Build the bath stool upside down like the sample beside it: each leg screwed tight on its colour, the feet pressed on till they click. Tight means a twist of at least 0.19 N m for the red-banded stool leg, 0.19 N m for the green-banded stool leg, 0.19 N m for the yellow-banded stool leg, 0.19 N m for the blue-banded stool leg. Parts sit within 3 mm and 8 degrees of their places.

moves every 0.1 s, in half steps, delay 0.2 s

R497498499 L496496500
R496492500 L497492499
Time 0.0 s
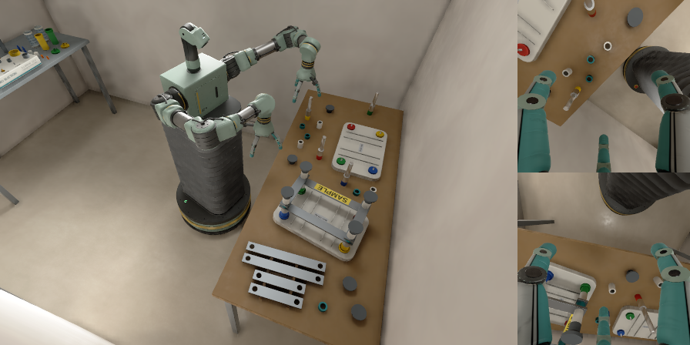C551 R508745490500600500563500578142t500418647i571541647m429541647e452688446 L560725565500600500437500422142t500582647i571459647m429459647e544684631

R496478500e503482501 L497478499e502482495
R496458502e503464501 L497458499e502462495
R498442501e503448501 L496442500e502446495
R496440500e503446501 L496440500e502444495
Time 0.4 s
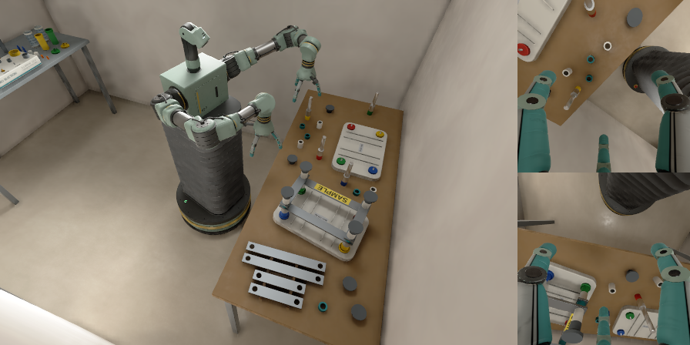C551 R508742490500600500563500578142t500418647i571541647m429541647e452685446 L560722565500600500437500422142t500582647i571459647m429459647e544681631

R496448500e503450501 L496446500e503448497
R497460499e503462501 L497460499e503460497
L497478499
hold
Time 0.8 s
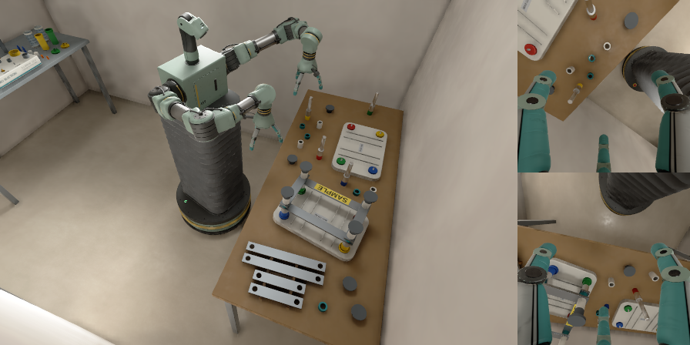C551 R508732490500600500563500578142t500418647i571541647m429541647e452675446 L560712565500600500437500422142t500582647i571459647m429459647e544671631

hold
L496496502
hold
hold
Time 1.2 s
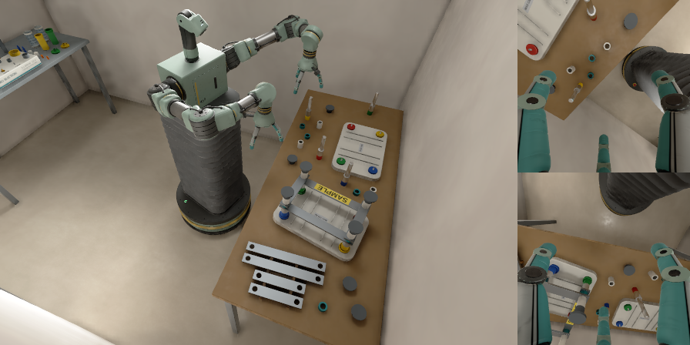C551 R508732490500600500563500578142t500418647i571541647m429541647e452675446 L560712565500600500437500422142t500582647i571459647m429459647e544671631

R487496490500504500500t500506500i495497500m505497500 L500502509500494500500t500494500i495503500m505503500
R478496479500508500500t500512500i490494500m510494500 L507512521500484500500t500488500i489506500m511506500
R466496463500512500500t500511500i490494500m510494500 L514526537500470500500t500488500i490506500m510506500
R457494451500516500500t500509499i491495499m509495499 L522538549500454500500t500491500i491505500m509505500
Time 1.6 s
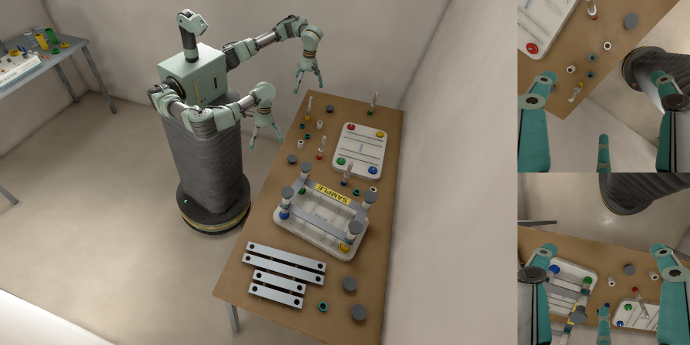C551 R506732488500600500565500576136t500424647i566538647m434538647e451675445 L560713566500600500440500420136t500576647i566462647m434462647e544672632

R445492435500520500500t500506500i491495500m509495500 L528552564500434500500t500494500i490506500m510506500
R434492426500524500500t500505500i490495500m510495500 L532566573499414498500t500495500i490506500m510506500
R429492418500526500500t500506500i490494500m510494500 L532578578499402498500t500495500i490506500m510505500
R428492416500526500500t500507500i490494500m510494500 L532582578502394499500t500493500i490506500m510505500
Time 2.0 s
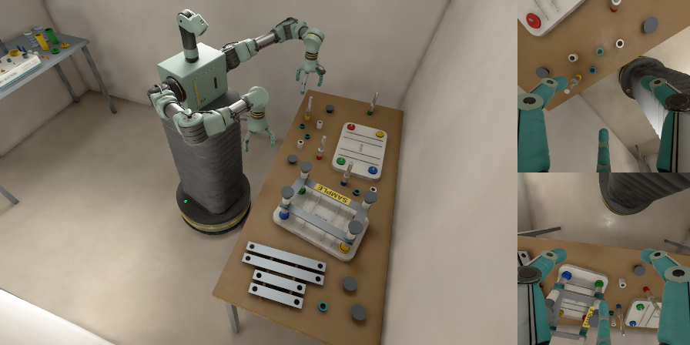C551 R498731478500600500573500568111t500434647i554531647m446531647e440675437 L566722577499600500473499404110t500566647i554469647m446469647e541679641

R428492416500526500500t500508500i490494500m510494500 L535584579502392499500t500493500i490506500m510506500
R428492416500528500500t500508500i490494500m510494500 L535586579500390500500t500492500i490506500m510506500
R428492416500528500500t500508500i496498500m504498500 L535582579499396498500t500492500i490506500m510506500
R428492416500528500500t500508500i496498500m504498500 L534574577499404498500t500491500i490506500m510506500
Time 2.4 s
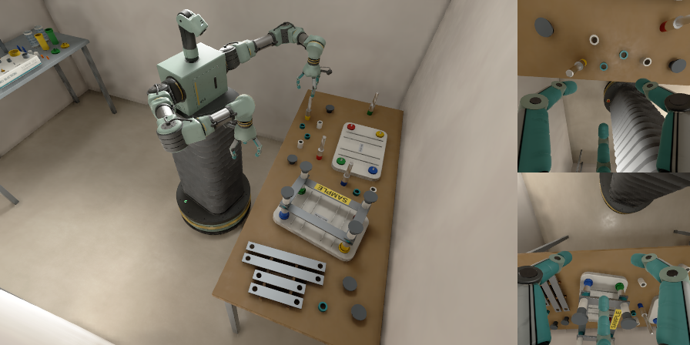C551 R485730463500600500583500556087t500443647i542524647m458524647e423676429 L572738591500600500538500407087t500557647i542476647m458475647e537689651

R428492416500526500500t500508500i497498500m503498500 L531560569502422499500t500491500i489506500m511506500
R428492416500526500500t500505500i499499500m501499500 L526548559502438499500t500491500i489506500m511506500
R428492416498526501500t500509499i484491497m516491497 L518532545500458500500t500488500i489506500m511507500
R428492416498528501500t500503500i499499500m501499500 L511520530499474498500t500488500i495503500m505503500
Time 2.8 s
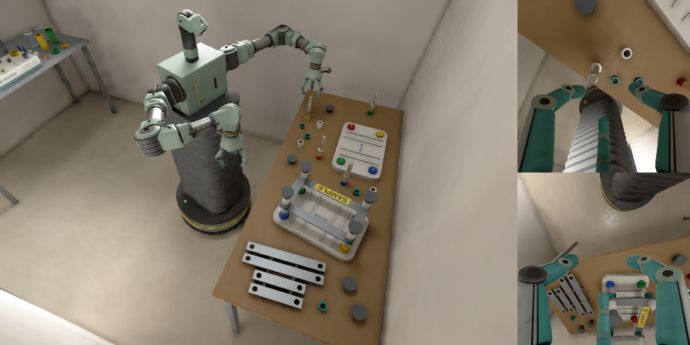C551 R473729448501600501591499541075t500452647i539522647m461522647e406677425 L579750603500600500579500439062t500547647i530483647m470482647e532694657

R428492416498528501500t500511498i488493497m512493497 L505508517t500487500i495503500m505503500
R428492416500528500500t500500501i506503501m494504501 Lt500487500
R429492418500526500500 Lt500490497i486508494m514508494
R431494419500526500500t500496501i507504501 Lt500497500i499500500m501501500
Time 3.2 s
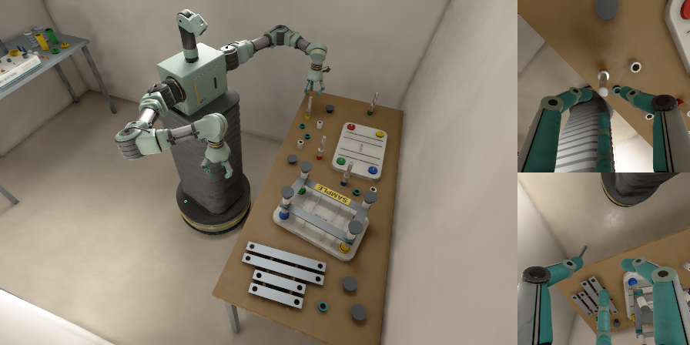C551 R460728433501600500597499525056t500461646i530517645m470517645e391678424 L580753608500600500585500448041t500531647i523487647m477486647e531695659

R438492429500522500500 Lt500498500
R447494440500520500500
R461494456498514501500 Lt500499500m497498501
R474496470498510501500
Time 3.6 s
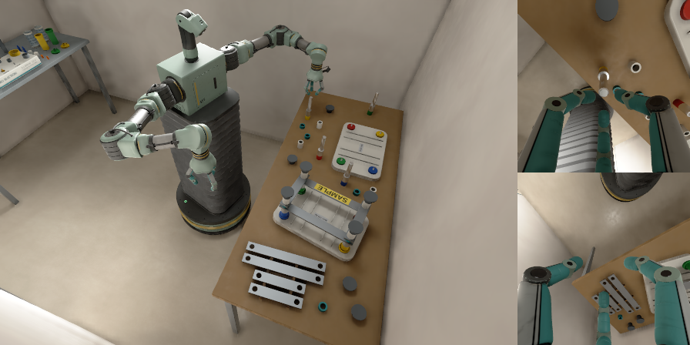C551 R449727420501600501599499510070t500457647i537521646m463522647e379679425 L580753607501600500585499448034t500526647i521487647m479488647e531695659

R484496483 Li501500500
hold
R497498499500502500500
hold
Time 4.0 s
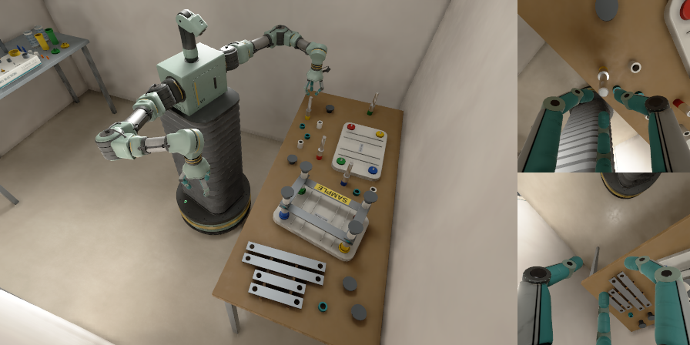C551 R446727416500600500600500506070t500457647i537521646m463522647e377680425 L580753607501600500585499448036t500526646i522487647m478487647e531695659

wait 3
R496496502 L496496502
L496494502
hold
R496496502
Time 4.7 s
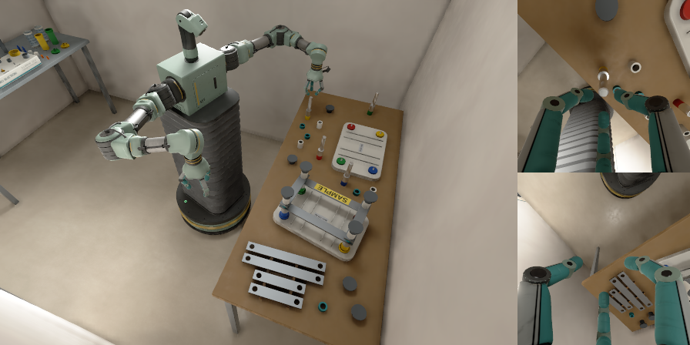C551 R446726416500600500600500505070t500457647i537521646m463522647e377680425 L580753608501600500585499448036t500526646i523487647m478487647e531695659

hold
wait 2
L497508499501500502500
L497520499
L497536499
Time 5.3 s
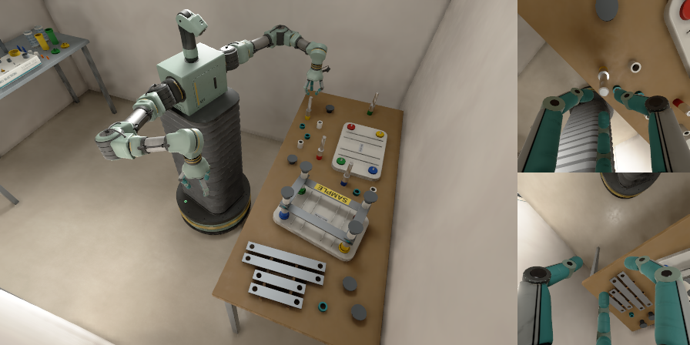C551 R446726416500600500600500505070t500457647i537521646m463522647e377680425 L580753608500600500585500448036t500526646i523487647m478487647e531695659

L498548501
L498560501
L496568502
L496564502
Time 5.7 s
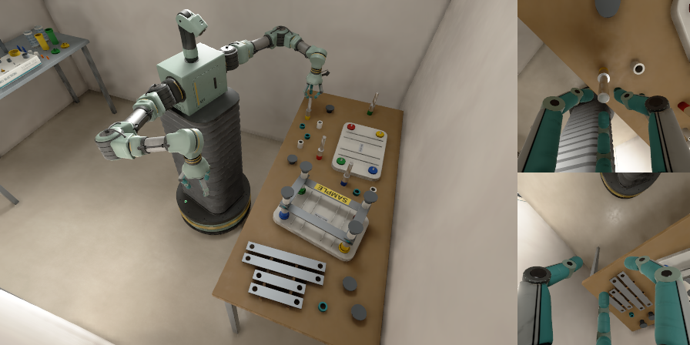C551 R446726416500600500600500505070t500457647i537521646m463522647e377680425 L580761607500600500585501448036t500526646i523487647m478487647e532697658

L496556502t500496500i496502500m504503500
L498544501t500495500i495503500m505503500
L497532499m505503500
L497516499t500495500i495503499m505503499
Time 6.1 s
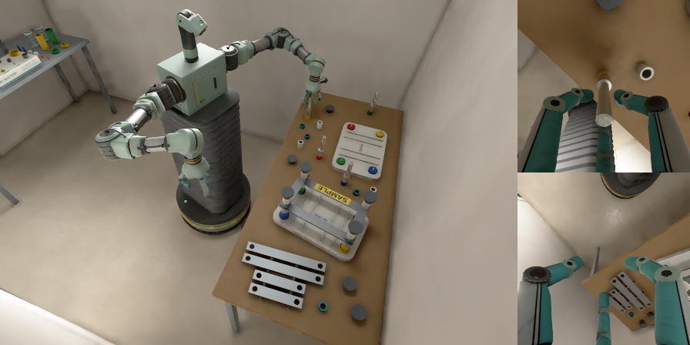C551 R446726416500600500600500505070t500457647i537521646m463522647e377680425 L580772607499600500585501448031t500523646i520488647m480489647e532698657

L498504501t500495500i495503499m505503499
Li495503500m505503500
Lt500495500i496502500m504502500
Lt500501500i501500500m504502500
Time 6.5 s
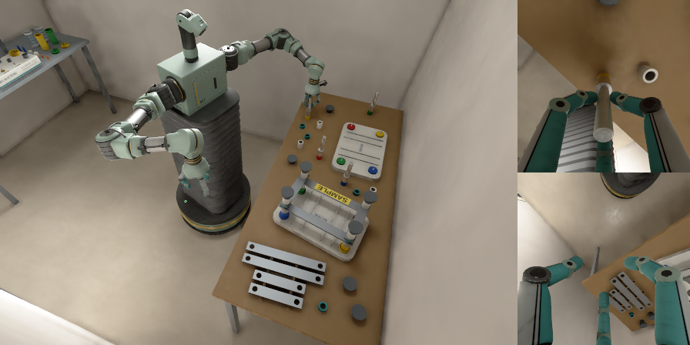C551 R446726416500600500600500505070t500457647i537521646m463522647e377680425 L580775607500600500585500448019t500518647i515491647m486492646e532699657

Lt500498499i497502498m503502498
Lt500494497i492505496m508504496
Lt500491496i488506494m510505494
Lt500493497i491505496m507504496
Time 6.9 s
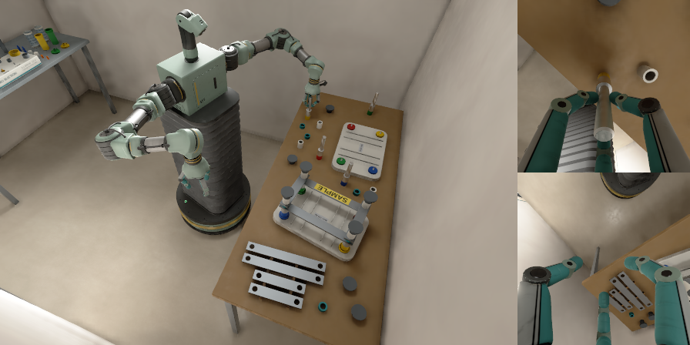C551 R446726416500600500600500505070t500457647i537521646m463522647e377680425 L580775607500600500585500448016t500517646i514492646m487493646e532699657

L497494499
L498482501
L501466502500496500500i491505495m508505495
L514450507500482500500
L531444515500462500500t500493497i491506495
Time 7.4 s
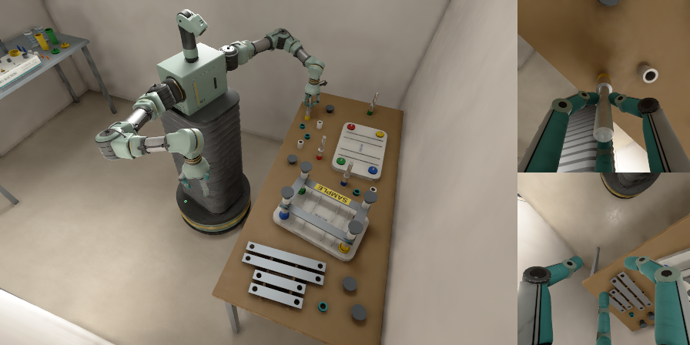C551 R446726416500600500600500505070t500457647i537521646m463522647e377680425 L580774607500600500585500448015t500517646i514492646m488493646e532699657

L547446523500434500500t500492496i490506494m509505495e515486485
L557454529500412500500t500491496i489507494m511506495e520488480
L556462532500394500500e518490477
L549470535500384500500m511506494e517496479
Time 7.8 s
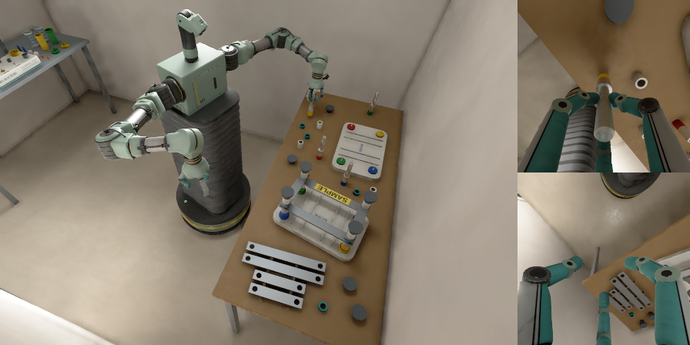C551 R446726416500600500600500505070t500457647i537521646m463522647e377679425 L586765610499600500596500473015t500516646i514492646m488493646e534697656

L542474536502380499500e512496482
L537478538502378499500e511498484
L530480539502378499500e510498487
L524482540500378500500e507498490
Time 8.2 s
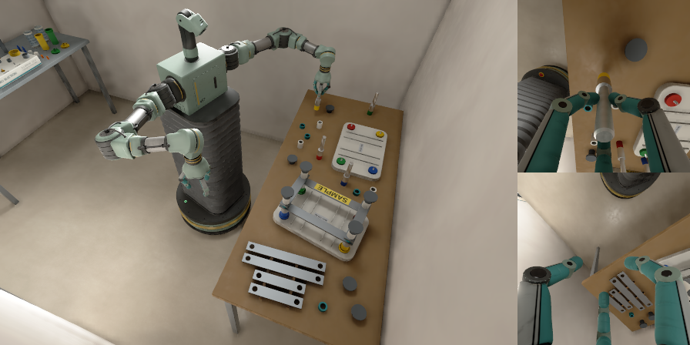C551 R446726416500600500600500505070t500457647i537521646m463522647e377679425 L596760617499600500591501542015t500516646i514492646m488493646e536696653

L520482539502378499500
L518482540502378499500
L512482543502378499500
L510482546499378498500
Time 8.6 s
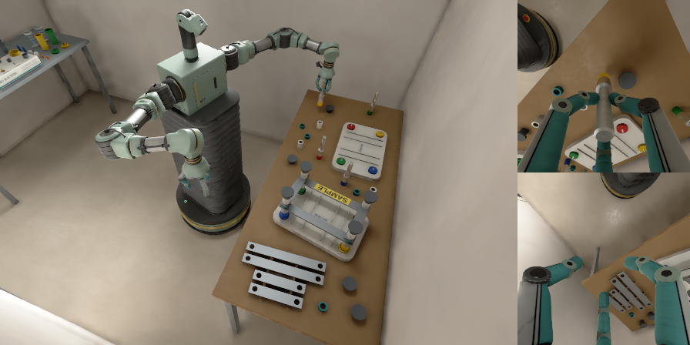C551 R446726416500600500600500505070t500457647i537521646m463522647e377679425 L601757624499600500537500593015t500516646i514492646m488493646e536696652

L505482550499378498500
L502482554500378500500
L497482558500380500500
L494482560500386500500
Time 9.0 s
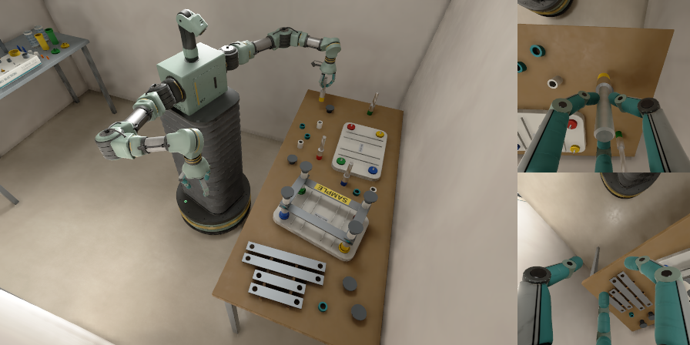C551 R446726416500600500600500505070t500457647i537521646m463522647e377680425 L603755632500600500463500593015t500516646i514492646m488493646e535696654

L490484561502400499500
L486486557500418500500
L486490548500440500500
L488492536500460500500
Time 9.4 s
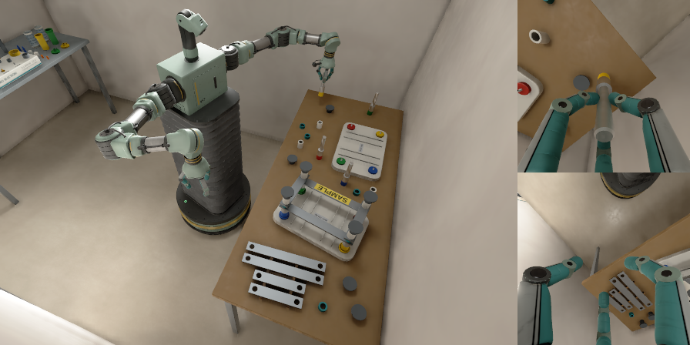C551 R446726416500600500600500505070t500457647i537521646m463522647e377680425 L602753643500600500413500550015t500516646i514492646m488493646e532696657

L492494521500478500500
hold
hold
hold
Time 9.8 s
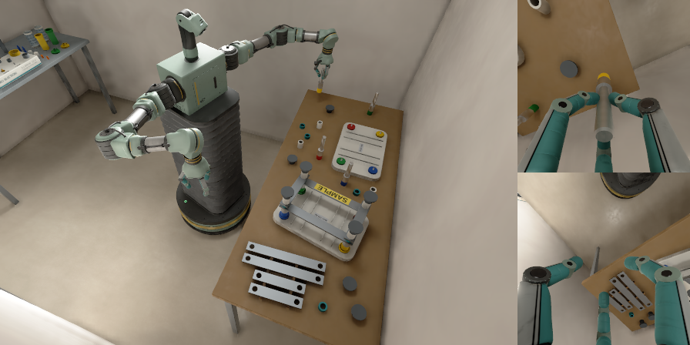C551 R446726416500600500600500505070t500457647i537521646m463522647e377680425 L601752649500600500404500527015t500516646i514492646m488493646e531696659

L496494500
B501505494
B502515482
L500498500 B504526468
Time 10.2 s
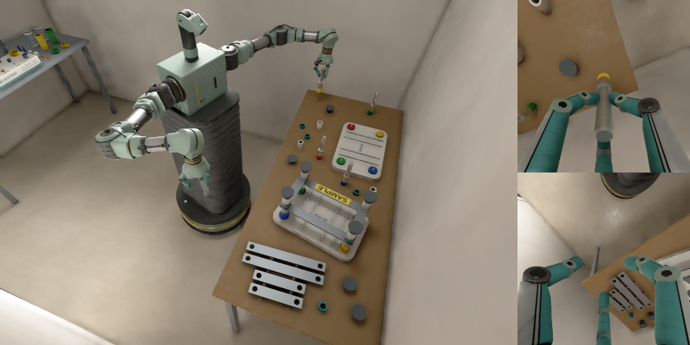C551 R445726416500600500600500505070t500457647i537521646m463522647e377679426 L601752648500600500404500527015t500516646i514492646m488493646e531696659

B507536457
B509545447
B510552439
B512557432
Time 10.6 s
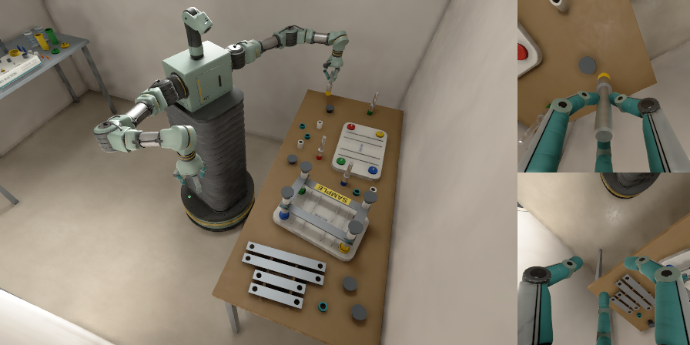C551 R439726423501600500600499493070t500457647i537521646m463522647e372679441 L621751635500600500408500539015t500516646i514492646m488493646e554696654

B513560428
Li489508494m509506495 B513561425
B513560426
B512558430
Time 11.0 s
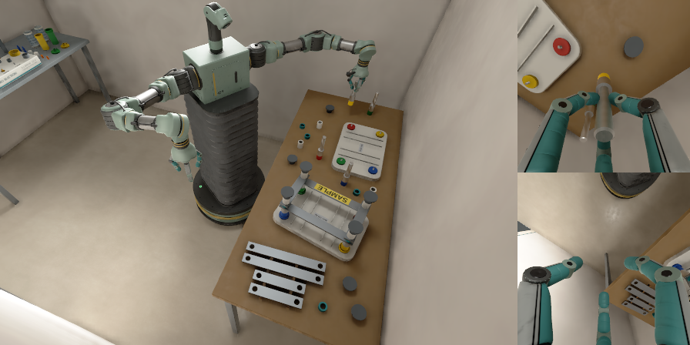C551 R430726438500600500596500472070t500457647i537521646m463522647e368680469 L653752607500600500418500557015t500516646i514492646m488493646e590696640

B511554436
B509547444
B508539453
B505529464
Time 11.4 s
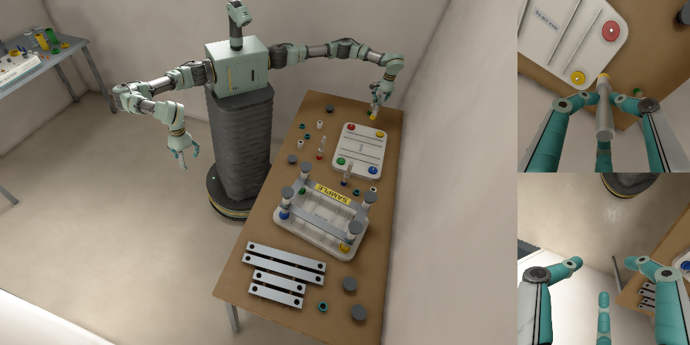C551 R426726453500600500589500454070t500457647i537521646m463522647e370680496 L676752576500600500431500572015t500517646i514493646m488493646e620696620

B503519477
B501508490
hold
hold
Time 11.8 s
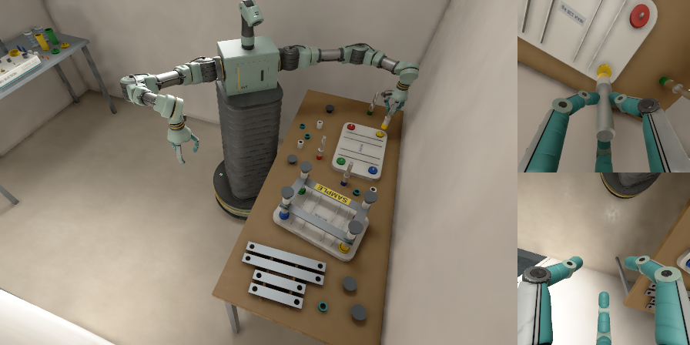C551 R424726458500600500585500448070t500457647i537521646m463522647e371680506 L683752563500600500436500577015t500517646i514493646m488493646e631696611

hold
hold
hold
hold
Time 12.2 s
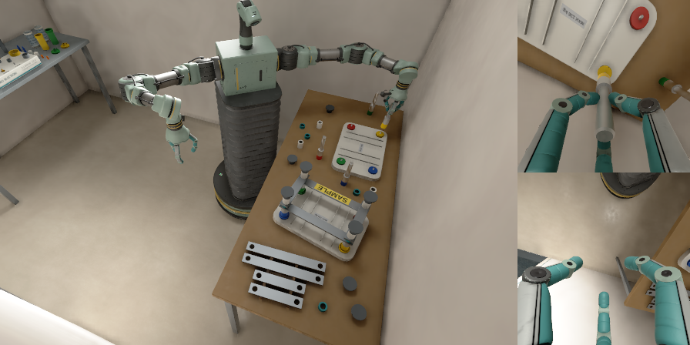C551 R423726458501600500585499448070t500457647i537521646m463522647e372680505 L682751563500600500436500577015t500517646i514493646m488493646e631696611

hold
hold
hold
hold
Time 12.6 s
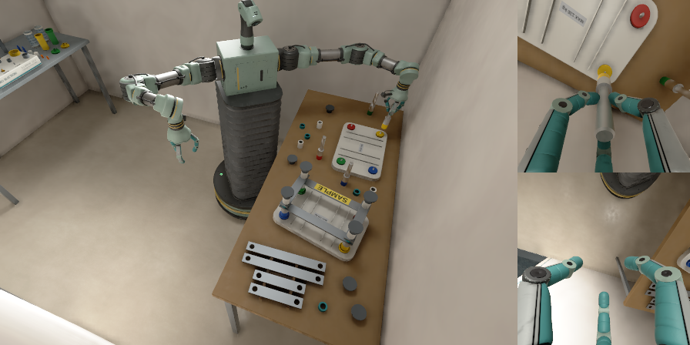C551 R424726458500600500585500448070t500457647i537521646m463522647e372680505 L683752563500600500436500577015t500517646i514493646m488493646e631696611

hold
L497500503500492500500
L495504504500484500500
L495514504500478500500t501490495i489507494
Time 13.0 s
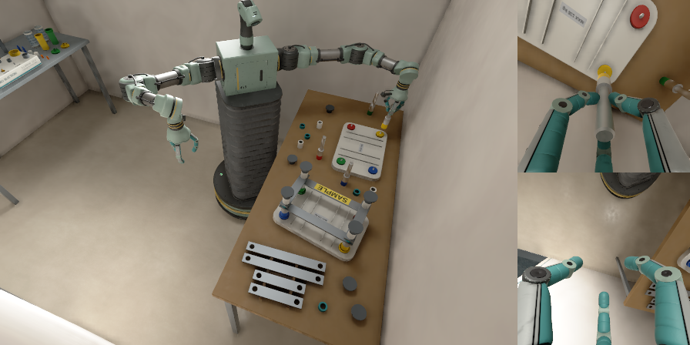C551 R423726458500600500585500448070t500457647i537521646m463522647e372680505 L683752563500600500435500576015t500517646i514493646m488493646e631696611

L495522504500478500500
L495524504500484500500
L495520504
L496510502
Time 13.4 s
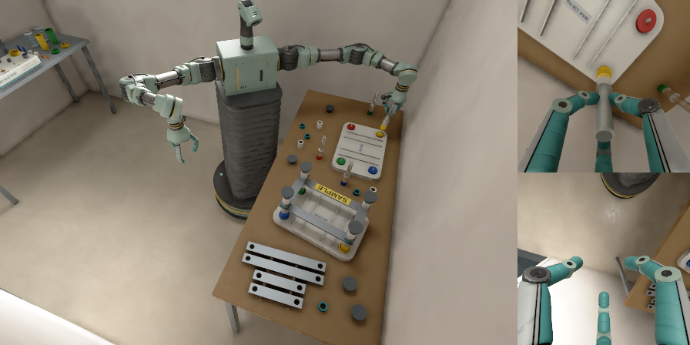C551 R423726458500600500585500448070t500457647i537521646m463522647e372680505 L682756564500600500426500568015t500516646i514492646m488493646e631697612

hold
hold
hold
hold
hold
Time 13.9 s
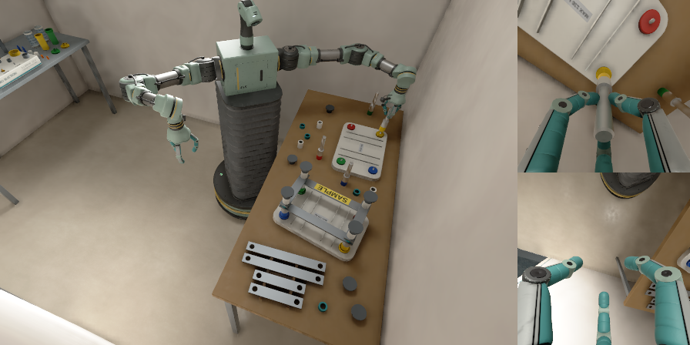C551 R423726458500600500585500448070t500457647i537521646m463522647e372680505 L682758564500600500426500567015t500516646i514492646m488493646e631697612

hold
L496494500
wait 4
L499500503500492500500
L499504503500484500500
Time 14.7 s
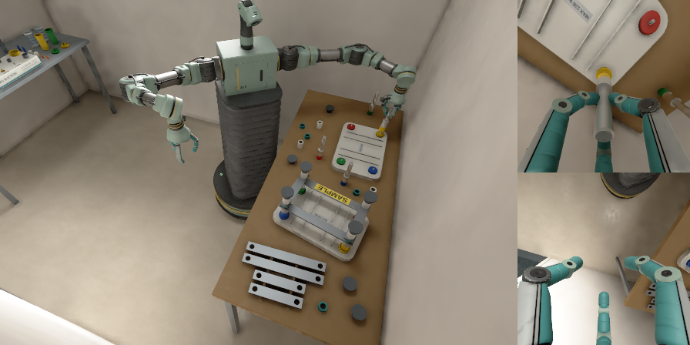C551 R423726458500600500585500448070t500457647i537521646m463522647e372680505 L682758563500600500426500567015t500516646i514492646m488493646e631697612

L499506503500478500500
L498506501499478498500
L499508503
L497508503
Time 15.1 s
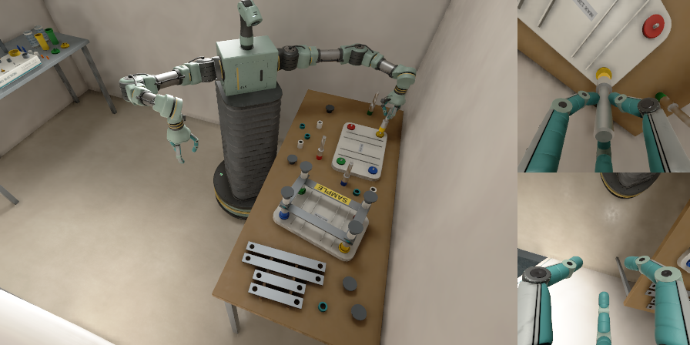C551 R423726458500600500585500448070t500457647i537521646m463522647e372680505 L682759563500600500419500558015t500516646i514492646m488493646e631697612

L496510502500498500500
L496510502
L498510501
L498508501
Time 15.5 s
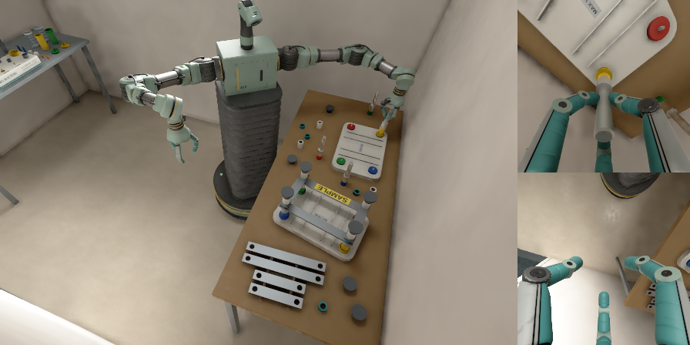C551 R423726458500600500585500448070t500457647i537521646m463522647e372680505 L682762564500600500417500555015t500516646i514492646m488493646e631698612

L498508501
L496508502
hold
L496496502
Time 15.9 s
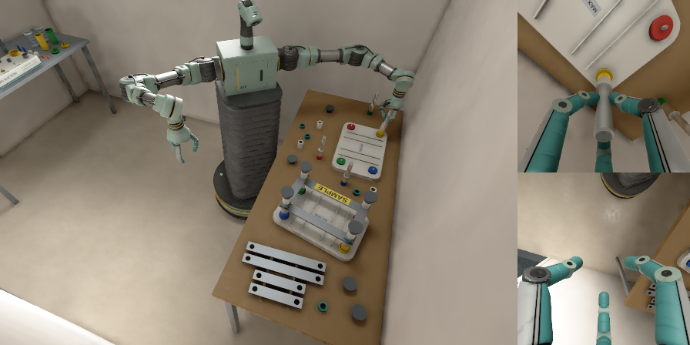C551 R423726458500600500585500448070t500457647i537521646m463522647e372679505 L683764564500600500417500555015t500516646i514492646m488493646e631698612

hold
L498496501
hold
hold
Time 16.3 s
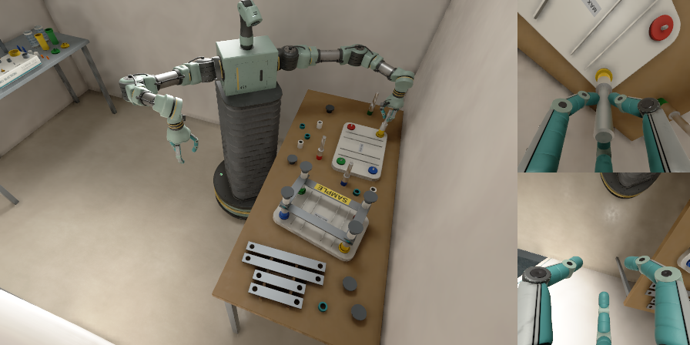C551 R423726458500600500585500448070t500457647i537521646m463522647e372680505 L683764564500600500417500556015t500516646i514492646m488493646e631698612

hold
L498496501500548500500t501490495i488508493m510507494
L498496501500596500500t501490495i488509493
L497496499500630500500t501490495i488509493
L496496500500638500500t501489495
L496496502500640500500t501489495m511506494
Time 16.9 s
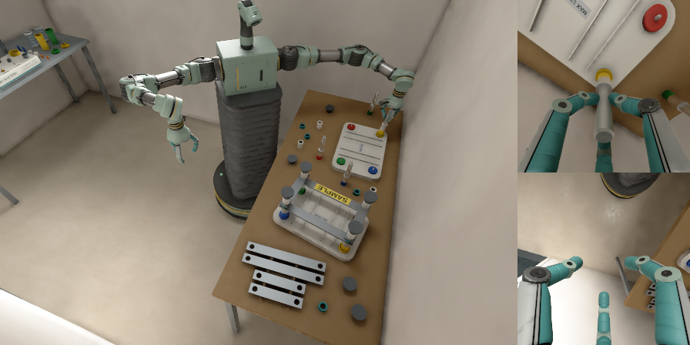C551 R423726458500600500585500448070t500457647i537521646m463522647e372680505 L683764563500600500441500581015t500516646i513492646m487494646e631698611

L496496502499642498500
L496496502499642498500
L496496502499642498500
L496496502500640500500
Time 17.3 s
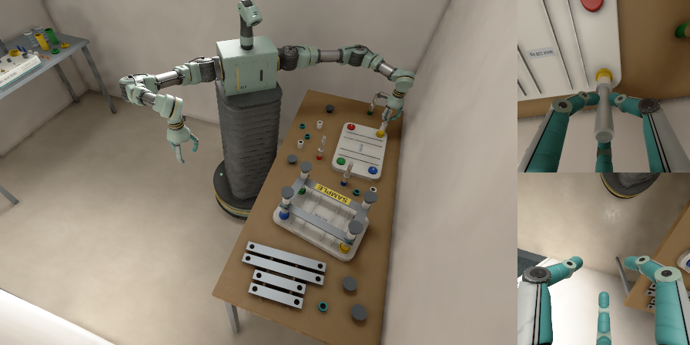C551 R423726458500600500585500448070t500457647i537521646m463522647e372679505 L682764563500600500522500597015t500516646i513492646m487494646e631698612

L496496502500640500500
L496496502500640500500
L496496502499642498500
L496496502499642498500t501489495i489510493m511505494
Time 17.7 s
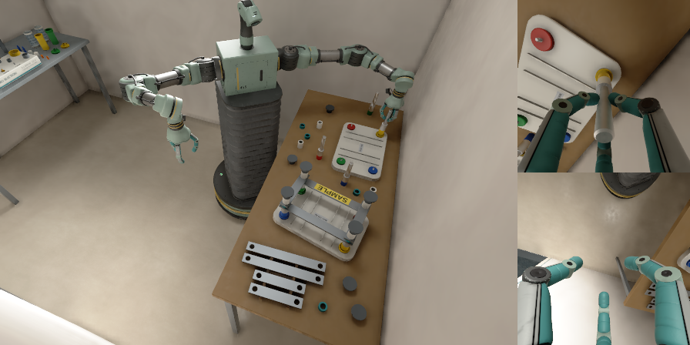C551 R423726458500600500585500448070t500457647i537521646m463522647e372680505 L682764563500600500589500546015t500516646i513492646m487494646e631698612

L496496502499642498500
L496496502500642500500
L497494503500642500500
L499494503500640500500
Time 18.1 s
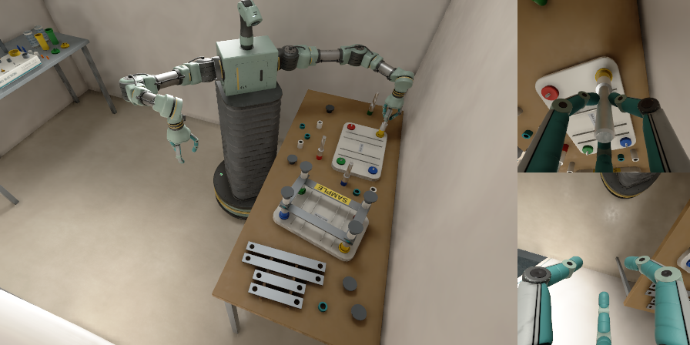C551 R423726458500600500585500448070t500457647i537521646m463522647e372680505 L682764563500600500593500462015t500516646i513492646m487494646e631698612

L499494503499640498500
L496496502499640498500
L496494502499642498500
L498494501500642500500
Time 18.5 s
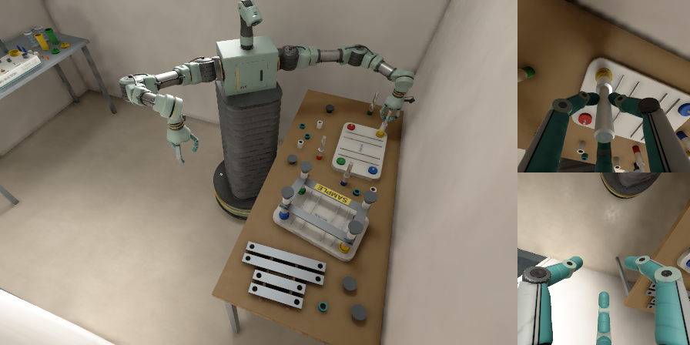C551 R424726458500600500585500448070t500457647i537521646m463522647e372680505 L682764564500600500532500405015t500516646i513492646m487494646e631698612

L498494501500642500500
L498494501500640500500e501494493
L498494501500640500500
L498494501500642500500
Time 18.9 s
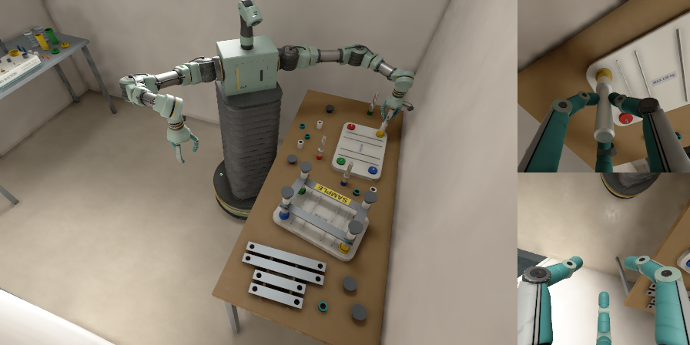C551 R424726458500600500585500448070t500457647i537521646m463522647e372679505 L682764564500600500448500415015t500516646i513492646m487494646e631698612

L498496501500634500500t501492497i492508495m509504496
L496496502499598498500t500497499i497503499m503501499
L496496502500546500500t500501500i501500500m499500500
L496496502500474500500t500502500i502499500m498499500
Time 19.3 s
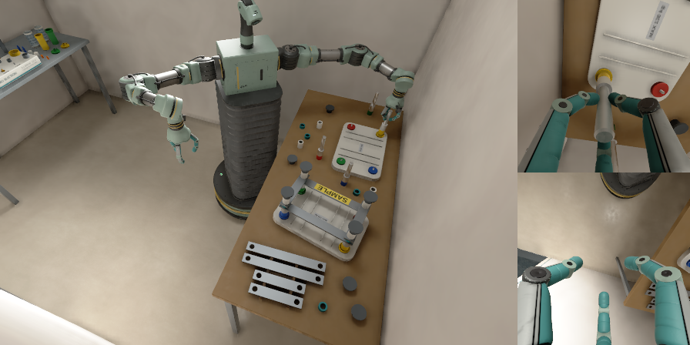C551 R424726458500600500585500448070t500457647i537521646m463522647e372679505 L682764564500600500402500481015t500516646i513492646m487493646e631697612

L496496502500412500500
L496496502500376500500
L496496502500362500500
L496496502500360500500t500499500
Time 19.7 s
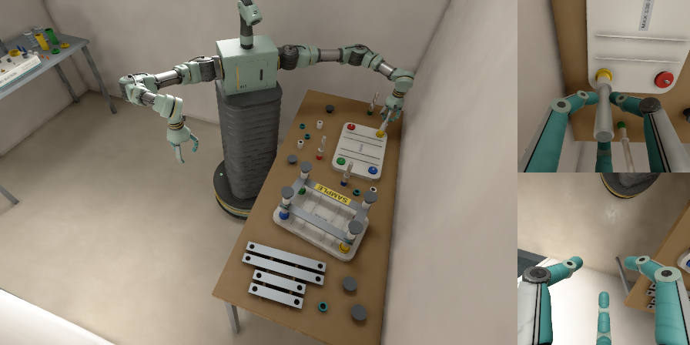C551 R423726458500600500585500448070t500457647i537521646m463522647e372679505 L682764564500600500407500463020t500518646i515491646m485492647e631698612

L496496502500360500500
L496496502500360500500
L498498501500360500500
L498496501500360500500
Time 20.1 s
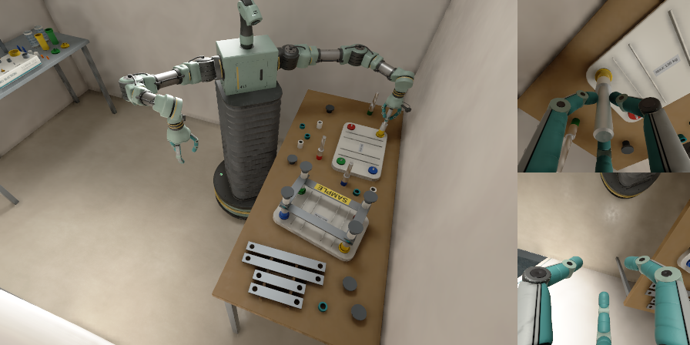C551 R423726458500600500585500448070t500457647i537521646m463522647e372679505 L682764564500600500467500406019t500518646i516491646m485492646e631698612

L498498501500360500500
L498496501500360500500
L498496501500360500500
L496496502500360500500
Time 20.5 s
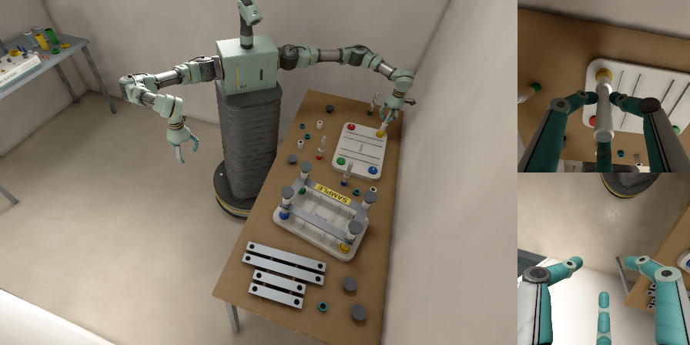C551 R423726458500600500585500448070t500457647i537521646m463522647e372679505 L682764563500600500550500414019t500518646i516491646m485492646e631698612

L496496502500360500500
L497498503500360500500
Re504500498 L498496501500360500500e502496495
L498496501500360500500
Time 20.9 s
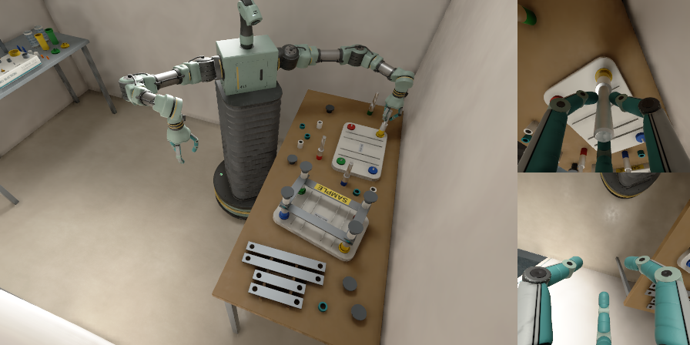C551 R423726458500600500585500448070t500457647i537521646m463522647e372679505 L682764563500600500598500482020t500518646i516491646m485492646e631698612

L498496501500360500500
L497496503500360500500t500500499
L497496503500362500500
L496496502500362500500
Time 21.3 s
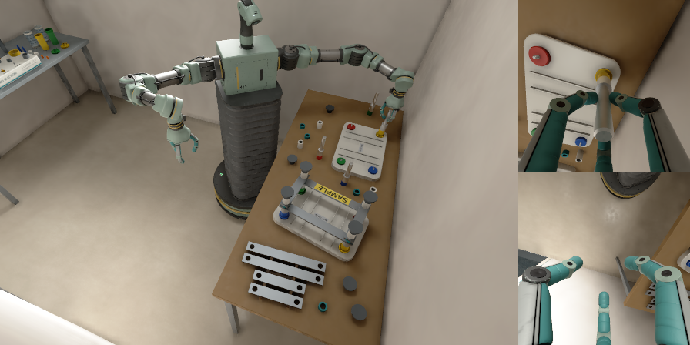C551 R423726458500600500585500448070t500457647i537521646m463522647e372679506 L682764563500600500578500563020t500518646i516491646m485492646e631698612

L498498501500360500500
L498498501500360500500
L498498501501360502500
L496496502500360500500
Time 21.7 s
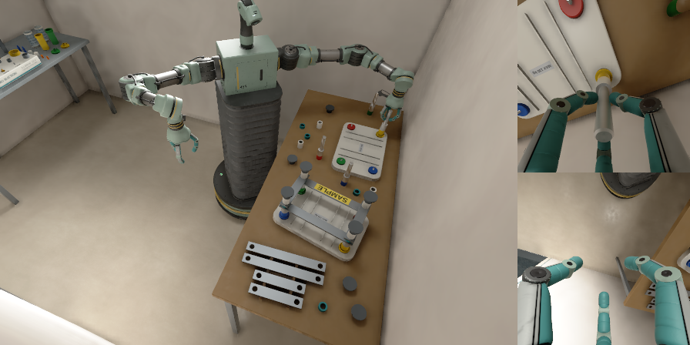C551 R423726458500600500585500448070t500457647i537521646m463522647e372679505 L682764563500600500504500600020t500518646i516491646m484492647e631698612

L496496502500366500500t500498501i497502500m504501500
L496496502500404500500t500497501i496502500m505502500
L497496503500446500500m500499500
Lt500499499i498501499m503503498
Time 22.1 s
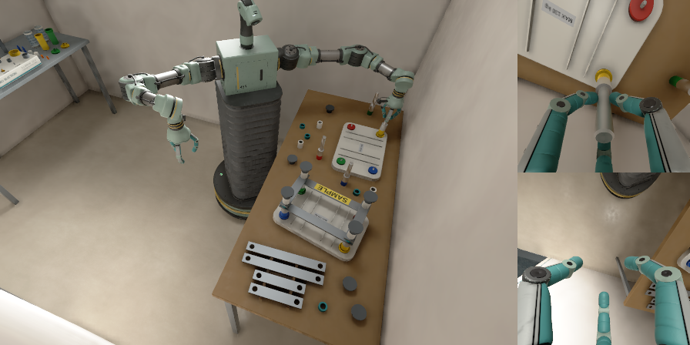C551 R423726458500600500585500448070t500457647i537521646m463522647e372679505 L682764563500600500429500570018t500517646i515491646m485491647e631698612

Lt500496497i492504496m508506495
Lt500494496i490505494m511508494
Lt500494497
Li490504495
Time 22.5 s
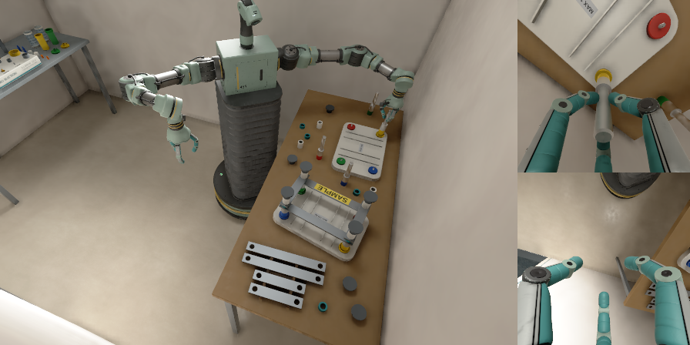C551 R424726458500600500585500448070t500457647i537521646m463522647e372679505 L682764563500600500419500559016t500516645i514493646m487492646e631699612

Lm509506495
hold
L496496502500526500500
L496496502500570500500
L496496502500612500500
L498496501500632500500
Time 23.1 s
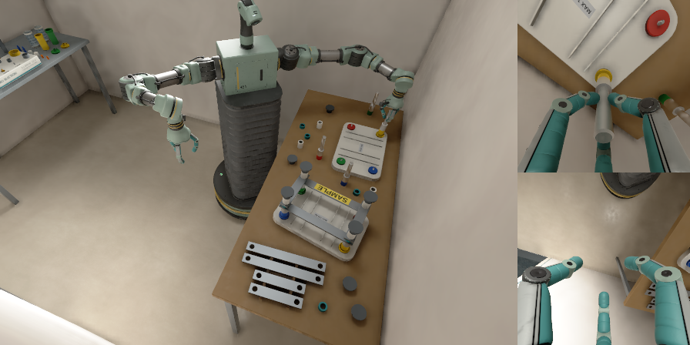C551 R423726458500600500585500448070t500457647i537521646m463522647e372679506 L682764563500600500429500571015t500516645i513492646m486493646e631699612

L498496501500638500500
L498496501500640500500
L498496501498640501500m511504495
L498496501498640501500
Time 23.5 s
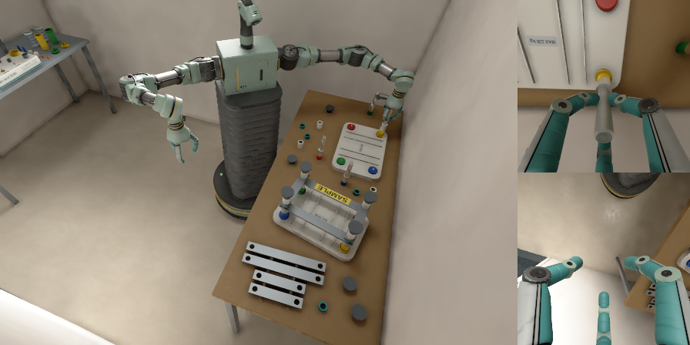C551 R423726458500600500585500448070t500457647i537521646m463522647e372679506 L682764563500600500504500600015t500516645i513492646m486493646e631699612

L496496502500640500500
L496496502499640498500
L496494502499640498500
L498494501500640500500i492505496m512503495
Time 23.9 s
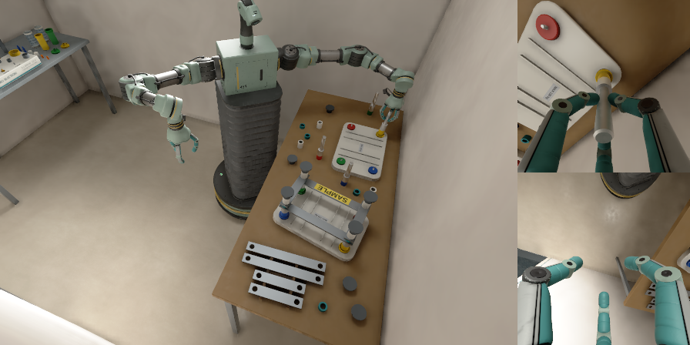C551 R423726458500600500585500448070t500457647i537521646m463522647e372679505 L682764564500600500578500562015t500516645i513492646m486493646e631699612

L498494501500640500500
L496496502500640500500
L496496502499640498500
L496496502499640498500
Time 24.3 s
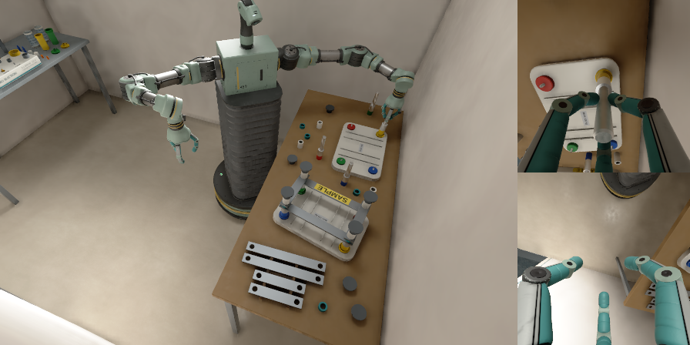C551 R424726458500600500585500448070t500457647i537521646m463522647e372679505 L682764563500600500598500481016t500516645i513492646m486493647e631699612

L496494502500640500500
L496494502500642500500
L496494502500640500500
L496494502500640500500
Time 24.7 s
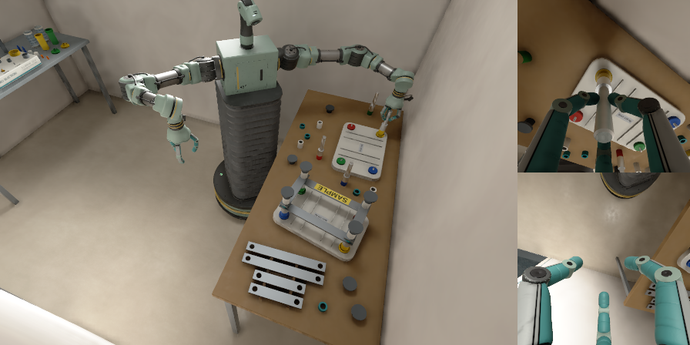C551 R424726458500600500585500448070t500457647i537521646m463522647e372679506 L682764563500600500550500413015t500516645i513492646m486493647e631699612

L496494502500640500500
L496494502500640500500t500495498i491506495m512502495
L496494502499640498500
L496494502497640499500
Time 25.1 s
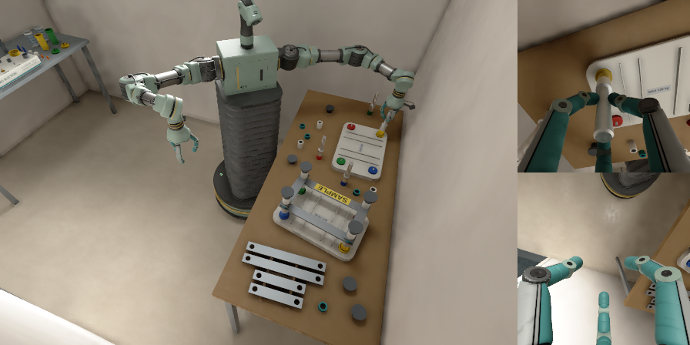C551 R424726458500600500585500448070t500457647i537521646m463522647e372679506 L682764563500600500467500406016t500516645i514492646m486493647e631698612

L496494502500640500500
L496494502500640500500
L498494501500618500500t500497499i495503498m506502498
L496494502500576500500t500500499i499500500m500501500
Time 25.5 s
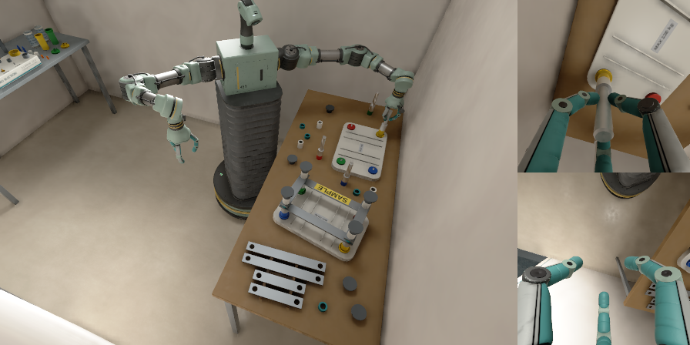C551 R424726458500600500585500448070t500457647i537521646m463522647e372679506 L682764563500600500407500463016t500516646i514492646m487492647e631698612

L496494502500510500500t500501500i501499500m499499500
L496496502500440500500t500502500i502499500m499498500
L498496501500390500500
Re504500498 L498498501500366500500e501496493
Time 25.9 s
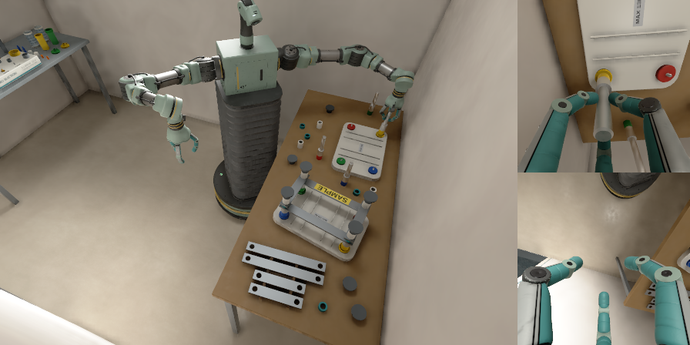C551 R423726458500600500585500448070t500457647i537521646m463522647e372679506 L682764563500600500402500481019t500517646i515491647m485491647e631698612

L498498501500360500500t500499500
L499496503500360500500t500499500m498500500
L497496503500360500500
L497496503500360500500t500501500m499500499
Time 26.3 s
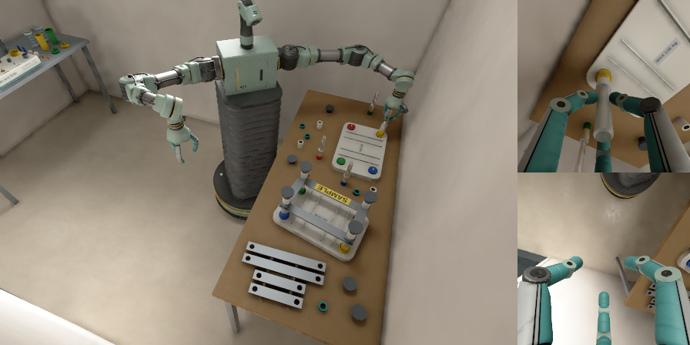C551 R423726458500600500585500448070t500457647i537521646m463522647e372679506 L682764563500600500448500415020t500517646i516491647m484490647e631698611

L496496502500360500500
L496496502500360500500
L498496501500360500500
L498498501500360500500
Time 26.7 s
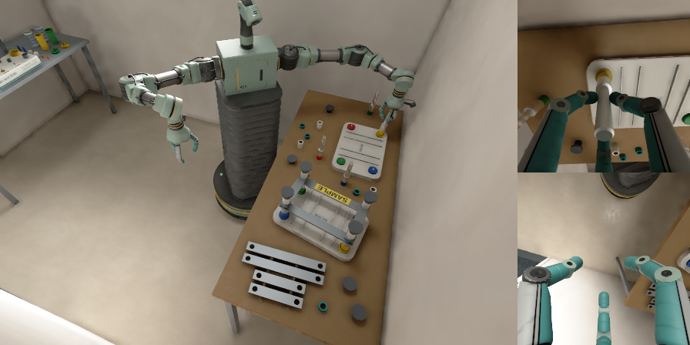C551 R423726458500600500585500448070t500457647i537521646m463522647e372679506 L682764563500600500531500405021t500518646i516491647m483491646e631698612

L498498501500360500500t500501501i501499500
L496498502500360500500
L496496502500360500500
L496496502500360500500
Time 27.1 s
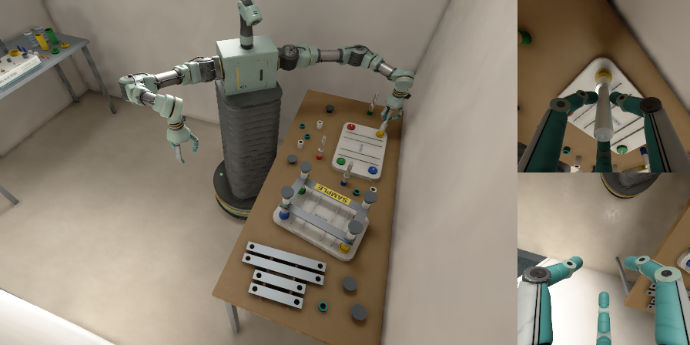C551 R423726458500600500585500448070t500457647i537521646m463522647e372679506 L682764563500600500592500461022t500519647i516490647m483491646e631698612

L496496502500360500500
L498496501500362500500
L499496503500360500500
L498496501500360500500
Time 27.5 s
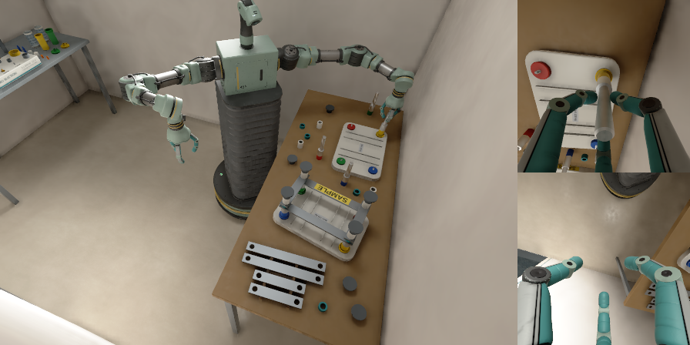C551 R423726458500600500585500448070t500457647i537521646m463522647e372679506 L682764563500600500590500544023t500519647i517490647m483491646e631699612

L496498502500360500500
L496498502500360500500
L496498502500360500500
L498496501500360500500
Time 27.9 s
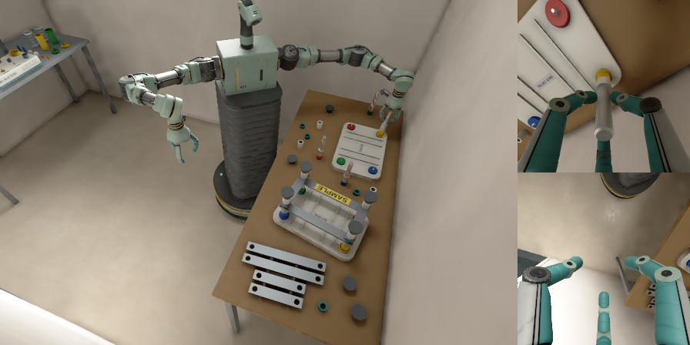C551 R423726458500600500585500448070t500457647i537521646m463522647e372679506 L682764563500600500525500597023t500519647i517490647m483491646e631699612

L498496501500360500500
L498496501498360501500e503498497
L496496502498384501500t500494500i495503500m504502501
L497496503500426500500
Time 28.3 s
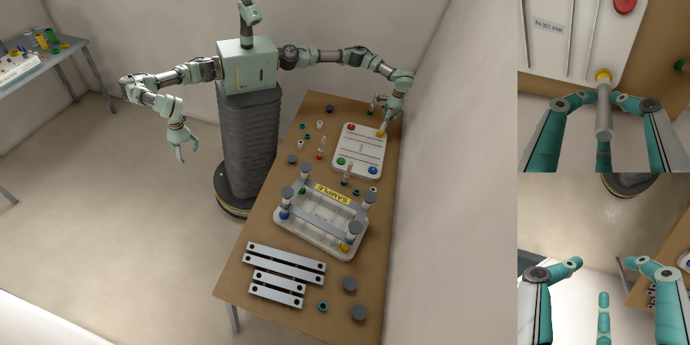C551 R423726458500600500585500448070t500457647i537521646m463522647e372679506 L682764563500600500443500582023t500519647i517490647m483491646e631699612

L497496503500466500500t500494500m504502500
Lt500498499i498501499m502502499
L498498501t500495497i493504496m507505496
Lt500491495i487507493m512508493
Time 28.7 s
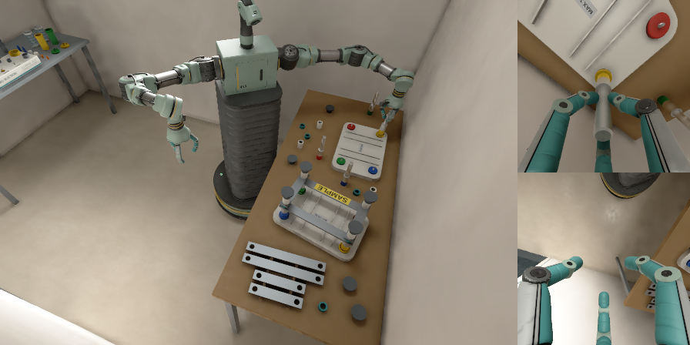C551 R423726458500600500585500448070t500457647i537521646m463522647e372679506 L682764564500600500419500559017t500515648i515492648m485491648e631699612

Lt500488494i485508491m515509491
Lm514509492
L498496501500526500500
L498496501500572500500i486507492
L498496501499612498500m514508492
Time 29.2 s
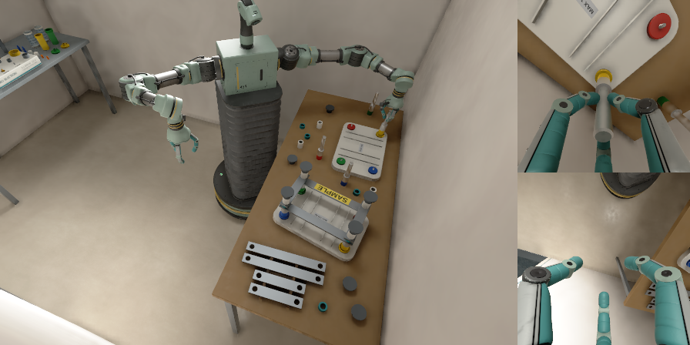C551 R423726458500600500585500448070t500457647i537521646m463522647e372679506 L682764563500600500419500559015t500515647i513493646m486492647e631699612

L498496501499632498500t500492497i491505496m511505495
L498496501499638498500t500492496i490506495
L498496501500640500500
L498496501500640500500i491506495m511504495
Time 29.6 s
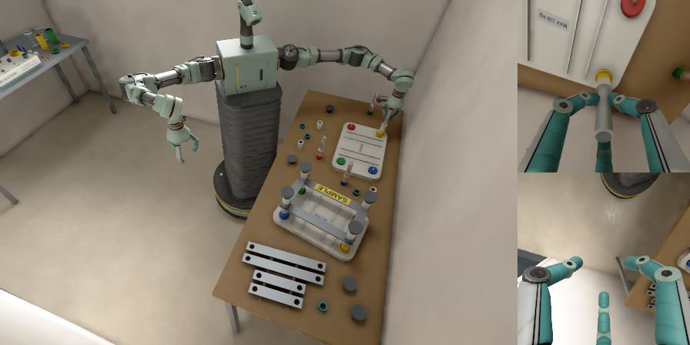C551 R423726458500600500585500448070t500457647i537521646m463522647e372679505 L682764563500600500472500596015t500515647i513492646m486493647e631699612

L498496501500640500500
L496496502500640500500
L496496502499640498500
L496496502499640498500
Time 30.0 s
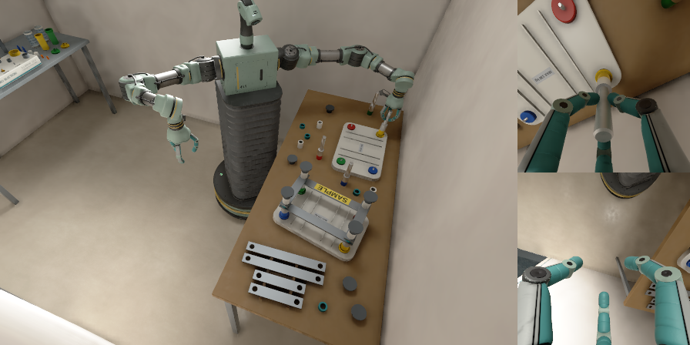C551 R423726458500600500585500448070t500457647i537521646m463522647e372679505 L682764564500600500555500584015t500515646i513492646m486492647e631699612

L496496502500640500500
L496494502500640500500
L496494500500640500500
L496494500500640500500t500491496i489507494m513505494
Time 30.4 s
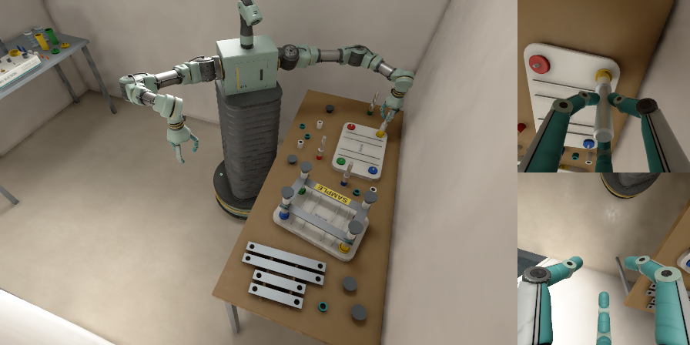C551 R424726458500600500585500448070t500457647i537521646m463522647e372679506 L682764564500600500599500513015t500515647i513492646m486492647e631699612

L496494502499640498500t500490495i488508493m514506493
L496494502499640498500t500489495i487508493m515506492
L496494502500640500500i487508492
L496494502500640500500t500490496i489507494m513505494
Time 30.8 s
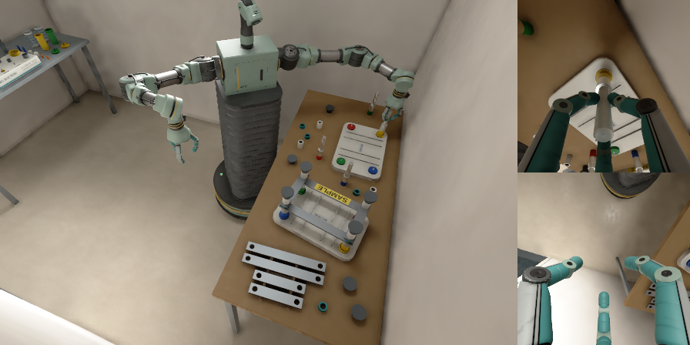C551 R424726458500600500585500448070t500457647i537521646m463522647e372679506 L682764563500600500575500434015t500515646i513492646m486492647e631699612

L496494502500640500500t500492497i491506495m511504495
L496494502500640500500
L496494502500640500500
L496496502500640500500t500492496e503494497
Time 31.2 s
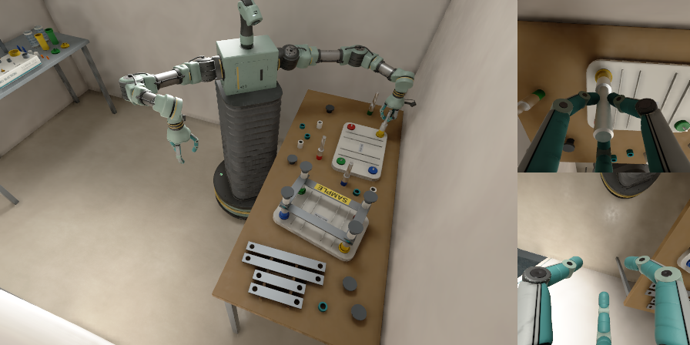C551 R424726458500600500585500448070t500457647i537521646m463522647e372679506 L682764563500600500499500400015t500515647i513492647m486492647e631699612

L496494502499640498500
L497494503499640498500
L497494503500640500500
L497494503500616500500t500496498i495503497m506502497
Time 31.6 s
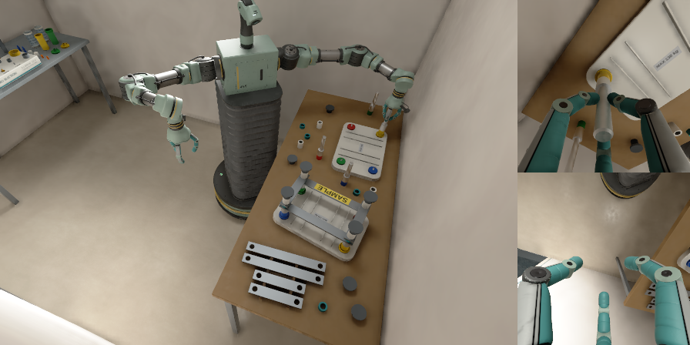C551 R423726458500600500585500448070t500457647i537521646m463522647e372679506 L682764563500600500423500436015t500515647i513492647m486492647e631698612

L498494501500574500500t500499500i499500500m500500501
L498494501500510500500t500501500i501499500m499499500
L498496501500442500500t500503500i502499500m498498500
L497496503500392500500t500503499i503499499m498498499
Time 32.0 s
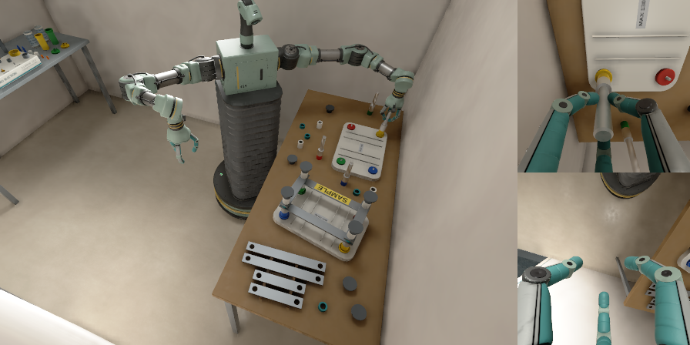C551 R423726458500600500585500448070t500457647i537521646m463522647e372679506 L682764563500600500400500493017t500516647i514491647m485492648e631698612

L496498502500366500500
L496496502500360500500t500502500i501499500
L496498502500360500500t500501500
L498496501500360500500
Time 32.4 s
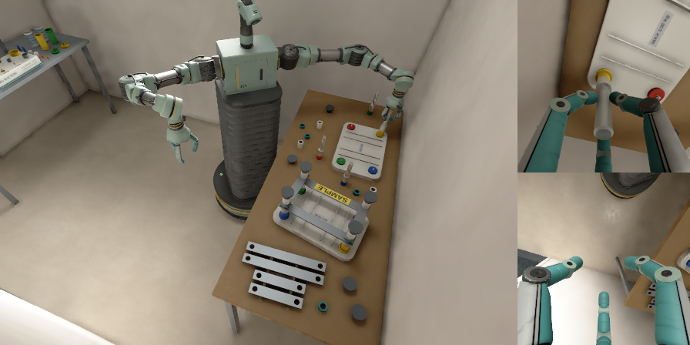C551 R423726458500600500585500448070t500457647i537521646m463522647e372679506 L682764564500600500424500435023t500519646i516490646m483490647e631698612

L498496501500360500500
L498496501500360500500m501500500
L496496502500360500500
L497498503500360500500
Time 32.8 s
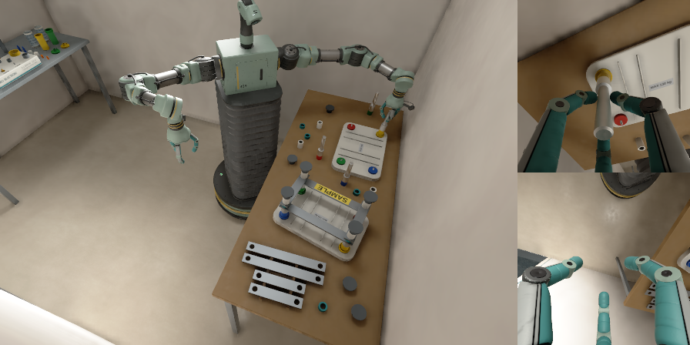C551 R423726458500600500585500448070t500457647i537521646m463522647e372679506 L682764563500600500499500400024t500520647i517490647m483490647e631698611

L497498503500360500500
L498496501500360500500
L498496501500360500500
L498496501500360500500
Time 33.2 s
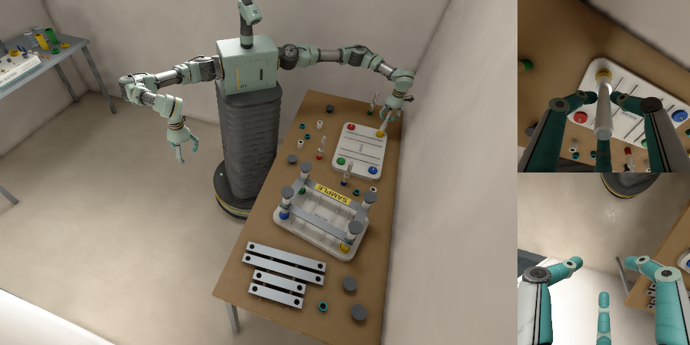C551 R423726458500600500585500448070t500457647i537521646m463522647e372679506 L682764564500600500575500434023t500520647i517490647m483490647e631699612

L496498502500360500500
L496496502500362500500
L496496502500362500500
Re504500498 L498496501500360500500e501496493
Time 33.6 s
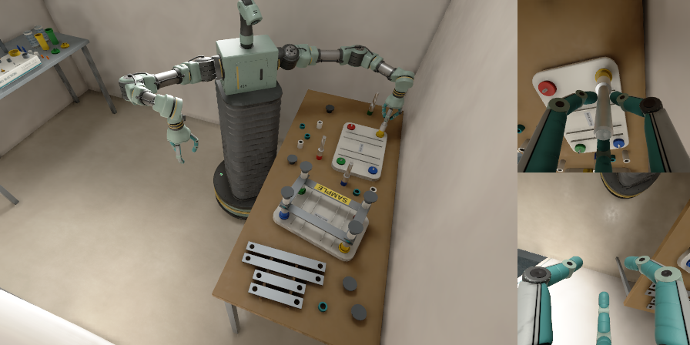C551 R423726458500600500585500448070t500457647i537521646m463522647e372679506 L682764563500600500599500514023t500520647i517490647m483490647e631699612

L498498501500360500500
L498496501500360500500
L497496503500360500500
L497496503500360500500
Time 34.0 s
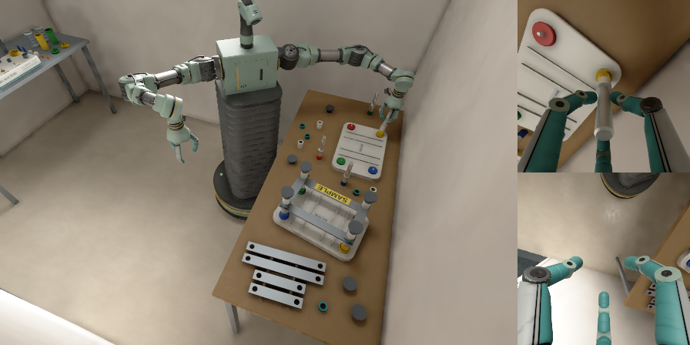C551 R423726458500600500585500448070t500457647i537521646m463522647e372679506 L682764563500600500554500584023t500520647i517490647m483490647e631698612

L497496503500360500500
L496498502500360500500
L498498501500360500500
L498498501500384500500t500495500i496503500m505503500
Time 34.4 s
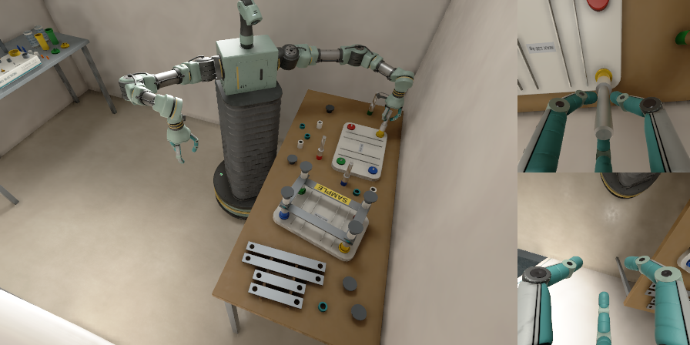C551 R423726458500600500585500448070t500457647i537521646m463522647e372679506 L682764564500600500472500596023t500520647i517490647m483490647e631698612

L498496501498426501500
L496496502498466501500t500495500i496503500m505503500
Lt500499499i498501499m502502499
Lt500495497i493504496m507505496
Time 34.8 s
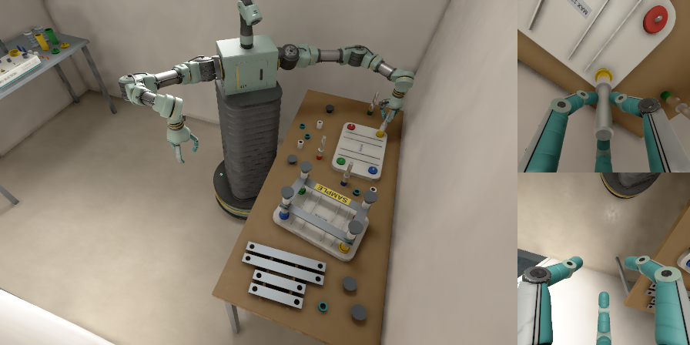C551 R423726458500600500585500448070t500457647i537521646m463522647e372679506 L682764563500600500421500561018t500517647i515492647m486491647e631699612

L498496501500500500500t500491495i488506493m512508492
Lt500489495i486508492m514510491
L496496502
L496496502500526500500
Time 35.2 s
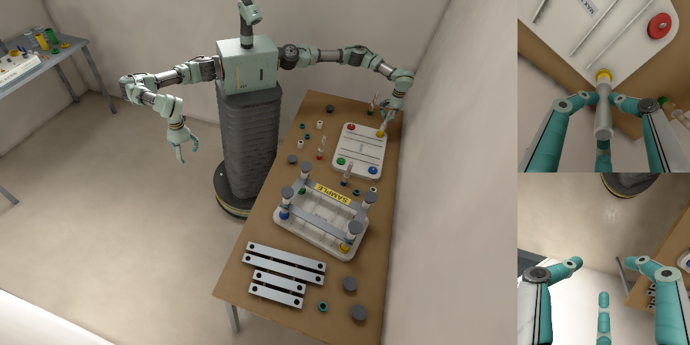C551 R424726458500600500585500448070t500457647i537521646m463522647e372679506 L682764564500600500419500559015t500516646i514492646m487492647e631699612

L496494502500570500500i486506493m513508492
L496494502499612498500
L496494502499632498500
L496496502499638498500i488508493m515507492
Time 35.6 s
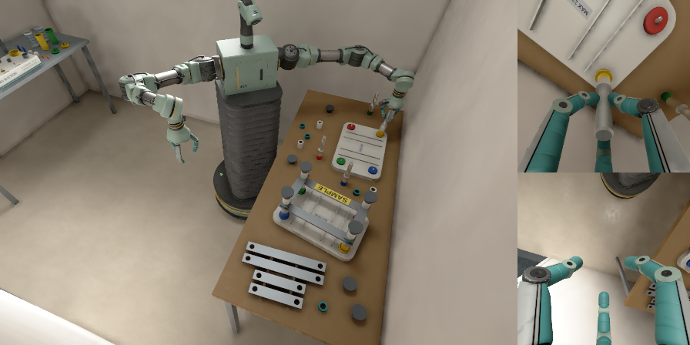C551 R423726458500600500585500448070t500457647i537521646m463522647e372679506 L682764563499600500436500577015t500515646i513492646m486493647e631699612

L498496501500640500500
L498494501500640500500
L498494501500640500500
L498494501499640498500
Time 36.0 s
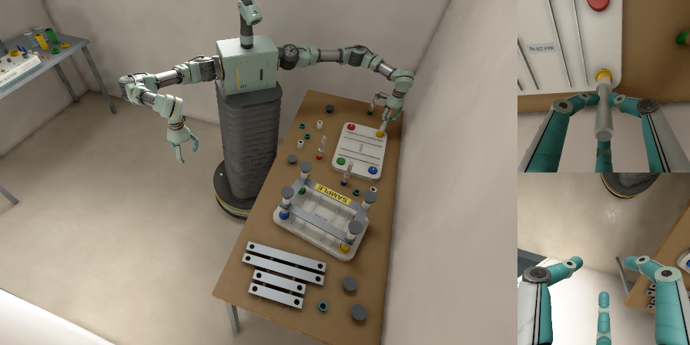C551 R423726458500600500585500448070t500457647i537521646m463522647e372679506 L682764563500600500515500599015t500515646i512492646m486493647e631699612

L496494502499640498500
L496494502499640498500
L496494502500640500500
L496494502500640500500i489509493
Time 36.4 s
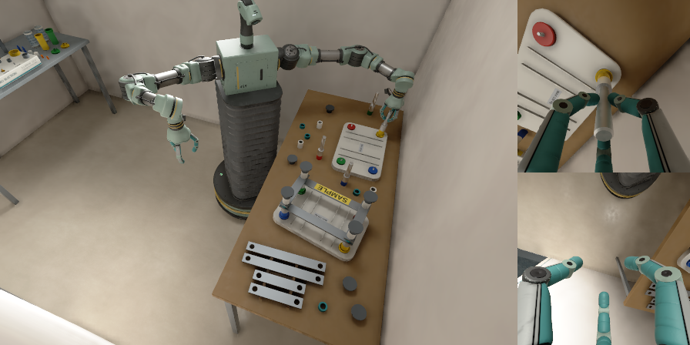C551 R424726458500600500585500448070t500457647i537521646m463522647e372679506 L682764563500600500584500554015t500515646i512492646m486492647e631699612

L496494502500640500500
L496494502499640498500
L496494502499640498500
L496494502500640500500
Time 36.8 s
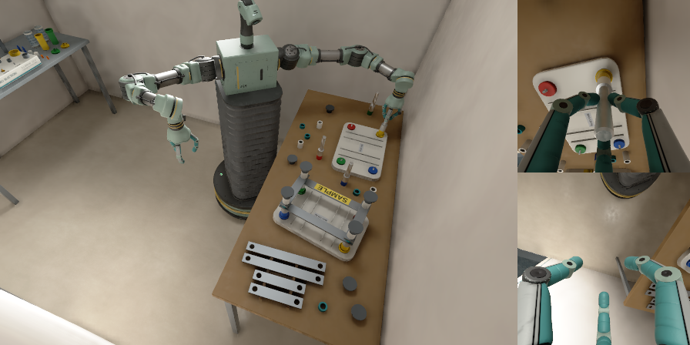C551 R424726458500600500585500448070t500457647i537521646m463522647e372679506 L682764563500600500596500471015t500515646i513492646m486493647e631699612

L496494502500640500500
L496494502500640500500
L496494502500640500500
L496494502500640500500
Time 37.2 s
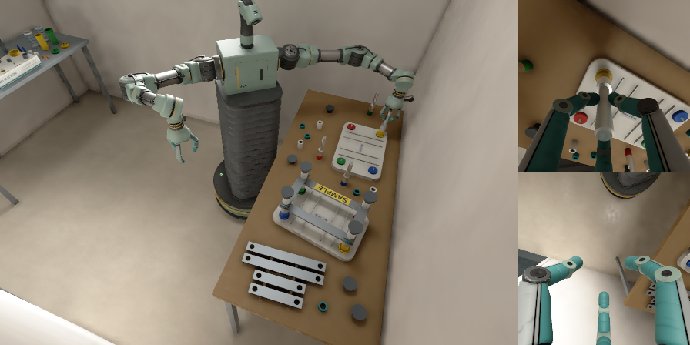C551 R424726458500600500585500448070t500457647i537521646m463522647e372679506 L682764563500600500541500409015t500516646i513492646m486493647e631699612

L496494502500640500500t500493497i493506496m511504495
L496494502499640498500
L496494502499640498500
L496494502500640500500
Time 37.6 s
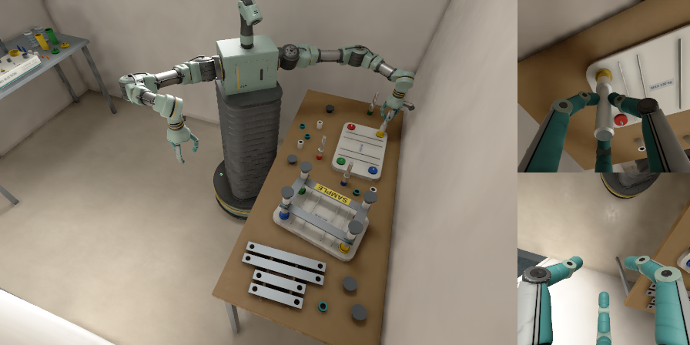C551 R424726458500600500585500448070t500457647i537521646m463522647e372679506 L682764563500600500457500409015t500516646i513492646m486492647e631699612

L496494502500640500500
L496494502500616500500t500496499i496503498m506502498
L496494502500574500500t500501500i499500500m500501500
L496494502500510500500t500502500i501499500m499499500
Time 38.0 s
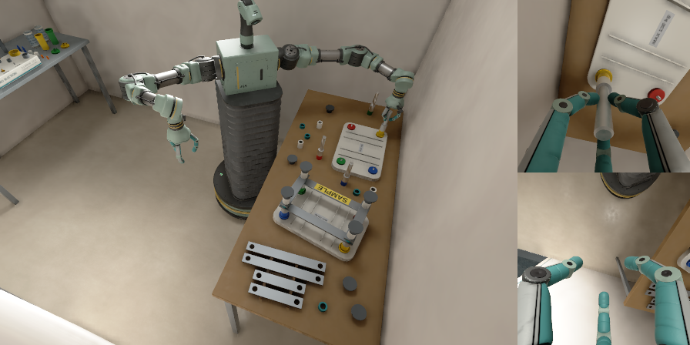C551 R424726458500600500585500448070t500457647i537521646m463522647e372679506 L682764563500600500404500473015t500516646i513492646m487492647e631698612

Re504500498 L496496502500442500500t500503500i502499500m498499500e501494493
L496496502500392500500t500504499i503499499m497498499
L496496502500370500500t500508500i507496499m493496499
L497496503500364500500t500512500i512494500m489494500
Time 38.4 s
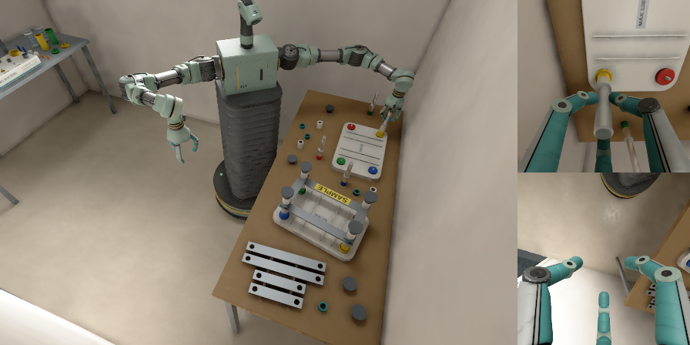C551 R423726458500600500585500448070t500457647i537521646m463522647e372679506 L682764563500600500404500472020t500518647i515491647m485491647e631698612

L499498503500362500500i510495500m490495500
L499498503500362500500
L498500501500362500500
L496502502500362500500
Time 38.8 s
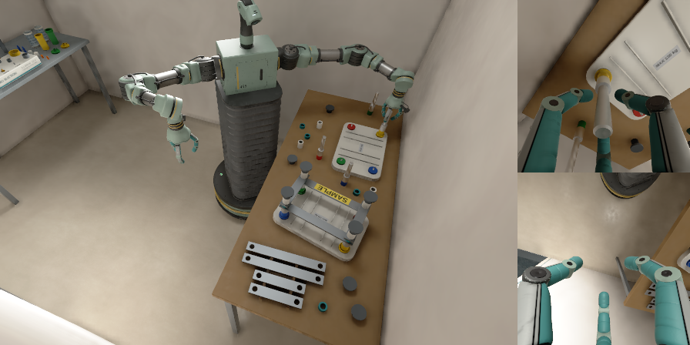C551 R423726458500600500585500448070t500457647i537521646m463522647e372679506 L682764564500600500456500410043t500530647i525485646m475486647e631698612

L496506502500362500500
L496508502500362500500
L498510501500362500500
L498510501500362500500
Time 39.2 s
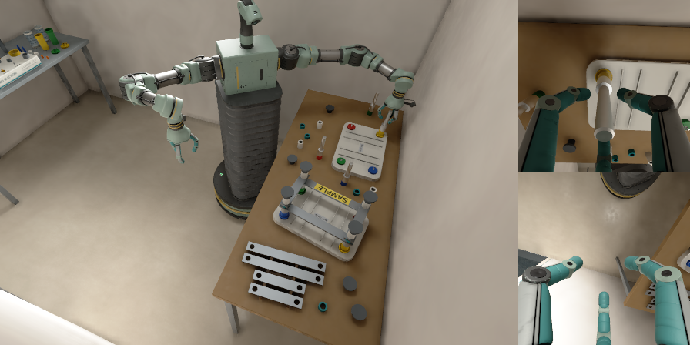C551 R423726458500600500585500448070t500457647i537521646m463522647e372679506 L682765564500600500539500408046t500531647i527485646m473485647e631698612

L498510501500364500500
L496510502500364500500
L496512502500362500500
L496510502500362500500
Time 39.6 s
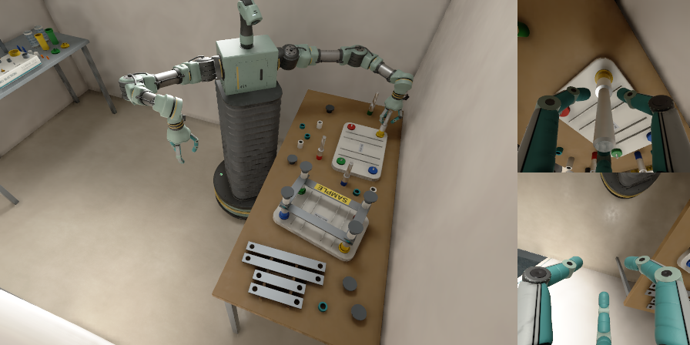C551 R423726458500600500585500448070t500457647i537521646m463522647e372679506 L682767563500600500595500467046t500531647i527485646m473485647e631699611

L498510501500362500500
L498510501500362500500
L498512501500362500500
L496512502500362500500
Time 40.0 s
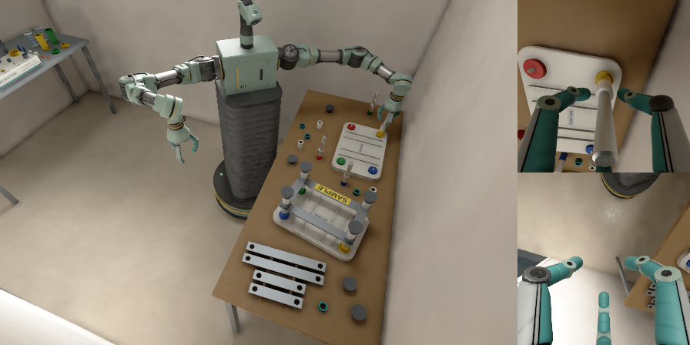C551 R423726458500600500585500448070t500457647i537521646m463522647e372679506 L682770563500600500587500549046t500531647i527485646m473485647e631700611

L496510502500362500500
L496508502500362500500e503502492
L498508501500362500500e504500489
L498508501500388500500
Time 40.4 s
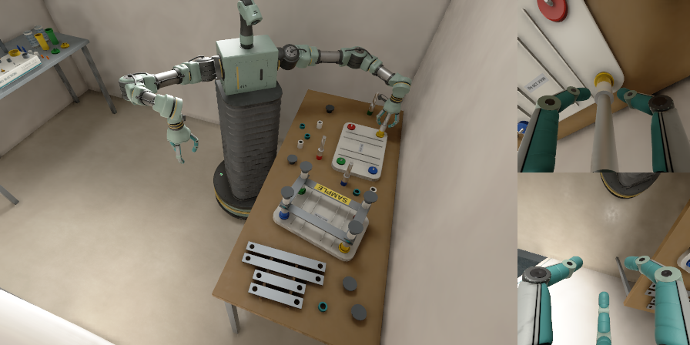C551 R423726458500600500585500448070t500457647i537521646m463522647e372679506 L682772563500600500521500598046t500531647i527485646m473485647e631701611

L498510501500434500500
L497508503500474500500
L497504503
hold
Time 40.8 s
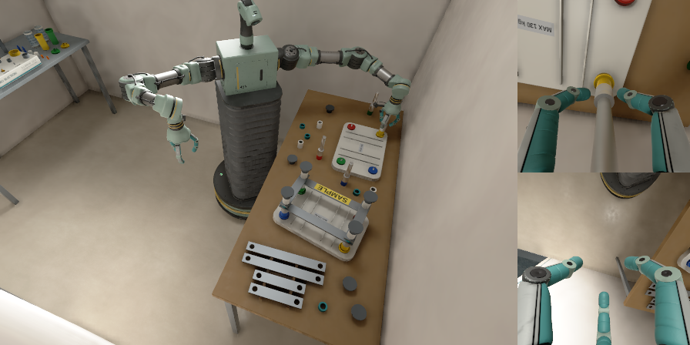C551 R423726458500600500585500448070t500457647i537521646m463522647e372679506 L682775563500600500462500592046t500531647i527485646m473485647e631701610

hold
L499502503
L499504503t500496500i497502500m504502500
L499504503500502500500t500495500i496502500m505502500
L499502503500506500500t500495500m505502500
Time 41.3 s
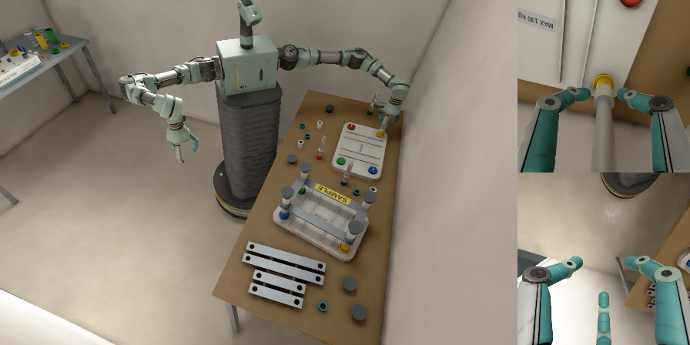C551 R423726458500600500585500448070t500457647i537521646m463522647e372679506 L682775563500600500460500592045t500530647i526485646m473485647e631701610

L499502503500508500500t500495500i496502500m505503500
L499502503500508500500t500495500i496502500m505503500
L499502503500508500500t500495500i496502500
L497502503500514500500t500495500i496502500m502501500
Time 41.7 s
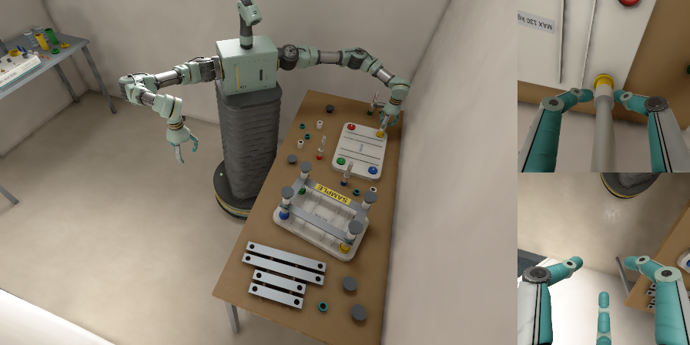C551 R423726458500600500585500448070t500457647i537521646m463522647e372679506 L682775563500600500463500593033t500523647i522487646m479488647e631701610

L496504502500546500500t500501500i496502500m500500499
L498504501500584500500i496502500
L498504501498610501500t500492497i493505497m510506496
L499502503500620500500t500484493i485509491m519511491
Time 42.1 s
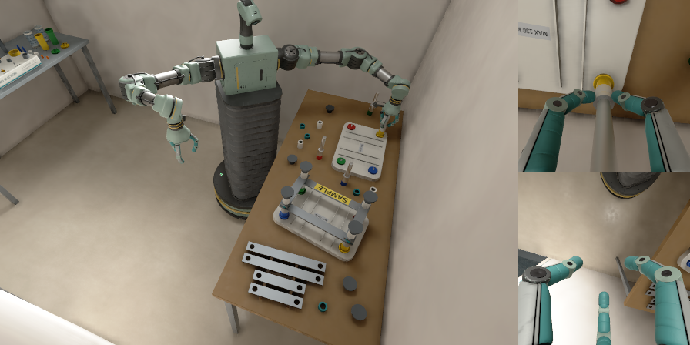C551 R423726458500600500585500448070t500457647i537521646m463522647e372679506 L682775563500600500486500599030t500523647i519489647m479488647e631701610

L499502503500622500500t500479490i478513486m525514486
L499502503500622500500t500480491
L498502501500622500500t500481491
L498502501500622500500m523513487
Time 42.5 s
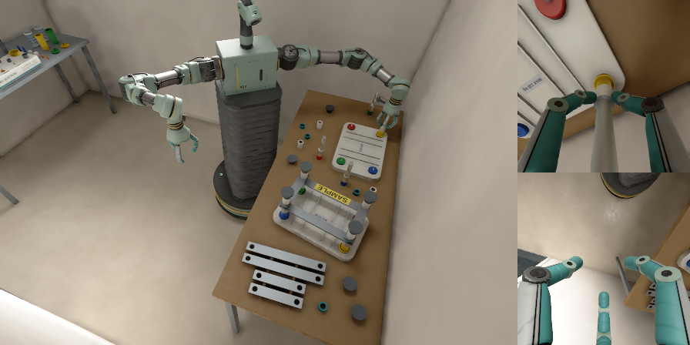C551 R423726458500600500585500448070t500457647i537521646m463522647e372679505 L682775564500600500555500583026t500521646i517490646m481489646e631701610

L498502501500624500500
L496502502500624500500
L496502502500622500500
L496502502500622500500
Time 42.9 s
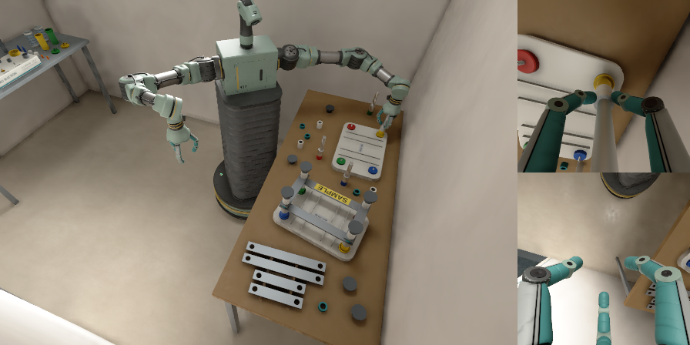C551 R423726458500600500585500448070t500457647i537521646m463522647e372679505 L682775564500600500597500524026t500521646i517489646m482489646e631701610

L496502500500622500500
L496502500500622500500
L496502500500622500500
L496502500500620500500
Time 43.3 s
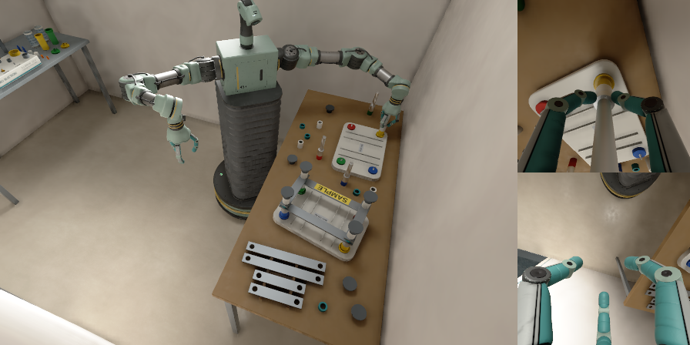C551 R423726458500600500585500448070t500457647i537521646m463522647e372679506 L682775564500600500588500453026t500521646i517490646m482489646e631701610

L496502500500600500500
L496502502500576500500
L496500502500560500500
L494500501500556500500
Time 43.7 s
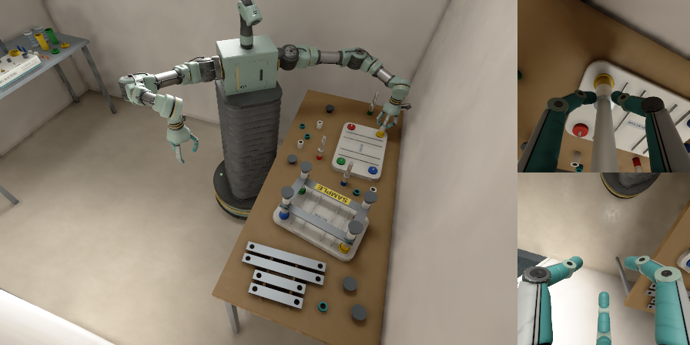C551 R423726458500600500585500448070t500457647i537521646m463522647e372679506 L683775564500600500545500411026t500521646i517489646m481490646e631701609

L494502501500554500500i481514488m524511486
L494502501500552500500
L494500501500542500500i482516488m526509486
L495500502500532500500
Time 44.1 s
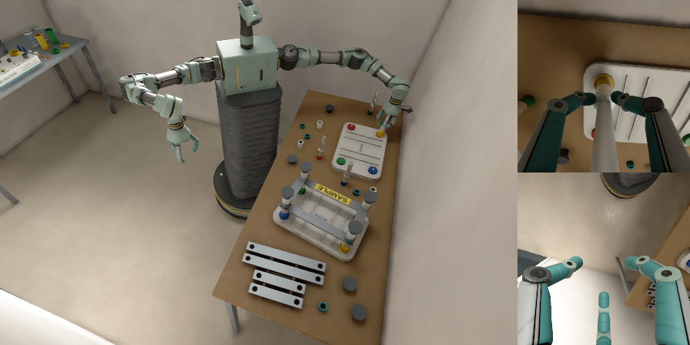C551 R423726458500600500585500448070t500457647i537521646m463522647e372679506 L683775563500600500516500401026t500521646i516487646m480492646e631701610

L498496501500492500500i483518488m527507486
hold
Lm528506486
hold
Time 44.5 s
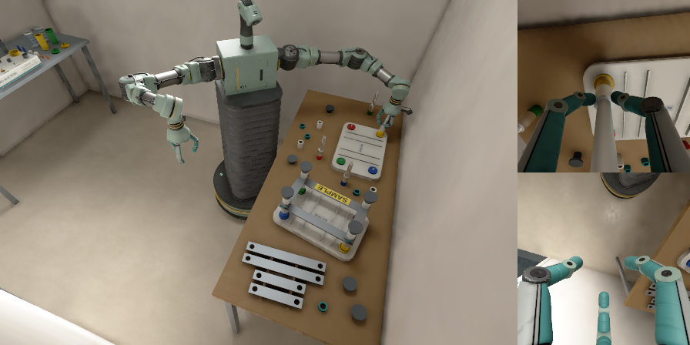C551 R423726458500600500585500448070t500457647i537521646m463522647e372679506 L682775563500600500513500401026t500520646i516488646m480491646e631701610

hold
Lt500488495i487511493m517506492
Lt500497499i497503499m505501499
Lt500501500i501500500m499500500
L498494501t500502500i502499500m498499500
L498482501t500503499i503499499m498498499
L496464502t500505499i505498499m497497499
L497438503t500508500i508497500m495495500
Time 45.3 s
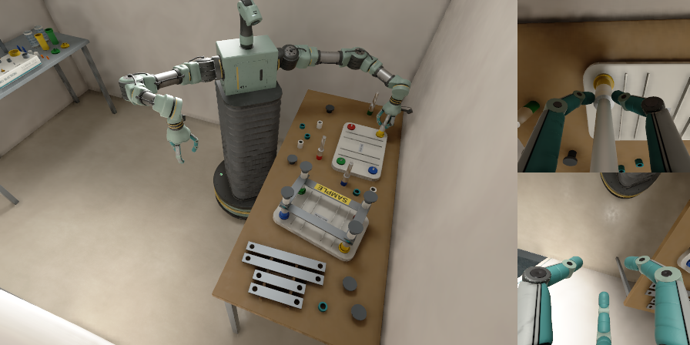C551 R423726458500600500585500448070t500457647i537521646m463522647e372679506 L683775563500600500513500401031t500523647i518486647m478490647e631701610

L497416503t500501500i502501500m500498500
L496398502i500502501
L496388500t500497500
L494392496
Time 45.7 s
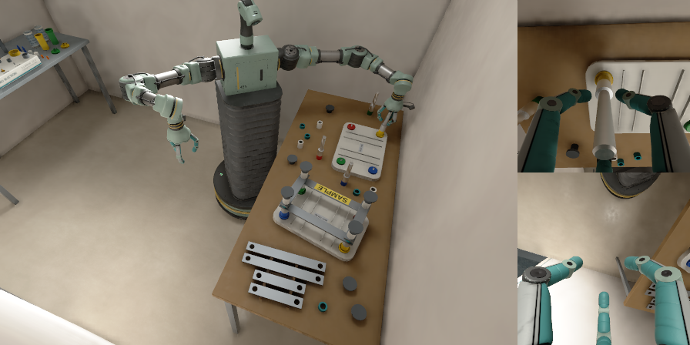C551 R424726458500600500585500448070t500457647i537521646m463522647e372679506 L683764563500600500513500401040t500528646i524485646m475487646e631698612

L490404491500498500500i500501500
L476428476500492500500
L462454458500482500500
L442480434500470500500
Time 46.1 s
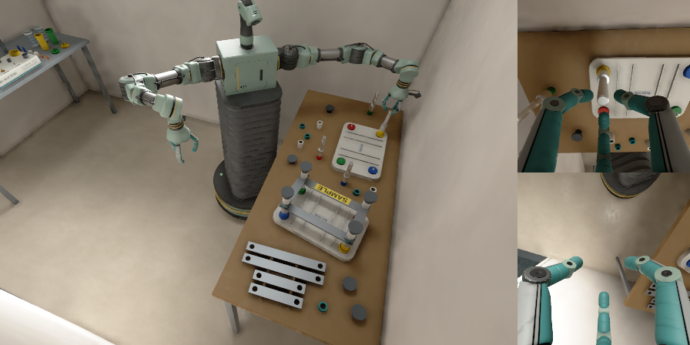C551 R423726458500600500585500448070t500457647i537521646m463522647e372679506 L682746562500600500514500401036t500526646i522487647m477487646e631695611

L427498414500458500500
L413510398500446500500
L407514390500434500500
L403516385500424500500
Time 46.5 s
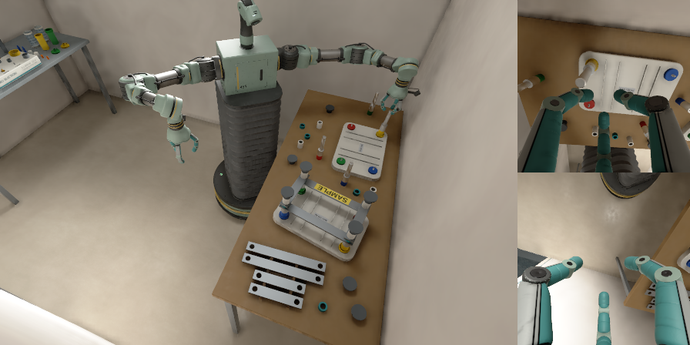C551 R423726458500600500585500448070t500457647i537521646m463522647e372679506 L673742552501600500529500404036t500526646i522487647m477487646e631695608

L403516385500418500500
L403516385498414501500
L403516385498412501500
L403514385498410501500
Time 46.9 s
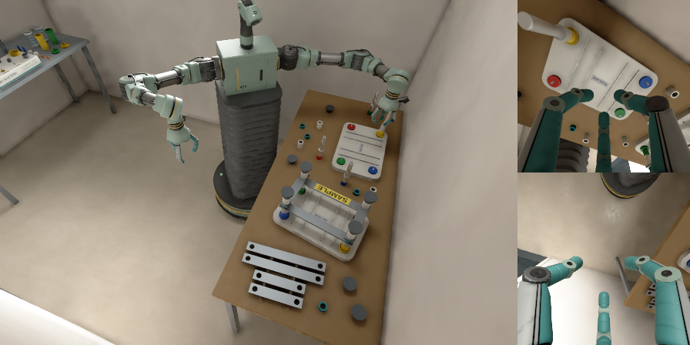C551 R423726458500600500585500448070t500457647i537521646m463522647e372679506 L655746529501600500571500430036t500526646i522487647m477487646e631700593

L403514385498412501500e478522392
L403514385500414500500e471510386
L403514385500418500500e464506385
L405514389500426500500e458504385
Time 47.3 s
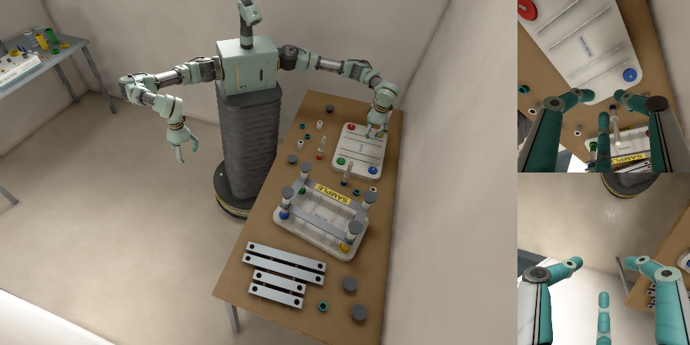C551 R423726458500600500585500448070t500457647i537521646m463522647e372679506 L638749509501600500597499477036t500526646i522487647m477487646e628704575

L412514395498436501500e453504389
L423512410498450501500e455498408
L436508425498464501500
L455504448498476501500
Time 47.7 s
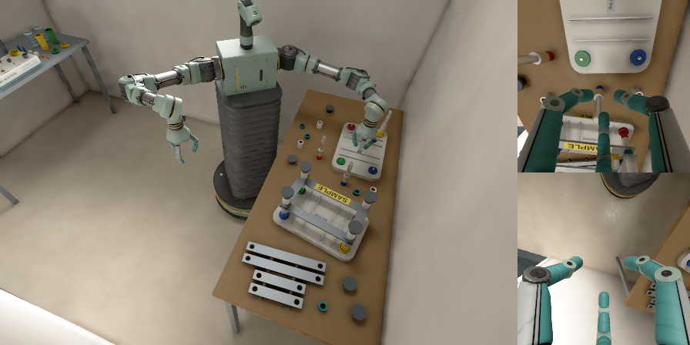C551 R423726458500600500585500448070t500457647i537521646m463522647e372679506 L621752488500600501598500520036t500526646i522487647m477487646e621704556

L469502465500484500500
L484500483
hold
hold
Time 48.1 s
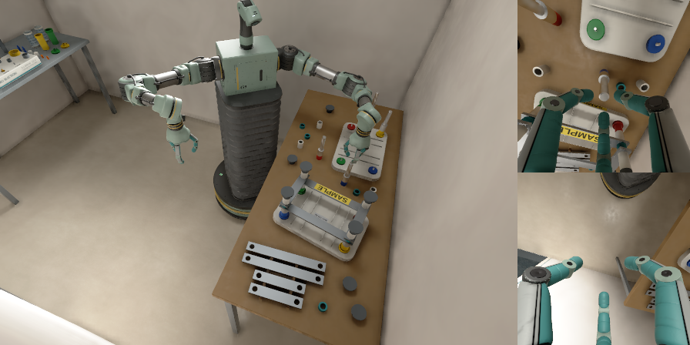C551 R423726458500600500585500448070t500457647i537521646m463522647e371679506 L613754479500600501594500535036t500526646i522487647m477487646e616704548

hold
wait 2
L502500504
L504500505
hold
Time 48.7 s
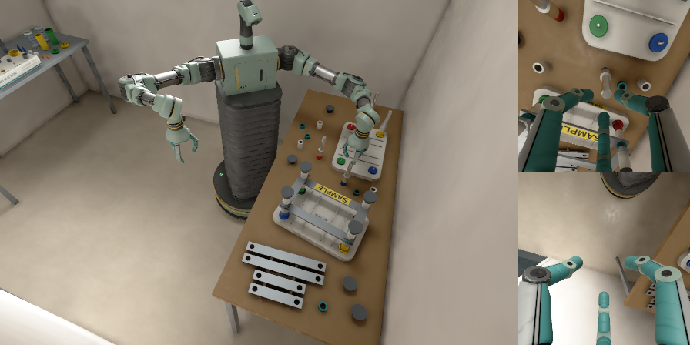C551 R423726458500600500585500448070t500457647i537521646m463522647e371679506 L613754478500600501594500535036t500526646i522487647m477487646e616704548

L502498504
hold
hold
L502506499497500499500
L505518496
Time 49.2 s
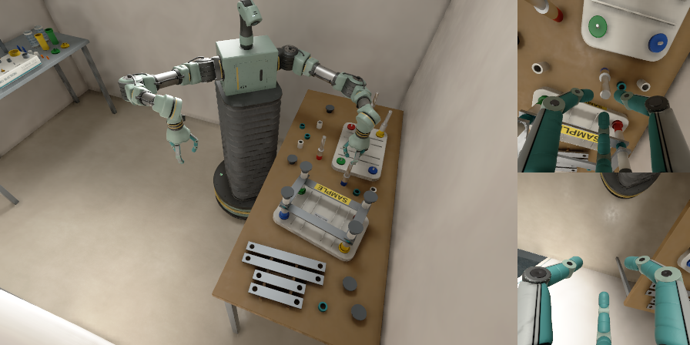C551 R423726458500600500585500448070t500457647i537521646m463522647e371679506 L613754479500600501594500535036t500526646i522487647m477487646e616704548

L505534496
L504546498
L501558502
L501564502
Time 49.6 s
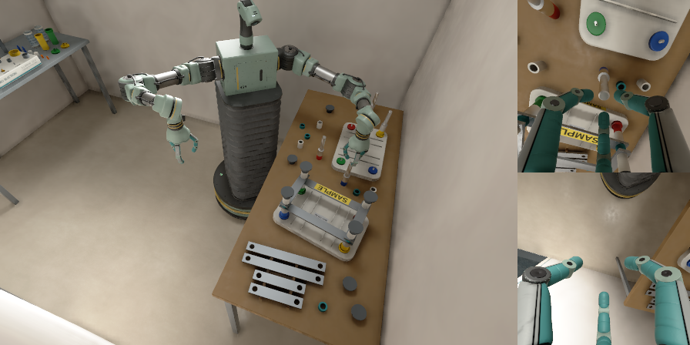C551 R423726458500600500585500448070t500457647i537521646m463522647e371679506 L614758478501600500594500535036t500526646i522487647m477487646e615708548

L499562503
L499554503t500497501i496502500m503501501
L499542503t500496501i495503500
L501530502t500495500m504502500
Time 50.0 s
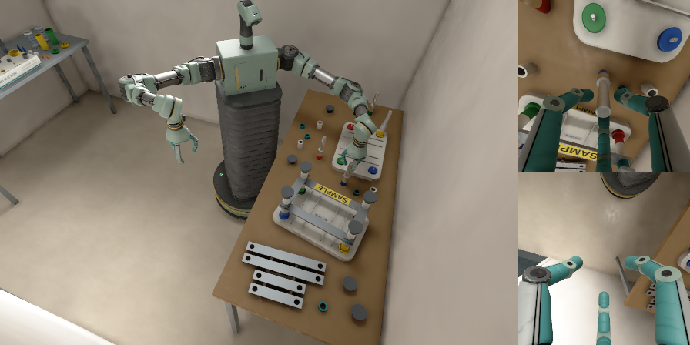C551 R423726458500600500585500448070t500457647i537521646m463522647e371679506 L614769477500600500594500535036t500526646i522487647m477487646e614714549

L501516502t500494500i495503500m505503500
Lt500494500i495503500m505503500
L499498503t500495500i495503500m505503500
Lt500494500i495503500m505503500
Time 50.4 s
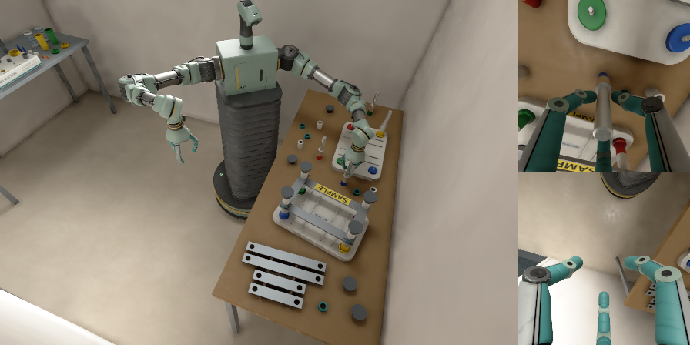C551 R423726458500600500585500448070t500457647i537521646m463522647e371679506 L614775477501600500594500535024t500519647i517490647m482489647e613716549

Lt500499500i499500500m505503500
Lt500498499i497502499m502501499
Lt500495497i492505496m506504496
Lt500491496i488507494m509505495
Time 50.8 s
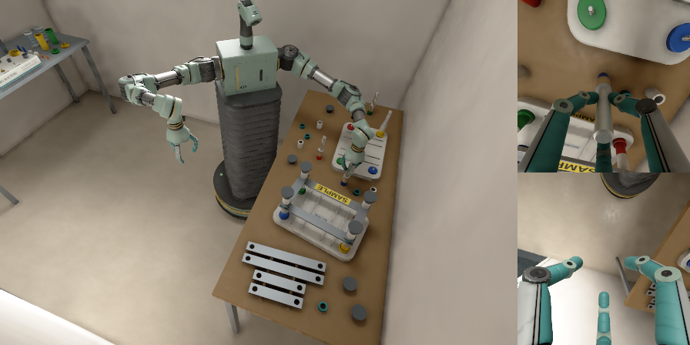C551 R423726458500600500585500448070t500457647i537521646m463522647e371679506 L614775477501600500594500535017t500516648i515491648m486492648e613716549

Li489506494m509505495
L499494503
L499482503
L502466504500498500500i491506495
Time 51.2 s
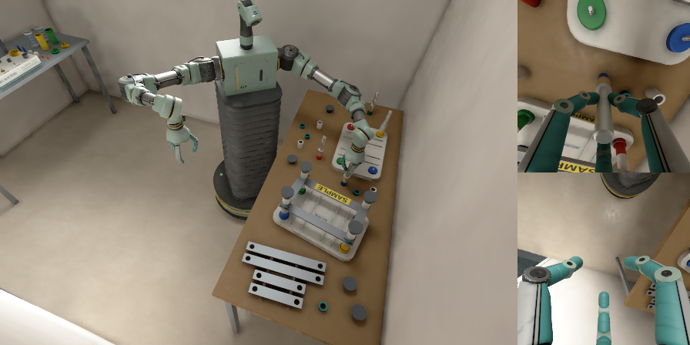C551 R423726458500600500585500448070t500457647i537521646m463522647e371679506 L614775477501600500594500535015t500515647i513492647m486492647e613716549

L517448510500486500500
L536436517500470500500
L559432529501440502500t500492496i489507494m510505495
L575434535501414502500t500491496i488508493m511506494e517462519
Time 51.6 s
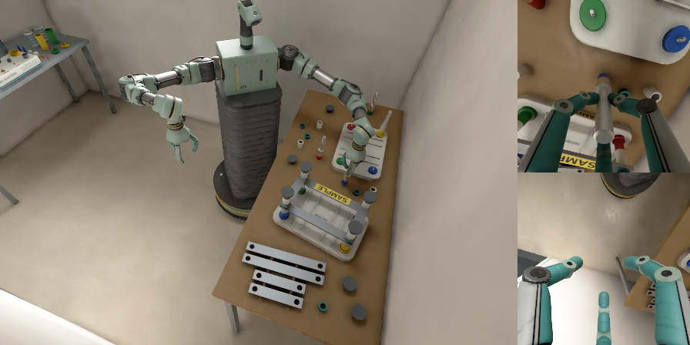C551 R423726458500600500585500448070t500457647i537521646m463522647e371679506 L616769478501600500592499540015t500515647i513492647m486492647e615712549

L582440538500394500500t500490495i487508492m513507493e517462519
L582446536500384500500e514462516
L579452535500380500500e509468511
L579460535500380500500e508464508
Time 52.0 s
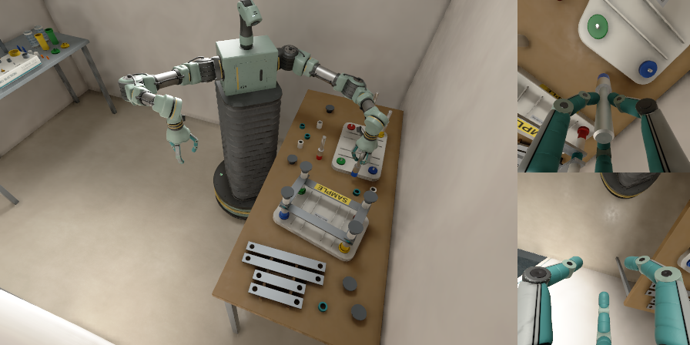C551 R423726458500600500585500448070t500457647i537521646m463522647e371679506 L627759483500600500566500575015t500515647i513492647m486492646e618707553

L579472535500382500500
L579482535500390500500
L572504534500408500500
L564520531500430500500
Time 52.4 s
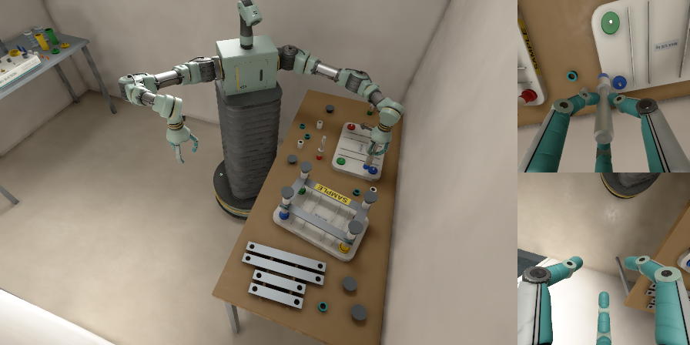C551 R423726458500600500585500448070t500457647i537521646m463522647e371679506 L643752489500600500490500599015t500515647i513492647m486492646e621701556

L543532523500456500500
L523530512499478498500
L505520507
hold
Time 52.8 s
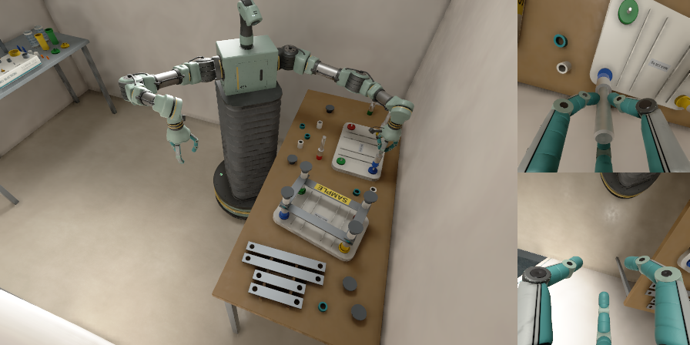C551 R423726458500600500585500448070t500457647i537521646m463522647e371679506 L654756494499600500451500587015t500515646i513492647m486492646e620703556

L497498503500500500500
hold
hold
hold
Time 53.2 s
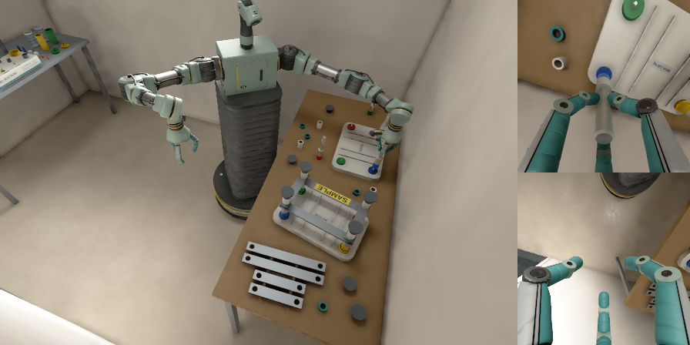C551 R423726458500600500585500448070t500457647i537521646m463522647e371679506 L655758494500600500449500586015t500515646i513492647m486492646e620704556

hold
hold
L496494502
L495494502
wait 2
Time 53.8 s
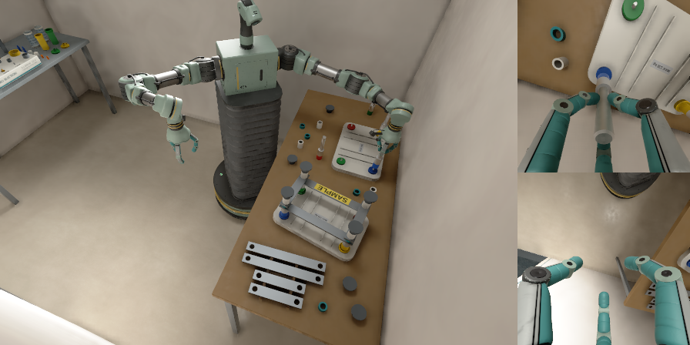C551 R423726458500600500585500448070t500457647i537521646m463522647e371679506 L654758494500600500450500586015t500515646i513492647m486492646e620704556

hold
L499496503500498500500
L497500503500486500500
L498502505500474500500
L496506506500464500500
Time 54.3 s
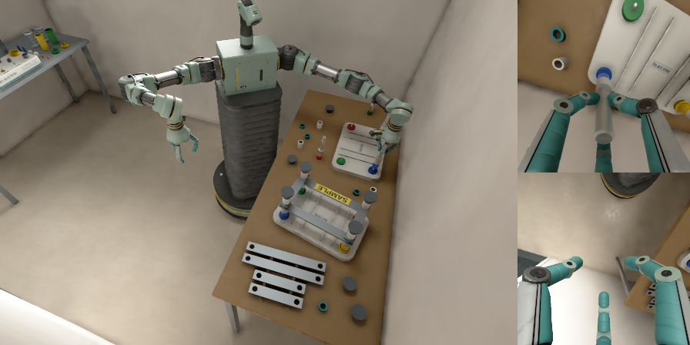C551 R423726458500600500585500448070t500457647i537521646m463522647e371679506 L654758494500600500447500585015t500515646i513492647m486492646e620704556

L498506505500464500500
L498506505500474500500
L497508503
L497510503
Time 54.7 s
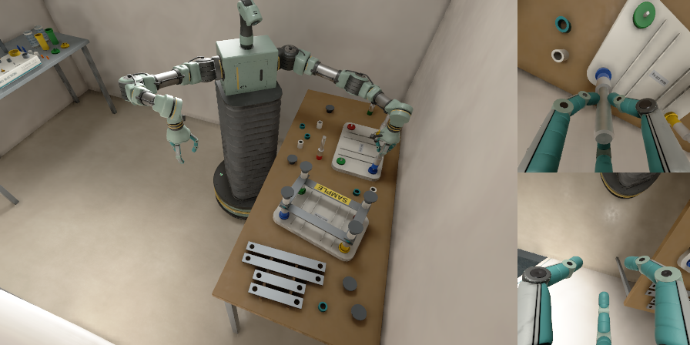C551 R423726458500600500585500448070t500457647i537521646m463522647e371679506 L654760494499600500431499573015t500515646i513492647m486492646e620705556

L497510503
L497510503
L499510503
L498510501
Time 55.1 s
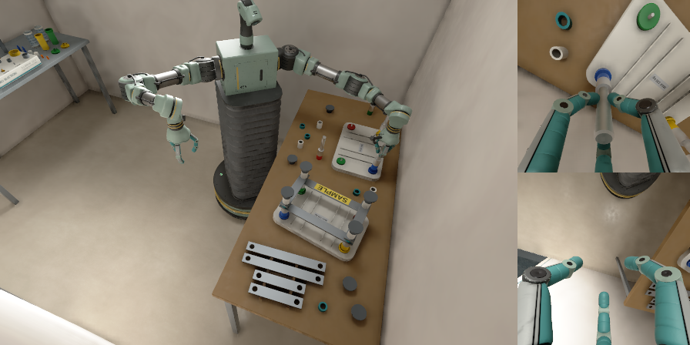C551 R423726458500600500585500448070t500457647i537521646m463522647e371679506 L654762494499600500430499572015t500515647i513492647m486492646e620707556

L496508502
L497506503
hold
L497496503
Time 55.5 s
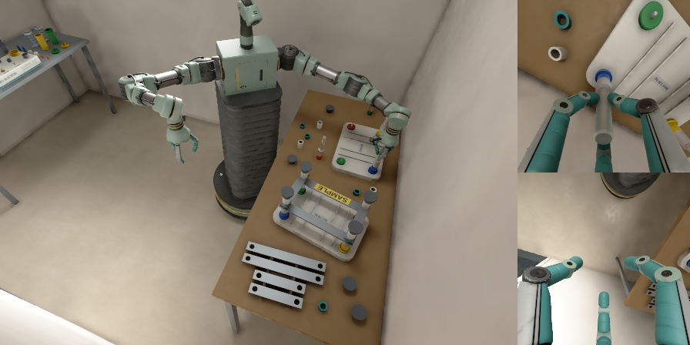C551 R423726458500600500585500448070t500457647i537521646m463522647e371679506 L654764494500600500430500572015t500515646i513492647m486492646e620708556

hold
hold
hold
hold
hold
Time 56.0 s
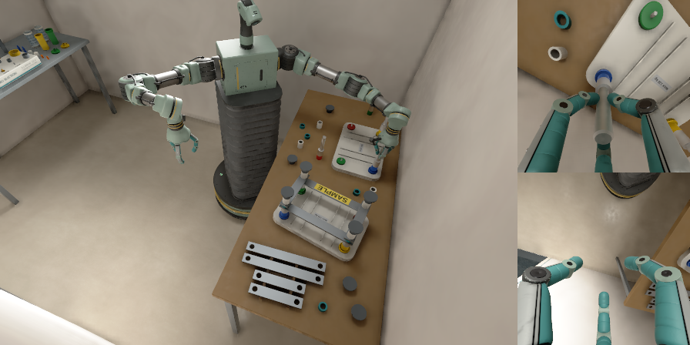C551 R423726458500600500585500448070t500457647i537521646m463522647e371679506 L654764494499600500430500572015t500515646i513492647m486492646e620707556

L499496503500548500500i486510492m513507493
L500496504498596501500
L500496504497632499500t500490495m514507492
L500496504497638499500
L499496503499640498500
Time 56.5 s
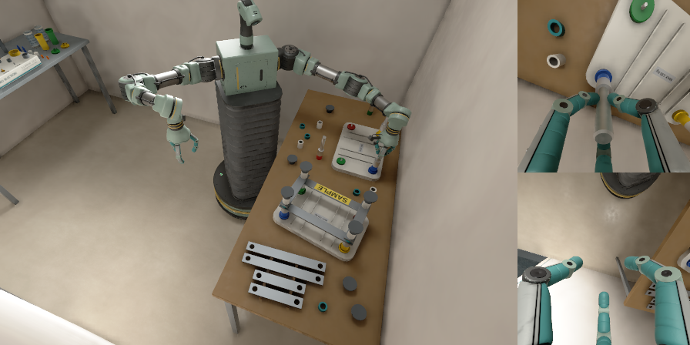C551 R423726458500600500585500448070t500457647i537521646m463522647e371679506 L654764494499600500459500591015t500515646i513492647m486492646e620706557

L499496503500640500500
L499496503500640500500
L499496503500640500500
L499496503499640498500
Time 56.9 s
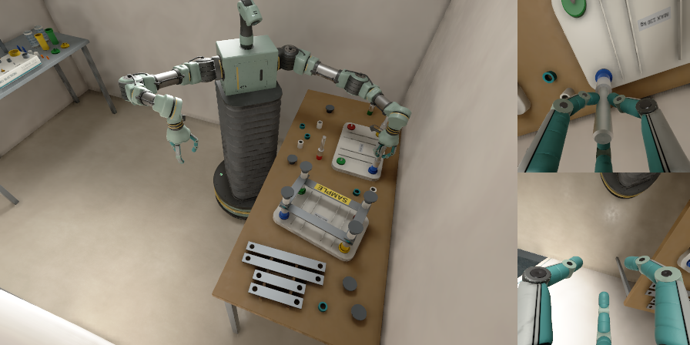C551 R423726458500600500585500448070t500457647i537521646m463522647e371679506 L654764494499600500542500591015t500515646i513492647m487492646e621704556

L499496503497640499500
L499496503497640499500
L498496501500640500500
L498496501500642500500
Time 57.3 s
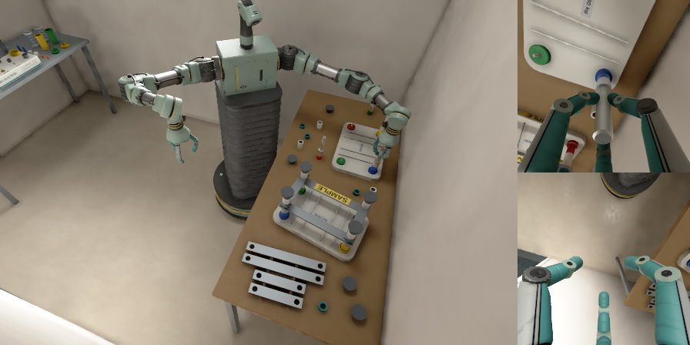C551 R423726458500600500585500448070t500457647i537521646m463522647e371679506 L654764494500600500596500527015t500515646i513492647m487492646e621702557

L498496501500642500500
L498496501497642499500
L496496502497640499500
L496496502497640499500
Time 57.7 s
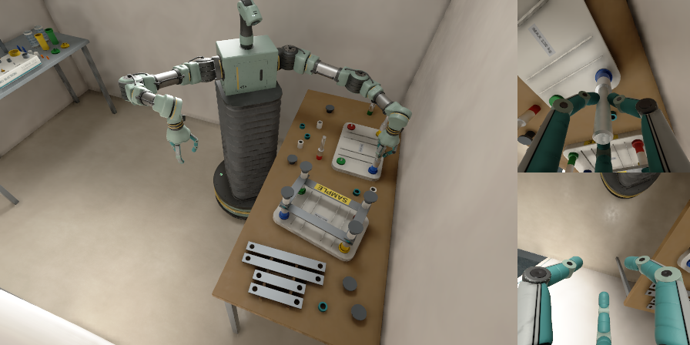C551 R423726458500600500585500448070t500457647i537521646m463522647e371679506 L654764494499600500583501444015t500515646i513492647m487492646e621700556

L496496502500640500500
L496496502500640500500
L496496502500640500500
L497496503498640501500
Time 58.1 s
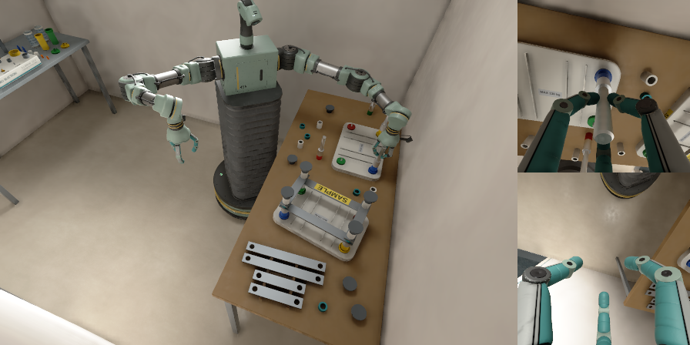C551 R423726458500600500585500448070t500457647i537521646m463522647e371679506 L654764494500600500512500401015t500515646i513492647m487492646e621699556

L497496503498642501500
L497494503497642499500
L495496504499640498500
L497494503499640498500
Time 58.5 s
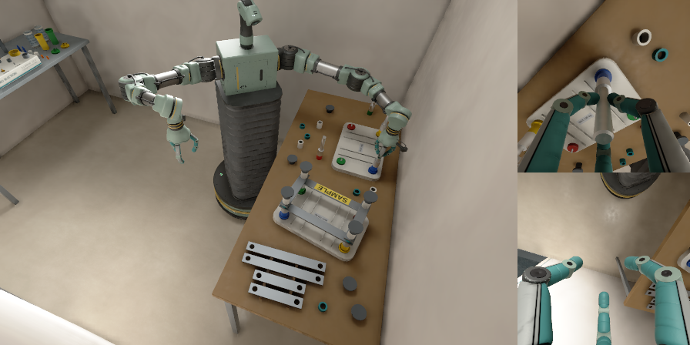C551 R423726458500600500585500448070t500457647i537521646m463522647e371679506 L654764494499600500432500426015t500515646i513492647m486492646e621698556

L497496503500634500500t500492497i489508494m511505495
L497496503500598500500t500497499i496503498m504502498
L497496503500546500500t500501500i501500500m499500500
L497496503500472500500t500502500i502499500m498499500
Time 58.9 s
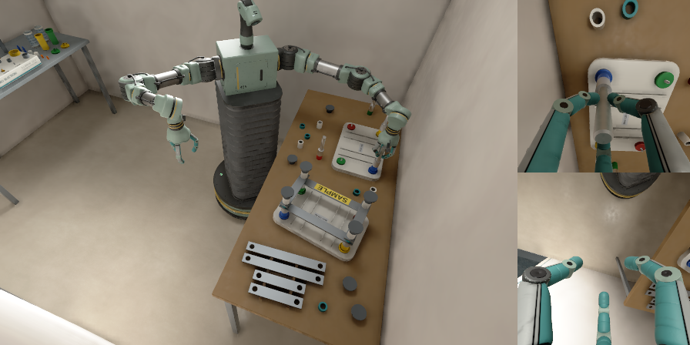C551 R423726458500600500585500448070t500457647i537521646m463522647e371679506 L654764494500600500400500501015t500515647i513492647m486492646e621696556

L497496503500412500500t500503500i503499500m498498500
L497498503500376500500
L499498503500364500500
L499498503500360500500e494516492
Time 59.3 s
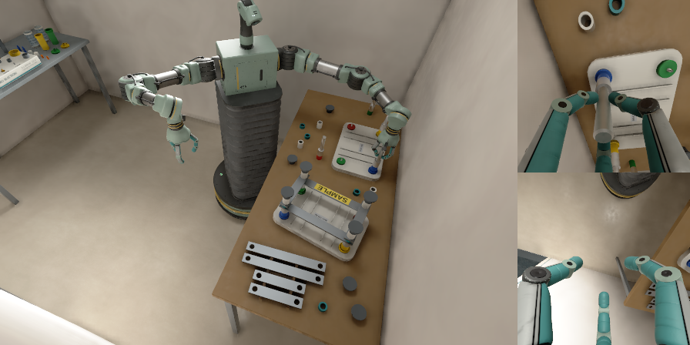C551 R423726458500600500585500448070t500457647i537521646m463522647e371679506 L654764494500600500402500481021t500518647i516491647m484491647e621697557

L499496503500360500500
L499498503501360502500t500501500
L499496503500360500500
L497498503500360500500
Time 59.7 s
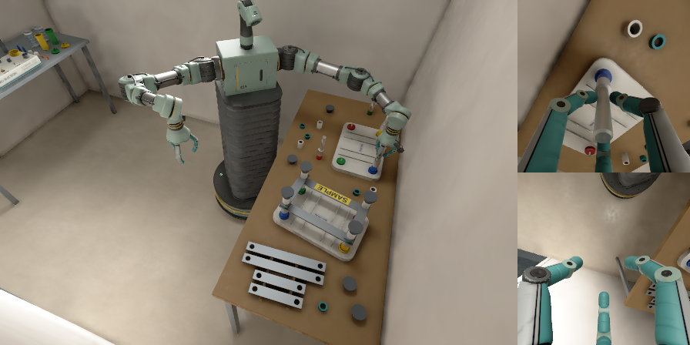C551 R423726458500600500585500448070t500457647i537521646m463522647e372679506 L654764494500600500449500414022t500519647i517491647m483490647e621699556

L497496503500360500500
L498498505500360500500
L497498503500360500500
L497498503500360500500
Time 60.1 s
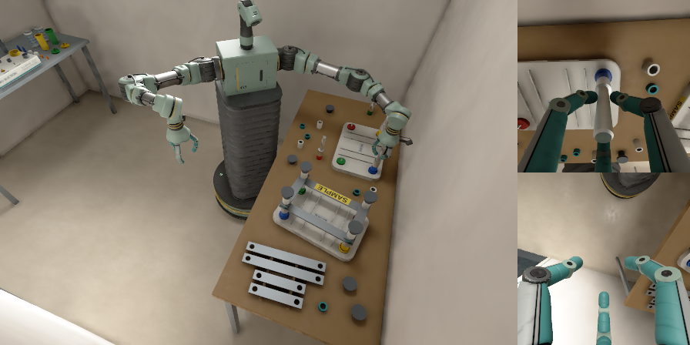C551 R423726458500600500585500448070t500457647i537521646m463522647e372679506 L654764494500600500532500405023t500520647i517491647m483490647e621700557

L498496501500360500500
L499496503501360502500
L497498503501360502500
L497498503501360502500
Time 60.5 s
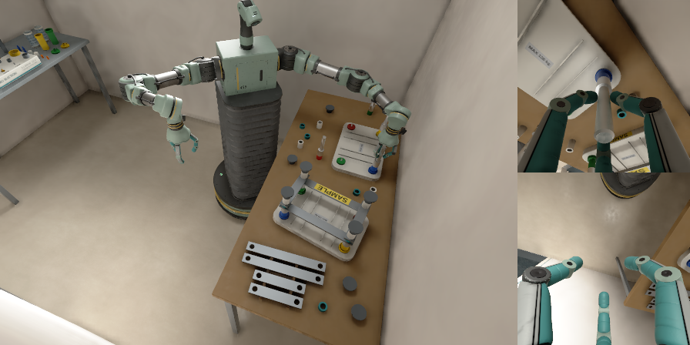C551 R423726458500600500585500448070t500457647i537521646m463522647e372679506 L654764494500600500593500463023t500520647i517491647m483490647e621701557

L497498503502360499500
L499496503500360500500
L497496503500360500500e494520487
L499498503500360500500
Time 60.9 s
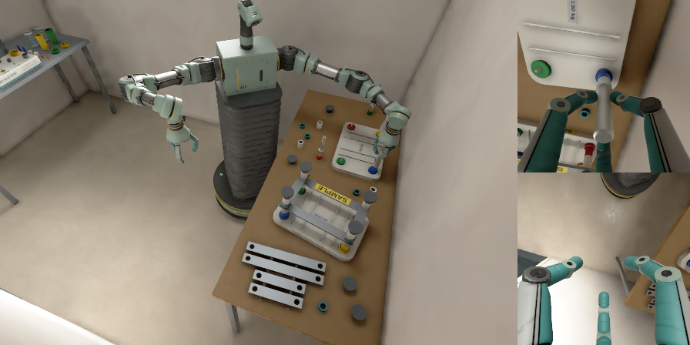C551 R423726458500600500585500448070t500457647i537521646m463522647e372679506 L654764494500600500589500546023t500520647i517491647m483490647e621703557

L497498503501362502500
L497498503501362502500
L499498503500360500500
L499496503502360499500
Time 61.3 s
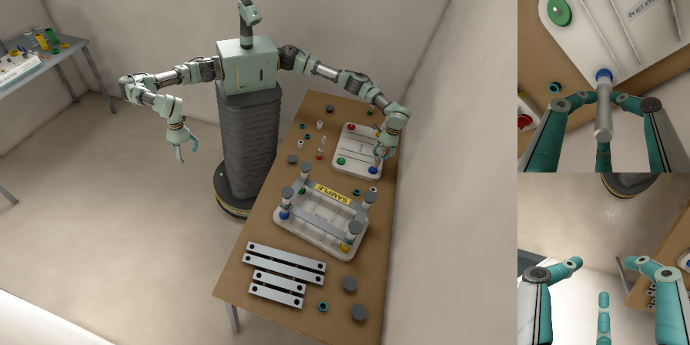C551 R423726458500600500585500448070t500457647i537521646m463522647e371679506 L654764494499600500523500597023t500520647i517491647m483490647e620706557

L499498503502368499500t500495500i495503500m504502500
L497496503500404500500t500494500m504503500
L496498502500446500500t500494500i494503500m505503500
Lt500498499i497501498m501501499
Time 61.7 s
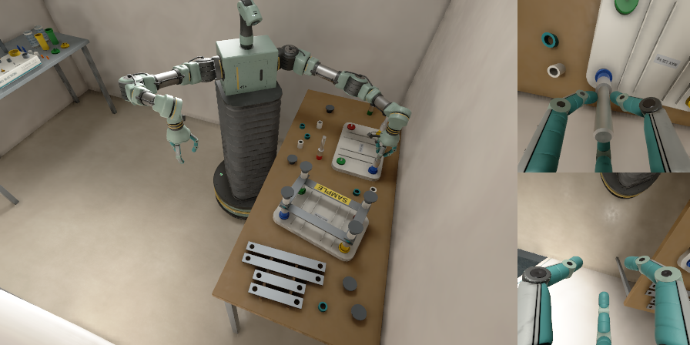C551 R423726458500600500585500448070t500457647i537521646m463522647e371679506 L654764494500600500444500583019t500517647i515491647m485491647e620707556

L499498503500494500500t500495497i492504495m506504496
Lt500491495i487506493m511508493
Lt500488494i484508491m515510491
hold
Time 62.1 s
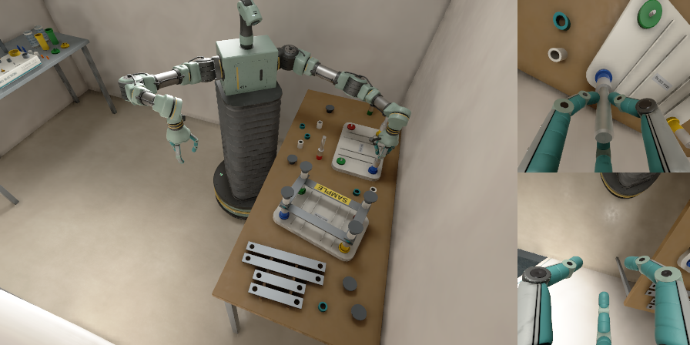C551 R423726458500600500585500448070t500457647i537521646m463522647e371679506 L654764494500600500432500573016t500516647i514493647m486491647e620707556

Li485507492m513509493
hold
hold
L500494504
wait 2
L497494503500548500500
L497494503498596501500
L497494503498630501500
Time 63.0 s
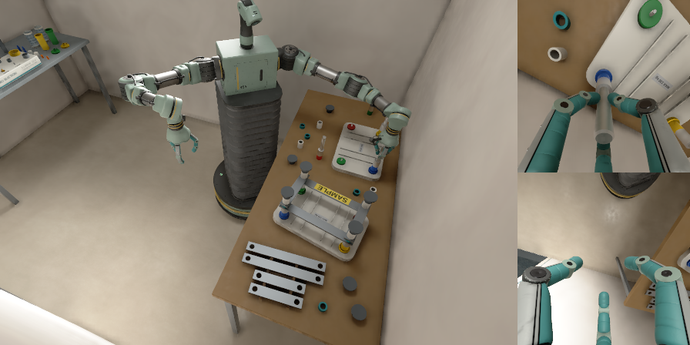C551 R423726458500600500585500448070t500457647i537521646m463522647e371679506 L654764494500600500437500577015t500515647i513493647m486492646e620707556

L500494504497638499500
L499494503499640498500
L499494503499640498500
L497494503500640500500i487508493m515507492
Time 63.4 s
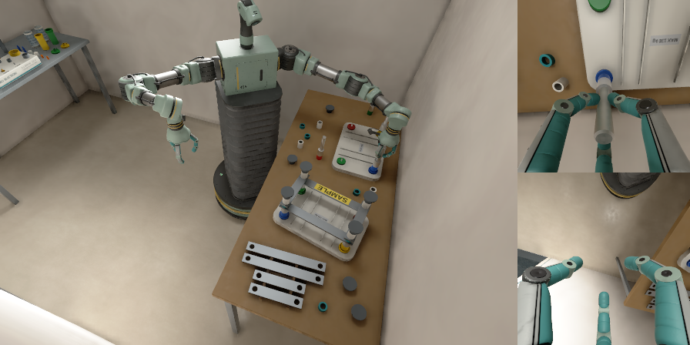C551 R423726458500600500585500448070t500457647i537521646m463522647e371679506 L654764494500600500513500599015t500515647i512492647m485493647e621705557

L497494503500640500500
L497494503498640501500
L496494502498640501500
L496494502498640501500
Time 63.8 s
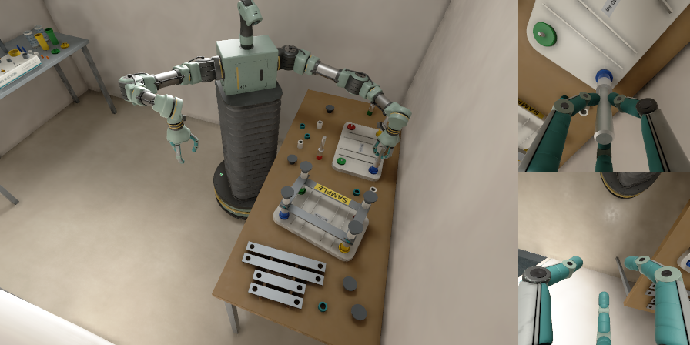C551 R423726458500600500585500448070t500457647i537521646m463522647e371679506 L655764494500600500584500555015t500515647i512492647m486493647e621703557

L496494502499640498500
L495494502499640498500i488509492
L495494502499640498500
L496494502498640501500
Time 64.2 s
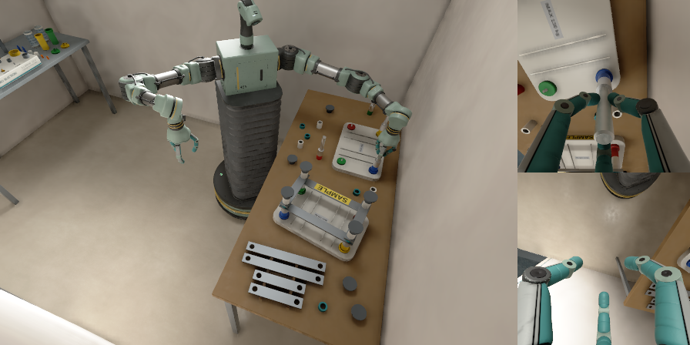C551 R423726458500600500585500448070t500457647i537521646m463522647e371679506 L655764494500600500596500473015t500515647i512492647m486493647e621701557

L496494502498640501500
L496494502499640498500
L497494503499640498500
L497494503499640498500m516507492
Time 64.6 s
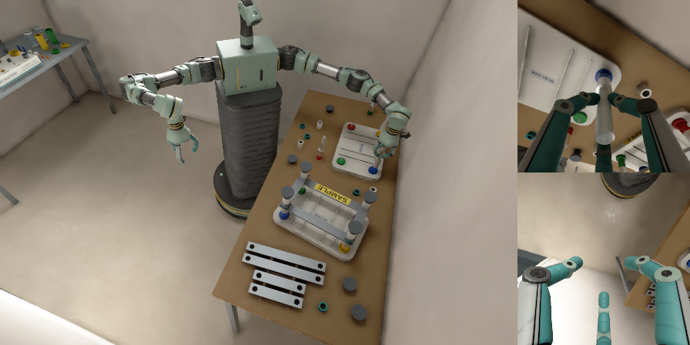C551 R423726458500600500585500448070t500457647i537521646m463522647e371679506 L654764494499600500542500409015t500515647i512493647m486492647e621700557

L497494503500640500500
L497494503500640500500
L497494503498638501500
L497494503498638501500
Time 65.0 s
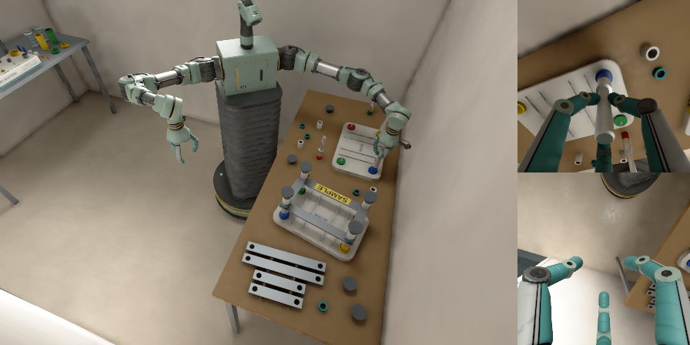C551 R423726458500600500585500448070t500457647i537521646m463522647e371679506 L654764494500600500459500409015t500515647i512493647m486492647e621698556

L498494505498640501500
L498494505499640498500
L498494505499632498500t500491496i491507495m512505494
L498492505499596498500t500497499i497502498m504502498
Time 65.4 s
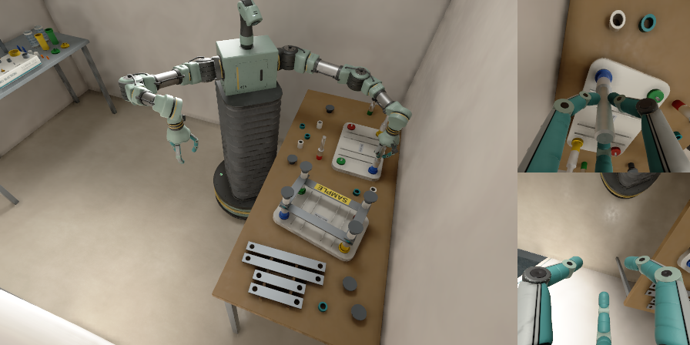C551 R423726458500600500585500448070t500457647i537521646m463522647e371679506 L654764494499600500408499461015t500515647i513493647m486492647e621697556

L498494505500546500500t500501500i500499500m499500500
L497494503500474500500t500502500i501499500m498499500
L497494503500414500500t500503500i502499500m497498500
L497496503500376500500t500502499
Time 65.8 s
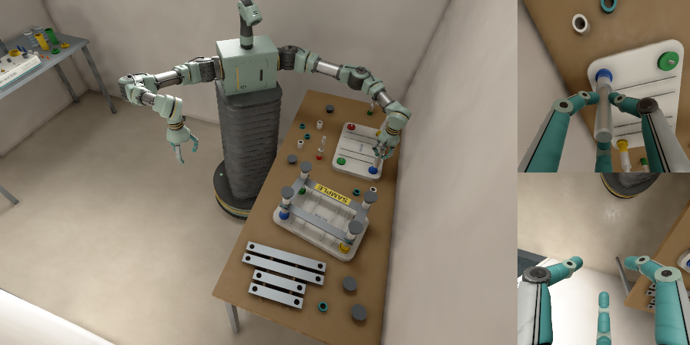C551 R423726458500600500585500448070t500457647i537521646m463522647e371679506 L654764494500600500400500507018t500517647i515492647m485492647e621696557

L497498503501362502500i501499499m498499500
L497500503501360502500
L496498502500360500500i501499500e495516493
L497498503500360500500i501499500
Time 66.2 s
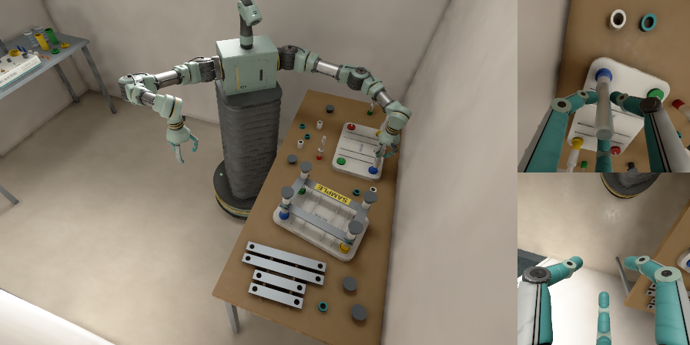C551 R423726458500600500585500448070t500457647i537521646m463522647e371679506 L654764494499600500425499434022t500519646i516491647m483490647e621697556

L497496503500360500500
L497496503500360500500
L497496503500360500500m501500500
L499498503500360500500
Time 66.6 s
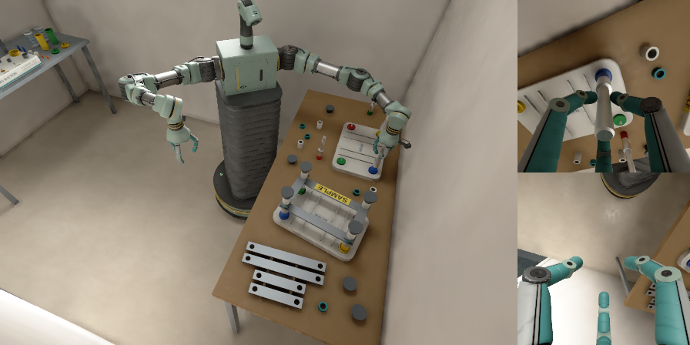C551 R423726458500600500585500448070t500457647i537521646m463522647e371679506 L654764494500600500501500400023t500519646i517490647m483490647e621699557

L499498503501360502500
L498498501501360502500
L496498502501360502500
L497498503502360499500
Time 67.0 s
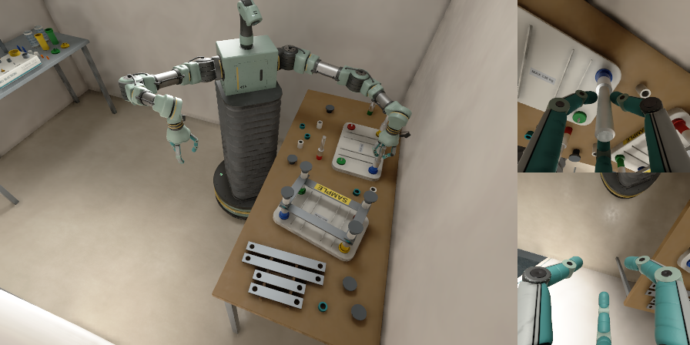C551 R423726458500600500585500448070t500457647i537521646m463522647e371679506 L654764494499600500577500436023t500519646i517490647m483490647e621701557

L497496503502360499500
L499496503500360500500
L499496503500362500500
L497498503500360500500
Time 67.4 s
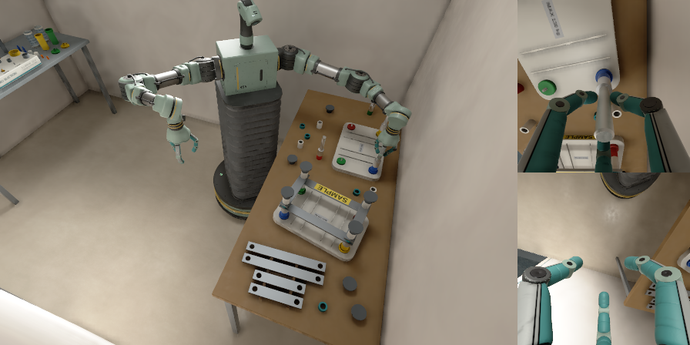C551 R423726458500600500585500448070t500457647i537521646m463522647e371679506 L654764494500600500599500516023t500519646i517490647m483490647e621702557

L497498503501360502500
L497496503500360500500
L499496503500360500500
L497498503500360500500
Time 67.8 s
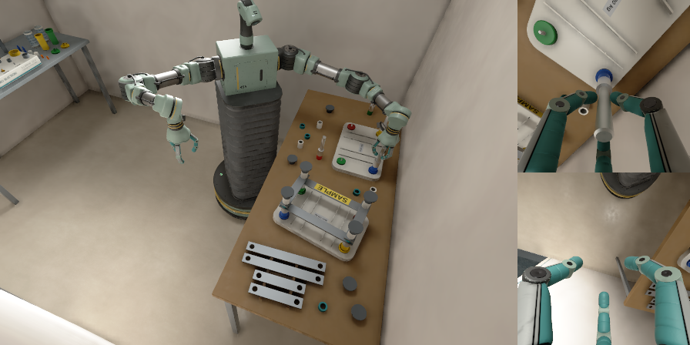C551 R423726458500600500585500448070t500457647i537521646m463522647e371679506 L654764494500600500552501585023t500519646i517490647m483490647e621703557

L497498503501360502500e490518487
L497498503501362502500
L499498503501368502500t500497501i496502500m504503500
L499498503500404500500t500496501i496503500m505503500
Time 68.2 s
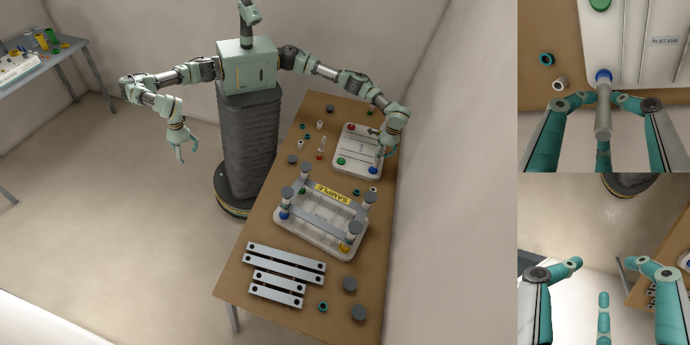C551 R423726458500600500585500448070t500457647i537521646m463522647e371679506 L654764494499600500469500595023t500519646i517490647m483490647e620706556

L497496503500446500500t500495500i495503500
L497496503t500494500i499500500m501500500
Lt500496498i495502497m505504497
Lt500493496i489505494m511508494
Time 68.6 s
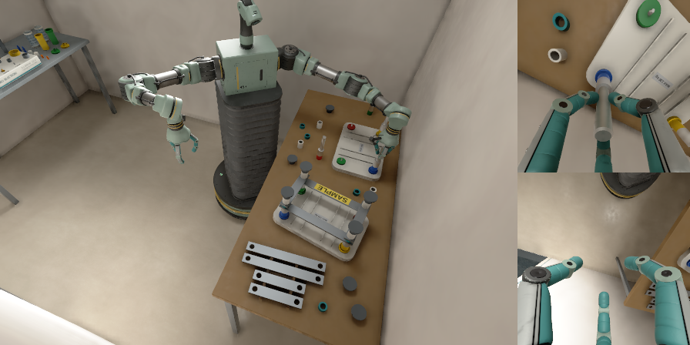C551 R423726458500600500585500448070t500457647i537521646m463522647e371679506 L654764494499600500432500573017t500516647i515492648m486491648e620707556

Lt500493495i488506493m512509493
Lt500493496i489506494
L497496503500508500500i489505495m510507494
L497496503499546498500
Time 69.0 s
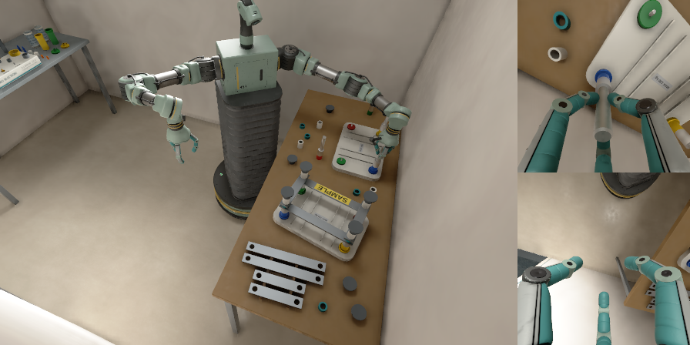C551 R423726458500600500585500448070t500457647i537521646m463522647e371679506 L654764494499600500432500573015t500515646i514493646m487492647e620707556

L497496503499592498500
L497496503499626498500
L499496503500638500500
L499496503500640500500i491507495m513505494
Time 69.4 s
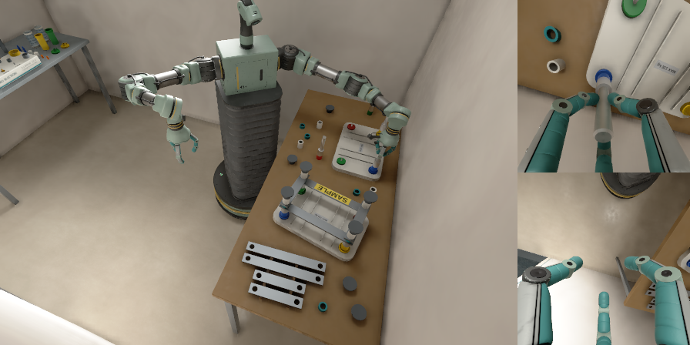C551 R423726458500600500585500448070t500457647i537521646m463522647e371679506 L654764494500600500470500595015t500515646i513491646m486493647e620706557

L499496503500640500500
L499496503498640501500
L497496503498640501500t500492497
L497494503497640499500i491507495m514505494
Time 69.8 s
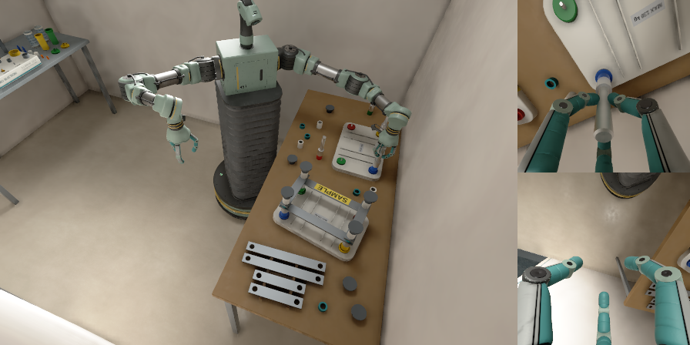C551 R423726458500600500585500448070t500457647i537521646m463522647e371679506 L654764494499600500553500585015t500515646i513492646m486493647e621704557

L497494503499640498500m514505493
L497496503499640498500t500492496
L496496502500640500500
L497496503500640500500
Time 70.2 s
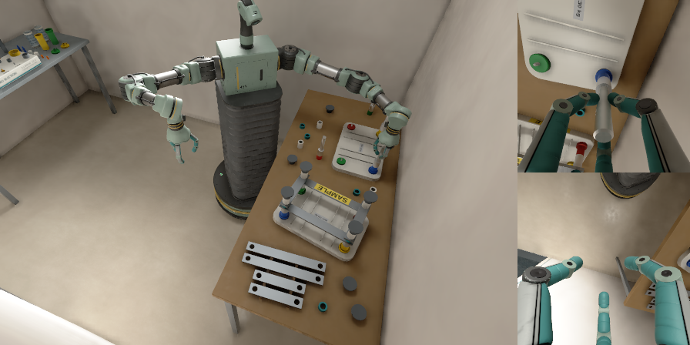C551 R423726458500600500585500448070t500457647i537521646m463522647e371679506 L654764494500600500599500515015t500515647i513492646m486492647e621702557

L497494503500640500500
L497494503497640499500
L497494503497640499500
L497494503497640499500t500490496i489508494m515505493
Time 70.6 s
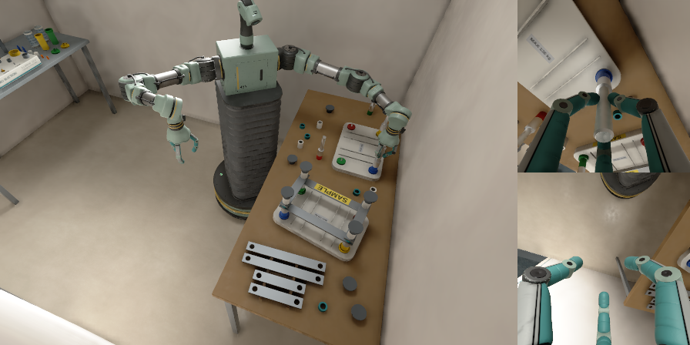C551 R423726458500600500585500448070t500457647i537521646m463522647e371679506 L654764494499600500576500435015t500516646i513492646m486493647e621700557

L497494503500640500500
L497494503500640500500t500490495m516506492
L497494503499640498500t500492496i492506495m513504494
L497494503499640498500
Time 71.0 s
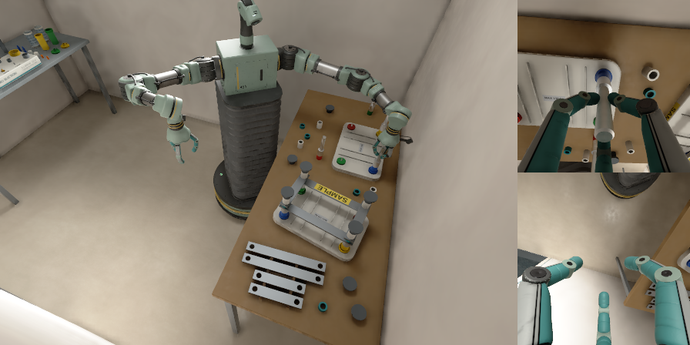C551 R423726458500600500585500448070t500457647i537521646m463522647e371679506 L654764494499600500501500400015t500515647i513492647m487492647e621699556

L497494503499640498500i491506495
L497494503500640500500
L497494503498640501500
L497494503500640500500
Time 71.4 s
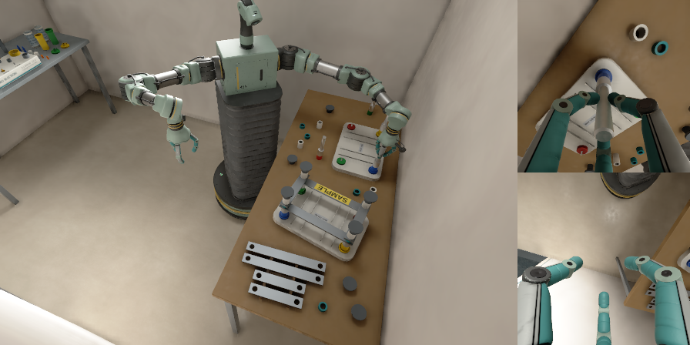C551 R423726458500600500585500448070t500457647i537521646m463522647e371679506 L654764494500600500425500434015t500516647i514492647m487492647e621697557

L497494503500632500500t500494498i493504497m509504496
L497494503500596500500t500498499i498502499m503501499
L497494503498546501500t500501500i501500500m499500500
L497496503500472500500t500502500i502499500m498499500
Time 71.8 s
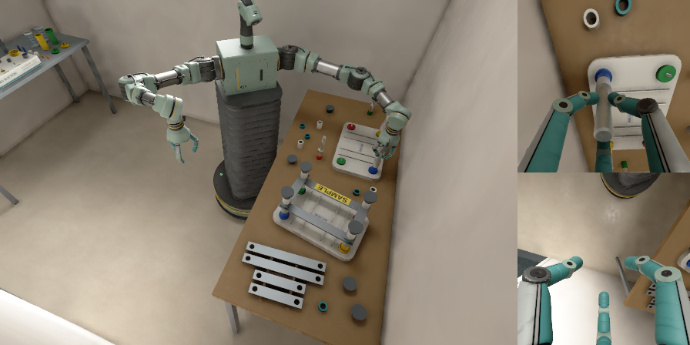C551 R423726458500600500585500448070t500457647i537521646m463522647e371679506 L654764494500600500400500507016t500516647i514492647m486492647e621696556

L497496503500412500500t500503500i503499500m498498500
L497498503500376500500m498499499
L497498503500364500500e497516493
L499498503500360500500
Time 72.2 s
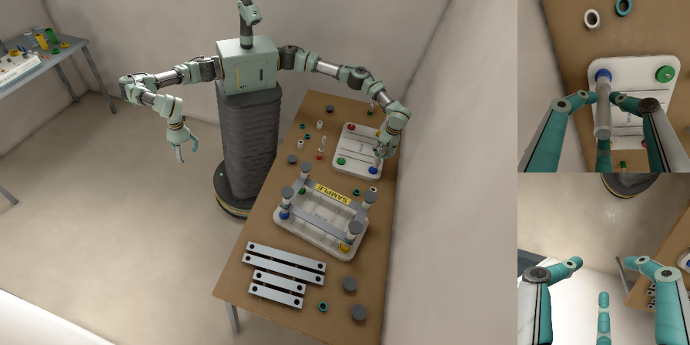C551 R423726458500600500585500448070t500457647i537521646m463522647e371679506 L654764494500600500404499471022t500519647i517491647m484491647e621697556

L497498503501360502500
L497498503500360500500
L497496503500360500500
L497496503500360500500
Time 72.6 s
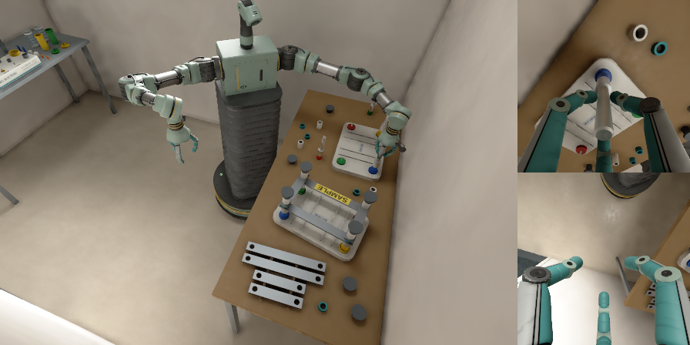C551 R423726458500600500585500448070t500457647i537521646m463522647e371679506 L654764494499600500459499409023t500519647i517491647m483490647e621699557

L499496503501360502500
L499498503501360502500
L498498501502360499500
L497498503502360499500
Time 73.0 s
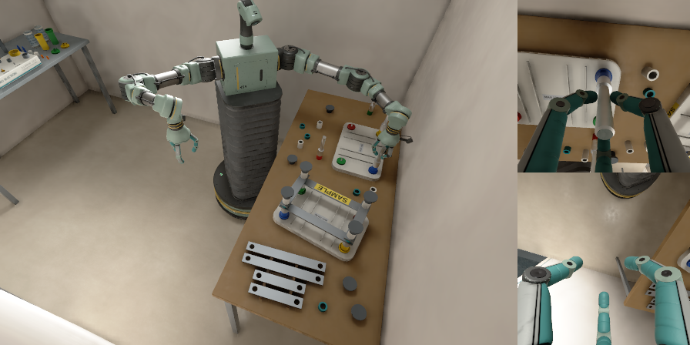C551 R423726458500600500585500448070t500457647i537521646m463522647e371679506 L654764494499600500543500410023t500519647i517491647m483490647e621700557

L497496503500360500500
L497496503500360500500
L497498503500360500500
L496498502501362502500
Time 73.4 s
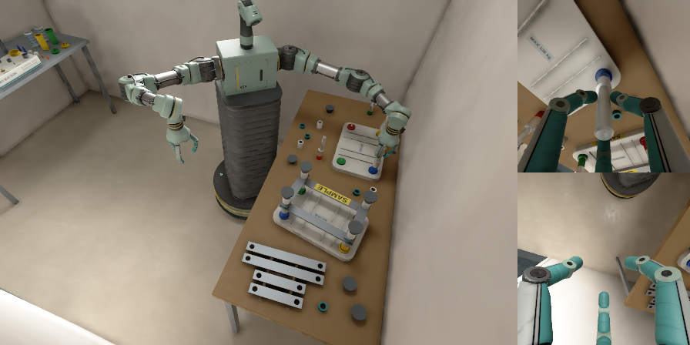C551 R423726458500600500585500448070t500457647i537521646m463522647e371679506 L654764494500600500597500474023t500519647i517491647m483490647e621701557

L499498503500360500500
L499496503500360500500
L497496503500360500500
L497496503501360502500
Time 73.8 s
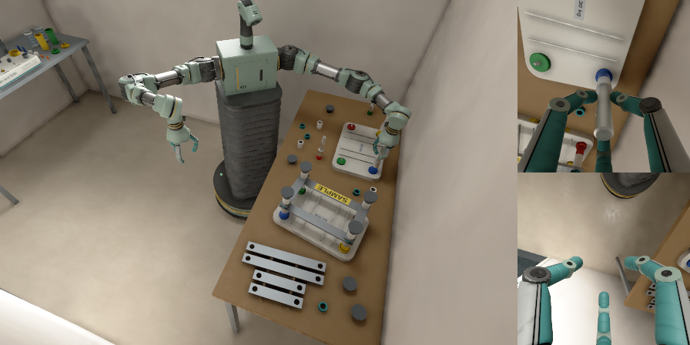C551 R423726458500600500585500448070t500457647i537521646m463522647e371679506 L654764494500600500583500556023t500519647i517491647m483490647e621702557

L497498503501360502500e491520484
L497498503501360502500
L499498503500360500500
L499498503502360499500
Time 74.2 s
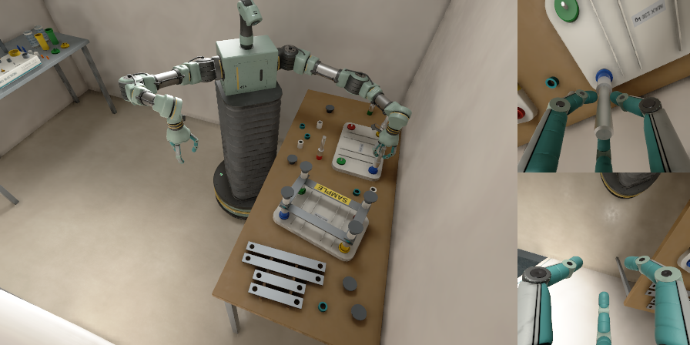C551 R423726458500600500585500448070t500457647i537521646m463522647e371679506 L654764494499600500512500599023t500519647i517491647m483490647e620705556

L499496503500368500500t500495500i495502500m504502500
L497498503500404500500t500494500i494503500
L497498503500448500500t500494500m504502500
L497498503500480500500t500498499i497501498m501501499
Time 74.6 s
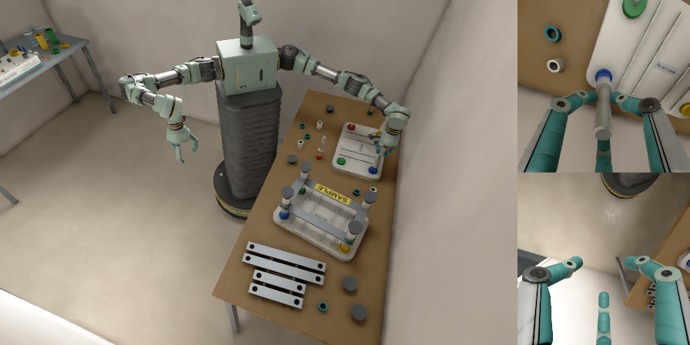C551 R423726458500600500585500448070t500457647i537521646m463522647e371679506 L654764494499600500438500578018t500516647i515492648m485491647e620707556

L499498503t500495497i492504496m506505497
Lt500491495i487507492m511508493
Lt500489494i484508491m514510492
Lm513509492
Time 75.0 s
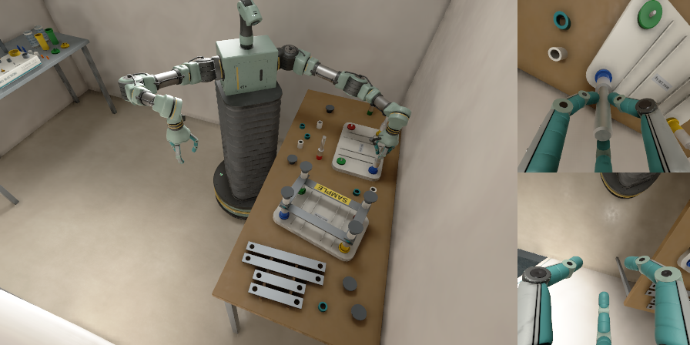C551 R423726458500600500585500448070t500457647i537521646m463522647e371679506 L654764494499600500431500573015t500515647i514493647m486492646e620707556

L497496503500508500500i485507492
L497496503500548500500
L499494503500594500500
L499494503499626498500
L499496503497638499500
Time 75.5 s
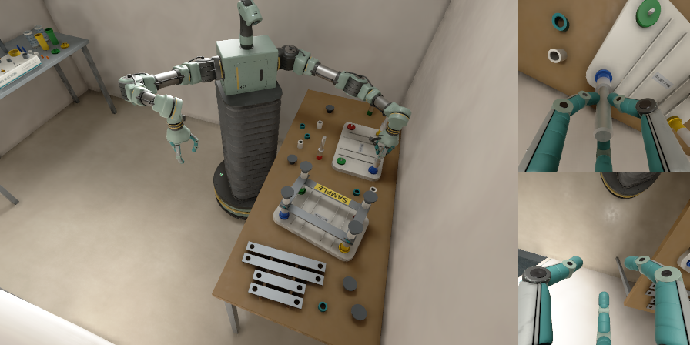C551 R423726458500600500585500448070t500457647i537521646m463522647e371679506 L654764494499600500444500583015t500515646i513492647m486492646e620707556

L497496503497640499500
L499494503500640500500t500490496i488507494m513506494
L499494503500640500500t500492497i491506495m510504495
L499496503500640500500
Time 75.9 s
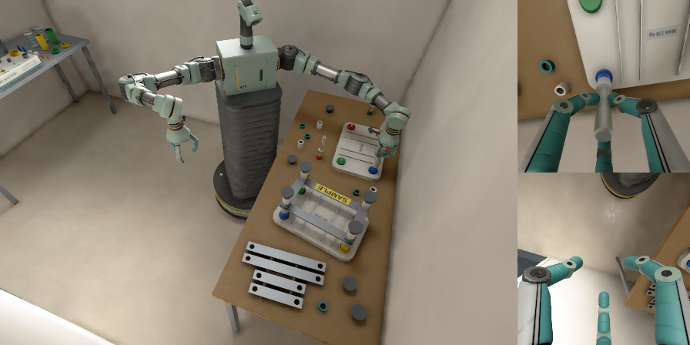C551 R423726458500600500585500448070t500457647i537521646m463522647e371679506 L654764494500600499523501597015t500515646i512492646m485493646e621705557

L497496503497640499500m511504495
L497496503497640499500
L496496502500640500500
L496496502500640500500
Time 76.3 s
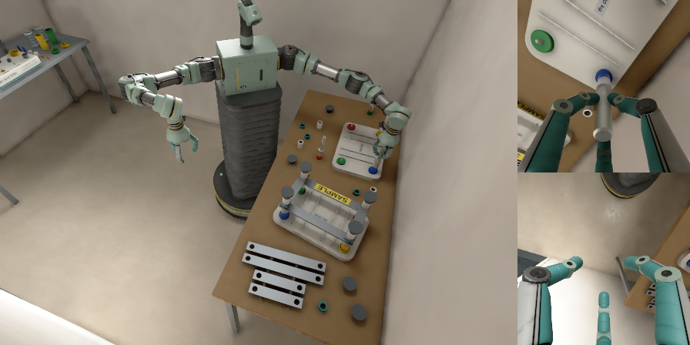C551 R423726458500600500585500448070t500457647i537521646m463522647e371679506 L654764494500600500589501546015t500515647i513492647m485492646e621703557

L496496502500640500500
L496494502497640499500
L496494502497640499500t500491496i490508494m513505494
L495496504500640500500
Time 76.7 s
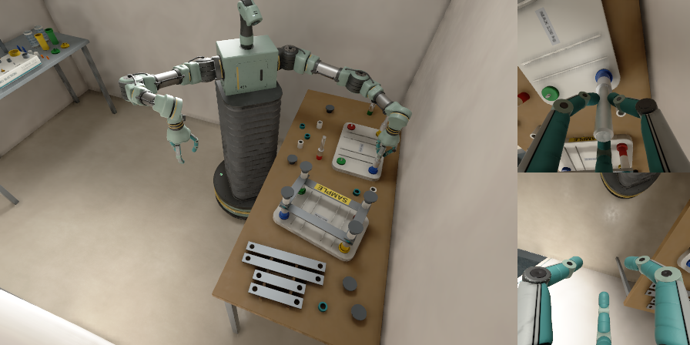C551 R423726458500600500585500448070t500457647i537521646m463522647e371679506 L655764494499600500593501463015t500515647i513492647m485492646e621701557

L497496503500640500500
L497494503500640500500
L497494503497640499500t500490495i488508493m513506493
L497494503497640499500m514506493
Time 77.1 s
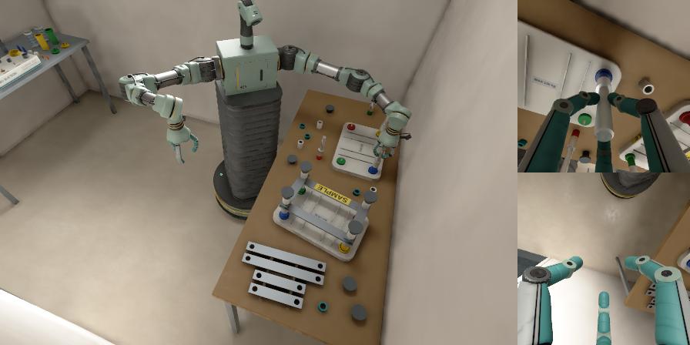C551 R423726458500600500585500448070t500457647i537521646m463522647e371679506 L654764494499600500532500405015t500515647i513492647m486492646e621699556

L497494503497640499500
L497494503500640500500t500489495
L497494503500640500500i487509492m515507492
L498494505499640498500
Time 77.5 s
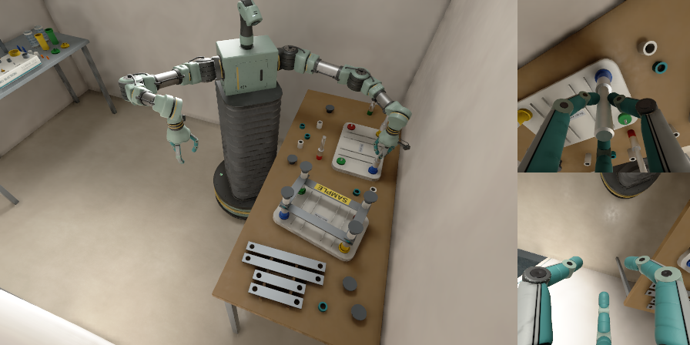C551 R423726458500600500585500448070t500457647i537521646m463522647e371679506 L654764494499600499449499414015t500515647i513493647m486492646e621698557

L498494505499640498500
L498494505499634498500t500491496i490507495m511505494
L498494505500598500500t500497498i496502498m504502498
L497494503500548500500t500501500i500499500m499500500
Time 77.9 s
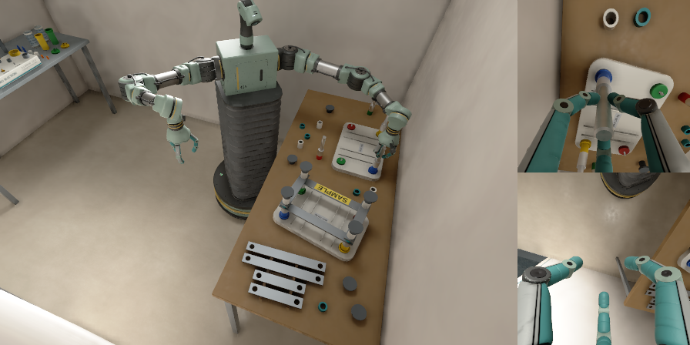C551 R423726458500600500585500448070t500457647i537521646m463522647e371679506 L654764494500600500402500482015t500515647i513493647m486492646e621697557

L497494503500476500500t500502500i502499500m498499500
L497496503500418500500t500503500i503499500m497498500
L497496503500382500500t500504500i503498500m496498500
L497498503501372502500t500511500i510494500m490494500
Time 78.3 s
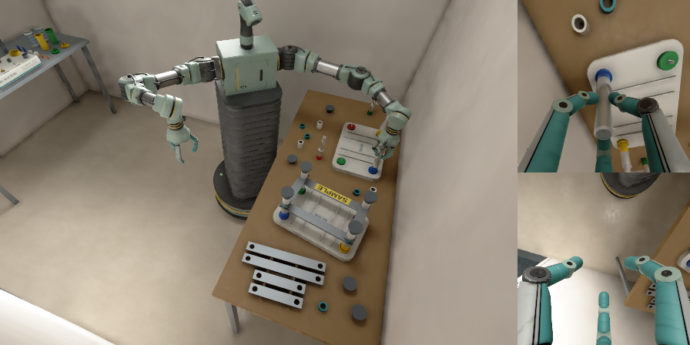C551 R423726458500600500585500448070t500457647i537521646m463522647e371679506 L654764494500600500400500502019t500517647i515491647m484492647e621696557

L499498503500370500500t500512499i511494499m490494500
L499498503500370500500
L497498503500370500500t500505500e496518495
L497500503500370500500
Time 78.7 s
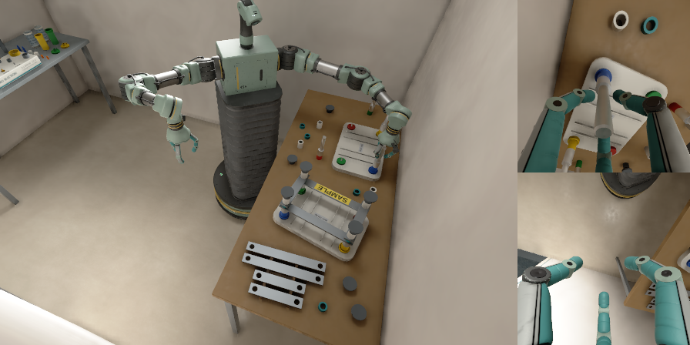C551 R423726458500600500585500448070t500457647i537521646m463522647e371679506 L654764494500600500428500431040t500528647i524486647m476486647e621697557

L497506503500368500500
L499508503500368500500
L499510503500370500500
L496510502500370500500
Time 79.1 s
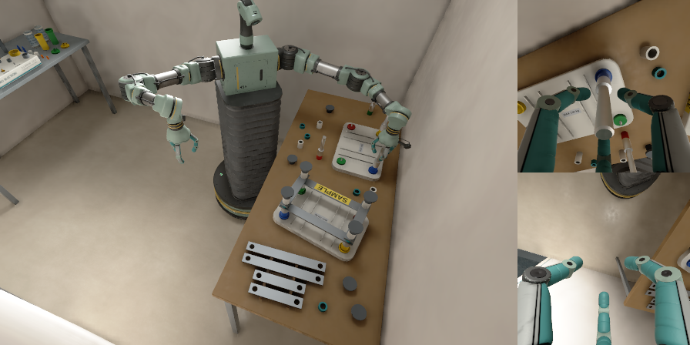C551 R423726458500600500585500448070t500457647i537521646m463522647e371679506 L654765494500600500500500400047t500531647i527485646m473485647e621700557

L497512503501370502500
L496512502501370502500
L499512503500370500500
L497510503502370499500
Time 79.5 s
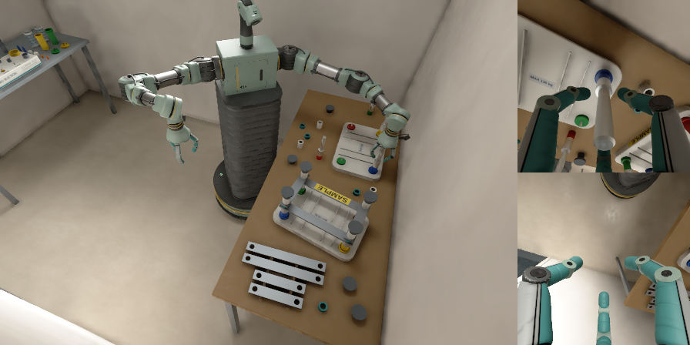C551 R423726458500600500585500448070t500457647i537521646m463522647e371679506 L654767494499600500571500430047t500531647i527485646m473485647e621703556

L497510503500368500500
L497510503500368500500
L497512503500370500500
L499510503500370500500
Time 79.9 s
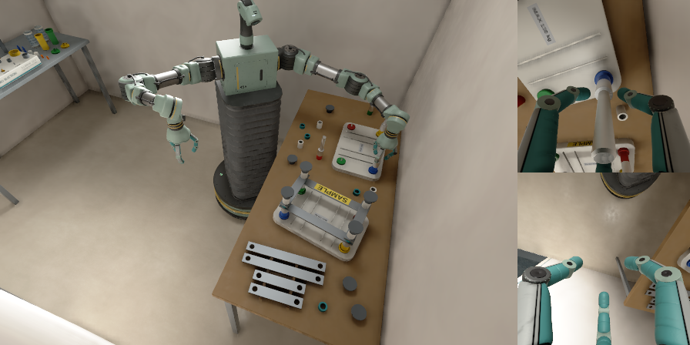C551 R423726458500600500585500448070t500457647i537521646m463522647e371679506 L654769494499600500600501503047t500531647i527485646m473485647e620705556

L497512503501370502500
L499510503500370500500
L497510503500370500500
L499508503500376500500
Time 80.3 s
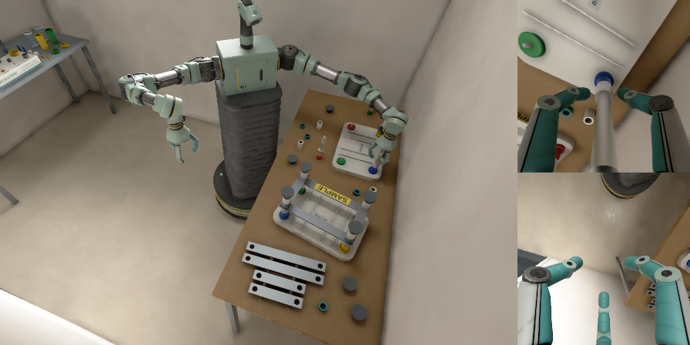C551 R423726458500600500585500448070t500457647i537521646m463522647e371679506 L654772494499600500567501574047t500531647i527485646m473485647e620708556

L496508502500414500500
L497510503500456500500
L497508503
hold
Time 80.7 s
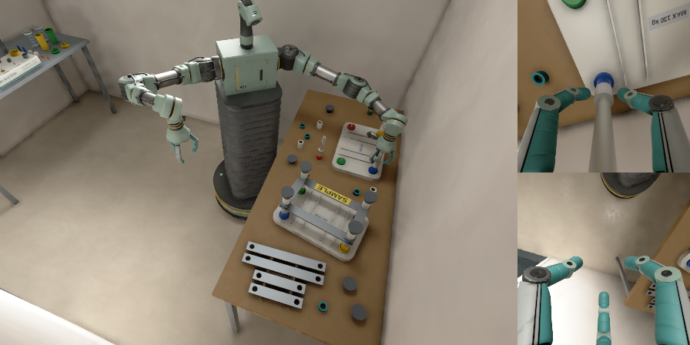C551 R423726458500600500585500448070t500457647i537521646m463522647e371679506 L654774494500600500508500600047t500531647i527485646m473485647e619710556

hold
L499502503
Lt500495500i497501500m504502500
L499502503500504500500t500494500i496502500
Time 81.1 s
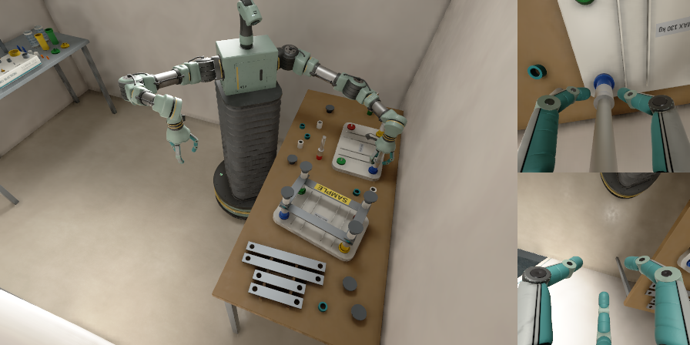C551 R423726458500600500585500448070t500457647i537521646m463522647e371679506 L654775494500600500505500600047t500531647i527485646m473485647e619710556

L499502503500506500500t500494500m504502500
L499502503500508500500t500494500i496502500m505502500
L499502503500508500500t500494500i496502500m504502500
L499502503500508500500t500494500i496502500m504502500
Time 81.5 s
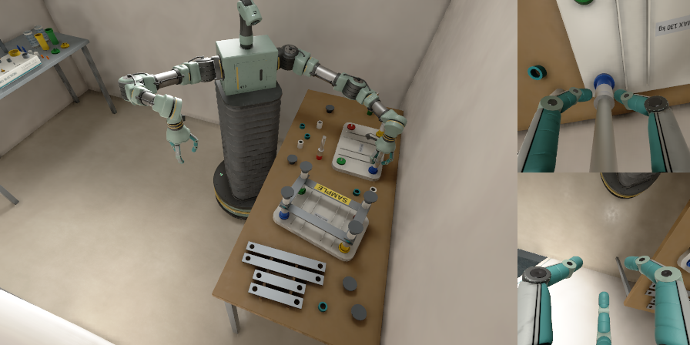C551 R423726458500600500585500448070t500457647i537521646m463522647e372679506 L654775494500600500507500600036t500525647i523487646m477487647e619710556

L499502503500514500500t500499499i496502500m504503500
L499502503500548500500t500500499i496502500m501500500
L499502503500586500500i496502500
L499502503500614500500t500498499i499500500m502501499
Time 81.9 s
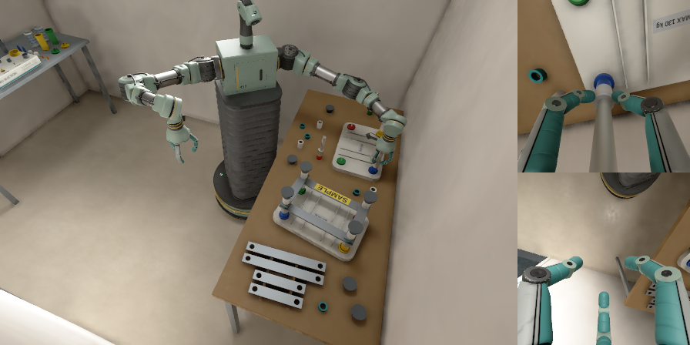C551 R423726458500600500585500448070t500457647i537521646m463522647e372679506 L654775494500600500518500598030t500523647i519489646m480489647e619710555

L499502503500626500500t500491497i492505496m511506495
L499502503500628500500t500484494i484510491m519511490
L499502503500628500500t500480491i478513487m524514486
L497502503500628500500
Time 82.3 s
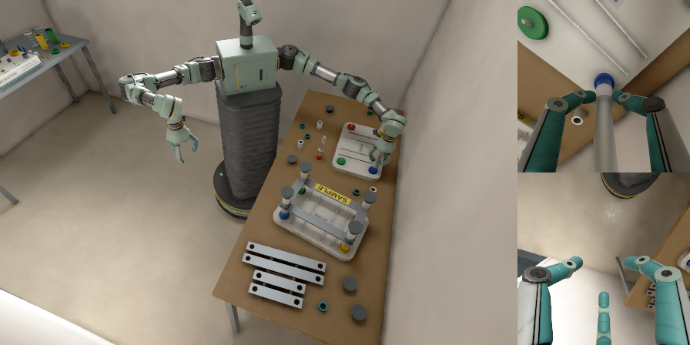C551 R423726458500600500585500448070t500457647i537521646m463522647e372679506 L654775494499600500578501563027t500522647i518490646m482489646e619709555

L497502503500628500500m522514487
L497502503500628500500
L497502503499626498500
L497500503499626498500
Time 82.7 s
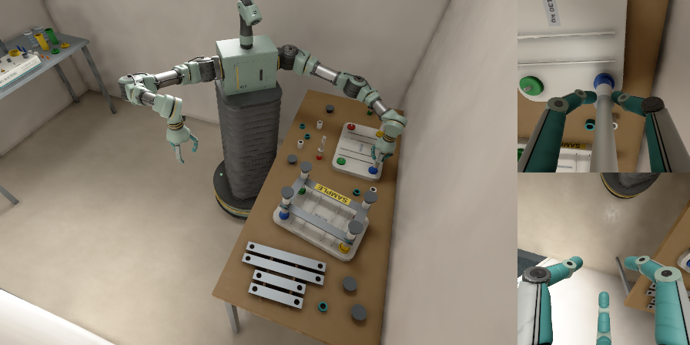C551 R423726458500600500585500448070t500457647i537521646m463522647e372679506 L654775494499600500600501491026t500521646i518490646m482489646e619707555

L497500503500628500500
L496500502500628500500
L496500502497624499500
L496500502497602499500
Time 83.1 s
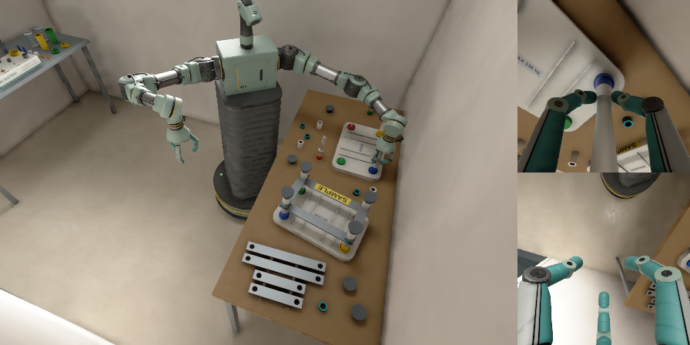C551 R423726458500600500585500448070t500457647i537521646m463522647e371679506 L654775494499600500565501424026t500521646i518490646m482489646e619706555

L496500502498578501500
L496500502500562500500
L496500502500556500500
L497500503498554501500
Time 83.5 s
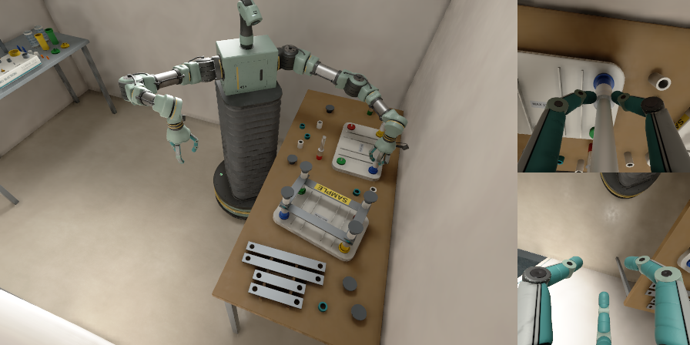C551 R423726458500600500585500448070t500457647i537521646m463522647e371679506 L654775494499600500518500402026t500521646i517489646m482490646e619705555

L496500502498554501500
L495500504498554501500i481515487m523512487
L495500502500552500500
L495500502500542500500i483518487m525509487
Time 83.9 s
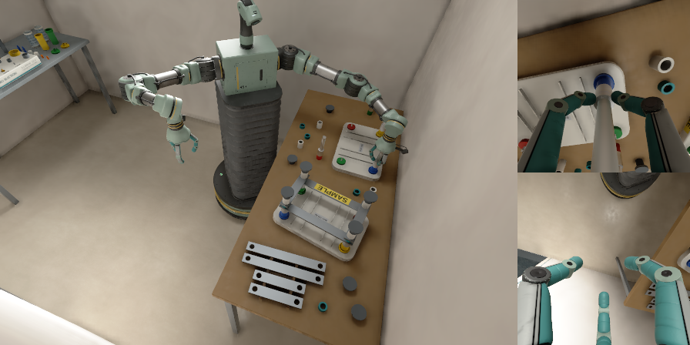C551 R423726458500600500585500448070t500457647i537521646m463522647e371679506 L655775494500600500487500401026t500521646i515487646m480492646e620705555

L495500502500530500500
L495500504498524501500
L497496503500498500500i484520488m526507487
hold
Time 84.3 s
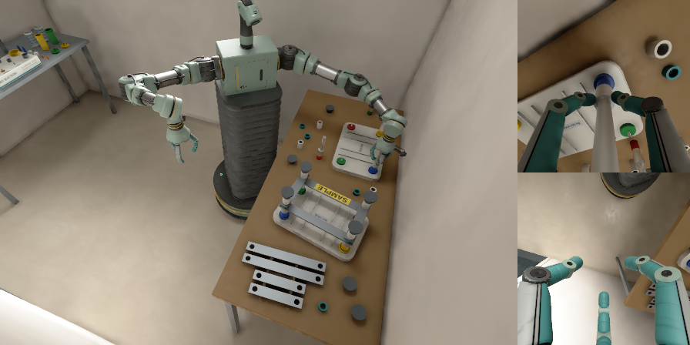C551 R423726458500600500585500448070t500457647i537521646m463522647e371679506 L654775494500600500468500405026t500521646i515487646m480493646e620705555

Li485521487m527506487
hold
hold
Lt500486494i486512491m520505491
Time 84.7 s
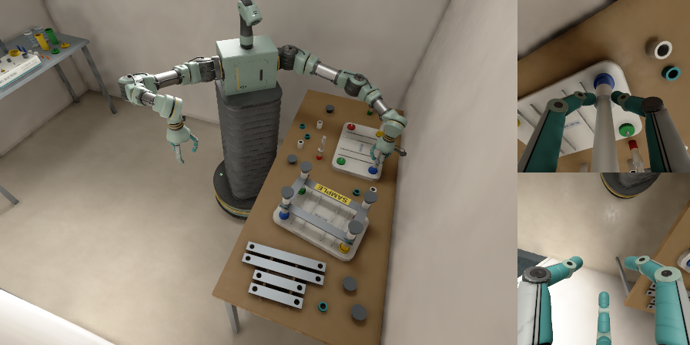C551 R423726458500600500585500448070t500457647i537521646m463522647e371679506 L654775494500600500472500404026t500521646i516488646m481492646e620704555

L499496503t500495498i496506497m507502497
Lt500501500i501500500m499500500
L499494503t500502500i502499500m498499500
L497480503t500503500i503499500m498498500
L497464503t500504500i504499500m497498500
L497436503t500507500i508498500m495495500
L497414503t500501500i503501501m500497500
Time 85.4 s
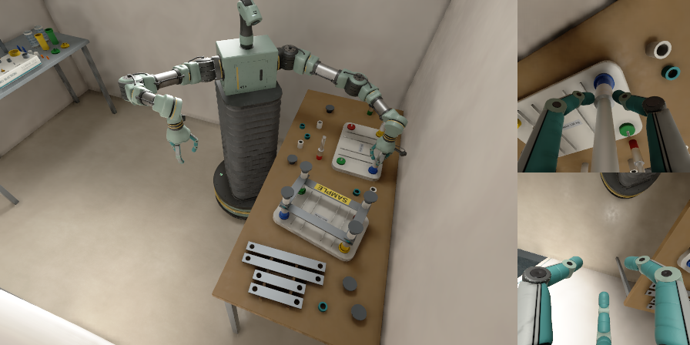C551 R423726458500600500585500448070t500457647i537521646m463522647e371679506 L654773494500600500471500404032t500524647i518486646m478491647e620703555

L497392503
L497384503
L492390506500498500500
L484406509500496500500i500501500
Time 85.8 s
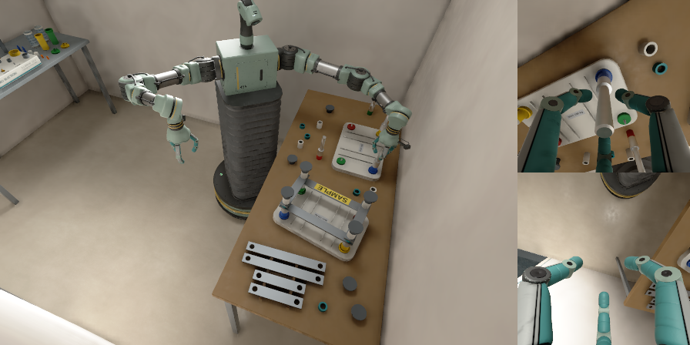C551 R423726458500600500585500448070t500457647i537521646m463522647e371679506 L654758494500600500471500404037t500526647i523486647m476487647e621694557

L462436519500492500500
L440464529500486500500
L411492542500476500500
L391510550500466500500
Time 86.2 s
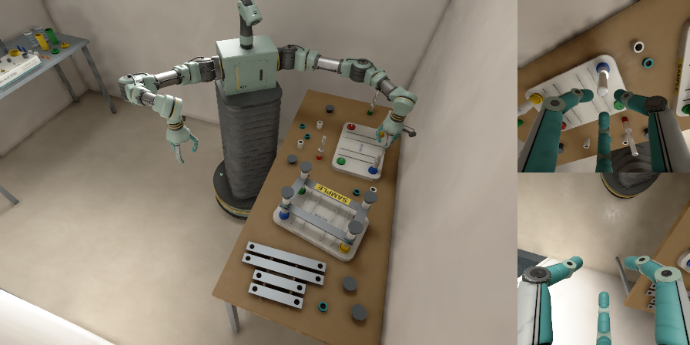C551 R423726458500600500585500448070t500457647i537521646m463522647e371679506 L651743496500600500474500403036t500526647i522487647m477487647e624687563

L373522559501454502500
L363524561501448502500
L357524563501442502500
L356524564501442502500
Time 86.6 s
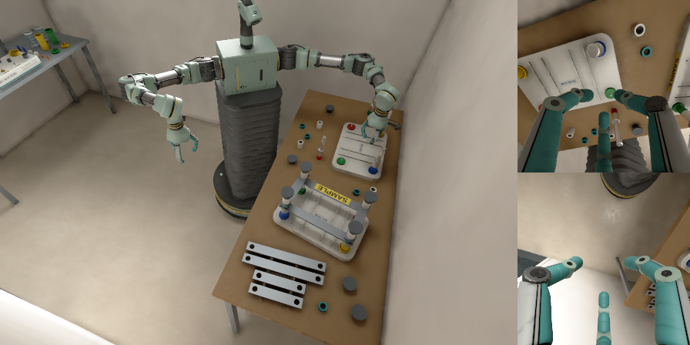C551 R423726458500600500585500448070t500457647i537521646m463522647e371679506 L631745504501600500496500400036t500526647i522487647m477487647e629690577

L359526562501444502500
L367524559501450502500
L383522552501460502500
L401518544501470502500
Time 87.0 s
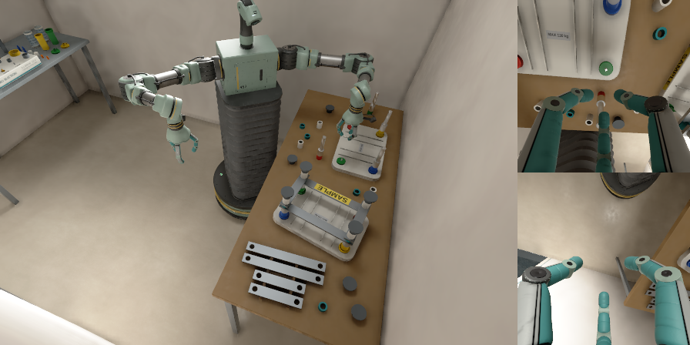C551 R423726458500600500585500448070t500457647i537521646m463522647e372679506 L606750515501600500530499405036t500526647i522487647m477487647e630695582

L427512532501482502500
L451508522501488502500
L474502511
L490500507
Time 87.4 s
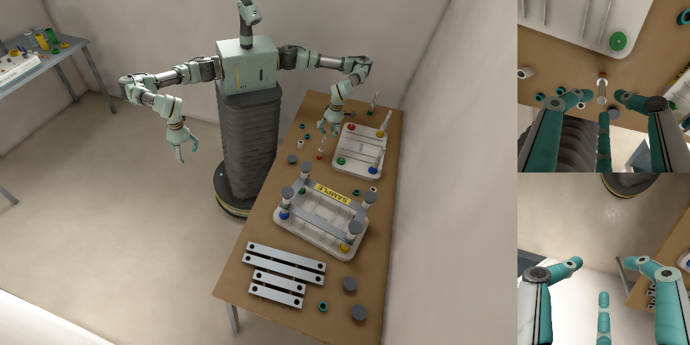C551 R423726458500600500585500448070t500457647i537521646m463522647e372679506 L590753522501600500546500411036t500526647i522487647m477487647e630697580

hold
hold
hold
hold
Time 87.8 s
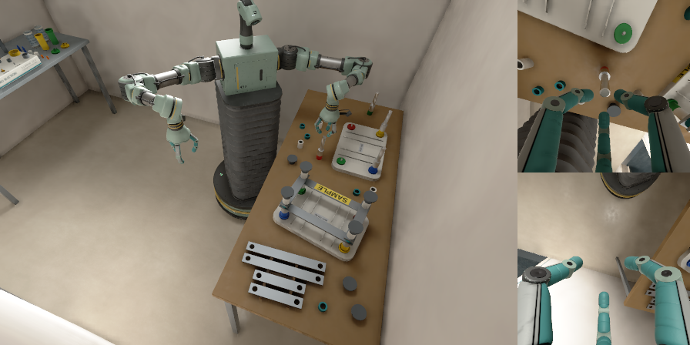C551 R423726458500600500585500448070t500457647i537521646m463522647e372679506 L588753523500600500548500412036t500526647i522487647m477487647e630698580

hold
L500498500
L500500500
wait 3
L500508500498500501500
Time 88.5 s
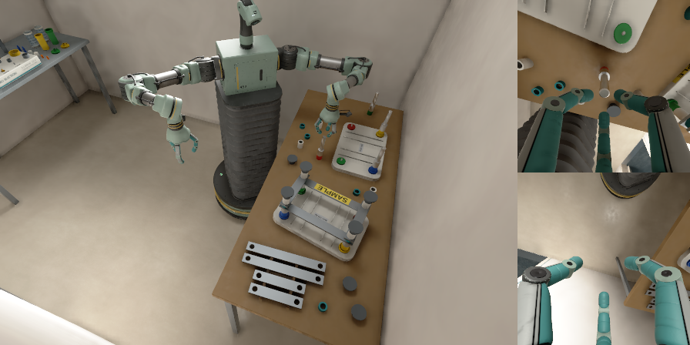C551 R423726458500600500585500448070t500457647i537521646m463522647e372679506 L588754523500600500548500412036t500526647i522487647m477487647e629698580

L500520500
L500534500
L501544502
L499556503
L499564503
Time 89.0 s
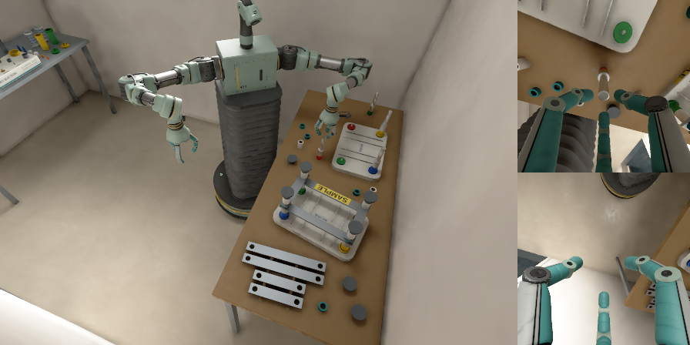C551 R423726458500600500585500448070t500457647i537521646m463522647e372679506 L588758523500600500548500412036t500526647i522487647m477487647e629701580

L499564503
L499556503t500495500i495503500m504502500
L499542503m505502500
L499530503t500495500i495503500m505502500
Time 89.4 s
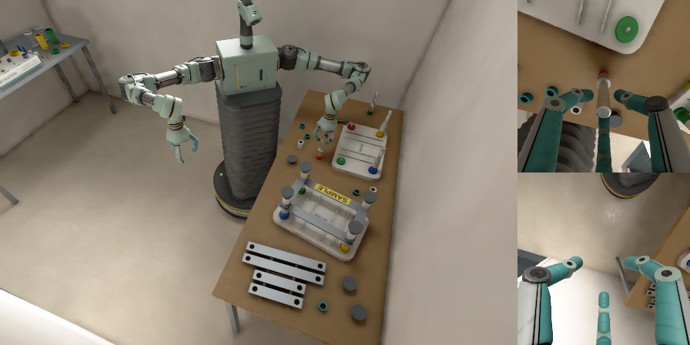C551 R423726458500600500585500448070t500457647i537521646m463522647e372679506 L588769523500600500548500412036t500526647i522487647m477487647e629706580

L501516502t500494500i495503500m505502500
Lt500495500i495503500m505503500
Lt500495500i495503500m505503500
Lt500495500i494503500m505503500
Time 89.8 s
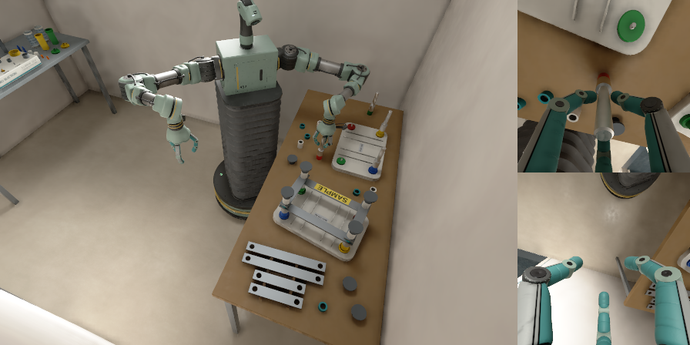C551 R423726458500600500585500448070t500457647i537521646m463522647e372679506 L588775523500600500548500412023t500519647i516491647m483490647e629708580

Lt500499499i498501499m502501499
Lt500495498i493504496m506503497
Lt500492496i489507493m511506494
Lt500490495i486508492m513507493
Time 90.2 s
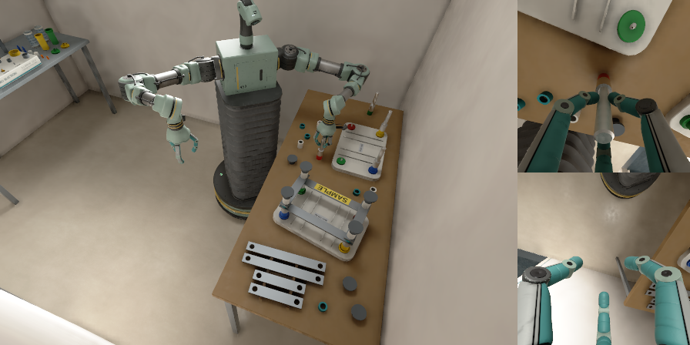C551 R423726458500600500585500448070t500457647i537521646m463522647e372679506 L588775523500600500548500412017t500516647i514492648m485492647e629708580

Lm513507493
L498494501
L498480501
L503464501500496500500
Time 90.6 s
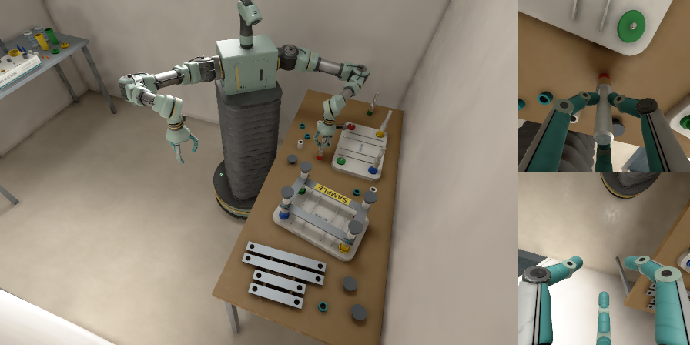C551 R423726458500600500585500448070t500457647i537521646m463522647e372679506 L588775523500600500548500412015t500515646i513492647m486492647e629708580

L519450503500480500500
L537444505500460500500
L556444508500430500500
L567450508500406500500
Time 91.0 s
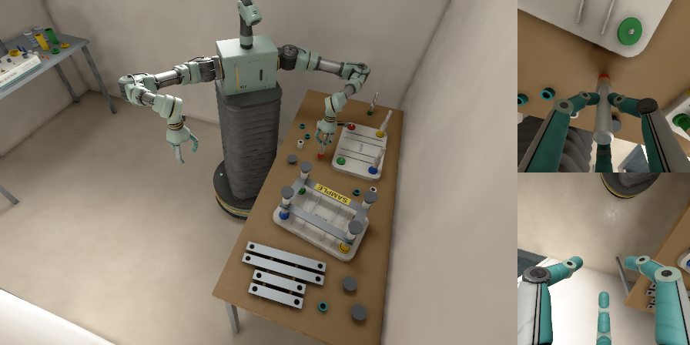C551 R423726458500600500585500448070t500457647i537521646m463522647e372679506 L590769523500600500553500415015t500515646i513492647m486492647e629706581

L569460509500390500500
L569468507500382500500
L565474508500378500500
L562476507500376500500
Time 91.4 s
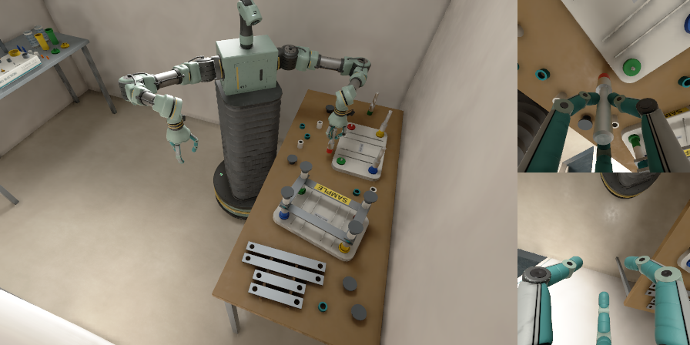C551 R423726458500600500585500448070t500457647i537521646m463522647e372679506 L603760524500600500594500467015t500515646i513492647m486492647e631702589

L560478506500376500500
L560478506500376500500
L562480506500376500500
L562480507500376500500
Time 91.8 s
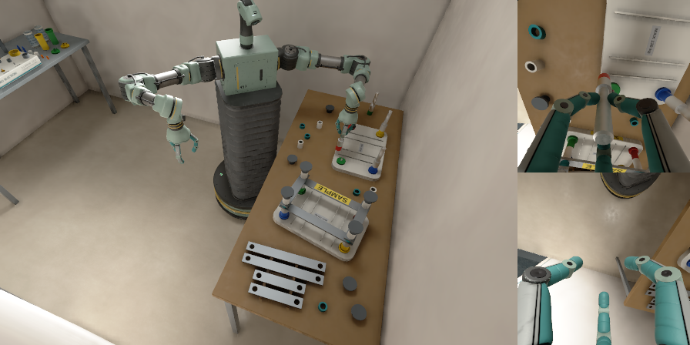C551 R423726458500600500585500448070t500457647i537521646m463522647e372679506 L614757525500600500591500542015t500515646i513492647m486492647e631702593

L564480507500378500500
L565480508500384500500
L562480507499398498500e501492502
L558484507499416498500
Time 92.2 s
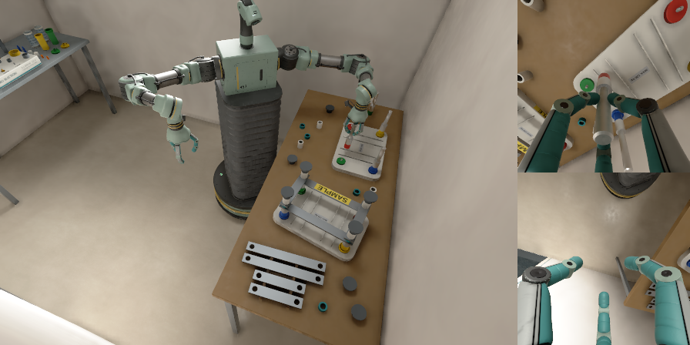C551 R423726458500600500585500448070t500457647i537521646m463522647e372679506 L626754525500600500538500593015t500515646i513492647m486492647e631702596

L548488505499438498500
L537492503500458500500
L519494503500478500500
hold
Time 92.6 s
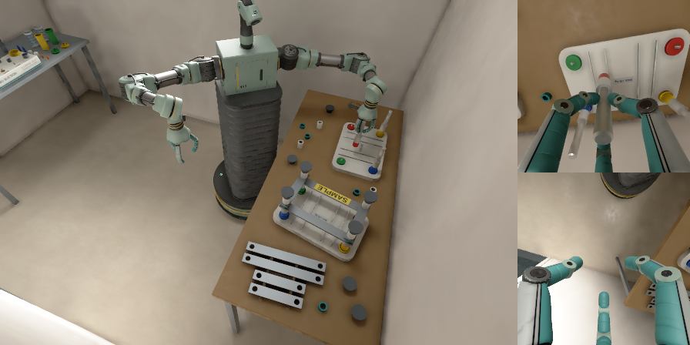C551 R423726458500600500585500448070t500457647i537521646m463522647e372679506 L635752526500600500495500600015t500515646i513492647m486492647e631701597

L499496503
hold
L499496503500500500500
hold
B499500501
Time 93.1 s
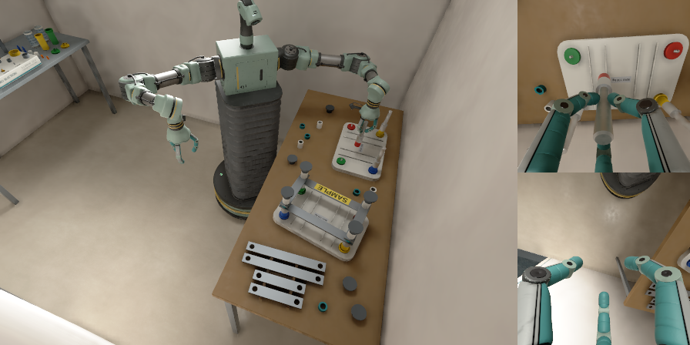C551 R423726458500600500585500448070t500457647i537521646m463522647e372679506 L636752526500600500491500600015t500515646i513492647m486492647e631701597

B493501511
B481504528
B469505546
B462506555
B463506555
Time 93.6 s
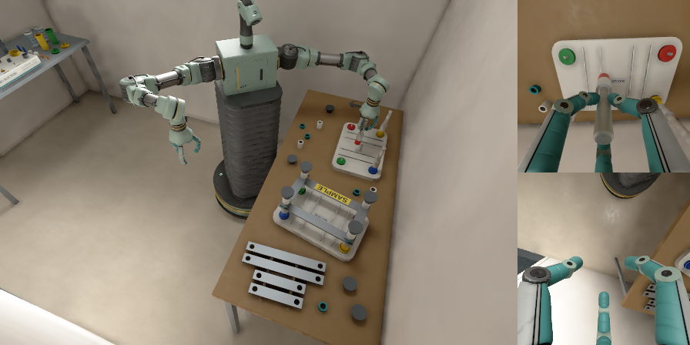C551 R430727458501600501588500452070t500457647i537521646m463522647e377679505 L639752538500600501486499599015t500515646i513492647m486492647e630701615

B469506545
B481503528
hold
hold
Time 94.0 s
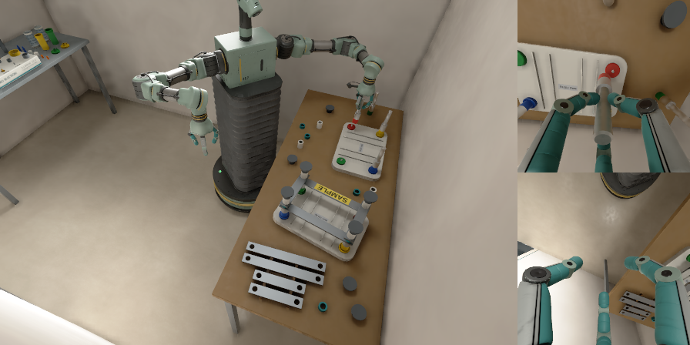C551 R448725471500600499594499466070t500457647i537521646m463522647e388679504 L643752580500600499471501596015t500515646i513492647m486492647e624701646

hold
hold
hold
hold
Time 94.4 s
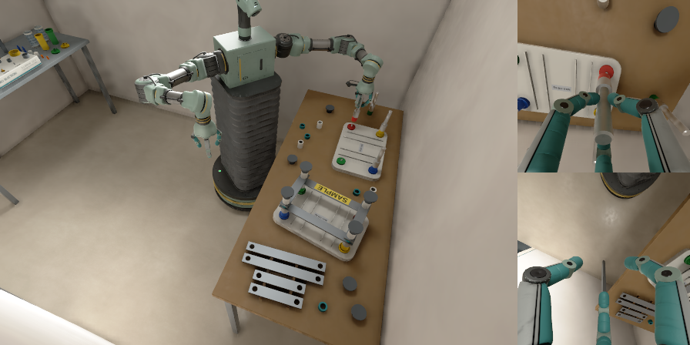C551 R449727466500600501594500466070t500457647i537521646m463522647e388679504 L643752576500600500471500596015t500515646i513492647m486492647e624701645

hold
hold
hold
hold
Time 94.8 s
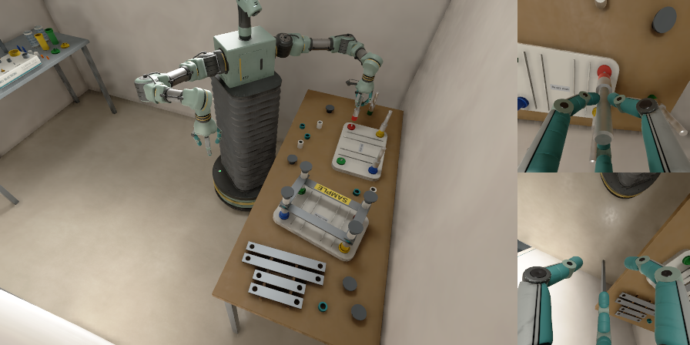C551 R448726469501600500594499466070t500457647i537521646m463522647e388679504 L643752579500600499471501596015t500515646i513492647m486492647e624701646

hold
hold
L497508508500494500500
L498520510500488500500
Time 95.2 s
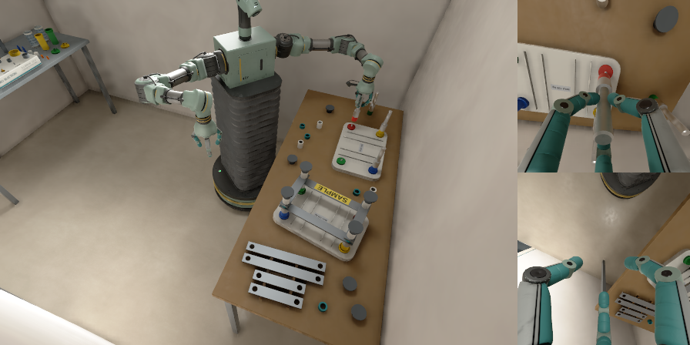C551 R449726468500600500594500466070t500457647i537521646m463522647e388679504 L643752578500600500471500596015t500515646i513492647m486492647e624701646

L500530509500488500500i488508492m514506492
L501528506
L499518503
L497506503
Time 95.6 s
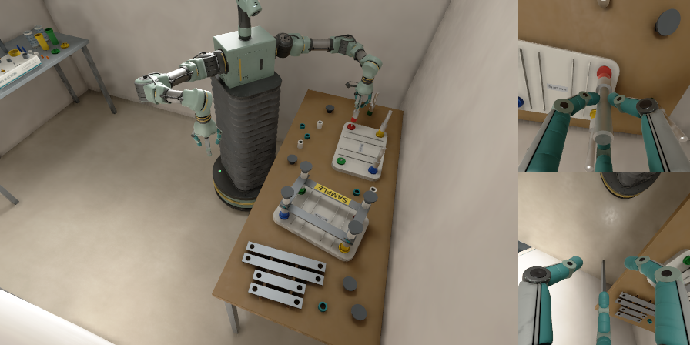C551 R448726468500600500594500466070t500457647i537521646m463522647e388679504 L643756579500600500466500594015t500515646i513493647m486492646e623703647

Li487507493m512507493
hold
hold
L498498501500498500500
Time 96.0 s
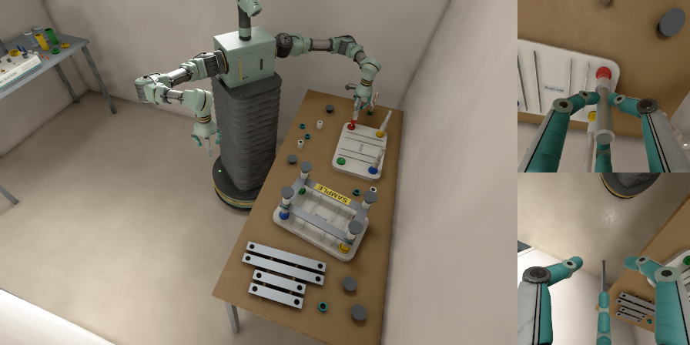C551 R448726468500600500594500466070t500457647i537521646m463522647e388679504 L643758580500600500465500594015t500515646i514493646m487492646e623703648

L498500501500492500500
L496504502500484500500
L495506502500478500500
L493506503500476500500
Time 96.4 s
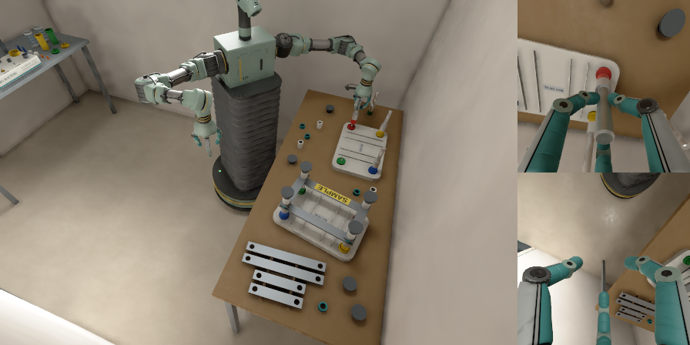C551 R448726468500600500594500466070t500457647i537521646m463522647e388679504 L643758580500600500463500593015t500515646i514493646m487492646e623703648

L495508502
L497508503
L499510503500498500500
L498510501
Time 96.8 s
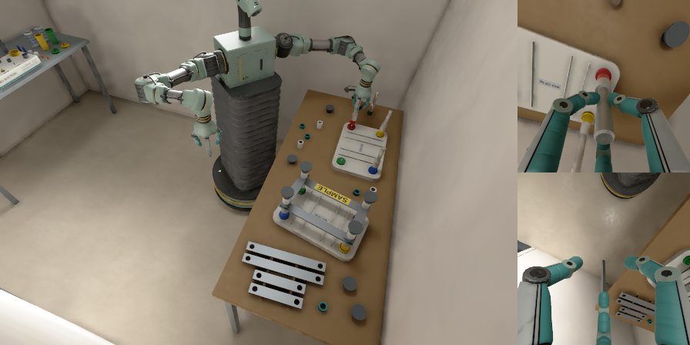C551 R448726468500600500594500466070t500457647i537521646m463522647e388679504 L642760580500600500452500588015t500515646i514493646m487492646e623704648

L498510501
L498510501
L498510501
L498510501
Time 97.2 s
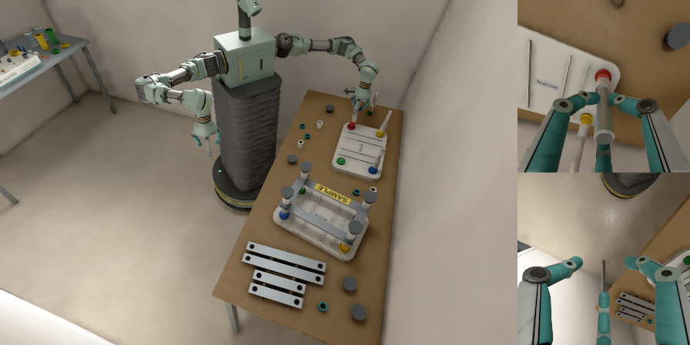C551 R448726468500600500594500466070t500457647i537521646m463522647e388679504 L642763580500600500451500587015t500515646i514493646m487492646e623705648

Li486506493m511508494
L498496501
L497496503
hold
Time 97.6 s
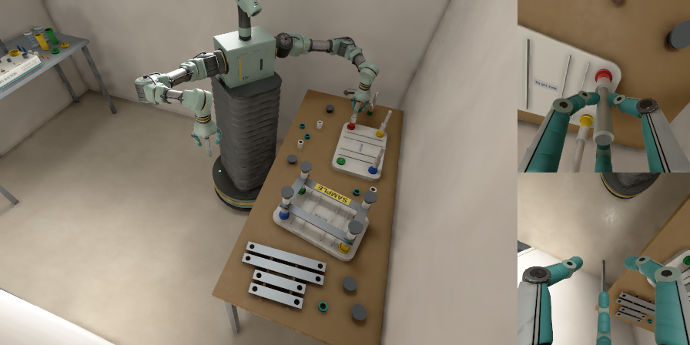C551 R448726468500600500594500466070t500457647i537521646m463522647e388679504 L642764580500600500452500587015t500515646i513492646m486492646e623705648

hold
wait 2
L497498503500508500500
L497498503500548500500t500491496i486508493m513509493
L499496503500594500500i486508492m513509492
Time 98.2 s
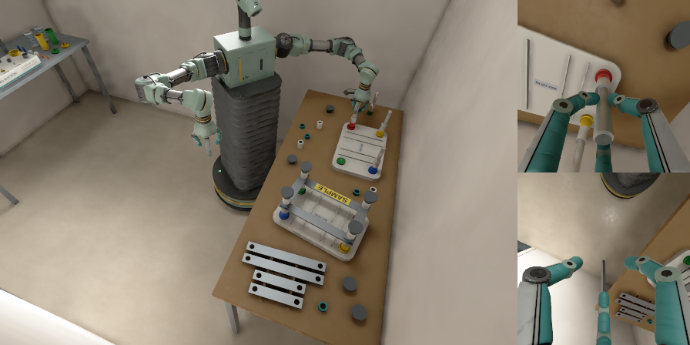C551 R448726468500600500594500466070t500457647i537521646m463522647e388679504 L642764580500600500452500588015t500515646i513492646m486492646e623705648

L500496504499626498500m514508492
L500496504499638498500
L502498504499640498500
L502498504500640500500
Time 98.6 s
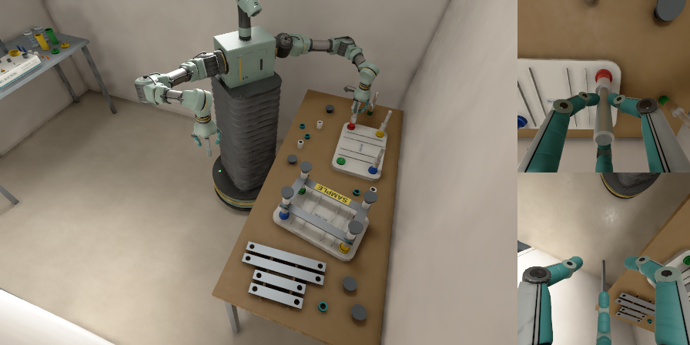C551 R448726468500600500594500466070t500457647i537521646m463522647e388679504 L642764580500600500505500600015t500515646i512492646m485493646e623704648

L503496503500642500500
L503496503500642500500i488510493m515506492
L503496501500642500500
L501496502499640498500
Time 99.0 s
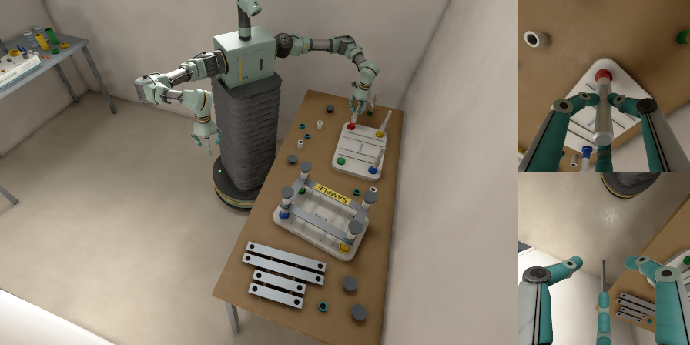C551 R448726468500600500594500466070t500457647i537521646m463522647e388679504 L643764580500600500580500561015t500515646i512491646m485493646e623703648

L500496500499640498500
L500496500499640498500
L500496500499642498500
L499496498499642498500
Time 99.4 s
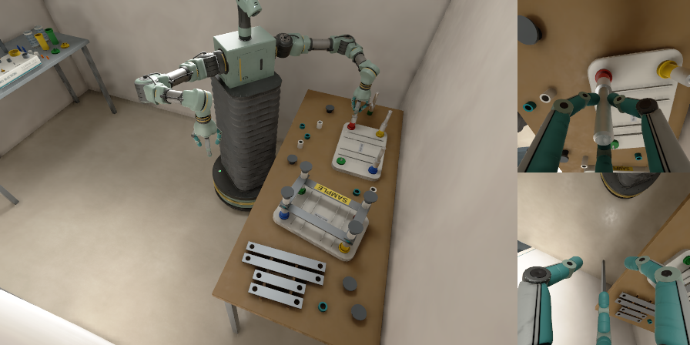C551 R448726468500600500594500466070t500457647i537521646m463522647e388679504 L643764580500600500598500479015t500515646i512492647m485492646e623702648

L499496498500642500500m516506492
L499496498502640499500
L497496499500640500500
L497496499499642498500e503488492
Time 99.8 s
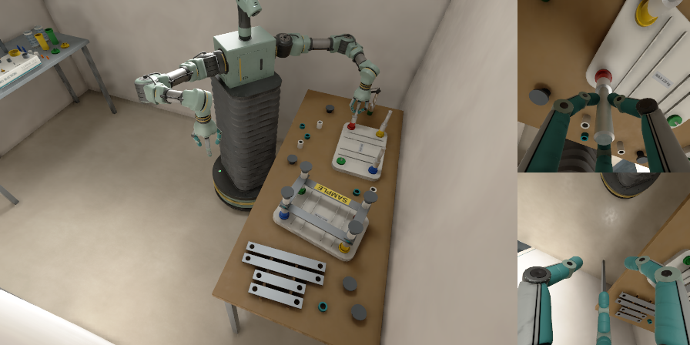C551 R448726468500600500594500466070t500457647i537521646m463522647e388679504 L643764580500600500547500412015t500515646i512492647m486492646e624701647

L496496500499642498500
L496496500499642498500
L496496500500640500500
L496496500500640500500
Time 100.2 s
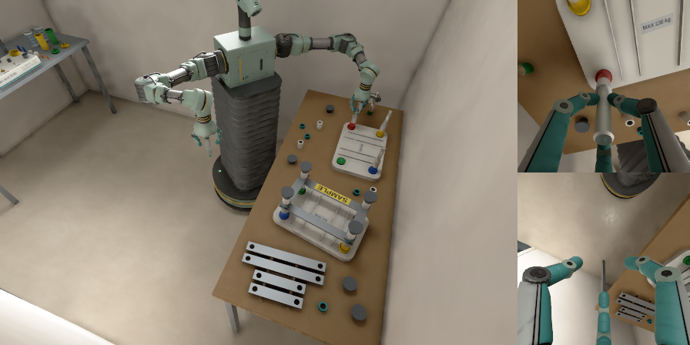C551 R449726468500600500594500466070t500457647i537521646m463522647e388679504 L643764579501600500464500407015t500515646i513492647m486492646e624699647

L494496501500642500500
L494496501500642500500
L495496502500642500500
L495496502500634500500t500493497i491508495m512504494
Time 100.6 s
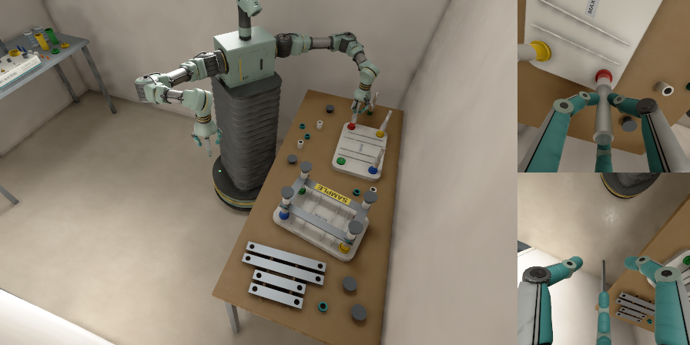C551 R449726468500600500594500466070t500457647i537521646m463522647e388679504 L643764579500600500405500467015t500515646i513492647m486492646e624698647

L496496502500596500500t500498499i497503498m504501498
L496496502500546500500t500501500i501500500m499500500
L496496502500472500500t500502500i502499500m498499500
L498496501500412500500t500503500i502499500m498499500
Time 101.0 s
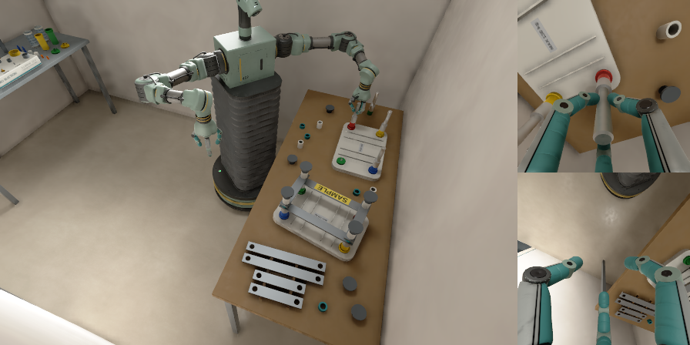C551 R449726468500600500594500466070t500457647i537521646m463522647e388679504 L643764579500600500407500538016t500515646i513492647m485492647e624698648

L500498500500376500500
L501498502500364500500i501499500
L501498502500360500500e502498495
L499498503500360500500i502499500m501500500
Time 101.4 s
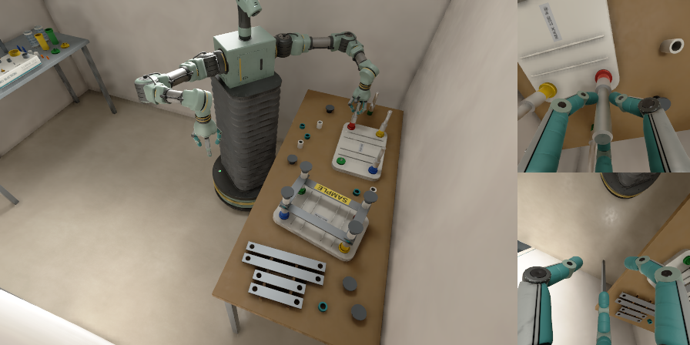C551 R448726468500600500594500466070t500457647i537521646m463522647e388679504 L643764579500600500401500488021t500518646i515491647m483491647e624699647

L499496503500360500500
L499498503500360500500t500501500i501500500
L499498503500360500500
L499498503498360501500
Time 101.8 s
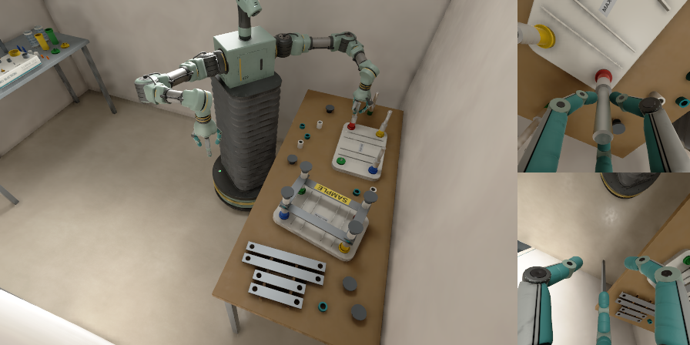C551 R448726468500600500594500466070t500457647i537521646m463522647e388679504 L643764579500600500444500417022t500518646i517490647m483491647e624699647

L497498503498360501500
L497496503500360500500
L498496501500360500500
L498496501500360500500
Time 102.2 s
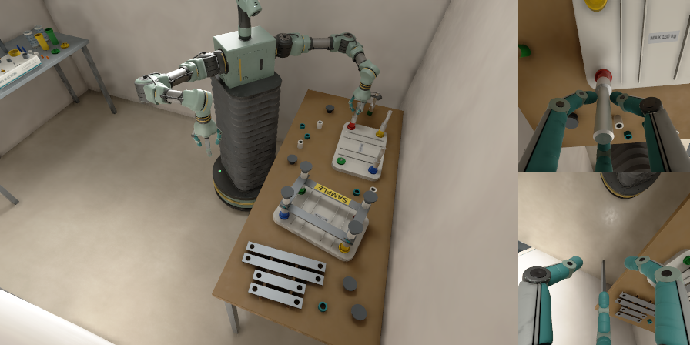C551 R448726468500600500594500466070t500457647i537521646m463522647e388679504 L643764580500600500526500404023t500519646i517490647m483491647e624700648

L498498501500360500500
L498498501500360500500
L498498501500360500500
L498496501500360500500
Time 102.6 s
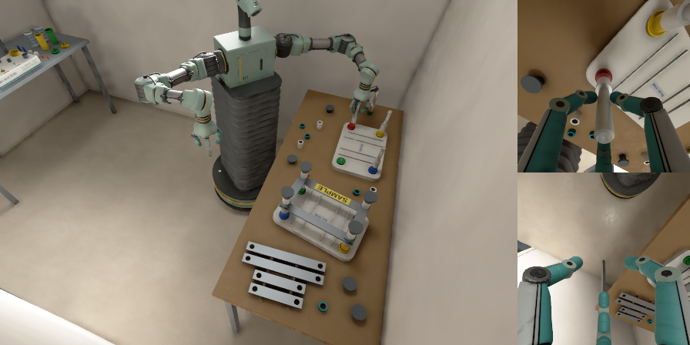C551 R448726468500600500594500466070t500457647i537521646m463522647e388679504 L643764580500600500590500457023t500519646i517490647m483491647e623702648

L499498503500360500500
L499498503500360500500
L499498503500360500500
L498498501500360500500e500506496
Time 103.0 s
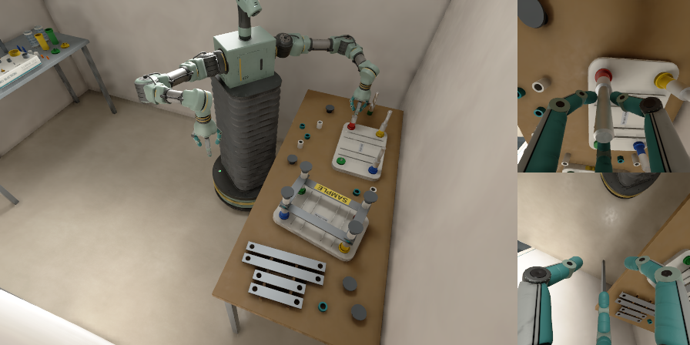C551 R448726468500600500594500466070t500457647i537521646m463522647e388679504 L643764580500600500591500540023t500519646i517490647m483491647e623703648

L498496501500362500500
L498496501498362501500
L498496501498360501500
L496498502500366500500t500496500i496503500m504502500
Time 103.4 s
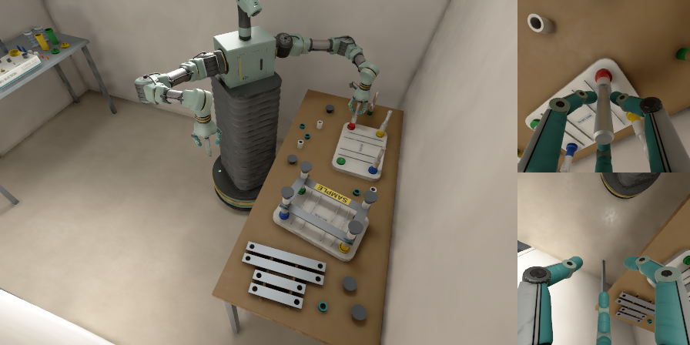C551 R448726468500600500594500466070t500457647i537521646m463522647e388679504 L643764580500600500529500596023t500519646i517490647m483491647e623704648

L496498502500404500500i495503500m505502500
L499498503500446500500t500496501i495503500m505503500
Lt500499500i498501499m501501499
Lt500496497i493503496m506505496
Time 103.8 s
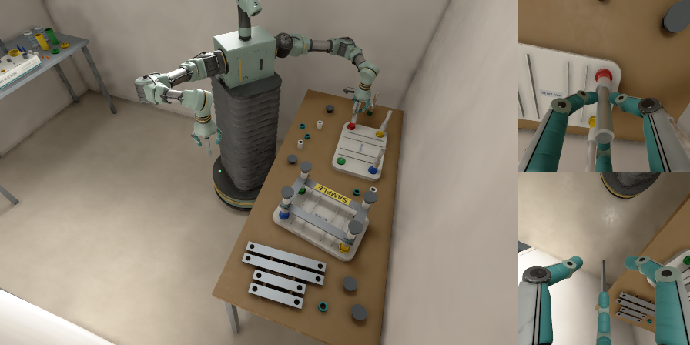C551 R448726468500600500594500466070t500457647i537521646m463522647e388679504 L643764580500600500459500591018t500517647i514492647m486491647e623706648

Lt500492495i488506493m510507493
Lm510507494
Lt500493497m509506495
Li489505495
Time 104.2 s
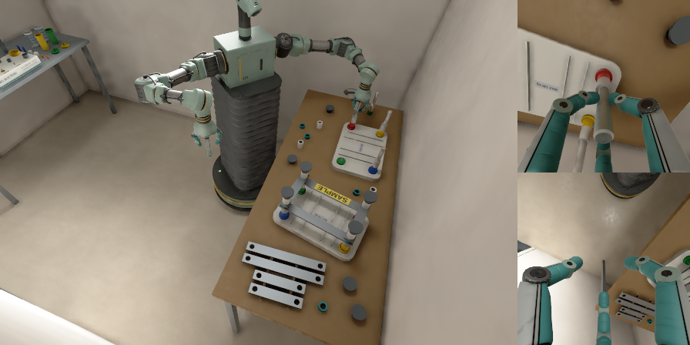C551 R448726468500600500594500466070t500457647i537521646m463522647e388679504 L643764580500600500455500589015t500516646i514493647m487492646e623706648

hold
L496496502
L496494502
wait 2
L496496502500548500500
L496496502500596500500
L497494503500630500500
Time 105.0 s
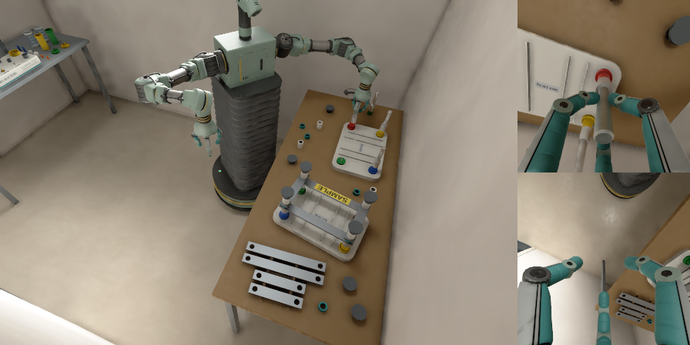C551 R449726468500600500594500466070t500457647i537521646m463522647e388679504 L643764580500600500461500592015t500516646i513492647m486492646e623706648

L499494503499636498500
L499496503499638498500
L498496501499640498500
L498494501500640500500
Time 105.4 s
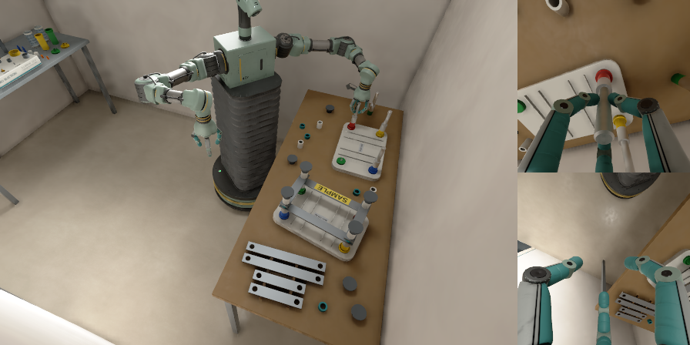C551 R448726468500600500594500466070t500457647i537521646m463522647e388679504 L643764580500600500540500592015t500516646i512491647m485493646e623704648

L498494501500640500500i492507495m512504495
L498496501500640500500
L498494501499640498500
L498494501499640498500e503486492
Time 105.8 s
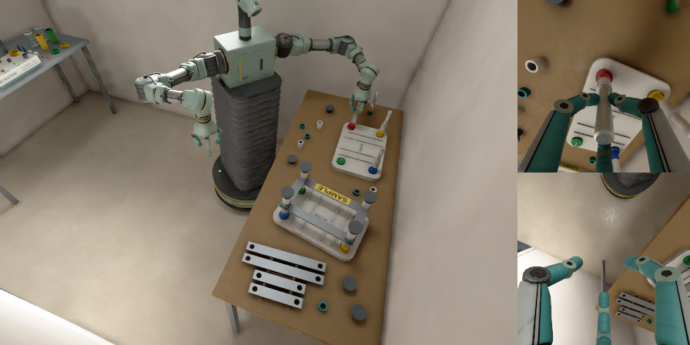C551 R449726468500600500594500466070t500457647i537521646m463522647e388679504 L643764580500600500595500530015t500516646i512492647m485493647e623703648

L496494502499640498500
L498494501500640500500
L496494502500640500500
L496494502500640500500
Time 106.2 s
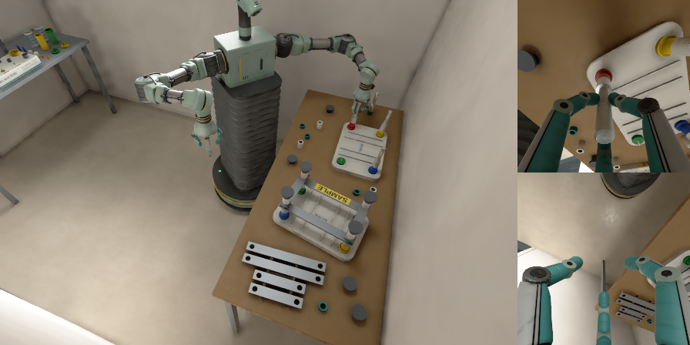C551 R449726468500600500594500466070t500457647i537521646m463522647e388678504 L643764580500600500585500447015t500516646i513492647m486493647e623701648

L496494502499640498500
L496494502499640498500
L496494502499640498500
L496494502500640500500
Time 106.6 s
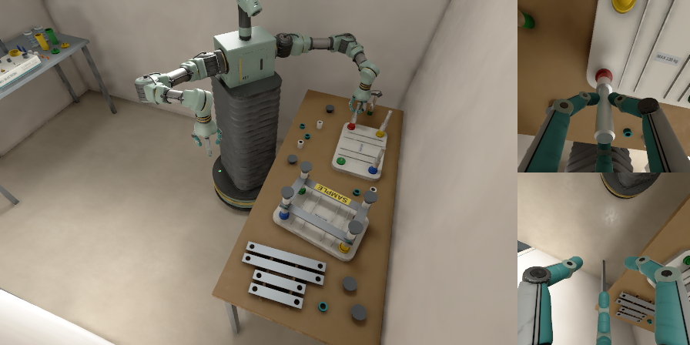C551 R449726468500600500594500466070t500457647i537521646m463522647e388678504 L643764580500600500516500401015t500516646i513492647m486493647e624700648

L496494502500640500500i492507495m511503495
L496494502500640500500t500492496i490508494m513504494
L496494502499640498500t500491496i489508493m514504493
L496494502499640498500t500493497i491507495m511503495
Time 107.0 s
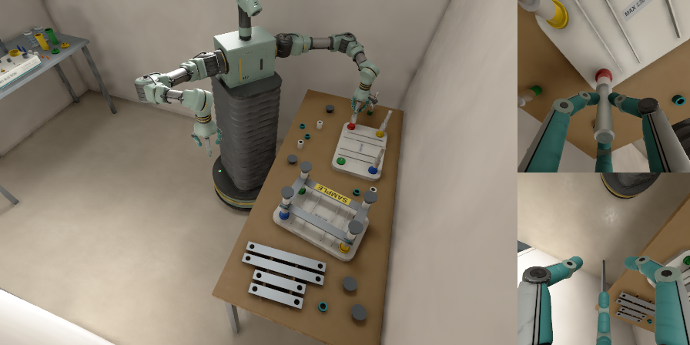C551 R449726468500600500594500466070t500457647i537521646m463522647e388678504 L643764580500600500435500424015t500516646i513493647m486492647e624699648

L496494502500640500500
L496494502500640500500m510504495
L498494501500632500500t500495498i492505496m507503497
L498494501500596500500t500498499i497502499m503501499
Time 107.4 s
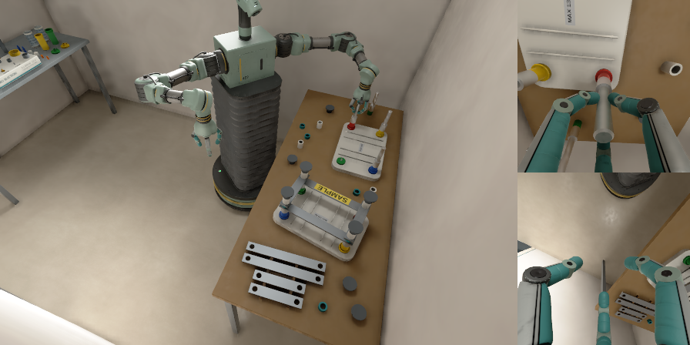C551 R449726468500600500594500466070t500457647i537521646m463522647e388678504 L643764580500600500401500488015t500516646i514493647m487492646e624698648

L496494502500546500500t500501500i501500500m499500500
L496494502500472500500t500502500i502499500m498499500
L496496502500412500500t500503500e503494497
L499498503500376500500t500502500
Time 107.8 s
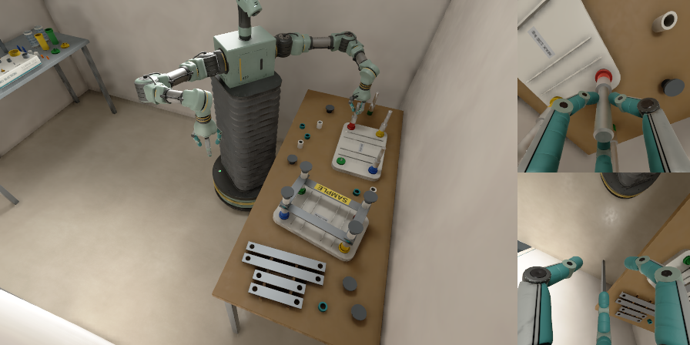C551 R448726468500600500594500466070t500457647i537521646m463522647e388678504 L643764580500600500406500534019t500517646i515492648m485491647e624698648

L499498503500364500500t500501500i501499500
L499498503500360500500t500499500m500499500
L499498503500360500500
L498498501500360500500i501499500m499499500
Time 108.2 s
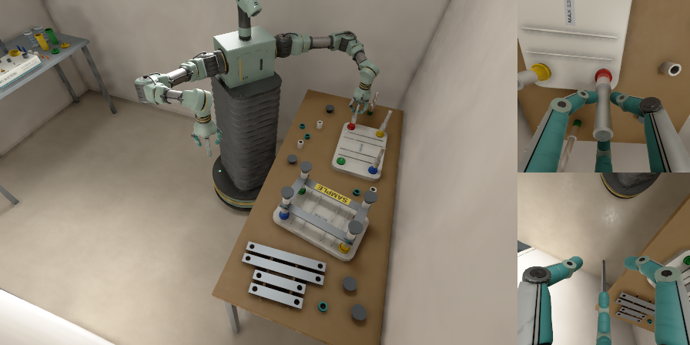C551 R448726468500600500594500466070t500457647i537521646m463522647e388679504 L643764580500600500410500457021t500519646i516491647m484491647e624698648

L498496501500360500500t500501500i501499499
L498496501500360500500
L498496501500360500500
L498498501500360500500
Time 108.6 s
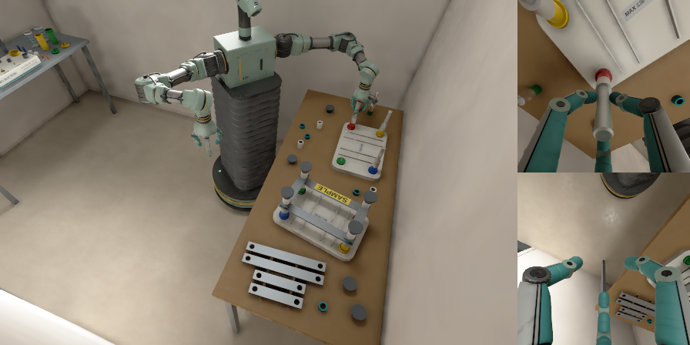C551 R448726468500600500594500466070t500457647i537521646m463522647e388679504 L643764580500600500474500403023t500519646i517490647m484490647e624699648

L498498501500360500500
L499498503500360500500i499500500
L499498503500360500500
L499496503500360500500
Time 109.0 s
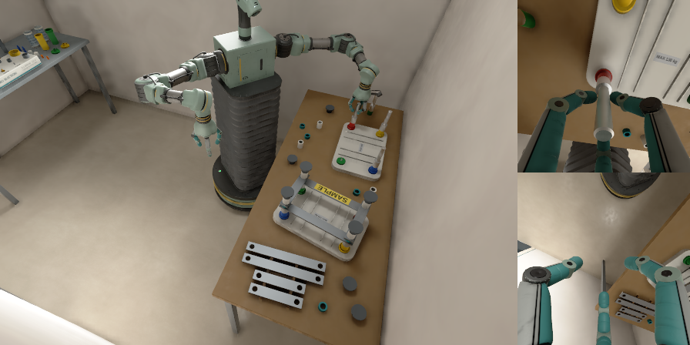C551 R448726468500600500594500466070t500457647i537521646m463522647e388679504 L643764580500600500556500417023t500519646i517490646m483490647e624701648

L498496501500360500500
L496498502500360500500
L498498501500360500500
L498498501500362500500
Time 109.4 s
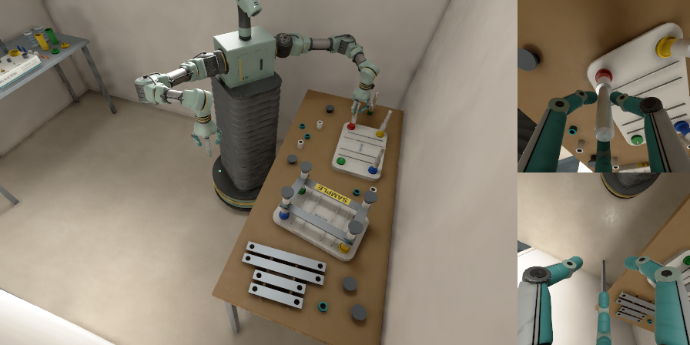C551 R448726468500600500594500466070t500457647i537521646m463522647e388679504 L643764580500600500599500489023t500519646i517490646m483490647e623702648

L498496501500360500500e500504496
L498496501500360500500
L499498503500360500500
L499498503500360500500
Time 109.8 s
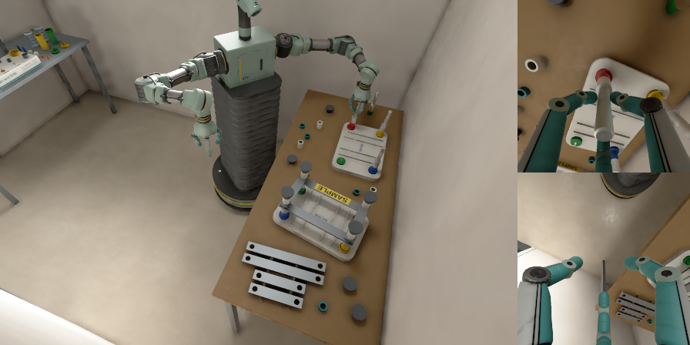C551 R448726468500600500594500466070t500457647i537521646m463522647e388678504 L643764580500600500573500568023t500519646i517490646m483490647e623703648

L499498503500360500500
L498498501500360500500
L498498501500368500500t500496500i497502500m504503499
L498496501499404498500i496503500
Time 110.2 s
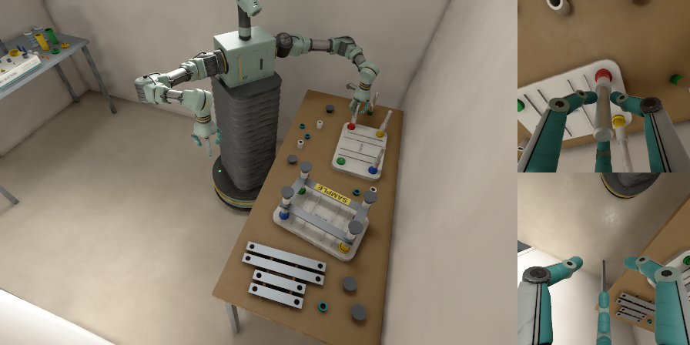C551 R448726468500600500594500466070t500457647i537521646m463522647e388678504 L643764580500600500497500600023t500519646i517490646m483490647e623705648

L496496502500446500500t500496500m505503500
Lt500499500i499500500m500501500
Lt500496498i495502497m505504497
Lt500492496i489505494m511507493
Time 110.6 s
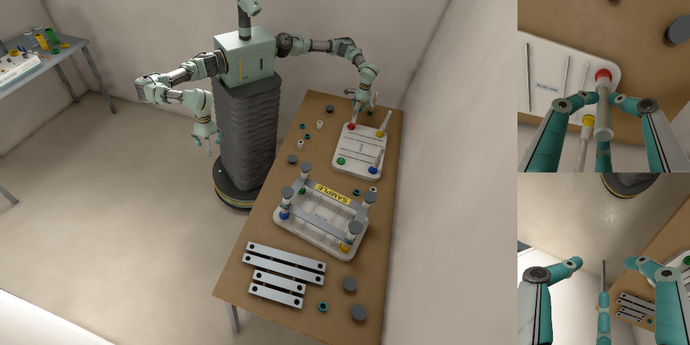C551 R448726468500600500594500466070t500457647i537521646m463522647e388678504 L643764580500600500454500589018t500516647i515492647m486491647e623706648

Lt500493497i490505495m510507494
Lt500494497
L498496501499508498500
L498496501499548498500t500494497
L498496501499594498500m510506495
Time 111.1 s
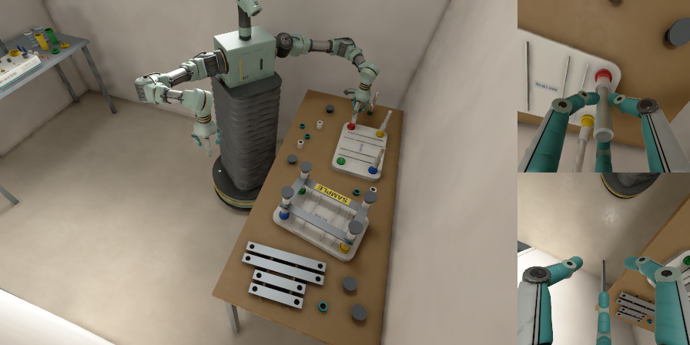C551 R449726468500600500594500466070t500457647i537521646m463522647e388678504 L643764580500600500454500589015t500515646i514492646m486492646e623706648

L499496503500626500500t500493497
L499496503500636500500
L499496503500638500500
L498496501500640500500m512505494
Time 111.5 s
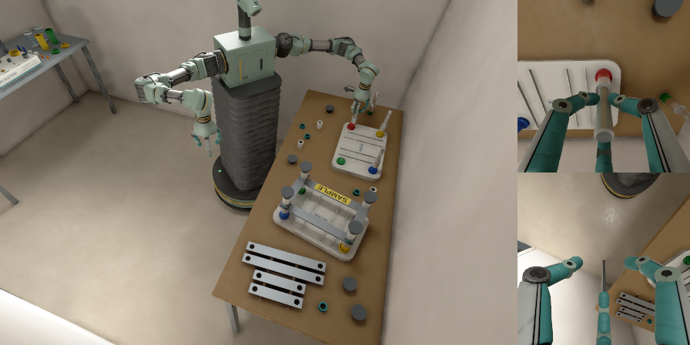C551 R448726468500600500594500466070t500457647i537521646m463522647e388678504 L643764580500600500508500600015t500515646i513492646m486493646e623705648

L498496501500640500500
L498496501500640500500
L498496501500640500500
L498496501500640500500e503486492
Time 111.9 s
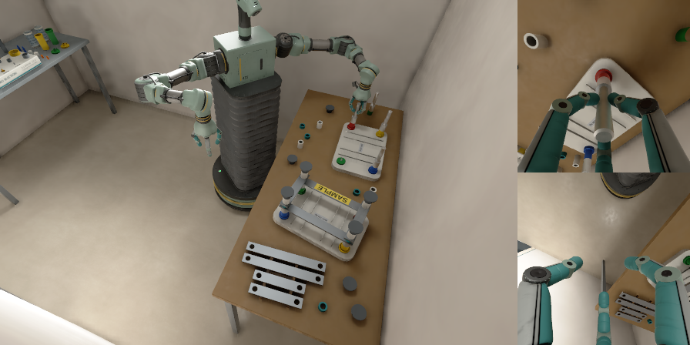C551 R448726468500600500594500466070t500457647i537521646m463522647e388678504 L643764580500600500581500559015t500515646i513492646m486493646e623703648

L496496502500640500500
L496496502499640498500
L496496502499640498500i491506495m512505494
L496496502500640500500
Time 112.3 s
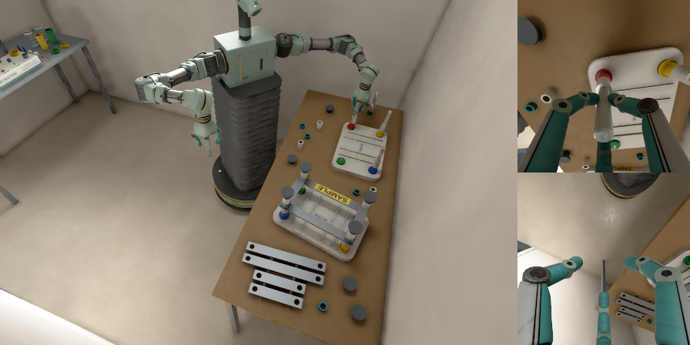C551 R449726468500600500594500466070t500457647i537521646m463522647e388678504 L643764580500600500597500478015t500515646i513492646m486493646e624701648

L496496502500640500500
L496496502500640500500t500491496i490506495m513505493
L496496502500640500500t500490495i489507493m514506492
L496496502500640500500
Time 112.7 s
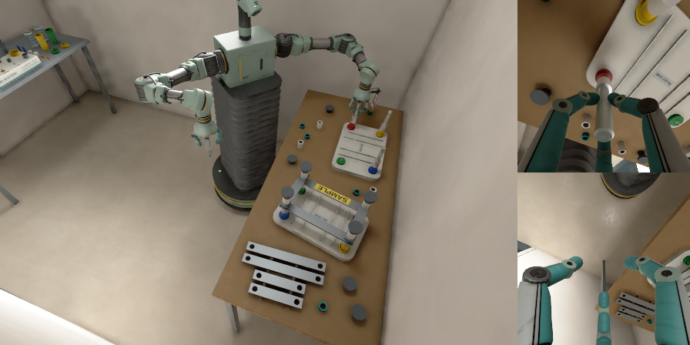C551 R449726468500600500594500466070t500457647i537521646m463522647e388678504 L643764580500600500547500412015t500515646i513492646m486493646e624700648

L496496502500640500500
L497494503500640500500
L497494503499640498500
L499494503499640498500
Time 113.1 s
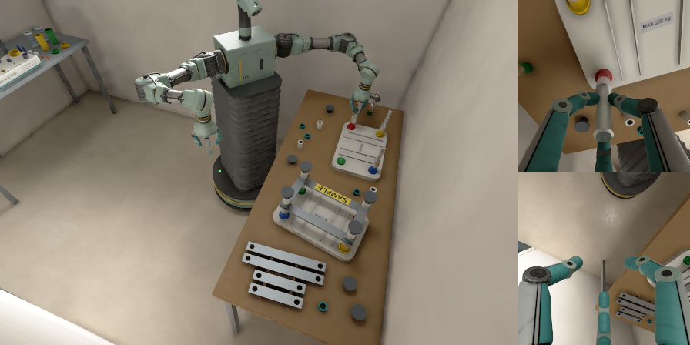C551 R449726468500600500594500466070t500457647i537521646m463522647e388678504 L643764580500600500463500407015t500515646i513492646m487492646e624699648

L498494501500640500500
L498494501500640500500
L498494501500640500500
L499494503499632498500t500493497i491505496m511505495
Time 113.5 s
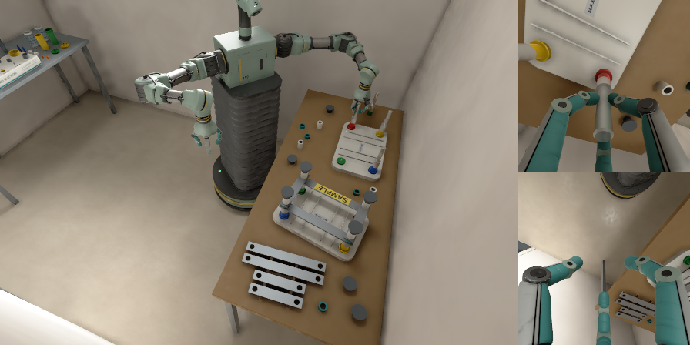C551 R448726468500600500594500466070t500457647i537521646m463522647e388678504 L643764580500600500406500467015t500515646i513492646m487492646e624698648

L499494503500596500500t500498499i497502499m504502499
L498494501500546500500t500501500i501500500m499500500
L498496501500472500500t500502500i502499500m498499500
L496496502500412500500e502500495
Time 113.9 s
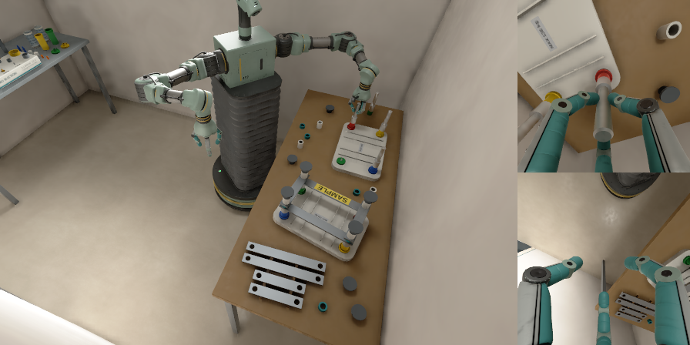C551 R448726468500600500594500466070t500457647i537521646m463522647e388678504 L643764580500600500407500537016t500516646i514492646m486492647e624698648

L497496503500376500500
L499498503500364500500
L498498501500360500500
L498498501500360500500
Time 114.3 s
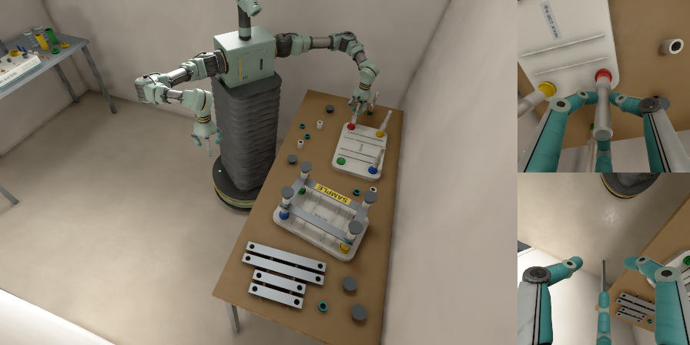C551 R448726468500600500594500466070t500457647i537521646m463522647e388679504 L643764580500600500401500487020t500517646i516491646m484491646e624698648

L498498501500360500500
L499498503500360500500
L499498503500360500500
L499496503500360500500
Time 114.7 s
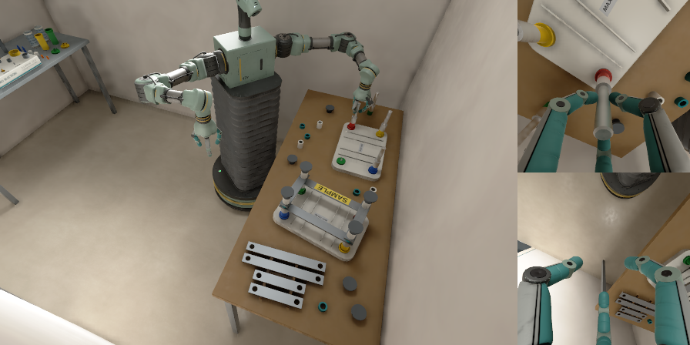C551 R448726468500600500594500466070t500457647i537521646m463522647e388679504 L643764580500600500445500417020t500518646i516491646m484491646e624699648

L498496501500360500500e501500497
L498498501500360500500
L498498501500360500500
L496496502500360500500
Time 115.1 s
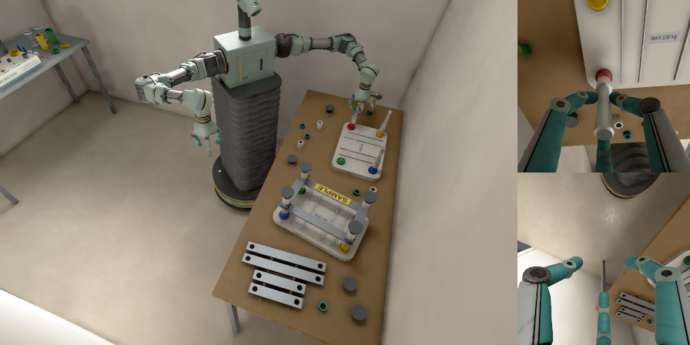C551 R448726468500600500594500466070t500457647i537521646m463522647e388679504 L643764580500600500527500404020t500518646i516491646m484491646e624700648

L498496501500360500500
L499498503500360500500
L499498503500360500500
L498498501500360500500
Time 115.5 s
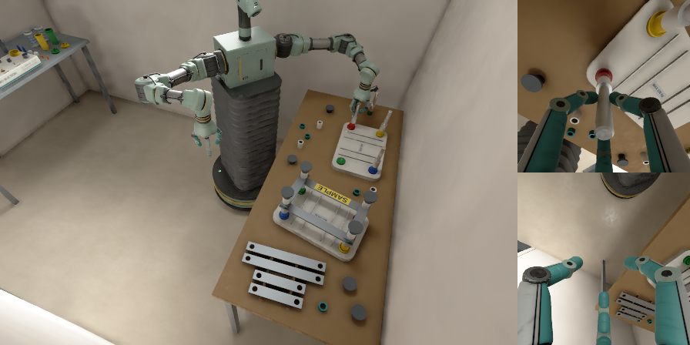C551 R448726468500600500594500466070t500457647i537521646m463522647e388679504 L643764580500600500591500458020t500518646i516491646m484491646e624701648

L498498501500360500500
L498498501500360500500
L497496503500360500500
L496496502500362500500t500501500
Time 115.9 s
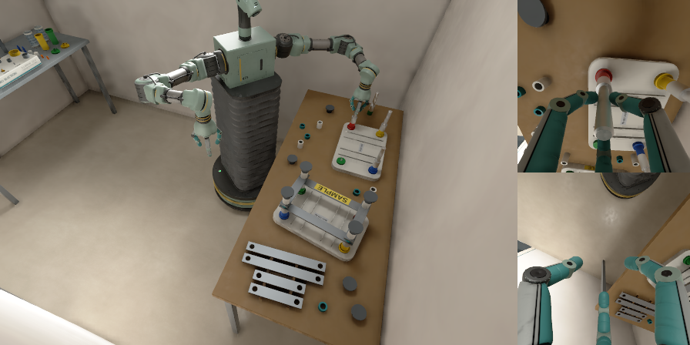C551 R448726468500600500594500466070t500457647i537521646m463522647e388679504 L643764580500600500591500542020t500518646i516491646m484491646e623703648

L498498501500362500500
L498498501500360500500
L499498503500360500500e500504496
L499496503500368500500t500497500i497502500m503502500
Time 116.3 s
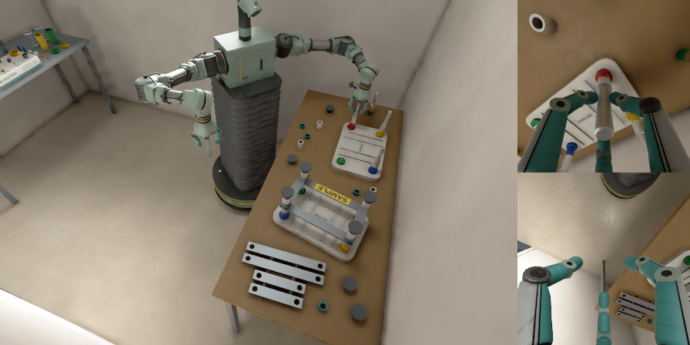C551 R448726468500600500594500466070t500457647i537521646m463522647e388679504 L643764580500600500529500596021t500518646i516491646m484491646e623705648

L499496503500404500500t500496500i496502500m504502500
L498498501500446500500m504502500
Lt500500501i499500499m501501499
L498498501500494500500t500497498i494502497m506504497
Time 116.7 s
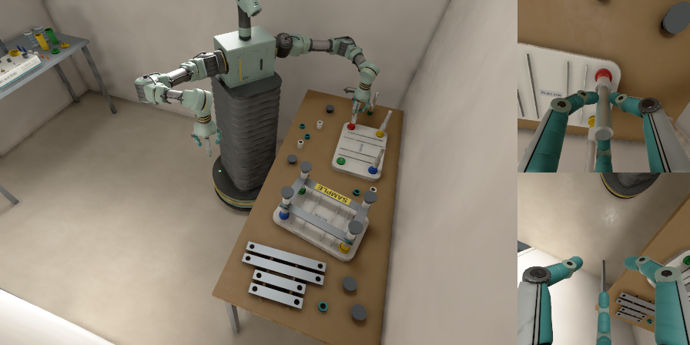C551 R448726468500600500594500466070t500457647i537521646m463522647e388679504 L643764580500600500458500591018t500516646i515492647m485491647e623705648

Lt500492496i489505494m511507494
Lt500489495i486507493m514509492
Lt500490495
L497498503499508498500
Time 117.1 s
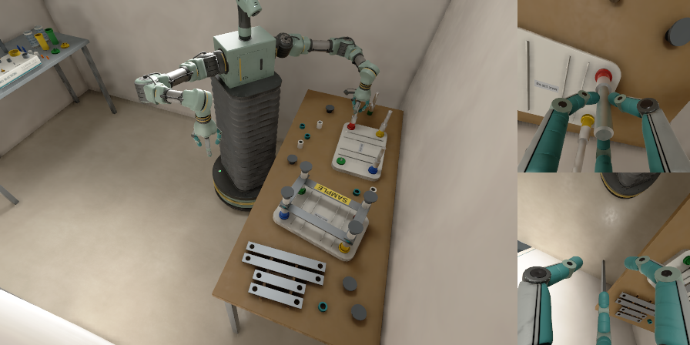C551 R448726468500600500594500466070t500457647i537521646m463522647e388679504 L643764580500600500454500589015t500515646i514493646m487492647e623705648

L497498503499548498500i487506493
L499496503500594500500
L498496501500626500500
L498496501500636500500
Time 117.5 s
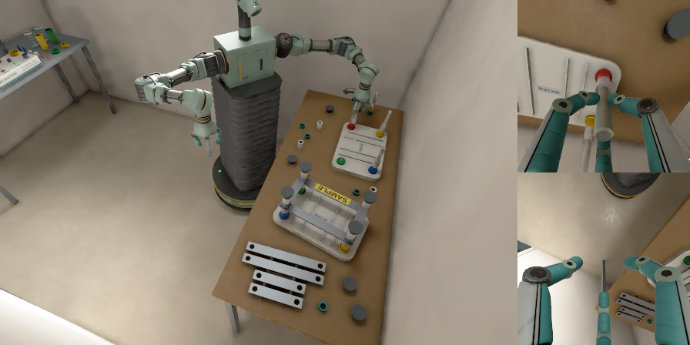C551 R448726468500600500594500466070t500457647i537521646m463522647e388679504 L643764580500600500477500597015t500515646i513492646m486492646e623705648

L498496501500640500500
L499496503500640500500
L498496501500640500500
L498496501500640500500
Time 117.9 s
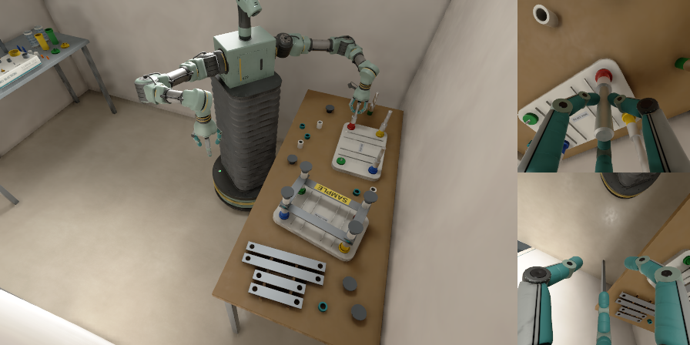C551 R448726468500600500594500466070t500457647i537521646m463522647e388679504 L643764580500600500558500582015t500515646i513492646m486493646e623703648

L498496501500640500500
L498496501500640500500
L498496501499642498500
L498496501499642498500
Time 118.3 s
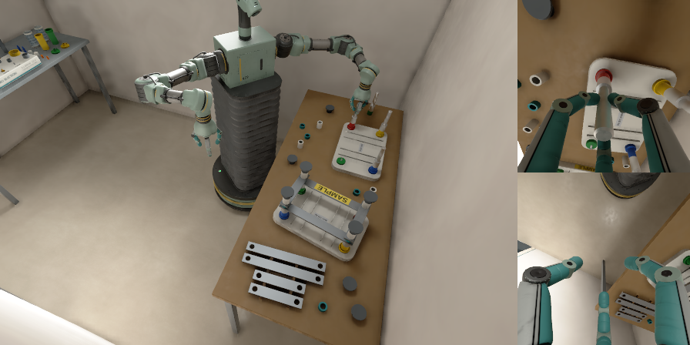C551 R448726468500600500594500466070t500457647i537521646m463522647e388679504 L643764580500600500600500510015t500515646i513492646m486493646e623702648

L496496502499642498500
L496496502500640500500i489508494m515507492
L496496502500640500500
L496496502500640500500
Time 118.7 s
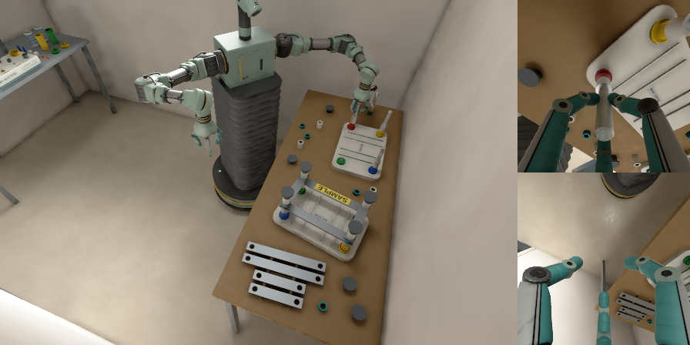C551 R449726468500600500594500466070t500457647i537521646m463522647e388679504 L643764580500600500572500430015t500515646i513493646m486493646e623701648

L496496502500640500500
L496496502499640498500e503490492
L496496502499640498500
L496496502499640498500
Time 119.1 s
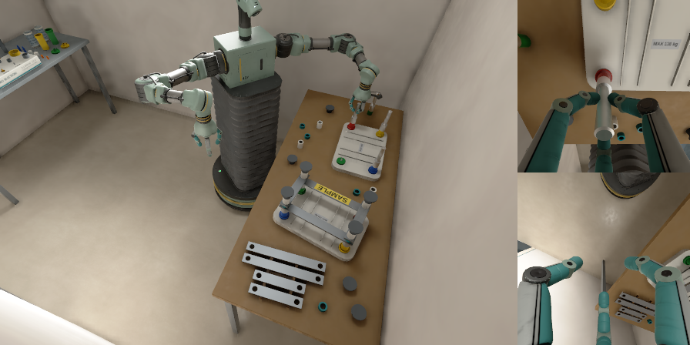C551 R449726468500600500594500466070t500457647i537521646m463522647e388679504 L643764580500600500494500400015t500515646i514493646m487492646e624700648

L498496501500640500500
L498496501500640500500
L498496501500640500500
L496496502500640500500
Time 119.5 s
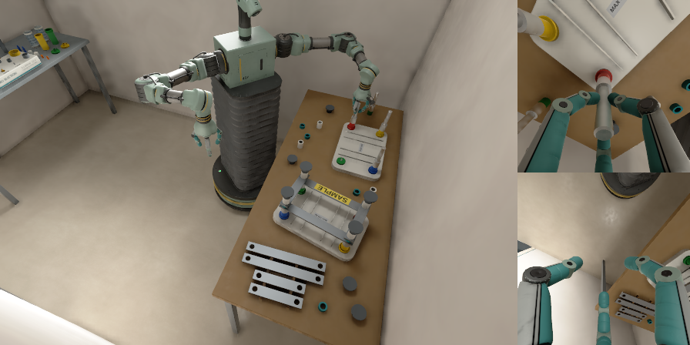C551 R449726468500600500594500466070t500457647i537521646m463522647e388679504 L643764580500600500421500439015t500515646i514493646m487492646e624699648

L496496502500640500500
L496496502500634500500t500493497i491505496m510506495
L498494501499598498500t500498499i497502499m504502499
L499496503499546498500t500501500i501500500m499500500
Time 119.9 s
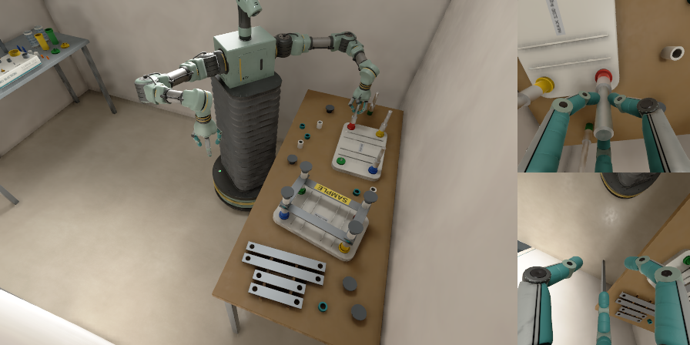C551 R449726468500600500594500466070t500457647i537521646m463522647e388679504 L643764580500600500402500520015t500515646i514493646m487492646e624698648

L497496503500472500500t500502500i502499500m499499500
L497496503500412500500t500503499i503499499m498498499
L498496501500374500500t500504500i503498500m497498500e503498492
L498498501500362500500t500512501i511493500m489494500
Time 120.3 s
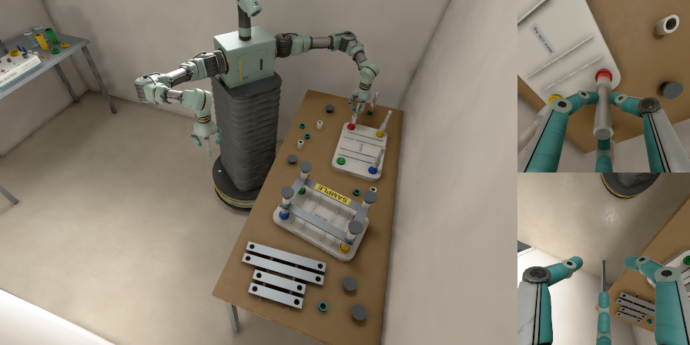C551 R448726468500600500594500466070t500457647i537521646m463522647e388679504 L643764580500600500402500519020t500518646i516492647m485491647e624698648

L498498501500360500500t500512501m489494500
L499498503500358500500
L499500503500358500500
L498504501498358501500
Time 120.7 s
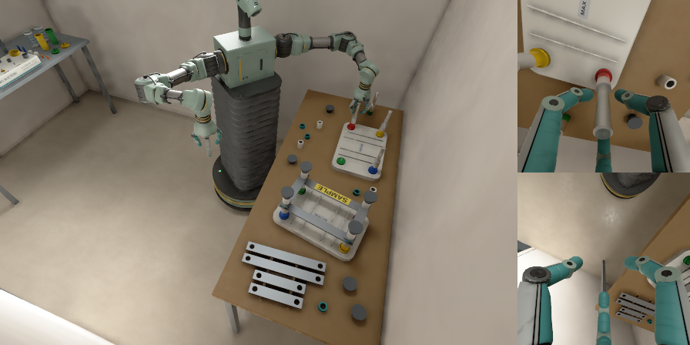C551 R448726468500600500594500466070t500457647i537521646m463522647e388679504 L643764580500600500421500438043t500530647i526486647m475486647e624698648

L498508501498358501500
L498512501500358500500
L499512503500358500500
L498512501500360500500
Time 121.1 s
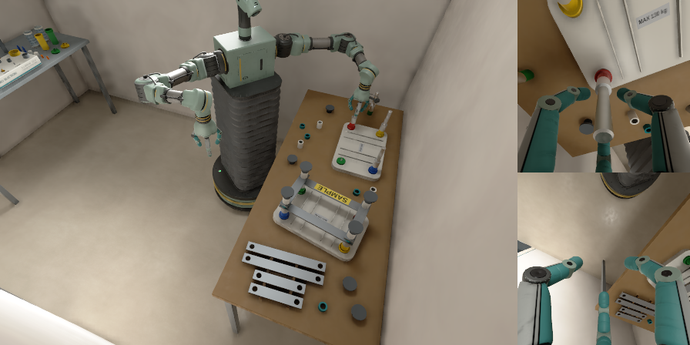C551 R448726468500600500594500466070t500457647i537521646m463522647e388679504 L643765580500600500497500400046t500531647i527485647m473485647e624700648

L498512501500360500500
L498512501500360500500
L499512503500358500500
L499512503500358500500
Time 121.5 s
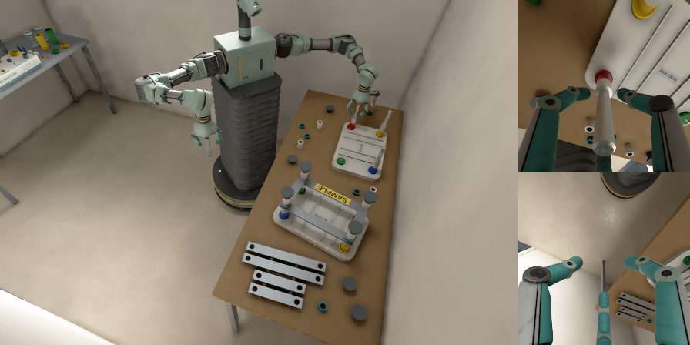C551 R448726468500600500594500466070t500457647i537521646m463522647e388679504 L643768580500600500574500433046t500531647i527485647m473485647e623702648

L498512501500358500500
L498512501500358500500e500508496
L498512501500358500500e500504496
L498512501500360500500e499508498
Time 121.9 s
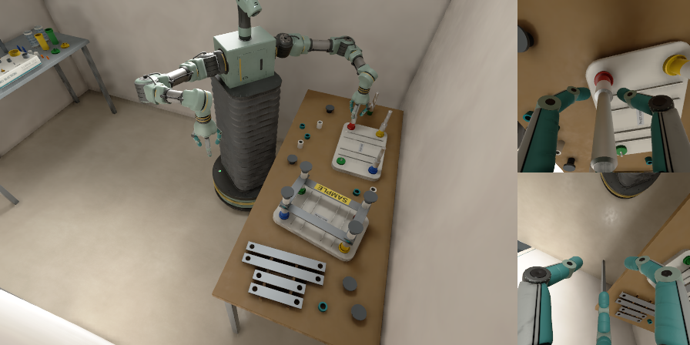C551 R448726468500600500594500466070t500457647i537521646m463522647e388679504 L643771580500600500599500513046t500531647i527485647m473485647e623704647

L498510501500360500500
L498510501500366500500
L498510501500406500500
L499512503
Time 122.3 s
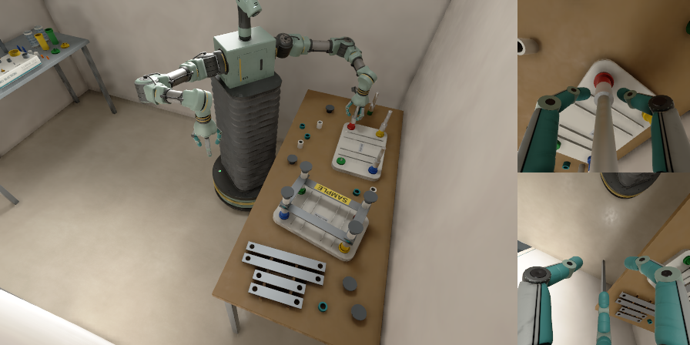C551 R448726468500600500594500466070t500457647i537521646m463522647e388679504 L643773580500600500555500583046t500531647i527485647m473485647e623706647

L499508503
L499504503500498500500
hold
hold
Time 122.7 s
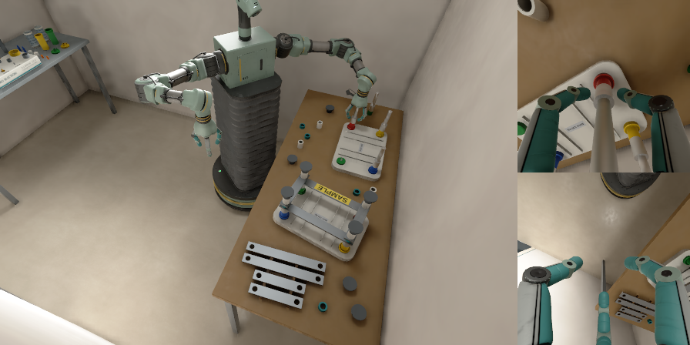C551 R448726468500600500594500466070t500457647i537521646m463522647e388679504 L643775580500600500537500593046t500531647i527485647m473485647e623707647

L497502503
L497504503t500496500i496502500m504502500
L499504503500504500500t500495500i495502500
L499504503500506500500t500495500m504502500
L499504503500506500500t500495500i495502500m504502500
L497504503500508500500t500495500i496503500m504502500
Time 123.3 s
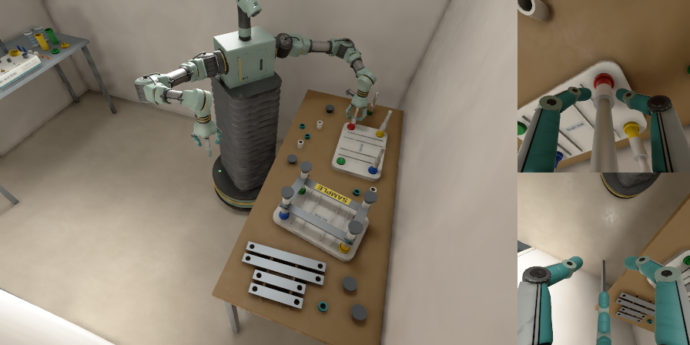C551 R448726468500600500594500466070t500457647i537521646m463522647e388679504 L643775580500600500537500593039t500527647i524486647m476486647e623707647

L497504503500508500500t500495500i496503500m504502500
L499502503500514500500t500498500i496503500m504502500
L499502503500548500500t500501500i495503500m504502500
L499504503500586500500t500496498i496502498m504502498
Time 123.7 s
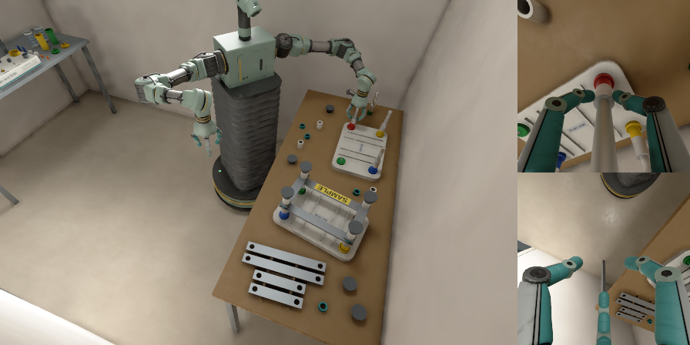C551 R448726468500600500594500466070t500457647i537521646m463522647e388679504 L643775580500600500541500591030t500523647i520489647m480488647e623707647

L499504503500614500500t500488495i487507493m512507494
L499504503500622500500t500481492i480512488m519511489
L499502503500624500500t500480491i477513486m522513487
L499502503500626500500
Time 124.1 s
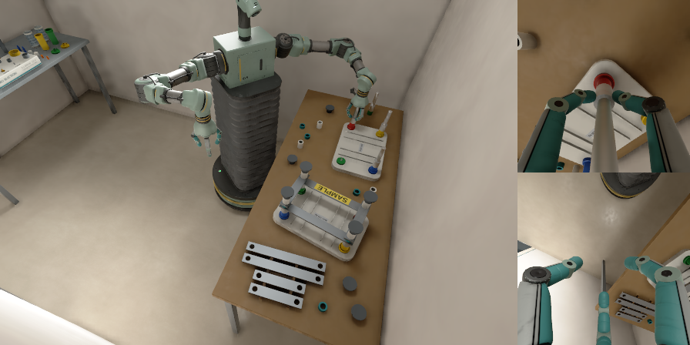C551 R448726468500600500594500466070t500457647i537521646m463522647e388679504 L643775580500600500580500560027t500522646i518489647m481489646e623706647

L498502501500626500500
L498502501500626500500i478514486
L498502501500626500500
L498502501500626500500
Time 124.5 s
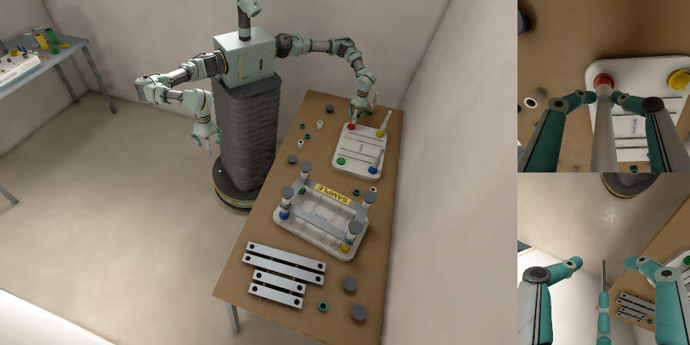C551 R448726468500600500594500466070t500457647i537521646m463522647e388679504 L643775580500600500599500490026t500521646i518489646m482489646e623705647

L496502502500626500500
L496502502500626500500
L496502502500626500500
L496502502500620500500e502488495
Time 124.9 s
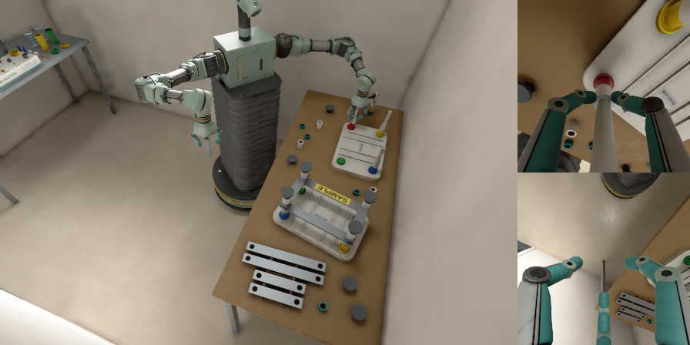C551 R448726468500600500594500466070t500457647i537521646m463522647e388679504 L643775580500600500565500424026t500521646i518489646m482489646e623704647

L496502502500600500500
L496502502500578500500
L497502503500562500500
L497502503500554500500
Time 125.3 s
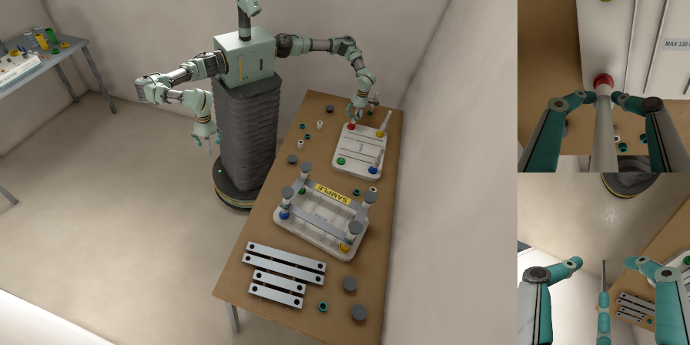C551 R448726468500600500594500466070t500457647i537521646m463522647e388679504 L643775580500600500504500400026t500521646i518489646m482489646e624703647

L496502502500552500500
L496502502500554500500
L496502502500554500500i480516486
L497502503500552500500
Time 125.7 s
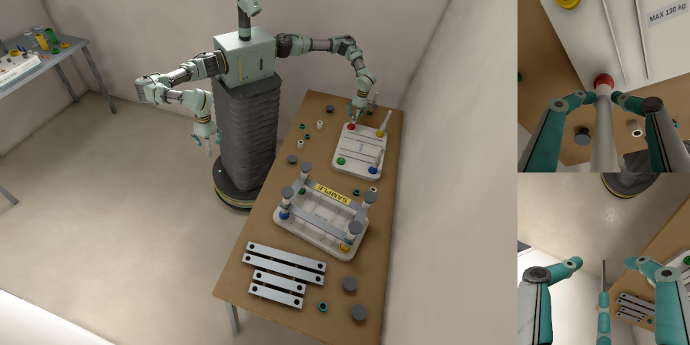C551 R448726468500600500594500466070t500457647i537521646m463522647e388679504 L643775580500600500472500404026t500521646i517488646m481490646e624702647

L497502503500542500500
L496500502500532500500i482519487m524509487
L496500502500524500500
L496502502500522500500
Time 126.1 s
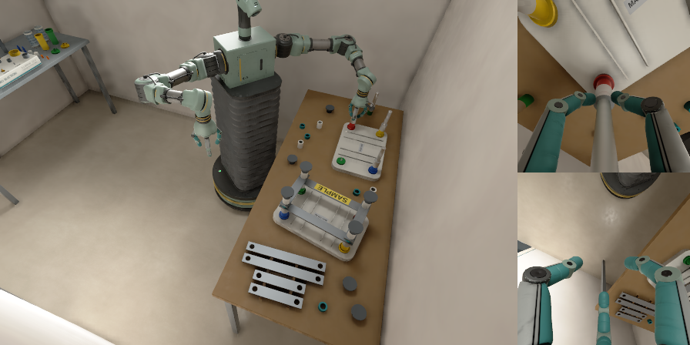C551 R448726468500600500594500466070t500457647i537521646m463522647e388679504 L643775580500600499447500415026t500521646i515487646m480492646e624702647

L499498503500498500500i484521487m525507487
hold
hold
Li484522487m525506487
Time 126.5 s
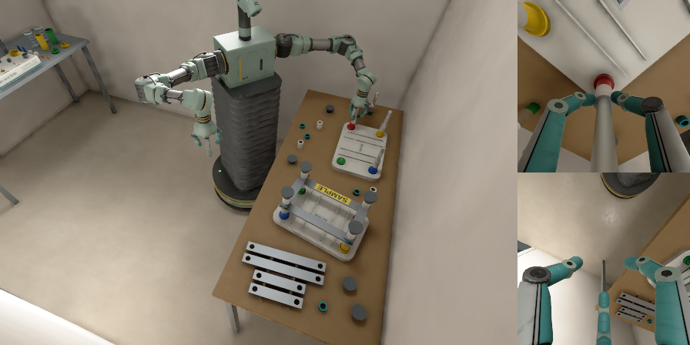C551 R448726468500600500594500466070t500457647i537521646m463522647e388679504 L643775580500600500442500418026t500521646i516487646m480492646e624702647

hold
Lt500485493i485519489m522506489
L498496501t500493497i493508496m509502496
Lt500501500i500499500m499500500
Lt500502500i502499500m498499500
L498496501t500503500i503499500m498498500
L499484503t500504500i503499500m497498500
L499470503t500507500i508497500m494495500
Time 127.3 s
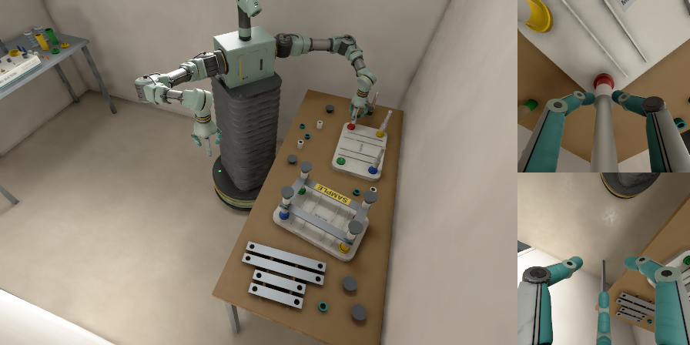C551 R448726468500600500594500466070t500457647i537521646m463522647e388679504 L643775580500600500444500417030t500523647i518486647m478491646e624702647

L498442501i507498500m495495500
L498418501t500499500i502502500m501498500
L498396501
L497386503
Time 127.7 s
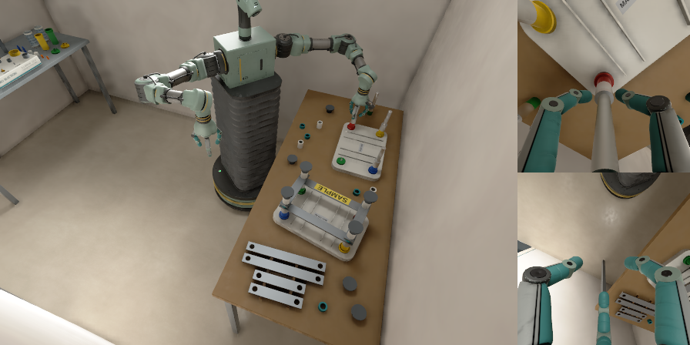C551 R448726468500600500594500466070t500457647i537521646m463522647e388679504 L643769580500600500443500418043t500530647i524484647m474486646e624700648

L501390506
L507404510500496500500m501500500
L521430523500488500500
L538460540500476500500
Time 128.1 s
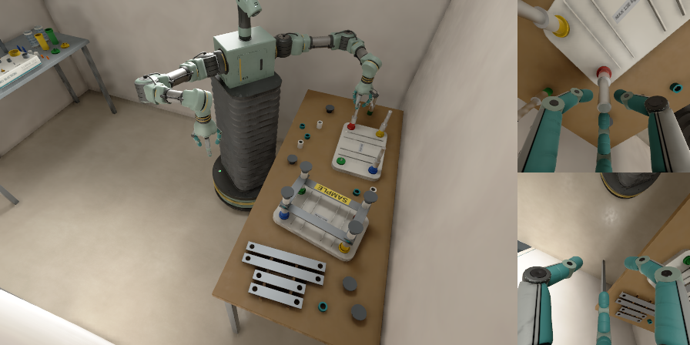C551 R448726468500600500594500466070t500457647i537521646m463522647e388679504 L643750580500600499443500418037t500526647i522487647m477487646e624695649

L558490562500454500500
L577510580500434500500
L591522596500412500500
L601528604500398500500
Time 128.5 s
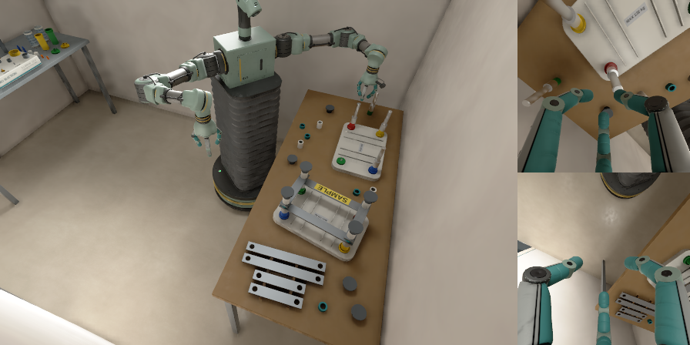C551 R448726468500600500594500466070t500457647i537521646m463522647e388679504 L651743587500600499460499408036t500526647i522487647m477487646e622694653

L602530606500394500500
L599530605500398500500
L587526593502416499500
L574520579502436499500
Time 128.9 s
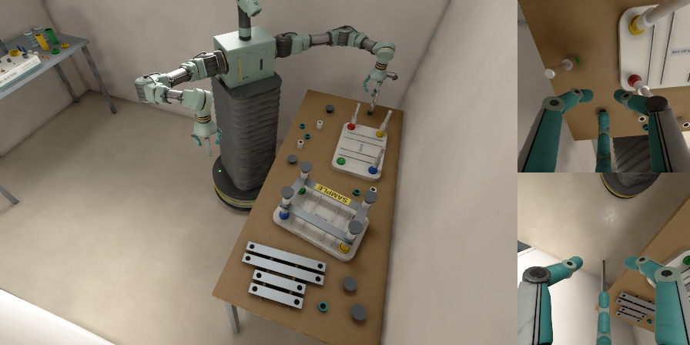C551 R448726468500600500594500466070t500457647i537521646m463522647e388679504 L669749605500600499520499402036t500526647i522487647m477487646e621695658

L554514557502458499500
L537508538499474498500
L518502521
L507498510
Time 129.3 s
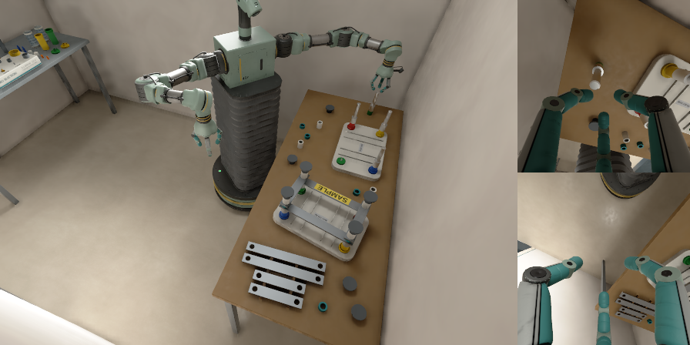C551 R449726468500600500594500466070t500457647i537521646m463522647e388679504 L682753619499600500555500417036t500526647i522487647m477487646e622696656

hold
L496496502502500499500
hold
hold
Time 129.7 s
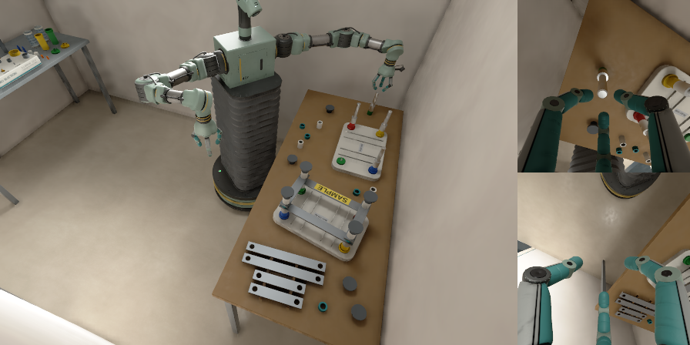C551 R449726468500600500594500466070t500457647i537521646m463522647e388679504 L684753620500600499558499419036t500526647i522487647m477487646e622696655

hold
hold
hold
L497498499
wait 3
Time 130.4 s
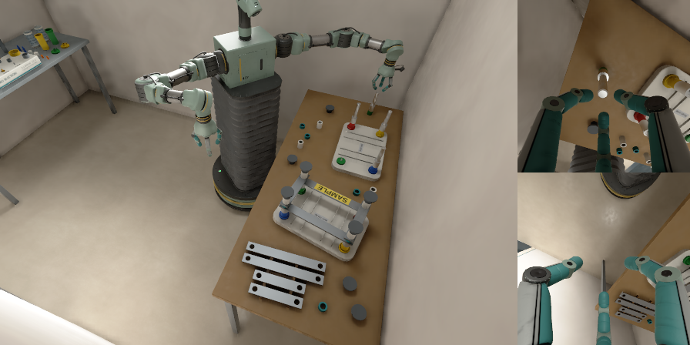C551 R449726468500600500594500466070t500457647i537521646m463522647e388679504 L684753620500600500558500419036t500526647i522487647m477487646e622696655

L495506502
L491518504
L492532506
L495544502
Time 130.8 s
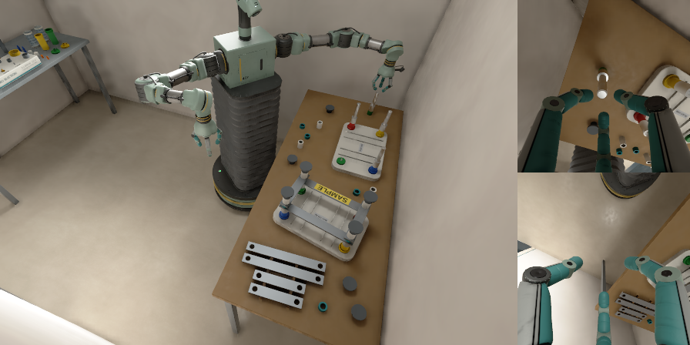C551 R449726468500600500594500466070t500457647i537521646m463522647e388679504 L683755620500600500558500419036t500526647i522487647m477487646e622696656

L498556501
L498564501
L498562501
L496554502t500496500i496502500m503502500
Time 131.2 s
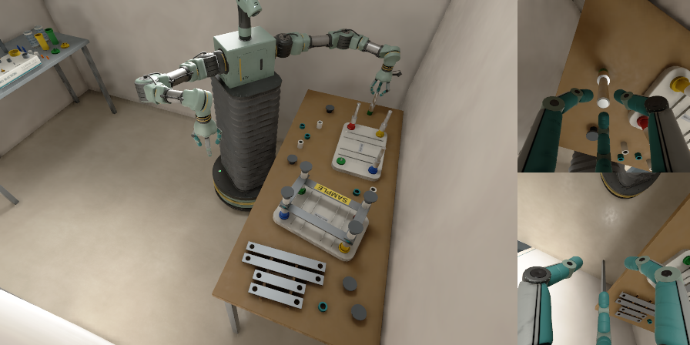C551 R449726468500600500594500466070t500457647i537521646m463522647e388679504 L683765621500600500558500419036t500526647i522487647m477487646e622699655

L496540502t500495500i496503500m504502500
L496528502t500495500i496503500m504502500
L498516501t500495500i496503500m504502500
Lt500495500i495503500m504502500
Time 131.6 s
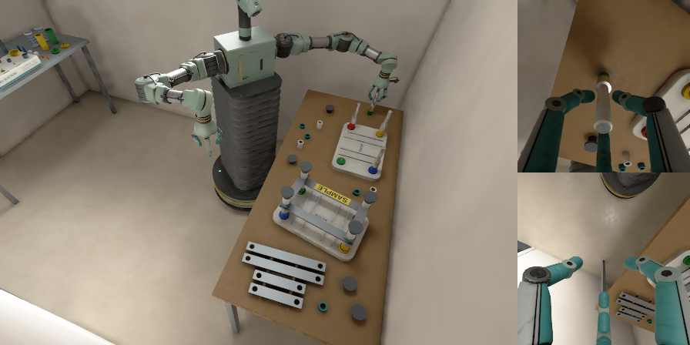C551 R449726468500600500594500466070t500457647i537521646m463522647e388679504 L683774621500600500558500419028t500521647i519489647m480489646e622701654

Lt500495500m504502500
Lt500495500i495503500m504502500
Lt500495500i495503500m504503500
Lt500500499i499500500m504503500
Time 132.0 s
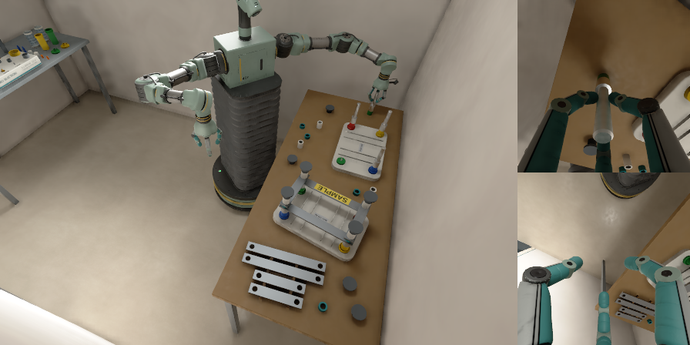C551 R449726468500600500594500466070t500457647i537521646m463522647e388679504 L683775621500600500558500419018t500516647i515491647m484491647e622702654

Lt500497498i495503497m503502498
Lt500493496i491505494m508504495
Lt500492496i490506494m508504495
L496494500t500492497i491505495
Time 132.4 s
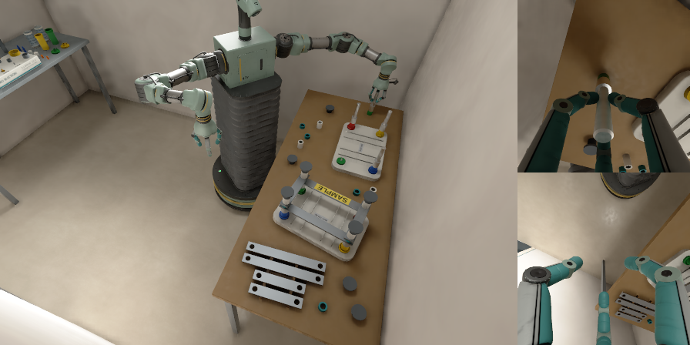C551 R449726468500600500594500466070t500457647i537521646m463522647e388679504 L683775621500600500558500419016t500515646i514492647m485492647e622702654

L496480500t500493497
L497464497500498500500
L495450483500494500500
L488444459498486501500
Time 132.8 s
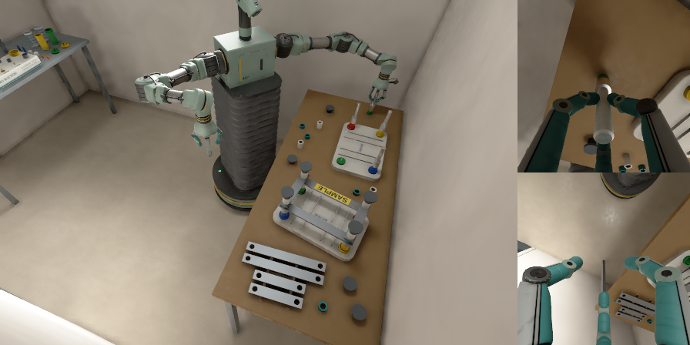C551 R449726468500600500594500466070t500457647i537521646m463522647e388679504 L683773621500600500558500419015t500514646i513492646m486492646e622701655

L478444426500474500500t500492497i490506495m509505495
L468448398500460500500t500491496i489507494m511506494e513486455
L460456375500444500500i488508494m512506494
L453462364500432500500i488508493
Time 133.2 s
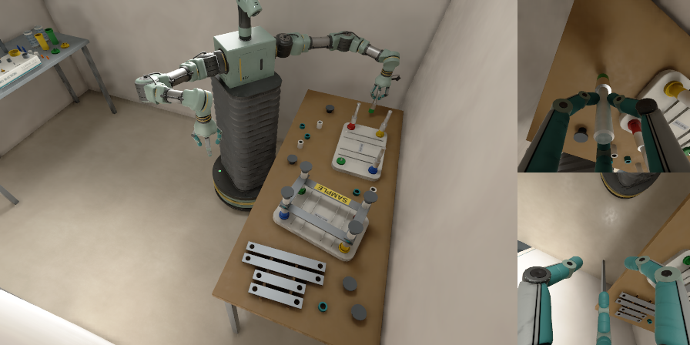C551 R449726468500600500594500466070t500457647i537521646m463522647e388679504 L680764609500600500569500428015t500514646i513492646m486492646e623699651

L446468360500420500500
L440472360500412500500
L435474363500404500500
L431476364500398500500
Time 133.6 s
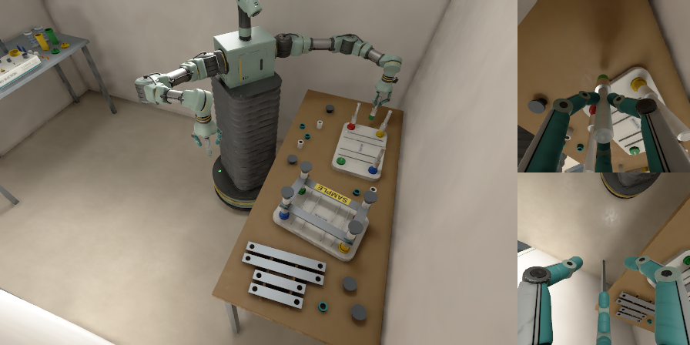C551 R449726468500600500594500466070t500457647i537521646m463522647e388679504 L672758585500600500594500466015t500514646i513493647m486492646e625698638

L426476367498394501500
L422476368498392501500
L415476372499392503500
L412476375501392502500
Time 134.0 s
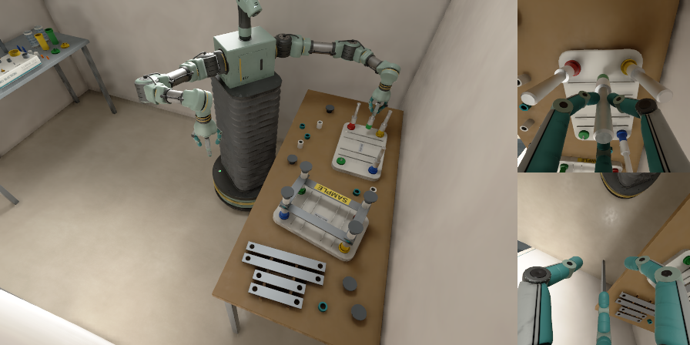C551 R449726468500600500594500466070t500457647i537521646m463522647e388679504 L659755560500600500596500528015t500514646i513493647m486492646e625699623

L406476377501396502500
L403478381500398500500
L399480385500404500500
L397486390500412500500
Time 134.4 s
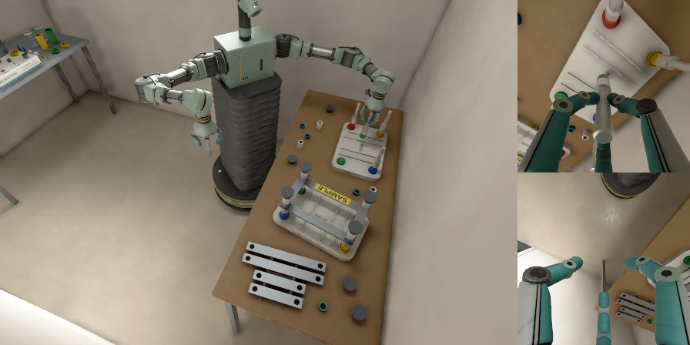C551 R448726468500600500594500466070t500457647i537521646m463522647e388679504 L643751538500600500560500580015t500514646i513493646m486492646e622701605

L395492396498422501500e458504400
L396502404498434501500e456500410
L411516422498450501500e459506422
L430528441500464500500
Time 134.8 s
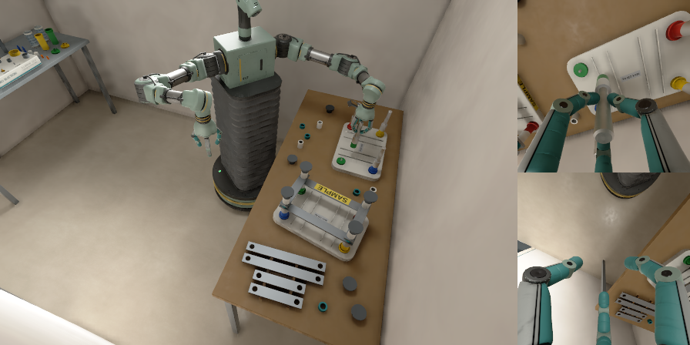C551 R448726468500600500594500466070t500457647i537521646m463522647e388679504 L625750518500600500514500599015t500514646i513493647m486492646e615702588

L457536467500478500500
L477532484
L492520497
hold
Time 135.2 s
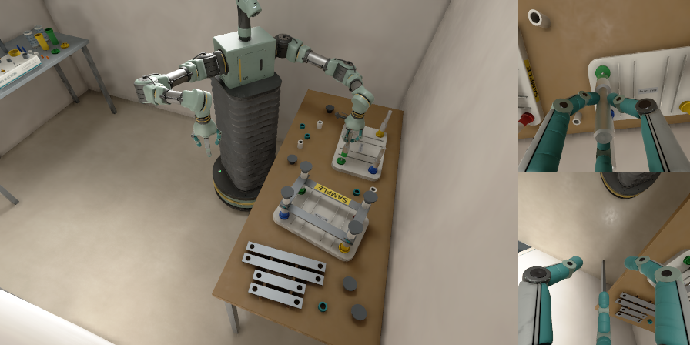C551 R448726468501600500594500466070t500457647i537521646m463522647e388679504 L615755510500600500497500600015t500514646i513493646m486492646e611704581

hold
hold
hold
hold
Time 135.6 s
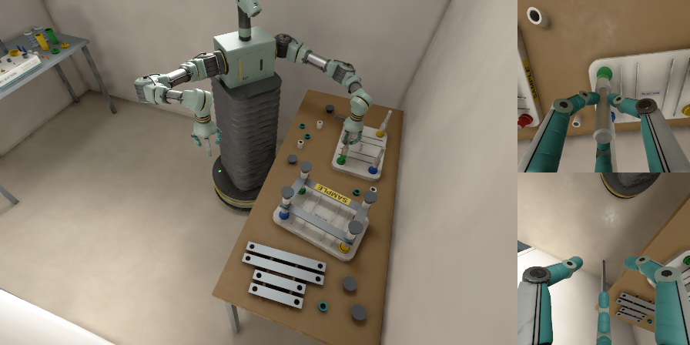C551 R448726468501600500594500466070t500457647i537521646m463522647e388679504 L615757510500600500497500600015t500514646i513493646m486492646e610706580

hold
L502498505
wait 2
L500496504
hold
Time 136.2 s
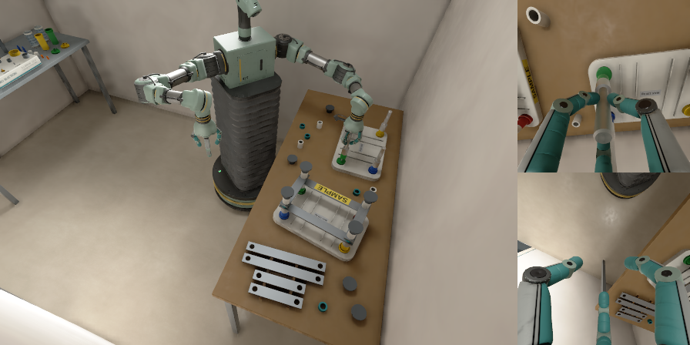C551 R448726468500600500594500466070t500457647i537521646m463522647e388679504 L615757510500600500497500600015t500514646i513493646m486492646e610706581

hold
L500498504500494500500t500490495i487507493m511507494
L500500504500482500500
L498502505500472500500
L496504506500466500500
L496504506500466500500
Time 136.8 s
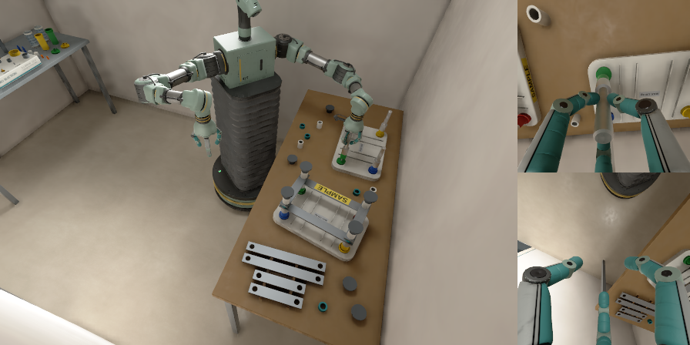C551 R448726468500600500594500466070t500457647i537521646m463522647e388679504 L615758510500600500491500600015t500514646i513492647m486492646e610707581

L496506506500466500500
L496506506500470500500
L498508505
L500508504
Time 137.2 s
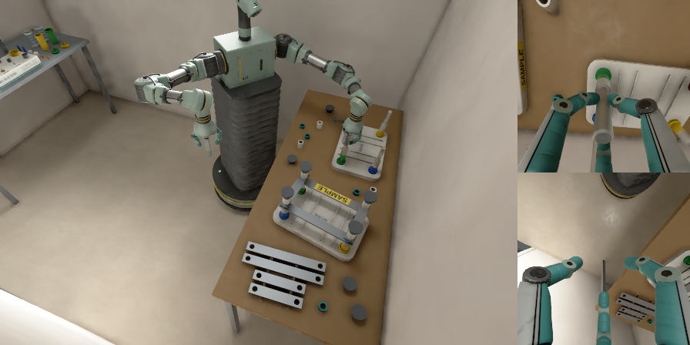C551 R448726468500600500594500466070t500457647i537521646m463522647e388679504 L614759511500600500470500595015t500514646i513492647m486492646e610709581

L500510504
L499510503
L499512503
L499512503
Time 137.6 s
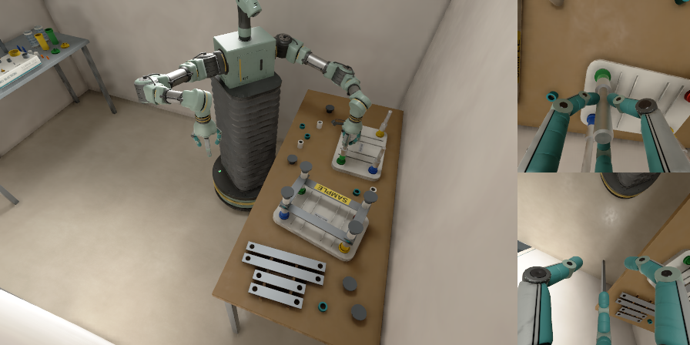C551 R448726468500600500594500466070t500457647i537521646m463522647e388679504 L614761511500600500465500594015t500514646i513492647m486492646e610710581

L499510503
L499508503
hold
hold
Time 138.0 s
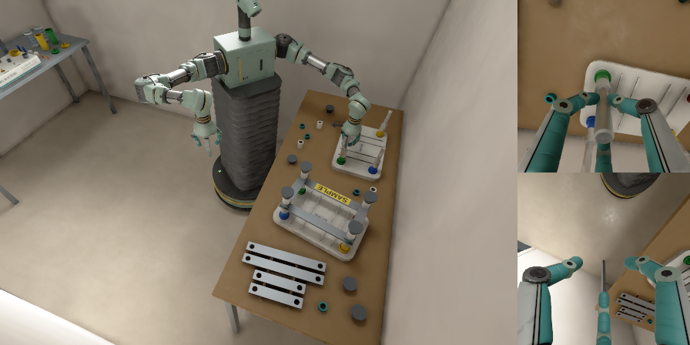C551 R448726468500600500594500466070t500457647i537521646m463522647e388679504 L614764511500600500465500594015t500514646i513492647m486492646e610712581

L499496503
hold
hold
hold
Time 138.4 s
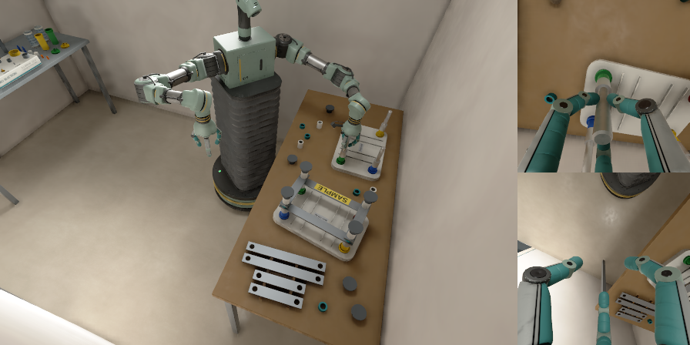C551 R448726468501600500594500466070t500457647i537521646m463522647e388679504 L614764511500600500465500594015t500514646i513492646m486492646e610712581

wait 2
L502498504500548500500i487508493m513507493
L502498505500596500500
L504498505499630498500i487509493m514507493
L504498505497636499500
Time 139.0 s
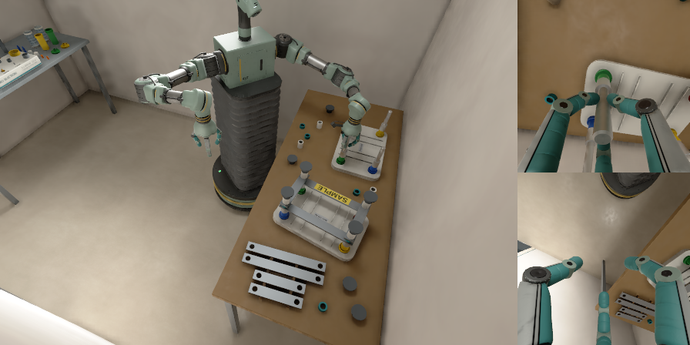C551 R448726468500600500594500466070t500457647i537521646m463522647e388679504 L614764511500600500480500598015t500514646i513492646m485492646e610710581

L506496504498638501500
L506498504500640500500
L507498501500640500500
L507498501499640498500
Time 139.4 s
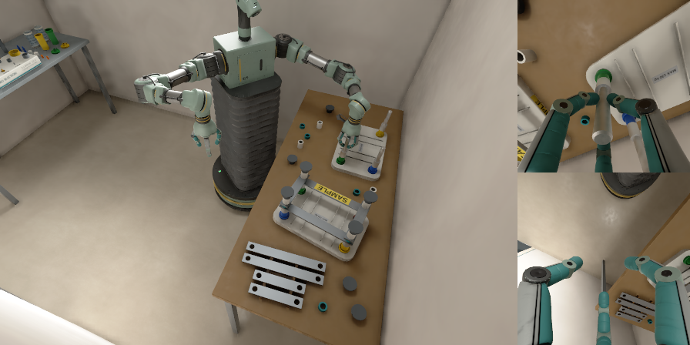C551 R448726468501600500594499466070t500457647i537521646m463522647e388679504 L615764511500600500559501581015t500514646i513492647m486492646e611706582

L507496501499640498500
L506496499499640498500
L506496499499640498500i487510492
L504498498500640500500
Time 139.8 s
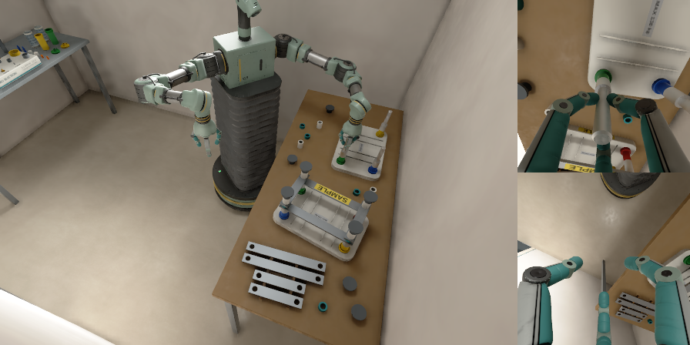C551 R448726468501600500594499466070t500457647i537521646m463522647e388679504 L615764511500600500600500508015t500513646i513491647m486491646e611702582

L504496498500640500500
L501496497498640501500
L501496497497640499500
L499496498497640499500
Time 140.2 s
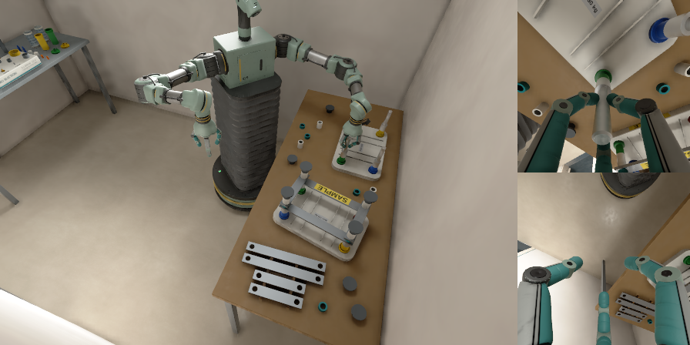C551 R448726468501600500594500466070t500457647i537521646m463522647e388679504 L616764510500600501571501429015t500513646i513492647m485491646e611698580

L497496499499640498500i487511492m515507492
L496496500499640498500
L496496500499640498500
L494496501498640501500e496498491
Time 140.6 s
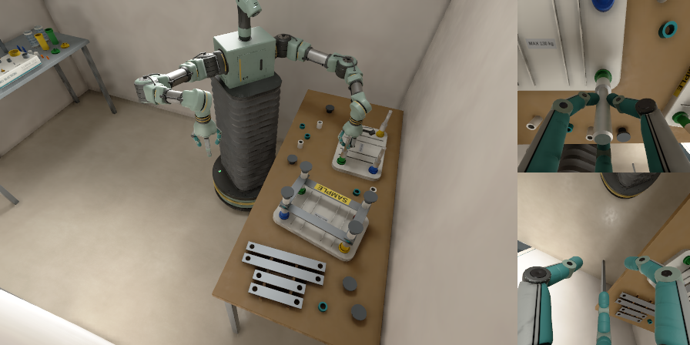C551 R448726468500600500594500466070t500457647i537521646m463522647e388679504 L615764510500600500493500400015t500513646i513492647m486491646e610695580

L494496501498640501500
L493496503500640500500
L493496503500640500500
L493496505500640500500
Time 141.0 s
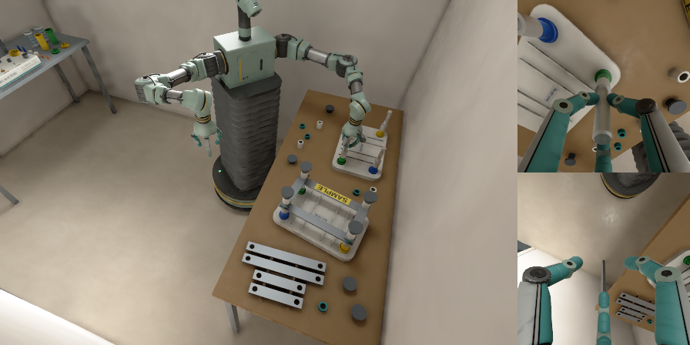C551 R448726468500600500594500466070t500457647i537521646m463522647e388679504 L615764510500600500420500440015t500513646i513492647m486491646e610694580

L493496505500640500500
L494496507500634500500t500493497i490508494m511505494
L493496505500598500500t500498499i497503498m504502498
L495496504500546500500t500501500i501500500m499500500
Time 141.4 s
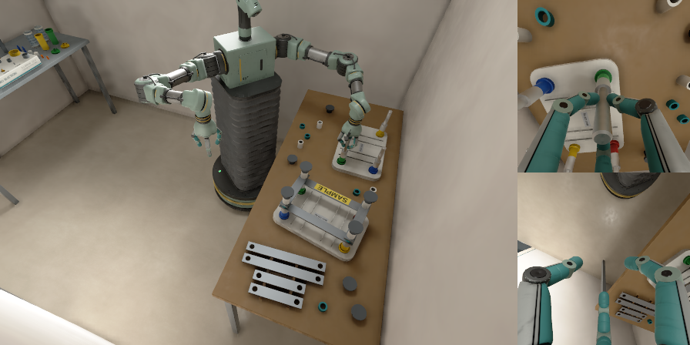C551 R448726468500600500594500466070t500457647i537521646m463522647e388679504 L615764510500600500402500521015t500513646i513492647m486491646e610692580

L496496502500472500500t500502500i502499500m498499500
L498496501501412502500t500503500i502499500m498499500
L500498500499376503500
L503498501500364500500
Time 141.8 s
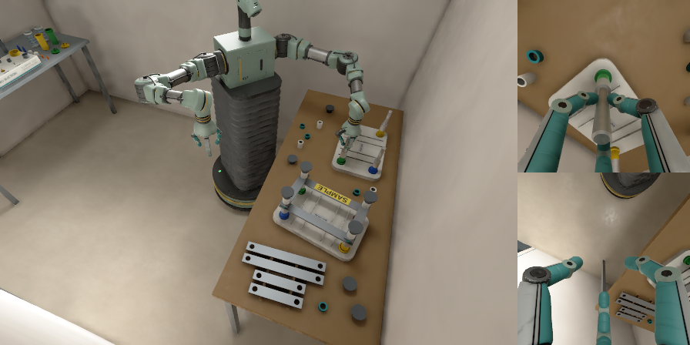C551 R448726468500600500594500466070t500457647i537521646m463522647e388679504 L614764510500600500408500539019t500515646i515491647m483490647e610691580

L503500503500360500500i501500500
L503498503500360500500t500501500
L502498505500360500500t500502500m501501500
L502496505500360500500
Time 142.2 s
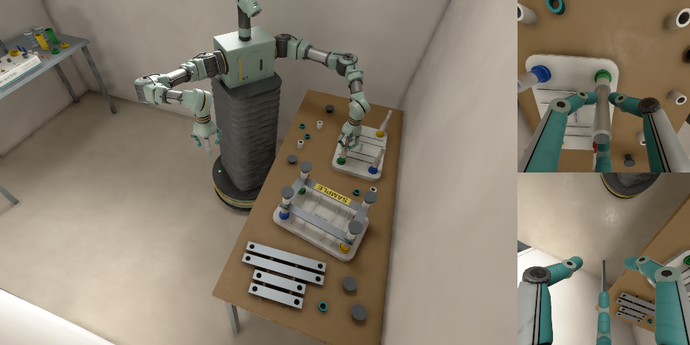C551 R448726468501600500594500466070t500457647i537521646m463522647e388679504 L614764510500600500409500458022t500517646i516490647m482490647e610693580

Re507502495 L501498506500360500500e499524498
L500498504500360500500
L500498504500360500500
L502498504500360500500
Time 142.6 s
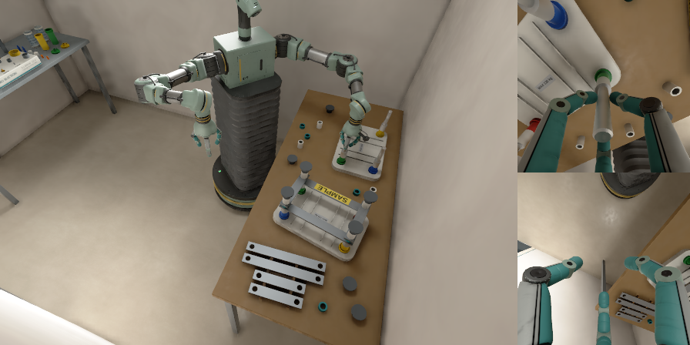C551 R448726468500600500594500466070t500457647i537521646m463522647e388679504 L615764510500600500472500404022t500519646i516490647m483490647e611696581

L502498504500360500500
L499498503500360500500
L500498504500360500500
L499496503500360500500
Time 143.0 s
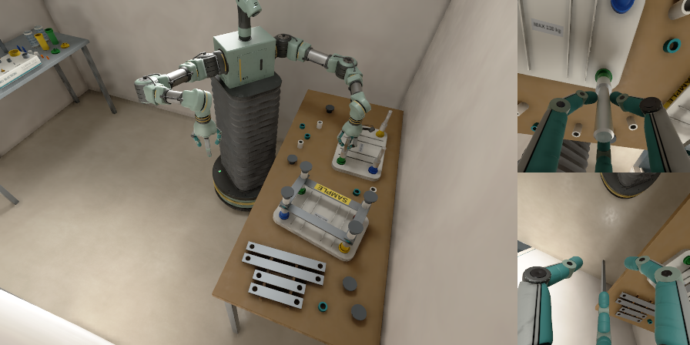C551 R448726468500600500594500466070t500457647i537521646m463522647e388679504 L615764510500600500555500416022t500519646i516490647m483490647e611699581

L499498503500360500500
L499498503500362500500
L499498503500362500500
L500498504500360500500
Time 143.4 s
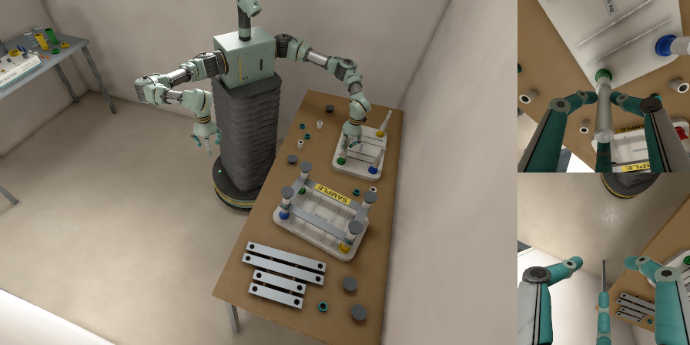C551 R448726468500600500594500466070t500457647i537521646m463522647e388679504 L615764510500600500599500487022t500519646i516490647m483490647e611702581

L499498503500360500500
L499498503500360500500
L499498503498360501500
L500498504498360501500e492532492
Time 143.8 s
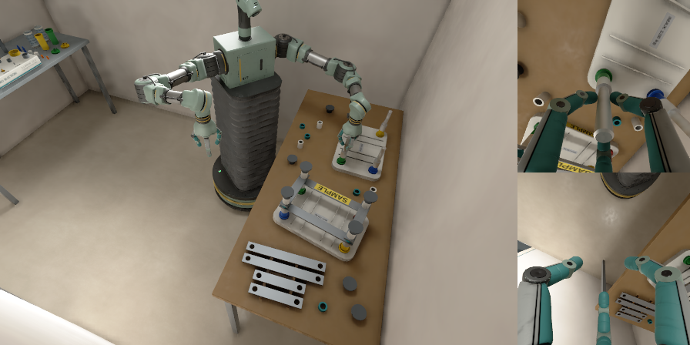C551 R448726468501600500594500466070t500457647i537521646m463522647e388679504 L615764510500600500575500566022t500519646i516490647m483490647e611705581

L500498504500360500500
L499498503501368502500t500497501i496503500m504502500
L499496503500404500500t500496501i495503500
L499498503500446500500t500496500m504503500
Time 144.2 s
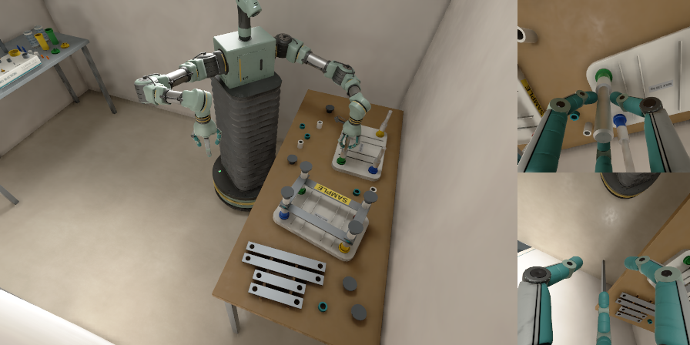C551 R448726468500600500594500466070t500457647i537521646m463522647e388679504 L615764510500600500498500600022t500519646i516490647m483490647e610710581

Lt500496500i499500500m500501500
Lt500495498i493503497m506504497
Lt500492495i488506493m511507493
Lt500489494i484508491m515509491
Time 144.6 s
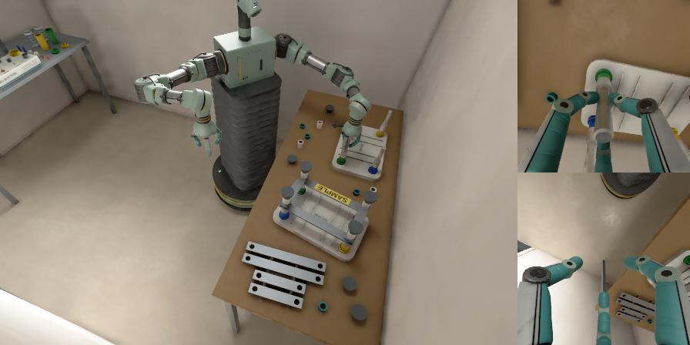C551 R448726468501600500594500466070t500457647i537521646m463522647e388679504 L615764510500600500465500594017t500516647i514492648m485491647e609711581

hold
L499496503498508501500
L500496504498548501500
L500496504500594500500
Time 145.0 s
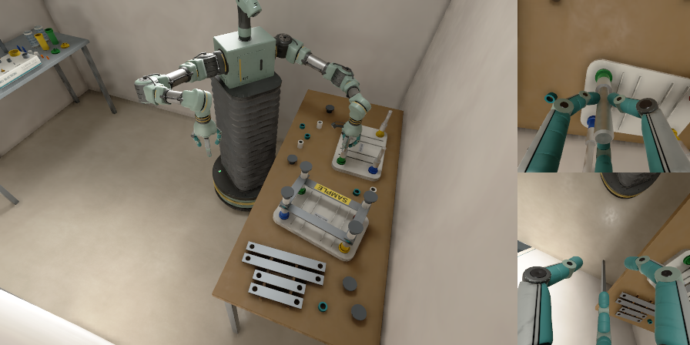C551 R448726468500600500594500466070t500457647i537521646m463522647e388679504 L615764510500600500466500594015t500515646i513493647m486492646e609711581

L501496502499626498500
L501496502499636498500
L501496502500638500500
L501496502500640500500
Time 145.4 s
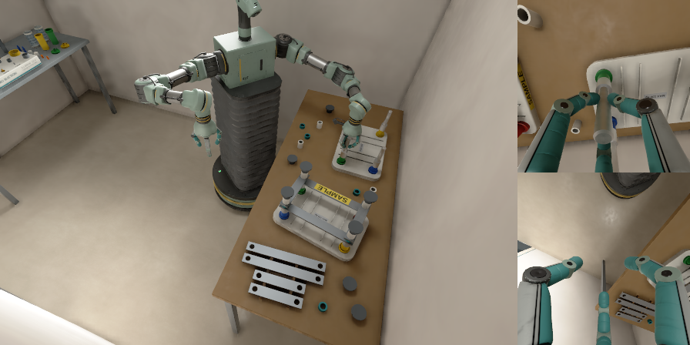C551 R448726468500600500594500466070t500457647i537521646m463522647e388679504 L615764510500600500521500598015t500515646i513493647m486493646e610708581

L501496502500640500500
L499496503499640498500
L499496503499640498500m515506492
L499496503500640500500
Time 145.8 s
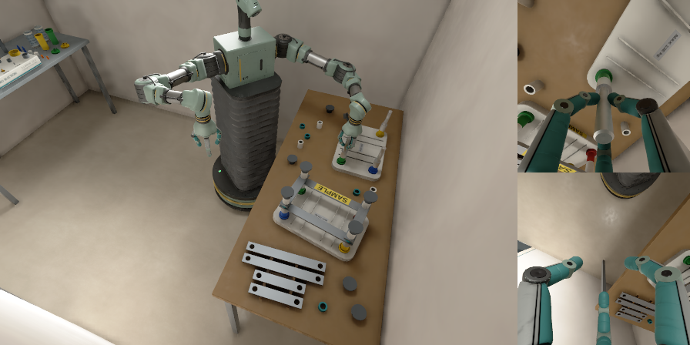C551 R448726468501600500594500466070t500457647i537521646m463522647e388679504 L615764510500600500587500549015t500515646i513493647m486493646e611704581

L499496503500640500500
L499496503500640500500
L499496503498640501500
L499496503498640501500
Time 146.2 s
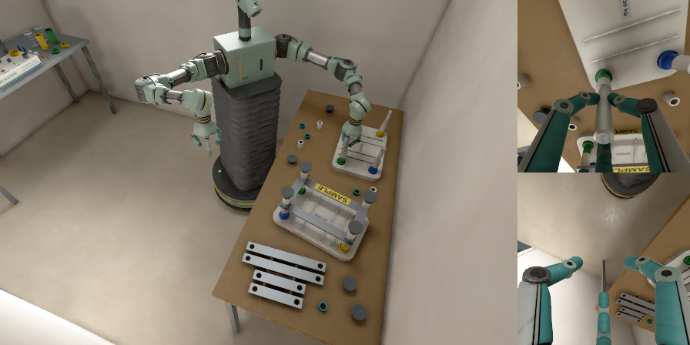C551 R448726468500600500594500466070t500457647i537521646m463522647e388679504 L615764510500600500594500465015t500515646i513493647m486492646e611700581

L499496503500640500500
L497496503499640498500
L497496503499640498500
L497494503500640500500
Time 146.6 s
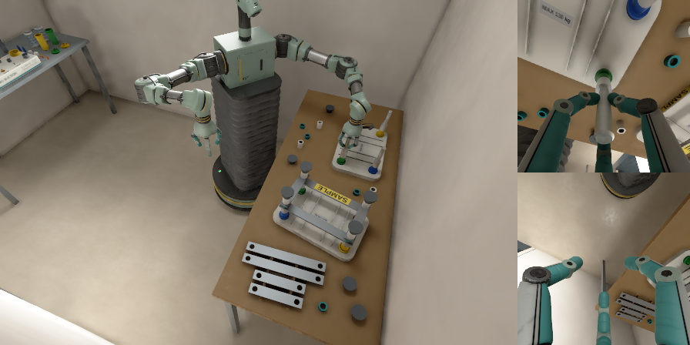C551 R448726468500600500594500466070t500457647i537521646m463522647e388679504 L615764510500600500535500406015t500515646i513492647m486492646e611697581

L499494503500640500500
L499496503500638500500e494496492
L500494504498638501500
L500494504500640500500
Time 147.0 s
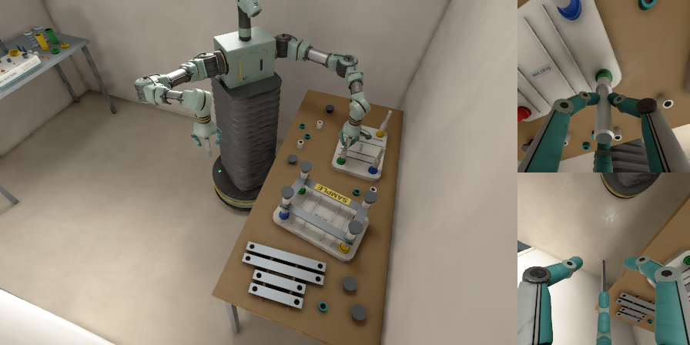C551 R448726468500600500594500466070t500457647i537521646m463522647e388679504 L615764510500600500452500412015t500515646i513492647m486492646e611694580

L500494504500640500500
L500494504499640498500m516505492
L500494504500640500500
L500494504500632500500t500492496i489506494m512504494
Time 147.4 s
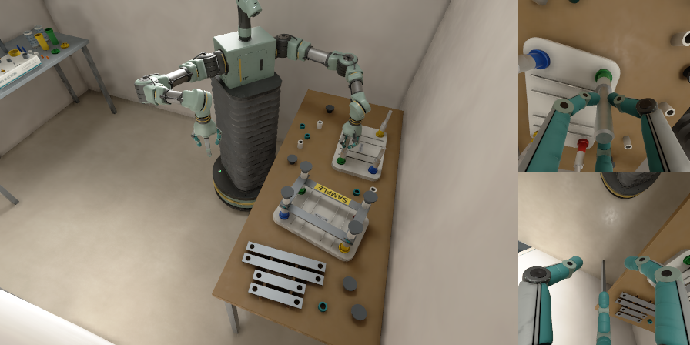C551 R448726468500600500594500466070t500457647i537521646m463522647e388679504 L615764510500600500402500479015t500515646i513492647m486492646e611693580

L502494504500596500500t500497499i496502498m504502498
L502494504498546501500t500501500i501500500m499500500
L501496502500474500500t500502500i502499500m498499500
L502496504500412500500t500503500i502499500m498498500
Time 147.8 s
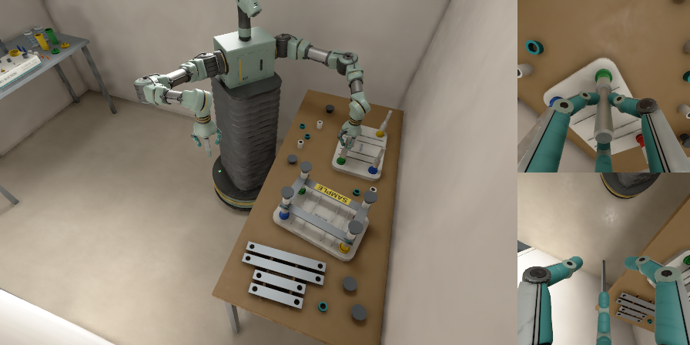C551 R448726468501600500594500466070t500457647i537521646m463522647e388679504 L615764510500600500412500548016t500516647i513492647m485492646e610691580

L499498503500376500500m498499500
L499498503500362500500i501499500m499500500
L499500503500360500500i502499500
L500498504500360500500
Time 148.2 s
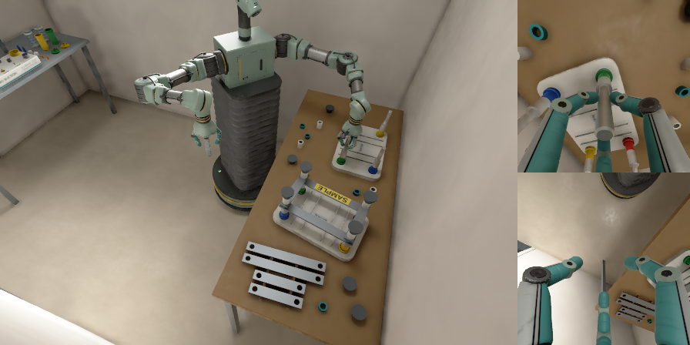C551 R448726468501600500594500466070t500457647i537521646m463522647e388679504 L615764510500600500400500499021t500519647i515491647m483491647e610692580

L500498504500360500500m500499500
Re507502495 L498498505498360501500e499522498
L499498503500360500500
L500498504500360500500
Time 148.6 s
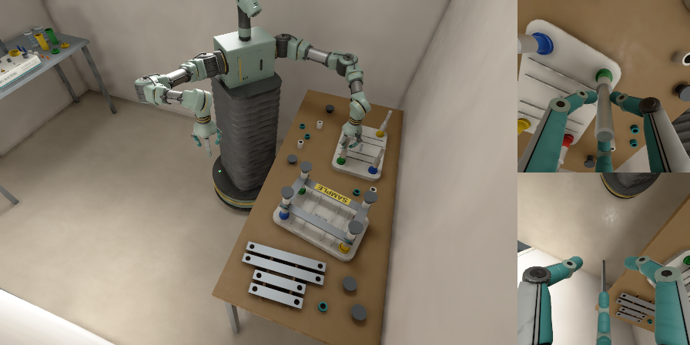C551 R448726468500600500594500466070t500457647i537521646m463522647e388679504 L615764510500600500435500424023t500519647i517490647m483491647e611694581

L501498502500360500500
L499498503500360500500
L499498503500360500500
L500496504500362500500
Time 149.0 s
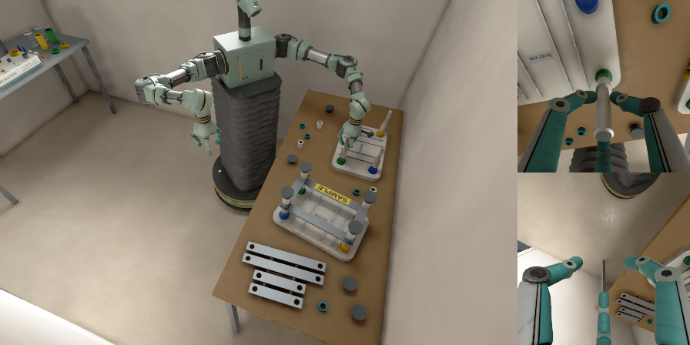C551 R448726468500600500594500466070t500457647i537521646m463522647e388679504 L615764510500600500516500401023t500519647i517490647m483490647e611697581

L500498504498362501500
L500498504498360501500
L499498503500360500500
L499498503501360502500e492528492
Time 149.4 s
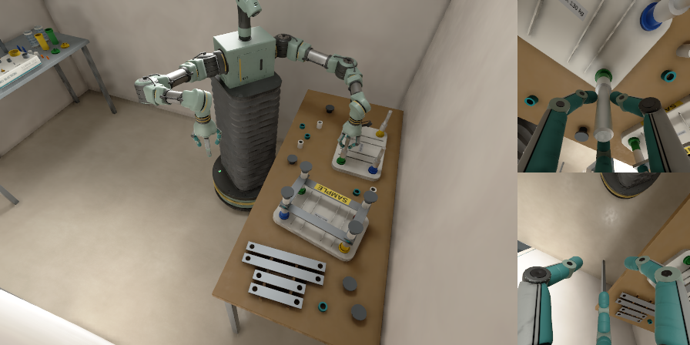C551 R448726468500600500594500466070t500457647i537521646m463522647e388679504 L615764510500600500585500447023t500519647i517490647m483490647e611700581

L499498503501360502500
L499498503500360500500
L499498503500360500500
L499498503500360500500
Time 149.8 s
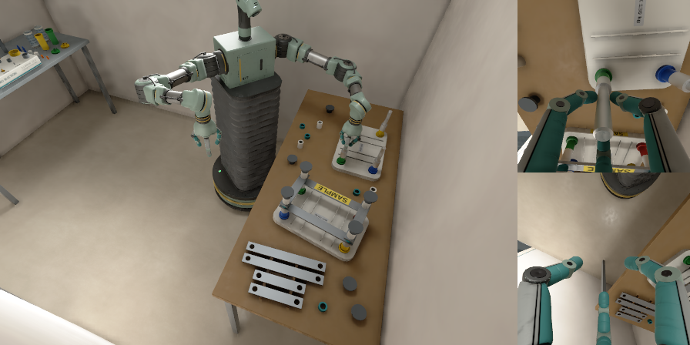C551 R448726468501600500594500466070t500457647i537521646m463522647e388680504 L615764510500600500595500530023t500519647i517490647m483490647e611704581

L500498504500360500500
L501498502500360500500
L499498503500362500500
L499496503500368500500t500495500i495502500m504502500
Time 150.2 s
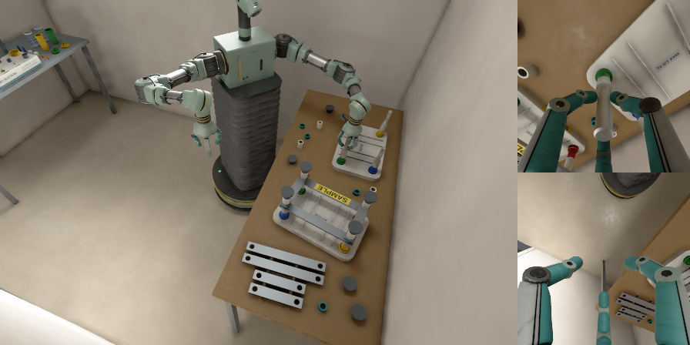C551 R448726468500600500594500466070t500457647i537521646m463522647e388680504 L615764510500600500540500592023t500519647i517490647m483490647e610708581

L500498504500404500500t500494500i495503500m504503500
L501496502498446501500t500494500i495503500m504503500
L499498503t500500499i499501499
Lt500494497i493503496m505503497
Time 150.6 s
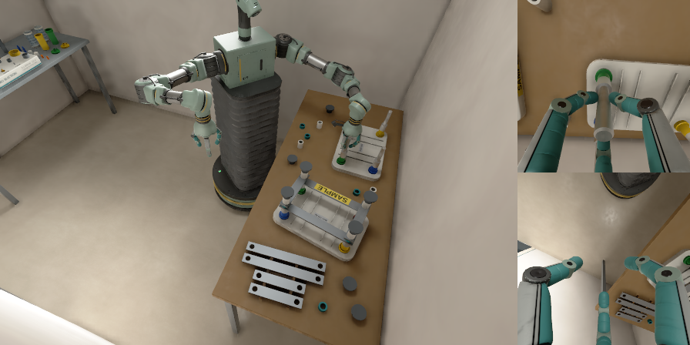C551 R448726468500600500594500466070t500457647i537521646m463522647e388680504 L615764510500600500469500595017t500516648i515492648m486491647e610710581

L499498503500500500500t500490495i487506493m510506494
Li488505494
hold
hold
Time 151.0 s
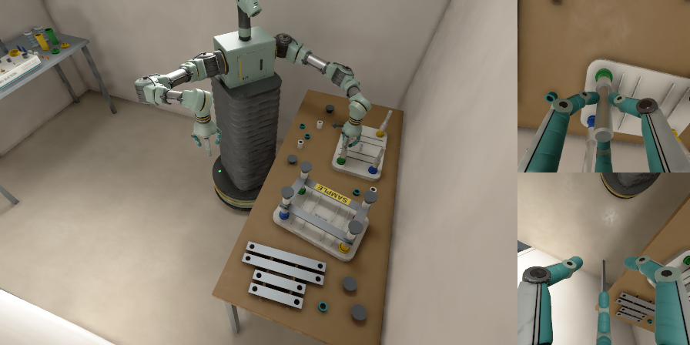C551 R448726468500600500594500466070t500457647i537521646m463522647e388680504 L615764510500600500465500594015t500515647i514492647m487492646e610711581

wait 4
L501496502500548500500
L501496502500596500500
L501496502500630500500
L501496502499638498500t500490496i489507494m512506494
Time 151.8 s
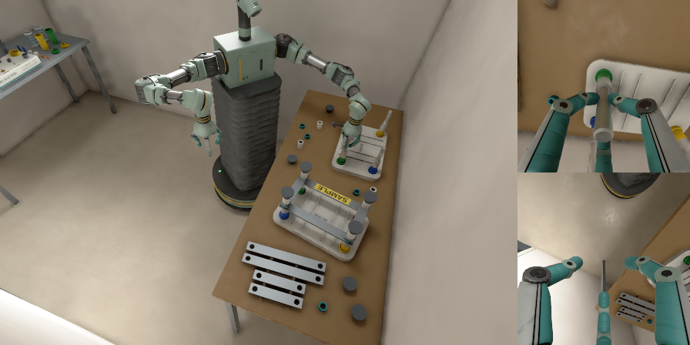C551 R448726468500600500594500466070t500457647i537521646m463522647e388680504 L615764510500600500489500599015t500515647i513492647m486493646e610709581

L501496502497640499500t500489495i488508493m513506493
L501494502498640501500t500488494i487509492m515507492
L501494502500640500500
L499494503500640500500
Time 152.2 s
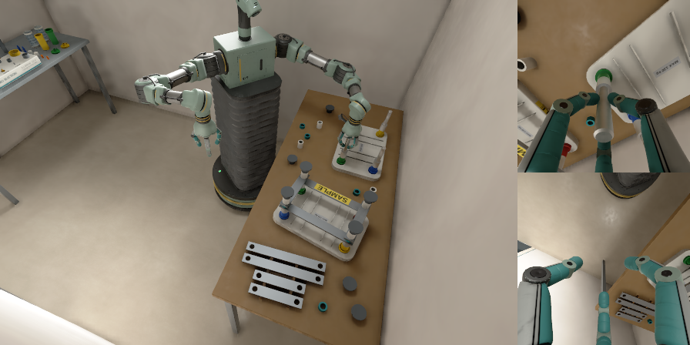C551 R448726468500600500594500466070t500457647i537521646m463522647e388680504 L615764510500600500568500574015t500515647i513492647m486493646e611705581

L499494503499640498500t500490496i489508494m512506494
L499494503499640498500t500491496i490507495m511505494
L499494503500640500500t500492496i491507495m511505495
L499494503500640500500
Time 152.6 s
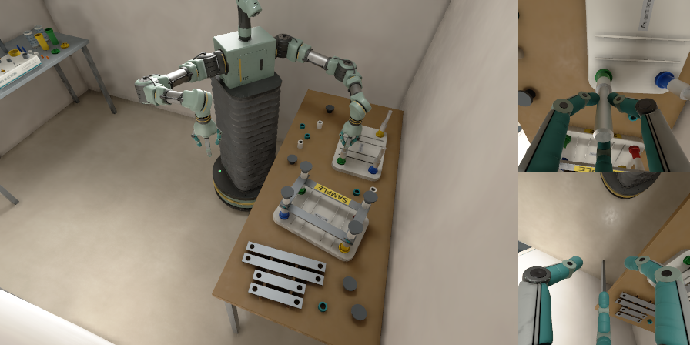C551 R448726468500600500594500466070t500457647i537521646m463522647e388680504 L615764510500600500600500497015t500515647i513492647m486492646e611701581

L499496503498640501500e497490493
Re505494498 L497494503498640501500
L499494503500640500500
L499494503499640498500
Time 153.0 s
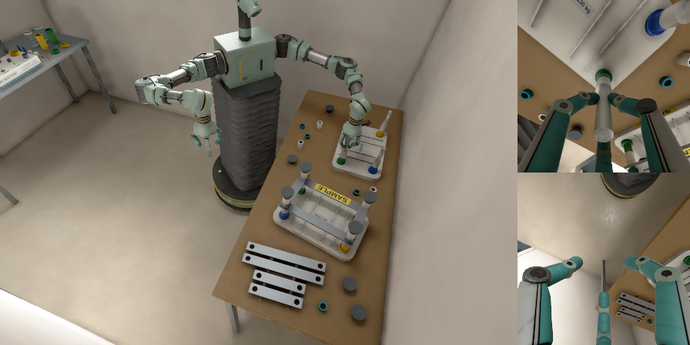C551 R448726468500600500594500466070t500457647i537521646m463522647e388680504 L615764510500600500563500422015t500515647i513492647m486492647e611698581

L499496503499640498500
L497494503498640501500
L499494503500640500500
L499494503500640500500
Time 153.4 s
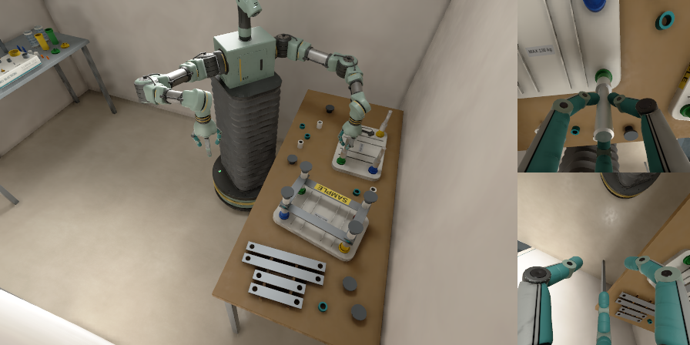C551 R448726468500600500594500466070t500457647i537521646m463522647e388679504 L615764510500600500482500402015t500515647i513492647m486492647e611695581

L499494503499642498500
L500494504500642500500
L500494504500640500500
L499494503500640500500
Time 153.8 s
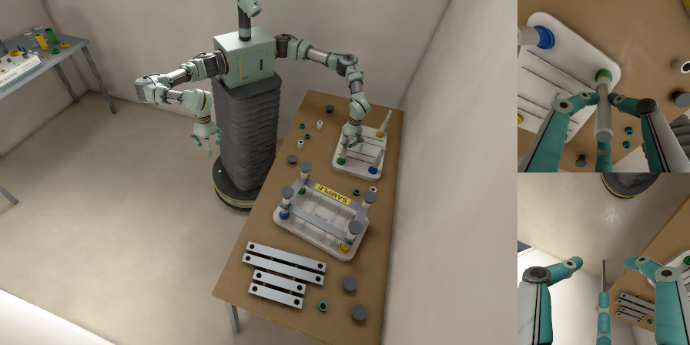C551 R448726468500600500594500466070t500457647i537521646m463522647e388679504 L615764510500600500413500450015t500515647i513492647m486492647e611693580

L499494503498640501500
L499494503498634501500t500494497i493505496m509503495
L500494504500596500500t500498499i498502499m503501499
L499494503500546500500t500501500i501500500m499500500
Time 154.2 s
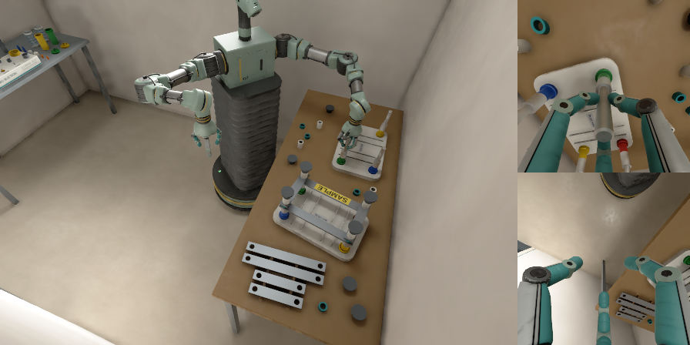C551 R448726468500600500594500466070t500457647i537521646m463522647e388679504 L615764510500600500405500532015t500515647i513492647m486492647e610691580

L499494503500472500500t500502500i502499500m498499500e497514493
L499496503500412500500t500503500i503498500m497498500
L500498504500376500500
L500500504500364500500
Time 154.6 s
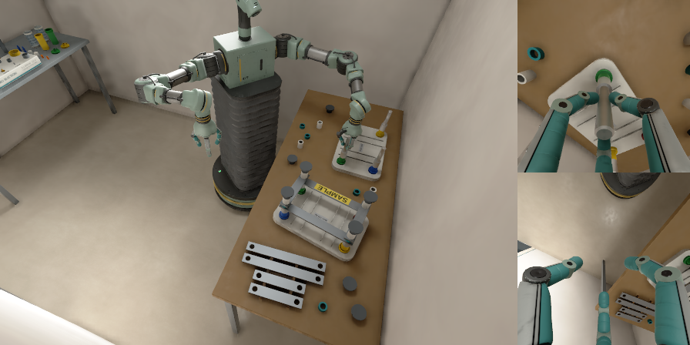C551 R448726468501600500594500466070t500457647i537521646m463522647e388679504 L615763510500600500405500531020t500518647i515491647m484491647e610691580

L500500504500362500500
L500498504500360500500m501500500
L500498504500360500500
L500498504500360500500
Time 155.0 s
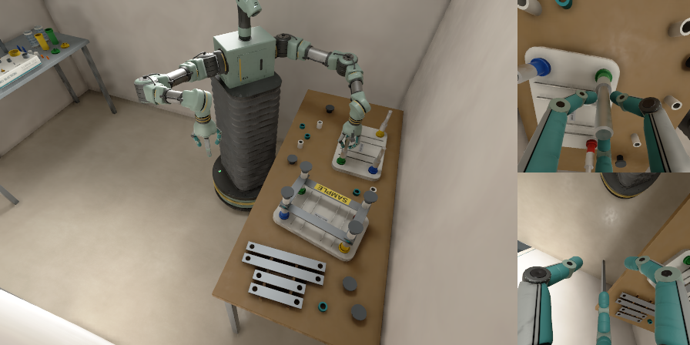C551 R448726468500600500594500466070t500457647i537521646m463522647e388679504 L615763510500600500413500450024t500520647i517490647m482490647e611693580

L500498504500360500500
L499498503498360501500
L499498503498360501500
L499498503500360500500
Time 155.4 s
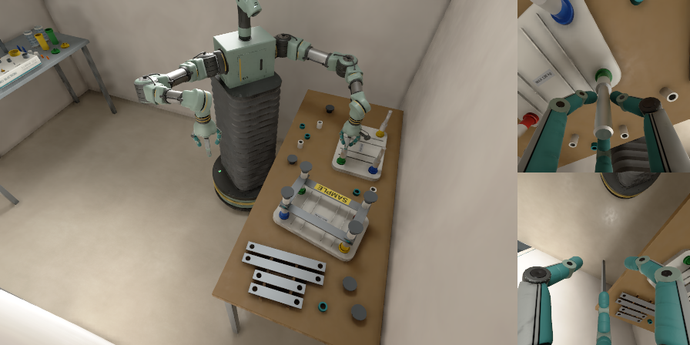C551 R448726468500600500594500466070t500457647i537521646m463522647e388679504 L615763510500600500482500402023t500520647i517490647m483490647e611696581

L502498504500360500500
L499496503501360502500
L500498504501360502500
L500498504500360500500
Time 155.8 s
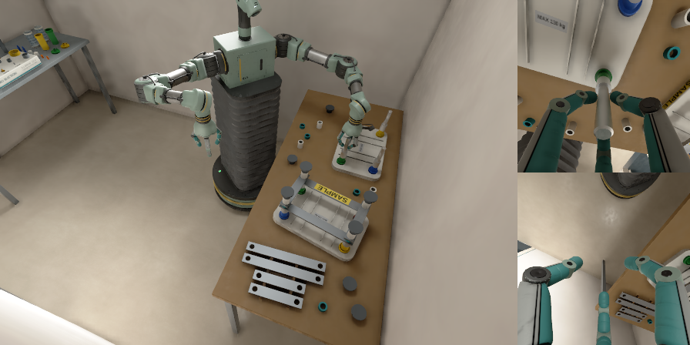C551 R448726468500600500594500466070t500457647i537521646m463522647e388679504 L615764510500600500563500422023t500520647i517490647m483490647e611698581

L499498503500360500500
L499498503500360500500
L499498503500360500500e493528494
L499498503500360500500
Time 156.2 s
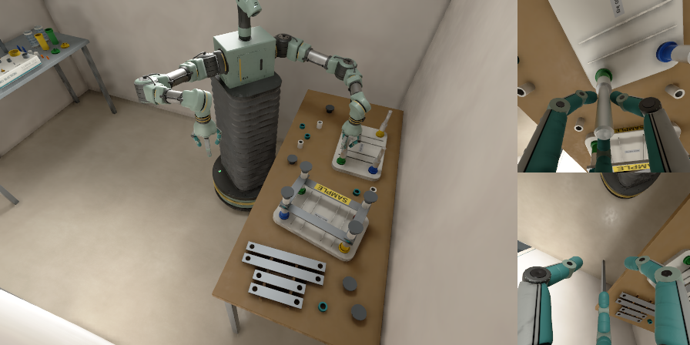C551 R448726468500600500594500466070t500457647i537521646m463522647e388679504 L615764510500600500600500497023t500520647i517490647m483490647e611701581

L499498503500360500500
L501496502500360500500
L502498504500360500500
L500498504498362501500
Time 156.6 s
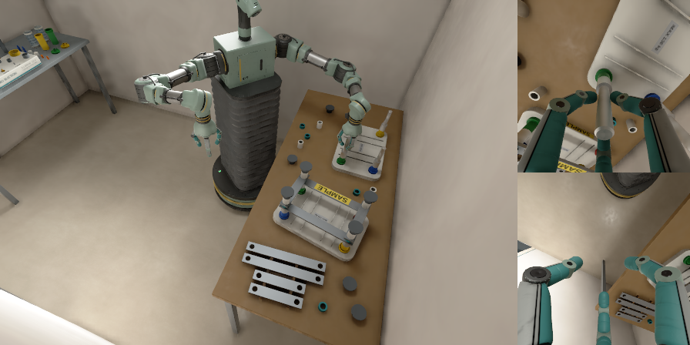C551 R448726468500600500594500466070t500457647i537521646m463522647e388679504 L615764510500600500568500574023t500520647i517490647m483490647e611705581

L500498504499362503500
L499496503500368500500t500495500i495503500m504502500
L499498503501404502500t500494500m505503500
L499498503500446500500t500494499i495504499m505503499
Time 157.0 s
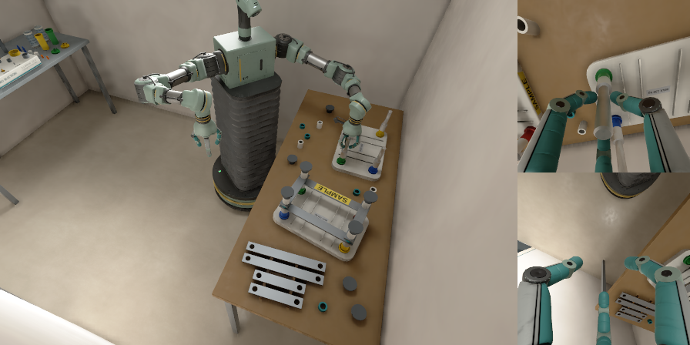C551 R448726468501600500594500466070t500457647i537521646m463522647e388679504 L615764510500600500490500599022t500519647i516490647m484491647e610709581

L499498503t500498499i497502499m502501499
Lt500494497i492504496m507505496
Lt500490495i486506493m512508493
L499498503500500500500t500488494i484508491m514510491
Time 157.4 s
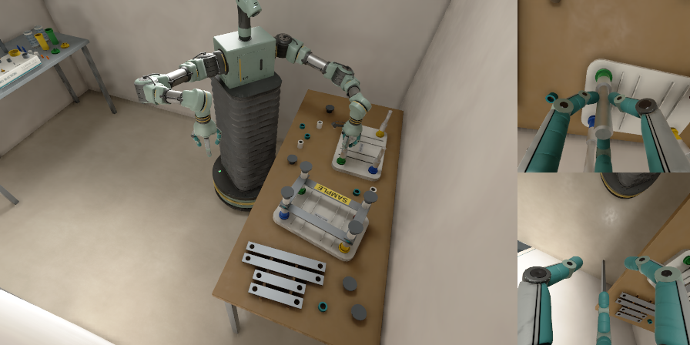C551 R448726468500600500594500466070t500457647i537521646m463522647e388679504 L615764510500600500466500594016t500516647i514493647m486491647e610710581

Li485507491
L499496503500508500500m513509492
L499496503500548500500
L499496503500594500500
L500496504500626500500
L502496504498636501500
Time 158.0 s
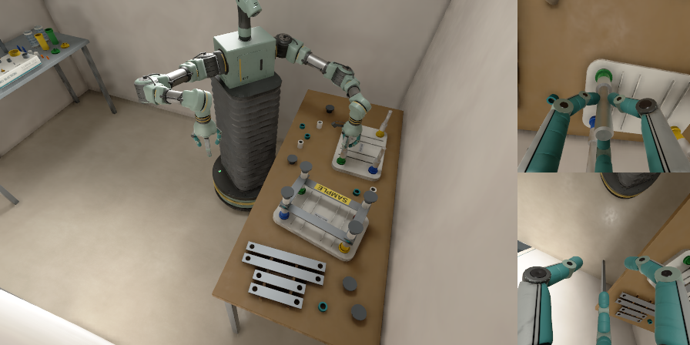C551 R448726468500600500594500466070t500457647i537521646m463522647e388679504 L615764510500600500482500598015t500515647i512492646m486493647e610709581

L501496502498638501500
L501496502498640501500i488509493m515507492
L501496502499640498500
L501496502499640498500
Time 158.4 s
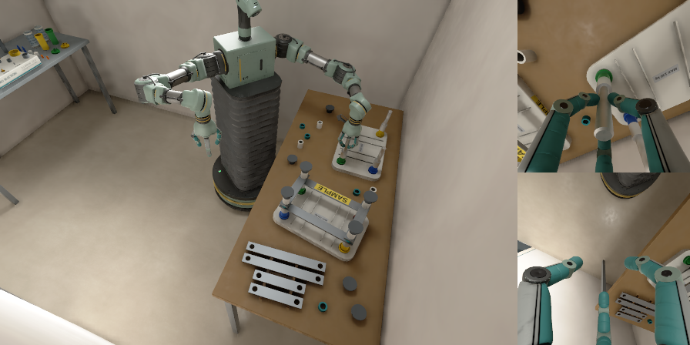C551 R448726468500600500594500466070t500457647i537521646m463522647e388679504 L615764510500600500560500580015t500515647i512491646m486493647e611705581

L499496503499640498500
L499496503500640500500
L499496503500640500500
L499496503500640500500
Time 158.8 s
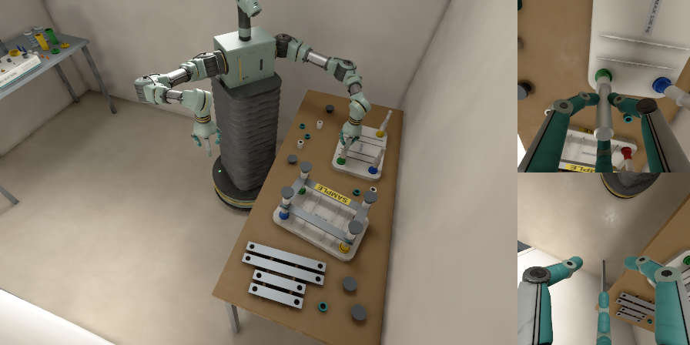C551 R448726468500600500594500466070t500457647i537521646m463522647e388679504 L615764510500600500600500507015t500515647i512492647m486493647e611701581

L499496503500640500500
L499496503500640500500e494492492
L499496503500640500500
L499496503498640501500
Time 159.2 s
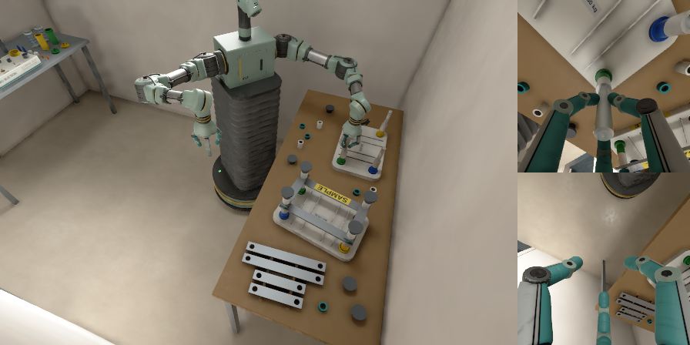C551 R448726468500600500594500466070t500457647i537521646m463522647e388679504 L615764510500600500570500429015t500515647i512492647m486493647e611698581

L499496503498640501500
L497496503500640500500
L497494503499640498500
L497494503499640498500
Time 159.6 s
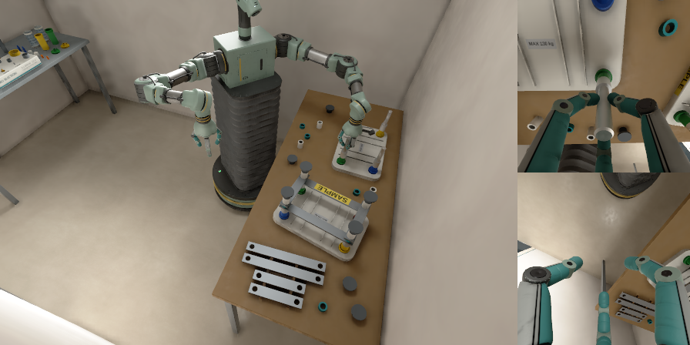C551 R448726468500600500594500466070t500457647i537521646m463522647e388679504 L615764510500600500492500400015t500515647i512492647m486493647e611696581

L499494503498640501500
L500494504500640500500
L499494503500640500500
L499494503499640498500i488510493m515507492
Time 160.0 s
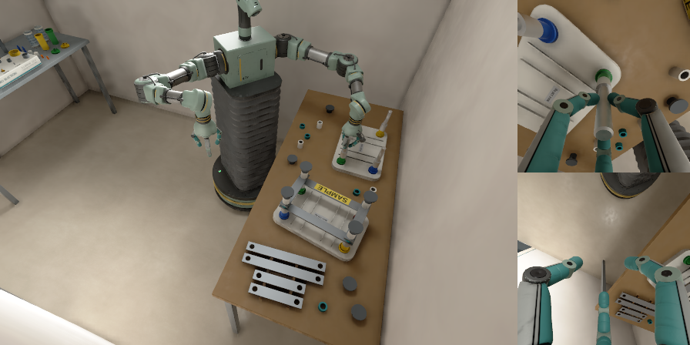C551 R448726468500600500594500466070t500457647i537521646m463522647e388679504 L615764510500600500419500441015t500515647i512492647m486493647e611693580

L500494504500640500500
L500494504500634500500t500491496i491508495m512505494
L500494504500596500500t500497499i497502498m504502498
L499494503500546500500t500501500i500499500m499500500
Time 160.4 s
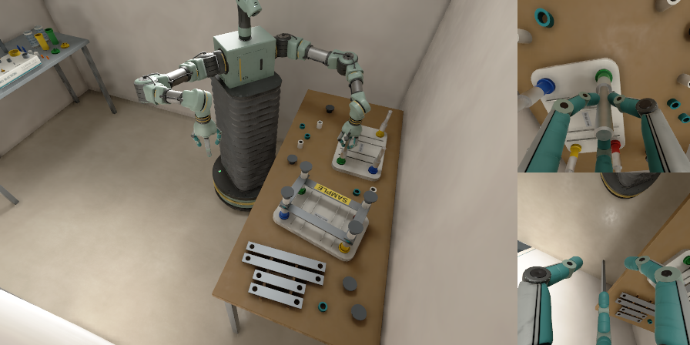C551 R448726468500600500594500466070t500457647i537521646m463522647e388679504 L615764510500600500403500523015t500515647i513492647m486492647e610691580

L499496503500476500500t500502500i501499500m498499500
L500496504500420500500t500503500i503499500m498498500
L500498504500384500500t500504499i504498499m497498499
L500498504500374500500t500510500i510495500m491495500
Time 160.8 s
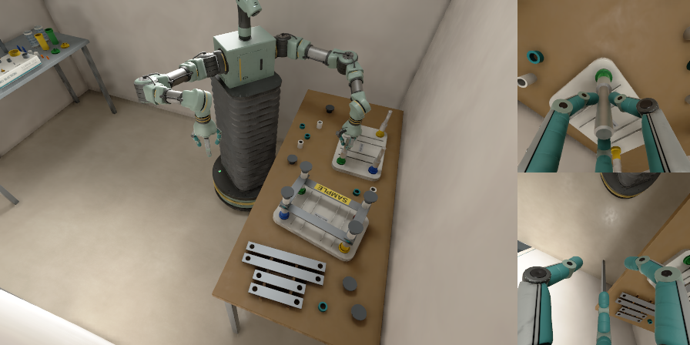C551 R448726468501600500594500466070t500457647i537521646m463522647e388679504 L615763510500600500409500541019t500517647i514491647m484491647e610690580

L499500503500372500500t500512500i511494500m490494500e498524495
L500500504500370500500
L500502504498370501500
L501500502498370501500
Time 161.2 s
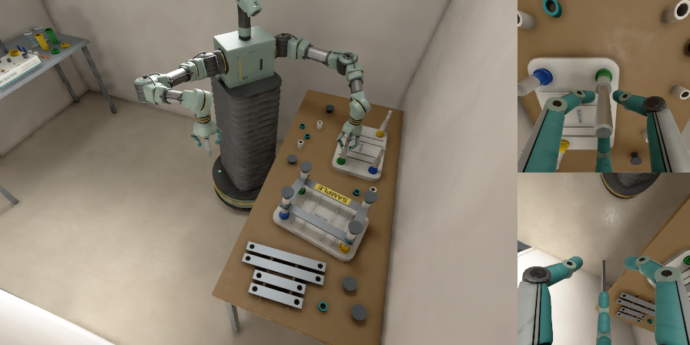C551 R448726468501600500594499466070t500457647i537521646m463522647e388679504 L615764510500600500406500466039t500528647i523486647m476487647e611693580

L499504503500370500500
L500508504500370500500
L499510503500370500500
L500512504500370500500
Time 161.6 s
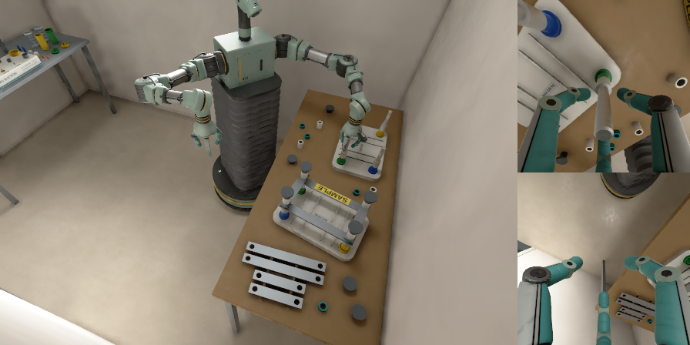C551 R448726468501600500594500466070t500457647i537521646m463522647e388679504 L615764510500600500459500409046t500531647i526484647m473485647e611696581

L499512503501370502500
L499512503500372500500
L499512503500372500500
L499512503500370500500
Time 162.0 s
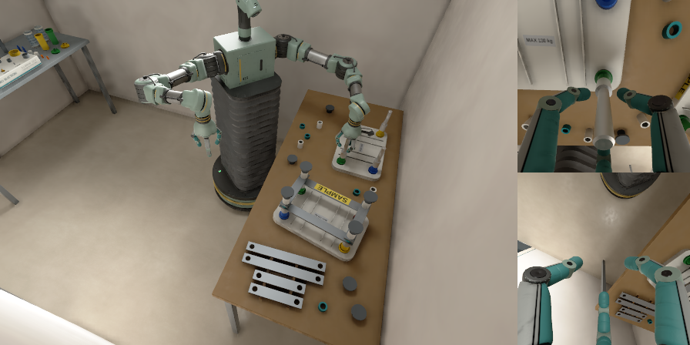C551 R448726468500600500594500466070t500457647i537521646m463522647e388679504 L615767510500600500536500407046t500531647i526484647m473485647e611700581

L500512504500370500500
L499512503500370500500
L502512504500370500500
L501512502500370500500
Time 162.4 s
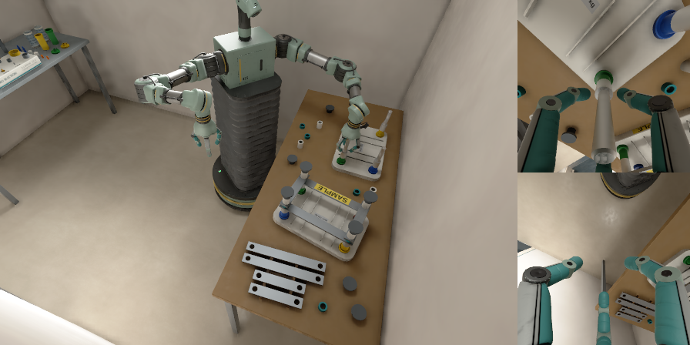C551 R448726468500600500594500466070t500457647i537521646m463522647e388679504 L615769510500600500592500461046t500531647i526484647m473485647e611704581

L501510502500370500500
L499510503500372500500
L500510504500372500500
L499510503500378500500
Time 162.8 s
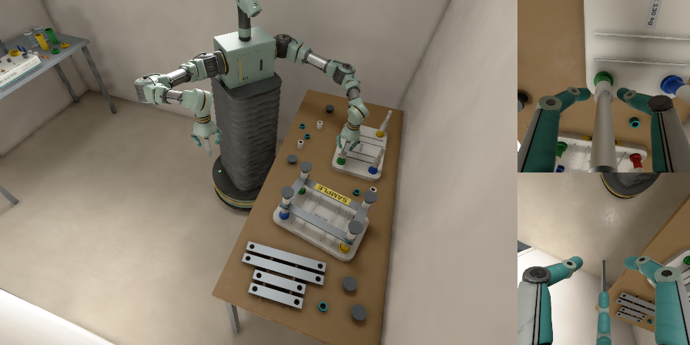C551 R448726468500600500594500466070t500457647i537521646m463522647e388679504 L615772510500600500592500539046t500531647i526484647m473485647e610708581

L499510503498414501500e491528495
L499512503e491524495
L499508503500488500500
hold
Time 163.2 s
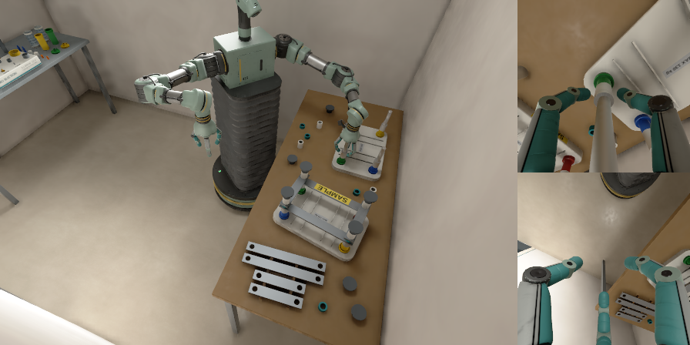C551 R448726468500600500594500466070t500457647i537521646m463522647e388679504 L615774510500600500550500587046t500531647i526484647m473485647e609712581

hold
hold
L499502503
L500504504t500495500i496503500m504502500
L500504504500504500500t500494500i495503500m505503500
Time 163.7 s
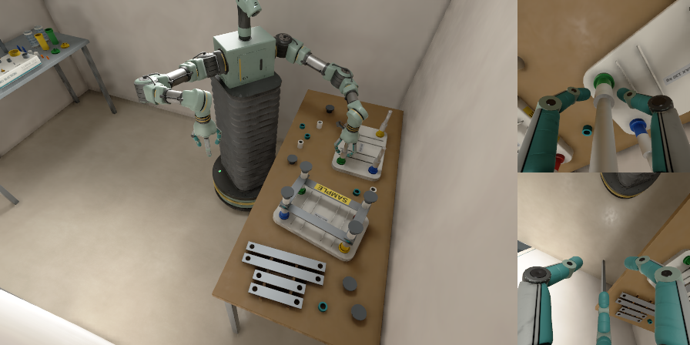C551 R448726468501600500594499466070t500457647i537521646m463522647e388679504 L615775510500600500548500588046t500531647i526484647m473485647e609713581

L500504504500506500500t500494500i495503500
L499504503500508500500t500494500i495503500m505503500
L500504504500508500500t500494500i495503500m505503500
L500504504500508500500t500494500i495503500m505503500
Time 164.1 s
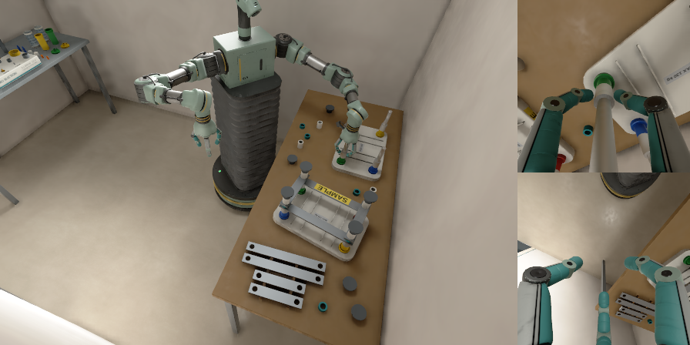C551 R448726468501600500594499466070t500457647i537521646m463522647e388679504 L615775510500600499550501587033t500524647i521487647m478488647e609713581

L500504504500514500500t500500499i495503499m505503499
L499504503500548500500t500494497i494504497m505503497
L499504503500586500500t500487494i486509492m514508493
L500504504500614500500t500480491i479513487m521511488
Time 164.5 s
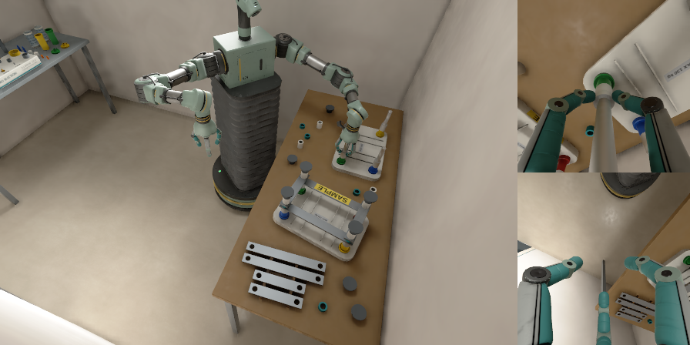C551 R448726468501600500594499466070t500457647i537521646m463522647e388679504 L615775510500600500559501581028t500523647i519489647m481490647e609712581

L500502504499622498500t500479490i477514485m523512486
L499502503499624498500i477514486
L499502503499626498500
L499502503500626500500i478515486
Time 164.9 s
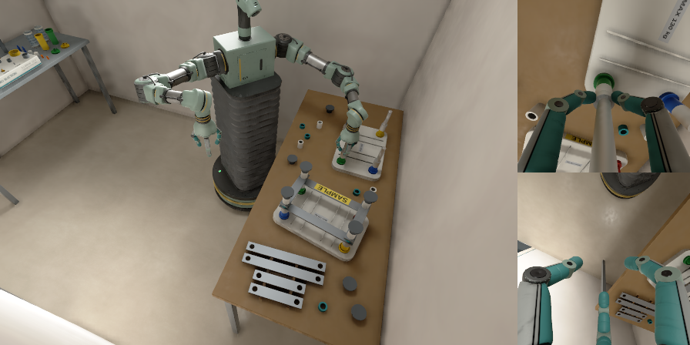C551 R448726468501600500594500466070t500457647i537521646m463522647e388679504 L615775510500600500597500524026t500521647i518489647m482490646e610709581

L499502503500626500500t500481491m522513487
L499502503500626500500
L499502503499626498500
L499502503499626498500
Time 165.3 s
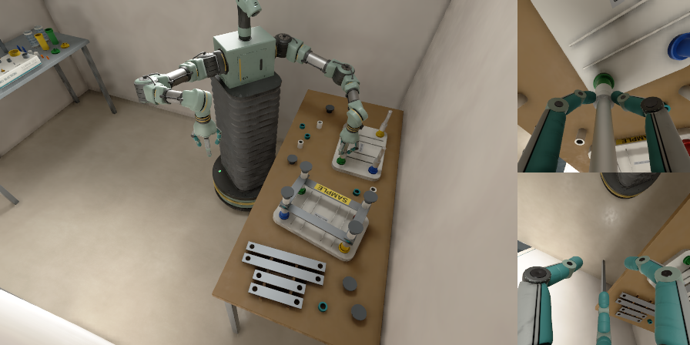C551 R448726468501600500594500466070t500457647i537521646m463522647e388679504 L615775510500600500587500451026t500521647i518489647m482490646e610706580

L499502503500626500500
L499502503500626500500
L499502503498622501500
L499502503498602501500
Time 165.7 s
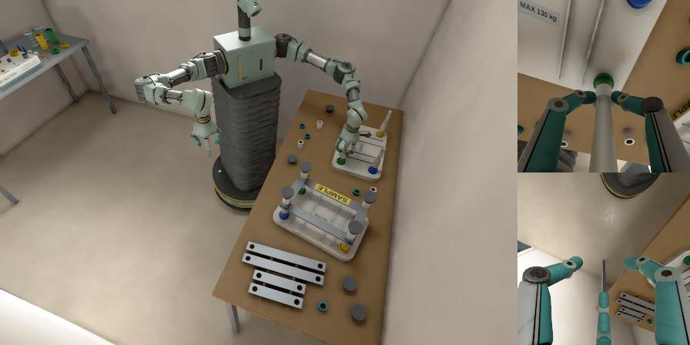C551 R448726468501600500594500466070t500457647i537521646m463522647e388679504 L615775510500600500530500405026t500521647i518489647m482490646e610703580

L499502503500578500500
L499502503499562498500
L499502503498556501500
L499502503498554501500
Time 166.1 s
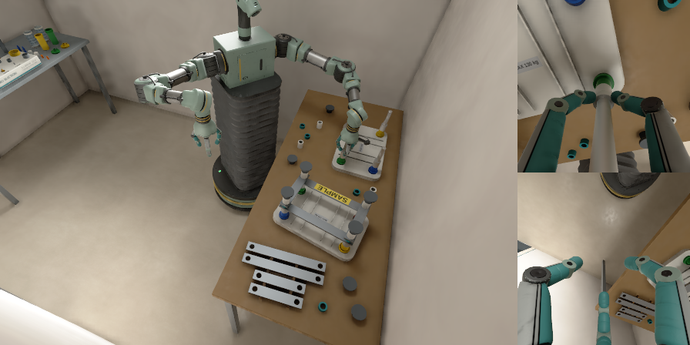C551 R448726468501600500594500466070t500457647i537521646m463522647e388679504 L615775510500600500477500403026t500521647i517489647m482490646e610702579

L499502503500552500500i479517486
L499502503500552500500
L499502503500552500500i480518486m524511486
L499502503498544501500
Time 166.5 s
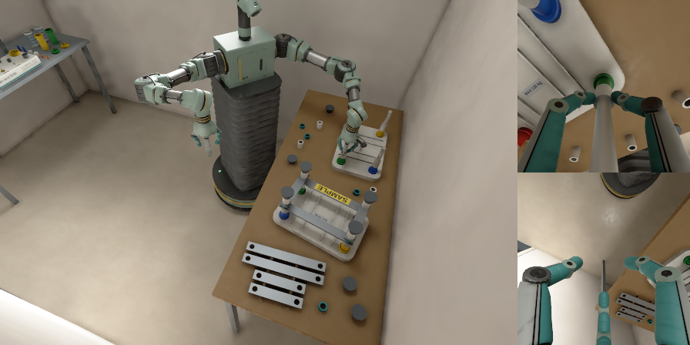C551 R448726468501600500594500466070t500457647i537521646m463522647e388679504 L615775510500600500449500414026t500521647i516488646m481491646e610701579

L499502503500532500500i481519486m525509486
L499502503500524500500
L499498503500494500500i483521486m526507486
hold
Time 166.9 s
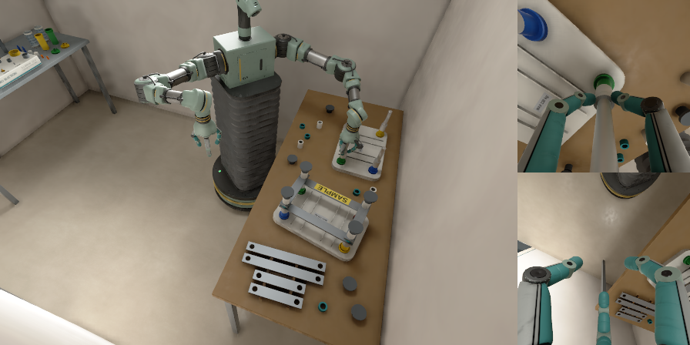C551 R448726468501600500594500466070t500457647i537521646m463522647e388679504 L615775510501600500433500426026t500521647i515487646m480492646e610700579

hold
hold
hold
Lt500488495i489513493m516506493
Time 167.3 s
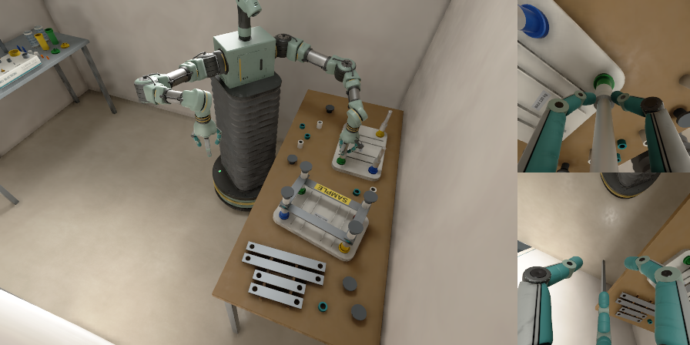C551 R448726468501600500594500466070t500457647i537521646m463522647e388679504 L615775510500600500437500422027t500521647i517487647m480491647e610700579

L501496502t500498499i498502499m503501499
Lt500501500i501500500m499499500
L501494502t500502500i502499500m498499500
L499484503t500503500i503499500m498498500
L499468503t500506499i506498499m496497499
L500442504t500508500i508497500m494495500
L500422504t500506500i507498500m495496500
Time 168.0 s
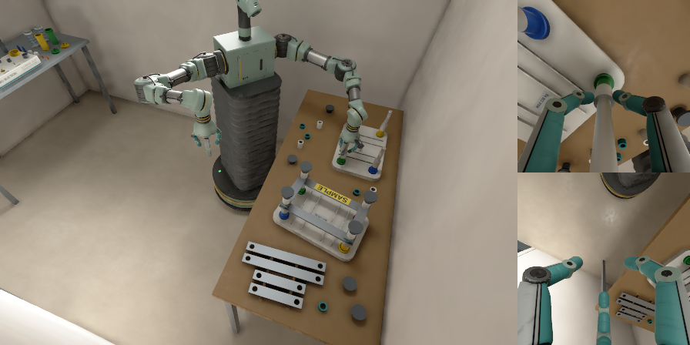C551 R448726468500600500594500466070t500457647i537521646m463522647e388679504 L615773510500600500437500423034t500525647i520486647m477489647e610699580

L500402504m497497500
L500394504t500503500i504499500m497497500
L503396507500490500500t500509500i508496500m493495500
L507408510500478500500i508497500
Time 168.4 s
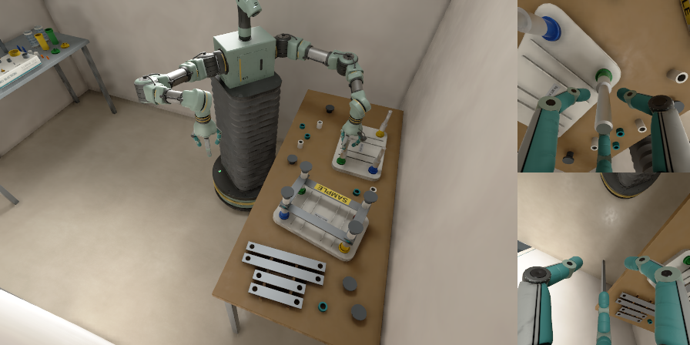C551 R448726468500600500594500466070t500457647i537521646m463522647e388679504 L615757510500600499437500423047t500531647i527484647m472485647e611690581

L512436512500460500500
L515460515500442500500m498498500
L519482518501422502500
L520488520501406502500
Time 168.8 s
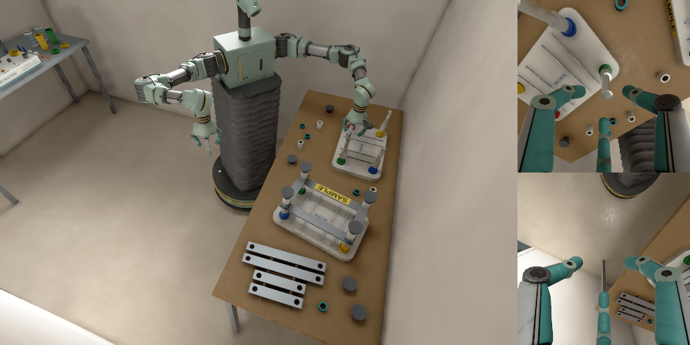C551 R448726468501600500594499466070t500457647i537521646m463522647e388679504 L617745511501600500454500411063t500540647i534481647m466481647e611682583

L520494520500394500500
L520494520500386500500
L520494520500384500500
L520494520498384501500
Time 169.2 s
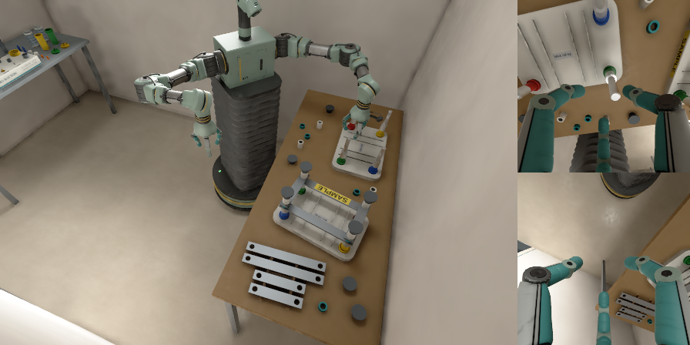C551 R448726468500600500594500466070t500457647i537521646m463522647e388679504 L620744514500600500515500401063t500540647i534481647m466480647e613683585

L518494521500388500500
L518494521500394500500
L517494519500408500500
L517496519500424500500
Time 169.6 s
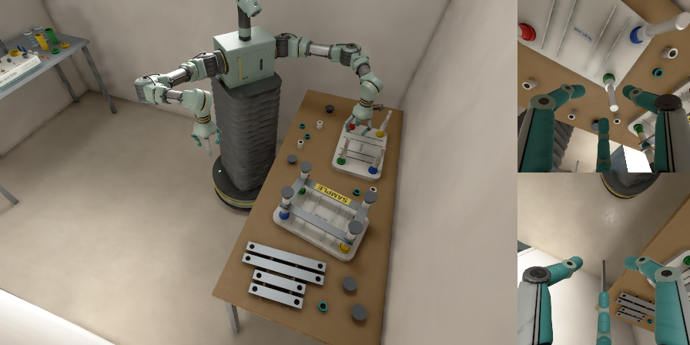C551 R448726468500600500594500466070t500457647i537521646m463522647e388679504 L624743517500600500575500433063t500540647i534481647m466480647e614684588

L514496516500446500500
L512496512500464500500
L505496507498480501500
hold
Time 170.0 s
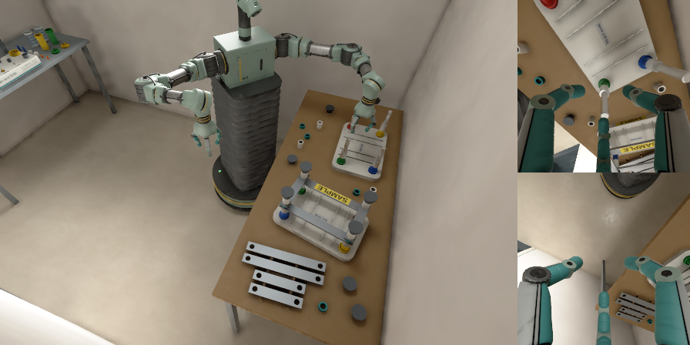C551 R448726468500600500594500466070t500457647i537521646m463522647e388679504 L627742520500600500594500466063t500540647i534481647m466480647e616685590

L499498503500498500500
hold
hold
hold
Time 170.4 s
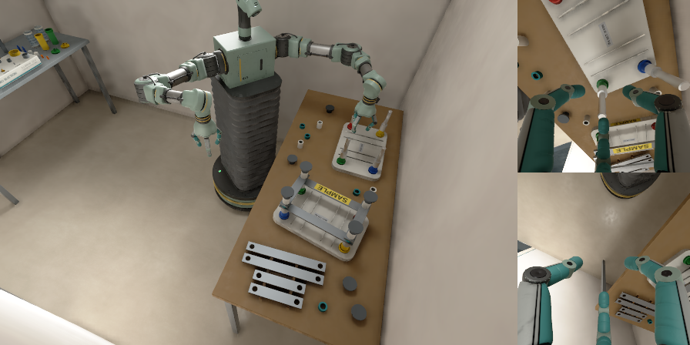C551 R448726468500600500594500466070t500457647i537521646m463522647e388679504 L627742520500600500595500470063t500540647i534481647m466480647e616685590

B502497498
B506491495
B511484492
B516477489
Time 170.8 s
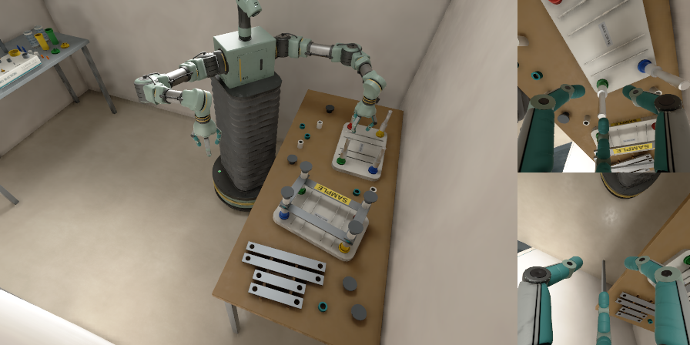C551 R447726468500600500594500466070t500457647i537521646m463522647e386679503 L626742518500600499595500469063t500540647i534481647m466480647e615685588

B521471486
B524465482
B528459480
B531454477
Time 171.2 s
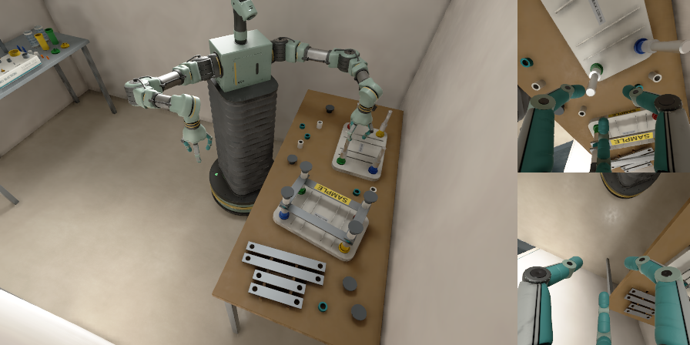C551 R435726455500600500592500462070t500457647i537521646m463522647e376679494 L615743499500600500594500466063t500540647i534481647m466480647e607685569

B533451475
B535447473
B538444472
B539441471
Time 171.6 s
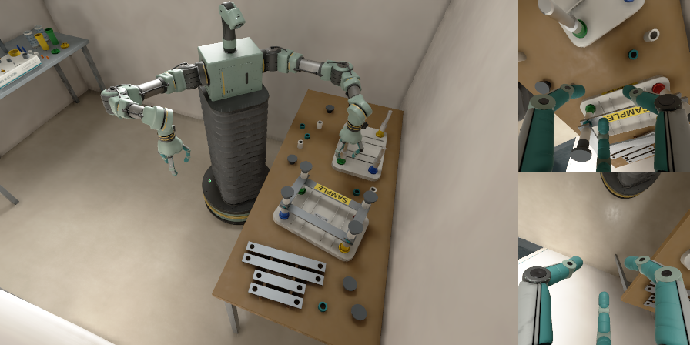C551 R411726438500600500589500455070t500457647i537521646m463522647e355679480 L595742468500600500591500459063t500540647i534481647m466480647e592685539

B540440470
B541439469
B541439469
B540440470
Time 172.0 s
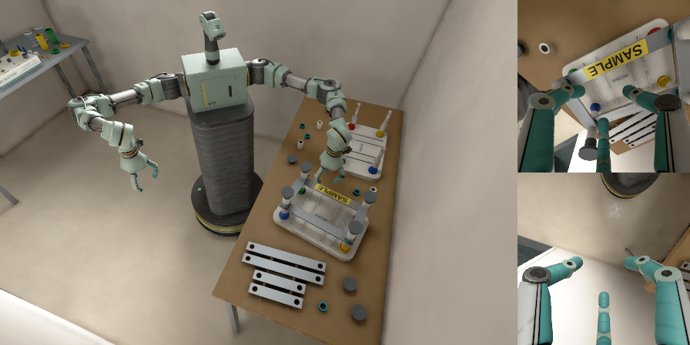C551 R381726417500600500585500448070t500457647i537521646m463522647e330679465 L567742431500600500587500451063t500540647i534481647m466480647e570685503

B538442471
B537445472
B535448474
B533452476
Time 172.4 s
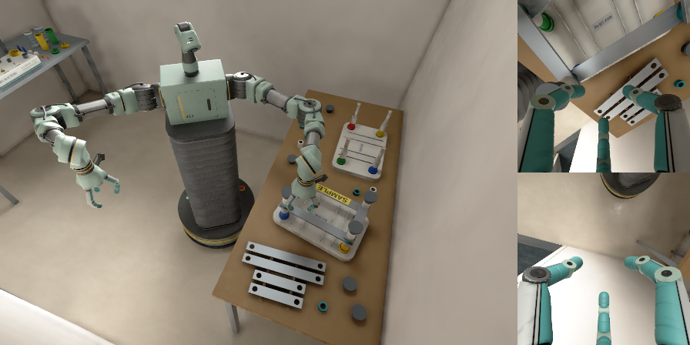C551 R350726401501600500580500440070t500457647i537521646m463522647e303679453 L536742398500600500583500444063t500540647i534481647m466480647e546685469

B530456478
B527461480
B523466483
B519473486
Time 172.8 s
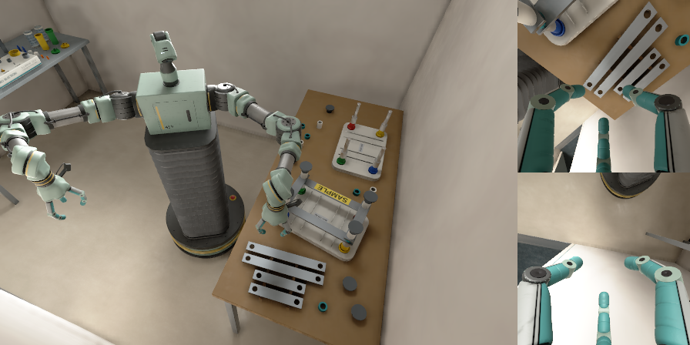C551 R325727389501600500576499435070t500457647i537521646m463522647e282679445 L511742375500600500579500438063t500540647i534481647m466480647e526685445

B514479490
B510486493
B505492496
hold
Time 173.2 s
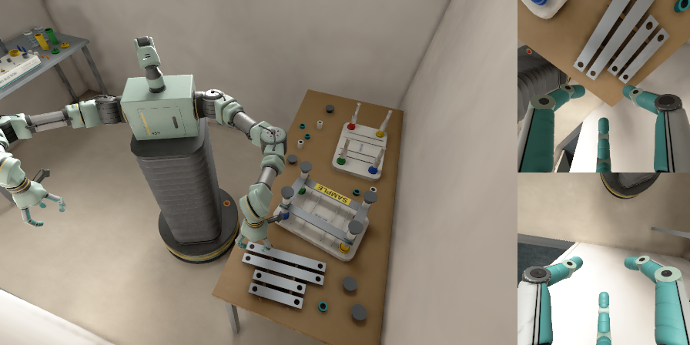C551 R312727385501600500574499433070t500457647i537521646m463522647e271679441 L497742364500600500577500436063t500540647i534481647m466480647e515685434

hold
hold
hold
hold
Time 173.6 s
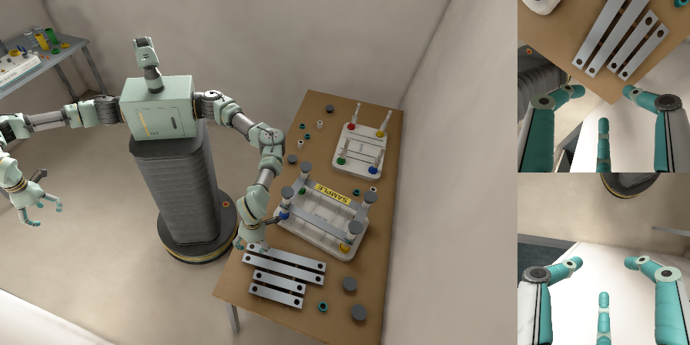C551 R312726385500600500574499433070t500457647i537521646m463522647e270679441 L497742364500600500576500435063t500540647i534481647m466480647e514685433

L509506505500490500500
L522514510500476500500
L538526516500456500500
L547538516500440500500
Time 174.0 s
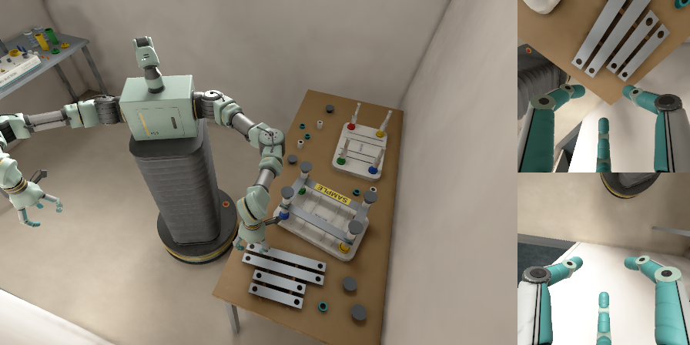C551 R312726384501600500574500432070t500457647i537521646m463522647e270679441 L498743364500600500580500440063t500540647i534481647m466480647e515686433

L554554518500420500500
L556564519500404500500
L557572521500392500500
L555574521500386500500
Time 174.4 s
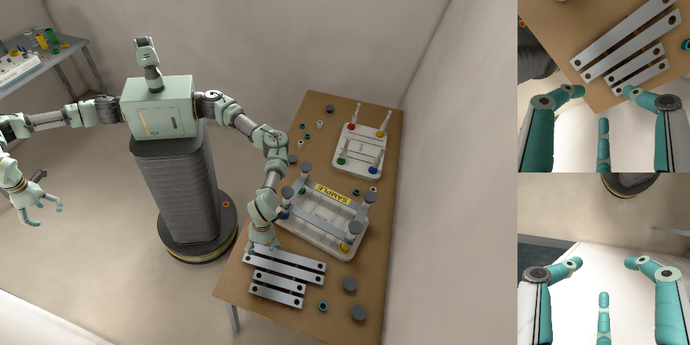C551 R312726385500600500574500432070t500457647i537521646m463522647e270679441 L507752366500600500598500481063t500540647i534481647m466480647e518693436

L555576521500384500500
L557576521500384500500
L557574521500386500500
L556568519499394498500
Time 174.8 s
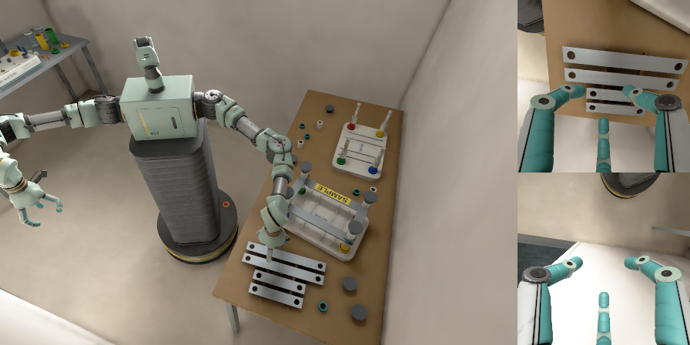C551 R312726385500600500574500432070t500457647i537521646m463522647e270679441 L517766370500600500587500549063t500540647i534481647m466480647e522702440

L552558519499408498500
L547548516499424498500
L540534515500444500500
L530522513498462501500
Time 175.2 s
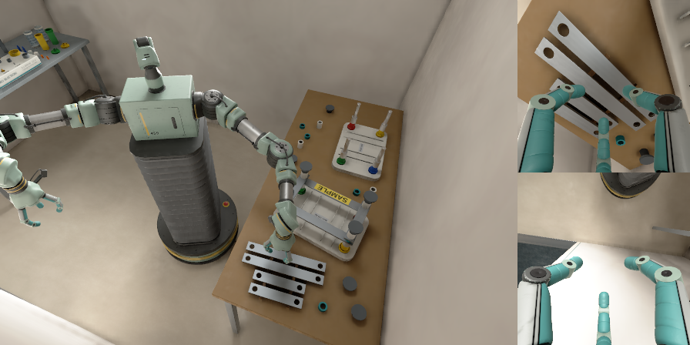C551 R312726385500600500574500432070t500457647i537521646m463522647e270679441 L527778372500600500545500589063t500540647i534481647m466480647e523710443

L517510508498480501500
L507502506
hold
hold
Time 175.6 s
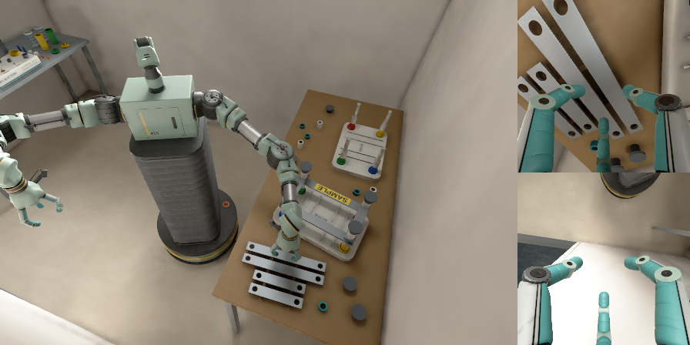C551 R312726385500600500574500432070t500457647i537521646m463522647e270679441 L531781374500600500528500596063t500540647i534481647m466480647e523712444

hold
hold
hold
L497498503
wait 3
L501508502
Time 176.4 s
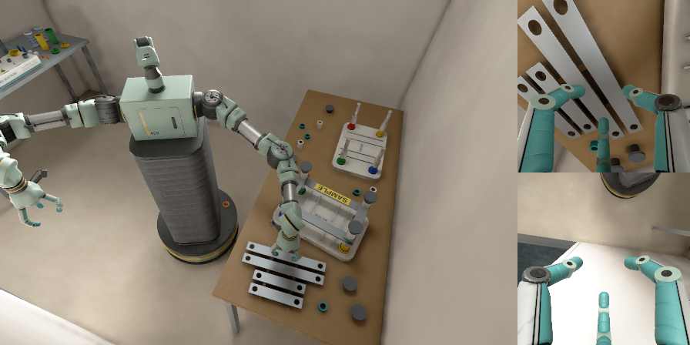C551 R312726385500600500574500433070t500457647i537521646m463522647e270679441 L531781374500600500529500596063t500540647i534481647m466480647e523712444

L502518504
L502534504
L503544503
L501552502
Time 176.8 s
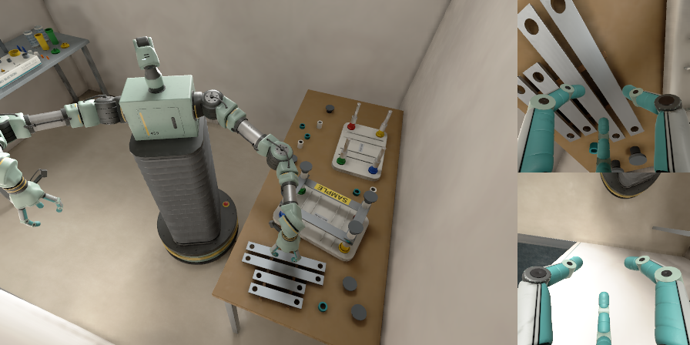C551 R312726385500600500574500433070t500457647i537521646m463522647e270679441 L531784374500600500529500596063t500540647i534481647m466480647e522714443

L499552503
L499544503
L502534504
L501524506
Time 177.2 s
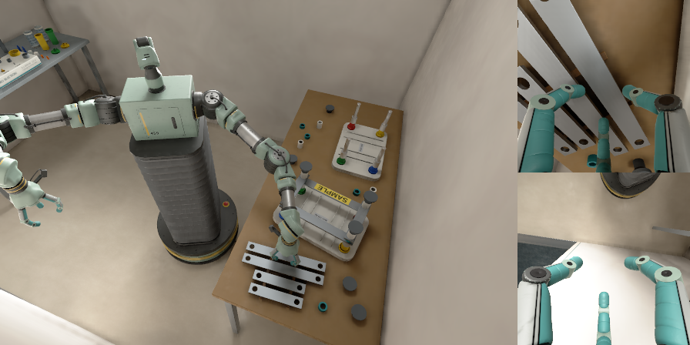C551 R312726385500600500574500432070t500457647i537521646m463522647e270679441 L531794374500600500529500596063t500540647i534481647m466480647e520719442

L500518509t500495500i496502500m504502500
L501510508i495502500m505503500
Lt500495500i495503500m501500500
Lt500495500i495503500m498500500
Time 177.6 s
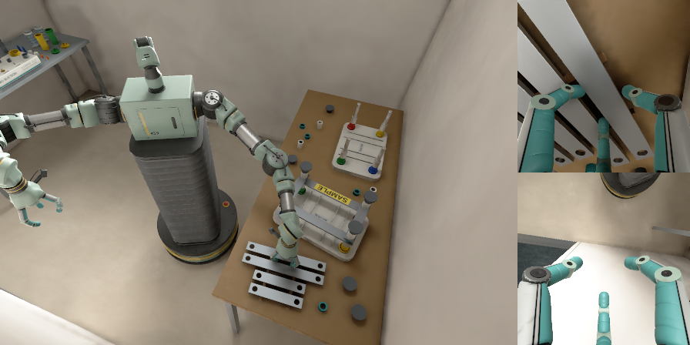C551 R312726385500600500574500433070t500457647i537521646m463522647e270679441 L531798374500600500529500596058t500536647i532481647m468481647e519721442

Lt500499500i495503500
Li495504500
L499498503i495504500m499500500
Lt500498500i498503499m501501500
Lt500493498i494505497m507504498
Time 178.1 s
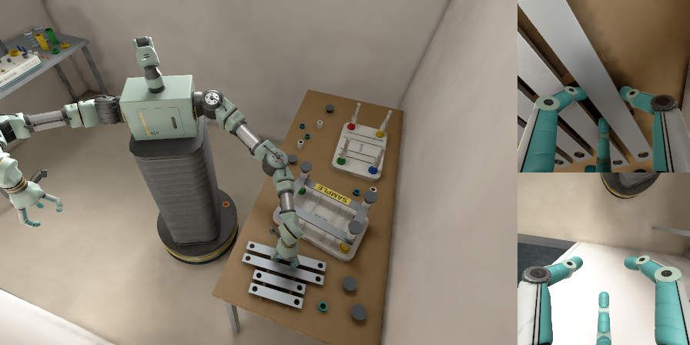C551 R312726385500600500574500432070t500457647i537521646m463522647e270679441 L532798374500600500529500596055t500536647i527482648m467481647e519721442

Lt500488496i489508495m512507496
Lt500486496i486510494m514508496
Li489510495m510508497
L499494503t500487496i492511496m505508498
L499482503t500488497i495511497m502508499
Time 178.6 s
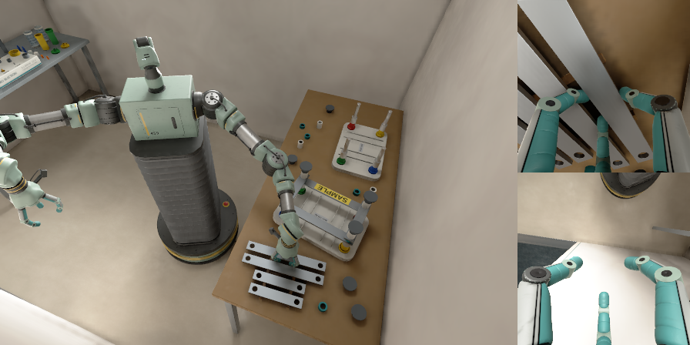C551 R312726385500600500574500432070t500457647i537521646m463522647e270679441 L532798374500600500529500596045t500534646i522483645m475482645e519721442

L500464504
L499436503i496512497m502508498
L499412503
L499390503t500486496i497512497m502508498
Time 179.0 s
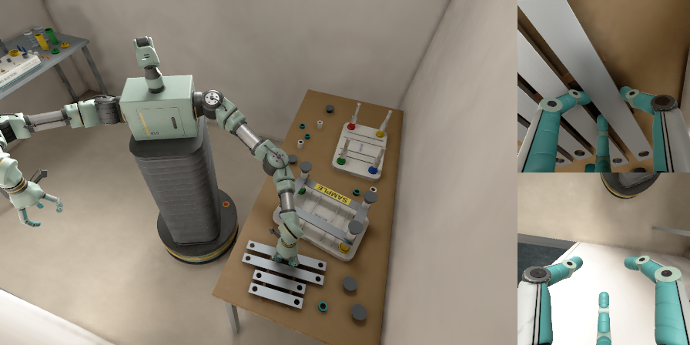C551 R312726385500600500574500433070t500457647i537521646m463522647e270679441 L532795375500600500529500596045t500535647i521484645m475484645e521719443

L497378503t500486496i492508496m507506497
L499374503502500499500
L502374505502502499500
L512372512502512499500
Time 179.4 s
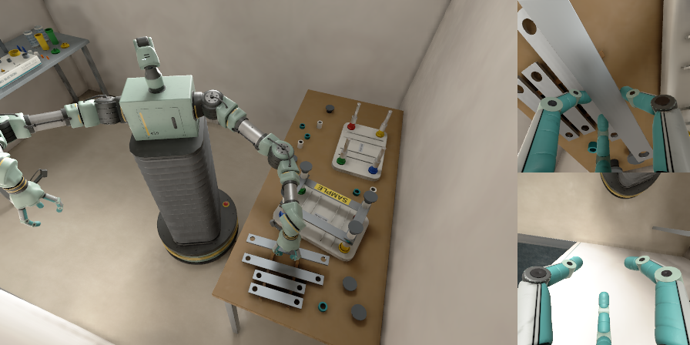C551 R312726385500600500574500433070t500457647i537521646m463522647e270679441 L532777374500600499529501596044t500535647i521484645m476484645e525708445

L522370521500524500500m504506499
L539374533500544500500
L550386543500564500500i494510497
L559408550500584500500
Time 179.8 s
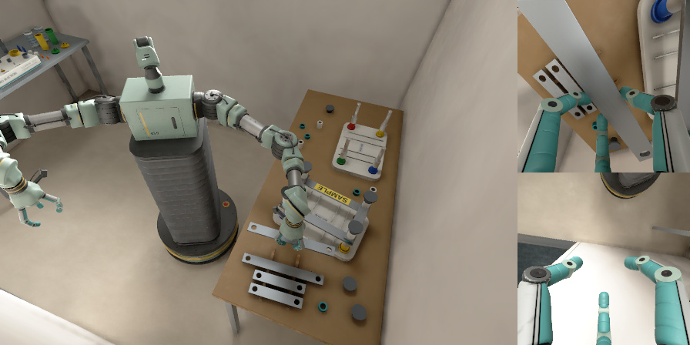C551 R312726385500600500574500432070t500457647i537521646m463522647e270679441 L534755376500600500537500593043t500535647i519484645m477484645e528696448

L563430553502596499500
L565452552502608499500
L565468552502616499500i495511497m503507498
L566480554500622500500
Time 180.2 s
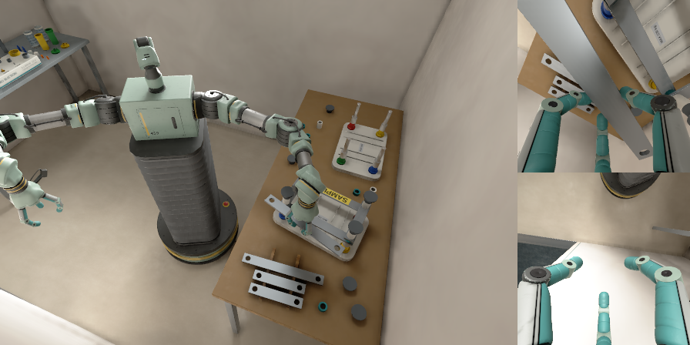C551 R312726385500600500574500432070t500457647i537521646m463522647e270679441 L545739385501600500578500563043t500535647i519484645m477484645e532687455

L566488556500622500500
L568490555502620499500
L568492555502614499500
L563492553502600499500i496512496
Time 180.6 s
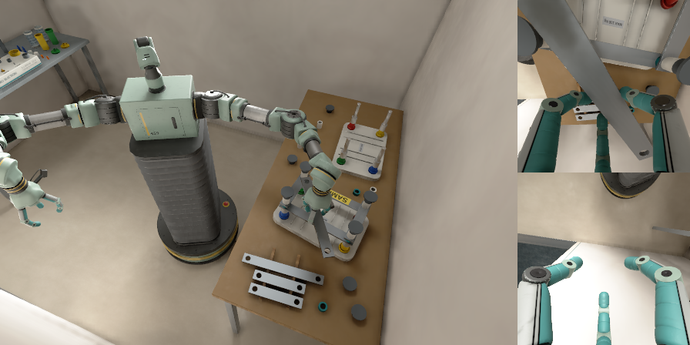C551 R312726385500600500574500432070t500457647i537521646m463522647e270679441 L557737394500600500600500494043t500535647i519484645m477484645e536684462

L557492549500582500500
L546492541499560498500
L533492531499540498500
L517494519
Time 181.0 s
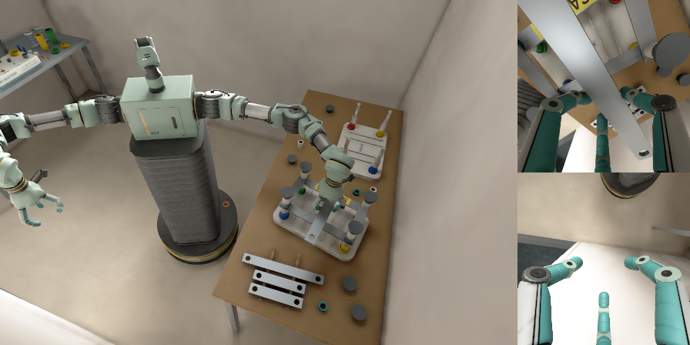C551 R312726385500600500574500432070t500457647i537521646m463522647e270679441 L569736403500600501580500440043t500535647i520485645m477484645e537683466

L506494508500508500500
L499494503i493508496m505505497
hold
hold
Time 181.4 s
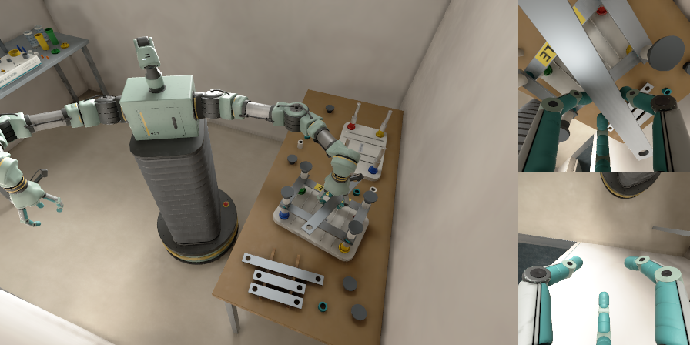C551 R312726385500600500574500432070t500457647i537521646m463522647e270679441 L573736406500600500571500430043t500535647i520485645m478484645e538683467

hold
Lm503506499
hold
hold
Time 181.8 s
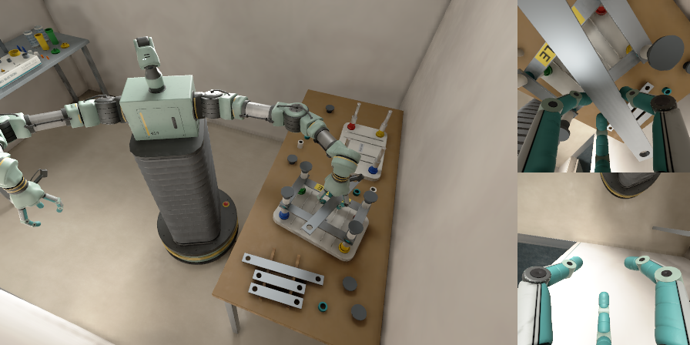C551 R312726385500600500574500433070t500457647i537521646m463522647e270679441 L573736405500600500571500430042t500535647i519484645m479484644e538683467

Li495510497m503506498
hold
hold
B499502502
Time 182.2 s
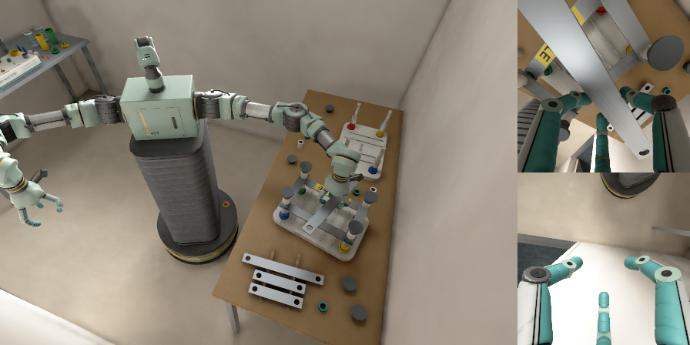C551 R312726385500600500574500432070t500457647i537521646m463522647e270679441 L573736405500600500571500430042t500535647i519484645m479484644e538683467

L495494504 B497509506
B494519513
B490530521
L512502508 B486539528
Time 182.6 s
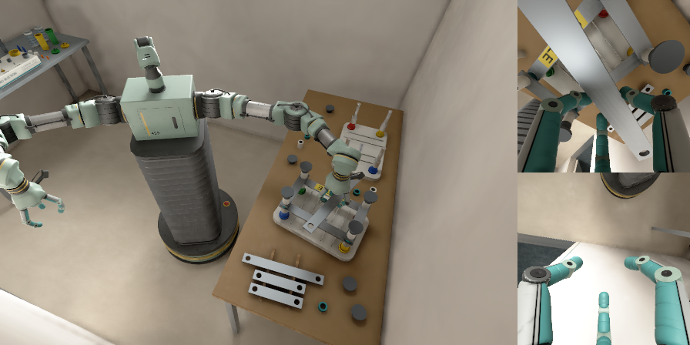C551 R316727384501600500575499434070t500457647i537521646m463522647e275679440 L576735410501600501572500431042t500535647i519484645m479484644e542683471

Li496511497 B483546533
B481552537
B480558541
Lm502507499 B478561544
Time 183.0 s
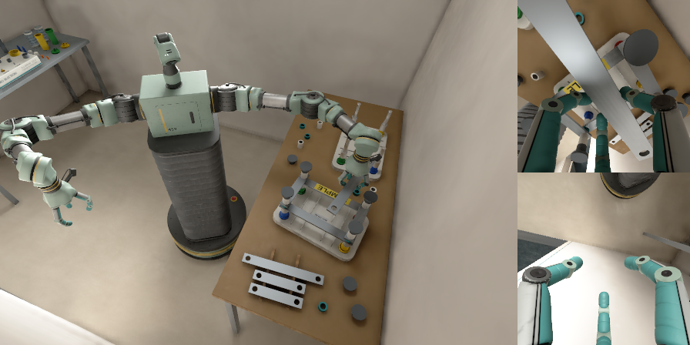C551 R348726387500600500581500441070t500457647i537521646m463522647e299679438 L604736436500600500579500438042t500535647i519484645m479484644e562683494

B477562545
B477562545
B478561544
B479558542
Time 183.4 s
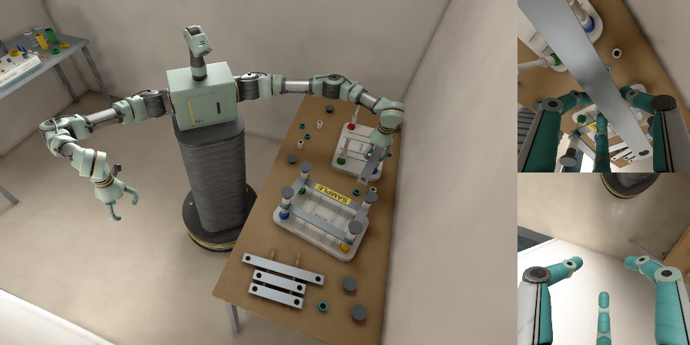C551 R389726394500600500588500452070t500457647i537521646m463522647e334679438 L636736476500600500586500449042t500535647i519484645m479484645e587683528

B481553538
R493500499 B483546534
B486538528
B490529521
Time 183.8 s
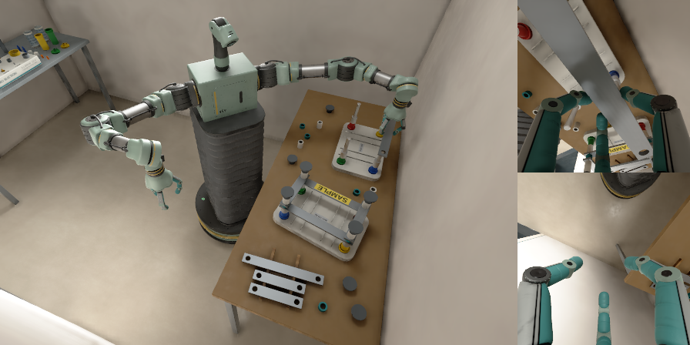C551 R424726405500600500593500463070t500457647i537521646m463522647e364679442 L660736515500600500591500459042t500535647i519484645m479484645e605683560

B494520514
B497510507
hold
hold
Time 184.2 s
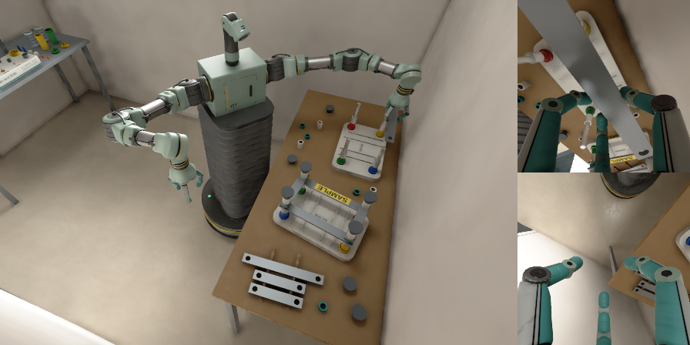C551 R437726410500600500594500467070t500457647i537521646m463522647e376679445 L668736531500600500593500464042t500535647i519484645m479484645e611683574

hold
hold
hold
hold
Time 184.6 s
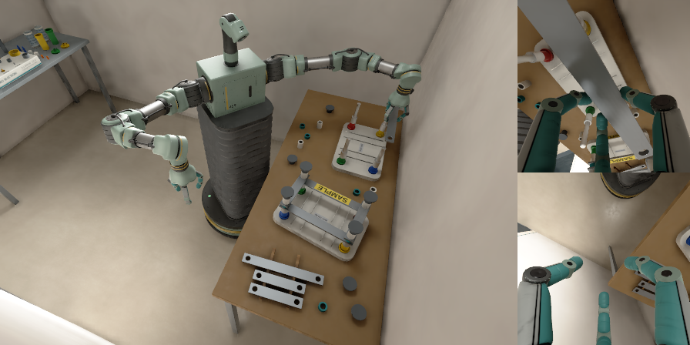C551 R436726409501600500594500467070t500457647i537521646m463522647e376679445 L667735530500600501593500463042t500535647i519484645m479484645e611683574

Li496512497m501507498
hold
hold
L491506500
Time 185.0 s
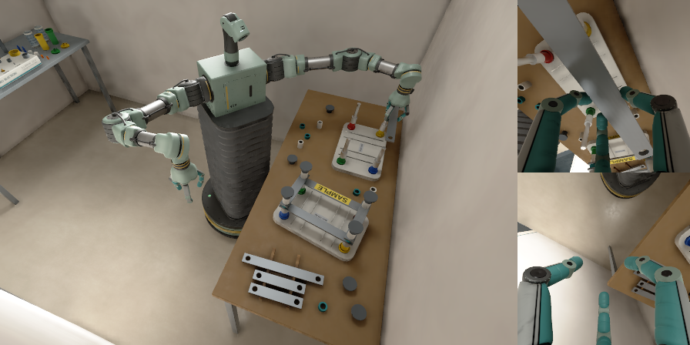C551 R437726410500600500594500467070t500457647i537521646m463522647e376679445 L668736531500600500593500463042t500535647i520485645m479484645e611683574

L488520499
L487530499
L488528499
L490516498
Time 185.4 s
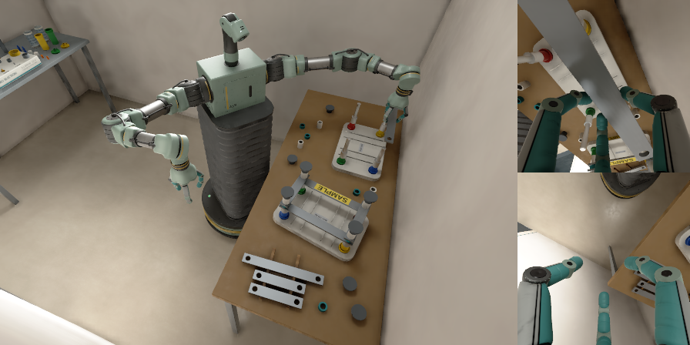C551 R436726409500600500594500467070t500457647i537521646m463522647e376679445 L666739530500600501593500463042t500535647i520485645m478484644e611685575

hold
L496496500
hold
hold
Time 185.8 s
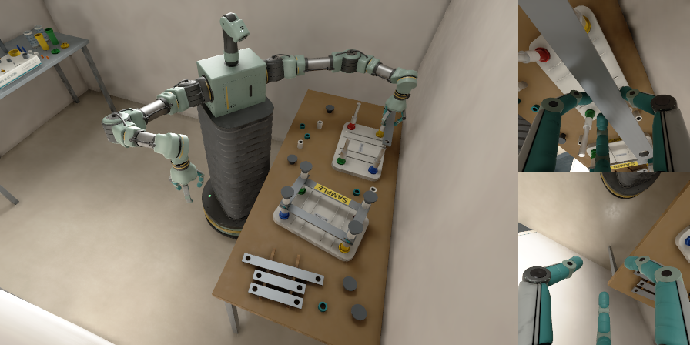C551 R436726409500600500594500467070t500457647i537521646m463522647e376679445 L666742530500600500593500463042t500535647i520485645m478484644e612686576

L497504503496502495500
L497512503493502490500
L497524503493502490500
L496528502494502492500
L498530501i496512496m500507499
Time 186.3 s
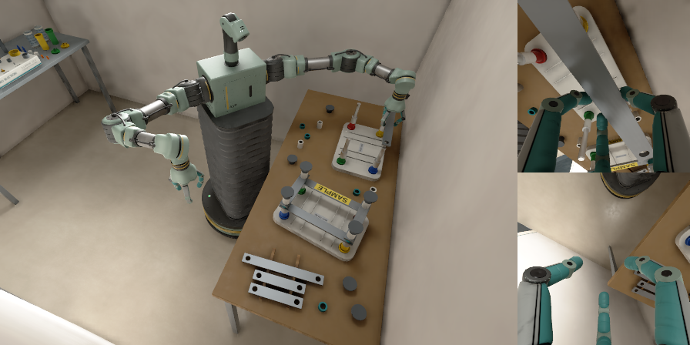C551 R436726409500600500594500467070t500457647i537521646m463522647e376679445 L666745530504600498593495463042t500535647i520485645m478484644e611688580

L498528501
L498522501
L496514502
hold
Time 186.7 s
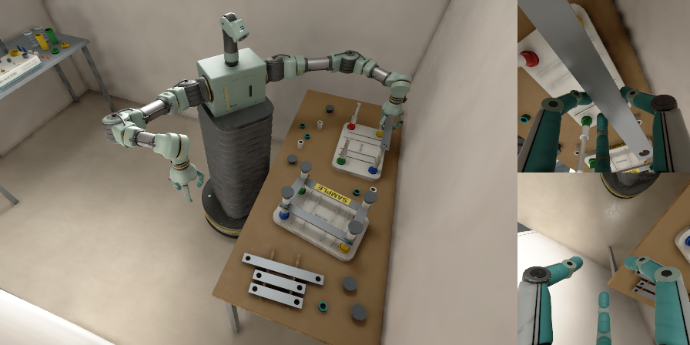C551 R436726409500600500594500467070t500457647i537521646m463522647e376679445 L666751530506600496592493462042t500535647i519485645m478485645e611691582

hold
hold
L496504502
L496514502
L496526502
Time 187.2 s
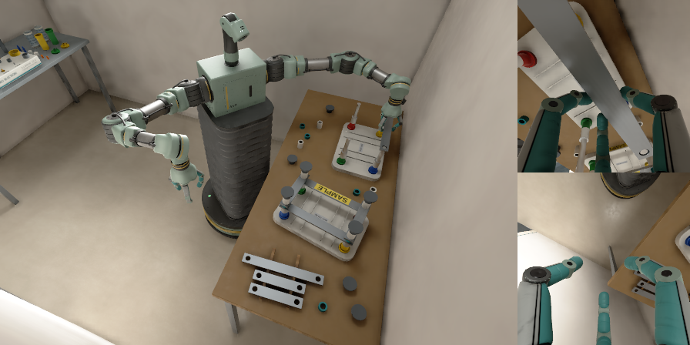C551 R436726409500600500594500467070t500457647i537521646m463522647e376679445 L666752530506600496592493462042t500535647i519485645m478485645e611691582

L498534501
L498546501
L498552501
L496556502
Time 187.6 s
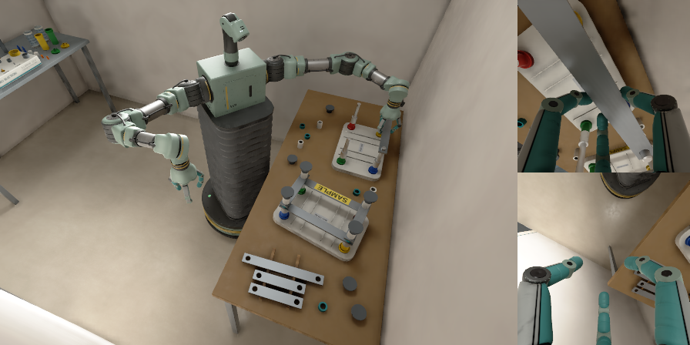C551 R436726409500600500594500467070t500457647i537521646m463522647e376679445 L666758530506600496592493462042t500536647i519485645m478485645e612694581

L496552502
L496546502i498512497m500506499
L498538501
L498526501
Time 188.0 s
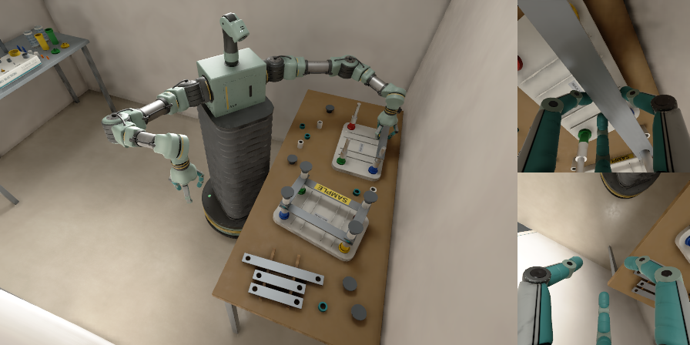C551 R436726409500600500594500467070t500457647i537521646m463522647e376679445 L666768530506600496592493462042t500536647i519485645m478485645e612698580

L496516502
L496506502
hold
hold
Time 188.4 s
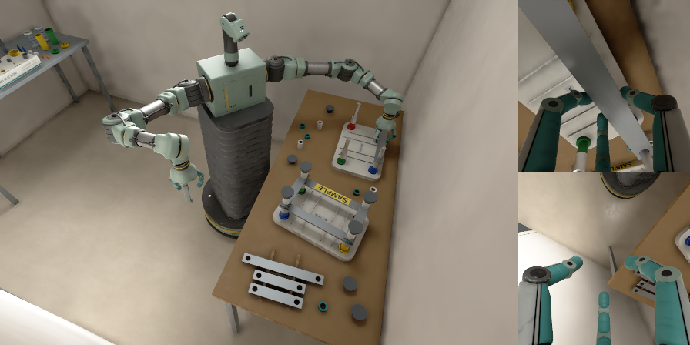C551 R436726409500600500594500467070t500457647i537521646m463522647e376679445 L666774530506600496592493462042t500536647i519485645m478485645e612700580

hold
L498496501t500493498i498505499m500503500
L498498501t500500499i499500500m501500500
Lt500501500i501499500m499499500
Lt500502500i503499500m497499500
Lt500503500i504499500m496498500
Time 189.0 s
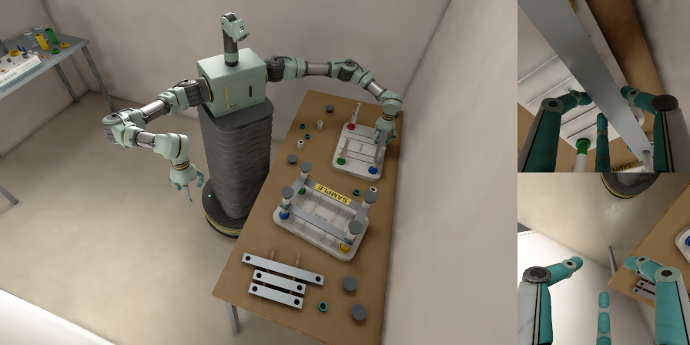C551 R436726409500600500594500467070t500457647i537521646m463522647e376679445 L666774530506600496592493462044t500538647i519484645m478484645e612700580

L496494502t500505500i511496501m492497501
L496482502t500503499i512497501m492497501
L496466502t500499499m493498501
L489444500500496500500i505499501m495499501
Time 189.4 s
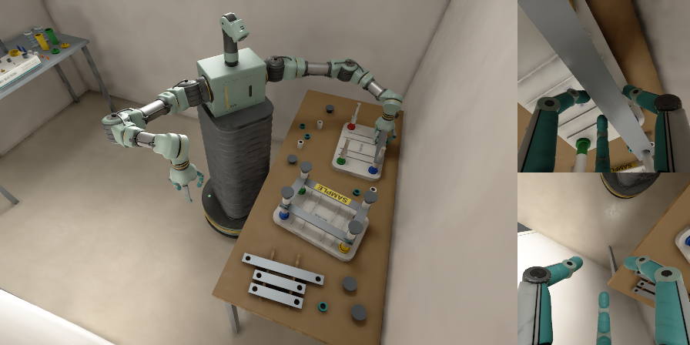C551 R436726409500600500594500467070t500457647i537521646m463522647e376679445 L666774530506600496592493462057t500542647i528481646m471481645e612700580

L477430497500490500500t500498500i503499501
L452426491501472502500
L428432481501452502500i501500500m499500500
L412446469502426504500
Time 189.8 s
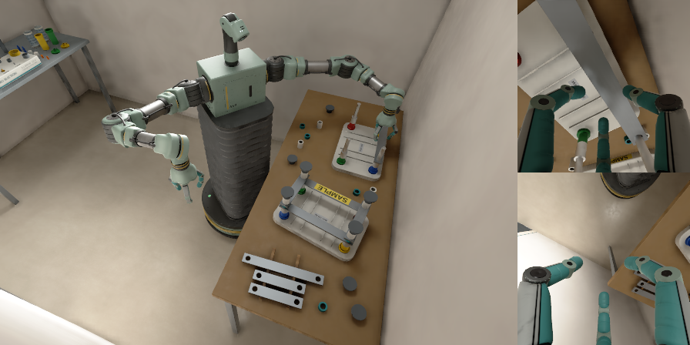C551 R436726409500600500594500467070t500457647i537521646m463522647e376679445 L663763529506600496595493468062t500540646i534480647m467481646e611696583

L410460459500404504500
L416476450501390506500
L427488443501382506500
L438496434499380507500e504498446
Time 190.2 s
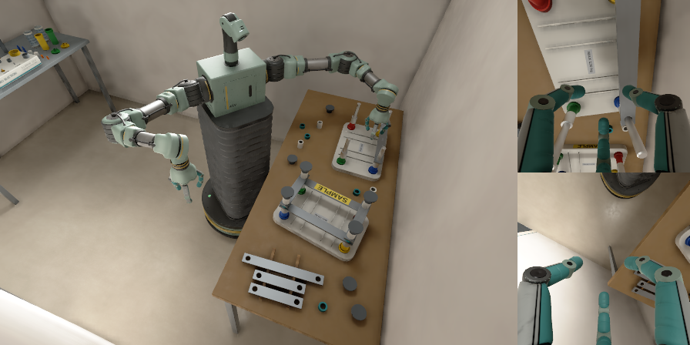C551 R436726409500600500594500467070t500457647i537521646m463522647e376679445 L647755523505600500598495520063t500539647i534480646m466481646e611694585

L451500428498382505500
L462500419497386503500
L470500413497392503500
L480500410496406502500
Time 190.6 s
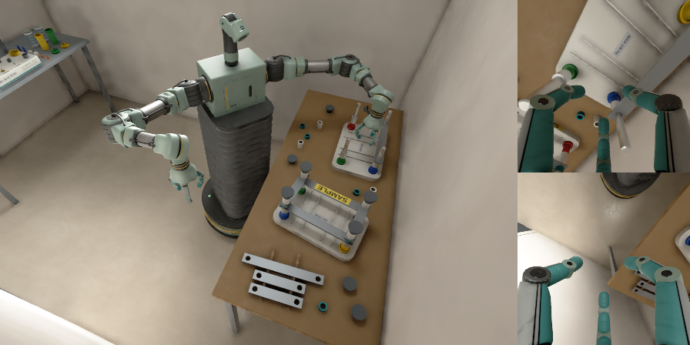C551 R436726409500600500594500467070t500457647i537521646m463522647e376679445 L638756510501600501560498580063t500539647i534480646m466481646e612694575

L487500416496426502500
L495500434498450501500
L498498455498470501500
L501498478
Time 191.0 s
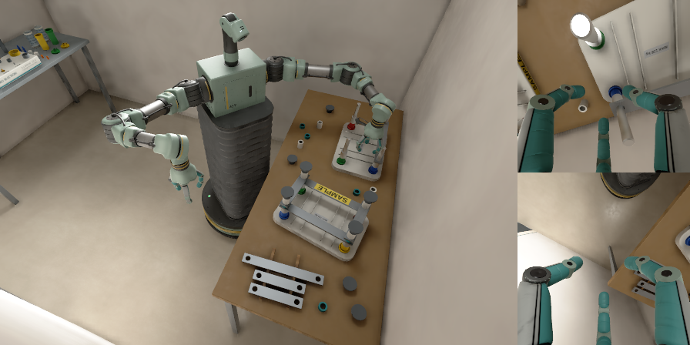C551 R436726409500600500594500467070t500457647i537521646m463522647e376679445 L635756495500600500515500599063t500539647i534480646m466481646e612696561

hold
L498498501
hold
hold
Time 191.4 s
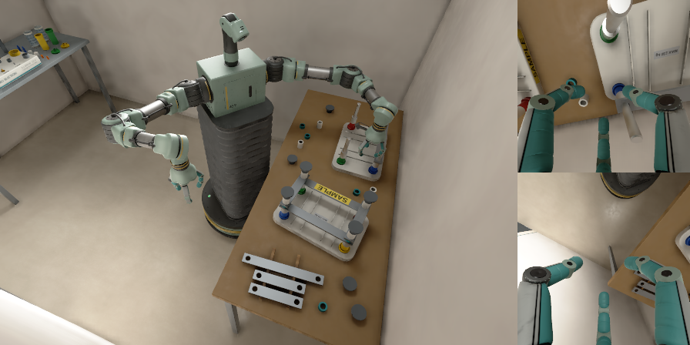C551 R436726409500600500594500467070t500457647i537521646m463522647e376679445 L636756492500600500509500600063t500539647i534480646m466481646e611696558

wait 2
L501498502
hold
L501498502
hold
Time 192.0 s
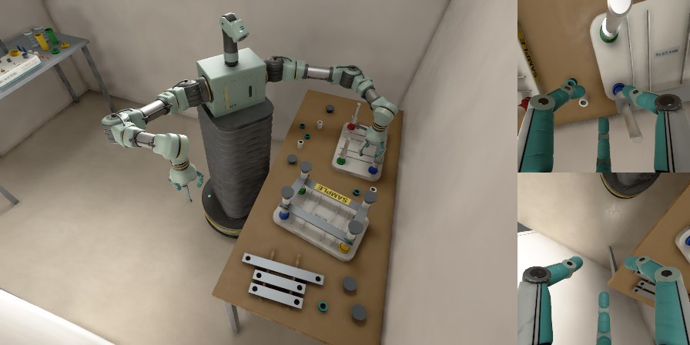C551 R436726409500600500594500467070t500457647i537521646m463522647e376679445 L636756491500600500509500600063t500539647i534480646m466481646e611696558

hold
B501498500
B503492498
L498496501 B505484496
B508474493
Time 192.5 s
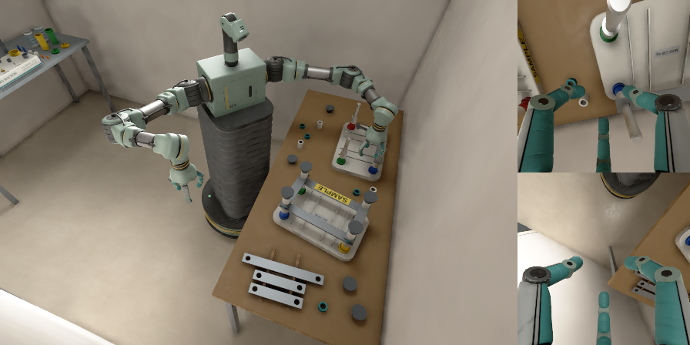C551 R436726409500600500594500467070t500457647i537521646m463522647e375679444 L635757491499600499509501600063t500539647i534480646m466481646e610696557

B512466491
B514458489
B516451487
B518445485
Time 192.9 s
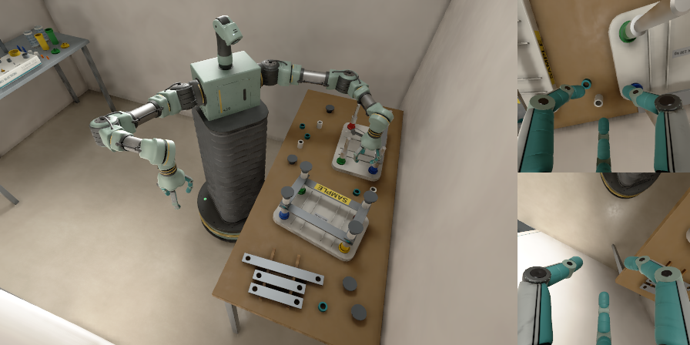C551 R422726399500600500593500464070t500457647i537521646m463522647e362679436 L624756476500600500512500599063t500539647i534480646m466481646e601696543

B520440484
B521437484
B522434483
B522433482
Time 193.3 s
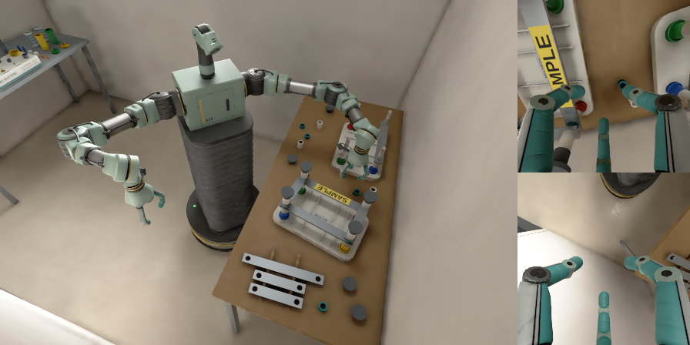C551 R397726382500600500592500460070t500457647i537521646m463522647e339679422 L602756450500600500516500599063t500539647i534480646m466481646e582696518

B522432482
B522433482
B521435483
B520439484
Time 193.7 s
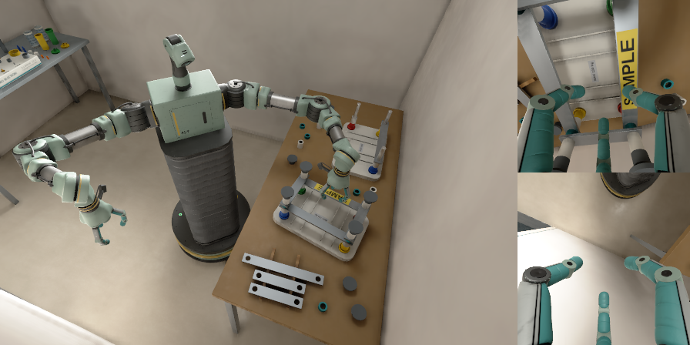C551 R367726364500600500590500455070t500457647i537521646m463522647e311679407 L575756421500600500522500598063t500539647i534480646m466481646e559696490

B519444485
B517450487
B514456489
B512463490
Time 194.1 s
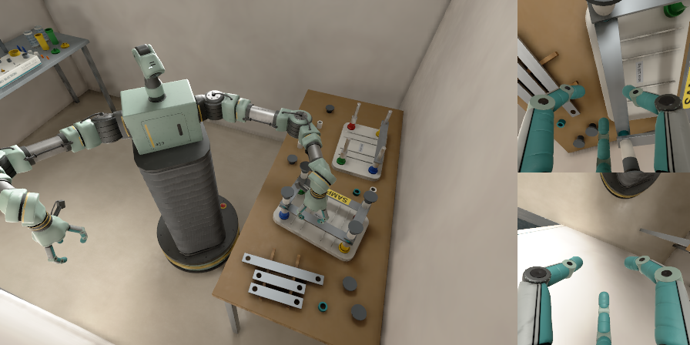C551 R340726350501600500587499451070t500457647i537521646m463522647e287679395 L551756397500600500526500597063t500539647i534480646m466481646e539696468

B510471492
B507480495
B504489497
hold
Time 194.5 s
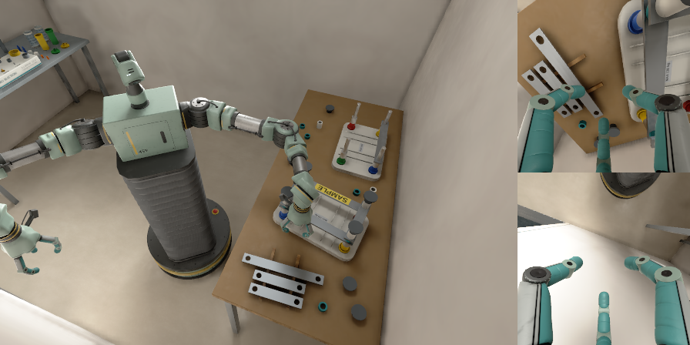C551 R326726343501600500586499449070t500457647i537521646m463522647e274679390 L538756385500600500528500596063t500539647i534480646m466481646e527696456

hold
hold
hold
hold
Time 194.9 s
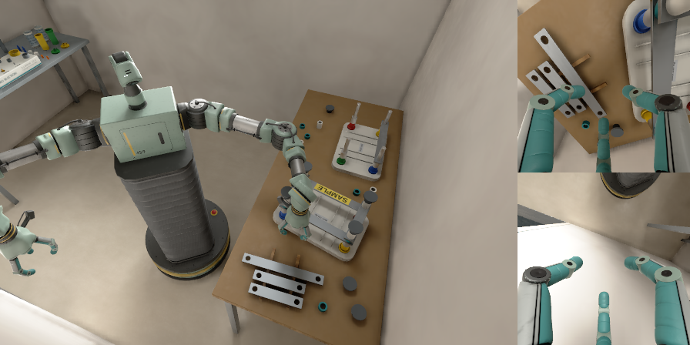C551 R327726343500600500586500449070t500457647i537521646m463522647e273679389 L538756385500600500528500596063t500539647i534480646m466481646e527696455

L491506489
L487520480
L481540462
L475554448
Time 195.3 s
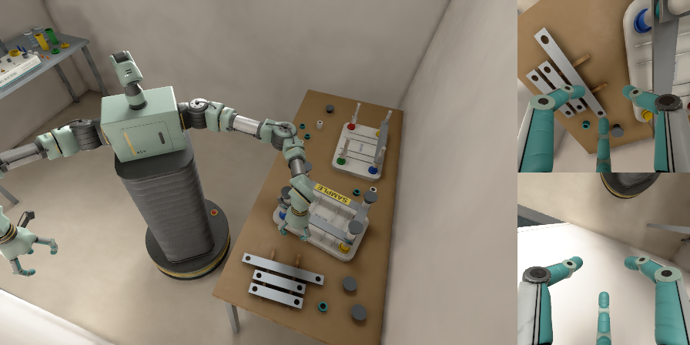C551 R326726343500600500586500449070t500457647i537521646m463522647e273679389 L537757384500600500529500596063t500539647i534480646m466481646e526696455

L467570430
L460578419
L461576421
L466566432499500498500
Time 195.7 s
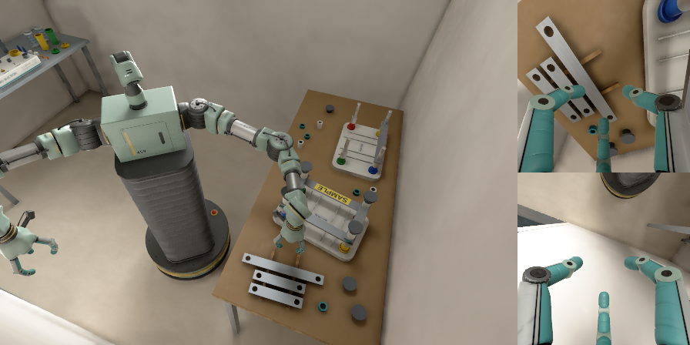C551 R326726343500600500586500449070t500457647i537521646m463522647e273679389 L532770371499600500529500596063t500539647i534480646m466481646e520704441

L476548451
R500496504 L484532470499500498500
L492516486
hold
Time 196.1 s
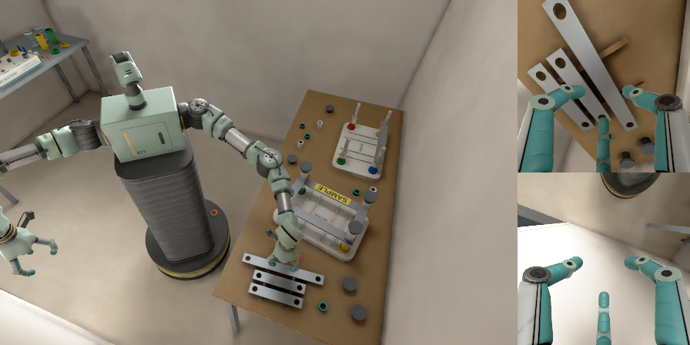C551 R326726343500600500586500449070t500457647i537521646m463522647e273679389 L527780361500600500528500596063t500539647i534480646m466481646e511710429

hold
hold
L500508504
L502520505
L503536507
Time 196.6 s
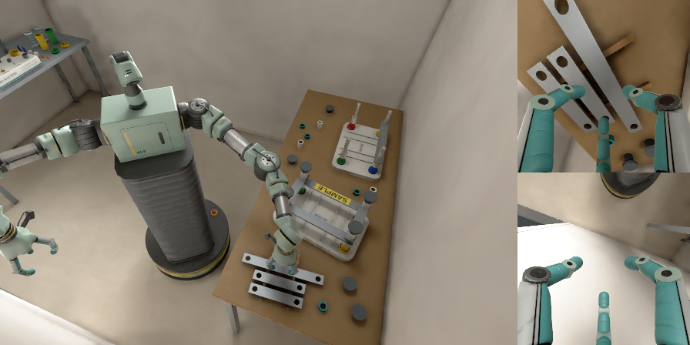C551 R326726343500600500586500449070t500457647i537521646m463522647e273679389 L527781360500600500528500596063t500539647i534480646m466481646e510710428

L502546505
L500552504
L499552503
L500544504
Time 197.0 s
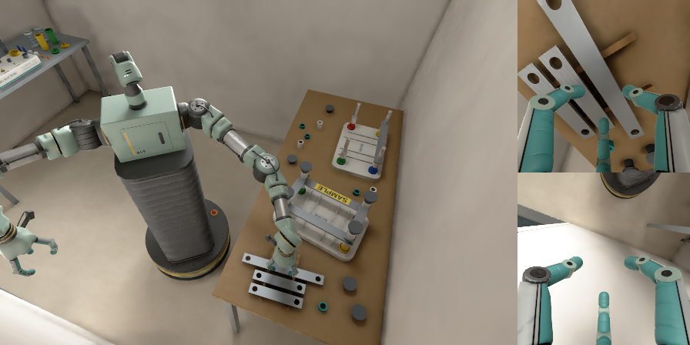C551 R326726343500600500586500449070t500457647i537521646m463522647e273679389 L527788360500600500528500596063t500539647i534480646m466481646e508715427

L500536504
L501526506
L500518509t500496500i497502500m503502500
L500510509t500495500i496503500m504502500
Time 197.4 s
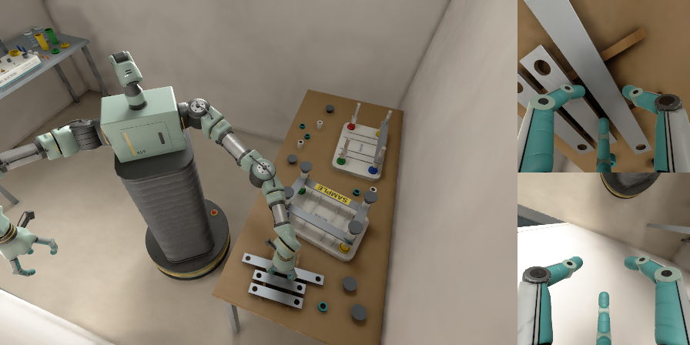C551 R326726343500600500586500449070t500457647i537521646m463522647e273679389 L527796360500600500528500596063t500539647i534480646m466481646e505719425

Lt500495500
Lt500495500i501500500m499499500
L500498504t500498500i498502500m502502500
Lt500494498i492505498m507505498
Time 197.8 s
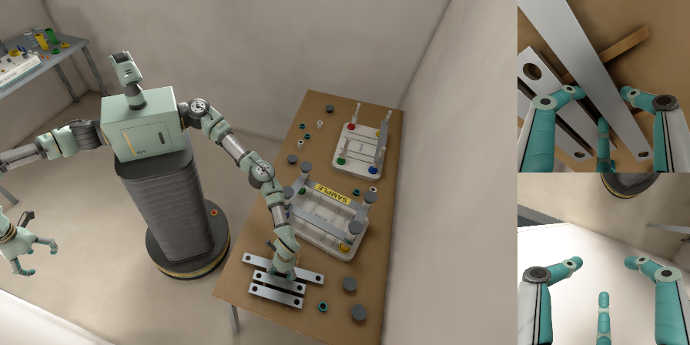C551 R326726343500600500586500449070t500457647i537521646m463522647e273679389 L528798361500600500528500596057t500535647i532481647m469481646e505720426

Lt500491497i486509496m513509496
Lt500489496i486509495m513509495
Lt500487496i489509496m511509496
Li494509497m507509497
Li496510498m505510498
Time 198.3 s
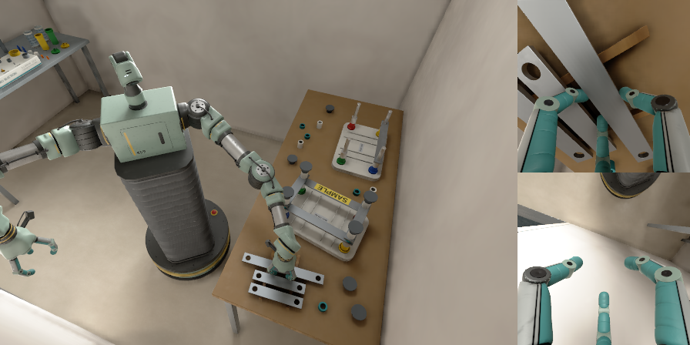C551 R326726343500600500586500449070t500457647i537521646m463522647e273679389 L528799361500600500528500596046t500534646i523483645m476483645e504720425

Lt500488497m504510498
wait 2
L498496505i497511498m503511498
hold
L499496507
hold
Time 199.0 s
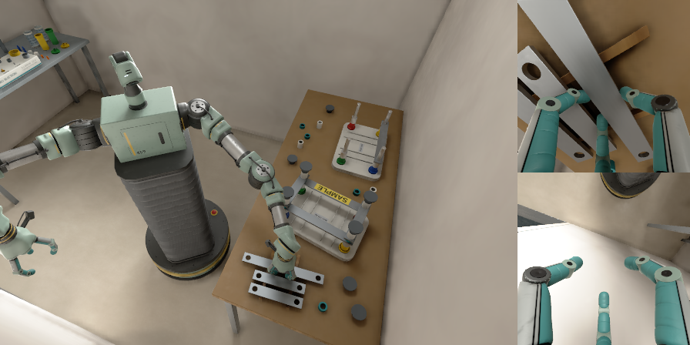C551 R326726343500600500586500449070t500457647i537521646m463522647e273679389 L528798361500600500529500596045t500535647i523484645m476484645e505720426

Lt500486496i498510498m502510498
hold
hold
L498482505i499511498m501511498
L498466505
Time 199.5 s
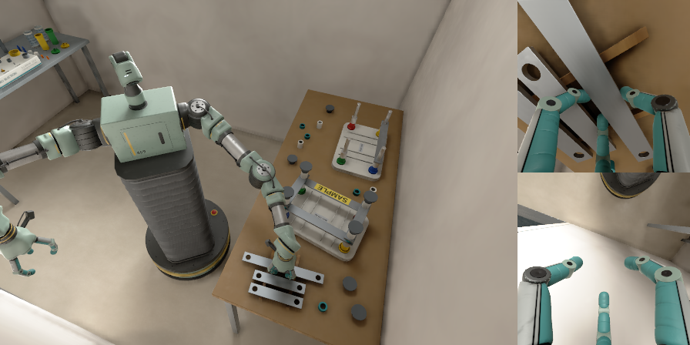C551 R326726343500600500586500449070t500457647i537521646m463522647e273679389 L528798361500600500528500596045t500535647i524484646m476484645e505720426

L492440508498508501500
L486420513498520501500
L476394519500542500500
L466378526500566500500
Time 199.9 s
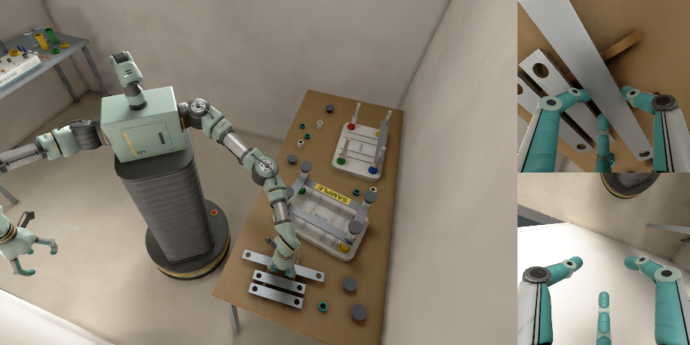C551 R326726343500600500586500449070t500457647i537521646m463522647e273679389 L527790362500600500533500594046t500536647i524485646m476485645e510715430

L459366531500588500500
L458366534500604500500
L458370534500612500500
L457376532500616500500
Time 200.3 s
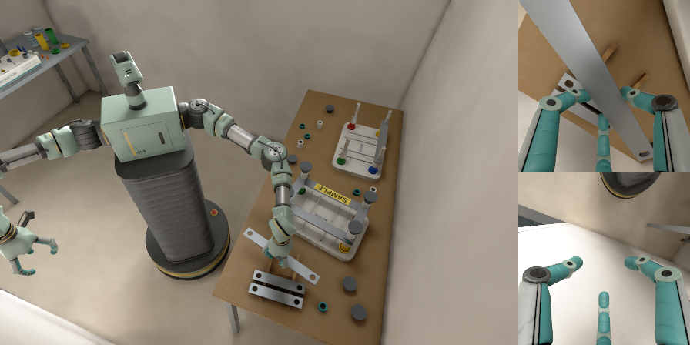C551 R326726343500600500586500449070t500457647i537521646m463522647e273679389 L520769367501600499573500568046t500536647i524485646m476485645e518702438

L459384531502612499500
L459390531502606499500
L463406530502592499500i492506496m509506496
L466422526501576502500
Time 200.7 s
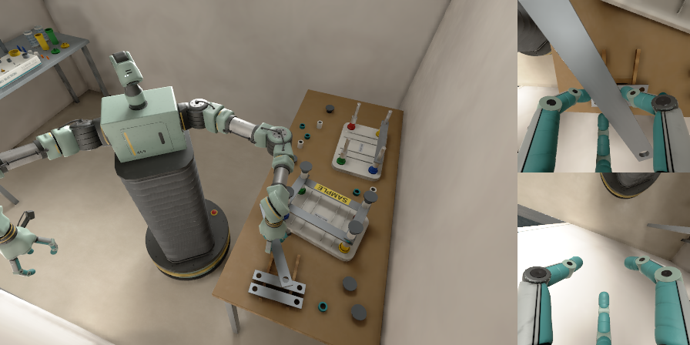C551 R326726343500600500586500449070t500457647i537521646m463522647e273679389 L513748372500600499600500506046t500536647i524485646m476485645e521688443

L472442521501556502500
L479460516500538500500m506508497
L488478512500520500500
L494490507i496508498m504510498
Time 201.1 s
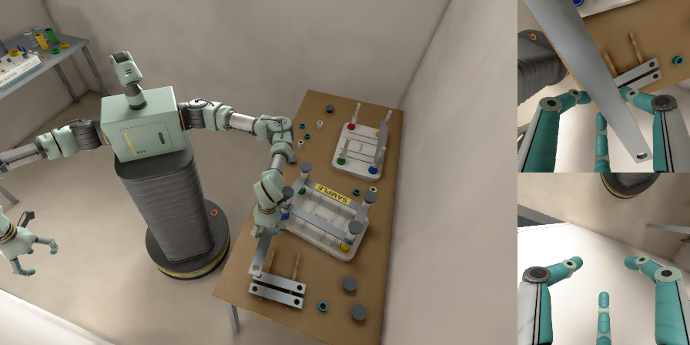C551 R326726343500600500586500449070t500457647i537521646m463522647e273679389 L508737376500600499595500467043t500535647i521484644m479483644e521681446

hold
hold
hold
hold
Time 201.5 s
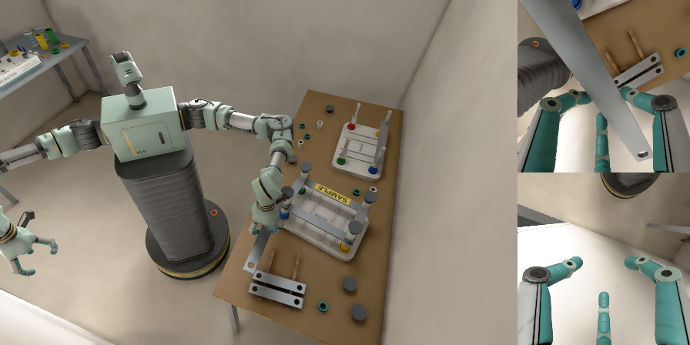C551 R326726343500600500586500449070t500457647i537521646m463522647e273679389 L507736376500600499593500464043t500535647i521484645m478484645e522681446

hold
L498496501
Li497509498m504510497
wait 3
B498502500
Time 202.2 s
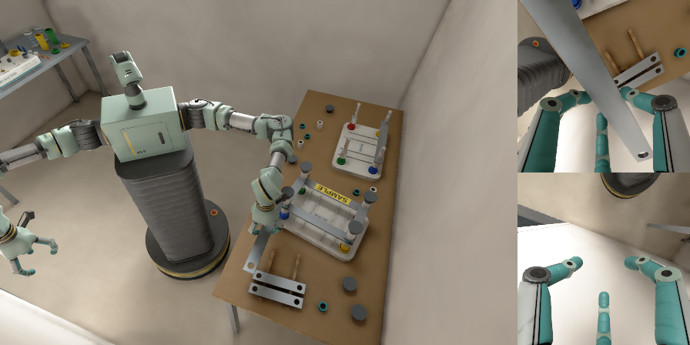C551 R326726343500600500586500449070t500457647i537521646m463522647e273679389 L507736376500600499593500464043t500535647i521484645m478484645e521681446

Li498509498m503511497 B495506500
B491511500
B488516500
B484521500
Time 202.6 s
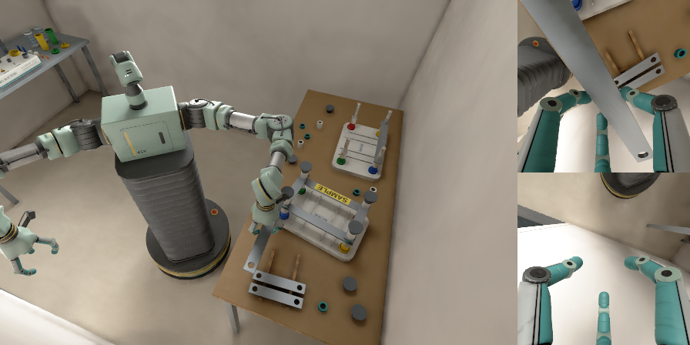C551 R327727345501600500586500449070t500457647i537521646m463522647e275679392 L508736378500600500593500464043t500535647i521485645m478484645e523681449

B481525500
B478529500
B475533500
B471537499
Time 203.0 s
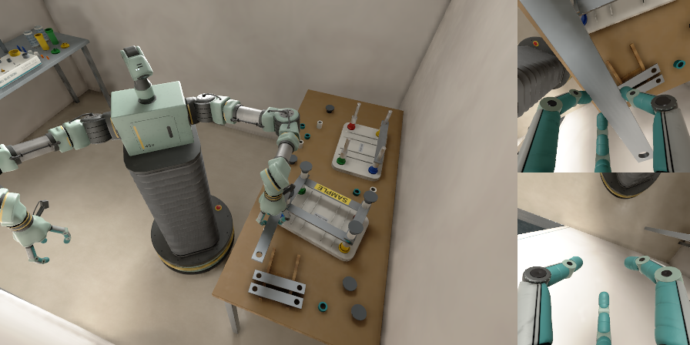C551 R335726356501600500586499449070t500457647i537521646m463522647e282679402 L516736389500600499593500464043t500535647i521485645m478485645e531681459

B469540499
Li499509498m502511497 B466543500
B464546500
B461550500
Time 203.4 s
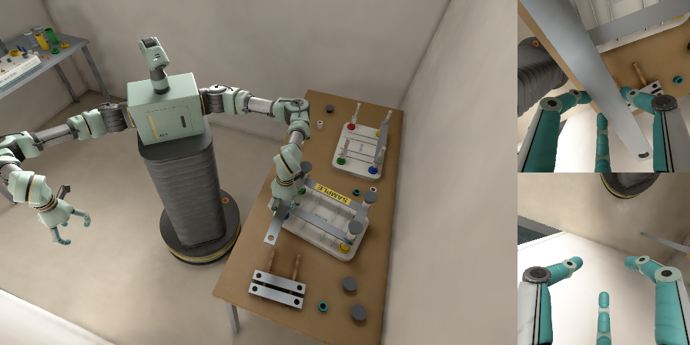C551 R346726373501600500586500449070t500457647i537521646m463522647e294679420 L528736406500600499593500464043t500535647i521485645m478485645e542681476

B460552499
B458554499
B457556500
B455558500
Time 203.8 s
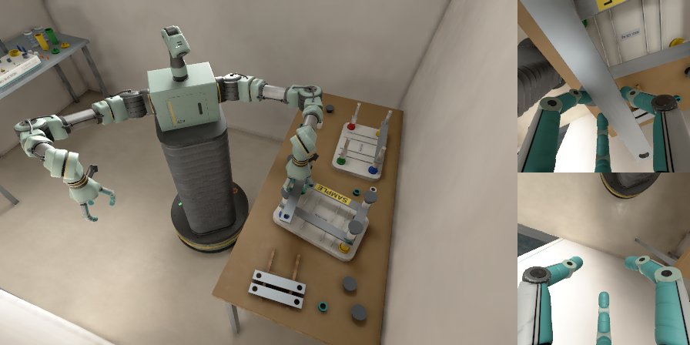C551 R360726393500600500586500449070t500457647i537521646m463522647e305679437 L541736426500600499593500464043t500536647i521485645m478485645e554681493

Li500509499m501511498 B454559500
B454559499
B454560499
B454560499
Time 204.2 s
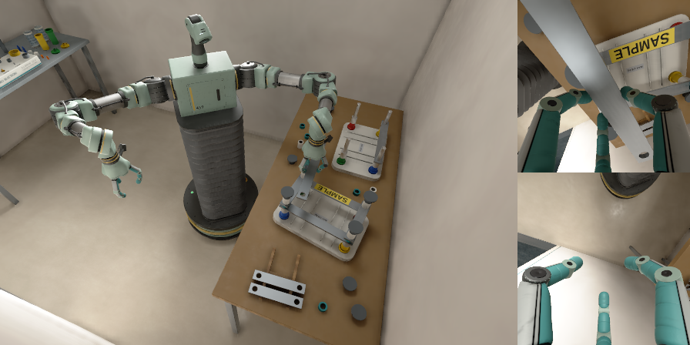C551 R380726422500600500586500449070t500457647i537521646m463522647e327679469 L561736455500600499593500464043t500536647i522485645m478485645e576681525

B453560500
B454559500
B455558500
B456556499
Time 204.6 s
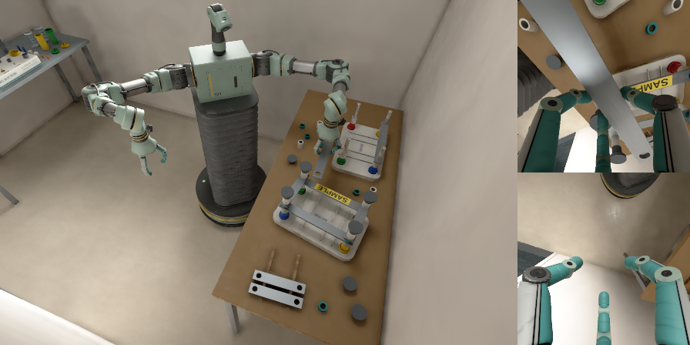C551 R398726449500600500586500449070t500457647i537521646m463522647e346679496 L580736481499600499593500464043t500536647i522485645m478485645e594681551

B457555499
B459553500
B461550500
B463547500
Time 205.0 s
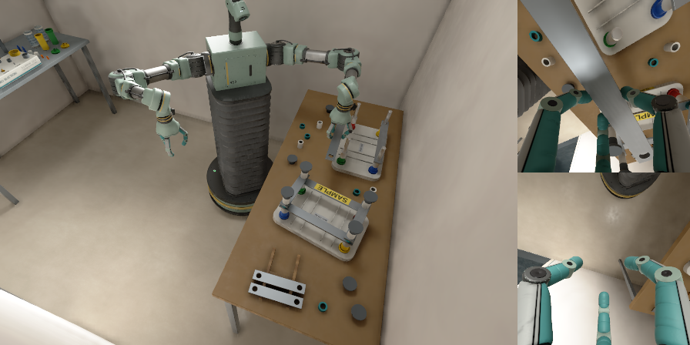C551 R415726473500600500586500449070t500457647i537521646m463522647e363679520 L597736505499600499593500464043t500536647i522485645m478485645e611681575

B466545499
B468542499
B471538500
B473534500
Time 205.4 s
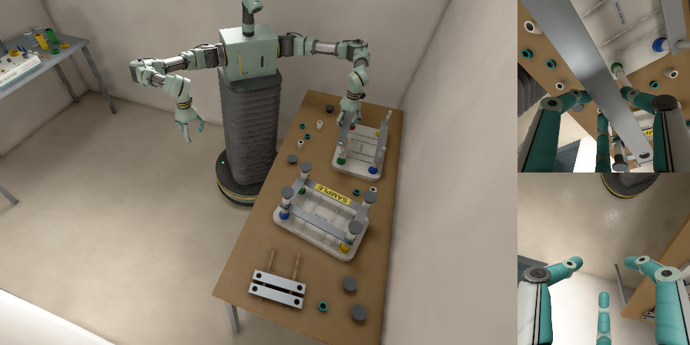C551 R429726493500600500586500448070t500457647i537521646m463522647e377679540 L611736525499600499593500463043t500536647i522485645m478485645e625681594

B477530500
B480526500
B483521500
B486517500
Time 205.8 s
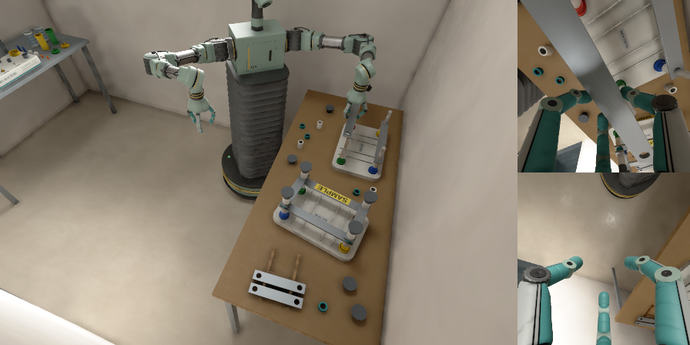C551 R439726507500600500586500448070t500457647i537521646m463522647e386679554 L620736539499600499593500463043t500536647i522485645m478485645e635681608

B490513500
B494508500
hold
hold
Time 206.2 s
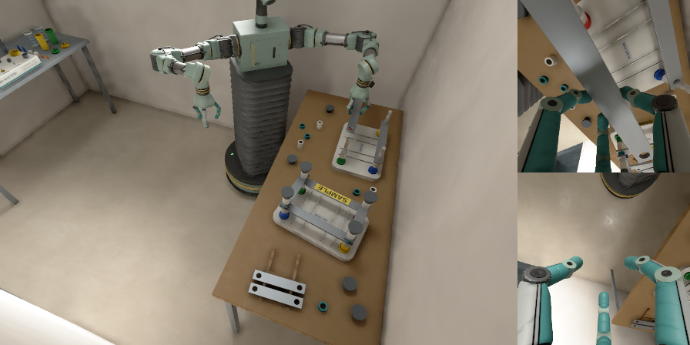C551 R443726513500600500586500448070t500457647i537521646m463522647e390679560 L624736545499600499593500463043t500536647i522485645m478485645e639681614

hold
hold
hold
hold
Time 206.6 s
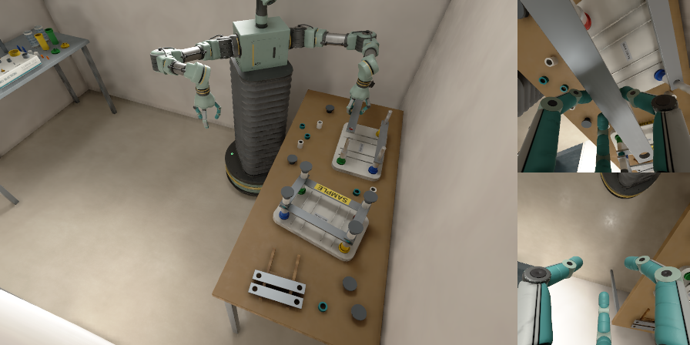C551 R442726513500600500586500448070t500457647i537521646m463522647e390679560 L624736544500600499593500463043t500536647i522485645m478485645e639681614

hold
hold
hold
hold
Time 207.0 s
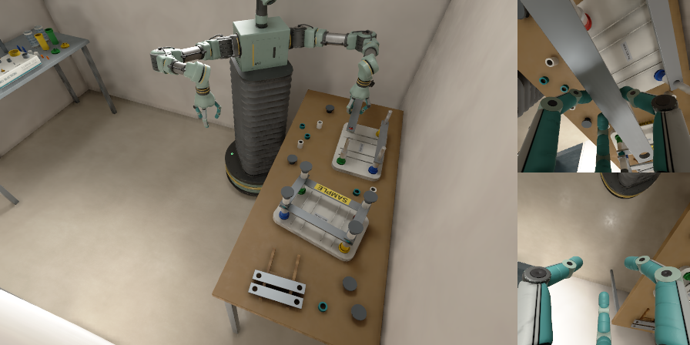C551 R443726513500600500586500448070t500457647i537521646m463522647e390679560 L624736545499600499593500463043t500536647i522485645m478485645e639681615

hold
hold
L505508507
L510520509
L513528510502500499500
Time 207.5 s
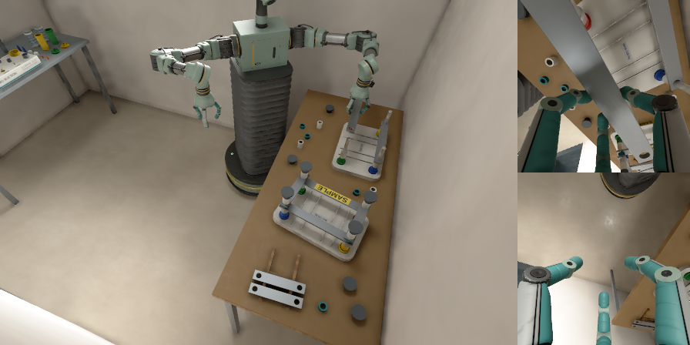C551 R442726513500600500586500448070t500457647i537521646m463522647e390679560 L624736545500600499593500463043t500536647i522485645m478485645e639681615

L512526508
L507516506
hold
L500498504
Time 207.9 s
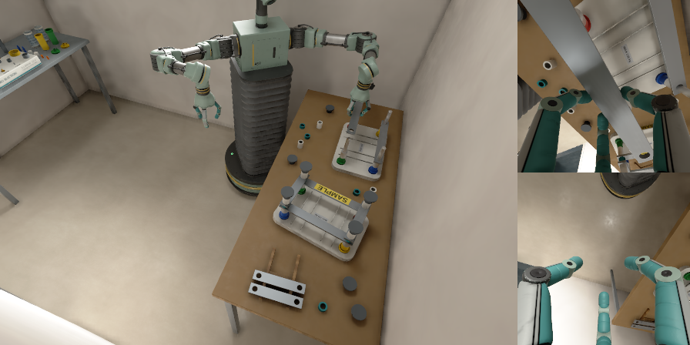C551 R442726513500600500586500448070t500457647i537521646m463522647e390679560 L626741546500600500593500463043t500536647i522485645m478485645e640684615

hold
hold
L498504501499502494500
L496512500500502489500
L495524498501502488500
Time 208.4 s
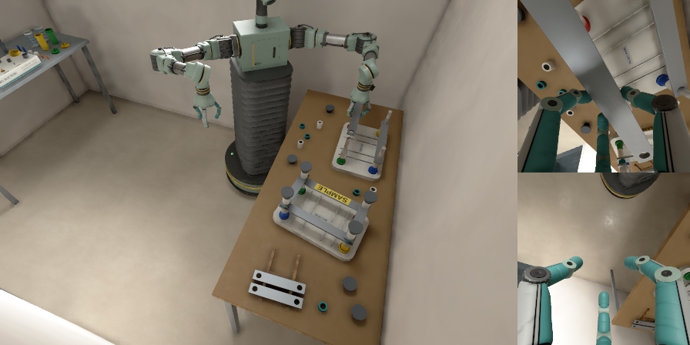C551 R442726513500600500586500448070t500457647i537521646m463522647e390679560 L627742546500600500593500463043t500536647i522485645m478485645e640684616

L496530500500500491500
L498532501
L499528503
L500522504
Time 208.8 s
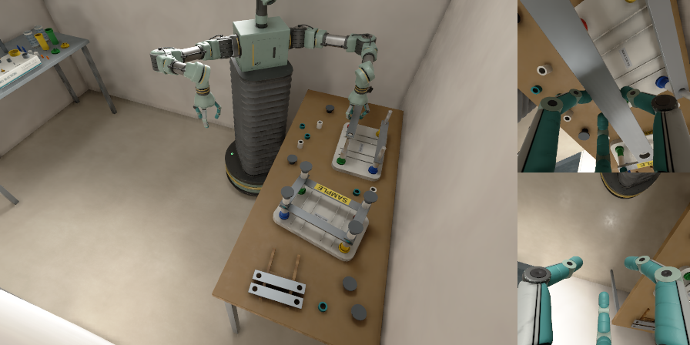C551 R442726513500600500586500448070t500457647i537521646m463522647e390679560 L626747545506600501593495463043t500536647i522485645m478485645e639686614

L499514503
L501506502
hold
hold
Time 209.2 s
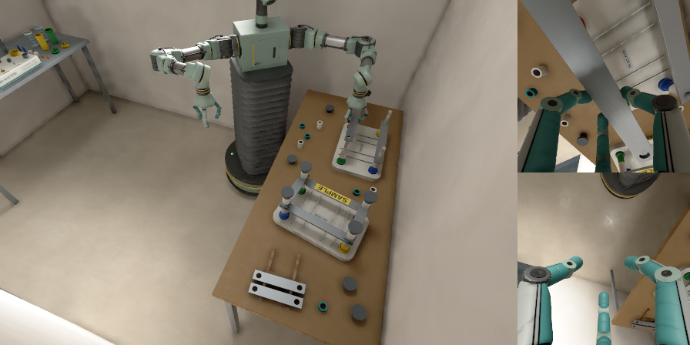C551 R443726513500600500586500448070t500457647i537521646m463522647e390679560 L626751545506600500593494463043t500536647i522485645m478485645e640688614

L499496503i501510498m502510498
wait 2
L499504503
L499514503
L499526503
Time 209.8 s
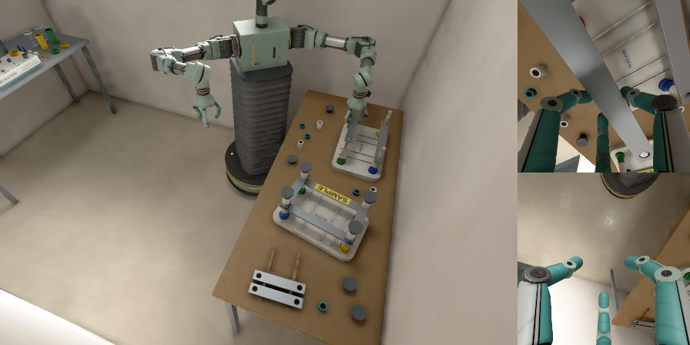C551 R442726513500600500586500448070t500457647i537521646m463522647e390679560 L626752545506600500593494463044t500536647i522485645m478485645e640688614

L499536503
L499546503
L499554503
L501556502
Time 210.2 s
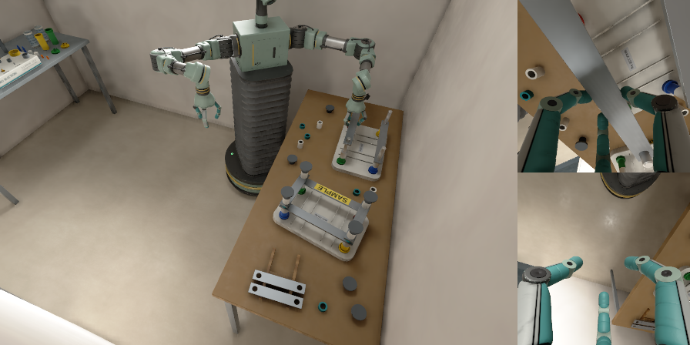C551 R442726513500600500586500448070t500457647i537521646m463522647e390679560 L626759545506600500593494463044t500536647i522486645m478485645e640692614

L501554502
L499548503
L499540503
L499528503
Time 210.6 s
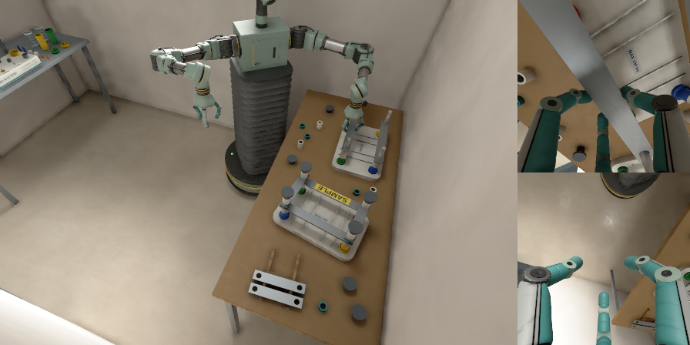C551 R442726513500600500586500448070t500457647i537521646m463522647e390679560 L626769545506600501593494463044t500536647i522486645m478485645e639698613

L501516502
L499506503
hold
hold
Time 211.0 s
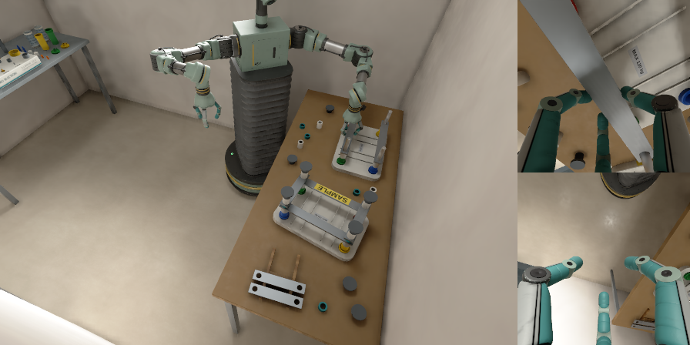C551 R442726513500600500586500448070t500457647i537521646m463522647e390679560 L626774545506600500593494463043t500536647i522486645m478485645e639700613

L501496502
hold
Lt500488497i501506499m503505498
L499498503t500496499i500502500m501502500
Lt500501500i501500500m499500500
L499498503t500502500i502499500m497499500
Lt500503500i503499500m496499500
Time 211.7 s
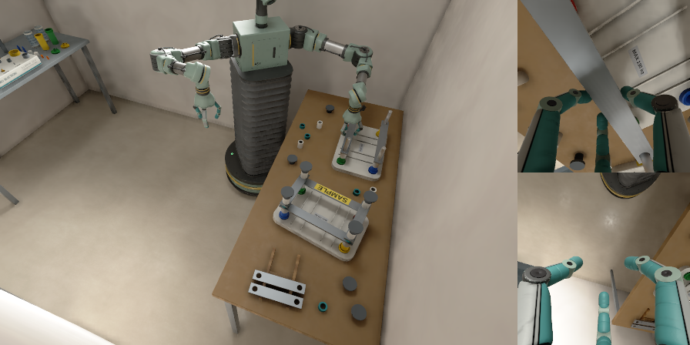C551 R442726513500600500586500448070t500457647i537521646m463522647e390679560 L626774545506600500593494463045t500537647i522485645m478484645e639701613

Lt500504500i504498500m495498500
L499496503i509497501m492497501
L499484503t500501499m492497501
L499468503t500498499i507498501
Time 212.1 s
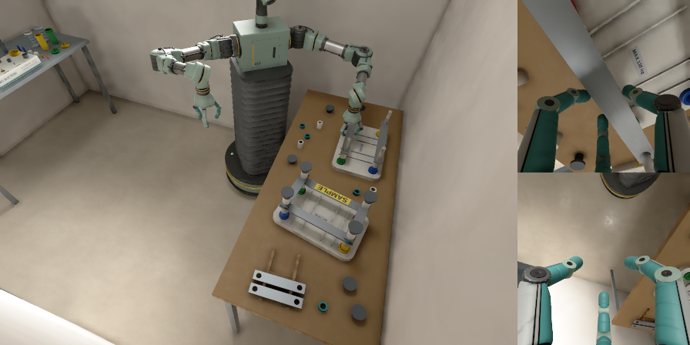C551 R442726513500600500586500448070t500457647i537521646m463522647e390679560 L626774545506600500593494463054t500541647i526483645m473483645e639701613

L493452505500502500500
L483446510500506500500t500496500i497502501m503502501
L460458518501516502500t500495500
L435480527501528502500m504503500
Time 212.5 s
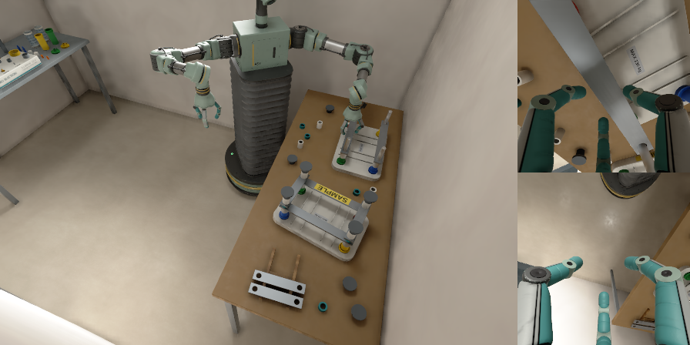C551 R442726513500600500586500448070t500457647i537521646m463522647e390679560 L625767546507600500592494462060t500539646i532481646m468481646e639697613

L411510535502544504500t500495500i497502500m503502500
L393534541502560504500t500499500i497502499m503502499
L381554546502572505500t500495499i492505498m507504498
L377564548502578505500t500499499i498502499m502501499
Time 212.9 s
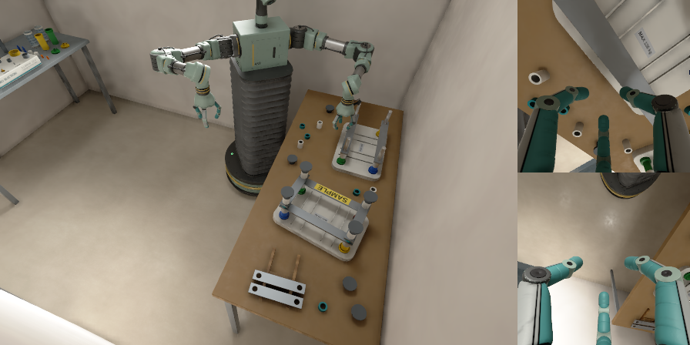C551 R442726513500600500586500448070t500457647i537521646m463522647e390679560 L611767551505600499580496441050t500534646i528484647m472484647e640697614

L377566548502578505500t500494499i494504498m506504498
L384564545502572505500t500500501i504498501m497498501
L398556541502558504500
L417546535502542504500
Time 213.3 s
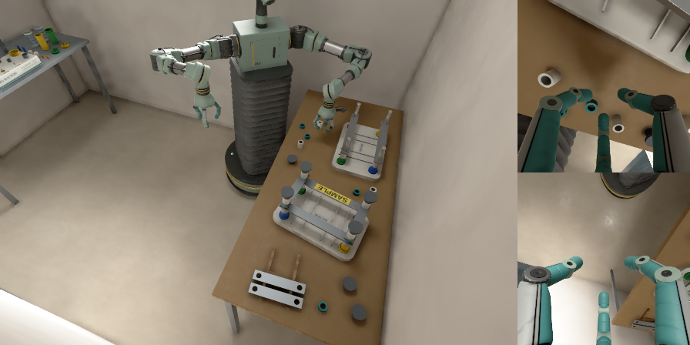C551 R442726513500600500586500448070t500457647i537521646m463522647e390679560 L589779559502600499544499410040t500530646i523487645m477486645e636703608

L439532525501526502500m498499501
L460522518501514502500
L478510510
L492504506
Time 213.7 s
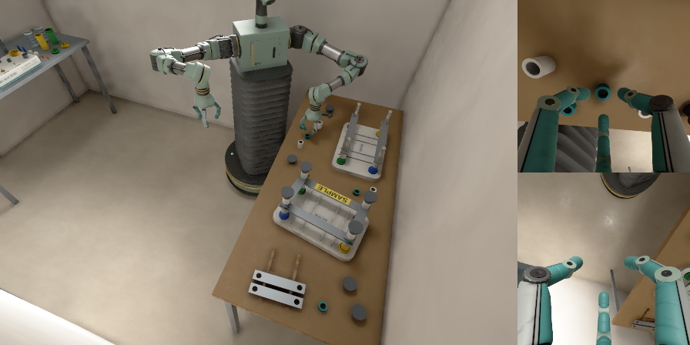C551 R442726513500600500586500448070t500457647i537521646m463522647e390679560 L577786564501600500525500403048t500532647i527484647m473484647e632708603

hold
L502498504500502500500
hold
hold
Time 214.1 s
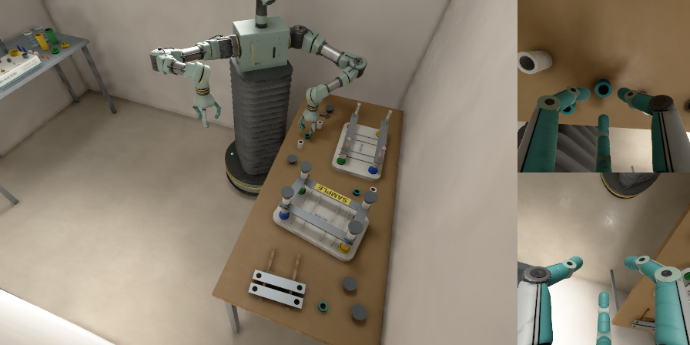C551 R442726513500600500586500448070t500457647i537521646m463522647e390679560 L575787564500600500524500403048t500532647i527484647m472484647e631709602

L501506502e498498496
L503516501
L502530504499498503500
L502538504
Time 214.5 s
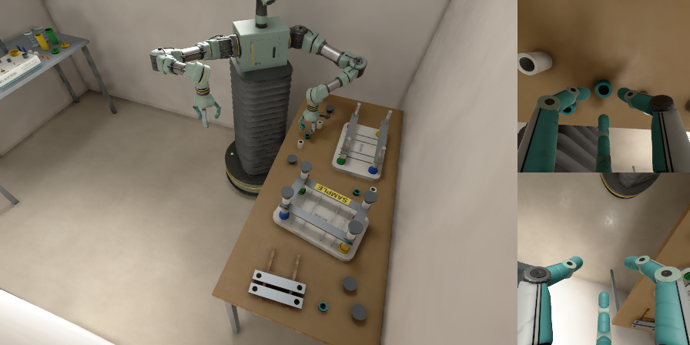C551 R442726513501600500586500448070t500457647i537521646m463522647e390679560 L576788564501600500523500403048t500532647i527484647m472484647e631709602

L502542504
L501540502t500496500i496502500m504502500
L501534502t500495500m505503500
L500526504t500495500i496502500
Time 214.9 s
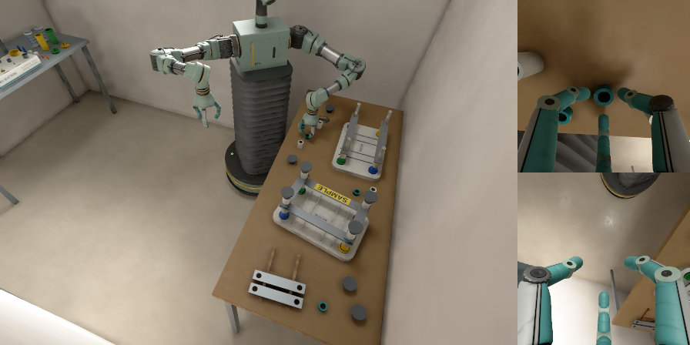C551 R442726513500600500586500448070t500457647i537521646m463522647e390679560 L576796564499600500524500403047t500531647i527485647m473484647e631713602

L501514502t500495500i496502500m505503500
Lt500495500i496502500m505503500
L501500502t500495500i496502500m505503500
Lt500495500i496503500m505503500
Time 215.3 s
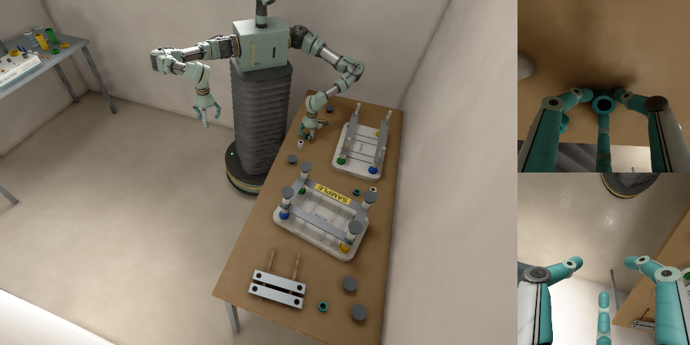C551 R442726513501600500586500448070t500457647i537521646m463522647e390679560 L576799564499600500524500403034t500524647i522487647m479488647e630716602

Lt500500499i496503500m500501500
Lt500497498i496502498m505503497
Lt500493497i492504496m509506495
hold
Lm508505497
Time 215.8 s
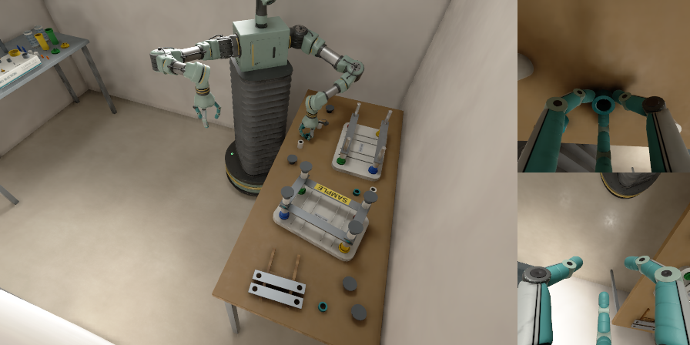C551 R442726513501600500586500448070t500457647i537521646m463522647e390679560 L576799564499600500524500403030t500523646i520489647m480489647e630716603

L501494502
L501482502
L501466502
L503444503
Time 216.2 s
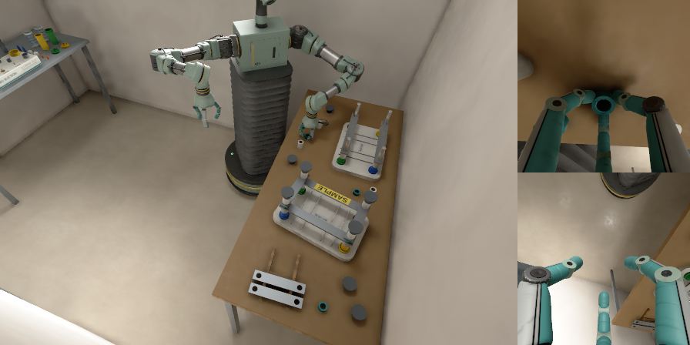C551 R442726513500600500586500448070t500457647i537521646m463522647e390679560 L576799564499600500524500403029t500522647i519489646m481489647e630715603

L509422505500498500500
L520398506500494500500
L535382511500490500500
L557378516500480500500
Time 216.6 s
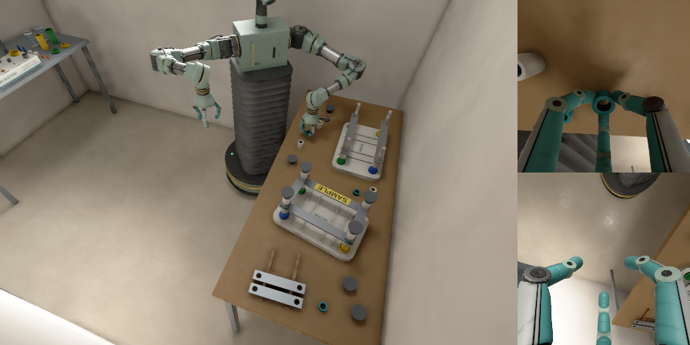C551 R442726513500600500586500448070t500457647i537521646m463522647e390679560 L577789565499600500525500403029t500522646i519489646m481489647e633708604

L577380521500470500500
L596392525502456499500t500492497i492505496m510506495
L611404527502446499500t500491497i491506496m511507495
L620418530502436499500m512507494
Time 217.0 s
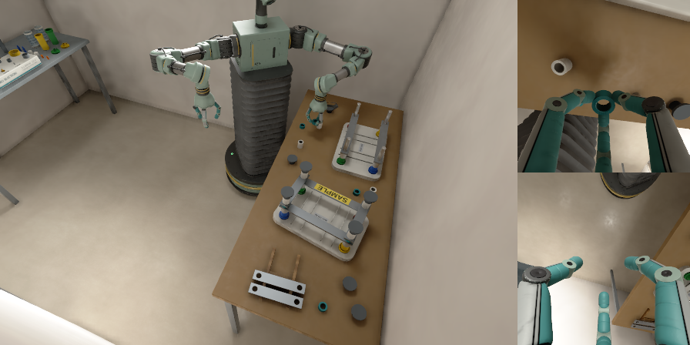C551 R442726513501600500586500448070t500457647i537521646m463522647e390679560 L587768567500600499538499407029t500522646i519489646m481489647e641696616

L628428531500428500500t500492497i492505497m510506496e530466596
L630436532500424500500i491506496m511507495
L632442531500422500500i492505496m509507496
L628446531502428499500t500494498i493504497m507506497
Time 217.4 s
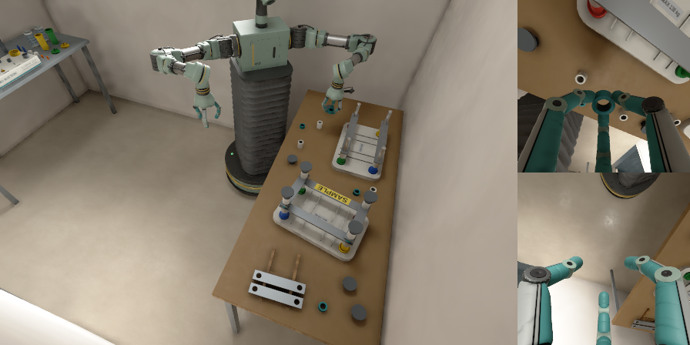C551 R442726513500600500586500448070t500457647i537521646m463522647e390679560 L609754572500600499571500430029t500522647i520489646m481489646e647689634

L622448529501436497500t500493497m508506496
L605454525501450497500
L587462523499464498500t500492497i492505497m510506496
L562472516500478500500t500491496i491506496m511507495
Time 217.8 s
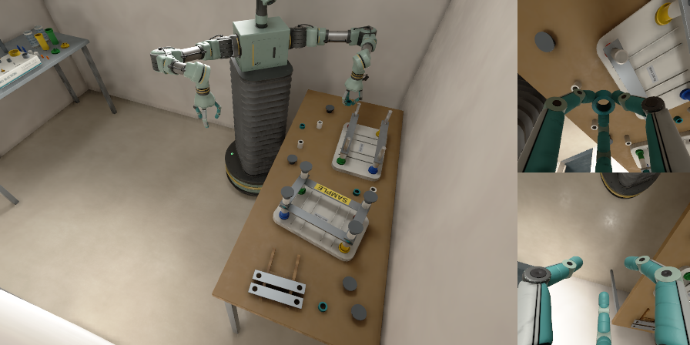C551 R442726513500600500586500448070t500457647i537521646m463522647e390679560 L631744577500600500594500466029t500522647i519489646m481489647e649688646

L541482513500486500500t500493497i494504497m508506496
L520488506i493504497m507506497
L508494503
hold
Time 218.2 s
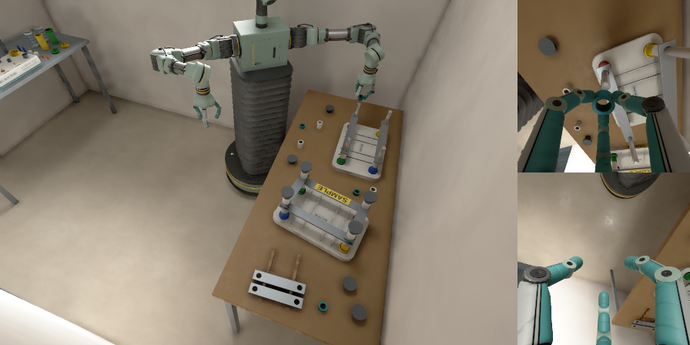C551 R443726513500600500586500448070t500457647i537521646m463522647e390679560 L642740579500600500598500480029t500522646i520489646m481489647e649687650

hold
hold
L499506503
L499516503
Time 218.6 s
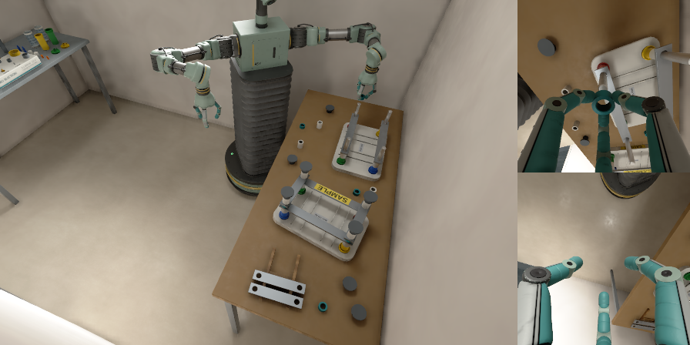C551 R443726513500600500586500448070t500457647i537521646m463522647e390679560 L643740579500600500598500481029t500522646i520489646m481489647e649687650

L499528503
L499534503
L497534503
L497532503
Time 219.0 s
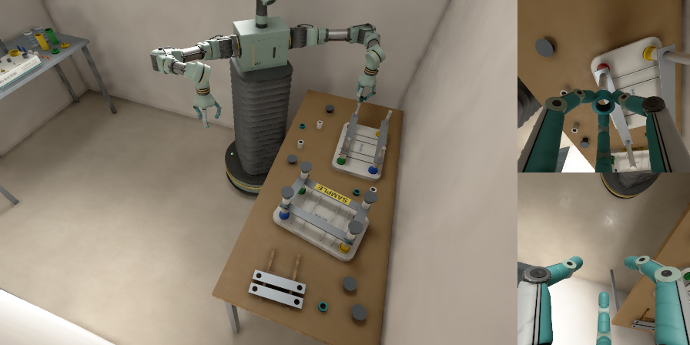C551 R443726513500600500586500448070t500457647i537521646m463522647e390679560 L643744579500600500598500481029t500522646i520489646m481489647e649689650

L498526501
L498518501
L498508501
L499502503
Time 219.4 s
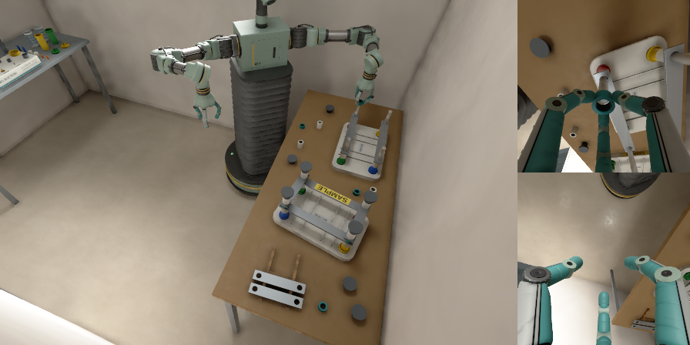C551 R443726513500600500586500448070t500457647i537521646m463522647e390679560 L643749579500600500598500480029t500522646i520489646m481489647e649691650

hold
hold
L499508503
L498520501
L498534501
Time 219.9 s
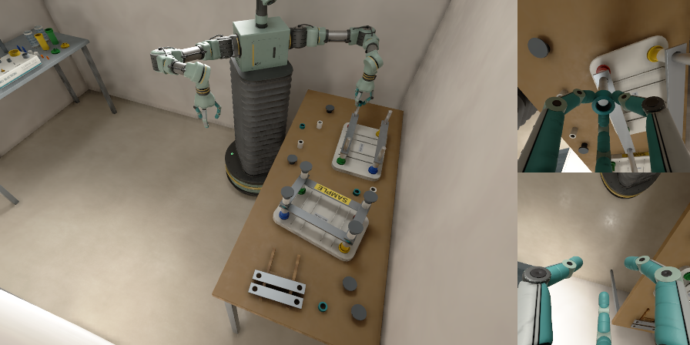C551 R443726513500600500586500448070t500457647i537521646m463522647e390679560 L643750579500600500598500480029t500522646i520489646m481489647e649691650

L499546503
L499556503
L499562503
L499558503
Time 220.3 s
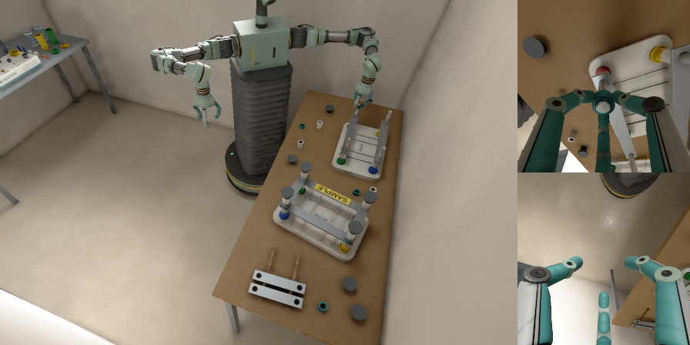C551 R442726513500600500586500448070t500457647i537521646m463522647e390679560 L643757579500600500598500480029t500522646i520489646m481489647e649694650

L499550503
L499536503
L498524501t500495498i495503498m506505497
L500512500t500498499i498501499m502502499e500498491
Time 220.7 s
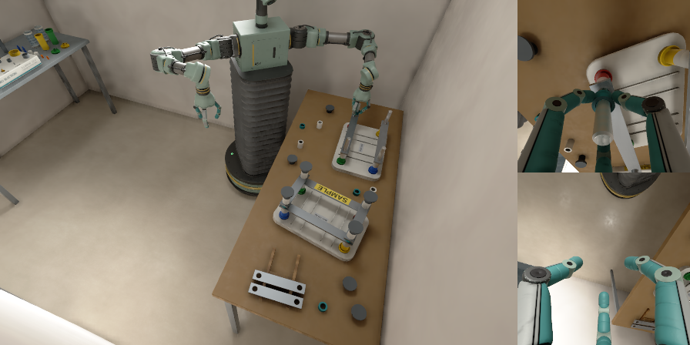C551 R443726513500600500586500448070t500457647i537521646m463522647e390679560 L643767580500600500598500480029t500522646i520489646m481489647e649697649

L501506502t500501500i501500500m499500500
L501500502t500502500i502499500m498499500
Lt500503500i503498500m497498500
Lt500504500i504498500m496498500
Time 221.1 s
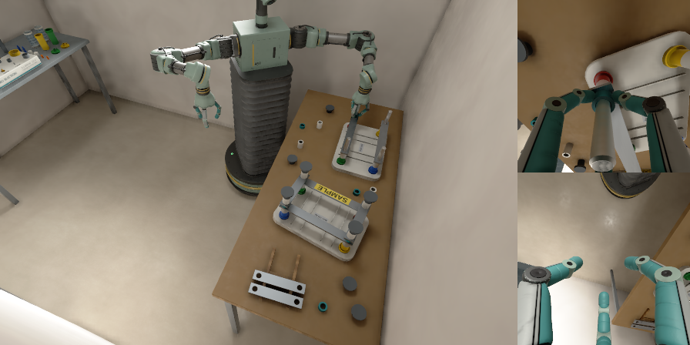C551 R442726513500600500586500448070t500457647i537521646m463522647e390679560 L643770579500600500598500480031t500523646i521488646m480488647e649697649

Lt500506500i505497500m494497500
hold
hold
hold
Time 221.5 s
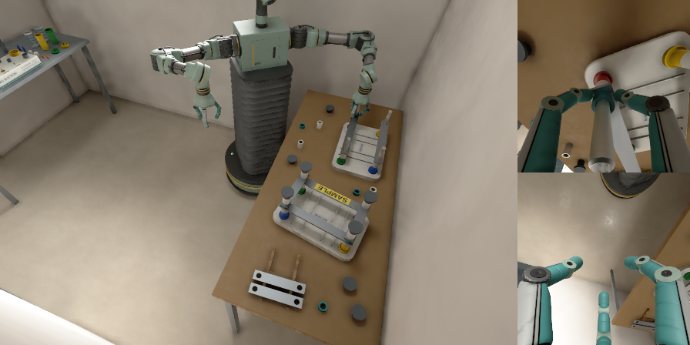C551 R443726513500600500586500448070t500457647i537521646m463522647e390679560 L643770579500600500598500480041t500529647i525486646m475486647e649697649

L499482503
L499464503
L498436501
L496414502t500502500i501499500m499499500
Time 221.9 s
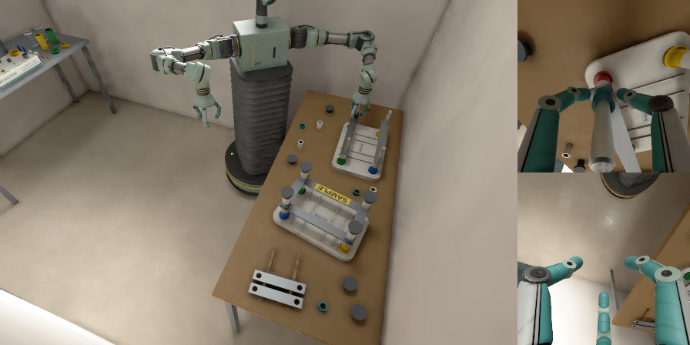C551 R443726513500600500586500448070t500457647i537521646m463522647e390679560 L643769580500600500598500481046t500530647i526485646m473485647e649696649

L496396502
L495388502t500501500
L484396503502504499500
L469416505502510499500
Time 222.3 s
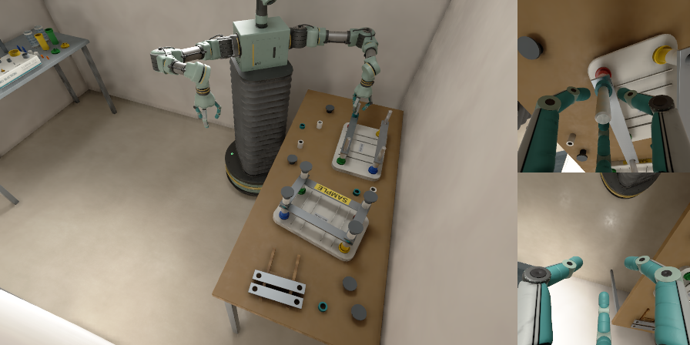C551 R443726513500600500586500448070t500457647i537521646m463522647e390679560 L643754580500600499598500480048t500532647i527484646m472484647e649691650

L450452507502518499500
L432486508500524500500
L413524510500536500500
L397552510500548500500
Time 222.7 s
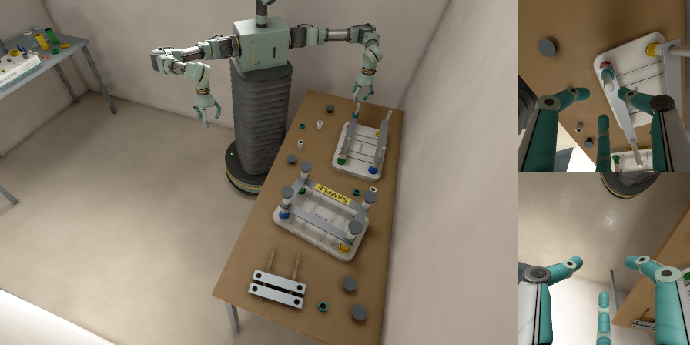C551 R442726513500600500586500448070t500457647i537521646m463522647e390679560 L637741580501600500596499474048t500532647i527484646m472484647e649688649

L386574514501560502500e498514466
L379584514501568502500
L375588514501572502500
L375590514500574500500
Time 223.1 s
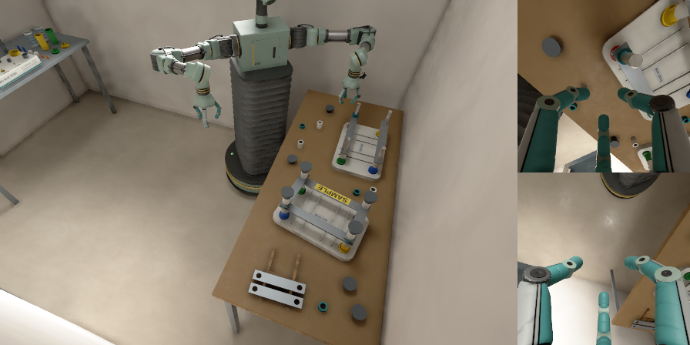C551 R442726513500600500586500448070t500457647i537521646m463522647e390679560 L619751582501600500584499446048t500532647i527484646m472484647e649690644

L375590514500574500500
L378590515501572502500
L379588514501566502500
L386582514499558503500
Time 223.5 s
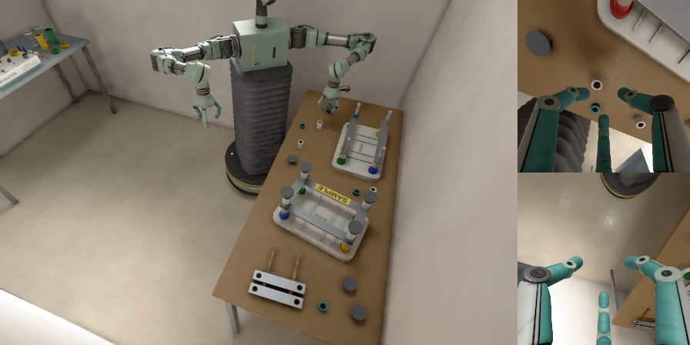C551 R442726513500600500586500448070t500457647i537521646m463522647e390679560 L597767584501600500551500414048t500532647i527484646m472484647e646697629

L398572512499546503500
L418558512498534501500
L440542509500522500500
L459528507500512500500
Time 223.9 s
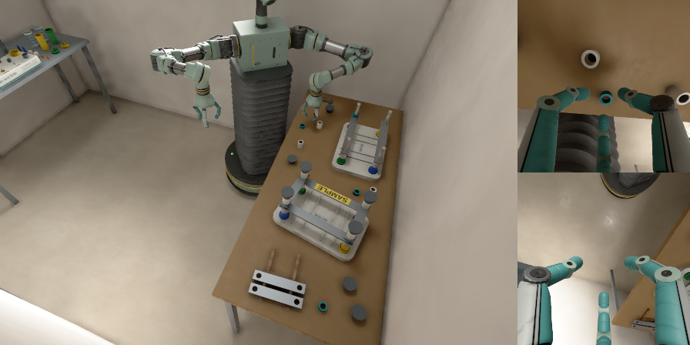C551 R442726513500600500586500448070t500457647i537521646m463522647e390679560 L577782586501600501519500402048t500532647i527484646m472484647e638707612

L480514504
L493504503
hold
L501498502
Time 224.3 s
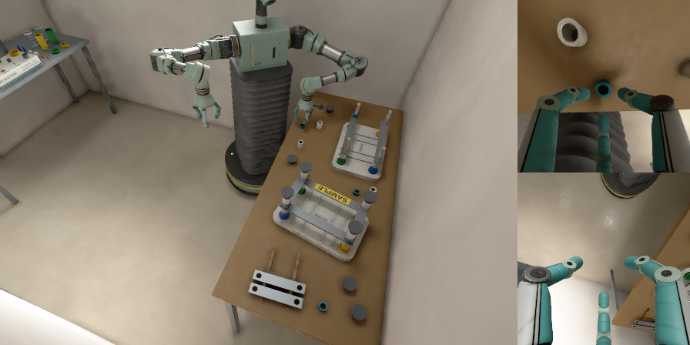C551 R442726513501600500586500448070t500457647i537521646m463522647e390679560 L570787587501600501512500401048t500532647i527484646m472484647e634710607

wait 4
L503498501
hold
hold
hold
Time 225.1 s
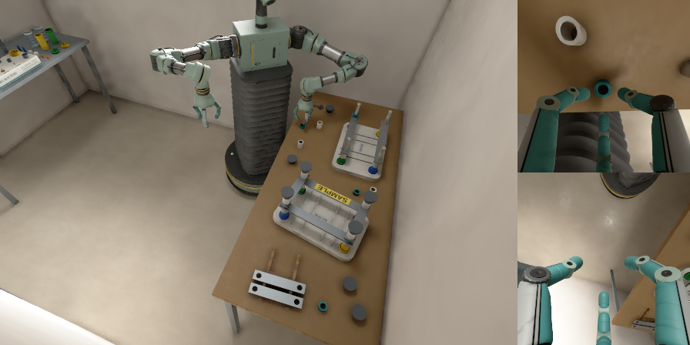C551 R442726513500600500586500448070t500457647i537521646m463522647e390679560 L570787587501600500512500401048t500532647i527484646m472484647e634710607

L500508504498502501500
L501518506
L501530506e502514504
L502538505e499518503
L502542504
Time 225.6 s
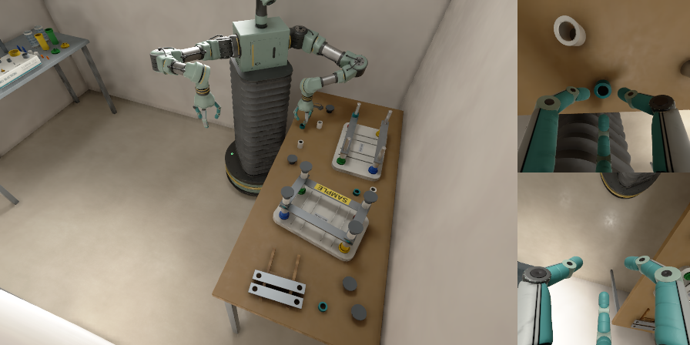C551 R442726513501600500586500448070t500457647i537521646m463522647e390679560 L570789587500600500511500401048t500532647i527484646m472484647e634712607

L502542504t500496500i497502500m504503500
L501534502t500495500i496503500m505503500
L501526502t500495500m505503500
L499514503t500495500i496502500m505503499
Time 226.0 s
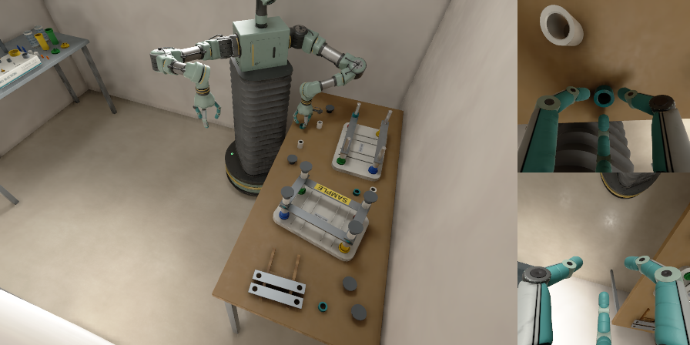C551 R442726513500600500586500448070t500457647i537521646m463522647e390679560 L570797587500600500511500401045t500530647i526485646m473485647e634716608

Lt500495500i496502500m505503499
Lt500495500i496502500m505503500
Lt500495500i496502500m504502500
L501498502t500499500i499500500m501500500
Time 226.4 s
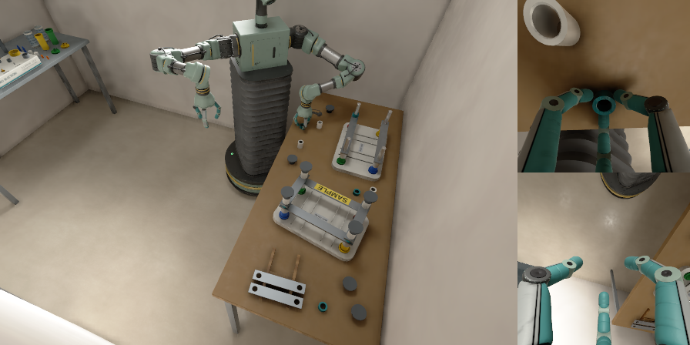C551 R442726513500600500586500448070t500457647i537521646m463522647e390679560 L570800587500600500511500401033t500524647i522487647m479488646e633718608

Lt500497499i495503498m504502498
Lt500494497i491506496m509505496
Lt500491496i489507494m511507494
Li489506495
L501496502m510506495
L501484502
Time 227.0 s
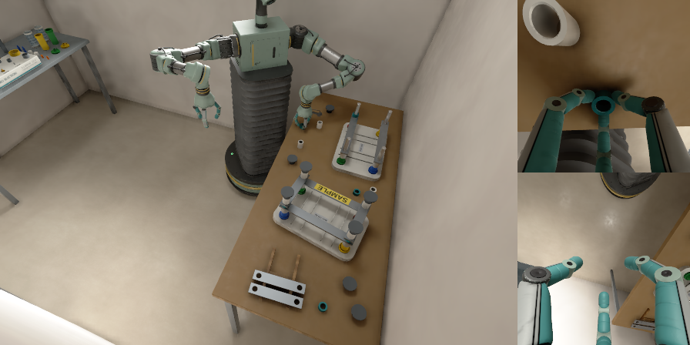C551 R442726513500600500586500448070t500457647i537521646m463522647e390679560 L570800587500600500511500401028t500522646i520489646m481489646e633718608

L503468501
L511448495500496500500
L525432487500492500500
L550422474501482502500
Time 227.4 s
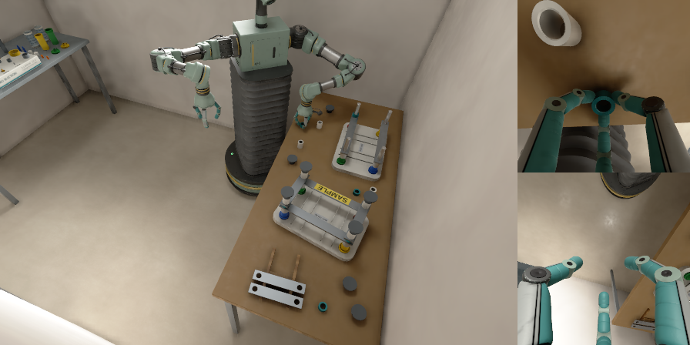C551 R442726513500600500586500448070t500457647i537521646m463522647e390679560 L571795587500600500512500401028t500521646i520488646m481489646e634715608

L574418459501472502500
L596422451500460500500
L610426447500452500500
L619434447500442500500e527450556
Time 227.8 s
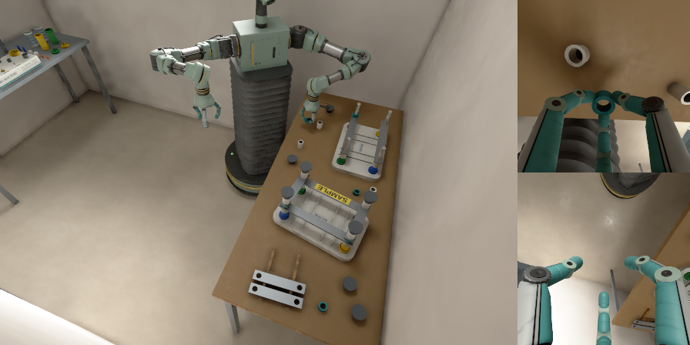C551 R442726513501600500586500448070t500457647i537521646m463522647e390679560 L582782580500600500527500404028t500521646i520488646m481489646e640704616

L622438450500434500500e524458553
L626444453500428500500
L628446458500424500500
L631446464500420500500
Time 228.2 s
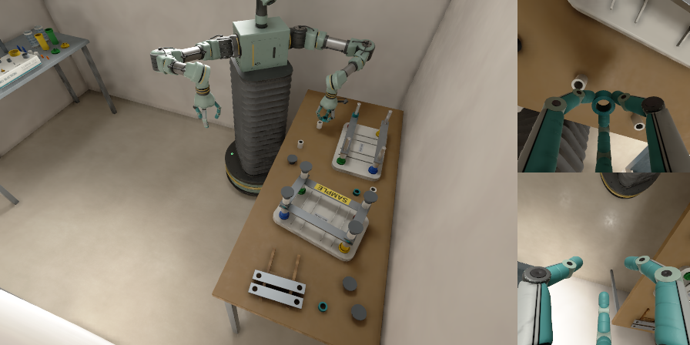C551 R442726513500600500586500448070t500457647i537521646m463522647e390679560 L604771571499600500561500421028t500521646i520488646m481489646e645697626

L631446470499418498500
L633446474501418497500
L633446480502418499500
L634446486500418500500
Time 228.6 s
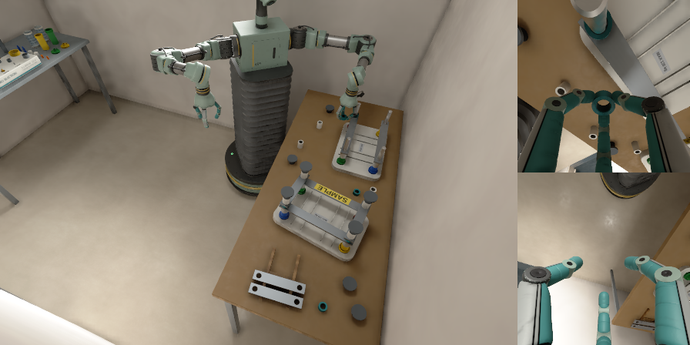C551 R442726513500600500586500448070t500457647i537521646m463522647e390679560 L627761564499600500592501460028t500521646i520488646m481489646e647694632

L634446491499422498500
L634448497499426498500
L634446502501432497500
L628448507501440497500
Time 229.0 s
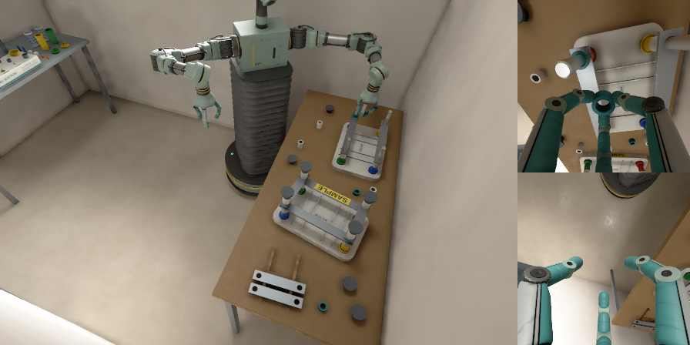C551 R443726513500600500586500448070t500457647i537521646m463522647e390679560 L652752562499600500600501508028t500521646i520488646m481489646e647691633

L620450510501448497500
L602458514499460498500
L584464513499470498500
L562474512499482498500
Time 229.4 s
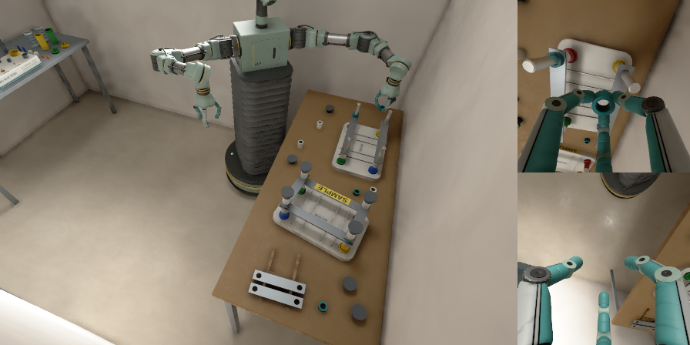C551 R443726513500600500586500448070t500457647i537521646m463522647e390679560 L674744563499600500591501541028t500521646i520488646m481489646e645687627

L542482510500488500500
L520488506
hold
Li490506496m511504496
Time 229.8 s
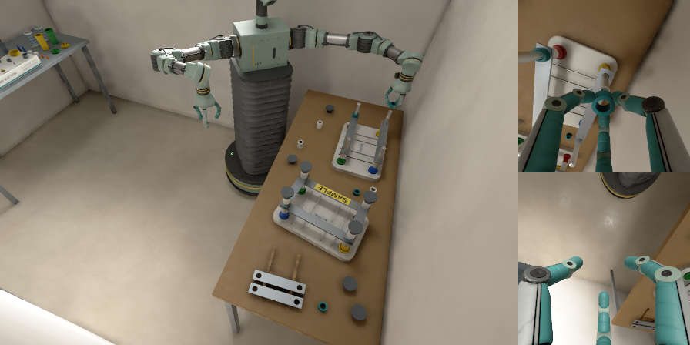C551 R443726513500600500586500448070t500457647i537521646m463522647e390679560 L683741564499600500587501550028t500521646i520488646m481489646e643686622

L498496501501500497500
hold
hold
L497498503
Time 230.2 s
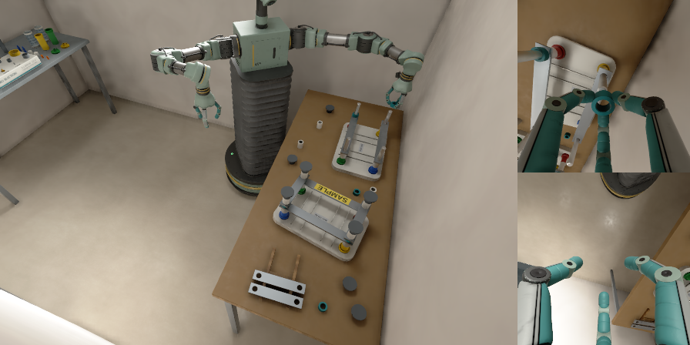C551 R443726513500600500586500448070t500457647i537521646m463522647e390679560 L683740564500600500587500550028t500521646i520488646m481489646e643685622

hold
L497502503t500493497m510506495
L495510502
L494520501
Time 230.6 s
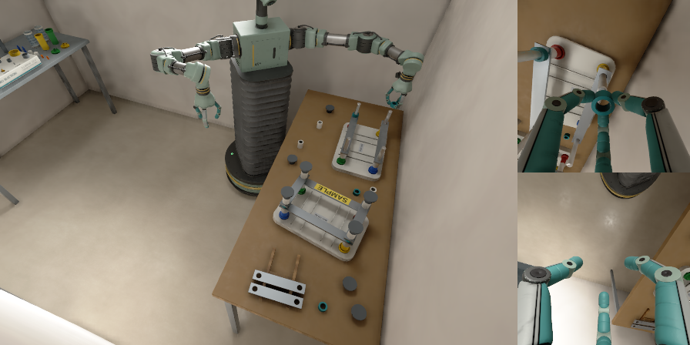C551 R443726513500600500586500448070t500457647i537521646m463522647e390679560 L683741564500600500587500550028t500521646i520488646m481489646e643686622

L494528501
L496532500
L496532502498500501500
L497528503
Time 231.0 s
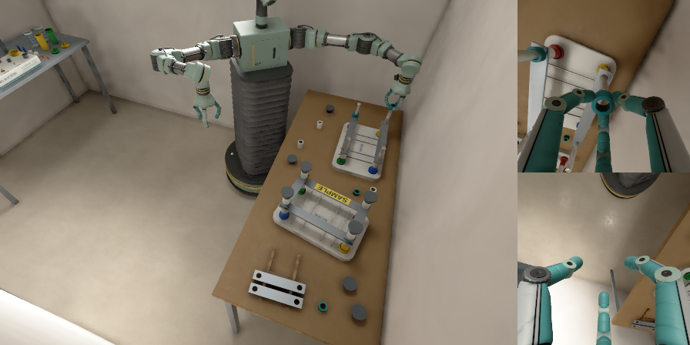C551 R443726513500600500586500448070t500457647i537521646m463522647e390679560 L683745564500600501587500549028t500521646i520489646m481489646e643688623

L497520503
L497512503i489505495
hold
hold
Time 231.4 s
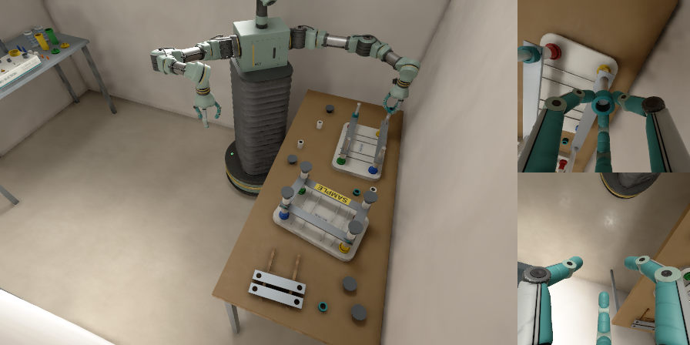C551 R443726513500600500586500448070t500457647i537521646m463522647e390679560 L682750564499600500587501550028t500521646i520488646m481489646e644691623

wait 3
L497496503
L495496502
hold
hold
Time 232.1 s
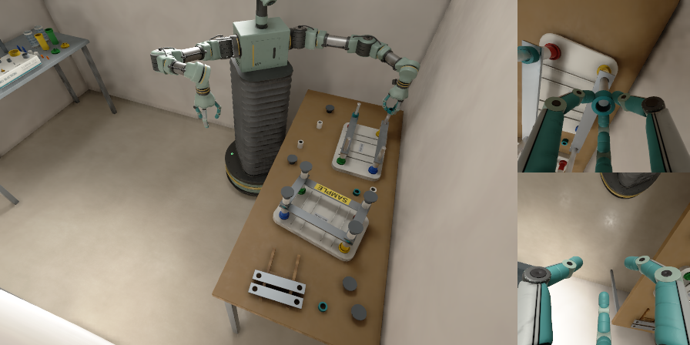C551 R443726513500600500586500448070t500457647i537521646m463522647e390679560 L682750564499600500587501550028t500521646i520488646m481489646e644691624

L497496503
hold
hold
L497506503
L497518503
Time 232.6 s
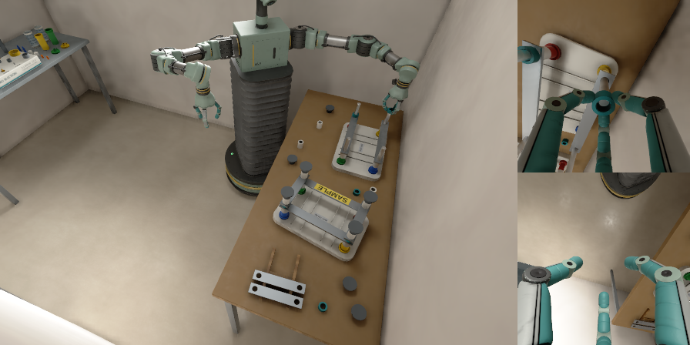C551 R443726513500600500586500448070t500457647i537521646m463522647e390679560 L682750564499600500587501550028t500522646i520488646m481489646e644691624

L496534502
L496546502
L496558502
L496562502
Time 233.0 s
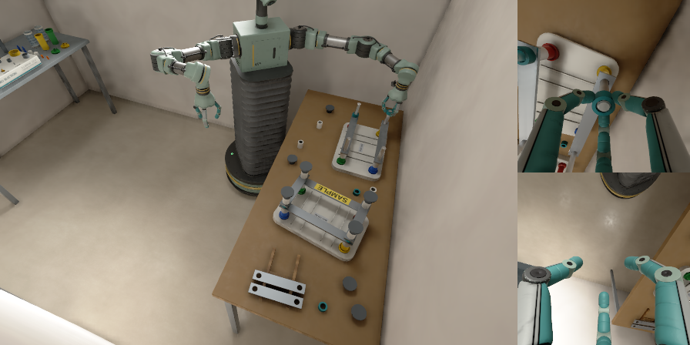C551 R443726513500600500586500448070t500457647i537521646m463522647e390679560 L682756564499600500587501550028t500521646i519488646m481489646e644694624

L497558503
L496550502
L496536502
L496524502t500494498i493504497m508504497
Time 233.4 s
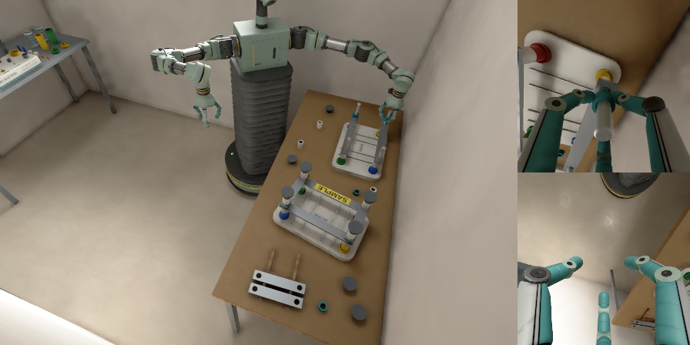C551 R443726513500600500586500448070t500457647i537521646m463522647e390679560 L682766564499600500587501550028t500521646i519488646m481489646e644699623

L497512503t500498499i497501499m503501499
L497504503t500501500i501500500m499500500
L497500503t500502500i502499500m498499500
Lt500503500i503498500m497498500
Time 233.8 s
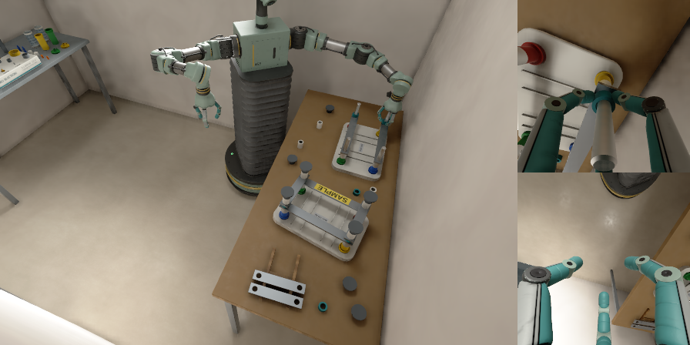C551 R443726513500600500586500448070t500457647i537521646m463522647e390679560 L682770564499600500587501550030t500523646i520488646m480489646e643701623

Lt500504500i504498500m497498500
Lt500507500i505497500m495496500
hold
hold
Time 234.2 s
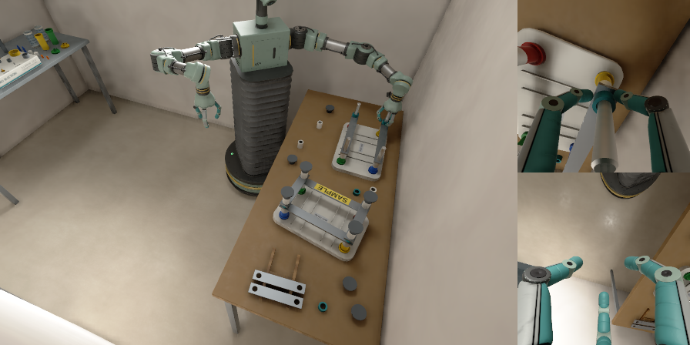C551 R443726513500600500586500448070t500457647i537521646m463522647e390679560 L682770564499600500587501550039t500527646i524486646m476487646e643701623

L496488502
L496472502
L498446501
L499420503t500501500i501500500m499499500
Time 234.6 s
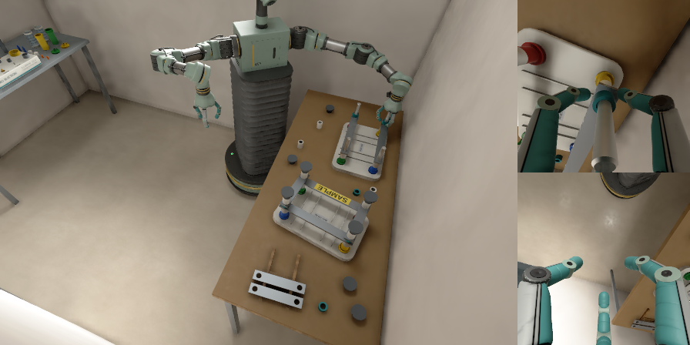C551 R443726513500600500586500448070t500457647i537521646m463522647e390679560 L682769564499600500587501550046t500531646i526484646m473485646e644700623

L497402503
L493390505
L487396510500498500500
L479414516502496499500
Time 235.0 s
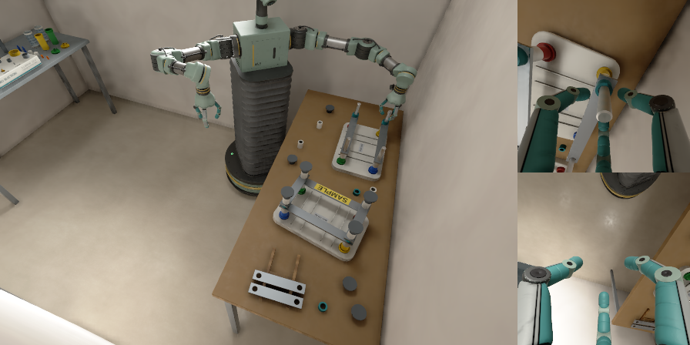C551 R443726513500600500586500448070t500457647i537521646m463522647e390679560 L682754564499600500587501550047t500532646i527484646m473484646e644693624

L469452523502492499500
L459490531502488499500
L451524537500484500500
L446546541500482500500e516520561
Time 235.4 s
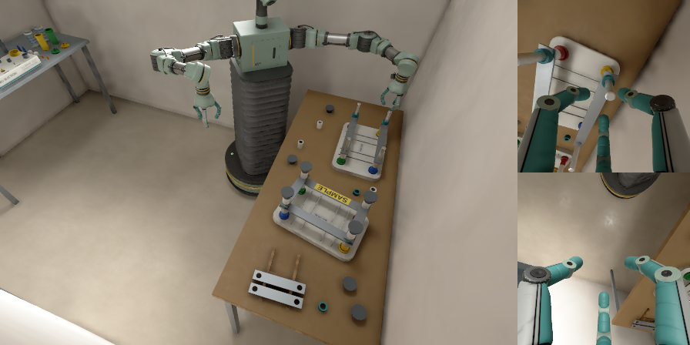C551 R442726513500600500586500448070t500457647i537521646m463522647e390679560 L677743567500600500585500553048t500532646i527484646m473484646e646688631

L453548536500484500500
L462538528
L475524518501494502500
hold
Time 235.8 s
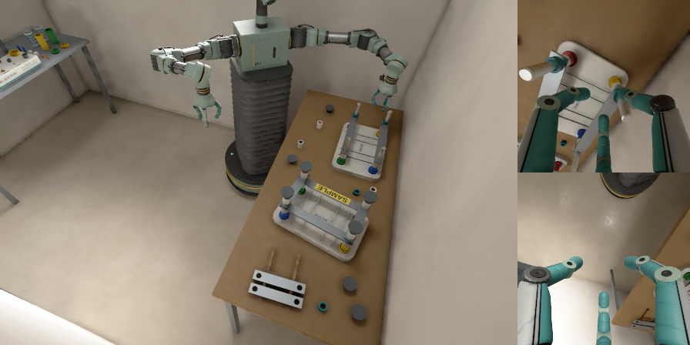C551 R443726513500600500586500448070t500457647i537521646m463522647e390679560 L669751573501600500579499561048t500532646i527484646m473484646e648691641

hold
hold
hold
B501500500
B505497498
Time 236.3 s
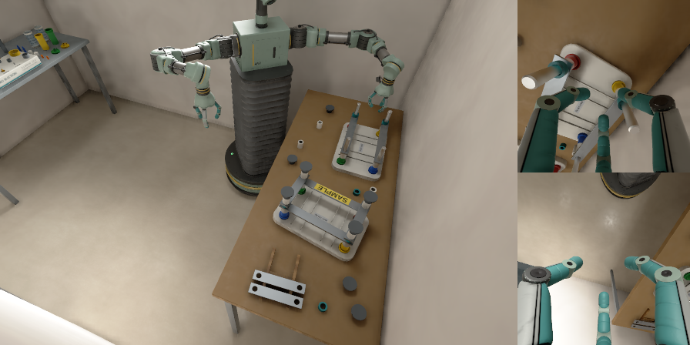C551 R443726513500600500586500448070t500457647i537521646m463522647e390679560 L668753574500600501579500562048t500532646i527484646m473484646e649692642

B512491495
B521484492
B530479490
B537474487
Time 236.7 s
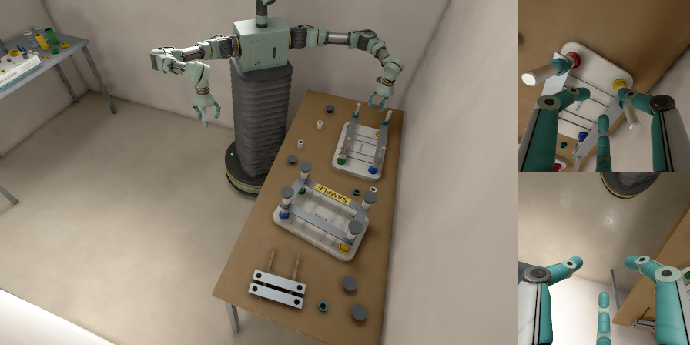C551 R441725511500600499585500448070t500457647i537521646m463522647e388679556 L667753570500600500579500561048t500532646i527484646m473484646e647692634

B542469484
B547465482
B551463482
B553462481
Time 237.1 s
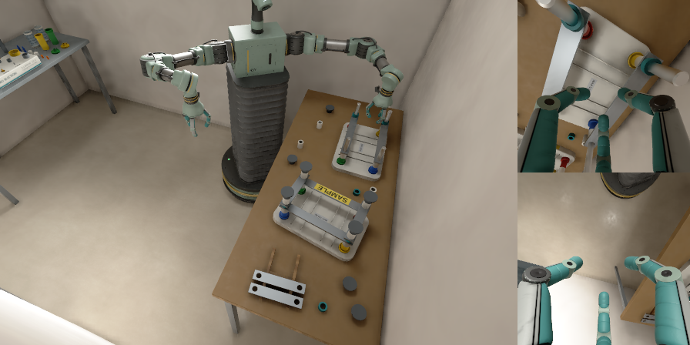C551 R428726493500600500583500444070t500457647i537521646m463522647e376679541 L656753543500600501582500558048t500532646i527484646m473484646e639692608

B553461480
B552461480
B551463481
B547466483
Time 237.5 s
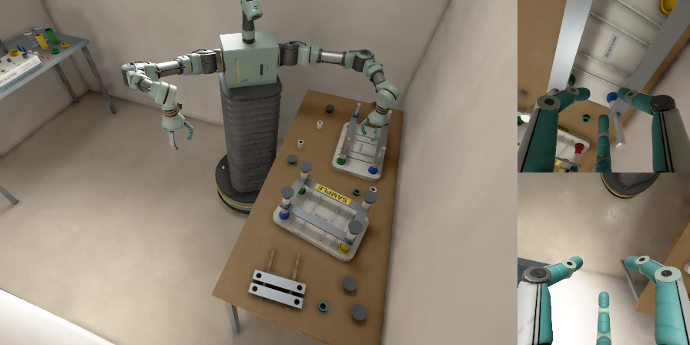C551 R410726472500600500580500440070t500457647i537521646m463522647e361679522 L640753509500600501585500553048t500532646i527484646m473484646e627692574

B542469484
B536473487
B530479489
B522485492
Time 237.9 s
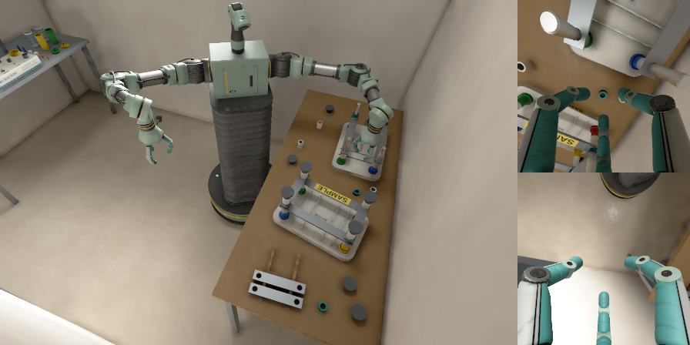C551 R393726454501600500577500436070t500457647i537521646m463522647e347679508 L625753479500600501587499549048t500532646i527484646m473484646e616692548

B513490495
L505500507498500501500
L503498507
hold
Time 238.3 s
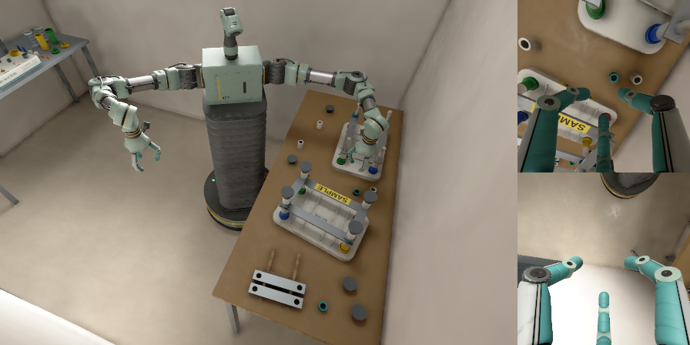C551 R385727447501600500575500434070t500457647i537521646m463522647e342679503 L618753467500600501588499547048t500532646i527484646m473484646e612692539

hold
hold
hold
hold
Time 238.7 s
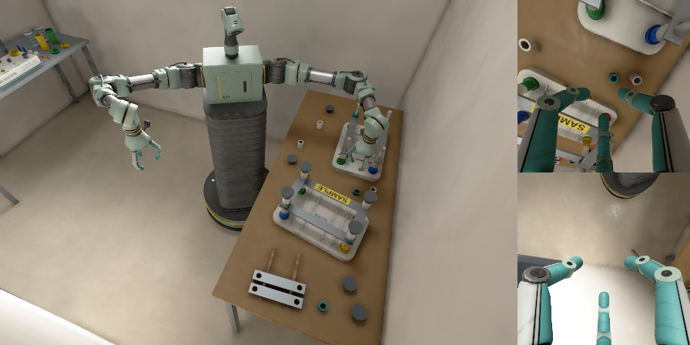C551 R386726448500600500575499434070t500457647i537521646m463522647e343679503 L619753469500600500588500547048t500532646i527484646m473484646e612692538

hold
hold
hold
hold
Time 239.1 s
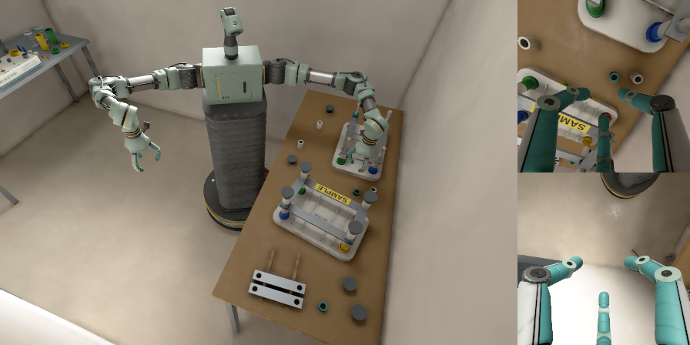C551 R386726447500600500575500434070t500457647i537521646m463522647e343679503 L618753468500600500588500547048t500532646i527484646m473484646e612692538

hold
L502512499
L507528497500498500500
L515554494500494500500
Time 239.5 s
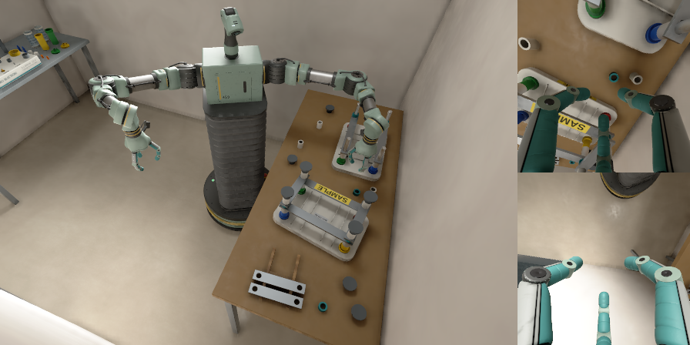C551 R386726447500600500575500434070t500457647i537521646m463522647e343679503 L619753468500600500588500547048t500532646i527484646m473484646e612692538

L519576489500490500500
L524600485500486500500
L529612483499482498500
L528608483499484498500
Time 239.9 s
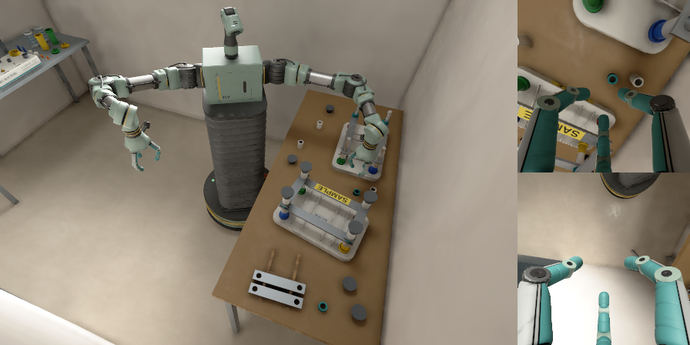C551 R386726448500600500575500434070t500457647i537521646m463522647e343679503 L621764466500600501586500551048t500532646i527484646m473484646e610697534

L525592487497486499500
L517568490
L511544495
L505522498500498500500
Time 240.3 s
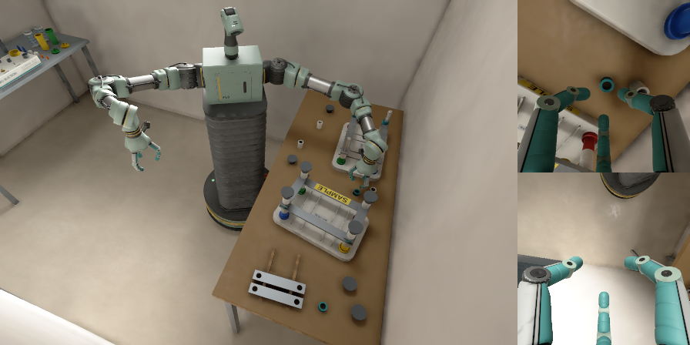C551 R386726447500600500575500434070t500457647i537521646m463522647e343679503 L626783463500600500581500559048t500532646i527484646m473484646e607706528

hold
hold
hold
L497504503
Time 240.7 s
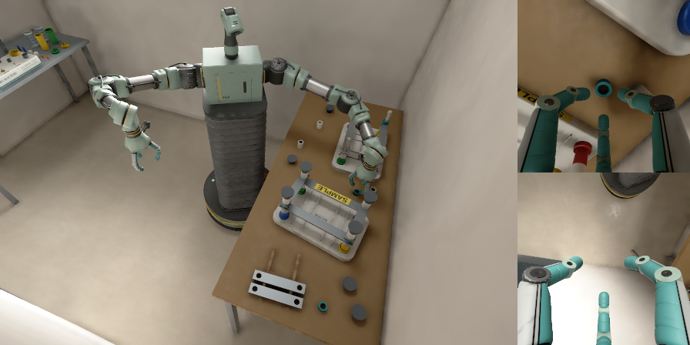C551 R386726447500600500575500434070t500457647i537521646m463522647e343679503 L628787462500600500580500560048t500532646i527484646m473484646e606708526

L497514503497500499500
L497528503
L499536503
L499540503
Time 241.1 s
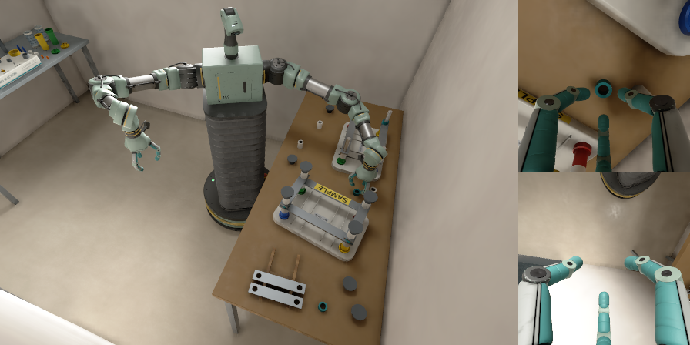C551 R386726447500600500575500434070t500457647i537521646m463522647e343679503 L627789462500600500580500560048t500532646i527484646m473484646e606709527

L499540503t500496500i497502500m503502500
L499534503i496502500m504502500
L499526503t500496500m504502500
Lt500496500i496502500m504502500
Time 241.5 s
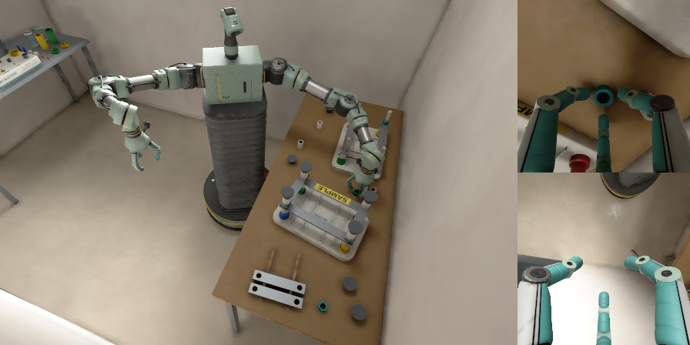C551 R386726447500600500575500434070t500457647i537521646m463522647e343679503 L628797462500600500580500560045t500530646i526485646m474485646e604714525

L496504502t500496500i496502500m504502500
Lt500496500m504502500
Lt500496500i496502500m504503500
Lt500496500m504503500
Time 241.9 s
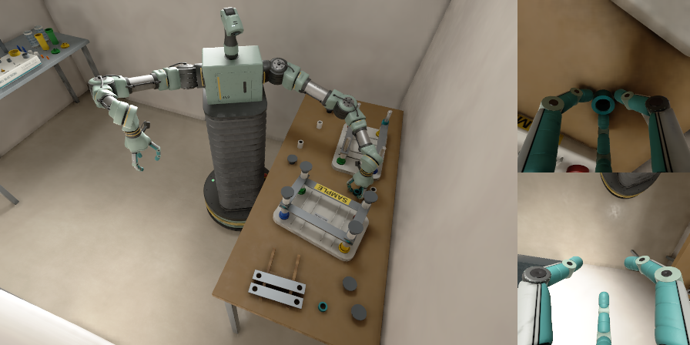C551 R386726447500600500575500434070t500457647i537521646m463522647e343679503 L627799462500600499580500560034t500525646i522488646m478487646e603715524

Lt500501500i501500500m500501500
Lt500497499i496502498m504502498
Lt500494497i492505496m508505496
Lt500491496i489506495m511506495
L499494503
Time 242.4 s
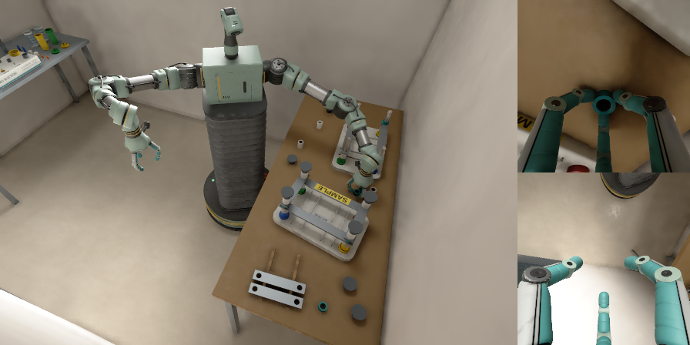C551 R386726447500600500575500434070t500457647i537521646m463522647e343679503 L627799462500600499580500560031t500523647i520488646m480489646e603715524

L499484503
L499468503
L499444503
L499424503
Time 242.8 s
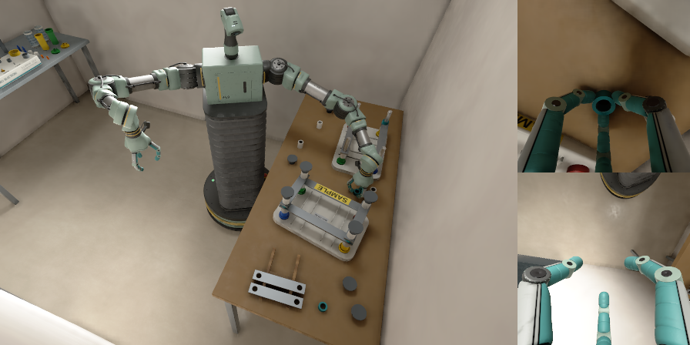C551 R386726447500600500575500434070t500457647i537521646m463522647e343679503 L628798462500600499580500560029t500522646i519489646m481489646e604714525

L503402507
L505388511500498500500
L513374520500494500500
L520368530500490500500
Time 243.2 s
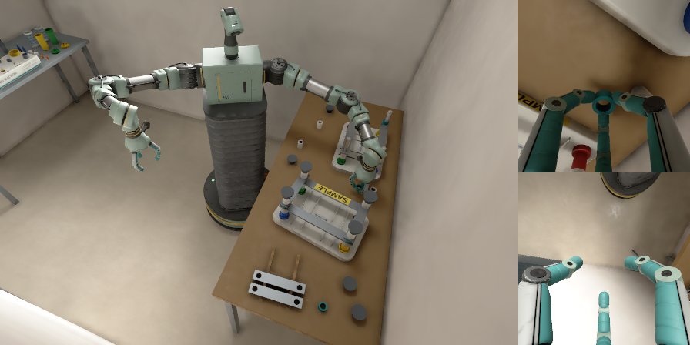C551 R386726447500600500575500434070t500457647i537521646m463522647e343679503 L628785462500600499580500560029t500522646i519489646m481489646e607705529

L533370544502482499500
L543380557502474499500
L557396573501464502500
L566412585501454502500
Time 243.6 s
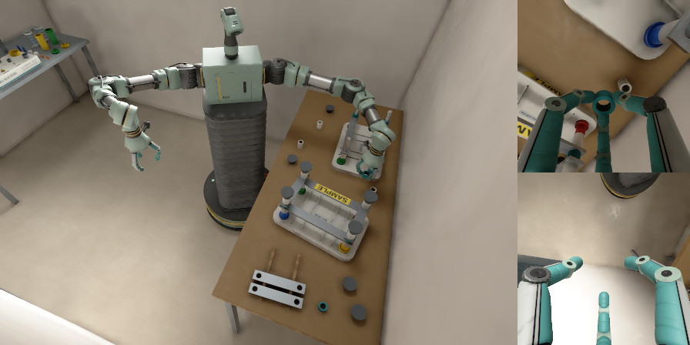C551 R386726447500600500575500434070t500457647i537521646m463522647e343679503 L632762468501600499575500566029t500522646i519489646m481489646e611695537

L573426590501450502500
L569438587500452500500
L561450578502462499500
L550458563502472499500
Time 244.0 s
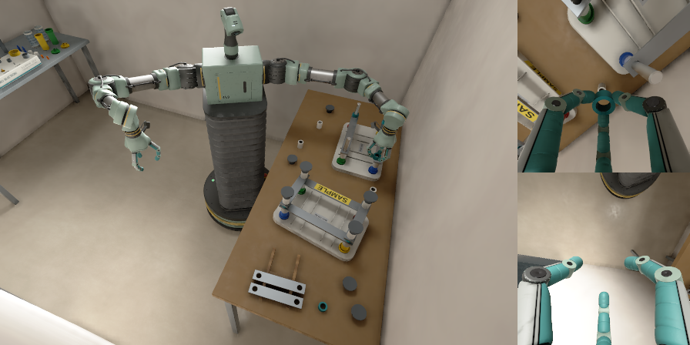C551 R386726448500600500575500434070t500457647i537521646m463522647e343679503 L644747482500600500555500584029t500522646i519489646m481489646e614691548

L536468546502482499500
L523478531500488500500
L510488517
hold
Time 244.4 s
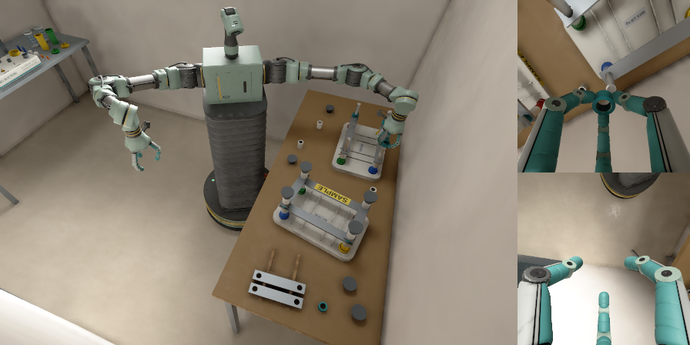C551 R386726447500600500575500434070t500457647i537521646m463522647e343679503 L653740493500600500540500592029t500522646i519489646m481489646e615689552

L500496504
hold
hold
L496504502
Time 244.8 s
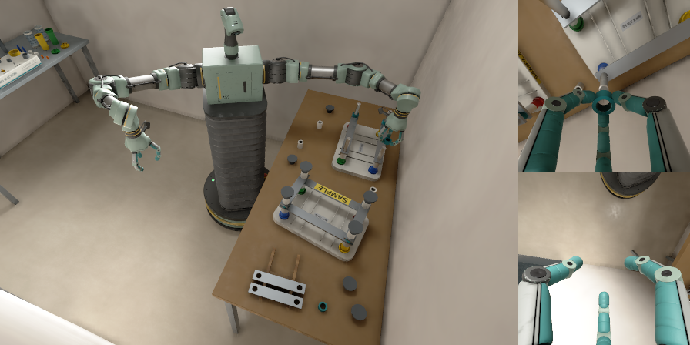C551 R386726447500600500575500434070t500457647i537521646m463522647e343679503 L654740494500600500538500592029t500522646i519489646m481489646e615689552

L496514502
L498526501
L499532503
L498534501
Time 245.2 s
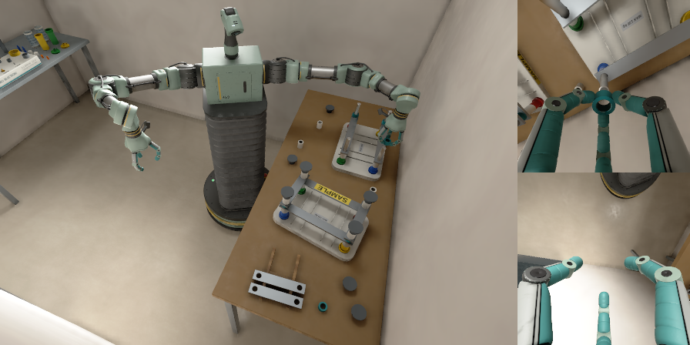C551 R386726447500600500575500434070t500457647i537521646m463522647e343679503 L654742494500600500538500592029t500522646i519489646m481489646e615690553

L499530503
L496524502
L497516503
L496508502t500493498i491507496
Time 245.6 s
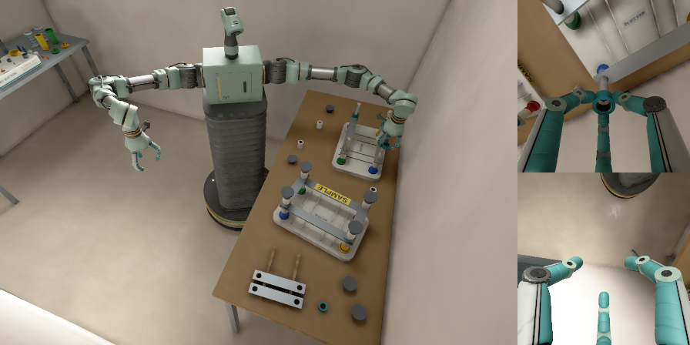C551 R386726447500600500575500434070t500457647i537521646m463522647e343679503 L655748494500600500538500592029t500522646i519489646m481489646e615692553

hold
hold
hold
hold
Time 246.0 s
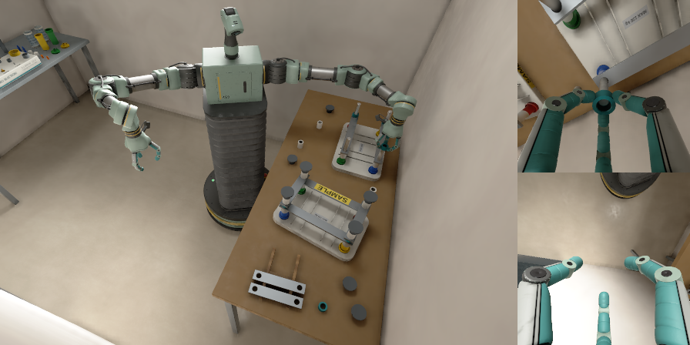C551 R386726447500600500575500434070t500457647i537521646m463522647e343679503 L654750494500600500538500592029t500523646i520489646m482489646e615693553

hold
L499506503
L499518503
L499534503
L498546501
L497556503
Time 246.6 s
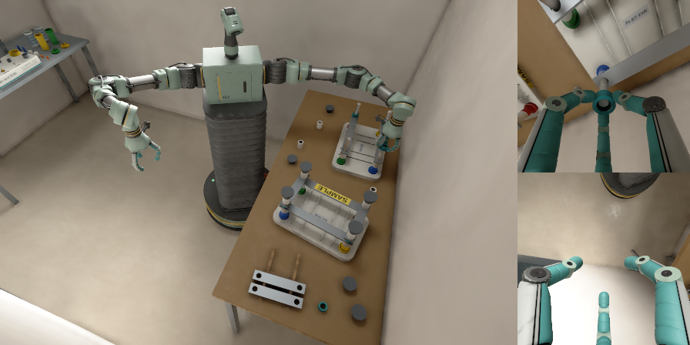C551 R386726447500600500575500434070t500457647i537521646m463522647e343679503 L654752494500600500538500592029t500523646i520489646m482489646e615694553

L497560503
L497558503
L499550503
L499536503t500492497i490505496
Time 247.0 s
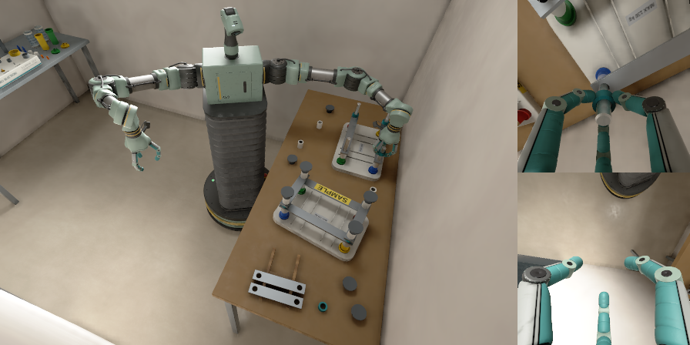C551 R386726447500600500575500434070t500457647i537521646m463522647e343679503 L654763494500600500538500592029t500522646i520489646m482489646e615697553

L498522501t500494498i492504497m507504497
L498512501t500498499i497501499m502501499
Lt500501500i501500500m499500500
Lt500502500i502499500m498499500
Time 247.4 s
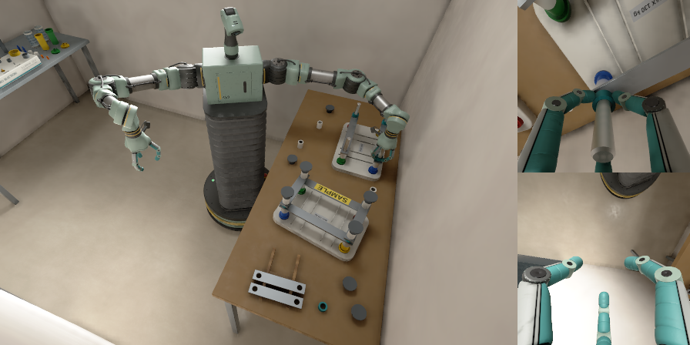C551 R386726447500600500575500434070t500457647i537521646m463522647e343679503 L654769494500600500538500592029t500522646i520489646m482489646e615699552

Lt500503500i503499500m497499500
Lt500504500i504498500m497498500
Lt500506500i505497500m494497500
hold
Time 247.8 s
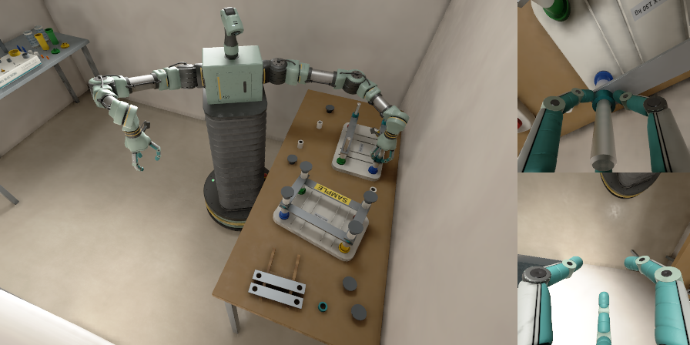C551 R386726447500600500575500434070t500457647i537521646m463522647e343679503 L654770494500600500538500592034t500525646i522488646m479488646e615699552

hold
L497488503
L497474503
L497450503e503480501
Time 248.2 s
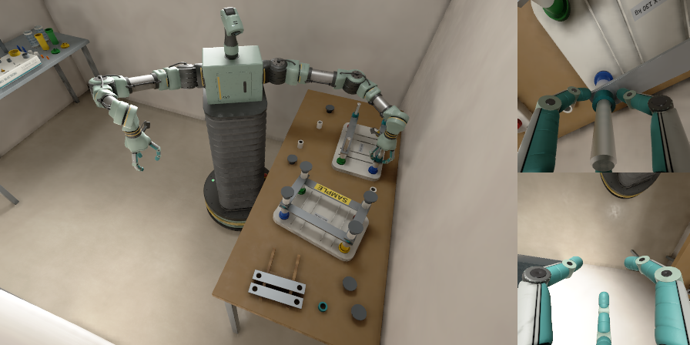C551 R386726447500600500575500434070t500457647i537521646m463522647e343679503 L654770494500600500538500592045t500530647i527485646m474485646e615699552

L498428501e501474502
L498408501e499470498
L496396502t500501500i501499500m499499500e498470495
L492398501e498472496
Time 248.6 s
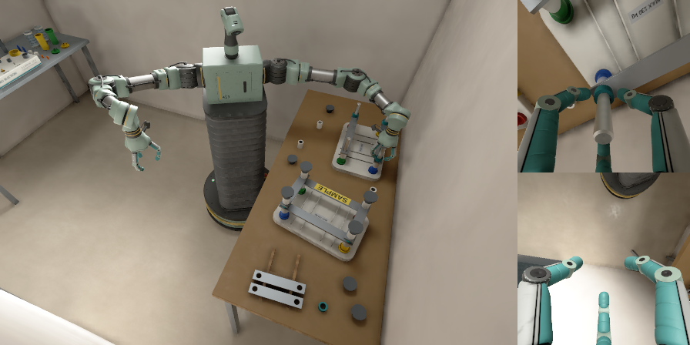C551 R386726447500600500575500434070t500457647i537521646m463522647e343678503 L654761494500600500538500592045t500531646i527485646m474485646e615695553

L486410498t500501500e496470495
L468436492e499480498
L450462485
L422490478
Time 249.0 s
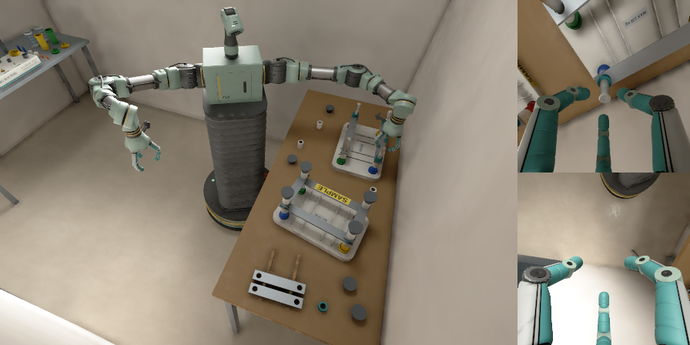C551 R386726447500600500575500434070t500457647i537521646m463522647e343679503 L653745494500600500538500592048t500532647i528484646m473484646e615690554

L401512469
L381524463
L371530461
L364532460
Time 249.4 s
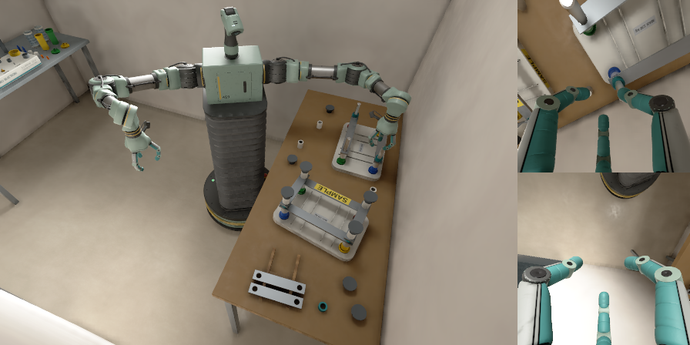C551 R386726447500600500575500434070t500457647i537521646m463522647e343679503 L639744489500600500538500592048t500532647i528484646m473484646e615691556

L363534458
L365532457
L370532459
L383528464
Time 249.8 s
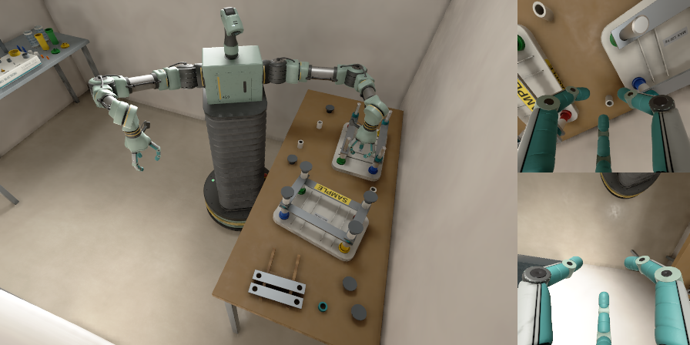C551 R386726447500600500575500434070t500457647i537521646m463522647e343679503 L616750481501600500538500592048t500532647i528484646m473484646e615693551

L402522471e486502449
L425516479
L448510486
L468506492
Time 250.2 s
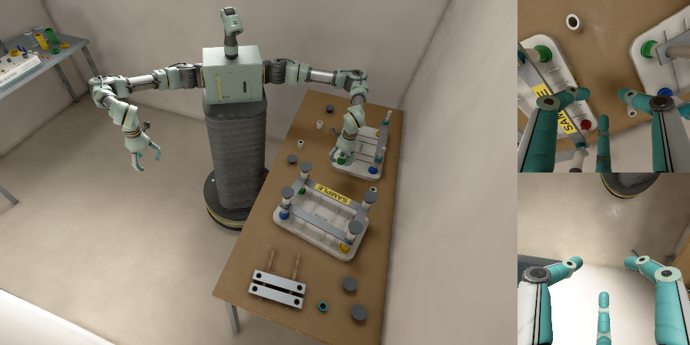C551 R386726447500600500575500434070t500457647i537521646m463522647e343679503 L596755475501600500538500592048t500532647i528484646m473484646e613694543

hold
hold
hold
hold
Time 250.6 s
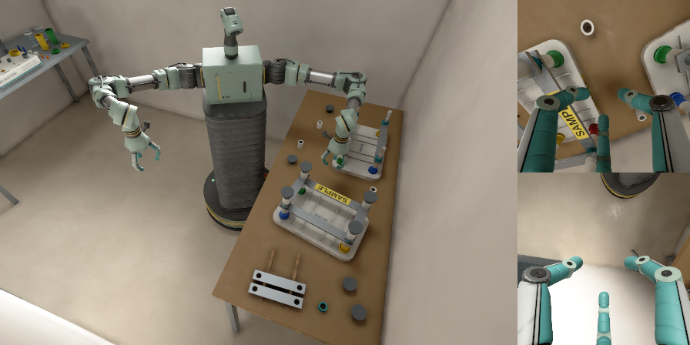C551 R386726447500600500575500434070t500457647i537521646m463522647e343679503 L590757473500600500538500592048t500532647i528484646m473484646e612694540

hold
L501498502
L503498501
hold
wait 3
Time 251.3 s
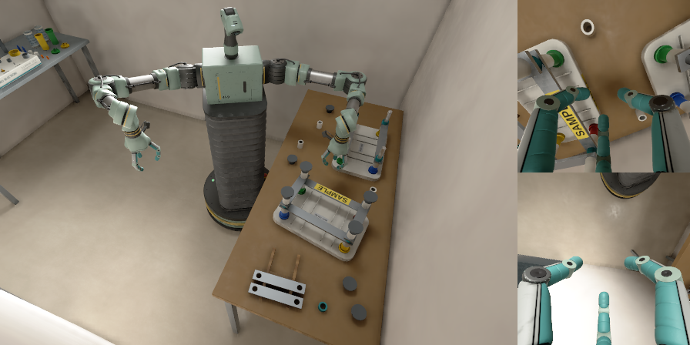C551 R386726447500600500575500434070t500457647i537521646m463522647e343679503 L591757473500600500538500592048t500532647i528484646m473484646e612694540

B504499499
B510497498
B517494497
B523492496
B530491494
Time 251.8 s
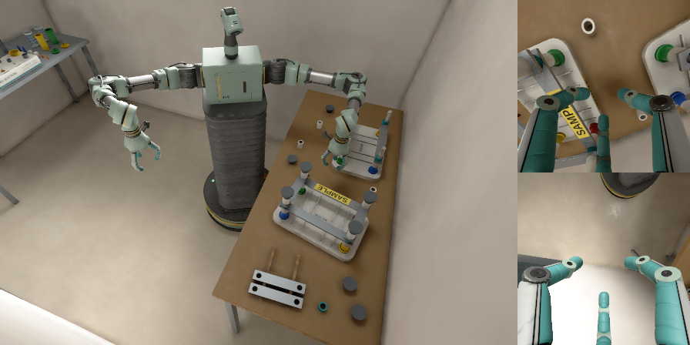C551 R385725446500600499575499434070t500457647i537521646m463522647e342679499 L590756471500600500539500592048t500532647i528484646m473484646e611694536

B536489493
B541487492
B545485492
B548484491
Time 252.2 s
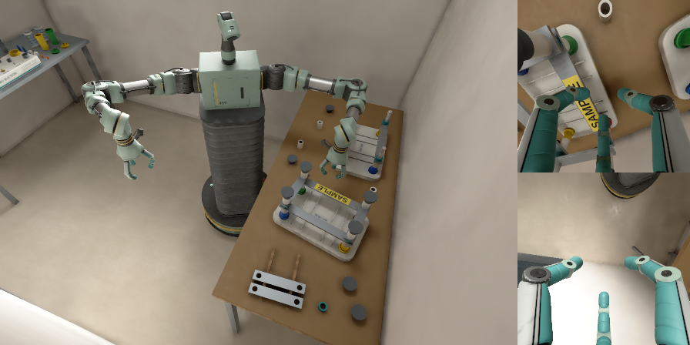C551 R380726433500600500574500433070t500457647i537521646m463522647e338679487 L585757454500600500540500592048t500532647i528484646m473484646e608694518

B552483490
B554483489
B556482489
B557482489
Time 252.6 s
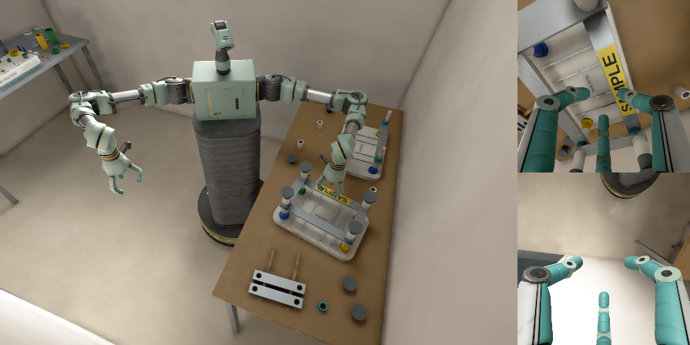C551 R372726414500600500572500431070t500457647i537521646m463522647e331679468 L578757429500600500543500590048t500532647i528484646m473484646e602694492

B557482489
B556482489
B554482489
B552483490
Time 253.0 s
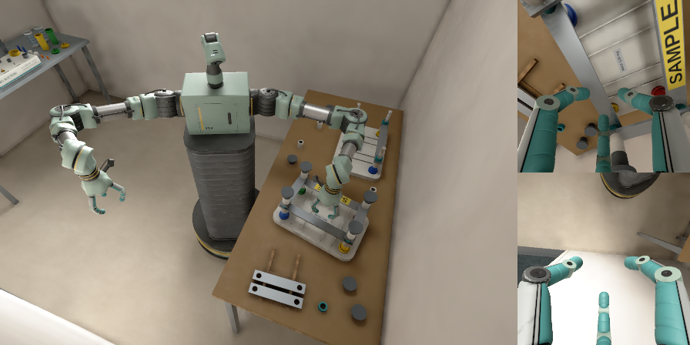C551 R362726392500600500570500428070t500457647i537521646m463522647e323679448 L568757401500600500546500589048t500532647i528484646m473484646e594694463

B549484491
B545486492
B540487492
B534489493
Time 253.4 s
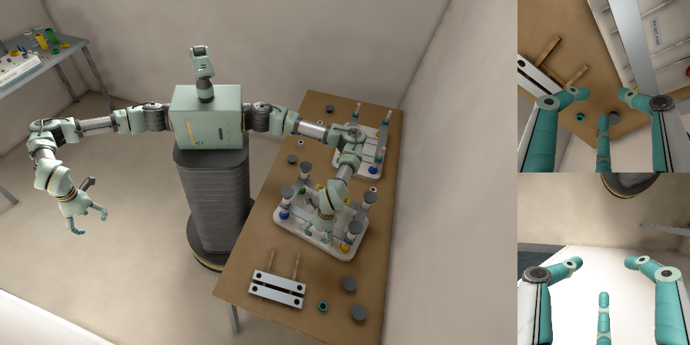C551 R352726373500600500568500426070t500457647i537521646m463522647e315679431 L559757376500600500548500588048t500532647i528484646m473484646e587694438

B529491494
B523493496
B517494497
B510497498
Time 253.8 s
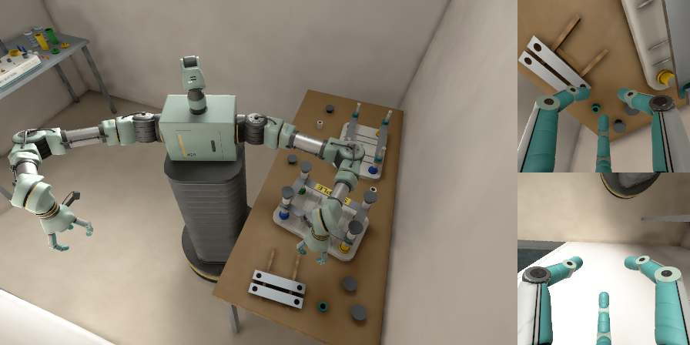C551 R346726361500600500566500425070t500457647i537521646m463522647e310679421 L552757359500600500550500587048t500532647i528484646m473484646e582694423

hold
hold
hold
hold
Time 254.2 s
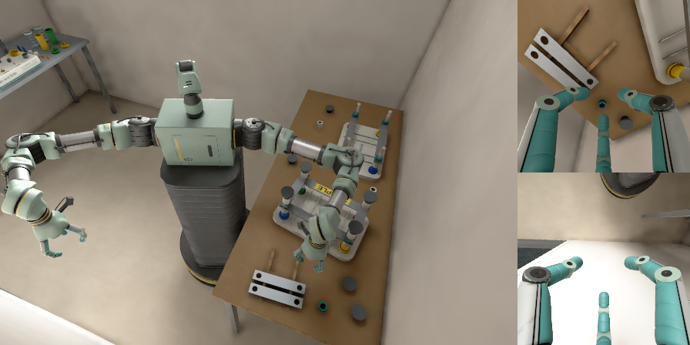C551 R344726357500600500566500425070t500457647i537521646m463522647e309679419 L550757355500600500550500586048t500532647i528484646m473484646e581694420

hold
hold
hold
hold
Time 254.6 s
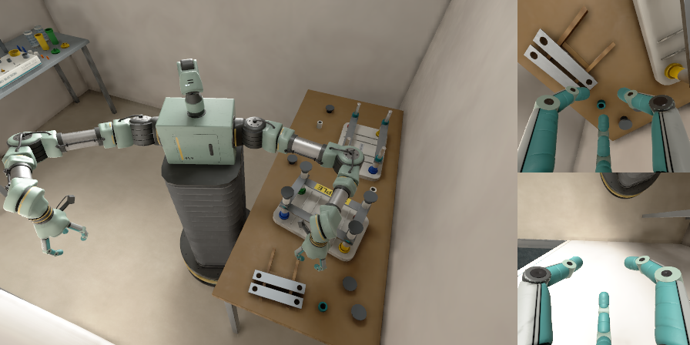C551 R344726358500600500566500425070t500457647i537521646m463522647e309679418 L551757356500600500550500586048t500532647i528484646m473484646e581694419

L500496504
hold
hold
hold
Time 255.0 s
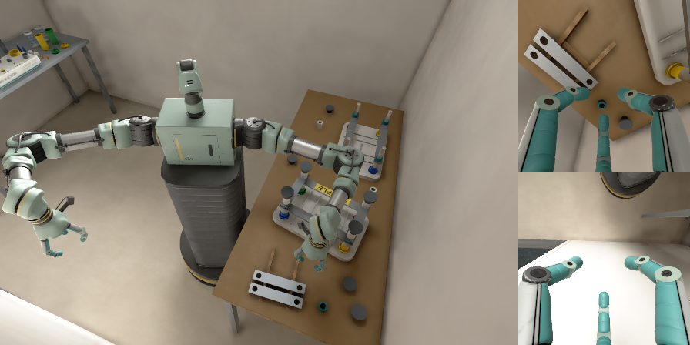C551 R344726358500600500566500425070t500457647i537521646m463522647e309679418 L551757356500600500550500586048t500532647i528484646m473484646e581694419

L503508492
L510518483500502500500
L518534466500504500500
L525548452500506500500
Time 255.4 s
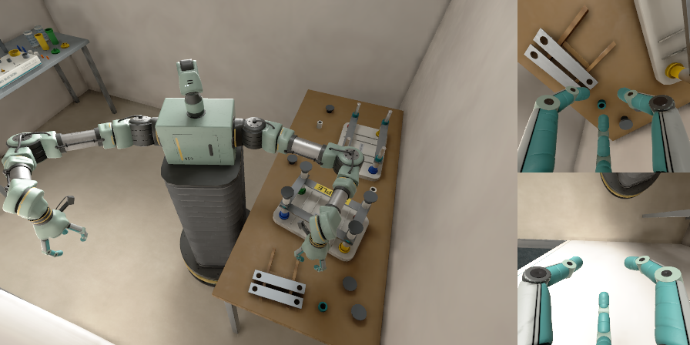C551 R344726358500600500566500425070t500457647i537521646m463522647e309679418 L551757355500600500550500586048t500532647i528484646m473484646e581695418

L533566435500510500500
L538578424500512500500
L542584418497514499500
L542584418497514499500
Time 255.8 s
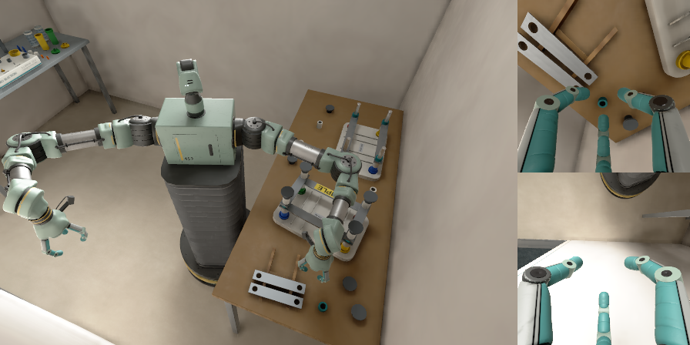C551 R344726358500600500566500425070t500457647i537521646m463522647e309679418 L556767345500600501554500584048t500532647i528484646m473484646e576699410

L537574427497512499500
L531560441
L521542458499504498500
L514526472
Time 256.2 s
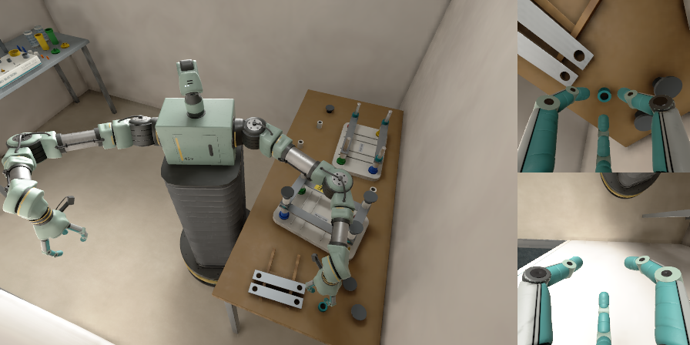C551 R344726358500600500566500425070t500457647i537521646m463522647e309679418 L563782331500600501561500579048t500532647i528484646m473484646e567706398

L507512486
L503502497498502501500
hold
hold
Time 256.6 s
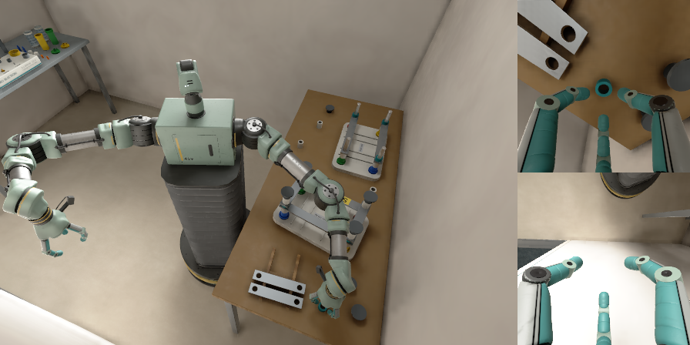C551 R344726358500600500566500425070t500457647i537521646m463522647e309679418 L565787326500600501562499579048t500532647i528484646m473484646e562709394

hold
L499506503
L500518504499500498500
L498530505
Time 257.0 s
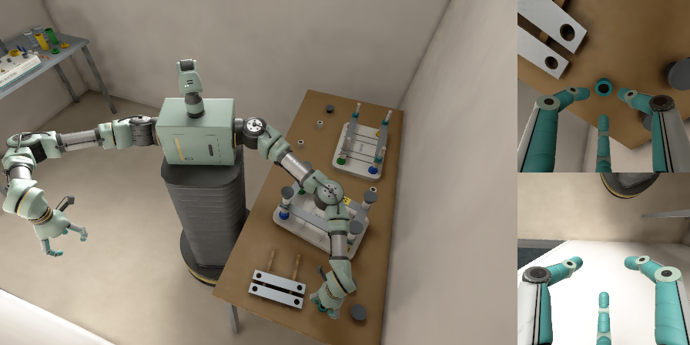C551 R344726358500600500566500425070t500457647i537521646m463522647e309679418 L565787326500600500562500578048t500532647i528484646m473484646e563709394

L500536504
L499540503
L500540504t500496500i497501500m503502500
L499534503t500495500i496502500
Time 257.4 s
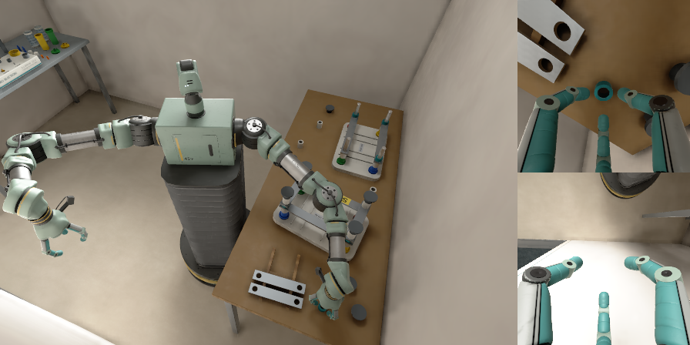C551 R344726358500600500566500425070t500457647i537521646m463522647e309679418 L565793326500600500562500578048t500532647i528484646m473484646e561713393

L499526503t500495500m504502500
L499514503t500495500i497502500m504502500
Lt500495500i497502500m503502500
Lt500495500i497502500m503502500
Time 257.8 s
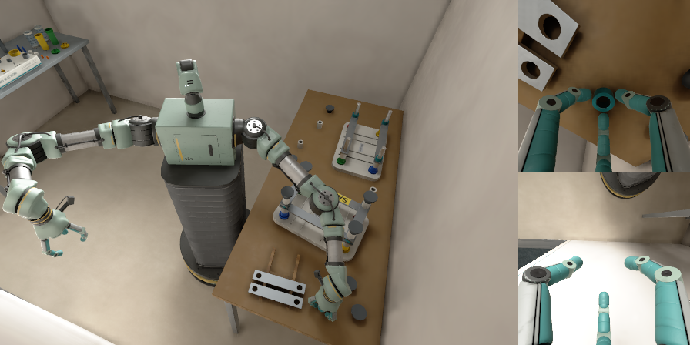C551 R344726358500600500566500425070t500457647i537521646m463522647e309679418 L565799326500600500562500578039t500527646i524486646m476486646e559716393

Lt500495500i497502500m503502500
Lt500495500i496502500m503502500
Lt500501500i501500500m504502500
Lt500498499i497502499m503502499
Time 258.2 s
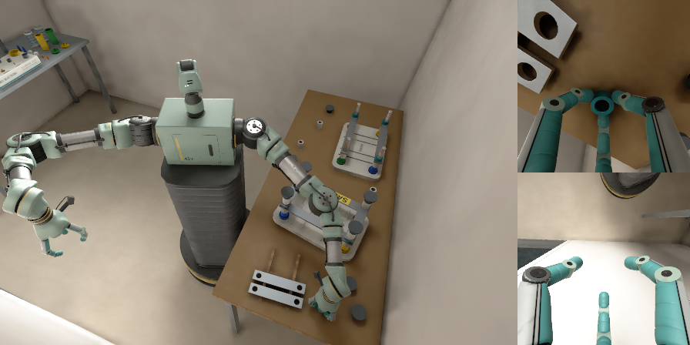C551 R344726358500600500566500425070t500457647i537521646m463522647e309679418 L565800326500600500562500578031t500521647i522488646m479487646e559716393

Lt500494497i492504497m507505497
Lt500491497i490505496m508505496
L499494503t500494498i492504497m506504497
L499482503i493504497
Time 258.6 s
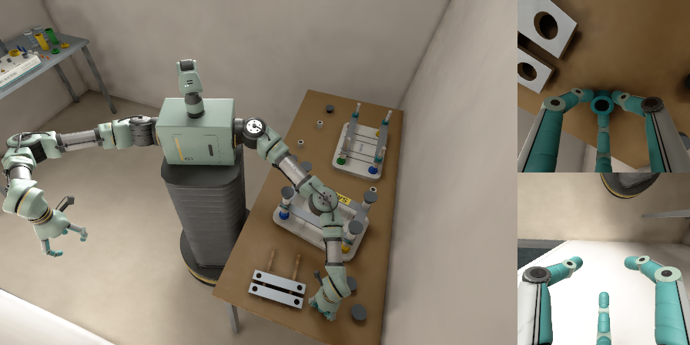C551 R344726358500600500566500425070t500457647i537521646m463522647e309679418 L565800326500600500562500578029t500520646i521488646m480488646e559716393

L500466504
L507446510500498500500m507504497
L515428520500496500500
L531410535500490500500i492504497
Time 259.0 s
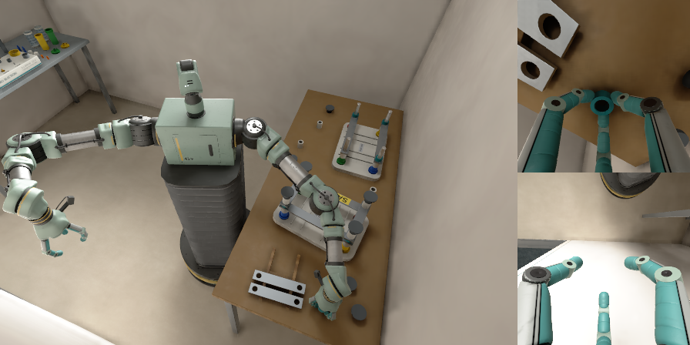C551 R344726358500600500566500425070t500457647i537521646m463522647e309679418 L565796326500600500562500578029t500520646i521488646m480488646e561714394

L545400552500484500500t500494497
L560396567500478500500m508504496
L568396575500472500500i491505496
L573400581501466502500t500493497m509505496
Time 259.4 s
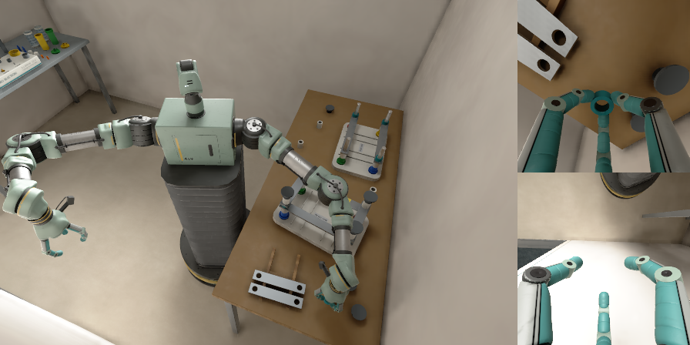C551 R344726358500600500566500425070t500457647i537521646m463522647e309679418 L571781332501600500557500582029t500520646i521488646m480488646e571704404

L574404583501462502500i490506495
L577408584501458502500m509506496
L578410586502458499500
L580410587502458499500i490505496
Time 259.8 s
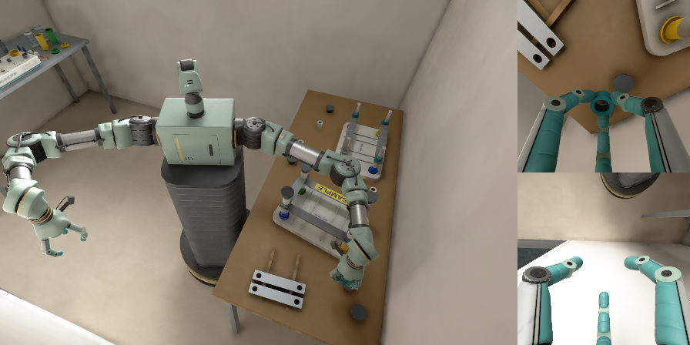C551 R344726358500600500566500425070t500457647i537521646m463522647e309679418 L585764346500600499538500592028t500520646i521489646m480488646e581696419

L578410586500460500500
L574414583500462500500
L570420578500468500500
L560430567502474499500
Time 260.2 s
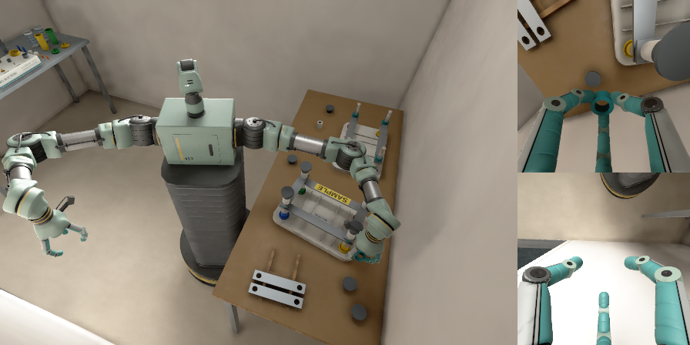C551 R344726358500600500566500425070t500457647i537521646m463522647e309679418 L599748361500600500513500599028t500520646i520488646m480489646e586692432

L548442555502482499500
L533458540500488500500
L523470527500494500500
L512482517
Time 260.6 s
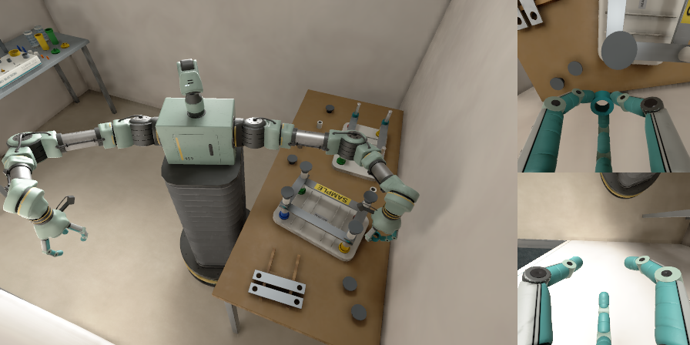C551 R344726358500600500566500425070t500457647i537521646m463522647e309679418 L610736373500600500498500600028t500520646i520488646m480489646e587691439

L504490509502498499500
L500496504
hold
hold
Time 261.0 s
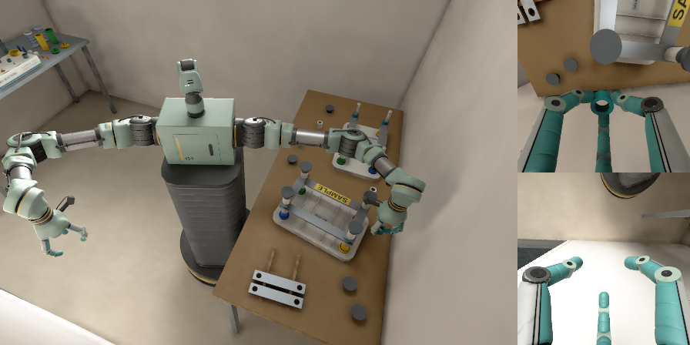C551 R344726358500600500566500425070t500457647i537521646m463522647e309679418 L612734375500600500496500600028t500520646i520488646m480489646e588690440

hold
hold
Lm510504496
L496496502
hold
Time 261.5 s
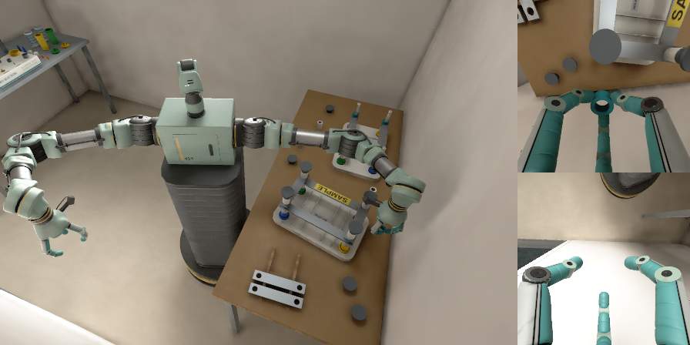C551 R344726358500600500566500425070t500457647i537521646m463522647e309679418 L612734375500600500496500600028t500520646i520488646m480489646e588690439

hold
L497496503
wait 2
B500499503
B500498510
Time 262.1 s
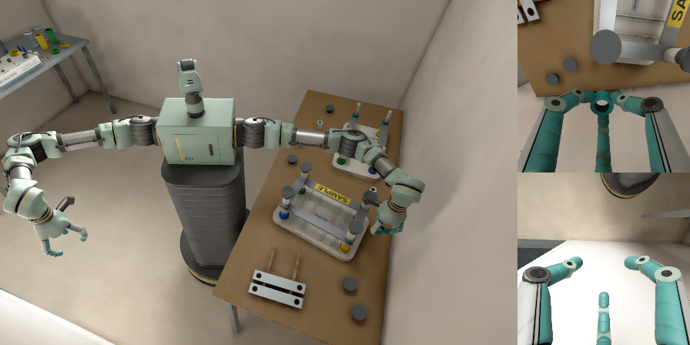C551 R344726358500600500566500425070t500457647i537521646m463522647e309679418 L612734375500600500496500600028t500520646i521488646m481488646e588690440

B501495522
B501492534
B501489545
B502488555
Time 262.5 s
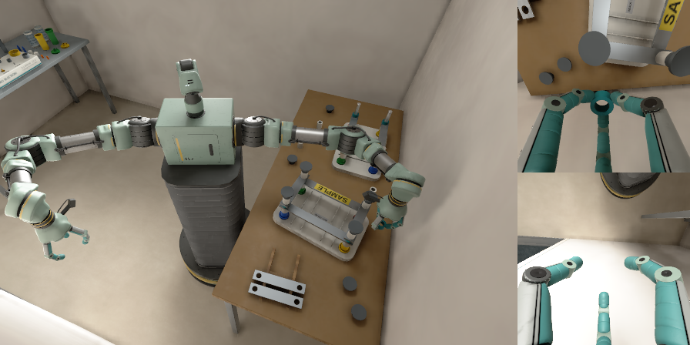C551 R349726352500600500570500429070t500457647i537521646m463522647e310679410 L615734385500600501490500599028t500520646i521488646m481488646e587690448

B503486563
B503484570
B503483575
B503482579
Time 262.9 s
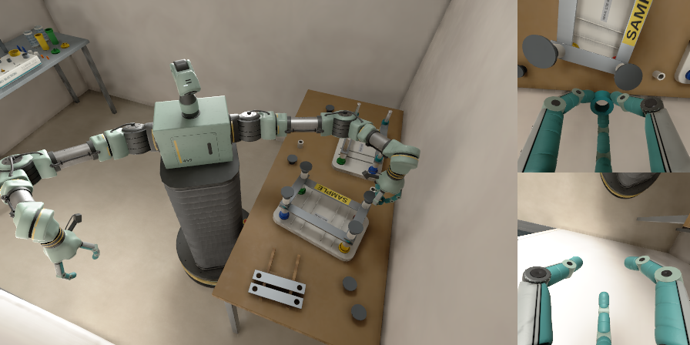C551 R366726336500600500582500442070t500457647i537521646m463522647e317679386 L621734416500600500472500596028t500520646i521488646m481488646e583690473

B503482580
B503482580
Li489505495m509506496 B503483577
B503483573
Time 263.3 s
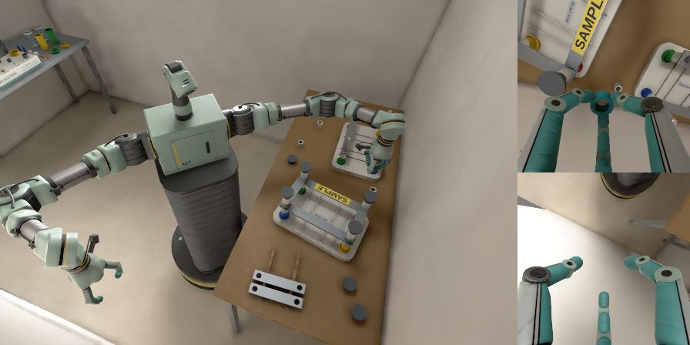C551 R391726320500600500593500463070t500457647i537521646m463522647e332679357 L621734457500600500450500587028t500520646i521488646m481488646e570690503

B502485567
B502487560
B502489551
B501490540
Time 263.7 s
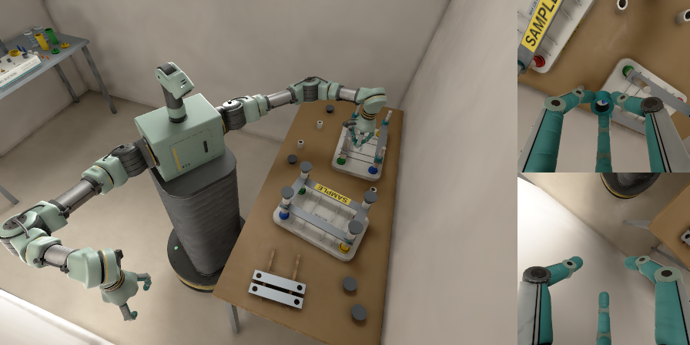C551 R415726311500600500598500482070t500457647i537521646m463522647e350679336 L613734492500600500434500575028t500520646i520488646m480489646e554690527

B501493529
B500496518
hold
hold
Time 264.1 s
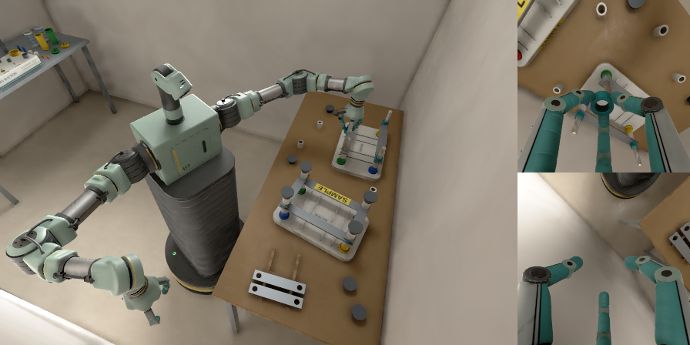C551 R427726308500600500600500492070t500457647i537521646m463522647e360679327 L607733507500600500427500569028t500520646i520488646m480489646e545690536

hold
hold
hold
L505502502500498500500
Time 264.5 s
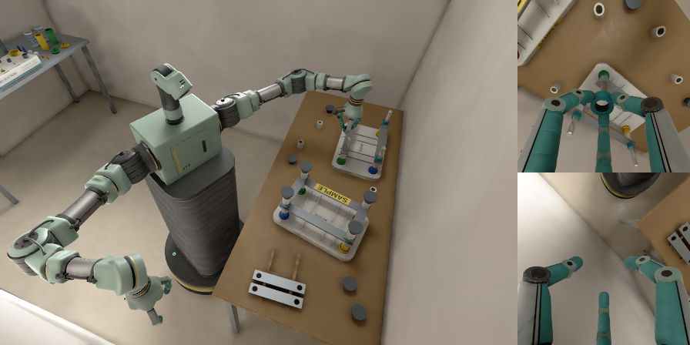C551 R427726309500600500600500492070t500457647i537521646m463522647e360679327 L607734507500600500427500569028t500520646i520488646m480489646e545690537

L516510506500496500500
L527520512500490500500i490506496m510504496
L534524513499488498500
L532522512499488498500
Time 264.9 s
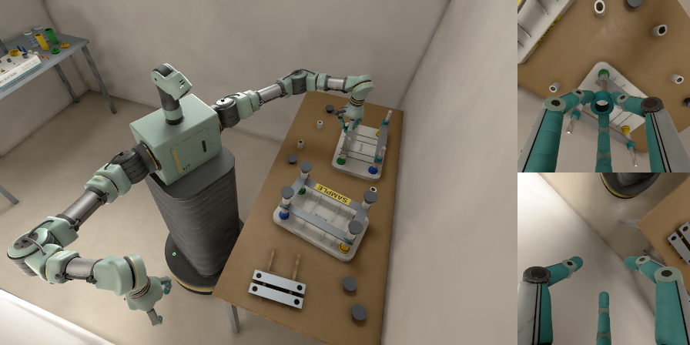C551 R427726308500600500600500492070t500457647i537521646m463522647e360679327 L610736508500600500426499567028t500520646i520488646m480489646e546690535

L524516509
L513508505
hold
hold
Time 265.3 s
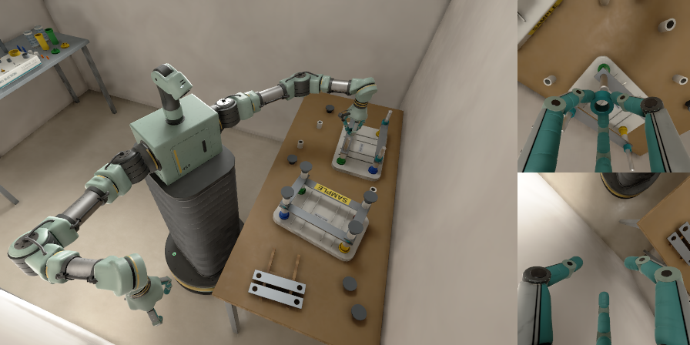C551 R427726309500600500600500492070t500457647i537521646m463522647e360679327 L615740510500600500422500563028t500520646i521489646m481488646e548690531

L496496500
hold
L496498500
L495506502
L493514503
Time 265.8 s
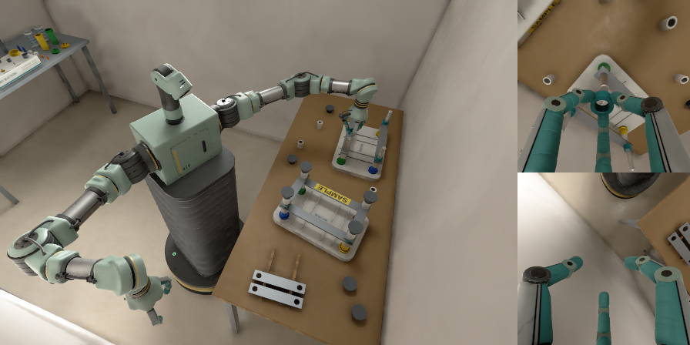C551 R427726309500600500600500492070t500457647i537521646m463522647e360679327 L615740510500600500422500563028t500520646i521489646m481488646e548690531

L493524505
L495530504
L496534502500498500500
L496532500
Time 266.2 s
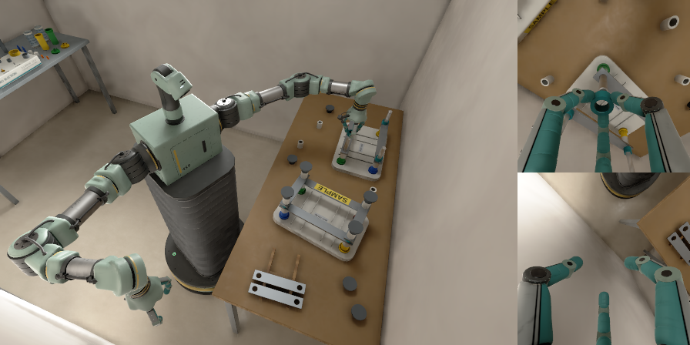C551 R427726308500600500600500492070t500457647i537521646m463522647e360679327 L614744511500600500422500563028t500520646i521489646m481488646e547692532

L497524499
L498516501
L497508499
hold
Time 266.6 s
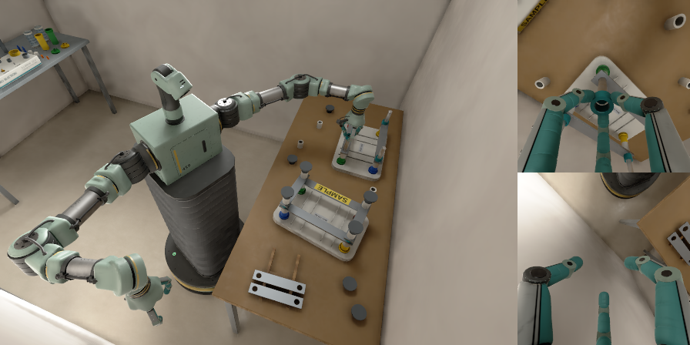C551 R427726308500600500600500492070t500457647i537521646m463522647e360679327 L614749510500600500422500562028t500520646i521489646m481488646e547693533

hold
hold
L496506502i489505495m509506496
L496518502
L496534502
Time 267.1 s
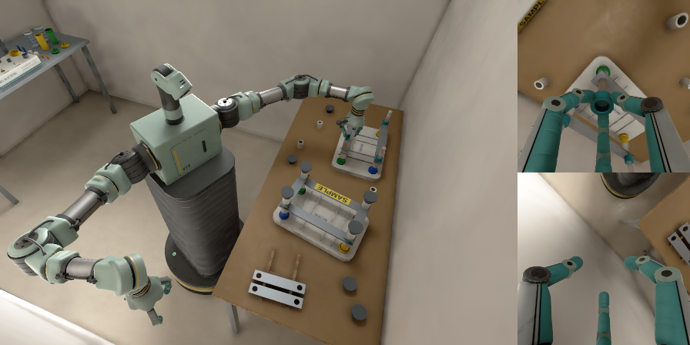C551 R427726309500600500600500492070t500457647i537521646m463522647e360679327 L614750510500600500422500562028t500520646i521489646m481488646e547694533

L498544501
L498556501
L497560499
L497558499
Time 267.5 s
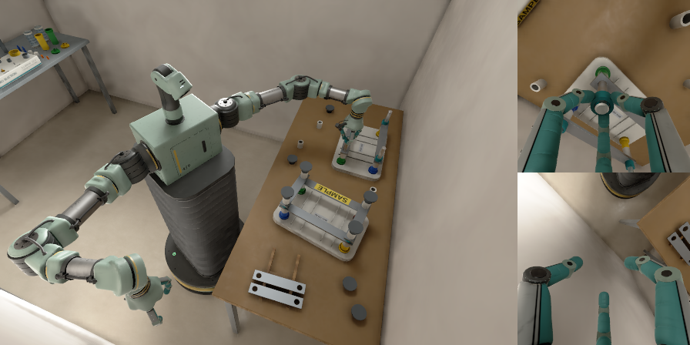C551 R427726308500600500600500492070t500457647i537521646m463522647e360679327 L614757511500600500422500562028t500520646i520488646m480489646e547696533

L497548499
L496536502
L496524502t500495498i492504497m508504497
L496512502t500498499i497501499m503501499
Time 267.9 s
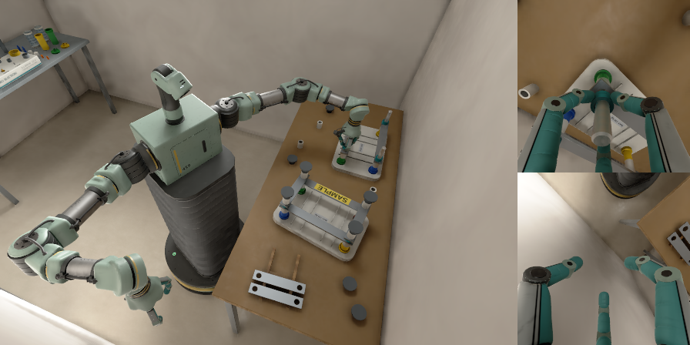C551 R427726308500600500600500492070t500457647i537521646m463522647e360679327 L615767510500600500422500562028t500520646i520488646m480489646e548699532

L497504499t500501500i501500500m499500500
Lt500502500i502499500m498499500
Lt500503500i503498500m497499500
Lt500504500i503498500m496498500
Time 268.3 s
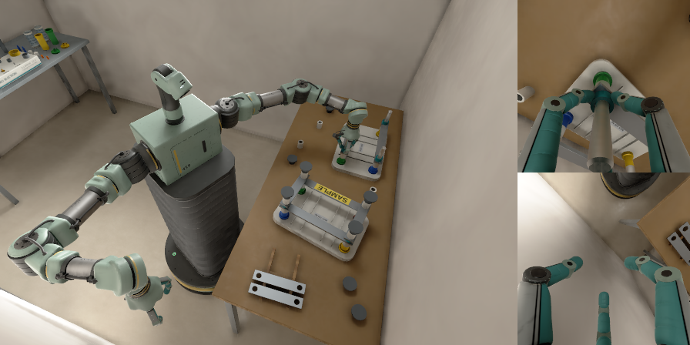C551 R427726309500600500600500492070t500457647i537521646m463522647e360679327 L614770510500600500422500562031t500521646i521488646m479488646e548699531

Lt500508500i505497500m495497500
Li503498500
Lt500505500
L496494502
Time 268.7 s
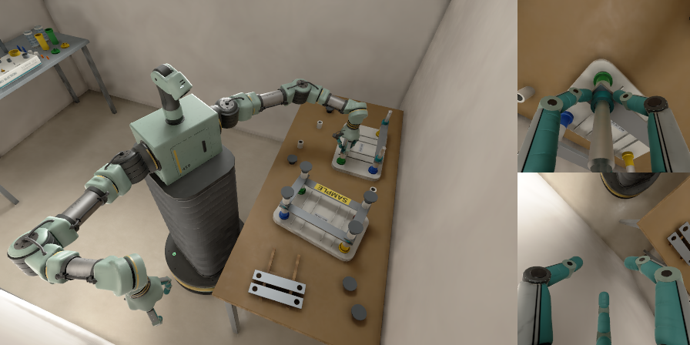C551 R427726308500600500600500492070t500457647i537521646m463522647e360679327 L615770510500600500422500562041t500527646i525485646m475486646e548699531

L496480502
L496462502
L497436499
L497414499t500505500i505497500m496497500
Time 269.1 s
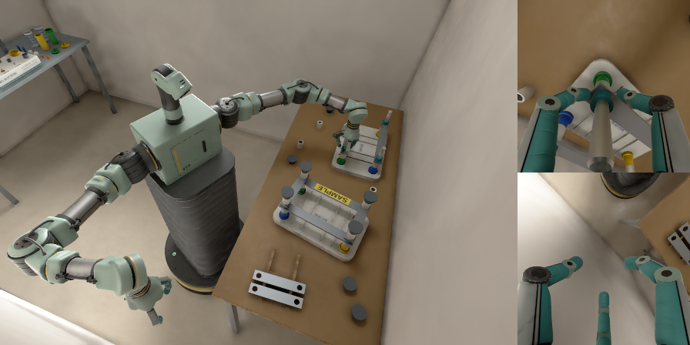C551 R427726308500600500600500492070t500457647i537521646m463522647e360679327 L614769511500600500422500562045t500530646i526485646m473485646e548698532

L497394497t500509500i508496500m493495500
L494384496500502500500
L486388484
L479402468500504500500
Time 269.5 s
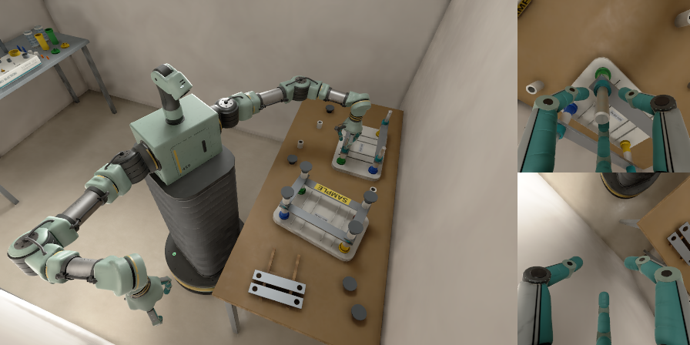C551 R427726309500600500600500492070t500457647i537521646m463522647e360679327 L614754510500600500422500562057t500536646i531482646m469482646e547694533

L465430441500508500500
L453460418500512500500
L439492396501516502500
L429514380501518502500e508498483
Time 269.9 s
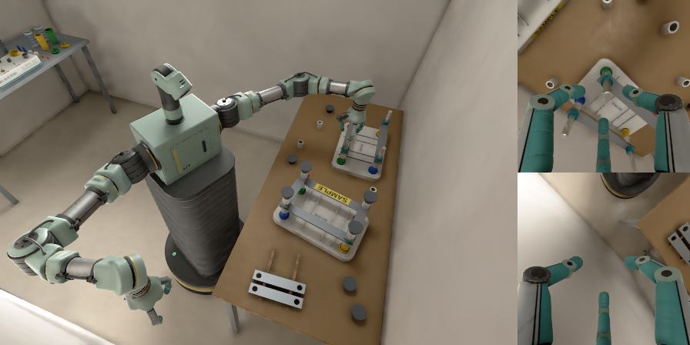C551 R427726309500600500600500492070t500457647i537521646m463522647e360679327 L611738503501600500424501565063t500539646i534481646m466480646e547691533

L425528371500522500500
L424534368500524500500
L422536368498528501500
L422536368498530501500
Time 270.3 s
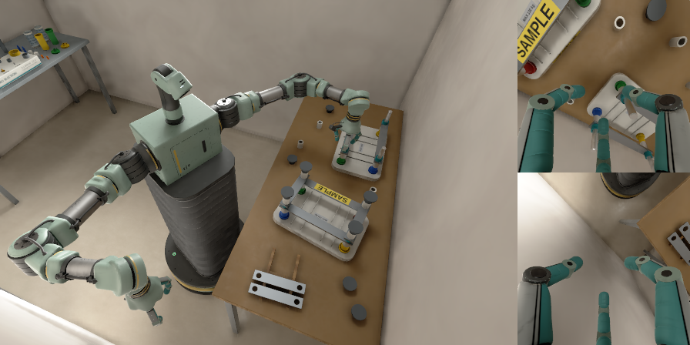C551 R427726308500600500600500492070t500457647i537521646m463522647e360679327 L599741482501600501432500573063t500539646i534481646m466480646e549692530

L425536369498530501500
L425536369498532501500
L425536369498532501500
L423536370498534501500e531512403
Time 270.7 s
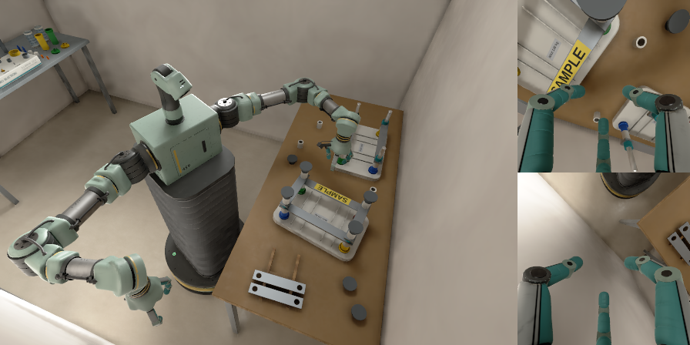C551 R427726308500600500600500492070t500457647i537521646m463522647e360679327 L585748459501600501446500584063t500539646i534481646m466480646e554694519

L425536369498534501500
L425534369500534500500
L425536369500534500500
L425536369500534500500
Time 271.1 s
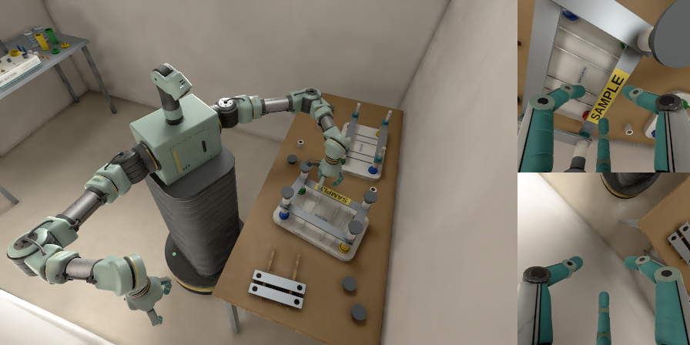C551 R427726308500600500600500492070t500457647i537521646m463522647e360678327 L572755435500600500465500594063t500539646i534481646m466480646e558696501

L425536369498534501500
L425534369498534501500
L424534372498532501500
L425536371497532499500
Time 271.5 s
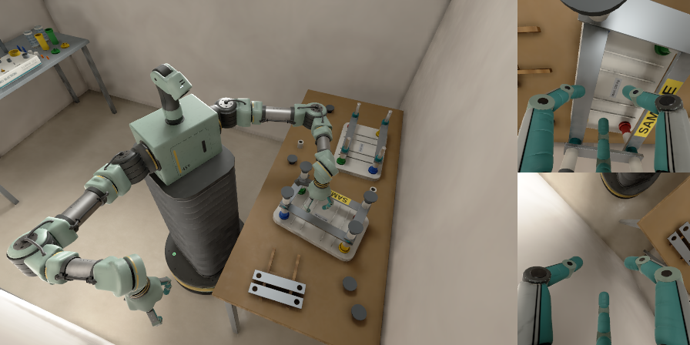C551 R427726308500600500600500492070t500457647i537521646m463522647e360678327 L559762411500600501486499599063t500539646i534481646m466480646e559700478

L425536371497530499500
L425536371499530498500
L425536371500528500500
L425536371500526500500
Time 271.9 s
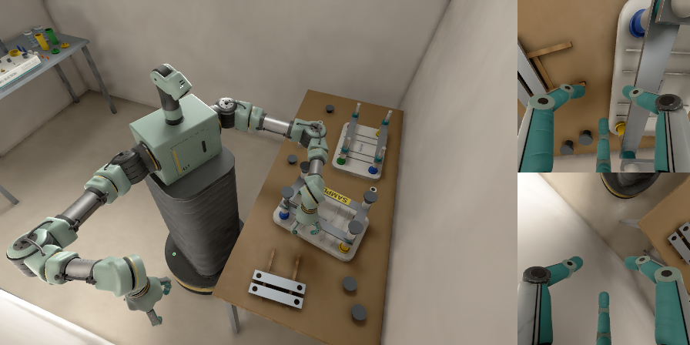C551 R427726308500600500600500492070t500457647i537521646m463522647e360678327 L545769387500600500505500600063t500539646i534481646m466480646e553705454

L427534375498522501500
L432532381497520499500
L439528398497516499500
L449524415497514499500
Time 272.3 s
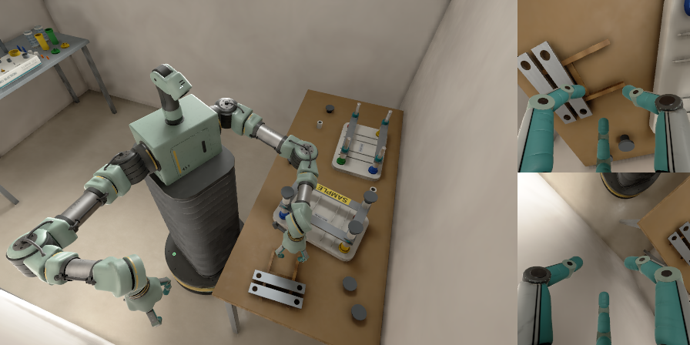C551 R427726308500600500600500492070t500457647i537521646m463522647e360678327 L532775364500600501521499598063t500539646i534481646m466480646e539709431

L464516439
L476510460498506501500
L487502482
hold
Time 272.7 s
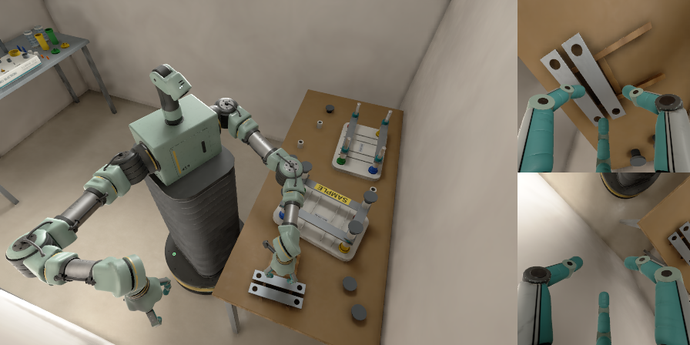C551 R427726308501600500600500492070t500457647i537521646m463522647e360678327 L524780350500600500528500596063t500539646i534481646m466480646e529710420

hold
hold
hold
L500498504
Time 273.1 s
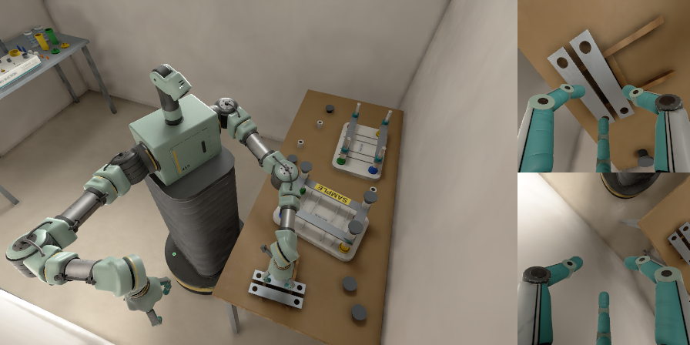C551 R427726308500600500600500492070t500457647i537521646m463522647e360678327 L523780347500600500529500596063t500539646i534481646m466480646e526711417

L501498506
hold
L502498505
hold
hold
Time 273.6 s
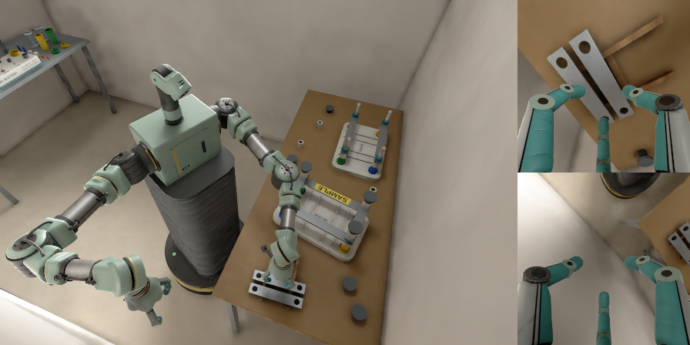C551 R427726308500600500600500492070t500457647i537521646m463522647e360678327 L523781347500600500529500596063t500539646i534481646m466480646e526711418

L498496505
L498498505
L500506504
L502518504499498498500
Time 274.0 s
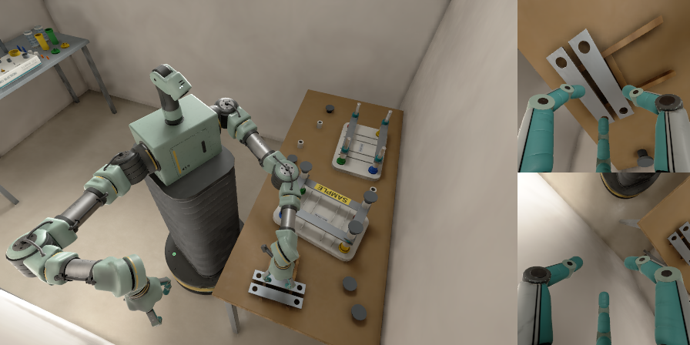C551 R427726308500600500600500492070t500457647i537521646m463522647e360678327 L523781347500600500529500596063t500539646i534481646m466480646e526711418

L501534502
L501544502
L501550502
L500550504
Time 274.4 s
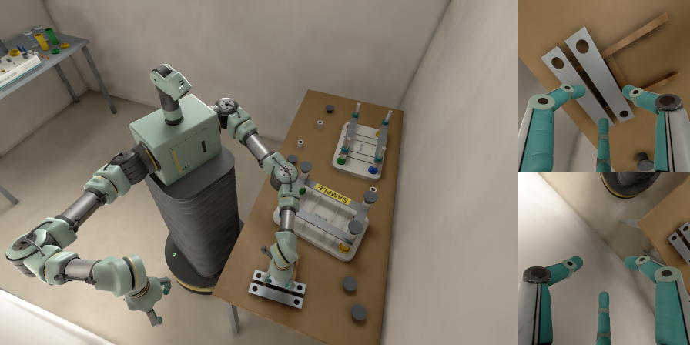C551 R427726308501600500600500492070t500457647i537521646m463522647e360678327 L523786347500600500528500596063t500539646i534481646m466480646e524714417

L500544504
L500536504
L501524506
L499514507
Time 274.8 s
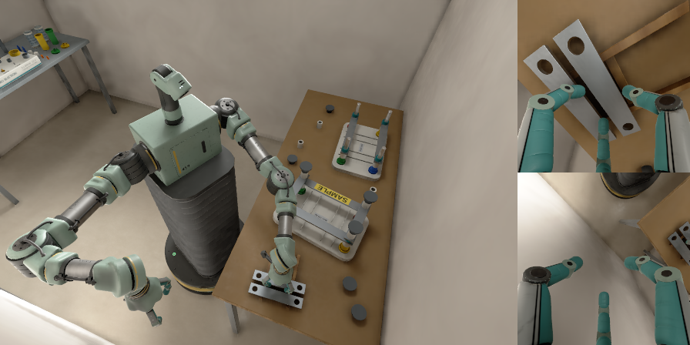C551 R427726308500600500600500492070t500457647i537521646m463522647e360678327 L523795347500600500528500596063t500539646i534481646m466480646e521719417

L500508509500500500500
L500508509t500497500i498501500m502502500
L501506508t500496500i500500501m503503500
Lt500496500
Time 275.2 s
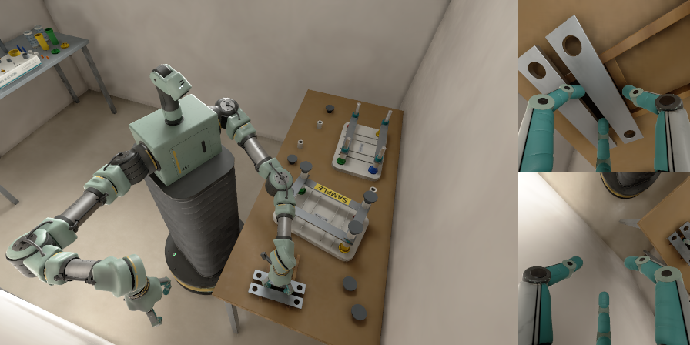C551 R427726308501600500600499492070t500457647i537521646m463522647e360678327 L523797348500600500528500596063t500539646i534480646m466480646e521721417

Lt500496500m503503500
Lt500496501m499500501
Lt500499500i497502499m501501500
Lt500496499i492505498m506504498
L500498504t500492497i488507496m512508496
Lt500490497i488507497m513508496
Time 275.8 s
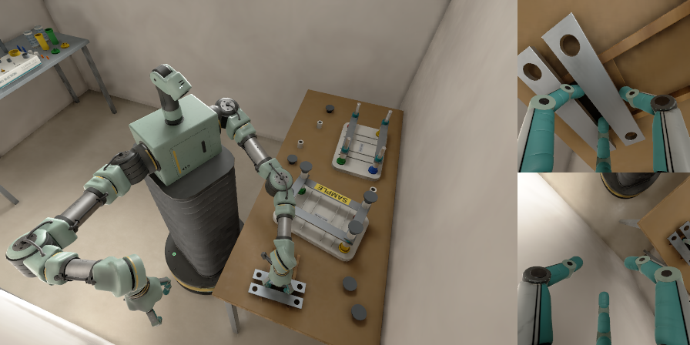C551 R427726308501600500600500492070t500457647i537521646m463522647e360678327 L523798348500600500528500596058t500535647i533480647m468481647e521721417

Lt500488497i491507498m510508497
Lt500488497i495507499m506508498
Li497507499m504509498
Lt500489497i498508499
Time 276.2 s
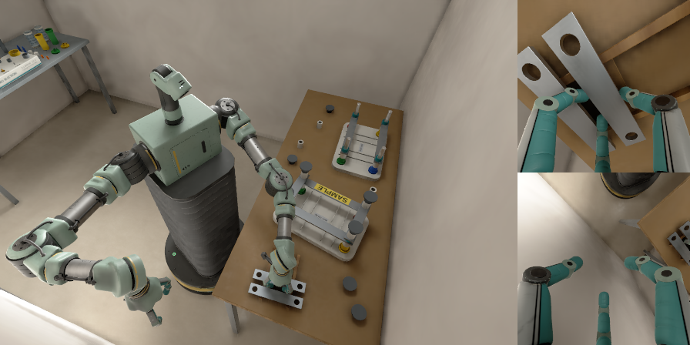C551 R427726308501600500600500492070t500457647i537521646m463522647e360678327 L524798348500600500528500596047t500534646i525483645m476483645e521722417

L500484504m503510498
L498468505
L500440504
L500418504
L502396510i499508498m502510498
L506382515
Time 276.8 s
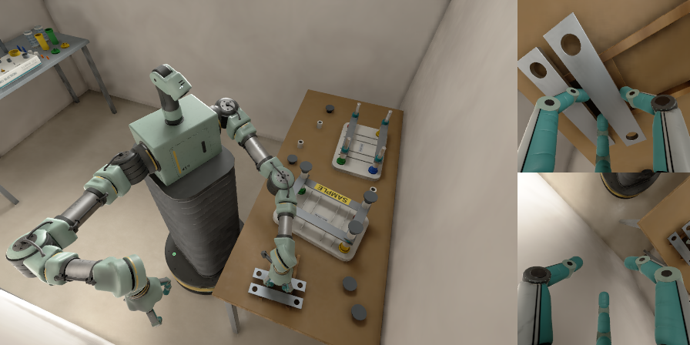C551 R427726308500600500600500492070t500457647i537521646m463522647e360678327 L524792348500600500528500596047t500535647i525483646m476484645e524717418

L517376529
L526376543t500487496i500508499m502510498
L539384564
L550394578
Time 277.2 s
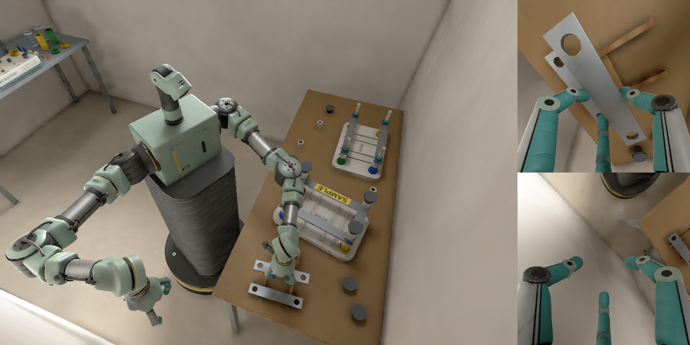C551 R427726308501600500600499492070t500457647i537521646m463522647e360678327 L525772351501600500528500596047t500535647i525484645m475485645e533704423

L562410595
L569426607500502500500
L575442615
L580454620503504501500
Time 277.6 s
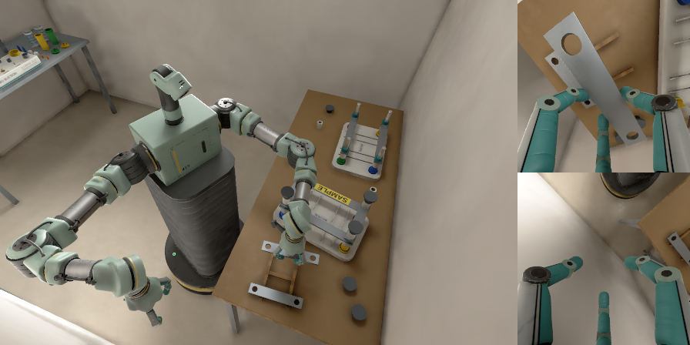C551 R427726308501600500600499492070t500457647i537521646m463522647e360678327 L535754364501600499528500596047t500535647i526484646m475485645e545693438

L581462624503504501500
L583466623
L582470626500502500500
L582470626500504500500
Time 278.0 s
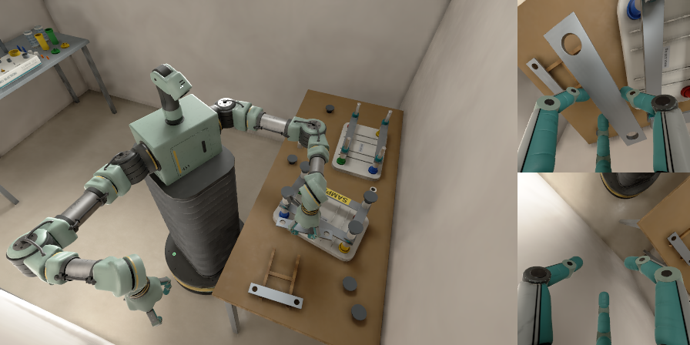C551 R427726308501600500600500492070t500457647i537521646m463522647e359678327 L549747385500600500530500595047t500535647i526484646m475485645e555688459

L582470626
L583470623
L583470623500502500500
L583470623500504500500
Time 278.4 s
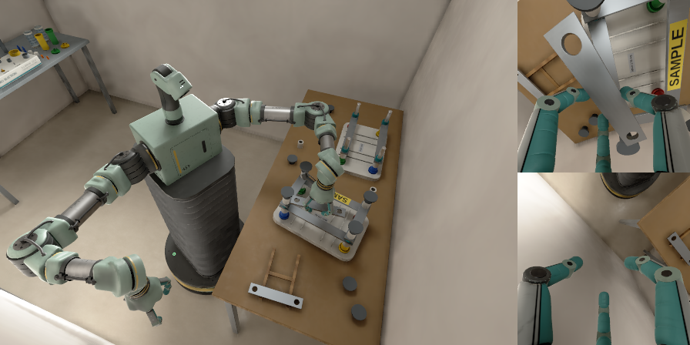C551 R427726308501600500600500492070t500457647i537521646m463522647e359678327 L564742407500600499532500595047t500535647i526484646m475485645e559685481

L581470624
L581470624502504499500
L581470624
L581468624502504499500
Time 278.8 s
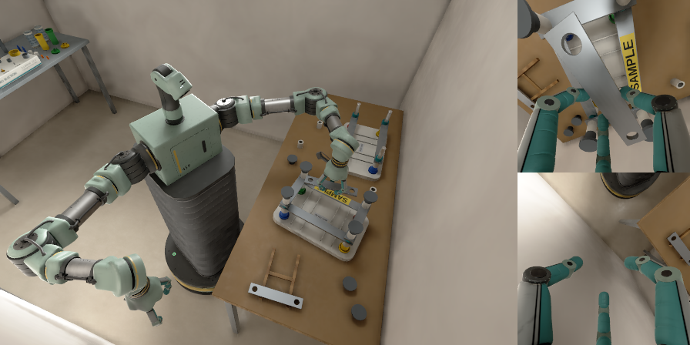C551 R427726308500600500600500492070t500457647i537521646m463522647e360678327 L579737429500600499534501594047t500535647i526484646m475485645e558683499

L580468622
L580470622
L580474622500502500500
L580478622
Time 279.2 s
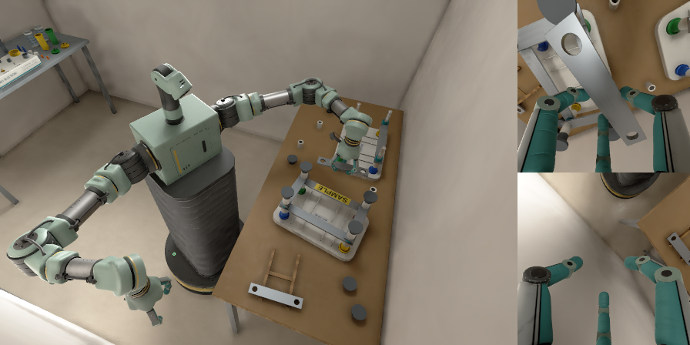C551 R427726308500600500600500492070t500457647i537521646m463522647e360678327 L594732451500600499536501593047t500535647i526484646m475485645e555681511

L580486620502504499500
L574494614
L563510597
L548524575
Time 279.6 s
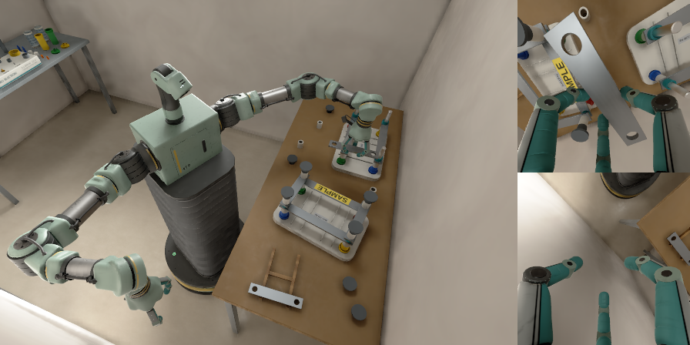C551 R427726308500600500600500492070t500457647i537521646m463522647e360678327 L609729473499600499537501593047t500535647i526484646m475485645e554680515

L530530548
L515528524
L504518509
hold
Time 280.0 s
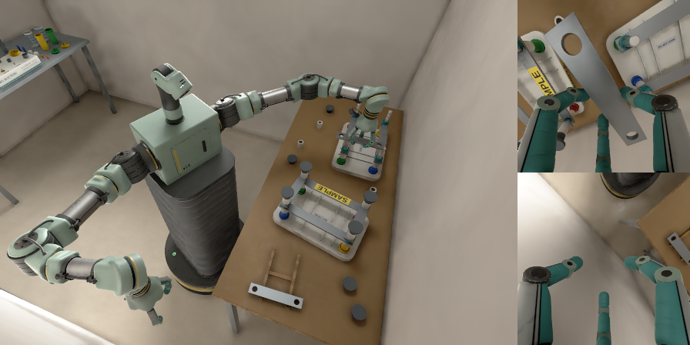C551 R427726309500600500600500492070t500457647i537521646m463522647e360678327 L618734485500600500538500593047t500535647i526484646m475485645e554683515

hold
hold
hold
hold
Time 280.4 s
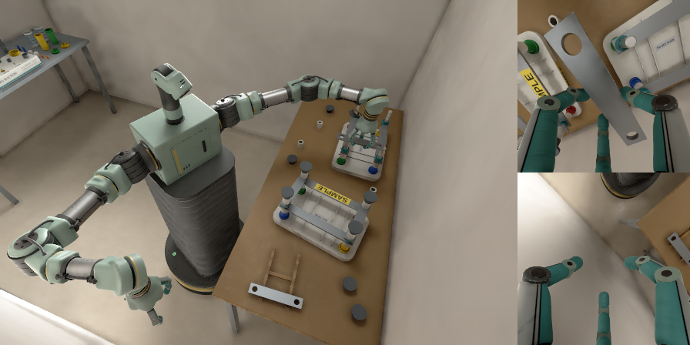C551 R427726308500600500600500492070t500457647i537521646m463522647e360678327 L619736486500600500537500593047t500535647i526484646m475485645e554683515

L495496498
L492494497
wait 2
L496496500
hold
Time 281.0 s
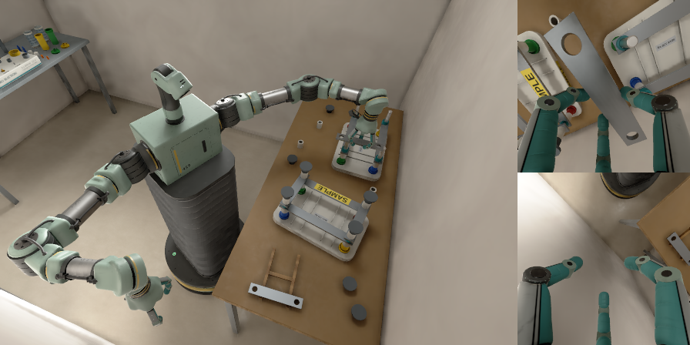C551 R427726308500600500600500492070t500457647i537521646m463522647e360678327 L618736485500600500537500593047t500535647i526484646m475485645e554683516

hold
B500504500
B501516501
B502530502
B503540503
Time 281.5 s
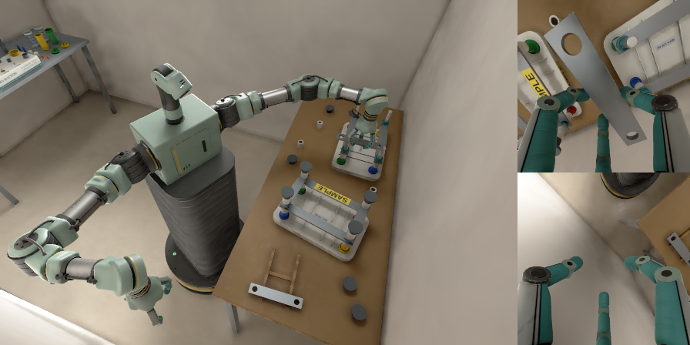C551 R428727309501600500600499492070t500457647i537521646m463522647e362678329 L619735486500600501537499593047t500535647i526484646m475485645e556683517

B502542503
L506502508498500501500 B502536503
B501522502
hold
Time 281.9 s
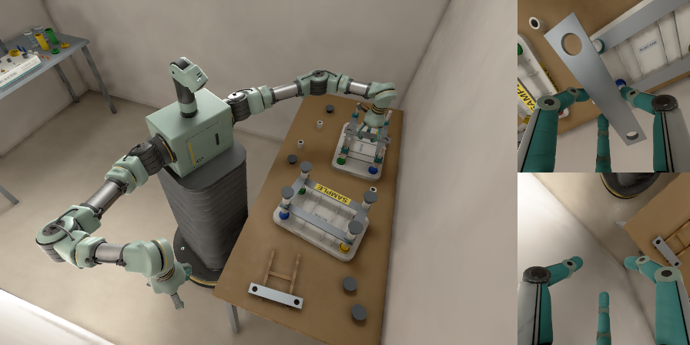C551 R445725322500600500600500493070t500457647i537521646m463522647e376678339 L634738501499600500537500593047t500535647i526484646m475485645e568683529

hold
hold
hold
hold
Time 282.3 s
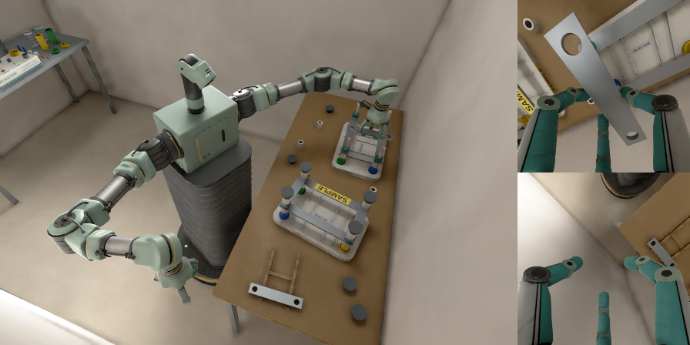C551 R443727321501600501600499492070t500457647i537521646m463522647e376679340 L632734499501600500537500593047t500535647i526484646m475485645e569683531

hold
hold
hold
hold
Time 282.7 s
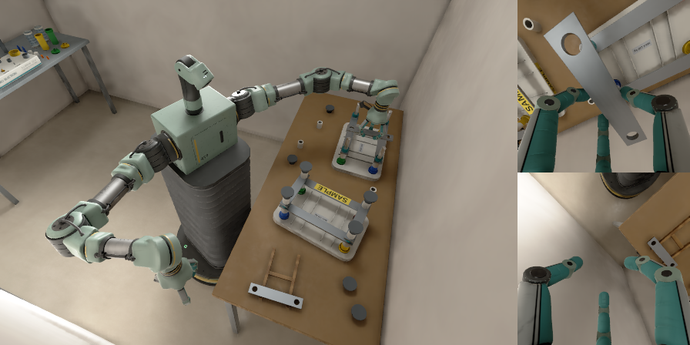C551 R446726322500600500600500493070t500457647i537521646m463522647e377678340 L634737501500600500536500593047t500535647i526484646m475485645e569683530

hold
hold
L498498501
L498504501
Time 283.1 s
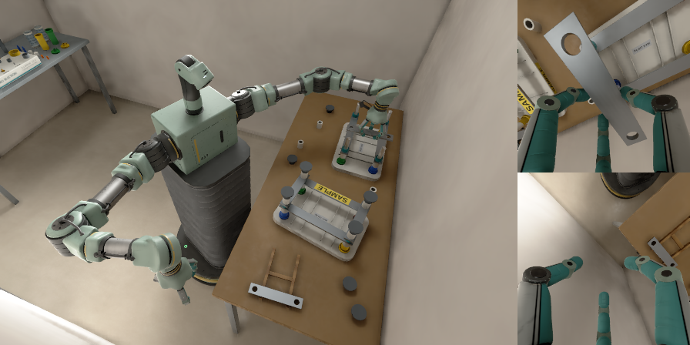C551 R444726322501600500600500493070t500457647i537521646m463522647e377678340 L633736501500600500537500593047t500535647i526484646m475485645e569683530

L499516498
L498526496
L499530494
L498522495
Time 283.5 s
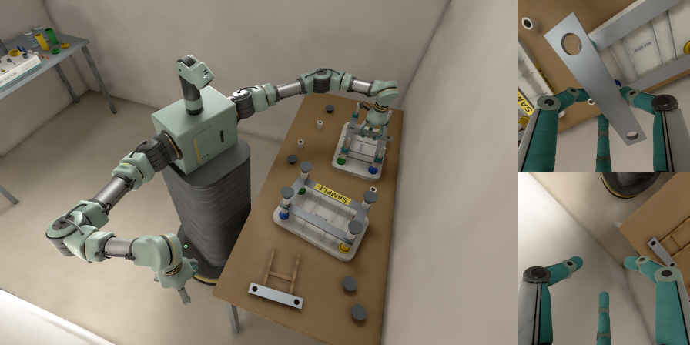C551 R445726322500600500600500493070t500457647i537521646m463522647e377678340 L634739500500600500537500593047t500535647i526484646m475485645e569685530

L498510496
hold
hold
hold
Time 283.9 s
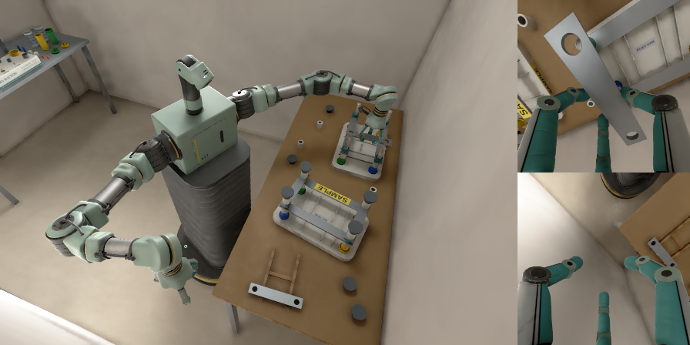C551 R445726322500600500600500493070t500457647i537521646m463522647e377678340 L634742500500600500537500593047t500535647i526484646m475485645e570686530

L496502500506502499500
L495512498510504498500
L495522498510504498500
L497528499508502499500
L496530502
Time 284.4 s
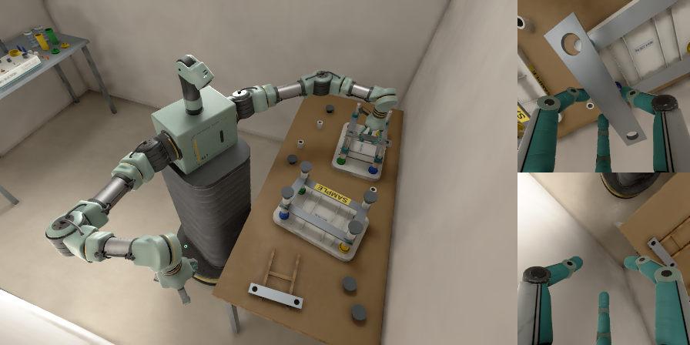C551 R445726322500600500600500493070t500457647i537521646m463522647e377678340 L634745499501600504538496592047t500535647i526484646m475485645e570687529

L496528502
L496522502
L496512502
L497504499
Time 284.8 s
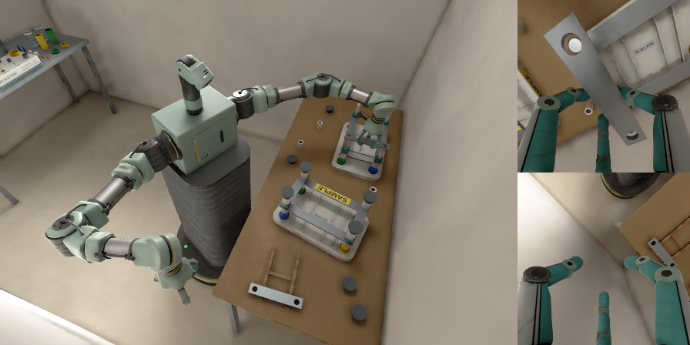C551 R445726322500600500600500493070t500457647i537521646m463522647e377678340 L634750500501600506538494592047t500535647i526484646m475485645e570689529

hold
hold
hold
L496496502
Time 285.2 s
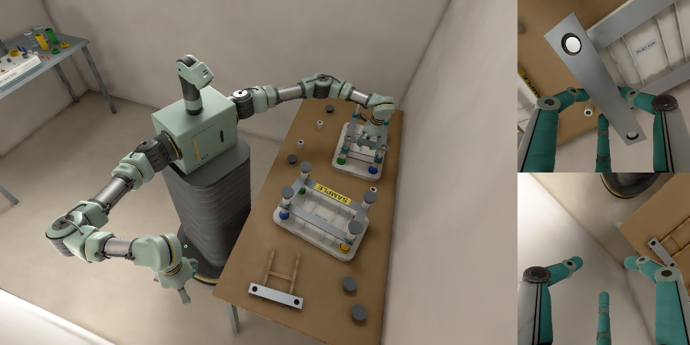C551 R445726322500600500600500493070t500457647i537521646m463522647e377678340 L634751499501600506538494592047t500535647i526484646m475485645e570690529

hold
hold
L496496502
hold
L496496502
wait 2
L496504502
L496514502
L496526502
L497534499
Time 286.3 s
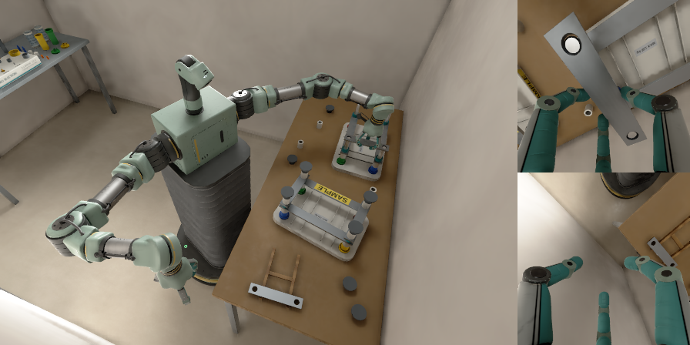C551 R445726322500600500600500493070t500457647i537521646m463522647e377678340 L634752500501600506538494592047t500535647i526484646m475485645e570690529

L497540499
L497544499
L496542502
L496536502
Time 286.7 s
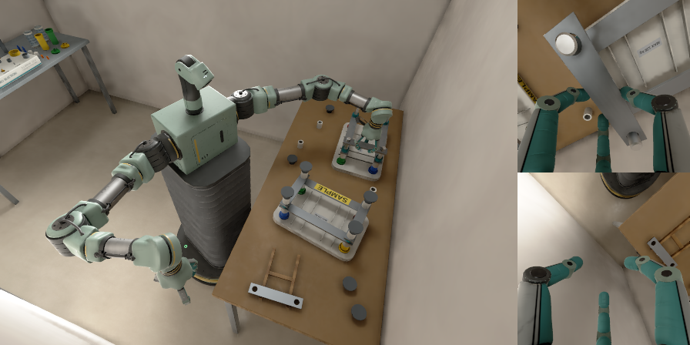C551 R445726322500600500600500493070t500457647i537521646m463522647e377678340 L634759500501600506538494592047t500535647i526484646m475485645e571694528

L496526502
L498516501
L497506499
hold
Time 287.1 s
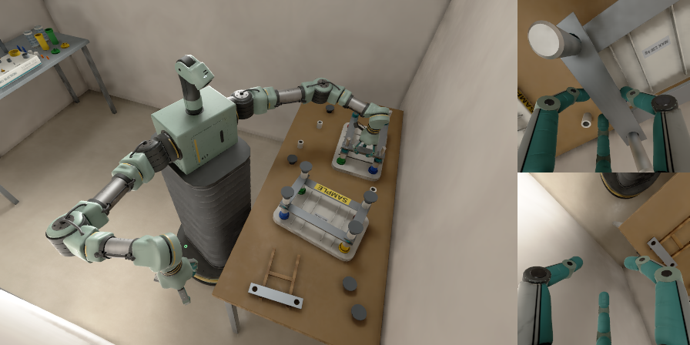C551 R445726322500600500600500493070t500457647i537521646m463522647e377678340 L634766500501600506538494592047t500535647i526484646m475485645e571696528

hold
L496496502
hold
Lt500490497i499504499m502505499
Lt500496499i500502500m500502500
L497498499t500501500i501500500m499500500
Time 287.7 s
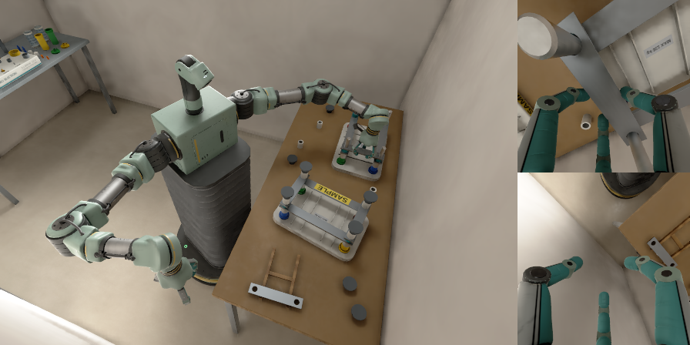C551 R445726322500600500600500493070t500457647i537521646m463522647e377678340 L634767500501600506538494592047t500535647i526484646m475485645e571697528

Lt500502500i502499500m498499500
Lt500503500i504499500m497499500
L496496502t500503500i504498500m496498500
L496494502
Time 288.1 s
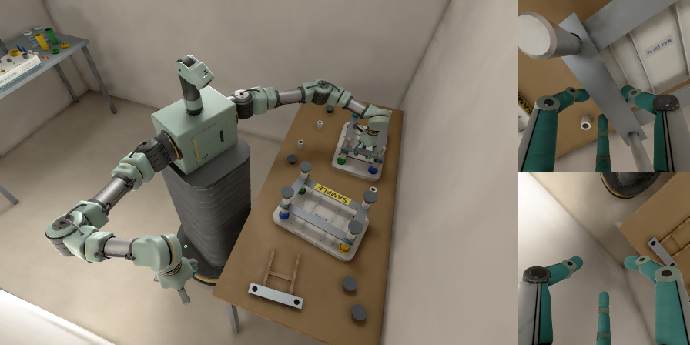C551 R445726322500600500600500493070t500457647i537521646m463522647e377678340 L634767500501600506538494592052t500538647i527483646m474483645e571697528

L496482502t500500499i503498500m496498500
L496468500t500499500i503499501m496498501
L493452494500504500500i503499501m496499501
L485442485500510500500i503499501m496499501
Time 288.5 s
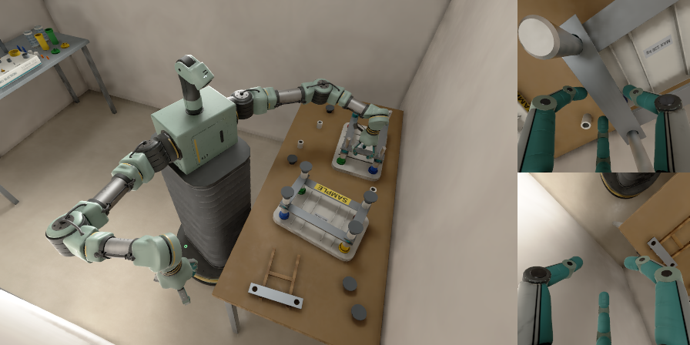C551 R445726322500600500600500493070t500457647i537521646m463522647e377678340 L634765500501600506538494592059t500540647i531481646m470481646e571696528

L470442463500524500500
L453452442498542501500
L435468417498566501500
L424480402498586501500
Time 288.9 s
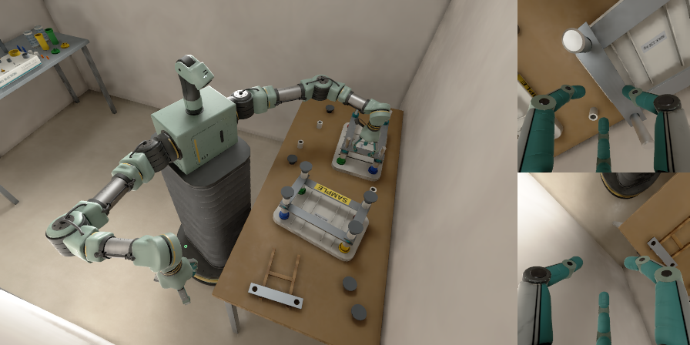C551 R445726322500600500600500493070t500457647i537521646m463522647e377678340 L630756494502600506550494586062t500539647i534480647m466481646e570692530

L419492396498602501500
L419500396499612503500
L423506401499616503500e510490467
L427510405499616503500
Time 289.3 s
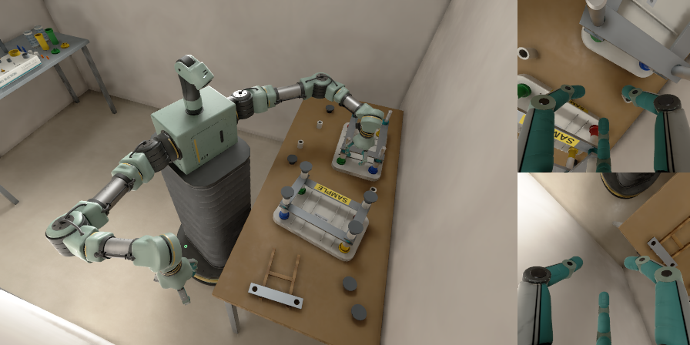C551 R445726322500600500600500493070t500457647i537521646m463522647e377678340 L616754476504600503590495544062t500539647i534480647m466480646e570690530

L429512409497614503500
L429512409500614504500
L429512409500614504500
L428512407499616503500
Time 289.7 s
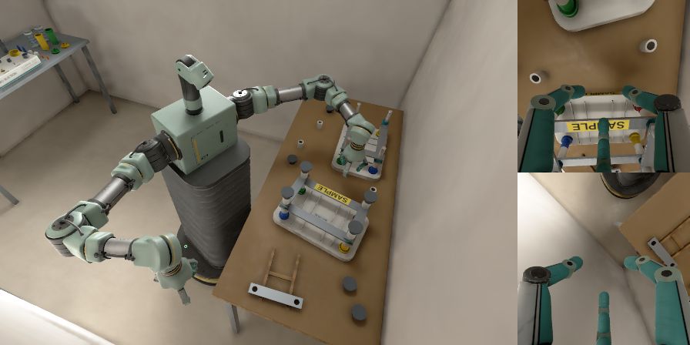C551 R445726322500600500600500493070t500457647i537521646m463522647e377678340 L604757459503600500597497475063t500539647i534480647m466480646e572689523

L427514405499616503500
L424512402501614502500
L422512399501608502500
L425510400501598502500
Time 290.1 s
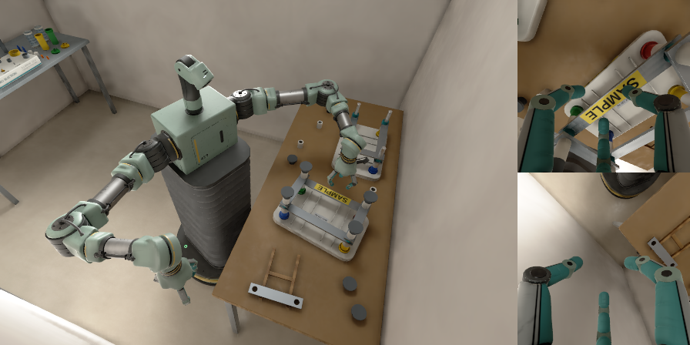C551 R445726322500600500600500493070t500457647i537521646m463522647e377678340 L591760442501600499556499417063t500539647i534480647m466480646e574688510

L432510412501578502500
L443506427500558500500
L458504449500538500500
L472502466500524500500
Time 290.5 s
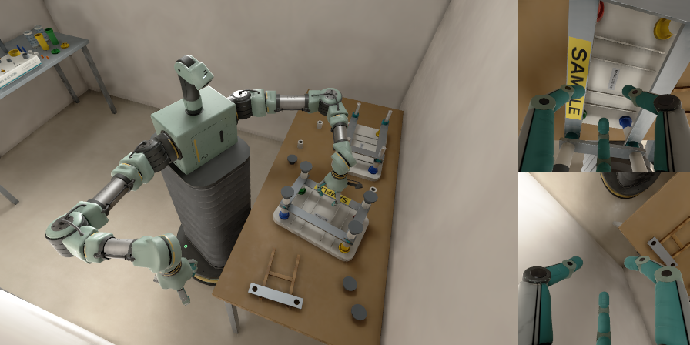C551 R444726322500600500600500493070t500457647i537521646m463522647e377678340 L579762425500600500507500400063t500539647i534480647m466480646e574688495

L486500484500512500500
hold
L498498501
Le499496492
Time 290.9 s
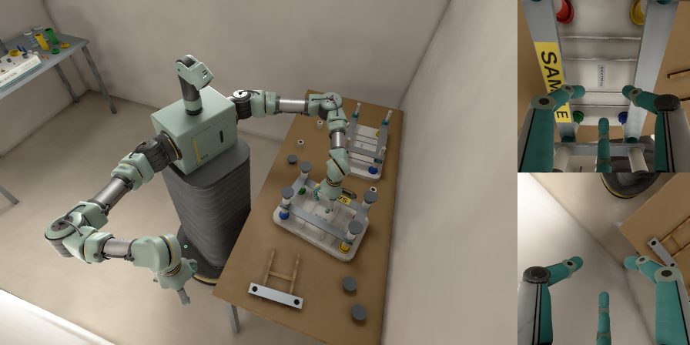C551 R444726322500600500600500493070t500457647i537521646m463522647e377678340 L575762421500600501496501400063t500539647i534480647m466480646e574688490

hold
hold
hold
hold
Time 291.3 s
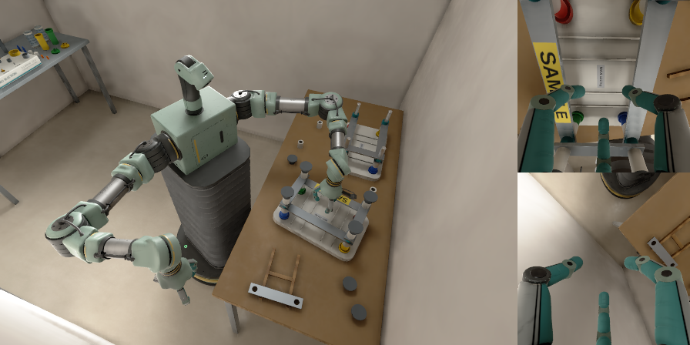C551 R444726322500600500600500493070t500457647i537521646m463522647e377679340 L575762420500600500496500400063t500539647i534480647m466480646e574687489

hold
L502498504
hold
L502498504
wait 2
B500499495
B502496482
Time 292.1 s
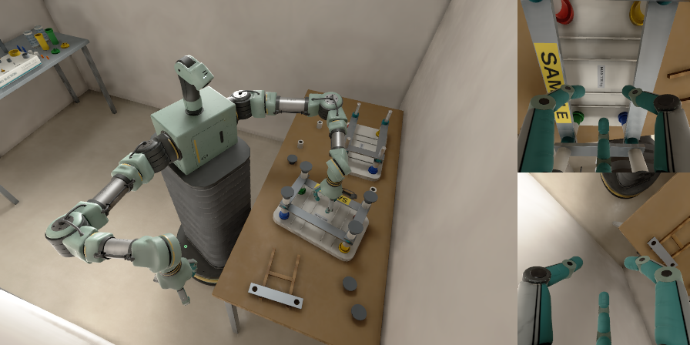C551 R444726322500600500600500493070t500457647i537521646m463522647e377679340 L575762421500600500496500400063t500539647i534480647m466480646e574687490

B504491464
L497496497 B505487448
B505485440
B506486440
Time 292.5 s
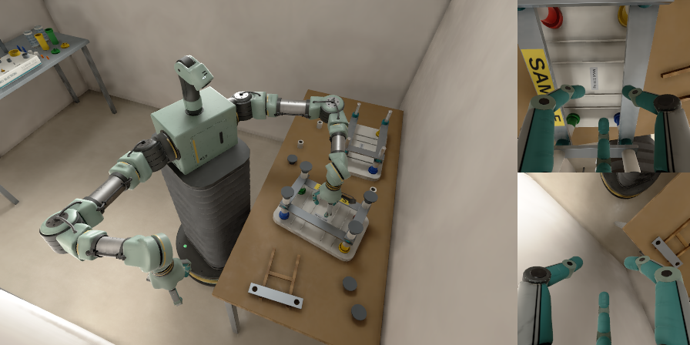C551 R434726320500600500599500486070t500457647i537521646m463522647e364679343 L571763409500600500489500401063t500539647i534480647m466480646e574687474

B505487448
B503491462
B501496481
hold
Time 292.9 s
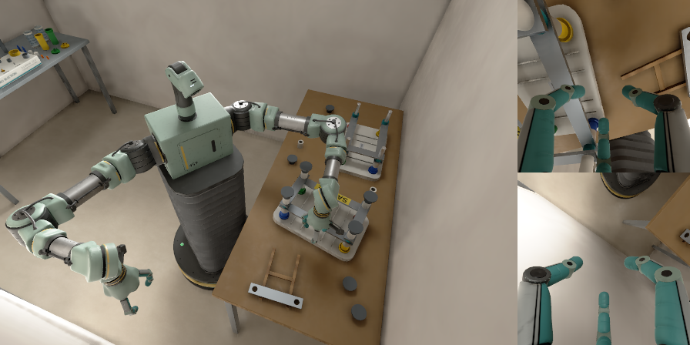C551 R405727316501600500595499470070t500457647i537521646m463522647e342679351 L555762381501600501473501404063t500539647i534480647m466480646e570687448

hold
hold
hold
hold
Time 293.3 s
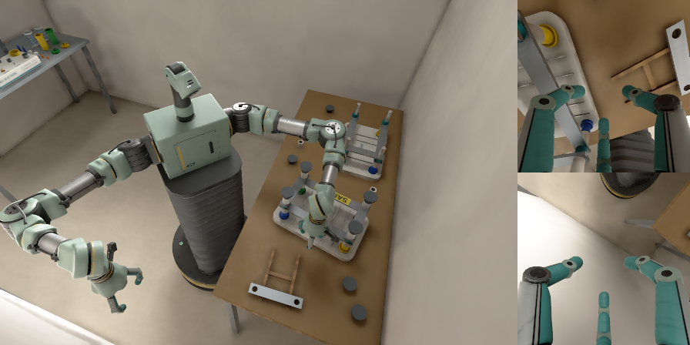C551 R403726317500600500595500468070t500457647i537521646m463522647e341678351 L555762380500600500471500404063t500539647i534480647m466480646e570687447

hold
hold
hold
hold
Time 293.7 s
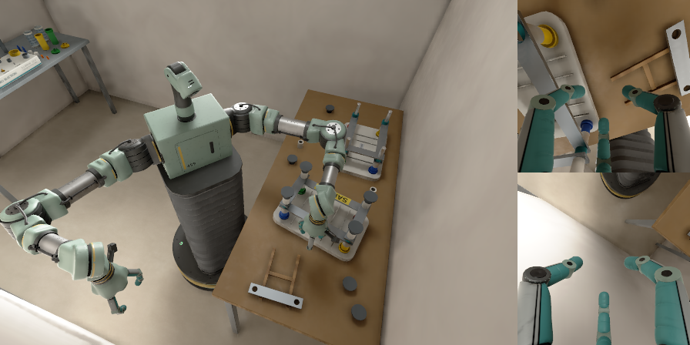C551 R402726316501600500595500468070t500457647i537521646m463522647e341679352 L554762379501600500471501404063t500539647i534480647m466480646e570687446

hold
hold
L492502492
L483508481
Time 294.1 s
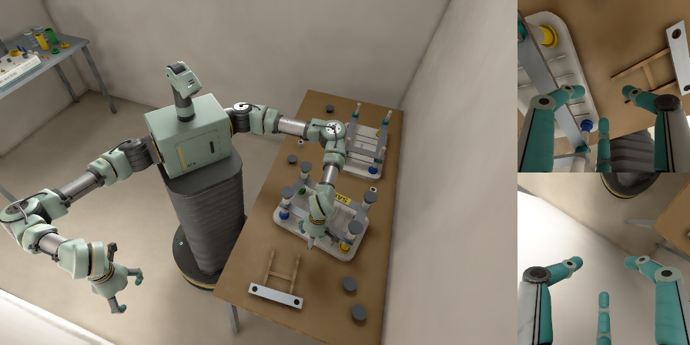C551 R402726317500600500595500468070t500457647i537521646m463522647e341679351 L554762379500600500471500404063t500539647i534480647m466480646e570687447

L469516464
L458522449
L442530429
L432534416
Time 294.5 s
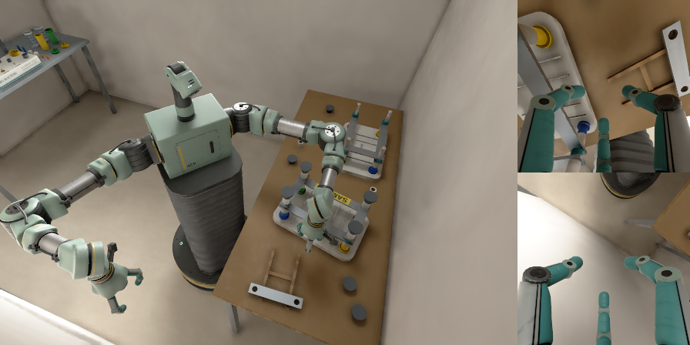C551 R402726317500600500595500468070t500457647i537521646m463522647e341679351 L551764375500600500471500404063t500539647i534480647m466480646e567689440

L423540405
L421542401498498501500
L420542404
L425540411
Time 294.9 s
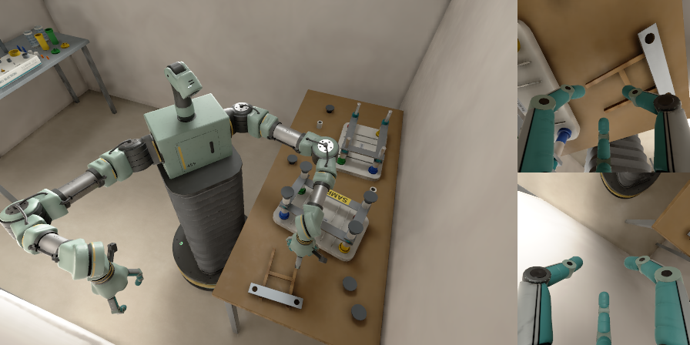C551 R402726317500600500595500468070t500457647i537521646m463522647e341679351 L539771359500600501471501404063t500539647i534480647m466480646e556695423

L437532423
L448526438
L463518457
L474512472
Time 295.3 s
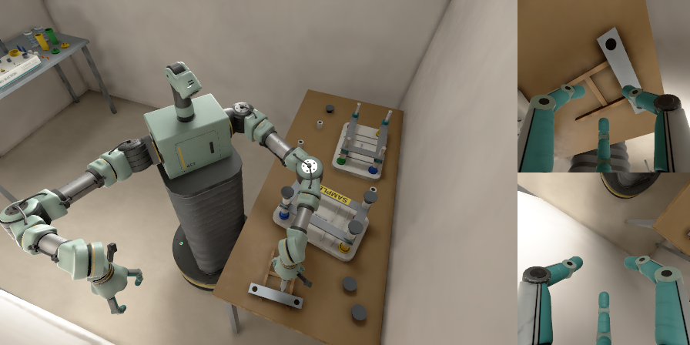C551 R402726317501600500595500468070t500457647i537521646m463522647e341679352 L526778343500600501472501404063t500539647i534480647m466480646e542701408

hold
L497500497
L501498502
hold
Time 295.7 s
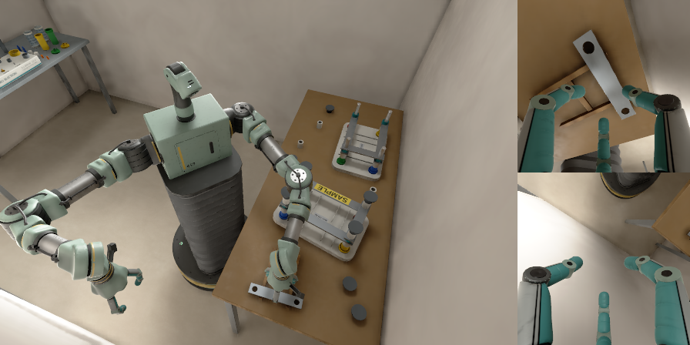C551 R402726317501600500595500468070t500457647i537521646m463522647e341678351 L521781338500600500472500404063t500539647i534480647m466480646e537703405

hold
L497508503
L495520502
L493536503
L495546502
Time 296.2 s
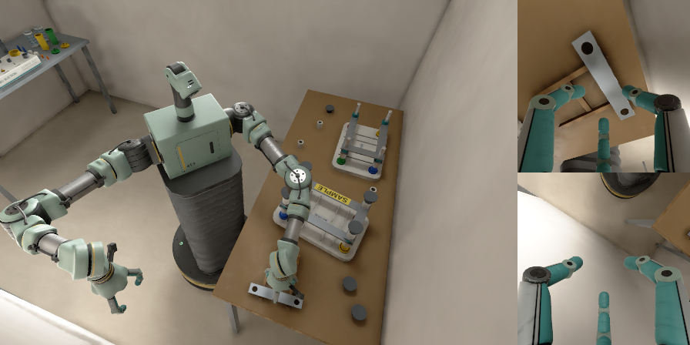C551 R402726317501600500595500468070t500457647i537521646m463522647e341678352 L521782338500600500472500404063t500539647i534480647m466480646e536704405

L497554503
L499554503
L499546503
L500534504
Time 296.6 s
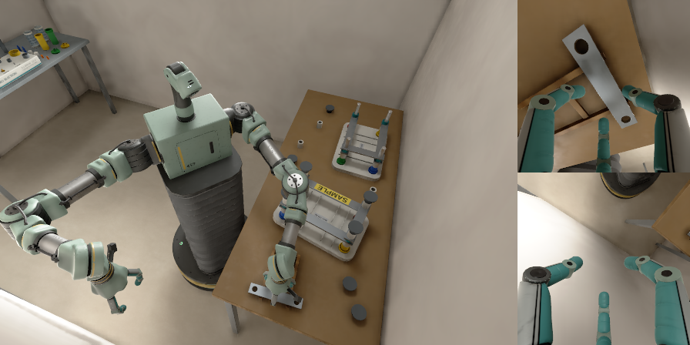C551 R402726317501600500595500468070t500457647i537521646m463522647e341679351 L520790338500600500472500404063t500539647i534480647m466480646e533710404

L500524504
L500516504t500495500i496503500m503502500
L500510504t500494500m504502500
Lt500494500i495503500
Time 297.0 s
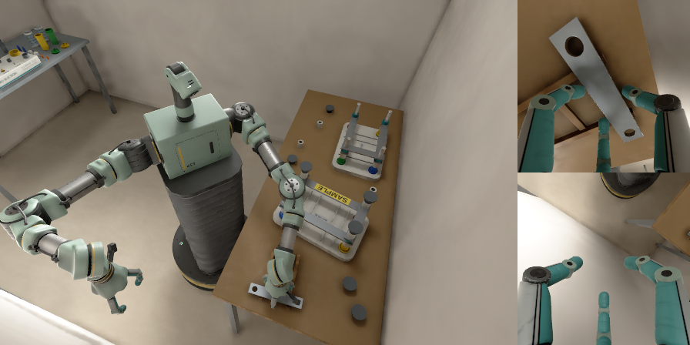C551 R402726317501600500595500468070t500457647i537521646m463522647e341678351 L520797338500600500472500404062t500539647i534480647m466480646e532714404

Lt500499500i499501500m504503500
Lm504503500
Lm504503500
Lm504503500
Lm505504500
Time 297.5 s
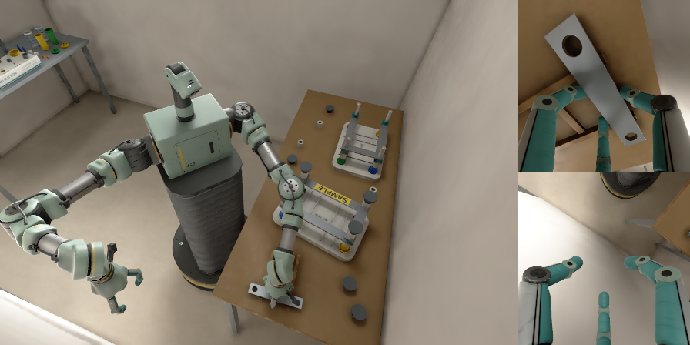C551 R402726317501600500595499468070t500457647i537521646m463522647e341678351 L520798338500600500472500404054t500536647i531482647m471482647e531714404

hold
Lm505504499
Lt500498499i499501499m502502499
Lt500494498i494504498m506505497
Lt500490497i489506497m510508496
L500484504t500487497i487508496m513510495
L500466504t500487497i491507497m510509496
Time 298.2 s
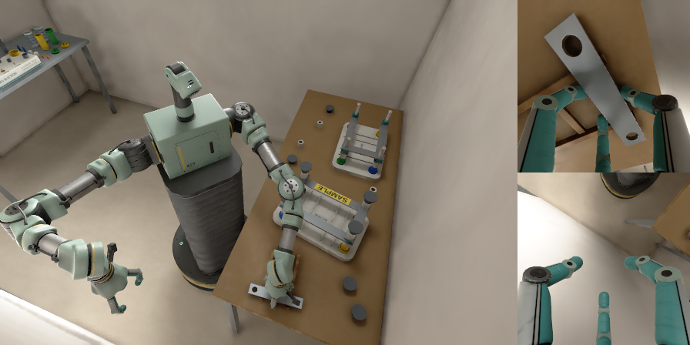C551 R402726317501600500595500468070t500457647i537521646m463522647e341679351 L520798338500600500472500404052t500536647i530483646m474483647e531715404

L504438505t500487496i496507498m507509496
L508416508t500488497i498506499m505510497
L517392514i499507499
L528378523500502500500m504511497
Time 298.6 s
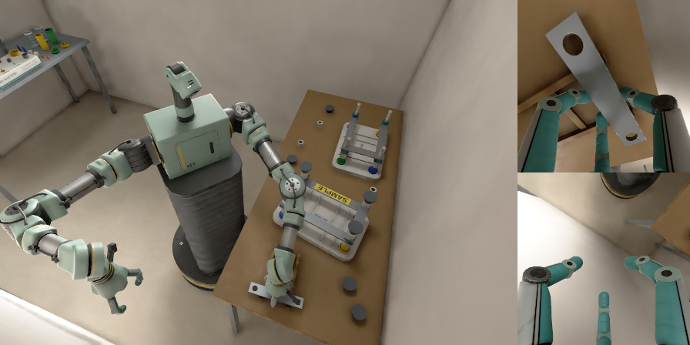C551 R402726317500600500595500468070t500457647i537521646m463522647e341678351 L520794338500600500472500404043t500535647i522484645m480484646e533711404

L544372535500504500500
L560376548500506500500t500487496i498507498m503512497
L579388559501506502500
L591402567501508502500i499507499m503512497
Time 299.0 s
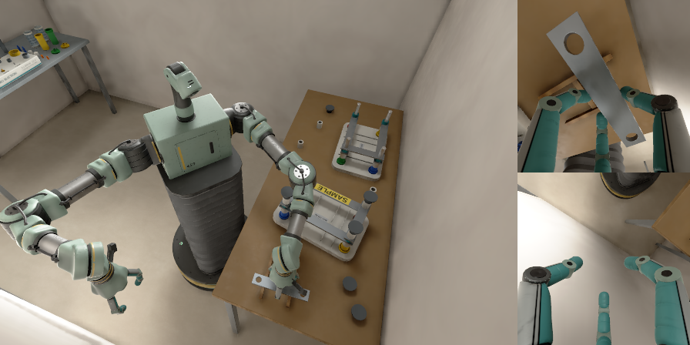C551 R402726317501600500595499468070t500457647i537521646m463522647e341678352 L526771342500600500471500404043t500536647i523485645m479485646e544694410

L603418575500510500500
L607430579500512500500i501507499m502511497
L613440581500512500500
L613446583500514500500
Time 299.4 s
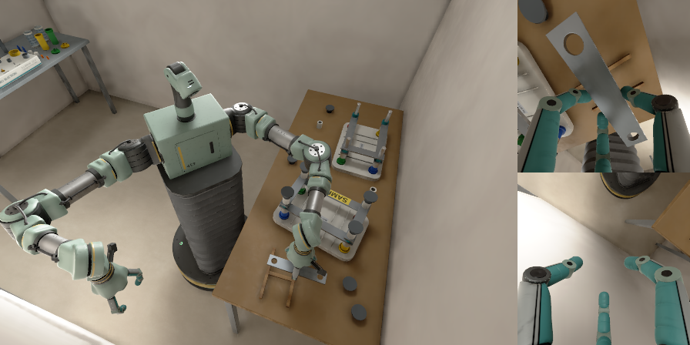C551 R402726317501600500595500468070t500457647i537521646m463522647e341679352 L543755353500600500466500406044t500536647i523485645m479486646e557683425

L616450584502514499500
L616450584502514499500i501507499
L616450584500514500500
L616450584500514500500
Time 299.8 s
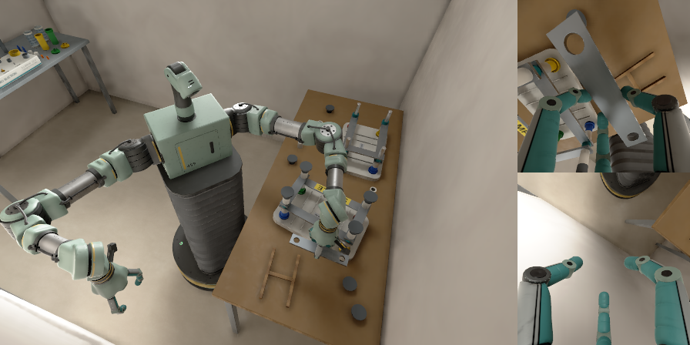C551 R402726317501600500595500468070t500457647i537521646m463522647e341679352 L563746367500600500458500409044t500537647i523486645m479486645e565677440

L617452586500516500500
L616452584500514500500
L616456584500514500500
L616460584502512499500
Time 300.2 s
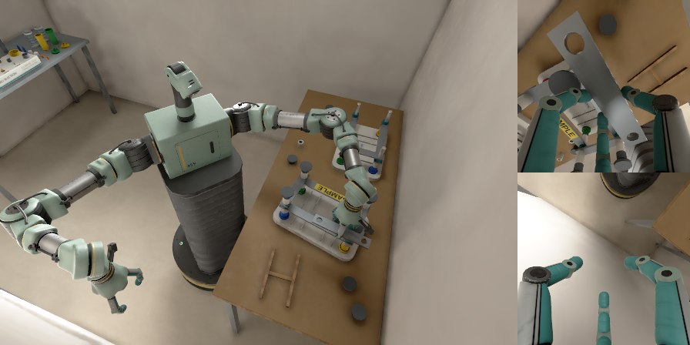C551 R402726317500600500595500468070t500457647i537521646m463522647e341679352 L584737382500600500450500414044t500537647i523486645m479486645e570673453

L611468582502512499500
L604478576501510497500
L586498565499508498500
L568514551499506498500
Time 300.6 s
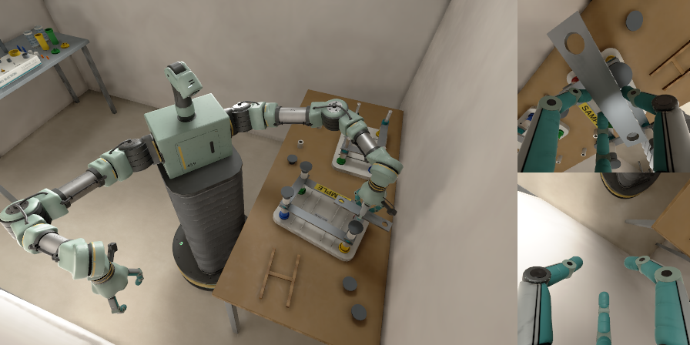C551 R402726317500600500595500468070t500457647i537521646m463522647e341679351 L605731396499600500444500417044t500537647i523486645m479486645e571672459

L541526534
L522526519
L506516508
L499506503
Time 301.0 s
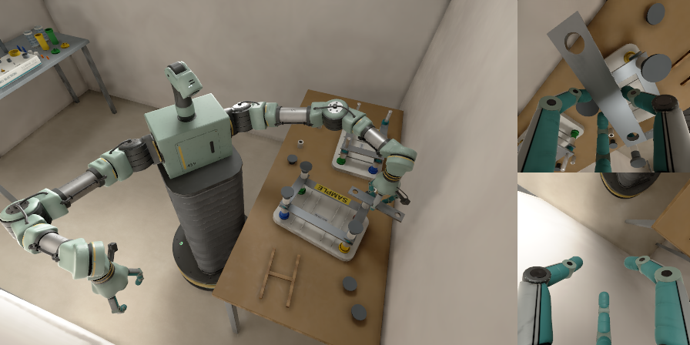C551 R402726317500600500595500468070t500457647i537521646m463522647e341679351 L617734405500600500441500419044t500537647i523486645m479486645e572675460

hold
hold
hold
hold
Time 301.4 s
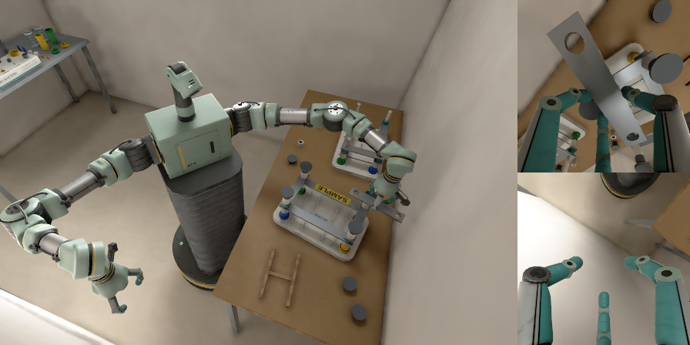C551 R402726317500600500595500468070t500457647i537521646m463522647e341679351 L617736405500600500441500419044t500537647i523486645m479486645e572676460

hold
L495496502
L494496501
hold
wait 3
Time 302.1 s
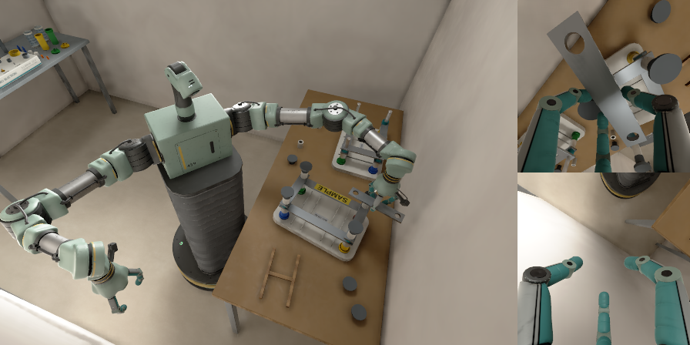C551 R402726317500600500595500468070t500457647i537521646m463522647e341679351 L617736405500600500441500419044t500537647i523486645m479486645e572676460

B498503501
B494509503
L498496505 B488516506
B483522508
B478529510
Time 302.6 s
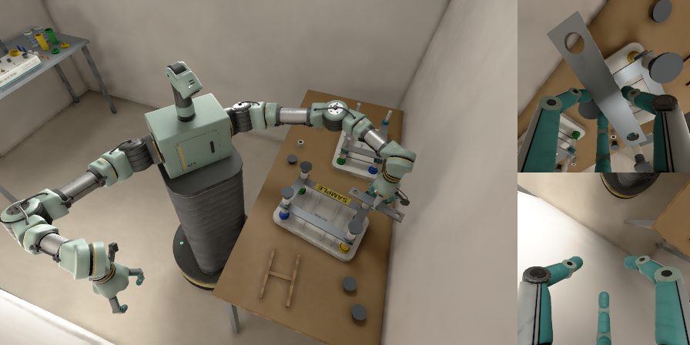C551 R404727318501600500595500468070t500457647i537521646m463522647e344679355 L618736407500600500441501419044t500537647i523486645m479486645e574676466

B473535512
B469540514
B466545516
B463549518
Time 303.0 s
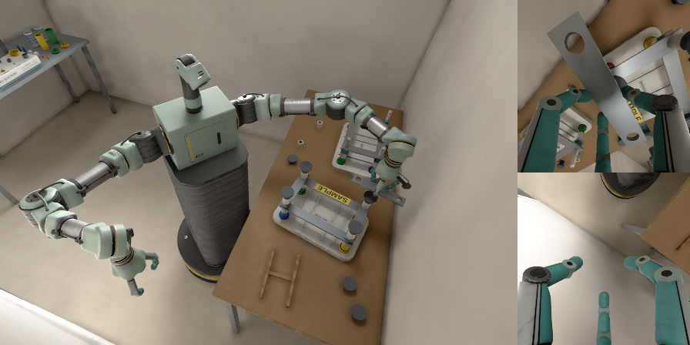C551 R415726333501600500596500472070t500457647i537521646m463522647e354678368 L626736429500600500444500417044t500537647i523486645m479486645e581676487

B460552519
B458554520
B457556520
B456557521
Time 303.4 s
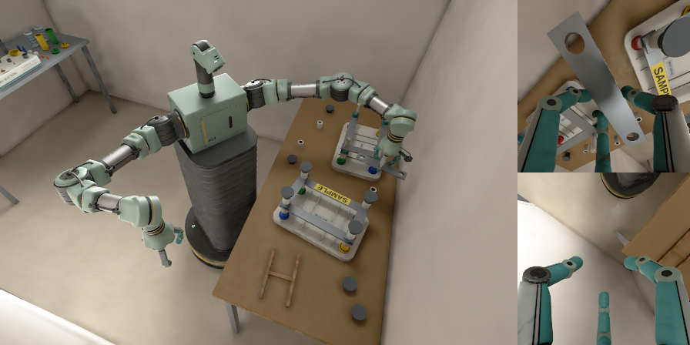C551 R432726357500600500597500477070t500457647i537521646m463522647e370679389 L638736464500600500448500414044t500537647i523486645m479486645e590676520

B456558521
L496496502 B457557521
B458555519
B460552519
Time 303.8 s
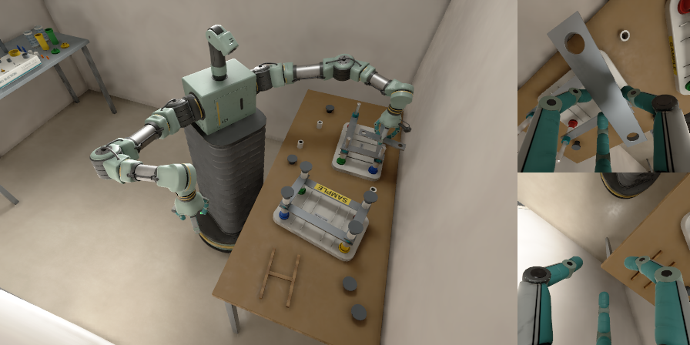C551 R451726386500600500598500483070t500457647i537521646m463522647e387679414 L649736505500600500454500411044t500537647i523486645m479486645e598676558

B462549518
B466545516
B469541514
B473535513
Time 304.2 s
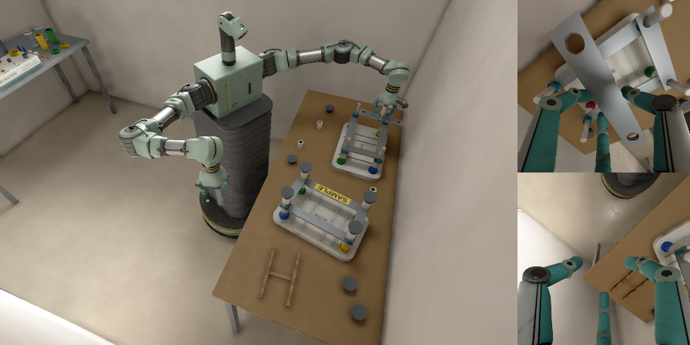C551 R466726412500600500599500488070t500457647i537521646m463522647e400679436 L657736543500600500459500409044t500537647i523486645m479486645e602676591

B477530511
B483523508
B488517506
B493510504
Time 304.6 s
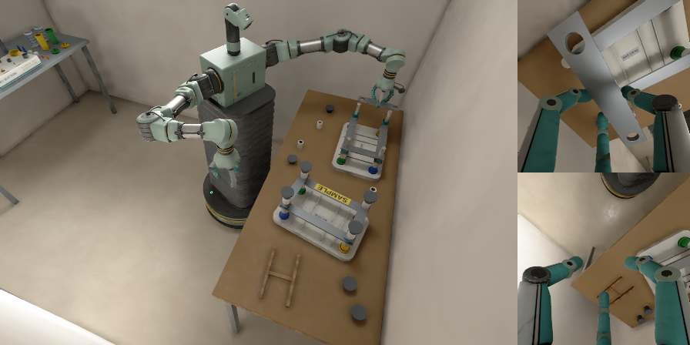C551 R474726430500600500600500492070t500457647i537521646m463522647e407679450 L661736567500600500462500407044t500537647i523486645m479486645e605676611

hold
hold
hold
hold
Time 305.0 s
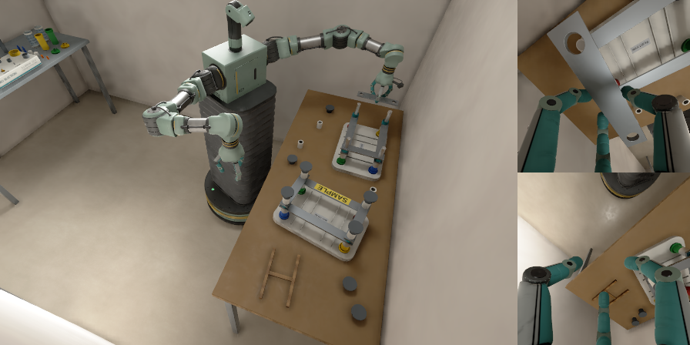C551 R477726434500600500600500493070t500457647i537521646m463522647e409679453 L662736573500600500463500407044t500537647i523486645m479486645e605676615

hold
hold
hold
hold
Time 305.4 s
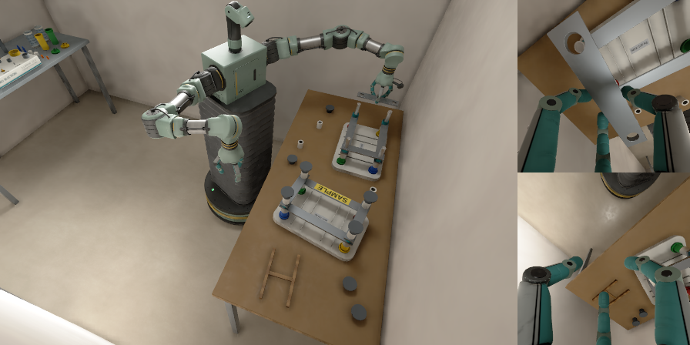C551 R476726434500600500600500493070t500457647i537521646m463522647e408679453 L662736573500600500463500407044t500537647i523486645m479486645e605676616

hold
hold
hold
hold
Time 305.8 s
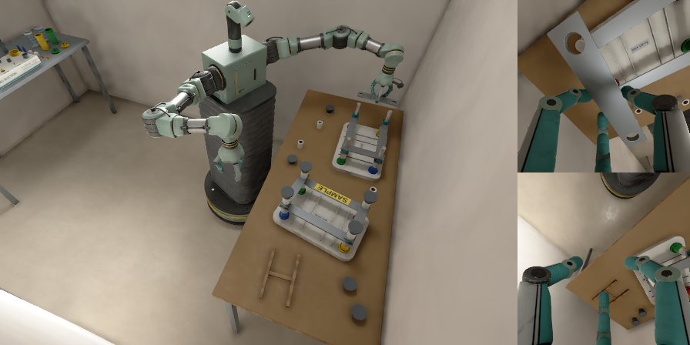C551 R476726434500600500600500493070t500457647i537521646m463522647e408679453 L662736573500600500463500407044t500537647i523486645m479486645e605676616

L500508504
L503520507
L506530508
L506528508
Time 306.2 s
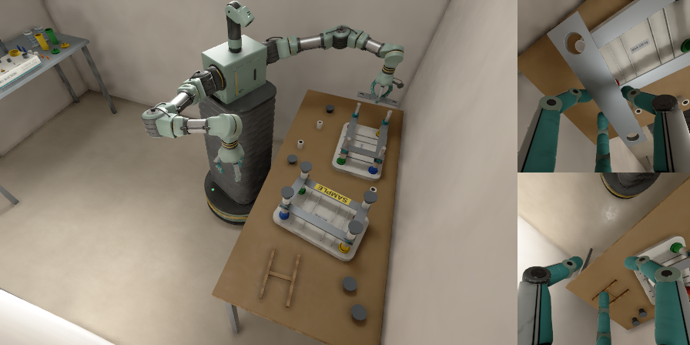C551 R476726434500600500600500493070t500457647i537521646m463522647e408679453 L662737573500600500463500407044t500537647i523486645m479486645e605677616

L502516505
hold
hold
hold
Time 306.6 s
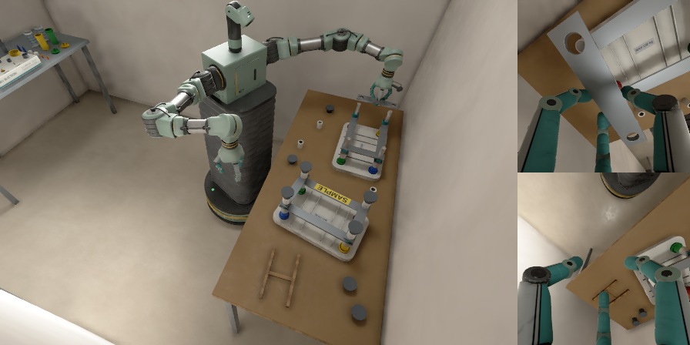C551 R476726434500600500600500492070t500457647i537521646m463522647e408679453 L664742574500600500463500407044t500537647i523486645m479486645e606679615

L495504502
L495514502499498498500
L493526503
L495530504
L495532504
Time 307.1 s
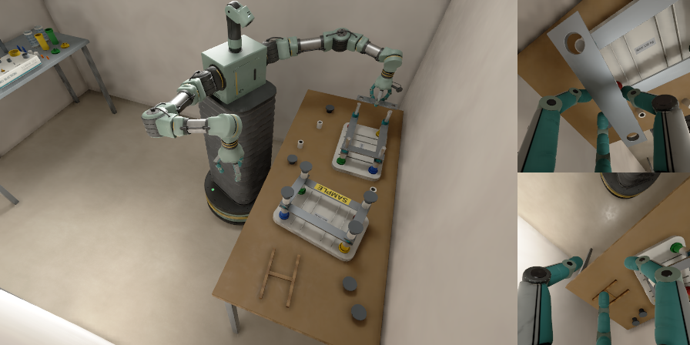C551 R476726434500600500600500493070t500457647i537521646m463522647e408679453 L663744574501600500463500407044t500537647i523486645m479486645e606680617

L496528502
L496522502
L496514500
L496506502
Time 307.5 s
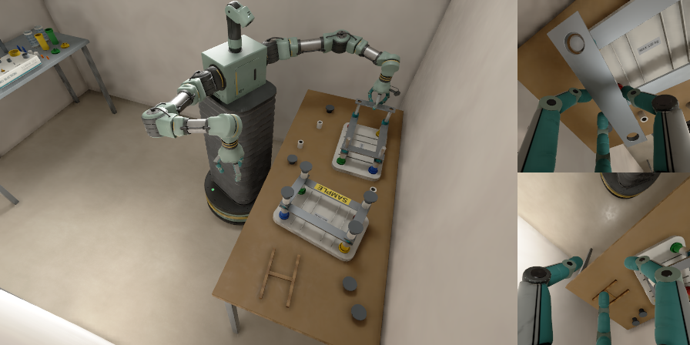C551 R476726434500600500600500492070t500457647i537521646m463522647e408679453 L663750574501600500464500407044t500537647i523486645m479486645e606683617

hold
hold
hold
L496504502
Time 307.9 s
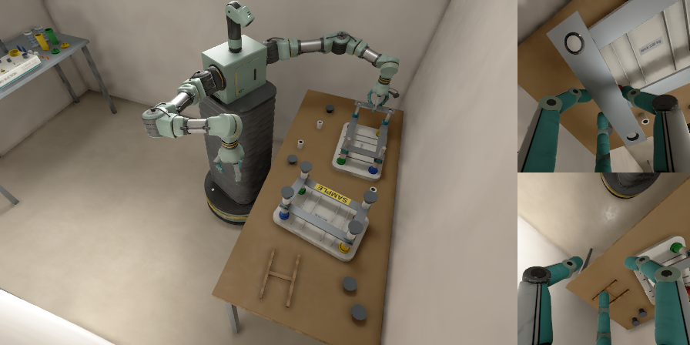C551 R476726434500600500600500493070t500457647i537521646m463522647e408679453 L663752574501600500464500407044t500537647i523486645m479486645e606684617

L496514502
L496526502
L496536502
L496544502
L496546500
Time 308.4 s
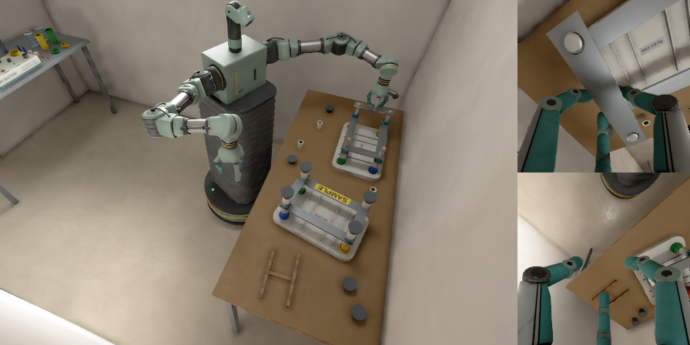C551 R476726434500600500600500493070t500457647i537521646m463522647e408679453 L663755574501600500464500407044t500537647i523486645m479486645e607686617

L496544500
L496536500
L496526502
L496516502
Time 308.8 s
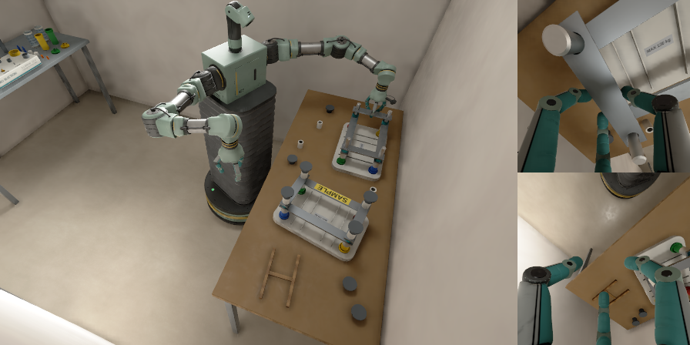C551 R476726434500600500600500493070t500457647i537521646m463522647e408679453 L663764574501600500464500407044t500537647i524486645m479486645e607691617

L496508502
hold
hold
hold
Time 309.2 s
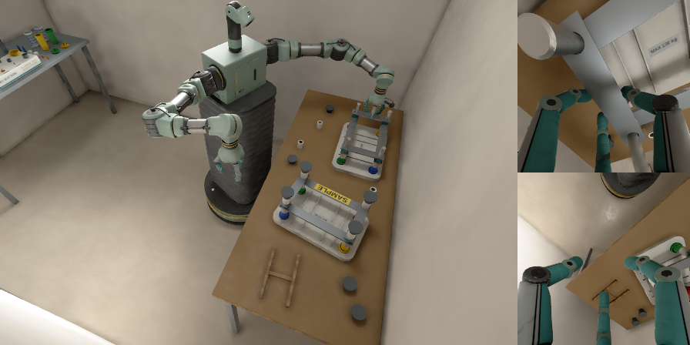C551 R476726434500600500600500493070t500457647i537521646m463522647e408679453 L663767574501600500464500407044t500537647i524486645m479486645e607693616

L496496500t500489497i500504500m501507499
L496498500t500496499i500502500m500503500
Lt500501500i501500500m499500500
Lt500502500i502499500m498499500
Lt500503500i504499500m497499500
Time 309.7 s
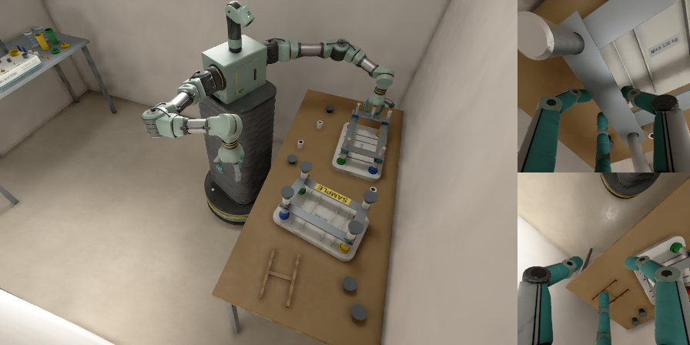C551 R476726434500600500600500493070t500457647i537521646m463522647e408679453 L663768574501600500464500407045t500537647i524485645m479485646e607693616

L496494502t500504500i505498500m496499500
L498482501i509496500m489496500
L498464501t500500499i508496501m487496501
L495438502t500498500i505498501m490497501
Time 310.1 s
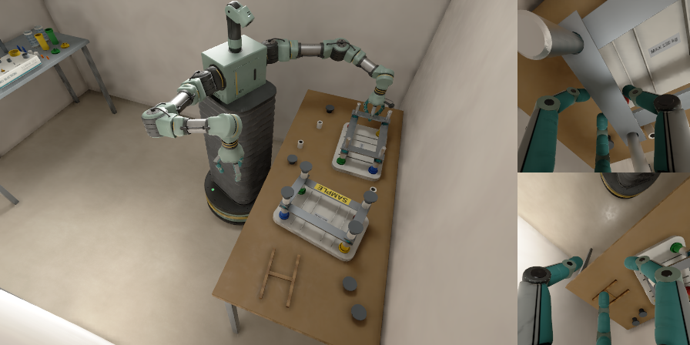C551 R476726434500600500600500492070t500457647i537521646m463522647e408679453 L663767574501600500464500407053t500541647i527483645m476483646e607692616

L487418506t500495500i497502501m502503501
L471406509500506500500t500495500i497502500m504502500
L450406511500512500500t500494500i496502500m505502500
L424420516500524500500t500497500i499500500m501500500
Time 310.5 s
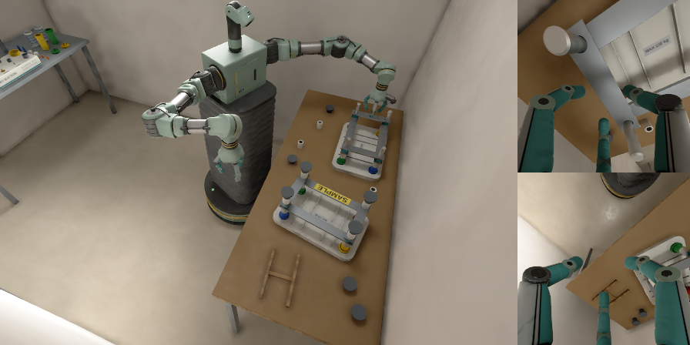C551 R476726434500600500600500493070t500457647i537521646m463522647e408679453 L662757574501600499463500407059t500539647i532482647m467481647e606685620

L402438521501534502500t500496499i495503499m505503499
L380464525501548502500t500497500i498501500m502502500
L364486528501560502500t500496499i496502499m504503499
L354508530501568502500t500500501i501500500m500501500
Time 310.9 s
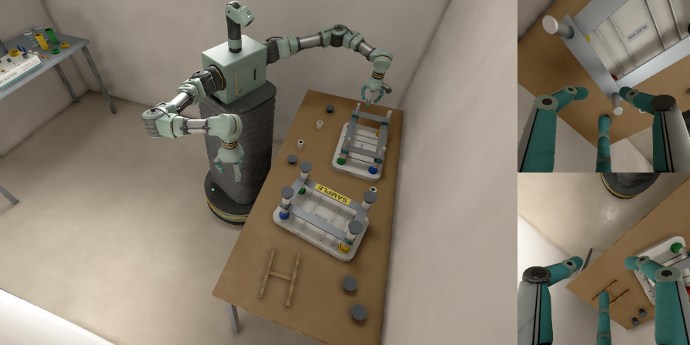C551 R476726434500600500600500493070t500457647i537521646m463522647e408679453 L649743577501600499449500414050t500534647i528483646m472483646e603679635

L353524528501572502500t500501500i500500501m500499500
L357542528501568502500t500501500i501500501m499499500
L365558525501564502500
L379576523501552502500
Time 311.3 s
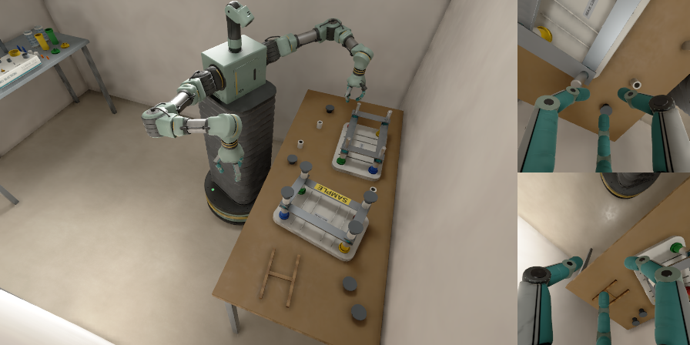C551 R476726434500600500600500492070t500457647i537521646m463522647e409679452 L624745582501600499419500442048t500533647i528484646m473484646e598682650

L397588519501540502500
L420602516501528502500
L438610514501518502500
L458606510501510502500
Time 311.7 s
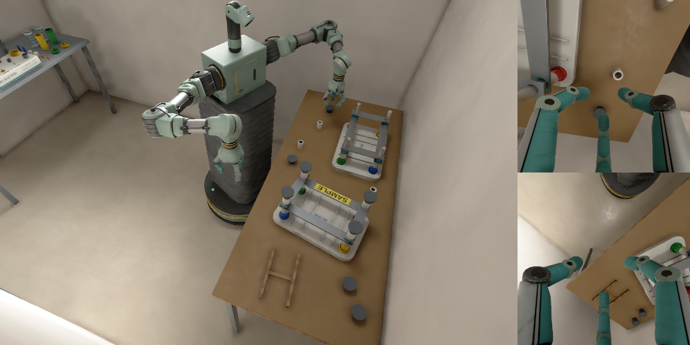C551 R476726434500600500600500492070t500457647i537521646m463522647e409679452 L603759586501600500405501469048t500532646i528484647m472484646e596689655

L475594507498506501500
L488570503
L495548502
L496522502500500500500
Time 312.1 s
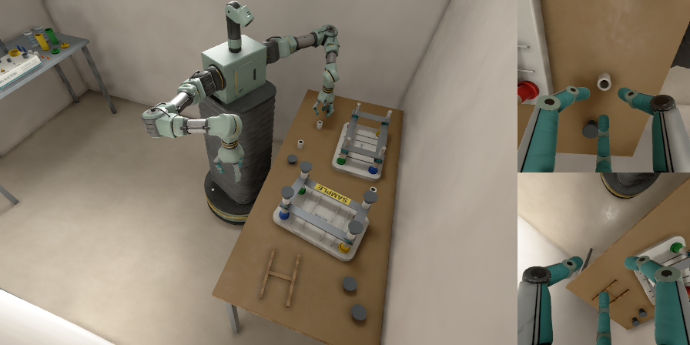C551 R476726434500600500600500492070t500457647i537521646m463522647e409679452 L596778587500600500403500476048t500532646i528484647m472484646e598694653

hold
L498500501
hold
hold
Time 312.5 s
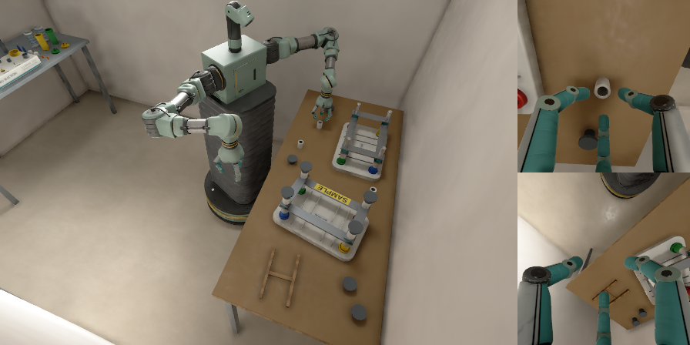C551 R476726434500600500600500493070t500457647i537521646m463522647e409679452 L596783587500600500403500476048t500532646i528484647m472484646e598695652

hold
hold
L501496502
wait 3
L501506502
L503518503
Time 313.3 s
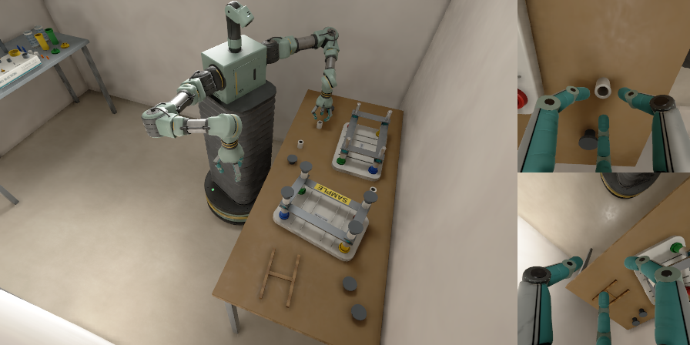C551 R476726434500600500600500492070t500457647i537521646m463522647e409679452 L596783587500600500403500476048t500532646i528484647m472484646e598695652

L503532503e502518490
L502540504
L499544503
L498542501t500496500i496502500m503502500
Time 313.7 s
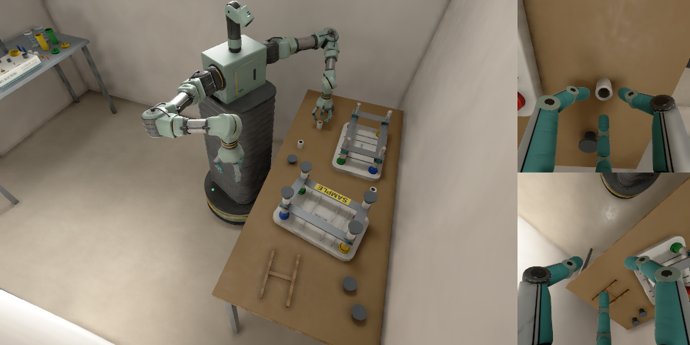C551 R476726434500600500600500493070t500457647i537521646m463522647e409678452 L597786588500600500403500476048t500532646i528484647m472484646e599697651

L498536501i495503500
L498528501t500495500m503502500
Lt500495500i495503500m504502500
Lt500496500i495503500
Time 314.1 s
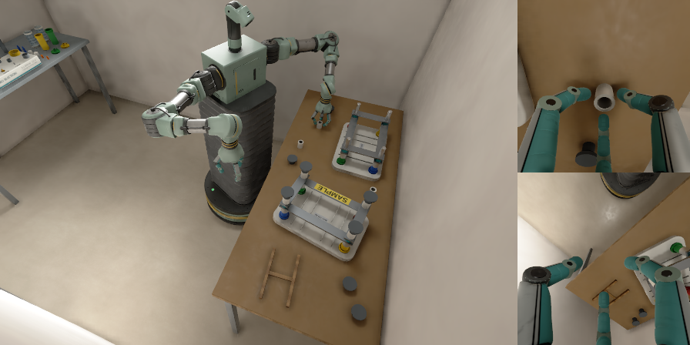C551 R476726434500600500600500493070t500457647i537521646m463522647e409678452 L597794588500600500403500476042t500529646i524486647m475485646e600700648

Lt500496500i495503500m503502500
Lt500496500i495503500m503502500
L498498501t500496500i495503500m503502500
Lt500495500i495503499m503502500
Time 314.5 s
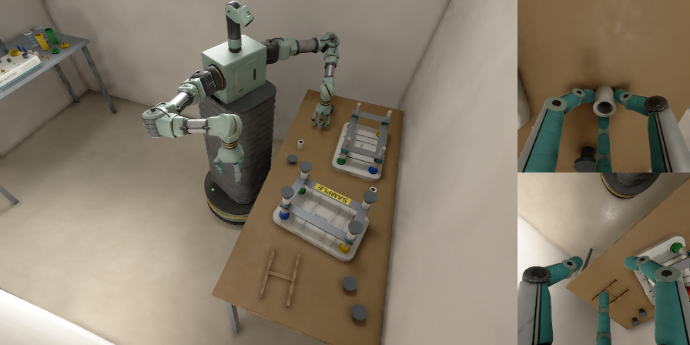C551 R476726434500600500600500493070t500457647i537521646m463522647e409678452 L597795588500600500403500476032t500524646i519489647m478487646e600700648

Lt500499500i498501499m501500500
Lt500497498i495503497m505503498
Lt500494497i491506495m509505496
L499496503t500491496i488507494m511507495
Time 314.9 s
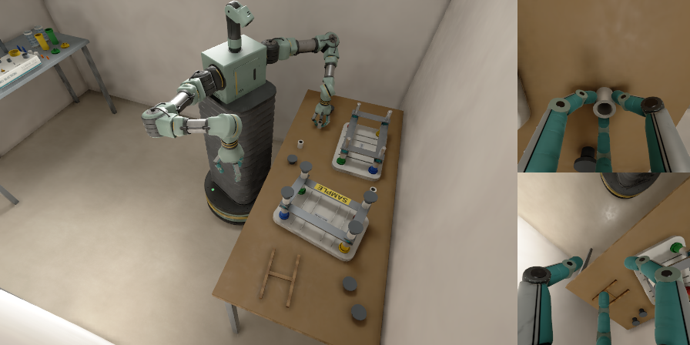C551 R476726434500600500600500492070t500457647i537521646m463522647e409678452 L597795588500600500403500476028t500522647i517490647m479488647e600700648

L499484503i489507495
L498466501i490506495m510506496
L500442500
L501420502
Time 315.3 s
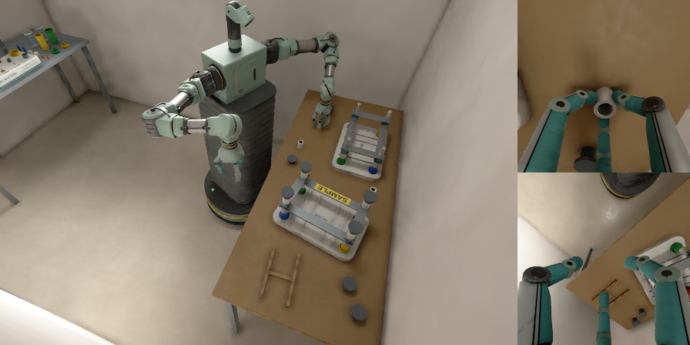C551 R476726434500600500600500492070t500457647i537521646m463522647e409678452 L597794588500600500403500476026t500521646i516491646m480489646e600700649

L506398499500498500500
L513382499500496500500
L527372497500490500500
L543368494500482500500
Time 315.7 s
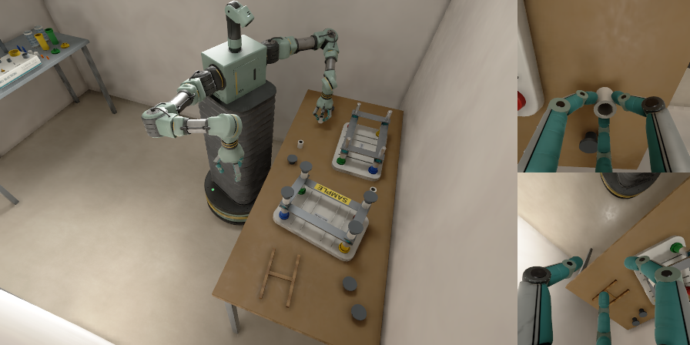C551 R476726434500600500600500493070t500457647i537521646m463522647e409678452 L598780588500600500403500475026t500521646i516491646m480489646e597695654

L563374489500472500500
L579384487500460500500
L600402484500444500500e513458466
L612416481500432500500e518458452
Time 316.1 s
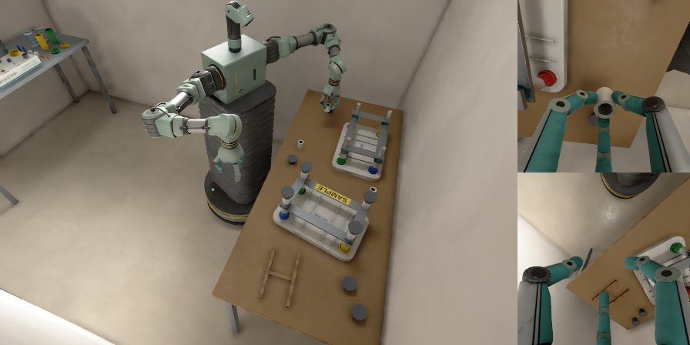C551 R476726434500600500600500492070t500457647i537521646m463522647e409678452 L606757586500600499407500463026t500521646i516491646m480489646e596689655

L621430481500428500500t500494498i494504497m507503497
L616440481500432500500
L602450483500444500500i493505497m508504497
L584460487502458499500t500493497i491506496m509505496
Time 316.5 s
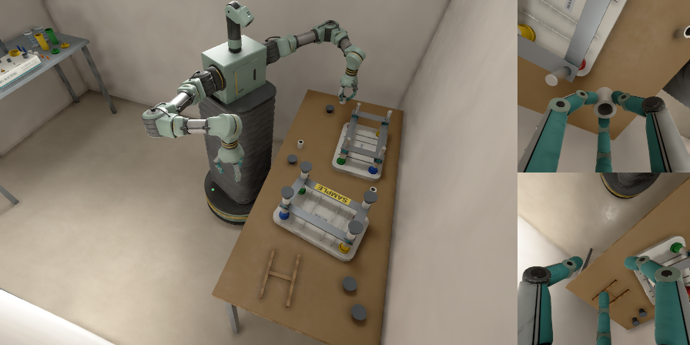C551 R476726434500600500600500492070t500457647i537521646m463522647e409679452 L626743583500600499429499430026t500522646i516491646m480489646e600683647

L560470491501472497500t500492496i490506495m510506495
L540478496501484497500
L519488498t500492497
Lt500493498i492505496m508505497
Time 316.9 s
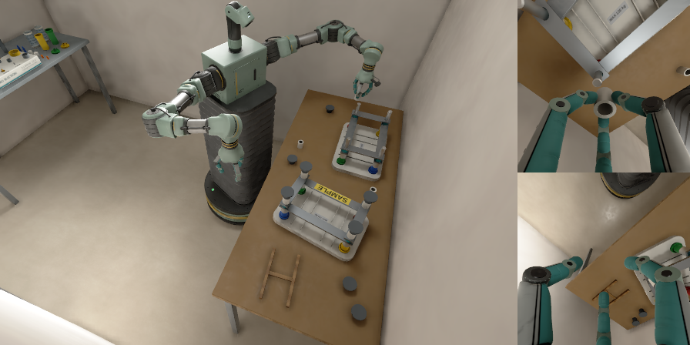C551 R476726434500600500600500493070t500457647i537521646m463522647e409679453 L641737580499600500449499414026t500521646i516491646m480488646e602679639

L500496500t500495498i494504497m506504497
hold
hold
L499506503t500494498
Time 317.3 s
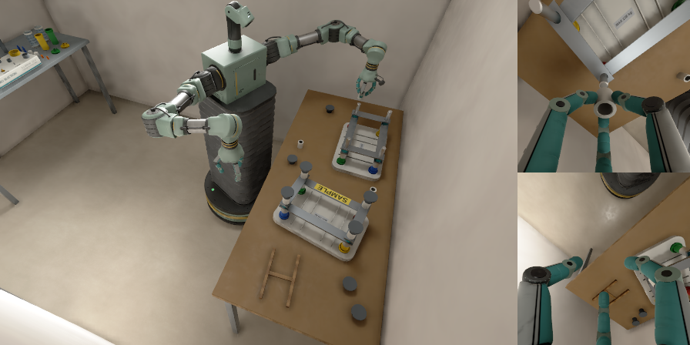C551 R476726434500600500600500493070t500457647i537521646m463522647e408679453 L643736580500600500450500413026t500522646i516491646m480489646e602679638

L501516502
L501528502
L500532500
L498534501
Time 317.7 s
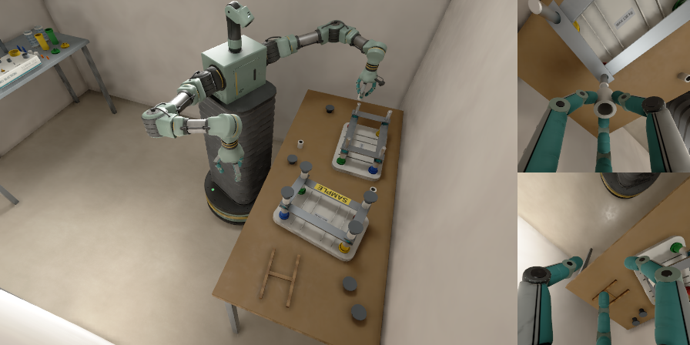C551 R476726434500600500600500492070t500457647i537521646m463522647e408679453 L643738580500600500450500413026t500522646i516491646m480489646e602680638

L498532501
L498526501
L498518501
hold
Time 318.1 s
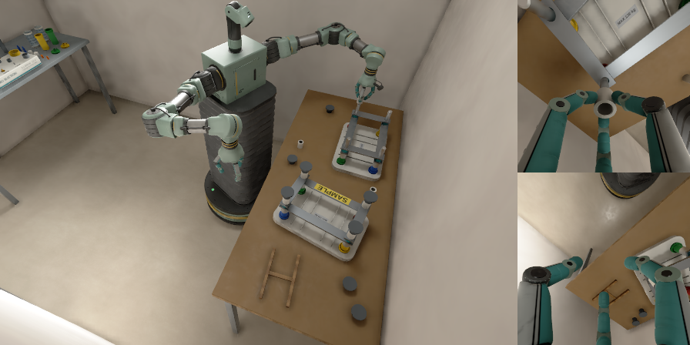C551 R476726434500600500600500493070t500457647i537521646m463522647e409679453 L643744580500600500450500413026t500522646i516491646m480489646e603683638

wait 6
L496496502
Lm506505498
hold
hold
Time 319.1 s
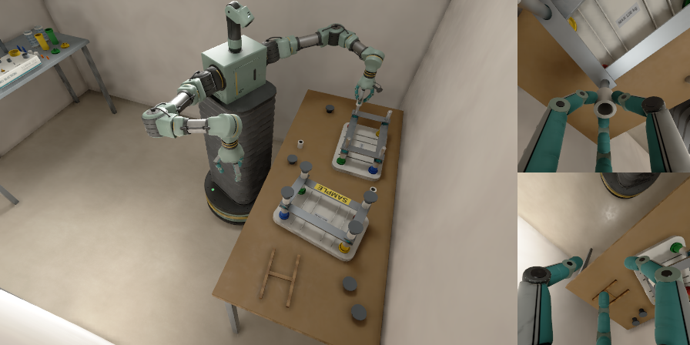C551 R476726434500600500600500493070t500457647i537521646m463522647e409679453 L643746580500600500450500413026t500522646i516491646m480489646e603683638

L499508503
L498520501
L498536501
L498544501
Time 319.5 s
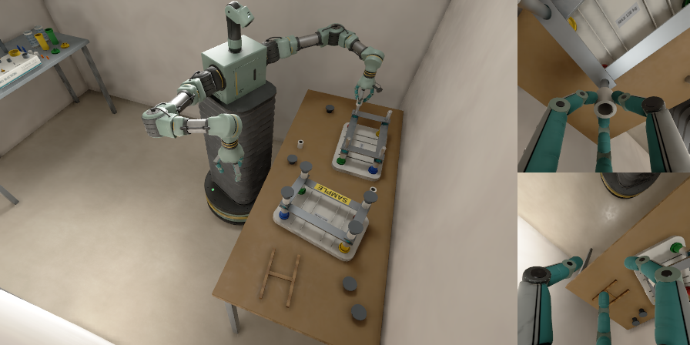C551 R476726434500600500600500493070t500457647i537521646m463522647e409679453 L643747580500600500450500413027t500522646i516491646m480489646e603684638

L497548503
L497544503
L496534502
L498524501t500495498i496503498m505503498
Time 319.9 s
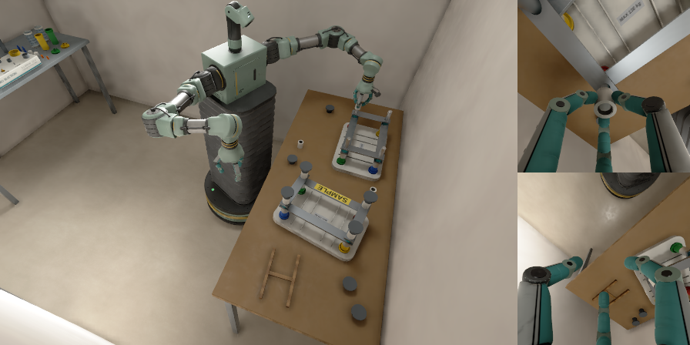C551 R476726434500600500600500492070t500457647i537521646m463522647e409679453 L643755580500600500450500413027t500522646i516491646m480489646e603688638

L498514501t500498499i498501499m502501499
Lt500501500i501500500m499500500
Lt500502500i502499500m498499500
Lt500503500i503498500m497499500
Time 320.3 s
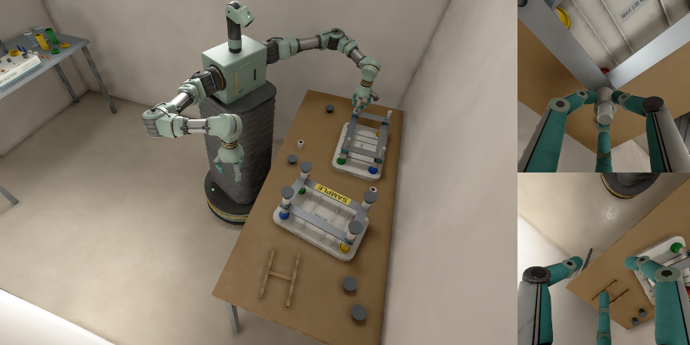C551 R476726434500600500600500493070t500457647i537521646m463522647e409679453 L643760580500600500450500413028t500522646i517491646m480489646e603689637

Lt500504500i504498500m496498500
Lt500507500i508495500m494496500
Lm496497500
hold
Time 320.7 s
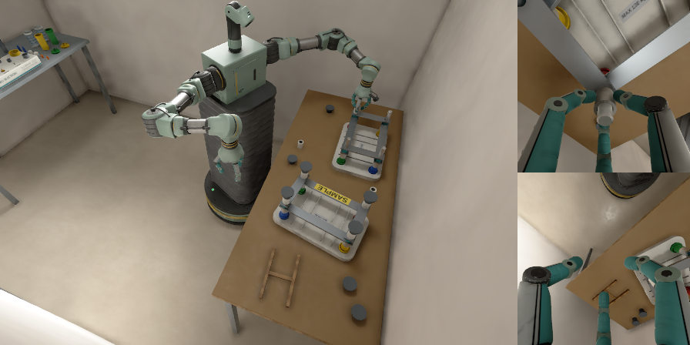C551 R476726434500600500600500493070t500457647i537521646m463522647e408679453 L643760580500600500450500413035t500526646i520489647m476487646e603689637

Li503498500
L498490501
L498478501
L496456502
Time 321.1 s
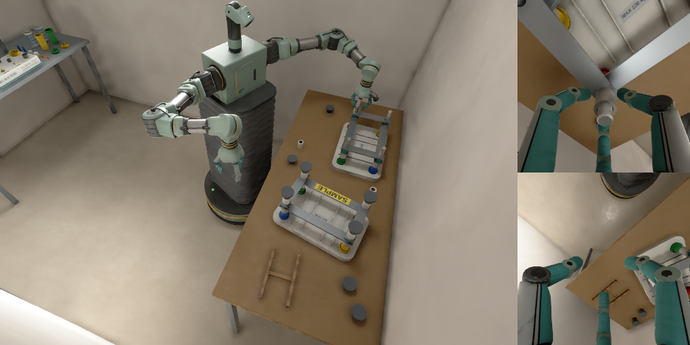C551 R476726434500600500600500492070t500457647i537521646m463522647e409679453 L643760580500600500450500413046t500531646i526485647m473485646e603689637

L496432502
L491416500
L482412495500504500500
L466426487500510500500t500501500m499499500
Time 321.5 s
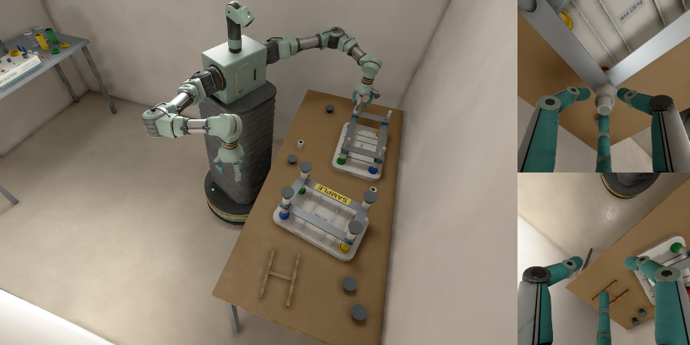C551 R476726434500600500600500493070t500457647i537521646m463522647e409679453 L643752580500600500450500413046t500531646i527485647m473485646e603685638

L447450480500518500500
L428484471500528500500
L411516463500538500500
L397542456500550500500
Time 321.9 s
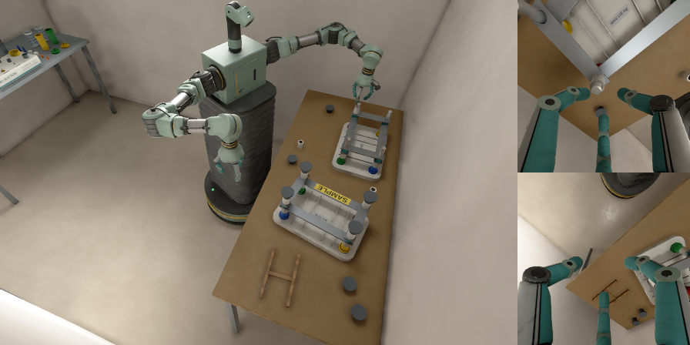C551 R476726434500600500600500493070t500457647i537521646m463522647e409679453 L637740577500600500444500417048t500532646i527484647m472484646e602681639

L387560452501560502500
L379568449501568502500
L378572447501574502500e515516454
L378572447498576501500e515514445
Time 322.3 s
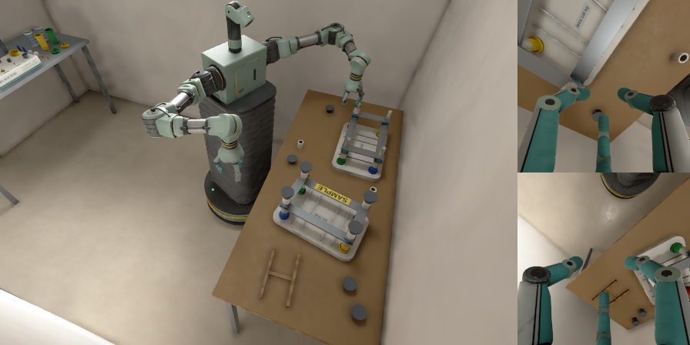C551 R476726434500600500600500492070t500457647i537521646m463522647e409679452 L619748569500600500421500439048t500532646i527484647m472484646e603684637

L379572449498576501500
L378572451498576501500
L377572450498574501500i501500500
L380570451500568500500
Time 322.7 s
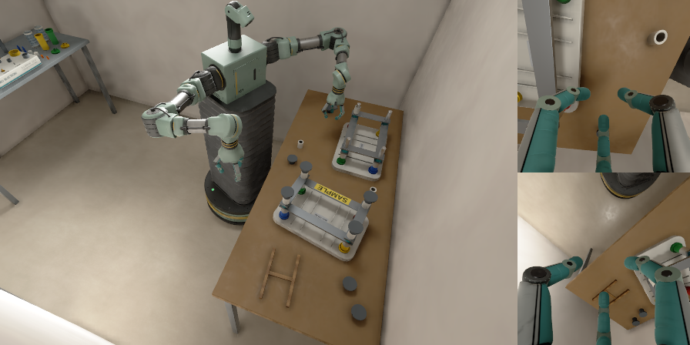C551 R476726434500600500600500493070t500457647i537521646m463522647e409679452 L597761559500600500402500481048t500532646i527484647m472484646e606687626

L384568451500560500500
L395562457500550500500
L411552463499540503500
L429540473499528503500
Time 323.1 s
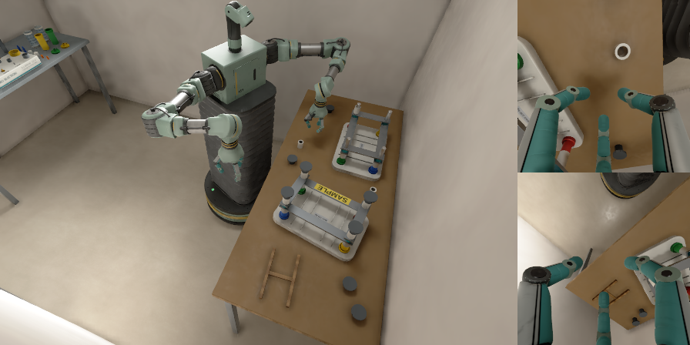C551 R476726434500600500600500493070t500457647i537521646m463522647e409679453 L576774550501600500403501522048t500532646i528484647m472484646e607693606

L450528481498518501500
L469518490498510501500
L485508496
hold
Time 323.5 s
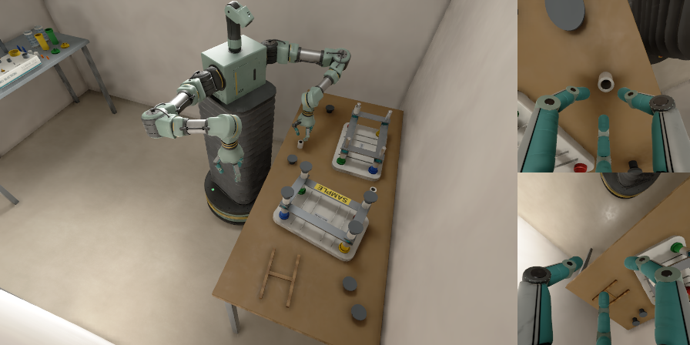C551 R476726434500600500600500493070t500457647i537521646m463522647e408679453 L564782545500600500408500539048t500532646i528484647m472484646e605698596

hold
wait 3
L503498503
hold
hold
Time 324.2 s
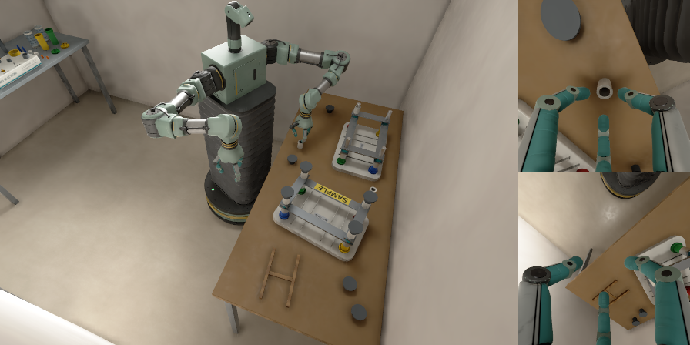C551 R476726434501600500600500492070t500457647i537521646m463522647e408679453 L563782544500600500408500540048t500532646i528484647m472484646e605699595

hold
L500508504
L499518507502500499500
L500532509
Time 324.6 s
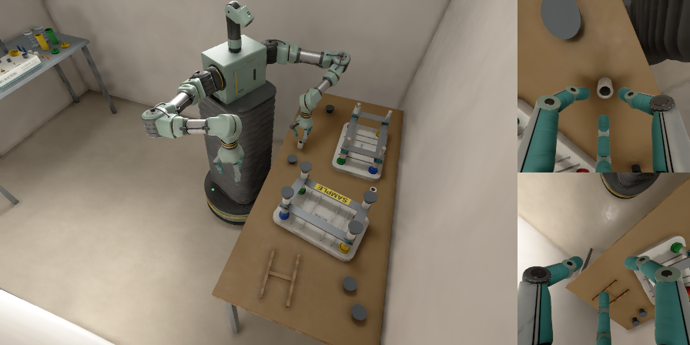C551 R476726434500600500600500492070t500457647i537521646m463522647e408679453 L563783544500600499408500540048t500532646i528484647m472484646e605699595

L501540506
L500544504
L499544503t500496500i496502500m503502500
L499538503t500495500i495502500m504502500
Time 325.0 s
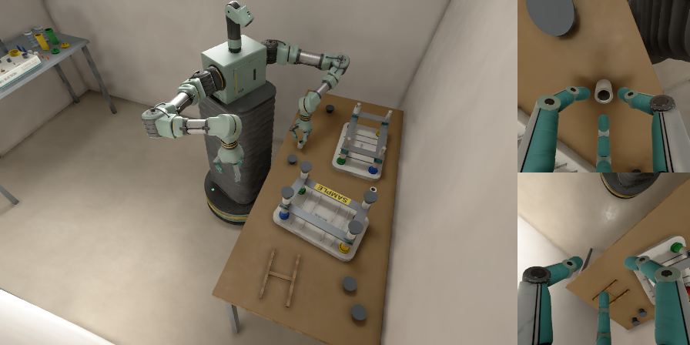C551 R476726434500600500600500493070t500457647i537521646m463522647e408679453 L563789545500600501408500540048t500532646i528484647m472484646e605703595

L499528503m504502500
Lt500495500i495502500m504502500
L499504503t500495500i496503500m504502500
L499500503i496503500m504502500
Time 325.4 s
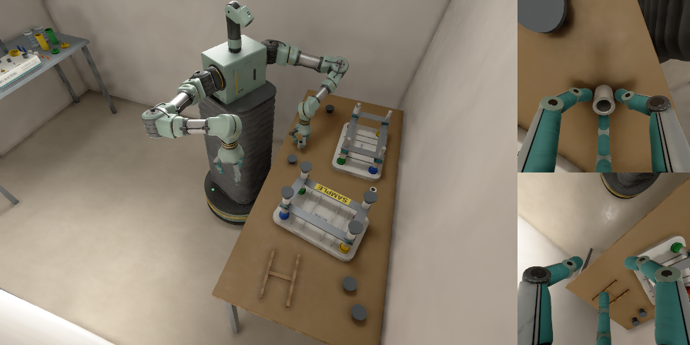C551 R476726434500600500600500493070t500457647i537521646m463522647e408679453 L563795545500600501408500540038t500527646i523486647m476486646e604707594

Lt500495500i496503500m504502500
Lt500495500i495502500m504502500
Lt500501500i499500500m504503500
Lt500499500i498502499m501501500
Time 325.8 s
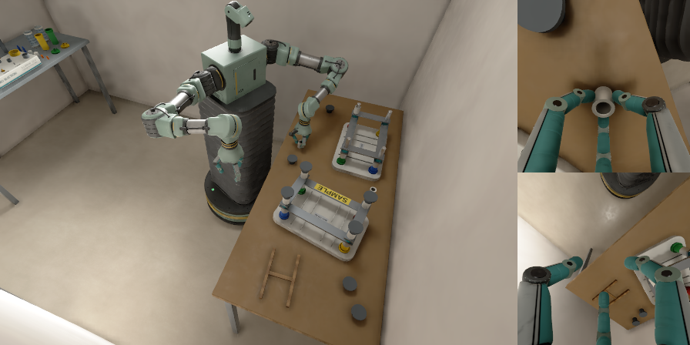C551 R476726434501600500600500493070t500457647i537521646m463522647e408679453 L563796545500600500408500540029t500522647i519489647m480488647e604707594

Lt500495498i494505497m505503498
Lt500491497i490506495m508504496
L501496502t500493497i491505496m507504496
L501484502
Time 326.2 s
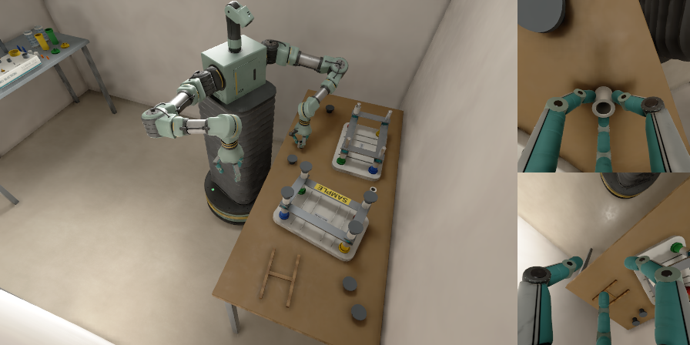C551 R476726434500600500600500492070t500457647i537521646m463522647e408679453 L563796545500600500408500540027t500521647i519489647m481489647e604707594

L501468502i492505497
L501446502
L504426498499498498500
L512404492499496498500
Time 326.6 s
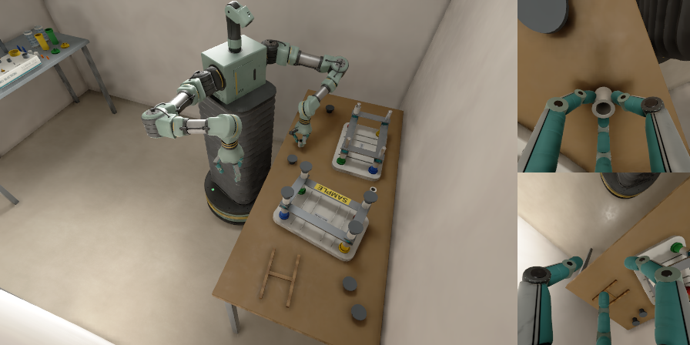C551 R476726434500600500600500493070t500457647i537521646m463522647e408679453 L564791545500600500408500540027t500521646i518489647m481489646e605704595

L525388487500490500500
L540380476500482500500
L554382465500474500500
L569390454500462500500
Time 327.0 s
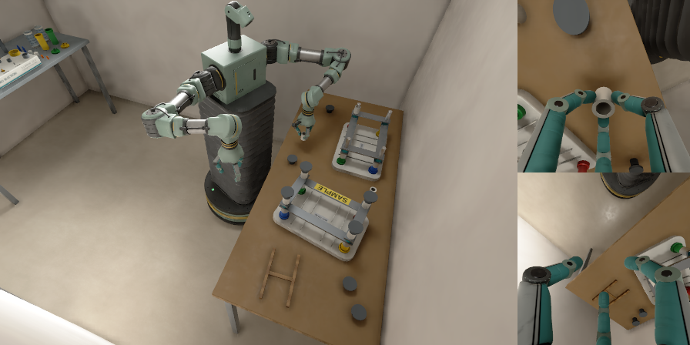C551 R476726434500600500600500493070t500457647i537521646m463522647e408679453 L567773542501600500406500535027t500521646i518489647m481489646e606692597

L581400446500450500500
L591412440500438500500
L599424437500430500500
L603432432498424501500
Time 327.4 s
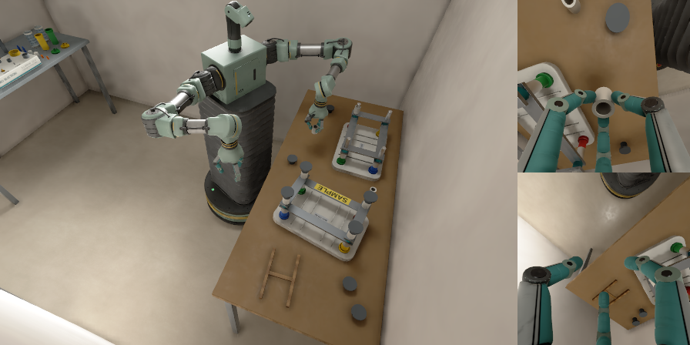C551 R476726434500600500600500492070t500457647i537521646m463522647e408679453 L581755533500600500400500507027t500521646i518489647m481489646e605682598

L605438431498424501500
L602442435499430498500
L595446438499440498500t500492497i491506496m508505497
L582454448499452498500i490507495m509506496
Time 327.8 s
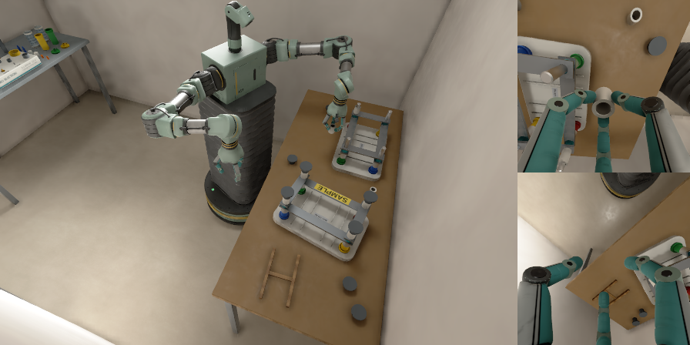C551 R476726434500600500600500493070t500457647i537521646m463522647e408679453 L600744520499600500408499462027t500521646i518489647m481489646e603677591

L566462457499464498500t500491497i489507495
L548472470499478498500
L533480481499488498500
L518488492499494498500t500491496
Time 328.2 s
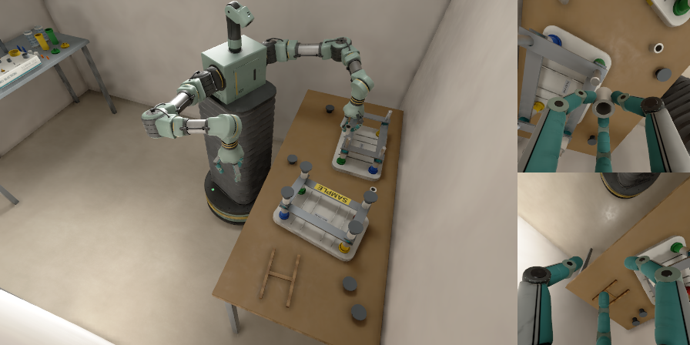C551 R476726434500600500600500493070t500457647i537521646m463522647e408679453 L613737511500600500420500440026t500521647i518490647m481489646e599675581

hold
hold
hold
hold
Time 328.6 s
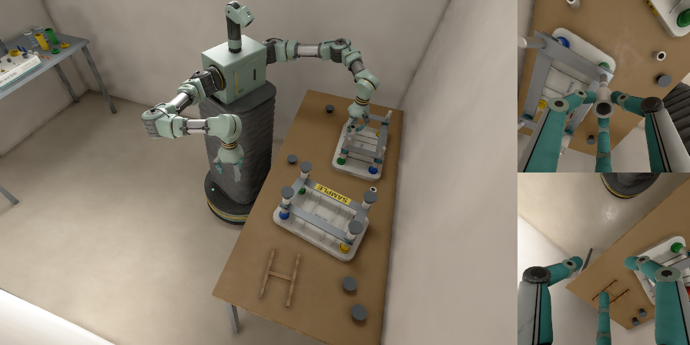C551 R476726434501600500600500493070t500457647i537521646m463522647e408679453 L615736510500600500421500438026t500521646i518490647m481489646e598674579

hold
hold
L498498505
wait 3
L499506503
L500516500
L500528500
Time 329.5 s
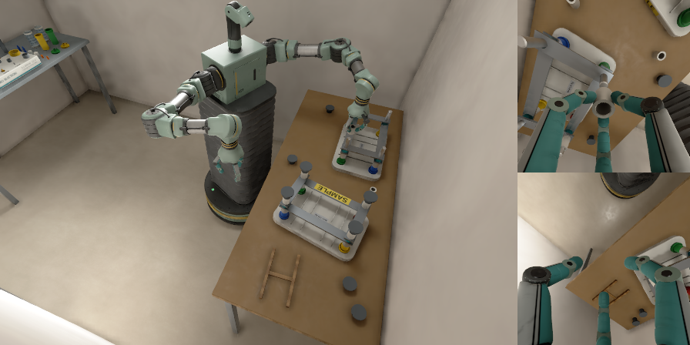C551 R476726434500600500600500493070t500457647i537521646m463522647e408679453 L615736510500600500421500438026t500521646i518490647m481489646e598674579

L500534500
L499536503
L500532504
L498526505
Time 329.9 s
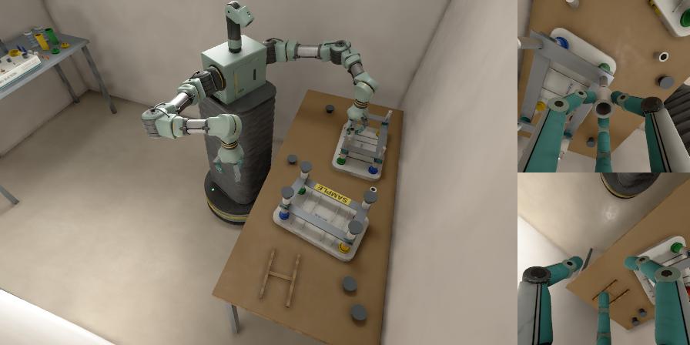C551 R476726434500600500600500493070t500457647i537521646m463522647e408679453 L615741509500600500421500438026t500521646i518490647m481489646e599678579

L500518504
L499508503
L499502503
hold
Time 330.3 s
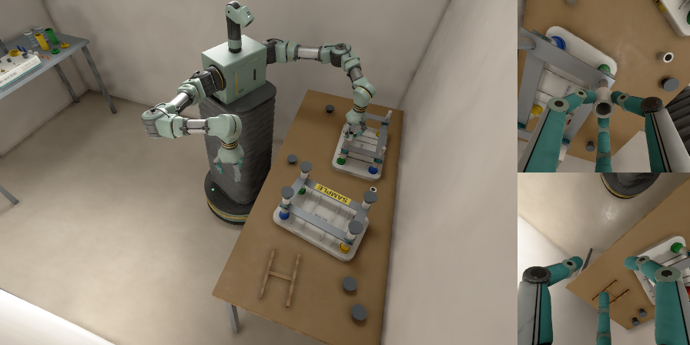C551 R476726434500600500600500493070t500457647i537521646m463522647e408679453 L615746510500600500421500438026t500521646i518490647m481489646e599680579

hold
hold
L500508504
L500520504
L500536504
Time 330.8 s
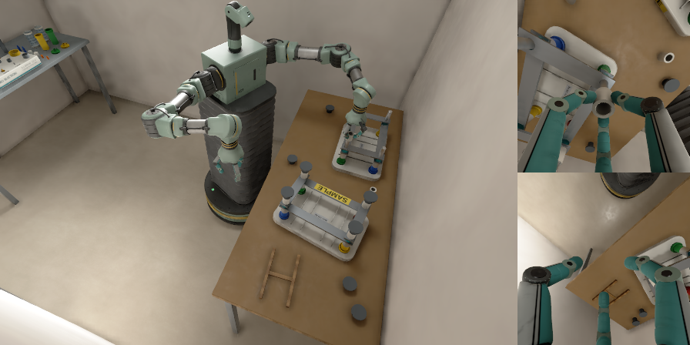C551 R476726434501600500600500493070t500457647i537521646m463522647e408679453 L615746510500600500421500438026t500521646i518490647m481489646e599680579

L499544503
L499546503
L499544503
L499534503
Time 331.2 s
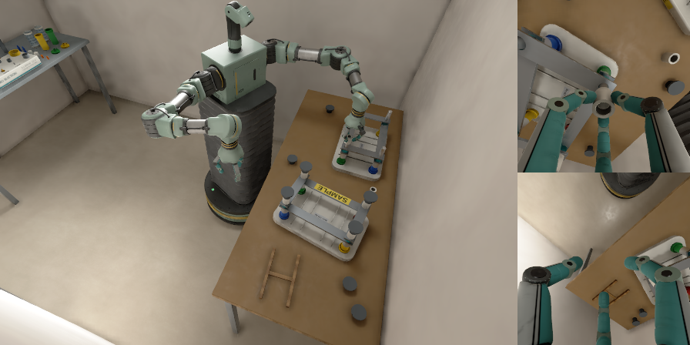C551 R476726434500600500600500492070t500457647i537521646m463522647e408679453 L615754510500600500421500438026t500520646i518490647m481489646e600685579

L499526503t500493497i492506496m507505497
L499514503t500498499i497502499m502502499
Lt500501500i501500500m499500500
Lt500502500i502499500m498499500
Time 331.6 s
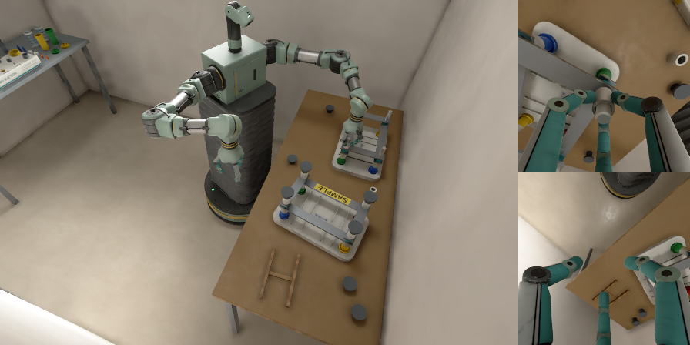C551 R476726434500600500600500493070t500457647i537521646m463522647e408679453 L615759510500600500421500438027t500521646i518489647m481489646e600688578

Lt500503500i503498500m498498500
Lt500504500i504498500m497498500
Lt500508500i507496500m493496500
L500498504m495498500
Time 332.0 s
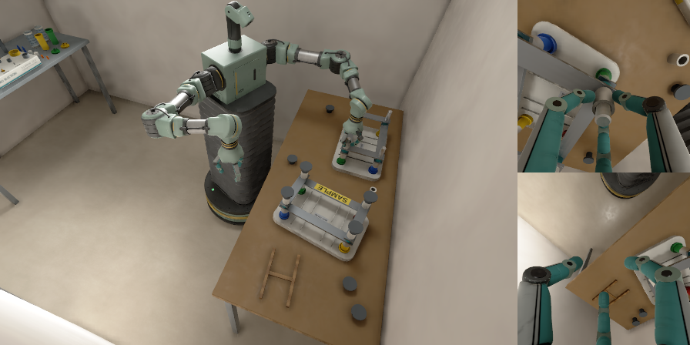C551 R476726434500600500600500493070t500457647i537521646m463522647e408679453 L615760510500600500421500438033t500524647i521488647m478487646e600688578

hold
hold
L499484503
L499466503
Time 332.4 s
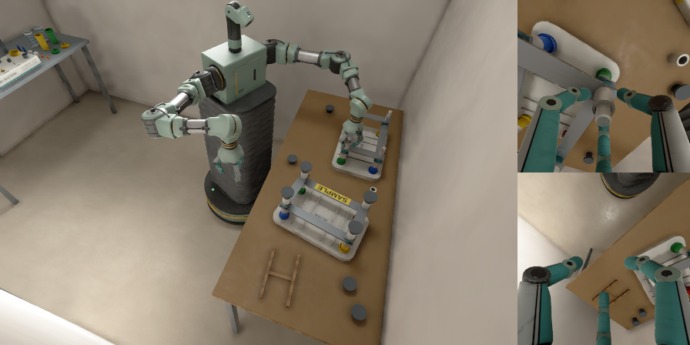C551 R476726434500600500600500493070t500457647i537521646m463522647e408679453 L615760510500600500421500438046t500531647i526485647m473485646e600688578

L499438503
L497420503
L489416500500502500500
L479424496500506500500t500501500i501500500m499499500
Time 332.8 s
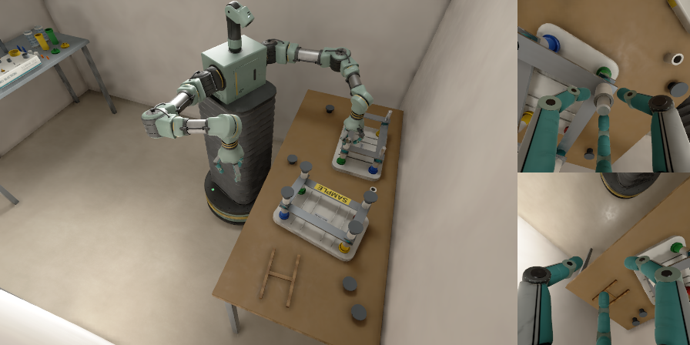C551 R476726434500600500600500493070t500457647i537521646m463522647e408679453 L615751510500600500421500438046t500531647i527484647m473485646e600683579

L460452489500514500500
L447482484500522500500
L430522476500534500500
L420552472500544500500
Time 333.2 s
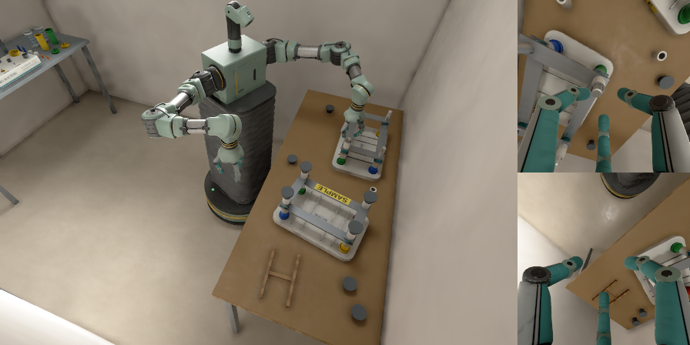C551 R476726434501600500600499492070t500457647i537521646m463522647e408679453 L609742508501600500417500444048t500532647i527484647m472484646e598677578

L407578469501554502500
L400592468499562503500
L395598466498566501500
L395600466498568501500
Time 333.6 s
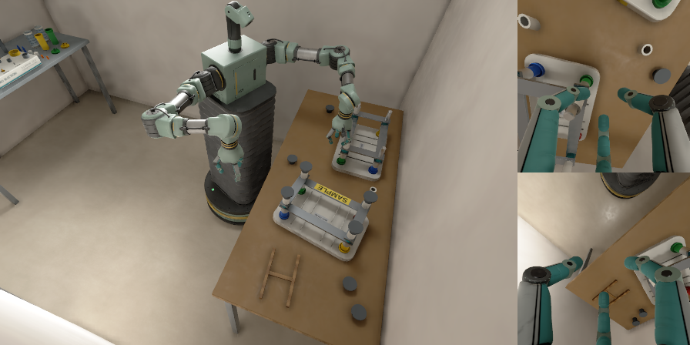C551 R476726434500600500600500492070t500457647i537521646m463522647e408679453 L594754502500600500404500472048t500532647i527484647m472484646e596683572

L400598466500562500500
L405592468500556500500
L415578472500544500500
L431564478498532501500
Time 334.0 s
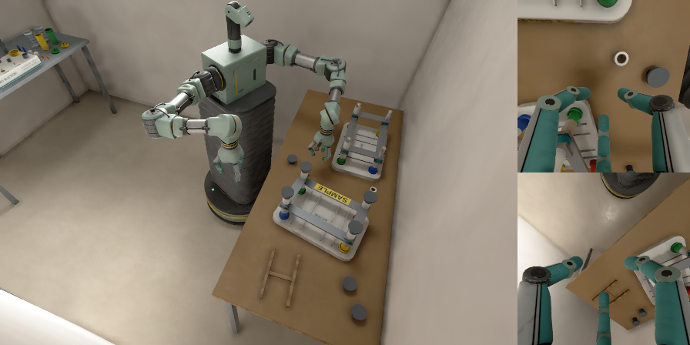C551 R476726434500600500600500493070t500457647i537521646m463522647e408679453 L575772495500600500401500511048t500532647i527484647m472484646e591693561

L450546485498520501500
L467532490498512501500
L483514497
L492504501
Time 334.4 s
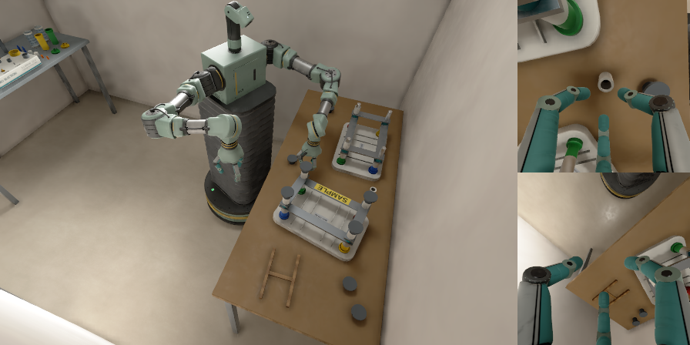C551 R476726434501600500600500493070t500457647i537521646m463522647e408678453 L565782491500600500404500527048t500532647i527484647m472484646e586700555

hold
hold
hold
L501506502
L501518502
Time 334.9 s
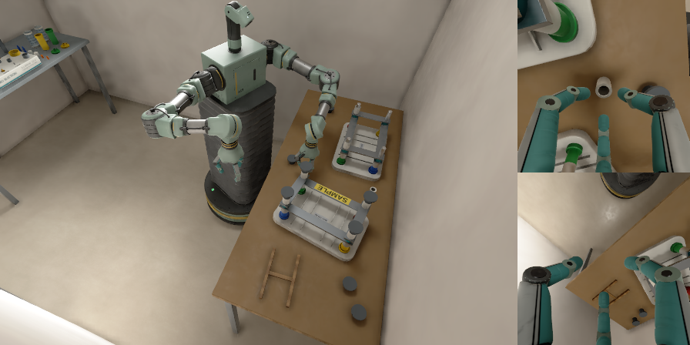C551 R476726434501600500600500493070t500457647i537521646m463522647e408678453 L564783491500600500404500527048t500532647i527484647m472484646e586700555

L501532502
L502540504
L502544504502500499500
L500542504t500496500i496502500m503502500
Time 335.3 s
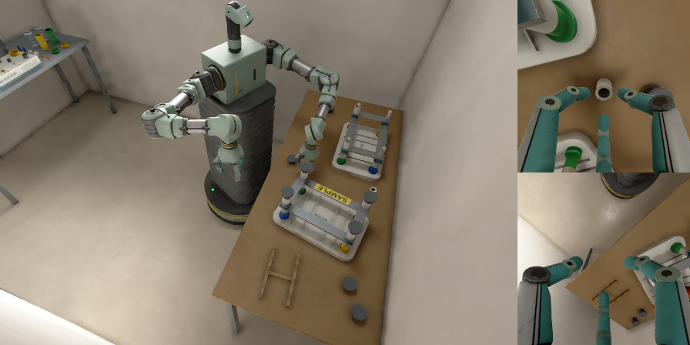C551 R476726434501600500600500493070t500457647i537521646m463522647e408678453 L564786491500600500404500527048t500532647i527484647m472484646e585704554

L499534503t500495500i495503500m504502500
L500526504t500495500m504502500
L501514502t500495500i495503500m504502500
Lt500495500i495503500m504502500
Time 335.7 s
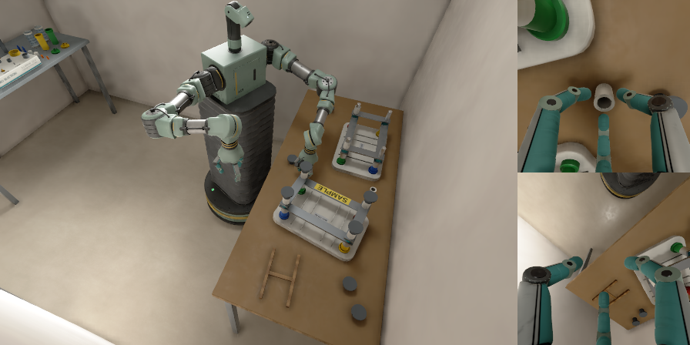C551 R476726434500600500600500493070t500457647i537521646m463522647e408678453 L564794491500600501404500527041t500528647i524486647m475485646e584708553

Lt500495500i495503500m504502500
Lt500495500i495503500m504502500
Lt500495500i495503500m504502500
Lt500499500i498501499m501501500
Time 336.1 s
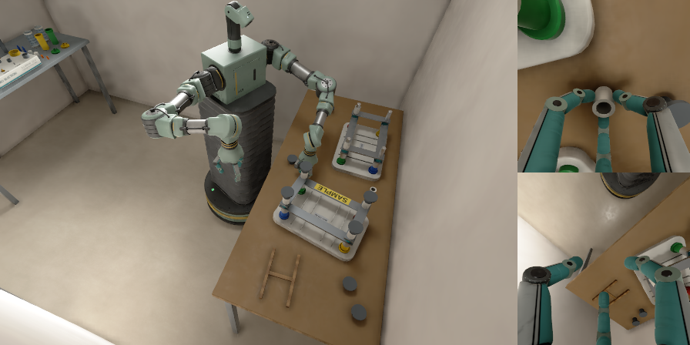C551 R476726434500600500600500493070t500457647i537521646m463522647e408678453 L564796491500600501404500527030t500522647i519489647m479488646e583709553

Lt500496498i494504497m505504498
Lt500493496i490506494m509506495
Lt500491496i488507494m511507495
L500494504m511506495
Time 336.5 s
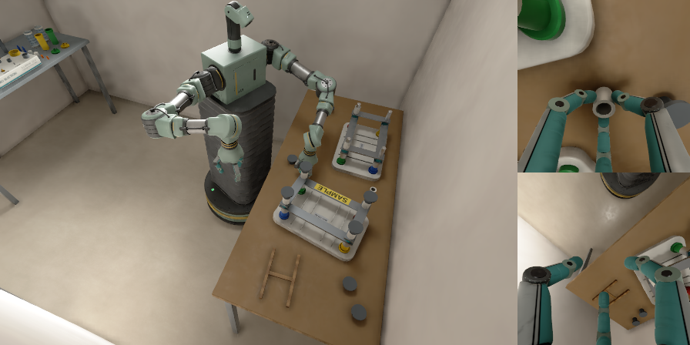C551 R476726434501600500600500492070t500457647i537521646m463522647e408678453 L564796491500600501404500527027t500521647i517490647m480489647e583709553

L500482504
L501464506i490506495e507488506
L508440512498498501500
L518422527500496500500
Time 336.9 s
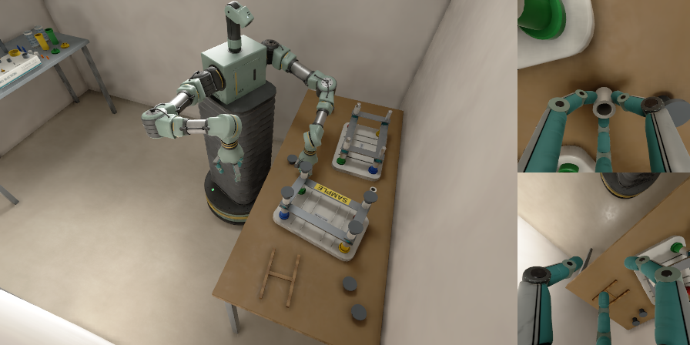C551 R476726434500600500600500493070t500457647i537521646m463522647e408679453 L564793491500600500404500527026t500521646i517490646m480489646e584707554

L539414553500490500500
L555416580500482500500
L572428604500474500500
L582436615500468500500
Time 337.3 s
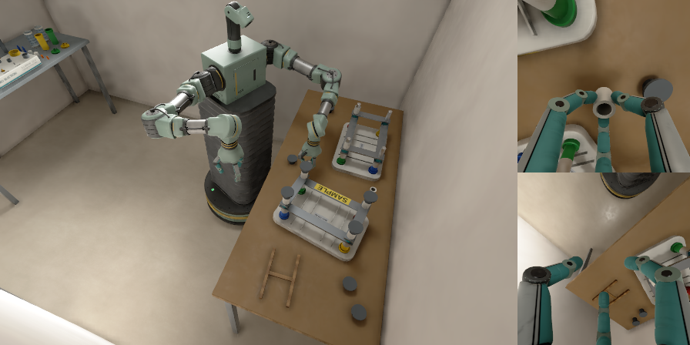C551 R476726434501600500600499493070t500457647i537521646m463522647e408679453 L570780498500600500402500522026t500521646i517490646m480489646e592698562

L586446619500462500500
L588448620501458502500
L588450620501456502500
L587450621500454500500
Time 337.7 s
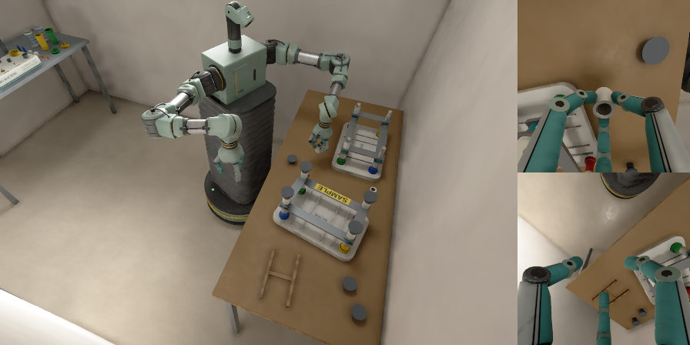C551 R476726434501600500600500493070t500457647i537521646m463522647e408679453 L585769519500600499400500500026t500521646i517490646m480489646e603691585

L587452621500450500500
L587450621500448500500
L588450620503448501500
L587450621502448499500
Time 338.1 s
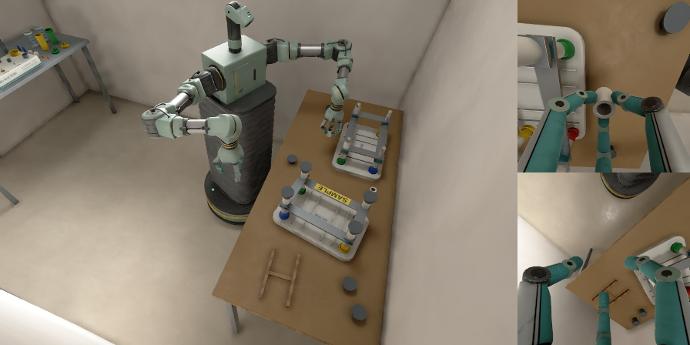C551 R476726434501600500600499492070t500457647i537521646m463522647e408679453 L601761540500600499404500470026t500521646i517490646m480489646e607686610

L588450619502446499500
L587452621500446500500
L588450620500448500500
L587450621500450500500
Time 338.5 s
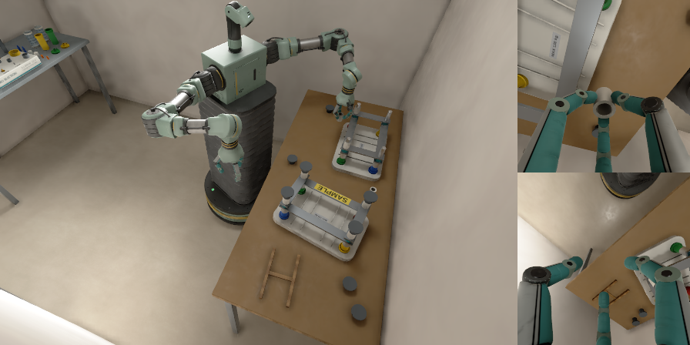C551 R476726434500600500600500493070t500457647i537521646m463522647e408679453 L617752561500600499419500441026t500521646i517490646m480489646e605684631

L588450619502450499500
L586450619502452499500
L586450619502454499500
L586450619500458500500
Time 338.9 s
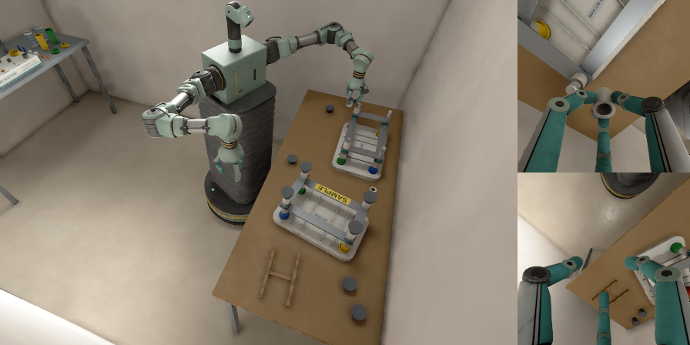C551 R476726434500600500600500492070t500457647i537521646m463522647e408679453 L633744583500600499441499419026t500521646i517490646m480489646e600684646

L584452616500462500500
L580454611502466499500
L569458596502474499500
L555464580502480499500
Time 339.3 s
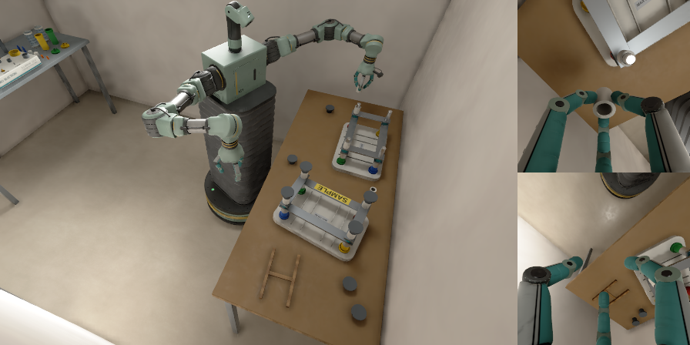C551 R476726434500600500600500493070t500457647i537521646m463522647e409679452 L649736603499600499463499407026t500521646i517490646m480489646e597683652

L539474557502488499500
L526482539502492499500
L513488520
hold
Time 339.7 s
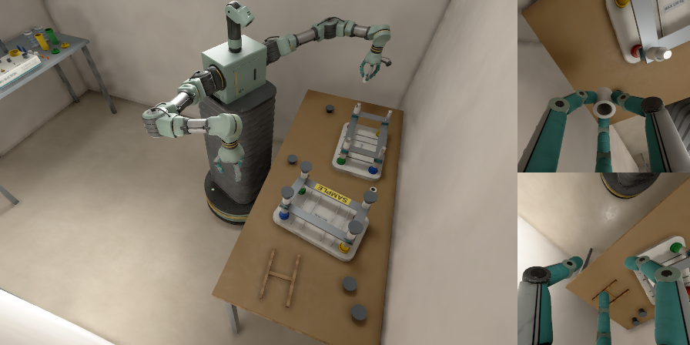C551 R476726434500600500600500492070t500457647i537521646m463522647e409679452 L657731615499600499472499404026t500521646i517490646m480489646e597681652

hold
hold
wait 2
L496496500
L495494498
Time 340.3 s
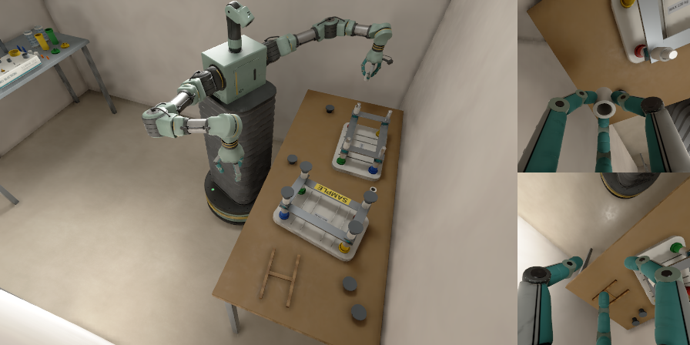C551 R476726434500600500600500493070t500457647i537521646m463522647e409679452 L658730616500600500473500404026t500521646i517490646m480489646e597681651

hold
hold
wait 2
Li490505496m510507495 B501501493
B502502481
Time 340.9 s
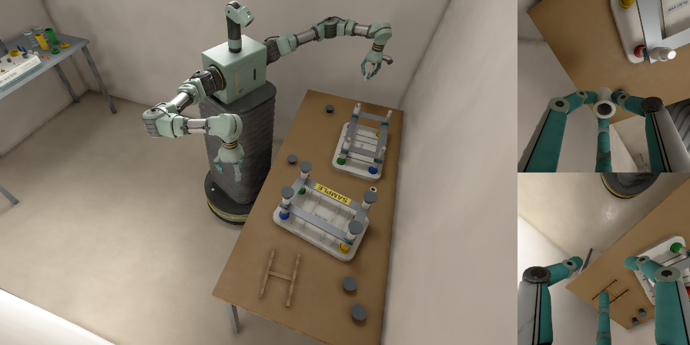C551 R476726434500600500600500493070t500457647i537521646m463522647e409679452 L658730616500600500473500404026t500521646i517490646m480489646e597681651

B503504468
B504506456
B505507445
B506508435
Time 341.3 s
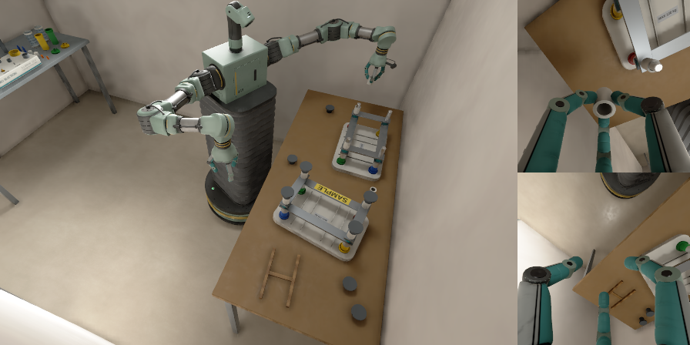C551 R466726434500600500599500484070t500457647i537521646m463522647e400679458 L662730600500600500465499406026t500521646i517490647m480489646e605681640

B507509429
B508509424
B508509422
B508509423
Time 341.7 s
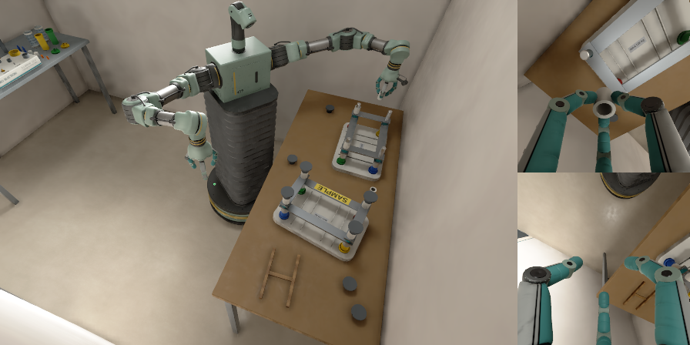C551 R440726439500600500593500464070t500457647i537521646m463522647e380679475 L666730561499600500446499416026t500521646i517490647m480489646e618681612

B507509426
B507508432
B506507439
Li491506496m511506495 B505506449
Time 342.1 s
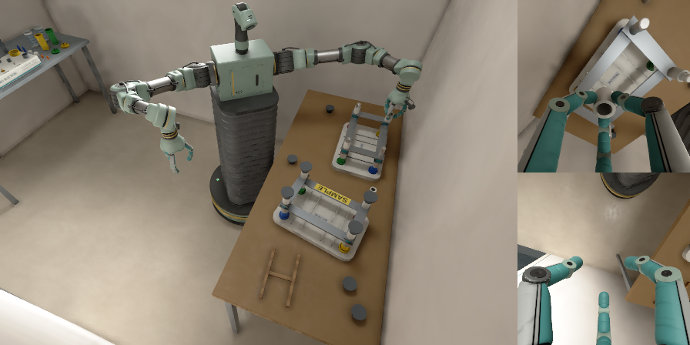C551 R414726448500600500583500445070t500457647i537521646m463522647e364679498 L662730518499600500429500429026t500521646i517490647m480489646e626681579

B503505460
B502504474
B501502487
hold
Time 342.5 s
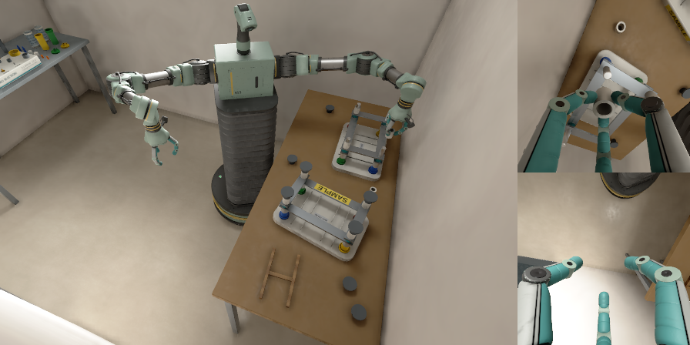C551 R401726457500600500576500435070t500457647i537521646m463522647e357679512 L655730495500600500421500439026t500521646i517491647m481488646e627681560

hold
hold
hold
L498508501
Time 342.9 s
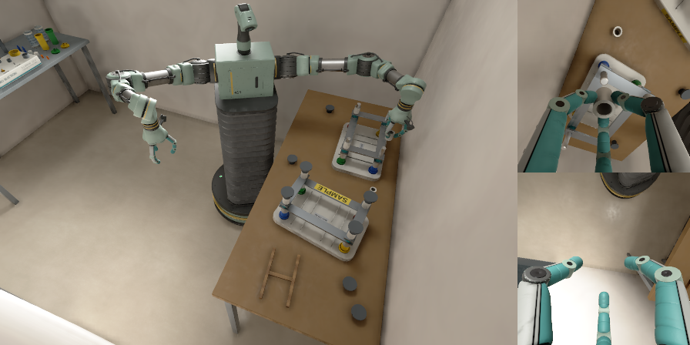C551 R400726457500600500576500435070t500457647i537521646m463522647e357679512 L655730495499600500421499439026t500521646i517491647m481488646e627681559

L498520501500502500500
L497528503500504500500
L497526503
L497516503499502498500
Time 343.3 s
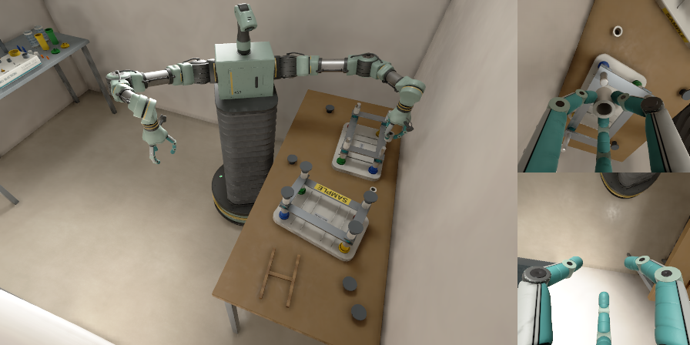C551 R400726457500600500576500435070t500457647i537521646m463522647e357679512 L655733494500600500420500440026t500521646i517491647m481488646e627682559

hold
hold
Li490505495m510507495
hold
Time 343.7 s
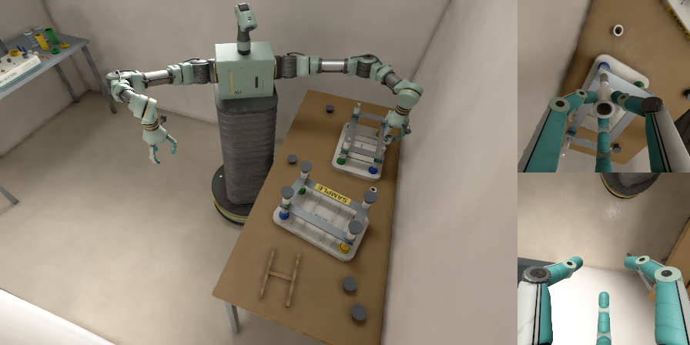C551 R400726457500600500576500435070t500457647i537521646m463522647e357679512 L655736495500600500420500441026t500521646i517491647m481488646e628683560

L498498501
L498506501
L497514499
L497524499
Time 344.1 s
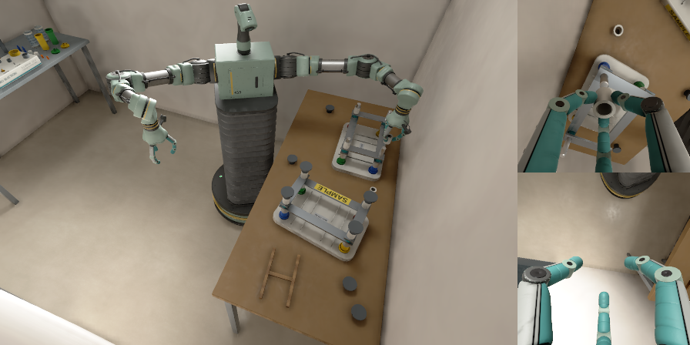C551 R400726457500600500576500435070t500457647i537521646m463522647e357679512 L655736494500600500420500441026t500521646i517490646m480489646e628683560

L497532499
L498534501
L499532503
L499524503
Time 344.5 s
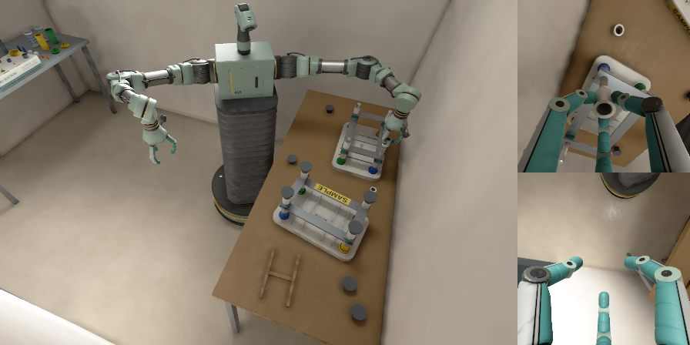C551 R400726457500600500576500435070t500457647i537521646m463522647e357679512 L654742494500600500420500441026t500521646i517490646m480489646e628685560

L499516503
L498506501
hold
L497498503
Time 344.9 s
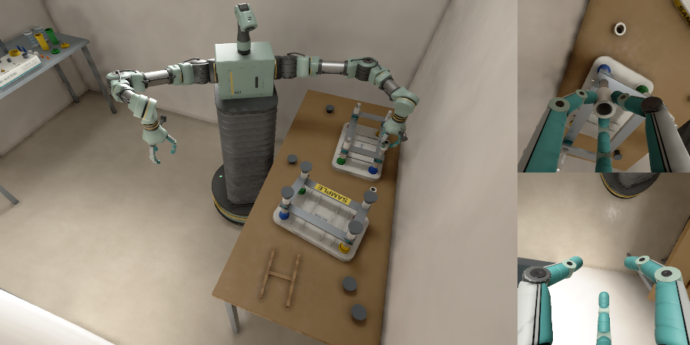C551 R400726457500600500576500435070t500457647i537521646m463522647e357679512 L655746494500600500420500441026t500521646i517490646m480489646e628687560

hold
hold
L499506503
L498518501
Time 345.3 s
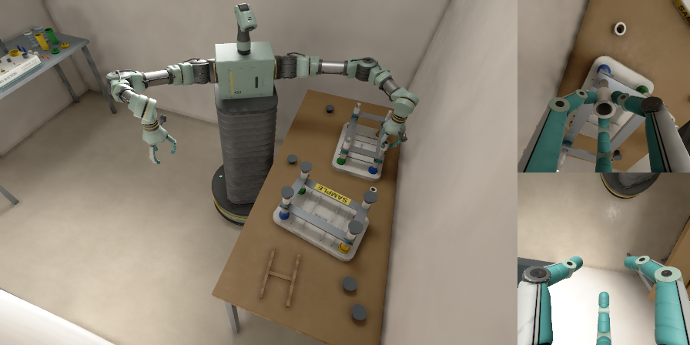C551 R400726457500600500576500435070t500457647i537521646m463522647e357679512 L654746494500600500420500441026t500521646i517490646m480489646e628687560

L498534501
L498542501
L499546503
L499544503
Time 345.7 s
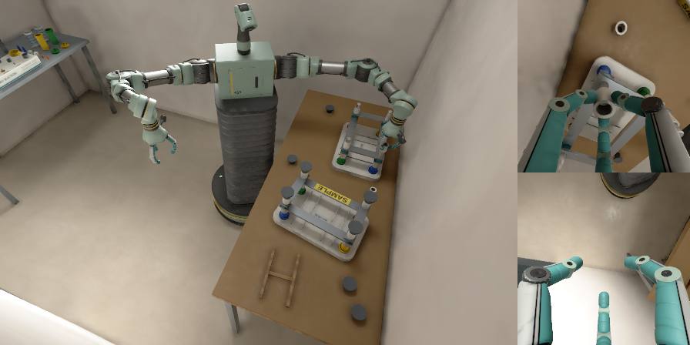C551 R400726457500600500576500435070t500457647i537521646m463522647e357679512 L654751494500600500420500441026t500521646i517490646m480489646e628689560

L497534503
L497524503t500493497i493504497m508505496
L497512503t500498499i498502499m503502499
L498504501t500501500i501500500m499500500
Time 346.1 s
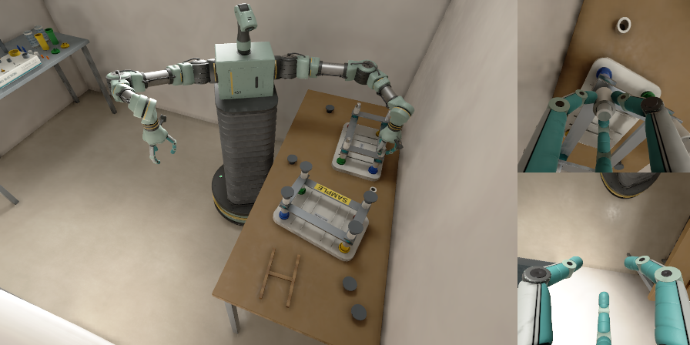C551 R400726457500600500576500435070t500457647i537521646m463522647e357679512 L654759494500600500420500441026t500521646i517490647m480489646e628691560

Lt500502500i502499500m498499500
Lt500503500i503498500m497498500
Lt500504500i503498500m496498500
Lt500508500i508495500m494496500
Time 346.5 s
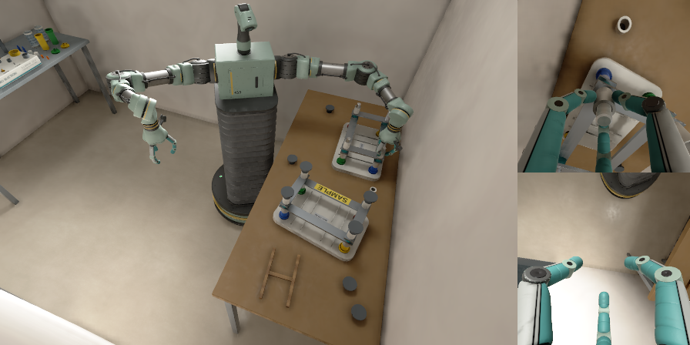C551 R400726457500600500576500435070t500457647i537521646m463522647e357679512 L654760494500600500420500441031t500523647i519490647m478488646e628692559

Lm496498500
hold
hold
L499488503
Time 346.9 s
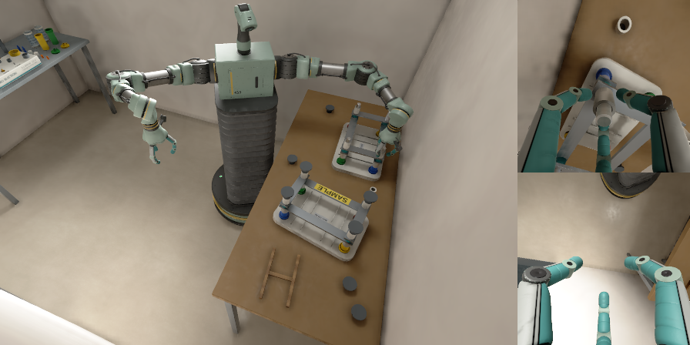C551 R400726457500600500576500435070t500457647i537521646m463522647e357679512 L654760494500600500420500441045t500531647i526485647m474485646e628692559

L499472503
L499448503
L498424501
L495414493
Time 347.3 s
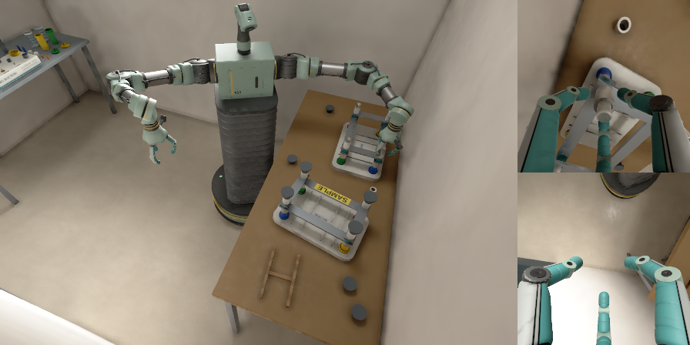C551 R400726457500600500576500435070t500457647i537521646m463522647e357679512 L655756494500600500420500441046t500531647i527485647m473485646e628690560

L493416484500502500500t500501500m499499500
L487440466499504498500
L484472448498506496500
L478510431498508496500
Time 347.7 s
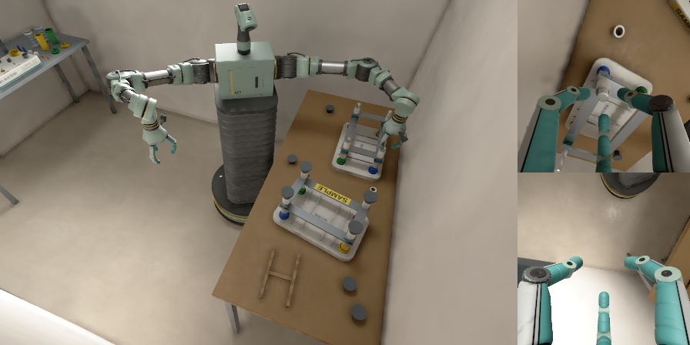C551 R400726457500600500576500435070t500457647i537521646m463522647e357679512 L654742491500600499419500441047t500532647i527485647m473484646e627686557

L474544417496512495500
L473574409495514493500
L472598407492514492500
L474614417493510494500
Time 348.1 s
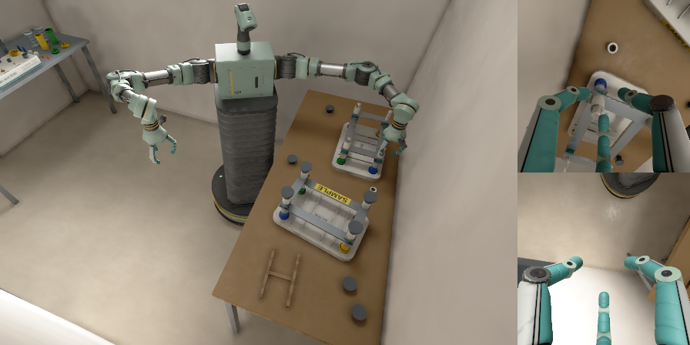C551 R400726457500600500576500435070t500457647i537521646m463522647e357679512 L650748477503600498415501447048t500532647i527485647m473484646e624687545

L480624435494508496500
L487618456
L492606477
L496582491
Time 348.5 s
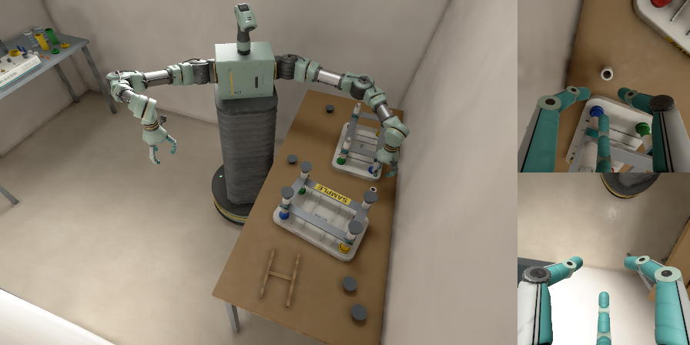C551 R400726457500600500576500435070t500457647i537521646m463522647e357679512 L646770464505600495413502452048t500532647i527485647m473484646e618697532

L498558501
L499532503
hold
hold
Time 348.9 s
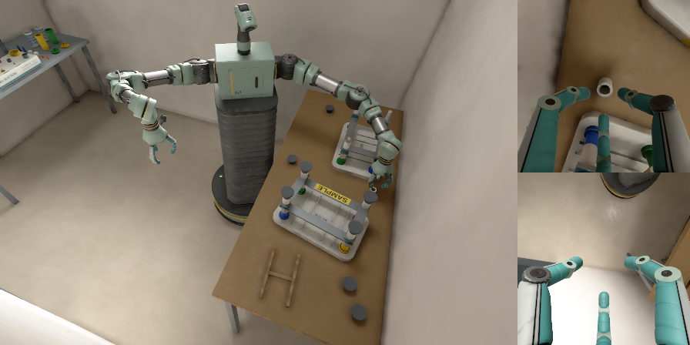C551 R400726457500600500576500435070t500457647i537521646m463522647e357679512 L646782462506600494413502452048t500532647i527485647m473484646e615705529

hold
L496506502
L498516501
L497530499
L498538501
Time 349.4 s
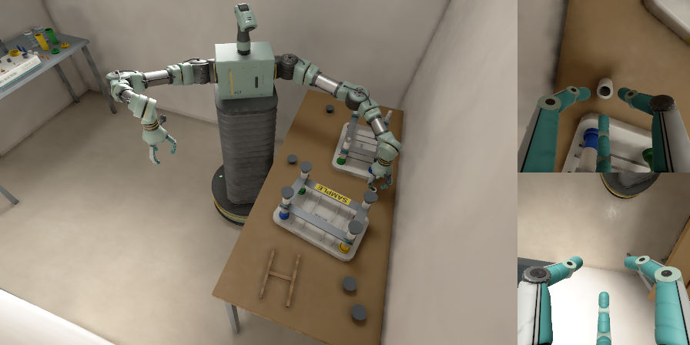C551 R400726457500600500576500435070t500457647i537521646m463522647e357679512 L646784462506600494413502452048t500532647i527485647m473484646e615706528

L498542501
L499542503t500496500i496502500m503502500
L499534503t500495500i495502500m504502500
L498526505t500495500i495502500
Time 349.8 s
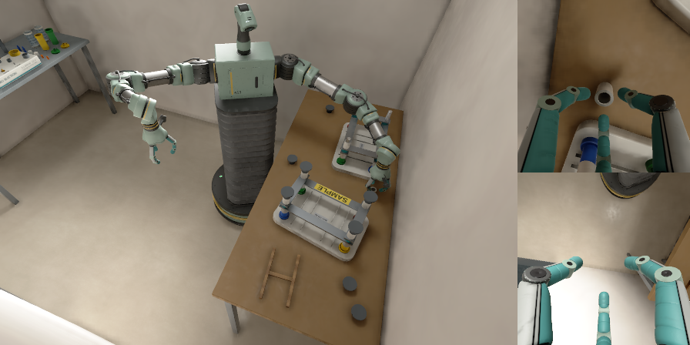C551 R400726457500600500576500435070t500457647i537521646m463522647e357679512 L646791462506600494413502452048t500532647i527485647m473484646e612711525

L497514503t500495500i495503500m504502500
L497504503t500495500i495503500m504502500
Lt500495500i495503500m504502500
Lt500495500i495503500m504502500
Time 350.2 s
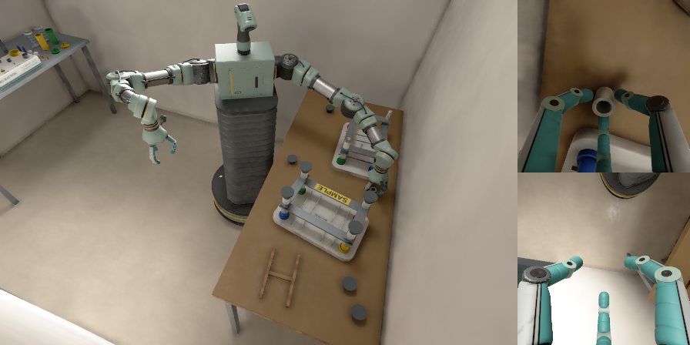C551 R400726457500600500576500435070t500457647i537521646m463522647e357679512 L646796462506600494413502452036t500526647i522487647m477486646e611713524

Lt500495500i495503500m504502500
Lt500499500i498501499m501501500
Lt500496498i494504497m505503498
Lt500493496i490507494m509506495
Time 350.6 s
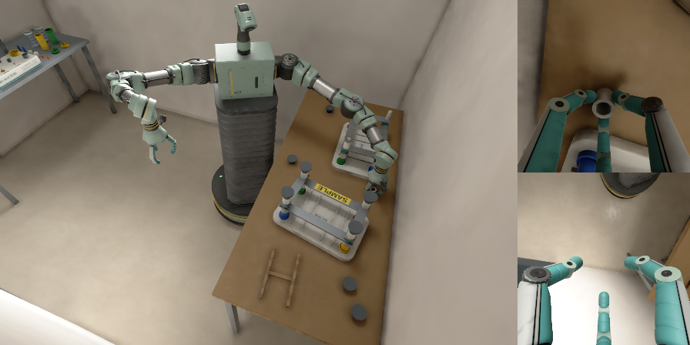C551 R400726457500600500576500435070t500457647i537521646m463522647e357679512 L646796462506600494413502452029t500522647i518489648m479488647e611713524

Lt500491496i488507494m511506495
L497494503m511506495
L497482503
L497466503
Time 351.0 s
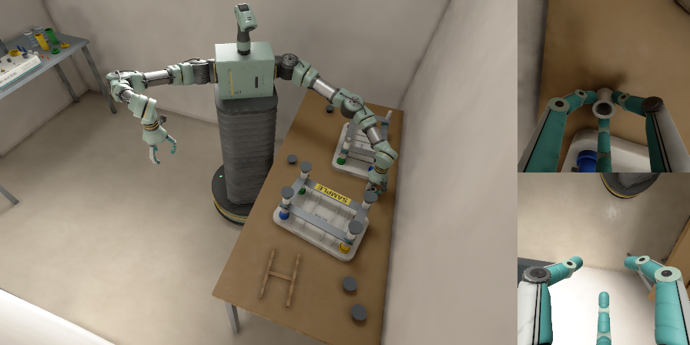C551 R400726457500600500576500435070t500457647i537521646m463522647e357679512 L646796462506600494412502452027t500521646i517490647m480489646e611713524

L499444503
L499422507
L503398512
L504380520500498500500
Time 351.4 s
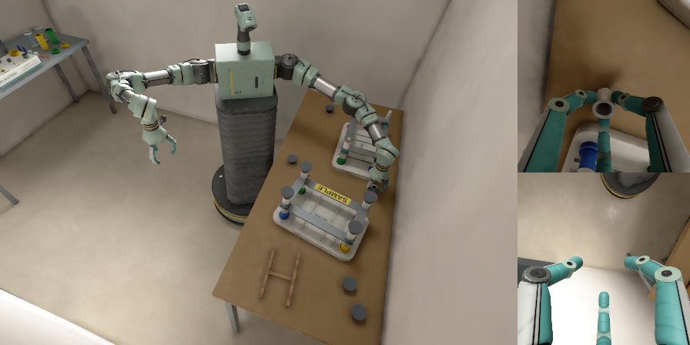C551 R400726457500600500576500435070t500457647i537521646m463522647e357679512 L646788462506600494413502452027t500521646i517490647m480489646e614708527

L509370531500494500500
L514366542500490500500
L521370556500486500500
L529376570500482500500
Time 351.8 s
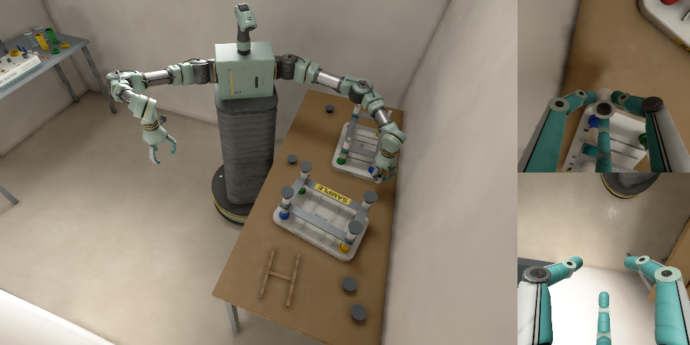C551 R400726457500600500576500435070t500457647i537521646m463522647e357679512 L648766466506600494414502449027t500521646i517490647m480489646e620695536

L535388585501474502500
L540398596503470501500
L541410598503468501500
L538420595502470499500
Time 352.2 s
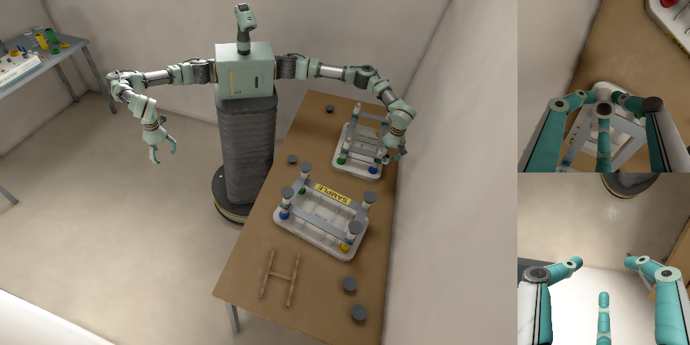C551 R400726457500600500576500435070t500457647i537521646m463522647e357679512 L654745480507600495422502437027t500521646i517490647m480489646e625687550

L533434584500476500500
L526446569500482500500i490507495m511504496
L520460550500488500500
L513470534
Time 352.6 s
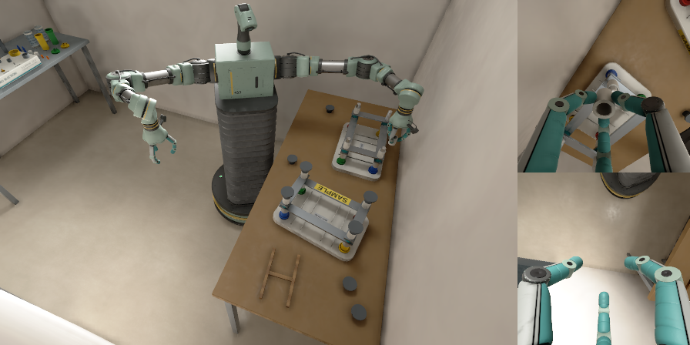C551 R400726457500600500576500435070t500457647i537521646m463522647e357679512 L661733495507600496433502426027t500521646i517490647m480489646e628684562

L506482519
hold
hold
hold
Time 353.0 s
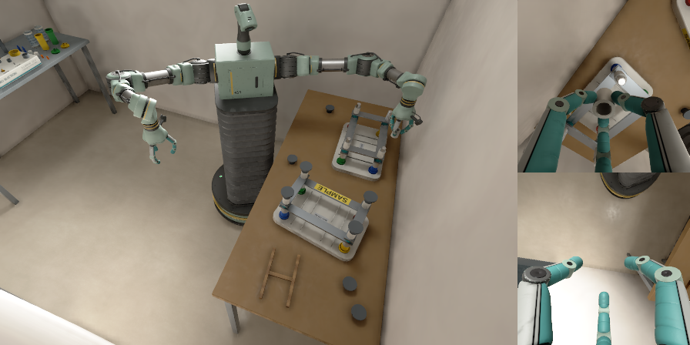C551 R400726457500600500576500435070t500457647i537521646m463522647e357679512 L663730499507600496435502424027t500521646i518490647m481488646e628684564

B499500501
B492504506
B479510516
B465517528
Lm510506496 B454521536
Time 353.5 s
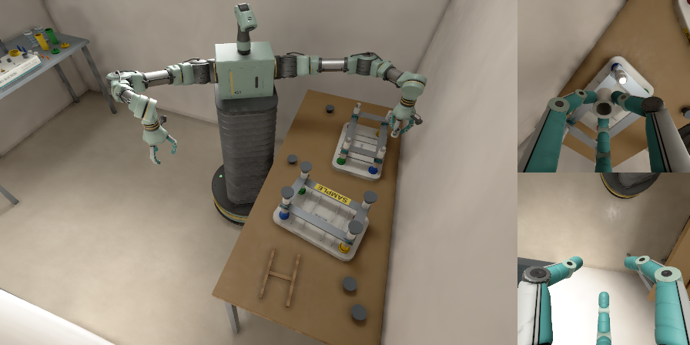C551 R402727457501600500576500435070t500457647i537521646m463522647e359679514 L664730502508600497436503423027t500521646i518490647m481488646e630684572

B450523539
B452522537
B460519531
B472513522
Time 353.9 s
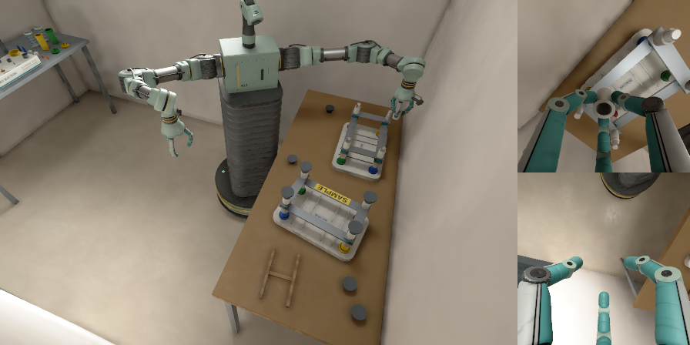C551 R422725472500600499583499444070t500457647i537521646m463522647e373679522 L678730545508600496444501417027t500521646i518490647m481489646e636684609

B487505511
hold
hold
hold
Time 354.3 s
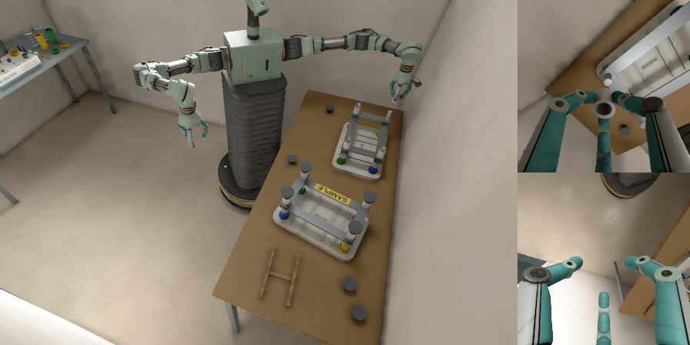C551 R431725479500600499586500448070t500457647i537521646m463522647e379679525 L682730565508600497449501414027t500521646i518490647m481489646e637683622

hold
hold
hold
hold
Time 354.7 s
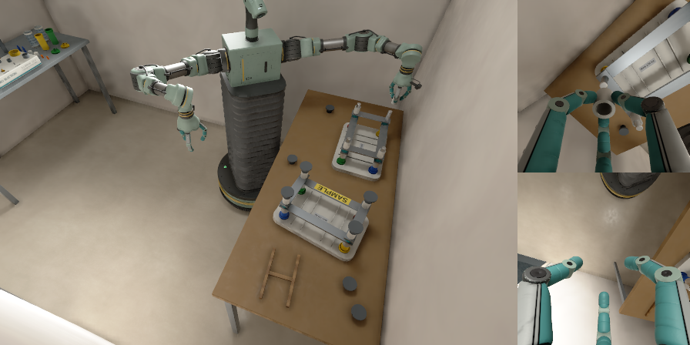C551 R431726477500600500586500448070t500457647i537521646m463522647e378679525 L682730563508600498449502414027t500521646i518490647m481489646e637684622

hold
hold
hold
hold
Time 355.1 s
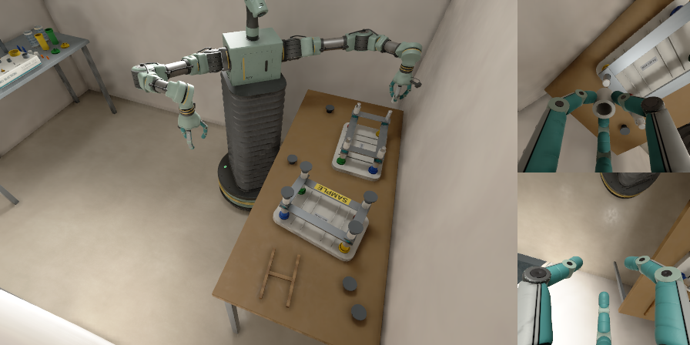C551 R431726478500600500586500448070t500457647i537521646m463522647e379679525 L682730564508600497449502414027t500521646i518490647m481489646e637684622

L498508505
L498522505500502500500
L498530505500504500500
L497528503
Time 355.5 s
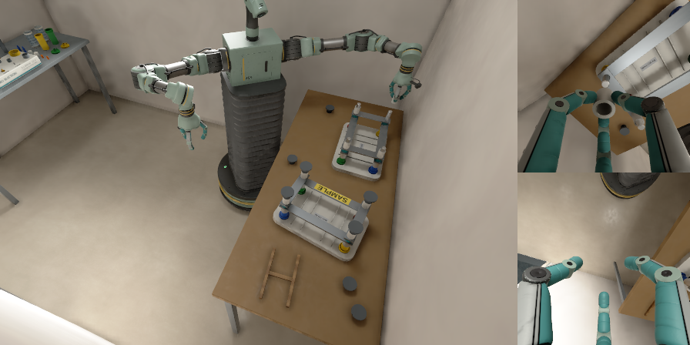C551 R431726478500600500586500448070t500457647i537521646m463522647e379679525 L682731564508600497449502414027t500521646i518490647m481489646e637685622

L499516503
hold
hold
hold
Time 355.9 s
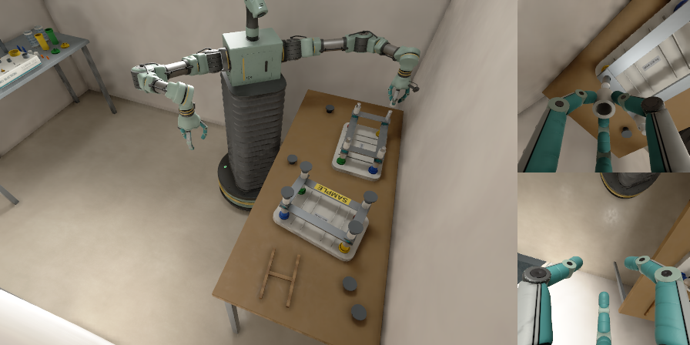C551 R431726478500600500586500448070t500457647i537521646m463522647e379679525 L682736564508600498447502415027t500521646i518490647m481489646e637686623

L496504502
L497514499
L497526499
L498532501i489506495m511505495
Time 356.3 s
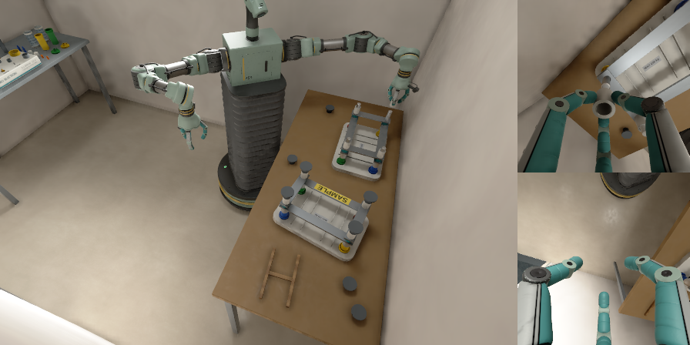C551 R431726478500600500586500448070t500457647i537521646m463522647e379679525 L682737564508600497447502415027t500521646i518490647m481489646e637687623

L498534501
L498532501
L498524501
L496516502
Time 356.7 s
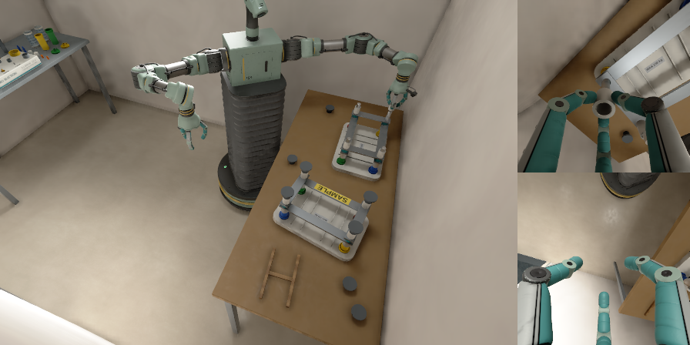C551 R431726478500600500586500448070t500457647i537521646m463522647e379679525 L682743564508600498447502415027t500521646i517490647m481489646e638689624

hold
hold
hold
L499508503
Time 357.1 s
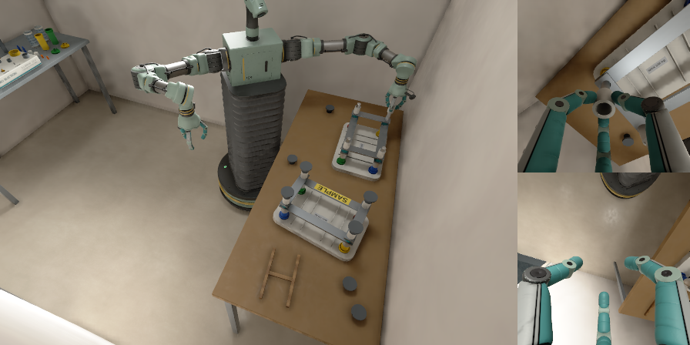C551 R431726478500600500586500448070t500457647i537521646m463522647e379679525 L682746564508600497447502415027t500521646i517490647m481489646e638689624

L499520503
L499534503
L496542502
L496546502
L496544502
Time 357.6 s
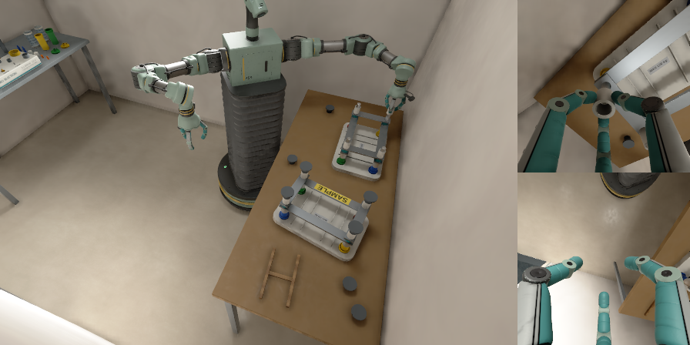C551 R431726478500600500586500448070t500457647i537521646m463522647e379679525 L682750564508600497447502415027t500521646i517490647m481489646e638691624

L497534503
L497524503t500494497i492504496m508504496
L496512502t500498499i497501499m503502499
L496504502t500501500i501500500m499500500
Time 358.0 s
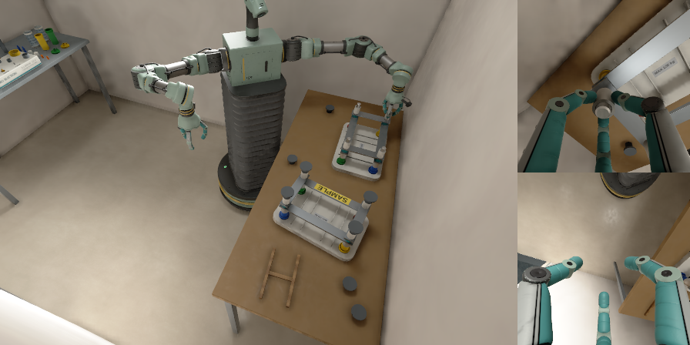C551 R431726478500600500586500448070t500457647i537521646m463522647e379679525 L682758564508600498447502415027t500521646i518490647m481488646e638693624

Lt500502500i501499500m498499500
Lt500503500i502499500m497498500
Lt500504500i503498500m496498500
Lt500507500i508495499m494497500
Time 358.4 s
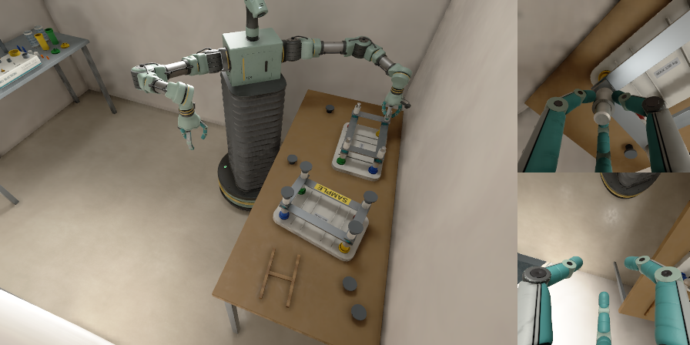C551 R431726478500600500586500448070t500457647i537521646m463522647e379679525 L682760564508600497447502415031t500523646i520489647m480488646e638693624

Li507496499
Lt500504500
Li502499500
L498484501
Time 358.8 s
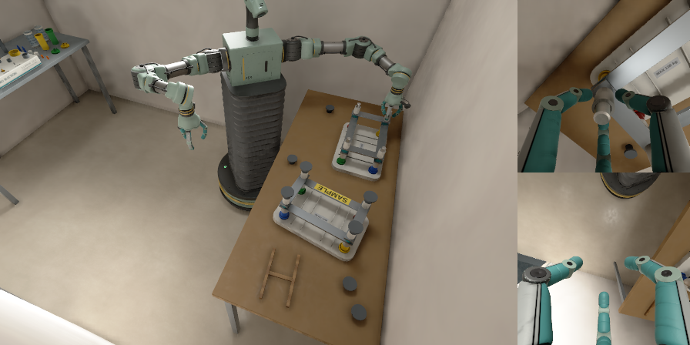C551 R431726478500600500586500448070t500457647i537521646m463522647e379679525 L682760564508600497447502415044t500530646i526485646m474485646e638693624

L498468501
L498444501
L496426502
L491420500500502500500
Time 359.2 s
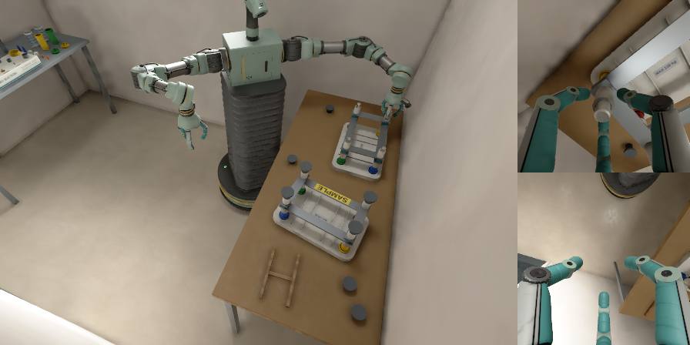C551 R431726478500600500586500448070t500457647i537521646m463522647e379679525 L682757564508600497447502415046t500531646i527484646m473484646e638692624

L483426497500504500500t500504500i503498500m496498500
L465450489500508500500t500512500i510494500m489494500
L444474481501512502500t500512500
L418502473503520501500
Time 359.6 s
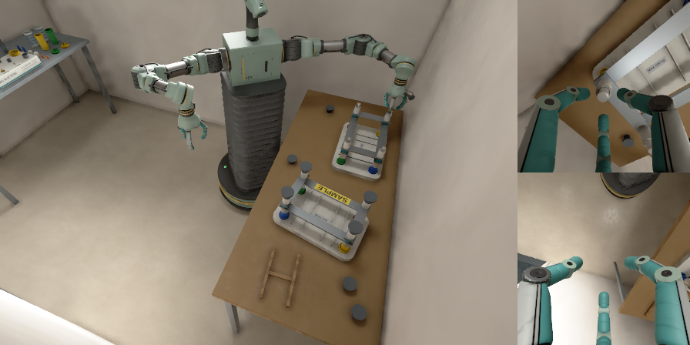C551 R431726478500600500586500448070t500457647i537521646m463522647e379679525 L681744563508600497446502416050t500532646i529484646m472484646e638689625

L399520464501528502500
L383532458501538502500
L373536456501544502500
L368540454502550504500e500496476
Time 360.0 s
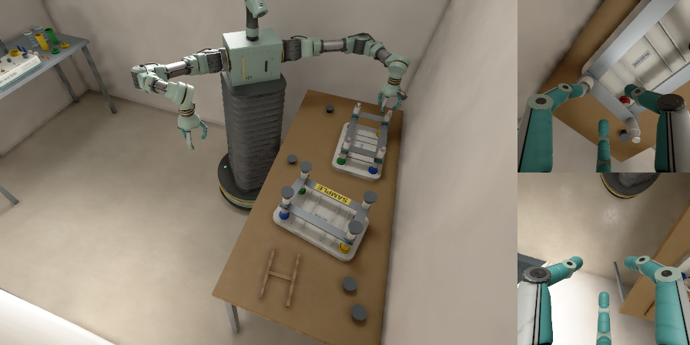C551 R431726478500600500586500448070t500457647i537521646m463522647e379679525 L666745558507600497435502424070t500543646i537479646m463479646e638690626

L365540453502554504500
L367540452502558504500
L365540453502560504500
L365540453502562504500
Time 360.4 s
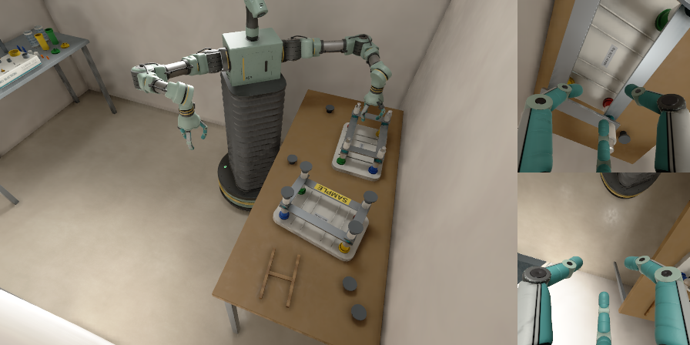C551 R431726478500600500586500448070t500457647i537521646m463522647e379679525 L643752549505600496415502447070t500543646i537479646m463478646e638690621

L367540452502564504500
L367540452501564502500
L368540454501564502500
L367538452503564501500e477500388
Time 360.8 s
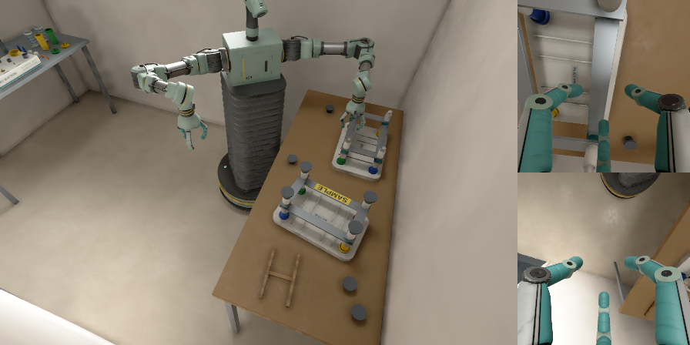C551 R431726478500600500586500448070t500457647i537521646m463522647e379679525 L619760540502600497401501484070t500543646i537479646m463478646e637690607

L368538454503562501500
L367540452503560501500
L368540454503558501500
L367540452503556501500
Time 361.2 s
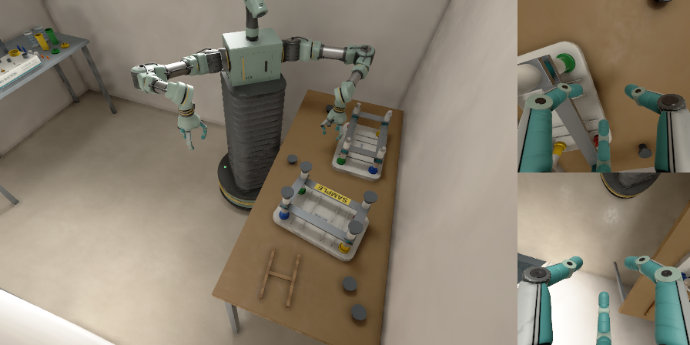C551 R431726478500600500586500448070t500457647i537521646m463522647e379679525 L595767531501600498403501523070t500543646i537479646m463478646e632691587

L368540454501552502500
L370538455501548502500
L378536458500540500500
L396530463500532500500
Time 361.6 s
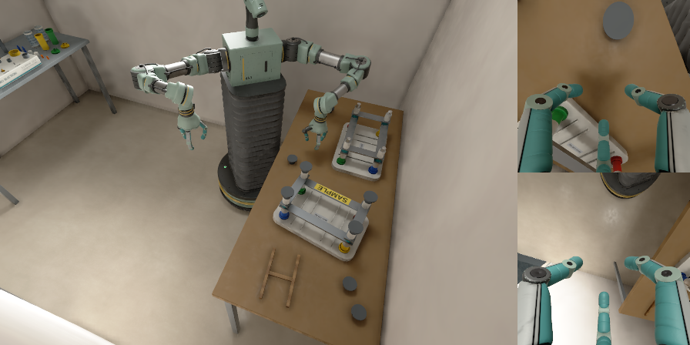C551 R430726478500600500586500448070t500457647i537521646m463522647e378679525 L572775523500600500416500554070t500543646i537479646m463478646e620695565

L415526470500524500500
L438518479500516500500
L457512486500510500500
L478506495
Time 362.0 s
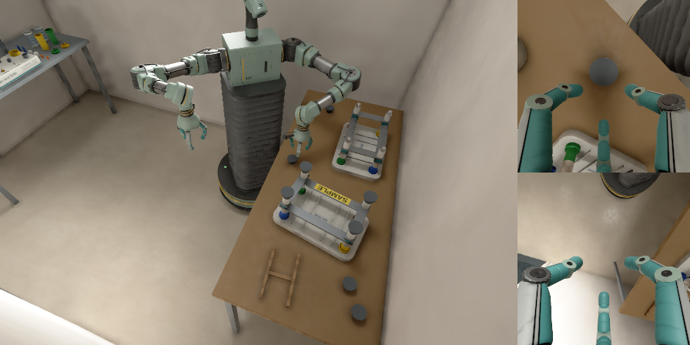C551 R430726478501600500586500448070t500457647i537521646m463522647e378679525 L553781516500600500428500569070t500543646i537479646m463478646e607698551

hold
hold
hold
hold
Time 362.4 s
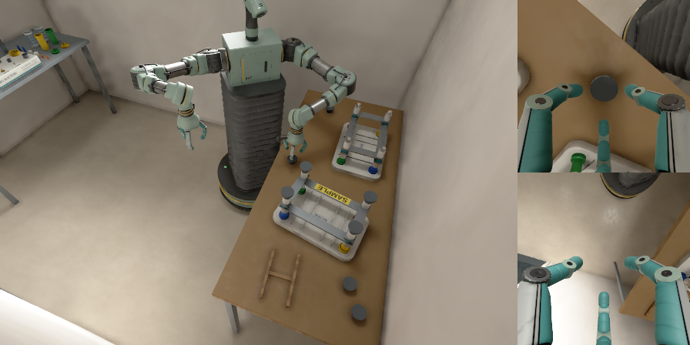C551 R430726478501600500586500448070t500457647i537521646m463522647e378679525 L549782514500600500430500572070t500543646i537479646m463478646e605699549

hold
L503498503
hold
hold
L503498503
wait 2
L501510502
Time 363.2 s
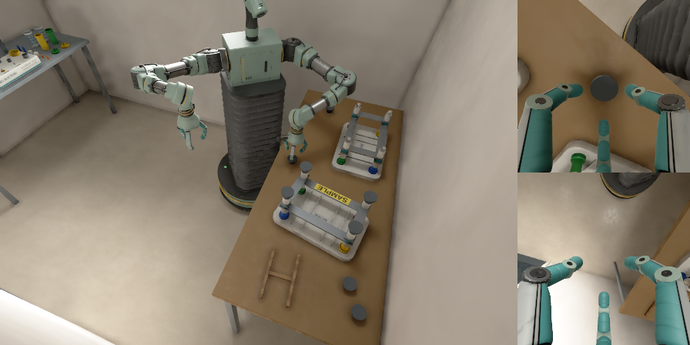C551 R430726478501600500586500448070t500457647i537521646m463522647e378679525 L549783514500600500430500572070t500543646i537479646m463478646e605699550

L500524504498502501500
L500540504
L500548504t500496500i497502500m503502500
L501546502t500495500i496502500m504502500
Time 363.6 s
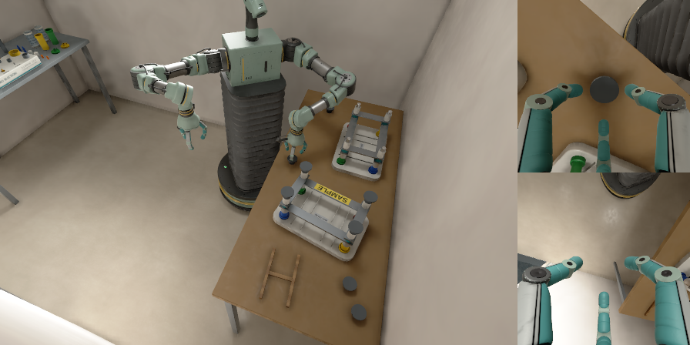C551 R430726478501600500586500448070t500457647i537521646m463522647e378679525 L549786515500600500431500572070t500543646i537479646m463478646e605702550

L501538502i496502500
L501520502t500495500i496502500m504502500
L502508504t500495500i496502500m504502500
Lt500495500i496502500m504502500
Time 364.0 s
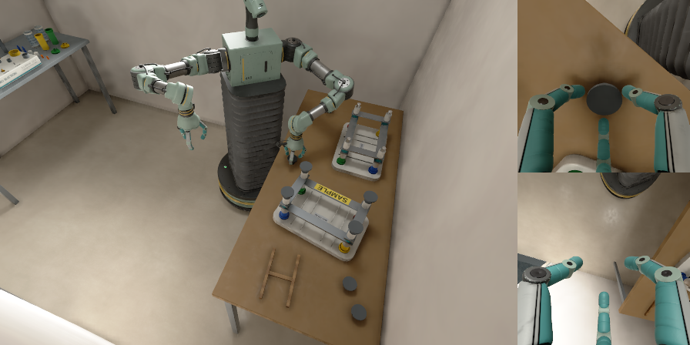C551 R430726478501600500586500448070t500457647i537521646m463522647e378679525 L549794514500600500431500572061t500538646i534481646m466480646e604707549

Lt500495500i496502500m504502500
Lt500495500i496503500m504502500
Lt500499500i499501500m500501500
Lt500486495i481511493m518511493
Lt500472487i465521480m535521481
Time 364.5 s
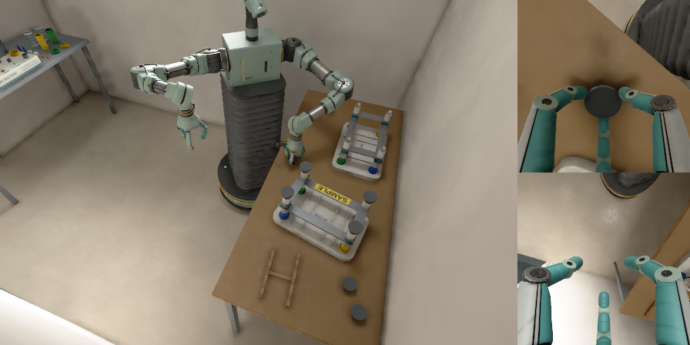C551 R430726478501600500586499448070t500457647i537521646m463522647e378679525 L549794515500600500431500572053t500533647i530482647m470482647e604707549

Lt500462479i456526467m545526468
L501496502
L501482502t500464480m543525469
L504466505500498500500
L519448509500494500500
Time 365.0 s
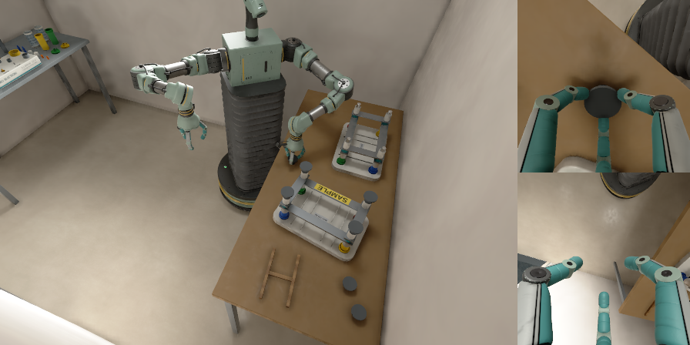C551 R430726478501600500586500448070t500457647i537521646m463522647e378679525 L549794515500600500431500572048t500530645i529484646m472483646e604706549

L540438517500490500500
L569432528500482500500
L597430540500474500500
L618434548500464500500
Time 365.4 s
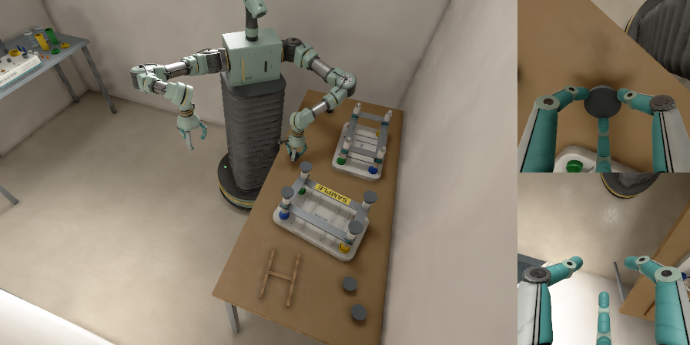C551 R430726478501600500586499448070t500457647i537521646m463522647e378679525 L553785516500600500428500569048t500530645i529484646m472483646e610699554

L627438551501456502500
L633442553500450500500
L635446552500444500500
L635448554502440499500
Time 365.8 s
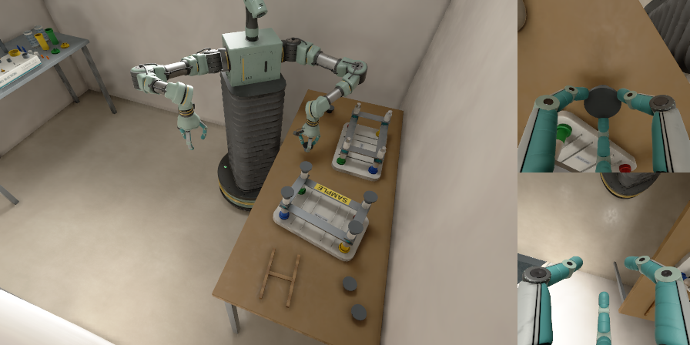C551 R430726478501600500586499448070t500457647i537521646m463522647e378679525 L574774524499600500414500551048t500530645i529484646m472483646e625692573

L635450554502436499500t500465481i456524468
L635448554500434500500
L636448556500434500500
L635448554500432500500
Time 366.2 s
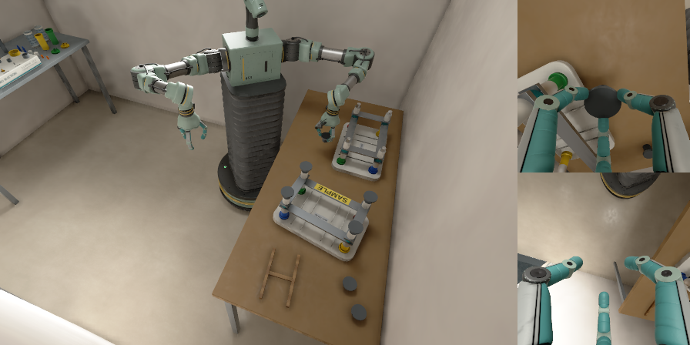C551 R430726478501600500586500448070t500457647i537521646m463522647e378679525 L598765533500600500401500516048t500530645i528483646m472483646e634689595

L635450554502432499500
L635450554502432499500
L635450554502432499500
L635448554501434497500
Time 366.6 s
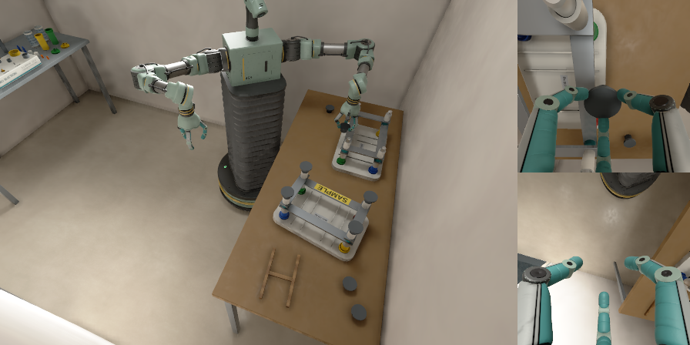C551 R431726478500600500586500448070t500457647i537521646m463522647e379679525 L623756542499600500403499474048t500530645i528483646m472483646e637689613

L633448553501436497500
L633448553501440497500
L633448553500444500500
L630450552500450500500
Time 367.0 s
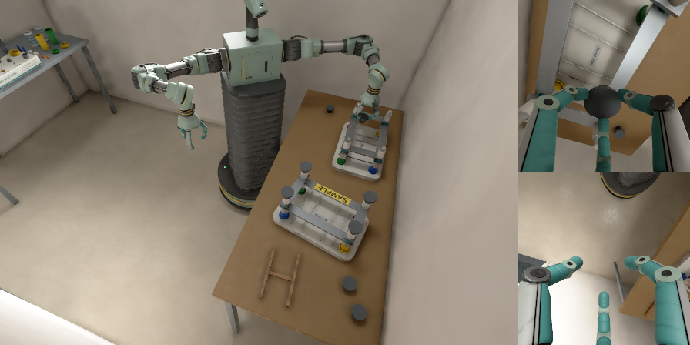C551 R431726478500600500586500448070t500457647i537521646m463522647e379679525 L647747551499600500422499438048t500530645i528483646m472483646e638689622

L622452549500456500500
L606458543501466497500m544524468e499476474
L588464535501474497500
L564472526501484497500
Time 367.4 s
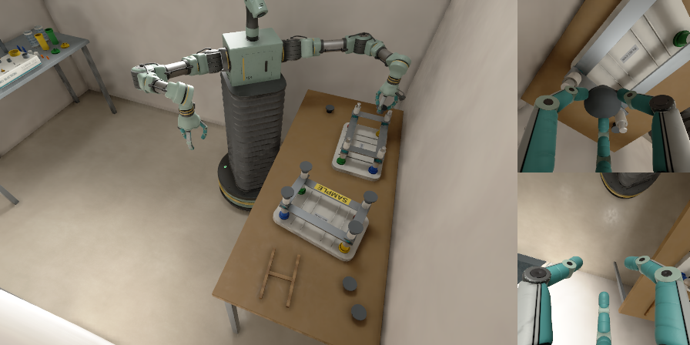C551 R431726478500600500586500448070t500457647i537521646m463522647e379679525 L671739560498600499444499417048t500530645i528483646m472483646e638687622

L540478517501490497500
L520486511
hold
hold
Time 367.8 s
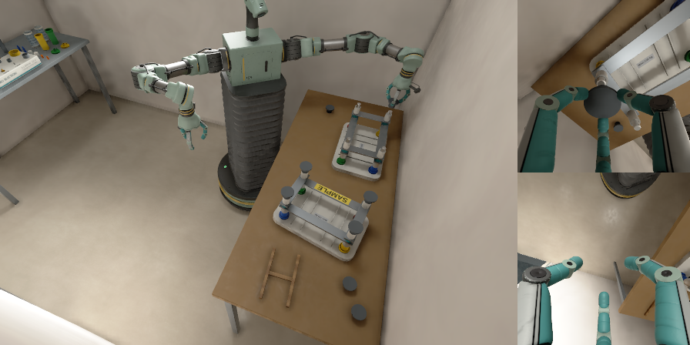C551 R431726478500600500586500448070t500457647i537521646m463522647e379679525 L682735564499600500453499412048t500530645i529483646m472483646e637684618

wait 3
L496496502
L494496501
hold
hold
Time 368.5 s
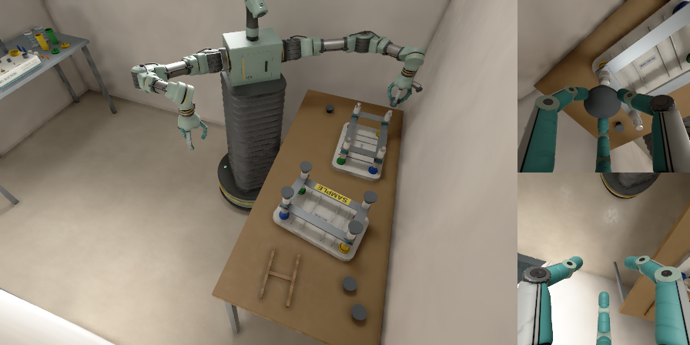C551 R431726478500600500586500448070t500457647i537521646m463522647e379679525 L683735565500600500453500412048t500530645i529483646m472483646e637684619

Lt500466482i455524467m543525468
hold
hold
L497504499
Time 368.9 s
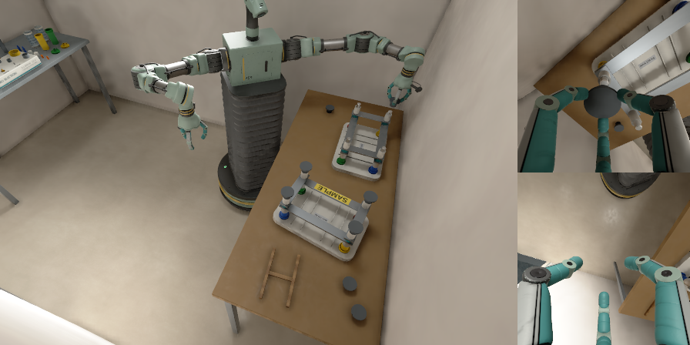C551 R431726478500600500586500448070t500457647i537521646m463522647e379679525 L682735565500600500453500412048t500530645i528483646m472483646e637684619

L496514495
L496524495
L497530497
L497532499
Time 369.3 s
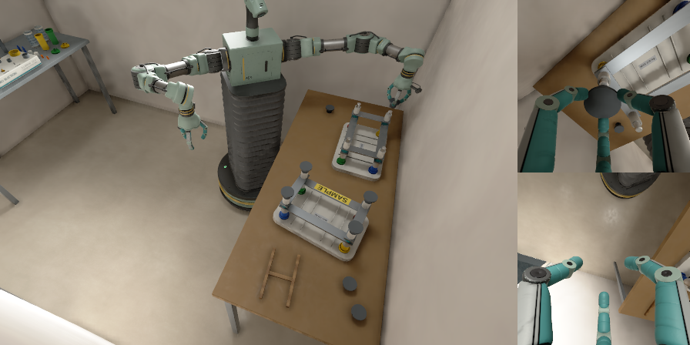C551 R431726478500600500586500448070t500457647i537521646m463522647e379679525 L682737564500600500453500412048t500530645i528483646m472483646e637685618

L498530501
L496524502
L499516503
hold
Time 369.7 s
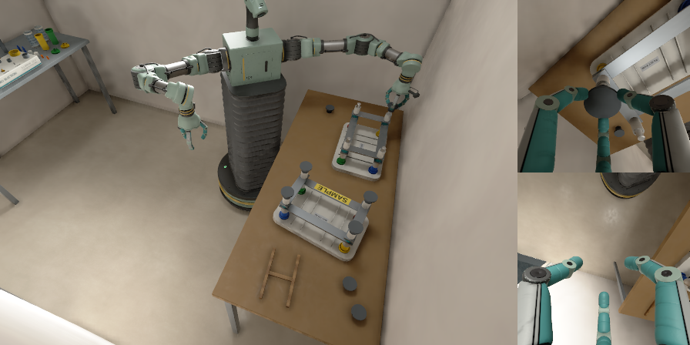C551 R431726478500600500586500448070t500457647i537521646m463522647e379679525 L682743563500600500453500412048t500530645i528483646m472483646e638687618

hold
L496496502
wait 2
L498504501
L498512501
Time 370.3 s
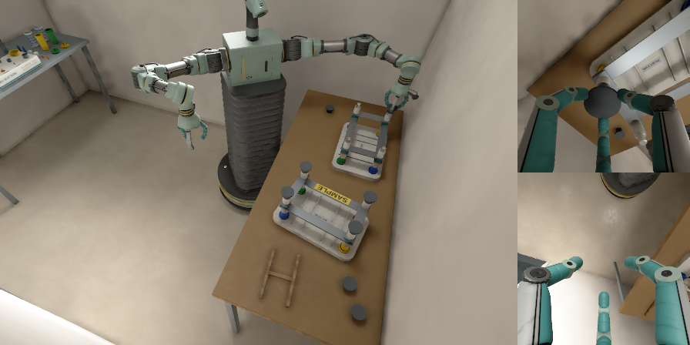C551 R431726478500600500586500448070t500457647i537521646m463522647e379679525 L682744563500600500453500412048t500530645i528483646m472483646e638687619

L496520502
L497524503
L497524503
L497524503
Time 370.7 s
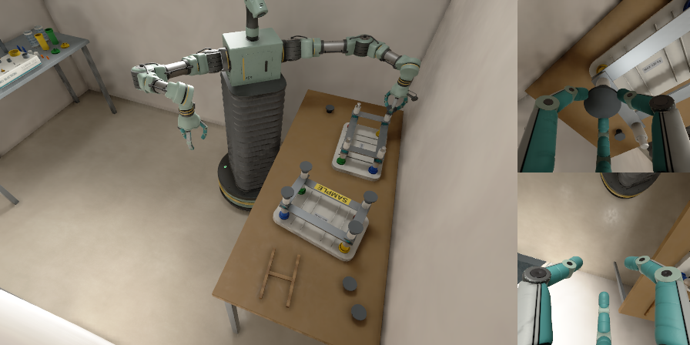C551 R431726478500600500586500448070t500457647i537521646m463522647e379679525 L682748563500600500453500412048t500530645i528483646m472483646e638689619

L499528503i456523468m544524468
L499532503t500465481i457525469m542525470
L502532504
hold
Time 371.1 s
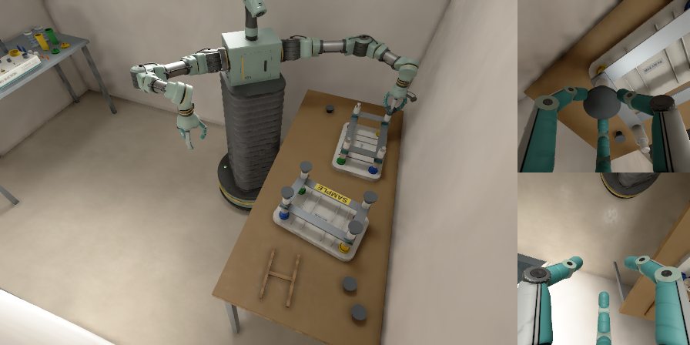C551 R430726478501600500586499448070t500457647i537521646m463522647e379679524 L682748563501600499453500412048t500529645i529483645m472482645e638689618

hold
hold
L500518504
L500506504
L500498504
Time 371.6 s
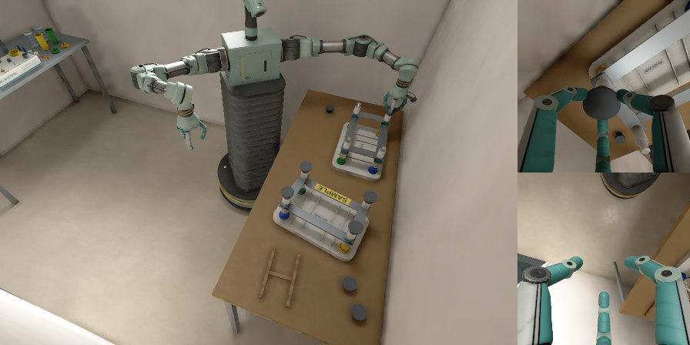C551 R430726478501600500586499448070t500457647i537521646m463522647e379679524 L682749563501600500454500411048t500529644i529482645m472482645e638689618

L500492504
L500490504
hold
L497492503
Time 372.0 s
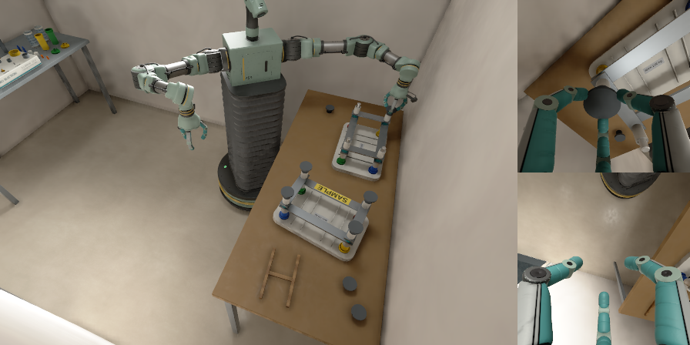C551 R431726478500600500586500448070t500457647i537521646m463522647e379679525 L682748563500600500453500412048t500529645i528483645m472483645e638689618

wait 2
L496494502t500473487i465520480m534520480
L496496502t500490497i487508496m513508496
Lt500501500i500500501m500500501
L499494503t500502500i501499500m499499500
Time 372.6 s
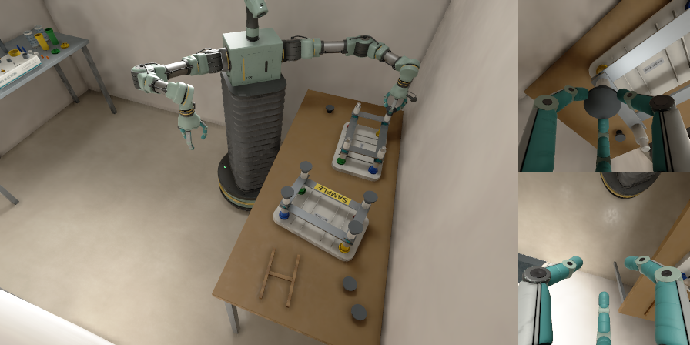C551 R431726478500600500586500448070t500457647i537521646m463522647e378679525 L682748563500600500453500412049t500530645i529483646m471483645e638689619

L498484501t500502500i502498500m498499500
L498470501t500503499i503498499m497498499
L497452497500508500500t500509500i507496500m493496500
L494442492500518500500t500509501i505497501m494497501
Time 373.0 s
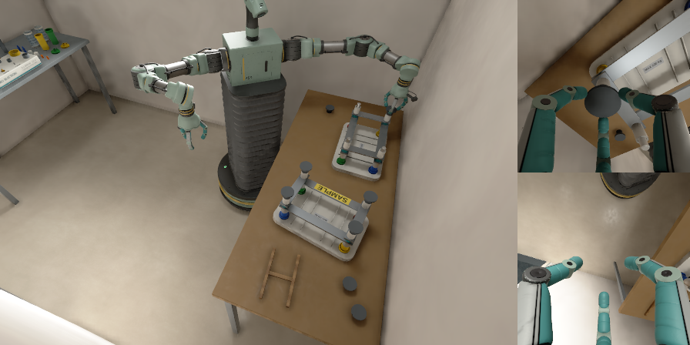C551 R431726478500600500586500448070t500457647i537521646m463522647e379679525 L682746563500600500453500412055t500533645i531481646m469481646e638688619

L492450488500524500500i504498501
L492466488500524500500
L492484492500518500500
hold
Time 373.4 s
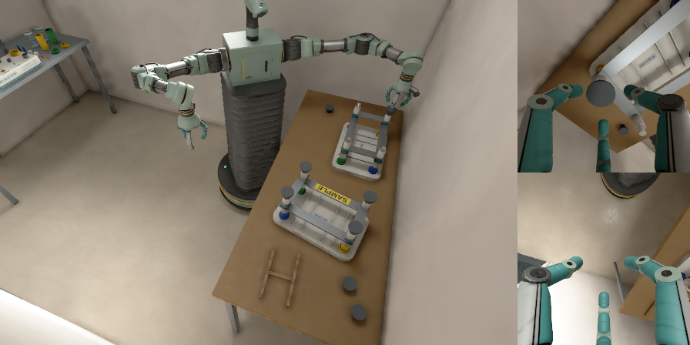C551 R431726478500600500586500448070t500457647i537521646m463522647e379679525 L682738561500600500443500418069t500542646i537478647m463478647e637685616

Lt500501500
hold
L499496503
hold
hold
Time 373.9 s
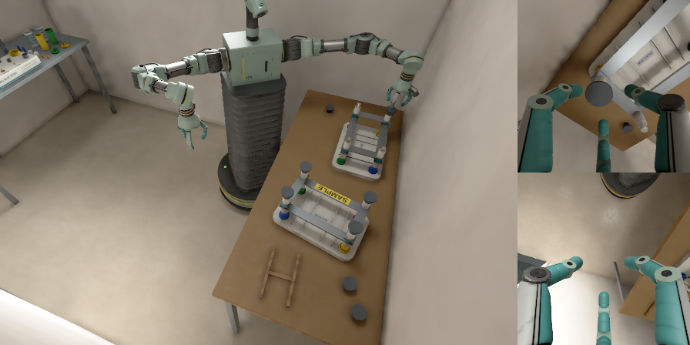C551 R431726478500600500586500448070t500457647i537521646m463522647e379679525 L681737561500600500440500420070t500543646i537478647m463478647e637685616

hold
B506497495
B515491486
B527484476
B536478468
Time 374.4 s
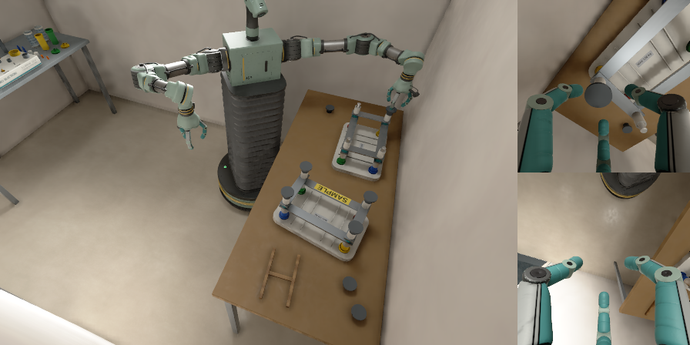C551 R428725478500600499585499447070t500457647i537521646m463522647e376679524 L680738556499600499438499421070t500543646i537478647m463478647e637685610

B543474462
B547471458
B549470456
B548470457
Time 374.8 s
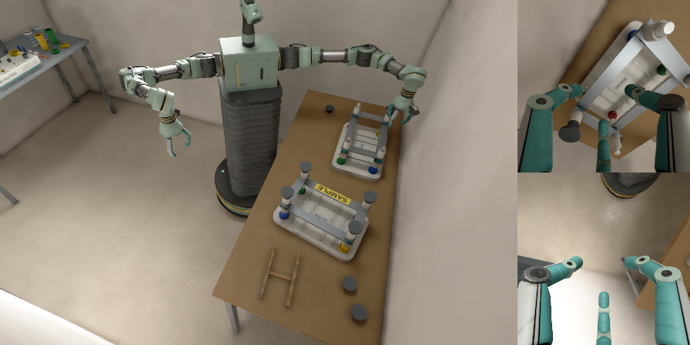C551 R408727463500600500578500438070t500457647i537521646m463522647e362679517 L667737514500600500430500429070t500543646i537478647m463478647e630684575

B544473460
B537477466
B528483473
B518489483
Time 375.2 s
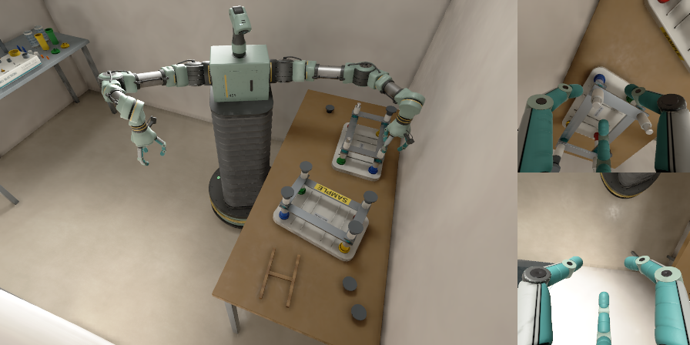C551 R385726453501600500571500429070t500457647i537521646m463522647e346679512 L648737474500600500422500437070t500543646i537478647m463478647e619685539

B509495492
B506499497
B510500495
B519500490
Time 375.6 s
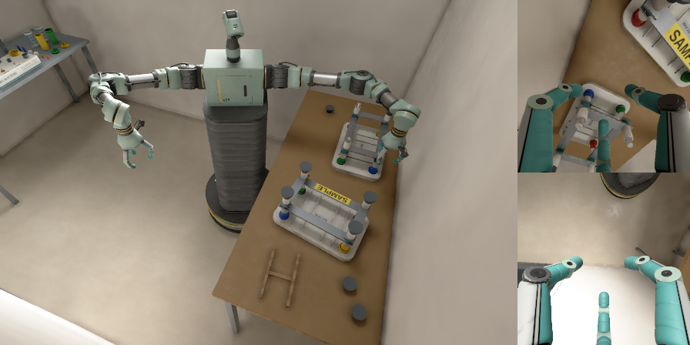C551 R378726452501600500568499427070t500457647i537521646m463522647e341679511 L642737463500600500420500440070t500543646i537478647m463478647e615685529

B528500485
B536499481
B542498478
B547498476
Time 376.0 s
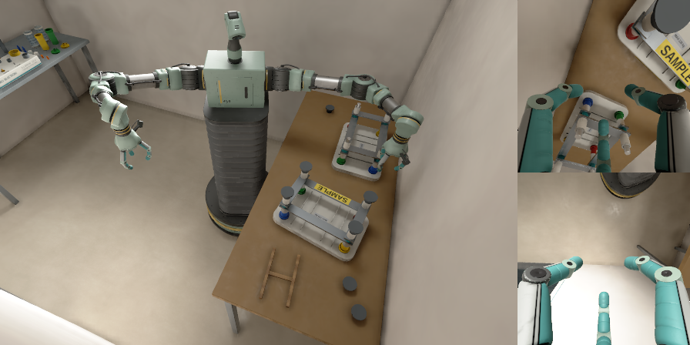C551 R374726445500600500565500424070t500457647i537521646m463522647e339679505 L638737446500600500418500443070t500543646i537478647m463478647e613684511

B550498474
B553498472
B554498471
B554498471
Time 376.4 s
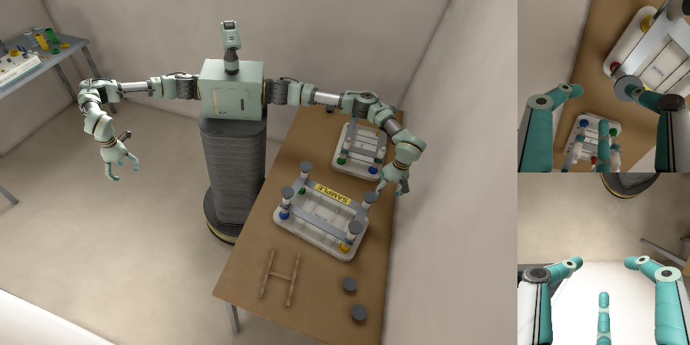C551 R364726432500600500559500419070t500457647i537521646m463522647e334679495 L628737413500600500414500449070t500543646i537478647m463478647e608685480

B553497472
B550498473
B546498475
B541498478
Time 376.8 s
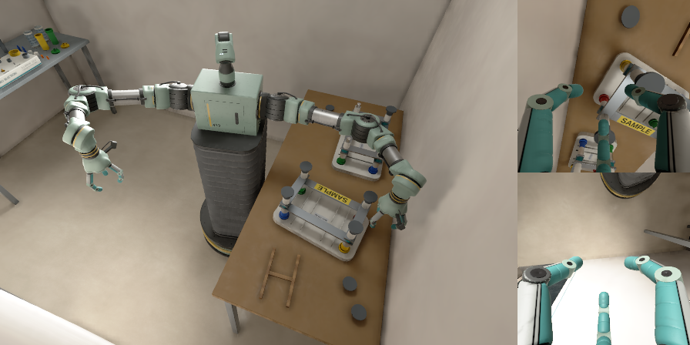C551 R353726418500600500552500415070t500457647i537521646m463522647e328679484 L614738377500600500410500457070t500543646i537478647m463478647e600684447

B536499482
B528500485
B520500489
B512499493
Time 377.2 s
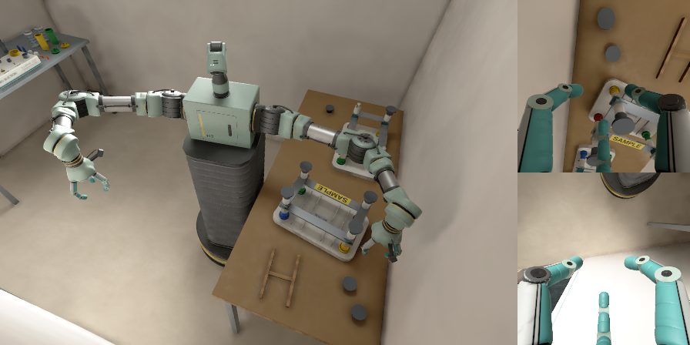C551 R344726410500600500547500412070t500457647i537521646m463522647e323679478 L602737354500600500407500462070t500543646i537478647m463478647e593685425

hold
hold
hold
hold
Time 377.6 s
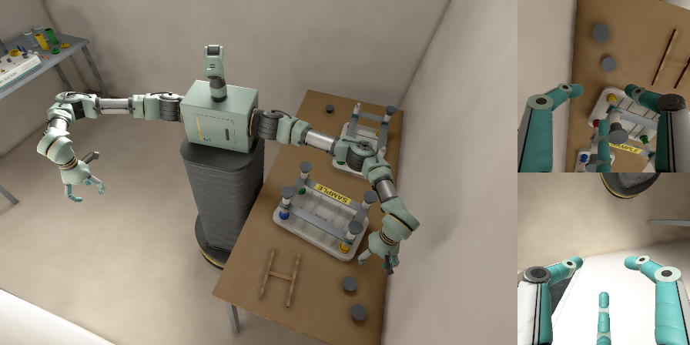C551 R342726409500600500546500411070t500457647i537521646m463522647e322679477 L600737350500600500407500463070t500543646i537478647m463478647e591685420

hold
hold
hold
hold
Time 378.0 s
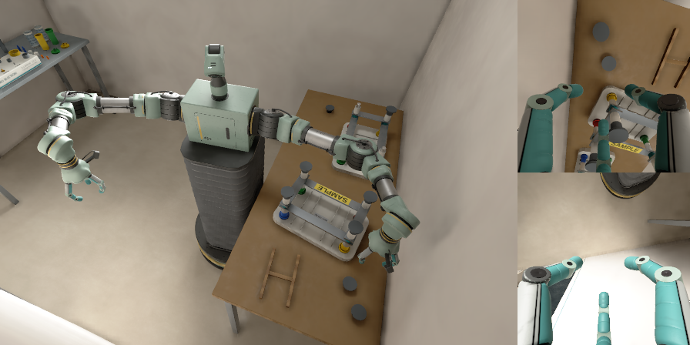C551 R342726409500600500546500411070t500457647i537521646m463522647e322679476 L600738350500600500407500463070t500543646i537478647m463478647e590684420

hold
L497510503500502500500
L493526499500506500500
L489552496500510500500
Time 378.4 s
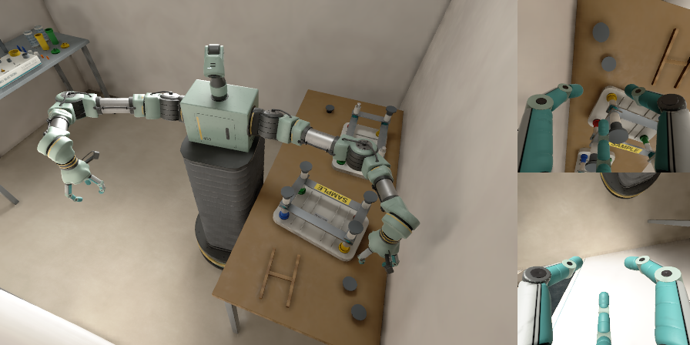C551 R342726409500600500546500411070t500457647i537521646m463522647e322679476 L600738350500600500407500463070t500543646i537478647m463478647e591685420

L489572496500512500500
L489598496500516500500
L488616497498520501500
L488626497497522499500
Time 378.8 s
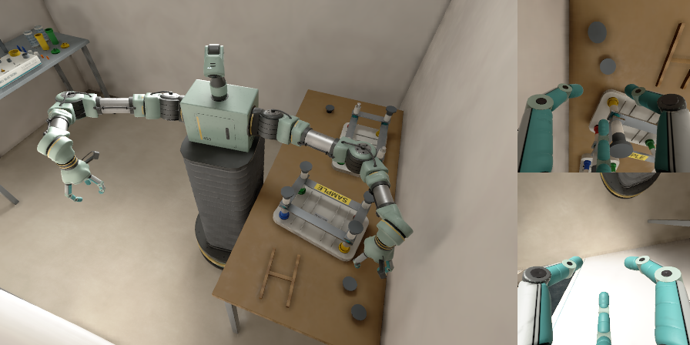C551 R342726409500600500546500411070t500457647i537521646m463522647e322679476 L598750349500600501405500470070t500543646i537478647m463478647e590689419

L487624495497522499500
L487608495500518500500
L488588497500516500500
L490562498498510501500
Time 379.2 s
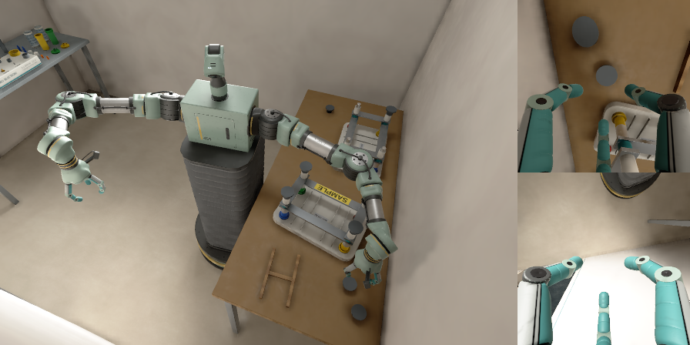C551 R342726409500600500546500411070t500457647i537521646m463522647e322679476 L596773348500600500401500483070t500543646i537478647m463478647e589697416

L493542499497508499500
L496520502
hold
hold
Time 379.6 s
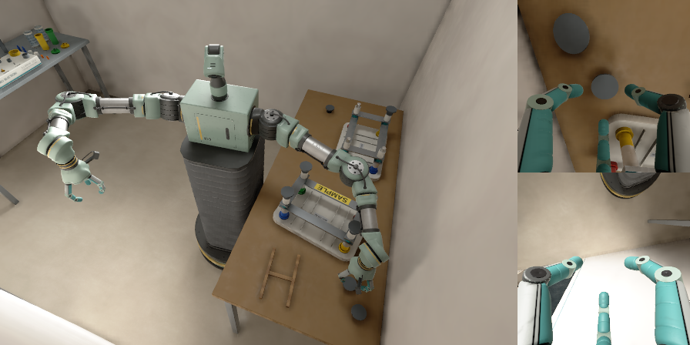C551 R342726409500600500546500411070t500457647i537521646m463522647e322679476 L595782347500600500401500488070t500543646i537478647m463478647e587701414

hold
L498508501501500502500
L496522500
L496540500
L496548502t500496500i496502500m504502500
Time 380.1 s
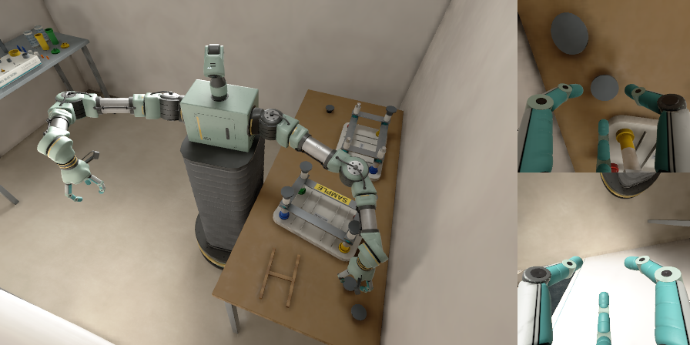C551 R342726409500600500546500411070t500457647i537521646m463522647e322679476 L594783347500600500401500489070t500543646i537478647m463478647e586702413

L499546503i496503500m504503500
L499536503t500495500i496503500m504503500
L500520504t500496500i496503500m504503500
R499498503 Lt500496500i495503500m505503500
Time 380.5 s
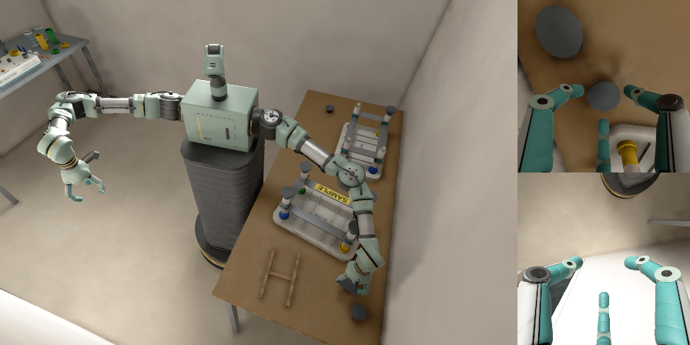C551 R342726409500600500546500411070t500457647i537521646m463522647e322679476 L594792346500600500401500489063t500540646i534480647m466480647e584706411

L499498503t500496500m505503500
Lt500496500i495503500m505503500
Lt500496500i499500500m501500500
Lt500486496i482510493m518510493
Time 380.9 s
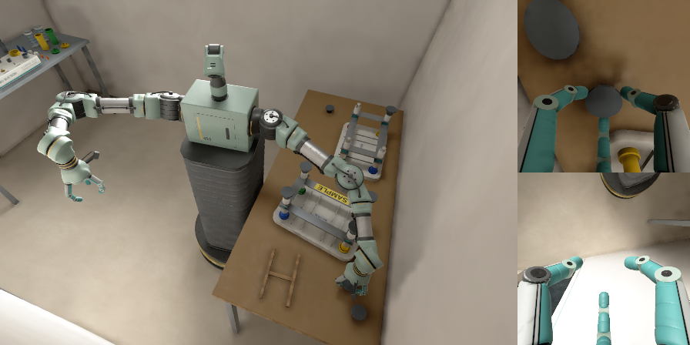C551 R342726409500600500546500411070t500457647i537521646m463522647e322679476 L594794347500600500401500489054t500535646i530483647m470483647e584707411

Lt500472489i465520480m535520480
Lt500463480i455526465m545527465
Li456525467m544526466
L499494503
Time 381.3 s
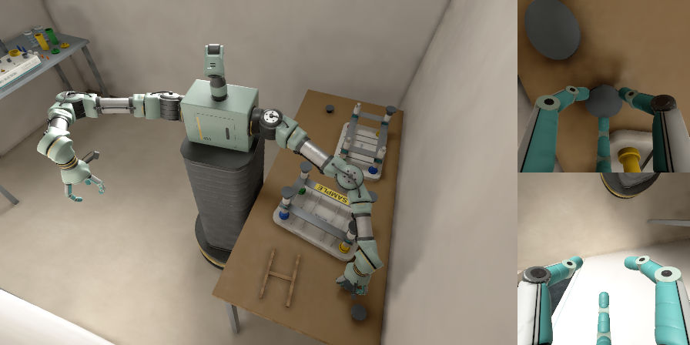C551 R342726409500600500546500411070t500457647i537521646m463522647e322679476 L594794346500600500401500489049t500533646i527484646m472484646e584707411

L499482503
L499468503m544526467
L502444504
L503424507
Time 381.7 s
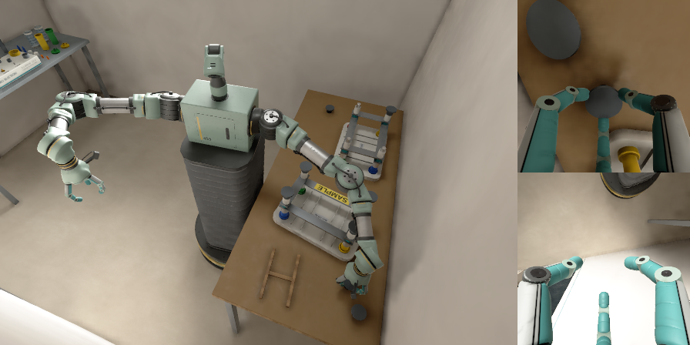C551 R342726409500600500546500411070t500457647i537521646m463522647e322679476 L594792346500600500401500489048t500532646i527484646m472483646e584706411

L510398513
L514382518
L522368525
L526364530
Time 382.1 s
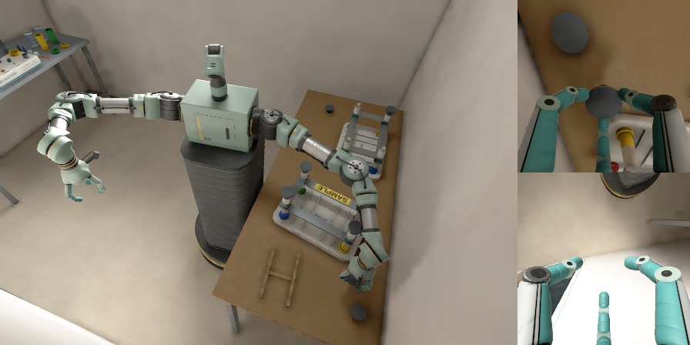C551 R342726409500600500546500411070t500457647i537521646m463522647e322679476 L596776348500600500401500489048t500532645i527484646m472483646e589699416

L533362536
L535364539
L535372539
L534380537
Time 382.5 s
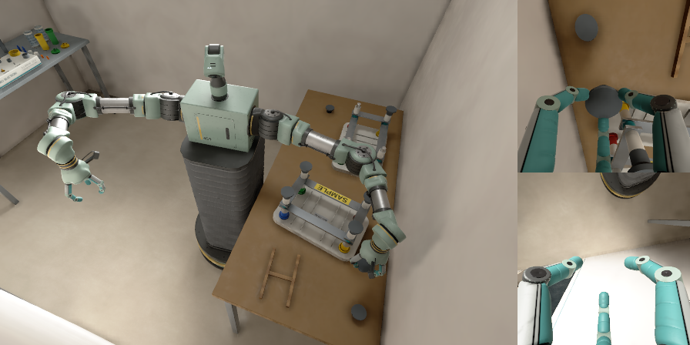C551 R342726409500600500546500411070t500457647i537521646m463522647e322679476 L601752353500600500401500489048t500532645i527484646m472483646e594691424

L530396533
L525414526
L516438521
L511456515
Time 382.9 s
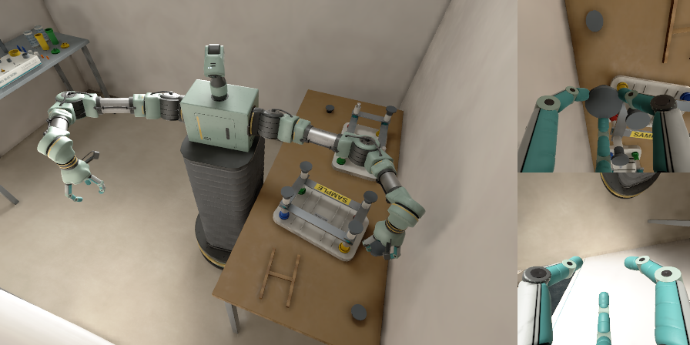C551 R342726409500600500546500411070t500457647i537521646m463522647e322679476 L607733359499600500401499489048t500532645i527484646m472483646e596687428

hold
L502488505
hold
hold
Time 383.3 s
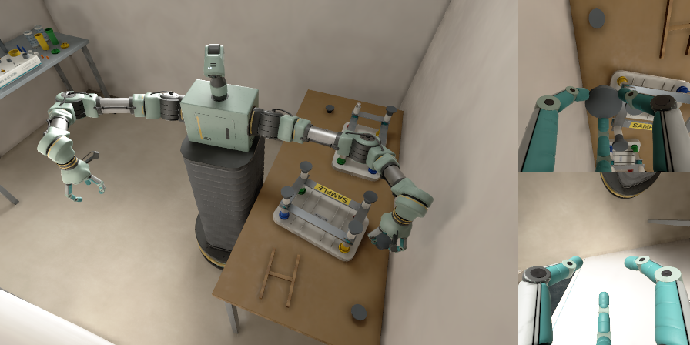C551 R342726409500600500546500411070t500457647i537521646m463522647e322679476 L609728361500600500401500489048t500532645i527484646m472483646e596685428

hold
B499499503
B494497513
B488495527
B482492542
B477489554
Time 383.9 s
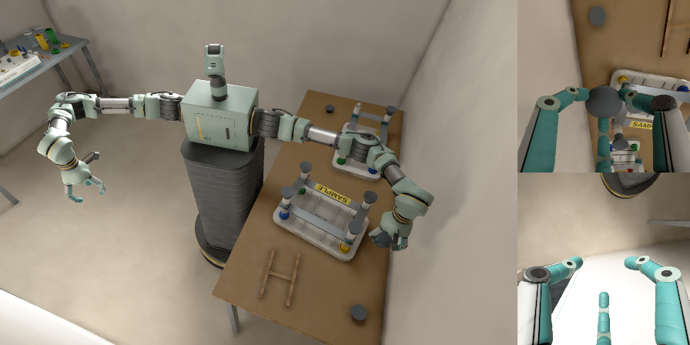C551 R344726407500600500549500413070t500457647i537521646m463522647e322679473 L612729365500600501401500486048t500532645i527484646m472483646e597685436

B472486564
B470484570
B468483574
B468484575
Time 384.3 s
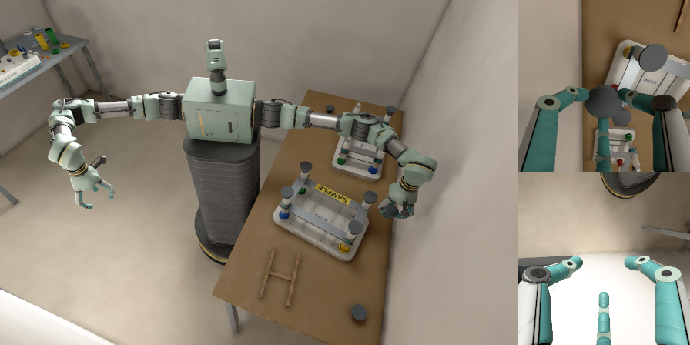C551 R358726400500600500562500422070t500457647i537521646m463522647e325679460 L628728403499600500405500470048t500532645i527484646m472483646e603685473

B469484572
B472485567
B476487559
B480490548
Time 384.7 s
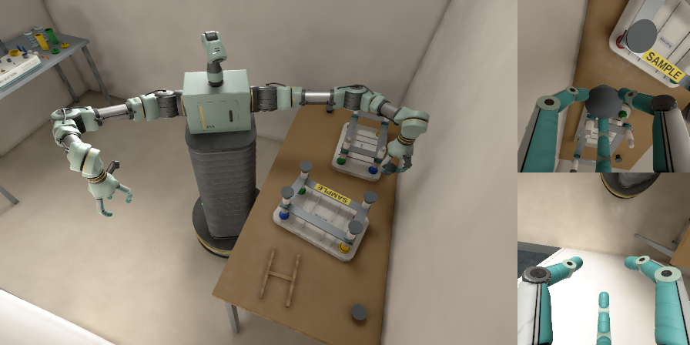C551 R376726394500600500578500437070t500457647i537521646m463522647e331679445 L640728455499600500413499450048t500532645i527484646m472483646e600685516

B485493534
B491496520
hold
L499498498
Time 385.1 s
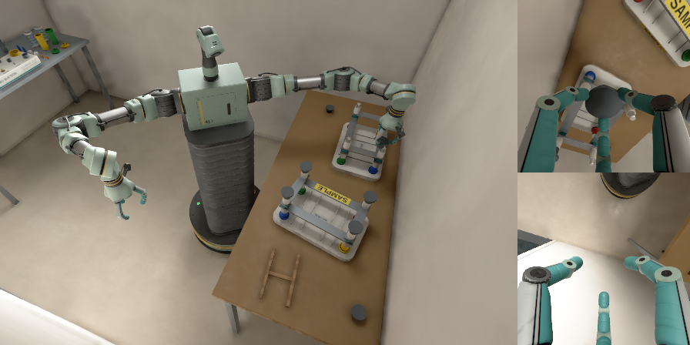C551 R387726392500600500585500447070t500457647i537521646m463522647e336679438 L641728486500600500420499439048t500532645i527484646m472483646e595685538

hold
hold
hold
hold
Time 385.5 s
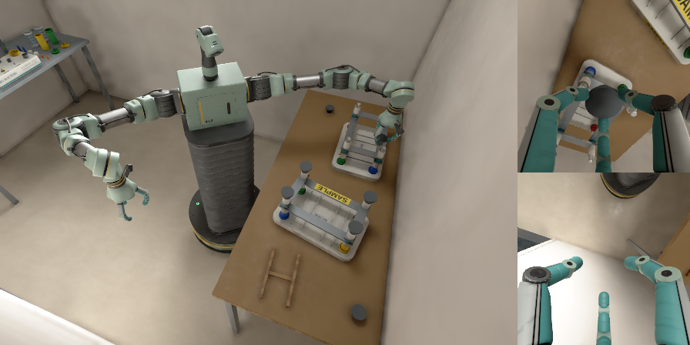C551 R388726391500600500585500448070t500457647i537521646m463522647e336679438 L641728486500600500421500439048t500532645i527484646m472483646e595685538

hold
hold
hold
L507500506500494500500
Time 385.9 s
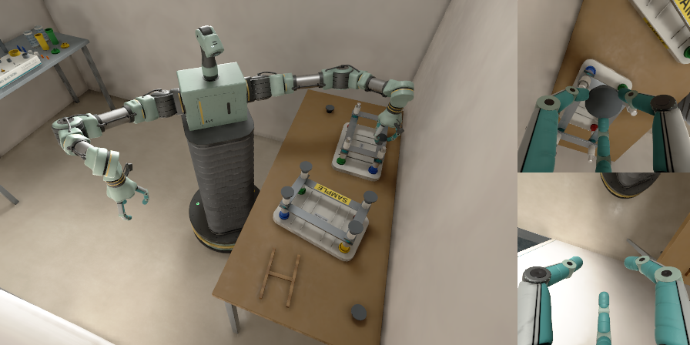C551 R388726391500600500585499448070t500457647i537521646m463522647e336679438 L641728487500600500421500439048t500532645i527484646m472483646e595685538

L517504514500484500500
L532512523500468500500
L543516527500456500500
L548520529499448498500
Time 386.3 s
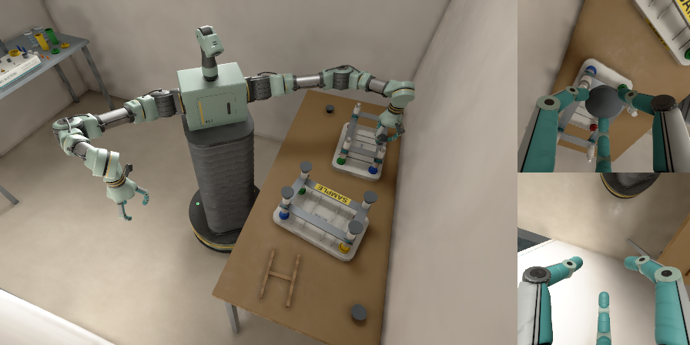C551 R388726391500600500585500448070t500457647i537521646m463522647e336679438 L643729488499600500424500435048t500532645i527484646m472483646e595685537

L547520527499450498500
L538514522501460497500
L528508518502474499500
hold
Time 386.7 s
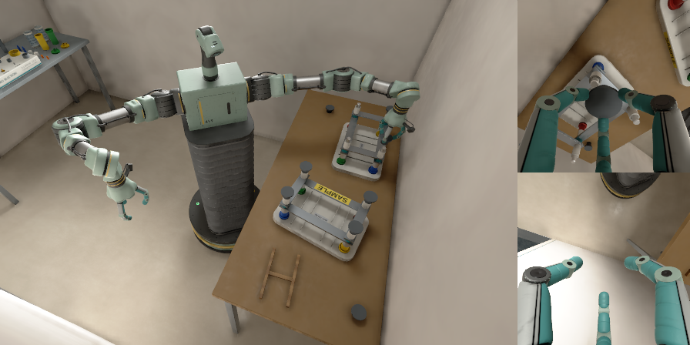C551 R388726391500600500585500448070t500457647i537521646m463522647e336679438 L652733493500600500447499415048t500532645i527484646m472483646e595685533

L503498507499496498500
hold
hold
L496496502
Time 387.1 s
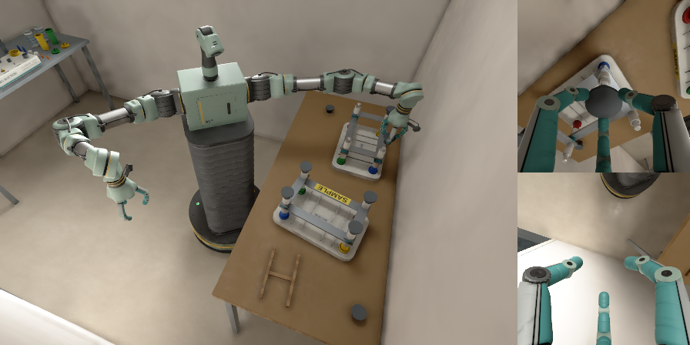C551 R388726391500600500585500448070t500457647i537521646m463522647e336679438 L655734494500600500454500411048t500532645i527484646m472483646e595685531

hold
L496504500
L495514498
L494526501
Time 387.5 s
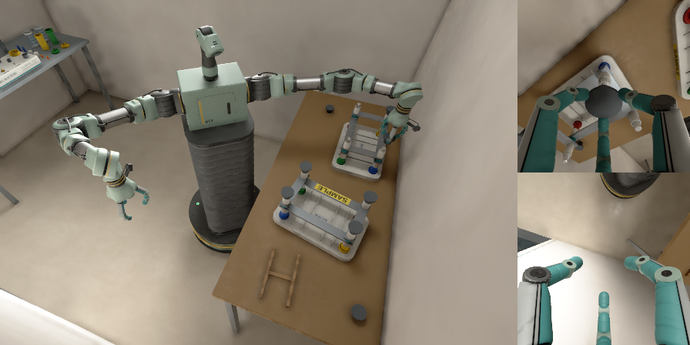C551 R388726391500600500585500448070t500457647i537521646m463522647e336679438 L655735494500600500454500411048t500532645i527484646m472483646e595685531

L494532501
L495532502i457524469m543527466
L496530502
L498522501
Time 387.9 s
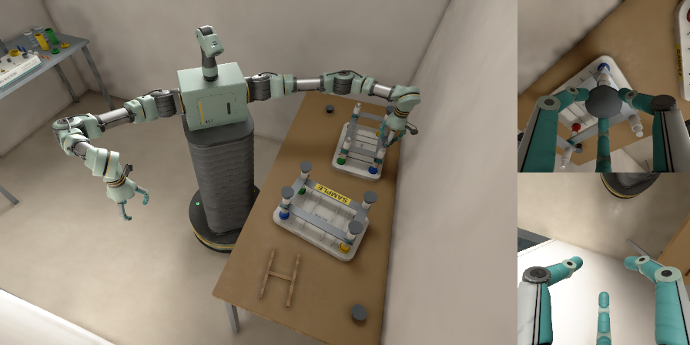C551 R388726391500600500585500448070t500457647i537521646m463522647e336679438 L654740494500600500454500411048t500532645i527484646m472483646e595688533

L496516502
R496498502 L496506502
hold
hold
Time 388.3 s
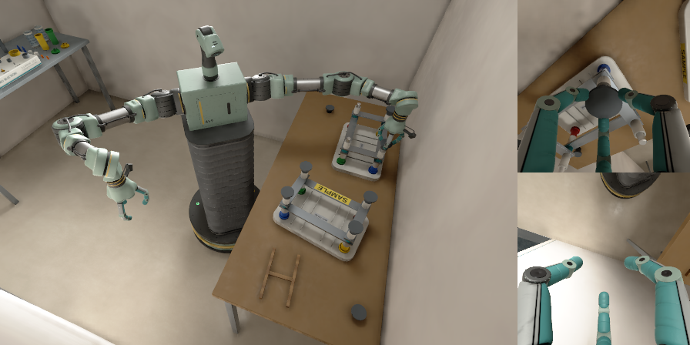C551 R388726391500600500585500448070t500457647i537521646m463522647e336679438 L654744494500600500454500411048t500532645i527483646m472484646e595690533

hold
L498504501
L498512501
L498520501
L496522502
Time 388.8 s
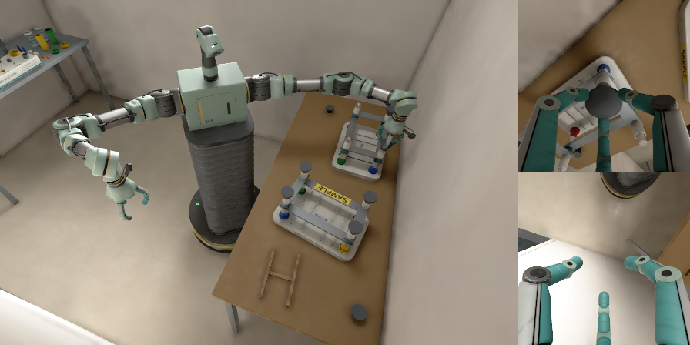C551 R388726391500600500585500448070t500457647i537521646m463522647e336679438 L654745494500600500454500411048t500532645i527483646m472484646e595690533

L496524502
L496524502
L497528503
L499530503i458526468m544526468
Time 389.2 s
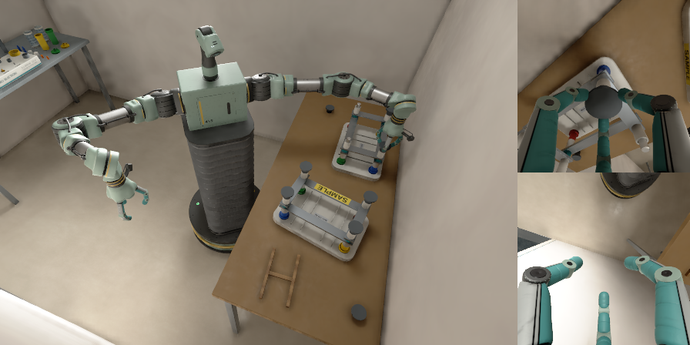C551 R387726391500600500585499448070t500457647i537521646m463522647e336679438 L654748494501600500454500411048t500531645i527483646m472483646e596691533

hold
hold
L502528504
hold
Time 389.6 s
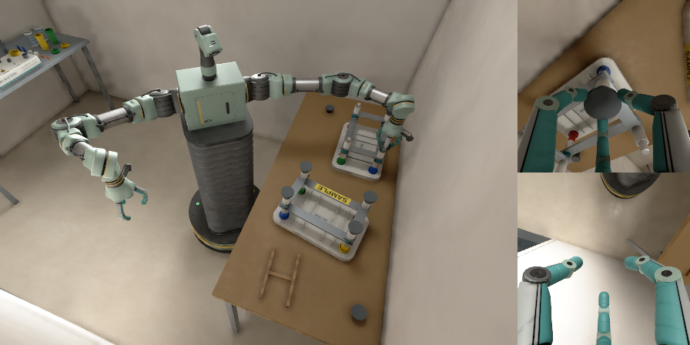C551 R387726391501600500585499448070t500457647i537521646m463522647e336679438 L654749494502600499455500411048t500530644i527482645m473482645e596692533

hold
L502516504
L502506504
L502498504
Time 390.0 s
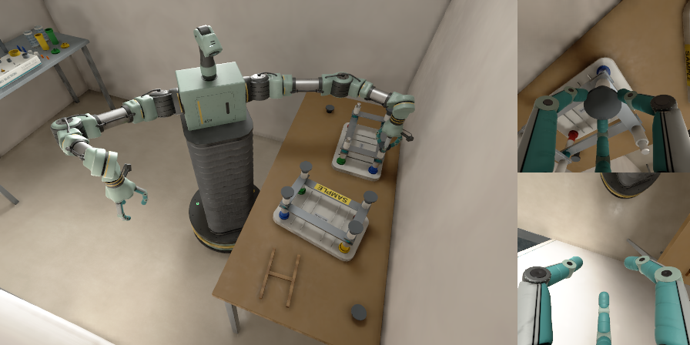C551 R387726391501600500585499448070t500457647i537521646m463522647e336679438 L654749494501600500455500411048t500530644i527482645m473482645e595692533

L499490503
hold
hold
hold
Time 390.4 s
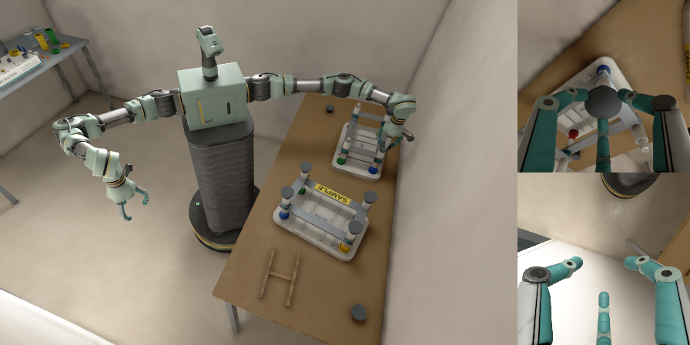C551 R388726391500600500585500448070t500457647i537521646m463522647e336679438 L654748494500600500455500411048t500531645i527483645m472483646e595691533

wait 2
Lt500473488i466521479m536521479
L496494502t500490497i487508496m514508496
L496496502t500501500i501500500m500500501
L496494502500500500500t500502500i501499500m499499500
L496484502t500503500i502499500m498499500
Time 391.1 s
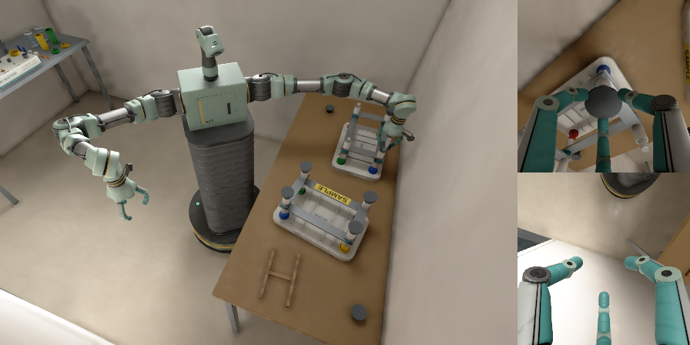C551 R388726391500600500585500448070t500457647i537521646m463522647e336679438 L654748494500600500454500411050t500532645i528483646m472482646e595691533

L496470502t500503500i502498500m497498500
L495452502500502500500t500508501i507497500m493497500
L488442503500504500500t500507501
L475448507500514500500
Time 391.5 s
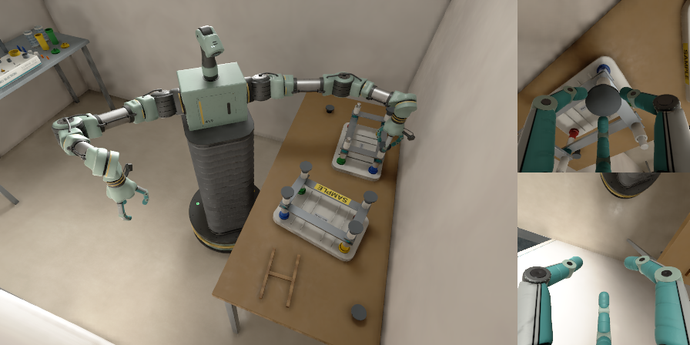C551 R388726391500600500585500448070t500457647i537521646m463522647e336679438 L654745494500600500454500411057t500536645i530481646m469481647e595690533

L465464509500522500500
L461482511500526500500t500501500
L467494510500522500500
L476498506
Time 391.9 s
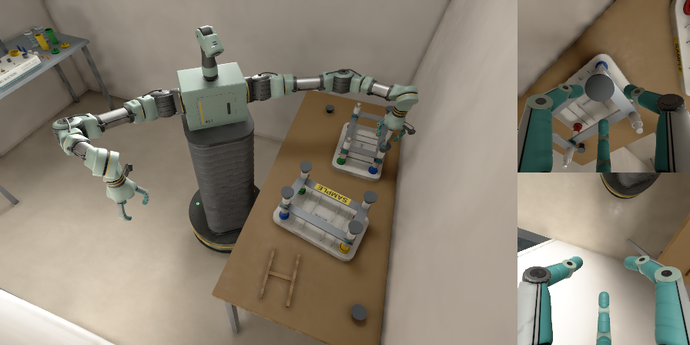C551 R388726391500600500585500448070t500457647i537521646m463522647e336679438 L650737495500600500446500416069t500542646i536479646m463478647e595689539

hold
hold
hold
hold
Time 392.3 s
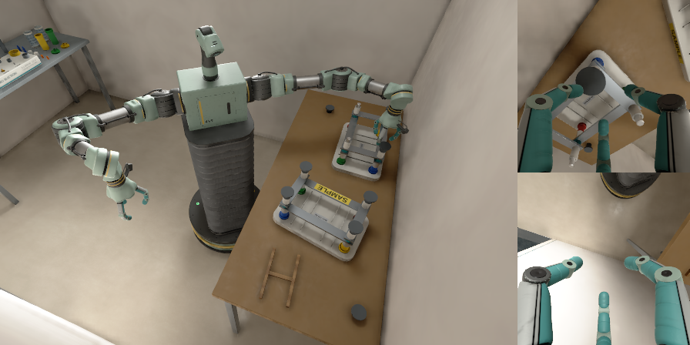C551 R388726391500600500585500448070t500457647i537521646m463522647e336679438 L647737496500600500440500420069t500542646i536479646m463478647e595690542

B501500499
B507497493
B517492481
B529486467
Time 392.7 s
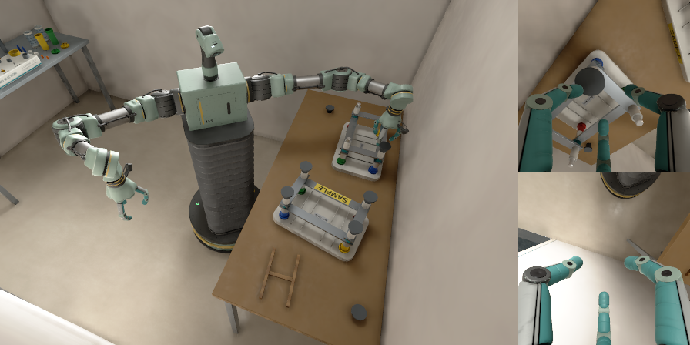C551 R387726391500600500585500447070t500457647i537521646m463522647e335679438 L647737494500600500440500420069t500542646i536479646m463478647e595690540

B539482456
B545478450
B547477447
B546478449
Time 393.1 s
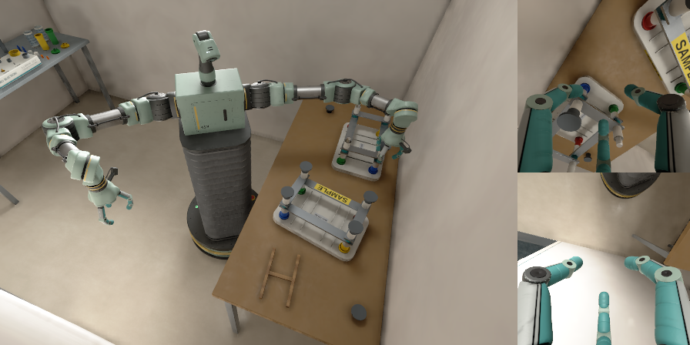C551 R368726383500600500578500438070t500457647i537521646m463522647e323679436 L639737454500600500431500428069t500542646i536479646m463478647e593689506

B541481454
B532485464
B520490476
B509496489
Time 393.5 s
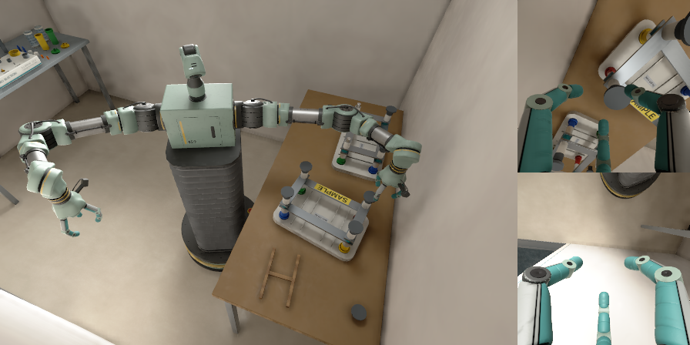C551 R346727375501600500569500428070t500457647i537521646m463522647e308679435 L623737409500600501422500438069t500542646i536479646m463478647e585690469

B507499492
B515501485
B527501474
B538502464
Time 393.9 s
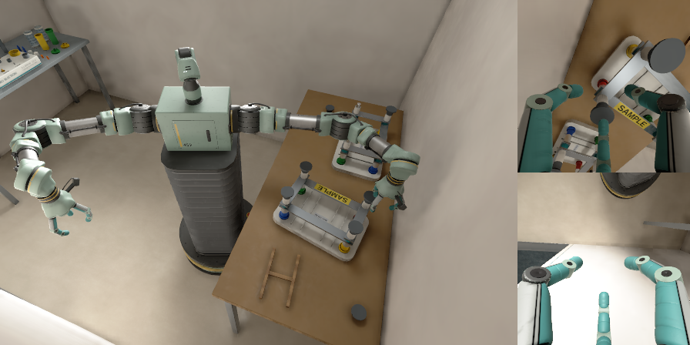C551 R341725377500600499566499425070t500457647i537521646m463522647e305679435 L620737401500600499419499441069t500542646i536479646m463478647e583690459

B545501457
B550501453
B550501452
B547501454
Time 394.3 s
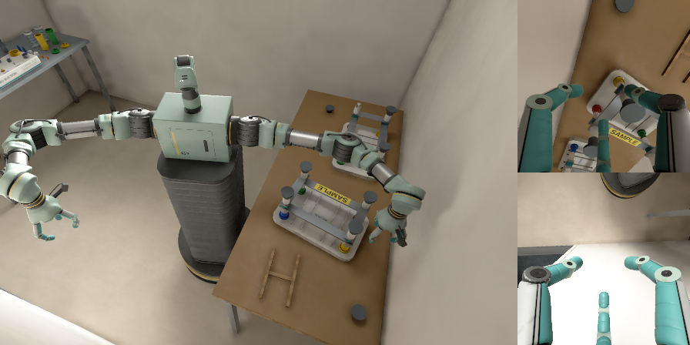C551 R329726368500600500557500418070t500457647i537521646m463522647e300679433 L608738358500600501413500451069t500542646i536479646m463478647e579689422

B540500460
B532501468
L500494509 B523501477
B512501488
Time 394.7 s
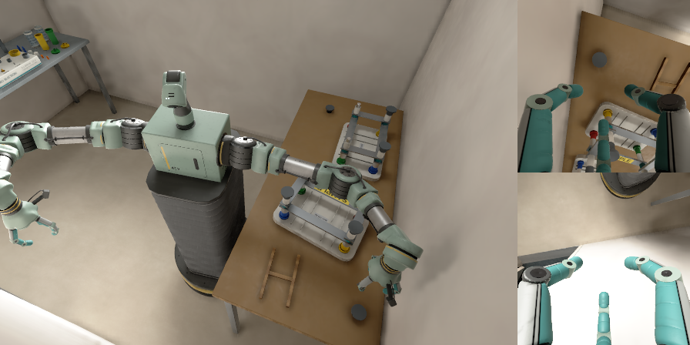C551 R315726365500600500547500412070t500457647i537521646m463522647e295679433 L591738322500600501408500462069t500542646i536479646m463478647e571690390

hold
hold
hold
hold
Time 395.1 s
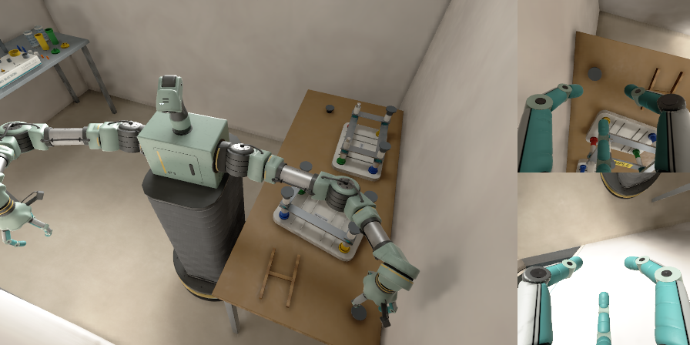C551 R313726366500600500545500411070t500457647i537521646m463522647e294679434 L588737317500600500407500464069t500542646i536479646m463478647e569690384

hold
hold
hold
hold
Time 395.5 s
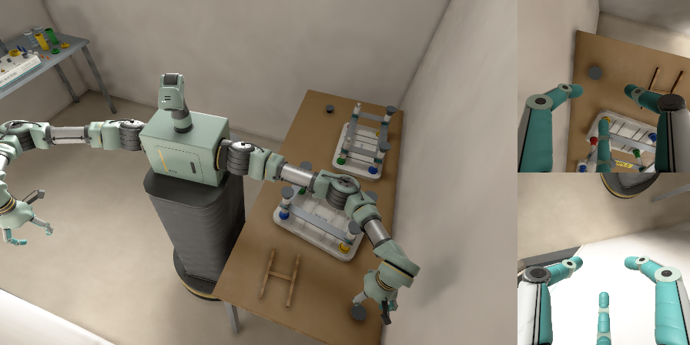C551 R313726365500600500545500411070t500457647i537521646m463522647e294679433 L588738316500600500407500464069t500542646i536479646m463478647e569689383

hold
hold
hold
L501510502
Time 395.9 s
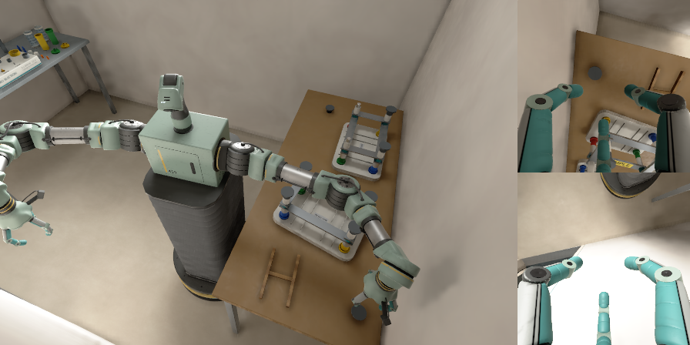C551 R313726366500600500545500411070t500457647i537521646m463522647e294679433 L588737317500600500407500464069t500542646i536479646m463478647e569690383

L504528505500502500500
L510552509500504500500
L516572511500506500500
L521596513500508500500
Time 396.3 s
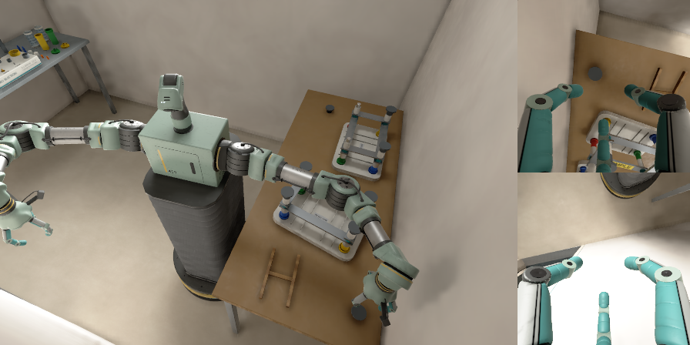C551 R313726365500600500545500411070t500457647i537521646m463522647e294679433 L589742317500600500406500465069t500542646i536479646m463478647e569691384

L525614513500510500500
L525624513497512499500
L525624513497512499500
L523608512497510499500
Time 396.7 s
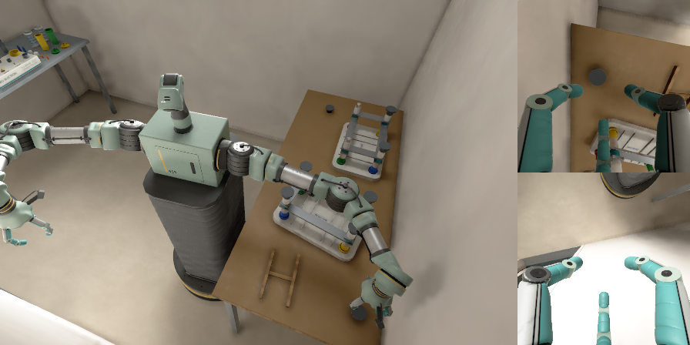C551 R313726366500600500545500411070t500457647i537521646m463522647e294679433 L593762318500600501405500470069t500542646i536479646m463478647e569695384

L517590510498508501500
L512564508
L508542508
L504518505499502498500
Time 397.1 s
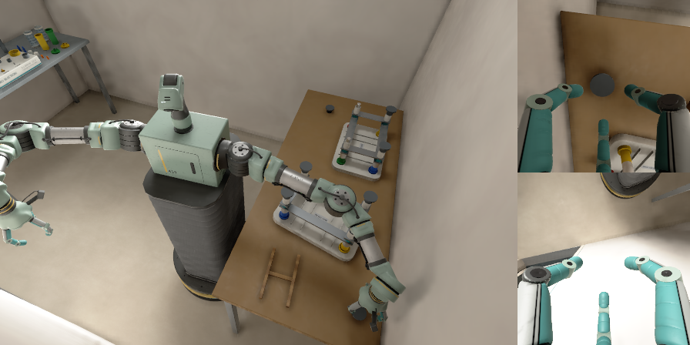C551 R313726365500600500545500411070t500457647i537521646m463522647e294679433 L597780320500600500403500475069t500542646i536479646m463478647e567700381

hold
L499498503
hold
hold
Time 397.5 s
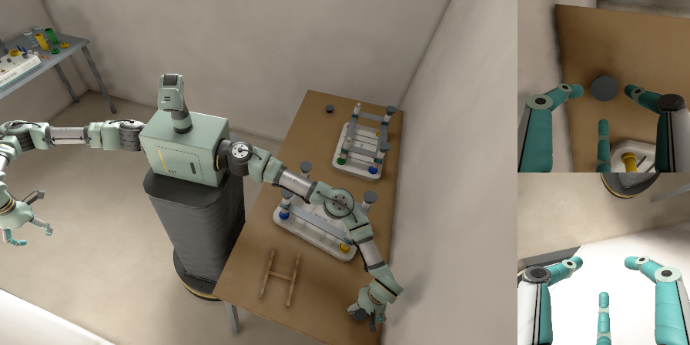C551 R313726365500600500545500411070t500457647i537521646m463522647e294679433 L598783320500600500403500476069t500542646i536479646m463478647e567701380

L496508502
L496522502
L496538502
L499546503t500496500i497502500m503502500
L499544503i496502500m504503500
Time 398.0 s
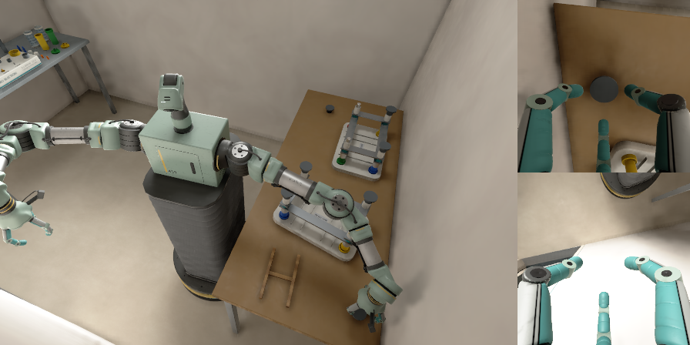C551 R313726366500600500545500411070t500457647i537521646m463522647e294679433 L597785320500600500403500476069t500542646i536479646m463478647e566703379

L499536503t500496500m504503500
L499520503t500496500i496502500m504503500
Lt500496500i497502500m504503500
Lt500496500i497502500m505502500
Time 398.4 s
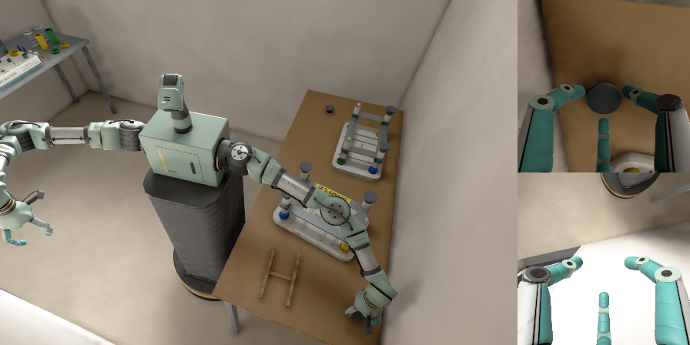C551 R313726365500600500545500411070t500457647i537521646m463522647e294679433 L597793320500600500403500476061t500539646i533480646m467481647e564707376

Lt500496500i497502500m505502500
Lt500496500i497502500m505502500
Lt500500501i500501500m501501499
Lt500486495i482511493m519512492
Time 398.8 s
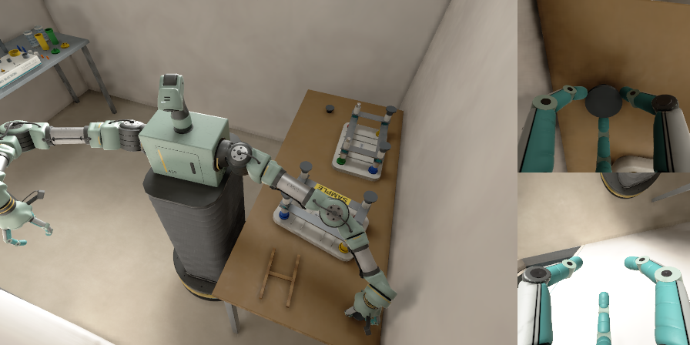C551 R313726365500600500545500411070t500457647i537521646m463522647e294679433 L597794320500600500403500476053t500534646i530482646m471483647e564707376

Lt500471487i465520480m535521479
Lt500461479i455525468m544526467
L499494503t500463480
L497482503i457524469
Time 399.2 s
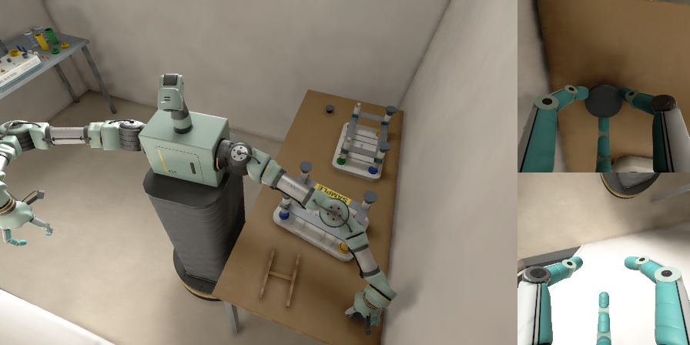C551 R313726365500600500545500411070t500457647i537521646m463522647e294679433 L597794320500600500403500476049t500532646i529484645m473484646e564707376

L495466502
L481448502500502500500t500465481
L460438498500504500500
L429432497500508500500
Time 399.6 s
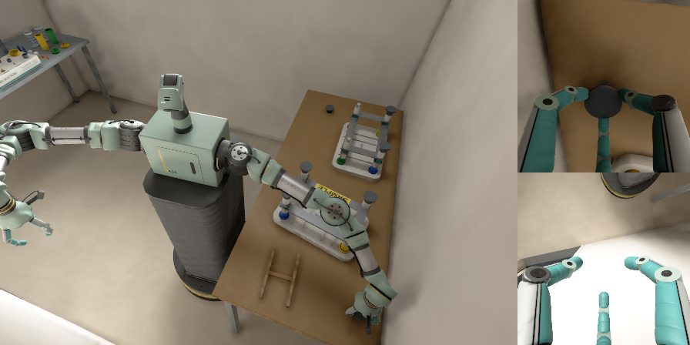C551 R313726365500600500545500411070t500457647i537521646m463522647e294679433 L597791320500600500403500476048t500531645i528483645m473484646e566704378

L401434494500512500500
L378436491500516500500
L364440490501520502500
L357444489501524502500
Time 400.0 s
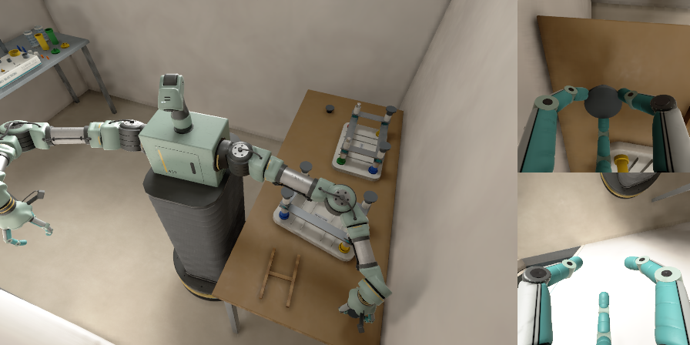C551 R313726366500600500545500411070t500457647i537521646m463522647e294679433 L584780319500600500402500481048t500531645i528483645m473484646e570698385

L355448490499526503500
L355450490500528500500e488486473
Re502496495 L355452490500528500500e480484461
L355452490500530500500
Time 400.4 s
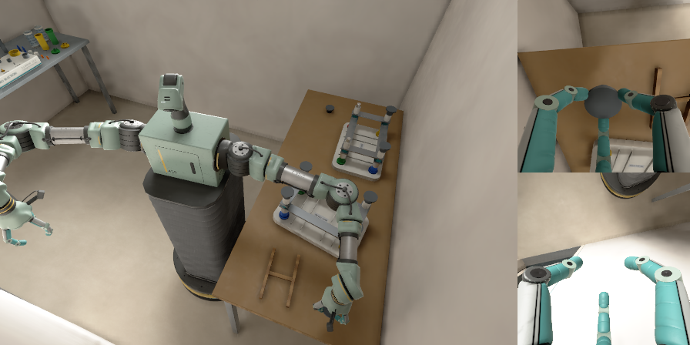C551 R313726365500600500545500411070t500457647i537521646m463522647e294679433 L559771317500600500400500496048t500531645i528483645m473484646e570697385

L355454490501532502500
L355452490501534502500
L355452490501534502500
L355452490501534502500
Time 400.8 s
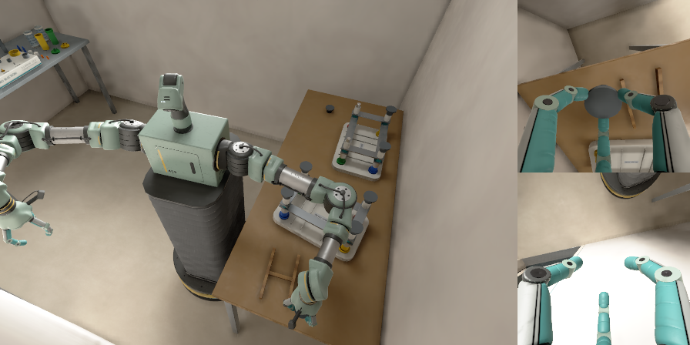C551 R313726365500600500545500411070t500457647i537521646m463522647e294678433 L533763314500600500401500515048t500531645i528483645m473484646e565694375

L355452490500534500500e436472419
L355452490500534500500e426466417
L355452490500534500500
L355454490501534502500
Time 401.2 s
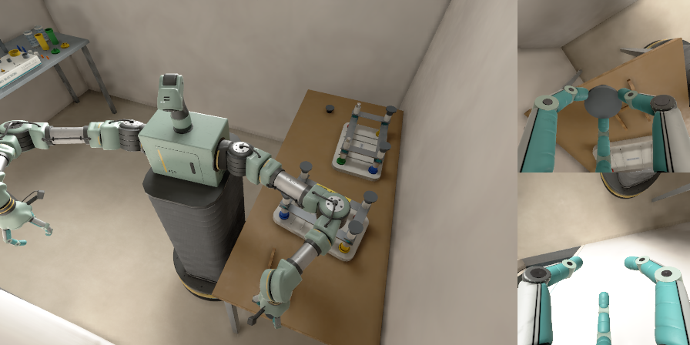C551 R313726365500600500545500411070t500457647i537521646m463522647e294678433 L507755312500600500406500535048t500531645i528483645m473484646e554689362

L355454490499534503500
L357452489499532503500
L357452489498532501500
L357452489500530500500i457524469m544524468
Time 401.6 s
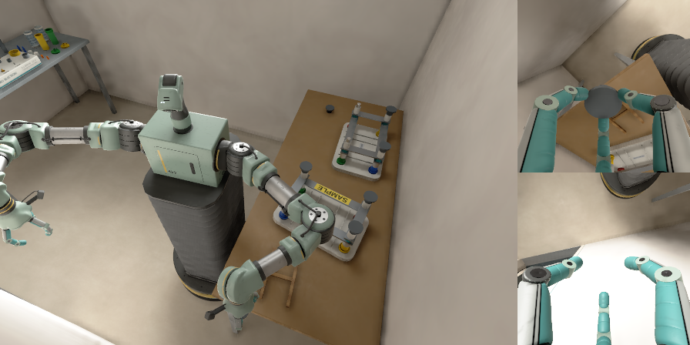C551 R313726365500600500545500411070t500457647i537521646m463522647e294678433 L481747310500600500416500554048t500531645i528483645m473484646e538684348

L358454491500530500500
L358454491501528502500
L358452491499526503500
L363454491498522501500
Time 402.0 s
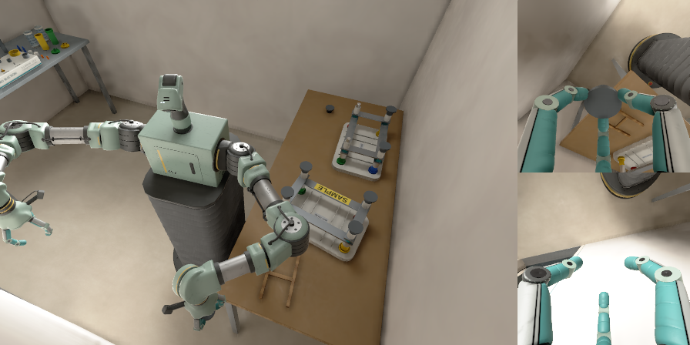C551 R313726365500600500545500411070t500457647i537521646m463522647e294678433 L456739308500600500428500569048t500531645i528483645m473483646e516678339

L371456490498520501500
L388462493500516500500
L407468493500512500500
L435478496498508501500
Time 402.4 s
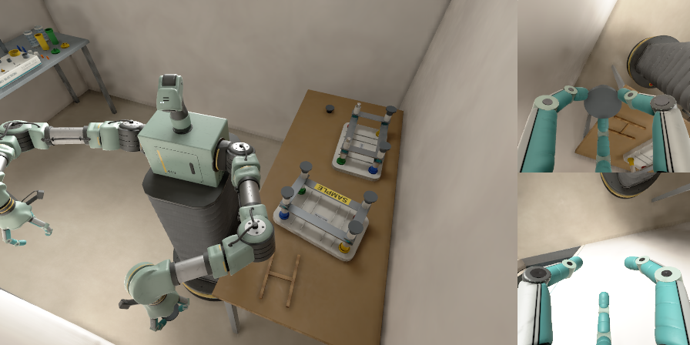C551 R312726366500600500545500411070t500457647i537521646m463522647e294678433 L431731306500600500438500578048t500531645i528483645m473483646e493672335

L460484498
L482490499499502503500
hold
L501496502
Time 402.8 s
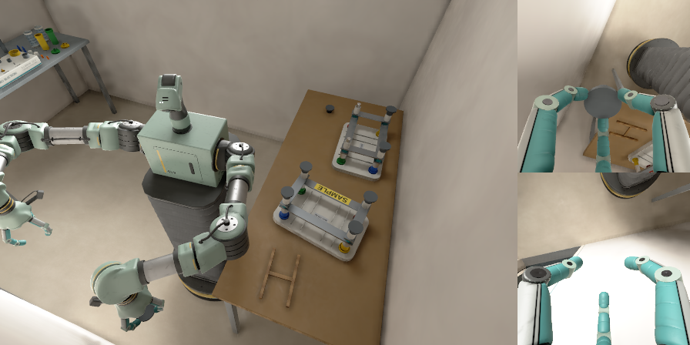C551 R312726366500600500545500411070t500457647i537521646m463522647e294678433 L419728305500600500442500581048t500531645i528483645m473483646e483670335

hold
hold
hold
hold
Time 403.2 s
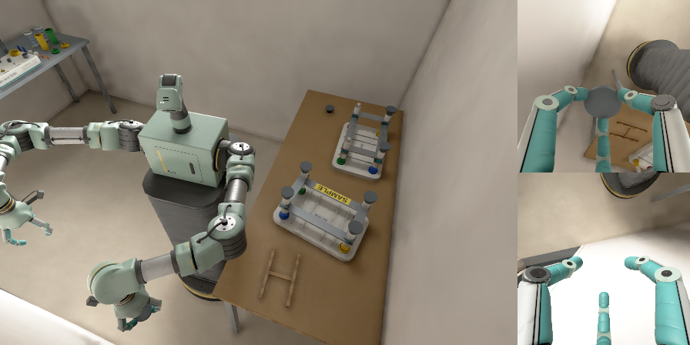C551 R313726366500600500545500411070t500457647i537521646m463522647e294678433 L418727305499600500442500582048t500531645i528483645m473483646e483670335

L507498501
hold
L507498501
hold
Lt500466482i456524468m544525467
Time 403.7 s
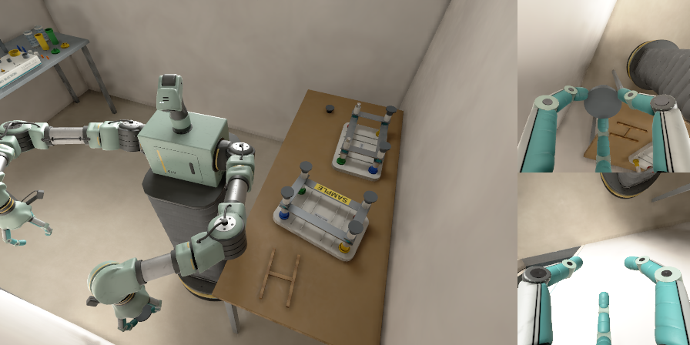C551 R312726366500600500545500411070t500457647i537521646m463522647e294678433 L419727304499600500442500582048t500531645i528483645m473483646e483670335

hold
hold
B498500505
B493500515
B487500527
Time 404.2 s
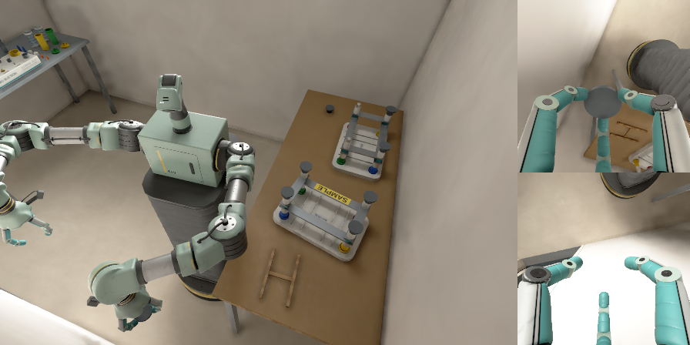C551 R313726365500600500545500411070t500457647i537521646m463522647e294678433 L419727304499600500442500581048t500531645i528483645m473483646e484670336

B481499538
B477499548
L505496507 B472499558
B469498566
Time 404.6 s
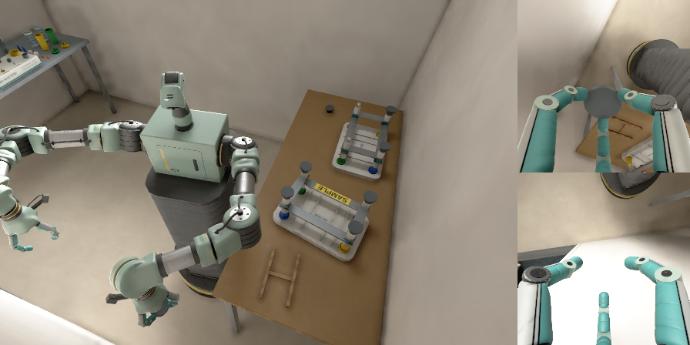C551 R324726360500600500554500416070t500457647i537521646m463522647e298678425 L436727310499600500434500575048t500531645i528483645m473483646e497670349

B466497572
B464497576
B462498579
B462498581
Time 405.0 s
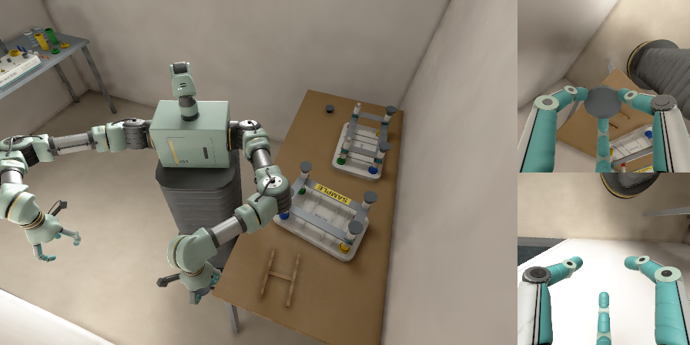C551 R347726352500600500570500429070t500457647i537521646m463522647e308678411 L467727327499600500420500559048t500531645i528483645m473483646e518670377

B462497580
B464497577
Li455523468 B466498572
B469498567
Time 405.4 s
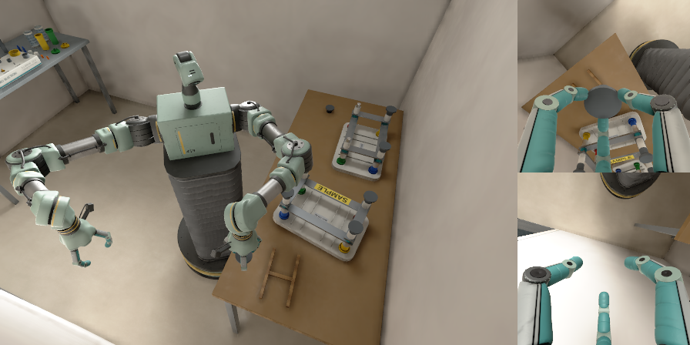C551 R374726350500600500585500447070t500457647i537521646m463522647e322678398 L497727354499600499408500539048t500531645i528483645m473483646e535670414

B472498559
B476499550
B481499540
B486500529
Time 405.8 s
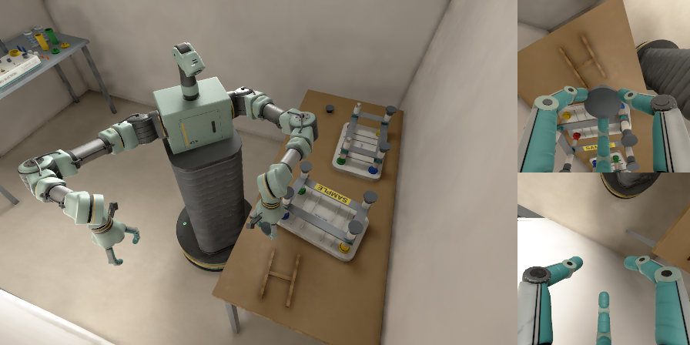C551 R394726352500600500593500463070t500457647i537521646m463522647e335678390 L514727378499600499402500522048t500531645i528482645m472483646e541670443

B492500518
L500498500502500499500 B497501508
B500503508
B501508517
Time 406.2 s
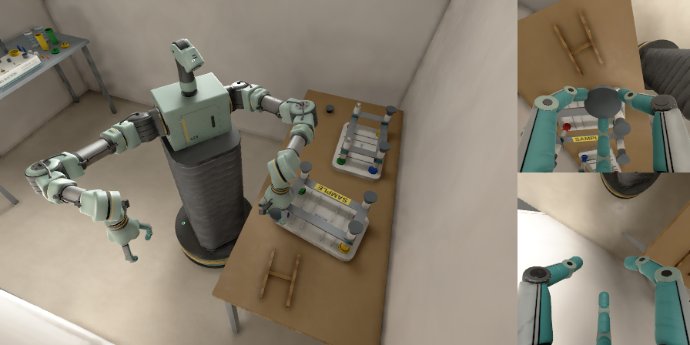C551 R401726354500600500595500469070t500457647i537521646m463522647e340678387 L519727387500600499401500516048t500531645i528482645m472483646e542671454

B502514531
B502520542
B502525552
L506498508 B501529561
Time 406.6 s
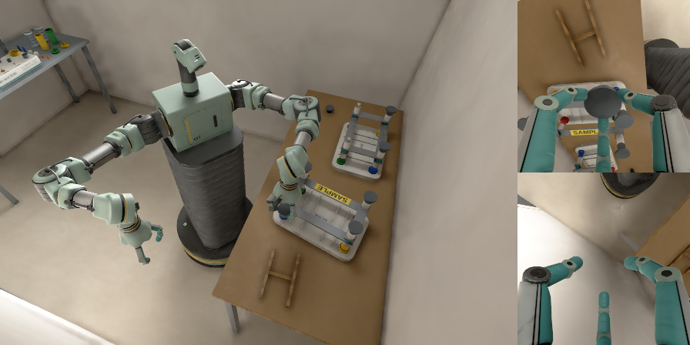C551 R417727353501600500597499477070t500457647i537521646m463522647e355678383 L532727395500600500400500508048t500531645i528482645m472483646e551670465

B501532569
B502534574
B502536577
B502537580
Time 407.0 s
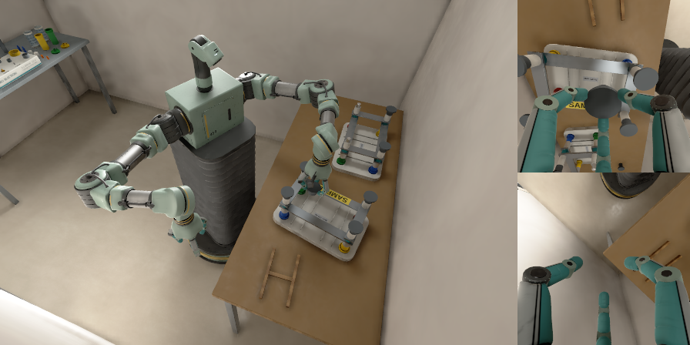C551 R458726361500600500600500496070t500457647i537521646m463522647e390678377 L563727425500600500401500488048t500531645i528482645m472483646e567670496

B501537580
B502536578
B502535574
B502532569
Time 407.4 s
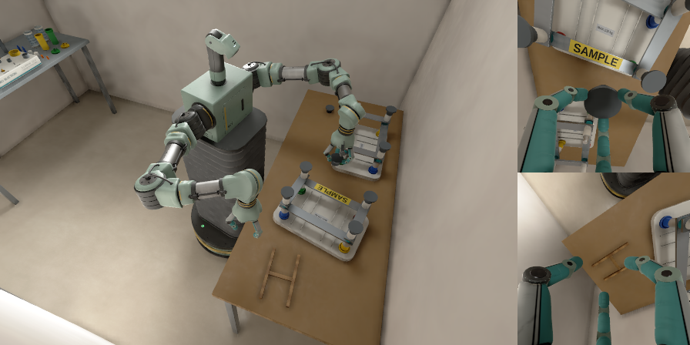C551 R504726379500600500598500520070t500457647i537521646m463522647e433678379 L591728465500600500406500465048t500531645i528482645m472483646e577670535

B501529562
B501524553
B501520543
B501515532
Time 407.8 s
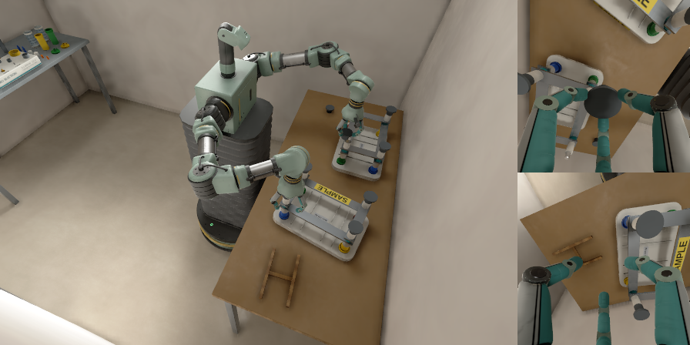C551 R536726401500600500593500537070t500457647i537521646m463522647e466678387 L605727502500600500414500449048t500531645i528482645m472483646e579670568

B501509520
hold
hold
Lt500466483i456524468m545524467
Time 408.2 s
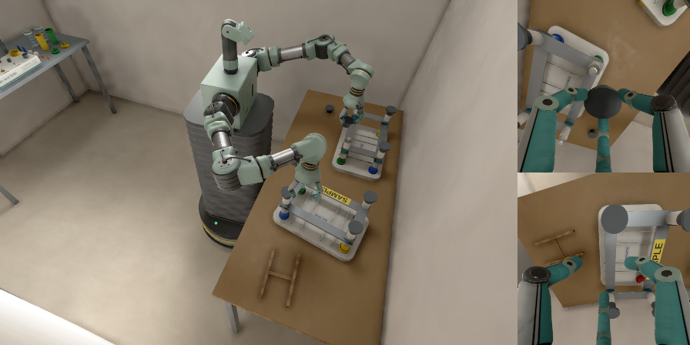C551 R546726410500600500590500544070t500457647i537521646m463522647e478678392 L608727516500600499418499443048t500531645i528482645m472483646e578670579

hold
hold
hold
L507506501500498500500
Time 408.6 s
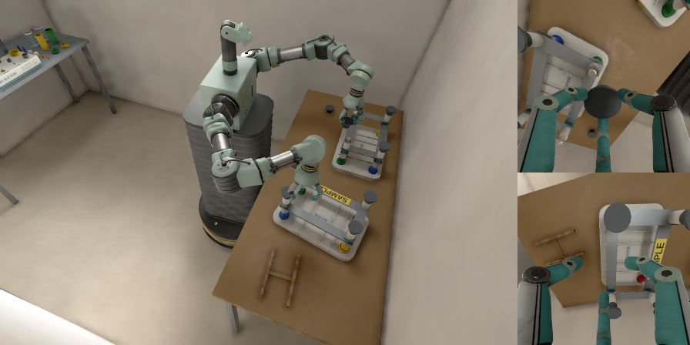C551 R545726409500600501590499543070t500457647i537521646m463522647e477678392 L608727514500600500418500443048t500531645i528483645m473483646e578670579

L515514494500496500500
R497498499 L524524485500492500500
L529530483500490500500
L529528487499490498500
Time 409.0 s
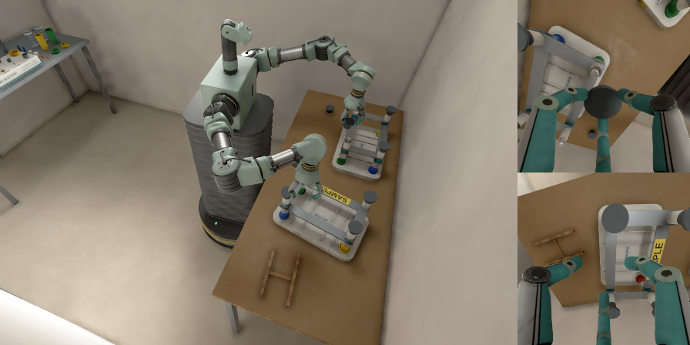C551 R545726409500600500590500543070t500457647i537521646m463522647e477678392 L610730513500600500419500441048t500531645i528483645m473483646e578672576

L523520492
L513510499
hold
hold
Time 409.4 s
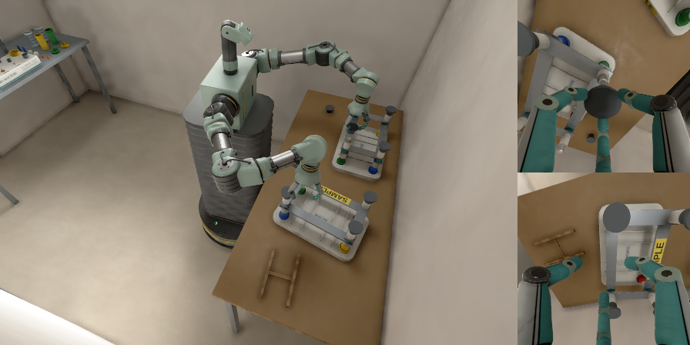C551 R545726409500600500590500543070t500457647i537521646m463522647e477678392 L615734511500600500422500438048t500531645i528483645m473483646e578675572

hold
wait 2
L496498502
hold
hold
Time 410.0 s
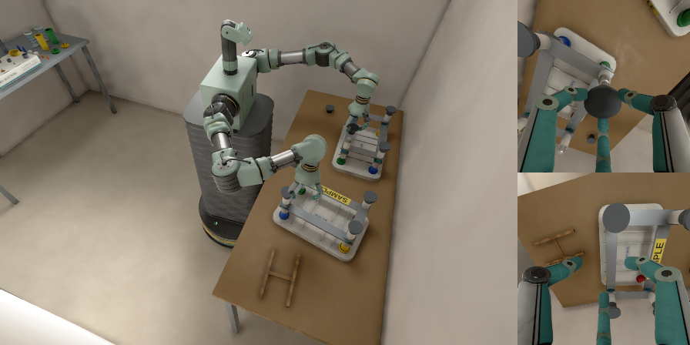C551 R545726409500600500590500543070t500457647i537521646m463522647e477678392 L615734511500600500422500438048t500531645i528483645m473483646e578675572

L494504501
L493514499
L493526499
L496534500
L496536502
L497532503
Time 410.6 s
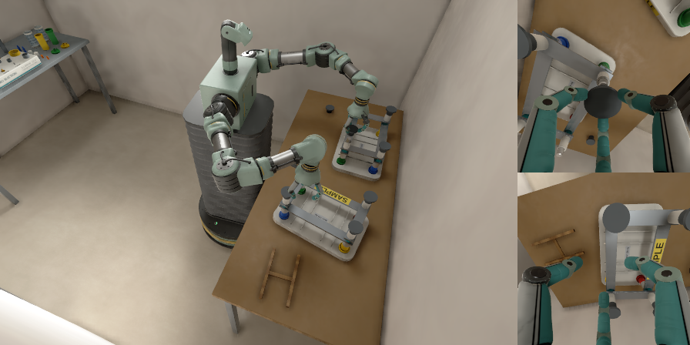C551 R545726409500600500590500543070t500457647i537521646m463522647e477678392 L614738510500600500422500438048t500531645i528483645m473483646e579678572

L497524503
L497516503
L497508503
hold
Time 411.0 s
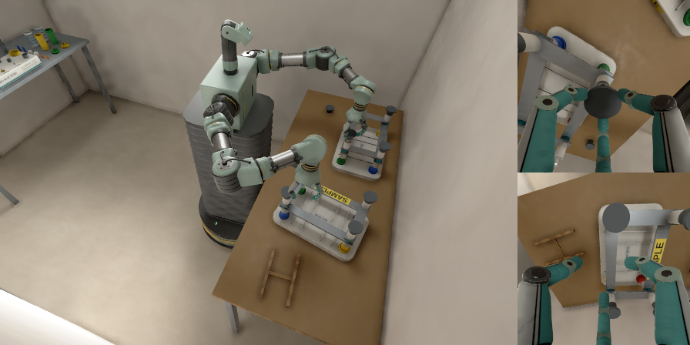C551 R545726409500600500590500543070t500457647i537521646m463522647e477678392 L614744510500600500422500438048t500531645i528483645m473483646e580681572

hold
L499508503
L499516503
L499524503
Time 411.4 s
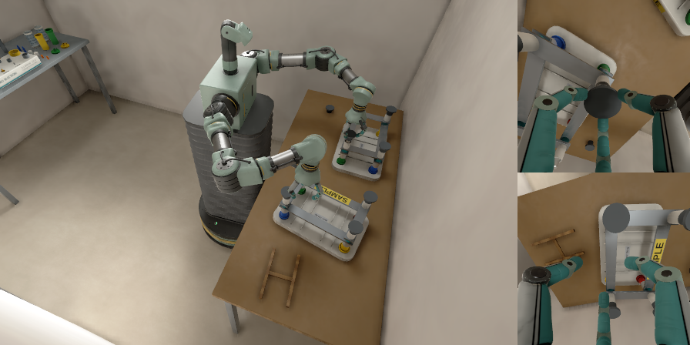C551 R545726409500600500590499543070t500457647i537521646m463522647e477678392 L614744510501600500422500438048t500531645i528483645m473483646e580681572

L496524502
L497524503
L496522502
L497528503
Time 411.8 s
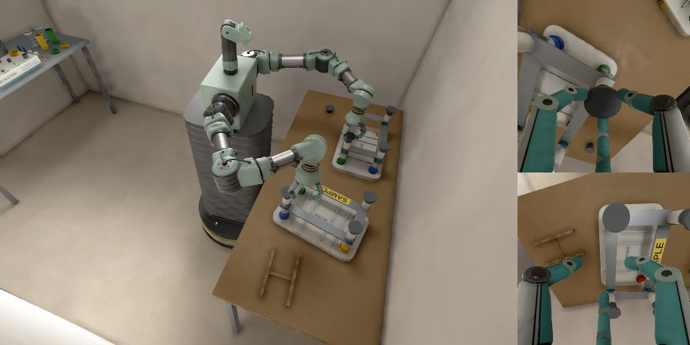C551 R545726409500600500590500543070t500457647i537521646m463522647e477678392 L615748510501600500422500438048t500531645i528483645m473483646e580684572

L497532503t500466482i457526470m543526468
hold
L497532503500500504500
hold
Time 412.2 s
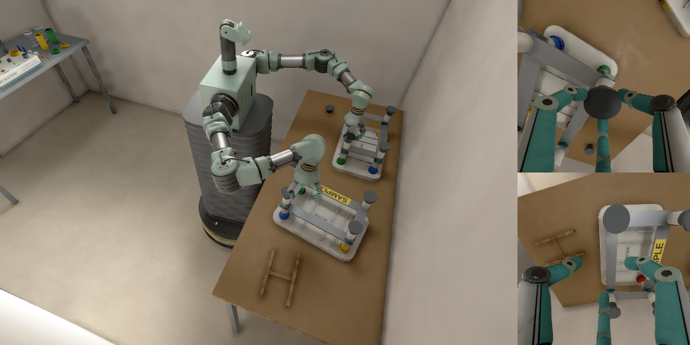C551 R545726409501600500590499543070t500457647i537521646m463522647e478678392 L614749510502600499422501438048t500530645i528483645m473483645e580684572

hold
R501498502 L496518502
L496506502
L496498502501500502500
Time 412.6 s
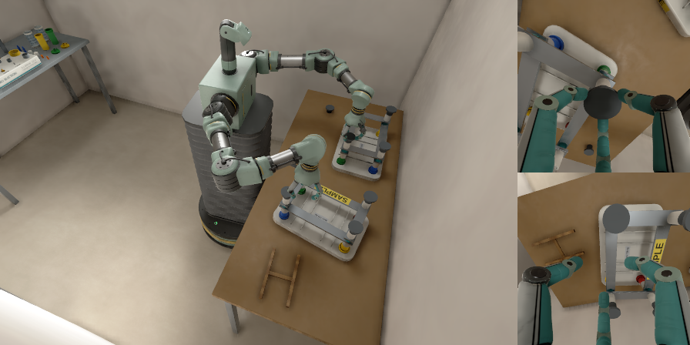C551 R545726409500600500590499543070t500457647i537521646m463522647e478678392 L615749510501600499422500437048t500530645i529483645m473483645e580685572

L496492502
L496490502
hold
hold
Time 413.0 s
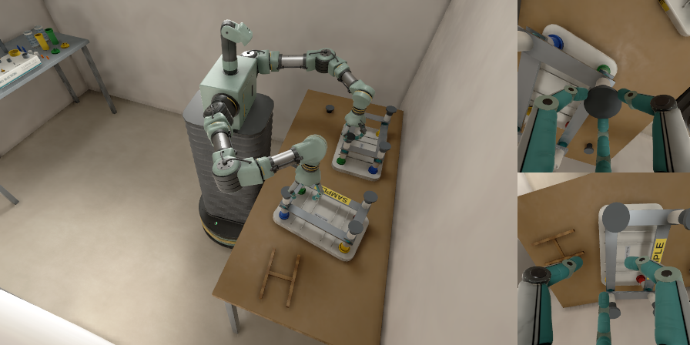C551 R545726409500600500590500543070t500457647i537521646m463522647e477678392 L615748510500600500422500437048t500531645i529483645m473483646e580684572

L496494502t500473488i465520480m535521479
L496496502t500490497i487508496m513508496
Lt500501500i500500501m500500501
L496494502t500502500i501499500m499499500
L496484502t500503500i502499500m498499500
L497470503t500504499i503499499m497499499
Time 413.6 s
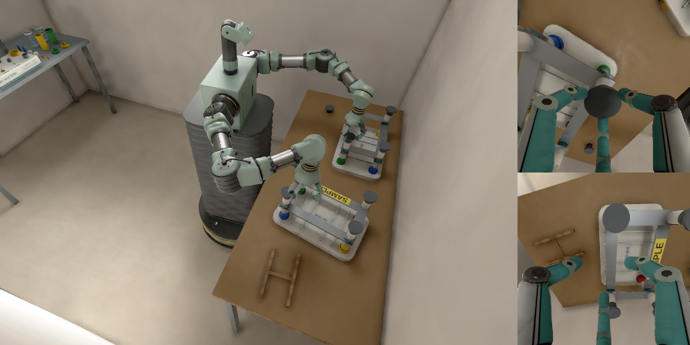C551 R545726409500600500590499543070t500457647i537521646m463522647e477678392 L614748510500600500422500438053t500533645i530482646m471482647e580683572

L498452514t500508501i507497500m493497500
L497444528500498500500t500507501i506497500m493497500
L498454554500496500500t500506501
L500472579500494500500
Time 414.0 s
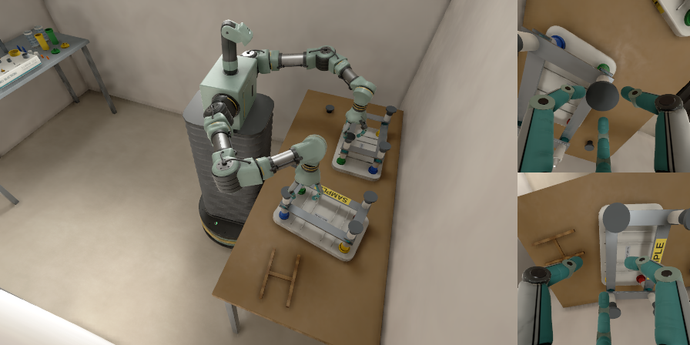C551 R545726409500600500590499543070t500457647i537521646m463522647e477678392 L614741511500600500422500437065t500540646i536479646m465479647e579679574

L501498607500490500500
L501518626500488500500
L501536635501484502500e494530619
L500548638501484502500
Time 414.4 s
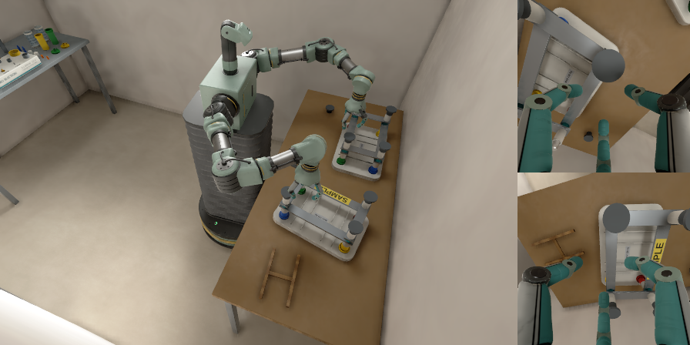C551 R545726409500600500590499543070t500457647i537521646m463522647e477678392 L615739528501600500425500433070t500543646i537478646m463478646e579677590

L500556638501482502500
L500558638500482500500
L500560638500480500500
L499558636500480500500
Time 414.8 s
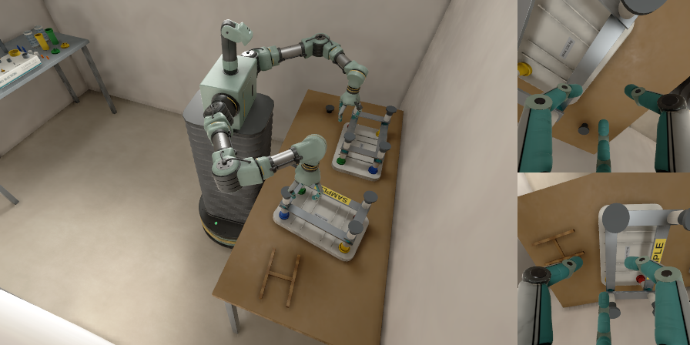C551 R545726409500600500590500543070t500457647i537521646m463522647e477678392 L615749552500600500433500426070t500543646i537478646m463478646e576684611

L499560636500480500500
L499560636500480500500
L501560635500480500500
L501558635500480500500
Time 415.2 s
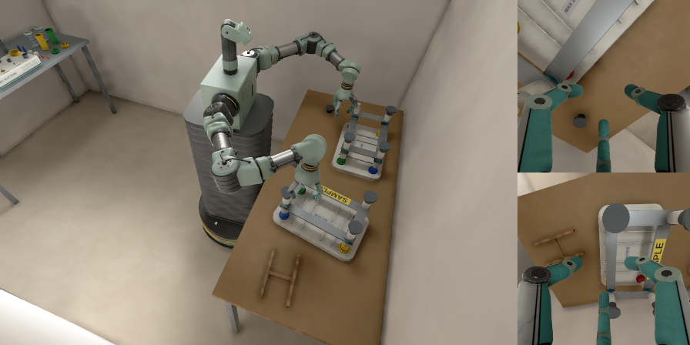C551 R545726409500600500590499543070t500457647i537521646m463522647e477678392 L616760576500600499443499418070t500543646i537478646m463478646e569690629

L501558635502482499500
L501558635502482499500
L499558632500484500500
L498554623500486500500
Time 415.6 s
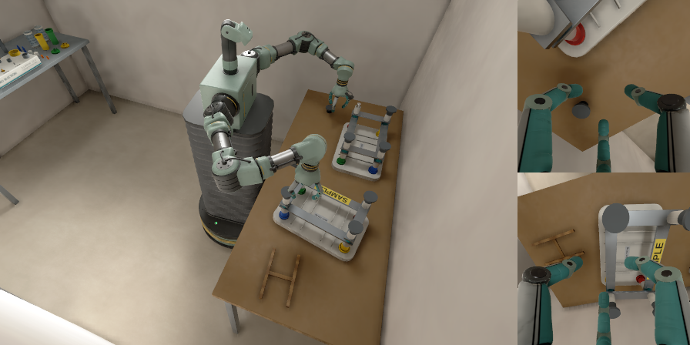C551 R545726409500600500590500543070t500457647i537521646m463522647e477678392 L616771600500600500453500412070t500543646i537478646m463478646e561696642

L499546606500490500500
L500536588502492499500
L500526564
L499516542
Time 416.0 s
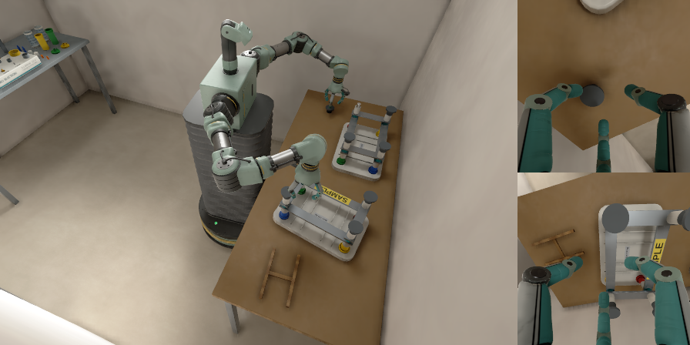C551 R545726409500600500590500543070t500457647i537521646m463522647e477678392 L617780620500600499459499409070t500543646i537478646m463478646e555700648

L499506522
hold
hold
L497498499
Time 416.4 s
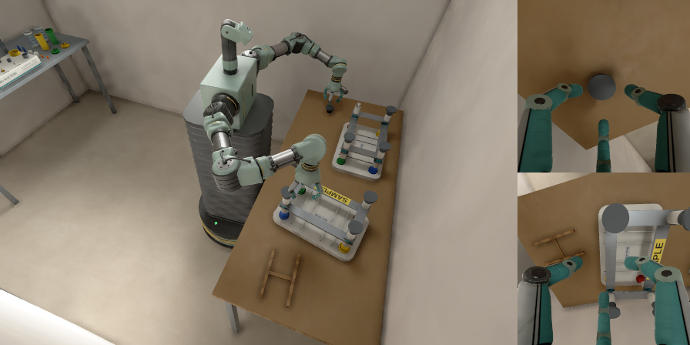C551 R545726409500600500590500543070t500457647i537521646m463522647e477678392 L617783626500600500460500408070t500543646i537478646m463478646e554701649

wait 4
L498496496
hold
hold
hold
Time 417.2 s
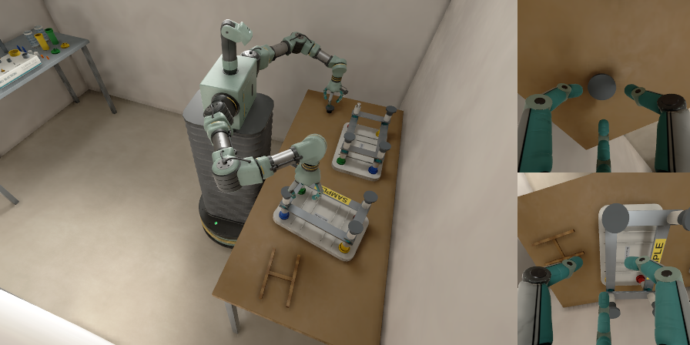C551 R545726409500600500590500543070t500457647i537521646m463522647e477678392 L617783626500600500460500408070t500543646i537478646m463478646e554701649

L502510499
L504524500
L504540500
L503546501t500496500i497502500m503502500
L500544500i496502500m504503500
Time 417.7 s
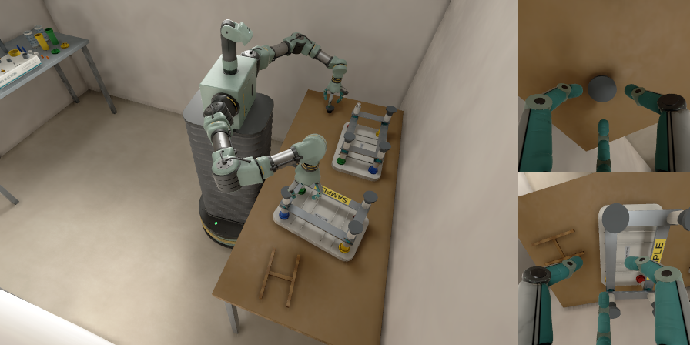C551 R545726409500600500590500543070t500457647i537521646m463522647e477678392 L617786626500600500460500408070t500543646i537478646m463478646e555703648

L498536501t500496500
L497520499t500496500i496502500m504502500
L497508499t500496500i496502500m504502500
Lt500496500i497502500m504502500
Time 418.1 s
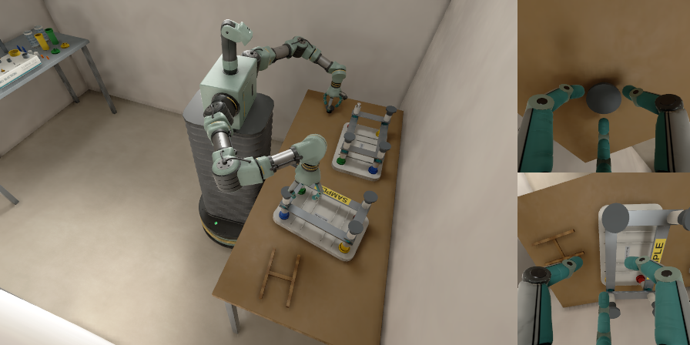C551 R545726409500600500590500543070t500457647i537521646m463522647e477678392 L618793626500600500460500408062t500539646i534480646m466481647e556706646

Lt500496500i497502500m504502500
Lt500496500i497502500m504502500
Lt500501500i497502500m504502500
Lt500494498i491505498m509506497
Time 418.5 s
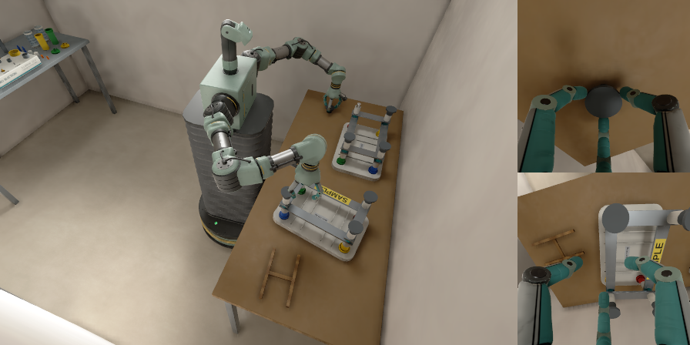C551 R545726409500600500590500543070t500457647i537521646m463522647e477678392 L618794626500600500460500408053t500534646i530482646m471483647e556707646

Lt500478492i473516488m527516487
Lt500464482i459523473m540523472
L497494499t500462480i457525468m543525468
L497482499
L497466499t500464481
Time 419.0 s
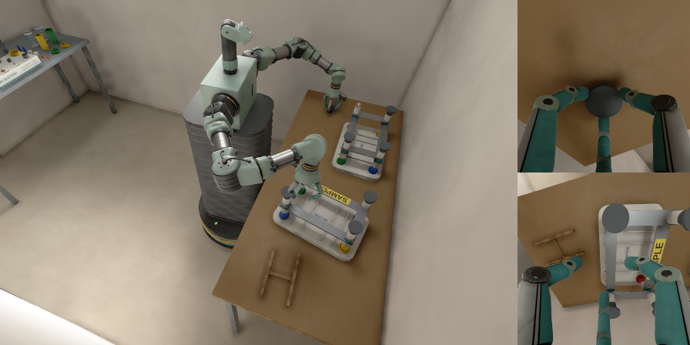C551 R545726409500600500590500543070t500457647i537521646m463522647e477678392 L618794626500600500460500408048t500532646i528483646m473484646e556706646

L499440498i458526469
L500418496
L506392489500498500500
L510376478
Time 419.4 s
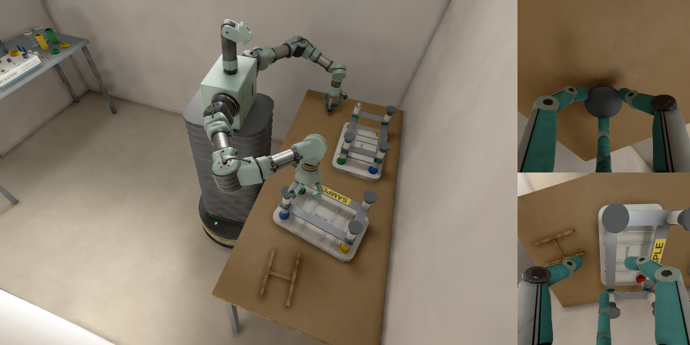C551 R545726409500600500590500543070t500457647i537521646m463522647e477678392 L618788625500600500460500408048t500532645i528483646m473484646e555702648

L520368461500498500500
L528368444500498500500
L537378427500496500500
L544390413500494500500
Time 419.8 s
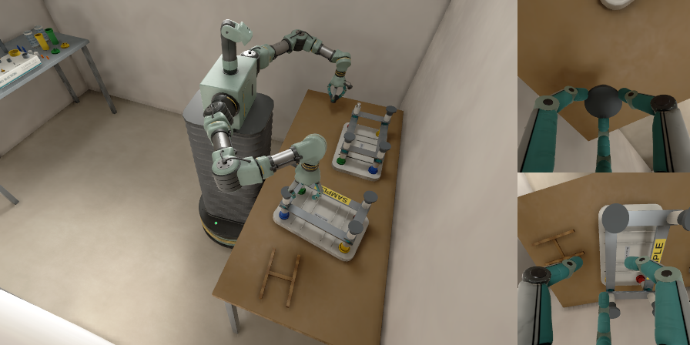C551 R545726409500600500590500543070t500457647i537521646m463522647e477678392 L621766621500600500461500408048t500532645i528483646m473484646e557693646

L553408398501492502500
L558420389500492500500
L559432386500492500500
L555438392500492500500
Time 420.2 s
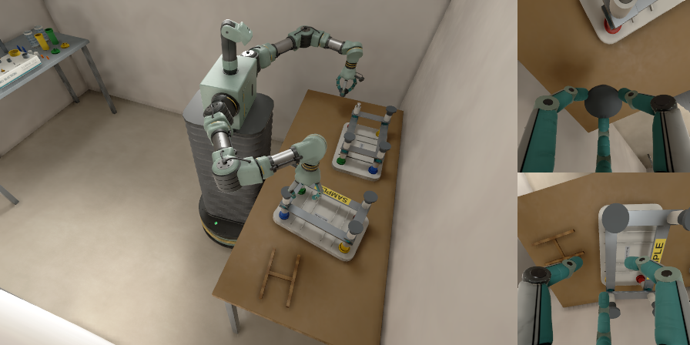C551 R545726409500600500590500543070t500457647i537521646m463522647e477678392 L630748605500600500465500406048t500532645i528483646m473484646e567685632

L548448406500494500500
L538456424
L526468445501496497500
L517478464
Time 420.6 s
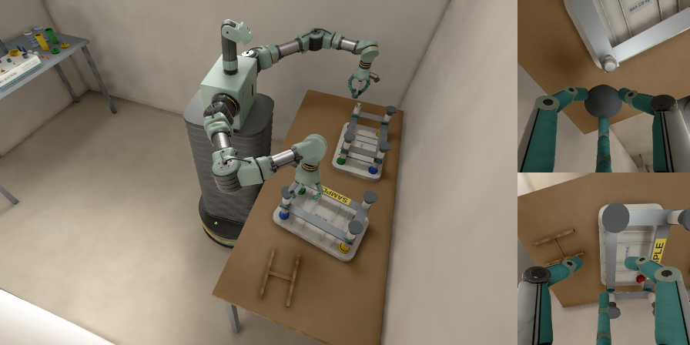C551 R545726409500600500590500543070t500457647i537521646m463522647e477678392 L640738586499600500469500405048t500532645i528483646m473484646e575680613

L507488482i458527468m542524469
hold
hold
hold
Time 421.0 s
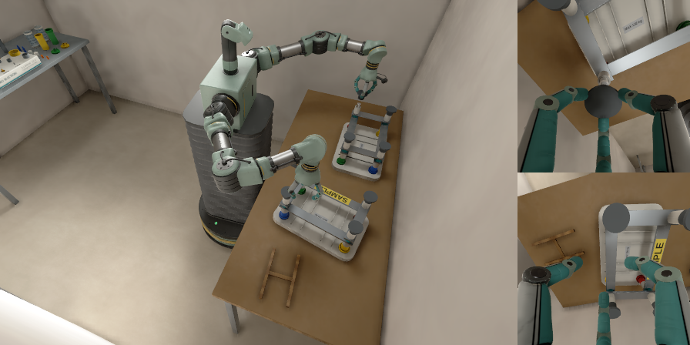C551 R545726409500600500590500543070t500457647i537521646m463522647e477678392 L643734580500600500470500405048t500532645i528483646m473484646e577679606

hold
hold
L495498504
hold
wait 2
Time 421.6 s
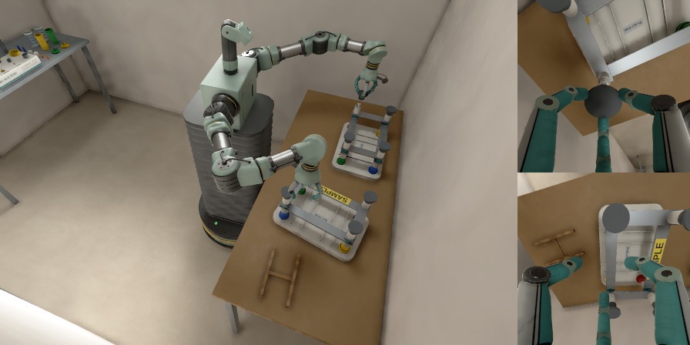C551 R545726409500600500590500543070t500457647i537521646m463522647e477678392 L643734580500600500470500405048t500532645i528483646m473484646e577679607

L496506502
L495516502
L494528501
L494534501
L496536502
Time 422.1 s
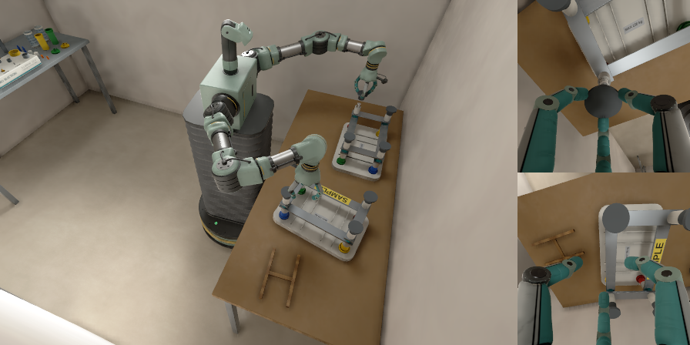C551 R545726409500600500590500543070t500457647i537521646m463522647e477678392 L643736580500600500470500405048t500532645i528483646m473484646e577680607

L496532502
L496524502
L496516502
L496508502
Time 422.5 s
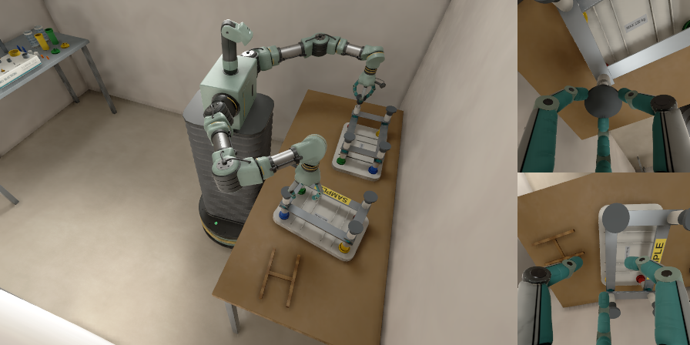C551 R545726409500600500590500543070t500457647i537521646m463522647e477678392 L643743580500600500470500405048t500532645i528483646m473484646e577684608

hold
hold
hold
L496504502
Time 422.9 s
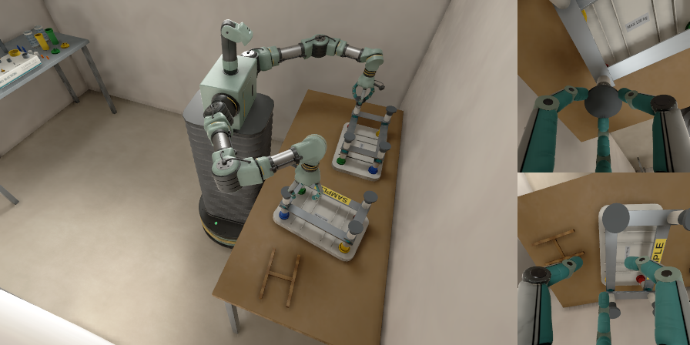C551 R545726409500600500590500543070t500457647i537521646m463522647e477678392 L643745580500600500470500405048t500532645i528483646m473484646e577684608

L496512502i458527468m541525469
L496522502
L496524502
L496526502
L496524502
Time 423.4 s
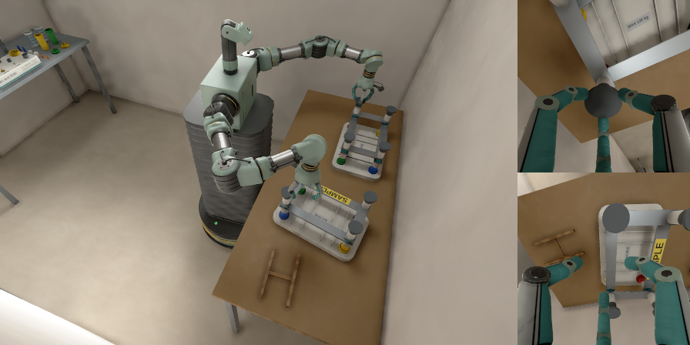C551 R545726409500600500590500543070t500457647i537521646m463522647e477678392 L643747580500600500470500405048t500532645i528483646m473484645e578686609

L496530502
L499534503
Li457525469m541525469
hold
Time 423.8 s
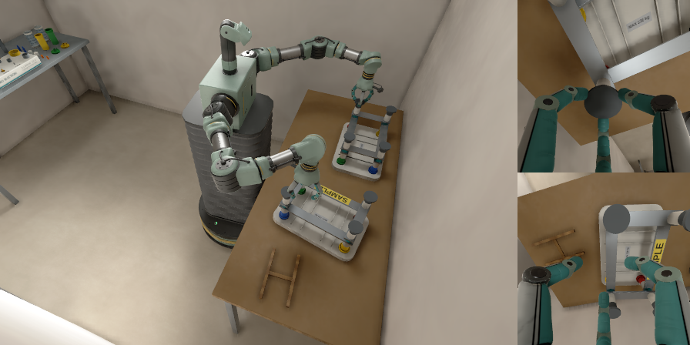C551 R544726409501600500590499543070t500457647i537521646m463522647e477678392 L643748580502600500470500405048t500531645i529483645m474484645e578687609

L497532503
hold
hold
L498520505
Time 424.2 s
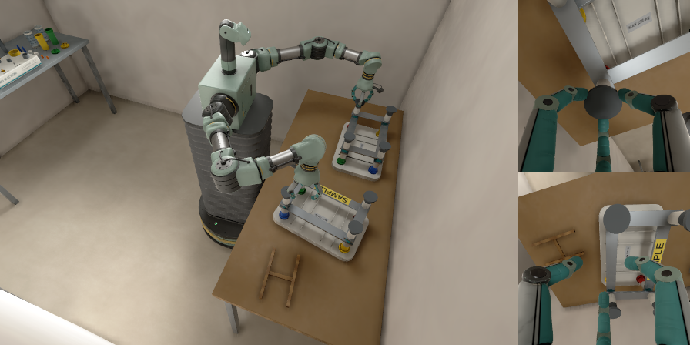C551 R545726409501600500590499543070t500457647i537521646m463522647e478678392 L643749579501600500470500405048t500531645i528483645m473484644e578687608

L497508503
L497500503
L497492503
L497492503
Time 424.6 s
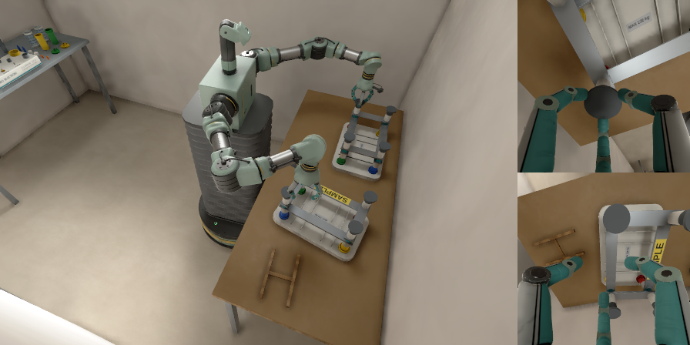C551 R545726409500600500590499543070t500457647i537521646m463522647e478678392 L643748579501600500470500405048t500531645i528483645m473484645e578687608

hold
hold
L496492502
hold
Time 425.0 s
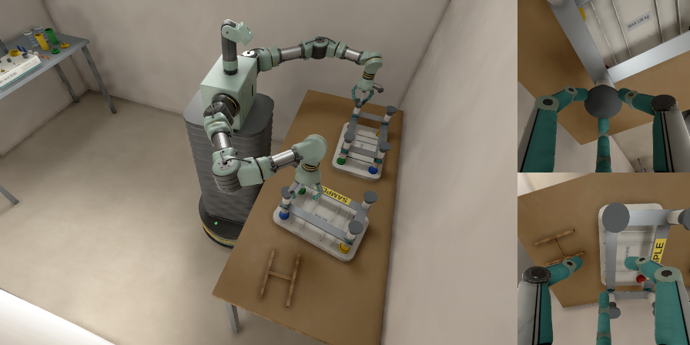C551 R545726409500600500590500543070t500457647i537521646m463522647e477678392 L643748580500600500470500405048t500531645i528483645m473484645e578686609

Lt500472487i466521480m534520479
L496494502t500490497i487508496m513508496
L496496502t500501500i500500501m499500500
Lt500502500i501499500m499499500
L496496502t500502500i502498500m498498500
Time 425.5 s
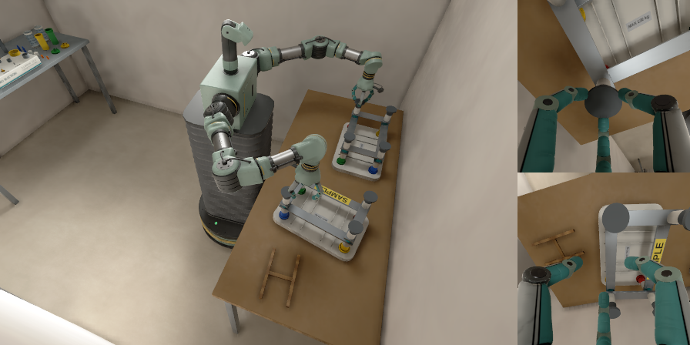C551 R545726409500600500590500543070t500457647i537521646m463522647e477678392 L643748580501600500470500405051t500533645i529482646m472484646e577686609

L496484502t500503500i503498500m497498500
L495468502t500508500i507496500m492496500
L485446500500502500500t500508501i506497500m493497500
L471430498498506501500t500504501i504499500m496498500
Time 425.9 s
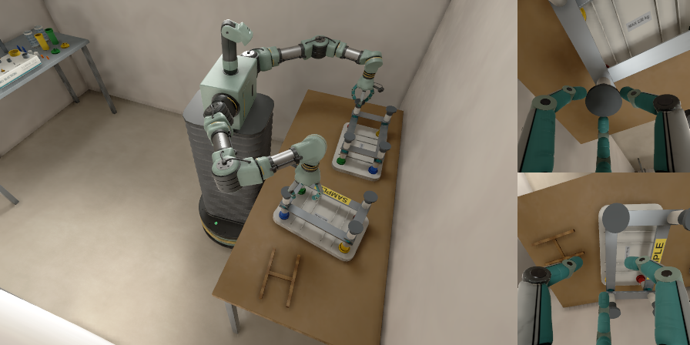C551 R545726409500600500590500543070t500457647i537521646m463522647e477678392 L643746580500600500470500405059t500537646i533480646m468481646e577685609

L442420493500514500500t500505501i505498500m495497501
L413420491500524500500
L384428486501534502500
L369438486499542503500
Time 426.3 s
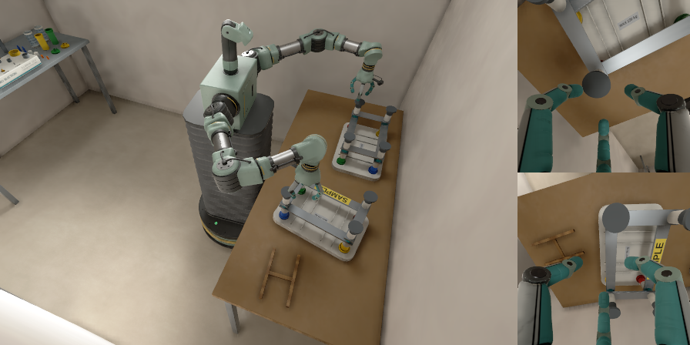C551 R545726409500600500590500543070t500457647i537521646m463522647e477678392 L635733578501600500463500407073t500545647i538478646m462478647e574677616

L366448483499546503500
L370456483499546503500
L388464484499538503500
L407470487499528503500
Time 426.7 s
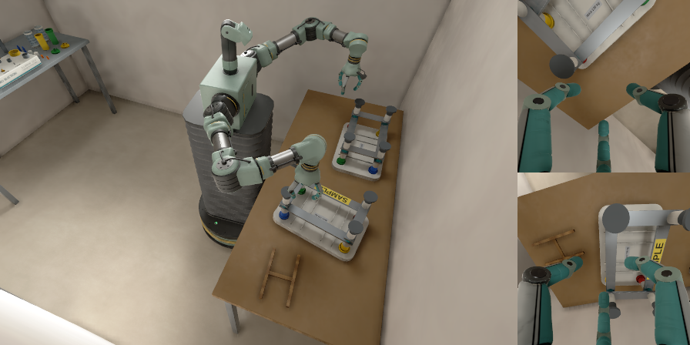C551 R545726409500600500590500543070t500457647i537521646m463522647e477678392 L612723575501600500440500420076t500546647i540477646m460477647e566670629

L431478491500518500500
L452484495500510500500
L473492499
hold
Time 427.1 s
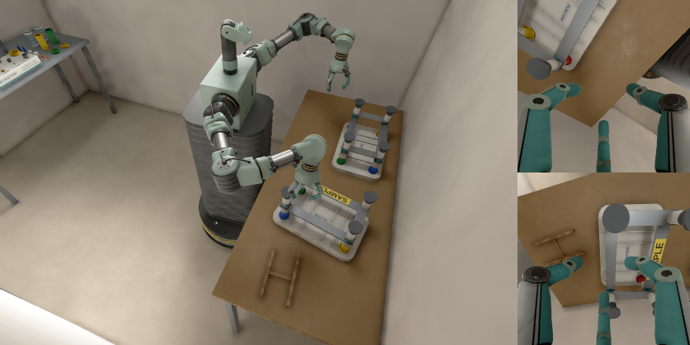C551 R545726409500600500590500543070t500457647i537521646m463522647e477678392 L598719574501600500429500429076t500546647i540477646m460477647e562668634

hold
L498498501
hold
hold
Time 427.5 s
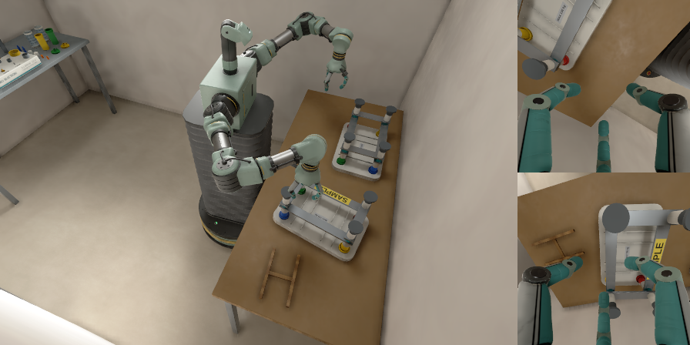C551 R545726409500600500590500543070t500457647i537521646m463522647e477678392 L597719573500600500429500429076t500546647i540477646m460477647e561668634

hold
L498496501
hold
hold
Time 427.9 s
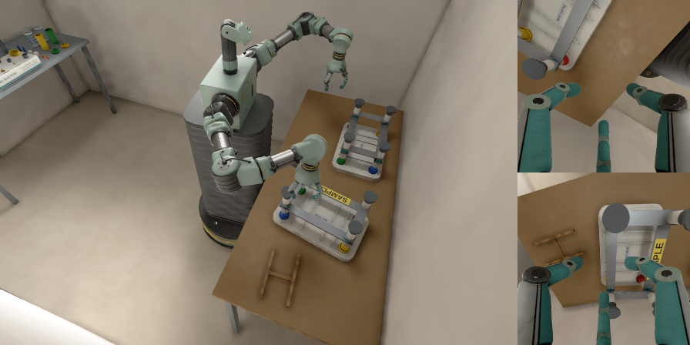C551 R545726409500600500590500543070t500457647i537521646m463522647e477678392 L597719573500600500429500429076t500546647i540477646m460477647e562668634

hold
L498498501
hold
hold
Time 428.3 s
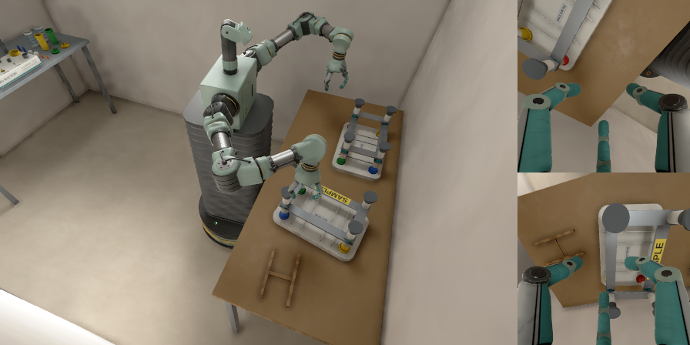C551 R545726409500600500590500543070t500457647i537521646m463522647e477678392 L597719573500600500429500429076t500546647i540477646m460477647e562668634

done
